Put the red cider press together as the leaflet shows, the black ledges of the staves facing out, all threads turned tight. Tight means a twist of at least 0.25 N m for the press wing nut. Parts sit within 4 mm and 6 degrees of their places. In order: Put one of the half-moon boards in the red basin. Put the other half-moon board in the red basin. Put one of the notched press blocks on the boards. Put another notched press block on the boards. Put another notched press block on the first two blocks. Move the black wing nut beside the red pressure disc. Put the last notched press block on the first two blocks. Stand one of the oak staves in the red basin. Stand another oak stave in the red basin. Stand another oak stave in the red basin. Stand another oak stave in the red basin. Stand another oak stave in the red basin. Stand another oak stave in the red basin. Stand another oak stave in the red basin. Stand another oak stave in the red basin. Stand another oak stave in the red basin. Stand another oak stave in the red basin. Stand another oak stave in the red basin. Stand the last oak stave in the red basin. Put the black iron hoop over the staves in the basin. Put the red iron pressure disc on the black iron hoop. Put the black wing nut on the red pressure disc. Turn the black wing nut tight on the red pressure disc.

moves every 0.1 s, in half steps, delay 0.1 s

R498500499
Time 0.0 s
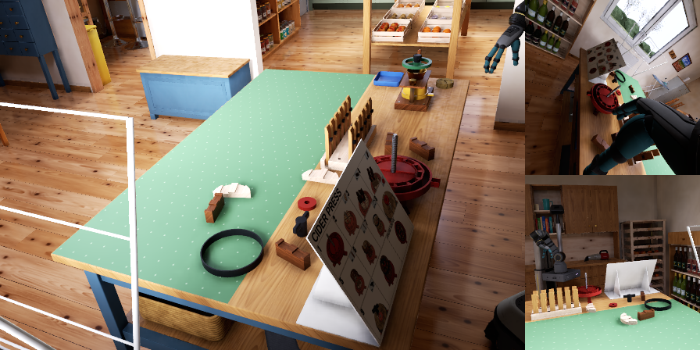C533 R667640588500600499408500461081t513490603i518589604m503590605e754595556

R498494499
R498480499e500482500
R498462499e500464500
R498448499e500450500
R498444499e498448499
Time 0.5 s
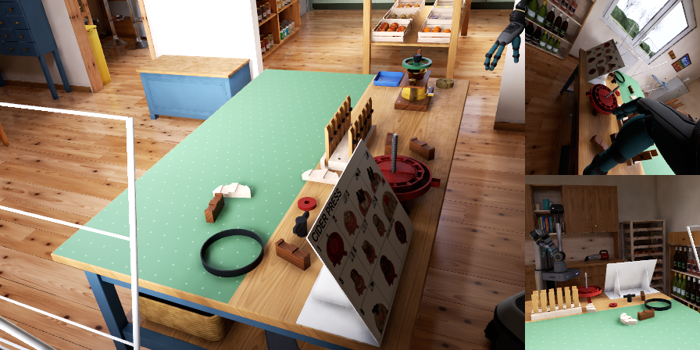C533 R667637588500600499408500461081t513490603i518589604m503590605e754592556

R498448499e500450500
R498464499e500454500
Re501474503
hold
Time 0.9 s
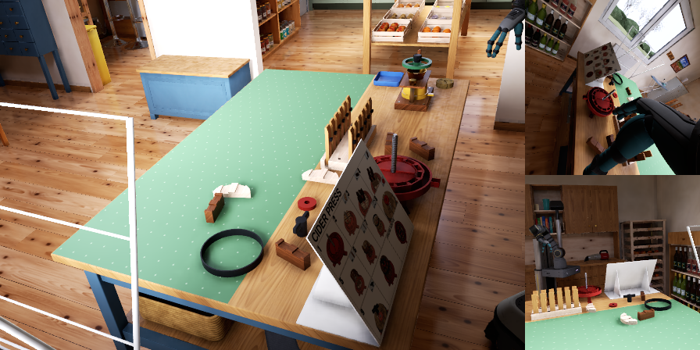C533 R667628588500600499408500461081t513490603i518589604m503590605e754583556

hold
hold
hold
hold
B504501496
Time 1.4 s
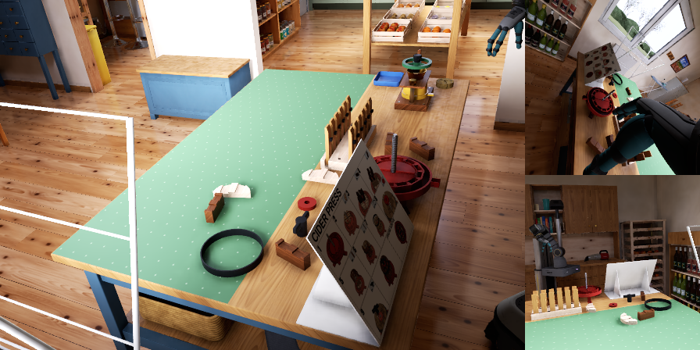C533 R667628588500600499408500461081t513490603i518589604m503590605e754582557

B511502487
B521504476
B531506465
B541507454
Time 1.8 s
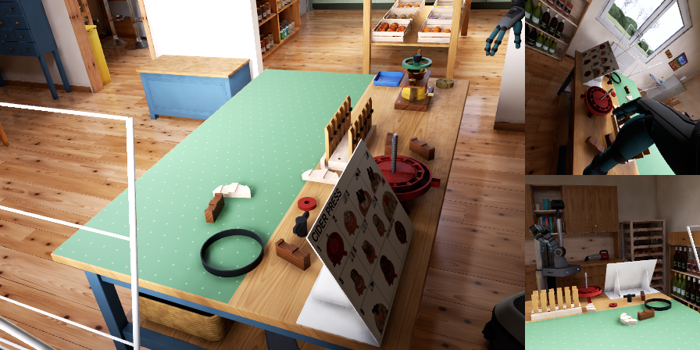C533 R666628589500600499407500464081t513490603i518589604m503590605e751582554

B549507445
B556508437
B562509430
B566509425
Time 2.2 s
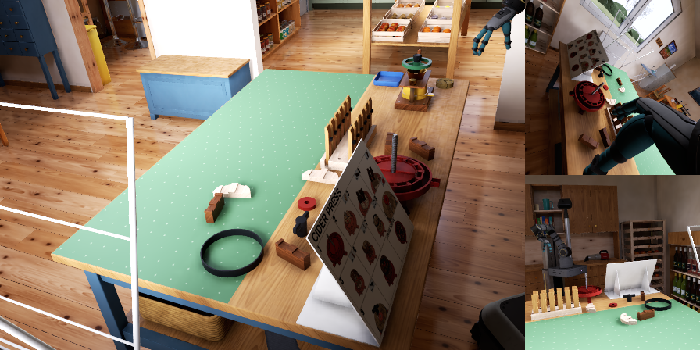C533 R658628592500600499402500479081t513490603i518589604m503590605e737582544

B569509421
R497500501 B571510419
B572510419
B570509421
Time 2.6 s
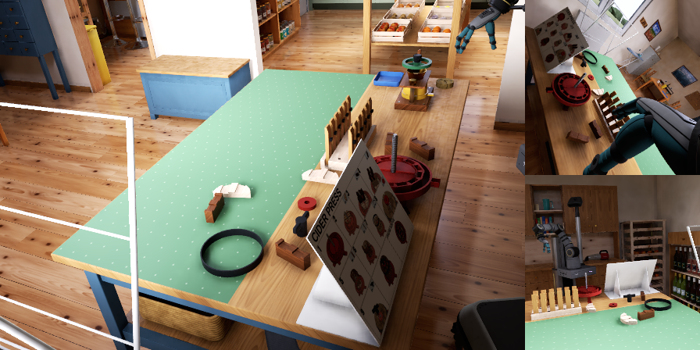C533 R648628597500600499400500501081t513490603i518589604m503590605e715582533

B567509424
B563509428
B558508434
B551507442
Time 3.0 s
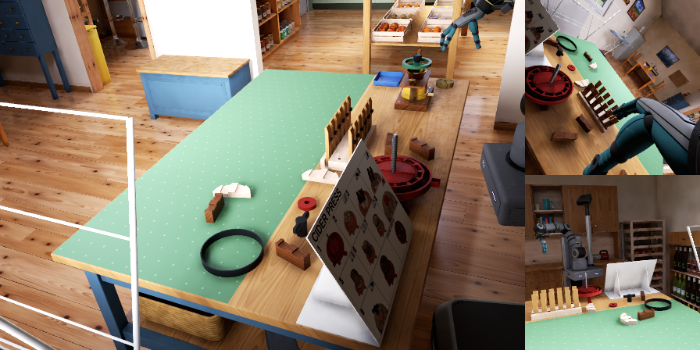C533 R639628605500600500403500523081t513490603i518589604m503590605e690582528

B543507451
B534506461
B525505472
B515503483
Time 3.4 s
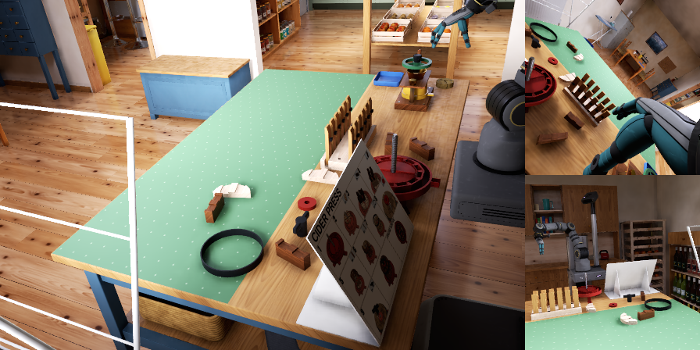C533 R635628611500600500407500537081t513490603i518589604m503590605e674582528

hold
hold
hold
hold
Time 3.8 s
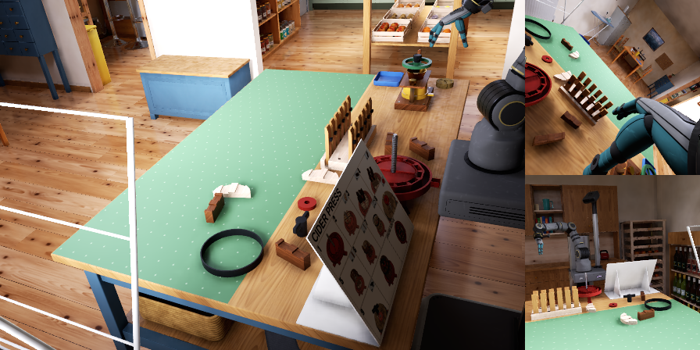C533 R634628613500600500408500540081t513490603i518589604m503590605e671582528

hold
hold
Ri499500500m500492500
Ri497500500m500471494
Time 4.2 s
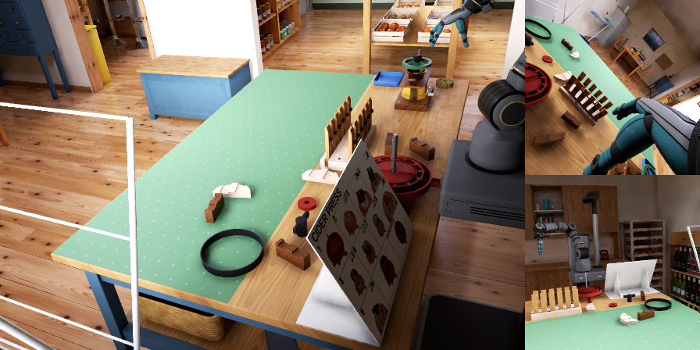C533 R634628613500600500408500540081t513490603i518589604m503589605e671582528

Ri496500500m501454476
Ri496500500m502459464
Rm503477468
hold
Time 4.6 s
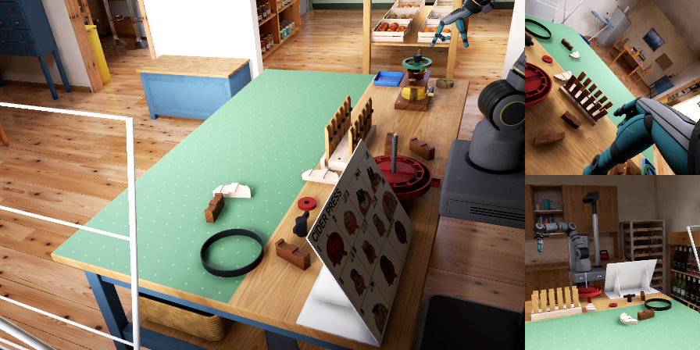C533 R634628613500600500408500540062t513490603i513589604m505540577e671582528

Rm500498493
Rm500500495
Rt500503501i500492501
Rt500508501i500486494
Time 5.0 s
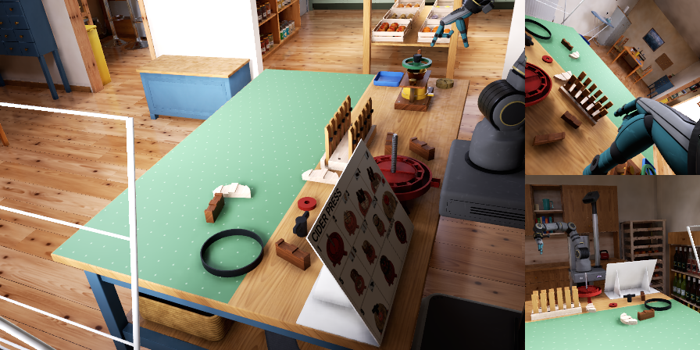C533 R634628613500600500408500540060t513490603i513588604m505537564e671582528

Rt500511497i500485489
Rt500512492i500489487
Rt500511487i501491492
Rt500510489i501490497
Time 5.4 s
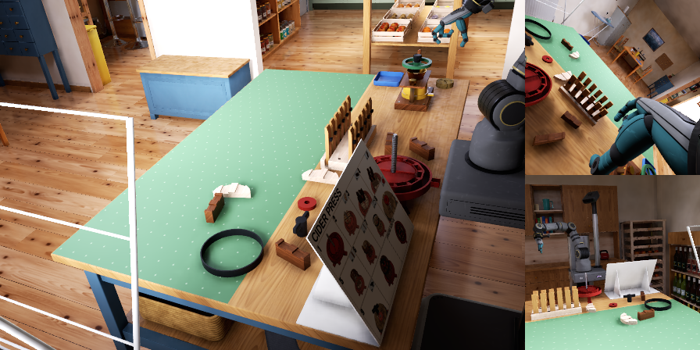C533 R634628613500600500408500540037t513503599i513569593m505537563e671582528

Rt500511493i500495499
Rt500510497i500495500
Rt500501499
Rt500497500i500499500
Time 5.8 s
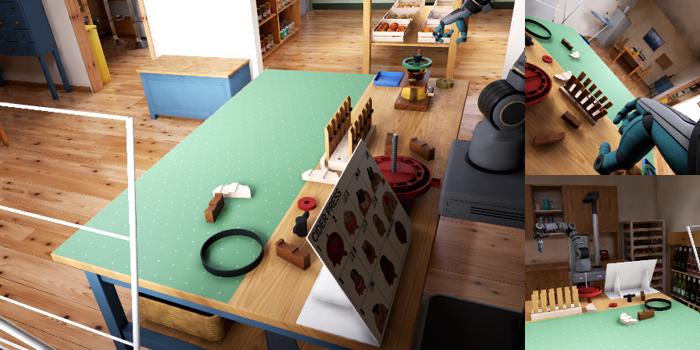C533 R634628613500600500408500540021t513516591i514561591m505537563e671582528

Rt500502500i500499500
hold
Rt501504500
Rt500500499i500499500
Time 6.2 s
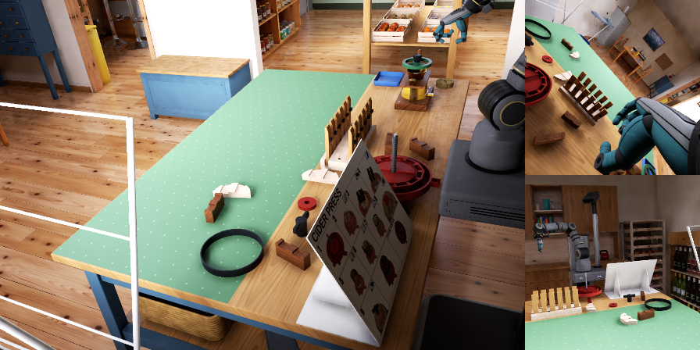C533 R634628613500600500408500540019t513517591i514560591m505537563e671582528

Rt500499500i500501500
Rt500501500i500501500
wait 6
R497500501
hold
hold
R495498502
R486492503503500499500
R466480506509500499500
R436464510517498500500e465482491
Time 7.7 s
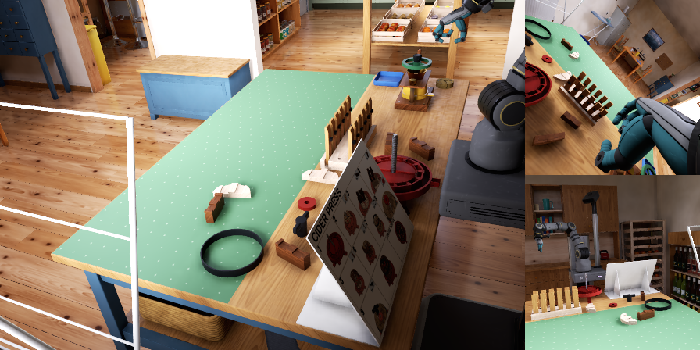C533 R634627613500600500408500540018t513518590i514561592m505537563e670581528

R400450509523496500500e445474487
R362446507528492500500e426468486
R326456502528490500500e410468489
R296480494526488499500e395472494
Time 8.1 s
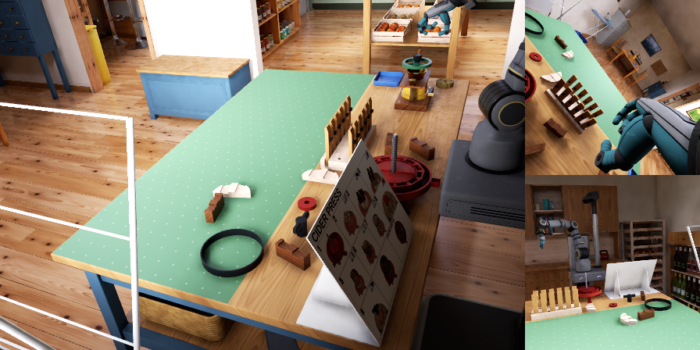C533 R618619615500599513408495538018t513518590i514561592m505537563e662577526

R274514481521488502500e382480500
R263558469514488503500e374490509
R267604455503490503500
R283646444492492503500
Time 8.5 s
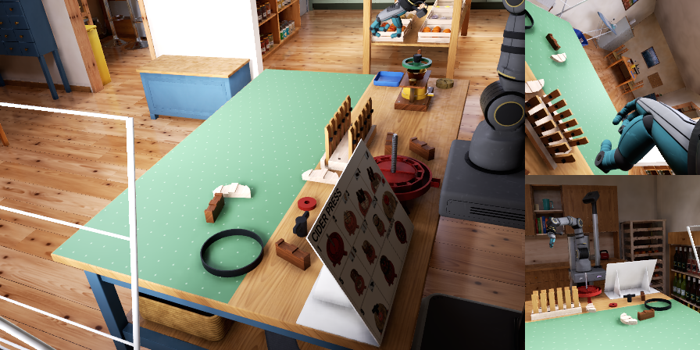C533 R580619613499596526405491530018t513518590i514561592m505537563e641573526

R308676430483496504500e382528540
R342694420476502506500e394538547
R379696415470508506500e411544554
R412684412467512502500e423546550
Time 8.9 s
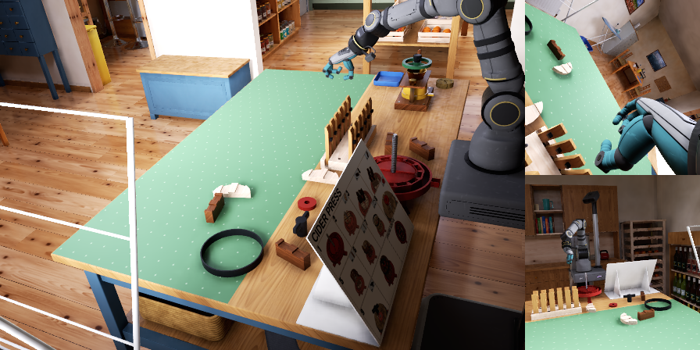C533 R543648601497598518404492528018t513518590i514561592m505537563e619577533

R439662414468514500500e439544547
R459632422472514500500
R475598437478512500500
R487564456485510501500
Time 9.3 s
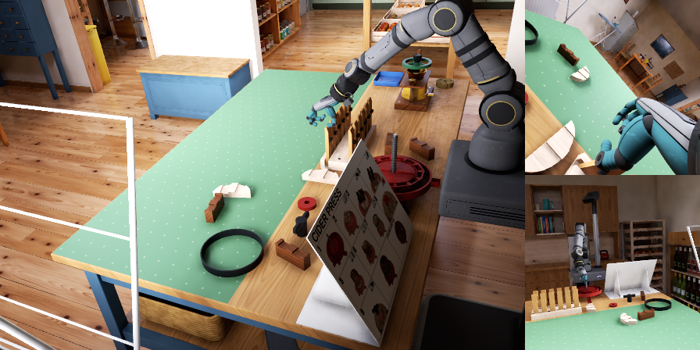C533 R530679586497600499407498537018t513518590i514561592m505537563e606586541

R494532476
hold
hold
R499500502
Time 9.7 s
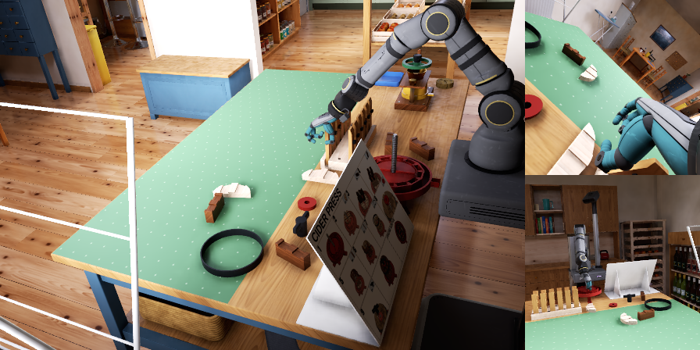C533 R528688579496600492409500541018t513518590i514561592m505537563e604588544

hold
hold
R500506500
R500518500
R502538501
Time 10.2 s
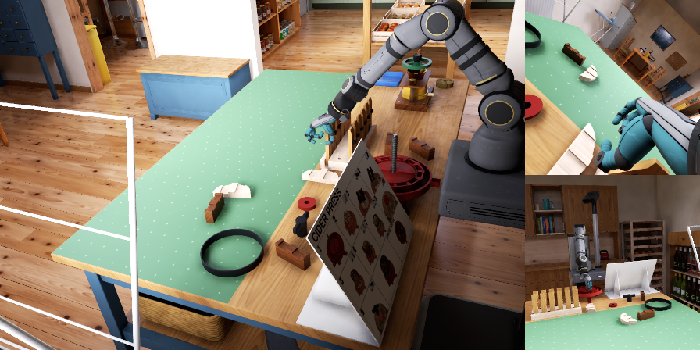C533 R528688579496600493409500541018t513518590i514561592m505537563e604589544

R501554503
R501564503
R499566502
R500564500
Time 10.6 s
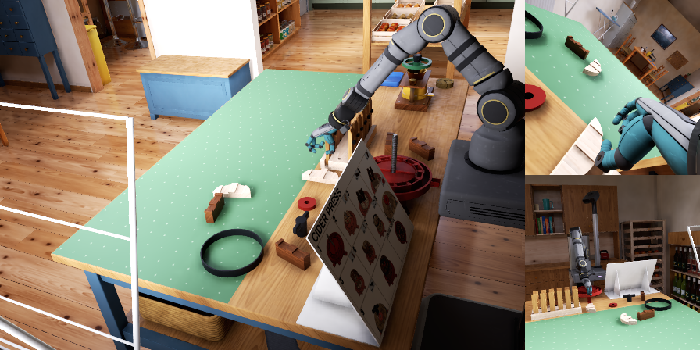C533 R528698580497600493409500541018t513518590i514561592m505537563e605594553

R498564499
R498556499
R497546501
R499530502
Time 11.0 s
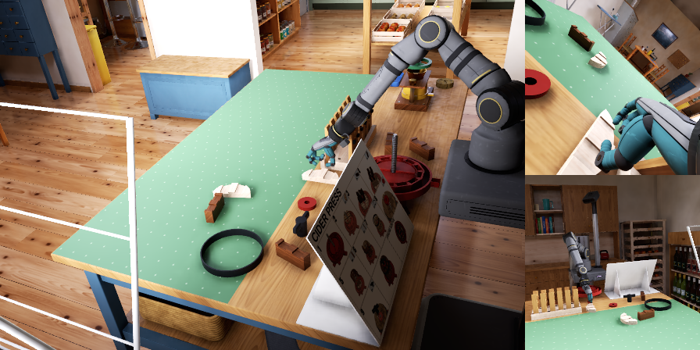C533 R528709580497600493409500541018t513518590i514561592m505537563e607604566

hold
R500504500
hold
hold
hold
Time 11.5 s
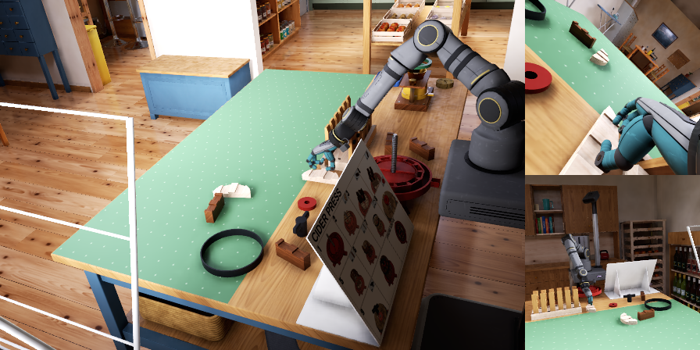C533 R528712580497600493409500541018t513518590i514561592m505537563e607608569

hold
hold
R502500501e508504507
hold
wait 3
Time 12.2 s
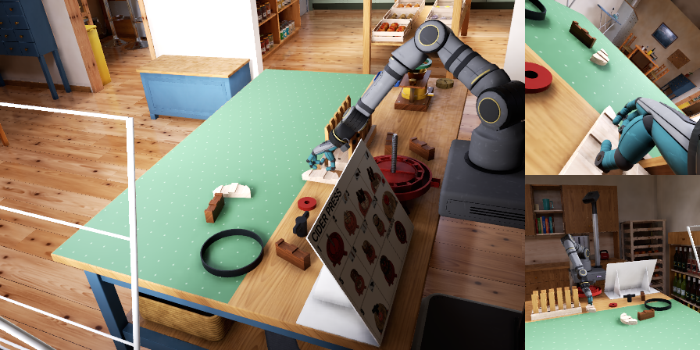C533 R528712580497600492409500541018t513518590i514561592m505537563e608609570

R500502500
R502508501
R501512503
R501512503
R499512502
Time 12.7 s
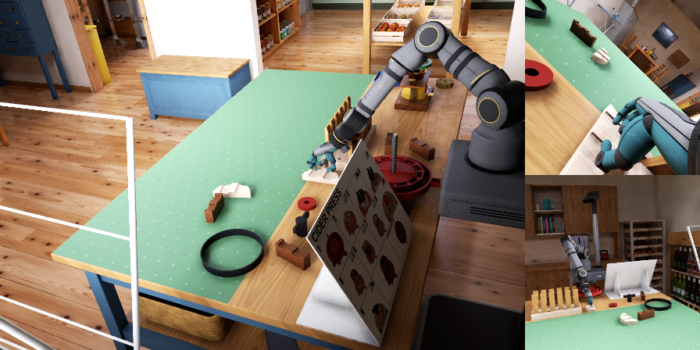C533 R529714580497600493409500541018t513518590i514561592m505537563e608610570

R500514500
R500514500
R500512500
R500512500
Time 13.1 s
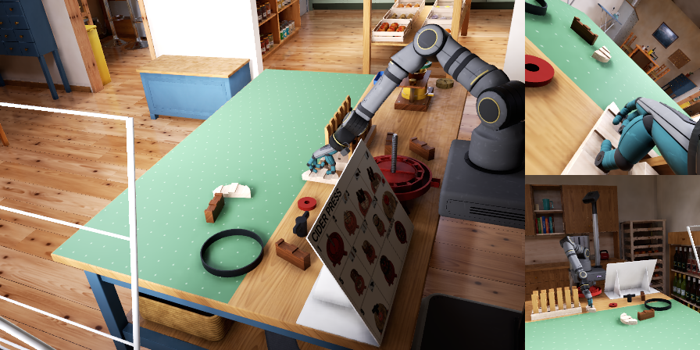C533 R529716580497600492409500541018t513518590i514561592m505537563e608612572

R500510500
hold
R500500500
hold
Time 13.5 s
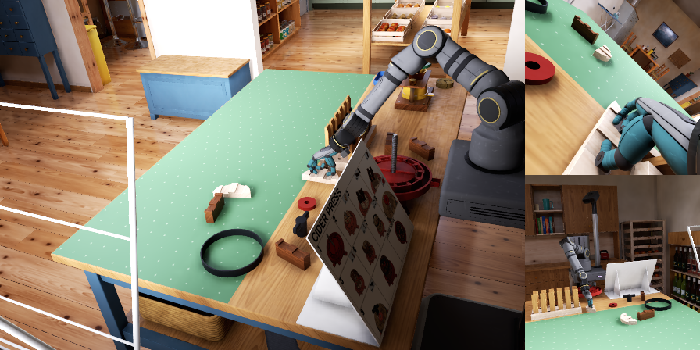C533 R529717580497600492409500541018t513518590i514561592m505537563e608613572

hold
Rt501501500
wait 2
R499500502t501504500i501496500
Rt501505500i501495500
R499500502499500502500i500495500
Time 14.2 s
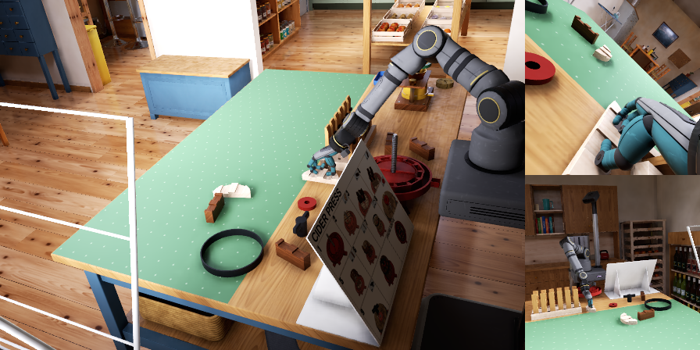C533 R529717580497600492409500541017t514519590i514560592m505537563e608613572

Ri500495500
Ri500495500
Rt499498500i500499500
Rt499500499i500498498m500500499
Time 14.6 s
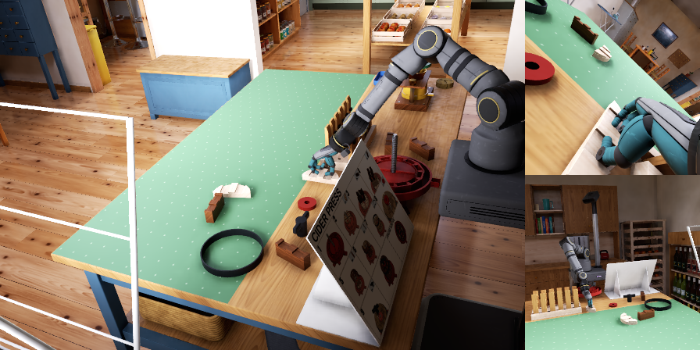C533 R529717580496600492409500541010t515523591i514554592m505537563e609614573

Rt500503498i501496497m500500497
Rt500505498i501495498
R500502500t501505499i501494499m500500497
Rt501506498i501494498m500500497
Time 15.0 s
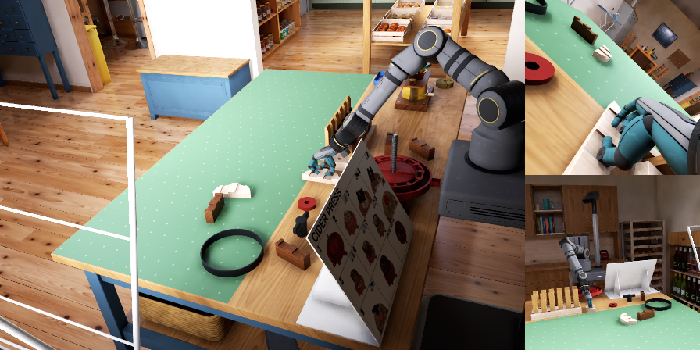C533 R529717580496600492409500541010t514523590i515554591m505537560e609614573

R500502500
Rm500500497
hold
hold
R500492500m500500498
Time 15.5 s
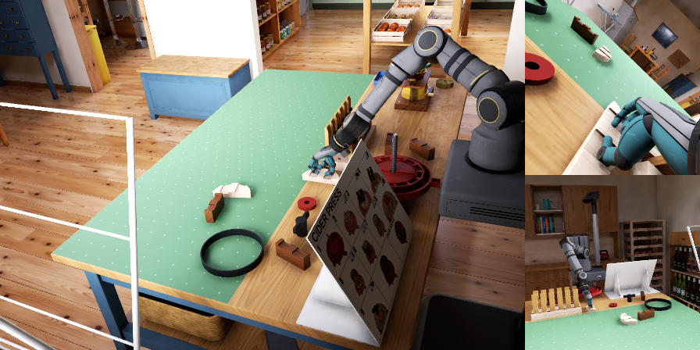C533 R529717580496600492409499541009t515523590i515554591m505537556e609614573

R500480500
R500464500500498500500
R503454497500492500500m500501498
R509444488500474500500
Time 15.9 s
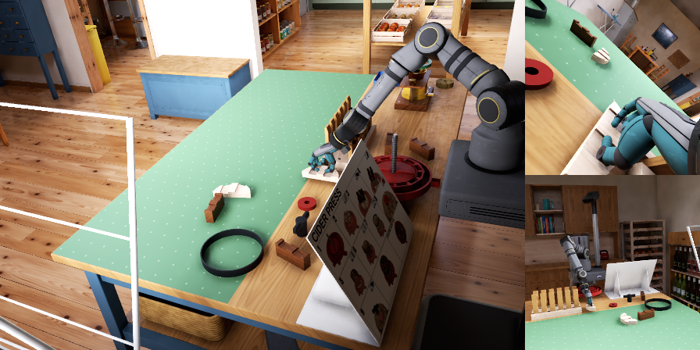C533 R529713580496600492408499540009t515523590i515554591m505537554e609611571

R516438480498456499500
R523440473498436499500
R529448470500422500500
R534458466500414500500
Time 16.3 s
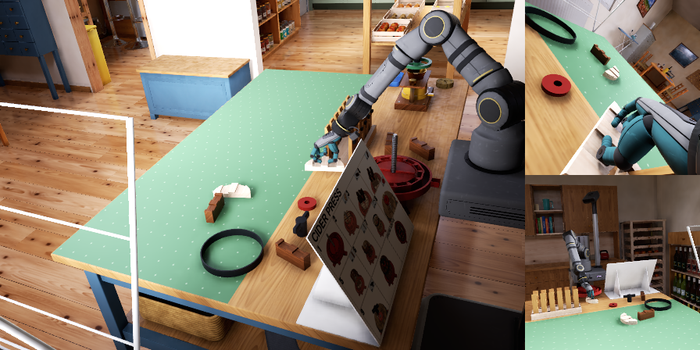C533 R532703576498600491401499512010t515523590i515554591m505538553e610601565

R538464468501412498500e504486489
R541470466499412497500e498492493
R543474465498412499500e497498497
R544478463498412499500
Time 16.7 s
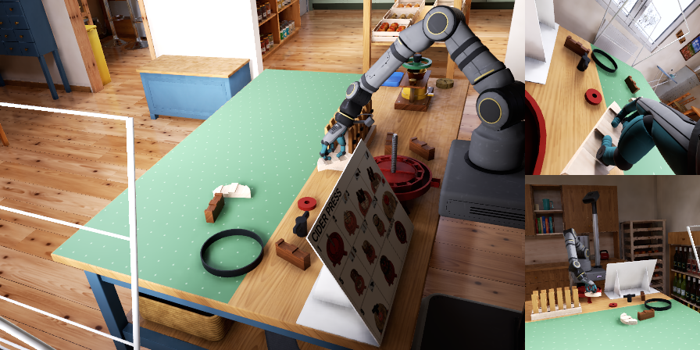C533 R538697570503600492409500459010t515523590i515554591m505538553e611597562

R546480464498412499500
R547484462498412499500
R549486461498412499500
R550490459500410500500
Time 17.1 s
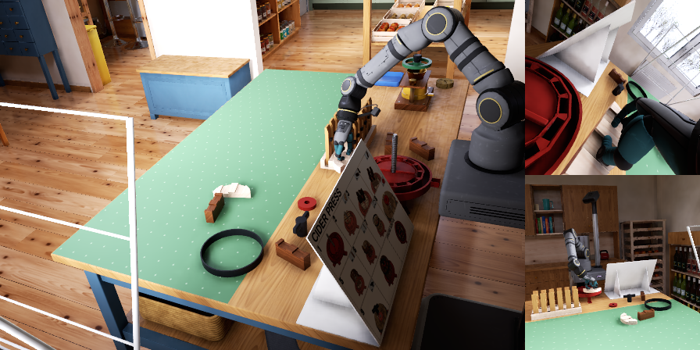C533 R547693563507600494443499418010t515523590i515554591m505538553e610597562

R550492459500410500500
R550494459500410500500
R550496459498412499500
R551496457500412500500
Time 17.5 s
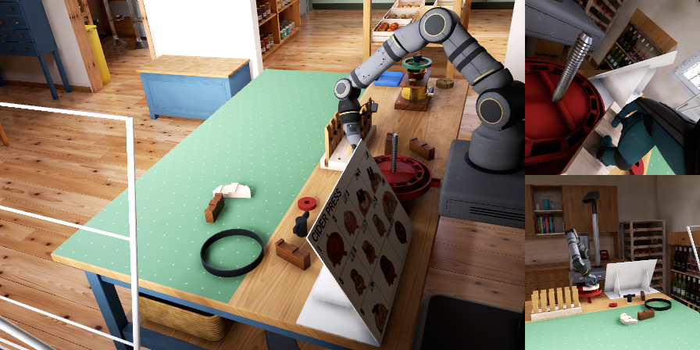C533 R556692556509600499495499400010t515523590i515554591m505538553e608598561

R551496457501412498500
R551492457501412498500
R550490459499412497500
R549488463498412499500
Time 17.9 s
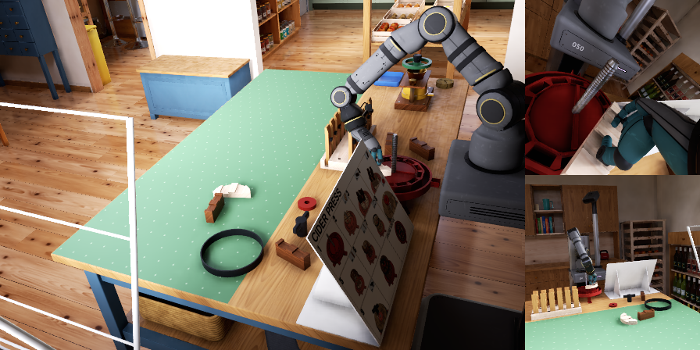C533 R565691548508600504548499412010t515523590i515554591m505538553e606596557

R547490467500416500500
R543500478500426500500
R539512487500438500500
R528524500500460500500
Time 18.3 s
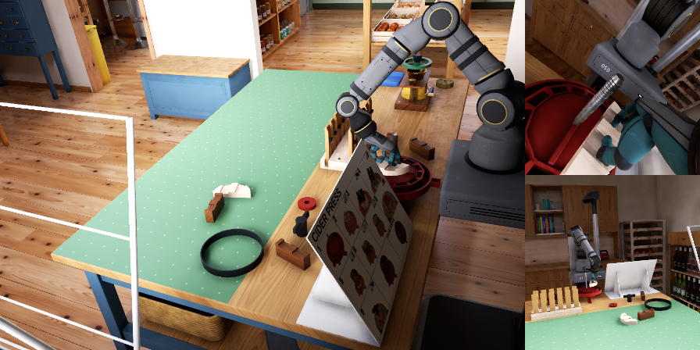C533 R573690543505600507584499446010t515523590i515554591m505538553e605592552

R519528507500478500500
R507520509
hold
hold
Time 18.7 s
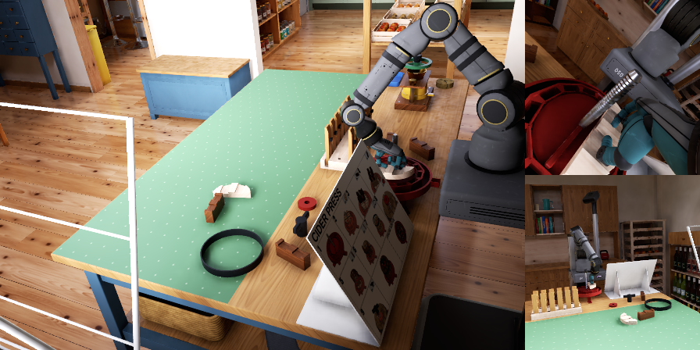C533 R576694544504600508591499459010t515523590i515554591m505538553e604593551

hold
R502500501
R503502503505498498500
R504504506511498498500
R504506506514496497500
R504508506
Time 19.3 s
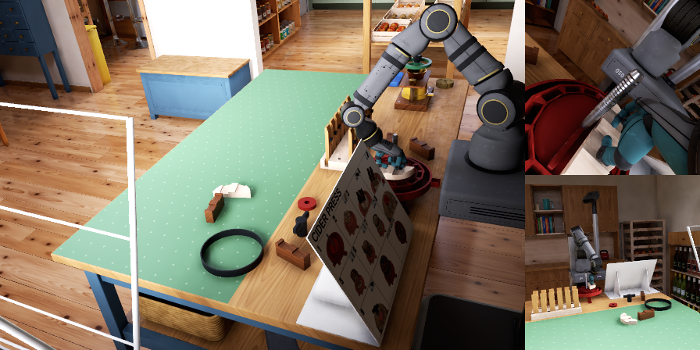C533 R577695544505599511592500460010t515523590i515554591m505538553e603593551

R503512503
R501514503
R500514500
R500510500
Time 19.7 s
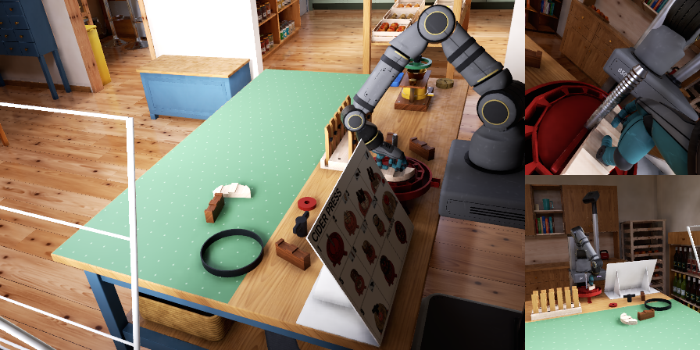C533 R577697545506599515592500461010t515523590i515554591m505538553e602594551

R500506500
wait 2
Rt500503499i501496499
Rt500501500i500499500
Rt500499500i500501500
Rt500498500i500502500
Rt500497500i500502500
Rt499497500i499503500
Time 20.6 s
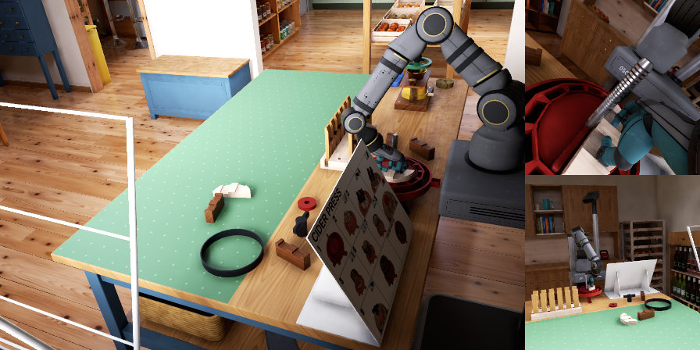C533 R577698545506599515592500461012t515522590i515555592m505538553e601594551

Rt499497500
Rt499497500
R499496502i500501500
R499482502t500498500
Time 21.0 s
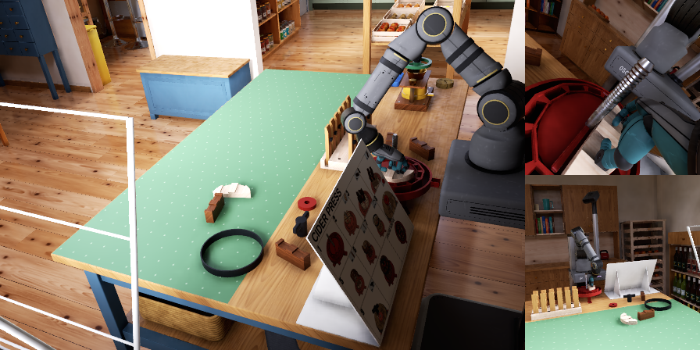C533 R578698545506599515592501461016t515519590i514558592m505538553e601594551

R499470502
R500460500t500501500i500501500m500499504
R500462500m500498506
Rm500498506
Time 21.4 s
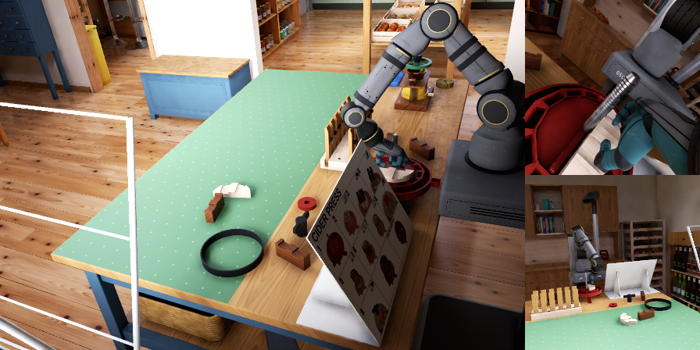C533 R577693545506599515592501461017t514518590i514559592m505537555e604592550

Rm500500505
R499498502m500501504
hold
hold
Rt503506501i502498501m499498500
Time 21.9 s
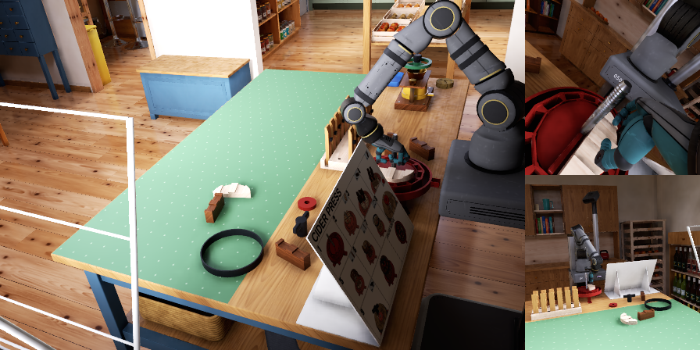C533 R577691545506599515592500461016t514519590i514559592m505537562e605590549

Rt503504502m499501503
Rt503506500m499501503
Rt502506500i501500501m500501503
Rt502506500i501500501m500501503
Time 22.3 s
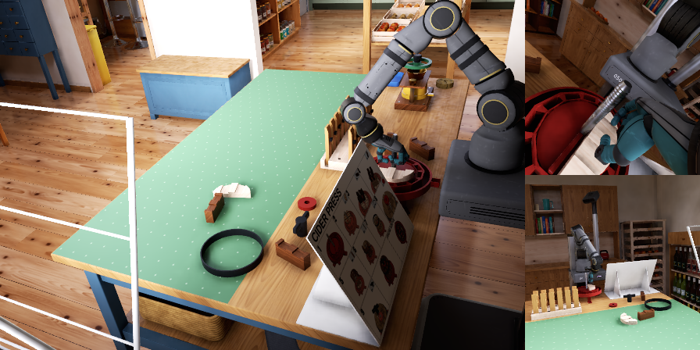C533 R577691545506599515592500461010t517524591i516558593m504537564e605590549

Rt502505500i501500501m500501503
Rt502504501i501500501m500501503
Rt502504501i501501501m500501503
Rt502503502m500501503
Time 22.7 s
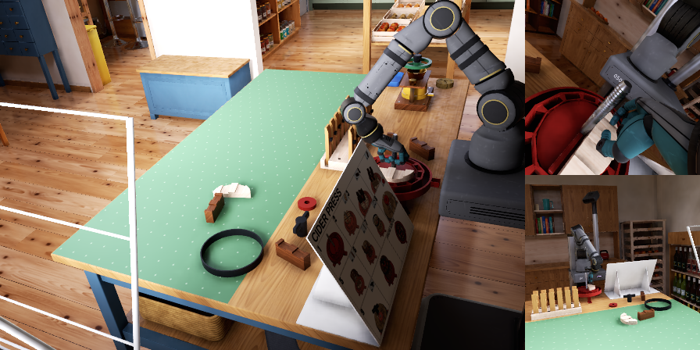C533 R577691545506599515592500461005t520530592i517558594m504538568e605590549

Rt502503502i500501501m500502503
Rt502503502i500501501m500502503
Rt502503501i500501501m500502503
Rt502504501i500501501m500502503
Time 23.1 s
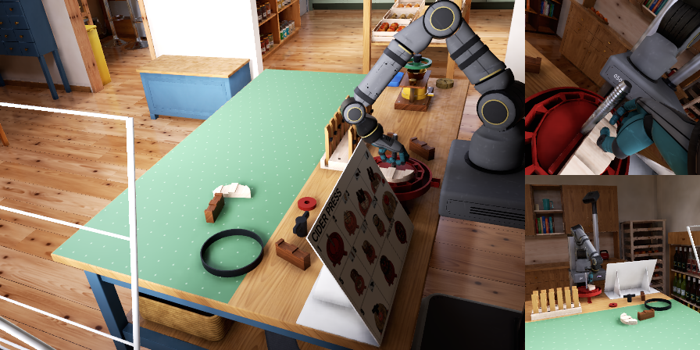C533 R577691545506599515592500461003t522534594i518559595m504540572e605590549

R500498500t502504501i500501501m500502503
R497486503500502500500t502504501i500501501m500502503
R492474505500506500500t502504500i500501501m500502503
R473468515499516497500t502505500i500501501m500502503
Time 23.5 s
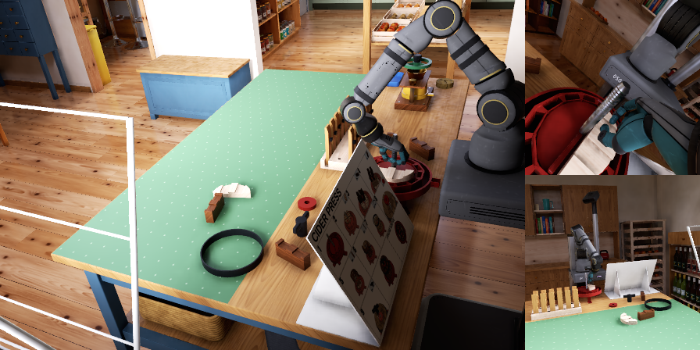C533 R577690545506599515592501460001t525538596i518561597m505542575e605590549

R452470524497528497500t501505500i500501501m499502503
R426480536495544496500t501504500i500501501m499503503
R407492541493558497500t501502501i500501501m499503503
R392504542492572499500i500501501m499503503
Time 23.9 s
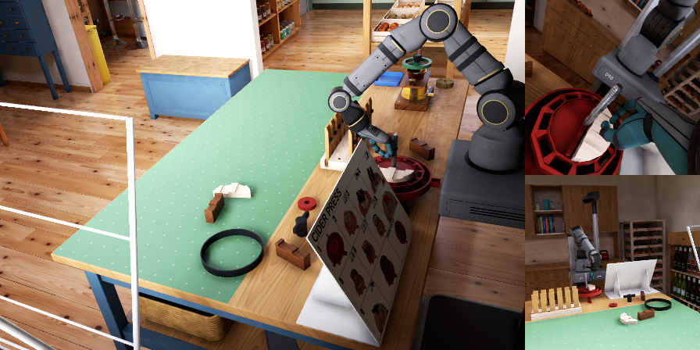C533 R568685549510599511582498443000t526544596i518562598m504545579e604593551

R386510540492582499500t500500501i500501501m499503503
R386514533491586501500t500499501i500501501m499503503
R390516529493588502500t500499501i500501501m500503503
R394516524492588503500t500499501i500502501m500503503
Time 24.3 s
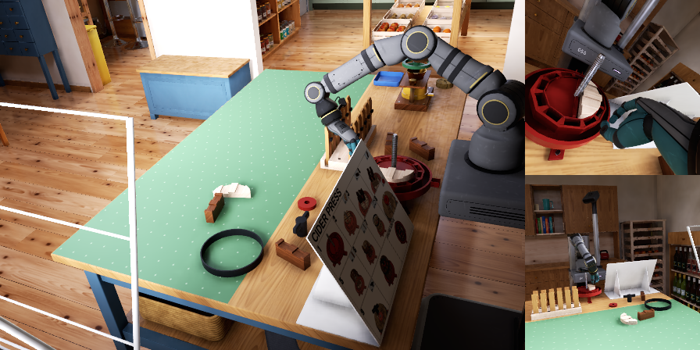C533 R548686556514599500545493411000t527543597i518564599m503549583e595607558

R396518520492588503500m500504503
R398518519494588504500t500499501i500502501m500504503
R399520517493588506500t500498502m500504503
R402518516495590507500t500498503m500504502
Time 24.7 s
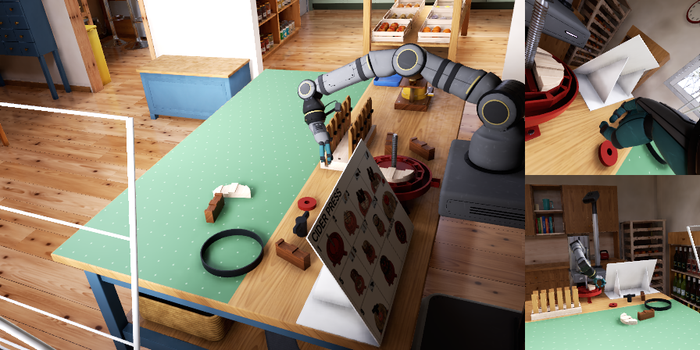C533 R529690559510599489493490401005t527542598i518566600m503554587e591620561

R402518514495590507500t500498503i500502501m501504502
R403520512497590507500t500497503m501504502
R403520512499588508500m501504502
R405522513500588511500i500502501m501504502
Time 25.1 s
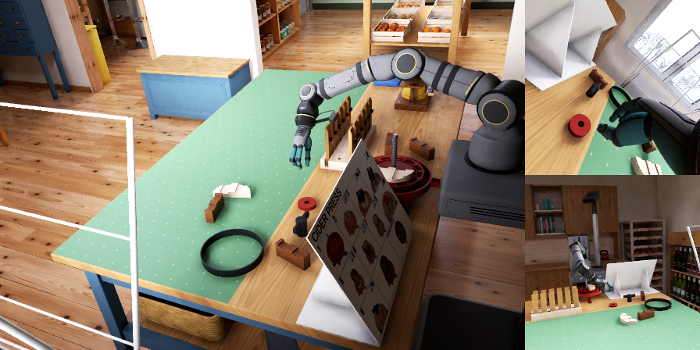C533 R511693561498599484442486420011t526539602i518568601m504558590e591623562

R406522511500588511500m500504502
R406524511500590511500m500505502
R407526509503590510500i500502501m500505502
R407532509505588510500m500505502
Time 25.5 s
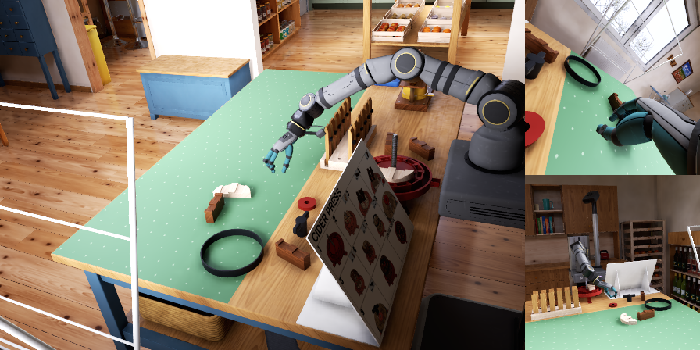C533 R493698564486598489410482461016t526538603i518570602m504564592e590622561

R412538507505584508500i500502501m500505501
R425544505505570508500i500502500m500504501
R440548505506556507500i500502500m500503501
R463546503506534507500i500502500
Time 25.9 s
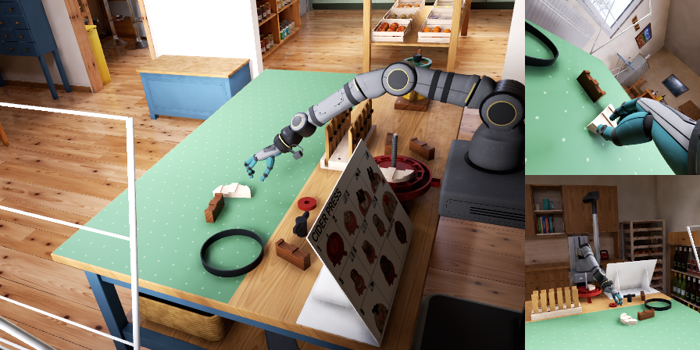C533 R478705565479598500403479507020t526538603i518573603m504570594e582626550

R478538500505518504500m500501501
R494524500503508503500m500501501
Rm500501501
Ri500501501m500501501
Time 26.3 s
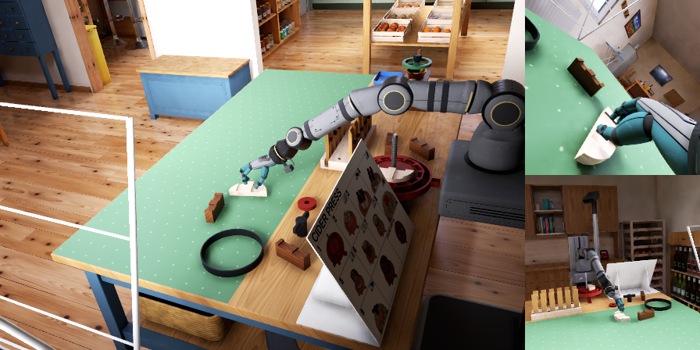C533 R474711566477597504405476518022t526538603i518574603m504571595e577635542

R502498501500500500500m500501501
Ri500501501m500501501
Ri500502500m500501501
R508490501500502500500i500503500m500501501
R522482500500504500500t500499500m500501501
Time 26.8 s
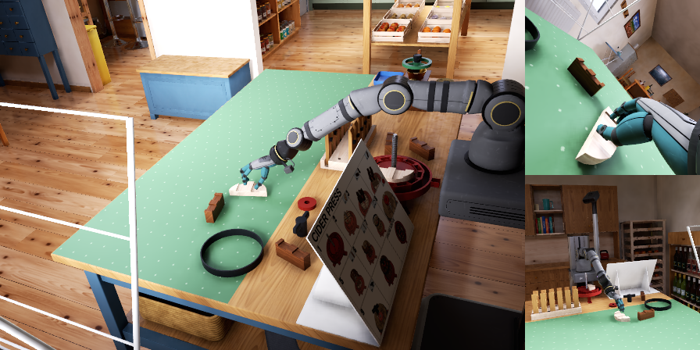C533 R474711565477597505405476518024t526538603i518576604m504573597e577635542

R548480499500510500500i500502500m500501501
R569490494500514500500i500502500m500501501
R563504492500514500500t500500499m500501501
R546514492t500501499m500502501
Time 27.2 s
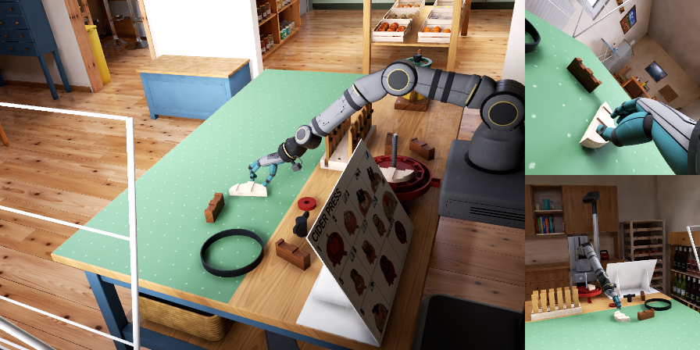C533 R483709565477597506406476524027t526537603i518579604m504574598e580624546

R523514496i500501500
R509508499498502499500t500501500i500501500m500502501
Ri500501500
Ri500501500m500501501
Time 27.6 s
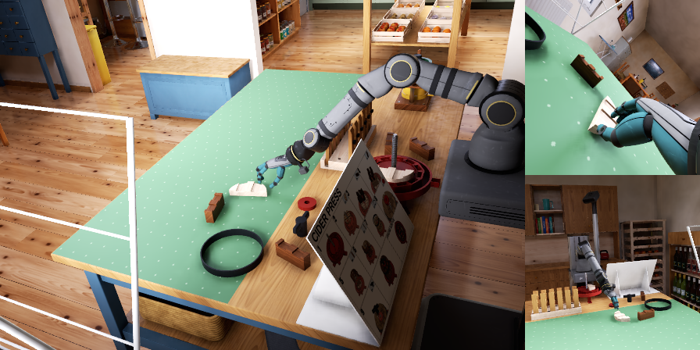C533 R487711564477597507407476527027t526538602i518580604m504576599e583621550

Ri500501500m500501501
R502502501i500501500m500501501
R502512501i500501500m500502501
R502524501i500501500
R499530502i500501500m500502501
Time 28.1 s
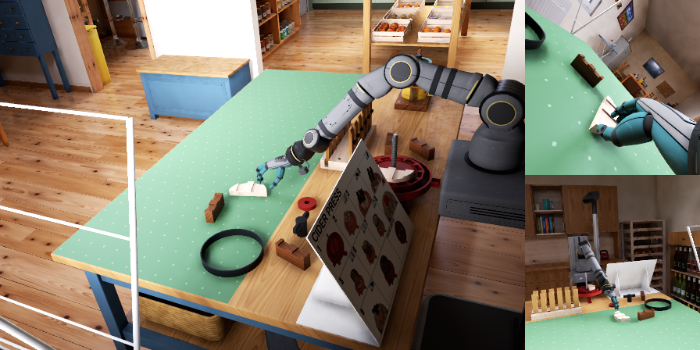C533 R487712564477597506407476527028t527539602i518581604m504578601e583622550

R499530502i500501500
R499520502i500501500m500502501
R502510501i500501500
R502508501
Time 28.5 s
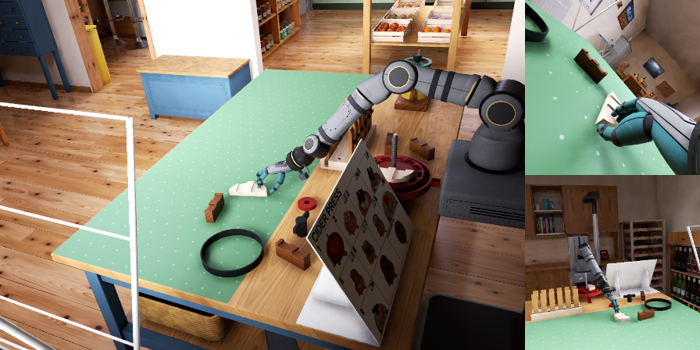C533 R487716564477597507407476527030t527539602i518583604m504580601e582626551

Ri500499501m500500501
Ri500498501m499499501
Rm499498502
R509506499498500495500i500500501
R517504496497500490500i500501500m500498502
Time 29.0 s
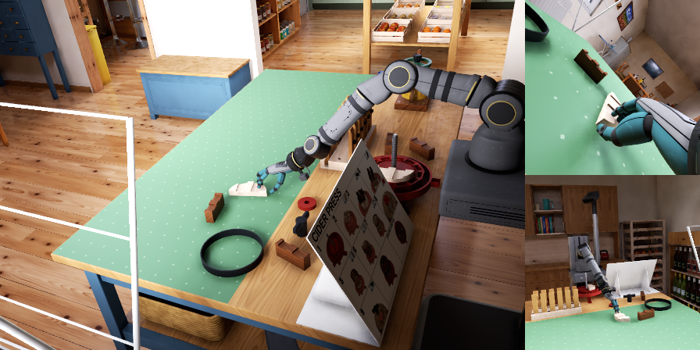C533 R487716564476597507407475527031t527539602i518584605m503581601e583626551

R533502491496498483500i500504499m500498502
R546500488494498476500i500506498m500498502
R560496484492500471500i500506498m501498502
R567494483491500469500i500505498m501498502
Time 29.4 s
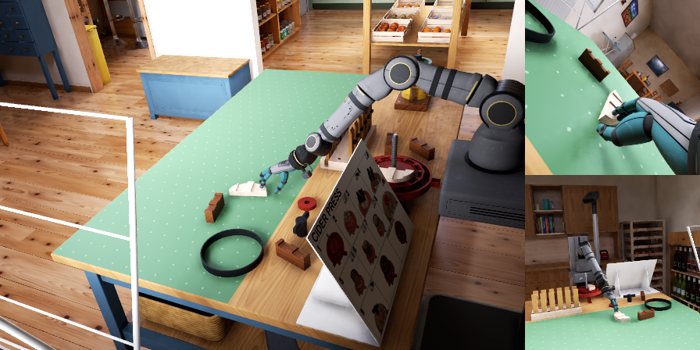C533 R491715563482598505405482527037t527539602i518589604m503587603e582621549

R568490484491500469500
R566484485491500469500i500499501m500503500
R560484484492502471500m500504500
R553486486493502474500i501500500m500504500e497476430
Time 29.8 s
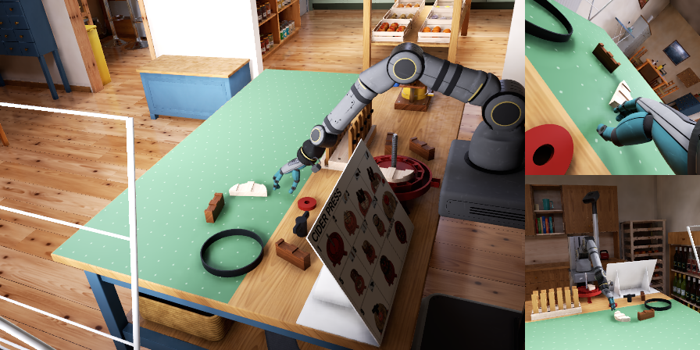C533 R503714560501600500404501527038t527539602i518594602m504585605e582612538

R540488492495502481500i500502499m500503500e498484450
R527490496497500486500i500503499m499503500
R516488498i500503499
R507484498i500502499m500502500
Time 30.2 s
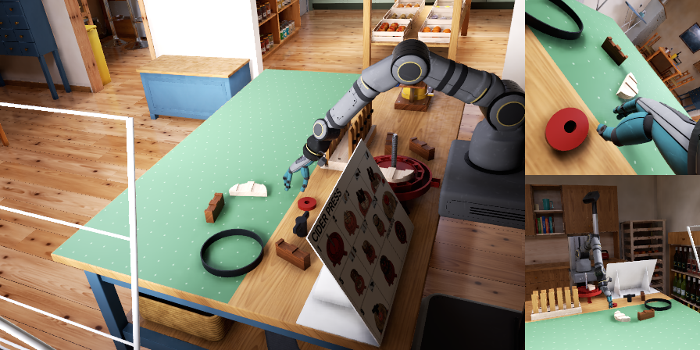C533 R512712557514599496405514528040t527539602i518593603m504590605e581608528

R502476501m500502500
R501470503
R500472500
R500478500
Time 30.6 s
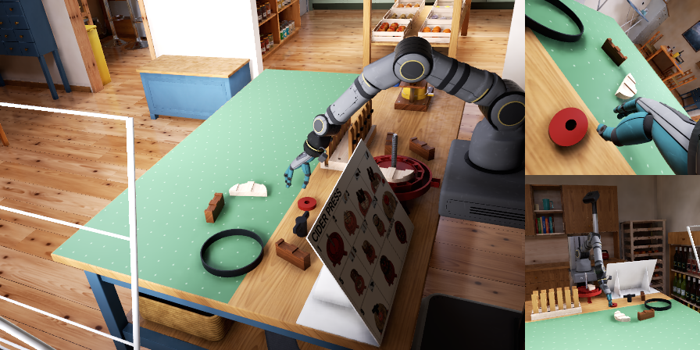C533 R512708557515599496405515528042t527539602i518593603m503592605e582606526

R500488500
hold
hold
R497486503
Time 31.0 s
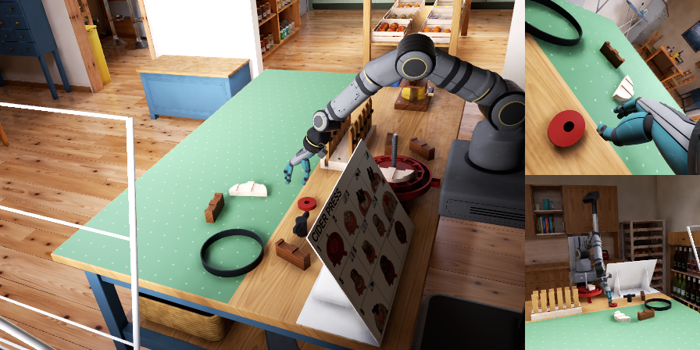C533 R512705557515599496405516528042t527539602i518593603m503593605e583604525

R490472505500498504500
R470468512503494514500
R447478520505488526500
R422498530508482535500
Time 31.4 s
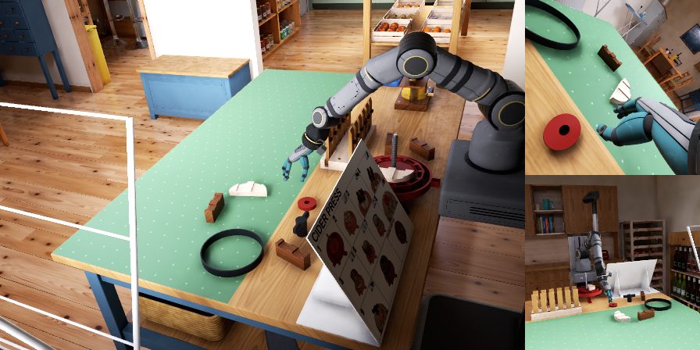C533 R510702557512599497404513526042t527539602i518593602m503593605e584603526

R405516534509480544500
R407532537507482543500
R420536536504486540500
R446536529502492529500
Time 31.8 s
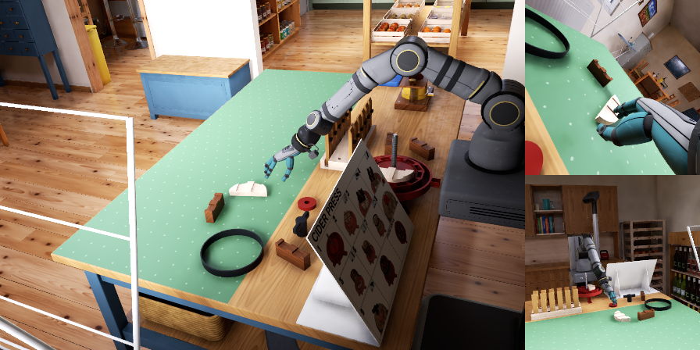C533 R495704563489599502402489515042t527539602i518594602m503593605e585611546

R471534521502496518500
R488524508
R497512503
hold
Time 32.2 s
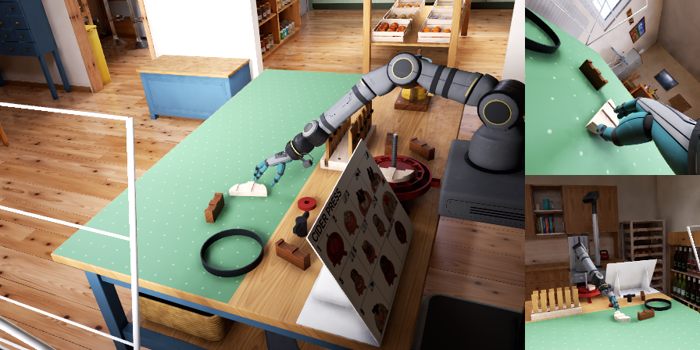C533 R487711567477597503403477511042t527539602i518594602m503593605e587626558

hold
hold
R500512500
R498522499
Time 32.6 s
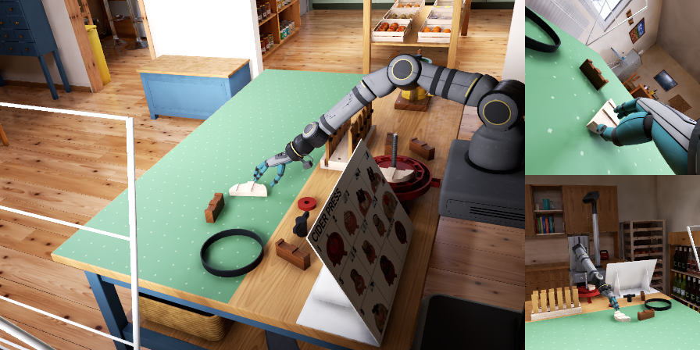C533 R487711567477597503403476511042t527539602i518594602m503593605e588626559

R498528499
R500526500
R500520500
R502514501
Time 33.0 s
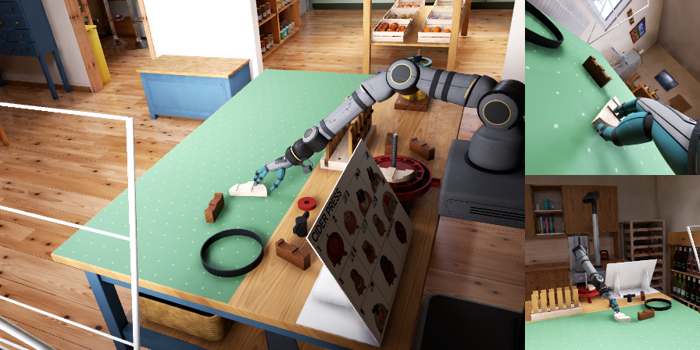C533 R487715567477597503403477511042t527539602i518594602m503593605e587630559

R500508500
hold
hold
hold
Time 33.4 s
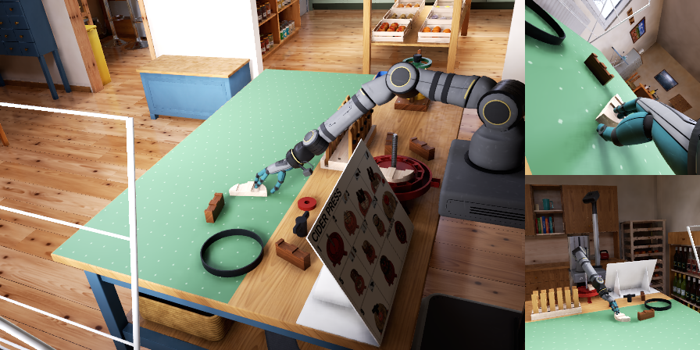C533 R487717567477597503403476511042t527539602i518594602m503593605e587632560

R505500498
R511500498
R519500496
R525498497
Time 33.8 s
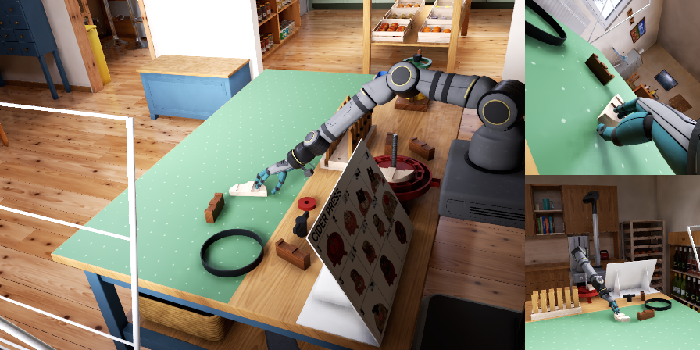C533 R488718566477597503403476511042t527539602i518594602m503593605e588632561

R531498491m500499500
R536498490i501503499
R541498488e539500538
R545498489i500501500e542502540
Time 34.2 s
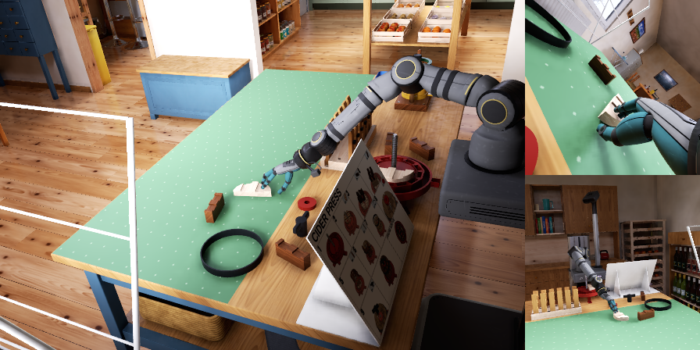C533 R494718565477597503403476511043t527539602i518595602m503592605e592631565

R547500488499500502500e542498535
R546498488e536496529
R544498487e535498526
R543498489
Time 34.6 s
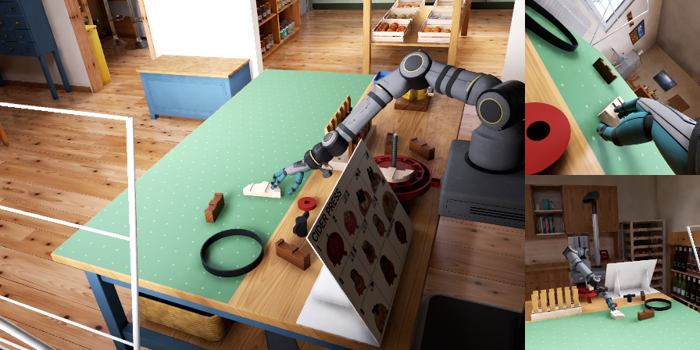C533 R502717562476597503404476511042t527539602i518594602m503592605e599631572

R540500490
R536500490
R529500492
R522498493i500502499m500500501
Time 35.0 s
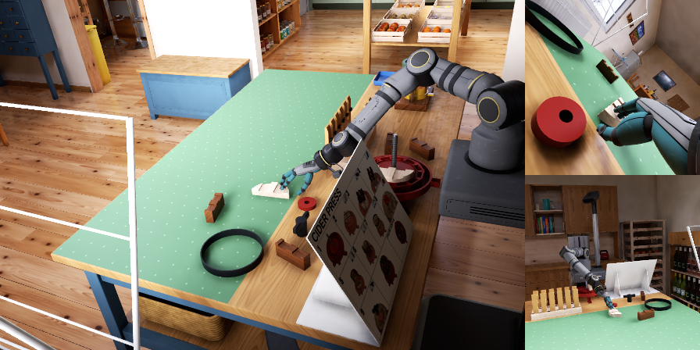C533 R509717560476597503404476511042t527539602i518594602m503592605e605631576

R510494497
R500486500
R497476503
R497470501m500500499
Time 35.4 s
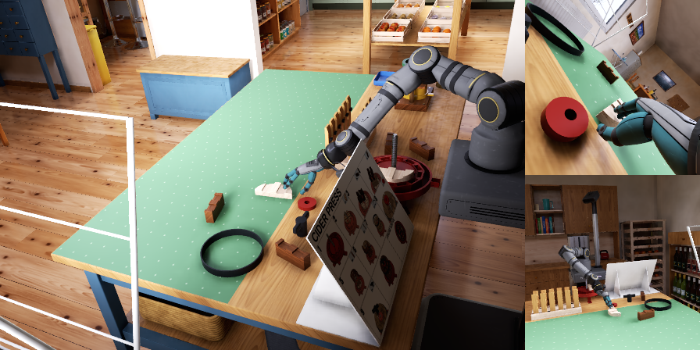C533 R510716560476597503404476511042t527539602i518594602m503593606e607629576

R500468500i500501500
R500470500
hold
hold
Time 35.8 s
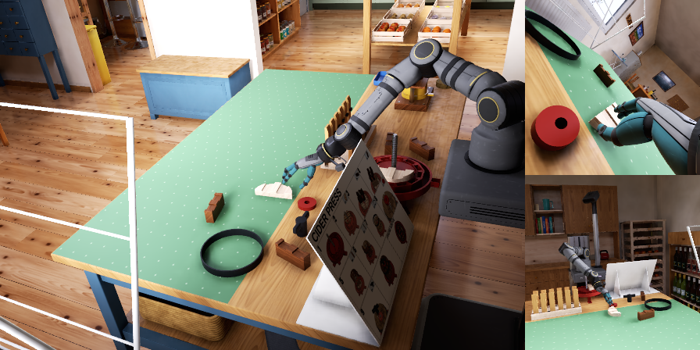C533 R510710560476597503404476511042t527539602i518595602m503593605e607624575

R500498500
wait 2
R497488503499500497500t492474502i495489504m500459490
R492478503497502497500t488470496i494484501m502444461
R476474508491508490500t488476488i496485498m502455458
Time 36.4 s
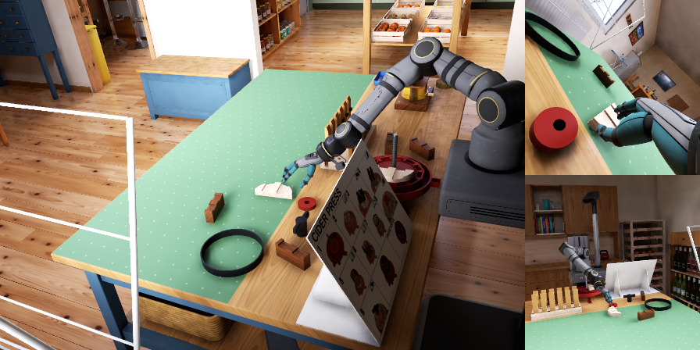C533 R510710560476597502403476511041t525534603i517593603m503581605e607622575

R457480511486512486500i499489492
R447488514484514485500t497500492i500490488
R451502511484514485500t499506497i500489491
R457508511485514488500i500490495m500500499
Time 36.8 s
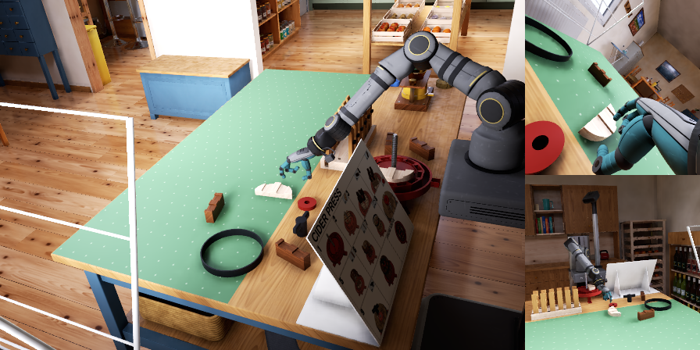C533 R504706562483599496403484518030t513512592i513572597m505537564e598614566

R456508513485516490500t500502499i500502500
R449502517484516492500t500505499i500499499m500500498
R440508517482516491500t501501499i501495499m500500499
R448520512485514490500i501494499
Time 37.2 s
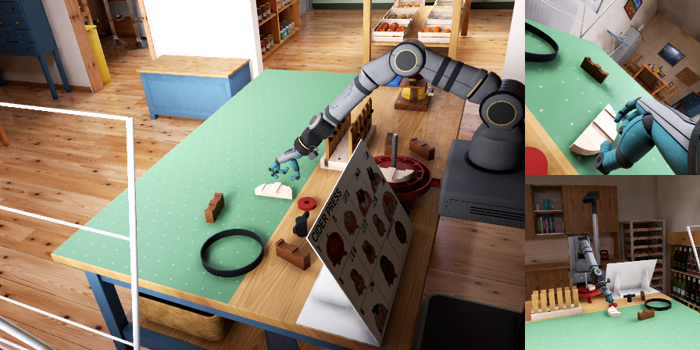C533 R496708564489599487404493528022t513517591i513567592m505537562e584613546

R469532509t500498500i500499499m500500501
R487528506497506497500t499500500i500498499m501500500
Rt500499500i500498500m500500501
R501506503i500499500
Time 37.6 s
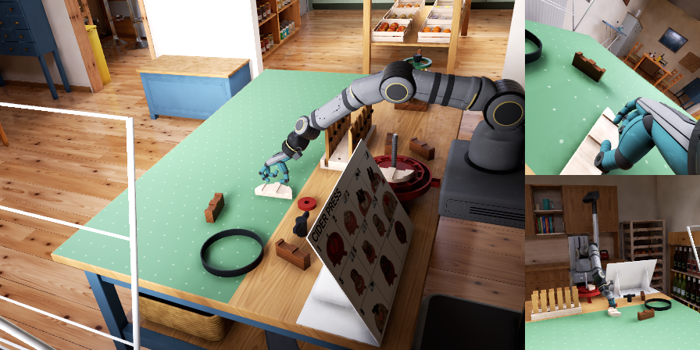C533 R489712565493598481406500534019t514518590i514562591m505536562e577625537

R501502503500500500500t500503500i500497500m500500499
Rt500501500i500499500m500500499
Rt500503500i500497500m500500499
Rt500499500i500501500m500500501
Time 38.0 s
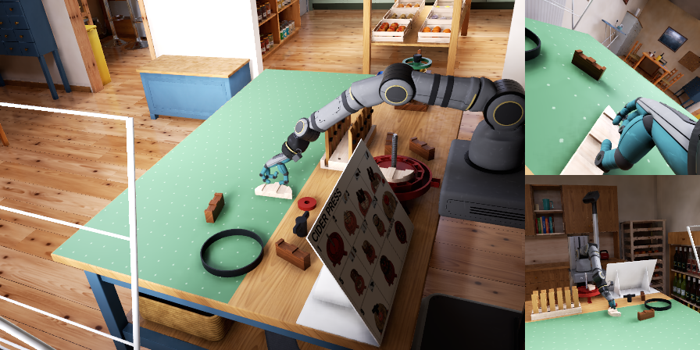C533 R489713565493598481406500534016t514519590i514559591m505537562e577626538

R500500500
R500506500
R501510498
R501512498
R501512498
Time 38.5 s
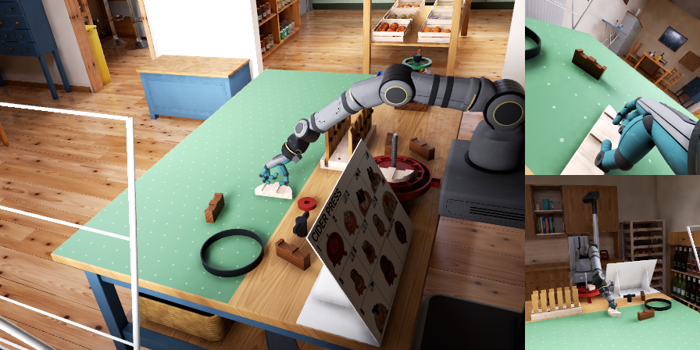C533 R489714565493598481406500534017t514518590i514560591m505536563e577626538

R500512500
R499514502
R499514502
R499512502
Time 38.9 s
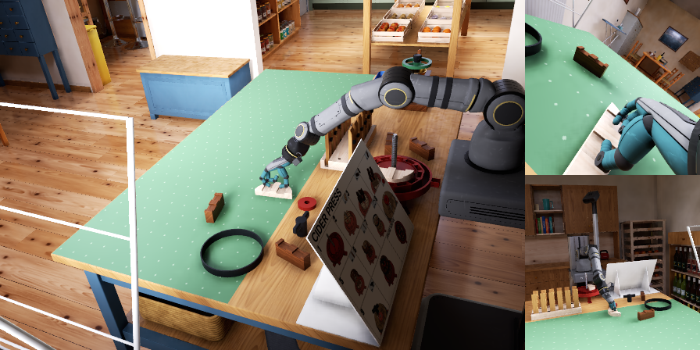C533 R489716564493598481406500534017t514518590i514560591m505536563e577628538

R502508501
R502498501t500501500
hold
hold
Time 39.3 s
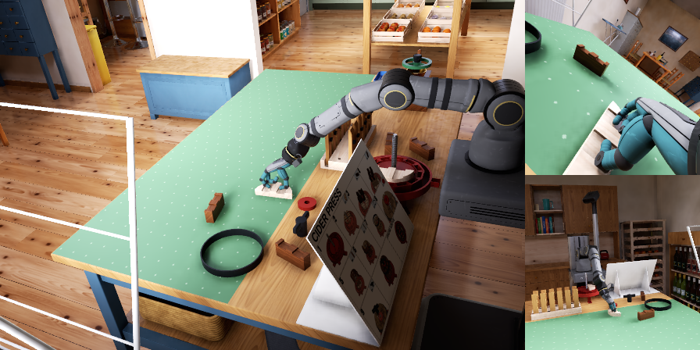C533 R489717565493598480406500534017t514518590i514560591m505536563e577629538

R500500500
Rt500500501
hold
Rt500502500i500499500
Rt501505500i501496501
hold
Ri500495500
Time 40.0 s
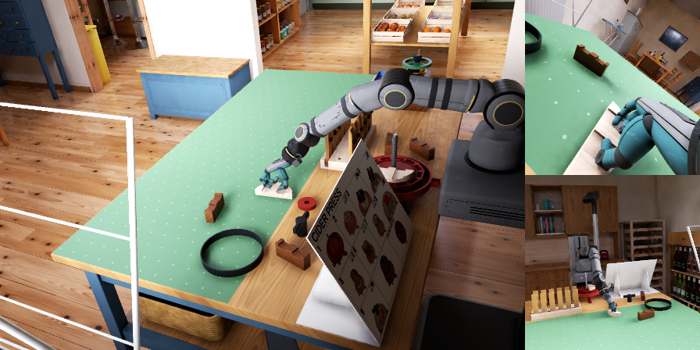C533 R489717564493598481406500534014t514521591i515558592m505536563e577629538

Rt499498500i500495500
Ri500495500
Ri500499500
Rt500503499i500499499m500500499
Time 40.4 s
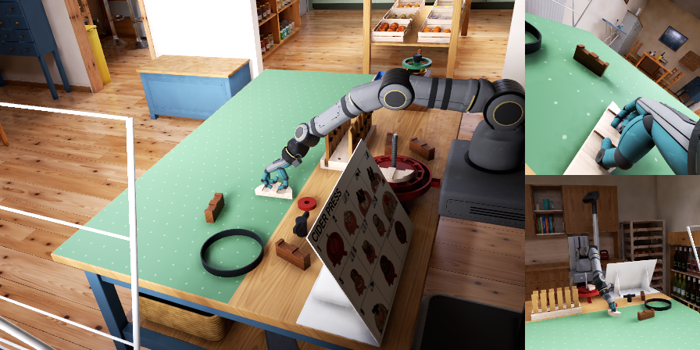C533 R489717564493598481406500534012t514520591i515553592m505536563e577629538

R502502501t501506498i501497498m500500497
Rt501507497i501495497
Rt501505498m500500497
Rt501506498i501493498m500500497
hold
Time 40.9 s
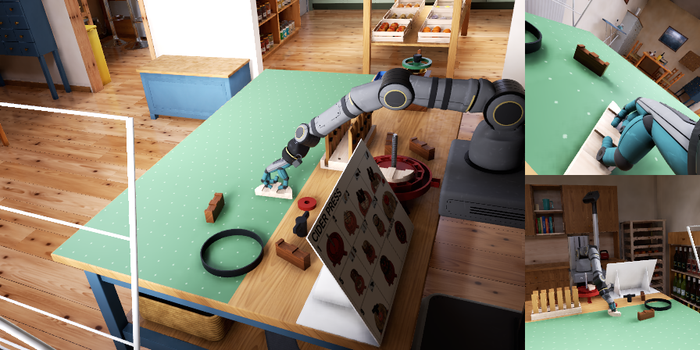C533 R489717564493598481406500534010t514523590i515554591m505537559e577629538

Rm500500497
R500502500i501493497
hold
Rm500500498
hold
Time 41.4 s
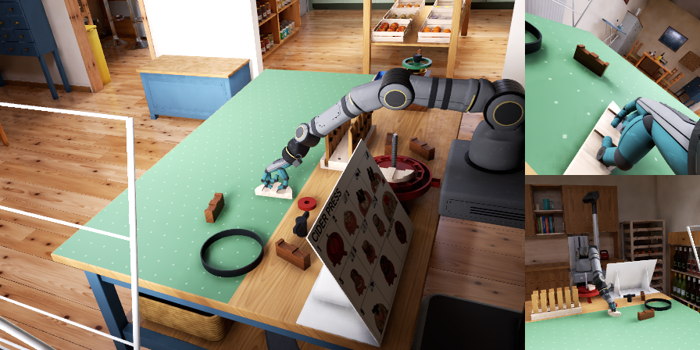C533 R489717564493598481406500534009t514523591i515553592m505537555e577629538

hold
R500492500m500501498
R500478500
R506454502
R517432506
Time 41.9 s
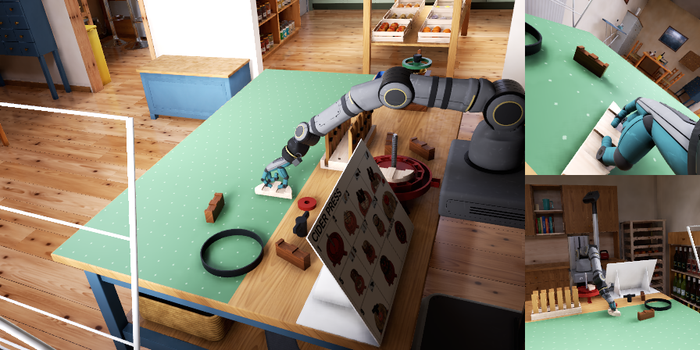C533 R489715564493598481406500534010t515523591i515553592m505538553e577628538

R542418514
R569412520
R593414525
R607418528
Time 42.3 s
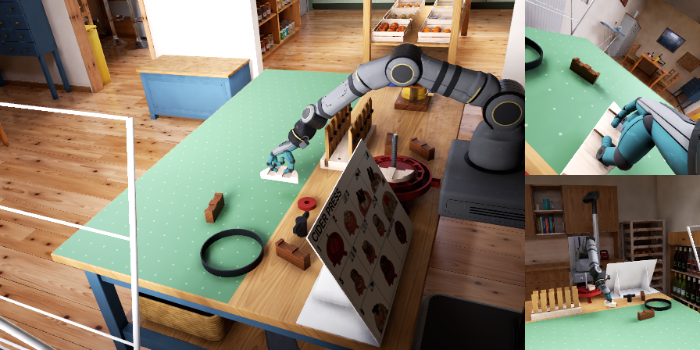C533 R497701567492598481406499535010t515523591i515553592m505538553e581613539

R613422530498502499500
R616424532e581410501
R618428533
R617430535
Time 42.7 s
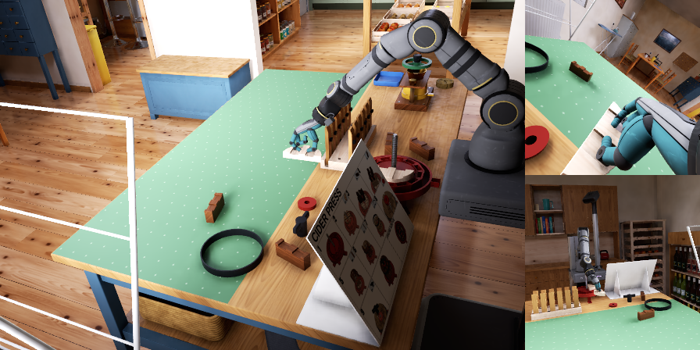C533 R517687572492598481407499536010t515523591i515553592m505538553e595594542

R617432535501502498500
R617432535
R619432535
R619434535498502499500
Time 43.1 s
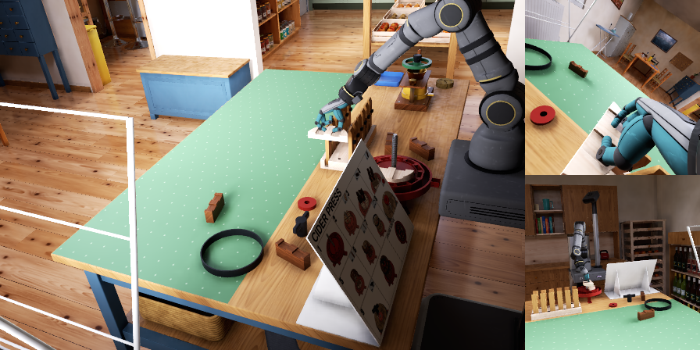C533 R538675578492598481407499537010t515523591i515553592m505538553e611582539

R616442534
R608452531
R591472526499500497500
R571494521499502497500
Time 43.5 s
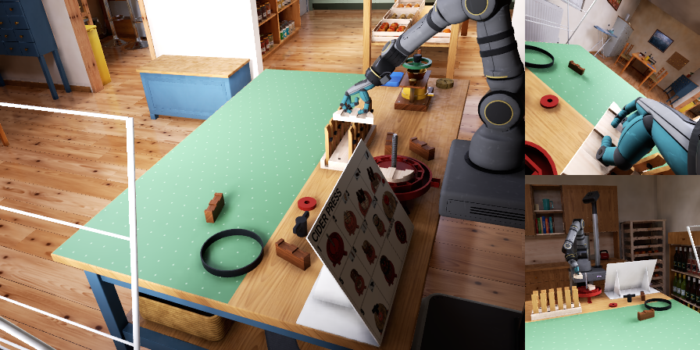C533 R558665583491598481407499538010t515523591i515553592m505538553e624576534

R546514515
R525528507
R509524504
hold
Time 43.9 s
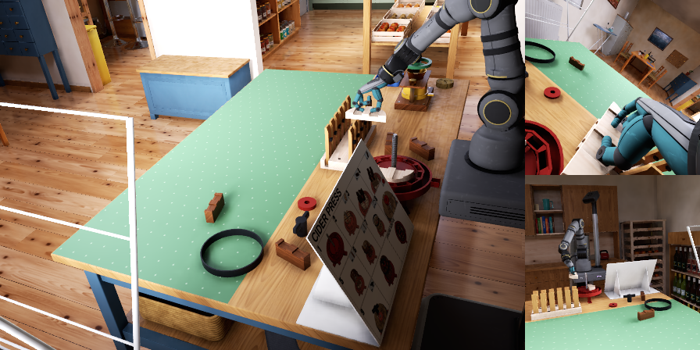C533 R566667586492598481408500538010t515523591i515553592m505538553e628575533

R499504502
hold
hold
hold
hold
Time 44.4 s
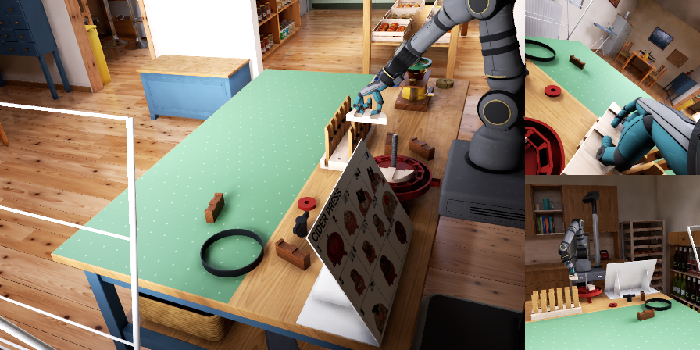C533 R566668586492598481408500538010t515523591i515553592m505538553e627575534

B500502500
B500512500
B501527499
B501543498
B502553498
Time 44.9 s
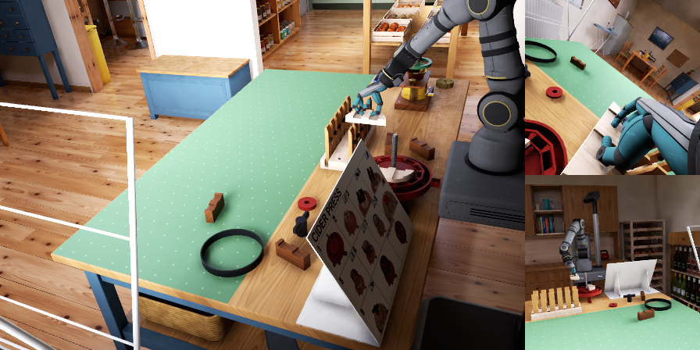C533 R565668582492598480408500539010t515523591i515553592m505538553e625575530

B502558498
B502557498
B501552498
B501541498
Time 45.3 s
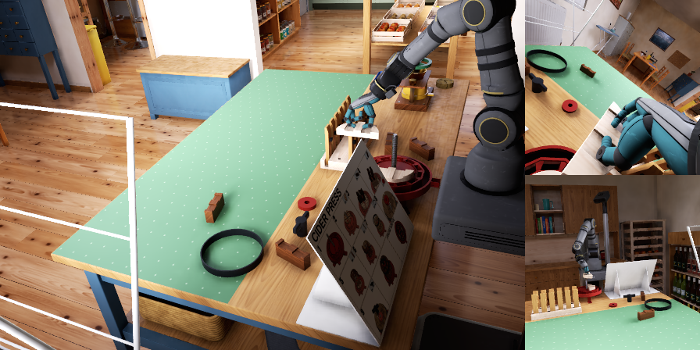C533 R555668561492598481408500539010t515523591i515553592m505538553e615575509

B501526499
hold
hold
hold
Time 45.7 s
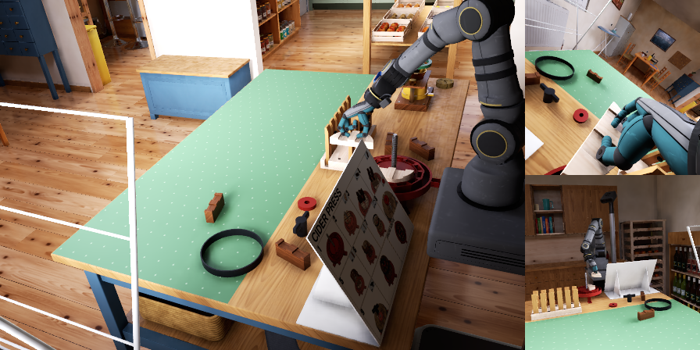C533 R550668550492598481408500539010t515523591i515553592m505538553e610575498

hold
hold
hold
hold
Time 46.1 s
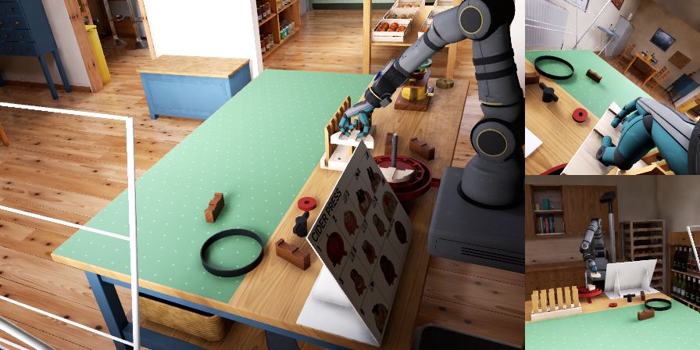C533 R550668551492598481408500539010t515523591i515553592m505538553e610575499

R500484504t499505498
R503472510
R513470527500498500500
R528484545500494500500
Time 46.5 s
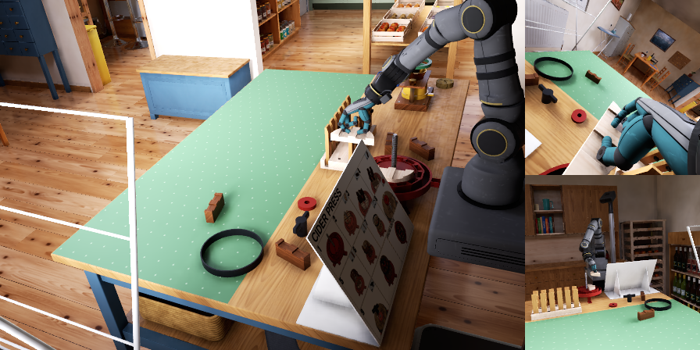C533 R550665552492598481408500539010t515523591i515553592m505538553e611575498

R544510570500492500500
R560534583500492500500
R579558580500494500500
R594570562500498500500
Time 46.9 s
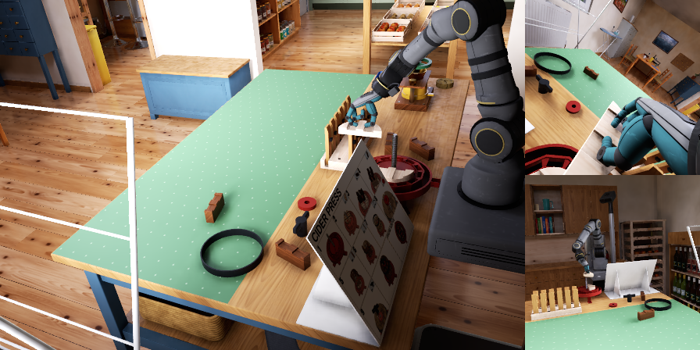C533 R559668564493598480406500535010t514523591i515553592m505538553e608577504

R606578526500504500500
R610580493500510500500
R593580465500512500500
R569578456501510498500
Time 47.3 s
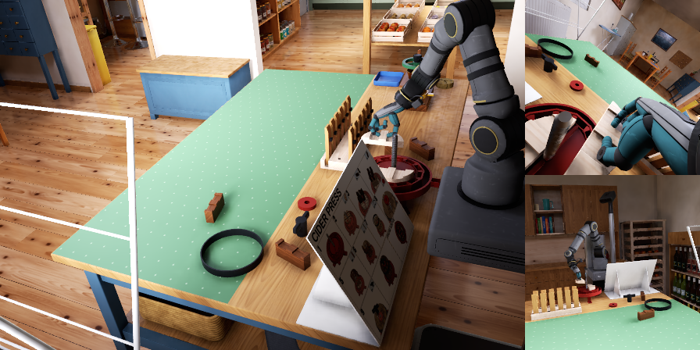C533 R578682568491598481407499538010t514523591i515553592m505538553e608582514

R537566461501506498500
R513550471
R499526485
R498510493
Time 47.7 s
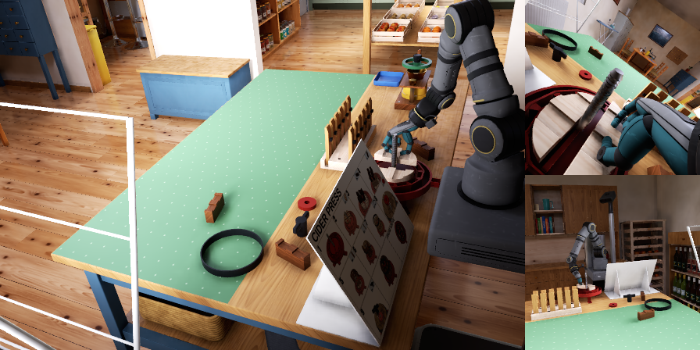C533 R584693561491598481409500541010t514523591i515553592m505538553e609583518

hold
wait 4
R497500501
hold
hold
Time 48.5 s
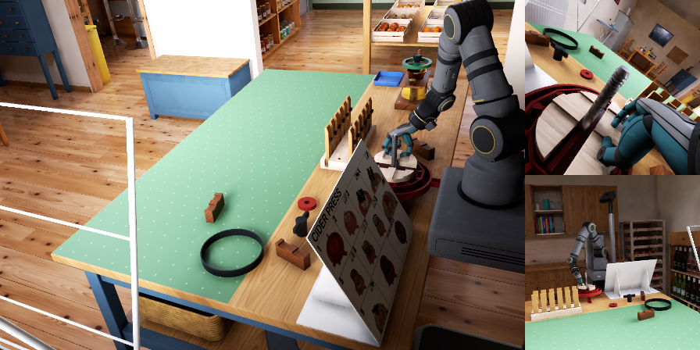C533 R584694561491598481409500541010t514523591i515553592m505538553e609584518

hold
R499498502498500499500
R498502499491500501500
R495506496484500502500
R493508495481500504500
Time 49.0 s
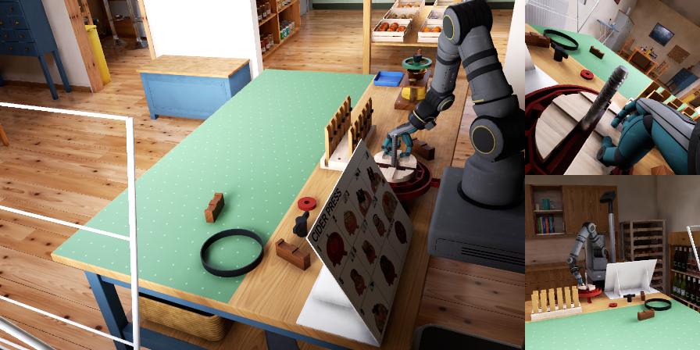C533 R584694561491597478409501541010t514523591i515553592m505538553e609584519

R495510496487500501500
R498512499
R498514499
R498512499
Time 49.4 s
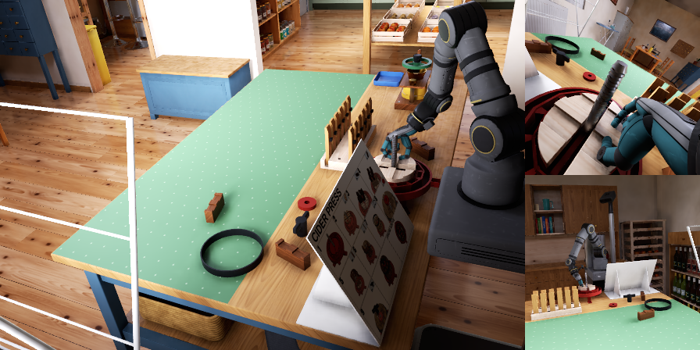C533 R583696560490595471409503541010t514523591i515553592m505538553e608587522

R498512499
hold
hold
R500500500
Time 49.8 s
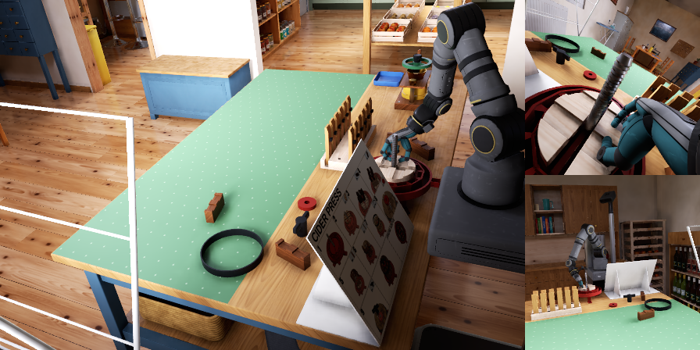C533 R583698560490595471409503541010t514523591i515553592m505538553e607588523

hold
hold
R499500502
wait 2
Rt500503499i501495498
Rt500501500i500499500
Rt500499500i500501500
Rt500498500i500502500
Rt500497500i500502500
Rt499497500i499503500
Rt499497500i499504500
Rt500499500m500499504
Rm500498506
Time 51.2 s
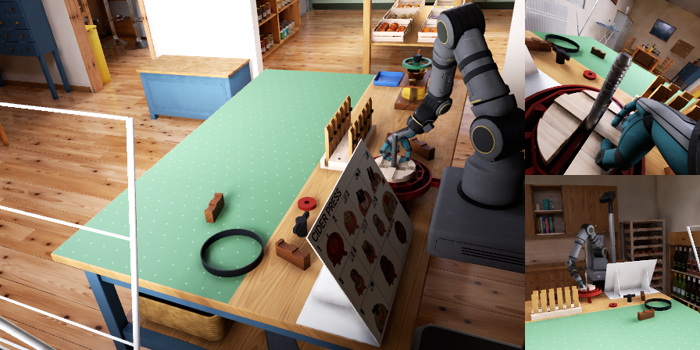C533 R583698560490595471409503541016t514519591i514557592m505538553e607588523

Rt500501499m500499507
R500494500m500500505
R500482500
R500468500
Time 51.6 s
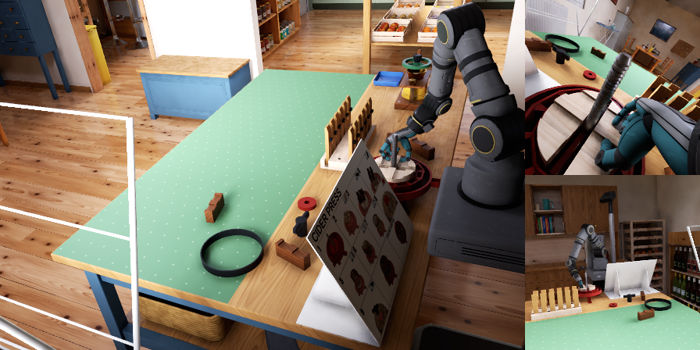C533 R583698560490595471409503541016t514519590i514559592m505536560e607588523

R498462499m500500501
R499462502m500500501
R499476502m500500501
hold
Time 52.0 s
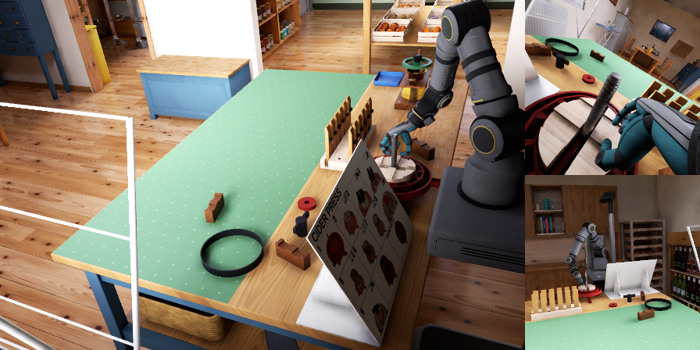C533 R583692560490595471409503541016t514519590i514559592m505536561e608584519

hold
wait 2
Rt500497505i500505506m500500506
Rt500488512i500515512m499506522
Rt502477513i501524511m498527538
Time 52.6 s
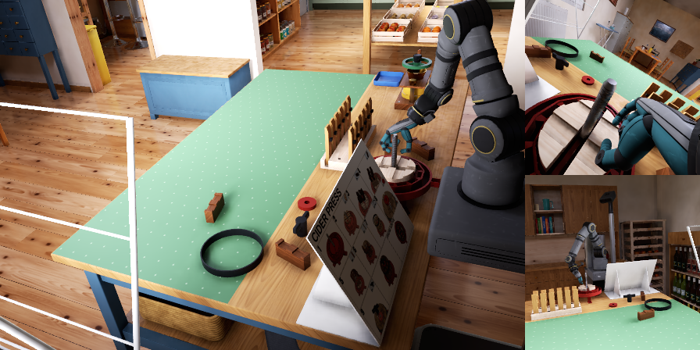C533 R583690560490595471409503541017t514519591i514560594m505536563e609584518

Rt499475508i503520506m499546535
Ri502513501m501543520
Rt498492499i502506500m499527506
Rt499497499i502502500m499514500
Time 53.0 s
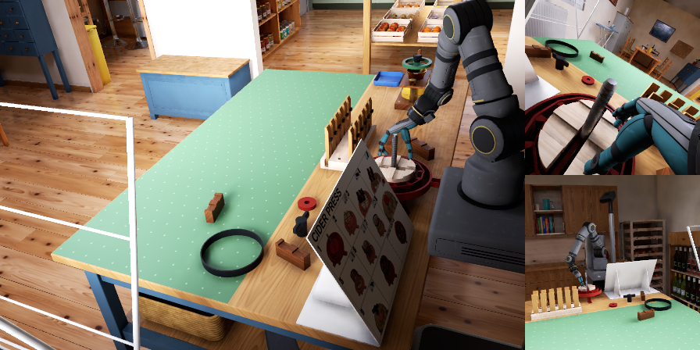C533 R583690560490595471409503541076t514493604i516587605m504575605e609584518

hold
hold
R500486500t500507501i500497501m500497500
R500472500t500513501i500492501m500490500
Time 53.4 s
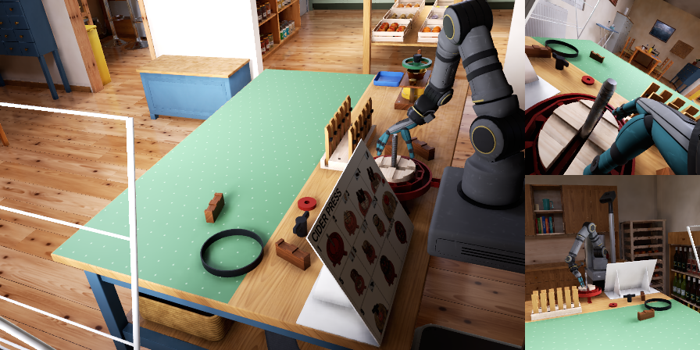C533 R583690560490595471409503541081t513490603i518588605m503589605e609584518

R500448500t500515501i500489500m500489500
R499432502t500512500m500489499
R499418502t500512500i500495498m500488500
R499414502t500506500i500494499m500488500
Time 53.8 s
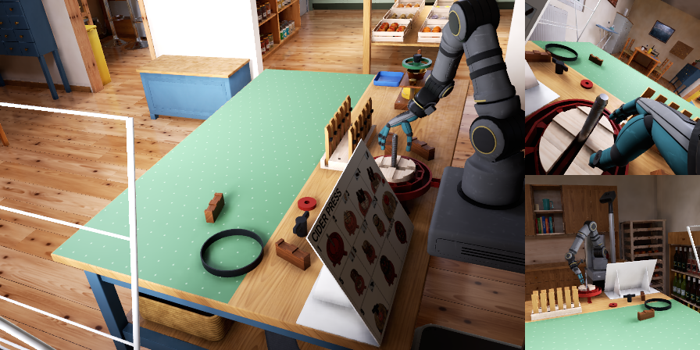C533 R583683560490595471409503541059t513505605i518576606m503577605e611580513

R499412502t500505500i500490500m500495500
R499412502i500495500m500495500
R497414501t500502500i500495500
R497418501t500504500i500498500
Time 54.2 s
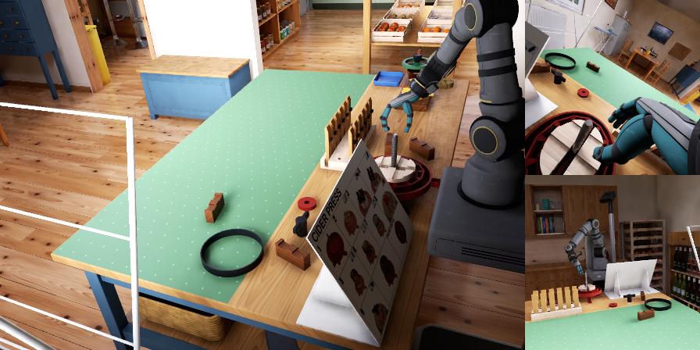C533 R583667560490595471409503541042t513512605i518567605m503567605e615576503

R499432502t500501500
R499452502i500499500
R500474500
hold
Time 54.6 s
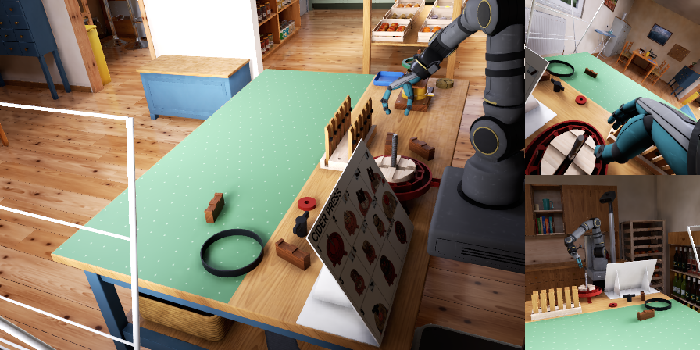C533 R583654560490595471409503541038t513514605i517566605m503565605e619574496

hold
hold
R497500501
R489500502500496500500
R463504503501488498500
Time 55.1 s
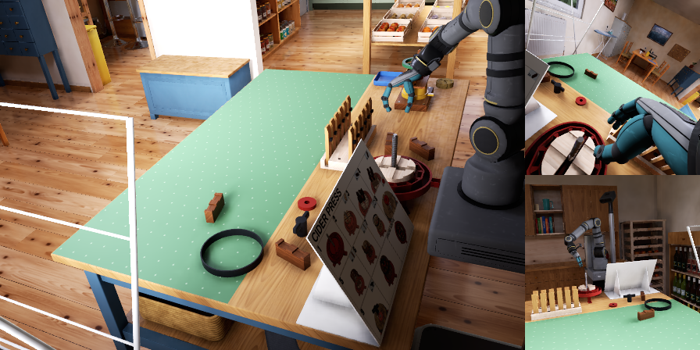C533 R583653560490595471409503541038t513514605i517565605m503565605e619574496

R424510503502474494500
R377518496501458492500
R333526478502444490500
R293538448503432493500e399540551
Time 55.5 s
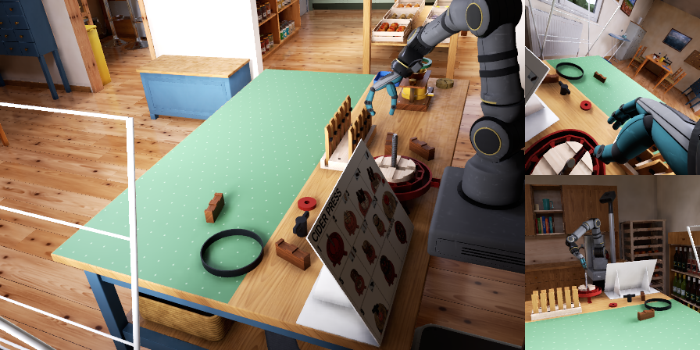C533 R569655560499596471403506523038t513514605i517565605m503565605e614575501

R266550406501422496500e380554539
R256562359498418499500e368568524
R267570316493418502500e369578505
R294572284490422505500e377582487
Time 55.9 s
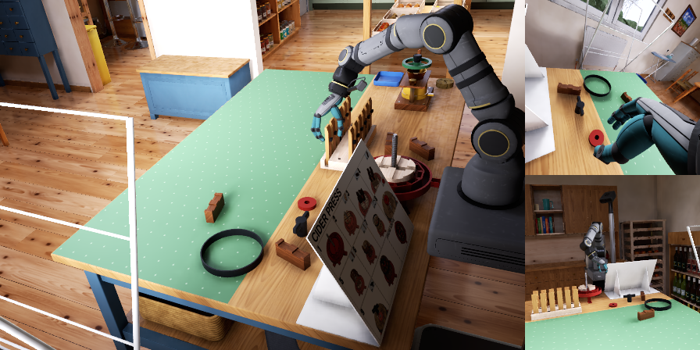C533 R528664543516595474403510476038t513514605i517565605m503565605e594584509

R333570271486428508500e389584470
R376562281486440508500
R416550311487452506500
R450534358490468505500
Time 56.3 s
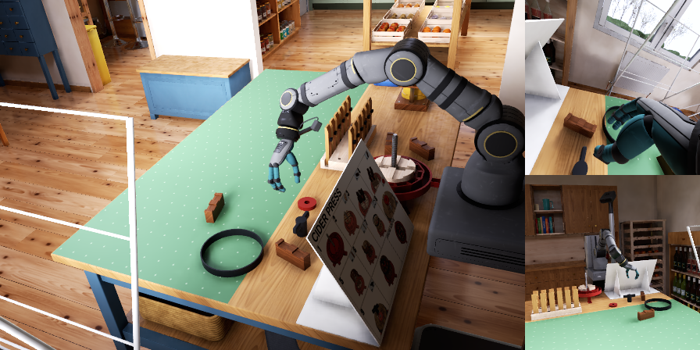C533 R499676503525594476422504437038t513514605i517565605m503565605e573599505

R475520415492480503500
R491508462
hold
R500500500
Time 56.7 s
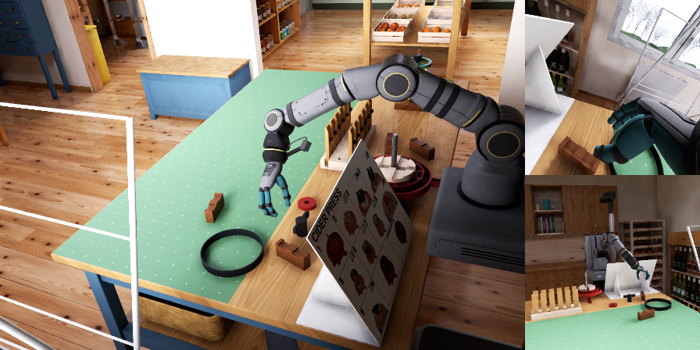C533 R494680488526593475431500428038t513514605i517565605m503565605e567606501

hold
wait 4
R504498501
hold
hold
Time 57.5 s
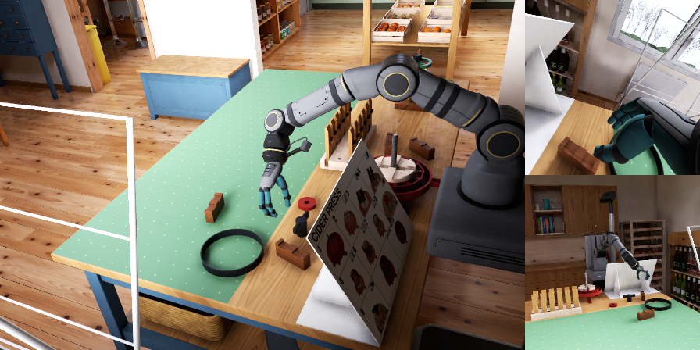C533 R495680488526593475430500428038t513514605i517565605m503565605e567606501

hold
R499512502
R499526502
R499546502
R502556501
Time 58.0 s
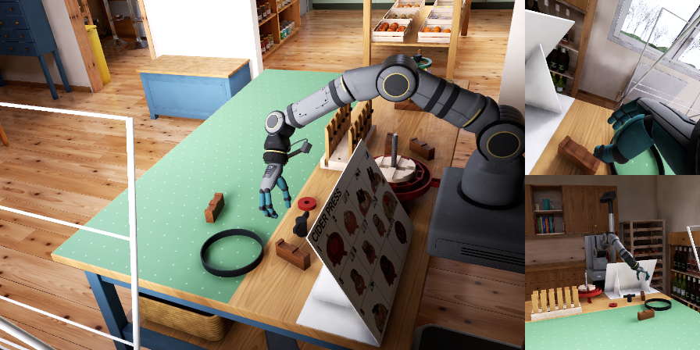C533 R495682488526593475431500428038t513514605i517565605m503565605e567607501

R502564501
R502566501
R499568502
R501566503
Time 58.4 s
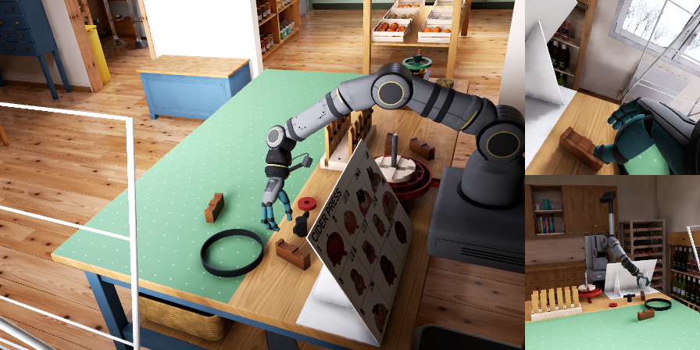C533 R495693488526593475431500428038t513514605i517565605m503565605e564612502

R499556502
R502542501
R500524500
hold
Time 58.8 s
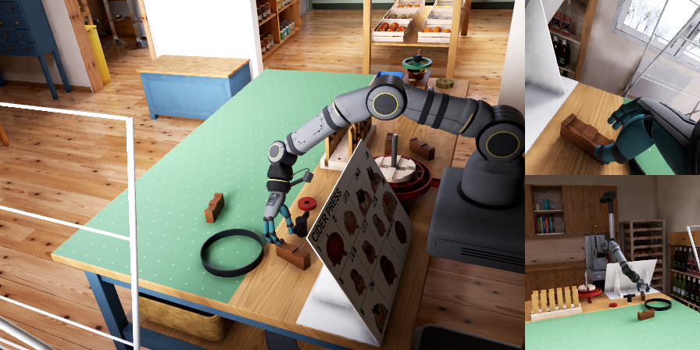C533 R495704488526593475431500428038t513514605i517565605m503565605e562619504

hold
hold
R502512501
R502528501
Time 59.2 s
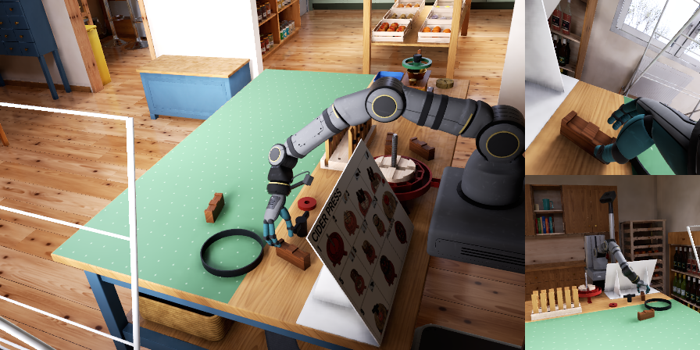C533 R495705488526593475431500428038t513514605i517565605m503565605e562620504

R500540500
R500538500
R500526500
hold
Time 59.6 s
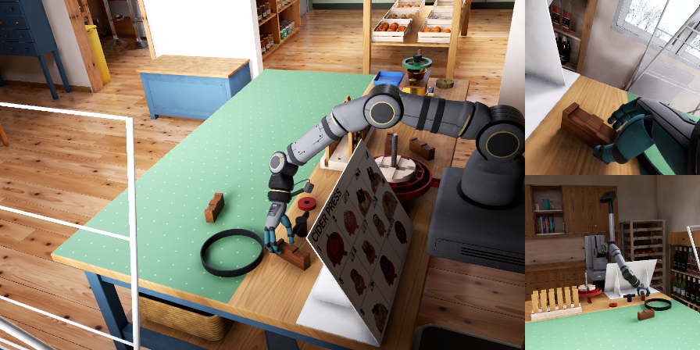C533 R495712488526593475431500428038t513514605i517565605m503565605e561624504

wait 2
Rt500503500i500497500m500497500
R501498503t500505500i500495500m500495500
Ri500495500m500495500
Rt500505500i500495500m500495500
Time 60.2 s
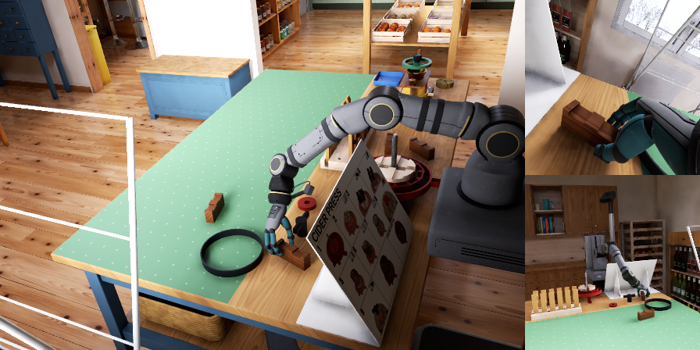C533 R495713488526593475431500428034t513516605i517563605m503562605e561625504

Rt500505500i500495500m500495500
Rt500505500i500495500m500495500
Rt500505500i500495500m500495500
Rt500504499i500498499m500499499
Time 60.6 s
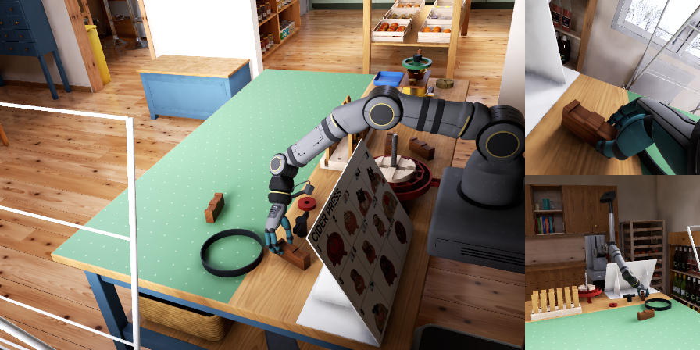C533 R495712488526593475431500428024t513521605i517557605m503557606e561625504

Rt501512496i500494498m500497498
Rt502520493i500489496m500495497
Rt502521493i500487496m500493497
hold
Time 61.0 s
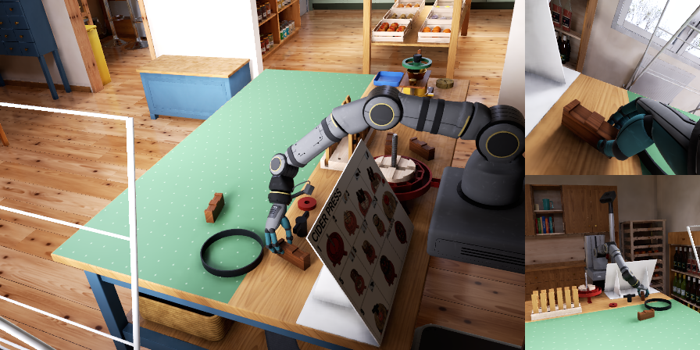C533 R495713488526593475431500428021t513523604i518556605m503556605e561625504

Rt501519494i499487496
hold
hold
R500484500e501488492
R500468500
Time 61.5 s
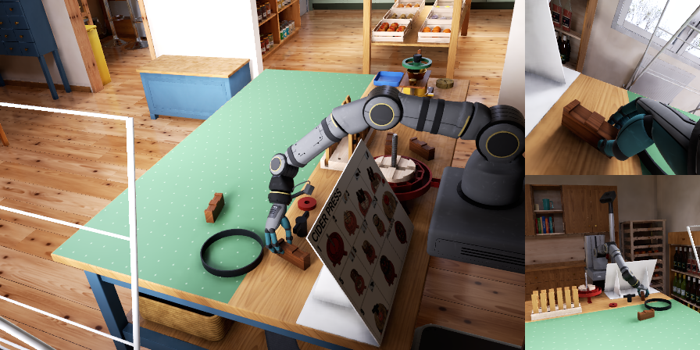C533 R495713488526593475431500428021t513523604i517556605m503556605e561625504

R500448500
R502438501
R503434503
R503434510500502500500
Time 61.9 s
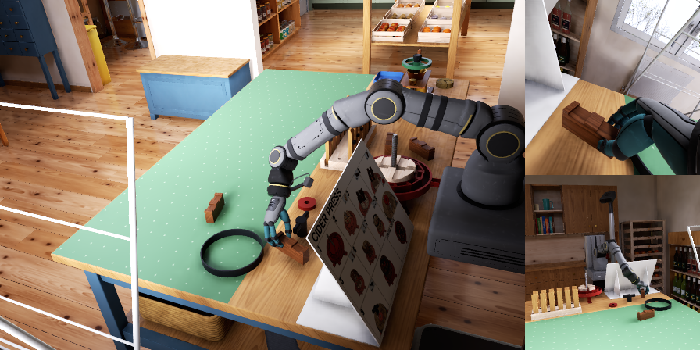C533 R494705488526593475430500428021t513523604i517556605m503556605e562620503

R508436529500504500500
R517440551500508500500
R527446585501514498500
R535452610501518496500
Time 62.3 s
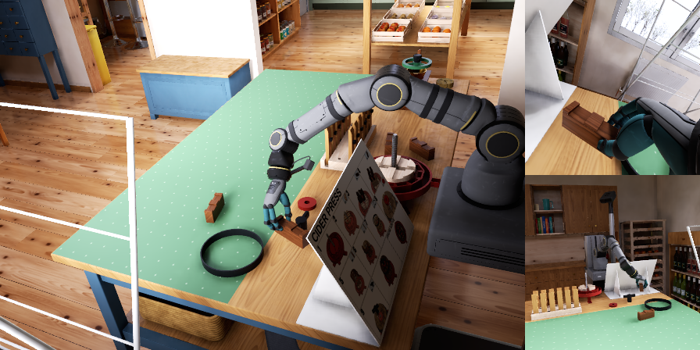C533 R496694492525593475429500430021t513523604i517556605m503556605e565612504

R543458628501520496500
R549462635503522497500e531476536
R555464637503524497500
R560466633504524495500
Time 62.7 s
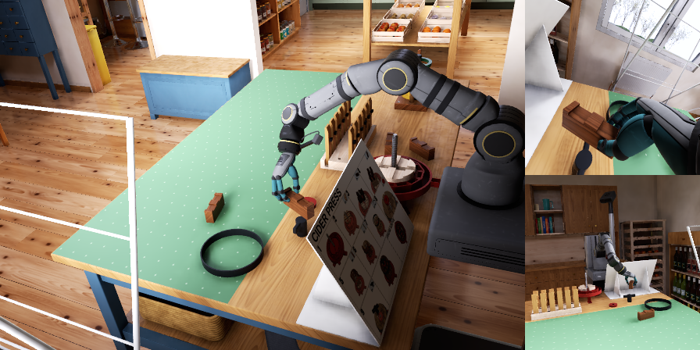C533 R503686514523593473421502439021t513523604i517556605m503556605e571606511

R571466628502526494500
R580468621501528496500
R594466607501528496500
R607468588501528498500
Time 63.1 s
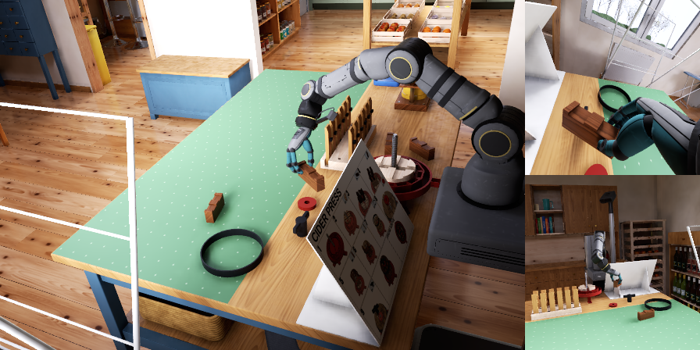C533 R515680537521593471412505453021t513523604i517556605m503556605e578602517

R620468561500528500500
R627470536499530502500
R636470509499530502500
R641470490499530504500
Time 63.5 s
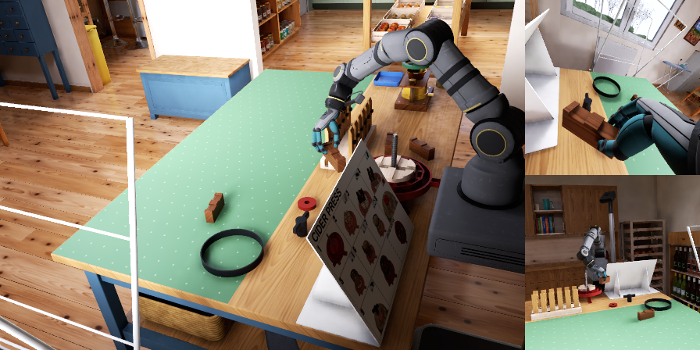C533 R536674549515593468405505470021t513523604i517556605m503556605e590592518

R645472474498530506500
R644474465497532507500
R643478463498534510500
R641480468498536512500
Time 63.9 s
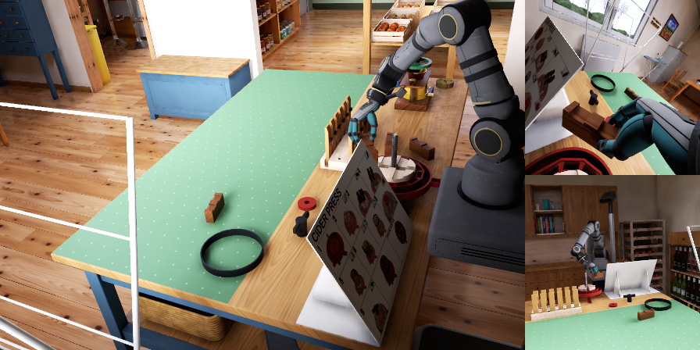C533 R561669546504594465401501490021t513523604i517556605m503556605e606580509

R632486485499540513500
R617492507501544515500
R591508537501548515500
R561524558502548516500
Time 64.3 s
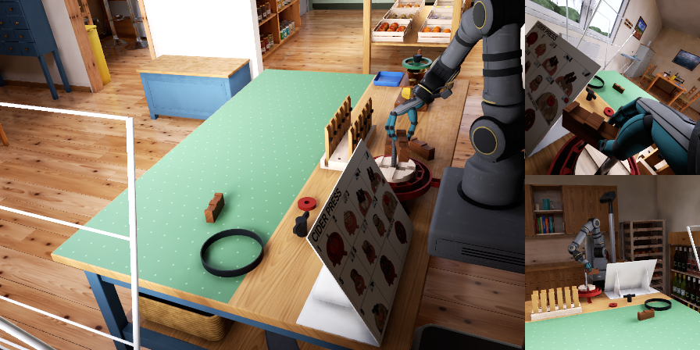C533 R585667543487593466401492515021t513523604i517556605m503556605e618575499

R527546564502538511500
R501560554502526507500e472526573
R490568532501514503500
R492566514
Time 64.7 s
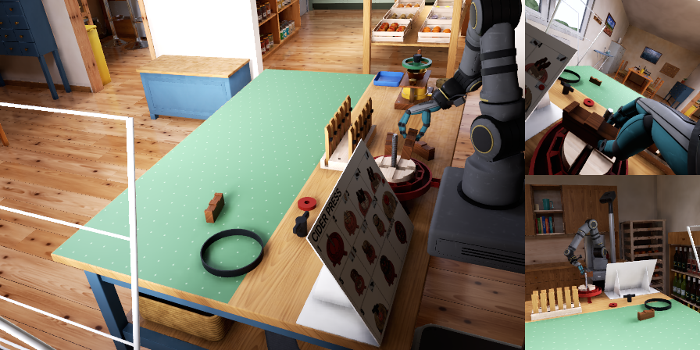C533 R592673553471592472409483538021t513523604i517556605m503556605e617577508

R497558501
R498546499
R498528499
hold
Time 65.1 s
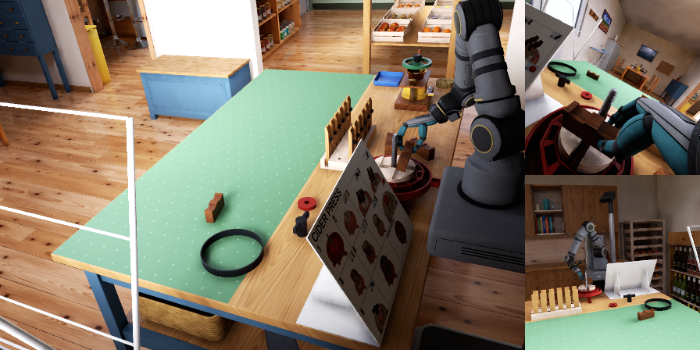C533 R591684555470592474410483541021t513523604i517556605m503556605e614582518

hold
R500500500
hold
R497500501
R497502503497498503500
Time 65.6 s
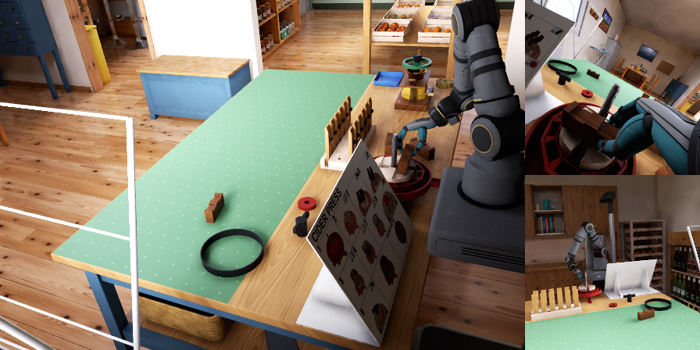C533 R591686555470592474410483541021t513523604i517556605m503556605e613583519

R493506506495498509500
R493508508494498510500
R493510506495498507500
R497510503
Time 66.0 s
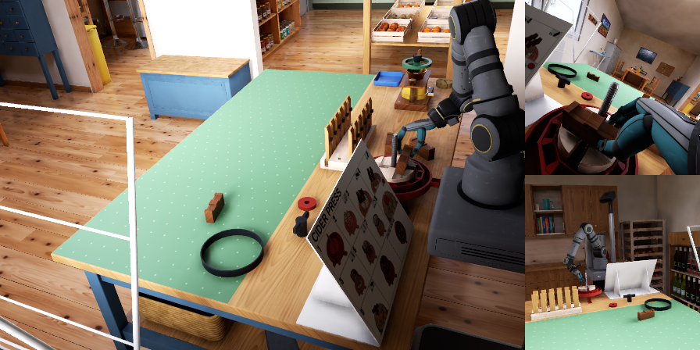C533 R590687555467590471411480540021t513523604i517556605m503556605e613585522

R500510500498500499500
R503506499499500497500
R500504500495500492500
R497502503492500482500
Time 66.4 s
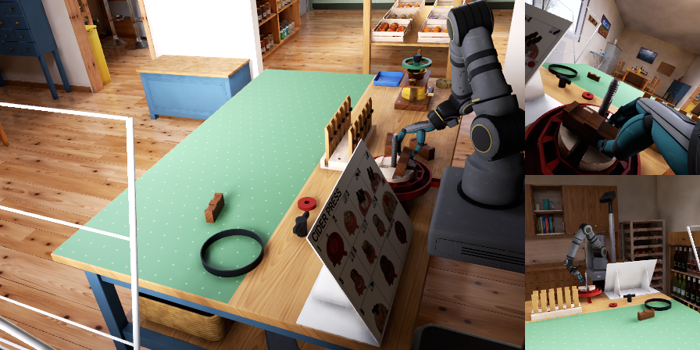C533 R590689555467589470410481540021t513523604i517556605m503556605e613587524

R492502503490500477500
R490502505492500477500
R492504503493500484500
R495504502
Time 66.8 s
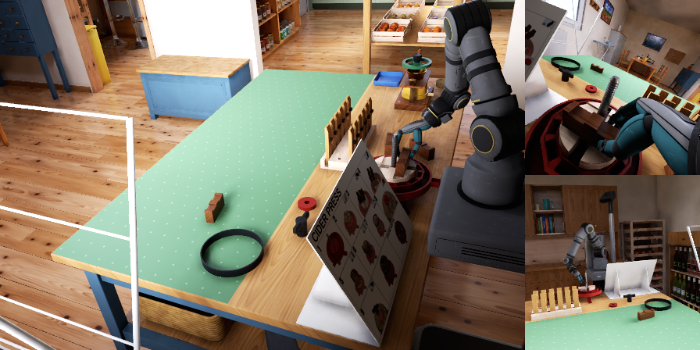C533 R589689556479591464409495541021t513523604i517556605m503556605e610586522

R497502501
R497500501
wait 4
Rt501513496i500491497m501496499
Rt500503500i500498500m500499500
Rt500499500i500501500m500501500
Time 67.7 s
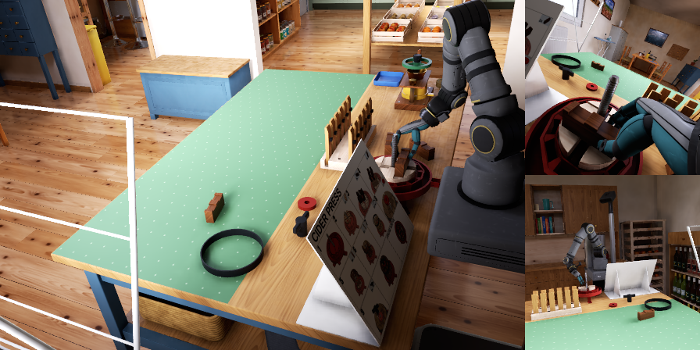C533 R589690556481591463409497541021t513523604i517556605m503556605e609586522

Rt500499500i500502500m500501500
Rt500499500i500502500m500502500
Rt500498500i500502500m500503500
Rt500496500i500503500m500504500
Rm500502500
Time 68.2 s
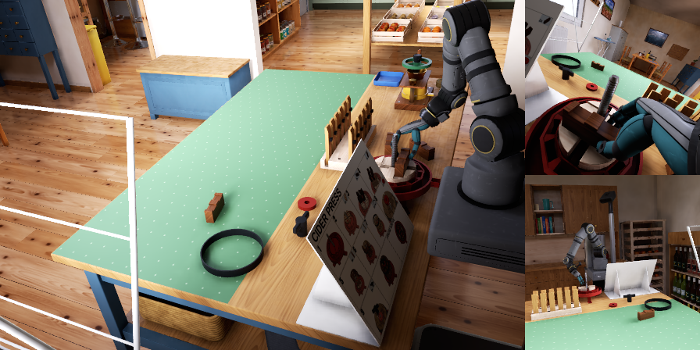C533 R589690556481591463409497541026t513520604i518559605m503559605e609586522

Ri500502500m500502500
hold
R500496500i500501500
R500482500
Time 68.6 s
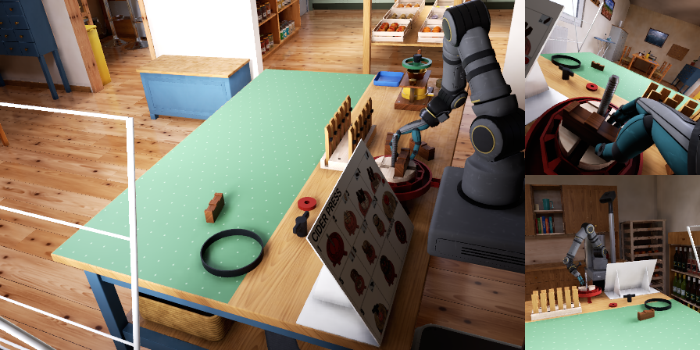C533 R589690556481591463409497541032t512517604i518561605m503562605e609586522

R499466502501502498500
R502448505501506496500
R508444514504516491500
R518458526508532479500
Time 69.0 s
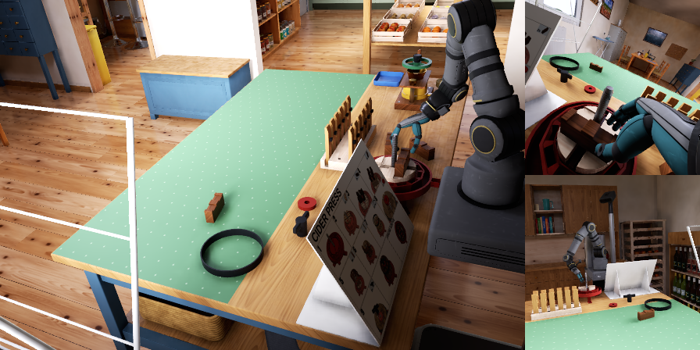C533 R589683557481592464410498543033t512517604i518562605m503562605e611583517

R525482540511548470500
R531502548510562463500
R535512554507570460500
R535516554501574458500
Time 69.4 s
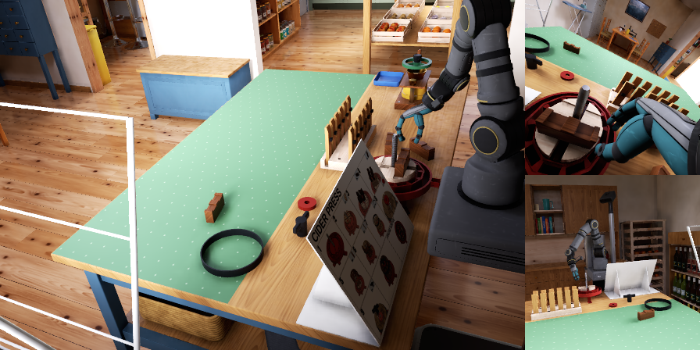C533 R594680564489596474428510568033t513517604i518562605m503562605e613577507

R535518559498578461500
R535520560493582467500
R538522562495584474500e425528523
R541524561496586481500
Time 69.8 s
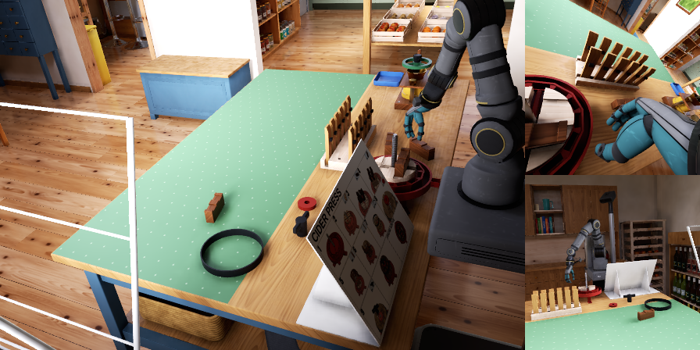C533 R601684574498596474472525593033t513517604i518562605m503562605e609578506

R543524561500588489500
R543526560506590496500
R542526557513592501500
R542528553521590502500
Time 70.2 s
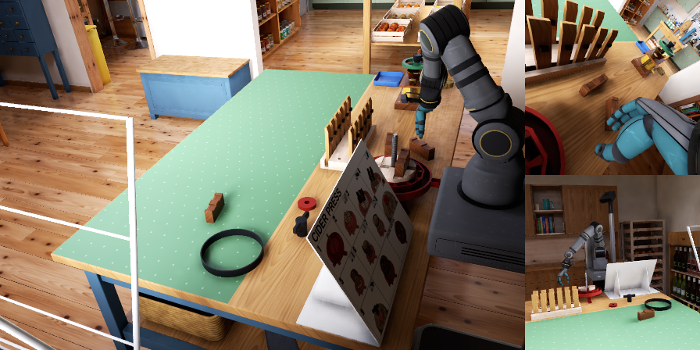C533 R609688585490597477526525593033t513517604i518562605m503562605e594585511

R540528552528590500500
R539534549533588498500
R535538548534584494500
R529548541531572493500
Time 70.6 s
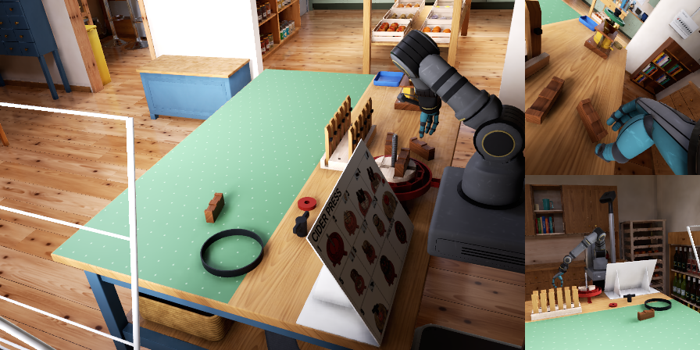C533 R616694595483599501573512568033t513517604i518562605m503562605e580599516

R522554532523556492500
R514552518514534492500
R507542509506516496500
R504524501503506499500
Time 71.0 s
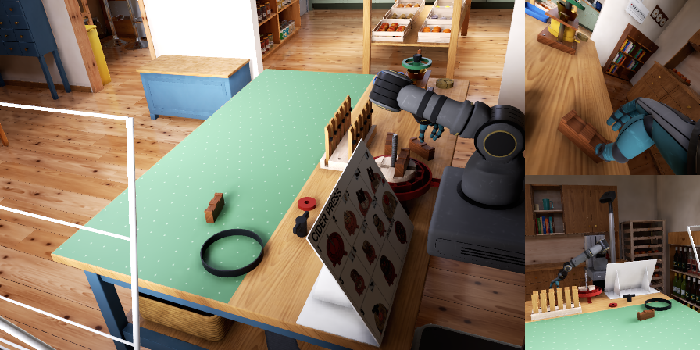C533 R620703601491598518591500542033t513517604i518562605m503562605e568621517

R502510501
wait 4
R498500499
hold
hold
hold
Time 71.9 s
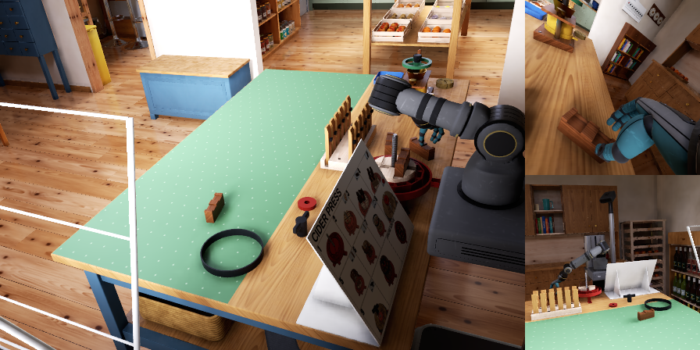C533 R620705601491598519591500541033t513517604i518562605m503562605e567624518

R498514499t500497500i500503500m500503500
R496526499
R496538499
R500538500
R500528500
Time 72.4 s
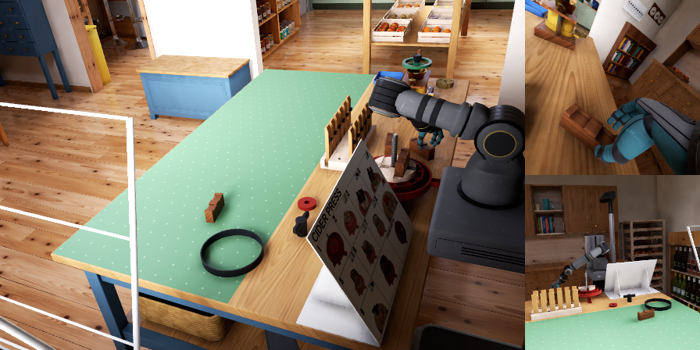C533 R619709600491598519591500541038t512514604i518565605m503565605e567626518

hold
hold
hold
Rt500504500i500497500m500497500
Rt500506500i500495500m500495500
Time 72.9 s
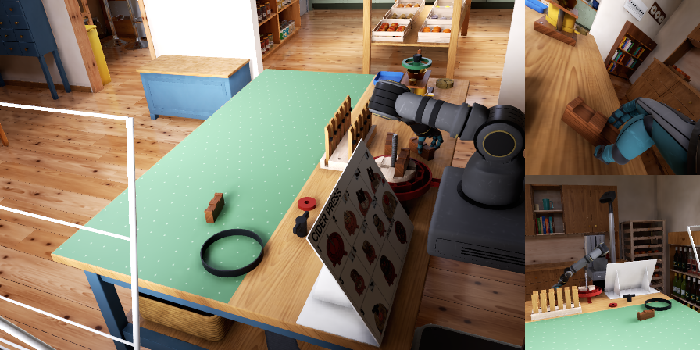C533 R620713600491598519591500541038t512514604i518565605m503565605e567628519

Ri500495500
Rt500505500i500495500m500495500
Rt500504500i500495500m500495500
Rt500504500i500495500m500495500
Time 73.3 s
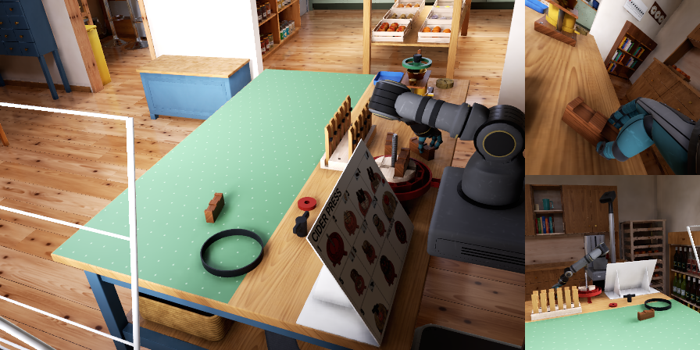C533 R620713600491598519591500541026t513520604i518559605m503559605e567628519

Rt500499500i500495500m500495500
Rt500504499i500497499m500499499
Rt501513497i500494498m501498499
Rt502521493i500490496m501496498
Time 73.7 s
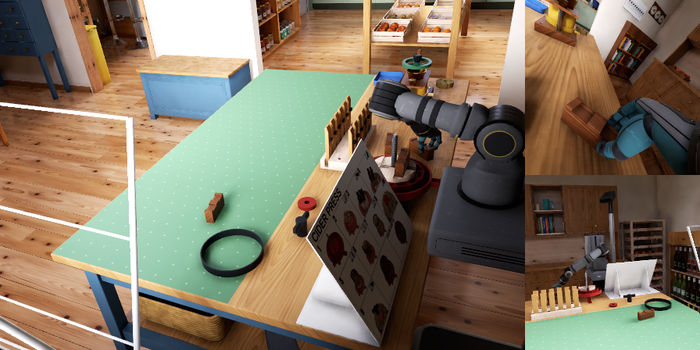C533 R620712600491598519591500541023t513520605i518556605m503556605e567628519

Rt502521493i499488496m500495498
Ri499487496m500493498
Rt502519494
hold
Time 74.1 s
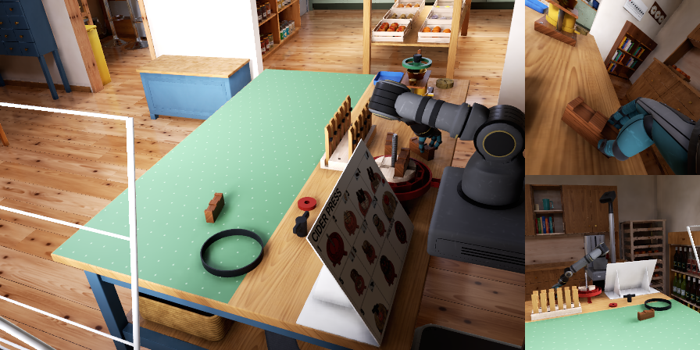C533 R620713600491598519591500541021t513523604i517556605m503557605e567628519

hold
R500484500
R498466499500496500500
R491440495500486500500e503448482
R482426486499474502500e514412475
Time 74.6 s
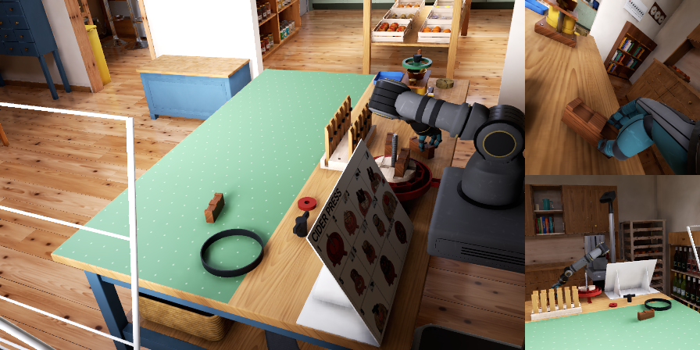C533 R619710600491598519591500542021t513523604i517556605m503556605e567626519

R468426473496452505500e547362477
R455436461495434507500e600324485
R447450454493422506500e660314495
R441454452494418504500e698342497
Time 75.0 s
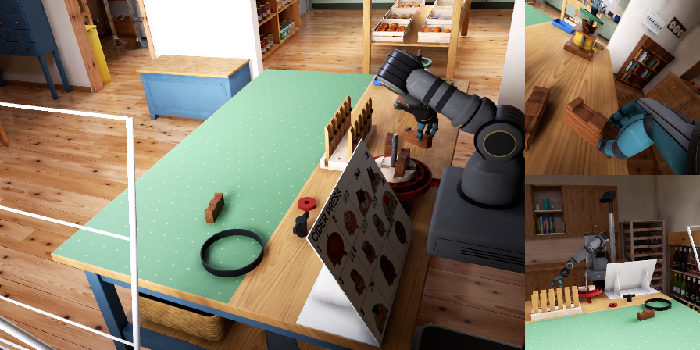C533 R614698596484598514577503563021t513523604i517556605m503556605e575604515

R439452457495418502500e695386489
R437450463499418504500e662430481
R439456464497420503500
R442464462495422502500
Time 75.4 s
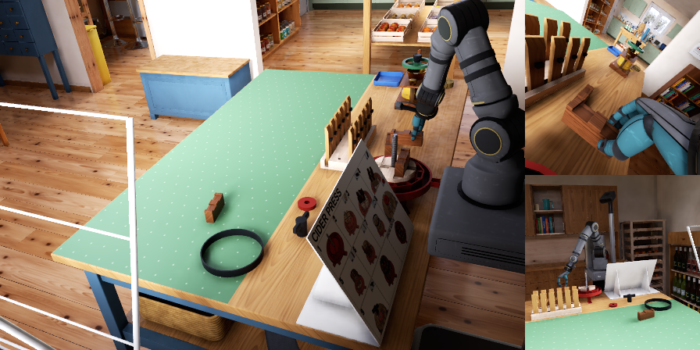C533 R604691587479598502538507592021t513523604i517556605m503556605e608581514

R443472463495424502500
R440476460494420500500
R435478458494414500500
R428482453494408500500e561512513
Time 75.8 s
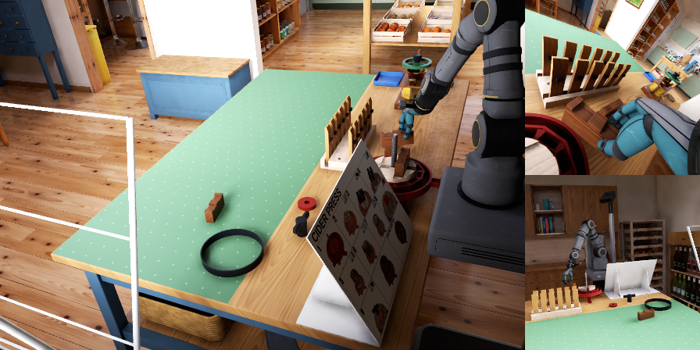C533 R594685580481598489491509599021t513523604i517556605m503556605e624578511

R426486452492406499500
R427488450492408499500
R431488450493410497500
R446494451493422497500
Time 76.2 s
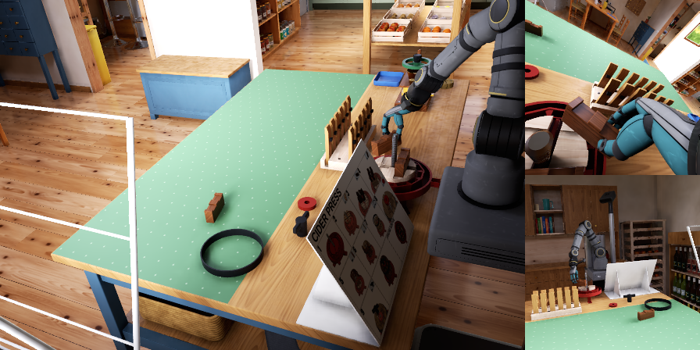C533 R582682571493597478439513578021t513523604i517556605m503556605e632580513

R462502455494434498500
R483516466494456498500
R499528476496474499500
R505526487
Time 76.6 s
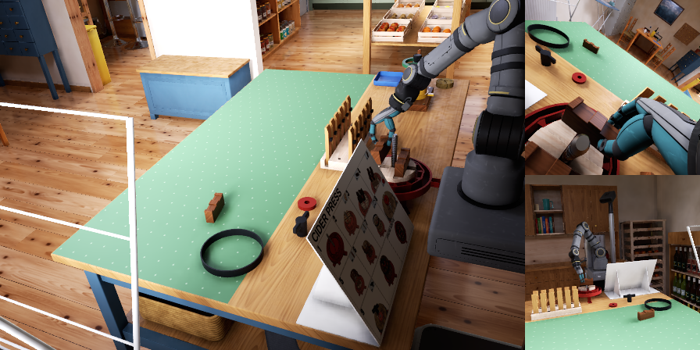C533 R575683563505597474412517545021t513523604i517556605m503556605e634583518

hold
R500504500500500500500
R500500500
hold
hold
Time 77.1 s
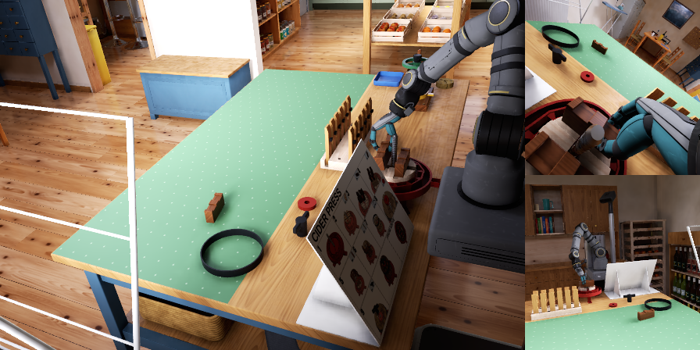C533 R575686561507596474410517541021t513523604i517556605m503556605e635585520

R502502501499500502500
R504504500499498504500
R509508499497498507500
R509510499497498507500
R504512500
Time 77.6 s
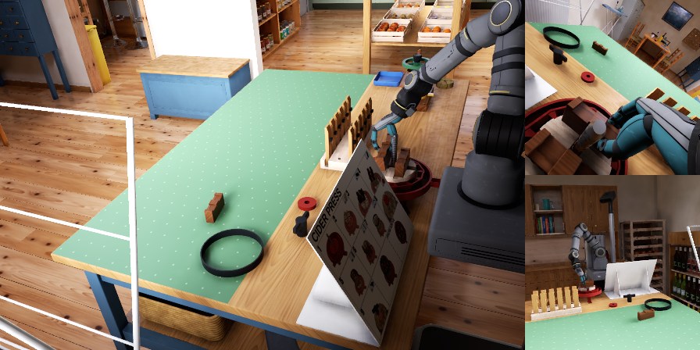C533 R576687561505596474410516540021t513523604i517556605m503556605e637586521

R500510500
R496508500501500503500
R496504500504500506500
R500504500506500513500
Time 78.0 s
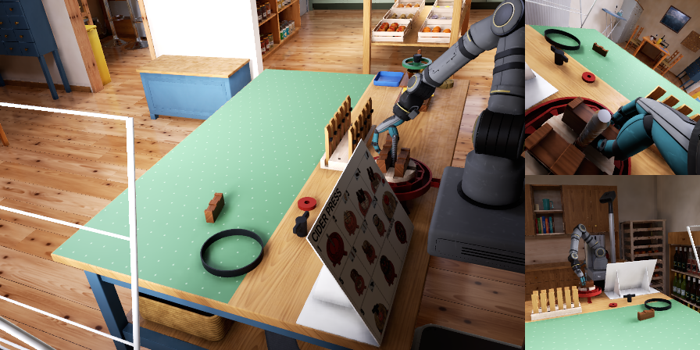C533 R577689561503596473409514539021t513523604i517556605m503556605e639588523

R505504498508500518500
R507504498508500523500
R508502497509500521500
R505502498
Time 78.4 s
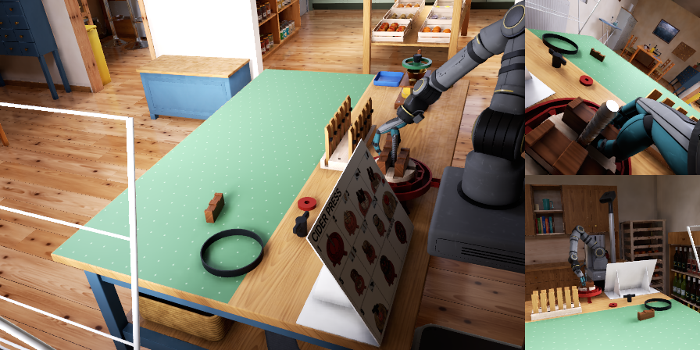C533 R577690560493597477408503540021t513523604i517556605m503556605e646591523

hold
hold
Rt501519494m500492497
hold
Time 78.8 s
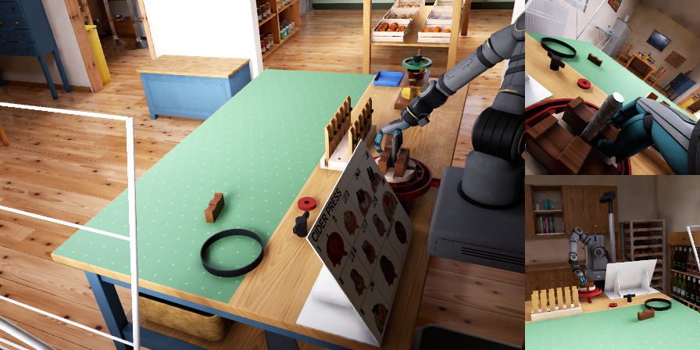C533 R578690560488597480408497540020t513523604i517556605m503556605e651594522

hold
Rt501512497i500491498m500495498
Rt500503500i500498500m500499500
Rt500499500i500501500m500501500
Rt500499500i500502500m500502500
Rt500499500i500502500m500502500
Rt500498500i500502500m500502500
Rt500495500i500504500m500504500
Rt500496500i500503500
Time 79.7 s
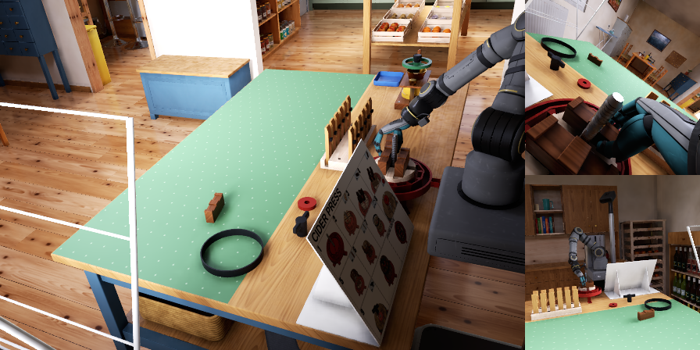C533 R578690560488597480408497540026t513520605i518559606m503559605e651594522

hold
hold
R499496502
R500482500
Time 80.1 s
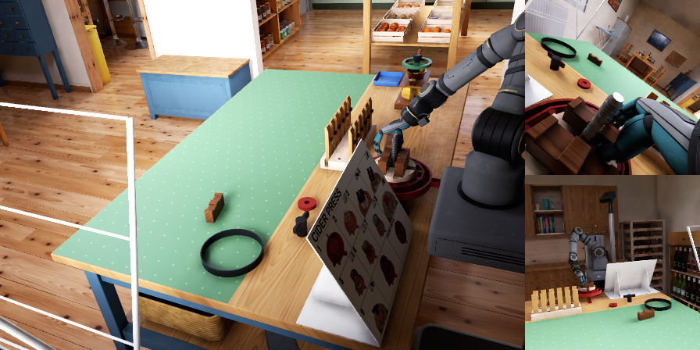C533 R578690560488597480408497540033t512517605i518562606m503562605e651594522

R499466502
R501450509503500499500
R506448524503498499500
R513464550505496498500
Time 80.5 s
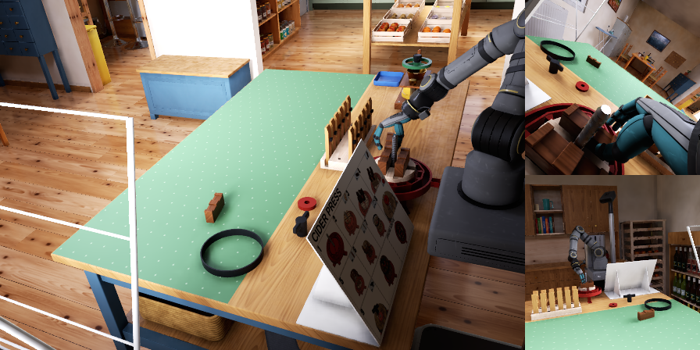C533 R578684561488597481408497540033t512517605i518562606m503562605e651591519

R522488577508494497500
R526512604511492494500
R530530623514492492500
R529542631514492491500
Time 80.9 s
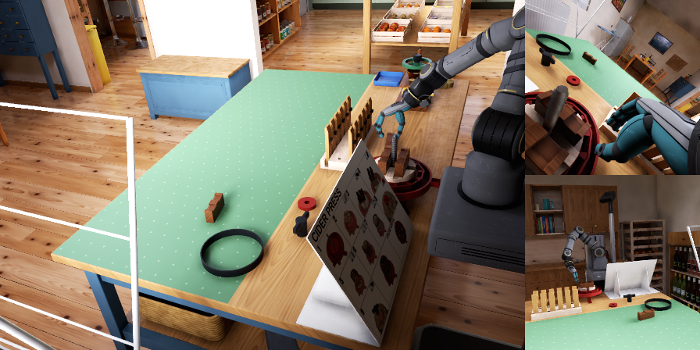C533 R582682576491598485407497536033t512517605i518562606m503562605e649592522

R528550633516494491500
R527556630516494491500
R525562623516494493500
R521570602516494493500
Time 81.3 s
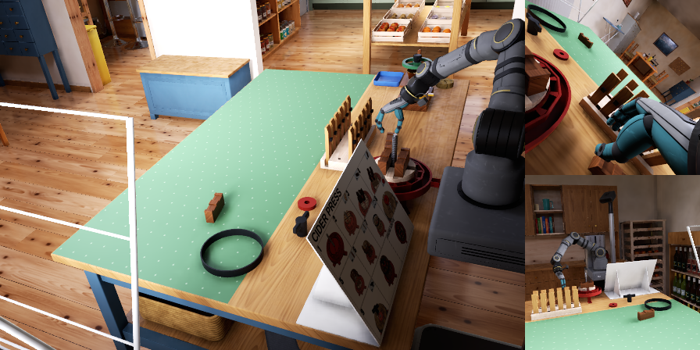C533 R588691599497600493405499531033t512517605i518562606m503562605e646604535

R514570576513496494500
R507562543
R503546520
R500526506
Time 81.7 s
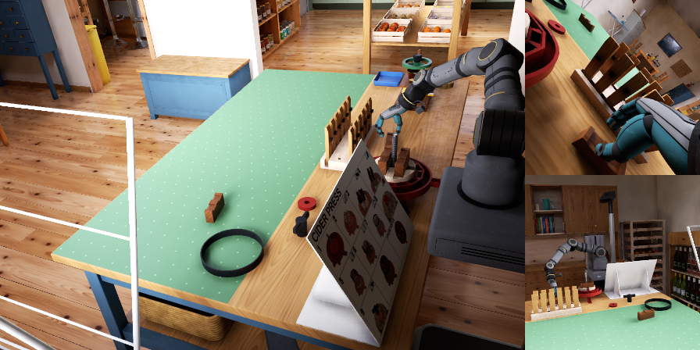C533 R591703612500600499404500529033t512517605i518562606m503562605e642618543

hold
hold
hold
R501514498t500497500i500503500m501503500
R501528496
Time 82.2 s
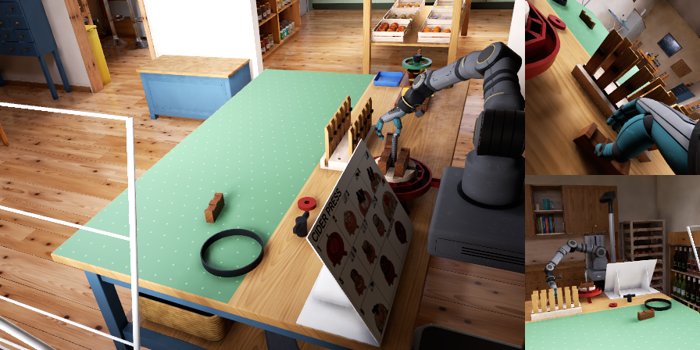C533 R591705613500600500404500529033t512517605i518562606m503562605e642621544

R501540498
R498540499
R498528499
hold
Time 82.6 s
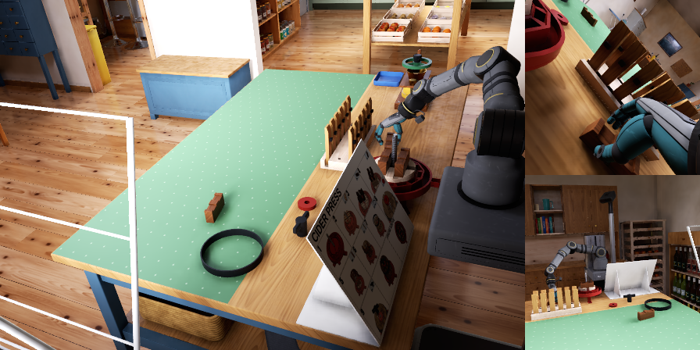C533 R591711612500600500404500529038t512514605i518565606m504565605e642624545

hold
hold
Rt500504500i500497500m500497500
Rt500506500i500494500m500495500
Ri500494500m500495500
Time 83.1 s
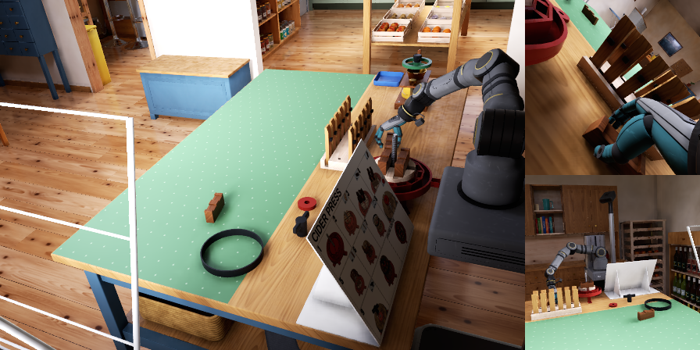C533 R591713612500600500404500529037t512514605i518564606m504565605e642625545

Rt500505500i500494500m500495500
Rt500504500i500494500m500495500
Rt500504500i500494500m500495500
Rt500499500i500499500m500495500
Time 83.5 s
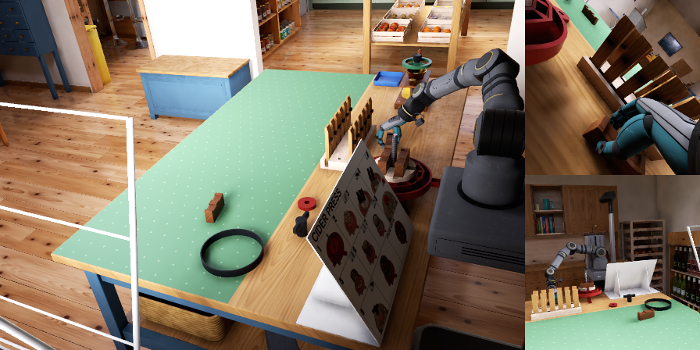C533 R591713612500600500404500529025t512520605i518557606m504558605e642625545

Rt500501500i500497500m500499500
Rt501510498i500493498m500498499
Rt502518495i500488496m500496498
Rt502523493i499486495m500494498
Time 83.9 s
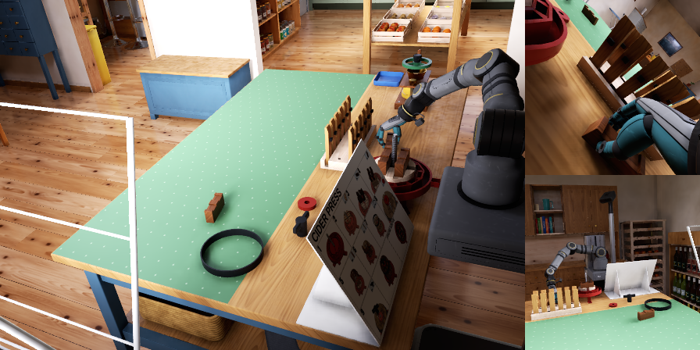C533 R591713612500600500404500529022t512520605i518555606m504556605e642625545

Rm500494498
Ri499485495m500493497
hold
Rt503522493
hold
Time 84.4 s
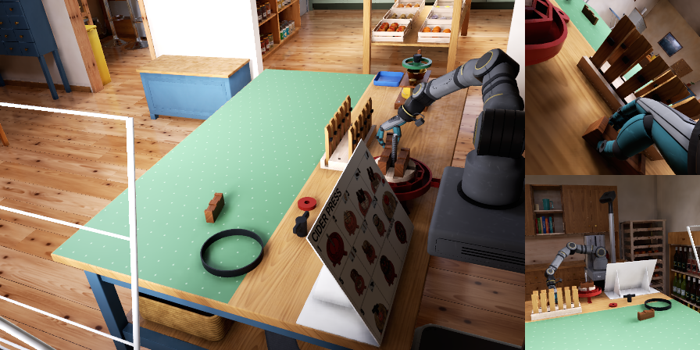C533 R591713612500600500404500529021t512521605i518554606m504555605e642625545

R498496499
R498486499
R499470497
R495446490501496498500
R491424479501490498500
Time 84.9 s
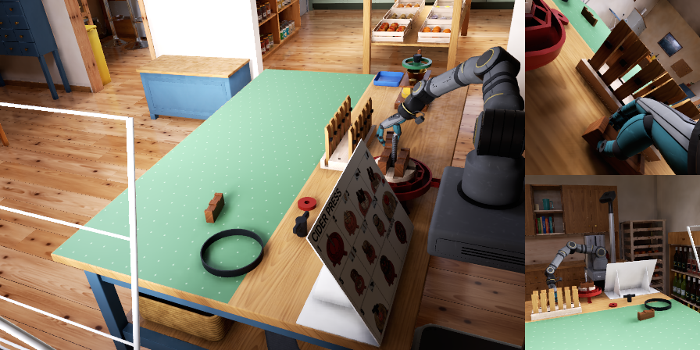C533 R591710612500600500404500529021t512521605i518554606m504555605e642624545

R480408456500480496500
R471400435500470496500
R464400420500462496500
R462402410498456495500
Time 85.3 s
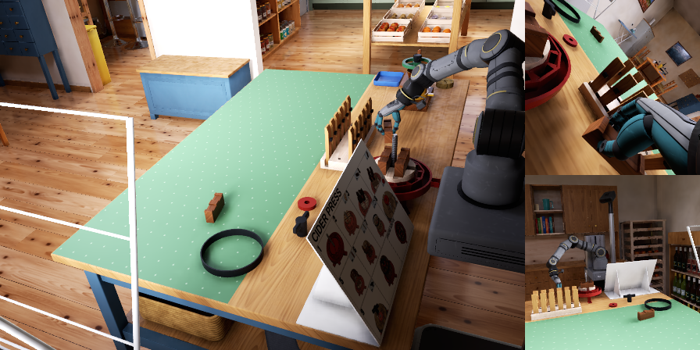C533 R587693604502600501401502516021t512521605i518554606m504555605e643612541

R461406406498454493500e499436459
R460408403498452493500
R462410399500450494500
R461412395500450496500
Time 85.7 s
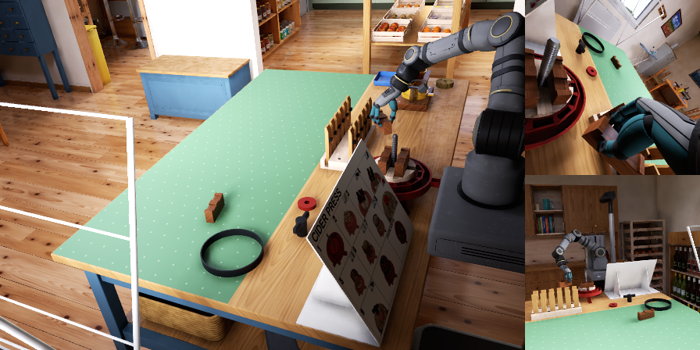C533 R581676587506600501401506488021t512521605i518554606m504555605e642599533

R463418391500448496500
R464424388500446494500
R469436379502440494500
R478452374502436494500
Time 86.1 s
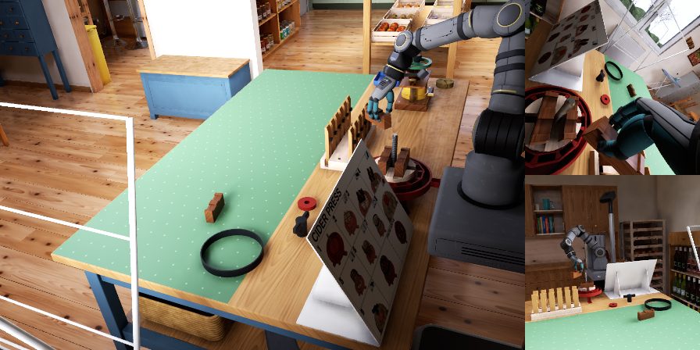C533 R574662568508600505410510457021t512521605i518554606m504555605e640589524

R494480376502434494500
R507506387503434493500
R526538409505438493500
R540560434504442495500
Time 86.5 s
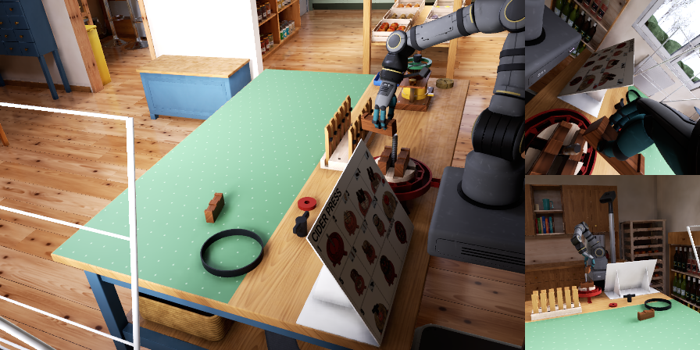C533 R573659546509599511435514426021t512521605i518554606m504555605e639583515

R546574464503454497500
R540574490503466499500
R528562504503480499500
R517544511
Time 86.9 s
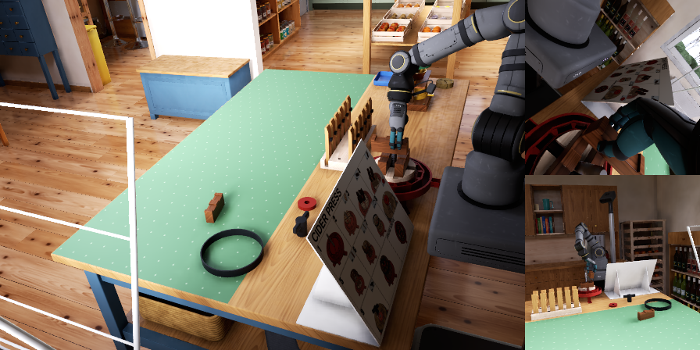C533 R581672541507599516457517411021t512521605i518554606m504555605e641584516

R507524509
hold
hold
hold
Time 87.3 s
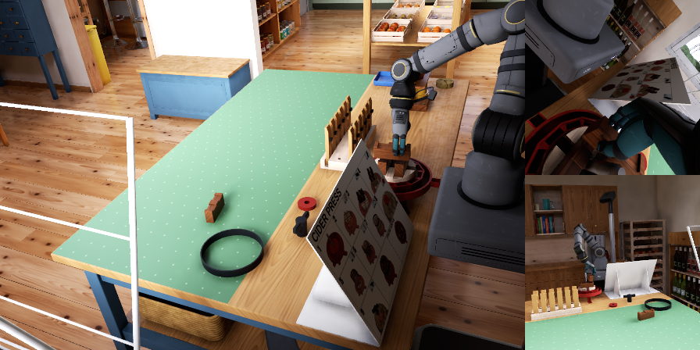C533 R583676542507598516460518410021t512521605i518554606m504555605e642587519

hold
R501502503502502501500
R502506505501504503500
R502510505
R501512503501502503500
R500512500499500502500
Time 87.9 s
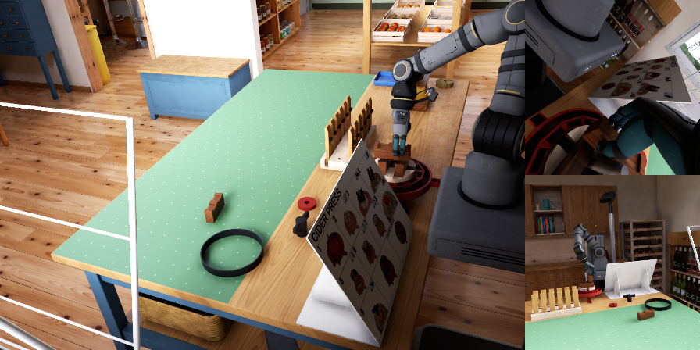C533 R583677542506598517458518411021t512521605i518554606m504555605e642587519

R499508497
R499504497492500503500
R499502502484500507500t504522493m500494498
R502502507479500509500
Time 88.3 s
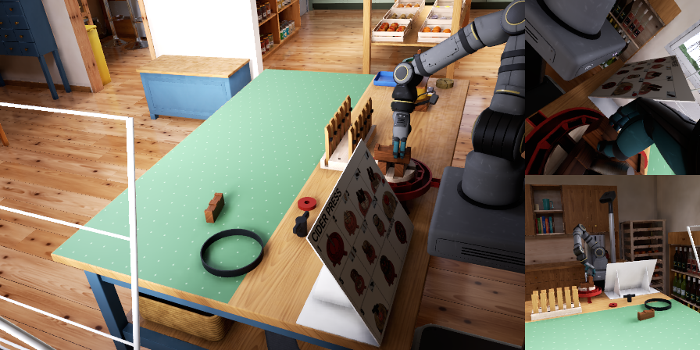C533 R583679542505599516458516411021t512521605i518554606m504555605e643588520

R503504510479500511500
R503504510482500508500
hold
R500502504
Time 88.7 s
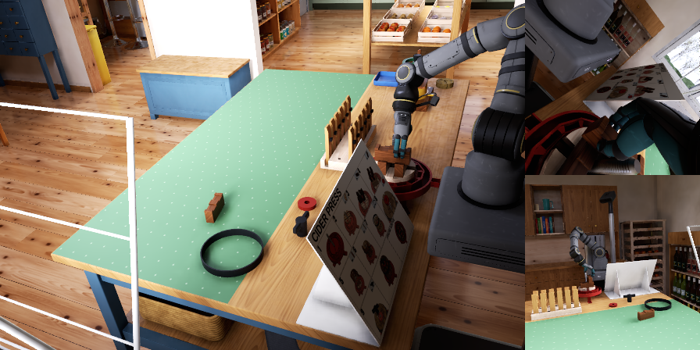C533 R584680543499600503457502410021t513521605i518554606m504555605e646593525

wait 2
Rt502518494i499488496m500495498
Rt501507499i500495499m500498500
Rt500499500i500501500m500501500
Rt500499500i500501500m500501500
Rt500499500i500502500m500502500
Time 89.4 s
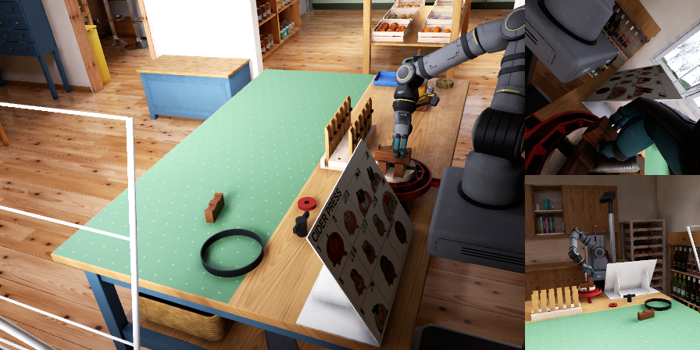C533 R584680543499600501457501410023t513520605i518556606m504556605e647594526

Rt500498500i500502500m500502500
R498500499t500495500i500506500m500505500
hold
Rt500498500
hold
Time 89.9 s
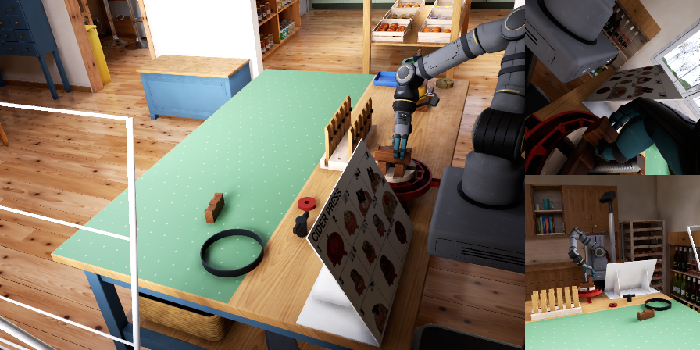C533 R584680543499600501457501410032t513516605i518561606m504561605e646594526

Rt500501500
R499486502
R498470499
R493446497501504498500
R481430493503512497500
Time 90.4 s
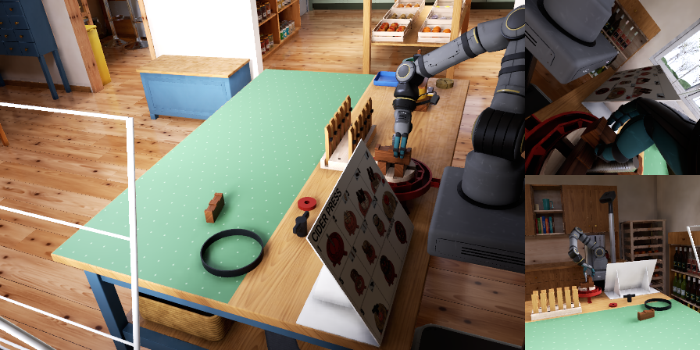C533 R584678543499600501457501410033t513516605i518562606m504562605e647593525

R454420486505530491500
R424422479509548487500
R395432479510564480500
R377442485510576478500
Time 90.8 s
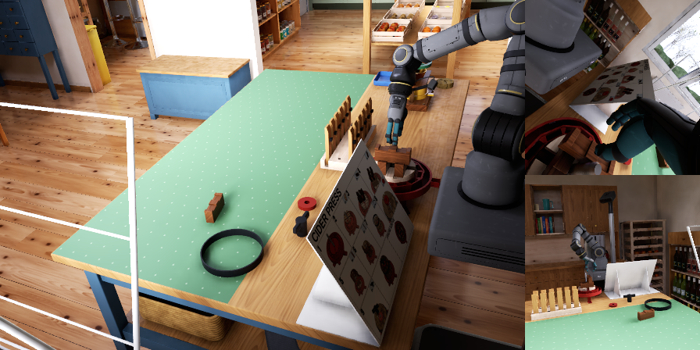C533 R577665541504600505443506418033t513516605i518562606m504562605e642585517

R372452492509582478500
R374458494506586479500
R383462493500588483500
R391464492499588487500
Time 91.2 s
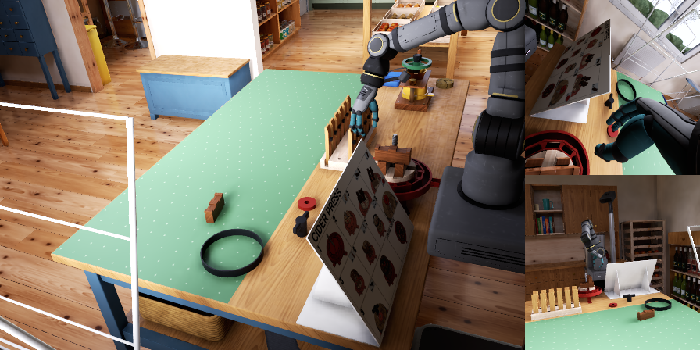C533 R556655539521598504414521454033t513516605i518563606m504562605e626578509

R401464490497588490500
R410466484496590494500
R418466479494590498500
R426468474493590502500
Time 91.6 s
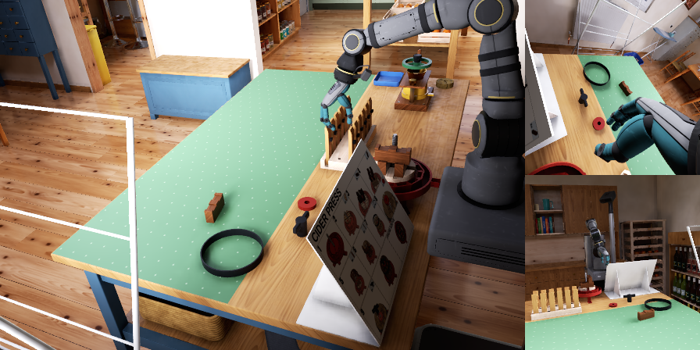C533 R538648536527596489404528506033t513516605i518563606m504562605e616577506

R434468470496590505500
R442468467497590507500
R449470459500590511500
R455470455503590514500
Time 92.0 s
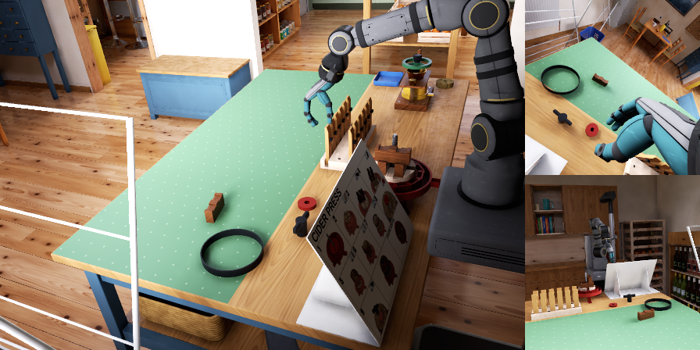C533 R525643531515595474421528555033t513516605i518563606m504562605e611576501

R462472449508592514500
R468472445510592512500
R472472440515590512500
R477474438517590511500
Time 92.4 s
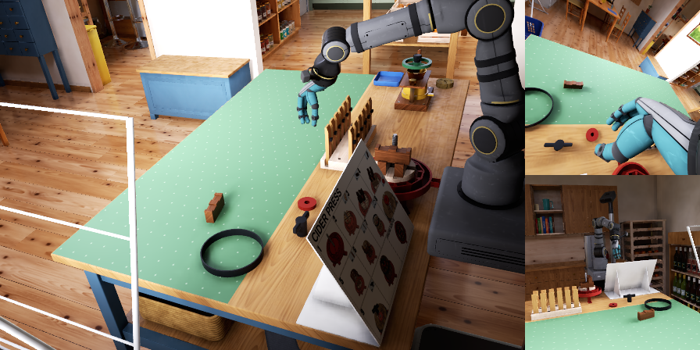C533 R517638522493597476461520590033t513516605i518563606m504562605e609575494

R481478433520590510500e440520511
R485484432521588508500e421530515
R490496438519580505500
R493512446516568502500
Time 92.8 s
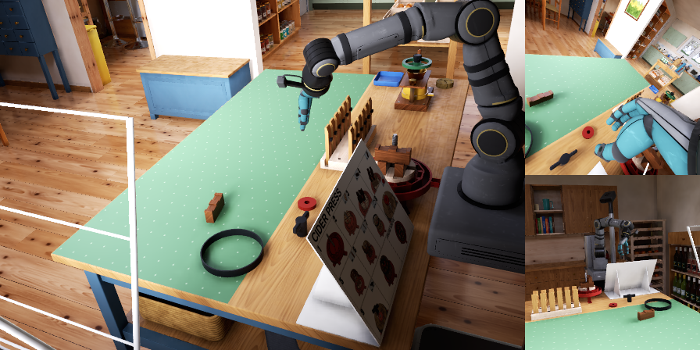C533 R513633510479598496514508599033t513516605i518563606m504562605e599578495

R497526464511548500500
R499532480506526500500
R502524494
R503512499500504500500
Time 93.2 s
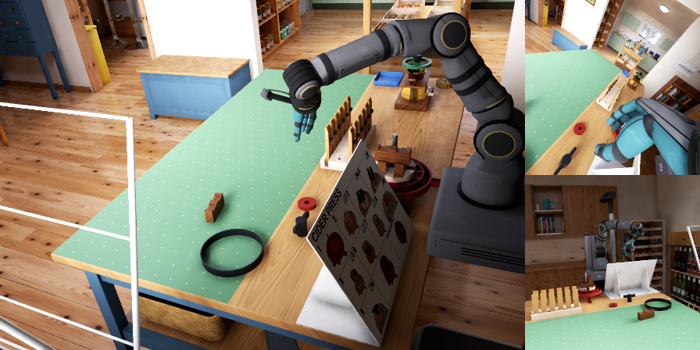C533 R512637503479597511546500589033t513516605i518563606m504562605e587584495

hold
hold
hold
hold
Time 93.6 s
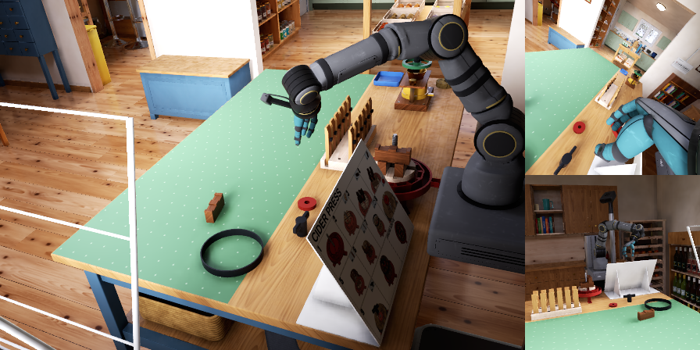C533 R512638503479597511547500588033t513516605i518563606m504562605e586584495

hold
R500500504
hold
hold
R501498503
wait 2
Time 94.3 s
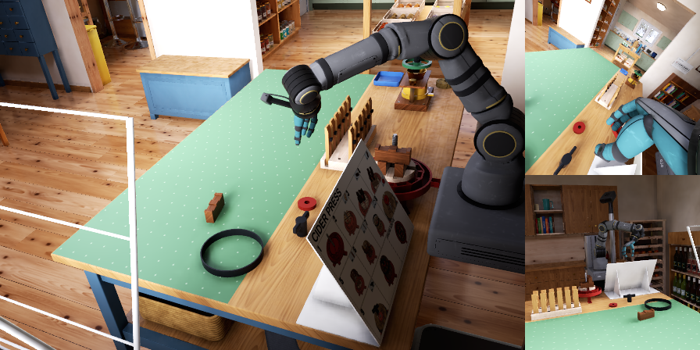C533 R512638503479597511547500588033t513516605i518563606m504562605e587584495

hold
B499504500
B497512500
B495523500
B492533500
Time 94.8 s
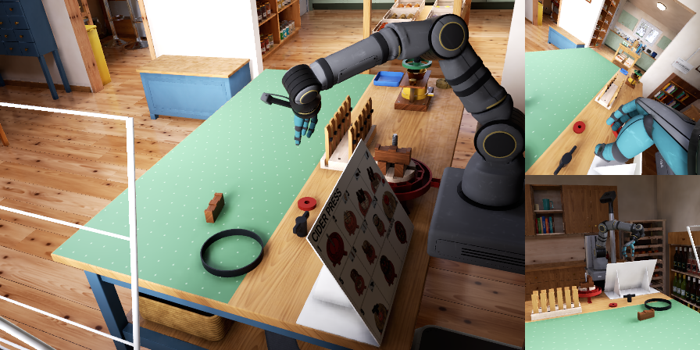C533 R512638502479597511547500588033t513516605i518563606m504562605e586584493

B490542500
B488549500
B487556500
B485561500
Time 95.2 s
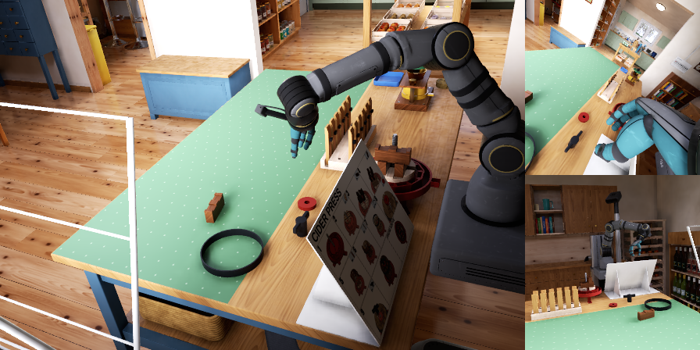C533 R509638485479597511547500588033t513516605i518563606m504562605e583584476

B484566500
B483568500
B483570500
B483570500
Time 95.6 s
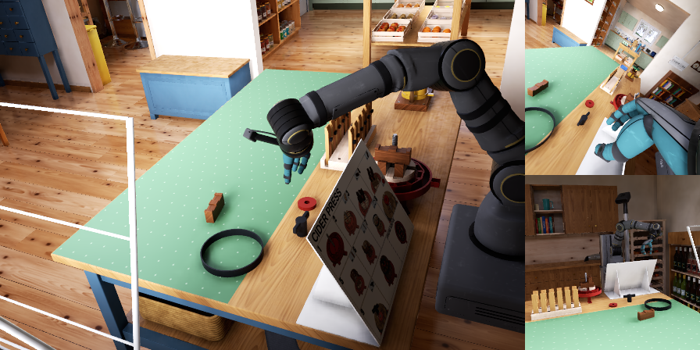C533 R503638458479597511547500588033t513516605i518563606m504562605e578584449

B484569500
B484565500
B485560500
B487554500
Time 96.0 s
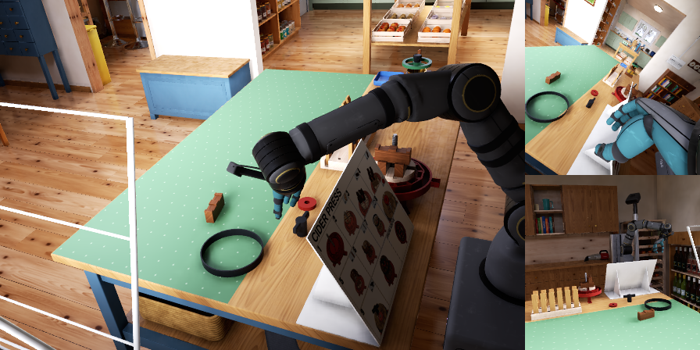C533 R498638429479597512547500588033t513516605i518563606m504562605e573584420

B489548500
B491540500
B493531500
B495521500
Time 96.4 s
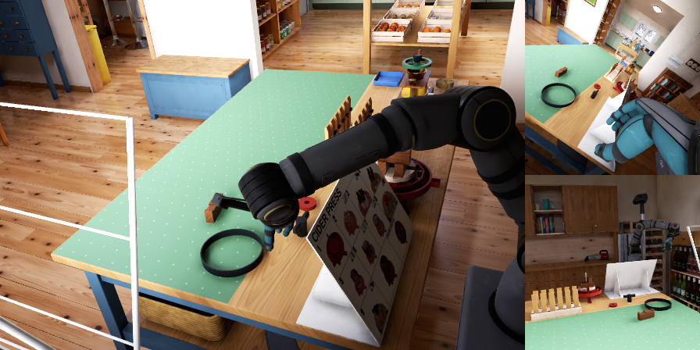C533 R494638408479597512547500588033t513516605i518563606m504562605e569584400

B497510500
B499504498
B500503493
B500506486
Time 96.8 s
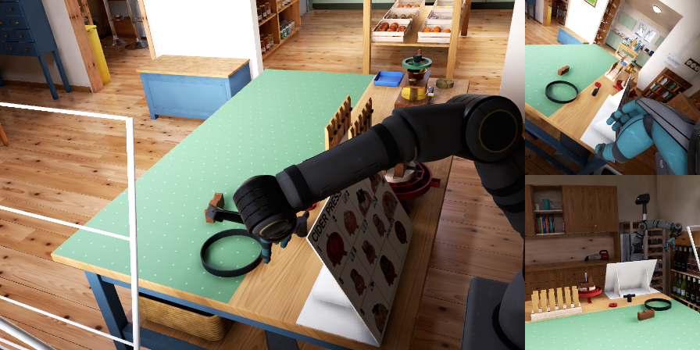C533 R493638403479597511547500588033t513516605i518563606m504562605e568584394

B500510479
B500513472
B501516465
B501520459
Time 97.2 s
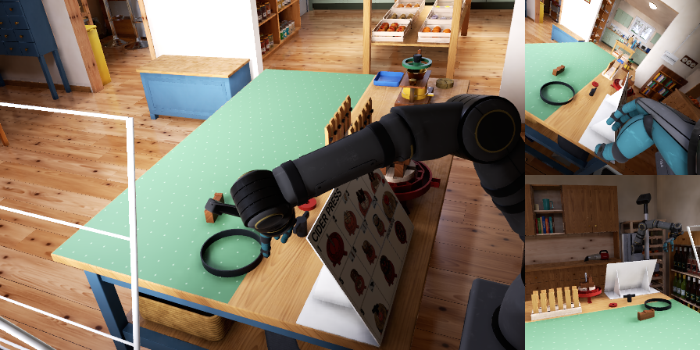C533 R493638406480597513552500585033t513516605i518563606m504562605e567584393

B501523453
B501525446
B501528440
B502530436
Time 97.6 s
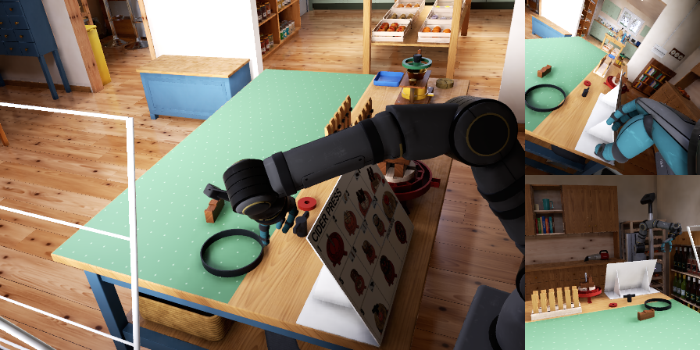C533 R494638414481597515563500578033t513516605i518563606m504562605e565584392

B502533431
B503535427
B502537423
B503538419
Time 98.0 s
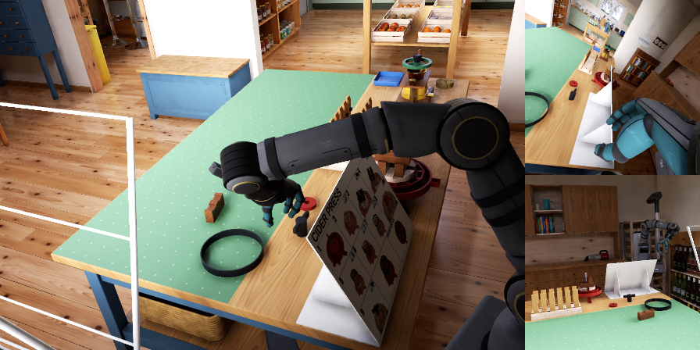C533 R497638426485597519577500564033t513516605i518563606m504562605e563584390

B503539416
B503540414
B503541413
B504541412
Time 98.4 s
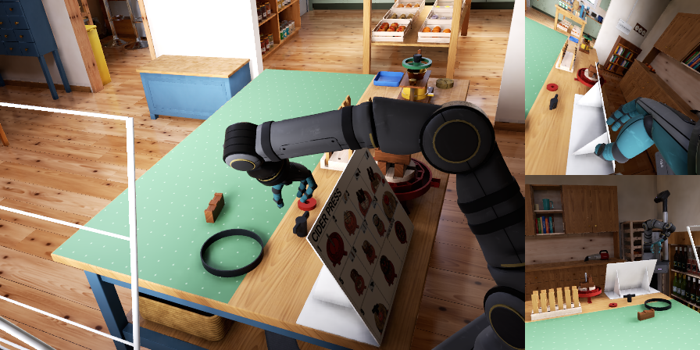C533 R503638439490597522590500543033t513516605i518563606m504562605e559584389

B504542411
B503542411
B503541412
B503540414
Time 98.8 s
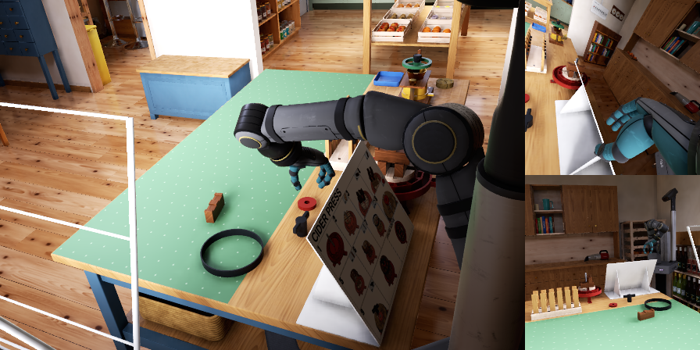C533 R514638452495597523598500519033t513516605i518563606m504562605e554584388

B503540415
B503539417
B503538420
B503536424
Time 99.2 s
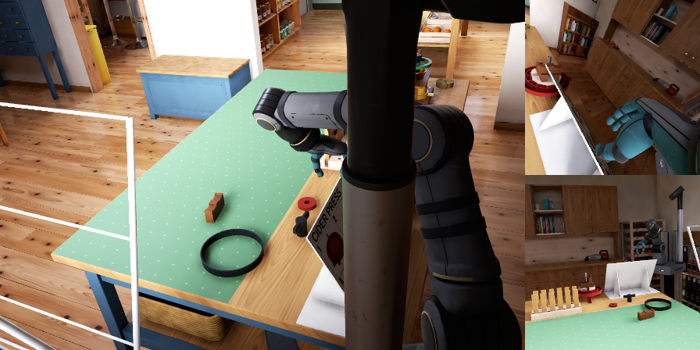C533 R526638460501597524600500494033t513516605i518563606m504562605e550584389

B502534429
B502531433
B502529437
B502527443
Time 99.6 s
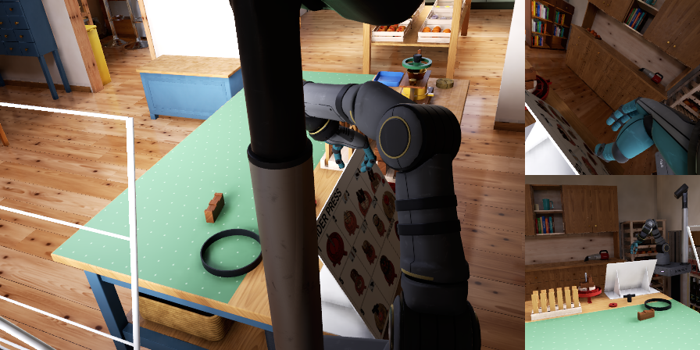C533 R538638465506597523596500474033t513516605i518563606m504562605e547584390

B501524449
B501521455
B500518461
B500515467
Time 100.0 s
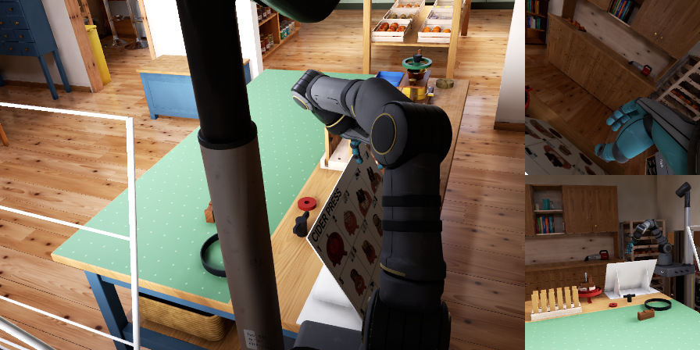C533 R548638467510597522591500459033t513516605i518563606m504562605e545584392

B500512474
B501509482
B500506489
B500504495
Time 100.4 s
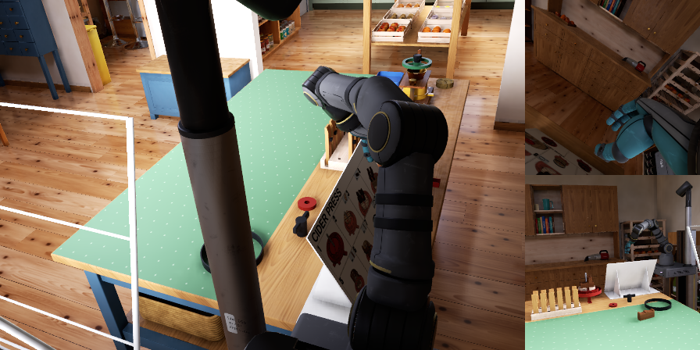C533 R553638467512597521588500452033t513516605i518563606m504562605e544584393

B497509499
B493521501
B487536501
B484548500
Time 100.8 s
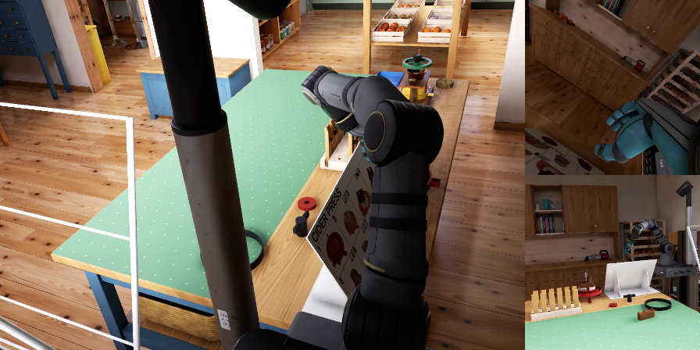C533 R550638468511597521587500451033t513516605i518563606m504562605e540584393

B482555500
B481557500
B481555501
B483549500
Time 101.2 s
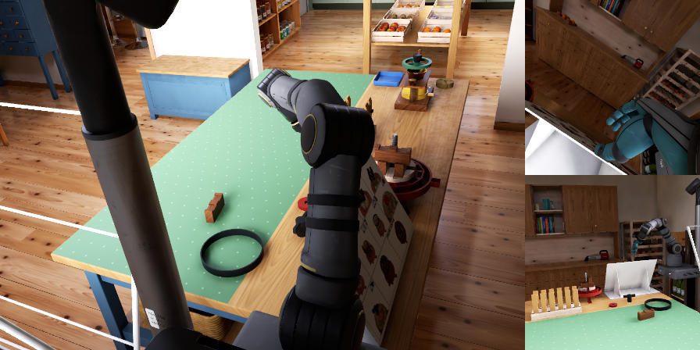C533 R527638471512597521587500451033t513516605i518563606m504562605e517584396

B487538500
B492525500
hold
hold
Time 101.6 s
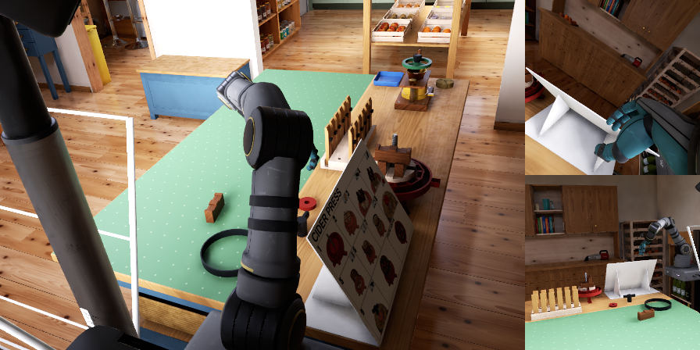C533 R509638472512597521587500452033t513516605i518563606m504562605e500584398

hold
hold
hold
hold
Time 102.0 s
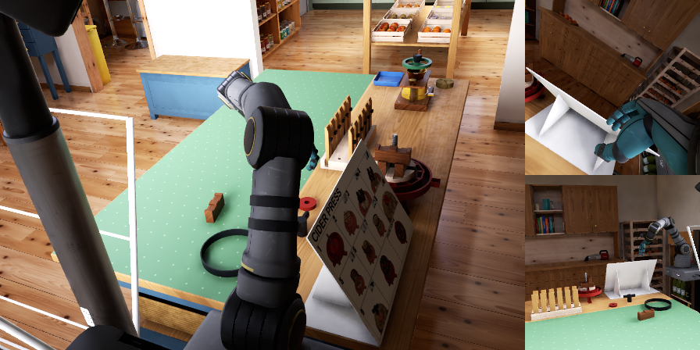C533 R509638472512597521587500452033t513516605i518563606m504562605e500584398

hold
B501501500
B509507501
B521516502
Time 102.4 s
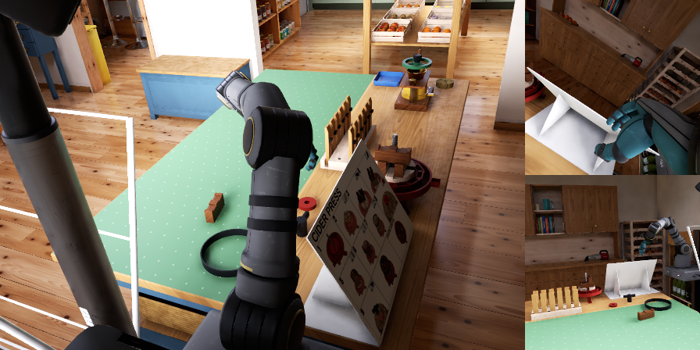C533 R509638473512597521587500452033t513516605i518563606m504562605e499584398

B531524503
B534527503
B528523503
B516513502
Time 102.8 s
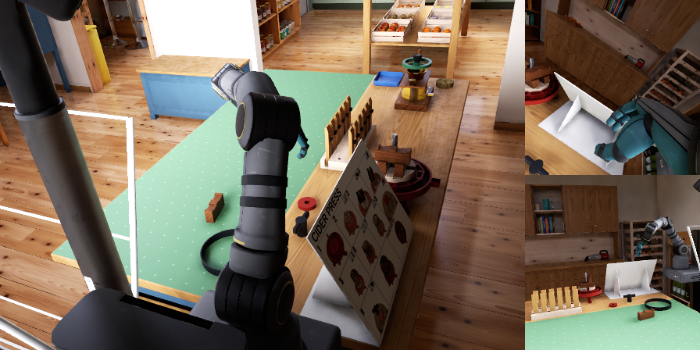C533 R504638489512597521588500452033t513516605i518563606m504562605e496584412

hold
hold
hold
hold
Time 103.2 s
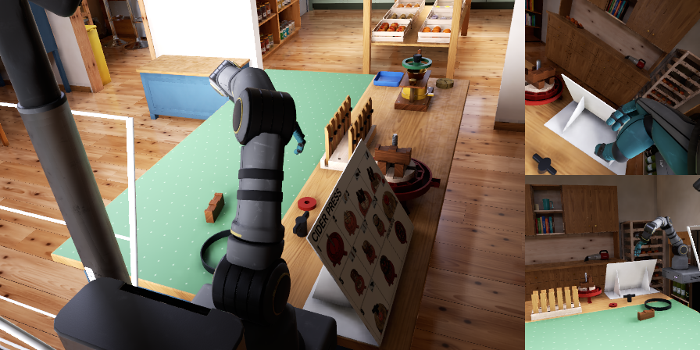C533 R503638491511597521588500452033t513516605i518563606m504562605e495584416

hold
hold
R502486501
R503478503t500495500i500505500m500506500
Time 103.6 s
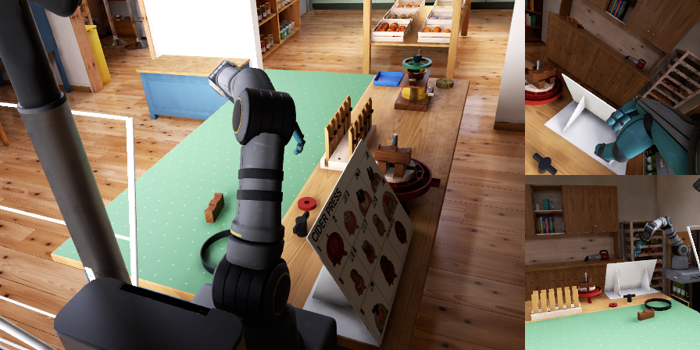C533 R503638491511597521588500452033t513516605i518563606m504562605e495584417

R504494512t500494500
R505526519
R508566529
R508596535
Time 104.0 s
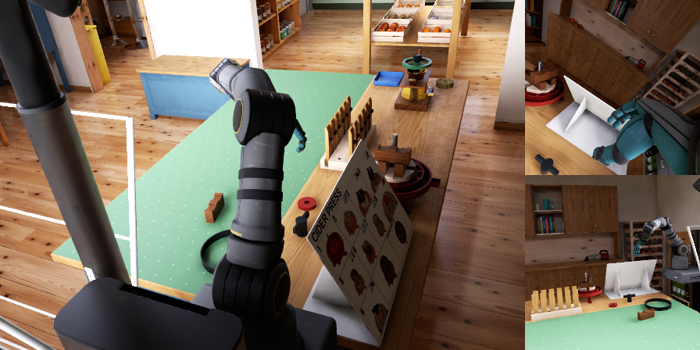C533 R504639494512597521588500452044t512511605i518567606m504568606e495585418

R508620540
R508634542e514560559
R509642542
R509642542
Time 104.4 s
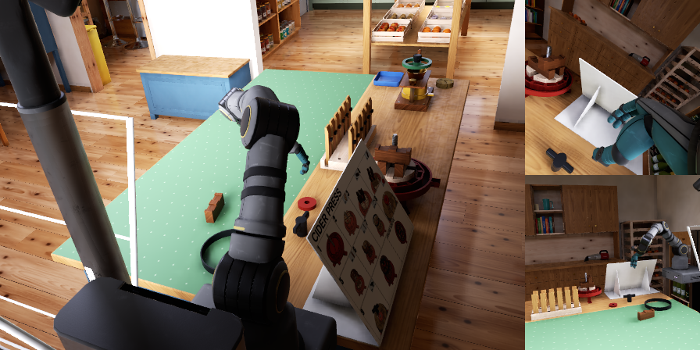C533 R505661501512597521588499452044t512511605i518567606m504568606e496593427

R508642540
R507640537
R508632529e496586544
R507616522e498580533
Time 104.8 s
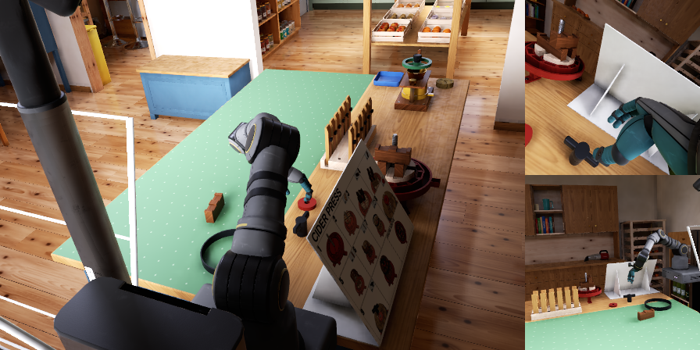C533 R506687508512597520588499452044t513511605i518567606m504568606e496608438

R504588512
R502560507
R501530503
hold
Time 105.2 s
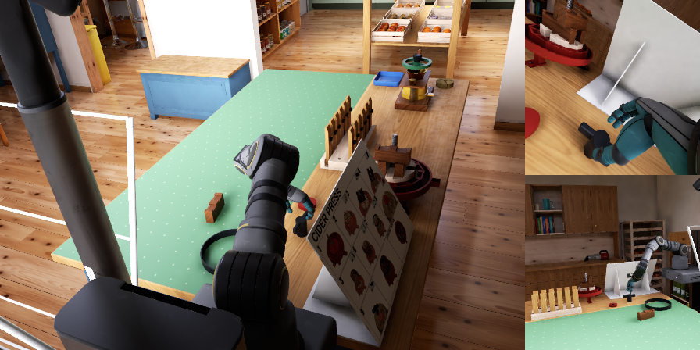C533 R507702511512597521588499452044t513511605i518567606m504568606e495621444

hold
hold
hold
R503512497501498503500
R503526497
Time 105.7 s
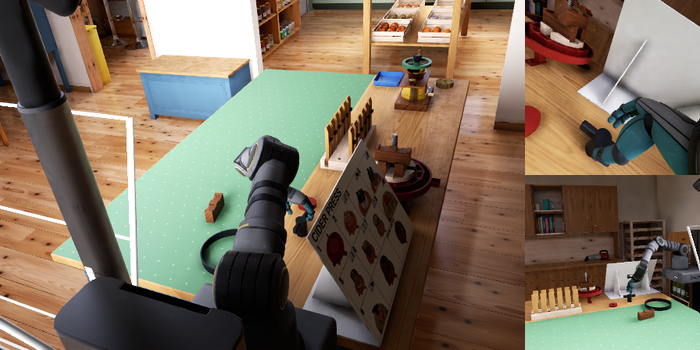C533 R507703511512597521588500453044t513511605i518567606m504568606e495621444

R503536497
R503536499500498500500
R503524499
hold
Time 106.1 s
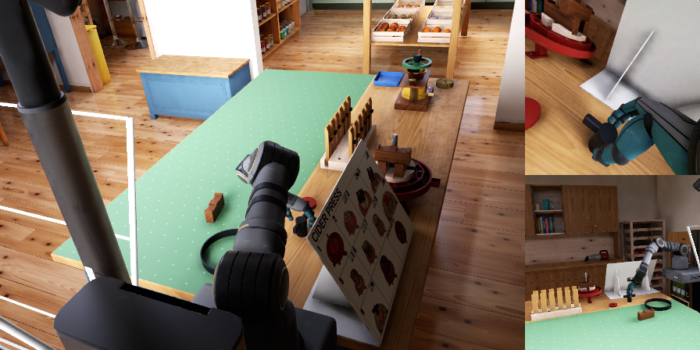C533 R507709510511597521589500454044t513511605i518567606m504568606e495624444

hold
hold
Rt500507500i500494500m500495500
hold
Rt500506500i500493500m500495500
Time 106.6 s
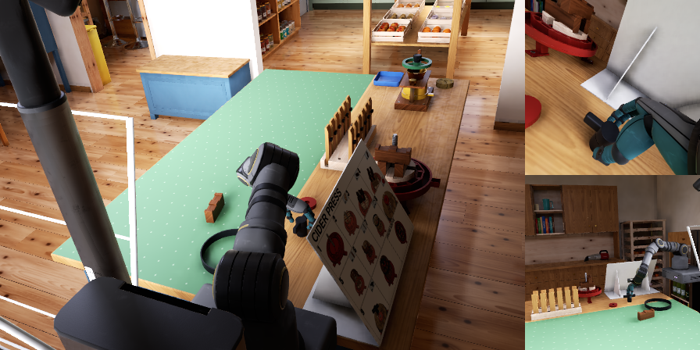C533 R507710510511597522589500454039t513513605i518564606m504566606e495625445

Rt500505500i500492500m500495500
Rt500505500i500492500m500495500
Rt500505500i499498499m500494500
Rt500500499m500494500
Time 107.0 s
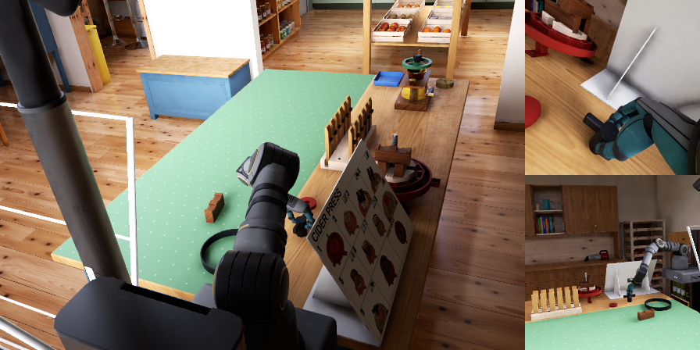C533 R507710510511597522589500454028t513518605i518558607m504559606e495625445

Rt500503499i499494498m500499499
Rt501510498i500488498m500498499
Rt501517496i500486497m500497498
Rt501517496i500488497
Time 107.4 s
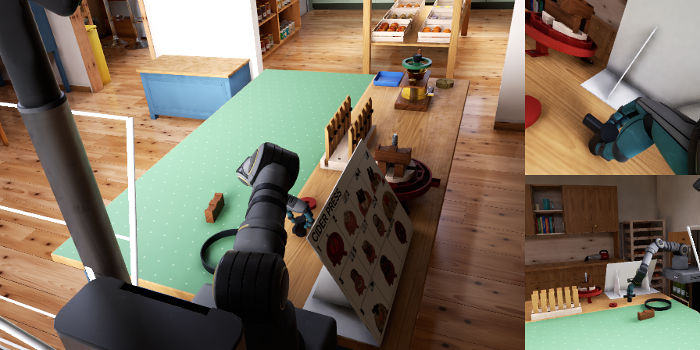C533 R507710510511597522589500454027t513518605i518557606m504558605e495625445

hold
Rm500497499
hold
hold
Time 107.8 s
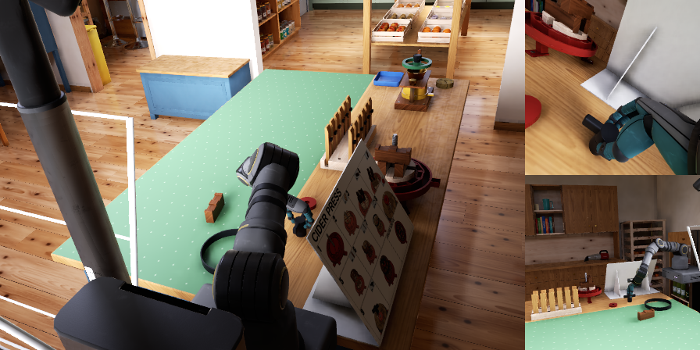C533 R507710510511597522589500454025t512519604i519556606m504557605e495625445

R501484498
R500468500500498500500
R497446507500490500500t503517496i499488497m500496499
R493436519500480500500t504519495i499487496
R484444537500460500500t504521494i498485495m500495498
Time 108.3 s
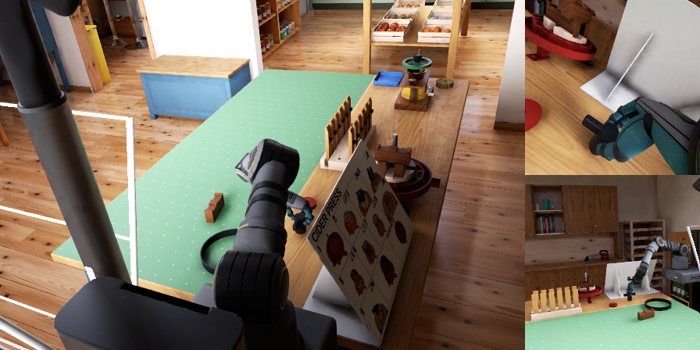C533 R507705511510597522590500456025t511519604i519556606m503558605e495622444

R475462553500440500500m500494498e503478493
R468480567500424500500
R465490574502414501500
R463498578502412501500
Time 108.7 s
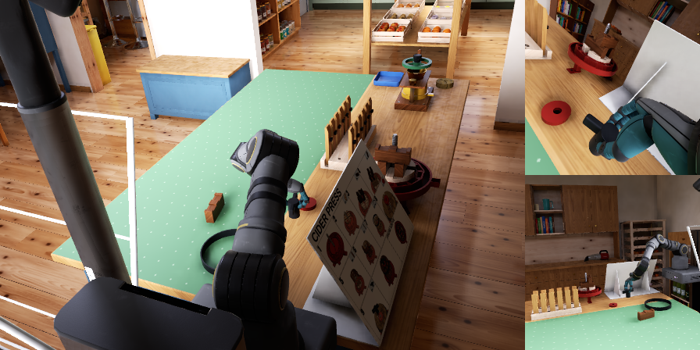C533 R503698519503597523599500487025t512519604i517557606m503557605e495617442

R464506576502414501500
R471520564502428501500
R479534550502444501500
R487542529502466501500
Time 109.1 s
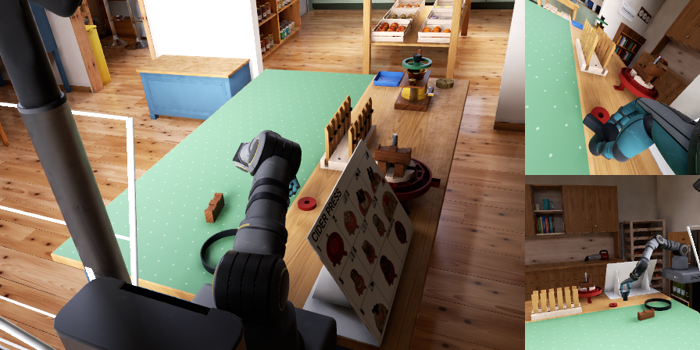C533 R496699533491597522593501538025t513519604i517557606m503557605e496619443

R494540515
R499526504
hold
hold
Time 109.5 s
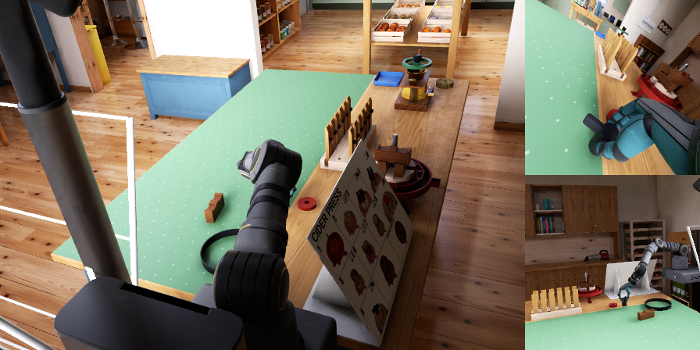C533 R494707537487597520586500551025t513519604i517557606m503557605e496625444

hold
R503498499
R503502499
R504506500500502500500t501521494m501495498
R504508500500504500500
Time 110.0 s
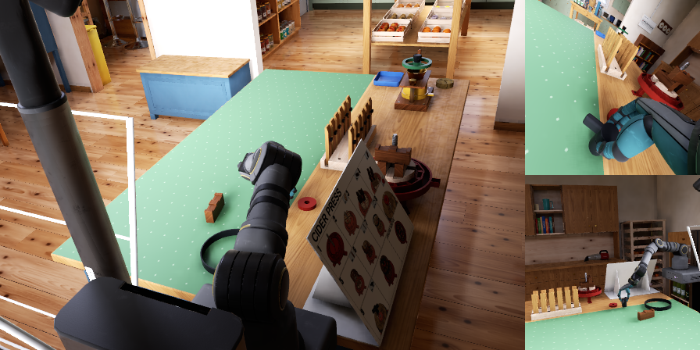C533 R494708537487597520586500551025t513519604i517557606m503557605e496625444

R504508501
R503508499
R501508498
R501504498
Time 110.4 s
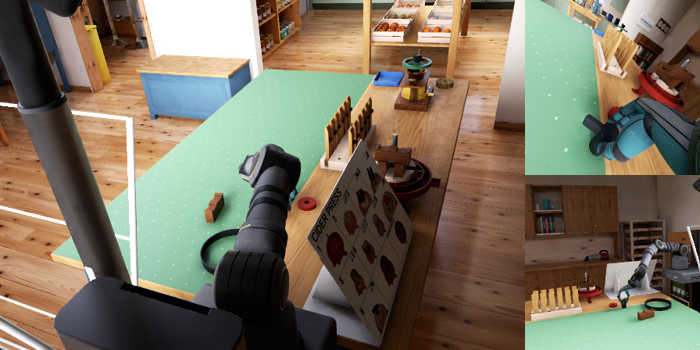C533 R495710537488597521587500549025t511519604i517557606m503557605e495627445

hold
hold
R503498499
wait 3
Rt504521494
hold
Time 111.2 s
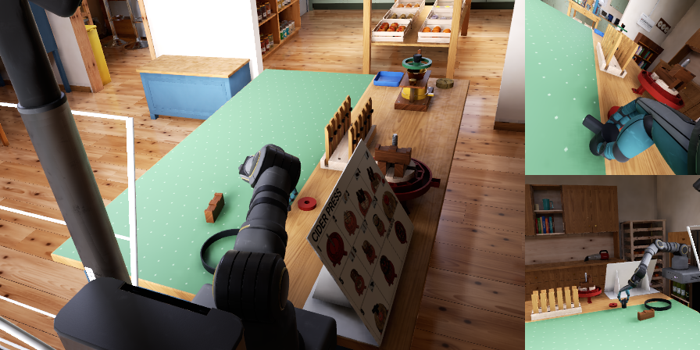C533 R495710537488597521587500549025t511519604i517556606m504557605e495627445

hold
hold
Rt502518495i500487496m500496499
Rt501508499i500494499m500498500
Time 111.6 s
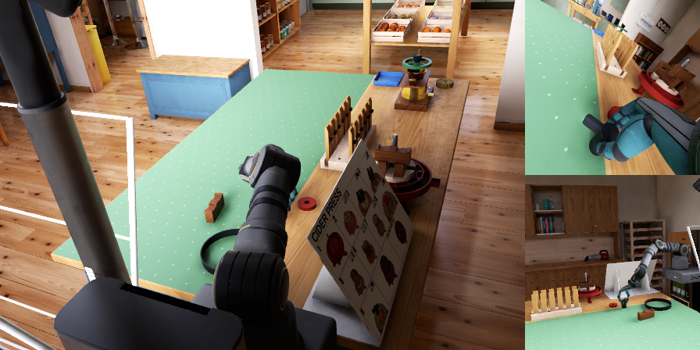C533 R495710537488597521587500549025t512519604i517556606m504557605e495627445

Rt500499500i500501500m500501500
Rt500499500i499501500m500501500
Rt500499500i499502500m500502500
Rt500499500i500502500m500503500
Rt500496500i500505500m500505500
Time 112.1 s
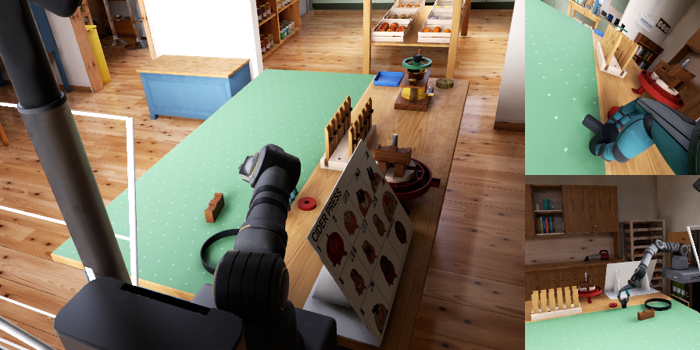C533 R495710537488597521587500549030t512516605i517559606m503559605e495627445

Rt501492499i500510499m500509500
Rt501494499i500508499m500507500
Rt501497500
hold
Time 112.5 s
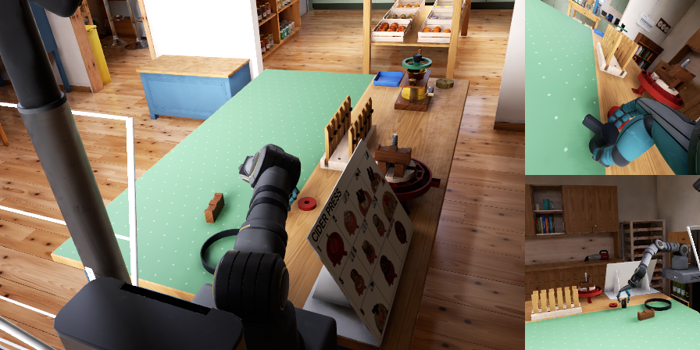C533 R495710537488597521587500549045t512510604i517568605m503567605e495627445

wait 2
R500490500
R500478500
R498456499501498498500
R496438499499494497500
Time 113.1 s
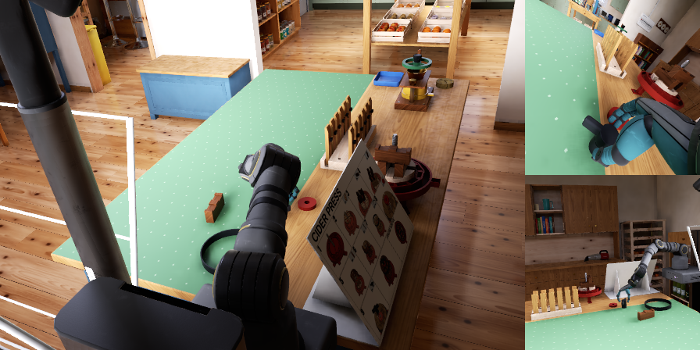C533 R495708537488597521587500550045t513510605i517568605m503568605e495626445

R485432501495480490500
R472442500492464482500
R455458500493446474500
R442474499495434468500
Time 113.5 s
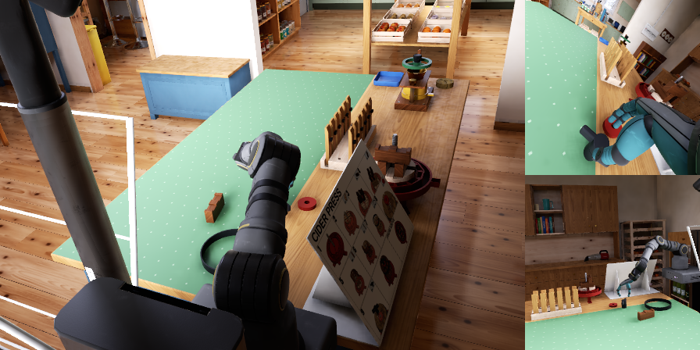C533 R492698537491598517581497559045t513510605i517568605m503568605e495619443

R436484499498426465500e490474492
R434492498502424467500
R435494496505422470500
R434498494506422474500
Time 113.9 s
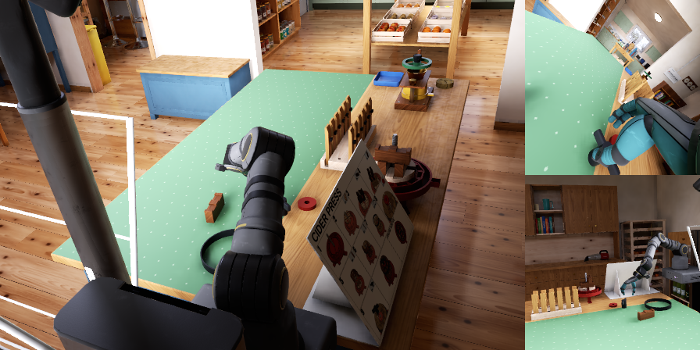C533 R481694537505599515547485587045t513510605i517568605m503568605e493614441

R434500494507420477500
R435500496507420477500
R435502496504420478500
R435502496502422477500
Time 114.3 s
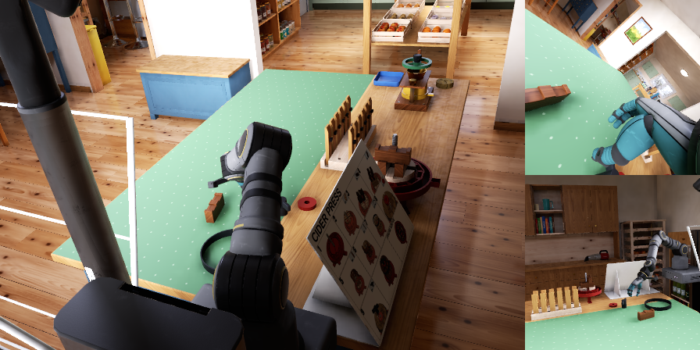C533 R470694537512597523496477597045t513510605i517568605m503568605e492611440

R436504495500422477500
R437504497501422475500
R437504497504424474500
R437504497504424472500
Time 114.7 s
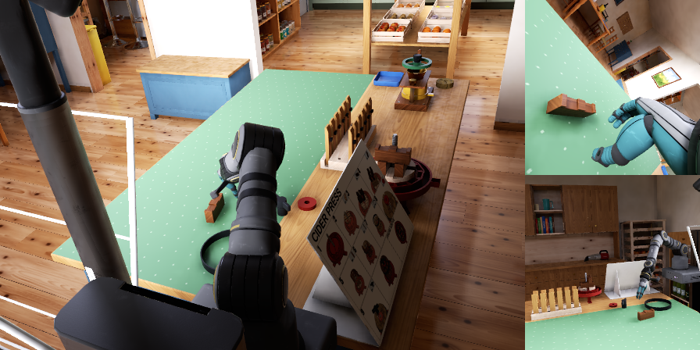C533 R458695537514594530448481583045t513510605i517568605m503568605e487610441

R439510496507426471500
R439516496510428469500
R448528495515438473500
R457538494515450478500
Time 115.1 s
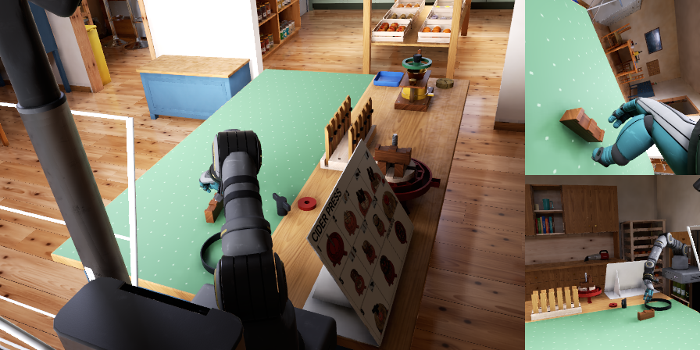C533 R446696537515590541413492549045t513510605i517568605m503568605e478614442

R474542496512468485500e509540514
R485540499507482492500e511536511
R498526499e510524508
R502512501
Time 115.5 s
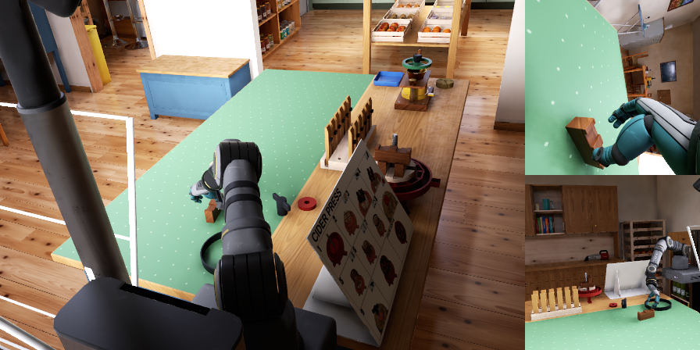C533 R440703537514585551403500526045t513510605i517568605m503568605e478621444

hold
hold
hold
R502510501t500502500
R504524501t500507500i500496500m500498500
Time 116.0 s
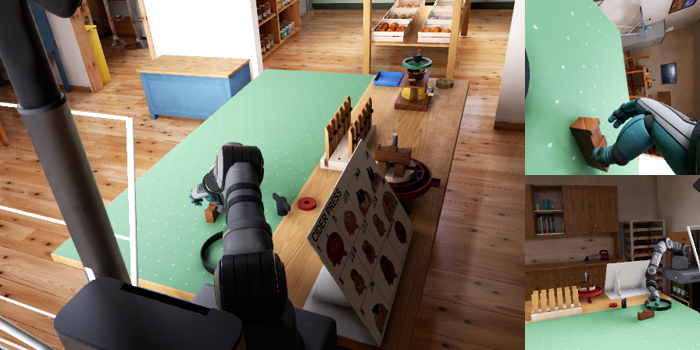C533 R440705537514585551403500525045t513510605i517568605m503568605e478623445

R504536501t500503500i500498500
R504536500t500505499i500497500
R503526499t500499500i500499500m500498500
Rm500499500
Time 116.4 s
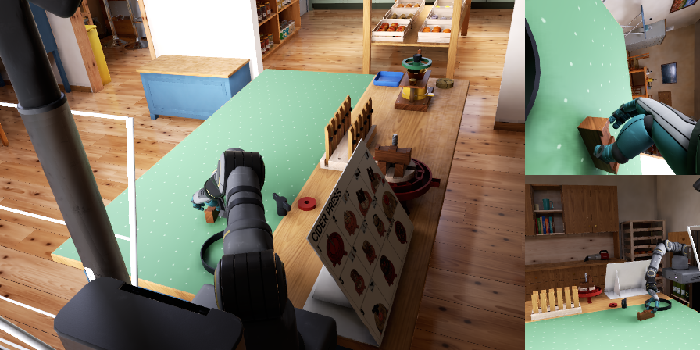C533 R440711537514585551403500525039t513515604i517566605m503566605e478627446

hold
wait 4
R500496500
hold
hold
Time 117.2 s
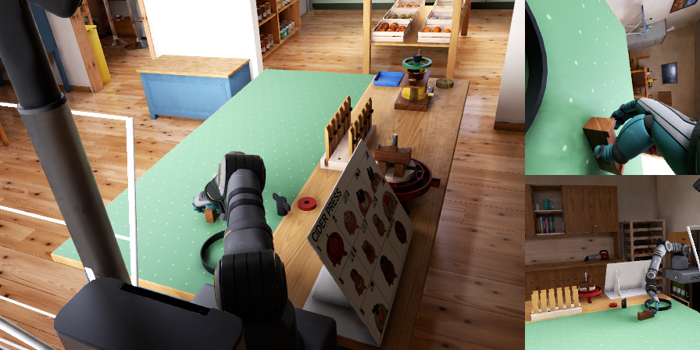C533 R440712537514585551403500525039t513514605i517565605m503565605e479628446

hold
Rt500503500i500498500m500497500
Rt500505500i500495500m500495500
Rt500505500
Rt500505500i500495500m500495500
Rt500504500i500496500m500495500
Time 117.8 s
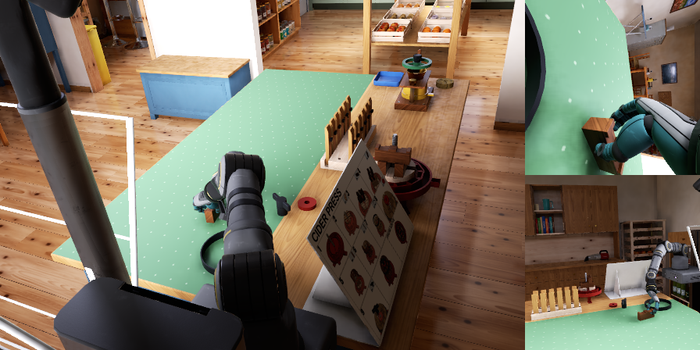C533 R440712537514585551403500525031t513517605i517561605m503561605e478628446

Rt500504500i500496500m500495500
Rt500505500i500496500m500495500
Rt500500499i500496500m500501500
Rt500504499i500498500m500499500
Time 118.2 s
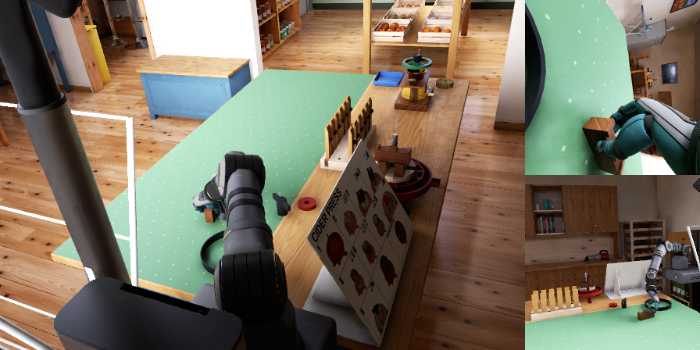C533 R440712537514585551403500525023t513521605i517557605m503556606e478628446

Rt501513496i500494498m500496498
Rt502520494i500490496m500493497
Rt502521493i500488496
Rt501520494
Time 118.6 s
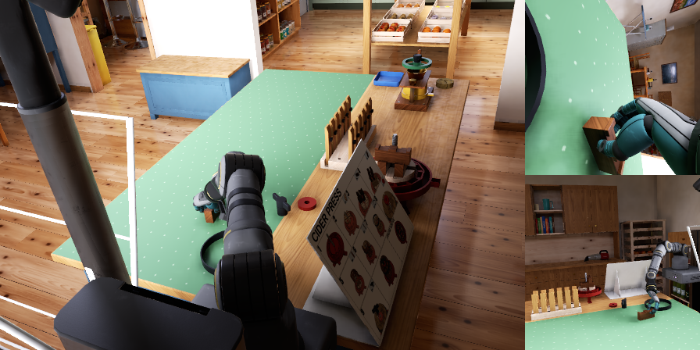C533 R440712537514585551403500525021t513522604i518556605m503556605e478628446

hold
hold
Rm501493498
hold
hold
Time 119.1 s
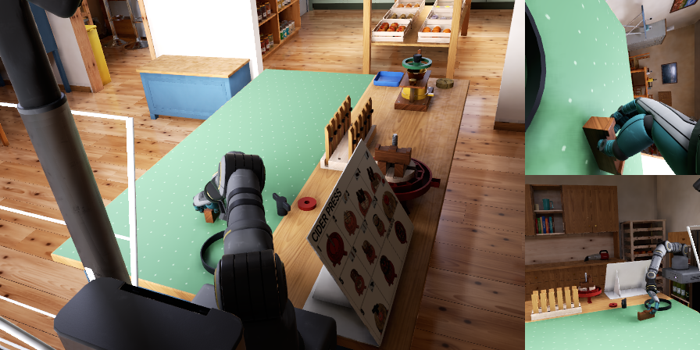C533 R440712537514585551403500525021t513523604i518556605m503556605e478628446

R503484499
R503468497
R507444492501506503500
R513424483501516503500
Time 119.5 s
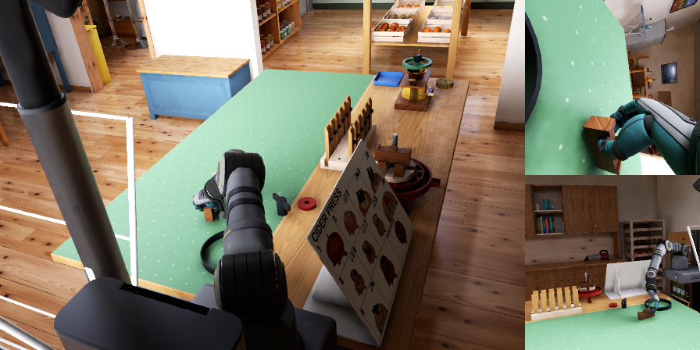C533 R440710537514585551403500526021t513523604i518556605m504556605e478626446

R525406469502534505500
R535396453502552507500
R547392439503566508500e556388442
R553390428503574508500e544394431
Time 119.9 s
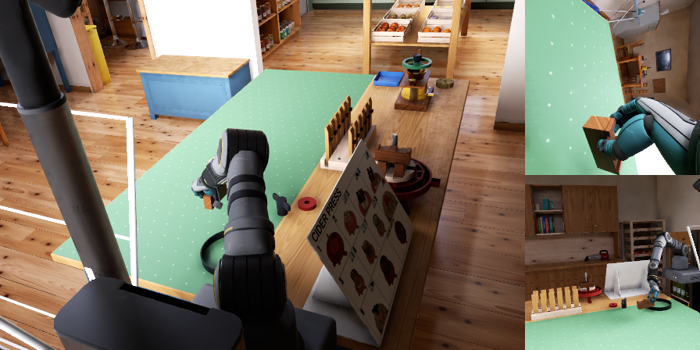C533 R444695533520585549410497543021t513523604i518556605m504556605e483610440

R557390423506580507500e516398420
R559392424507584505500t502519494e486406413
R561392425506588502500e475420415
R563392426504588501500
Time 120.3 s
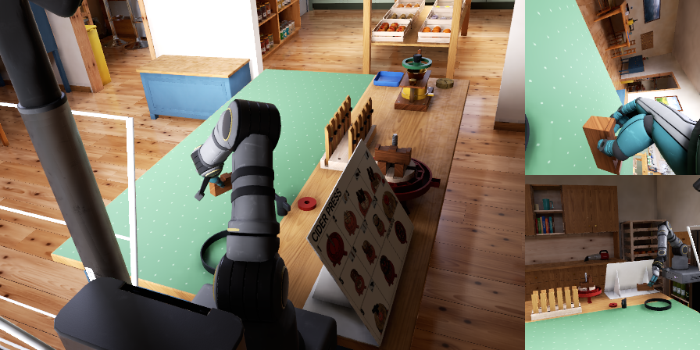C533 R454675519537584538440491579021t513523604i518556605m504556605e488591427

R563392426502590501500
R565394426498592499500
R563394426496592500500
R564394424493592502500
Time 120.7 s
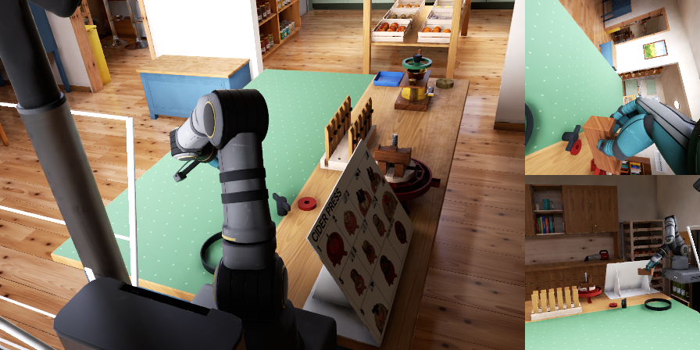C533 R466656505552584515490488599021t513523604i518556605m504556605e484581413

R564394424490594503500
R563400426490594503500
R559410431490588505500
R554424437492580505500
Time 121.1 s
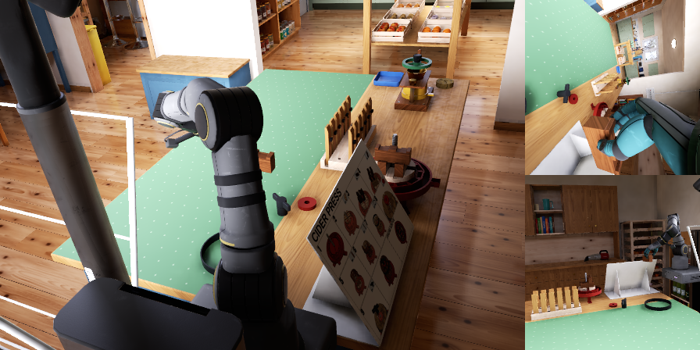C533 R477638490549585481546493589021t513523604i518556605m504556605e482579408

R548448448492566505500
R537474459494554504500
R526502476497536503500
R516520487497520501500
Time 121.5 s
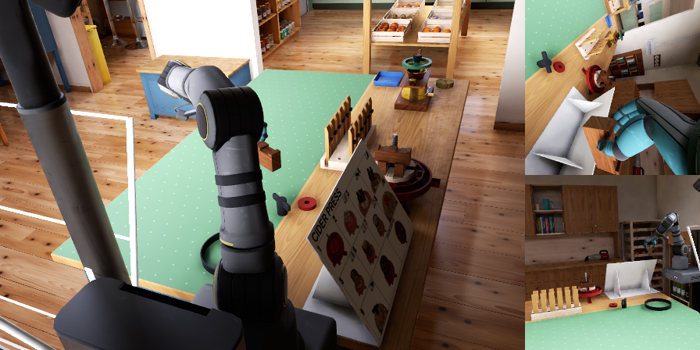C533 R484627478533585459579499561021t513523604i518556605m504556605e482579409

R508520497
R503512499t503519494
R502502501500502500500
hold
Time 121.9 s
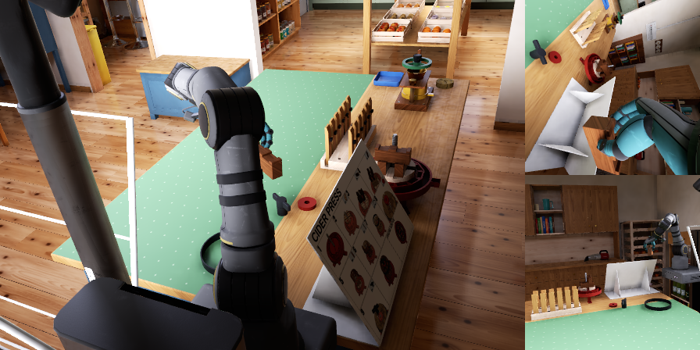C533 R486630477528585455584500554021t513523604i518556605m504556605e483579410

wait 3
R503500499
hold
R504500501
R504500501
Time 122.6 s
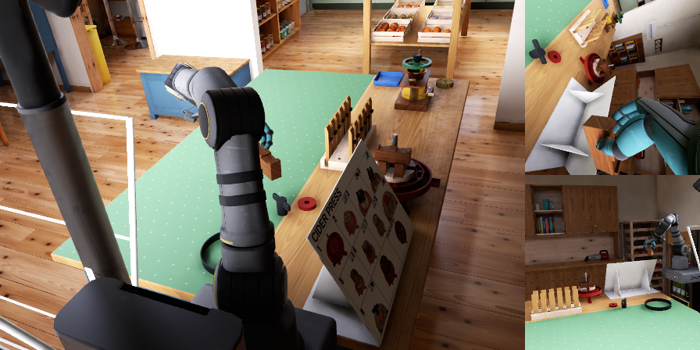C533 R486631477528585455585500553021t514523604i518556605m504556605e483579410

hold
hold
hold
B500497500
B499487500
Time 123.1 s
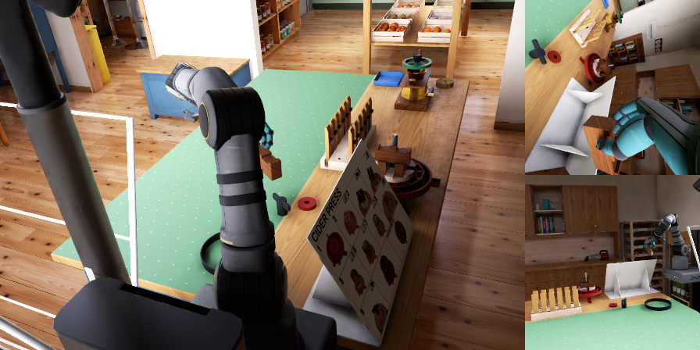C533 R486631477528585455585500553021t514523604i518556605m504556605e483579410

B499473500
B498459500
Rt500519494 B497448500
B497440500
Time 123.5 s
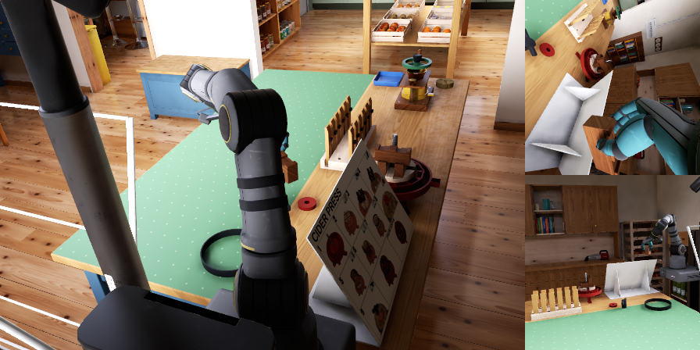C533 R497631471528585455585500553021t514523604i518556605m504556605e492579405

B497437500
B497437500
B496440500
B497447500
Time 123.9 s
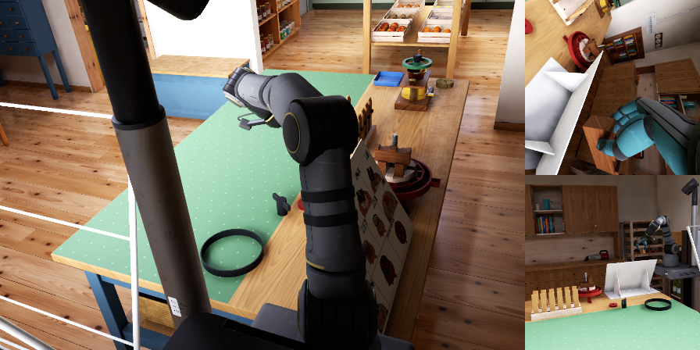C533 R520631459528585455585500553021t514523604i518556605m504556605e514579394

B498458500
B499471500
B499485500
B500495502
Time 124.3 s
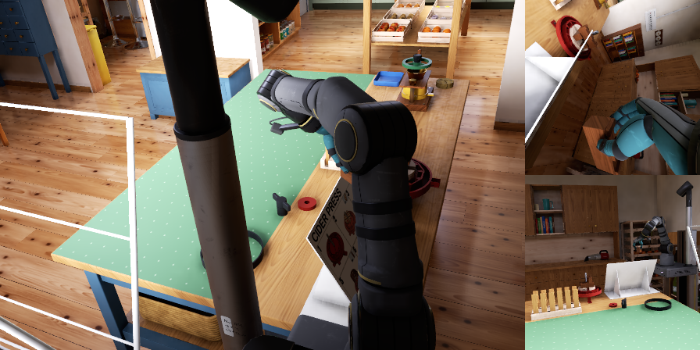C533 R535631452528585455585500553021t514523604i518556605m504556605e531579385

B500497507
B500494514
B500489522
B500485529
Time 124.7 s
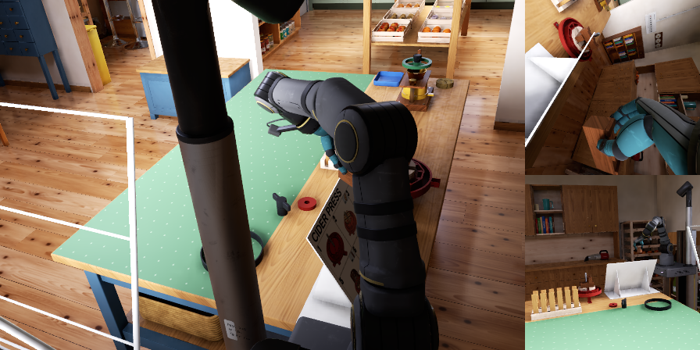C533 R533631451529585456583500556021t514523604i518556605m504556605e532579385

B501482536
B501479543
B501476549
B501474555
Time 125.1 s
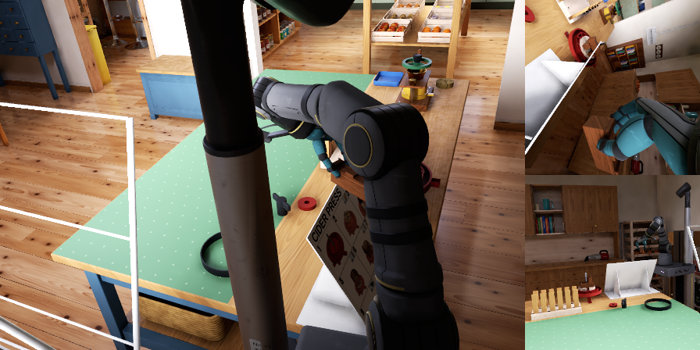C533 R528631449534585460576500565021t514523604i518556605m504556605e534579382

B502471560
B502468565
B502466570
B502464575
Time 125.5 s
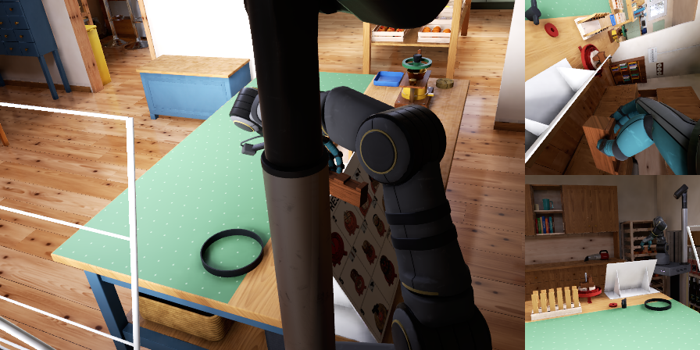C533 R522631443541585466564500577021t514523604i518556605m504556605e539579379

B503462579
B503460581
B503459584
B503458586
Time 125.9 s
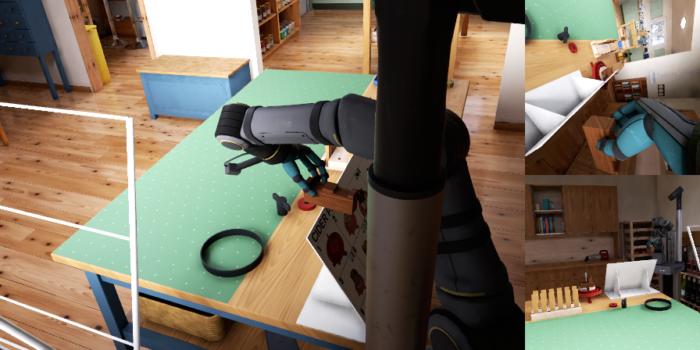C533 R514631434547585476545500590021t514523604i518556605m504556605e545579376

B503458588
B504457588
B504457588
B504457588
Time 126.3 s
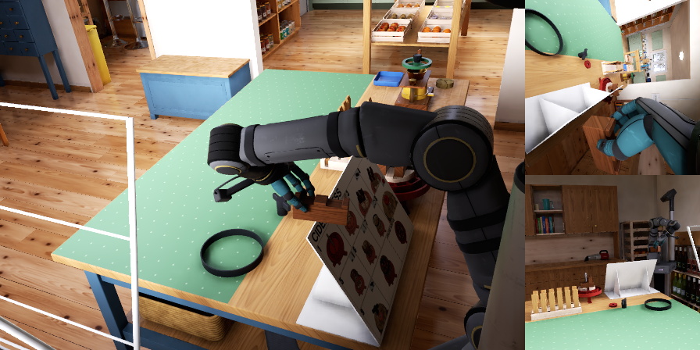C533 R508631423552585489520500598021t514523604i518556605m504556605e553579374

B503458588
B503459586
B503460583
B503461581
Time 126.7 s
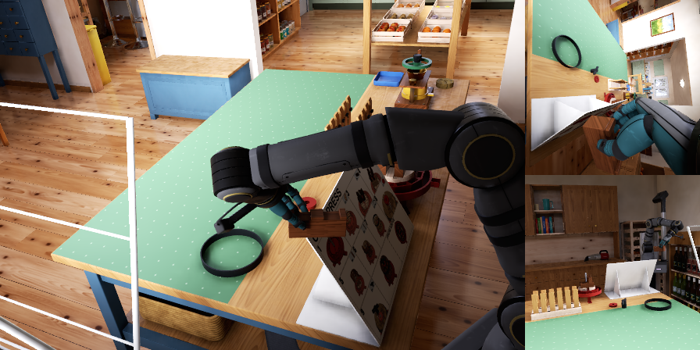C533 R505631410553585502495500600021t514523604i518556605m504556605e561579375

B503462578
B502464574
B502466569
B502469564
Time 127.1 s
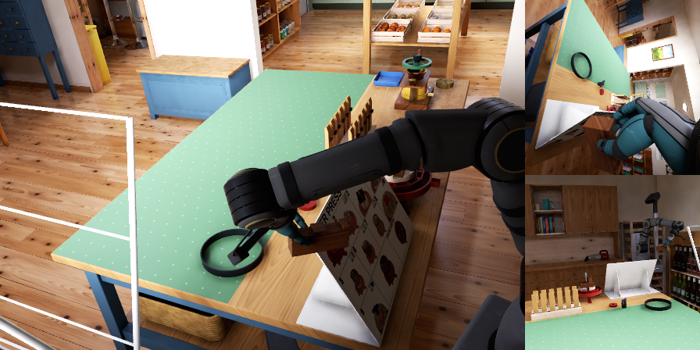C533 R506631400551585514473500596021t514523604i518556605m504556605e568579377

B502471559
B501474554
B501477548
B501480542
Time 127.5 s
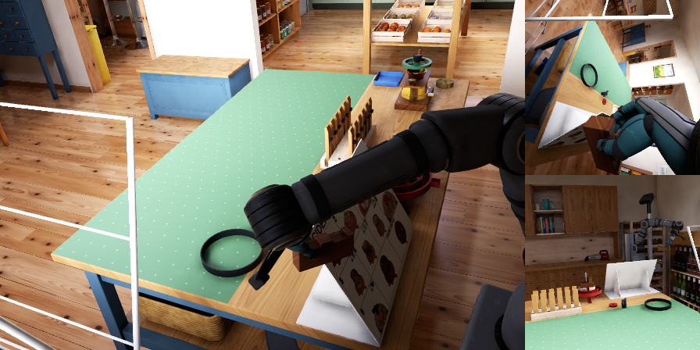C533 R507631392548585522458500591021t514523604i518556605m504556605e573579380

Rt502518494i499488496m500492496 B501483535
B500486528
B500490520
B500494513
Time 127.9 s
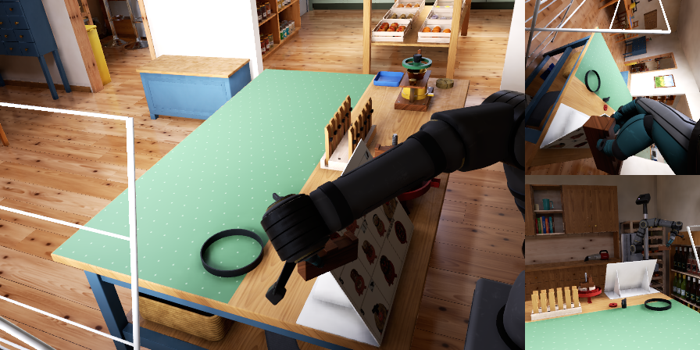C533 R509631387546585527449500586020t514522604i518556605m504555605e575579382

B500497507
B500496502
B500491500
B501483499
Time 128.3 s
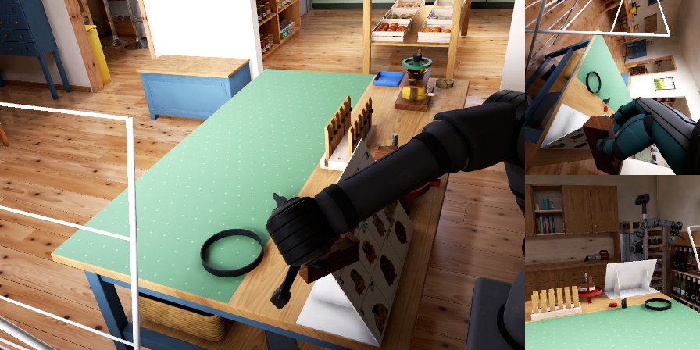C533 R509631386545585528448500585020t514522604i518556605m504555604e576579382

Rt500519494m500494498 B501475500
B502468500
B502461500
B502454500
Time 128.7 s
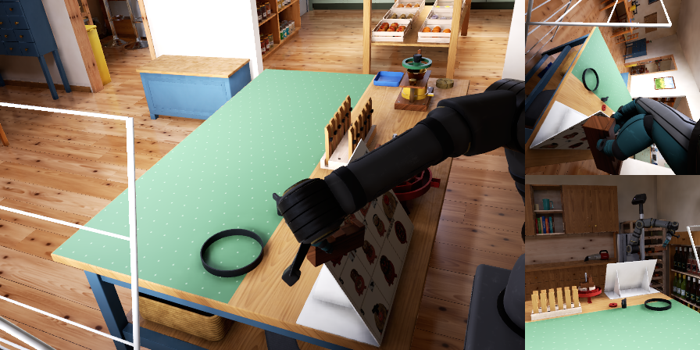C533 R514631397545585528448500585021t514522604i518556605m504556605e580579391

B502447500
B503442500
B503437500
B503433500
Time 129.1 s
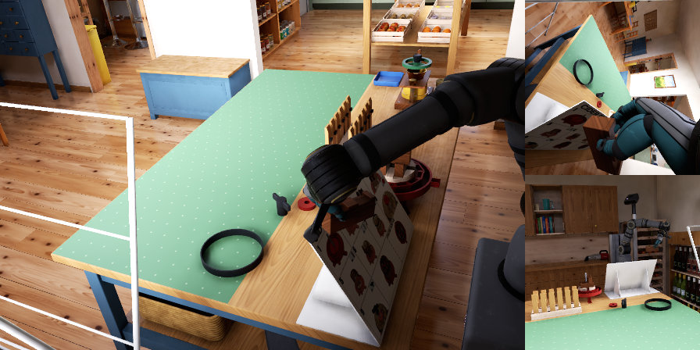C533 R522631418545585527448500585021t514522604i518556605m504556605e588579411

B503430500
B504428500
B504426500
B504425500
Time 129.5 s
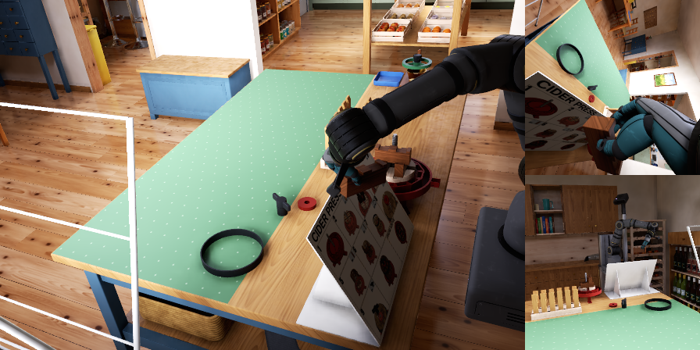C533 R534631445545585528448500585021t514522604i518556605m504556605e599579437

B503424500
B503425500
B503427500
B503430500
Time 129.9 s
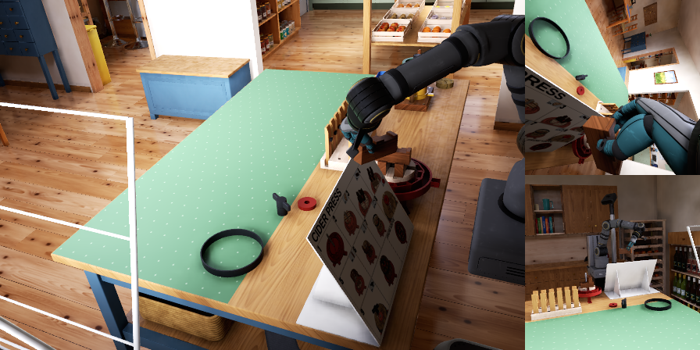C533 R546631474545585527448500585021t514522604i518556605m504556605e611579466

B503434500
B503438500
B503442500
B503447500
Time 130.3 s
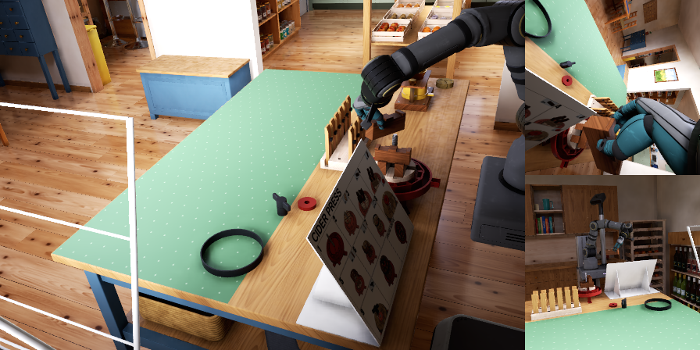C533 R556631499545585527448500585021t514522604i518556605m504556605e622579492

B502454500
B502461500
B502468500
B501475500
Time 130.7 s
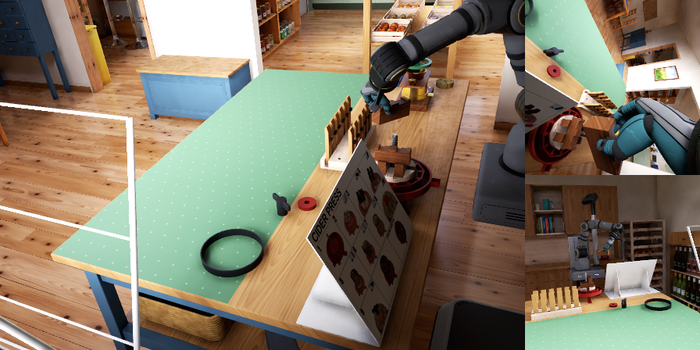C533 R563631516545585527448500585021t514522604i518556605m504556605e629579510

B501482500
B500490500
hold
hold
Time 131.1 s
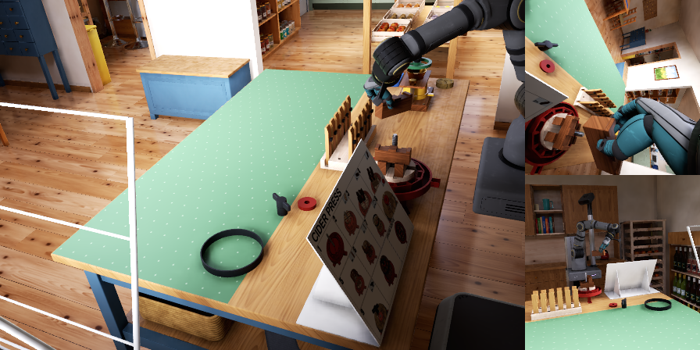C533 R566631522545585527448500585021t514522604i518556605m504556605e632579518

hold
hold
hold
B504498500
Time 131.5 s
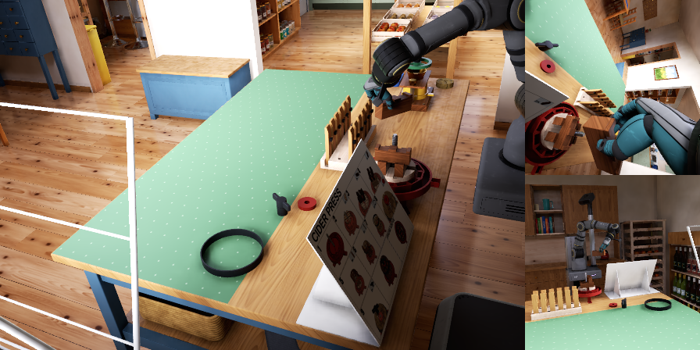C533 R566631522545585527448500585021t514522604i518556605m504556605e632579518

B514492502
B529484503
B540477504
B545475504
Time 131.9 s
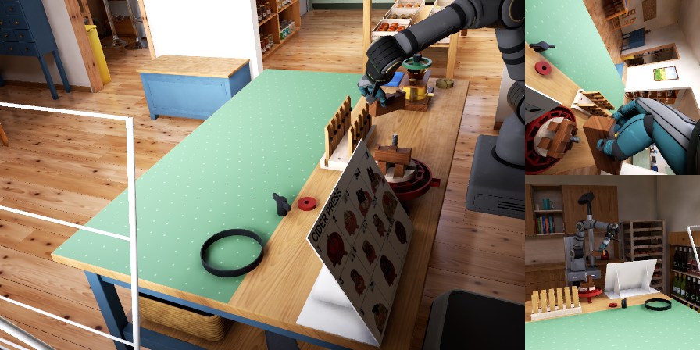C533 R561630528545585528447500585021t514522604i518556605m504556605e629579523

Rt499519494 B541477504
B530483503
B515491502
hold
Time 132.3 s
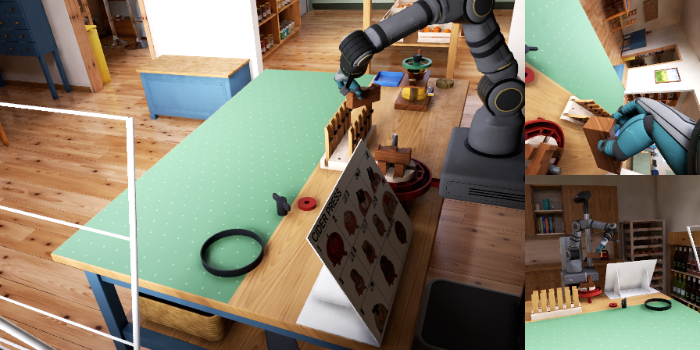C533 R550631542545585528447501584021t512523604i518556605m504556605e617579538

hold
Rt502518494m500492497
hold
hold
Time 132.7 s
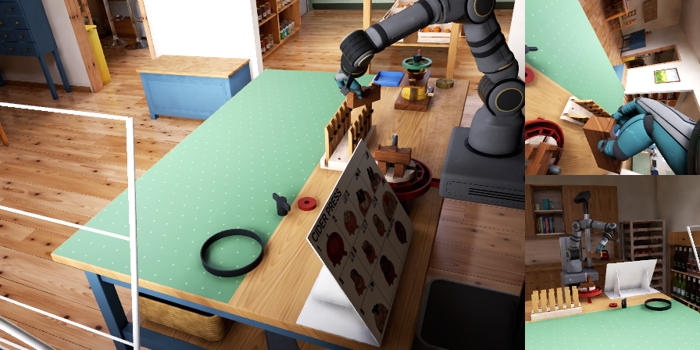C533 R550631541545585528446500584021t512523604i518556605m504556605e617579538

hold
R503486503500502500500
R505474508500504500500
R514478518499512497500
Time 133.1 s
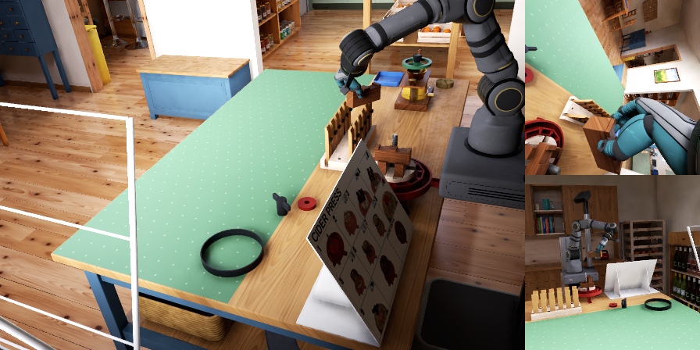C533 R550630541545585528447500585021t512523604i518556605m504556605e617579538

R525496531497524497500
R536526546493536495500
R546552558493546495500
R556576571491554495500t503519494
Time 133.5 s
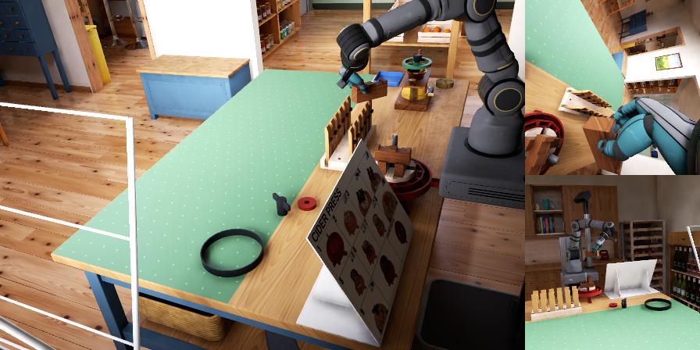C533 R555630547550585518461503592021t512523604i518556605m504556605e618579539

R563592576491560495500
R567602577491564496500
R567608571491566496500
R565612559491566496500
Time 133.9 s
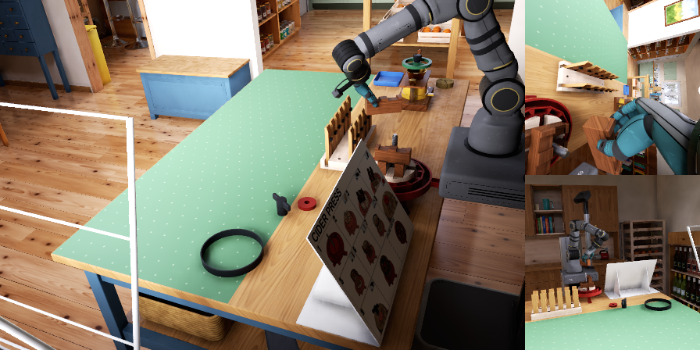C533 R567647559555583494498509600021t513522604i518556605m504556605e618579544

R560612545490564498500
R545606524492554499500
R530594505492540499500
R512572490496524500500
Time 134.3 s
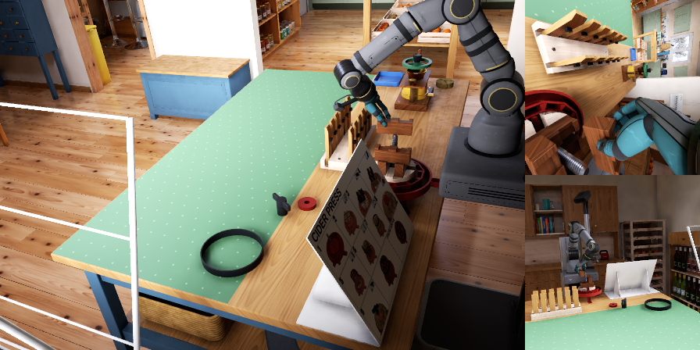C533 R576667565549582469534514593021t513522604i518556605m504556605e614582549

R503550486497512501500
R499526491
hold
R500502500
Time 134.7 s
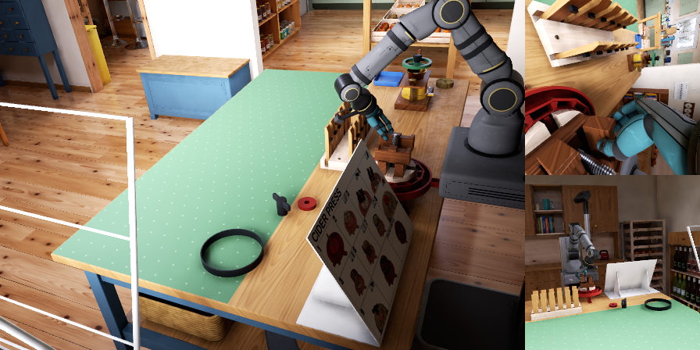C533 R577676563546581464542516590021t514522604i518556605m504556605e610585551

hold
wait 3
R499502497498496499500
R498504495496494500500
R498508493496494500500
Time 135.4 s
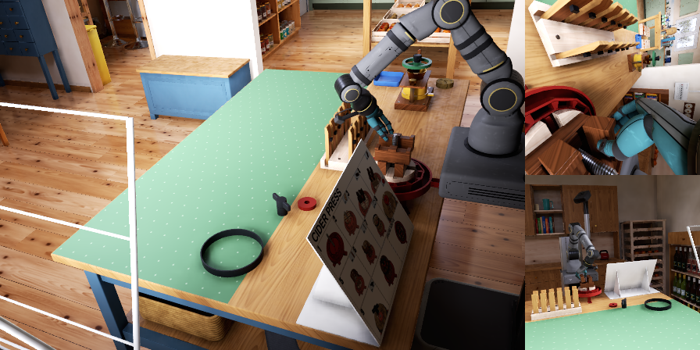C533 R577676563546581464541516590021t514522604i518556605m504556605e609585551

R499510497
R500510500500498500500
R500508504503500499500
R500504504508500497500
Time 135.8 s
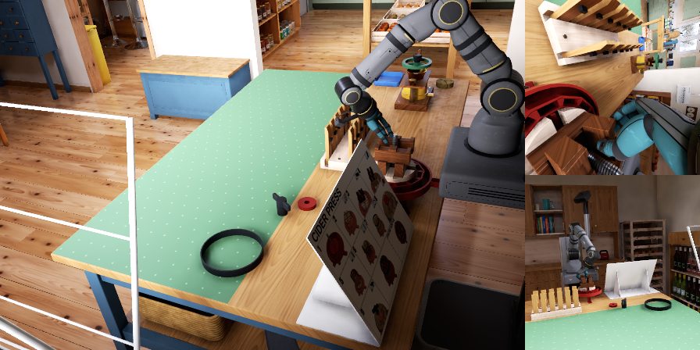C533 R577678562547581464538518591021t514522604i518556605m504556605e609586551

R500502500516500493500
R498502495521500491500
R497504492523500492500
R496504494518500492500
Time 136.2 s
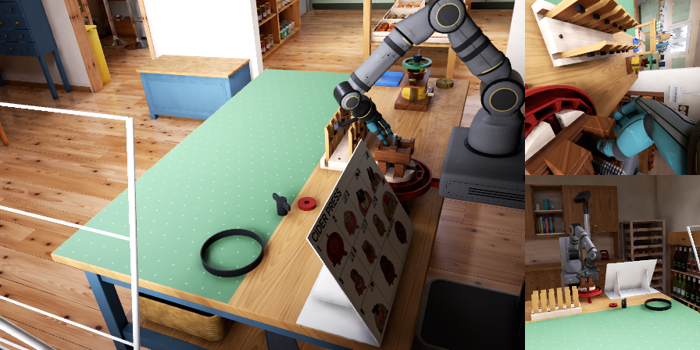C533 R577679562550582471539509592021t514522604i518556605m504556605e606587550

R498504495
hold
Rt500519494
hold
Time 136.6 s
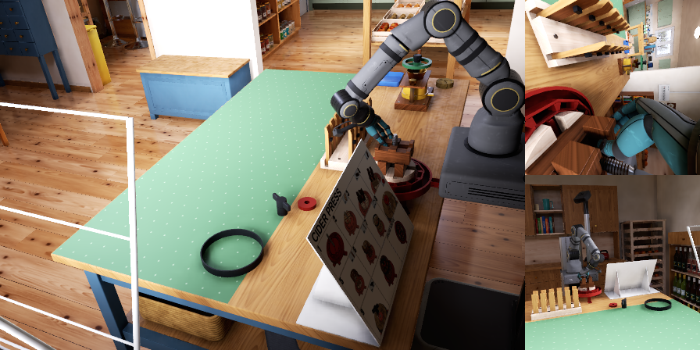C533 R576680561553582477539500592021t514522604i518556605m504556605e603589549

hold
Rt500511498i500493499m500496499
Rt500501500i500499500m500499500
Rt500499500i500501500m500501500
Rt500499500i500502500m500502500
Rt500498500i500502500m500502500
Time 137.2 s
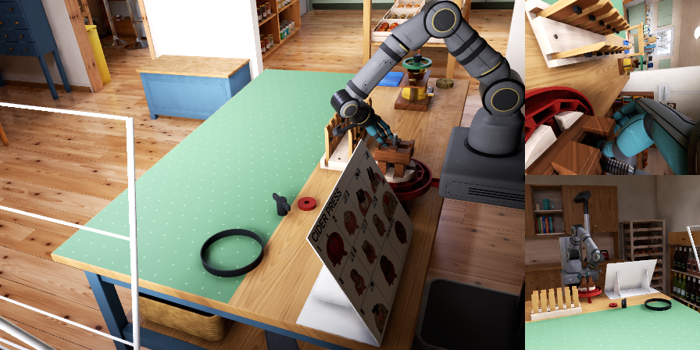C533 R576680561553582477539500592024t513520605i518557605m504557605e603589549

Rt500498500i500502500m500503500
Rt500497500i500503500m500503500
Rt500497500m500503500
hold
hold
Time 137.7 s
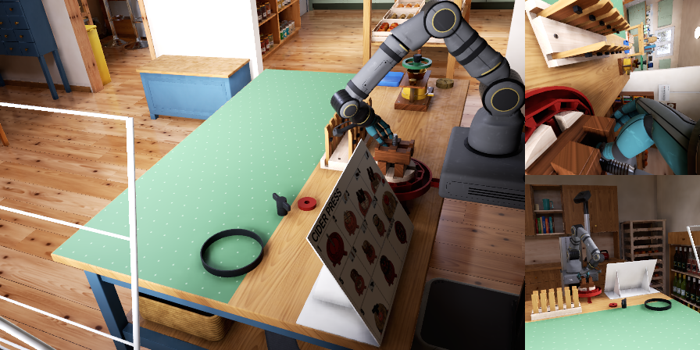C533 R576680561553582477539500592031t513517605i518561605m503561605e603589549

R501494503e503498508
R501480503
R499462504500498500500
R496444505501494503500i500501500
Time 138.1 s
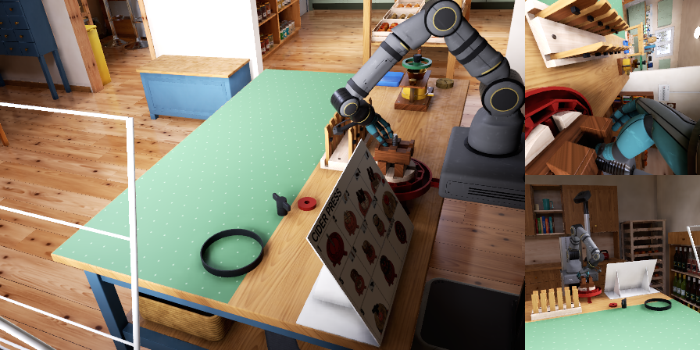C533 R576678561553582477539500592032t513517605i518561605m503562605e604589550

R487444512503486508500
R478460524505472515500
R464482538505456519500
R451498550504440523500
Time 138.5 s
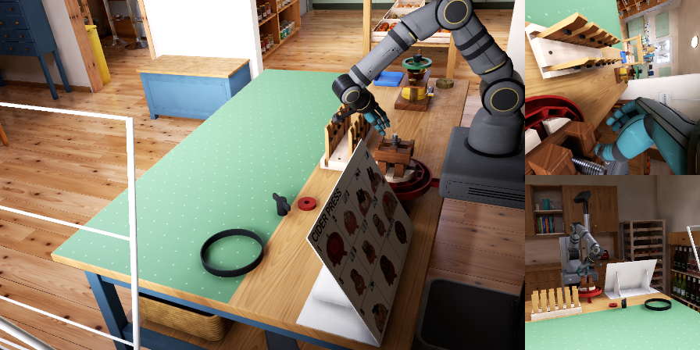C533 R574669564550585485528500596033t513516605i518562605m503562605e609584548

R441504559503430527500
R434504567499422530500
R432500570495418530500
R429498573493416529500
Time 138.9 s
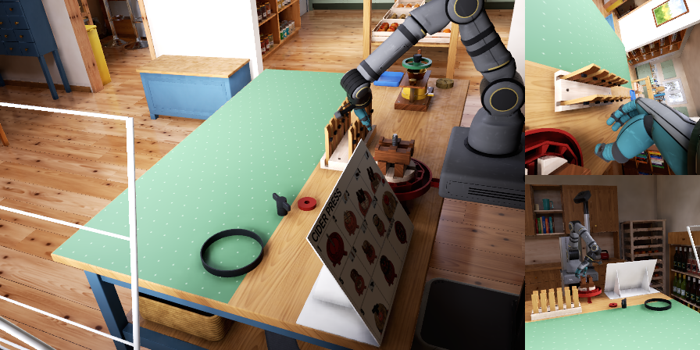C533 R563670575537593505485501599033t513516605i518562605m503562605e615581547

R428496575489416528500
R428498575485416527500
R431502574480418524500
R433506573478422524500
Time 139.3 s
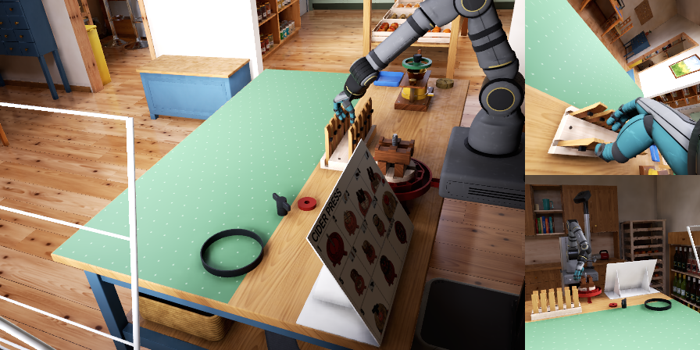C533 R549670588517598512438501578033t513516605i518562605m503562605e622578549

R439514569479432522500
R451528560480444518500
R464542544484462513500
R479554526490478509500
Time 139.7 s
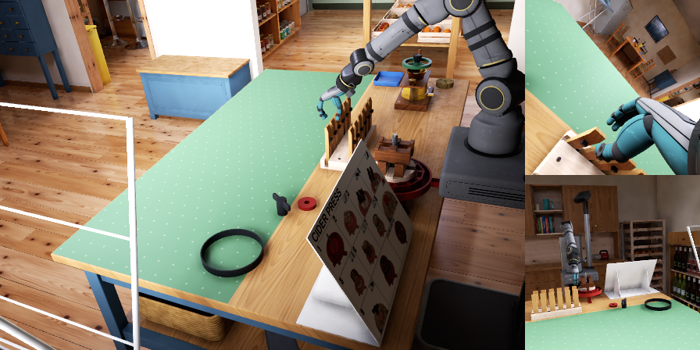C533 R539674599503600503412502547033t513516605i518562605m503562605e622581562

R489558511
R499554504
R500540500499500502500
hold
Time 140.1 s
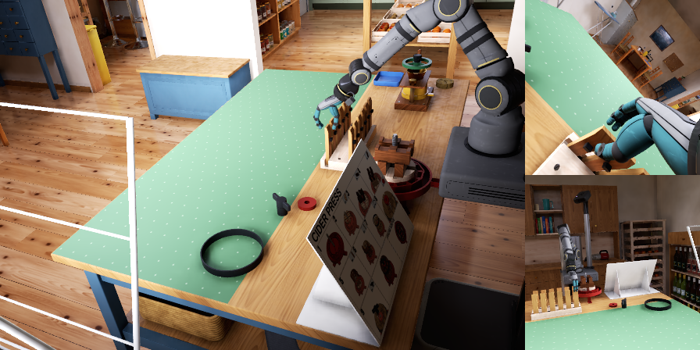C533 R537684601500600500409500541033t513516605i518562605m503562605e619587571

hold
hold
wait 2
Rt501511500i500495501m500495501
Ri501491499
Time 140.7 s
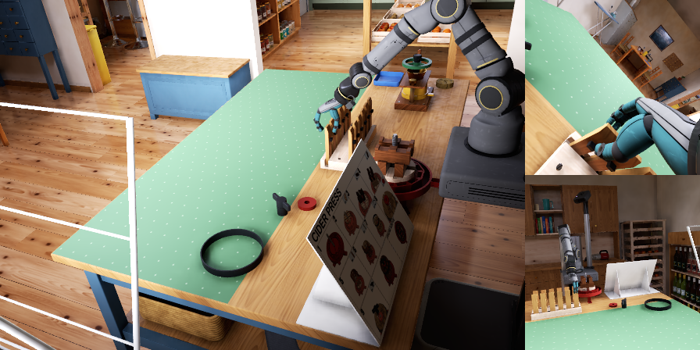C533 R537685601500600500409500541033t513516605i518562605m503562605e617588571

Rt501512499i501490498m500494500
Rt501513498i500490497m500493499
Rt501513498i499492498m500493499
Rt501513497i499492498
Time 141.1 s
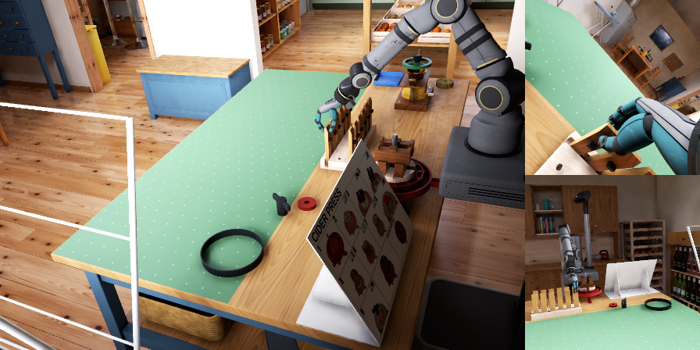C533 R537685601500600500409500541011t514529604i519552604m503555606e617588571

Rt501515495m500496499
Rt501517494m500494498
Rm500492498
Ri499491497
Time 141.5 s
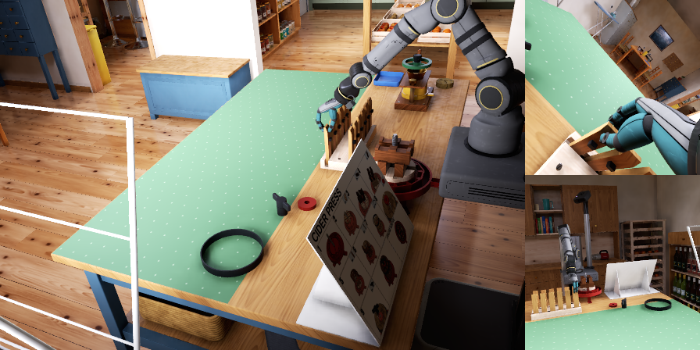C533 R537685601500600500409500541007t514532604i518552604m503553606e618588571

Rm501491497
hold
hold
R499488502
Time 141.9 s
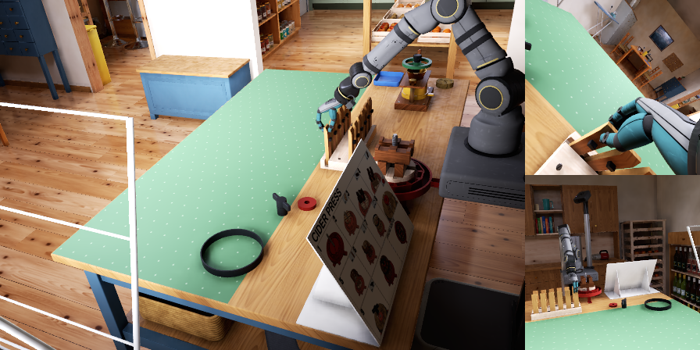C533 R537685601500600500409500541007t514532605i518552604m504552606e618588571

R499474502
R499454502
R501442498500498500500
R503434486499494497500
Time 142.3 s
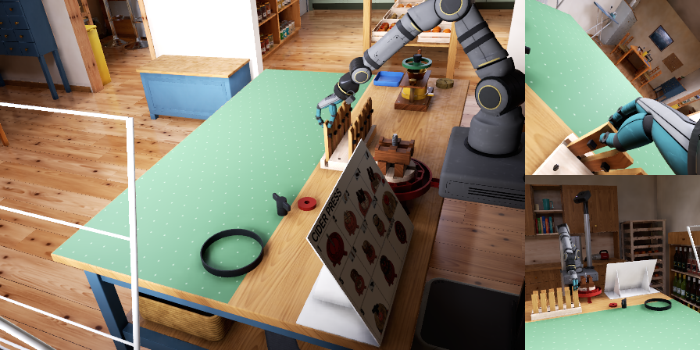C533 R537680601500600500409500541007t514532605i518552604m504551606e620587571

R505432470498486495500
R513442445495472490500
R523452423496456483500e547494516
R539464410495440479500
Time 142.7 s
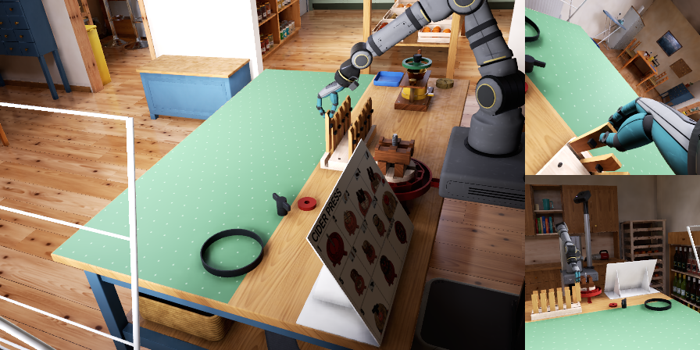C533 R538669594504600499405504530006t515532605i518552604m504551606e627584571

R558468411496430477500
R579476430499422480500
R596478451499416485500
R611482474498414493500
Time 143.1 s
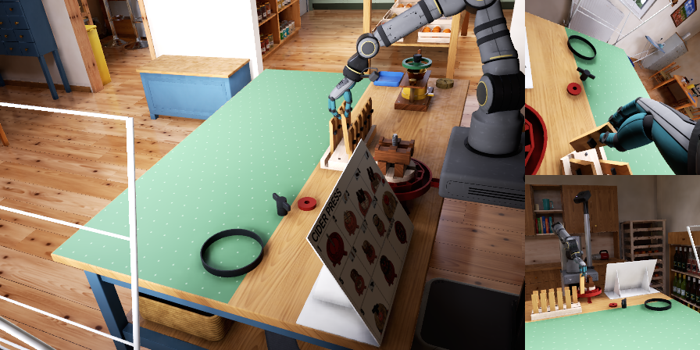C533 R550664580517598503402517488006t515532605i518552604m504551606e637583574

R620482488498414499500
R626484497495416509500e624560552
R624486501489420511500
R615490501486426514500
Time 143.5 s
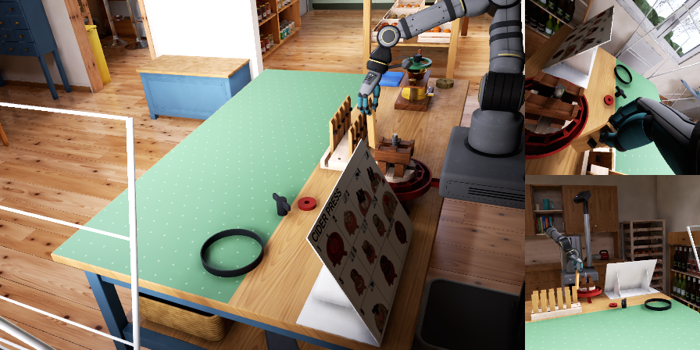C533 R571660577512599510422516440006t515532605i518552604m504551606e656589581

R600496498485436511500
R575508488486448508500
R553520480488462504500
R527526474493476502500
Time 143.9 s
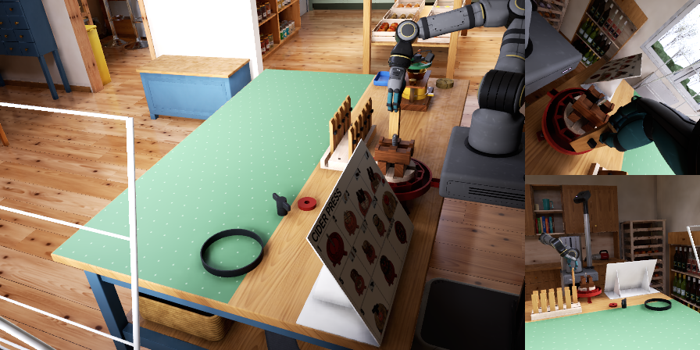C533 R588660576502600504449505414006t515532605i518552604m504551606e673602587

R507526475496488500500
R498518482
hold
hold
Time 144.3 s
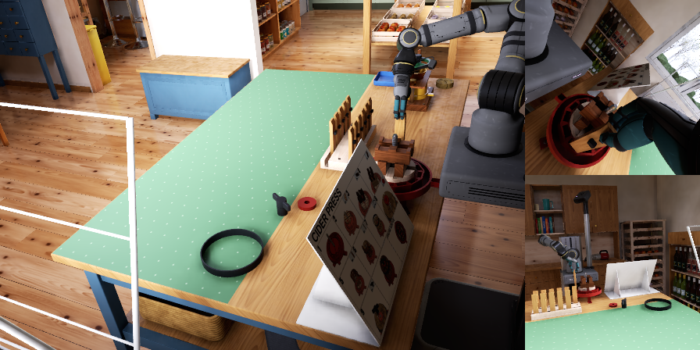C533 R590664572501600502456502410006t515532605i518552604m504551606e675605588

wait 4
R498500499
hold
hold
hold
R496500499500496500500
R496502494503492499500
R495504492503488497500
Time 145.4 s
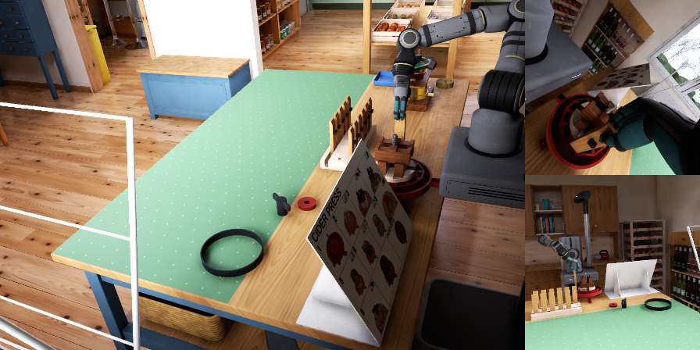C533 R589665571501600502456502410006t515532605i518552604m504551606e674605589

R495506490503486497500
R494506489503486497500
R495508492503490499500
R498510495
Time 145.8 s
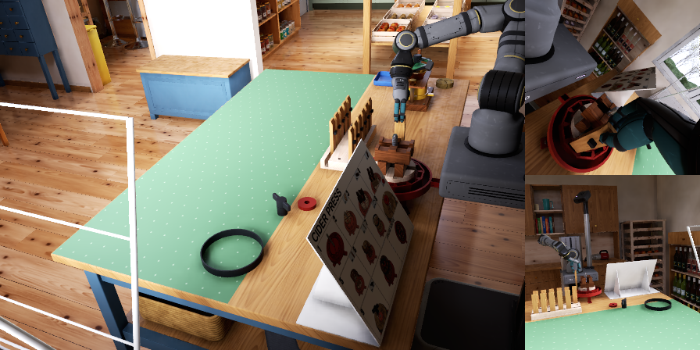C533 R589666570503600504464505407006t515532605i518552604m504551606e671605590

R500514500500498500500
R500514500
R497514501
R498512499
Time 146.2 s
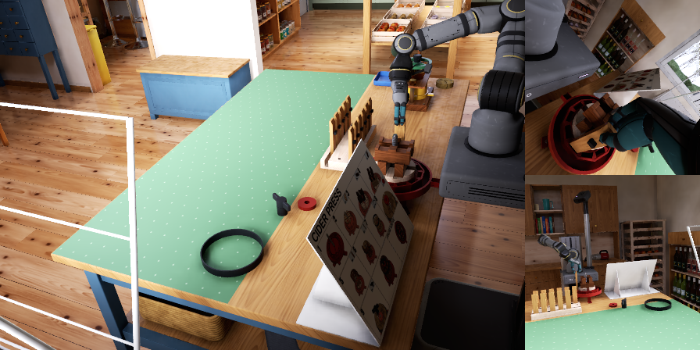C533 R589668569503600505466505406006t515532605i518552604m504551606e670605591

R498512499
R500512500
R500514500
R499514502
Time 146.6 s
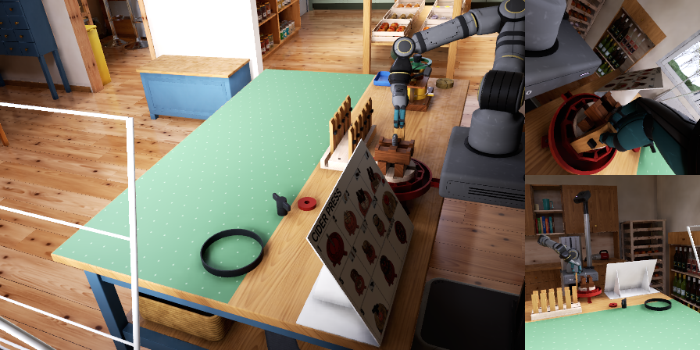C533 R588670569503600505466505406006t515532605i518552604m504551606e669606591

R497514501
R497512501
R500512500
R500508500
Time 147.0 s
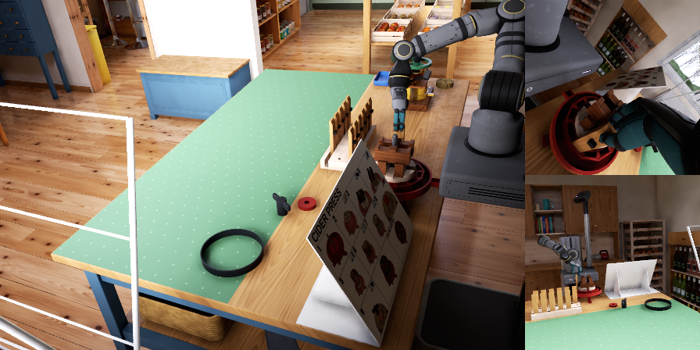C533 R588673569503600505466505406006t515532605i518552604m504551606e669606592

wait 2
Rt500509497i500495498m500500499
Rt500501500i500499500m500499500
Rt500499500i500501500m500501500
Rt500499500i500501500m500501500
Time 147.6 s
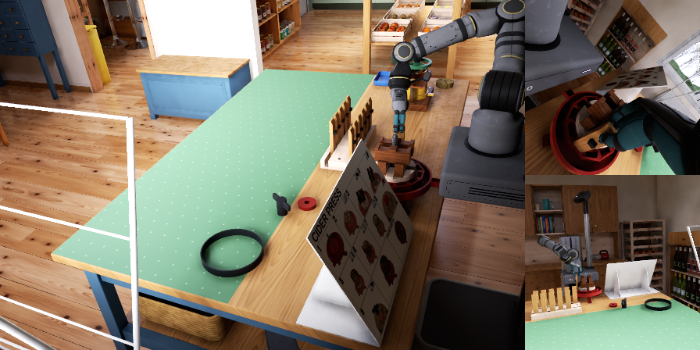C533 R588674569503600505466505406009t515531605i518553605m504552606e669606592

Rt500498500i500502500m500502500
Rt500498500i500503500m500503500
Rt499491499i500507500m500505499
hold
Rt498494499i500503500
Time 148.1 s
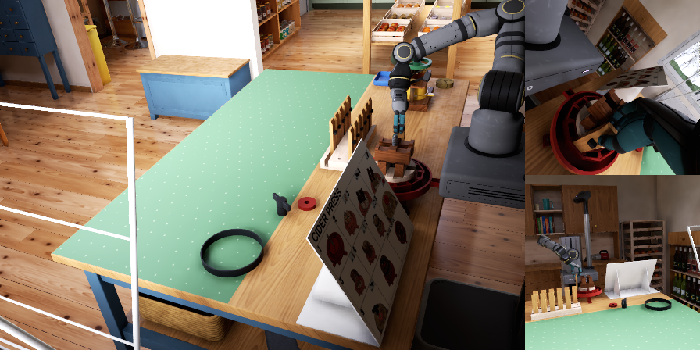C533 R588674569503600505466505406016t515527605i518557605m504555606e669606592

Ri500500501
R499494502i500498501
R499480502i500497500m500499500
R497460501
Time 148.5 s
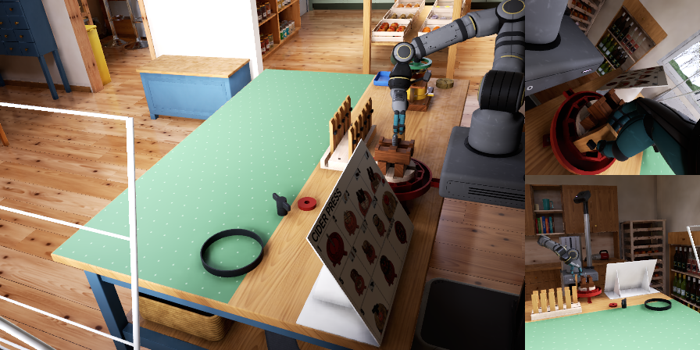C533 R588674569503600505466505406025t513521604i518559605m504558605e669606592

R494442504500504500500
R487438512500512500500
R470448527500524500500
R453468544497540501500
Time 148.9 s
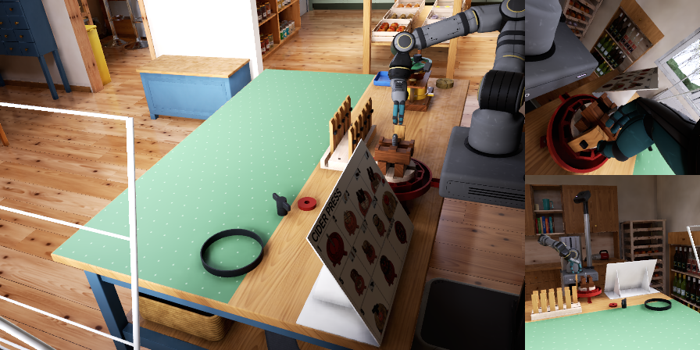C533 R588665570503600505464505407023t513521604i518557605m504557605e670604590

R434486560497556501500
R423500571497572501500
R417510577499582502500
R413516580499588504500
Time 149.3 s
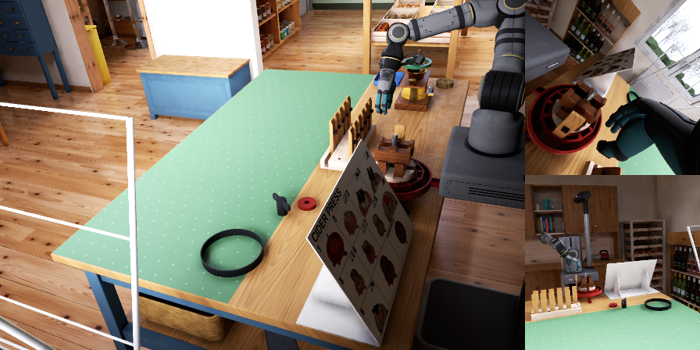C533 R577661579504600502437504423023t513521604i518557605m504557605e666601589

R412518580499590504500
R413520580500590504500
R414522578501590503500
R415526577501588503500
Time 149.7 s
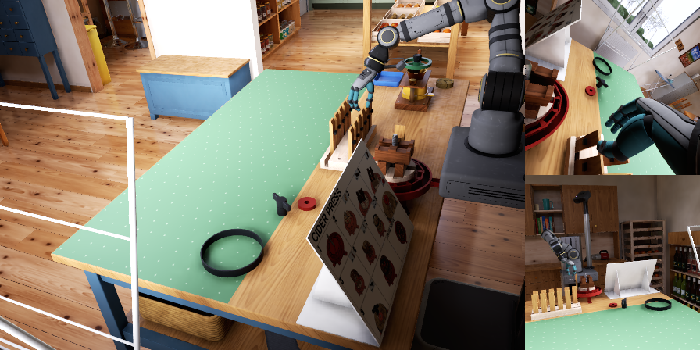C533 R562664593504600499406503467023t513521604i518557605m504557605e657594587

R418530573500586504500
R425536567502580505500
R437546557505566504500
R454556540505548504500
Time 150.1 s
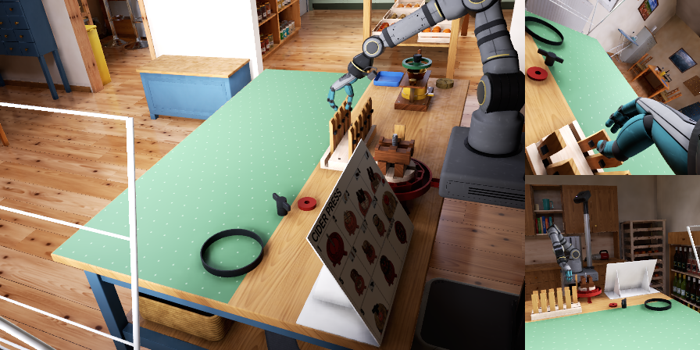C533 R548670607502600498402502520023t513521604i518557605m504557605e639587580

R474564522503526503500
R492566510502512501500
R499558504
R500542500
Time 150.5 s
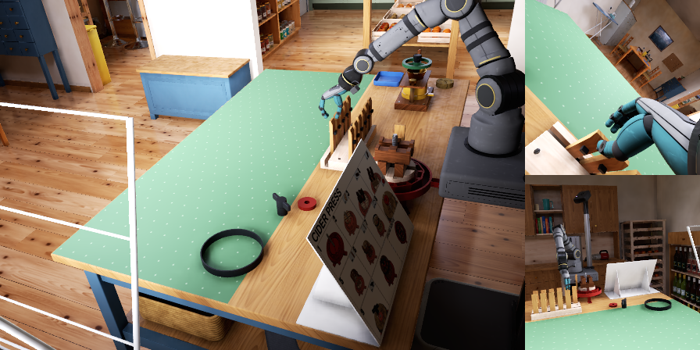C533 R541680612500600499408500540023t513521604i518557605m504557605e625589578

R500522500
hold
hold
hold
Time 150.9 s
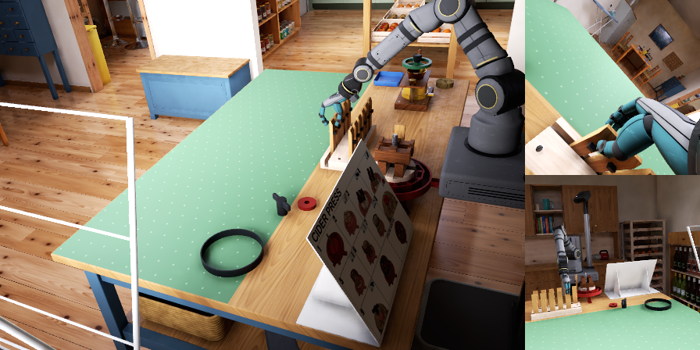C533 R541685612500600500409500541023t513521604i518557605m504557605e622590578

hold
hold
R502500501
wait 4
Rt500501500i500497500m500498500
Rt500508500i500493499m500494500
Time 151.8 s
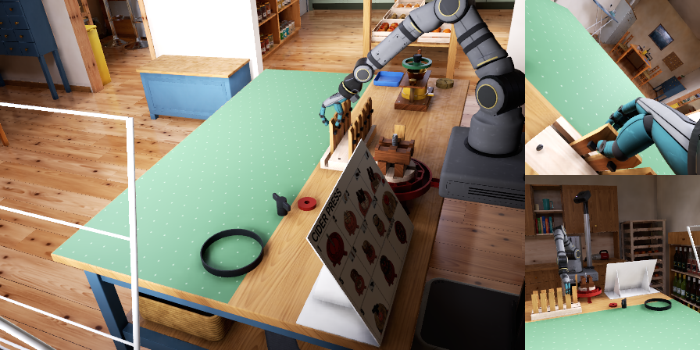C533 R542686612500600500409500541023t513521604i518557605m504557605e623590578

Rt500510500i500491498
Rt501510499i500491497m500495500
Rt502512498i499491497
Rt502514497i499491497
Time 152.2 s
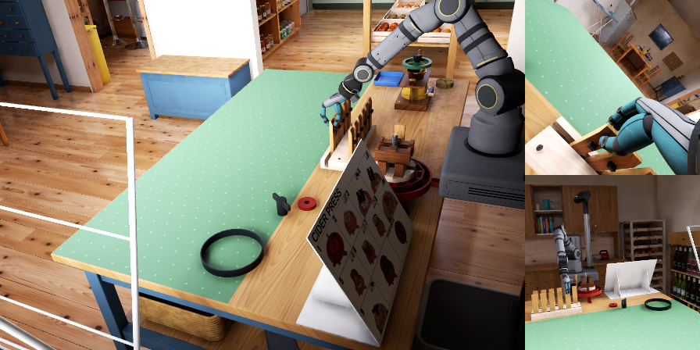C533 R542686612500600500409500541009t513528604i518550604m504551605e623590578

Rt501515496
Rt501517494m499497498
Rt501517494i499490496m499496498
Rm499495497
Rm500494497
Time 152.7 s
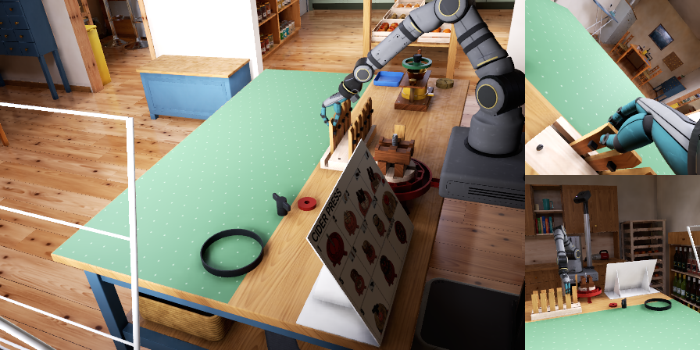C533 R542685612500600500409500541007t513531605i518550604m503551606e623590578

hold
hold
R500486500
R500470500
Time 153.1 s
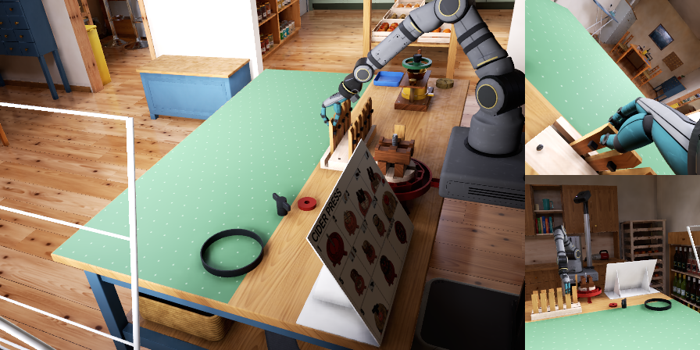C533 R542685612500600500409500541007t512531605i518550604m502551605e623590578

R500452500
R501442498500498500500
R500434489500490500500
R501432475500476500500
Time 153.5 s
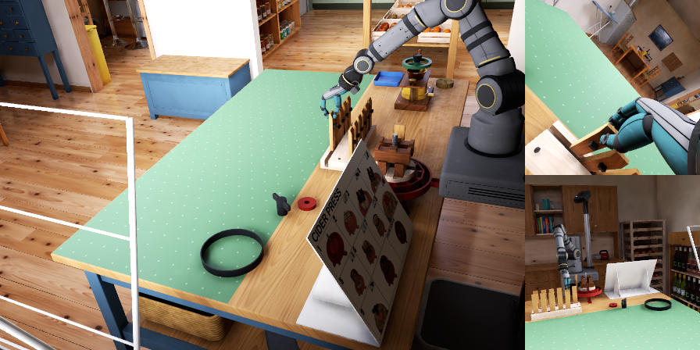C533 R542677612500600500408500540007t512531605i518550604m502551605e626588577

R503440452500456500500e561502526
R506452434500438500500
R511462423500424500500
R514468420498416499500
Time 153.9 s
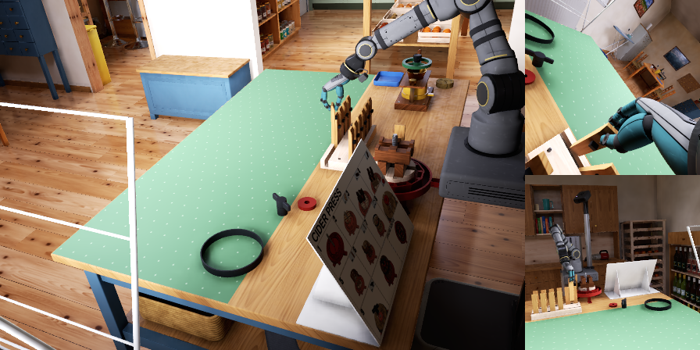C533 R543667603501600500401501513007t512531605i518550604m502551605e635587580

R519474424498414499500
R525478430498414499500
R533482438500414500500
R541484443500412500500
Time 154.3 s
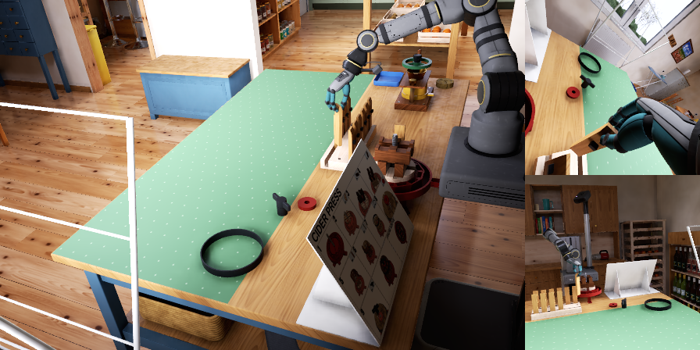C533 R546662589501600501408501461007t512531605i518550604m502551605e643595589

R551488456498412499500
R561490464499414497500
R574492475499414497500
R584492483501414498500
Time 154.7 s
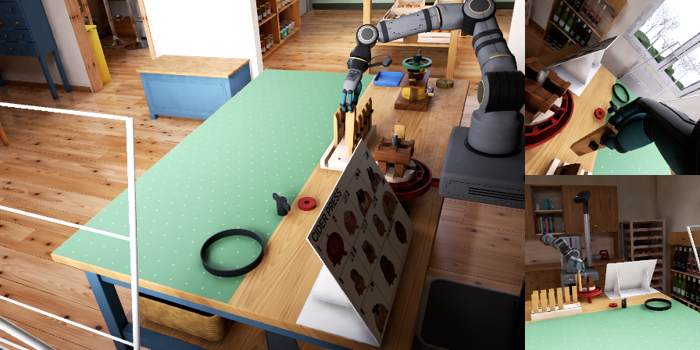C533 R556660581500600501441501419007t512531605i518550604m502551605e646603595

R590496490501416498500
R590502490501420498500e518526514
R577514483501434498500
R561524474501448498500
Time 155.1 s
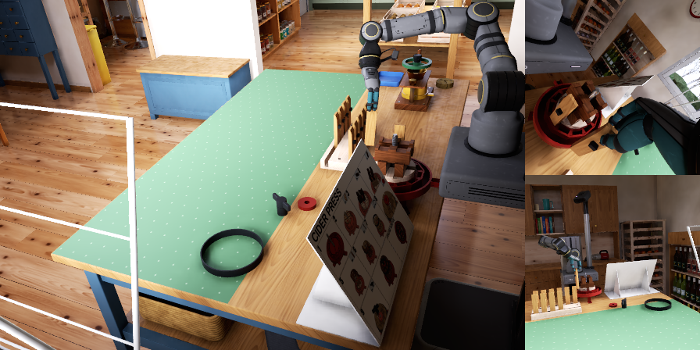C533 R572659579499600502488502401007t512531605i518550604m502551605e649608598

R539530470501470498500
R522528472499484497500
R509518482
hold
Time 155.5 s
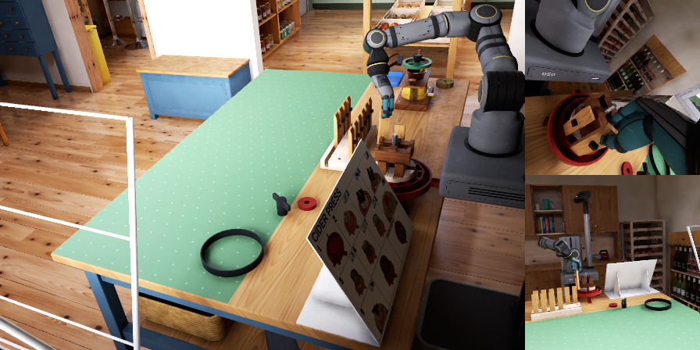C533 R579664574500600502507502400007t512531605i518550604m502551605e652610599

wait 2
R498500499
R500502496501500498500
R501504492501498496500
R502506490502498494500
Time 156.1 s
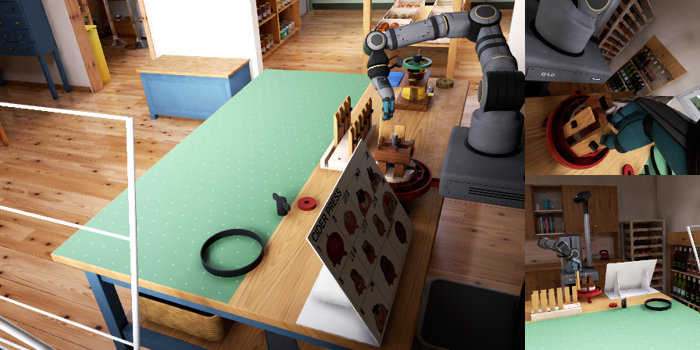C533 R579665573500600502507502400007t512531605i518550604m502551605e651610599

R500506489502498494500
R500506489500498494500
R501508492
R500510496501498496500
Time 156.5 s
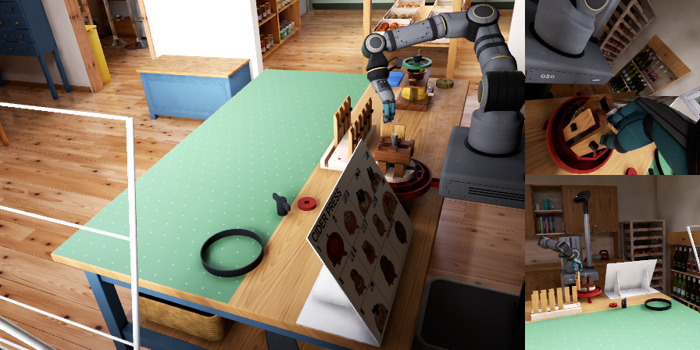C533 R579666571504600503508503400007t512531605i518550604m502551605e650610599

R501512498
R500514500
R500514500
R500514500
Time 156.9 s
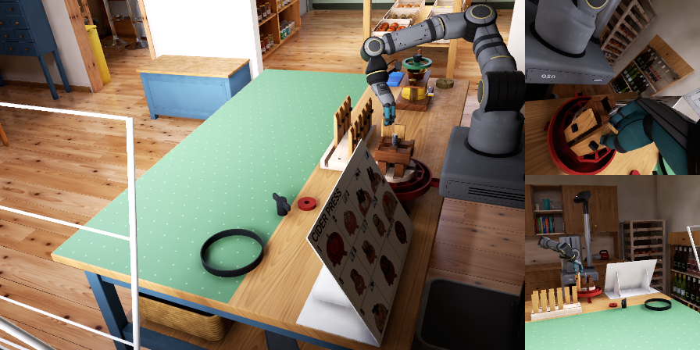C533 R579668571505600504509503400007t512531605i518550604m502551605e649610599

R498512499
R500512500
R499512502
R499514502
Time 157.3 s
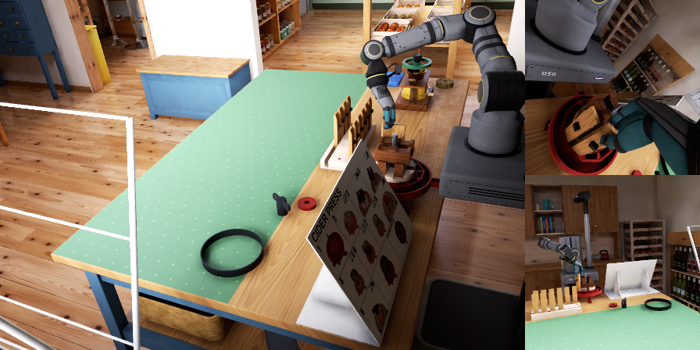C533 R579670571505600504509503400007t512531605i518550604m502551605e648611599

R500514500
R498512499
R500512500
hold
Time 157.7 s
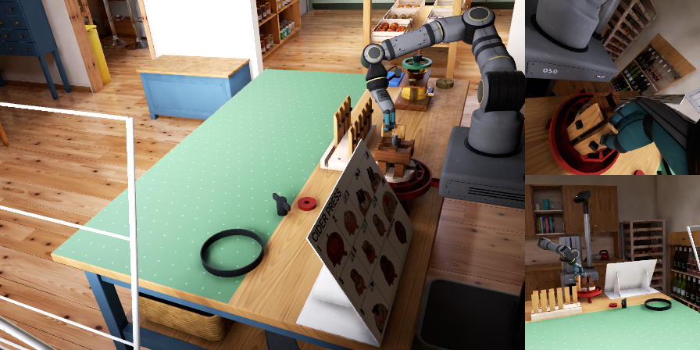C533 R579673571505600504509503400007t512531605i518550604m502551605e648612600

R500504500
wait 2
Rt501510497i500494498m501500500
Rt500502500i500499500m501500500
R499488502t500499500i500501500m500501500
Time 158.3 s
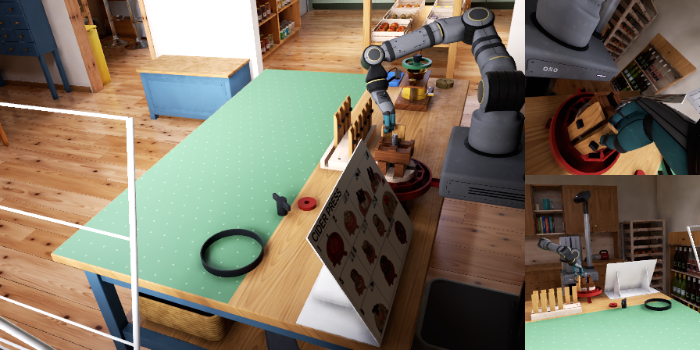C533 R579674571505600504509503400008t512530605i518550604m503551605e648612600

R499470502t500499500i500501500m499501500
R499448504497504501500t500498500i500502500m499502500
R499436508499510502500i500503500m500503500
R495448524499526502500t500492499i500506500m500505500
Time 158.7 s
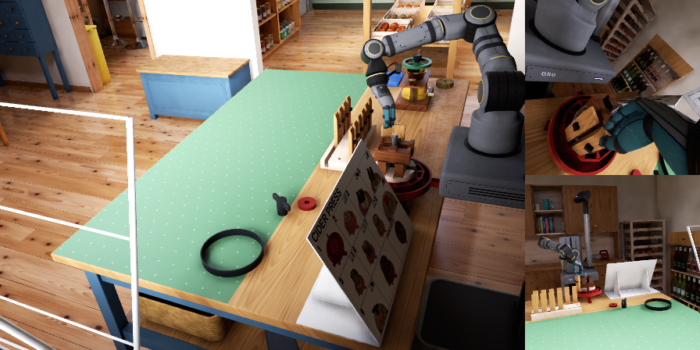C533 R579668571505600503508503400012t512528605i518552604m502553605e649610599

R493470540500542500500t500493499i500505501m501503500
R490494558497562501500i500503501e543498493
R487506572497578501500i500500501e553500490
R486512580499586504500t501500500
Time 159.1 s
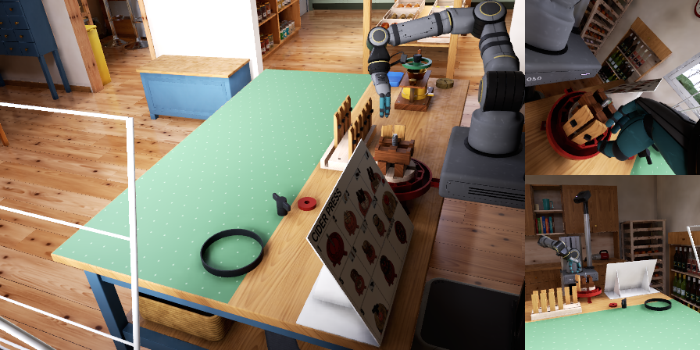C533 R578663578505600501479502402023t512521604i518558605m503557605e654607597

R485512584499590502500
R487512585501590503500
R487510585501590503500
R487510585501590503500
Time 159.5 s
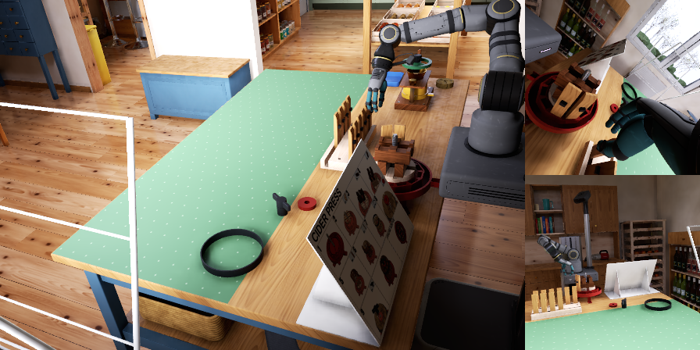C533 R575665593504600498430501428022t513522604i518557606m503557605e663606594

R485510584501590503500
R485512584502590501500
R485512584504590501500
R485516584504590501500
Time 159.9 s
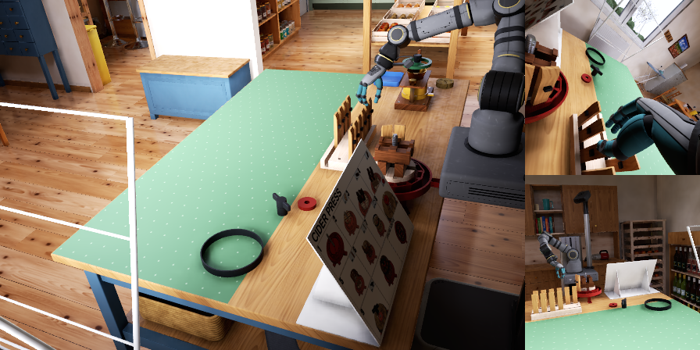C533 R573667609502600497403501477022t513522604i518557606m503557605e666599588

R484522580504586501500
R485534572504576501500
R488546558504562501500
R492558538502542501500
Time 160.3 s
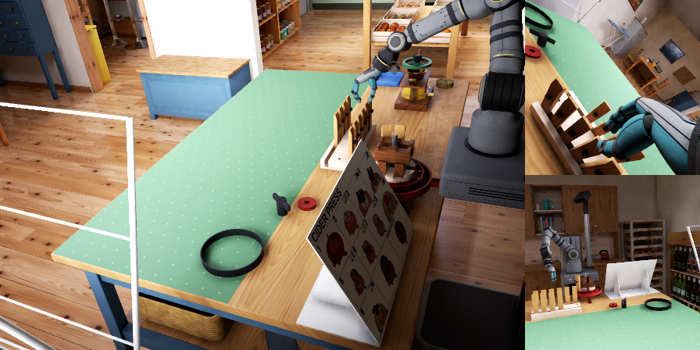C533 R571672623500600499404501528022t513522604i518557606m503557605e657590582

R495564518502522501500
R496560505
R498550499
R498530499
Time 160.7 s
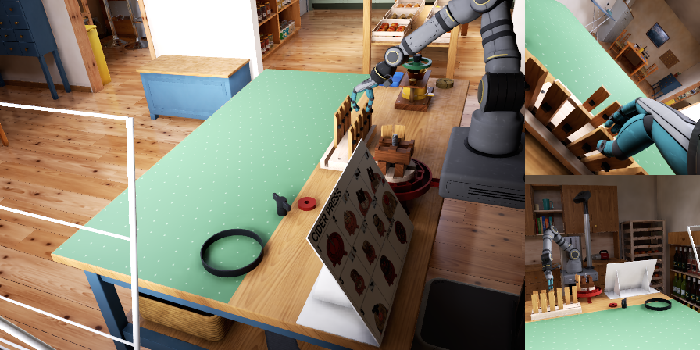C533 R570683627499600499409500542022t513522604i518557606m503557605e649590583

hold
hold
hold
R500500500t500506500i500494500m500494500
Rt501511499i500490497
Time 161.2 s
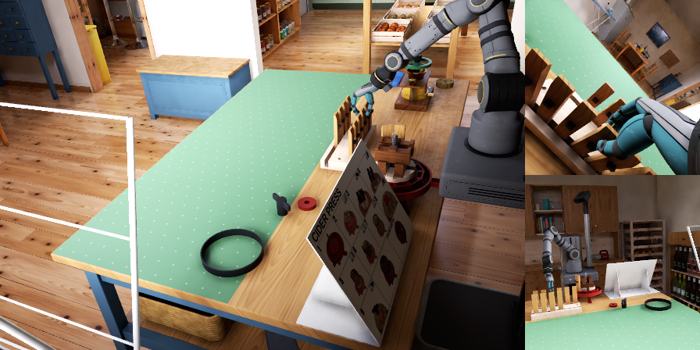C533 R570686627500600500409500541022t513522604i518557606m503557605e647591585

Rt501511499i500490497m500495500
Rt501512498i500490496
Rt501513497i500490496
Rt501515496m500497500
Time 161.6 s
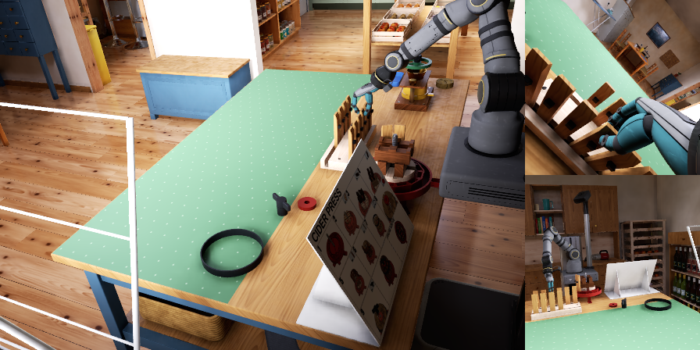C533 R570686627500600500409500541008t514529605i518549604m503551605e647591585

Rt501517494m501496499
Rm501495499
Rm501494498
Rm500494497
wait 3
Re488494493
Re479488488
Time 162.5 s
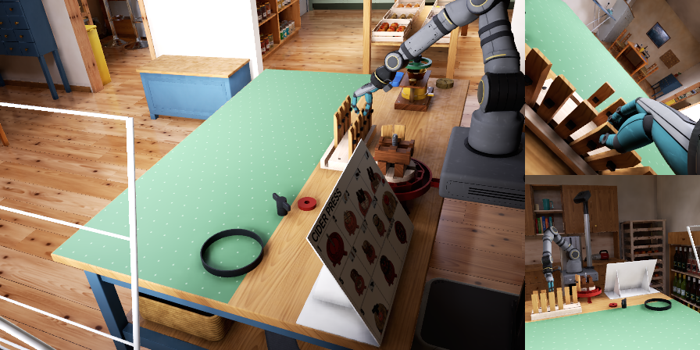C533 R570686627500600500409500541007t514531605i519550604m504551606e647591585

hold
Re477488487
R500502500
R500502500501500498500e472488483
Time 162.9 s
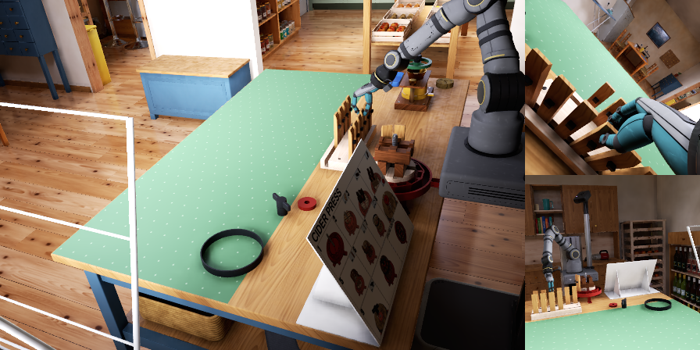C533 R570686626500600500409500541007t514531605i519550604m504551606e644589583

Re473488481
Re467488479
Re470490482
R500502500e467490481
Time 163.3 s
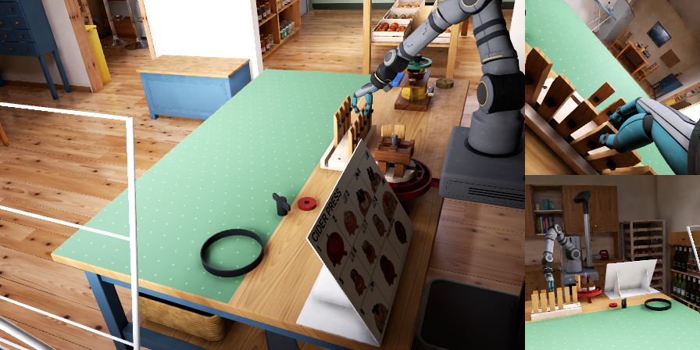C533 R570685626500600500409500541007t514531605i519550604m504551605e639587580

Re464492477
R500502500e461492474
Re460494476
hold
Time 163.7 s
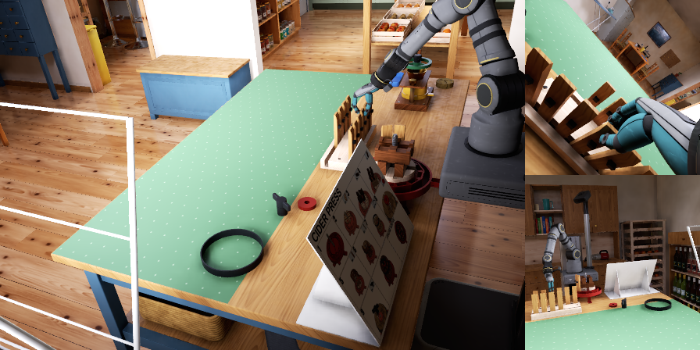C533 R570685626500600500409500541007t514531605i519550604m504551605e633585576

hold
hold
hold
R500488500
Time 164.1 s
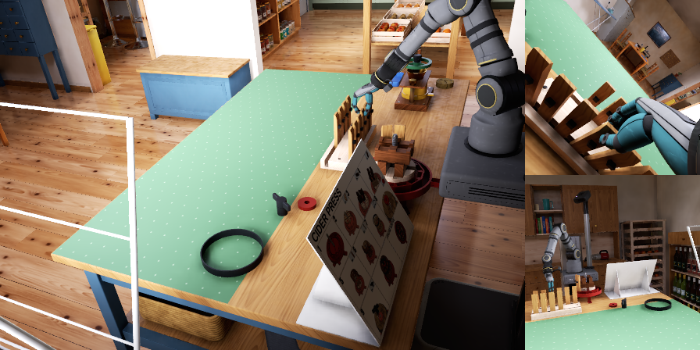C533 R570685626500600500409500541007t514531605i519550604m504551605e630584574

R500472500
R500450500
R503438499500498500500
R513432494500484500500
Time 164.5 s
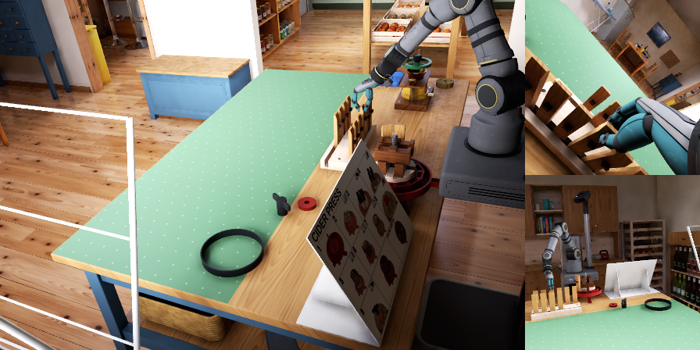C533 R570680626500600500409500541007t514531605i519550604m504551605e630583571

R526434489498466499500
R537446476498444499500
R539460466499426497500
R529474453498414499500
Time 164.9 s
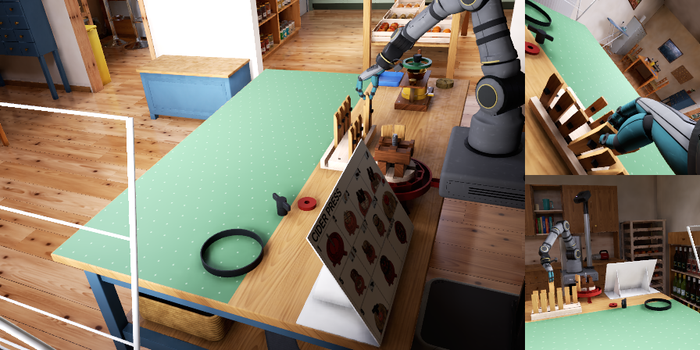C533 R575669623500600500402500519007t514530605i519550604m504551605e633579565

R515482446498410499500
R498486439498408499500
R488488437498408499500
R478488436498408499500
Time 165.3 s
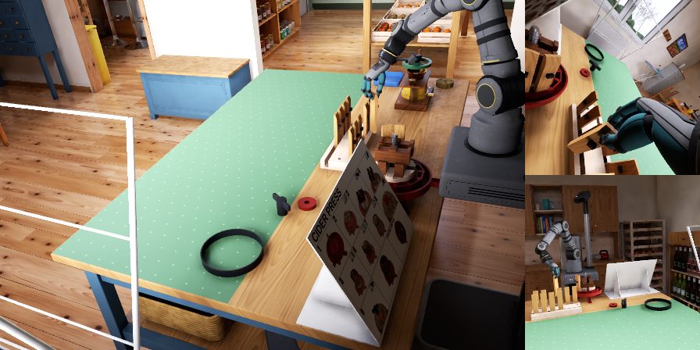C533 R577665613501600500407501464007t514530605i519550604m504551605e634579566

R475488437500410500500
R471488435500410500500
R471488435500410500500
R471486435498410499500
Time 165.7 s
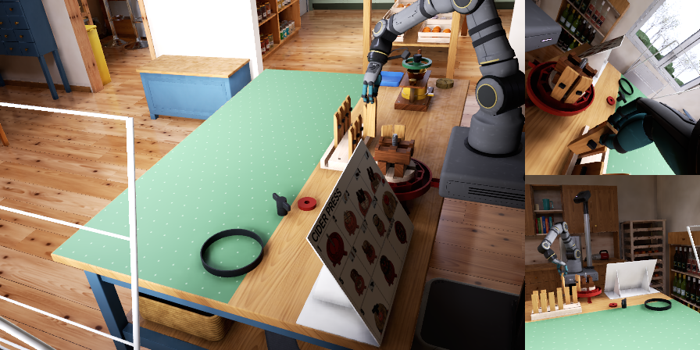C533 R573663602501600501441501419007t514530605i519549604m504551605e630582569

R472486434498410499500
R475488430500410500500
R478490429500410500500
R481492426500410500500
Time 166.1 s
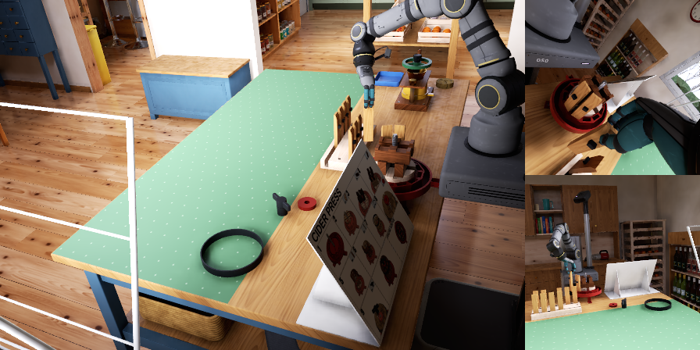C533 R568661590500600501494501400007t514530605i519549604m504551605e624585571

R486496426500414500500
R494506427502424501500
R502516432500440500500
R510522446500462500500
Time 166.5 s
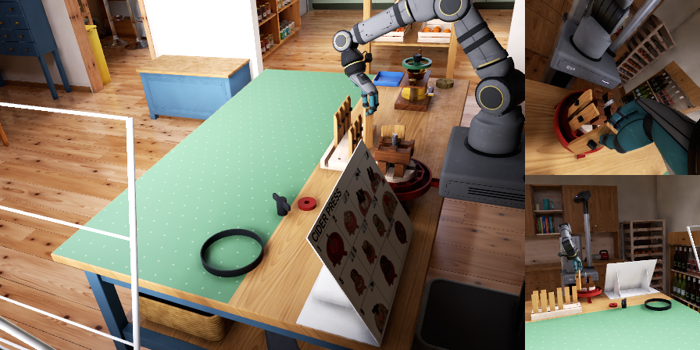C533 R566661576500600502544502410007t514530605i519549604m504551605e618586568

R513524462500480500500
R510516480
hold
hold
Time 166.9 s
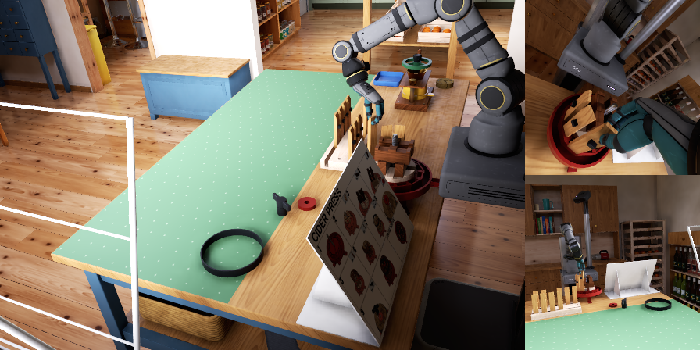C533 R568665570499600502556502417007t514530605i519549604m504551605e617585566

hold
R503500499
R504502495
R507504492
R508504490500502500500
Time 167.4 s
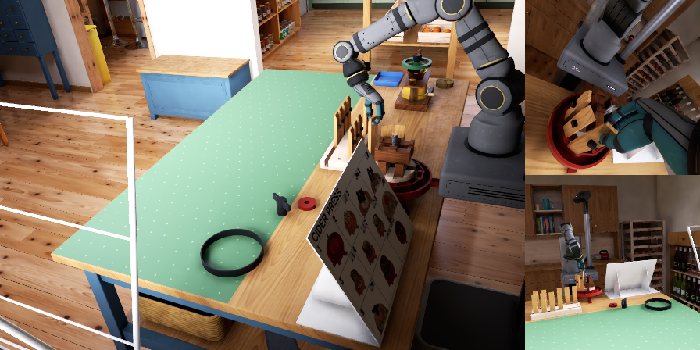C533 R568665569499600502556502417007t514530605i519549604m504551605e618585565

R508502490
R507504492
R504508495
R501510498
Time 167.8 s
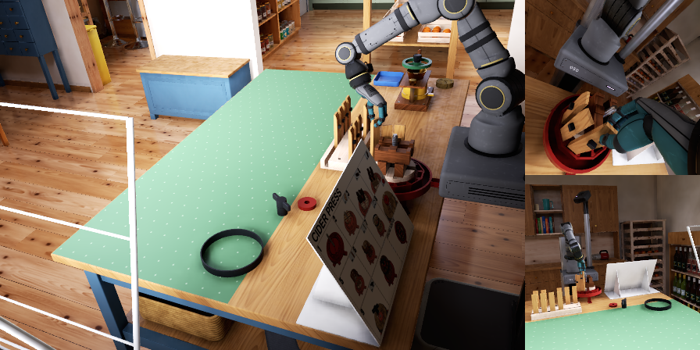C533 R569666567499600502555502416007t514530605i519549604m504551605e619584565

R500512500
R500512500
R500514500
R500514500
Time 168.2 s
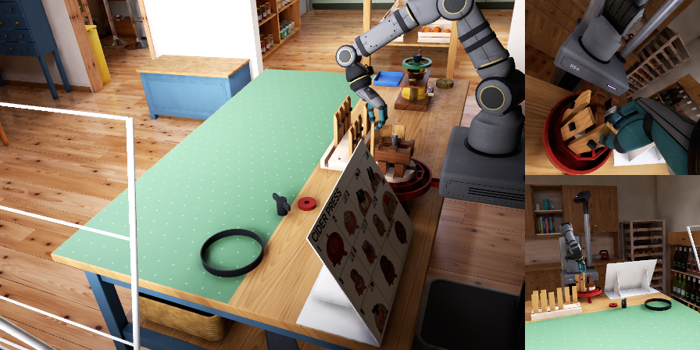C533 R569668567499600502555502416007t514530605i519550604m504551605e618584565

R499514502
R501512503
R502512501
R500512500
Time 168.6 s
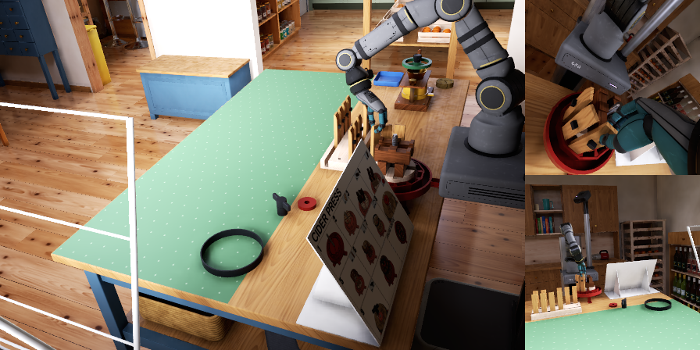C533 R569670567499600502555502416007t514530605i519550604m504551605e617585566

R500512500
R499512502
R500512500
hold
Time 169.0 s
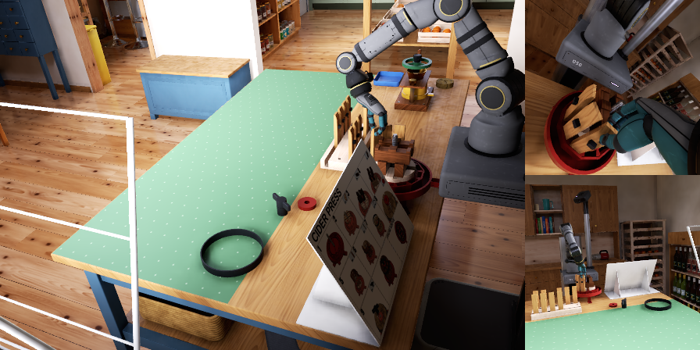C533 R569673567499600502555502416007t514530605i519550604m504551605e617586566

hold
Rt501514495i499492497m500499500
R499500502t500506498i500496499
R499488502t500499500i500501500m500500499
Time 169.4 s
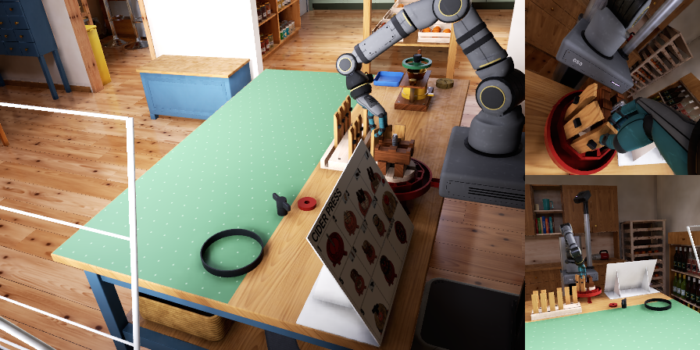C533 R569674567499600502555502416007t514530605i519550604m504551606e616586567

R499472502t500499500m500501500
R499450504502504501500t500499500i500502500m500502500
R497438507500510500500t500498500i500502500m500502500
R492448521500526500500t500495500i500504500m500504500
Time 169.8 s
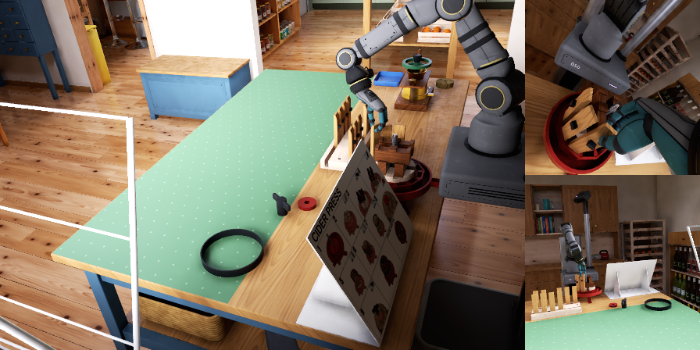C533 R569668567499600502554502416011t514528605i520552604m504553606e618585565

R487468534498542499500t500493500i499506501m500504500
R481492549498562499500t499495500i499504501
R478506558498576499500i499501501
R476512563500584500500i499500500
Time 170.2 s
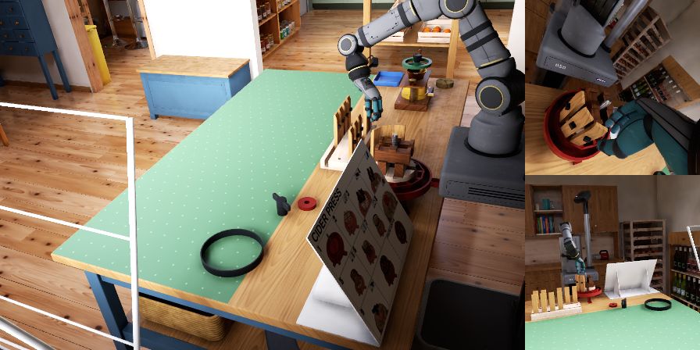C533 R567663573500600502528502404022t513522605i519557605m504557606e621583566

R474512567500586500500
R474510567500586500500
R474510567500588500500
R473508569500588500500
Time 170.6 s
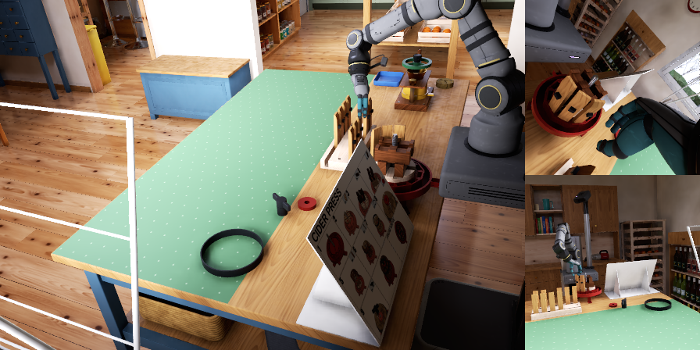C533 R562665585501600501475501403022t513522605i518557605m504557606e622585569

R474508567499588502500
R473508569499586502500
R472508566502586501500
R472508568502586501500
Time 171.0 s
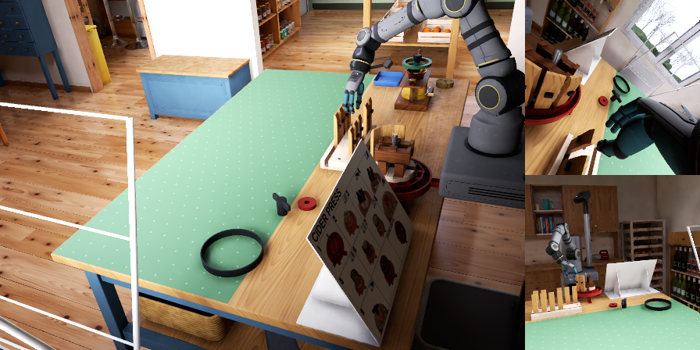C533 R558667597502600500428501431022t513522605i518557605m504557606e625584571

R472508566502588501500
R474508567501588503500
R472510566502586501500
R472514566502586501500
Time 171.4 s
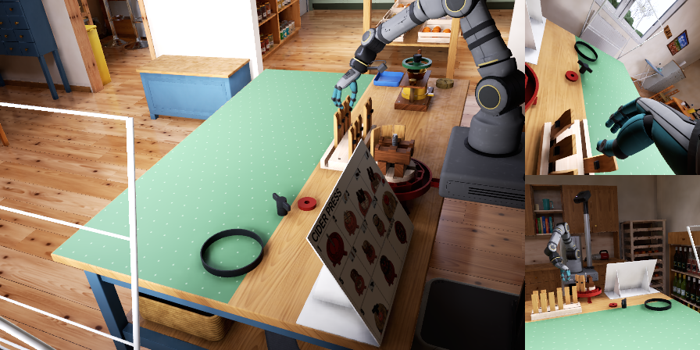C533 R553668610501600499402501479022t513522605i518557605m504557606e625584570

R473522565502584501500
R476534557502576501500
R480546546502560501500
R487558527502538501500
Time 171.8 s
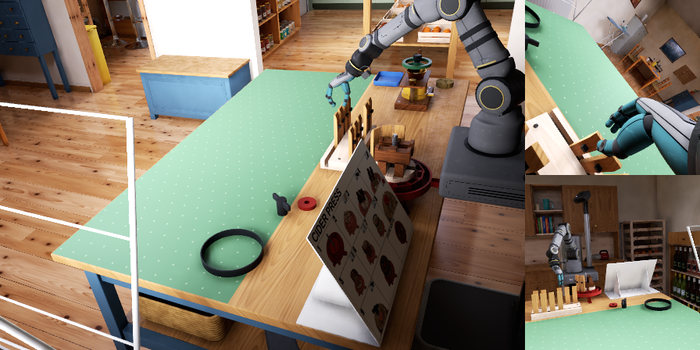C533 R548673621501600499404501529022t513522605i518557605m504557606e621585569

R493562512502520501500
R497558503
R500546500
R500528500
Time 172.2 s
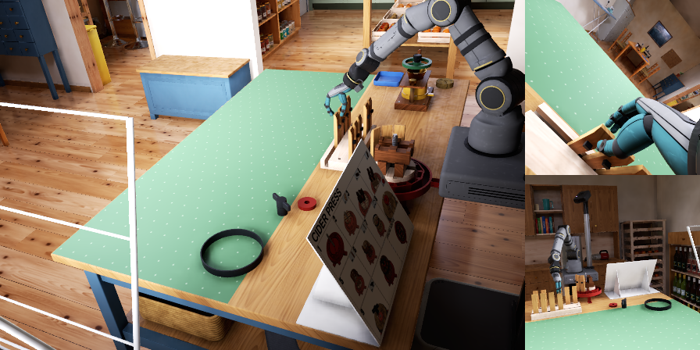C533 R547683624500600499409501542022t513522605i518557605m504557606e617589572

hold
hold
hold
Rt501508499i500495500m500494499
Rt501513498i500491498m500494500
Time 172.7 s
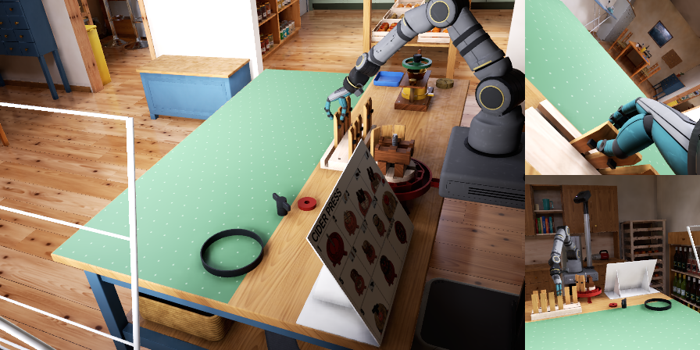C533 R547686624500600499409501541022t513522605i518557605m504557606e616590574

Rt501513498i500490497m500494500
R500500500t502512498i500490497
Rt502514496i500490496m499497499
Rt501517494m499495498
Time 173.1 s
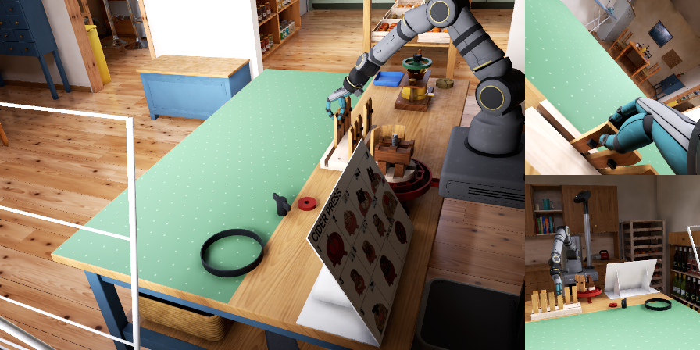C533 R547686624500600500409501541008t514530605i519550604m504552606e616590574

Rt501517494i499490496m499494498
Rm500493497
Rm501492496
Rm502491496
hold
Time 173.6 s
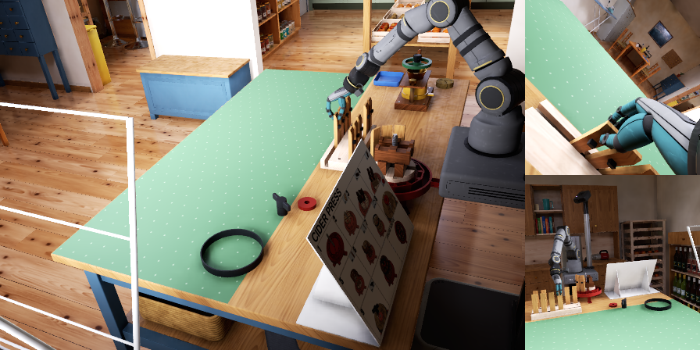C533 R547686624500600500409501541007t513531605i519550604m502551606e616590574

hold
R500486500
R500470500
R500450500
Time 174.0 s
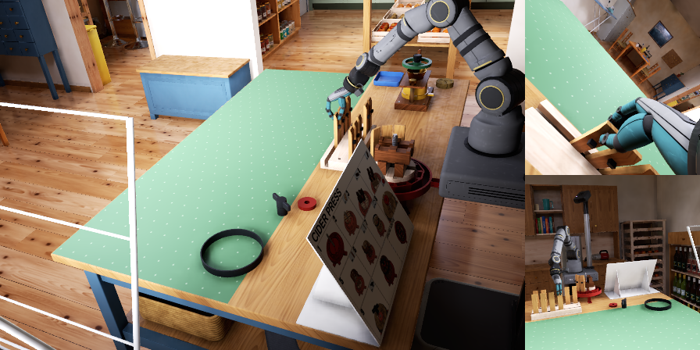C533 R547685624501600499409501541007t514531605i519550604m504551605e617590573

R497440497500496500500e503478465
R497434486500484500500
R493434469500468500500
R490444447500444500500
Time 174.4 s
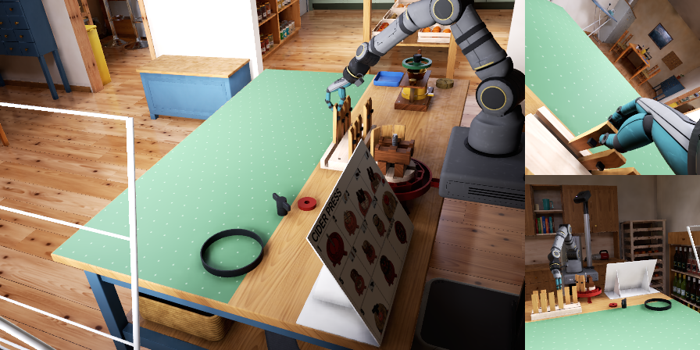C533 R547676623500600500408501539007t514531605i519550604m504551605e617586568

R486456430500428500500
R485470421498416499500
R486476420498412499500
R490482421498410499500
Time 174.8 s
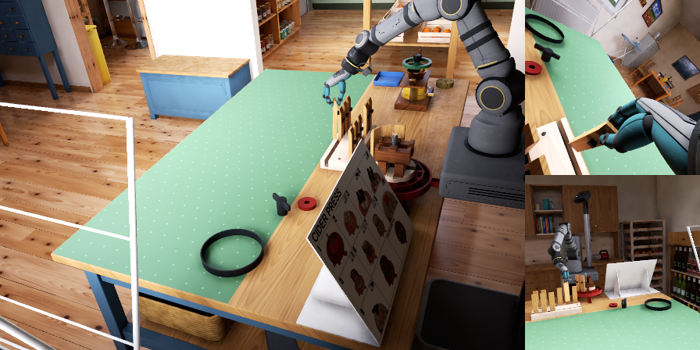C533 R545667611501600500400501500007t514531605i519550604m504550605e621584567

R491482424500410500500
R493486429500412500500
R496486432498412499500
R501488436498412499500
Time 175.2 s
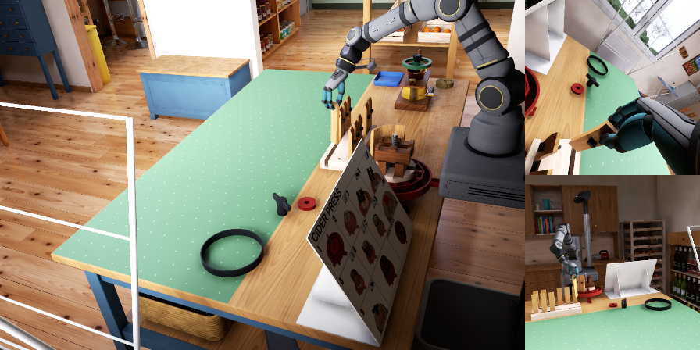C533 R543664598501600501416501446007t514531605i519550604m504550605e620586569

R506488440498412499500
R512488447500412500500
R517490451500412500500
R518490453500412500500
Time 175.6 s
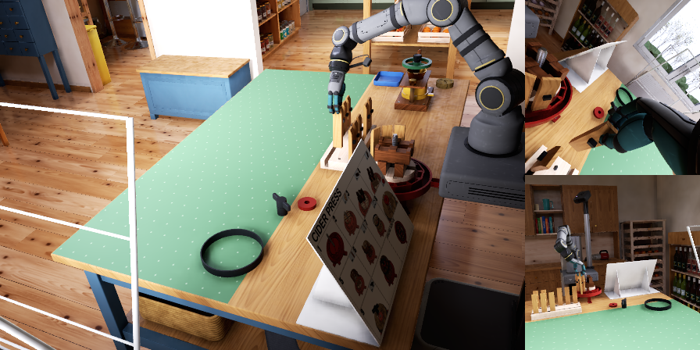C533 R544662586501600501456501410007t514531605i519550604m504550605e615590572

R522490455501412498500
R525490456501412498500
R527492457501412498500
R527494457500412500500
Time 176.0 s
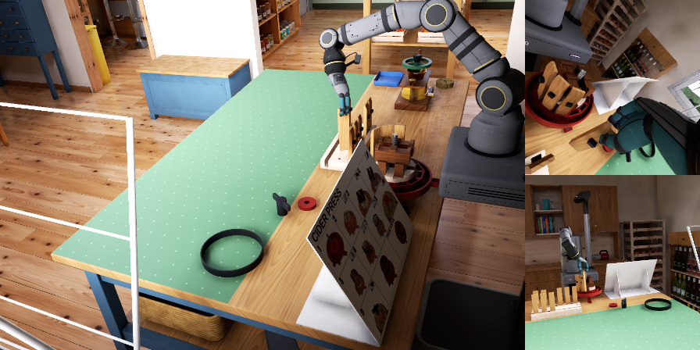C533 R548660578500600502511502401007t514531605i519550604m504550605e610593571

R528494455500410500500
R529498453500412500500
R529502453501414498500
R532512455501424498500
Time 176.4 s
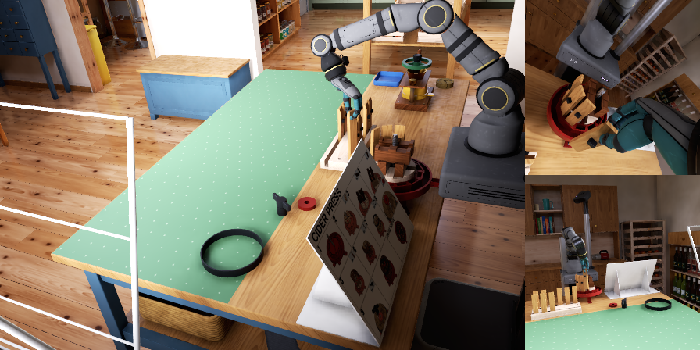C533 R552659570499600502562502421007t514531605i519550604m504550605e607593568

R535522458500436500500
R534526468500458500500e509480476
R529524479500478500500
R519516490
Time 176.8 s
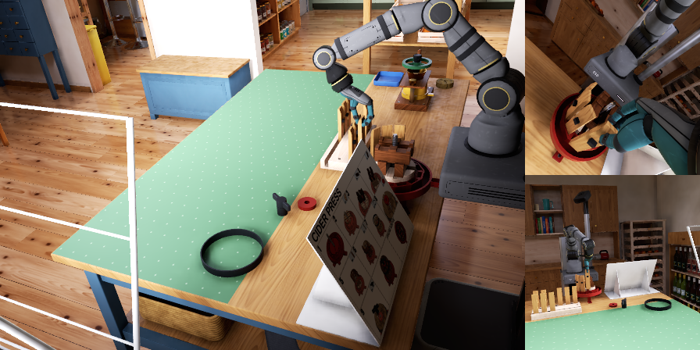C533 R558663562498600501588502453007t514531605i519550604m504550605e608590563

hold
hold
hold
hold
R503502499499500502500
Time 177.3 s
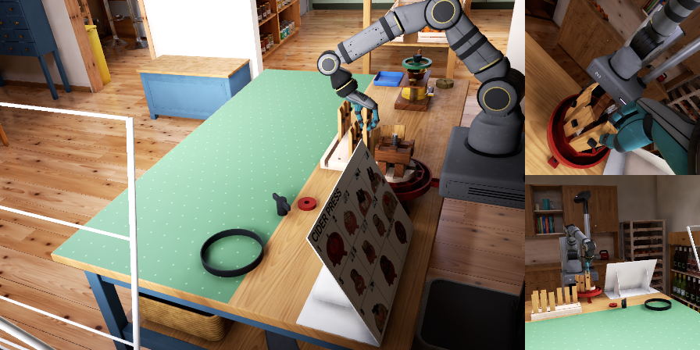C533 R561665561499600501590502456007t514531605i519550604m504550605e608589562

R508504497501500503500
R510506495500500504500
R513504494502500505500
R510506495
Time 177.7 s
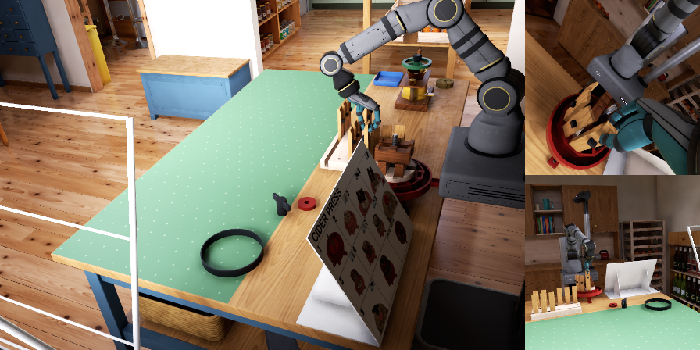C533 R562666560497600502590504456007t514531605i519550604m504550605e610588561

R508506497
R505510498
R502512501
R502514501
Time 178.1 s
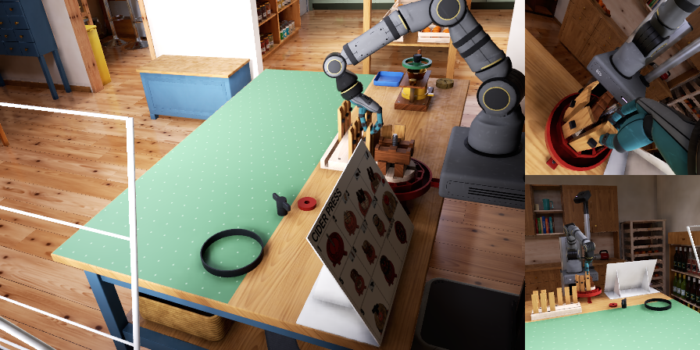C533 R563667559496600503590505456007t514531605i519550604m504550605e611587561

R499514502
R500512500
R500512500
R502512501
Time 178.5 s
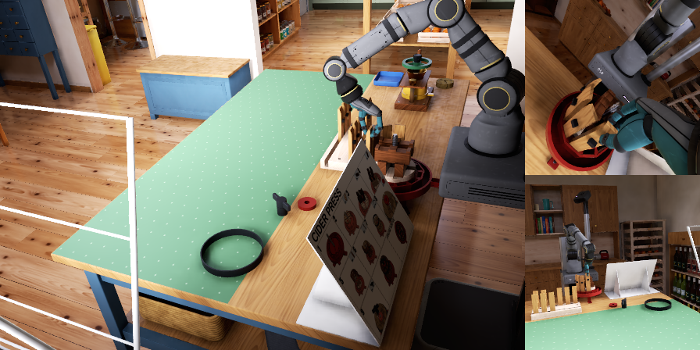C533 R563670559496600503590505456007t514531605i519550604m504550605e610587561

R501512503
R499512502
R499514502
R500514500
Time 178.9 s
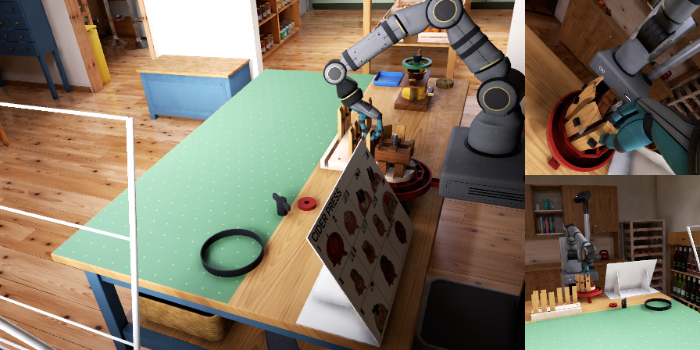C533 R563672559496600503590505456007t514531605i519550604m504550605e609588562

R502512501
R502508501
hold
R499502502
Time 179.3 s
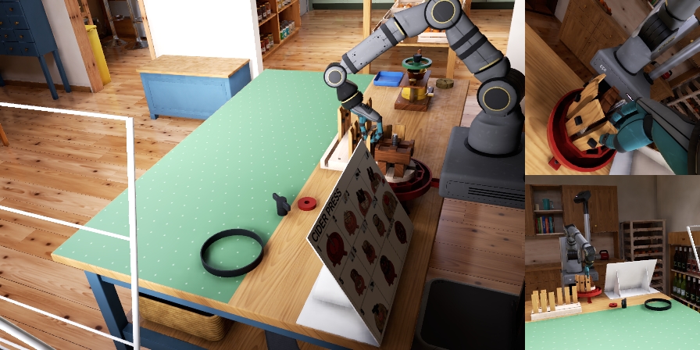C533 R563674559496600503590505456007t514531605i519550604m504550605e609589562

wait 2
Rt501515495i499492497m499500500
R499498502t500506498i500497499
R499486502t500499500i500501500m501500500
R499470502m501500500
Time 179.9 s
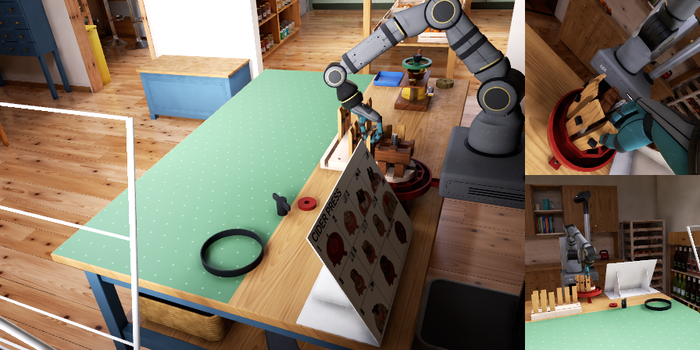C533 R563674559496600503590505456008t514530605i519551604m503552606e609589562

R500448506500506500500t500498500i500501500m501501500
R499438513500514500500t500498500i500502500m500502500
R496448528500532500500t500495499i500505500m500504499
R493470547500552500500t500493500i499506501m499504500
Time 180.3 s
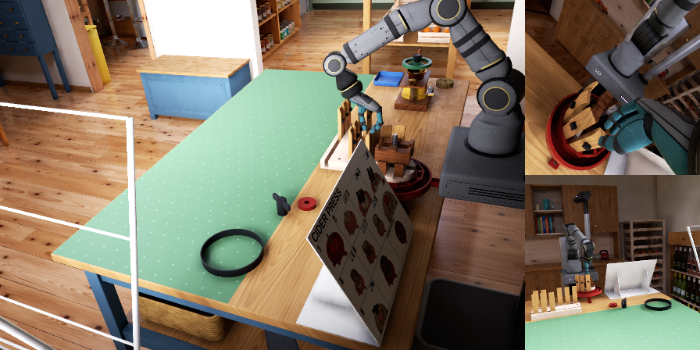C533 R563665561496600503587505452013t514527605i519553604m504553606e611587561

R490490565498572499500t499494500m499503500
R488502577498584499500t499497500i499501501
R486508580498590499500
R486510580498592499500
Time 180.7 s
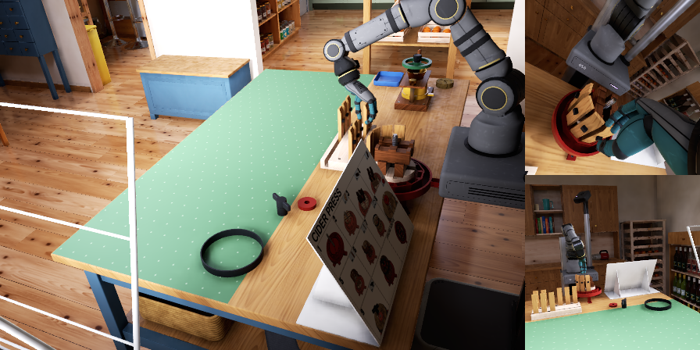C533 R561663572497600504558505418023t513522605i518557605m504557606e613587565

R489508579498594499500
R489508579498592499500
R489506577498592499500
R489506577498592499500
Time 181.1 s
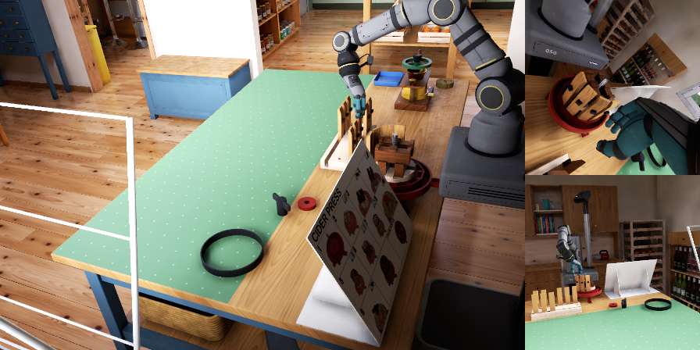C533 R559665586501600503503503400023t513522605i518557605m504557606e616589571

R489506577499592502500
R487506579499592502500
R487506579499592502500
R489506579499592502500
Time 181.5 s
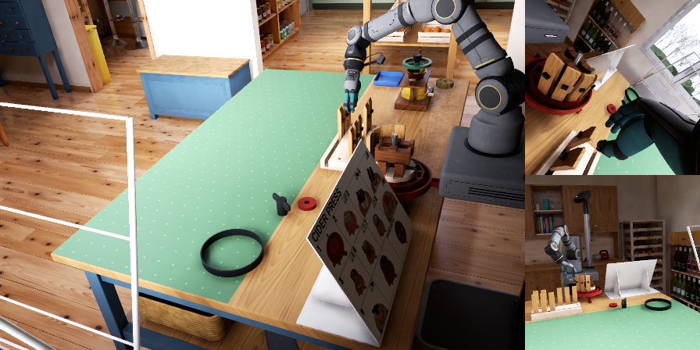C533 R557666600502600502448502415023t513522605i518557605m504557606e620589574

R489508577499592502500
R489510577500592500500
R488510577502592501500
R488510575502590501500
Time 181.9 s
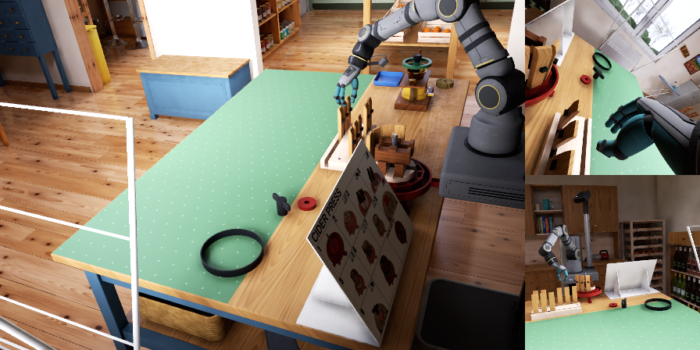C533 R555668614502600500410502457023t513522605i518557605m504557606e623588575

R488512575501592503500
R488518575501590503500
R489530568501584503500
R490542558502572501500
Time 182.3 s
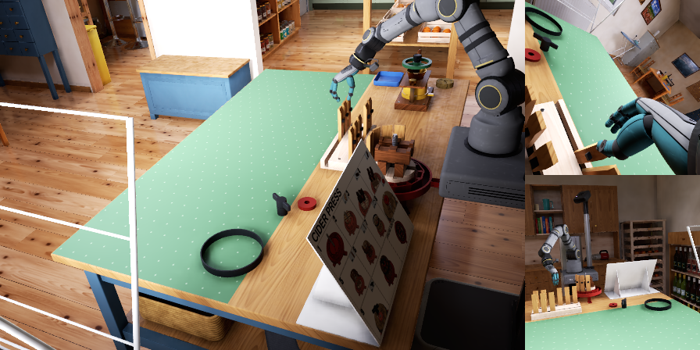C533 R553670628501600499401501513023t513522605i518557605m504557606e622587573

R493558540502548501500
R496564522502526501500
R497562507502510501500
R500550500
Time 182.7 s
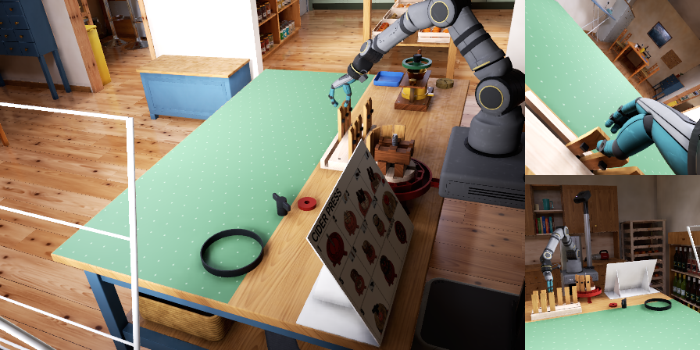C533 R552680635500600499409500541023t513522605i518557605m504557606e618590575

R499530497
hold
hold
R500500500
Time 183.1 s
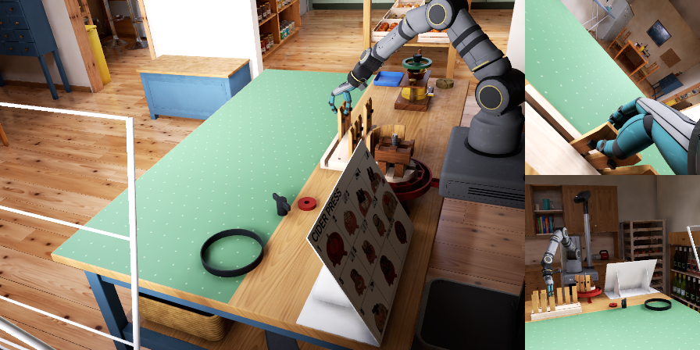C533 R552686635500600500409500542023t513522605i518557605m504557606e617593578

hold
Rt500507500i500495500m500494500
Rt501512499i500490497
Rt501512498i500490497m500494499
Rt502513497i499490496
Rt502515496i499490496
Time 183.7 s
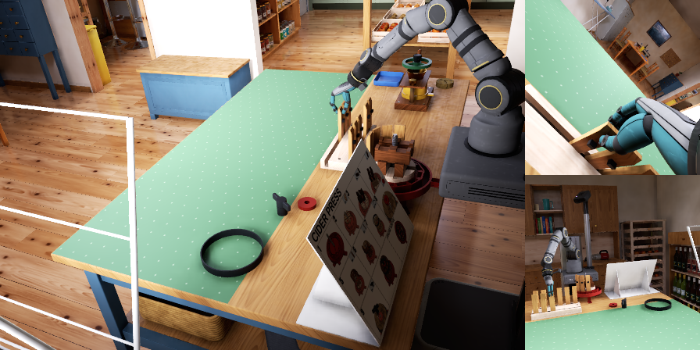C533 R552686635500600500409500542009t513529604i518550604m503552605e617593578

Rt501516495m500496499
Rt501517494m500495499
Rt501517494m500494499
Rm500493498
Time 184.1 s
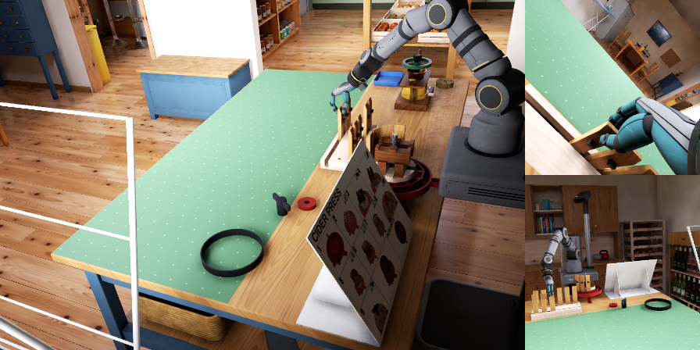C533 R552686635500600500409500542007t513531605i518550604m503551606e617593578

Rm500492497
hold
hold
R500486500
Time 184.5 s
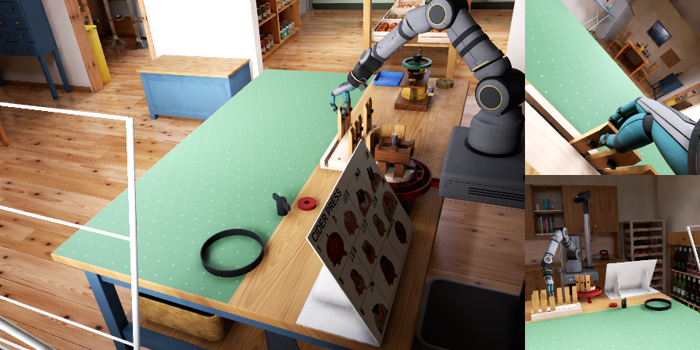C533 R552686635500600500409500542007t513531605i518550604m503550606e617593578

R500472500
R500454500
R499442497500502500500
R496434488499512497500
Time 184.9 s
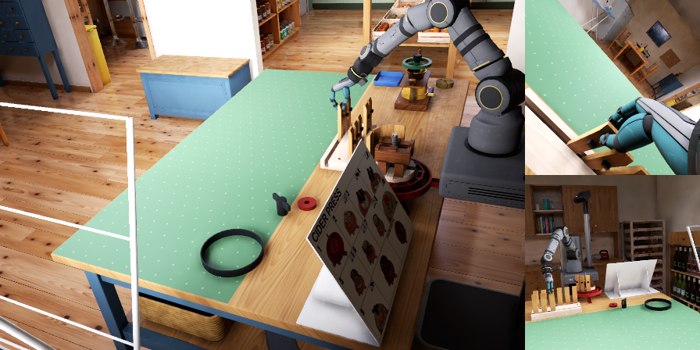C533 R552680635500600500409500542007t513531605i518550604m503550606e618591576

R492434471495526496500
R486444447490548494500
R482456429486564492500
R481468416483576494500
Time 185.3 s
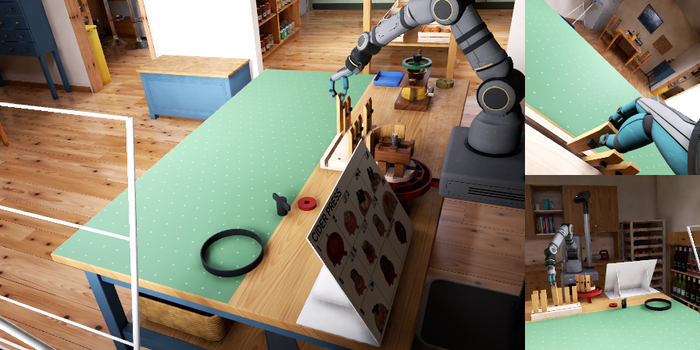C533 R551670628502600495419505558007t513531605i518550604m503550606e616586566

R483476410482582495500
R486480409484586498500e465504390
R487484407484586498500
R489484406487586499500
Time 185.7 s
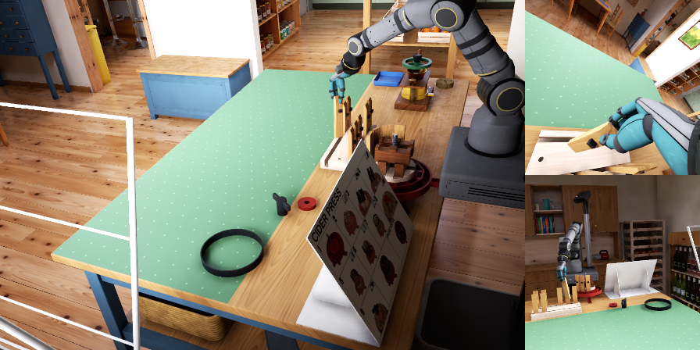C533 R548665612499599484457514589007t513531605i518550604m503550606e611583547

R494486405491586501500
R498486405496588500500
R501488404497588501500
R503488403501588498500
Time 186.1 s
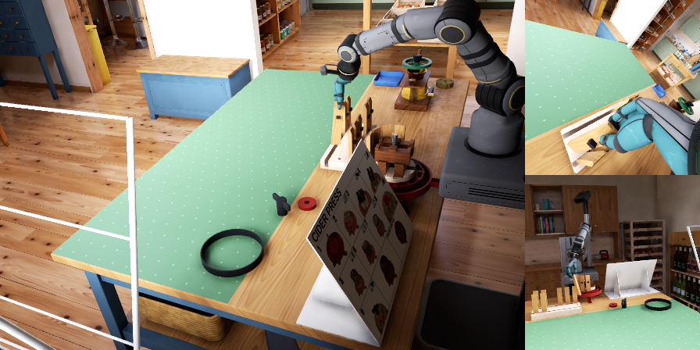C533 R546662594488598482509519598007t513531605i518550604m503550606e607586529

R508490402501588496500
R512492402503586493500
R514494403504586491500
R516494403503586486500
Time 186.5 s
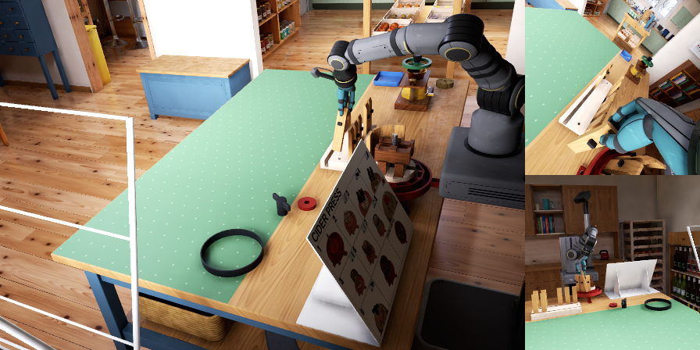C533 R547660577482598491558517579007t513531605i518550604m503550606e605592516

R518496404502586484500
R521500405499584480500
R526504411497580480500
R532512427494570483500
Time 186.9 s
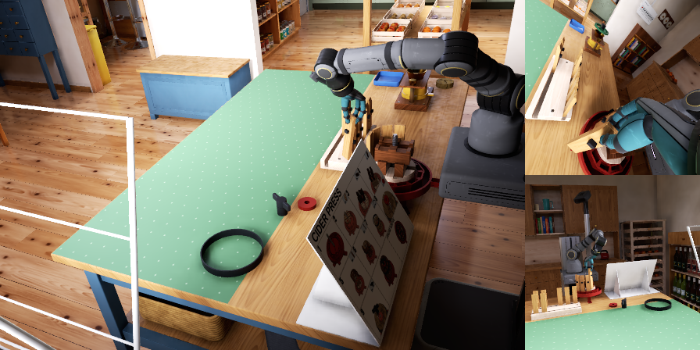C533 R551659560490599501592509539007t513531605i518550604m503550606e602599510

R537522443494556487500
R538528468495536492500e501510485
R532528484
R520518497497506497500
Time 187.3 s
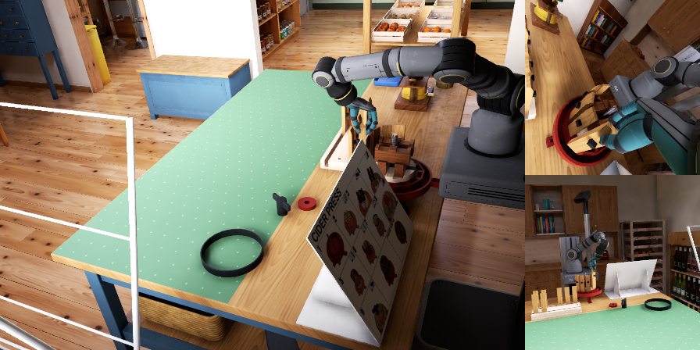C533 R557663550497600501600503508007t513531605i518550604m503550606e600602509

R508508501498502499500
hold
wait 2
R503500503
R507502503497498501500
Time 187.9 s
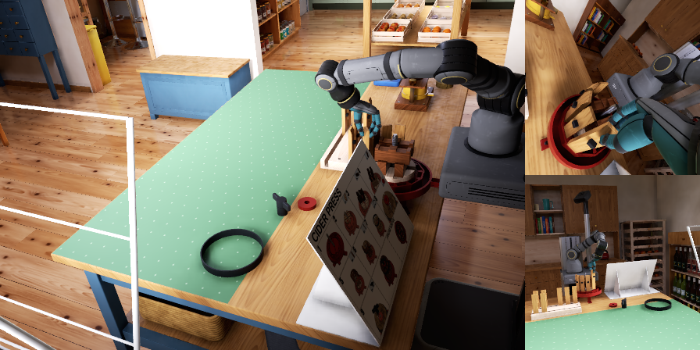C533 R559665550498600500600502507007t513531605i518550604m503550606e601603508

R512504502
R513504501496498500500
R513506501496498500500
R510506502
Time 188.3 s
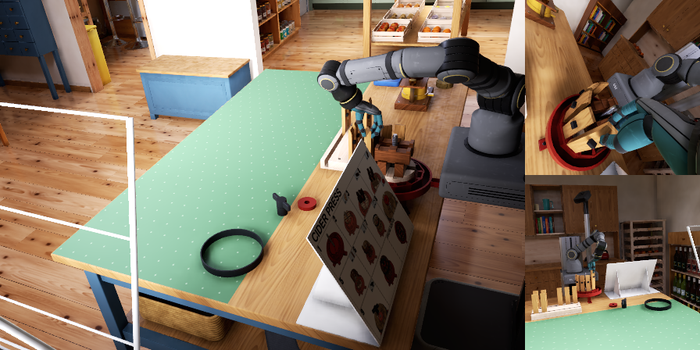C533 R560665550497600499600503507007t513531605i518550604m503550606e602602507

R507510503
R504512501
R501514503
R499512502
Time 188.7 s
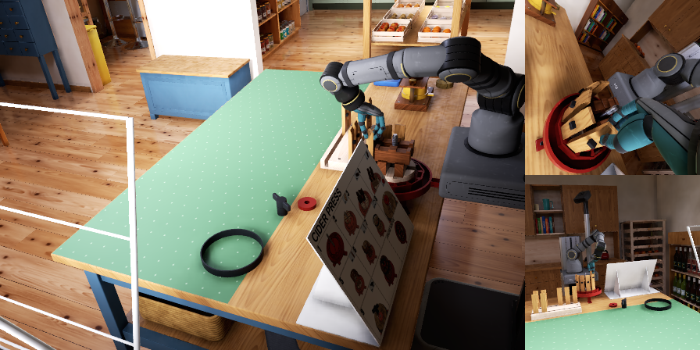C533 R562667550497600498600503508007t513531605i518550604m503550606e602602507

R499512502
R501512503
R501512503
R501512503
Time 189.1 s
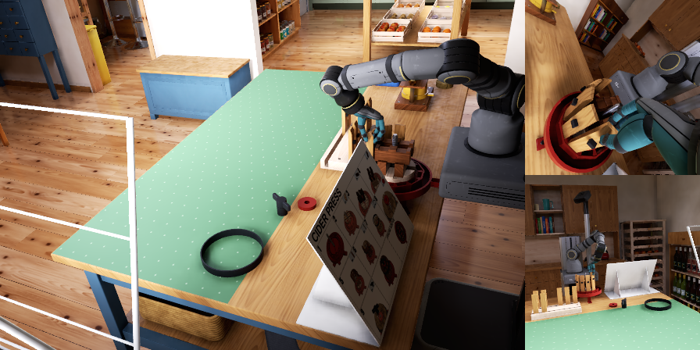C533 R562670549497600498600503508007t513531605i518550604m503550606e602603507

R499512502
R501514503
R501514503
R501512503
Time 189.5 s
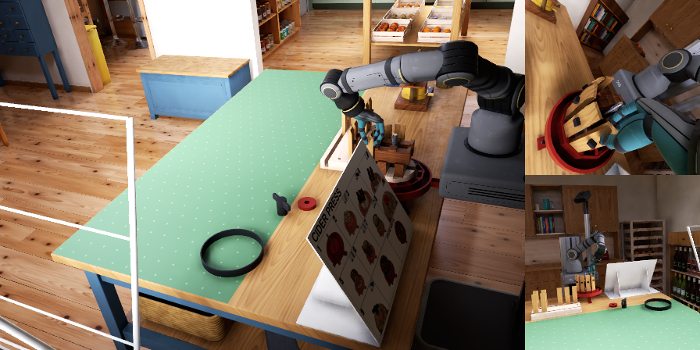C533 R562672550497600498600503508007t513531605i518550604m503550606e601603506

R499510502
hold
hold
Rt501516494m501500499
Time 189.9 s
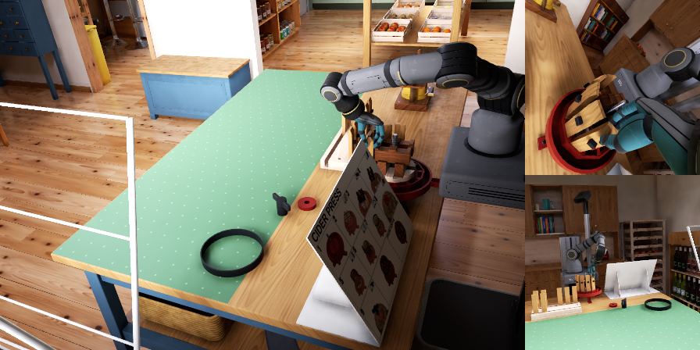C533 R562674550497600498600503508007t513531605i518550604m503550606e600604506

Rt500508498i500496499
R500500500t500499500i500501500m500499500
R499486502m499500500
R499470502t500498500i500501500m499501500
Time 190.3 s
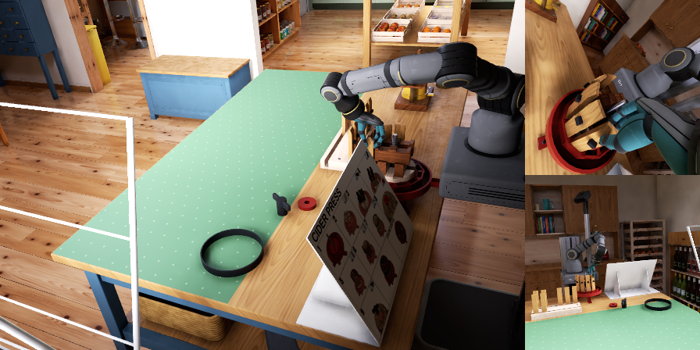C533 R562674550497600498600503508009t513529605i518551604m503552606e601604506

R499448508499496502500t500498500i500502500m500502500
R501436515499488504500t500497500i500503500m500503500
R501446537499472508500t500493500i500507501m500505500
R501464558498456512500t500494499
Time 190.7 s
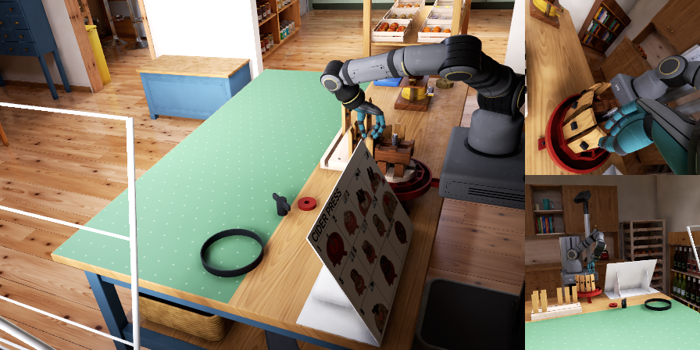C533 R561665551496600497599505512015t513526605i518554604m503554606e603601507

R500486584495438518500i499503501m501502500
R499500603492426521500i499500500m501501499
R499508613488416521500
R497510619486412518500i500499500
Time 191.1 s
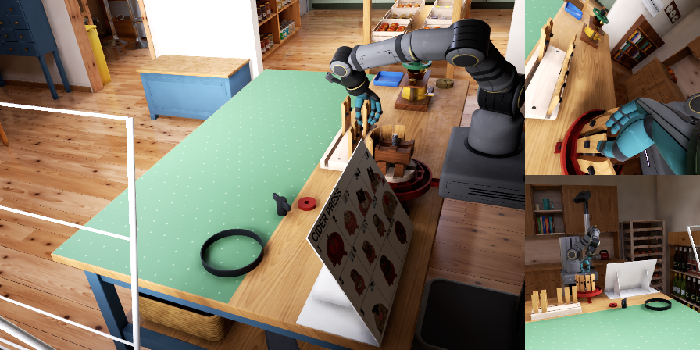C533 R561662566487599490586516548024t513521604i518558605m503557605e607594511

R495510618488410515500
R493510619489410513500
R491510619491410507500
R490510620494410504500
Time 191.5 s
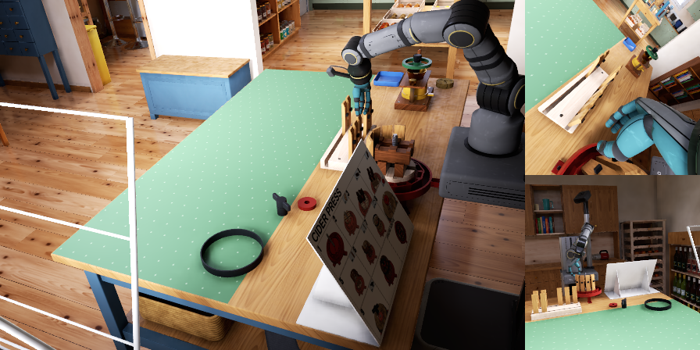C533 R560664586489596474546528584023t513521604i518557605m504557605e610586522

R488508620501408503500
R489508618505408504500
R490510616509408504500
R490510614515410506500
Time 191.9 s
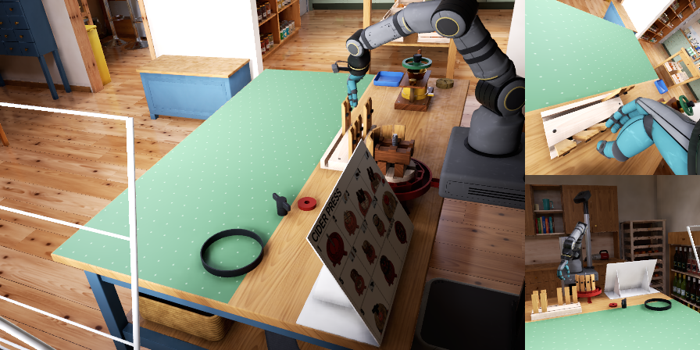C533 R559666607504596471493529596023t513521604i518557605m504557605e608584537

R491512612518410509500
R492512610520412514500
R494518609519412518500
R496522606520416521500e536522612
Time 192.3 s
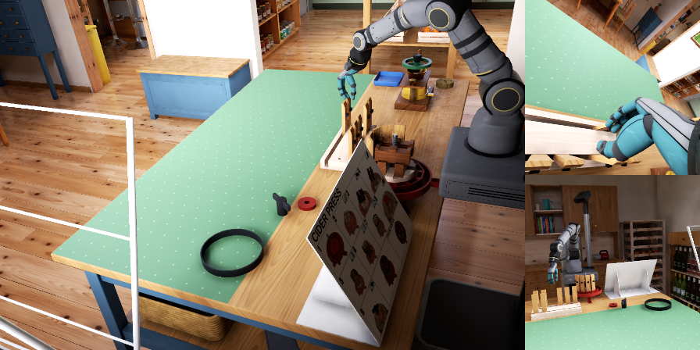C533 R558668627511598486442518579023t513521604i518557605m504558605e610585553

R498532595515426521500
R498542578512438520500
R497556552507458516500
R497564529505478510500
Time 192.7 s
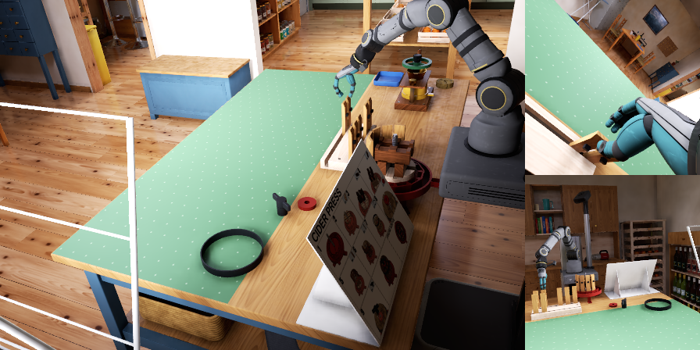C533 R557675644504600499412504547023t513521604i518557605m504558605e616590573

R498560510
R499548502
R500530500499500502500
hold
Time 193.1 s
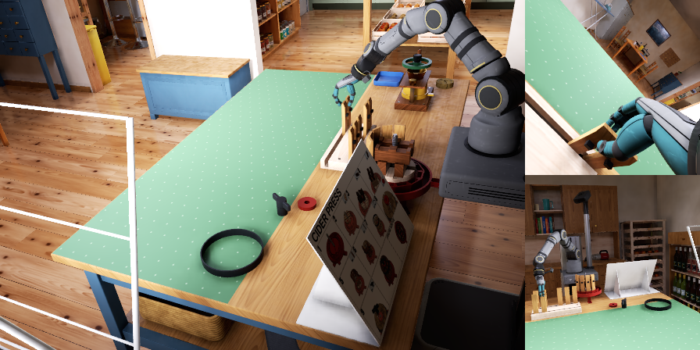C533 R557685646500600500409500541023t513521604i518557605m504558605e617596581

hold
hold
Rt500505500i500495500m500494500
Rt501510500i500491498m500495501
Rt501510499i500490497m500495500
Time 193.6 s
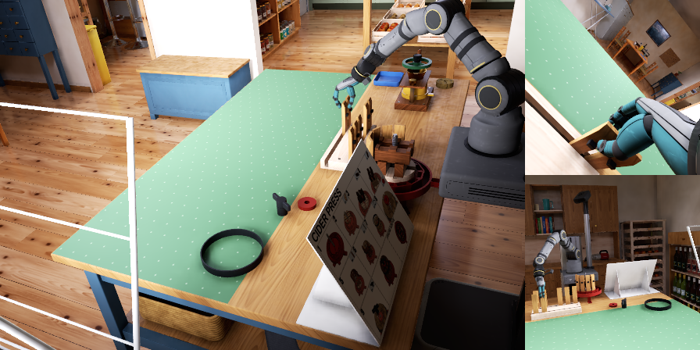C533 R557686646500600500409500541019t513523604i518554605m504555605e617597582

Rt501511499i500490497m500496500
Rt501512498i500491497
Rt501513497i500490496
Rt501517495
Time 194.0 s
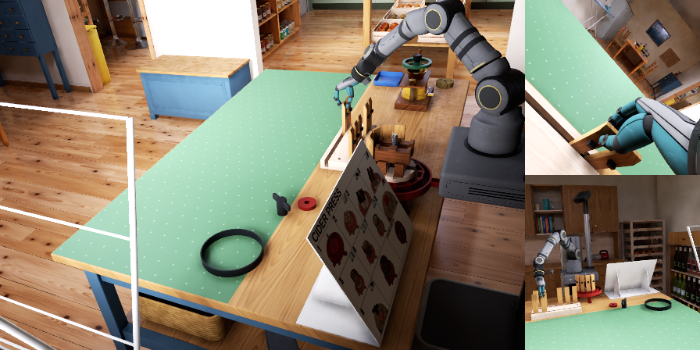C533 R557686646500600500409500541008t513529605i518549604m503551606e617597582

Rm500497499
Rm500496498
Rm500495497
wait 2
R500486500
R500470500
R500448500
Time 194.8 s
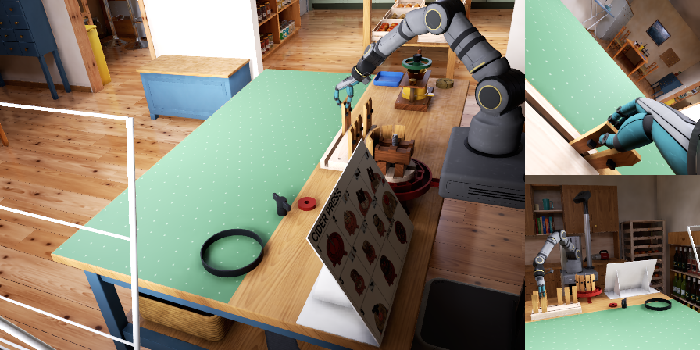C533 R557685646500600500409500541007t514530605i520549604m503551605e617597582

R498438495500502500500
R491432479497512497500
R484434457493524495500
R473442425490542494500
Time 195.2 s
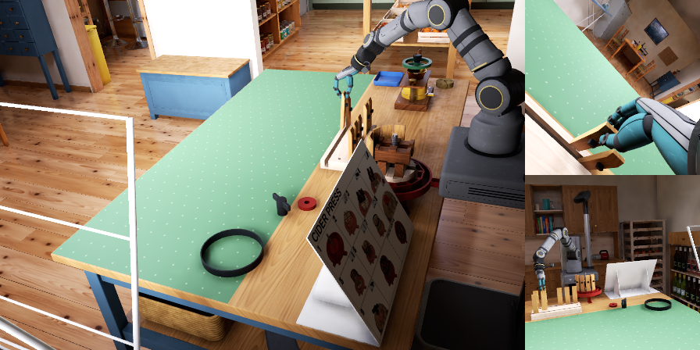C533 R556674644501600499411501545007t513530605i519549604m503551605e618592577

R466454399486556492500
R461466378484568492500
R462472370481574493500
R466476365482576495500
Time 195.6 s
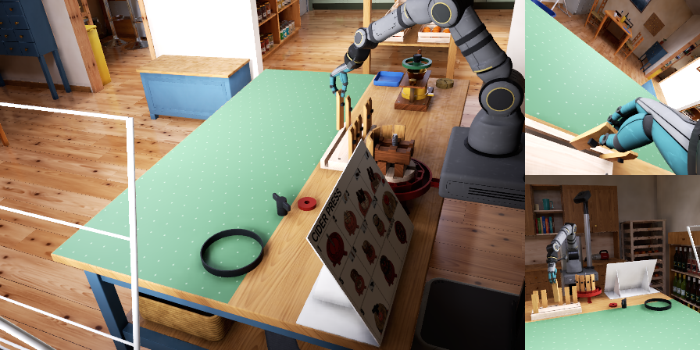C533 R550666625503599489432510572007t513530605i519549604m503551605e613585560

R471478363484578498500
R479480359487578499500e495498385
R487482356491578501500e503504386
R498484354496578500500
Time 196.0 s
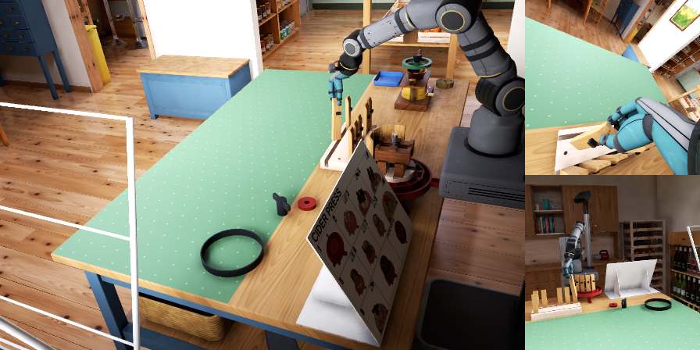C533 R545662600496598480473519594007t513530605i519549604m503551605e611583539

R507486355498578499500
R515488356504578495500
R519490355505576491500
R526492354509576488500
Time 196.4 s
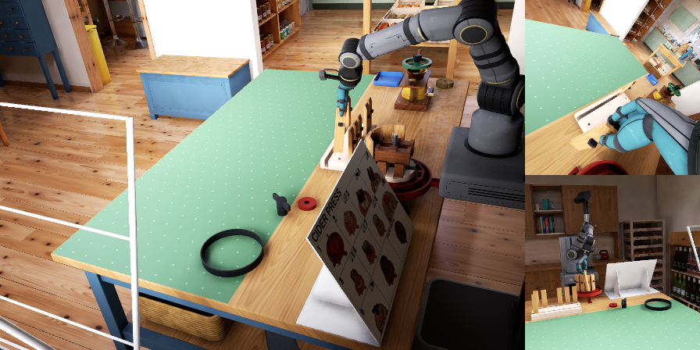C533 R546659574487598484520519596007t513530605i519549604m503551605e614584520

R534496357509578487500
R543500366509576482500
R548506381508572479500
R552516411505562481500
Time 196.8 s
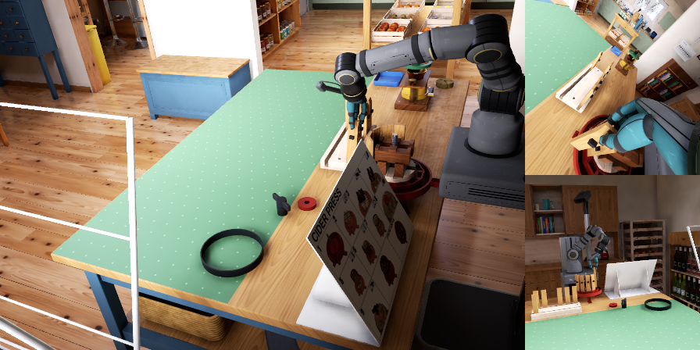C533 R552658549490599496563510577007t513530605i519549604m503551605e615591506

R553526441502548484500
R547530473500530489500
R536528497498516493500
R519520505
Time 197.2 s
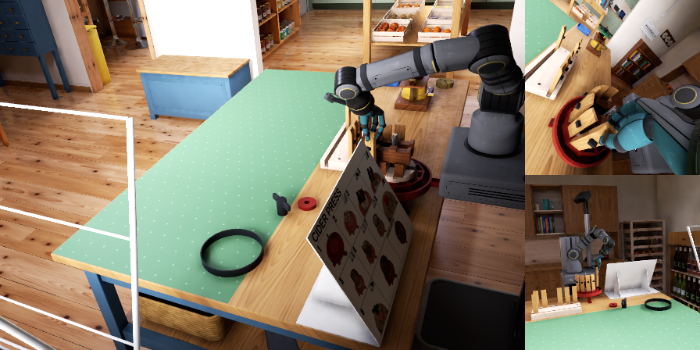C533 R561663539497600500582502557007t513530605i519549604m503551605e615595501

R509510505
hold
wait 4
R499498504
hold
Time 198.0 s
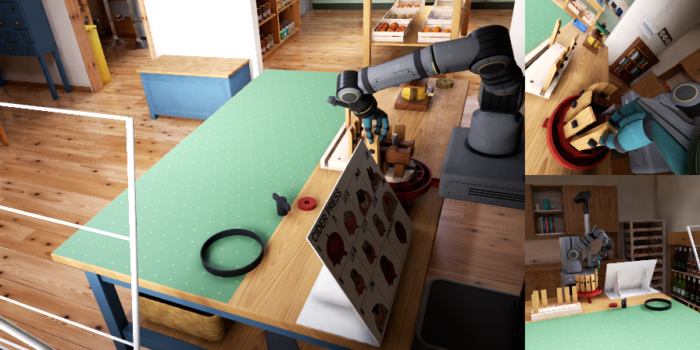C533 R563665539498600499583502556007t513530605i519549604m503551605e615595501

hold
hold
R501500503
R505502504499502504500
R510504506498506506500
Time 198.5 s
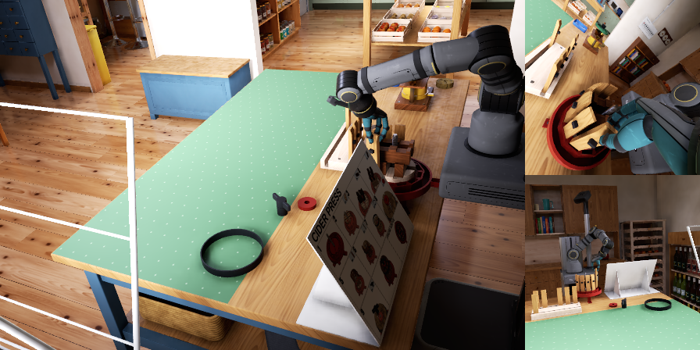C533 R563665539498600499583502556007t513530605i519549604m503551605e615595501

R512504507495506507500
R514504508495506507500
R510506506495506507500
R509508505
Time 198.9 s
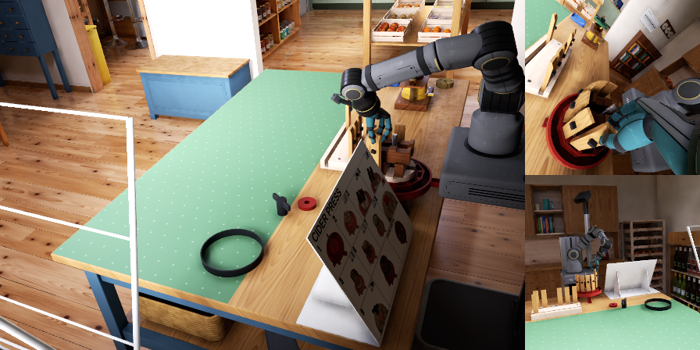C533 R565666540494600497585507553007t513530605i519549604m503551605e617594501

R503510503
R501512503
R499512502
R501512503
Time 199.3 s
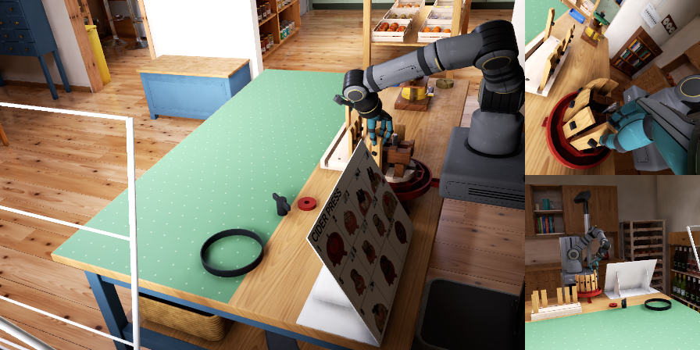C533 R565668540493600496585508551007t513530605i519549604m503551605e617593501

R501512503
R501514503
R499514502
R499514502499500502500
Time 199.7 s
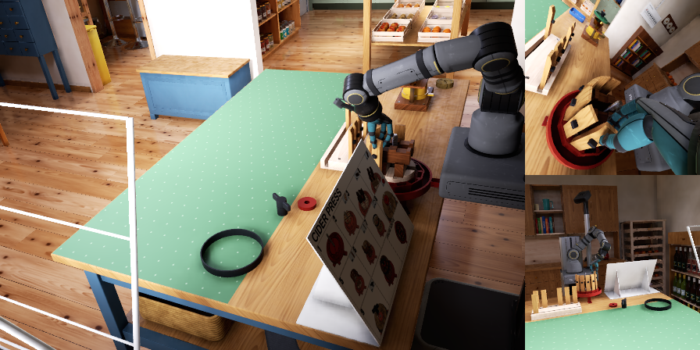C533 R566670540493600496585508552007t513530605i519549604m503551605e617594501

R499512504
R500512504e497508492
R501512503
R501512503
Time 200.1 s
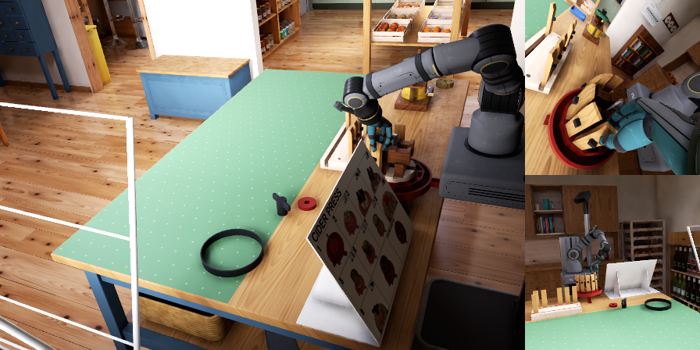C533 R565673541492600496585509551007t513530605i519549604m503551605e616595500

hold
hold
R499500502
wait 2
Rt501511497i499494498m500499501
R499498502t500502499i500498499m500499500
R499486502t500499500i500501500m500501500
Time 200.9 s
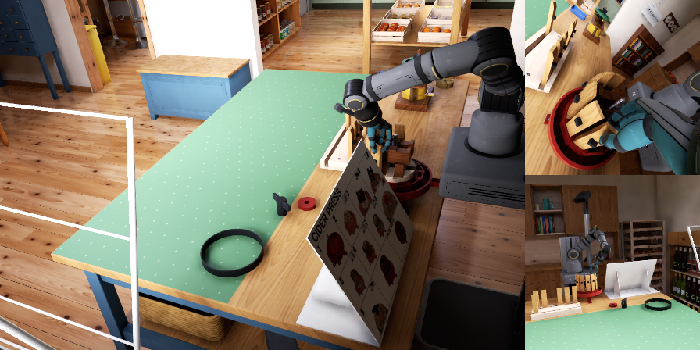C533 R565674541492600496585509552007t513530605i519549604m503551605e616596499

R499470502t500499500i500501500m500501499
R500450506500496500500t500499500i500502500m500502499
R500438517497492501500t500498500i500503500m500503500
R498444540496480505500t500492499i500507500m500506500
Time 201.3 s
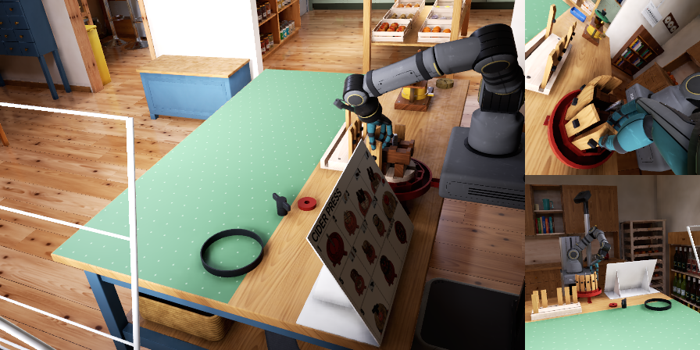C533 R565669541492600496585509552011t513528606i520551604m503553605e617594500

R496460565493468508500t500493499i499507501m500504500
R495482597489452511500t500495499i499504501m500502500
R494496620486440514500i499500501
R494506637484432513500t499500500i499499501
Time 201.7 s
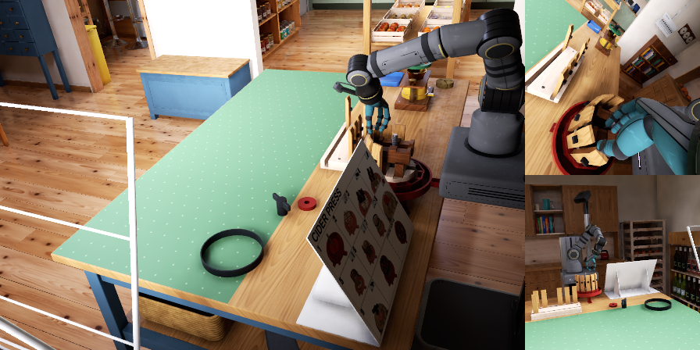C533 R565661550489599490574515566024t513521605i519558605m503557605e621588506

R494510643482426512500t500501500
R493510647484424509500
R490510648484424507500
R492510649490422505500
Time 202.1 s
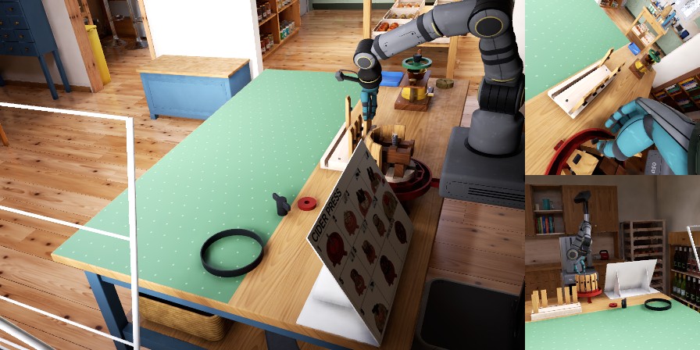C533 R564663574490596474538528588023t513521604i518557606m503557605e621580522

R492510649495422502500
R493510647501422503500
R493512647507422503500
R493512645513422505500
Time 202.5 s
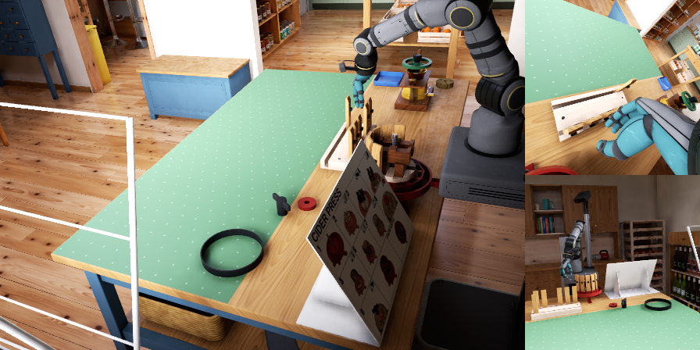C533 R563664600503594467492533594023t513522604i518557606m503557605e614581538

R494514643516422508500
R495516642519422512500
R497518640521422517500
R499520637522424521500
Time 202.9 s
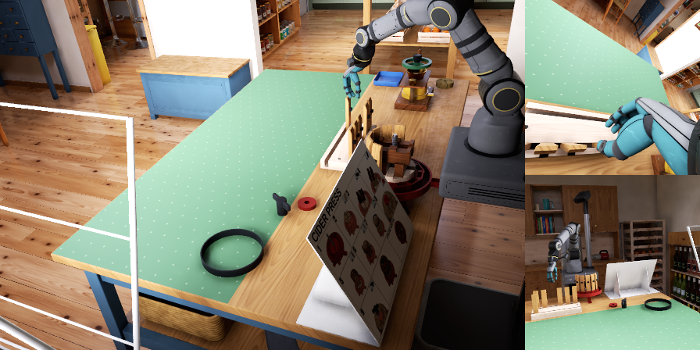C533 R562667626513597480447524581023t513522604i518557606m503557605e611585555

R499524630520430525500
R500534611517440524500
R500546588511454521500e522564594
R499558553505470515500
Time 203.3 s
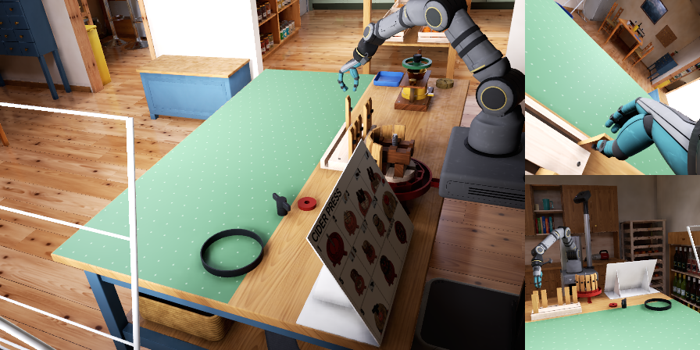C533 R562671650506600496415507552023t513522604i518557606m503557605e616593576

R498566527503484508500
R498560510
R499548502
R500528500499500502500
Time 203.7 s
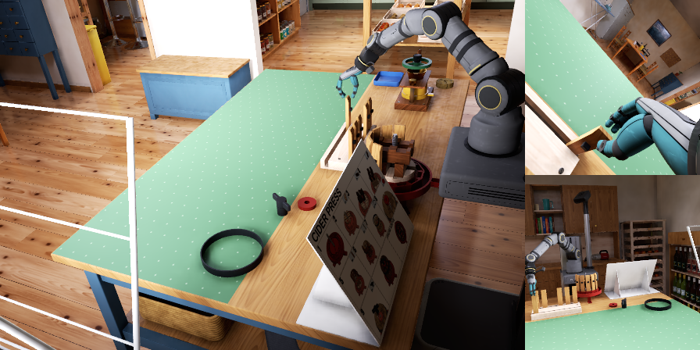C533 R562682657501600500408501540023t513522604i518557606m503557605e617602585

hold
hold
hold
hold
hold
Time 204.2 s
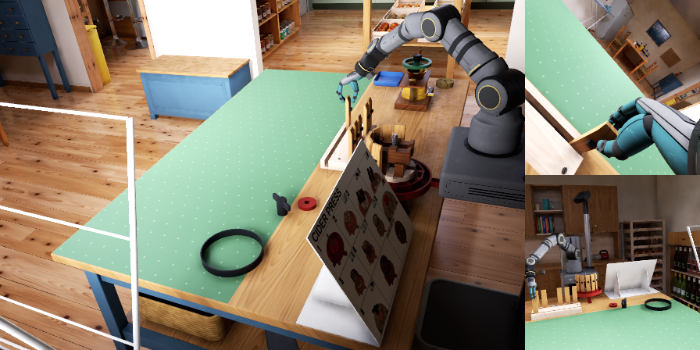C533 R562686657500600500408500540023t513522604i518557606m503557605e617603587

R499500497
hold
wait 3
Rt500509500i500495500m500495501
Rt501511499i500490497
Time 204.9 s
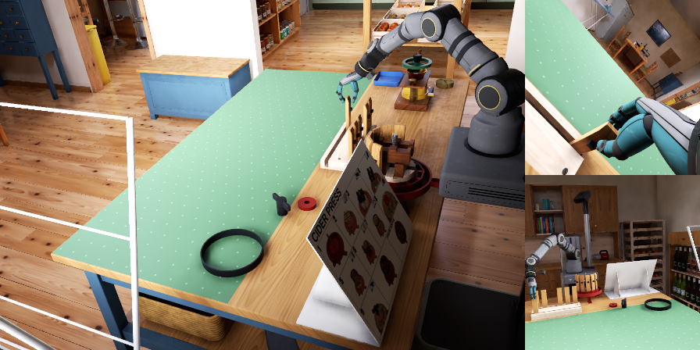C533 R562686657500600500408500540023t513522604i518557606m503557605e617603587

Rt501512498i500490497m500494500
Rt502513497i500490496
Rt502514496i499490496
Rt501515495m500497499
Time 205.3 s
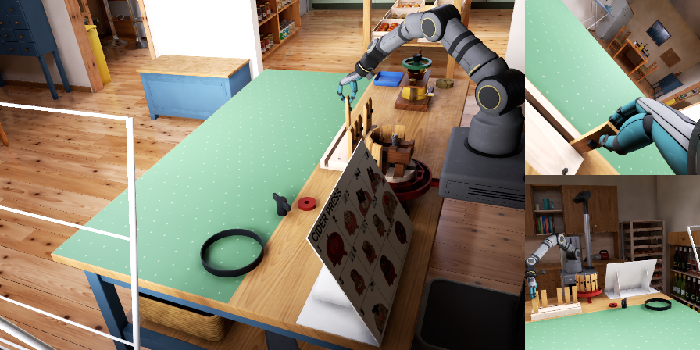C533 R562686657500600500408500540008t513530604i518550604m503552606e617603587

Rt501517494m501495499
Rm501494498
Rm501492497
Rm500491496
hold
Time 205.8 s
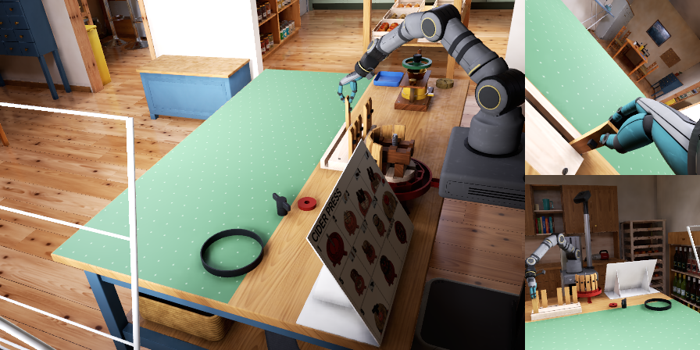C533 R562686657500600500408500540007t513531604i518550604m504551606e617603587

hold
R501484498
R501470498
R501450498
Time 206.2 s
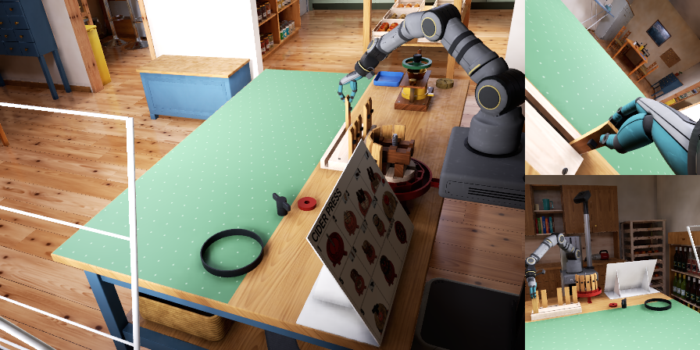C533 R562684657500600500408500540007t513531605i518550604m503551606e617603587

R497440497500502500500
R493428480500508500500
R486422454500518500500
R479420421501528498500
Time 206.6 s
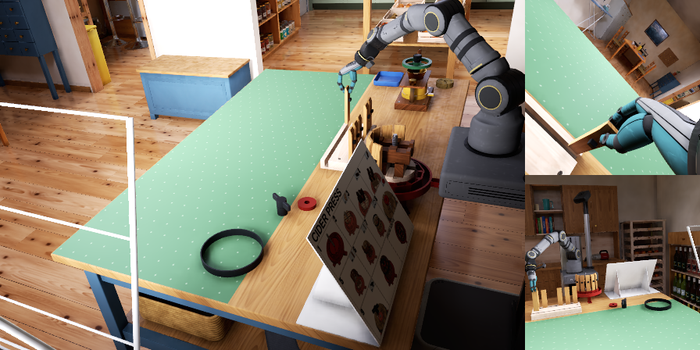C533 R561673655500600500410500543007t513531605i518550604m503550606e617598583

R471426397501536498500
R468432383500542500500
R466438376498544499500
R468442372498546499500
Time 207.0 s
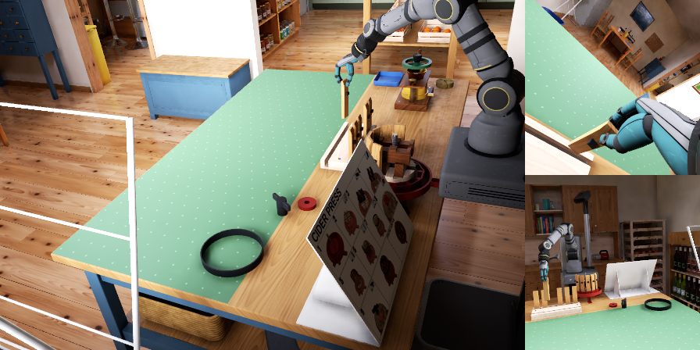C533 R556660637500600500422500562007t513531605i518550604m503550606e618585565

R469446370498546499500
R470450371500546500500
R473452370500546500500e521486407
R476456368499546497500
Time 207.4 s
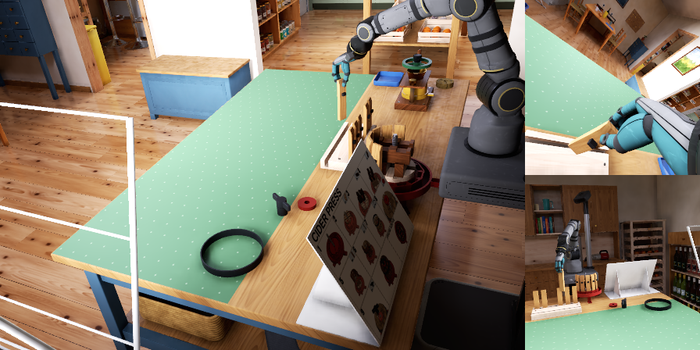C533 R551651613500600499442501582007t513531605i518550604m503550606e621578545

R479458365499546497500
R483462365501546498500
R489466363501544498500
R494470360501544498500
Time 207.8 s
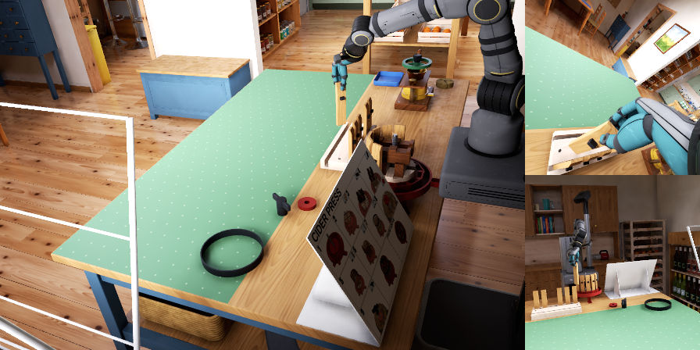C533 R547644589500600498467501595007t513531605i518550604m503550606e625577532

R500474361501544498500
R507480359501544498500
R513486359501542498500e502520434
R524494359498542499500
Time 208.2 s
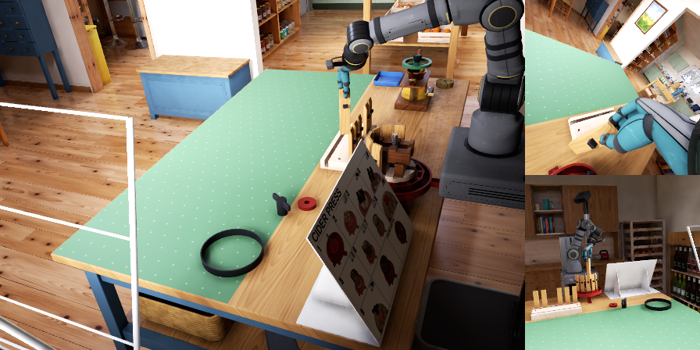C533 R547640564499600499494501600007t513531605i518550604m503550606e627578522

R534504363498542499500
R549522373498544499500
R562542389499544497500
R574566415499542497500
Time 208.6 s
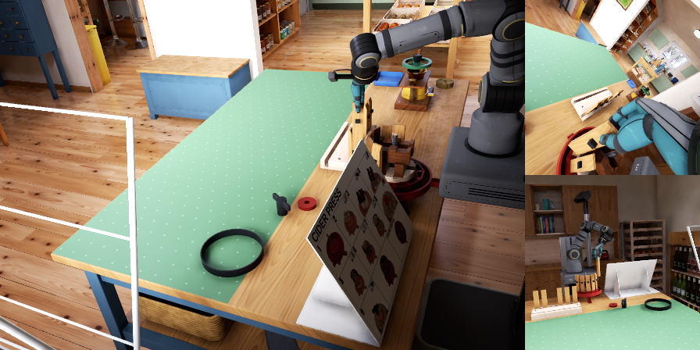C533 R554642539498600499520502598007t514531605i518550604m503550606e629581512

R578586442499536497500
R572590474498528499500
R560584500498520499500
R543564517498512499500
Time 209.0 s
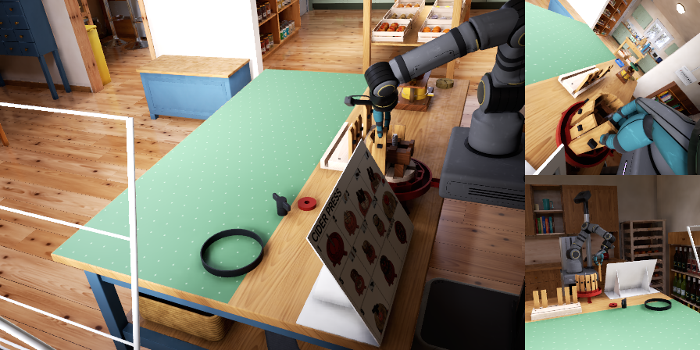C533 R567657529498600499540502592007t514531605i518550604m503550605e633583506

R526544521
R511522515
hold
hold
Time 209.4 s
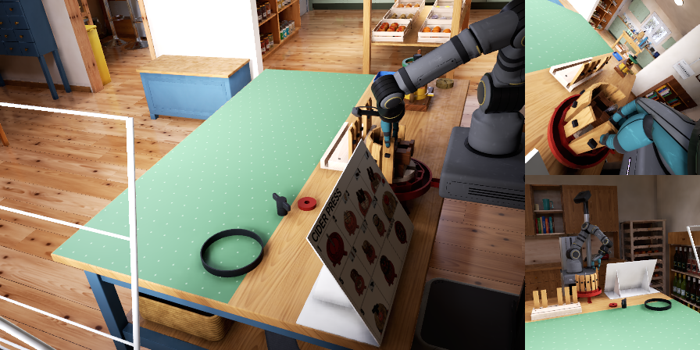C533 R571664532499600498544502590007t514531605i518550604m503550605e634584505

hold
hold
hold
R500500504
hold
hold
R499498504
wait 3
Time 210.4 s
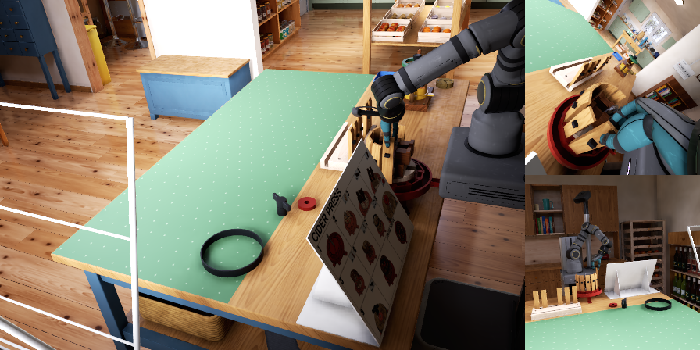C533 R571664532499600498544502590007t514531605i518550604m503550605e634584506

R500500504
R503502508500496500500
R506504511500494500500
R506506511499492502500
R506508513501492503500
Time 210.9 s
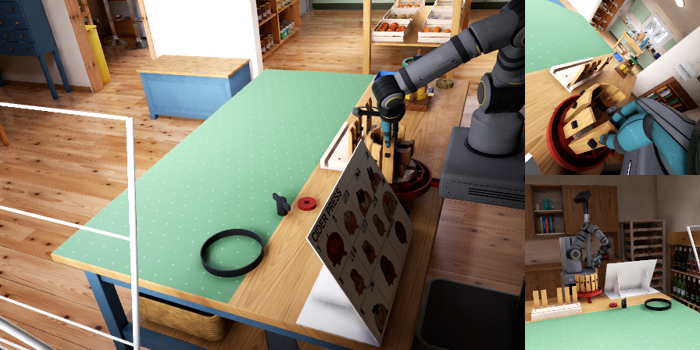C533 R572665533499600498542502591007t514531605i518550604m503550605e634583506

R505508510
R503510508
R501512503
R499514502
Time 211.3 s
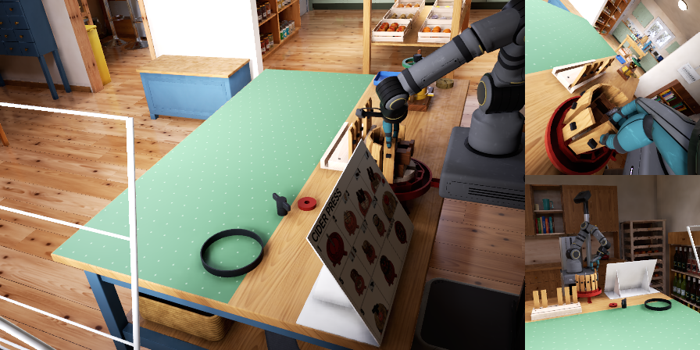C533 R573666535498600499539502592007t514531605i518550604m503550605e635582507

R499514502
R501512503
R501512503
R501512503
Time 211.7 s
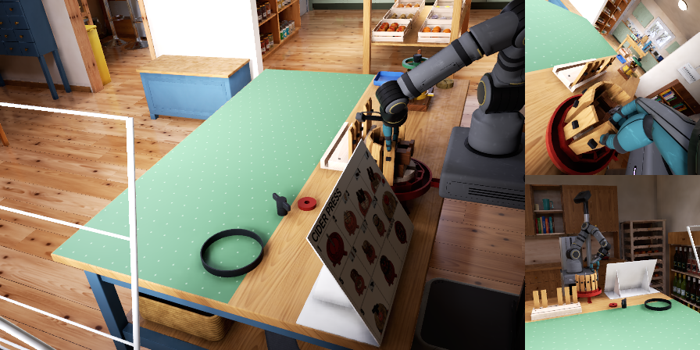C533 R573669535498600499539502592007t514531605i518550604m503550605e635583505

R499514502
R499514502
R499512504
R499512502
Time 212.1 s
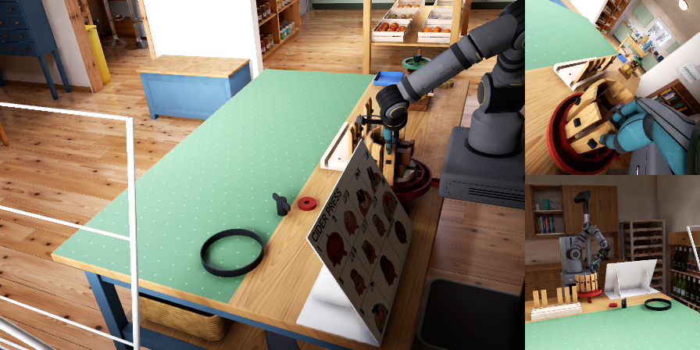C533 R573672535498600499539502592007t514531605i518550604m503550605e634584504

R499512502
R499510502
hold
hold
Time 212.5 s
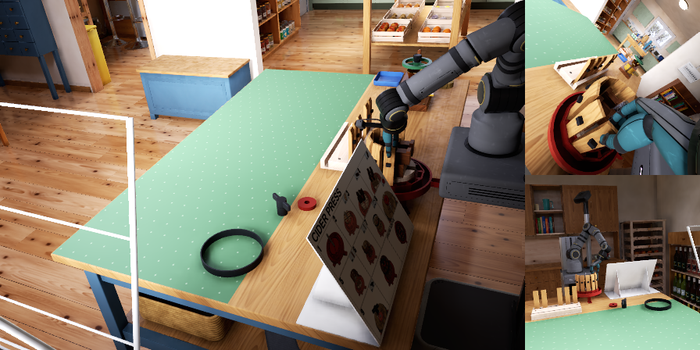C533 R573674534498600499539502592007t514531605i518550604m503550605e633585503

R501500503t501515495i499491497m500500499
R501498503t500507498i500496499m500499500
R499486502t500499500i501500500m500499500
R499470504i500501500m500499500
R496448505498498499500t500498500i500501500m500501500
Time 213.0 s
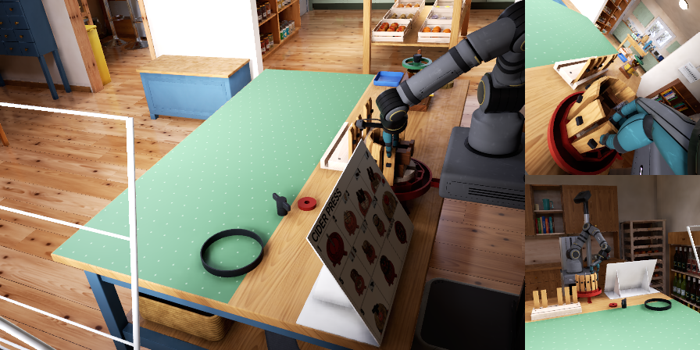C533 R573673535498600499539502592009t513530605i518551605m503552606e633585504

R491434507498492499500t500498500i500502500m500502500
R475436516500482500500t500497500i500504500m500504500
R457448528500468500500t500493499i500506500m500505499
R432464542501450498500
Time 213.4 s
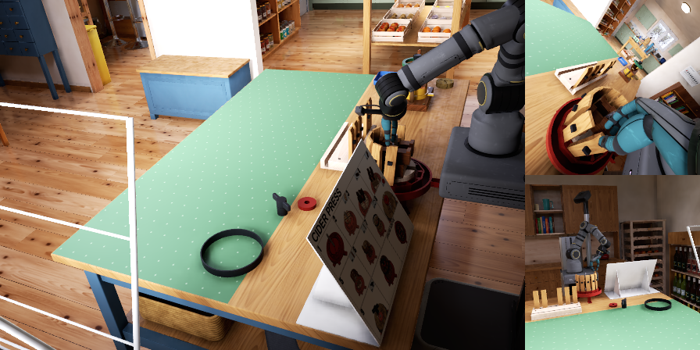C533 R571663536498600498534503594014t513527605i518554604m503554606e636581509

R413476554501436498500i500502501
R398486564503424499500t499498500i500499501
R391492567502416501500
R389496571501412503500
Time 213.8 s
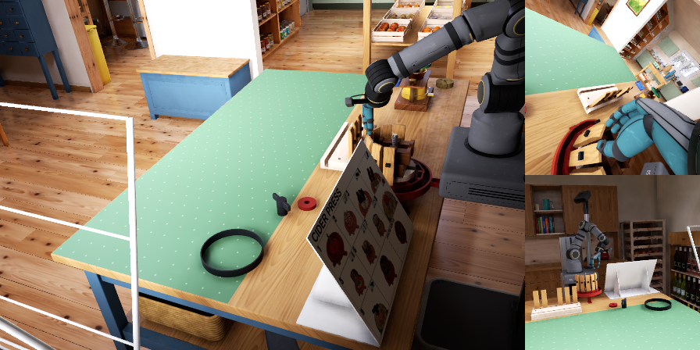C533 R557658544500600498499502600023t513522604i518558605m503557605e632580513

R387500570499412502500
R387502572501412503500
R387506570501412503500
R394510569501418503500
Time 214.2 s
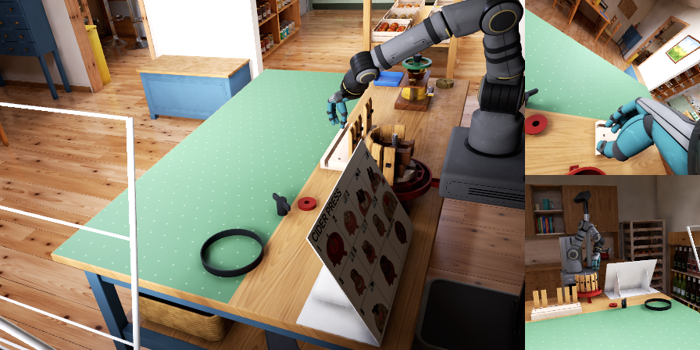C533 R538658556502600498448502585023t512521604i518557605m503557605e623580521

R405516564501426503500
R424526552500440504500
R444538540500454504500
R467544524499472504500
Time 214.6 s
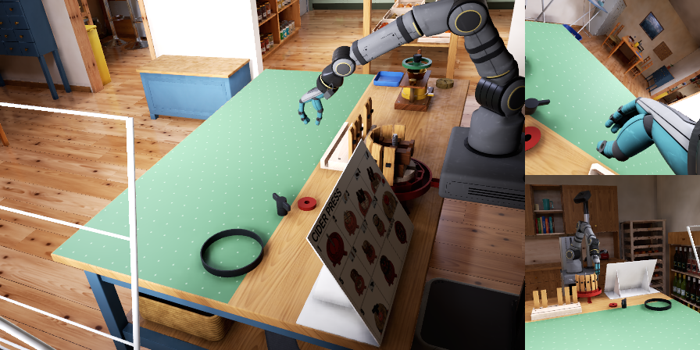C533 R520660568502600500415501552023t512521604i518557605m503557605e612583533

R483542511
R495528502
hold
hold
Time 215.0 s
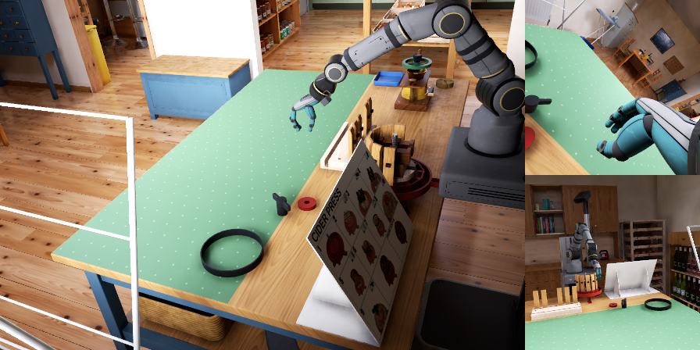C533 R516667571500600500409500541023t512521604i518557605m503557605e607585539

R499500502
hold
hold
B498498500
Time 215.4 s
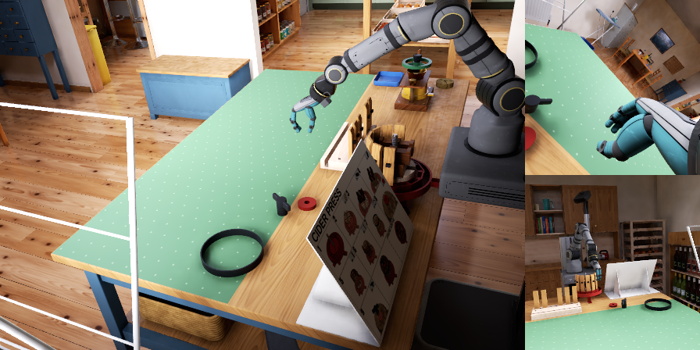C533 R516668571500600500409500541023t512521604i518557605m503557605e607586539

B492493500
B482484500
B471475500
B462468500
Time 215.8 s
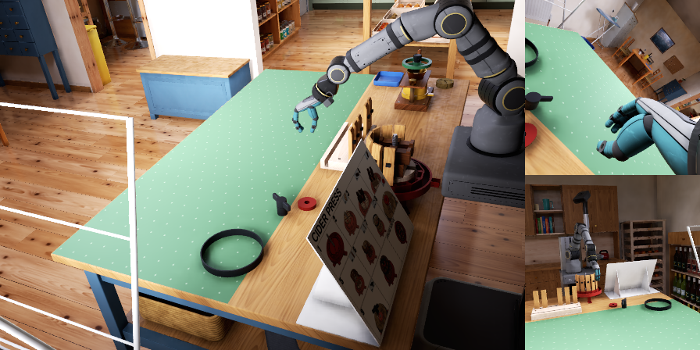C533 R519668572501600500409501541023t512521604i518557605m503557605e611586541

B456462500
B452458501
B450457501
B451458500
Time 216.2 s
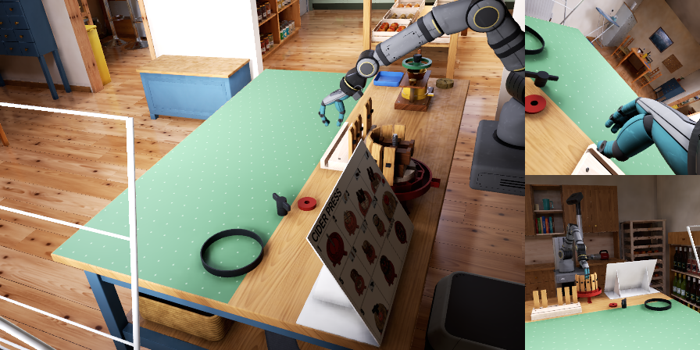C533 R542668578500600500409500541023t512521604i518557605m503557605e633586547

B455461500
B460465500
B467472501
B477480500
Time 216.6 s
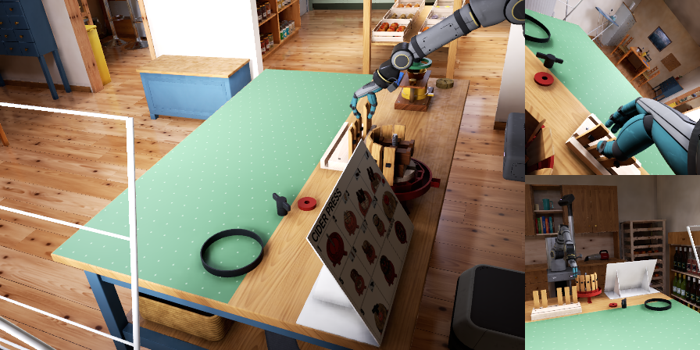C533 R566668586500600500409500541023t512521604i518557605m503557605e657586554

B487489500
hold
hold
hold
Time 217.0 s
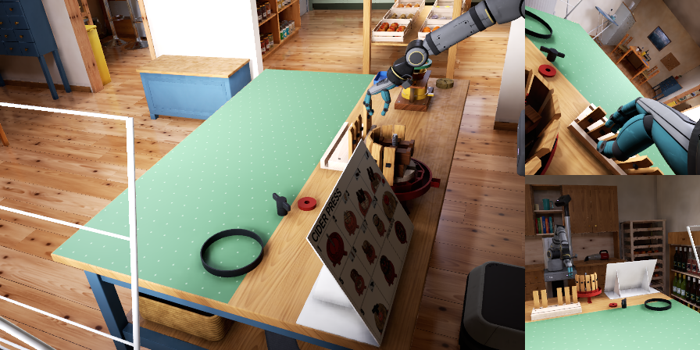C533 R575668588500600500409500541023t512521604i518557605m503557605e665586557

hold
hold
hold
hold
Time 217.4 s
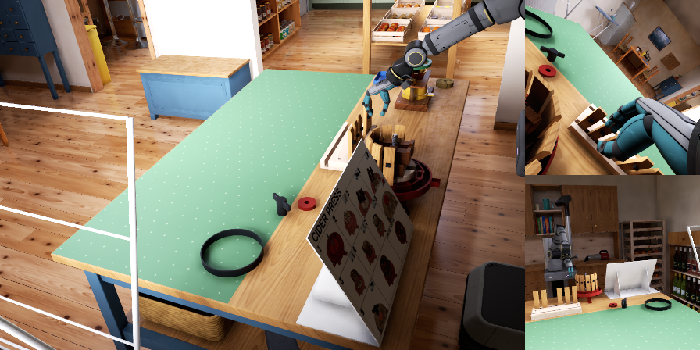C533 R574668588500600500409500541023t512521604i518557605m503557605e665586556

R494490504
R483482506
R461494513
R437516519
R418542524
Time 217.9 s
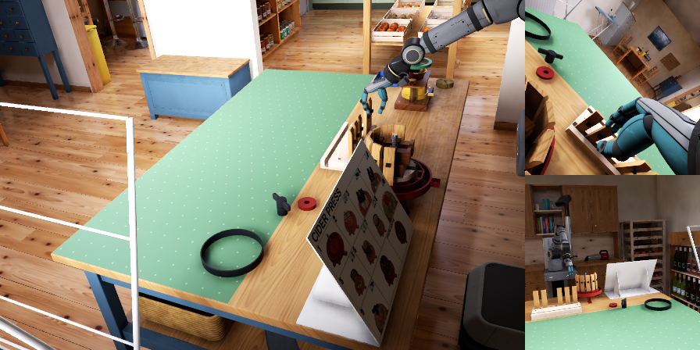C533 R571666589500600500409500541023t512521604i518557605m503557605e663587557

R413560525
R435570520
R462572511
R485562505
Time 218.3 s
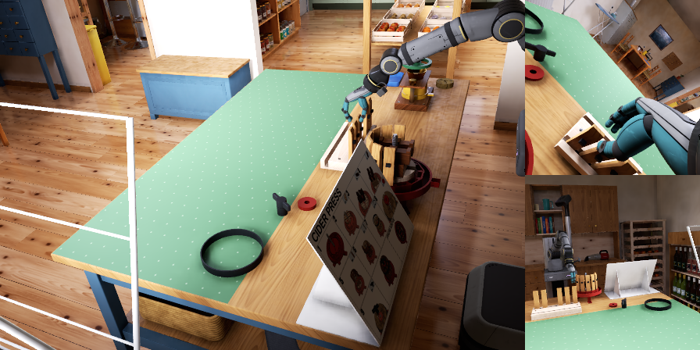C533 R557675593501600500409501541023t512521604i518557605m503557605e651600561

R495550502
R499530502
hold
hold
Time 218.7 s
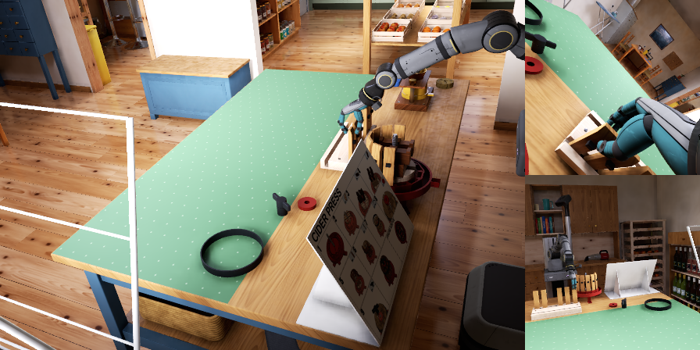C533 R555685593500600500409500541023t512521604i518557605m503557605e647606562

hold
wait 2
Rt500507501i500495500m500495501
Rt501510500i500490497
Rt501512499i500490497m500494500
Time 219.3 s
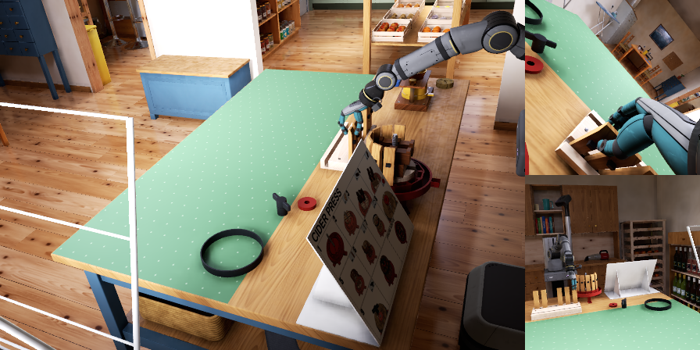C533 R555685593500600500409500541018t512524605i518554606m503555606e647606562

Rt502514497i499490496
Rt502516495i499490496
Rt502517494m500498499
Rt502518494m500497499
Rm500495499
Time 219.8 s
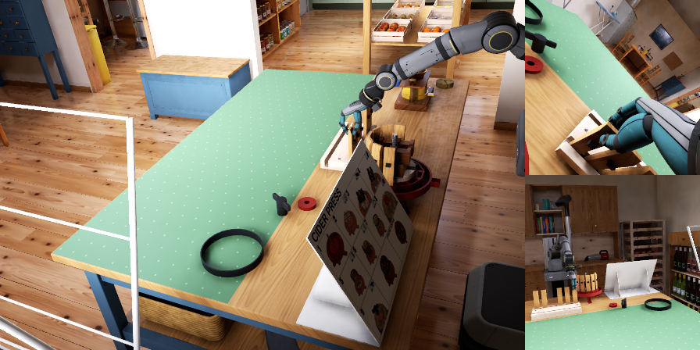C533 R555685593500600500409500541007t513531605i518550604m503552606e647606562

Rm501494498
Ri499491496m501493497
hold
hold
R500486500
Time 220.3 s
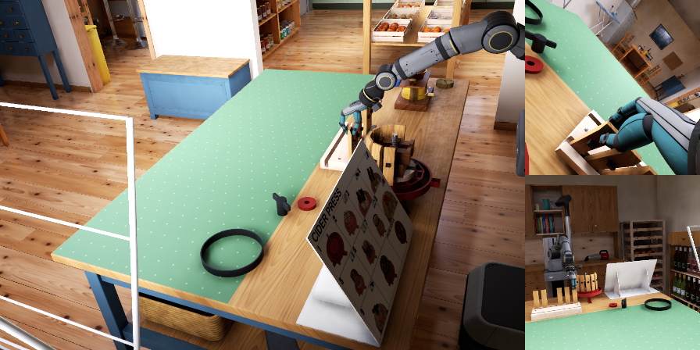C533 R555685593500600500409500541007t513531605i518550604m504551606e647606562

R500470500
R502450501
R502438501
R504420495500504500500
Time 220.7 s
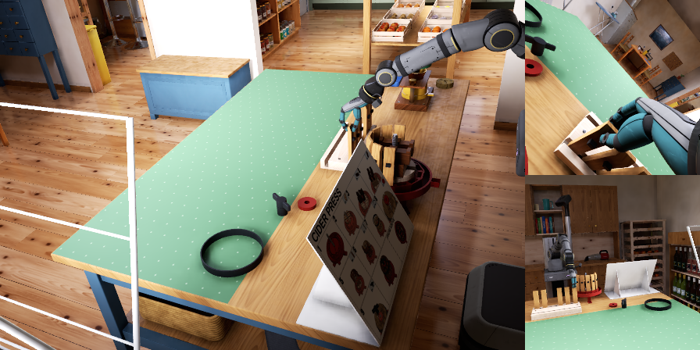C533 R555681593500600500409500541007t513531605i517551604m504551606e648604562

R508404486500510500500
R513388471500518500500
R518378458500526500500
R525374447500532500500
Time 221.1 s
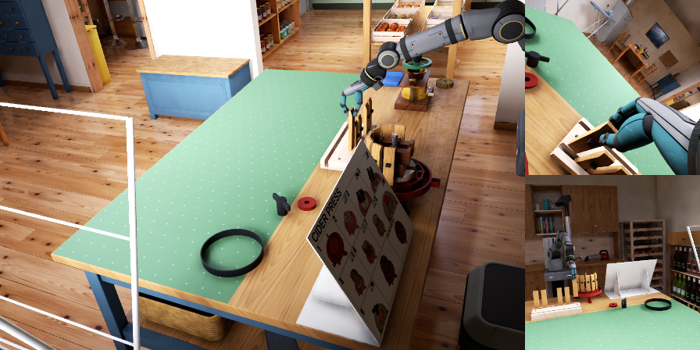C533 R556665590500600500411500546007t514531605i517550604m504551606e653598558

R529376441501536498500
R537384431499540497500
R544394420498542499500
R555414408498544499500
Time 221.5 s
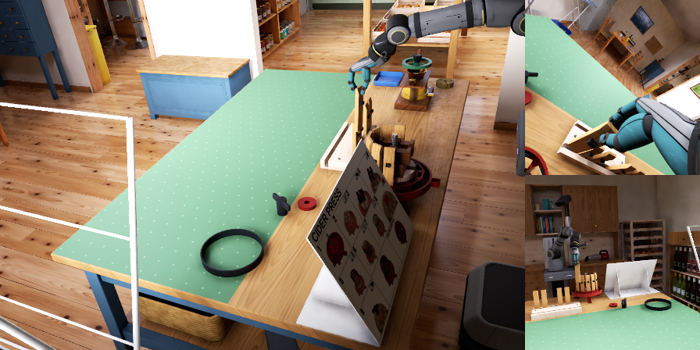C533 R561643580500600500423500564007t514531605i517551604m504551606e659591548

R563436398501544498500
R570464390501544498500
R572486384501544498500
R571512382499544497500
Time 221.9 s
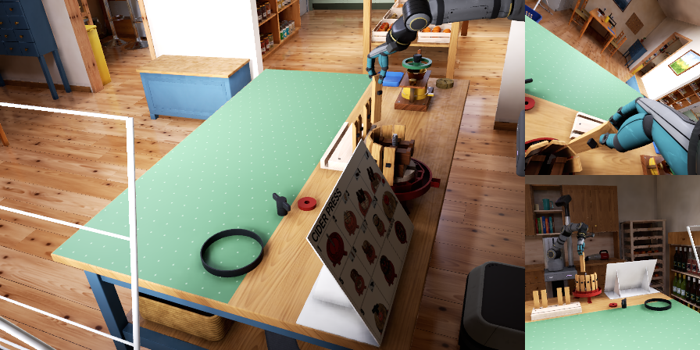C533 R571630562500600499443501582007t514531605i517551604m504551606e667587539

R564532383499544497500
R552556387498542499500
R540576397501540498500e494540438
R519598417499538497500e477556442
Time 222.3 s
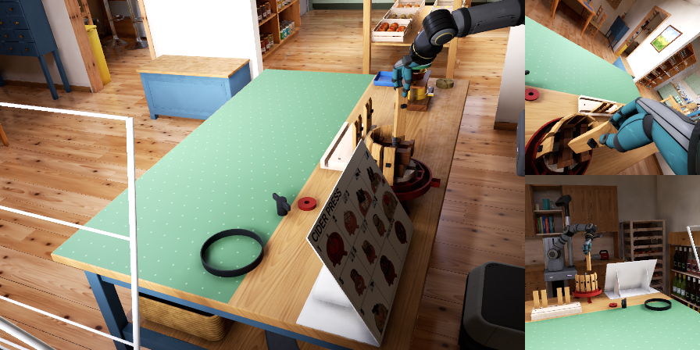C533 R583635541499600498467501595007t514531605i517551604m504551606e672588529

R500614440499534497500
R487614472498526499500
R484600498498518499500
R488572515497510501500
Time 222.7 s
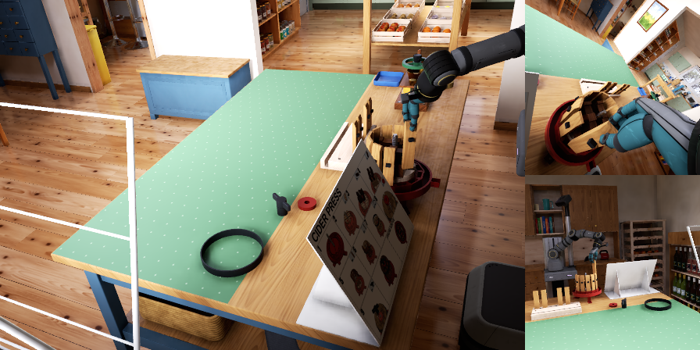C533 R584654528500600499488501599007t514531605i517550604m504551606e666599520

R494548521
R498524516
R499508508500500500500
hold
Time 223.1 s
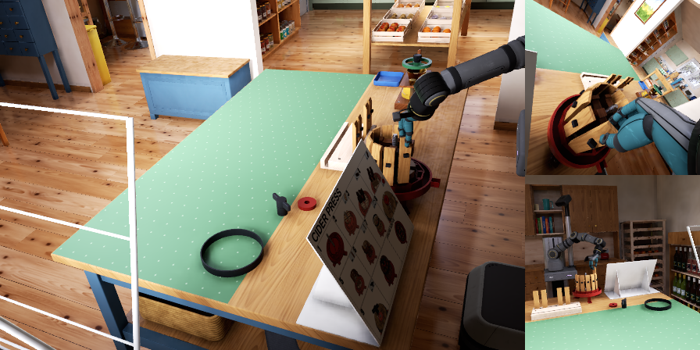C533 R583664530500600498493502600007t514531605i517550604m504551606e664603519

hold
R501498503
R500498504
R502500507500498500500
R500504511498496499500
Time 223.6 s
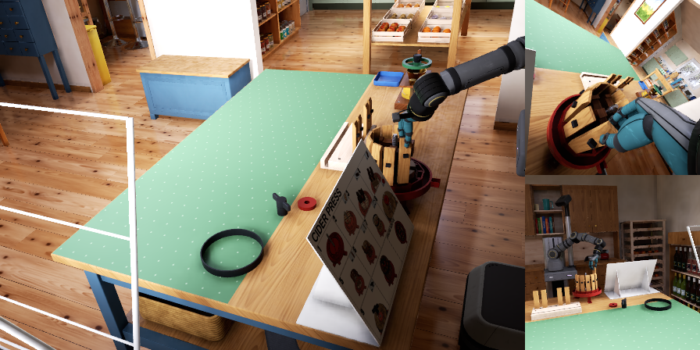C533 R583665531500600498493502600007t514531605i517550604m504551606e663603520

R501506513498494499500
R501506515498494499500
R501506513498494499500
R501506509
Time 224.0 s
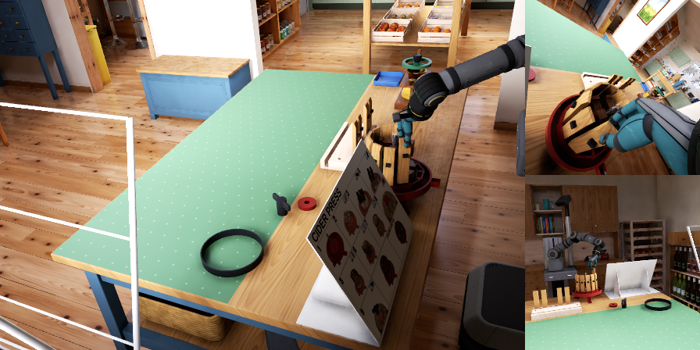C533 R583666532500600497490503599007t514531605i517550604m504551606e664602520

R500510504
R501512503
R501512503
R501512503
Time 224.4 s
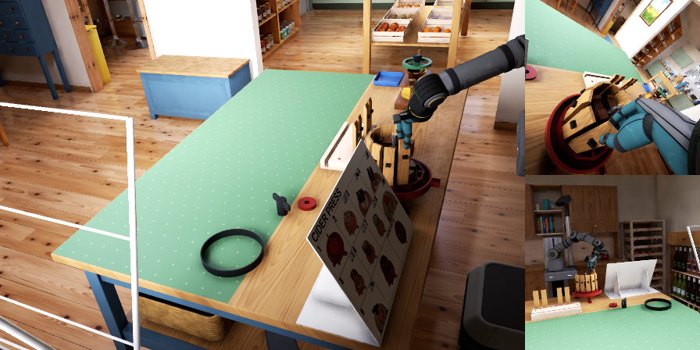C533 R583667533500600497488504599007t514531605i517550604m504551606e664602520

R499512502
R499514502
R499514502
R501514503
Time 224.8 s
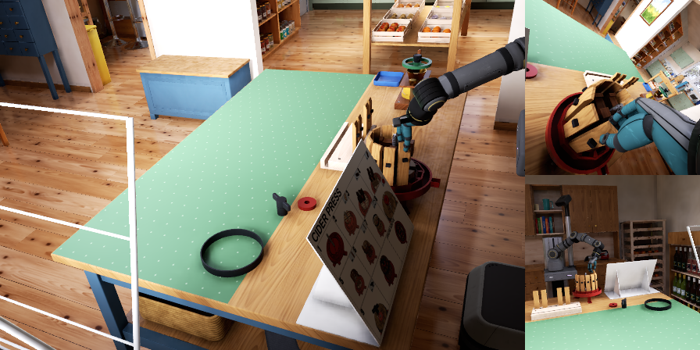C533 R583670533500600496488504599007t514531605i517550604m504551606e664602520

R501512503
R501512503
R501512503
R499510502
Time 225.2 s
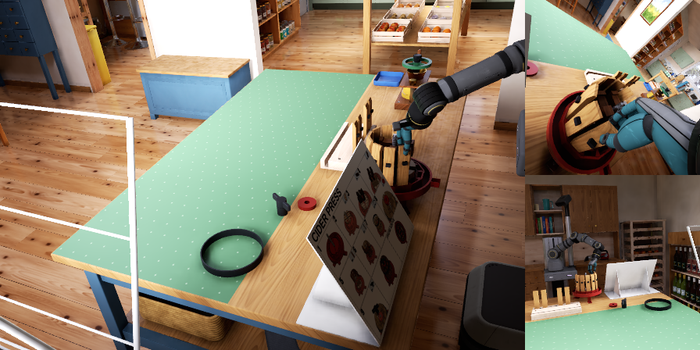C533 R583672533501600497488503599007t514531605i517550604m504551606e663603519

R499506502
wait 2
Rt501511497i500494498m499500500
R501500503t500503499i500499499m500499500
R501488503t500499500i500501500m500501500
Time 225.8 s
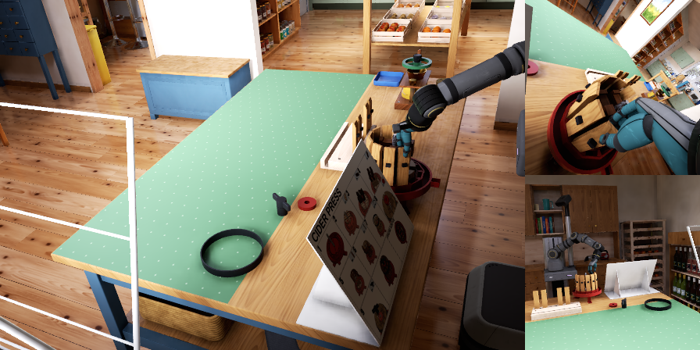C533 R583674533500600497488504599008t514531605i518551604m504551606e663604519

R501472503t500498500i500501500m501501500
R498448506500498500500i500502500m500502499
R496434511500496500500t500498499i500502500m500502499
R490442531500488500500t500492500i500506501m500505500
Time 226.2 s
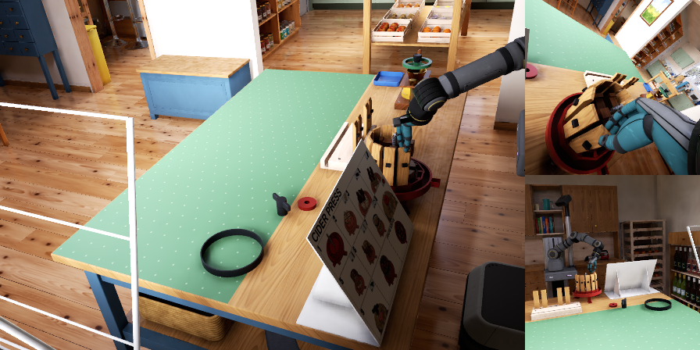C533 R583668534500600497488503599011t514529605i518553604m504553605e664602520

R484460554502480501500i500506501
R477482583502468501500t499495500i500504501
R469498604502458501500i500501501
R464506621502450501500i500498501m499500500
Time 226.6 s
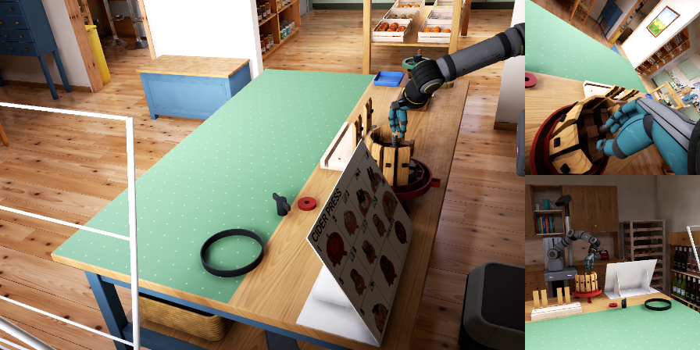C533 R579661544501600497474503596024t513522605i518559605m504557605e665597524

R460508631502446501500i500498500
R458506636502444501500
R456508637501442503500
R456512635501442503500
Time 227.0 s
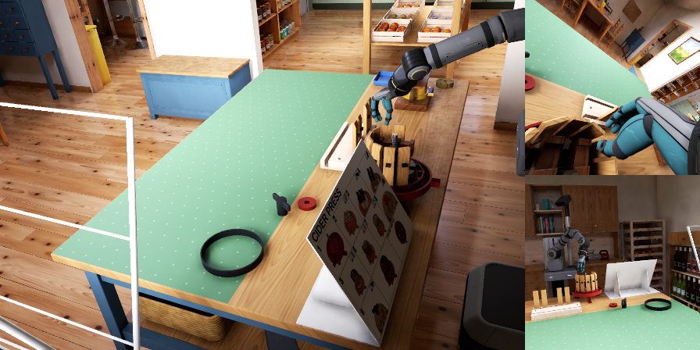C533 R572663567502600499444502583022t513522605i518557605m503557605e663592534

R456518635501444503500
R456526631501446503500
R456536625499450502500
R464548604499458504500
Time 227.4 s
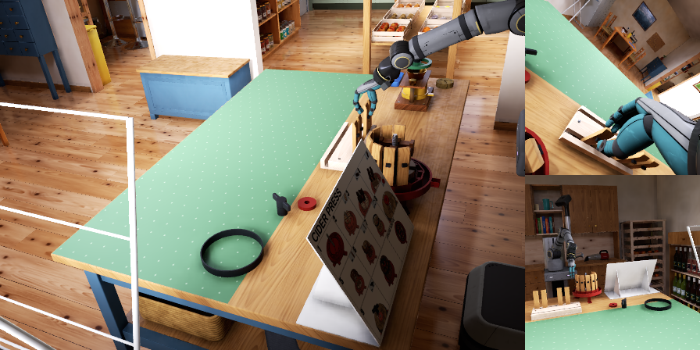C533 R565667591502600500419501558023t513522605i518557605m503557605e658592552

R474558580499468504500
R484566547499480504500
R493568523
R498560506
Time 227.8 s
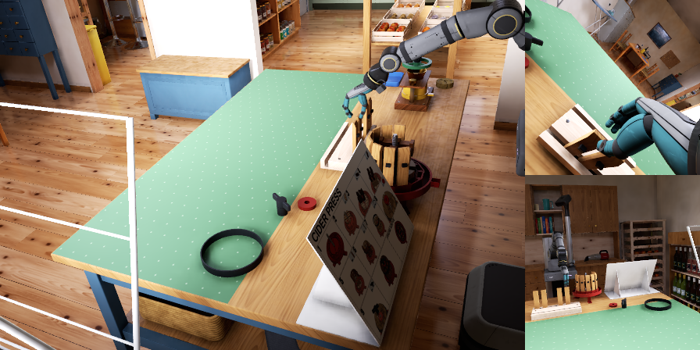C533 R560677604501600500409501542023t513522605i518557605m503557605e653599569

R500546500
R500526500
hold
hold
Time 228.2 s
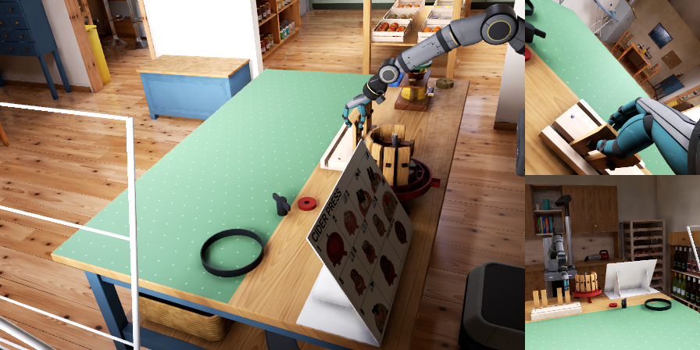C533 R560685604500600500409500542023t513522605i518557605m503557605e650603571

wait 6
R502500501t501511499i501495500m500494500
Rt501512498i500490497
Rt501513498i500490497m500494500
R500498500t502512497i499490496
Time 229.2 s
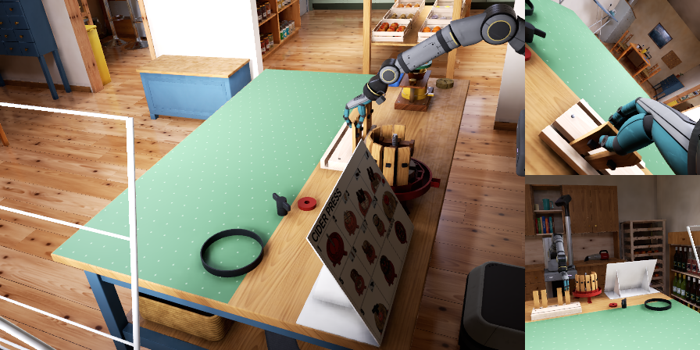C533 R560685604500600500409500542009t513530604i518551604m503552606e650603571

Rt501513497i500490496m501496499
Rt501515495m501495498
Rt501517494m501493497
Rm500492496
Rm500491496
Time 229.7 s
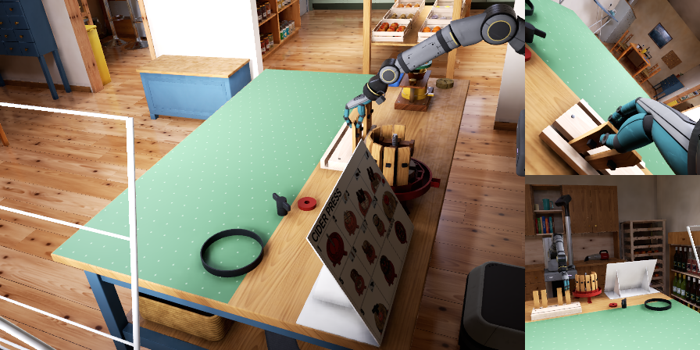C533 R560685604500600500409500542007t514531605i519550604m504552606e650603571

Rm500490495
hold
hold
R502486501
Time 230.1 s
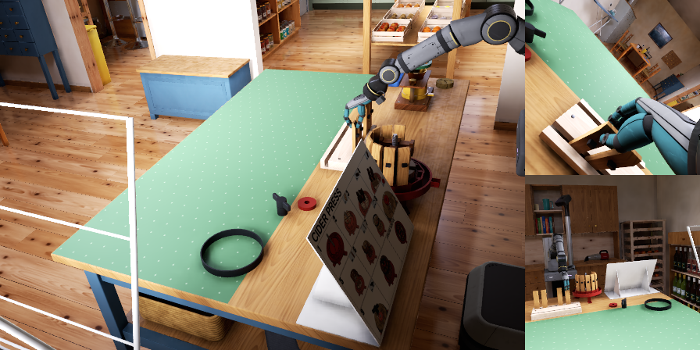C533 R560685604500600500409500542007t514531605i520550604m504551605e650603571

R502470501
R502452501
R503442499
R514434491500504500500
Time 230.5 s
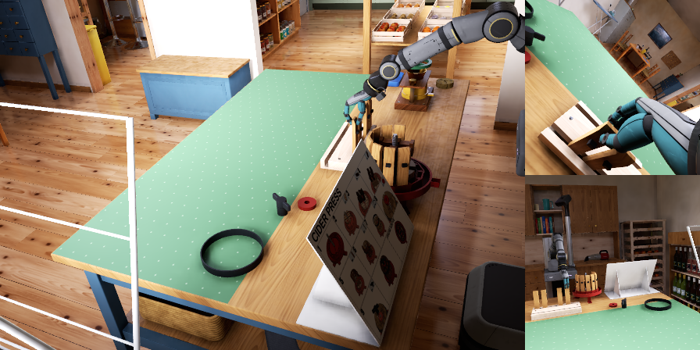C533 R560681604500600500409500542007t514531605i520550604m504551605e652601570

R532434478500508500500
R563444460500514500500
R588456444501520498500
R607468434501526498500
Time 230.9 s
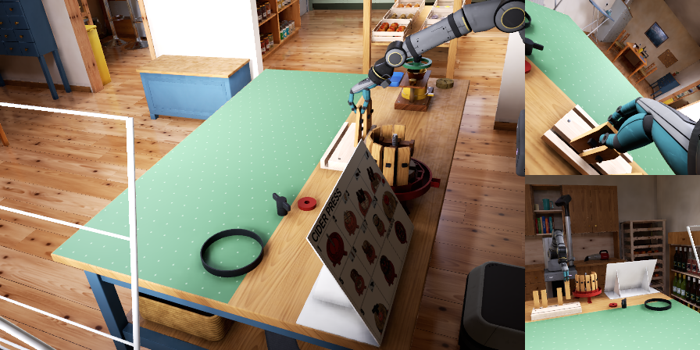C533 R565670600500600500411500546007t514531605i519550604m504550605e658593565

R615476429499530497500
R617480425498532499500
R614484420499530497500
R604484407499530497500
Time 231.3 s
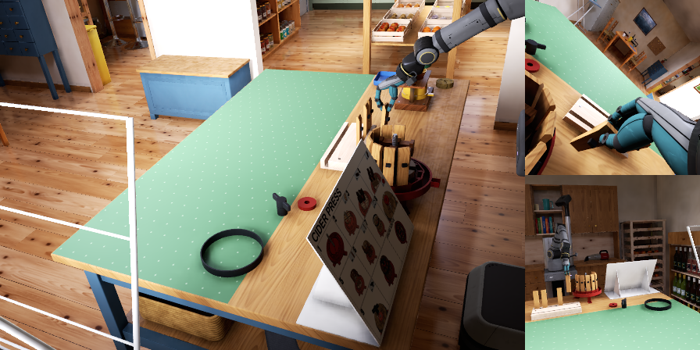C533 R585665588500600500420500560007t514531605i519550604m504550605e673581551

R590486395499530497500
R569484383499528497500
R546484374501524498500
R521482369501520498500e518504464
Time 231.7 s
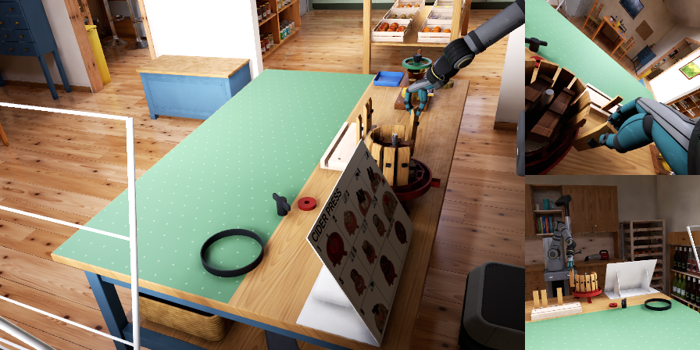C533 R601662569500600498432501574007t514531605i519550604m504550605e688575546

R500484367501516498500
R479488372499514497500
R465496386498510499500
R456510414498506499500
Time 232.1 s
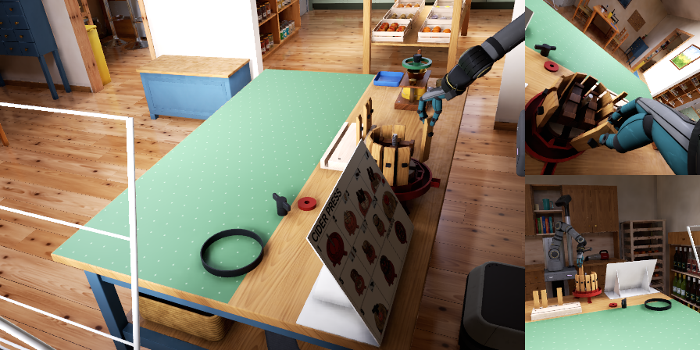C533 R602659546500600499441501581007t514531605i519550604m504550605e689577538

R456520447498504499500
R462526481
R473526503
R485518511
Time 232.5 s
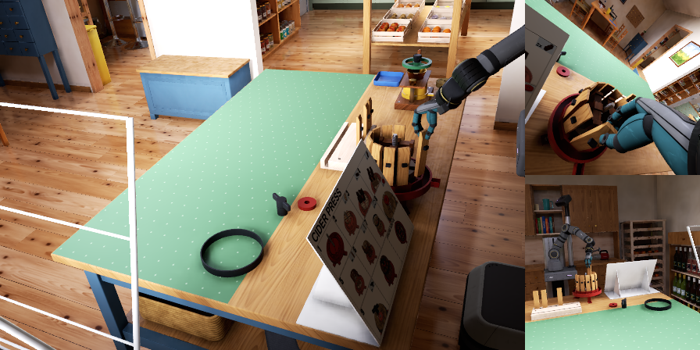C533 R595662533501600498444502583007t514531605i519550604m504550605e682584528

hold
hold
hold
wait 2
R500498504
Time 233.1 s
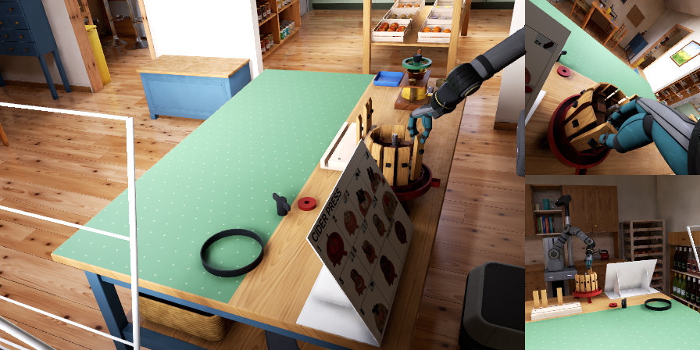C533 R593665534501600498444502583007t514531605i519550604m504550605e680585527

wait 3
R499500504
R497500507498500499500
R496502511496500499500
R494504515494498498500
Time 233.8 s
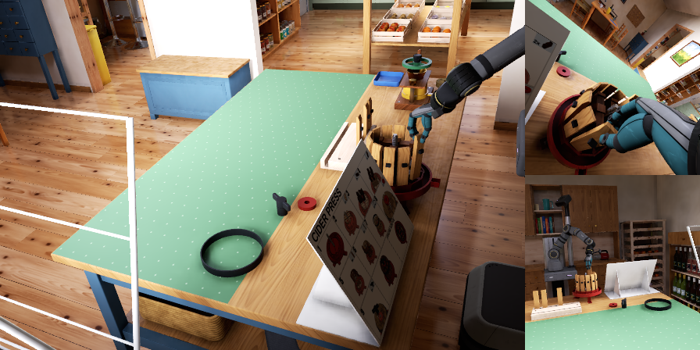C533 R593665535501600498444502583007t514531605i519550604m504550605e680585527

R494504515493498495500
R494504515493498495500
R496506511
R497510507
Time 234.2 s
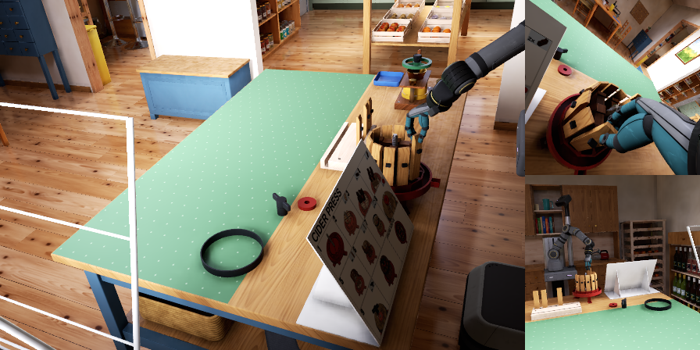C533 R592665537503600494443507582007t514531605i519550604m504550605e679585529

R499512502
R499512502
R499512502
R501514503
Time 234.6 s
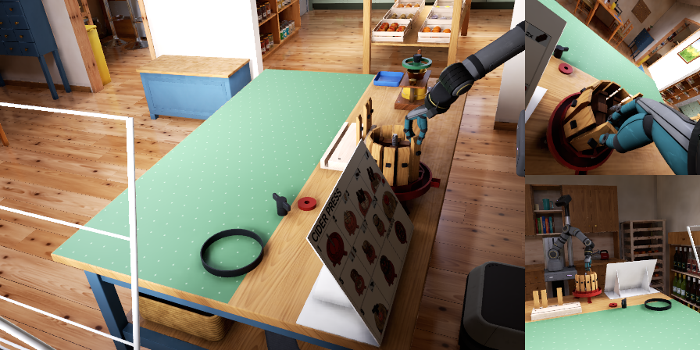C533 R592668537504600494443507582007t514531605i519550604m504550605e678586528

R501514503
R501514503
R500512504
R500512504
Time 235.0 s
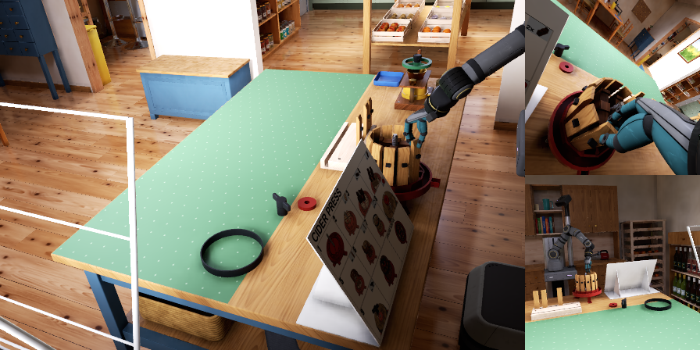C533 R592670537504600494443507582007t514531605i519550604m504550605e677586527

R501512503
R499512502
R499512502
R499508502
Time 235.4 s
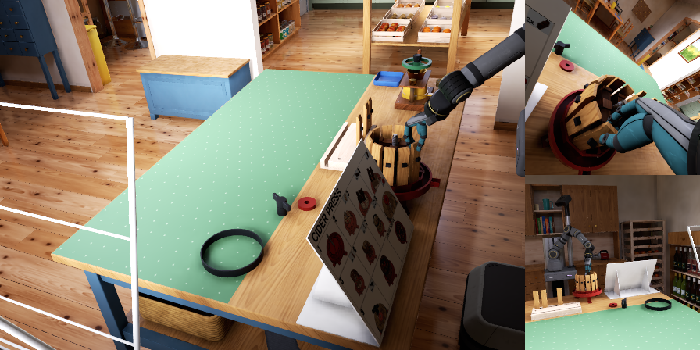C533 R592673537504600494443507582007t514531605i519550604m504550605e676587527

hold
hold
Rt500510497i499495498m500500501
R501498503t500501500i500499500m500499500
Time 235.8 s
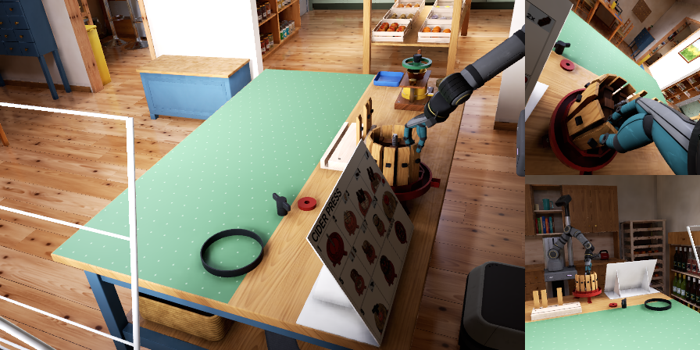C533 R592674537504600494443507582007t514531605i519550604m504550605e676588526

R501486503t500499500i500501500m500501500
R499470504t500499500i500501500m500501499
R497446507t500499499i500502500m500502499
R494434515500498500500t500498500i500503500m500503500
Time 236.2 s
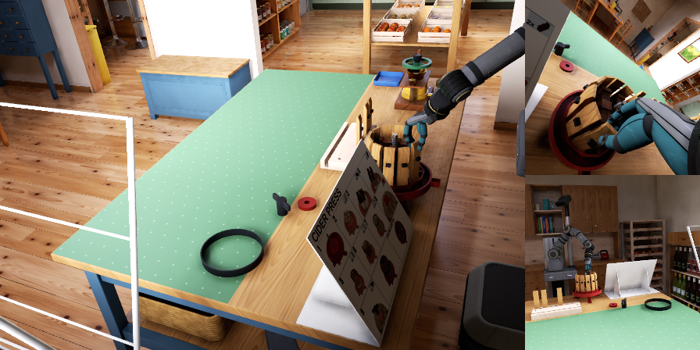C533 R592671537504600494443507582011t514528605i519552604m504552605e677587527

R487444538500494500500t500492499i500507500m500505500
R477464564502488501500t499493500i499506501
R465486596502482501500i499503501
R457500616503476503500i499500501
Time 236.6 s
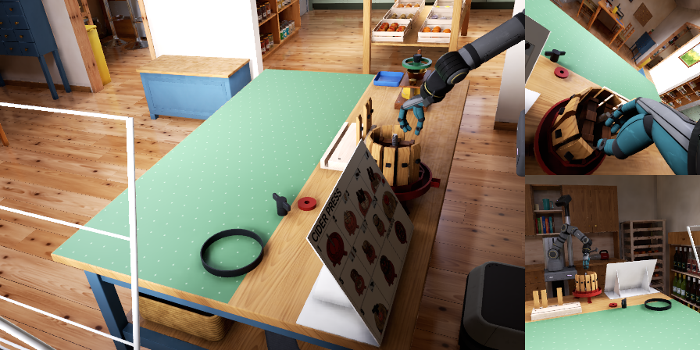C533 R589662545504600494439507579022t513522605i519558604m504557605e678584532

R453506632503474503500
R452508640503472503500
R454510643503472503500
R454512643503472503500
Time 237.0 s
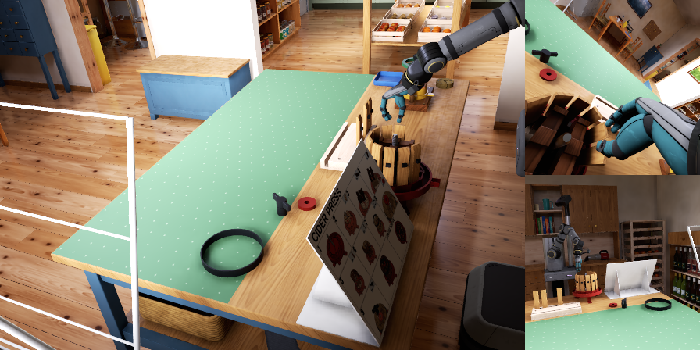C533 R581663568504600497427505568024t513521605i518557605m504557605e672584540

R454516643503472503500
R454520641503472503500
R454526641500474504500
R456532635500474504500
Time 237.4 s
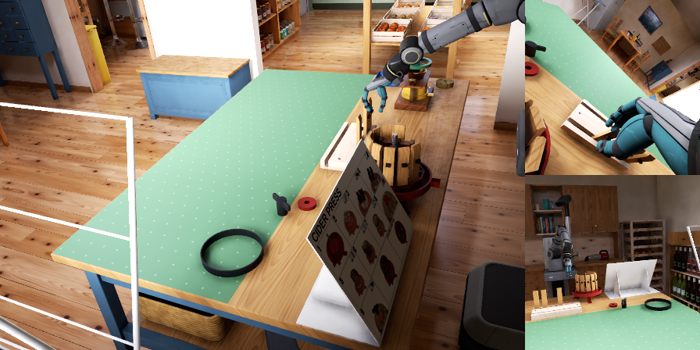C533 R572666593503600499416503554024t513521605i518557605m504557605e663587555

R462542616500478504500
R471552592500482504500
R481564555500488504500
R491568529
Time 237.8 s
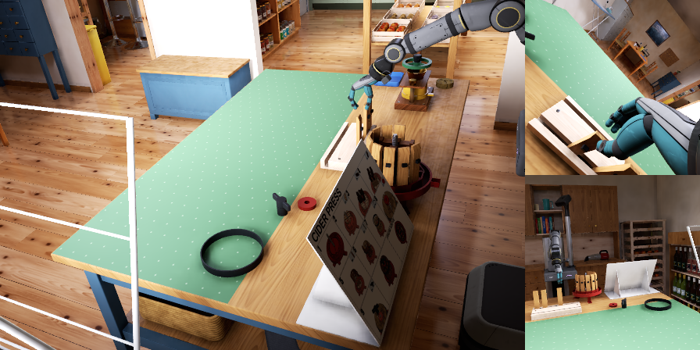C533 R566674613501600500410501543024t513521605i518557605m504557605e656596572

R496562509
R501550503
R500530500
hold
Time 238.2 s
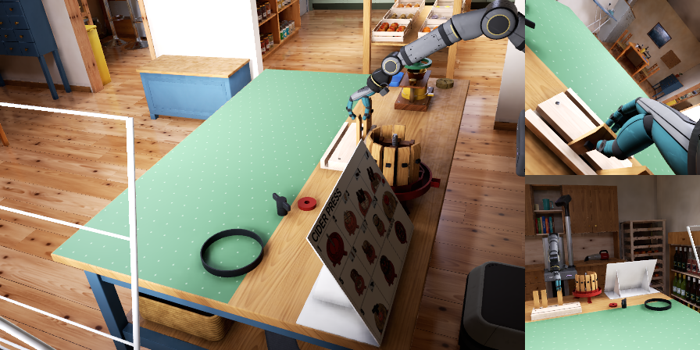C533 R565685616500600500409500541024t513521605i518557605m504557605e653602577

R500502500
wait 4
R501500498
hold
hold
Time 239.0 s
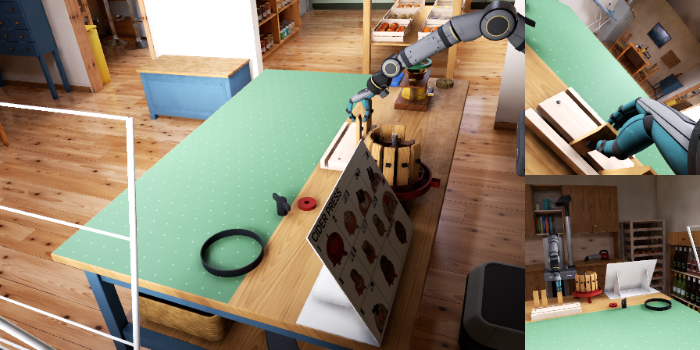C533 R565685615500600500409500541024t513521605i518557605m504557605e653603577

hold
Rt500507500i500495501m500494501
Rt501512499i500491498m500495501
Rt501513498i500490497m500494500
Rt502513497i499490496
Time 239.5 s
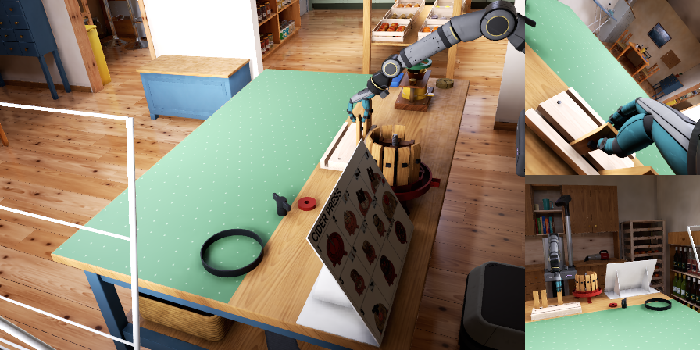C533 R565685615500600500409500541014t513527605i518553605m504553606e653603577

Rt502515496i499490496
Rt501516495m500496499
Rt501517494m500495498
Rt501517493m500493497
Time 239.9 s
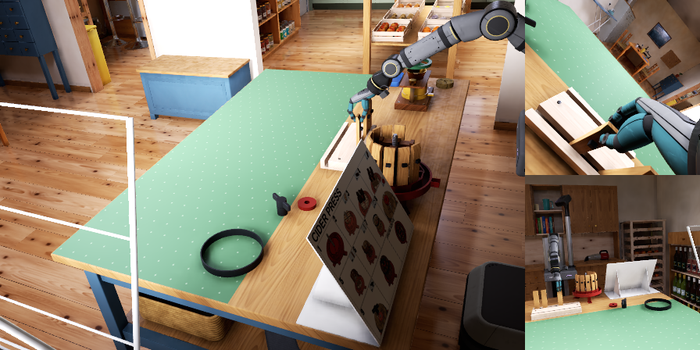C533 R565685615500600500409500541007t513531605i518550604m504552606e653603577

Rt501517494m500492497
Rm500491496
hold
hold
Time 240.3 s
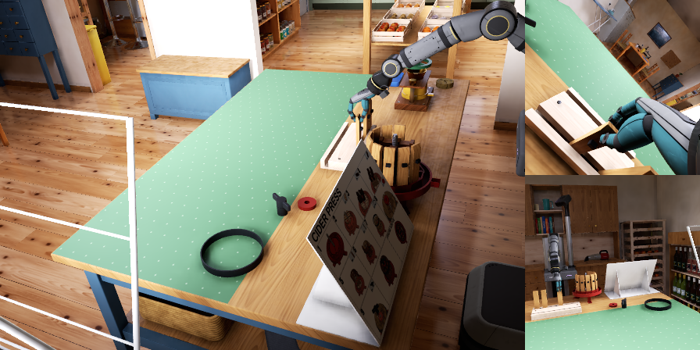C533 R565685615500600500409500541007t513531605i518550604m503551606e653603577

R502484501
R502468501
R502448501
R503438497
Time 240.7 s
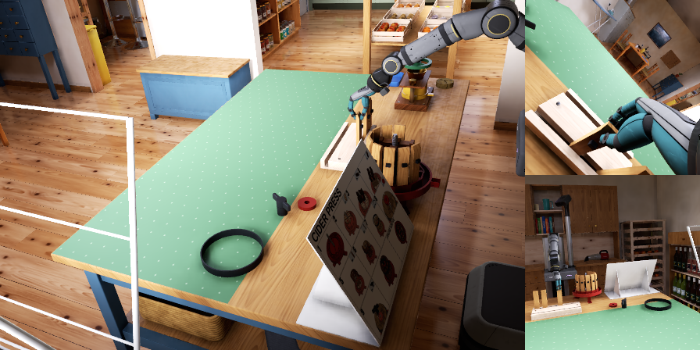C533 R565682615500600500409500541007t513531605i518550604m503551605e654602577

R516432487500504500500
R533432470500508500500
R558440443501514498500
R580454421501520498500
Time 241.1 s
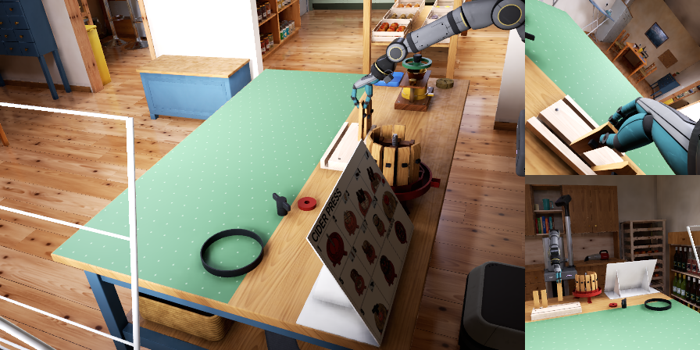C533 R569671612500600500410500544007t513531605i518550604m503550605e658595573

R594466406499522497500
R599474399498524499500
R597480392498524499500
R594484388499522497500
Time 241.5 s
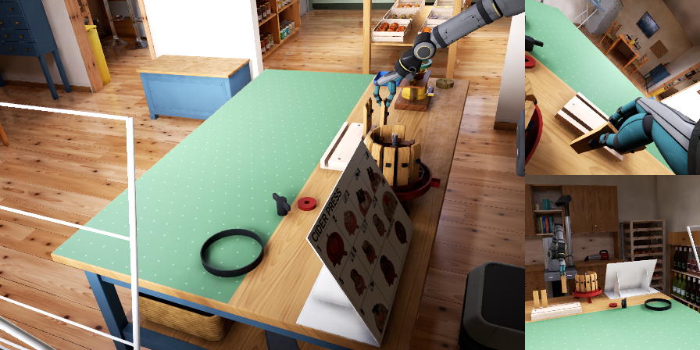C533 R585664595500600500417500556007t513531605i518550604m503550605e670582558

R586488381499518497500
R575490377499514497500
R559494368499506497500
R544494365499496497500
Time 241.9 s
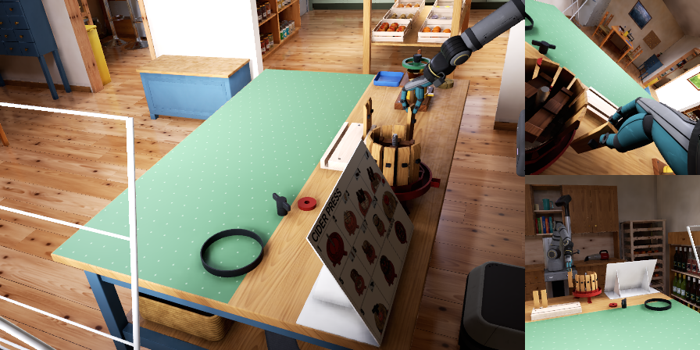C533 R600662573500600499424501565007t513531605i518550604m503550605e687576549

R528494367499482497500
R513492377501472498500
R499498403500466500500
R488504431498468499500
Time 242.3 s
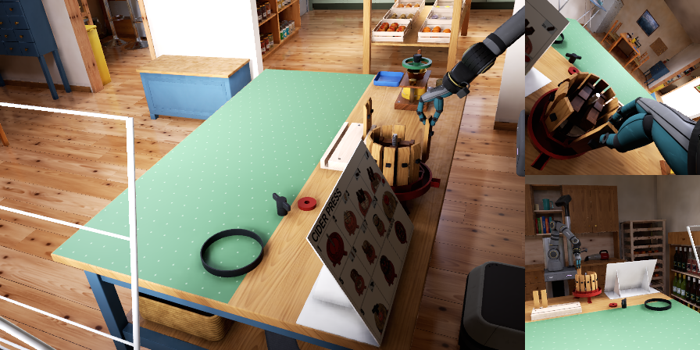C533 R604661549501600499417501556007t513531605i518550604m503550605e693574551

R479514466498478499500
R475520488498488499500
R480518501
hold
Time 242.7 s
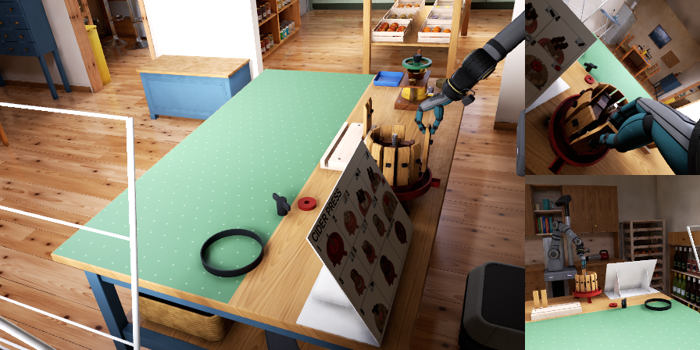C533 R601664543502600499410502544007t513531605i518550604m503550605e691575547

hold
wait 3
R500498504
hold
hold
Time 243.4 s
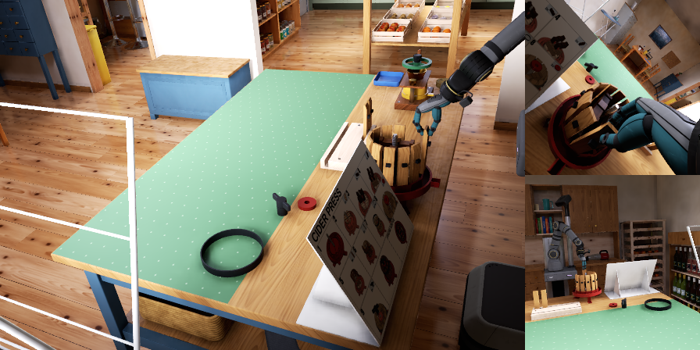C533 R600665543501600499410502544007t513531605i518550604m503550605e690575545

hold
hold
R497500503500498500500
R493502506498496499500
R491504507
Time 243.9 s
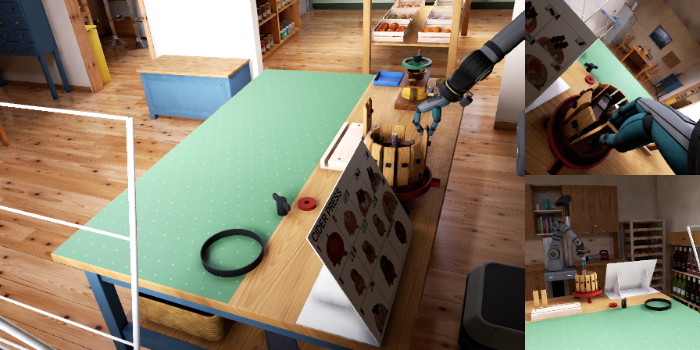C533 R600665543501600499410502544007t513531605i518550604m503550605e690575545

R488506508497496497500
R488506508497496497500
R491508507497496497500
R496510505
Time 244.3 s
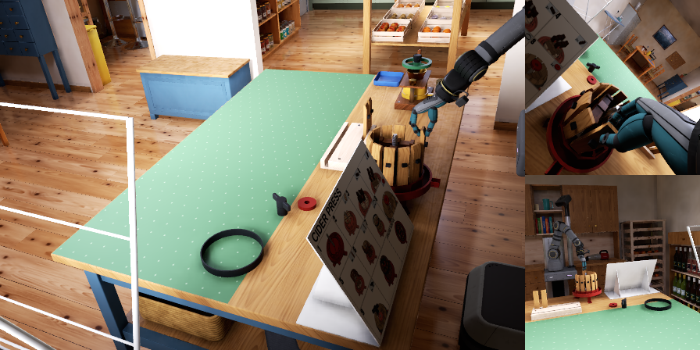C533 R598666544503600497409504541007t513531605i518550604m503550605e688576545

R499512504
R499512502
R499512502
R501512503
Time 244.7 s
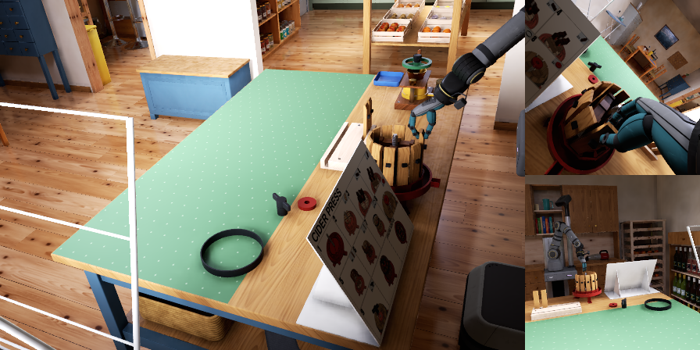C533 R598668544504600497409505541007t513531605i518550604m503550605e686577544

R501514503
R501514503
R499514502
R499512502
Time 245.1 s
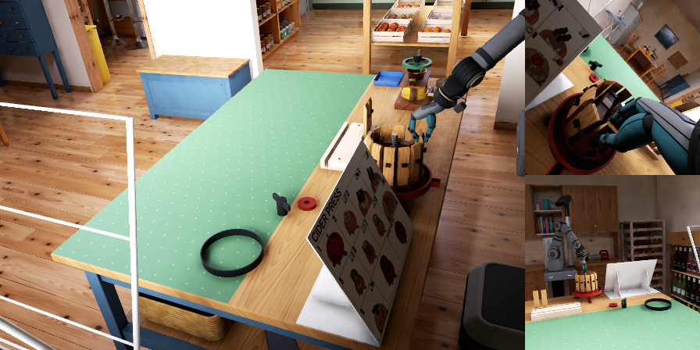C533 R598671545504600497409505541007t513531605i518550604m503550605e685577543

R499512502
R501512503
R501514503
R501510503
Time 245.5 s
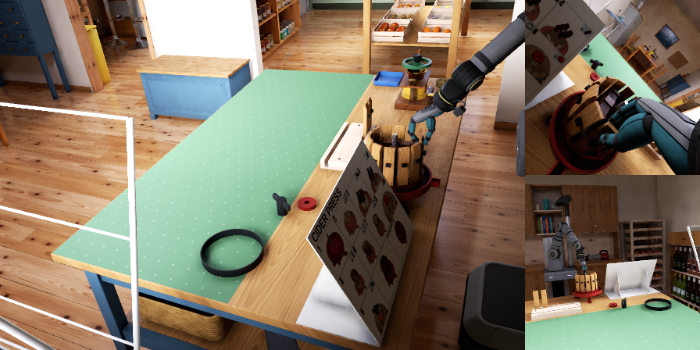C533 R598673545504600497409505541007t513531605i518550604m503550605e684578541

R499506502
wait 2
Rt501513495i499493497m501500500
R501500503t500504499i500497499m501500500
R499486502t500499500i500501500m499500500e508498501
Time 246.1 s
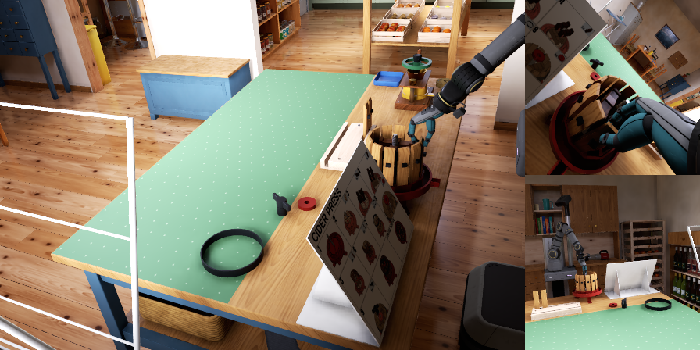C533 R598674544504600497409505541007t514531605i518550604m503551605e683578541

R499470504t500498500i500501500m499500500e515492510
R498448506t500498500i500502500m499501500e523486524
R498436516t500498500i500502500m500502500e528484534
R491444539t500494500i500506501m500506500
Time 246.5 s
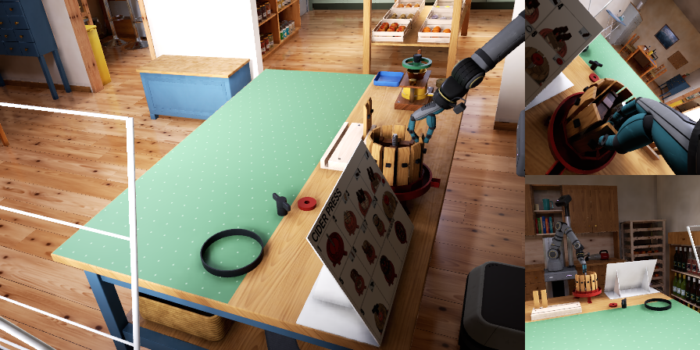C533 R597670545504600497409505541011t514528605i518552604m502552606e685577542

R484462569502500501500t500493500i500506501m501505500
R476486600i500504501
R470500623501500503500t499497499i500501500
R466508639i500499500
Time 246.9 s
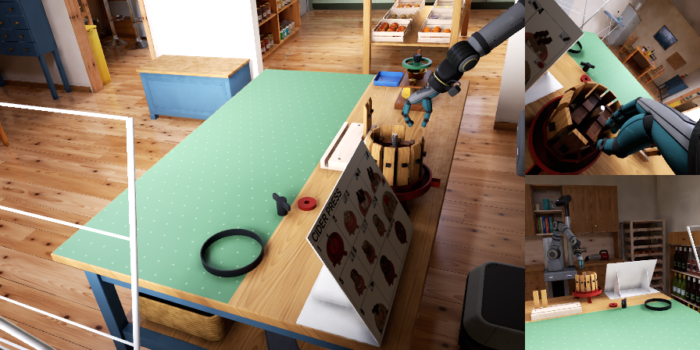C533 R595662555503600497409504540023t513522605i518558605m503557606e687576548

R465512645501502503500
R465512645
R465512645504500501500
R465512645
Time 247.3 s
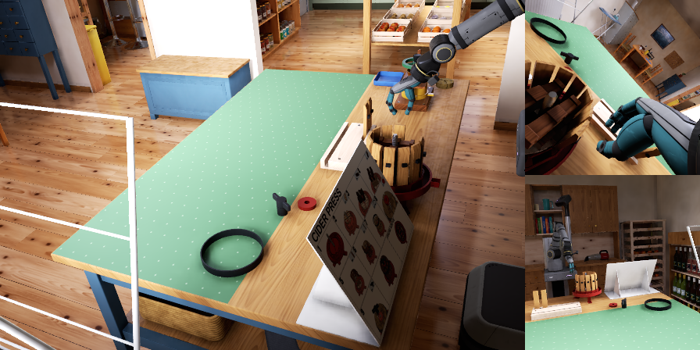C533 R589664580502600497409503541024t513521604i518557605m503558606e679578553

R465512645
R465514645501502503500
R465516645
R466520643503502503500
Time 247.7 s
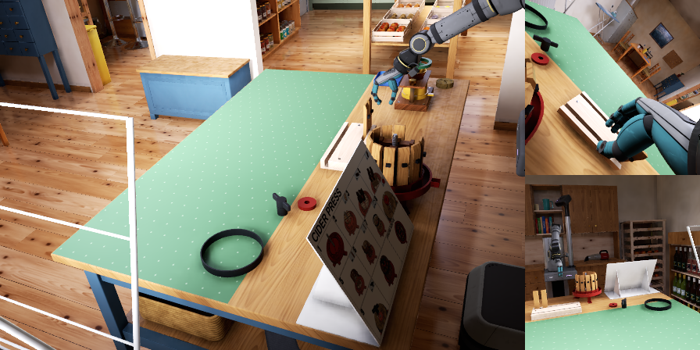C533 R583666605502600498409503541024t513521604i518557605m503558606e669584565

R468526640503500503500
R473538620
R478548596
R486560559501500503500
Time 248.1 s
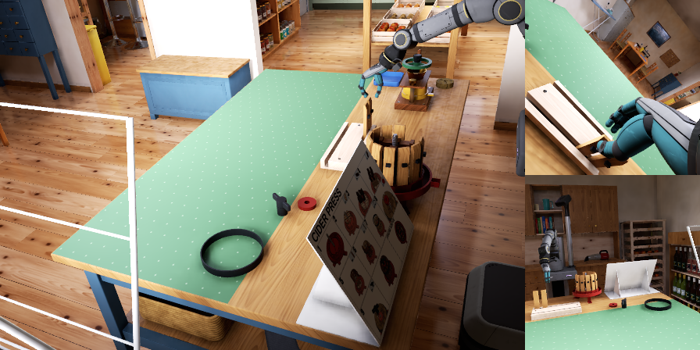C533 R577671630501600499409501541024t513521604i518557605m503558606e661595580

R493564529
R498560510
R501548503
R500530500
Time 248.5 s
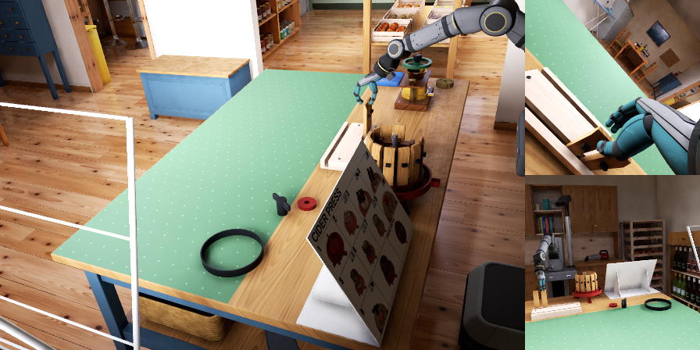C533 R575682638500600500409500541024t513521604i518557605m503558606e657603587

hold
hold
hold
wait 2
R501498498
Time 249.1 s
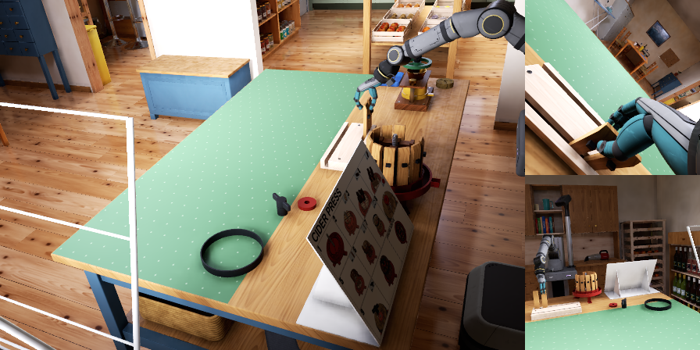C533 R575685638500600500409500541024t513521604i518557605m503558606e657605587

hold
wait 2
Rt501505500i500495500m500495499
Rt501510500i500491498m500494500
Rt501510500i500491498m500494500
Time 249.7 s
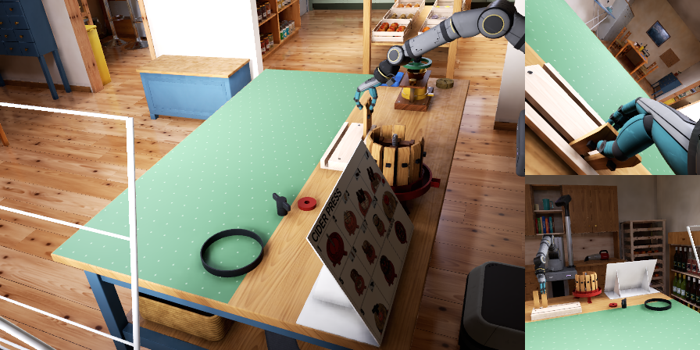C533 R575685638500600500409500541022t513522604i518556605m503557605e657605587

Rt501511498i500491497m500496500
Rt501514497i499491497
Rt501516495i499491496
Rt501517494i499491496m500497499
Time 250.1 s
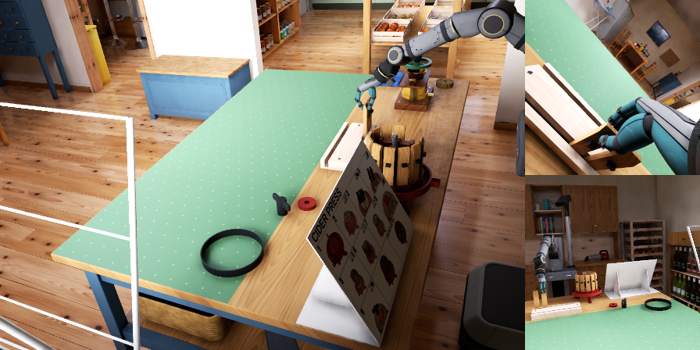C533 R575685638500600500409500541008t513529605i518549604m503551606e657605587

Rt501517494i499490496m500496499
Rm500495498
Rm501494497
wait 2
R500486500
R500468500
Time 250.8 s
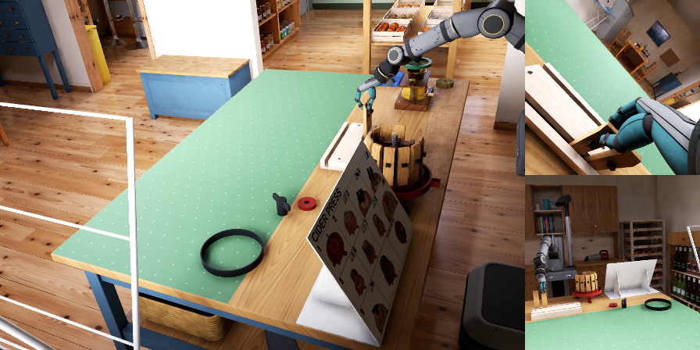C533 R575685638500600500409500541007t513531605i518550604m504551605e657605587

R500448500
R503438497
R509432482500496500500
R516434459500492500500
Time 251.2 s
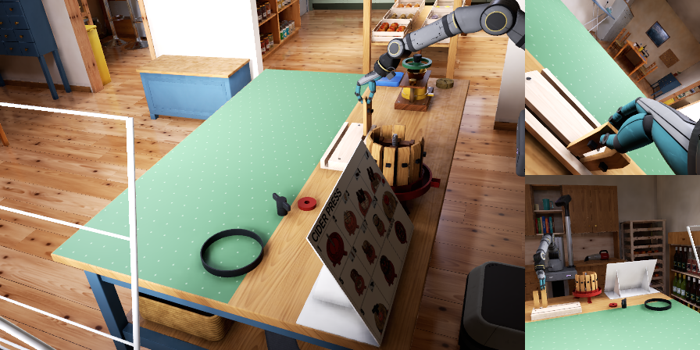C533 R575678637500600500409500541007t513531605i518550604m504551605e658602586

R528444427500486500500
R537458398501482498500
R547470379499478497500
R551478367499476497500
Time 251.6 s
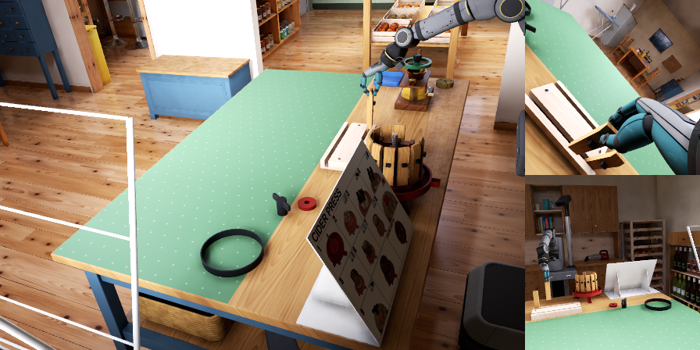C533 R579668626500600500406500534007t513531605i518550604m504551605e665591579

R552484364499474497500
R552486364499474497500
R552488364498474499500
R552488364498474499500
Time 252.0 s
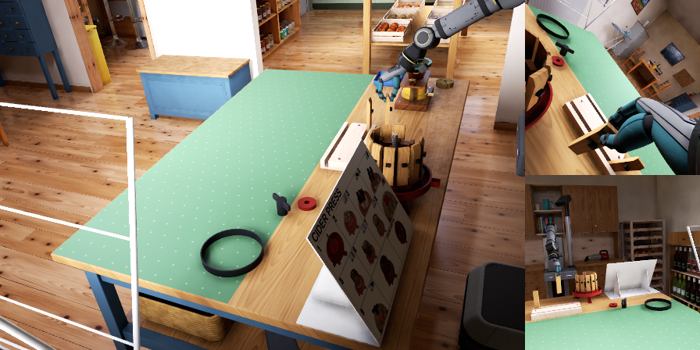C533 R588664602501600500402501520007t513531605i518550604m504551605e676580570

R551488363499474497500
R550488365499476497500
R548488369499478497500
R547490379499482497500
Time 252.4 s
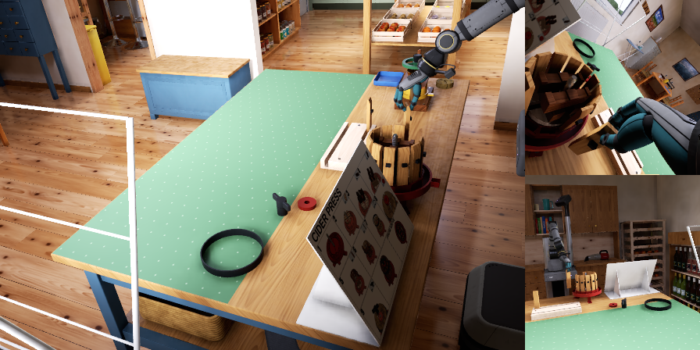C533 R597662577501600500400501504007t513531605i518550604m504551605e688575562

R535496398499486497500
R518504421498490499500
R498514450498494499500
R485520473498496499500
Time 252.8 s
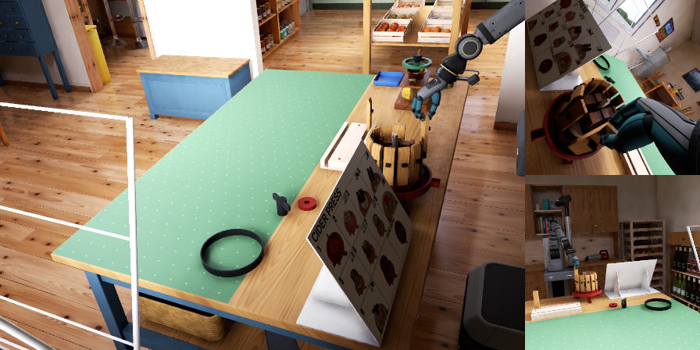C533 R604662558502600500400502495007t513531605i518550604m504551605e696573558

R485518490
hold
hold
hold
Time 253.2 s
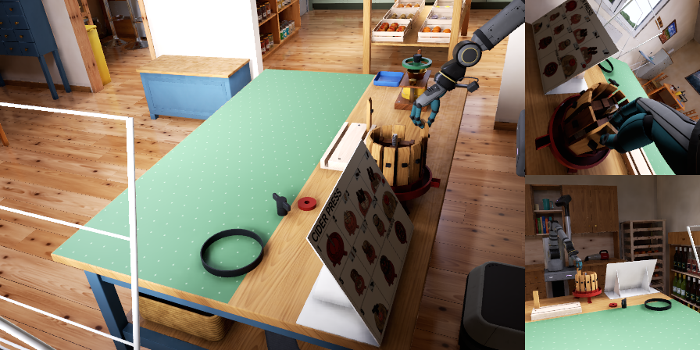C533 R602665554502600500400502493007t513531605i518550604m504551605e692574558

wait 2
R499498504
hold
R499500504
hold
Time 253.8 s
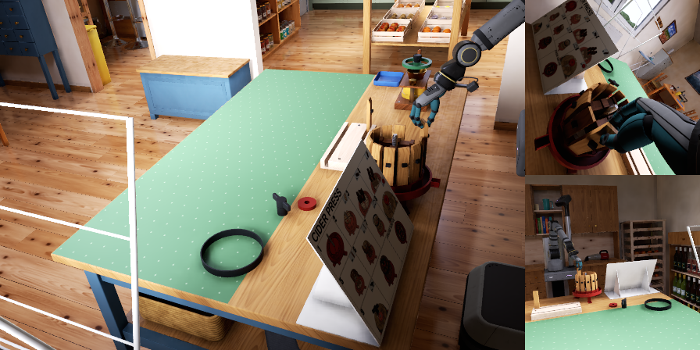C533 R602665554502600500400502493007t513531605i518550604m504551605e692574558

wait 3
R495500502
R491504501498502499500
R489506502
R489508502
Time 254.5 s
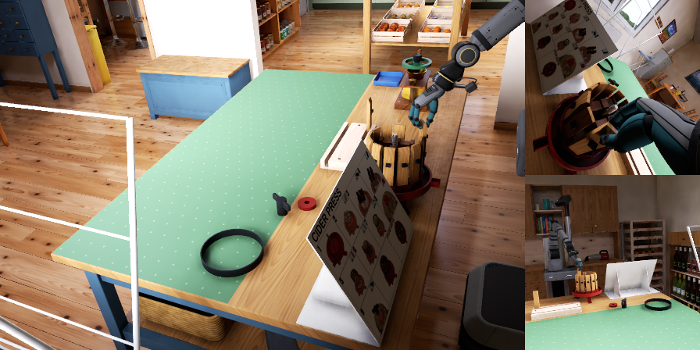C533 R601665554502600499400502494007t513531605i518550604m504551605e691574558

R489508502
R491508501
R496510500
R500512500498502499500
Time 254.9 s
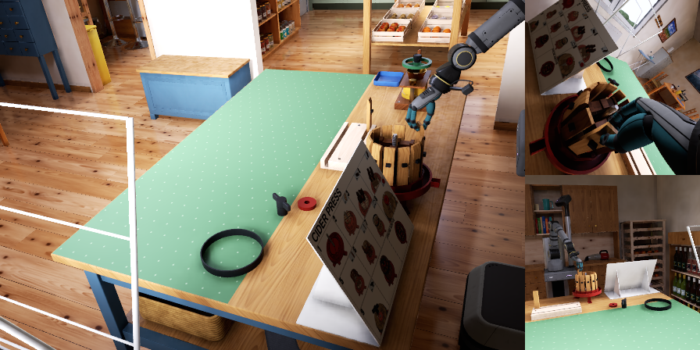C533 R599667554503600499400502494007t513531605i518550604m504551605e688575559

R502512501
R501512503
R499512502
R499514502
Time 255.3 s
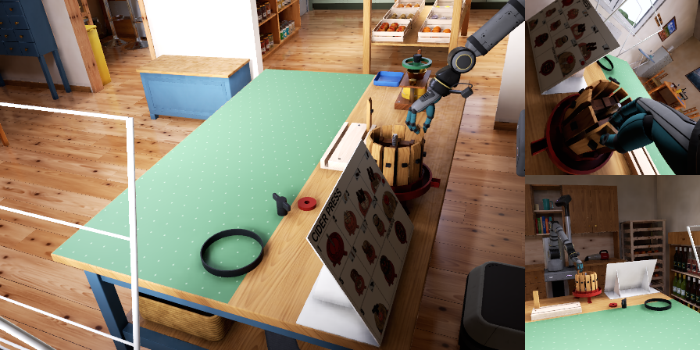C533 R599669554503600498400503495007t513531605i518550604m504551605e687575559

R499514502
R501514503
R501512503
R500512500
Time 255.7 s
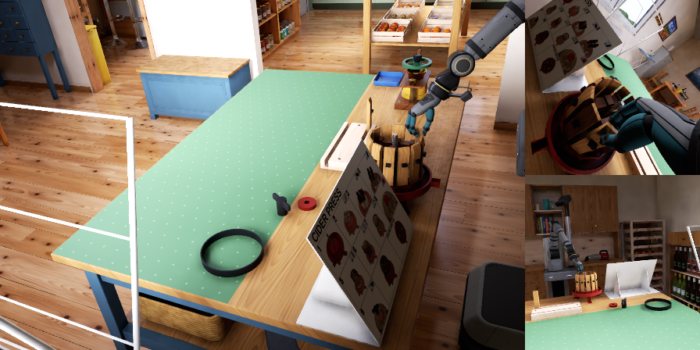C533 R599672554503600498400503495007t513531605i518550604m504551605e685576559

R499512502
R499512502
hold
hold
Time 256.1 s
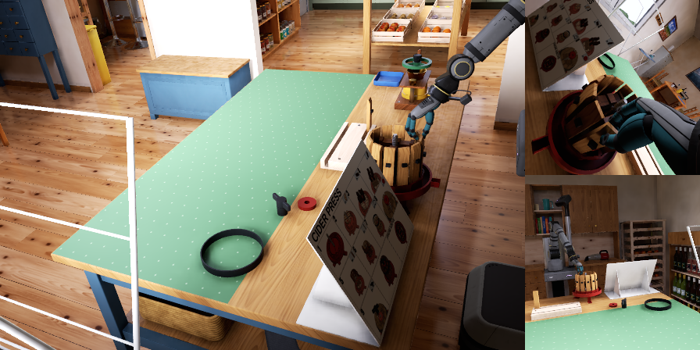C533 R599674554503600498400503495007t513531605i518550604m504551605e684576560

Rt501515495i499491497m499499500
R500500500t500507498i500496499
R500488500t500499500i501500500m501500500
R499472502i500501500m501500500
R497448507t500499500i500502500m501501500
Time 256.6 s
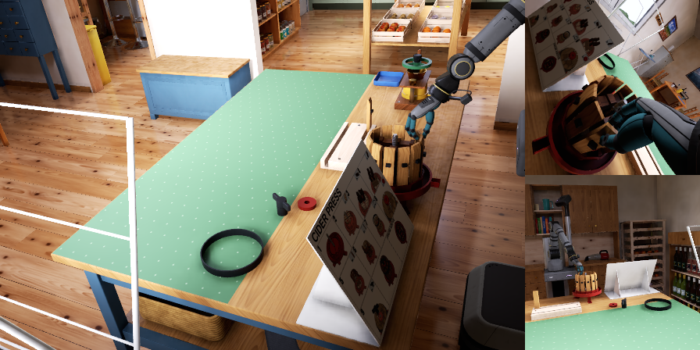C533 R599673554503600498400503495010t513529605i519551604m504552606e684576560

R495436518t500498500i500502500m500502500
R489446541500504500500t500496500i500503500m500504500
R482468568500508500500t500493500i500506501
R475490599502514501500
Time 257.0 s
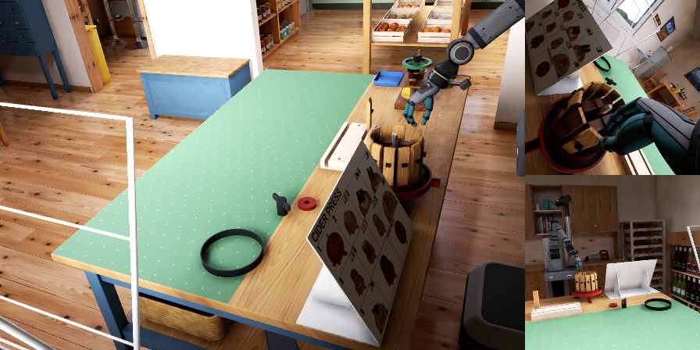C533 R598663558503600498400503496016t513526605i518554604m504555606e689575559

R470504623502518501500i500502501m499502500
R468510638501520503500m499501499
R470512645499520502500
R471512647501520503500
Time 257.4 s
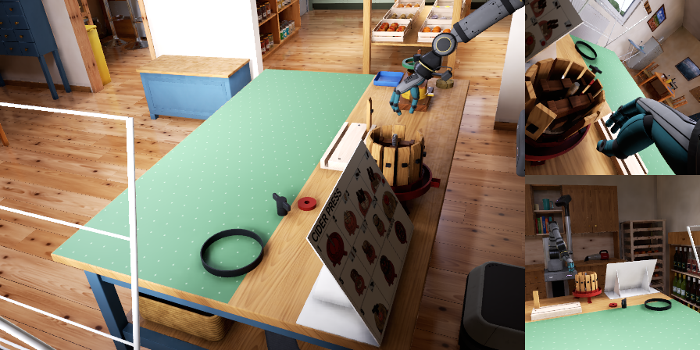C533 R593663580502600498400502507023t513522605i518557605m504557605e684576564

R471512647502522501500
R472512646502522501500e451532543
R474512646502522501500
R474512646502522501500
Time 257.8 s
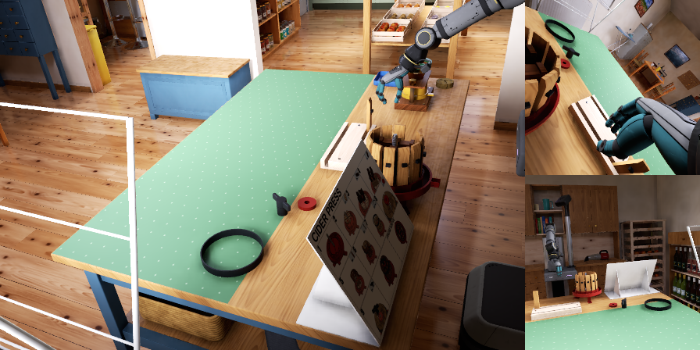C533 R588666606502600499402502520023t513522605i518557605m503557605e676581573

R474514646501522503500
R473518644501522503500
R475524638501522503500
R477534620504518501500
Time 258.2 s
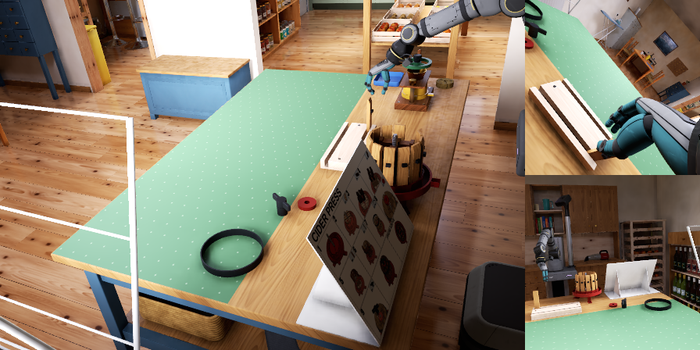C533 R583669632501600499406501533023t513522605i518557605m503557605e667590582

R482546596504514501500
R490558560502508501500
R495564530501506503500
R498560510
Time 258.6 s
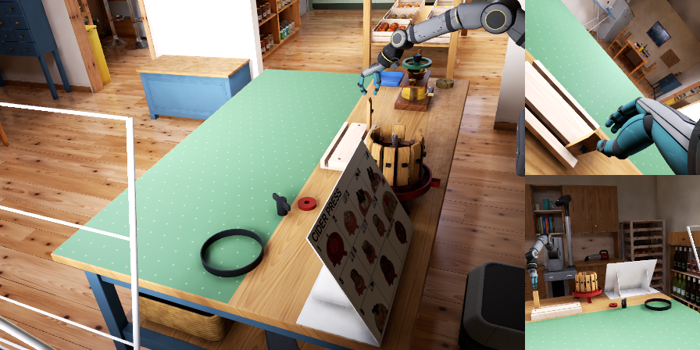C533 R580677648501600500408501540023t513522605i518557605m503557605e661603591

R499550502
R500530500500500500500
hold
hold
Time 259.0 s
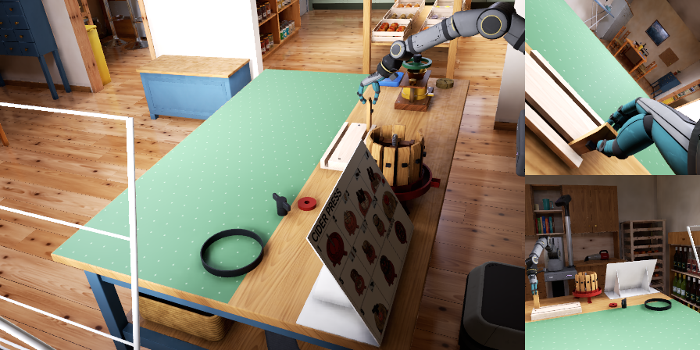C533 R580685649500600500409500541023t513522605i518557605m503557605e659608594

hold
hold
hold
R501498498
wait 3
R500500500
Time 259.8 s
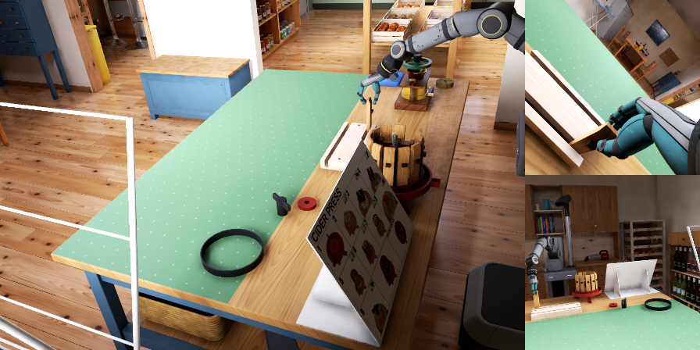C533 R580685649500600500409500541023t513522605i518557605m503557605e659607594

Rt501510500i500495501m500495501
Rt501513498i500490497
Rt502514497i500490497m500494500
Rt502514496i499490496
Rt502516495i499490496m500497499
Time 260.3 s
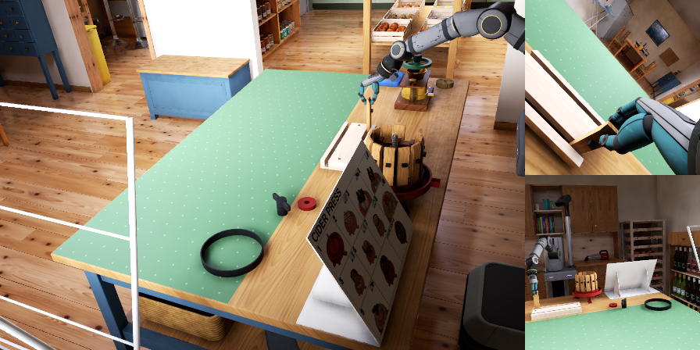C533 R580686649500600500409500541009t513530604i519551604m503552606e659607594

Rt501517494m500495498
Rt501517494m500493498
Rm500492497
Rm500491497
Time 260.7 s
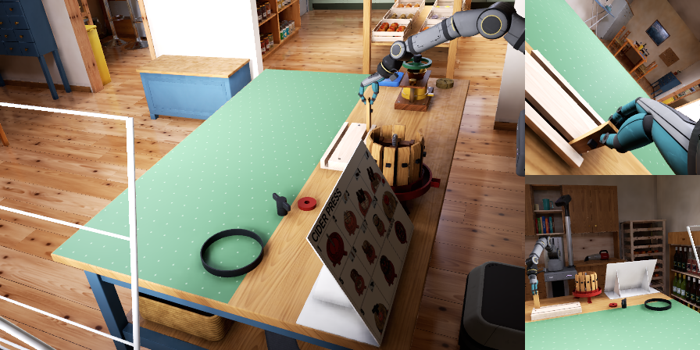C533 R580686649500600500409500541007t513532604i518551604m503552606e659607594

Rm501491496
hold
hold
R500484500
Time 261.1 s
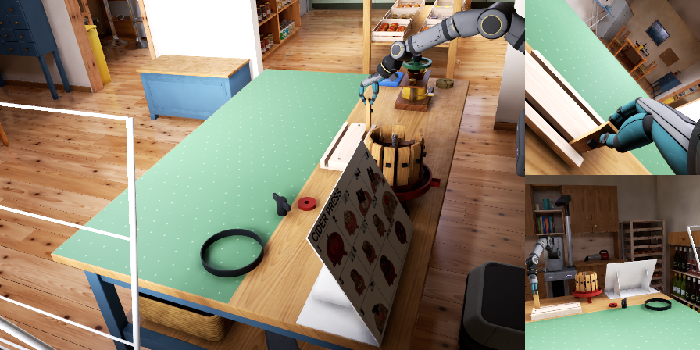C533 R580686649500600500409500541007t514531605i518551604m504551606e659607594

R500470500
R500450500
R501440496500498500500
R505432482500494500500
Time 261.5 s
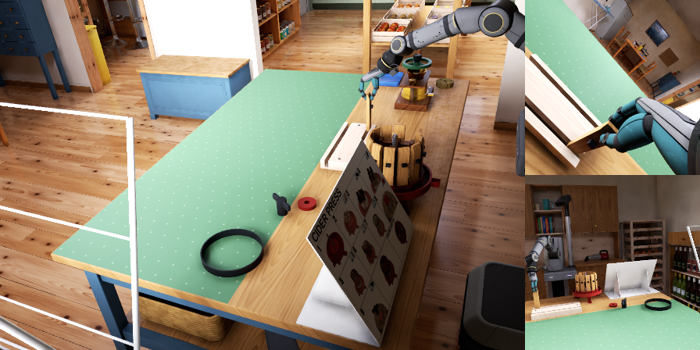C533 R580680649500600500409500541007t514531605i518551604m504551606e660606593

R511432466500488500500
R521440435500476500500
R529452408498466499500
R536462385499458497500
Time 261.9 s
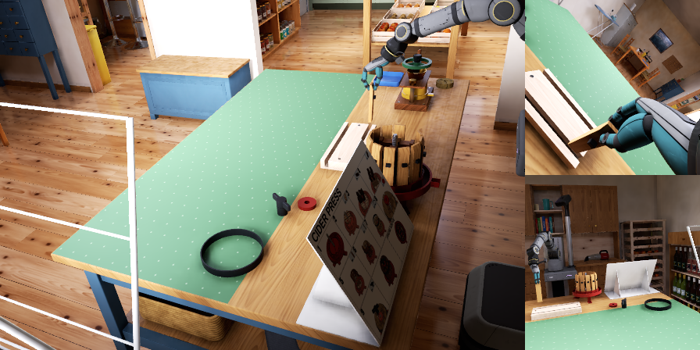C533 R582668641500600500405500532007t514531605i518551604m504551606e664597589

R538470373499454497500
R540476368499450497500
R541480366498450499500
R541482366498450499500
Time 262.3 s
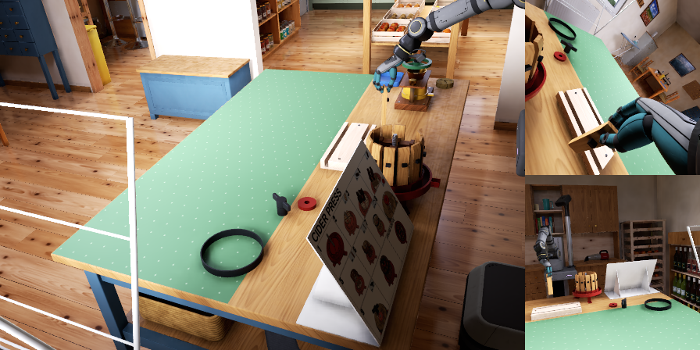C533 R589663618501600500400501504007t514531605i518551604m504551606e674586583

R542484364499450497500
R540484363499450497500
R537486364499450497500
R535492365499452497500
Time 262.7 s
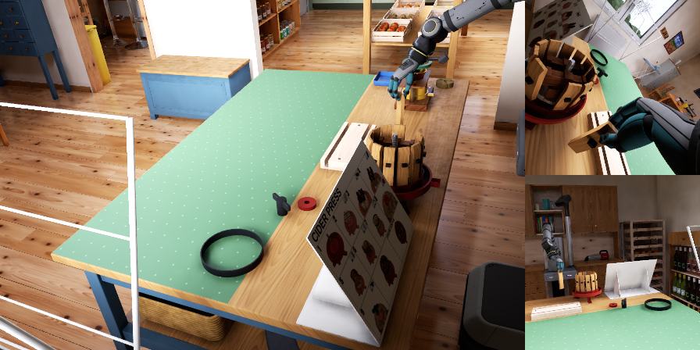C533 R596660594501600501404501473007t514531605i518551604m504551606e683579575

R528498371499454497500
R514508385498462499500
R499518408498472499500
R488526436498482499500
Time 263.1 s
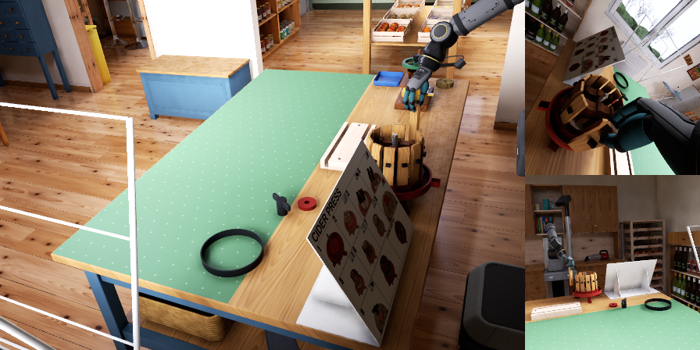C533 R600660571502600501414502449007t514531605i518551604m504551606e687576569

R483526461
R487516484
hold
hold
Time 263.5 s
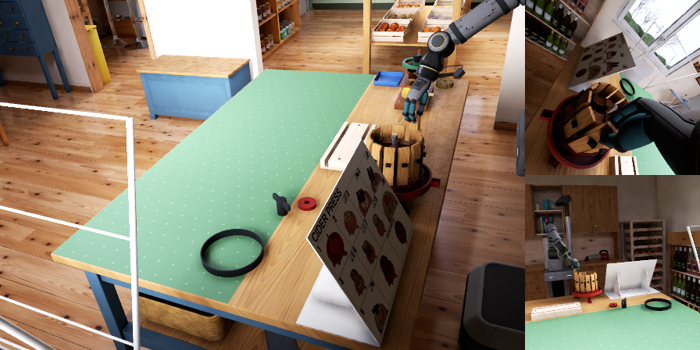C533 R598664564502600501417502444007t514531605i518551604m504551606e684577570

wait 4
R501500503
hold
hold
hold
R497500501
R496502499500498500500
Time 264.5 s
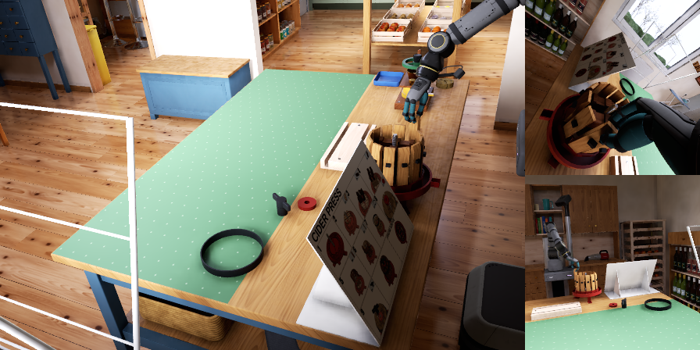C533 R598665565502600501417502444007t514531605i518551604m504551606e683577570

R493504497503496499500
R491506495
R490506494503496499500
R491506496
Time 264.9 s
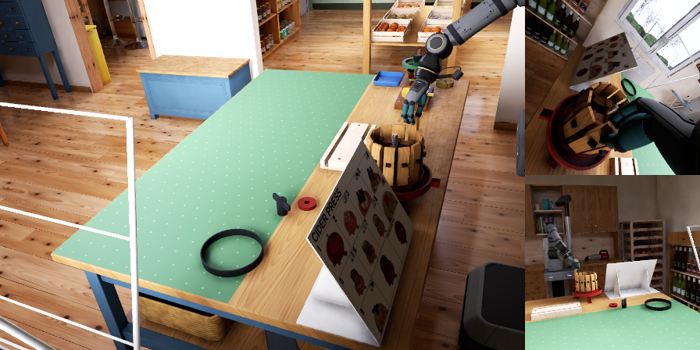C533 R597666564502600502418503443007t514531605i518551604m504551606e682578571

R493508497
R497512501500498500500
R499512502
R501512503
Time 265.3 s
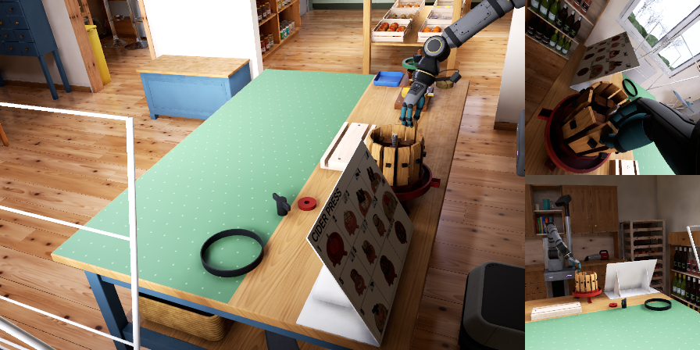C533 R596667563503600503419504441007t514531605i518551604m504551606e680579571

R500512500
R500514500
R500514500
R501512503
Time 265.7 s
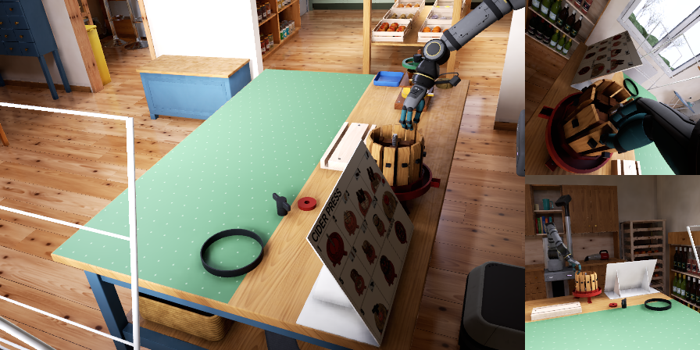C533 R596670563503600502419504441007t514531605i518551604m504551606e679580572

R501512503
R499512502
R500514500
R500512500
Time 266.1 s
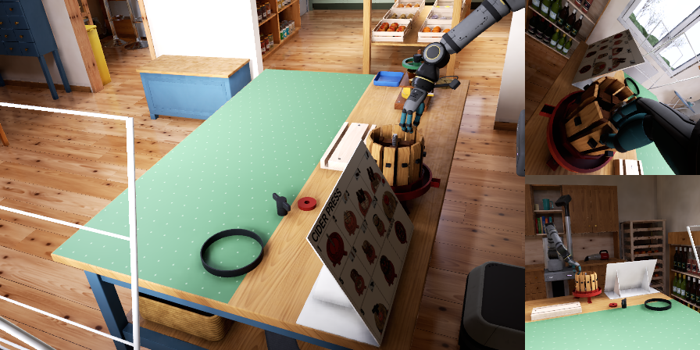C533 R596672563503600502419504441007t514531605i518551604m504551606e678580573

R500512500
hold
hold
hold
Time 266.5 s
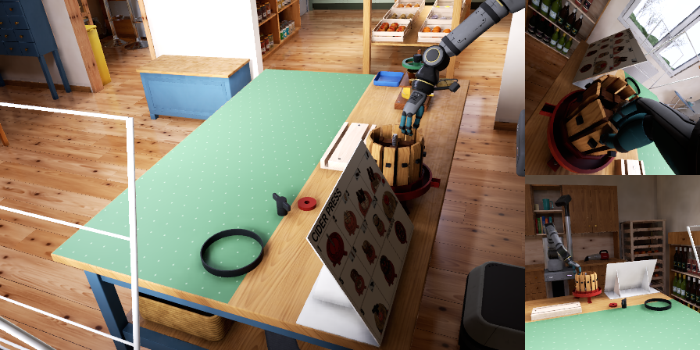C533 R596674563502600503419504441007t514531605i518551604m504551605e677581574

Rt500511496i499494498m500499500
R501498503t500503499i500498499m500499500
R501486503t500499500i500501500m500501500
R499468502t500499500i500501500
R498442499t500498500i500502500m500502499
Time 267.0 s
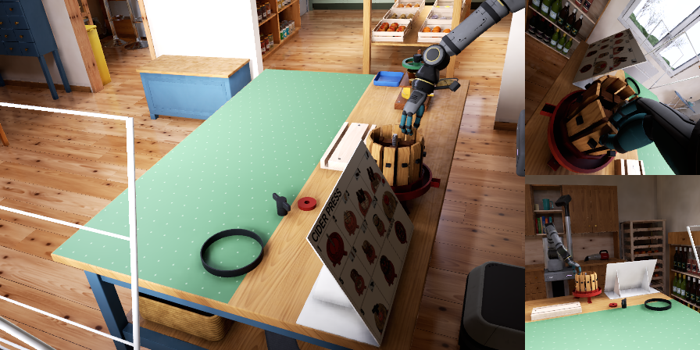C533 R596673563503600502419504441010t514529605i518552604m504552606e678581574

R497420492500498500500t500498500i500502500m500502500
R494400472499490502500t500492500i500506501m500506500
R490388449497482501500m500504500
R486384426497474501500t499495500
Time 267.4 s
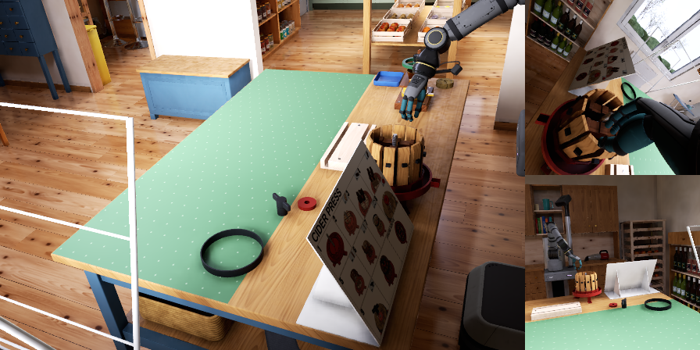C533 R595658560502600502421503439019t514525605i518556605m504556606e682578569

R483388416497472501500i499500500
R482402414497470501500
R483418421497474501500
R486448437497478501500t500500499
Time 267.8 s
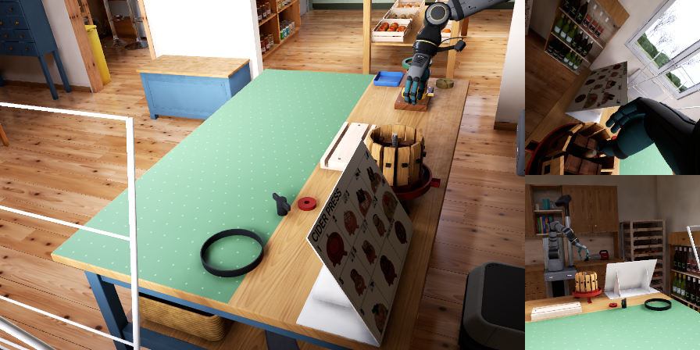C533 R592639545501600502433502426023t513522605i518558605m504557605e684576565

R489478451497482501500
R492508471
R497526486497494501500
R499524497
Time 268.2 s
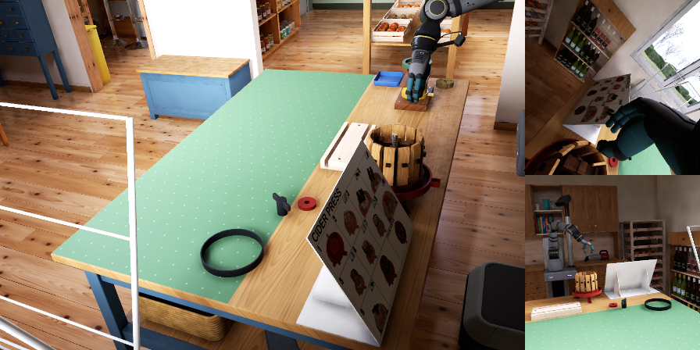C533 R590635537500600501441501419023t513522604i517557605m504557605e680578565

hold
hold
hold
hold
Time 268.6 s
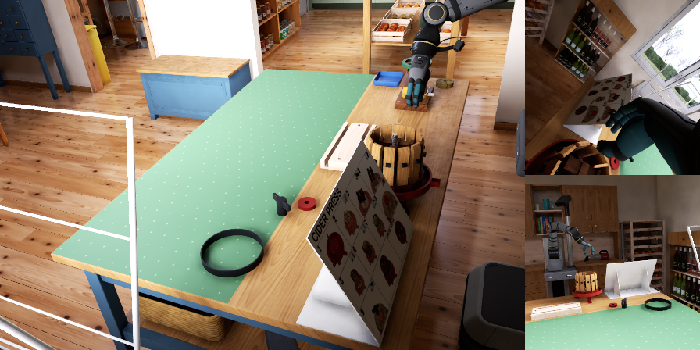C533 R590638536500600500441500419023t513522604i517557605m504557605e680578565

B500501500
B501504500
R500500500 B501510500
B502516500
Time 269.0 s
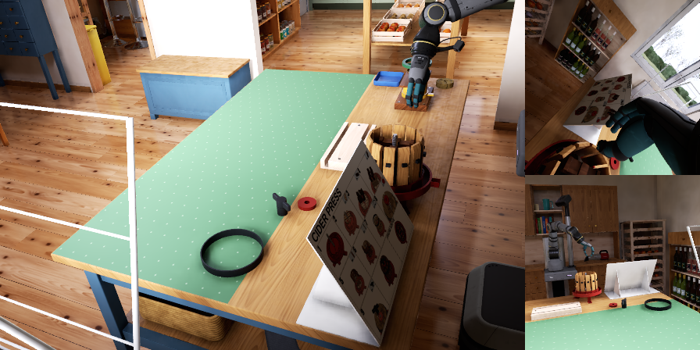C533 R589638536500600500441500419023t513522604i517557605m504557605e679578565

B502523500
B503529500
B503534500
B504539500
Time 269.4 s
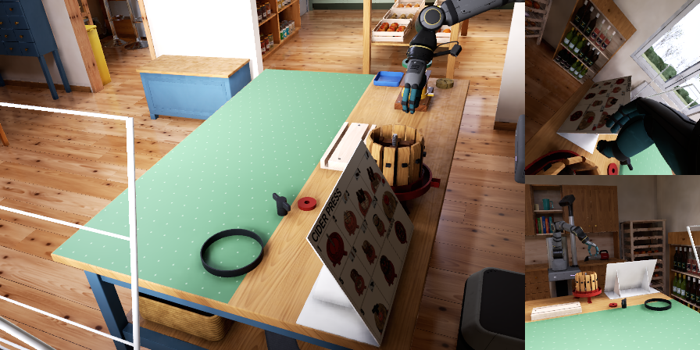C533 R584638527500600500441500419023t513522604i517557605m504557605e675578557

B505544500
B506550500
B506554500
B506559500
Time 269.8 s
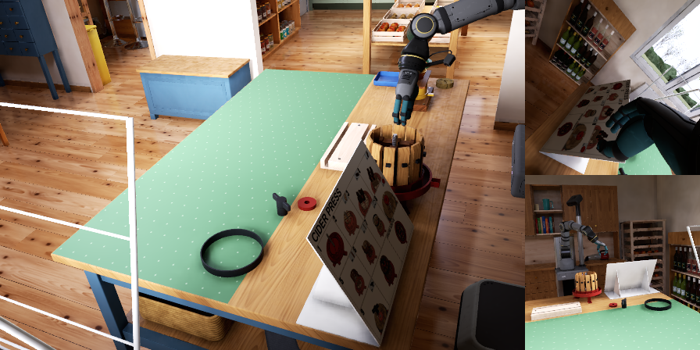C533 R575638510500600500441500419023t513522604i517557605m504557605e666578542

B506562500
B507566500
B507569500
B508572500
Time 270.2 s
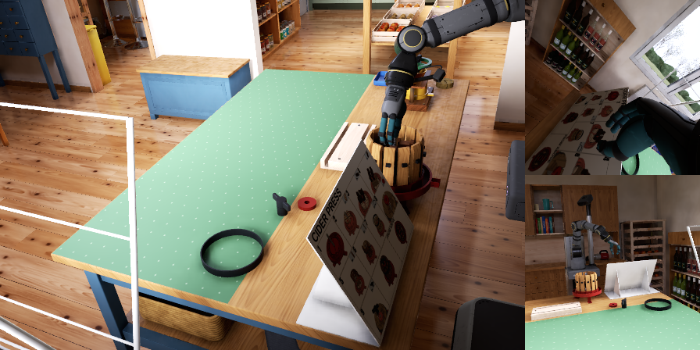C533 R561638487500600500441500419023t513522604i517557605m504557605e653578519

B508573500
B508575500
B508576500
B508577500
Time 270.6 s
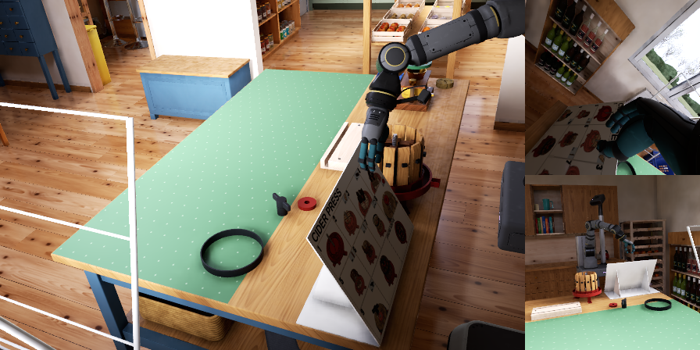C533 R546638461500600500441500419023t513522604i517557605m504557605e638578493

B508577500
B508577500
B508576500
B508574500
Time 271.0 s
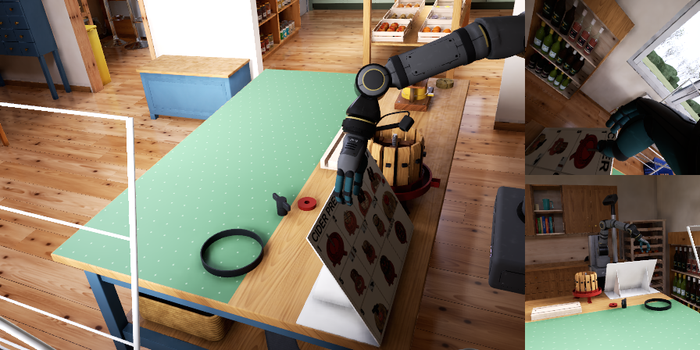C533 R530638433500600500441500419023t513522604i517557605m504557605e622578465

B508573500
B507571500
B507568500
B507564500
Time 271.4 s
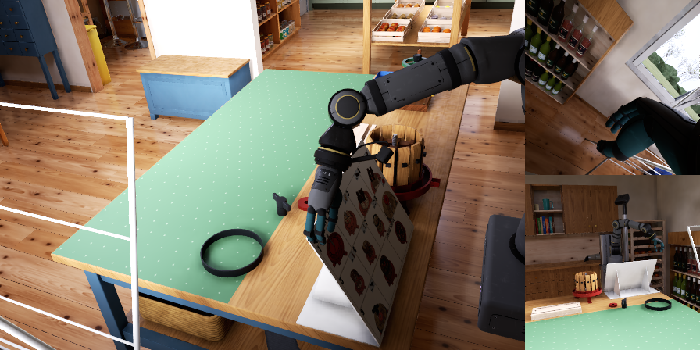C533 R514638406500600500441500419023t513522604i517557605m504557605e606578439

B506560501
B506557501
B505553500
B505548500
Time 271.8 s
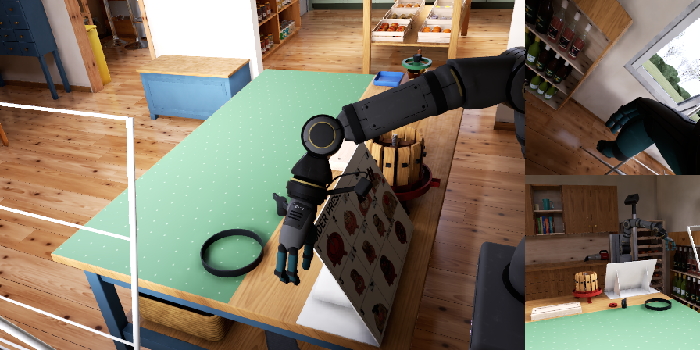C533 R502638385500600500441500419023t513522604i517557605m504557605e593578416

B504542500
B504537500
B504532500
B503526500
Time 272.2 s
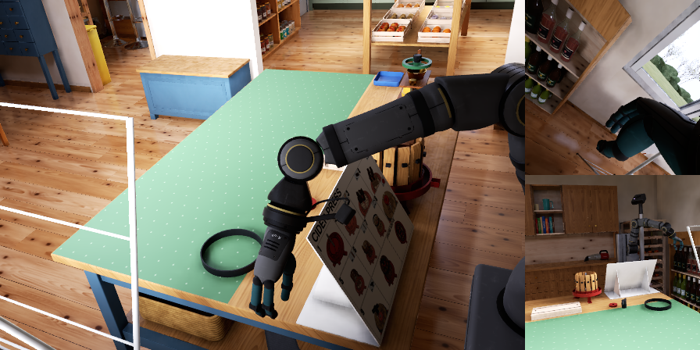C533 R493638370500600500441500419023t513522604i517557605m504557605e584578400

B502520500
B501514500
B501508500
B501503498
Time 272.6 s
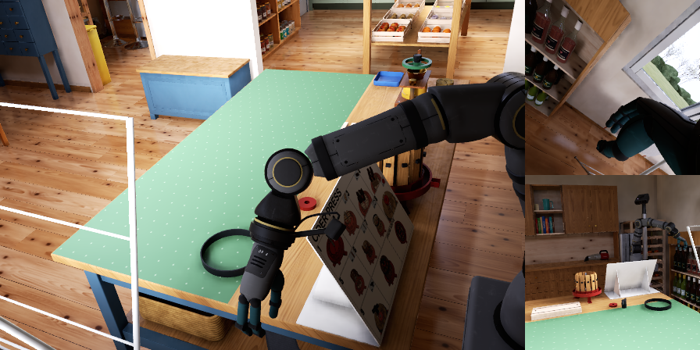C533 R489638363500600500441500419023t513522604i517557605m504557605e580578393

B500502494
B500505488
B500509481
B500513474
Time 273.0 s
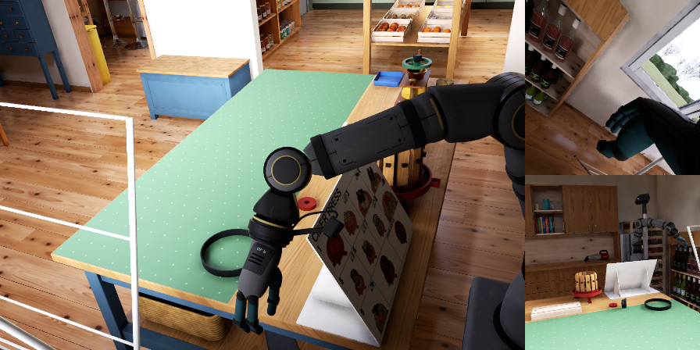C533 R489638365500600500439500421023t513522604i517557605m504557605e579578392

B500516467
B501519460
B501522453
R499500502 B501525447
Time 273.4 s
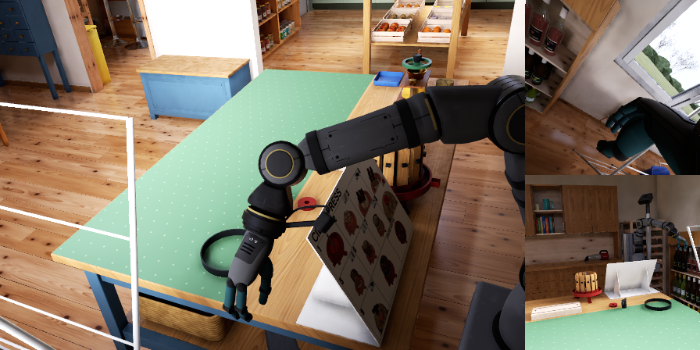C533 R485638372500600500432500427023t513522604i517557605m504557605e578578390

B501528442
B502530437
B502532432
B503534427
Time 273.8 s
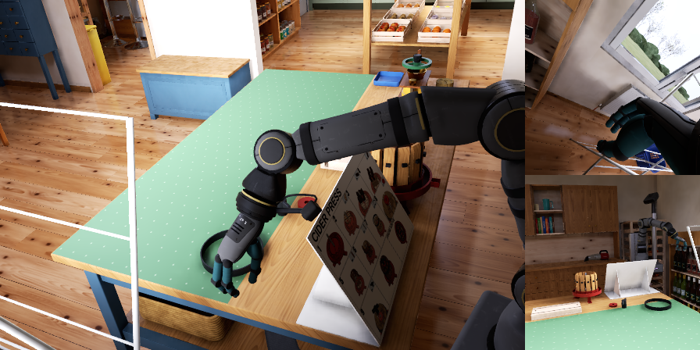C533 R480638384500600500420500440023t513522604i517557605m504557605e575578386

B503536423
B503538420
B502539417
B503540415
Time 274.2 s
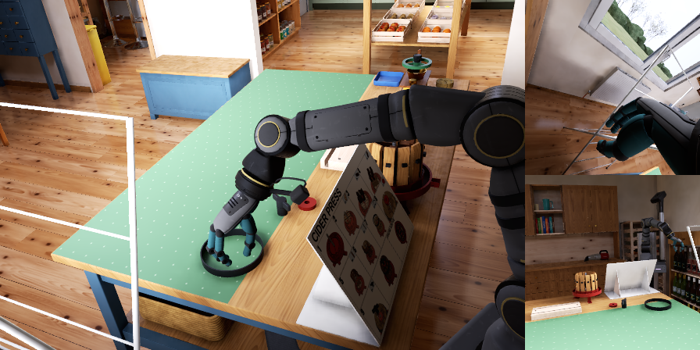C533 R477638402500600500409500459023t513522604i517557605m504557605e570578382

B503541413
B503542412
B503542412
B504541412
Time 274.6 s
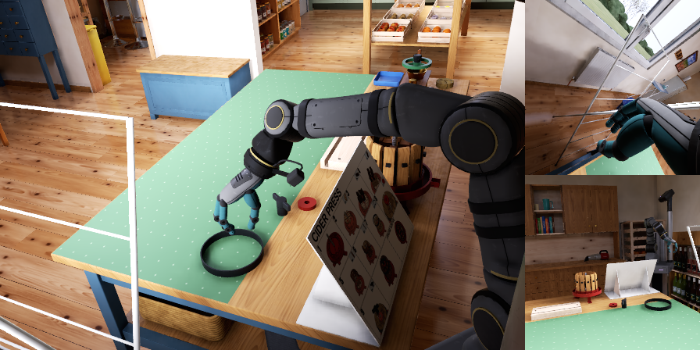C533 R479638421500600500401500483023t513522604i517557605m504557605e564578379

B504541412
B503541413
B503540415
B503539417
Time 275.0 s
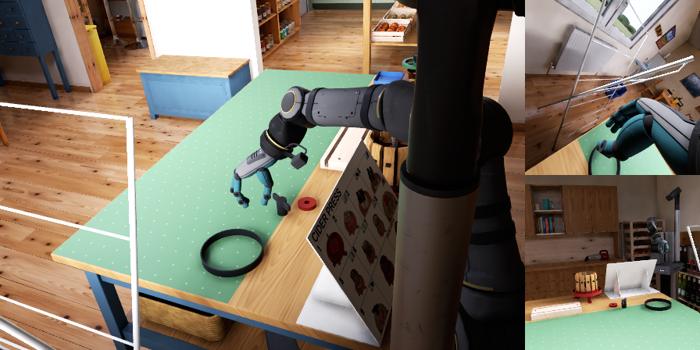C533 R485638440500600500400500509023t513522604i517557605m504557605e557578378

B503538420
B502536424
B502534428
B502532432
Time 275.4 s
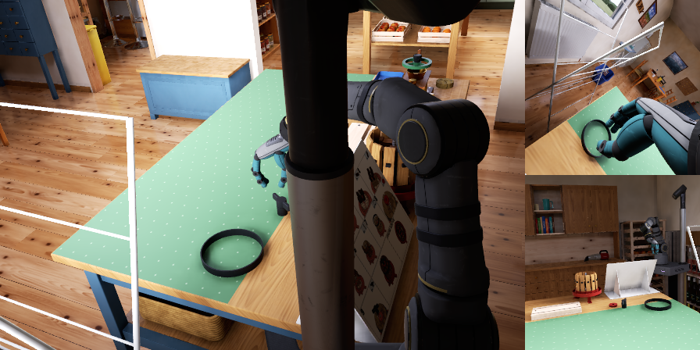C533 R495638455500600500405500531023t513522604i517557605m504557605e551578378

B502530437
B502527443
B501524448
B501521454
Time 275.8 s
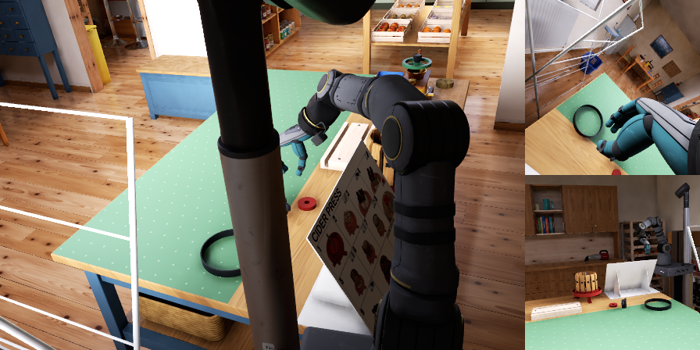C533 R504638465500600500412500547023t513522604i517557605m504557605e546578380

B501519460
B501516467
B500512474
B500509481
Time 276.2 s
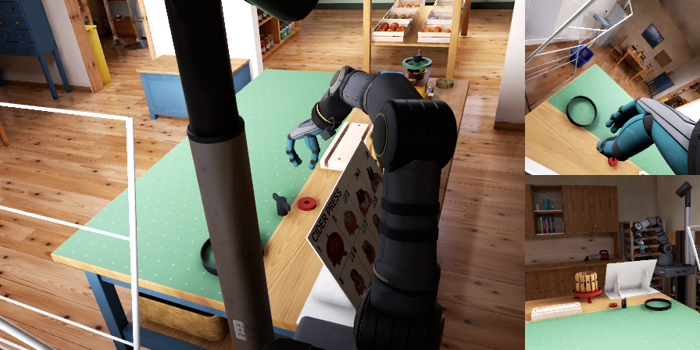C533 R511638471500600500418500557023t513522604i517557605m504557605e543578381

B500506488
B500504495
B495508499
B488520500
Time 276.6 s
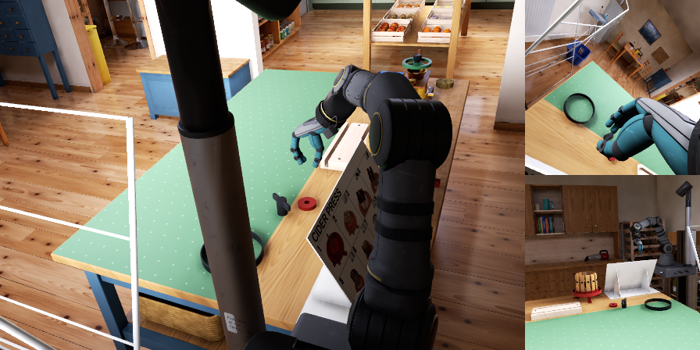C533 R513638472500600500419500559023t513522604i517557605m504557605e542578382

B480535500
B475545501
B473547501
B476542500
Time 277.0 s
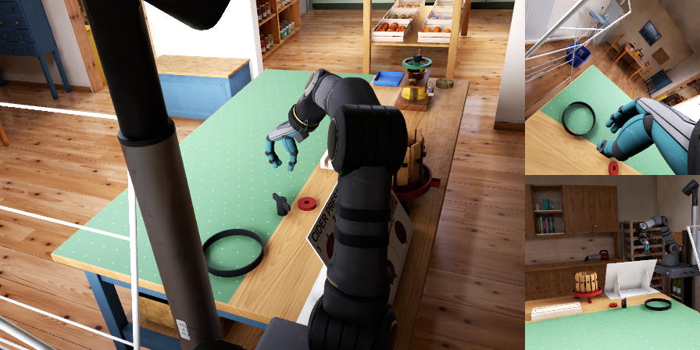C533 R496638470500600500419500559023t513522604i517557605m504557605e528578380

B482532500
B490518500
hold
hold
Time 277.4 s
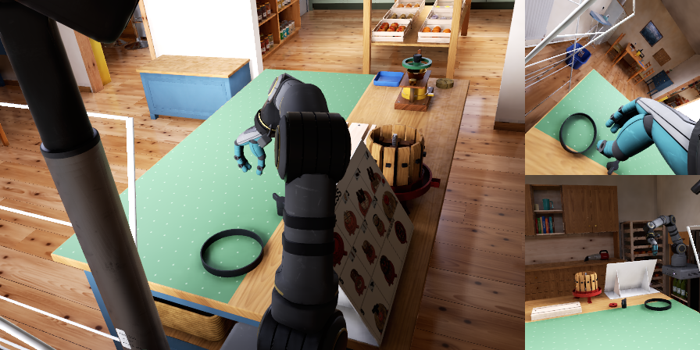C533 R482638469500600500419500559023t513522604i517557605m504557605e512578379

hold
hold
hold
hold
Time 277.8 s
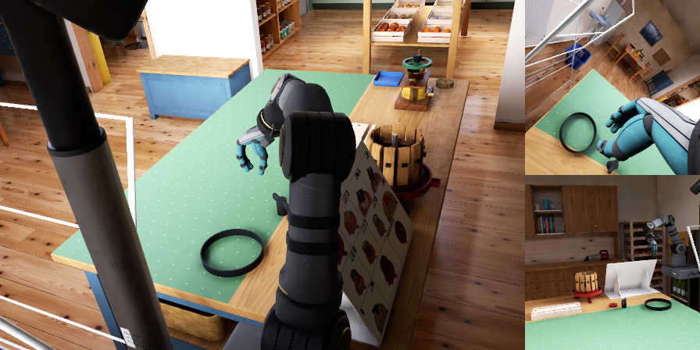C533 R483638469500600500419500559023t513522604i517557605m504557605e512578379

hold
B504503500
B514512500
B526522500
B533529500
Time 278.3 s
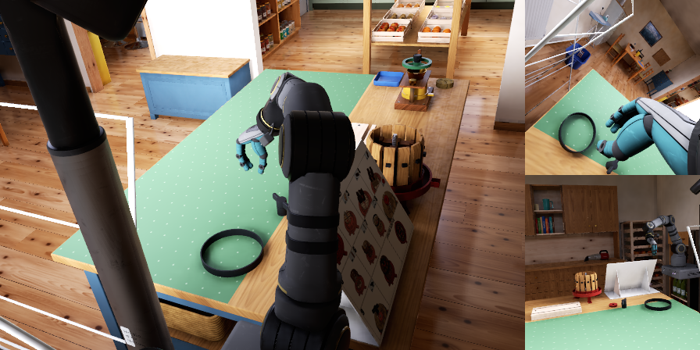C533 R483637470500600501419500559023t513522604i517557605m504557605e511578382

B533529500
B525522501
B512511501
hold
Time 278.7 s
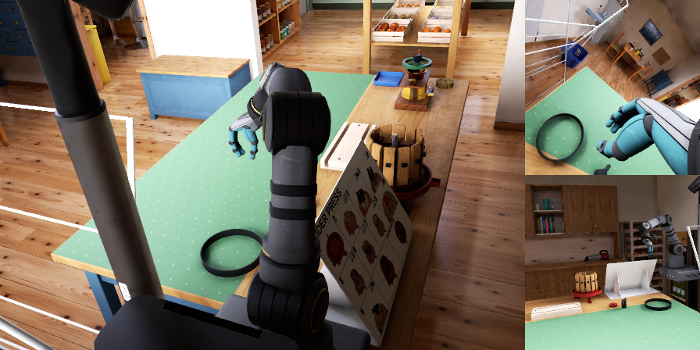C533 R477638489500600500419500559023t513522604i517557605m504557605e506578398

hold
hold
hold
hold
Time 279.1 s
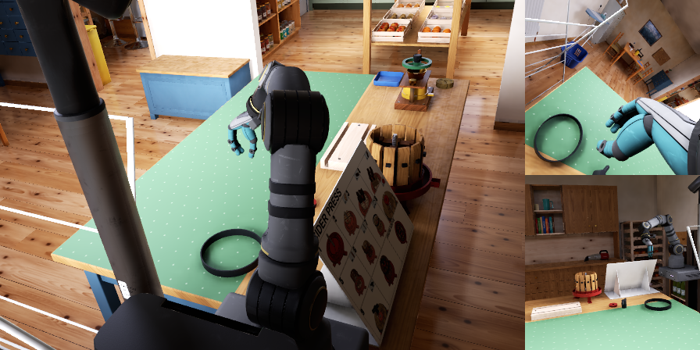C533 R477638488500600500419500559023t513522604i517557605m504557605e506578398

hold
R500486500i500499500
R497476501500498500500t500503500i500498500m500498500
R488480504500496500500t500500501i500499500m500499500
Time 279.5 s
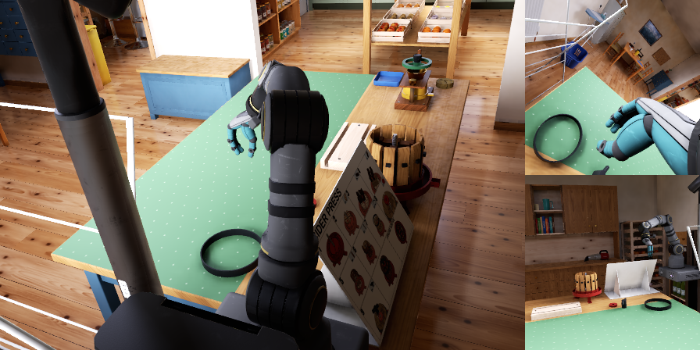C533 R477637488500600500419500559023t513522604i517557605m504557605e506578398

R477500504500492500500
R463532507500488500500t500499500
R453562510500482500500
R443590514500480500500
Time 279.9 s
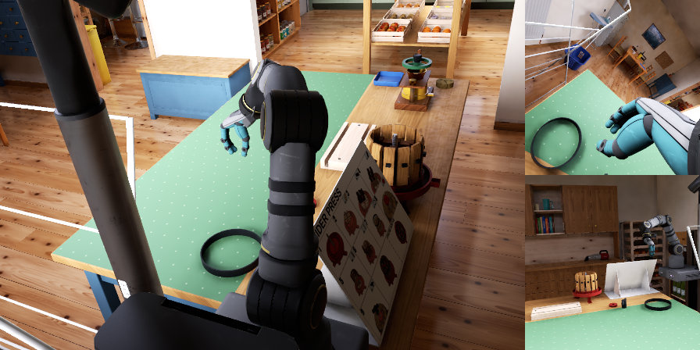C533 R472638489500600500416500554021t513522605i517556605m504556605e506579400

R437608514500478500500
R432616515500478500500
R433618513502478501500
R433618513502478501500
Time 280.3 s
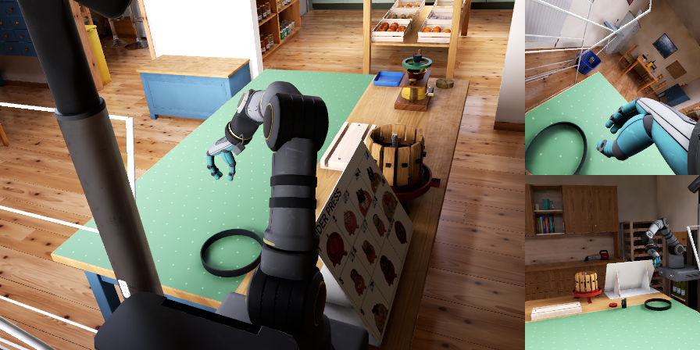C533 R460658492500600499409501542022t513522604i517556605m504556605e507585411

R435620513502478501500
R435620513499478502500
R437622514499478502500
R441622514502478501500
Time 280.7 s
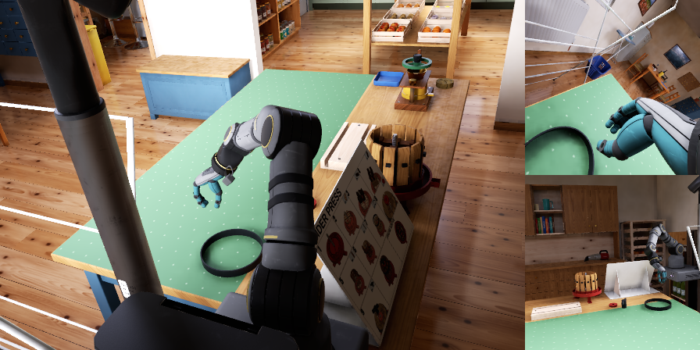C533 R448680495500600499404500529022t513522604i517556605m504556605e505597425

R446620511502482501500
R456612509502486501500
R468598505500490500500
R482574502
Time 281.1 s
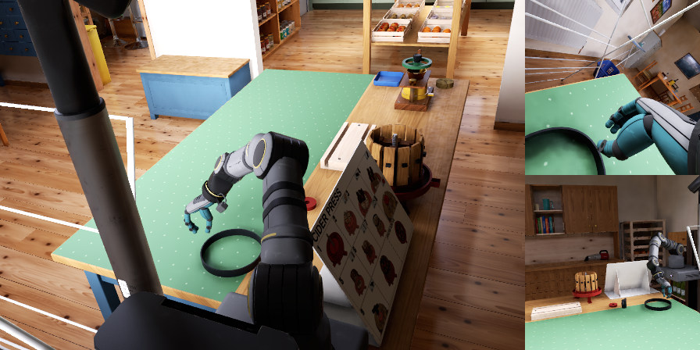C533 R439701497500600500402500518022t513522604i517556605m504556605e499614435

R493552502
R500526500502498501500
R502510501
hold
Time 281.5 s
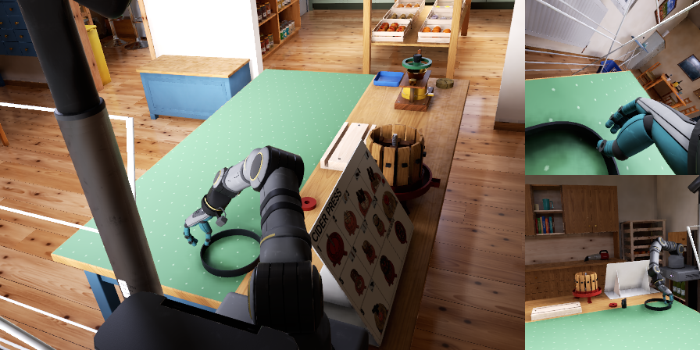C533 R437711497500600500401500516022t513522604i517556605m504556605e497623438

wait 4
R503496499
hold
hold
R501498498
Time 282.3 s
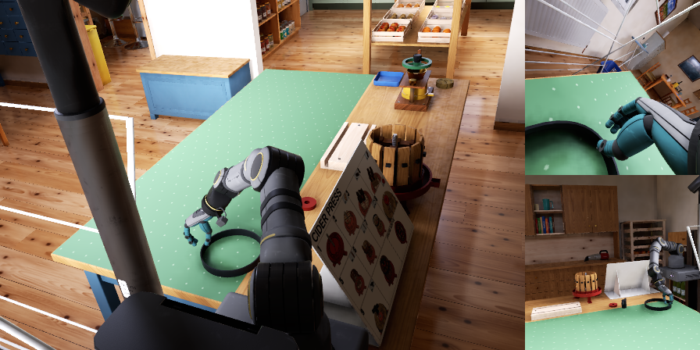C533 R437710497500600500401500516022t513522604i517556605m504556605e497623438

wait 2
R503512499
R503526499
R503538499
R503538499
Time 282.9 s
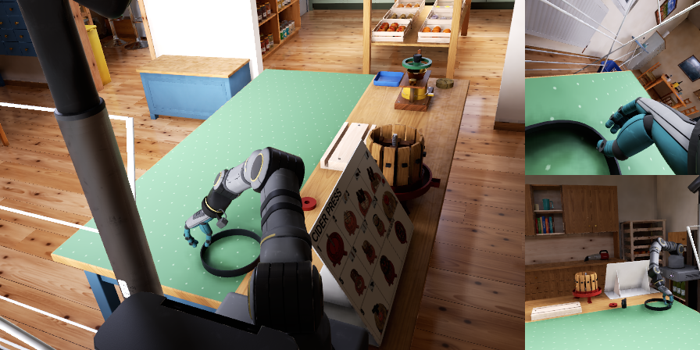C533 R437712497500600500401500516022t513522604i517556605m504556605e497624438

R503526499
R501512498500502500500
R501500498
hold
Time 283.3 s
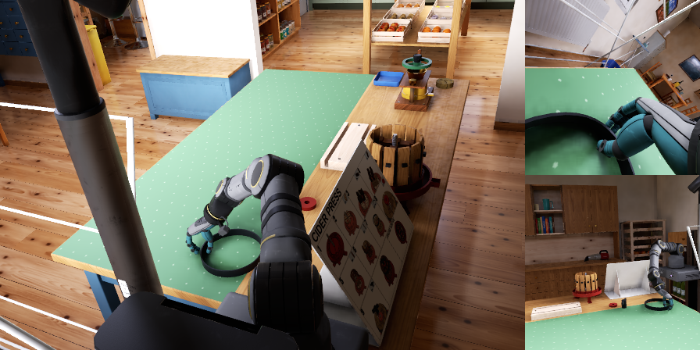C533 R437718497500600500401500516022t513522604i517556605m504556605e496628439

hold
Rt500503500i500498500m500497500
Rt500505500i500496500m500495500
Ri500495500m500495500
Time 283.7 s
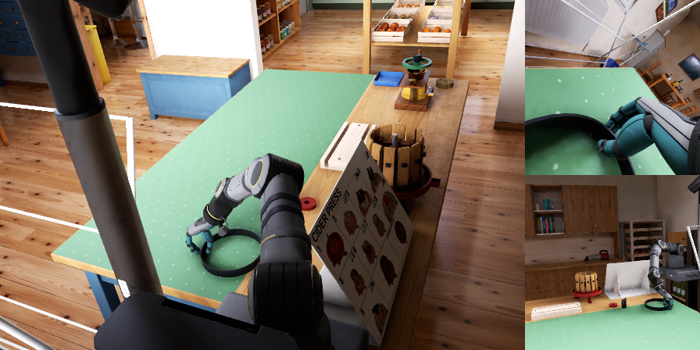C533 R437718497500600500401500517019t513523604i517555605m504555606e496628439

Rt500504500i500495500m500494500
Rt500504500i500495500m500494500
Rt500504500i500495500m500494500
Rt500504500i500495500m500494500
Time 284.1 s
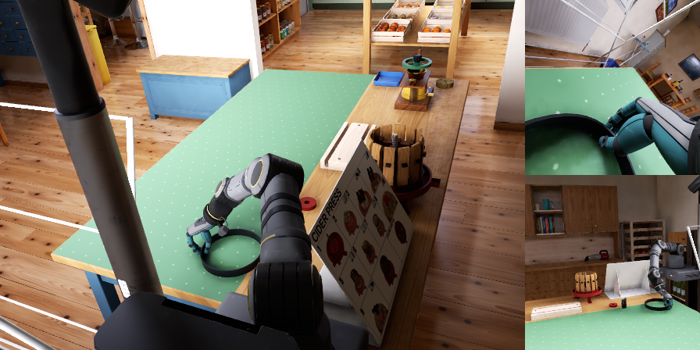C533 R437718497500600500401500517007t513528604i517549605m504547606e496628439

Rt500504500i500495500m500495500
Rt499504500i500495500m500499499
Rt499505500
Rt500504499i500497499m500497499
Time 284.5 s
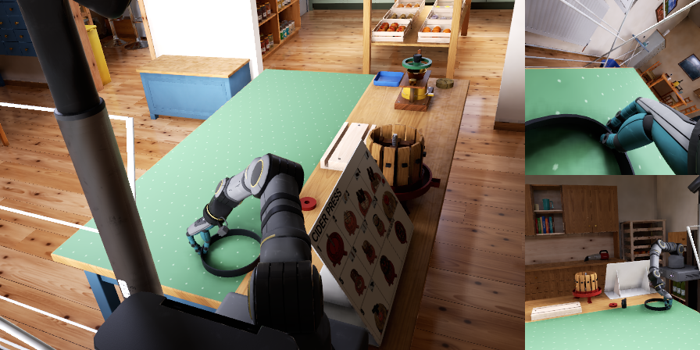C533 R437718497500600500401500517000t513532605i517544606m504544606e496628439

Rt501509496i500493497m500494498
Rt502515493i499490495m500492497
Rt502516493i499490495
hold
hold
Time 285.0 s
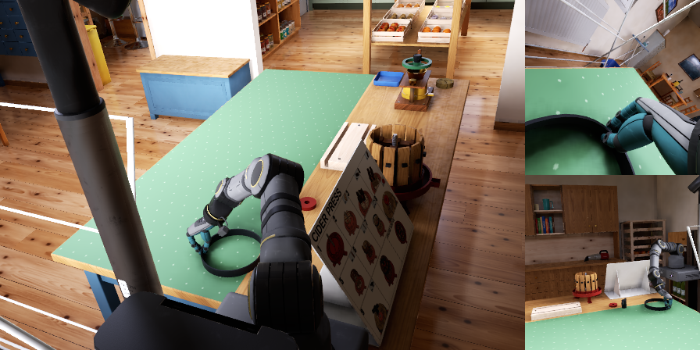C533 R437718497500600500401500517000t513533604i518543605m503542605e496628439

R500494500498500493500
R500488500498500484500
R497478501496498473500
R496468500495498464500
R496464500495500457500
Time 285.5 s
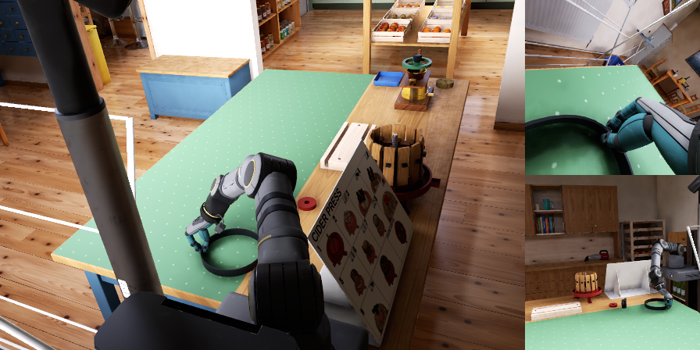C533 R437716497508600498402508516000t513533604i518543605m503542605e492626438

R496458500495500457500
R498444499496502471500
R505426498497504486500
R516408493500510496500
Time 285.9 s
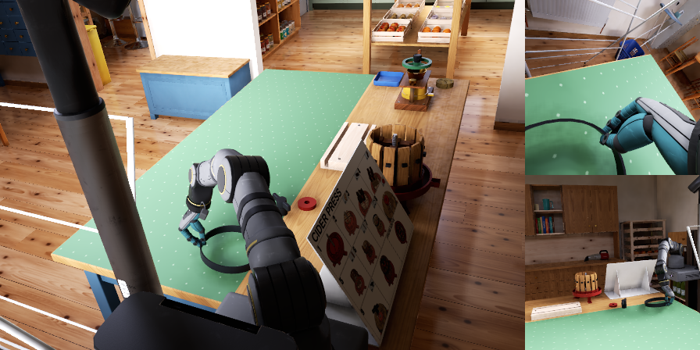C533 R437709497532595495406532515000t513531605i518543605m503543606e480623435

R525394490499514497500
R531386486499518497500
R536384484499520497500
R539384481498524499500
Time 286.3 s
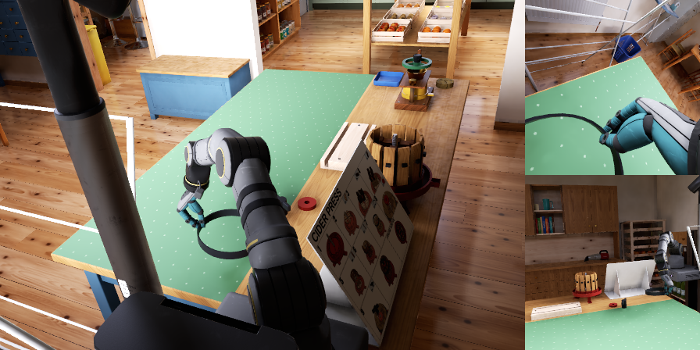C533 R440692496533594492408534522000t514531605i518543605m503542606e483610431

R541382482498524499500
R543382482498524499500
R543384482499524497500
R544384480499526497500
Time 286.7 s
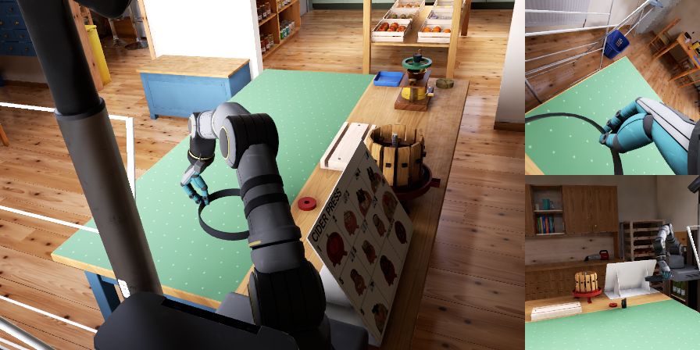C533 R447671492531594488413533536000t514531605i518543605m503542606e487596423

R544384480499526497500t500518493
R544384480498526499500
R543386482498526499500
R543390482498526499500
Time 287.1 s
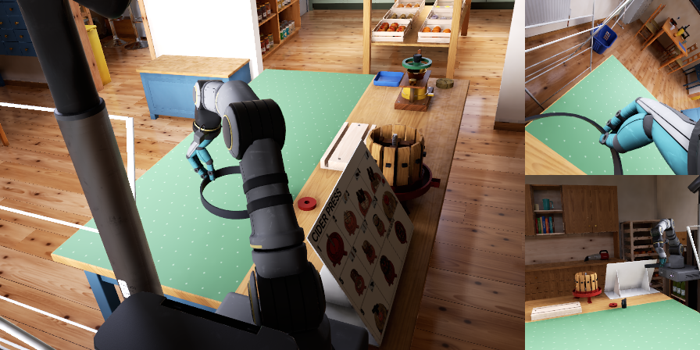C533 R454650489529594483420533549000t514531605i518543605m503542606e491586414

R541398482499524497500
R537414482499520497500
R533432487499518497500
R528458489498516499500
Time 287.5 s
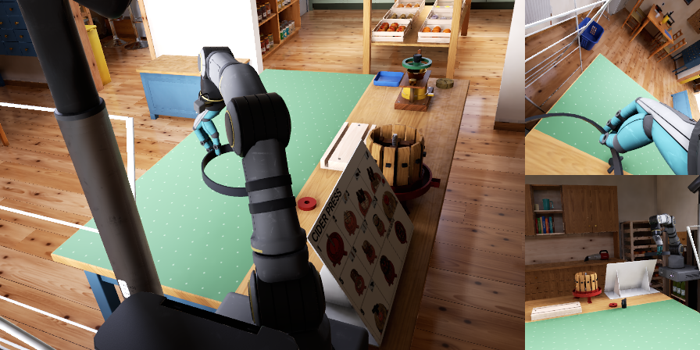C533 R461632485526594479428533561000t514531605i518543605m503542606e493582407

R523482492498512499500
R516506493498508499500
R508518497t499518493
R504516500
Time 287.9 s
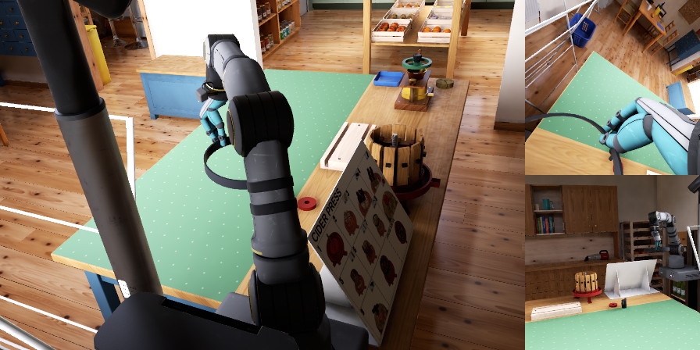C533 R465628484524594477433533567000t514531605i518543605m503542606e494580404

R503508499
hold
hold
hold
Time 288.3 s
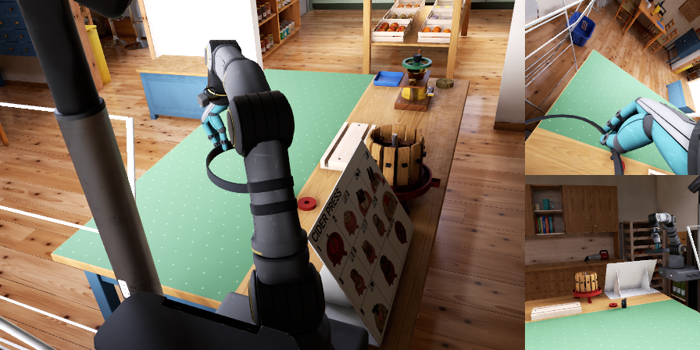C533 R466630484524594476434533567000t513531605i518543605m503542606e494580403

hold
hold
R503500499
hold
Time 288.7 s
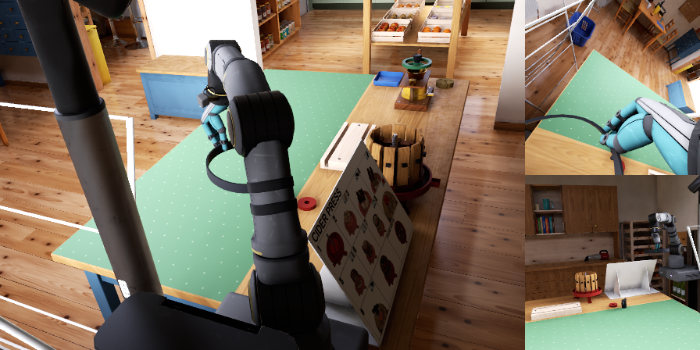C533 R466630484524594476434533567000t513531605i518543605m503542606e494580403

hold
hold
B500499500
B499492500
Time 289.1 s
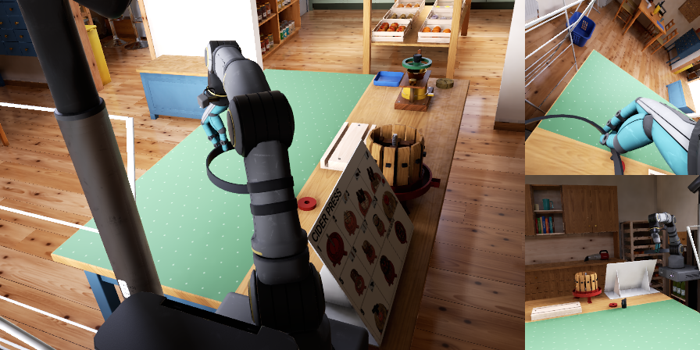C533 R466630484524594476434533567000t513531605i518543605m503542606e494580403

B499478500
R508496497498500499500 B498462500
B498449500
B497443500
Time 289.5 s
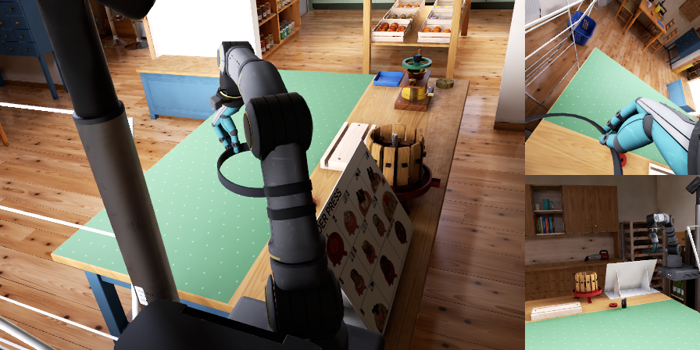C533 R475630479524594476434534567000t513531605i518543605m503542606e501580399

Rt499519492i499492496 B497442500
B497447500
B498457500
B499472500
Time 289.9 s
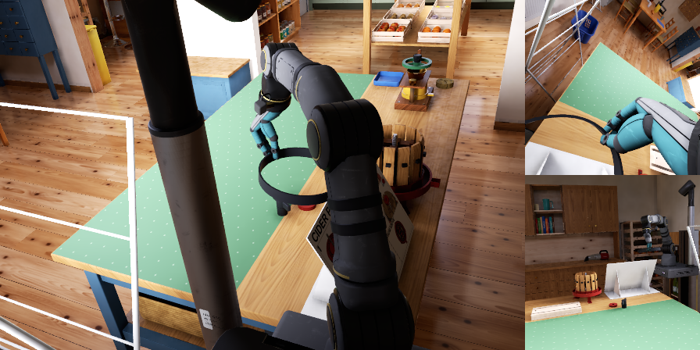C533 R496630468524594476434534567000t513531604i517543605m503543606e522580389

B499487500
B500496503
B500497509
B500493517
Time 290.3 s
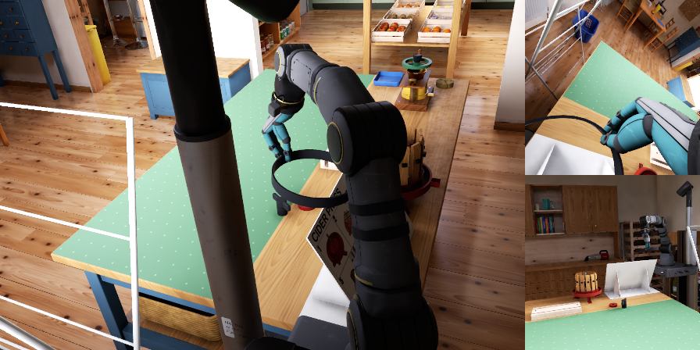C533 R500630465524594476433534566000t512532604i517543605m503543606e529580386

B500489524
B500485531
B501482537
B501479544
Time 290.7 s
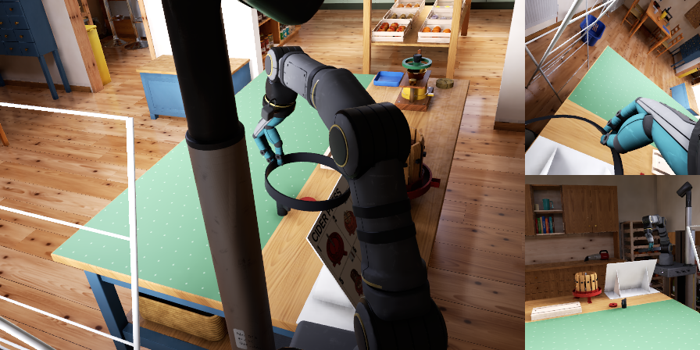C533 R495630461526594478429534561000t512532604i517543605m503543606e530580384

B501477550
B501474556
B502471562
B502468567
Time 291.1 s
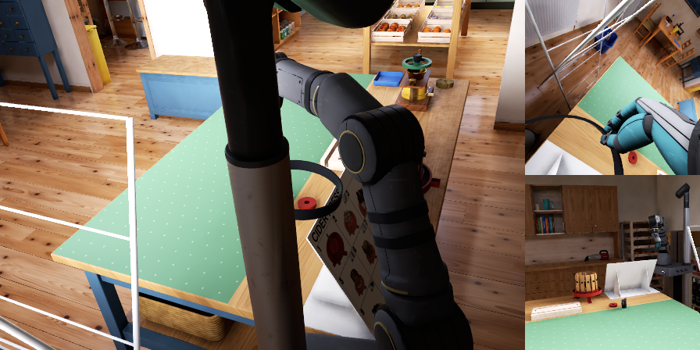C533 R487630452529594482420534550000t512532604i517543605m503543606e533580381

B502467571
B502465575
B503463579
R502498501 B503461582
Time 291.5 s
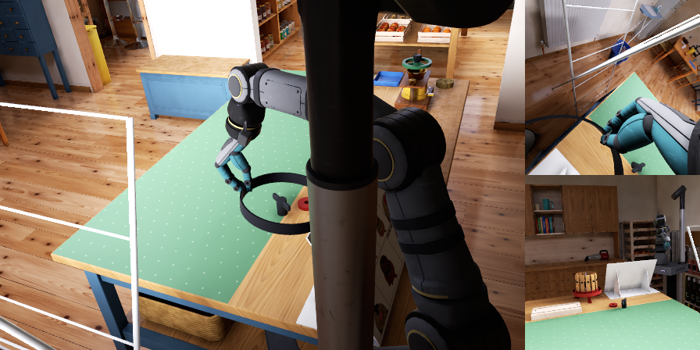C533 R479630437532594489412534532000t512532604i517543605m503543606e538580377

B503460584
B503460586
B503459588
Rt501519492i500492497 B503459589
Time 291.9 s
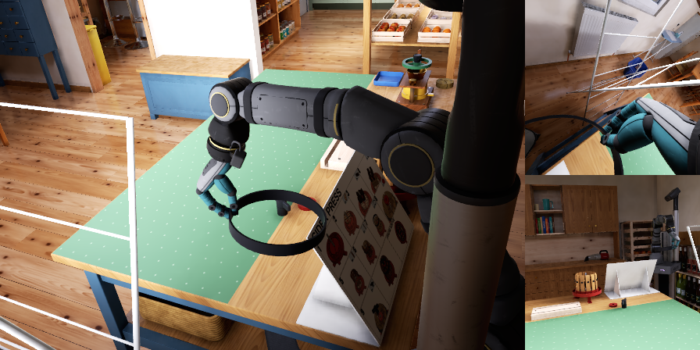C533 R473630418534594497406534510000t512532604i517543605m503543606e545580374

B504458589
B504458588
B503459587
B503460586
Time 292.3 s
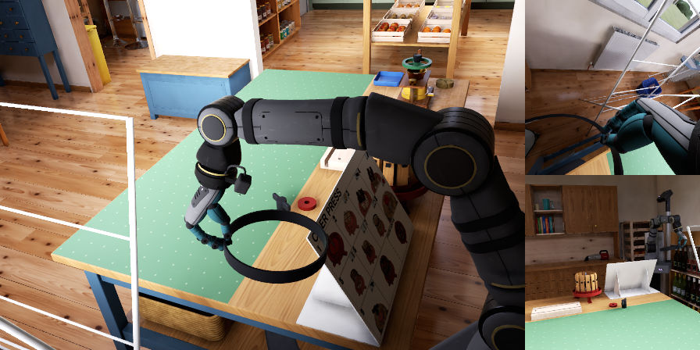C533 R472630397533594505407534486000t513532604i518544605m503543606e553580373

B503461584
B503462581
B503464578
B502465574
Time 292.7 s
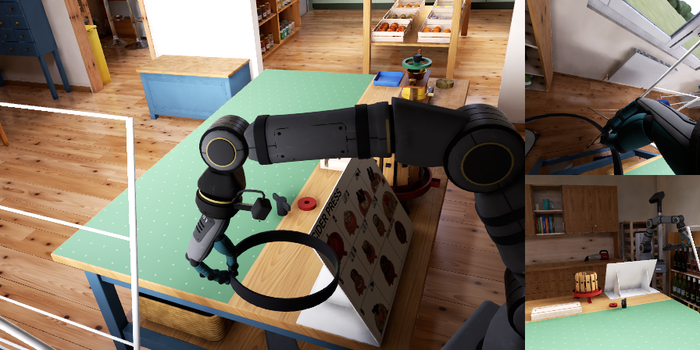C533 R477630378531594513413534464000t513532604i518544605m503543606e560580374

B502467570
B502469565
B502472560
B501475554
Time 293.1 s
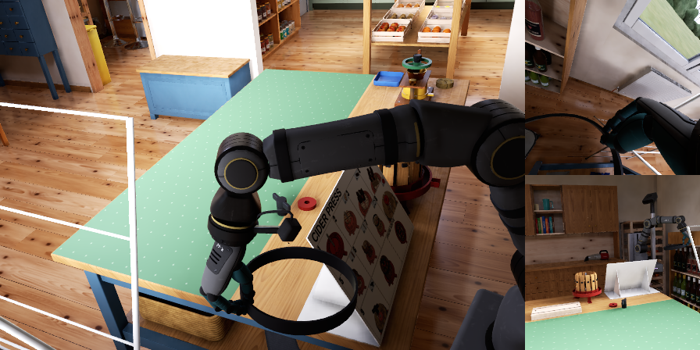C533 R483630363528594519422534447000t513532604i518544605m503543606e566580376

B501477548
B501480542
B501483536
B500487529
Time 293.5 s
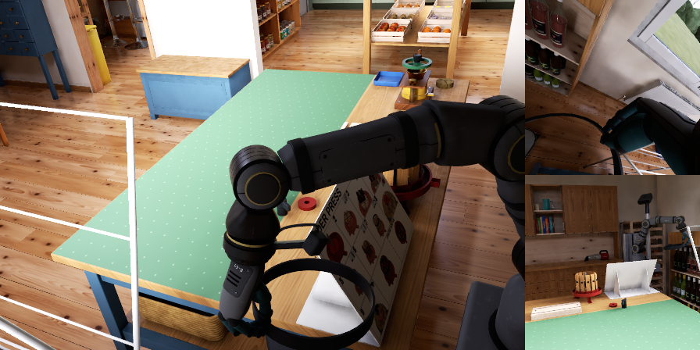C533 R489630354525594523430534437000t513532604i518544605m503543606e570580378

B500490522
B500493515
B500496508
B500497502
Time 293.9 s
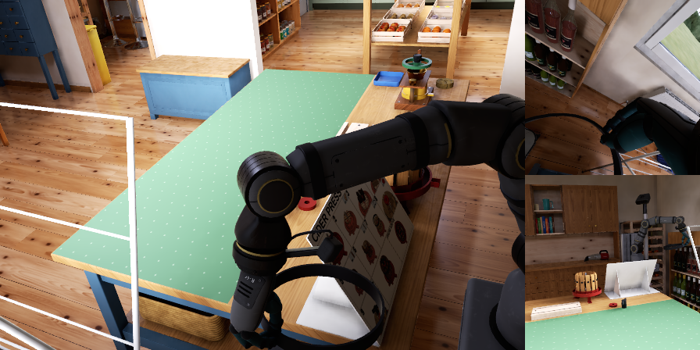C533 R492630350524594524434534433000t513532604i518544605m503543606e572580379

B500493500
B501486500
B501477500
B501470500
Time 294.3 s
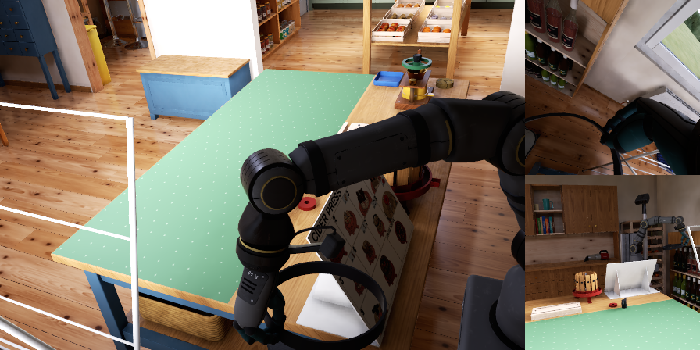C533 R494630353524594524434534433000t513532604i518544605m503543606e573580382

B501463500
B502456500
B503450500
B503444500
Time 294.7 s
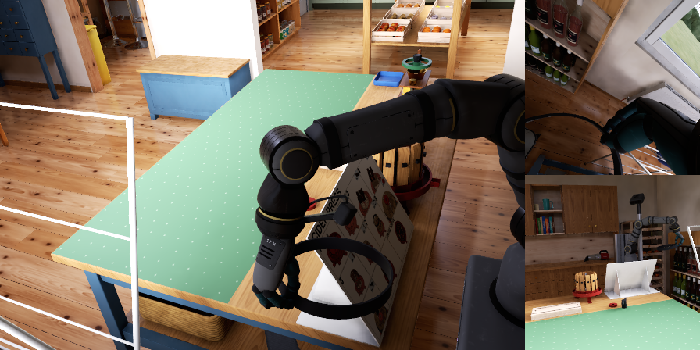C533 R500630369524594524434534433000t513532604i518544605m503543606e579580395

B503440500
B503435500
B503432500
B503428500
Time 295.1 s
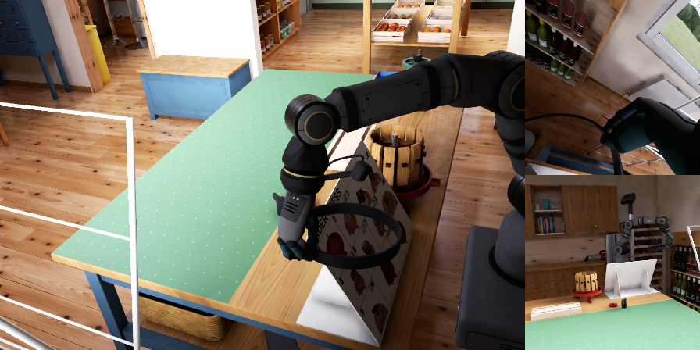C533 R509630393524594524434534433000t513532604i518544605m503543606e587580418

B503426499
B503425499
Rt502519492i499491497m501492496 B503425500
B503425500
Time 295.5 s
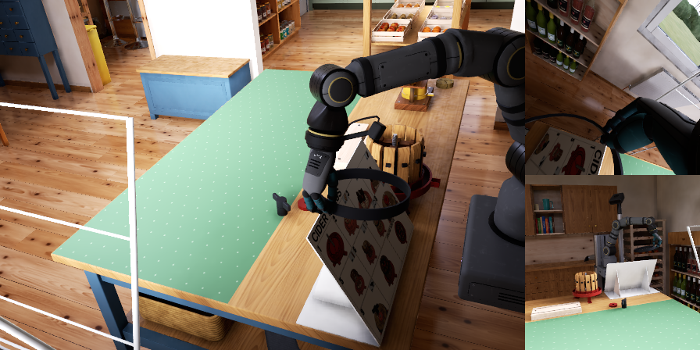C533 R520630422524594524434534433000t513532604i518544605m503543606e598580447

B503426500
B504428500
B504430500
B503433500
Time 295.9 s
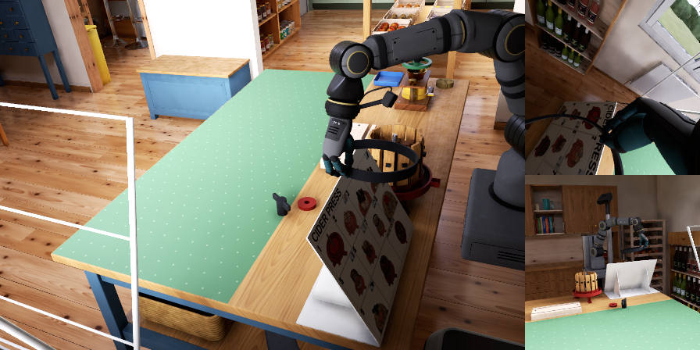C533 R531630450524594524434534433000t514532604i518544606m503543606e610580475

B502438500
B502443500
B503448500
B502454500
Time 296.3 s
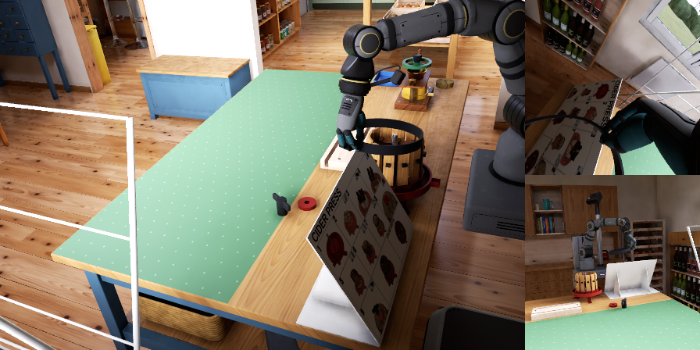C533 R541630474524594524434534433000t514532604i518544606m503543606e619580500

B502460500
B501467500
B501474500
B501482500
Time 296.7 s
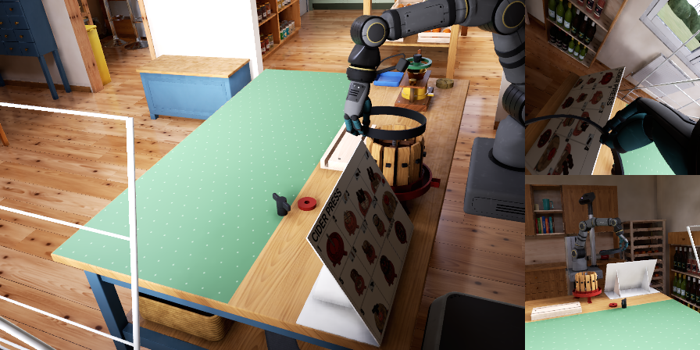C533 R546630489524594524434534433000t514532604i518544606m503543606e625580516

B501489500
hold
hold
Rt500519492i499490496
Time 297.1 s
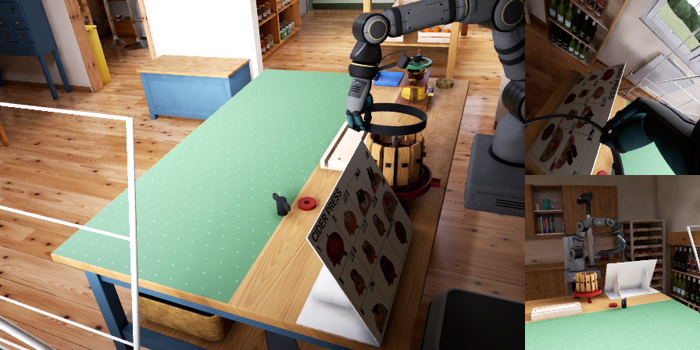C533 R548630493524594524434534433000t514532604i518544606m503543606e627580521

hold
hold
B502498500
B510491499
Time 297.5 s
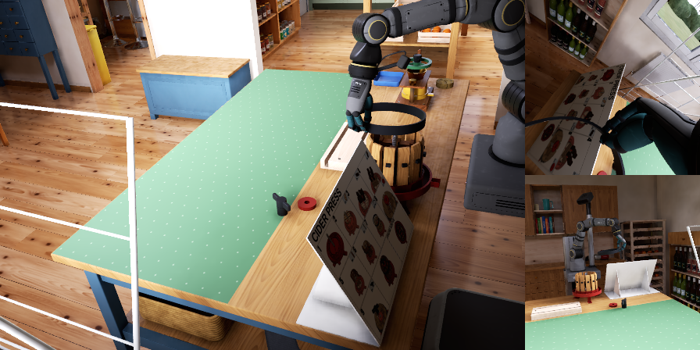C533 R548630492524594524434534433000t514532604i519543605m503543606e627580521

B522481498
B532472498
B535470498
B530475498
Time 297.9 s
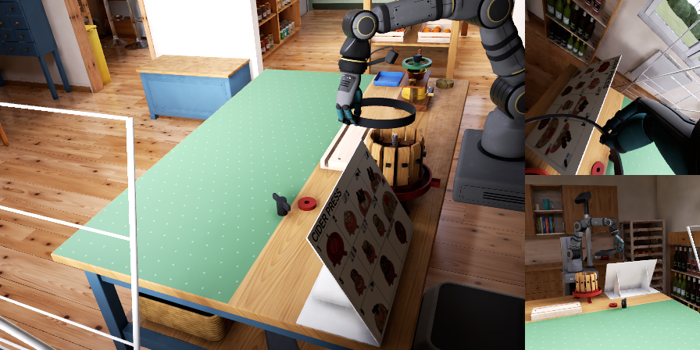C533 R542630505524594524433534434000t514532604i519543606m503543606e623580530

B518485498
hold
hold
hold
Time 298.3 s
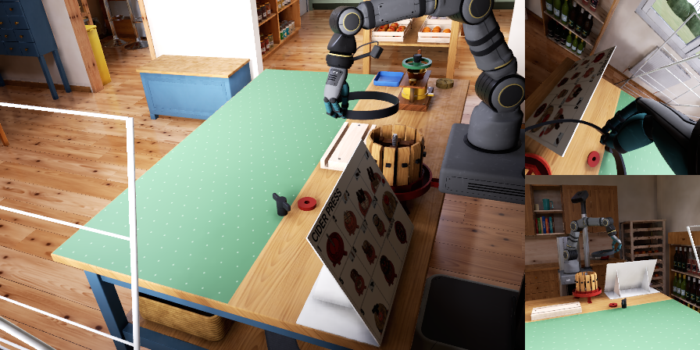C533 R538630513524594524433534434000t513532604i519543605m503543606e618580541

hold
hold
hold
hold
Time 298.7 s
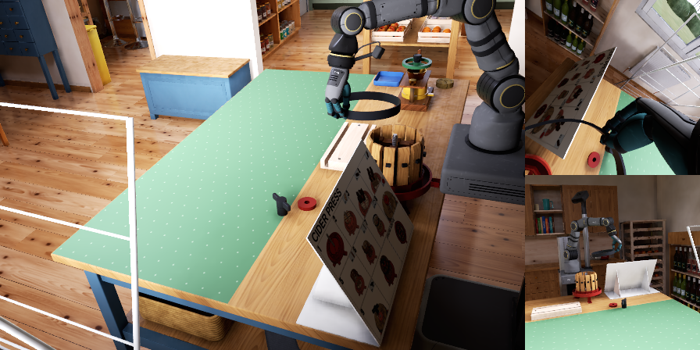C533 R538630512524594524433534434000t513532604i519543605m503543606e618580540

R506498513
R511498526501502498500
R519502546501508498500
R524510561501516498500
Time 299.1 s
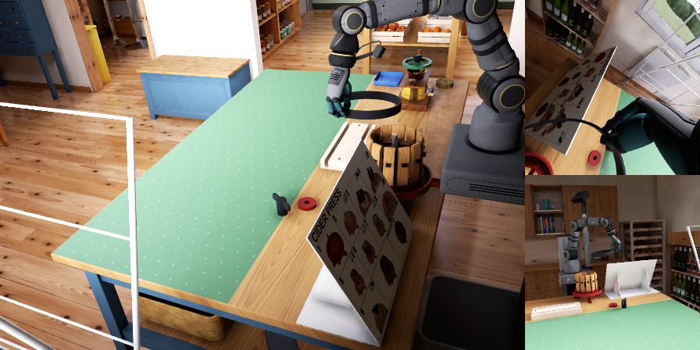C533 R539630515524594523433534434000t513532604i519543605m503543606e619579541

R530522574503528499500
R532532583503542499500
R535542593503556499500
R538552602501568498500
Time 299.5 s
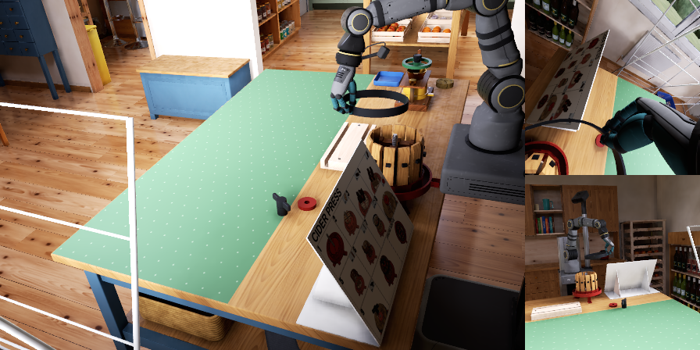C533 R545635528528594519421534449000t513532604i519543605m503543606e627576543

R541558606501572498500t501520492i498490495
R541560604501574498500
R544558592503568499500
R541556578501560498500
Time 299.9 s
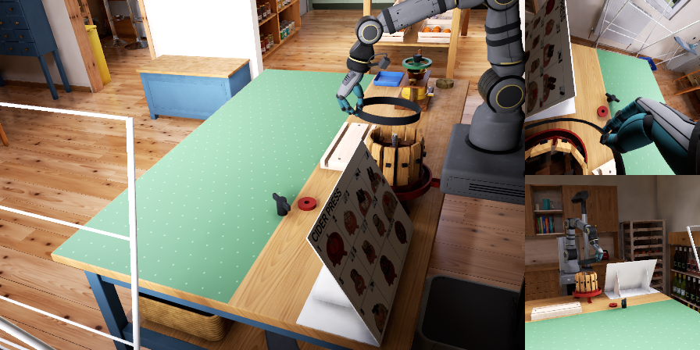C533 R552646545534594504407534488000t513531604i518543605m503543606e635574545

R535556559501544498500
R525556540501530498500
R515548523501516498500
R508536512501508498500
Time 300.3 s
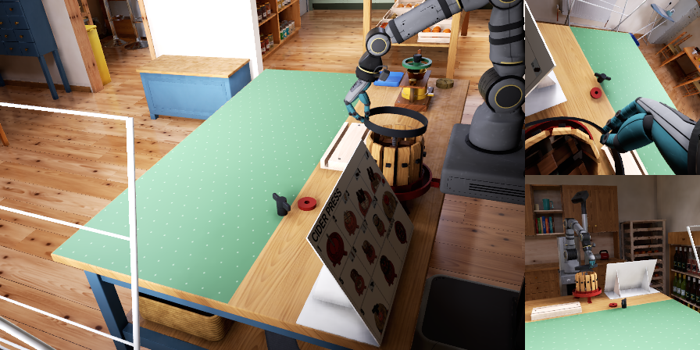C533 R558657555534594495407534513000t513532604i518543605m503543606e639573545

R503520503
hold
R500500500
hold
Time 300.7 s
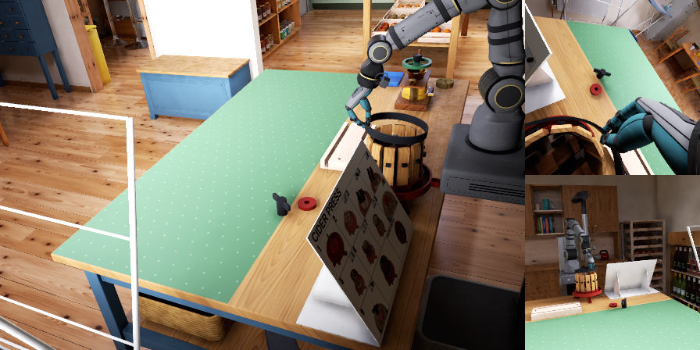C533 R559660556533594495407534516000t513532604i518543605m503543606e638574546

hold
R500500500501496496500
R500502500508492497500
R500506500510490495500
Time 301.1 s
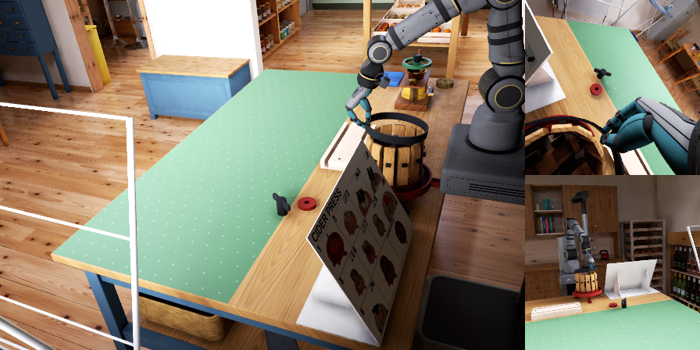C533 R559661556534594496407534515000t513532604i518543605m503543606e638574546

R500508500
R500510500
R499512502
R499512502
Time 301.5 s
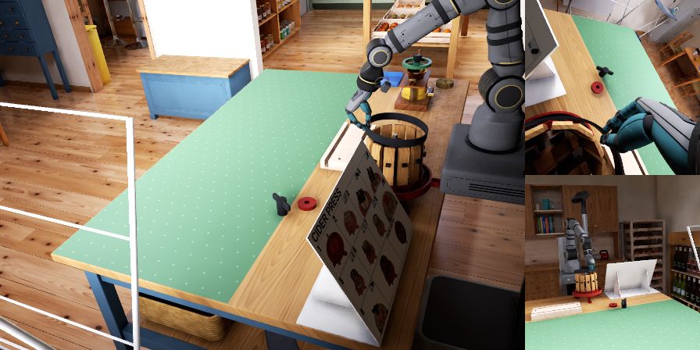C533 R559662556535594501407534513000t513532604i518543605m503543606e637574545

R499512502
R499512502
R499512502
R497510501500500496500
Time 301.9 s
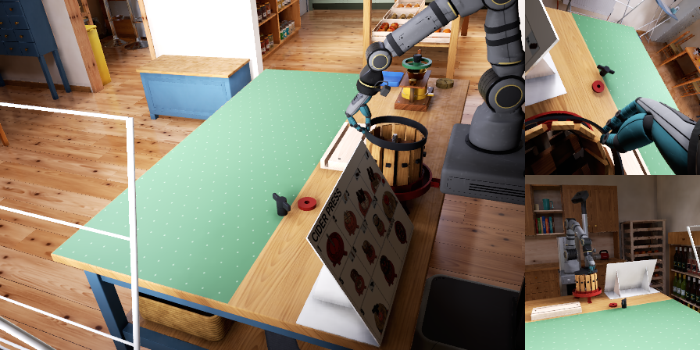C533 R559665556535594501407535513000t513532604i518543605m503543606e635574546

R493510502499500491500
R490510503499500485500
R490510503497500486500
R495510502
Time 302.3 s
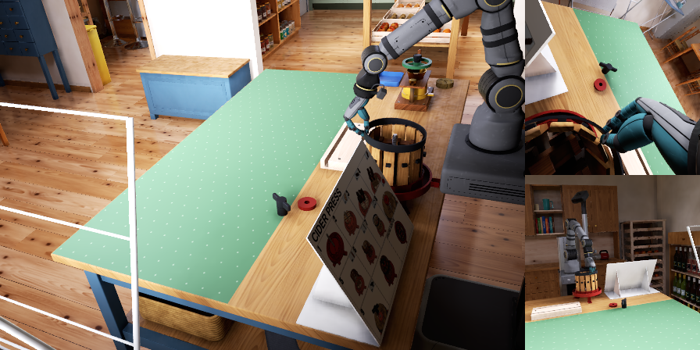C533 R558667556540592501409539513000t513532604i518543605m503543606e632575546

R499510502
R501512503501500498500
R501512503
R499512502501500503500
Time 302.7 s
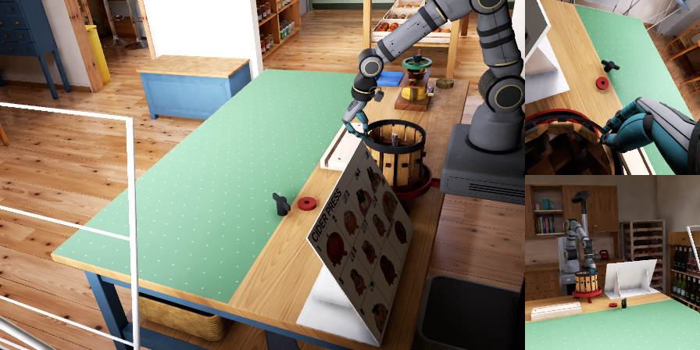C533 R558670556542591501410541512000t513532604i518543605m503543606e629576546

R502510501500500504500
R504510500500500506500
R504510500500500506500
R504510500501500509500
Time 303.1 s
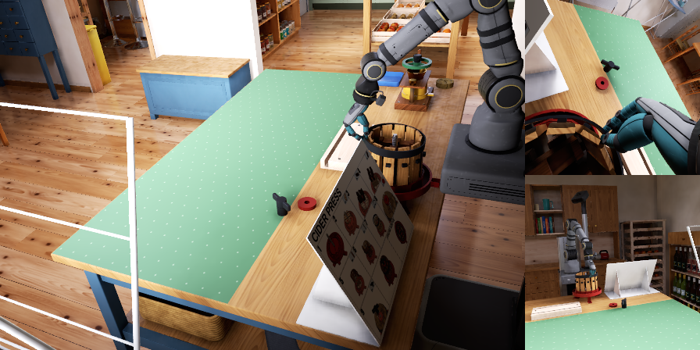C533 R558672556538592501408538513000t513532604i518543605m503543606e629576546

R504510501500500511500
R504510500500500511500
R504512501500500511500
R504512501501500509500
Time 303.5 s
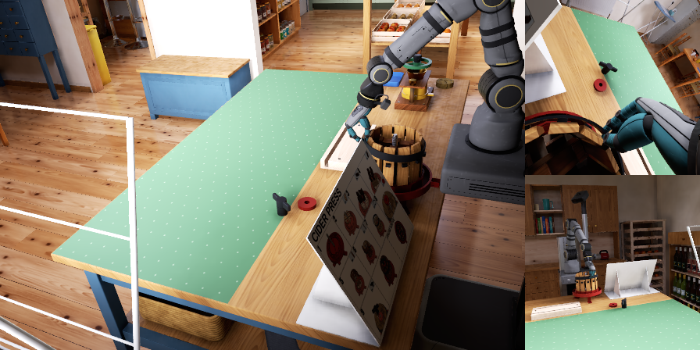C533 R558674556532595502406531513000t513532604i518543605m503543606e631575546

R504512501501500509500
R502512501501500509500
R503512499501500509500
R503510499501498509500
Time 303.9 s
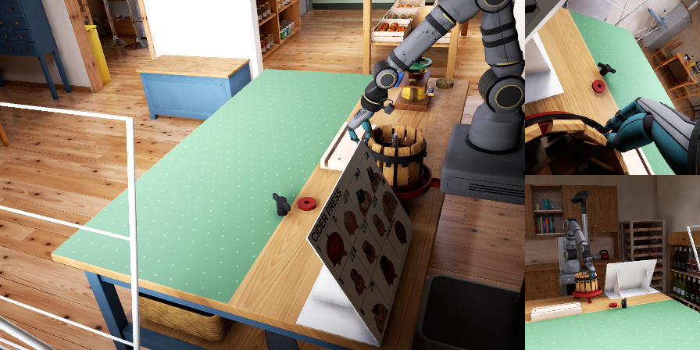C533 R559677556526597502404525513000t513533604i518543605m503542606e632575546

R503508499502498507500
R502506501500500504500
hold
hold
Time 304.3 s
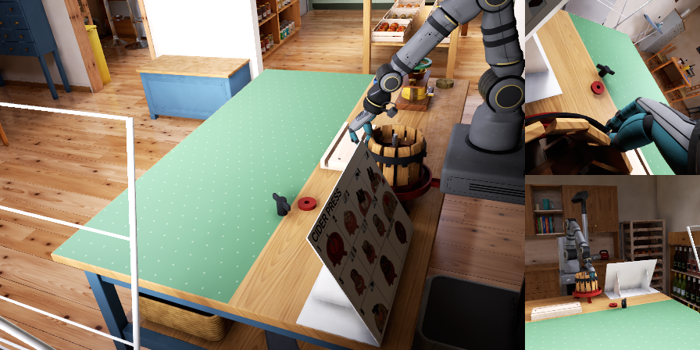C533 R559678555522598503403521513000t513533604i518543605m503542606e632575546

R501500503500498500500t502518492
R501500503500494500500
R500502504500490500500
R500502506500486500500
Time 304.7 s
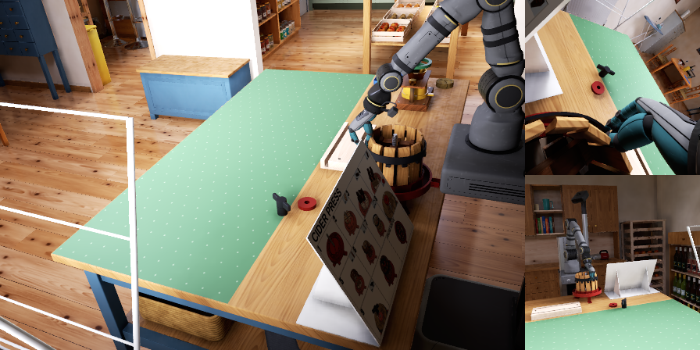C533 R559678556521598503403521511000t513533604i518543605m503542606e632575546

R501500509500486500500
R500500506500490500500
R500500504
R501500503500498500500
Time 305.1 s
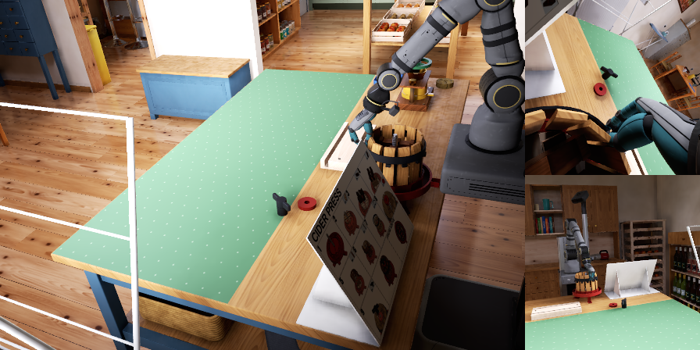C533 R559678556521598505402521504000t514534604i518544605m503541605e632575547

R501500503
hold
Rt500514495i499491497m500496498
Rt500505498i499497499m500499499
Rt500499500i500501500m500501500
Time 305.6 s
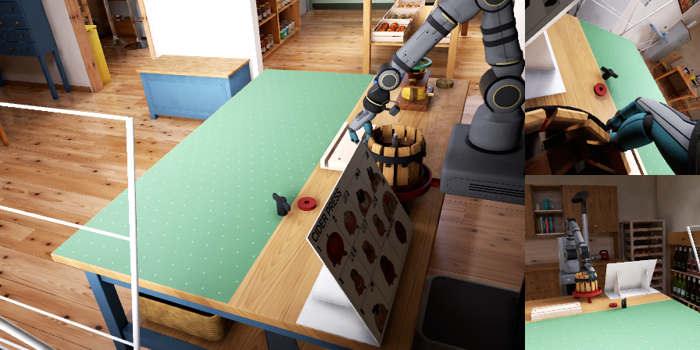C533 R559678556521598505402521503000t514533604i518544606m503542605e632575547

Rt500499500m500501500
Rt500498500i500502500m500502500
Rt499497500i500502500m500502500
Rt499493500i500506500m500507500
Rt497491500i500506499m500508500
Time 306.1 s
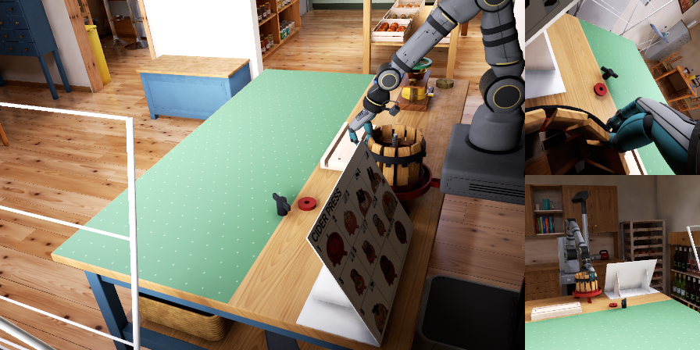C533 R559678556521598505402521503001t516532604i518547606m503544605e632575547

Rt496490501i500504500
R501500503t495491501
Rt494491501
R500496504
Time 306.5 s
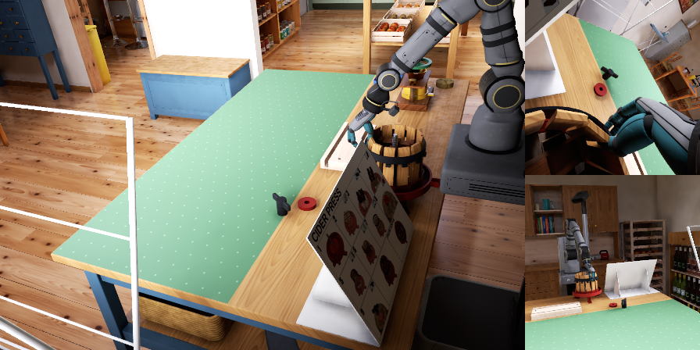C533 R559679556521598505402521503012t516527604i518552606m503552605e632575547

R500490504t494491501
R500480506t493491501
R498472506t493493500
R493466508t492494500
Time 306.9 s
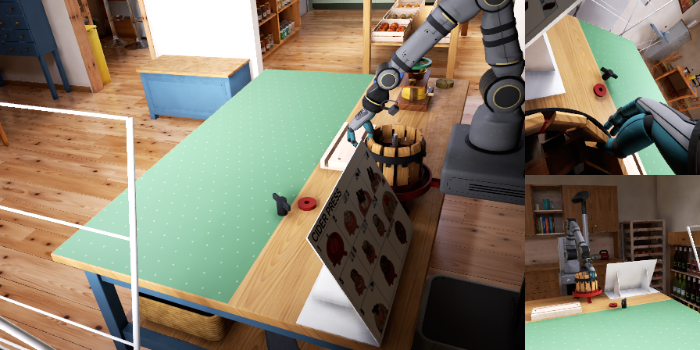C533 R558677556521598505402521503016t515523605i518552606m503552606e633575547

R488460508t492496500
R488454508
R491450507t492498499
R493462506t491500499
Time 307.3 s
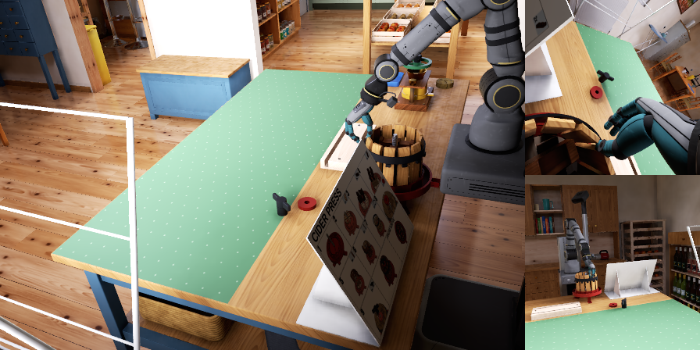C533 R557671556521598505402521503019t514520605i518552606m503552606e636574546

Rt495501500
R497494501t503506500
Rt506506501
Rt505505500
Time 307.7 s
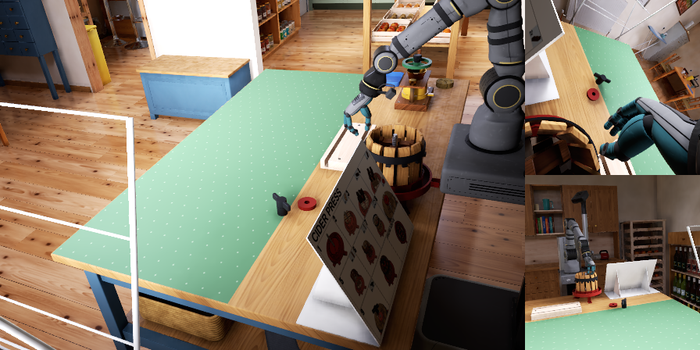C533 R556666557521598505402521503018t508522605i518552606m503552606e638574546

hold
hold
hold
R497500501
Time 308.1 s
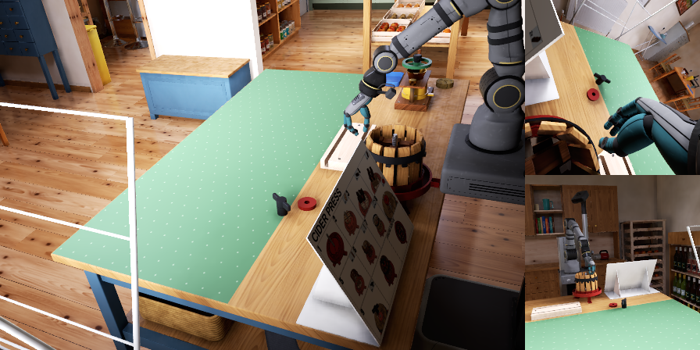C533 R556666557521598505402521503013t512527605i518552606m503552606e638574546

hold
hold
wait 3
R497486501t500496500i499504500m500504500
R492474499499496502500t500490500i499509500m500510500
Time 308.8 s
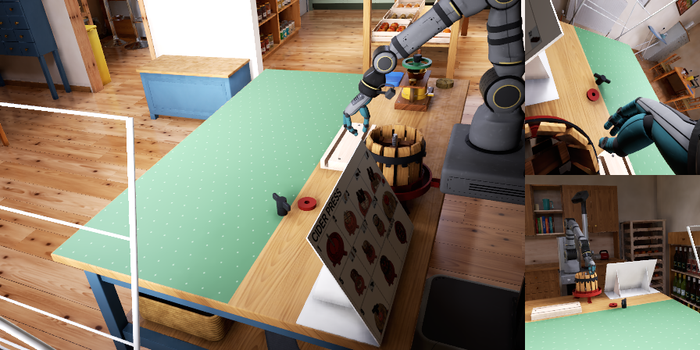C533 R556666557521598505402521503013t512526605i518552606m503552606e637574546

R476476495500490504500t500486500i500514500m500514500
R458494492500484506500t500483500i500517500m500517500
R439526487497474507500t500482500i500518500m500518500
R421552482494468510500t500485500i500514500m500514500
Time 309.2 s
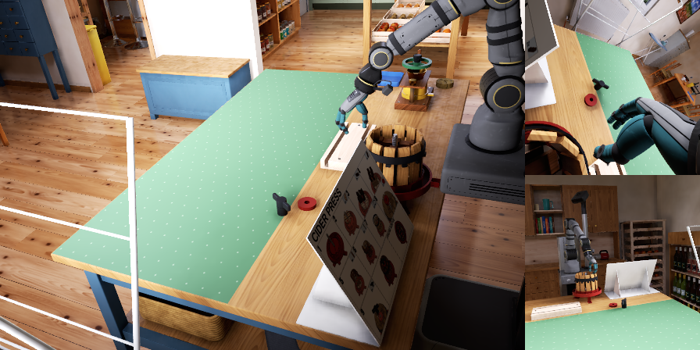C533 R551663556518598506402518496046t512511605i518569606m503569606e636574546

R412578477493462512500i500508499
R407594475493458512500
R408606473493456512500
R408610471493458512500
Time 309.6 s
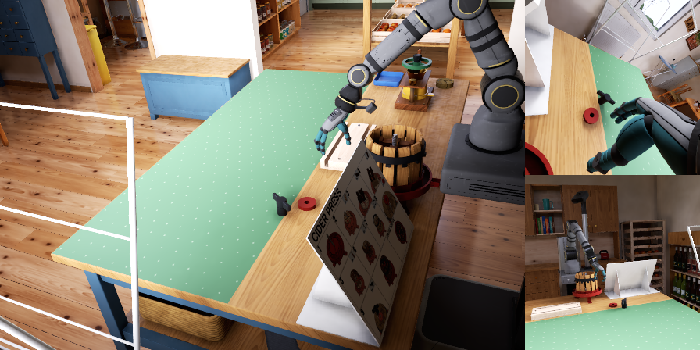C533 R535677551511599506405512472069t512498605i518580605m503580606e619580552

R411610470491460512500
R415610471489462511500
R430606477489468511500
R448598484492478510500
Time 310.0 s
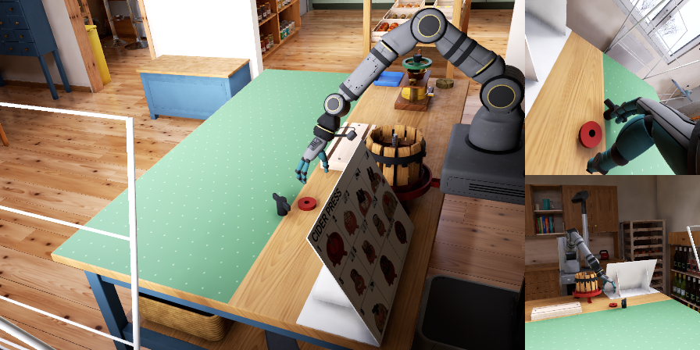C533 R519697546504600503414505449069t512498605i518580605m503580606e601597564

R469576492495486507500
R484556496
R496530500
R500514500
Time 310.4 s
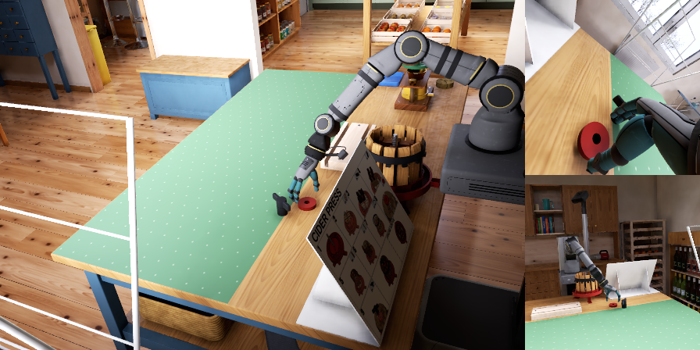C533 R513711544500600500419500441069t512498605i518580605m503580606e593613569

hold
hold
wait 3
R502496501
hold
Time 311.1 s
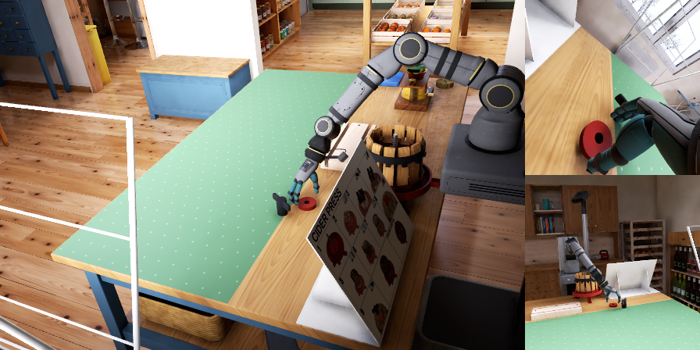C533 R513712544500600500419500442069t512498605i518580605m503580606e592615570

hold
hold
R501512503
R501522503
R501532503
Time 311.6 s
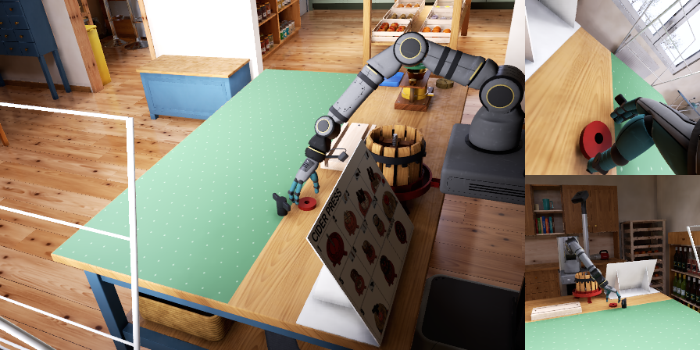C533 R513712544500600500419500442069t512498605i518580605m503580606e592615570

R499530502
R500522500
hold
hold
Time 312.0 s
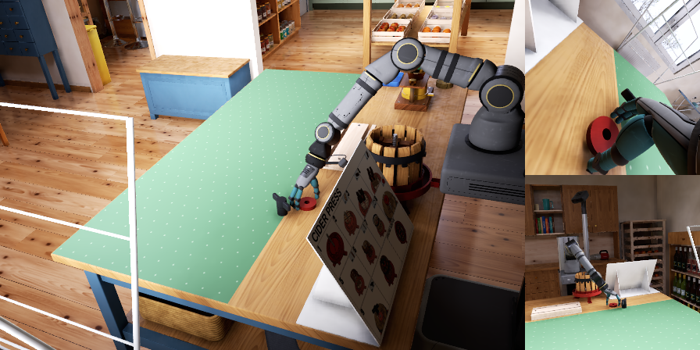C533 R513717544500600500419500442069t512498605i518580605m503580606e591619571

hold
Rt500501500i500496500m501498500
Rt500504500i500494500m501496500
Ri500494500
Rt500503499i500494500m500496499
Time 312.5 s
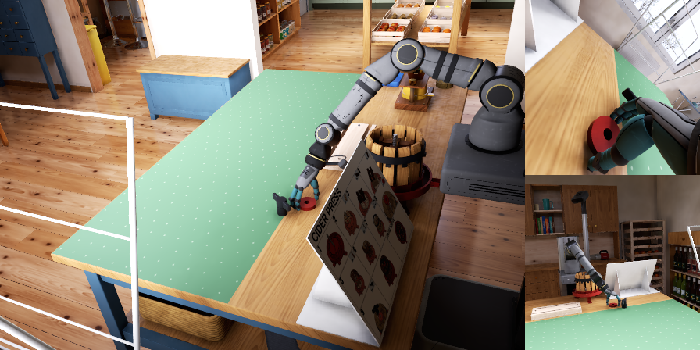C533 R513718544500600500419500442063t512501605i518576605m504577606e591619571

Rt500503499i500494500m500495499
Rt500504500i500494500m500495500
Rt500506500i500499500m500495500
Rt500501500i500501500m500495500
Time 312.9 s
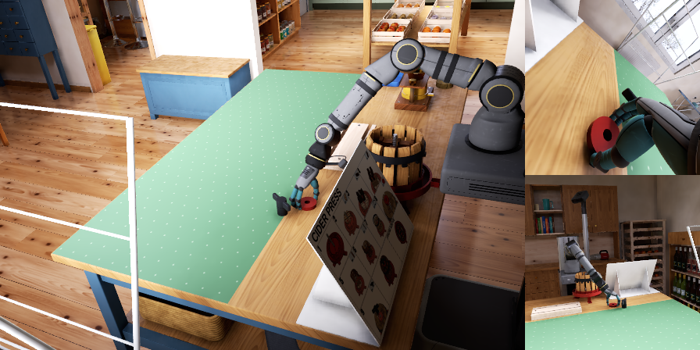C533 R513718544500600500419500442054t512504604i518570605m504572605e591619571

Rm500495500
Rt500505500i500496500m500499500
Rt501514500i500491500m500498500
Rt501521498i500487499m500495499
Rt501522498m500494499
Ri499486499m500493499
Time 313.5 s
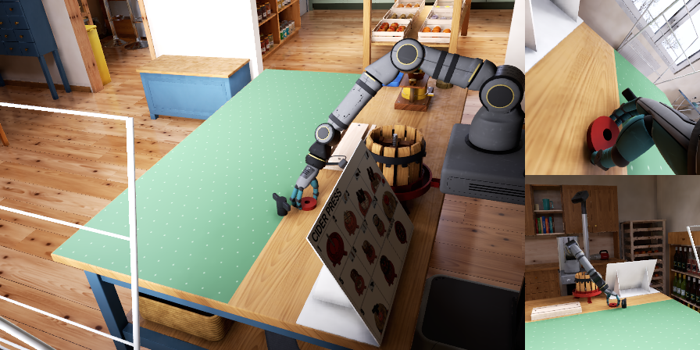C533 R513718544500600500419500442050t512507604i518570605m504570605e591619571

hold
hold
R501484503i499486498
R504466501
R509436504500492500500
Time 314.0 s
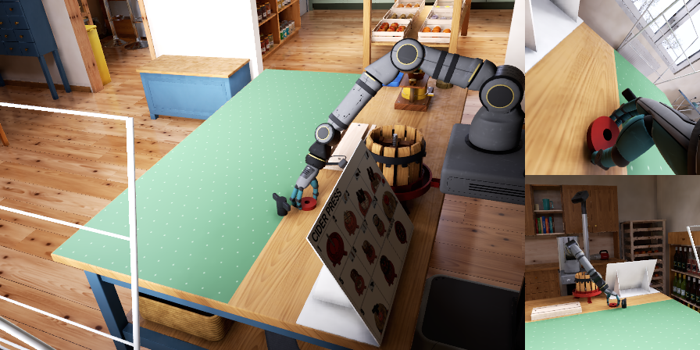C533 R513717544500600500419500441050t512507604i518570606m503569605e591619571

R522412504500484500500
R540392507500466500500
R561382508500450500500
R577378512500436500500e562428517
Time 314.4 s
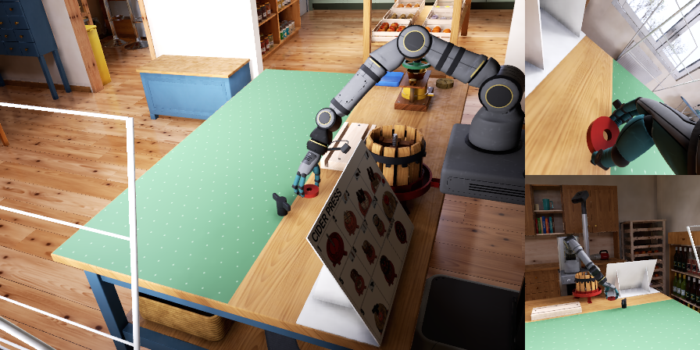C533 R517704545500600500425500434050t512507604i517569605m503569605e596609572

R585378513500430500500
R590380511498424499500
R596384511501422498500
R604392514501420498500
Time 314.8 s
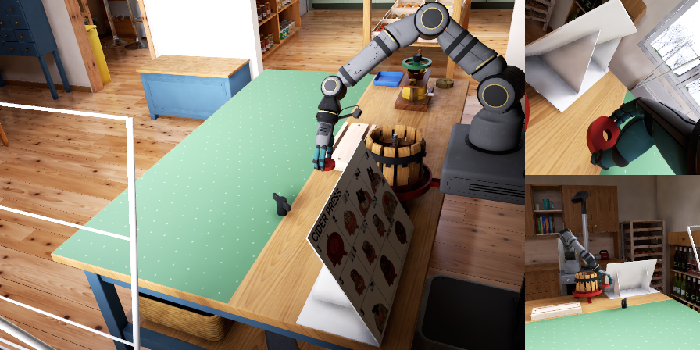C533 R531682547499600500457500410050t512507604i517569605m503569605e608596574

R612400515501418498500
R623416515499418497500
R631434516499418497500
R633456517499424497500
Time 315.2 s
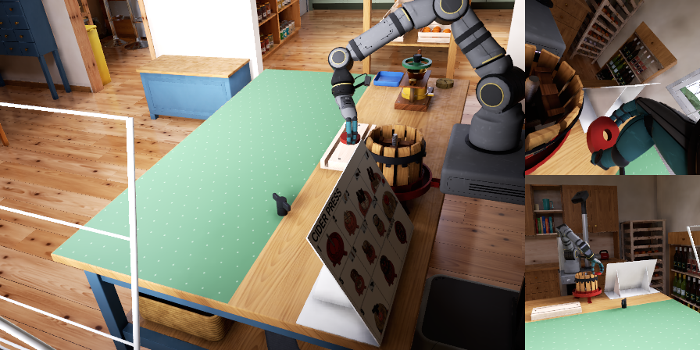C533 R550664549499600501506501400050t512507604i517569605m503569605e619587573

R629474515499430497500
R611498513501442498500
R588518510501456498500
R555534508501472498500
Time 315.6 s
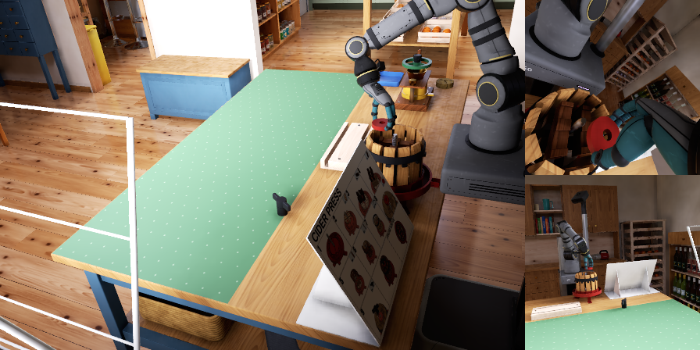C533 R573659551499600500547501412050t512507604i517569605m503569605e629580567

R528536504499484497500
R509526504
hold
hold
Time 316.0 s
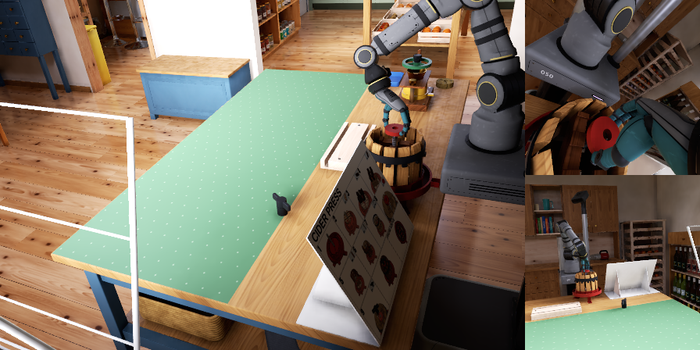C533 R581665552500600500558500419050t512507604i517569605m503569605e630579567

hold
hold
R500502500
R501506498501500498500
R501510498
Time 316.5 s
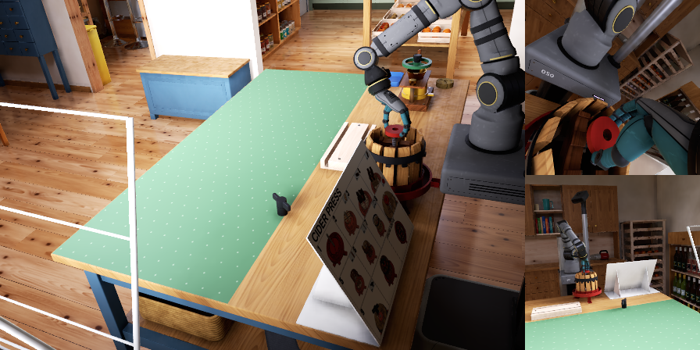C533 R581665552500600500558500419050t512507604i517569605m503569605e630580567

R501510498
R500512500
R500512500
R499512502
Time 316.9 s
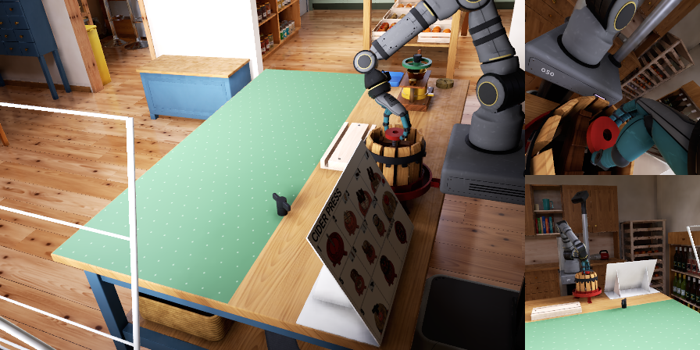C533 R581668552501600500559500419050t512507604i517569605m503569605e629580568

R499512502
R499512502
R500512500
R500510500
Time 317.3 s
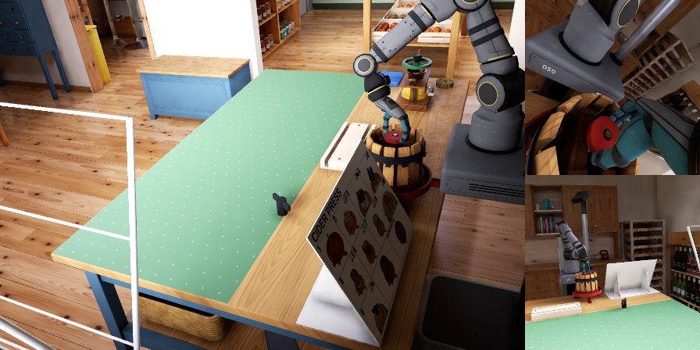C533 R581670552501600500558500419050t512507604i517569605m503569605e628581569

R500510500
R499512502
R499512502
R499512502
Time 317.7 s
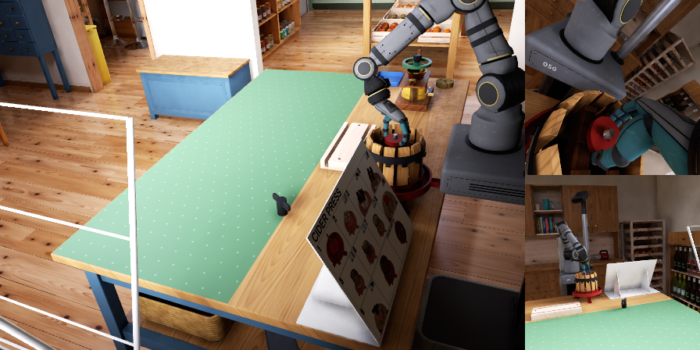C533 R581673552501600500559500419050t512507604i517569605m503569605e627582571

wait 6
R499500502
hold
hold
Rt500511500i500493500m500497500
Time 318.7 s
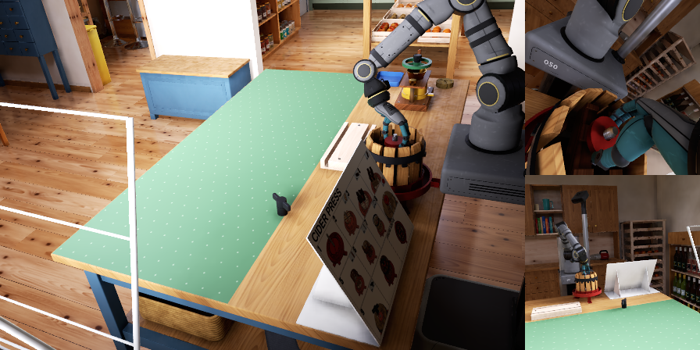C533 R580674552501600500559500419050t512506604i518569605m503569605e626583571

R500502500t500501500i500500501m500499500
Rt500499500i500501500m500501500
Rt500499500i500501500m500502500
R499500502t500498500i500502500m500503500
Rt500498500i500503500m500503500
Rt500495500i500506500m500506500
Rt501497500
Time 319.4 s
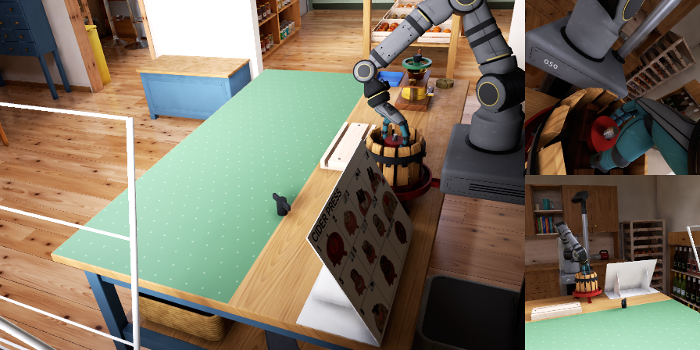C533 R580674552501600500559500419057t512503604i518573606m503572605e626583572

Rt501499500
hold
R500492500
R500478500
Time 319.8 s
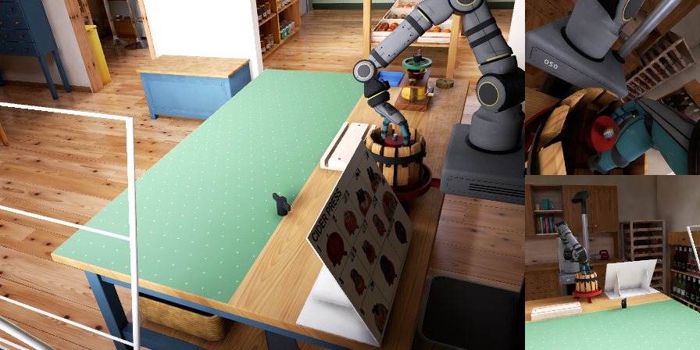C533 R580674552501600500559500419064t513501604i518577606m503577605e626583572

R499460502
R499442502500502500500
R487438499500508500500
R469446497500516500500
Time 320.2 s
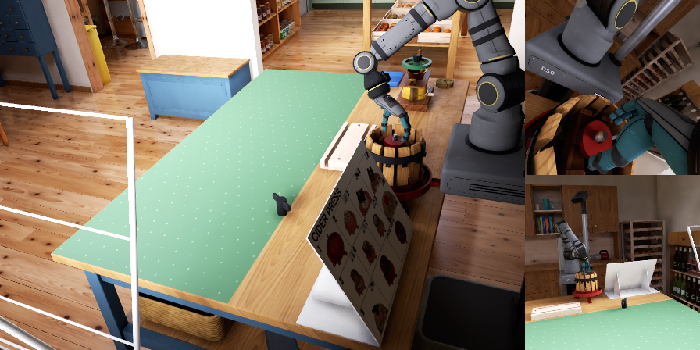C533 R580667552501600501558500418064t513501604i518577606m503577605e629581569

R444466496500530500500
R419488493500544500500
R397508488500556500500
R381524486497566501500
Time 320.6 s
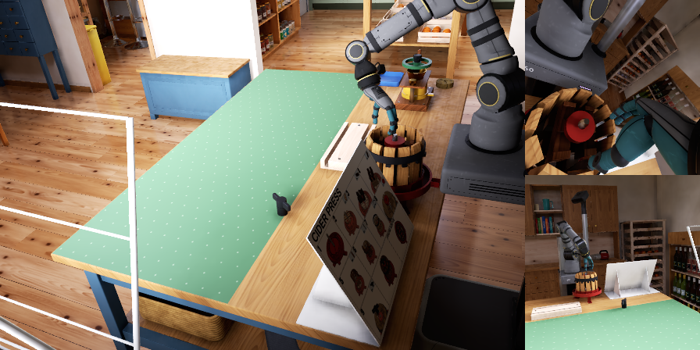C533 R570661551501600501540500409064t513501604i518577606m503577605e627581568

R371536485499570502500
R369544484499572502500
R370550480499572502500
R371554478499572502500
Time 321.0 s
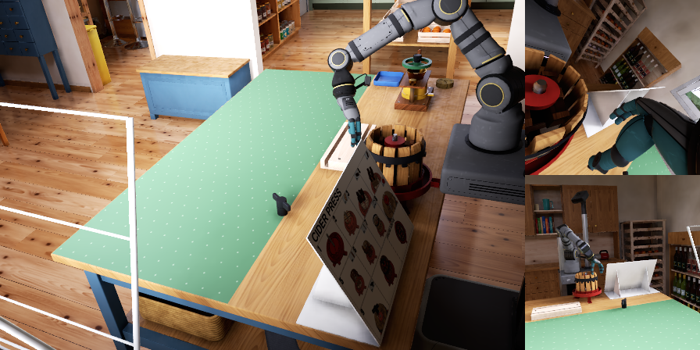C533 R547668548502600500499500400064t513501604i518577606m503577605e617589573

R374558477501572503500
R374560477501570503500
R376560476501570503500
R376562476500570504500
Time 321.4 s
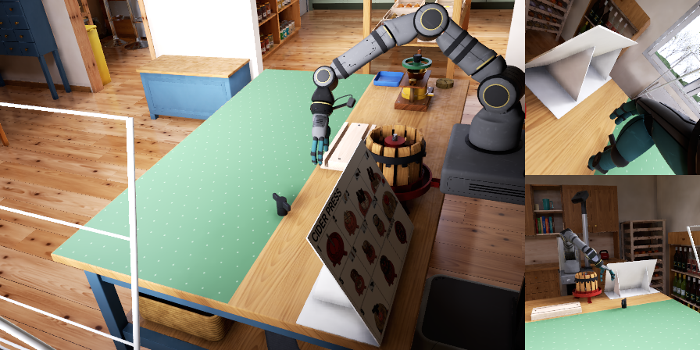C533 R524678544502600500457500410064t513501604i518577606m503577605e605598572

R381566476500568504500
R387570476501564503500
R401570479501554503500
R423572483501544503500
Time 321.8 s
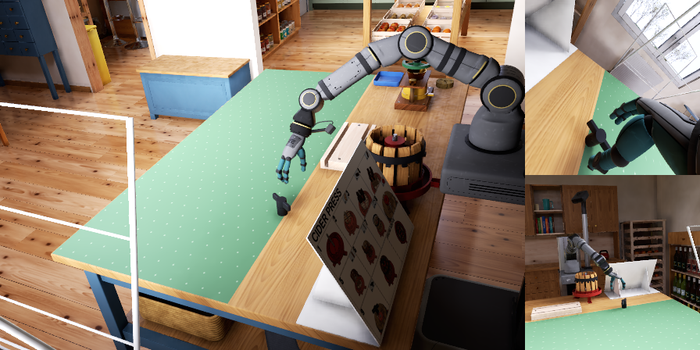C533 R503690539501600499424501435064t513501604i518577606m503577605e593608564

R449566489501530503500
R472556494501516503500
R490538498501506503500
R497518501
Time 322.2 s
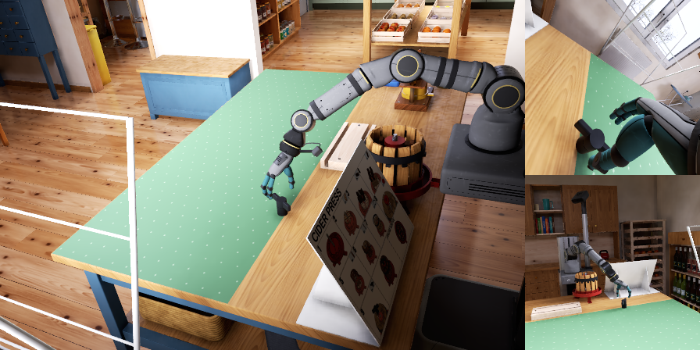C533 R494701537501600500414500449064t513501604i518577606m503577605e586620556

hold
hold
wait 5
R502510501500496500500t500505500i500497500m500495500
R504524501500492500500i500491500
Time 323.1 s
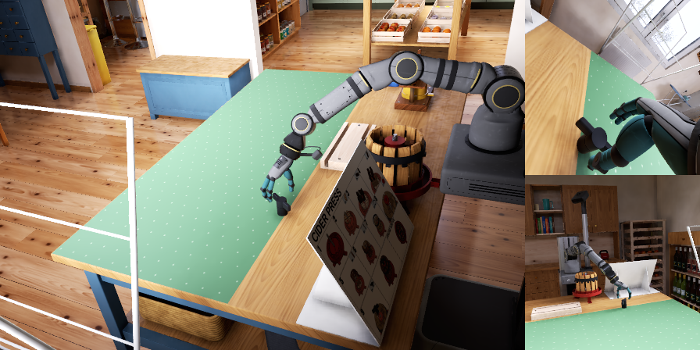C533 R494703537500600500414500449064t513501604i518577606m503577605e585622556

R504536501500492500500t500505500i500491500m500495500
R501536503t500505500i500498499m500495500
R499524502t500505500i500497499m500495500
Rt500504500
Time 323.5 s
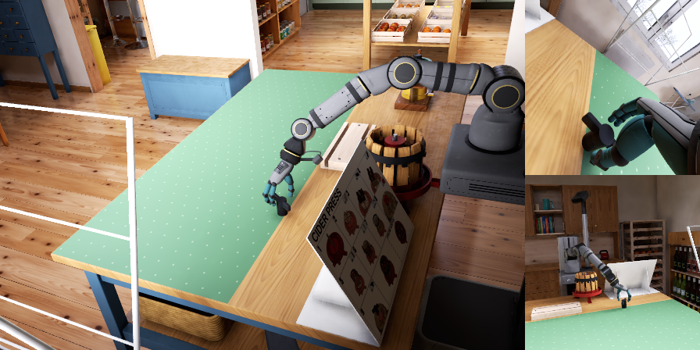C533 R494708537500600500416500445051t513507605i518569606m503571605e585626557

R502502501t500504500i500496500
Rt500501500i500499500
hold
Rt500502500i500498500m500497500
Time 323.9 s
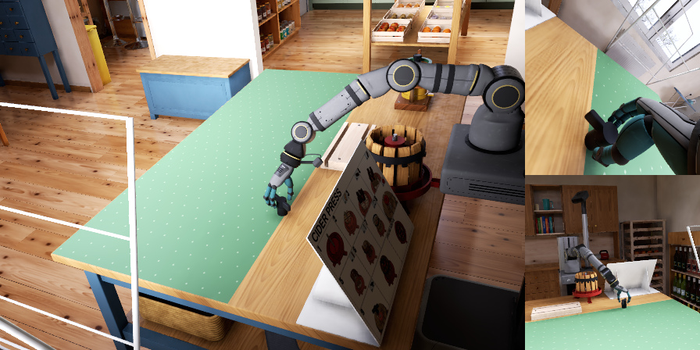C533 R494709537500600500416500445044t513511605i518567605m503568606e584627557

Rt500505500i500495500m500495500
Rm500495500
Rt500504500i500496500m500495500
Rt500504500i500496500m500494500
Rt500504500i500496500m500494500
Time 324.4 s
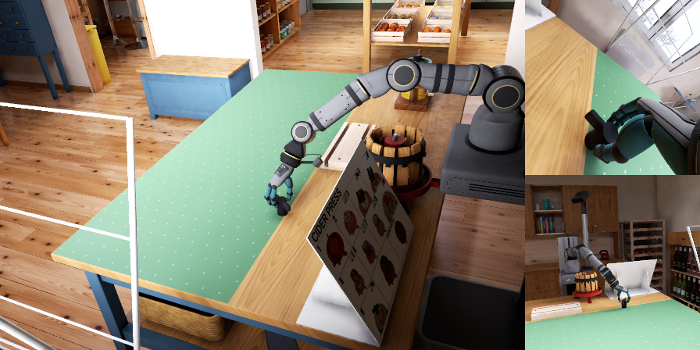C533 R494709537500600500416500445034t513515605i518562605m503562606e584627557

Rt500504500i500496500m500494500
Rt500504500i500501500m500499500
Rt500503499i500498499m500498499
Rt500510497i500493498m500496498
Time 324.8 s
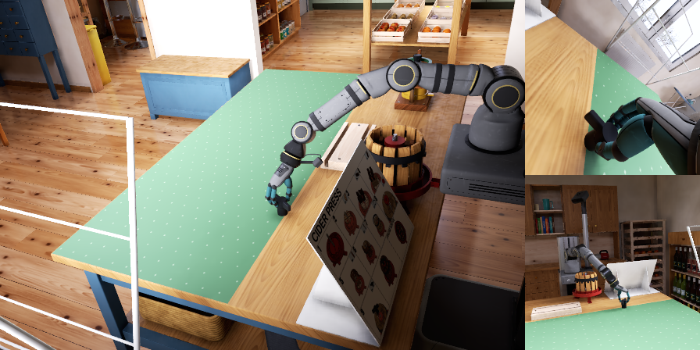C533 R494709537500600500416500445028t513518605i518560605m503557606e584627557

Rt501517495i500488497m500493497
Rt501518495i499488497
Rm501493498
hold
hold
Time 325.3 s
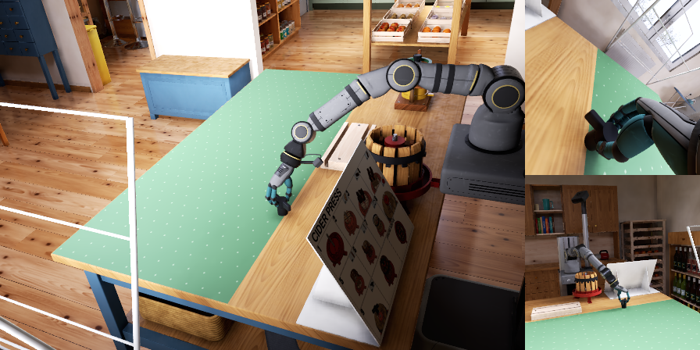C533 R494710537500600500416500445025t513520604i517558605m503556605e584627557

R500484500
R501470503
R505444504
R513424509
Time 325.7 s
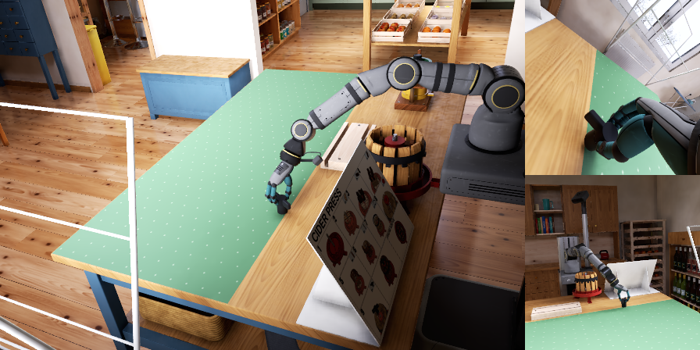C533 R494707537500600500416500445025t513520604i517558605m504556605e585626557

R531400519
R547388529500498500500
R562382539
R570382542
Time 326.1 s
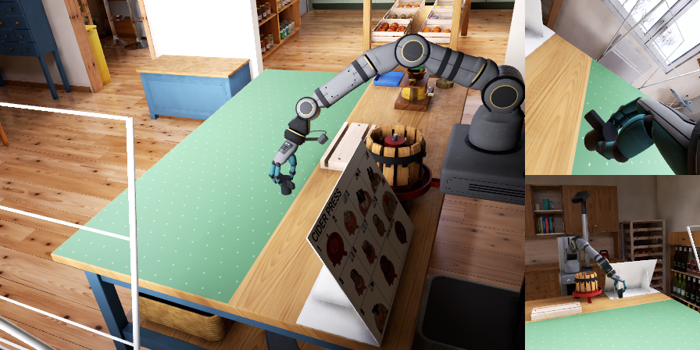C533 R500690541499600500416500445025t513520604i517558605m504556605e590612560

R573384545
R575386546499498497500
R576388547499496497500
R576390547
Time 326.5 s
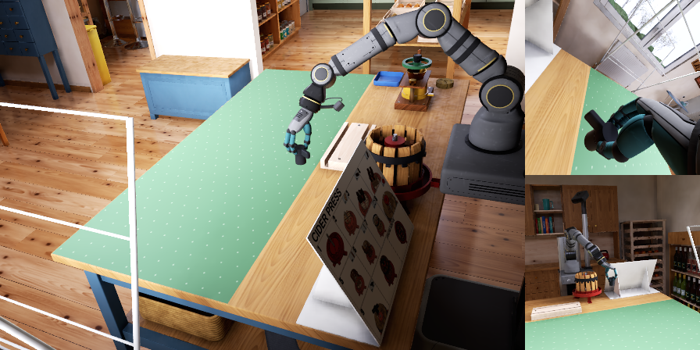C533 R513669548500600500417500445025t513520604i517558605m504556605e603594564

R573398545
R566410540500498500500
R557438535
R545464528
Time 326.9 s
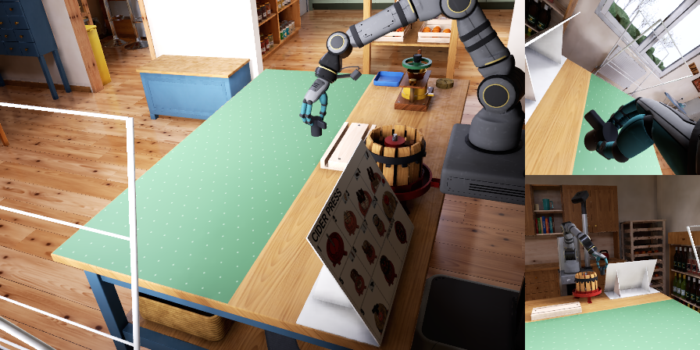C533 R525652556499600500418500443025t513520604i517558605m504556605e618583563

R529496520
R515516512
R507518505
hold
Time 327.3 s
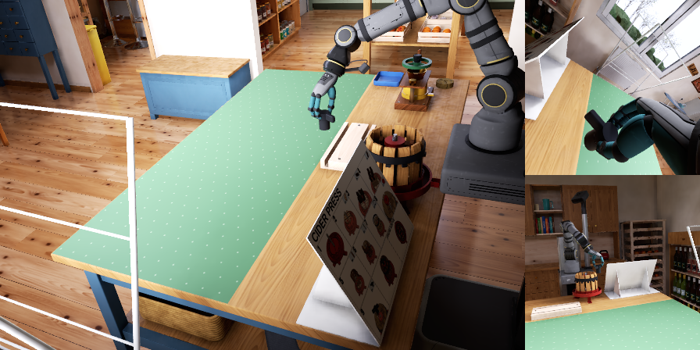C533 R530652559500600500418500443025t513520604i517558605m504556605e623580562

hold
R500498500
hold
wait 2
B496500500
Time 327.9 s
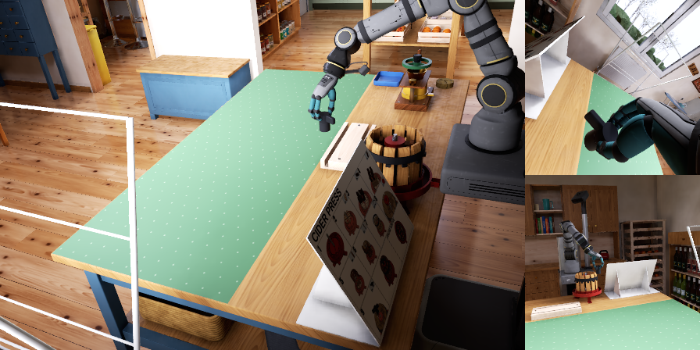C533 R530653559500600500418500443025t513520604i517558605m504556605e623581563

B485500500
B469500500
B454500500
B445501500
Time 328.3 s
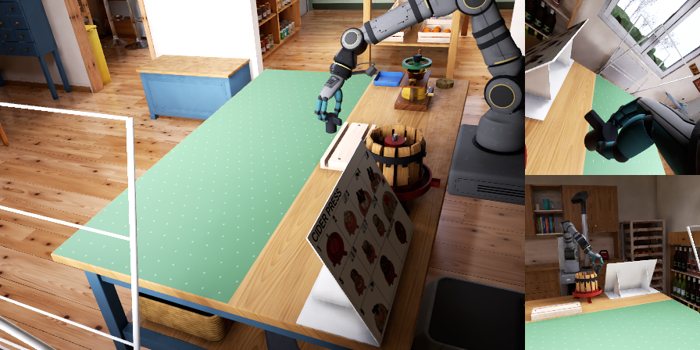C533 R537653556500600500418500443025t513520604i517558605m504556605e628581560

B442501501
B445500501
B454500500
B468500500
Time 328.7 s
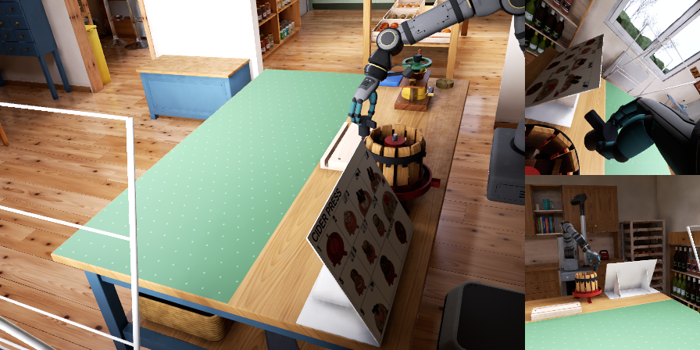C533 R559652545500600500418500443025t513520604i517558605m504556605e649581550

Rt502518495i500489498m500494498 B484500500
hold
hold
hold
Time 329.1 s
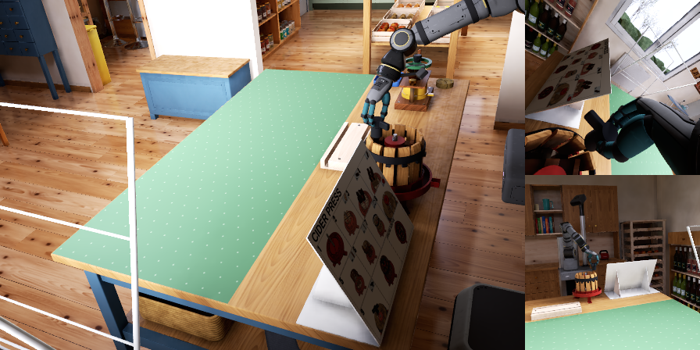C533 R565653543500600500418500443025t513520604i518558605m503556605e657581547

hold
hold
hold
R505488504
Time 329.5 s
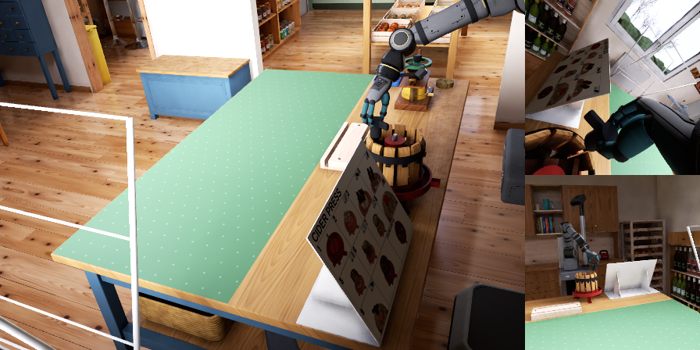C533 R565653543500600500418500443025t513520604i518558605m503556605e657581547

R515478510
R536480523
R555494534500498500500
R570510542
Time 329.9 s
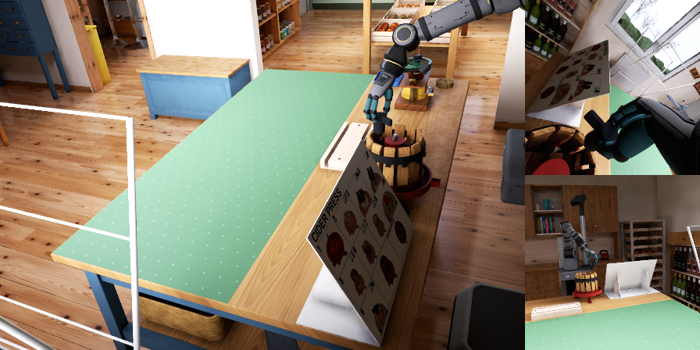C533 R568650545500600500418500443025t513520604i518558605m503556605e660579546

R571522543501498498500
R554530533
R533530521
R513520509
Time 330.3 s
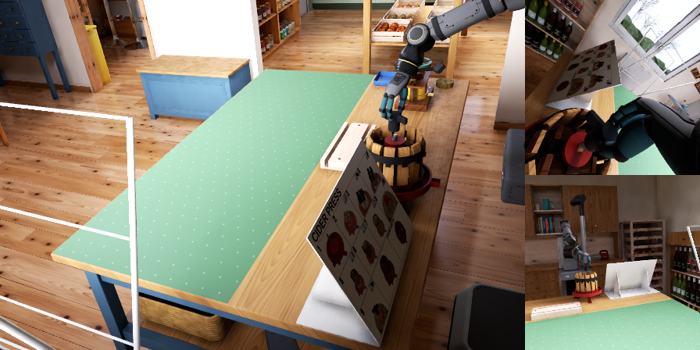C533 R580654552500600500418500442025t513520604i518558605m503556605e666577544

hold
hold
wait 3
R498498499
hold
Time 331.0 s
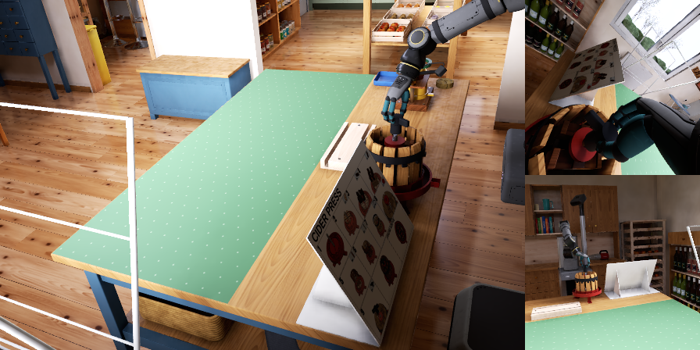C533 R581656552500600500419500442025t513520604i518558605m503556605e666577544

hold
R499498502
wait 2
R501500503497500501500
R501504503494500504500
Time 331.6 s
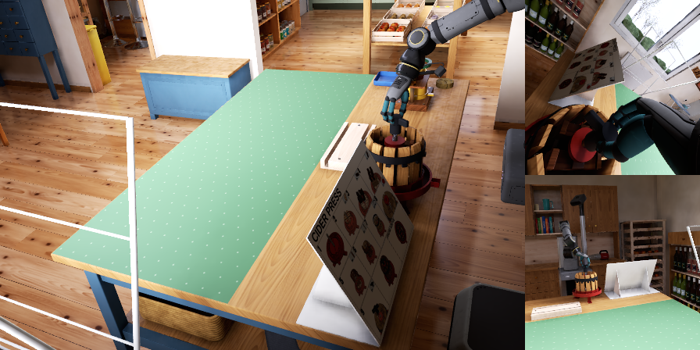C533 R580656552500600500419500442025t513520604i518558605m503556605e666577544

R501508503492500505500
R499510502
R499510502
R499510502
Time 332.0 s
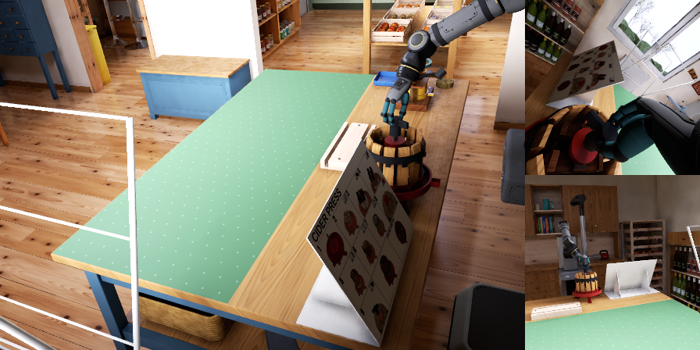C533 R580658552498600496419496442025t513520604i518558605m503556605e666577546

hold
R499504502
R499498502
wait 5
R499498502500512500500
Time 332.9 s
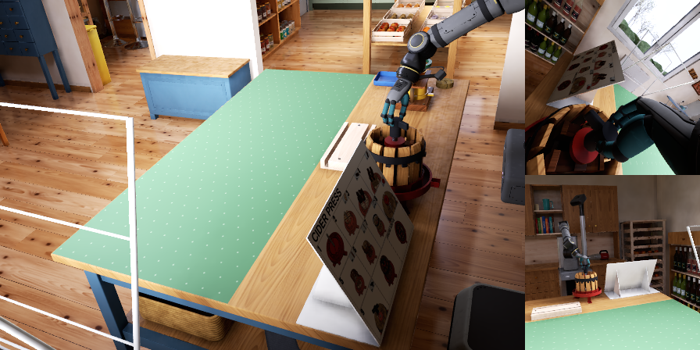C533 R580659552498600496419496442025t514520604i518559605m503556605e666578546

R501498503500528500500
R501500503500552500500
R501500503500570500500
R502500501500584500500i499488496
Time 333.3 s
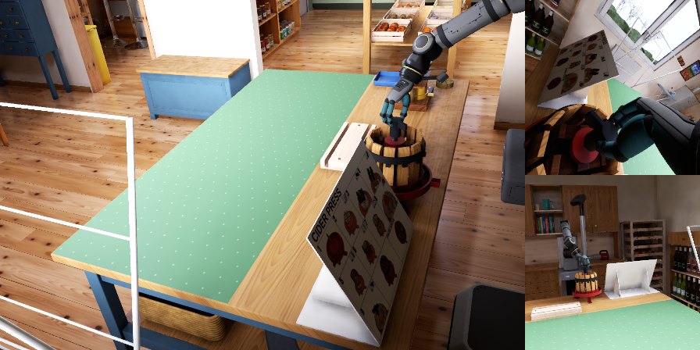C533 R580659552497600497408496460025t513520604i518559605m503556605e667576543

R502500501501588498500
R502500501500578500500
R500498500500564500500
R500498500499552502500
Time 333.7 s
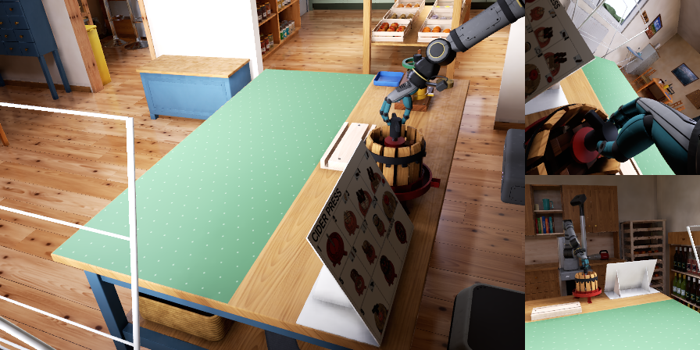C533 R581659552497600499401497510025t513520604i518559605m503557605e672574533

R500500500500550500500
R501500498498552499500
R500500500498554499500
R500500500500554500500
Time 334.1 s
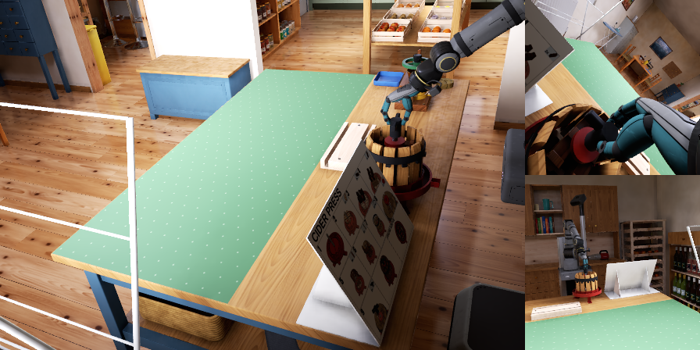C533 R581659552497600499409498540025t512521604i518559605m503557605e673573530

R500500500500562500500
R500500500500572500500
R498498499502572501500t504517496
R500498500502560501500
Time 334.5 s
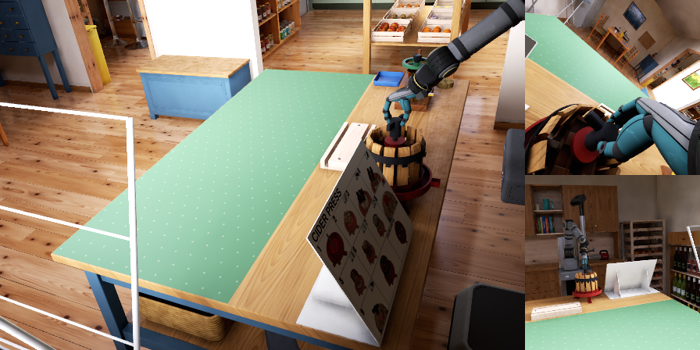C533 R581659552497600501431497572025t512521604i518559605m503557605e671574531

R500498500502538501500
R499498502500520500500
hold
hold
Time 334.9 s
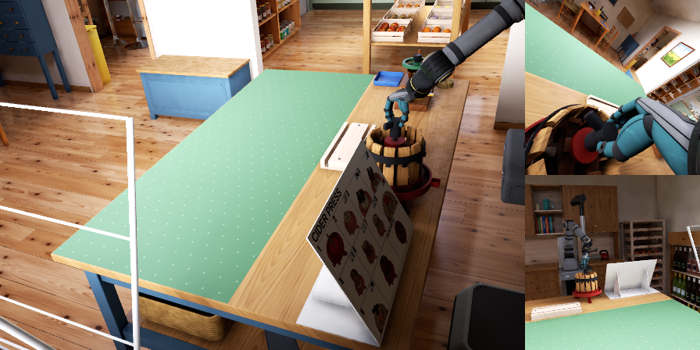C533 R581659552497600502449496586025t512520604i518558605m503557605e667575533

Rt504517496
R500500500t502508498i500494499m500497499
R500502500t499500500i500501500m500501500
Rt500499500
Rt500498500i500501500m500502500
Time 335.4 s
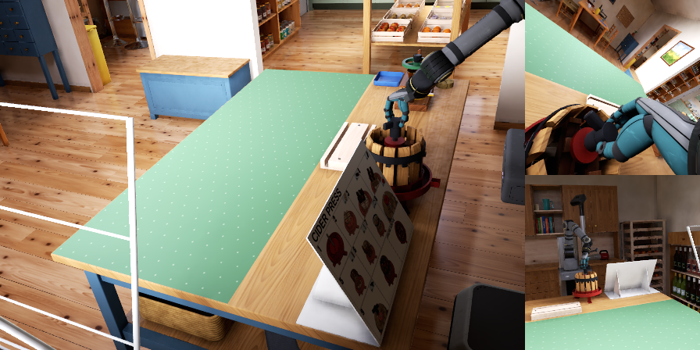C533 R581659552497600502449496586028t512519604i518560605m503558606e666575533

Rt500498500i500502500m500502500
R499500502t500497500i500503500m500503500
Rt501492500i500509500m500510500
Rt501487500i500514500m500514500
Rt501484500i500517500m500517499
Rt500482500i500517500m500517500
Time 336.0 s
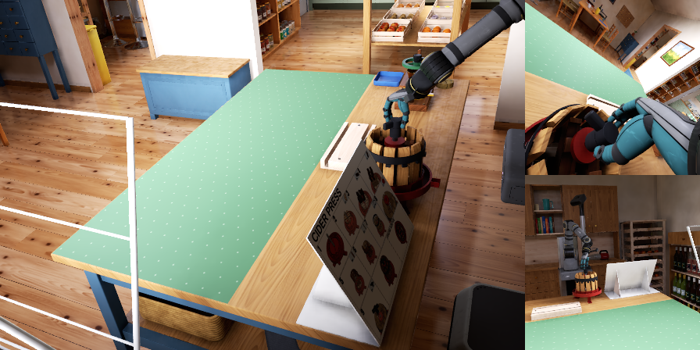C533 R581659552497600502449496586045t513511605i518569605m503568606e666575533

Rt500484499i500513499m500516500
Ri500508499
Rt500495499
hold
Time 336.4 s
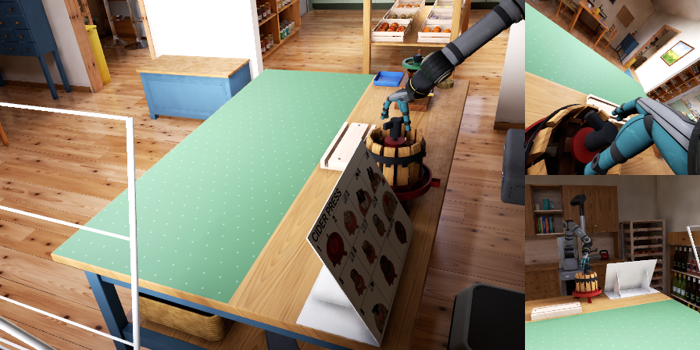C533 R581659552497600502449496586081t513491604i518588605m503588606e666575533

hold
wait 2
R497500501
R494500500
R491500496
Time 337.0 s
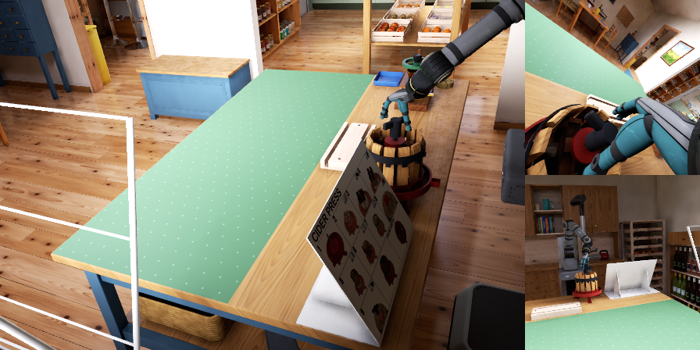C533 R580659552497600502449496586081t513489603i518589604m503589606e666575533

R485500494
R479498494
R468498499
R458500503
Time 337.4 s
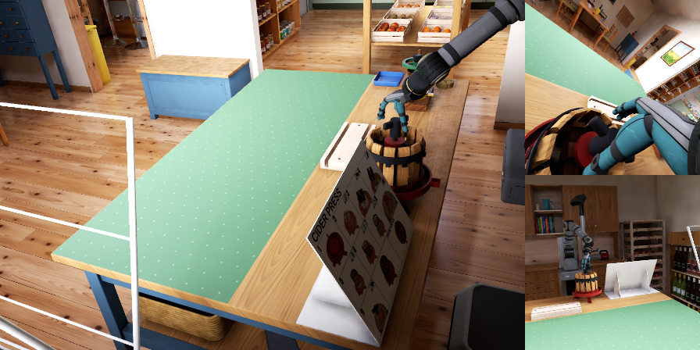C533 R577659551497600502449496586081t513489603i518589604m503589606e664576535

R452500518
R451500533
R461500551
R473500569
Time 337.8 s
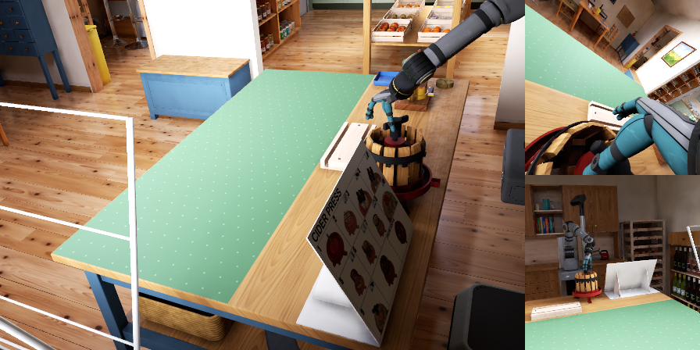C533 R569659554497600502449497586081t513489603i518589604m503589606e657578538

R498500578
R522500577
R548502559
R565500538t498502500
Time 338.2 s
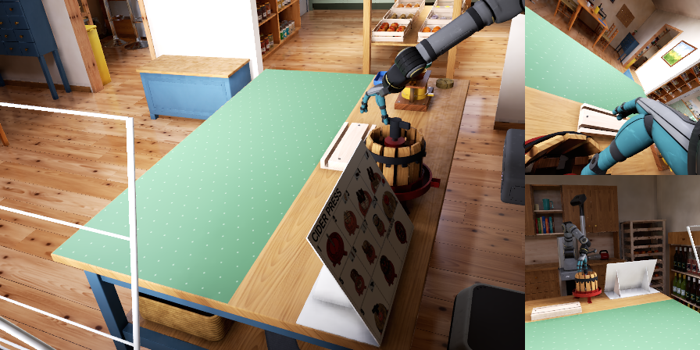C533 R569659567497600502449497586081t515488603i518589604m503589606e656580542

R570500508
R565500480t495501500
R547500456
R526500439t496498499
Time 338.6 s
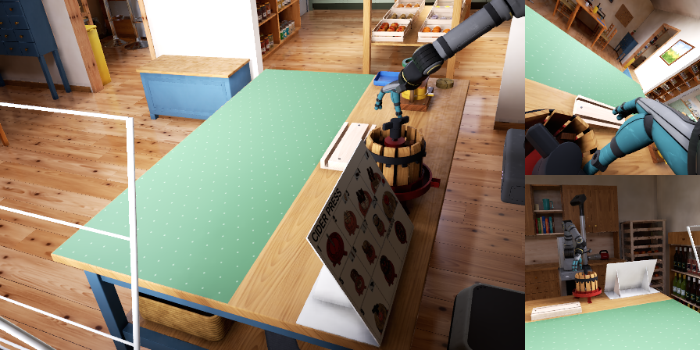C533 R581660568496600502449496586081t513493604i518589604m503589606e665576537

R496500432t498497498
R471502435t499496498
R448502450t501496498
R432502472t503496499e441522535
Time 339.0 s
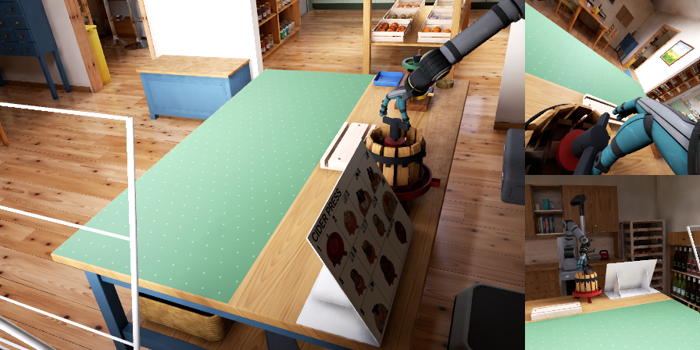C533 R580660556497600502449496586081t509491603i518589604m503589606e666575534

R428502502t504497499
R433502530t505498499
R449502553t504498499
R472502568
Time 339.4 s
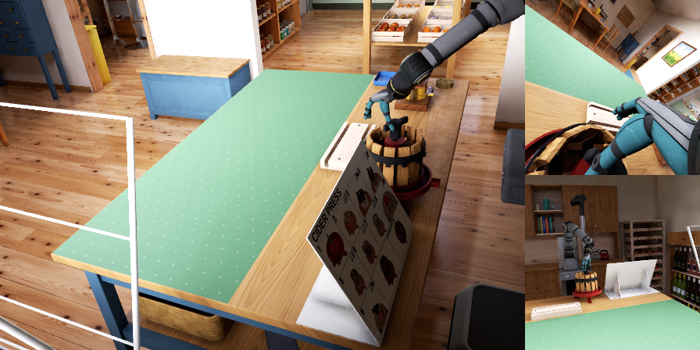C533 R568660557497600502449497586081t512485600i518589604m503589606e656579540

R502502574
R528500571
R553500552
R568500528
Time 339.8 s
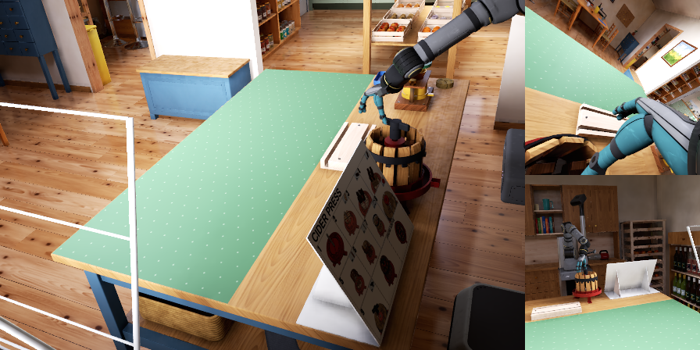C533 R569660569497600502449497586081t515484600i518589604m503589606e655580544

R573502500t496502500
R568500473t495501500
R549500450t495500499
R528500434t496498499
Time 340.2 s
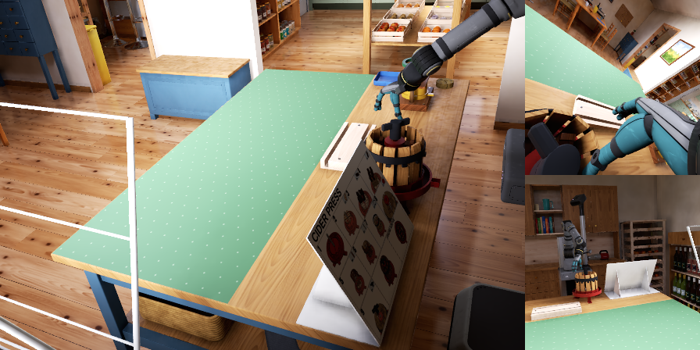C533 R581661568496600502450496586081t514488601i518589604m503589606e664576539

R498502428
R470502433
R446502451
R432502476t502498499
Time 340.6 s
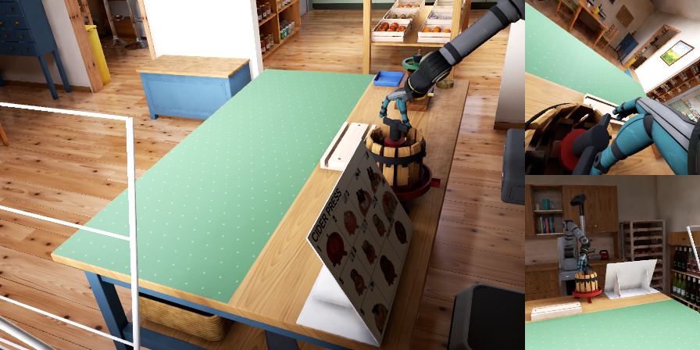C533 R580661556497600503449496586081t509487601i518589604m503589606e666575535

R428502504t503499500
R432502532t504500500e448530540
R451502554t504501501
R475502570t504501501
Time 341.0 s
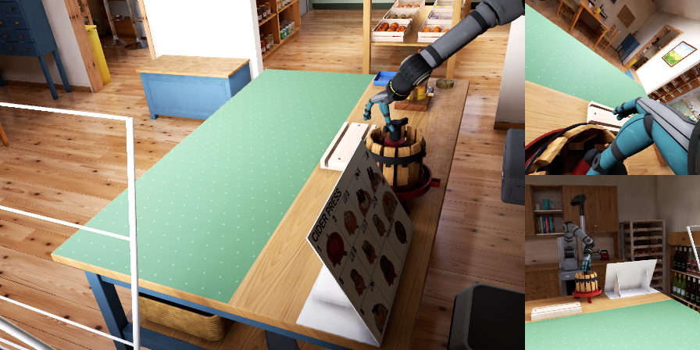C533 R568661557497600502449497586081t511484599i518589604m503589606e656580541

R504502574
R530502567
R552500550
R568500528
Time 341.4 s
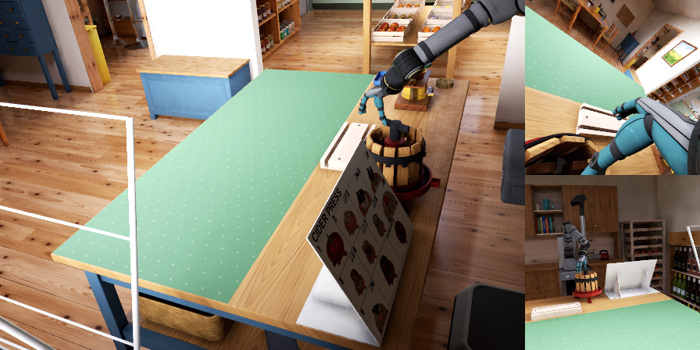C533 R569661569497600502449497586081t516484600i518589604m503589606e655581545

R573500500t496501500
R568502473t495501500
R549502446t495500499
R526500433t496499499
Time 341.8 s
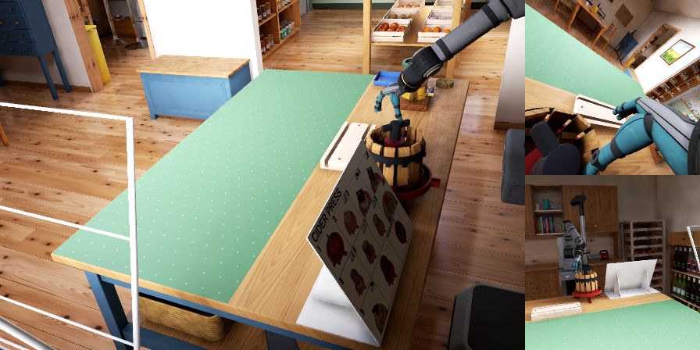C533 R581662568496600502449496586081t514488601i518589604m503589606e664576539

R497500430
R469500435t499498499
R445502453
R430502475t502498499
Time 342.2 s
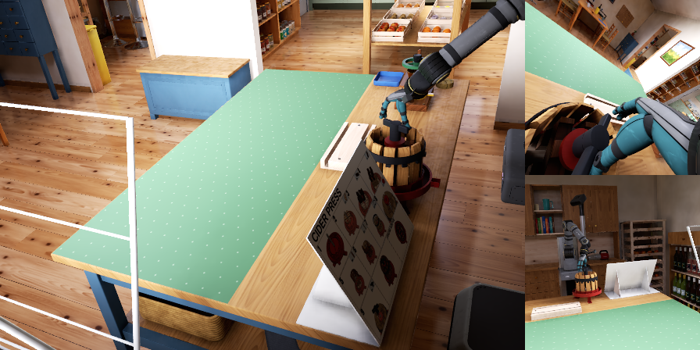C533 R580662556497600503449496586081t509488601i518589604m503589606e665575536

R428502504
R434502532t504500500e448530540
R452502557t504501501
R476502572t504501501
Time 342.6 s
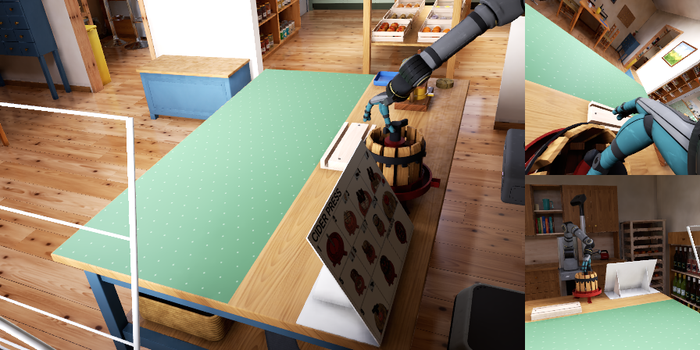C533 R568662557497600502449497586081t510484599i518589604m503589606e655580541

R504502572
R532502566t502502501
R554502549
R569500527t499502501
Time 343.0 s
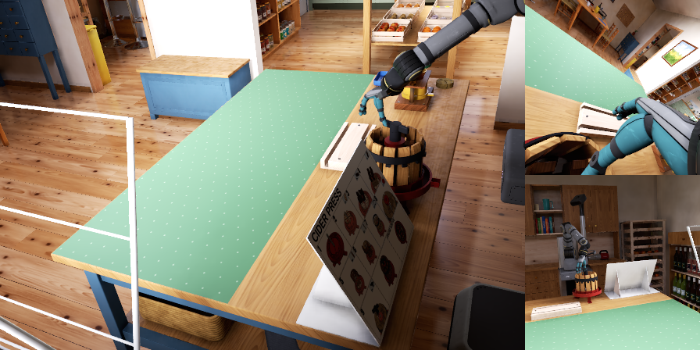C533 R569662569497600502449497586081t516484599i518589604m503589606e655581545

R572500498t496501501
R567500470t495500500
R547502445t495499499
R524502432t496498499
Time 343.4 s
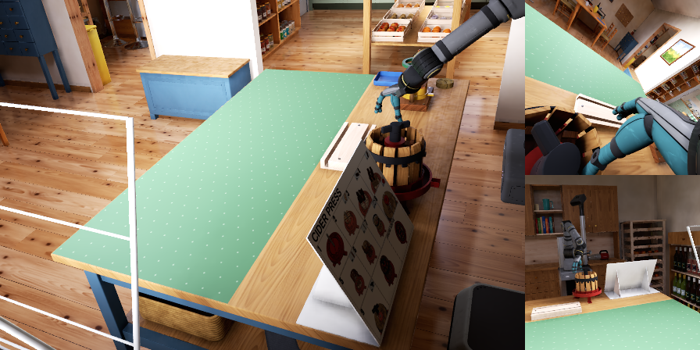C533 R581662568496600502449496586081t514488601i518589604m503589606e664576540

R501500436t497498499
R486500454
R482500474t500498499
R487500489t502498499
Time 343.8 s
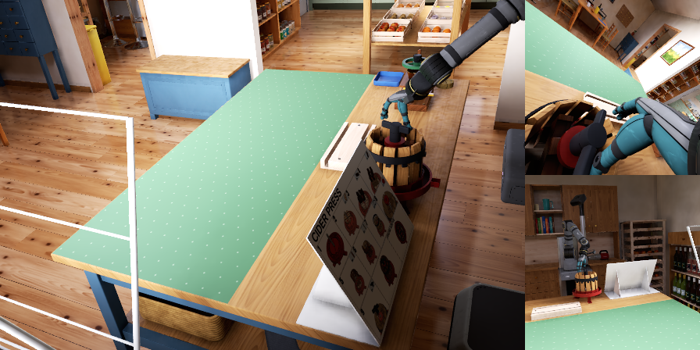C533 R581663558497600503449496586081t509487601i518589604m503589606e666575536

Rt503499500
hold
Rt504499500
Rt504499500
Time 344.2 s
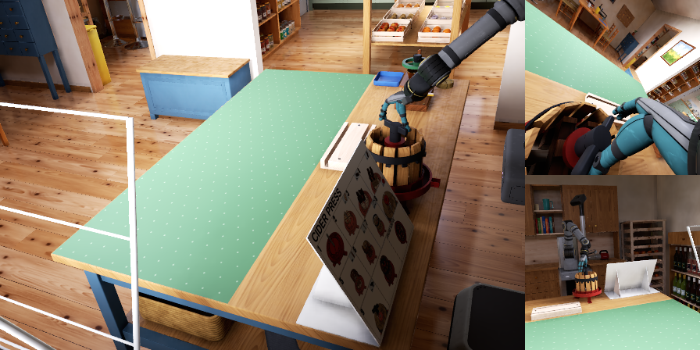C533 R580663557497600502449496586081t510487600i518589604m503589606e664576536

R497500501t504499500
R491500495t504499500
R483500489
R473500485
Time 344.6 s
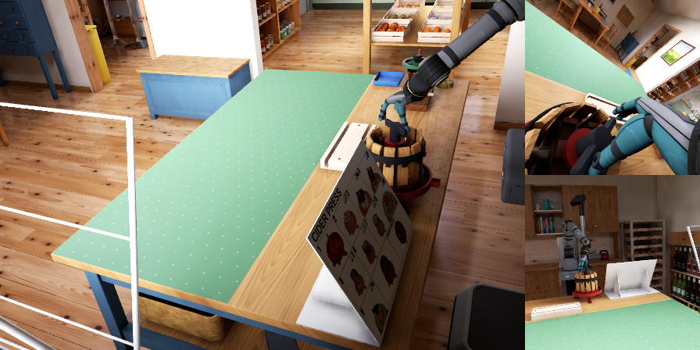C533 R580663556497600502449496586081t511486600i518589604m503589606e664576537

R468500488t504499500
R469500492
R470502495t510500501
Rt513501502
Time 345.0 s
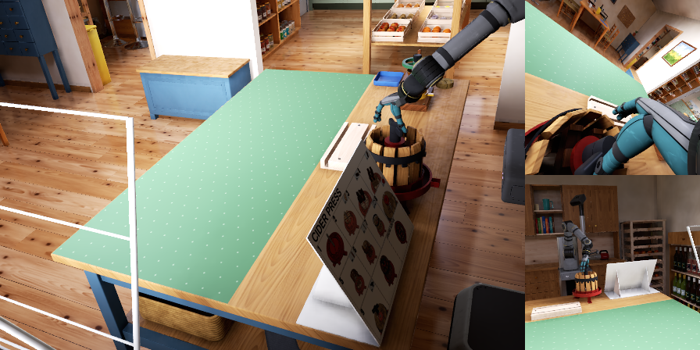C533 R576663555497600502449497586081t504483598i518589604m503589606e660577539

Rt516502502
R488500498t519503503
Rt521504503
Rt523504504
R493502497t524504504
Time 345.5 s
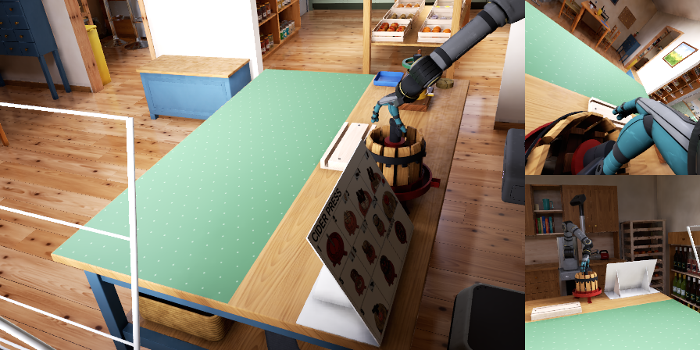C533 R574663555497600502448497585081t503480596i518589604m503589606e659578539

R501502498t525504502
R513500501t525504501
R520490503t524504500
R522476504t520503500
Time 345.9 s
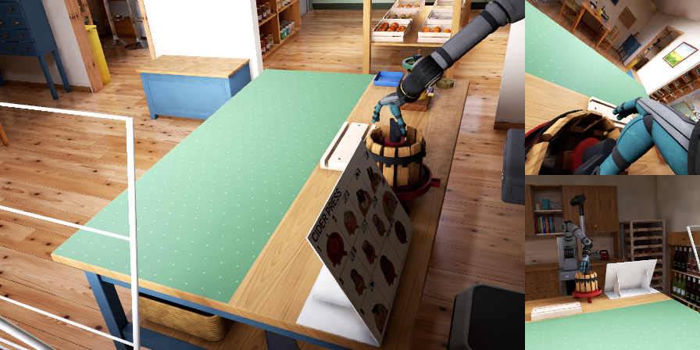C533 R576663555497600502448497585081t512483600i518589604m503589606e661577539

R514452503t515502500
R509428504t509502500
R515416499t499503502
R530414494t487504503
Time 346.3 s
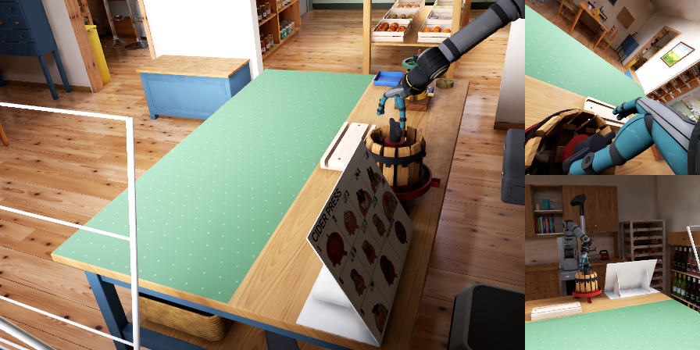C533 R579656555496600502449496586081t530485600i518589604m503589606e667575534

R554424489t485503503
R572438485
R582452482t494502500e589506414
R579460483t497501500
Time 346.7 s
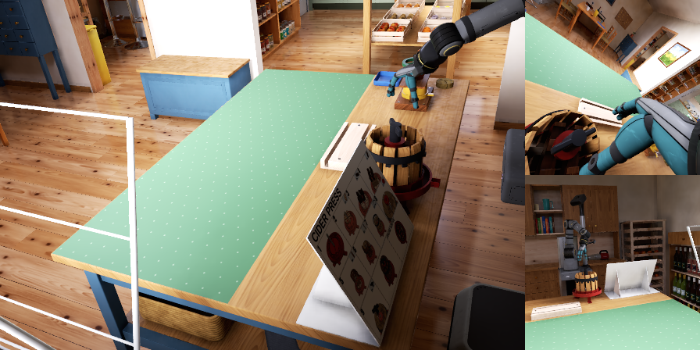C533 R587642553496600502449496586081t515488603i518589604m503589606e679573523

R563470486
R544480491
R525490497
hold
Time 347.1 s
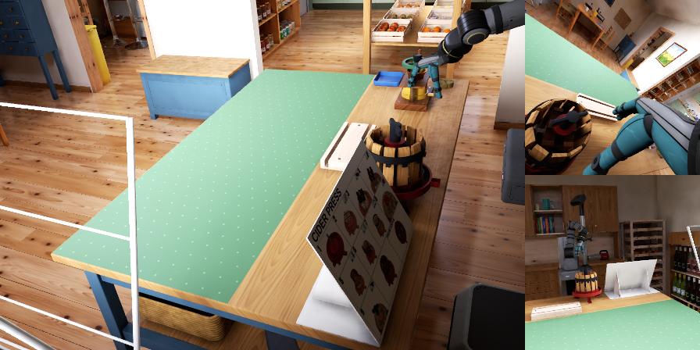C533 R599636550496600502449496586081t512489603i518589604m503589606e692576512

hold
hold
hold
hold
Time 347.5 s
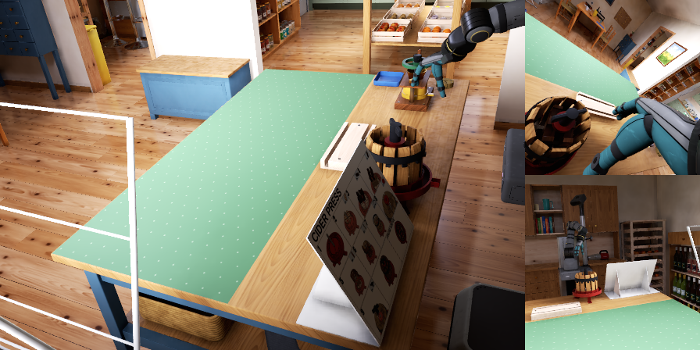C533 R601635550497600502449497586081t512489603i518589604m503589606e694576511

hold
R499500504
hold
hold
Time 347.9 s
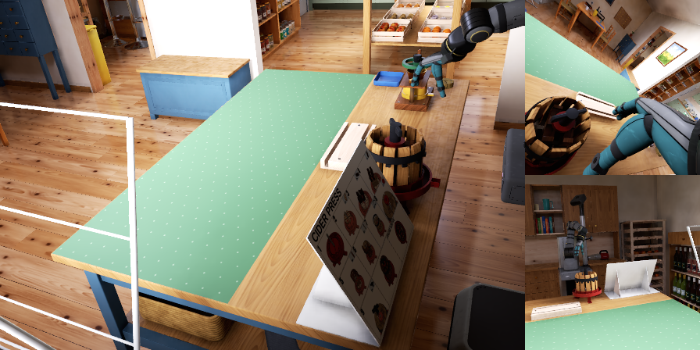C533 R601635550497600502449497586081t512489603i518589604m503589606e693576512

hold
hold
hold
hold
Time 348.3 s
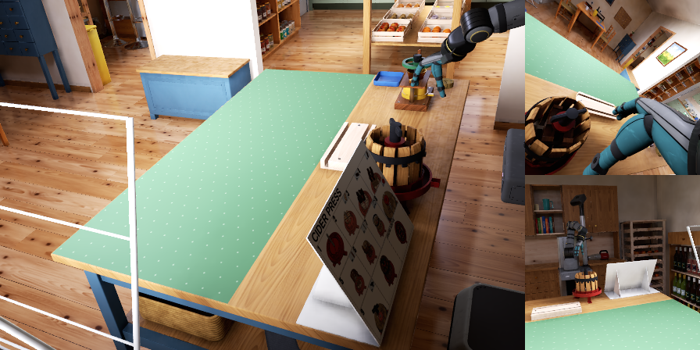C533 R601635550497600502449497586081t512489603i518589604m503589606e693576512

done
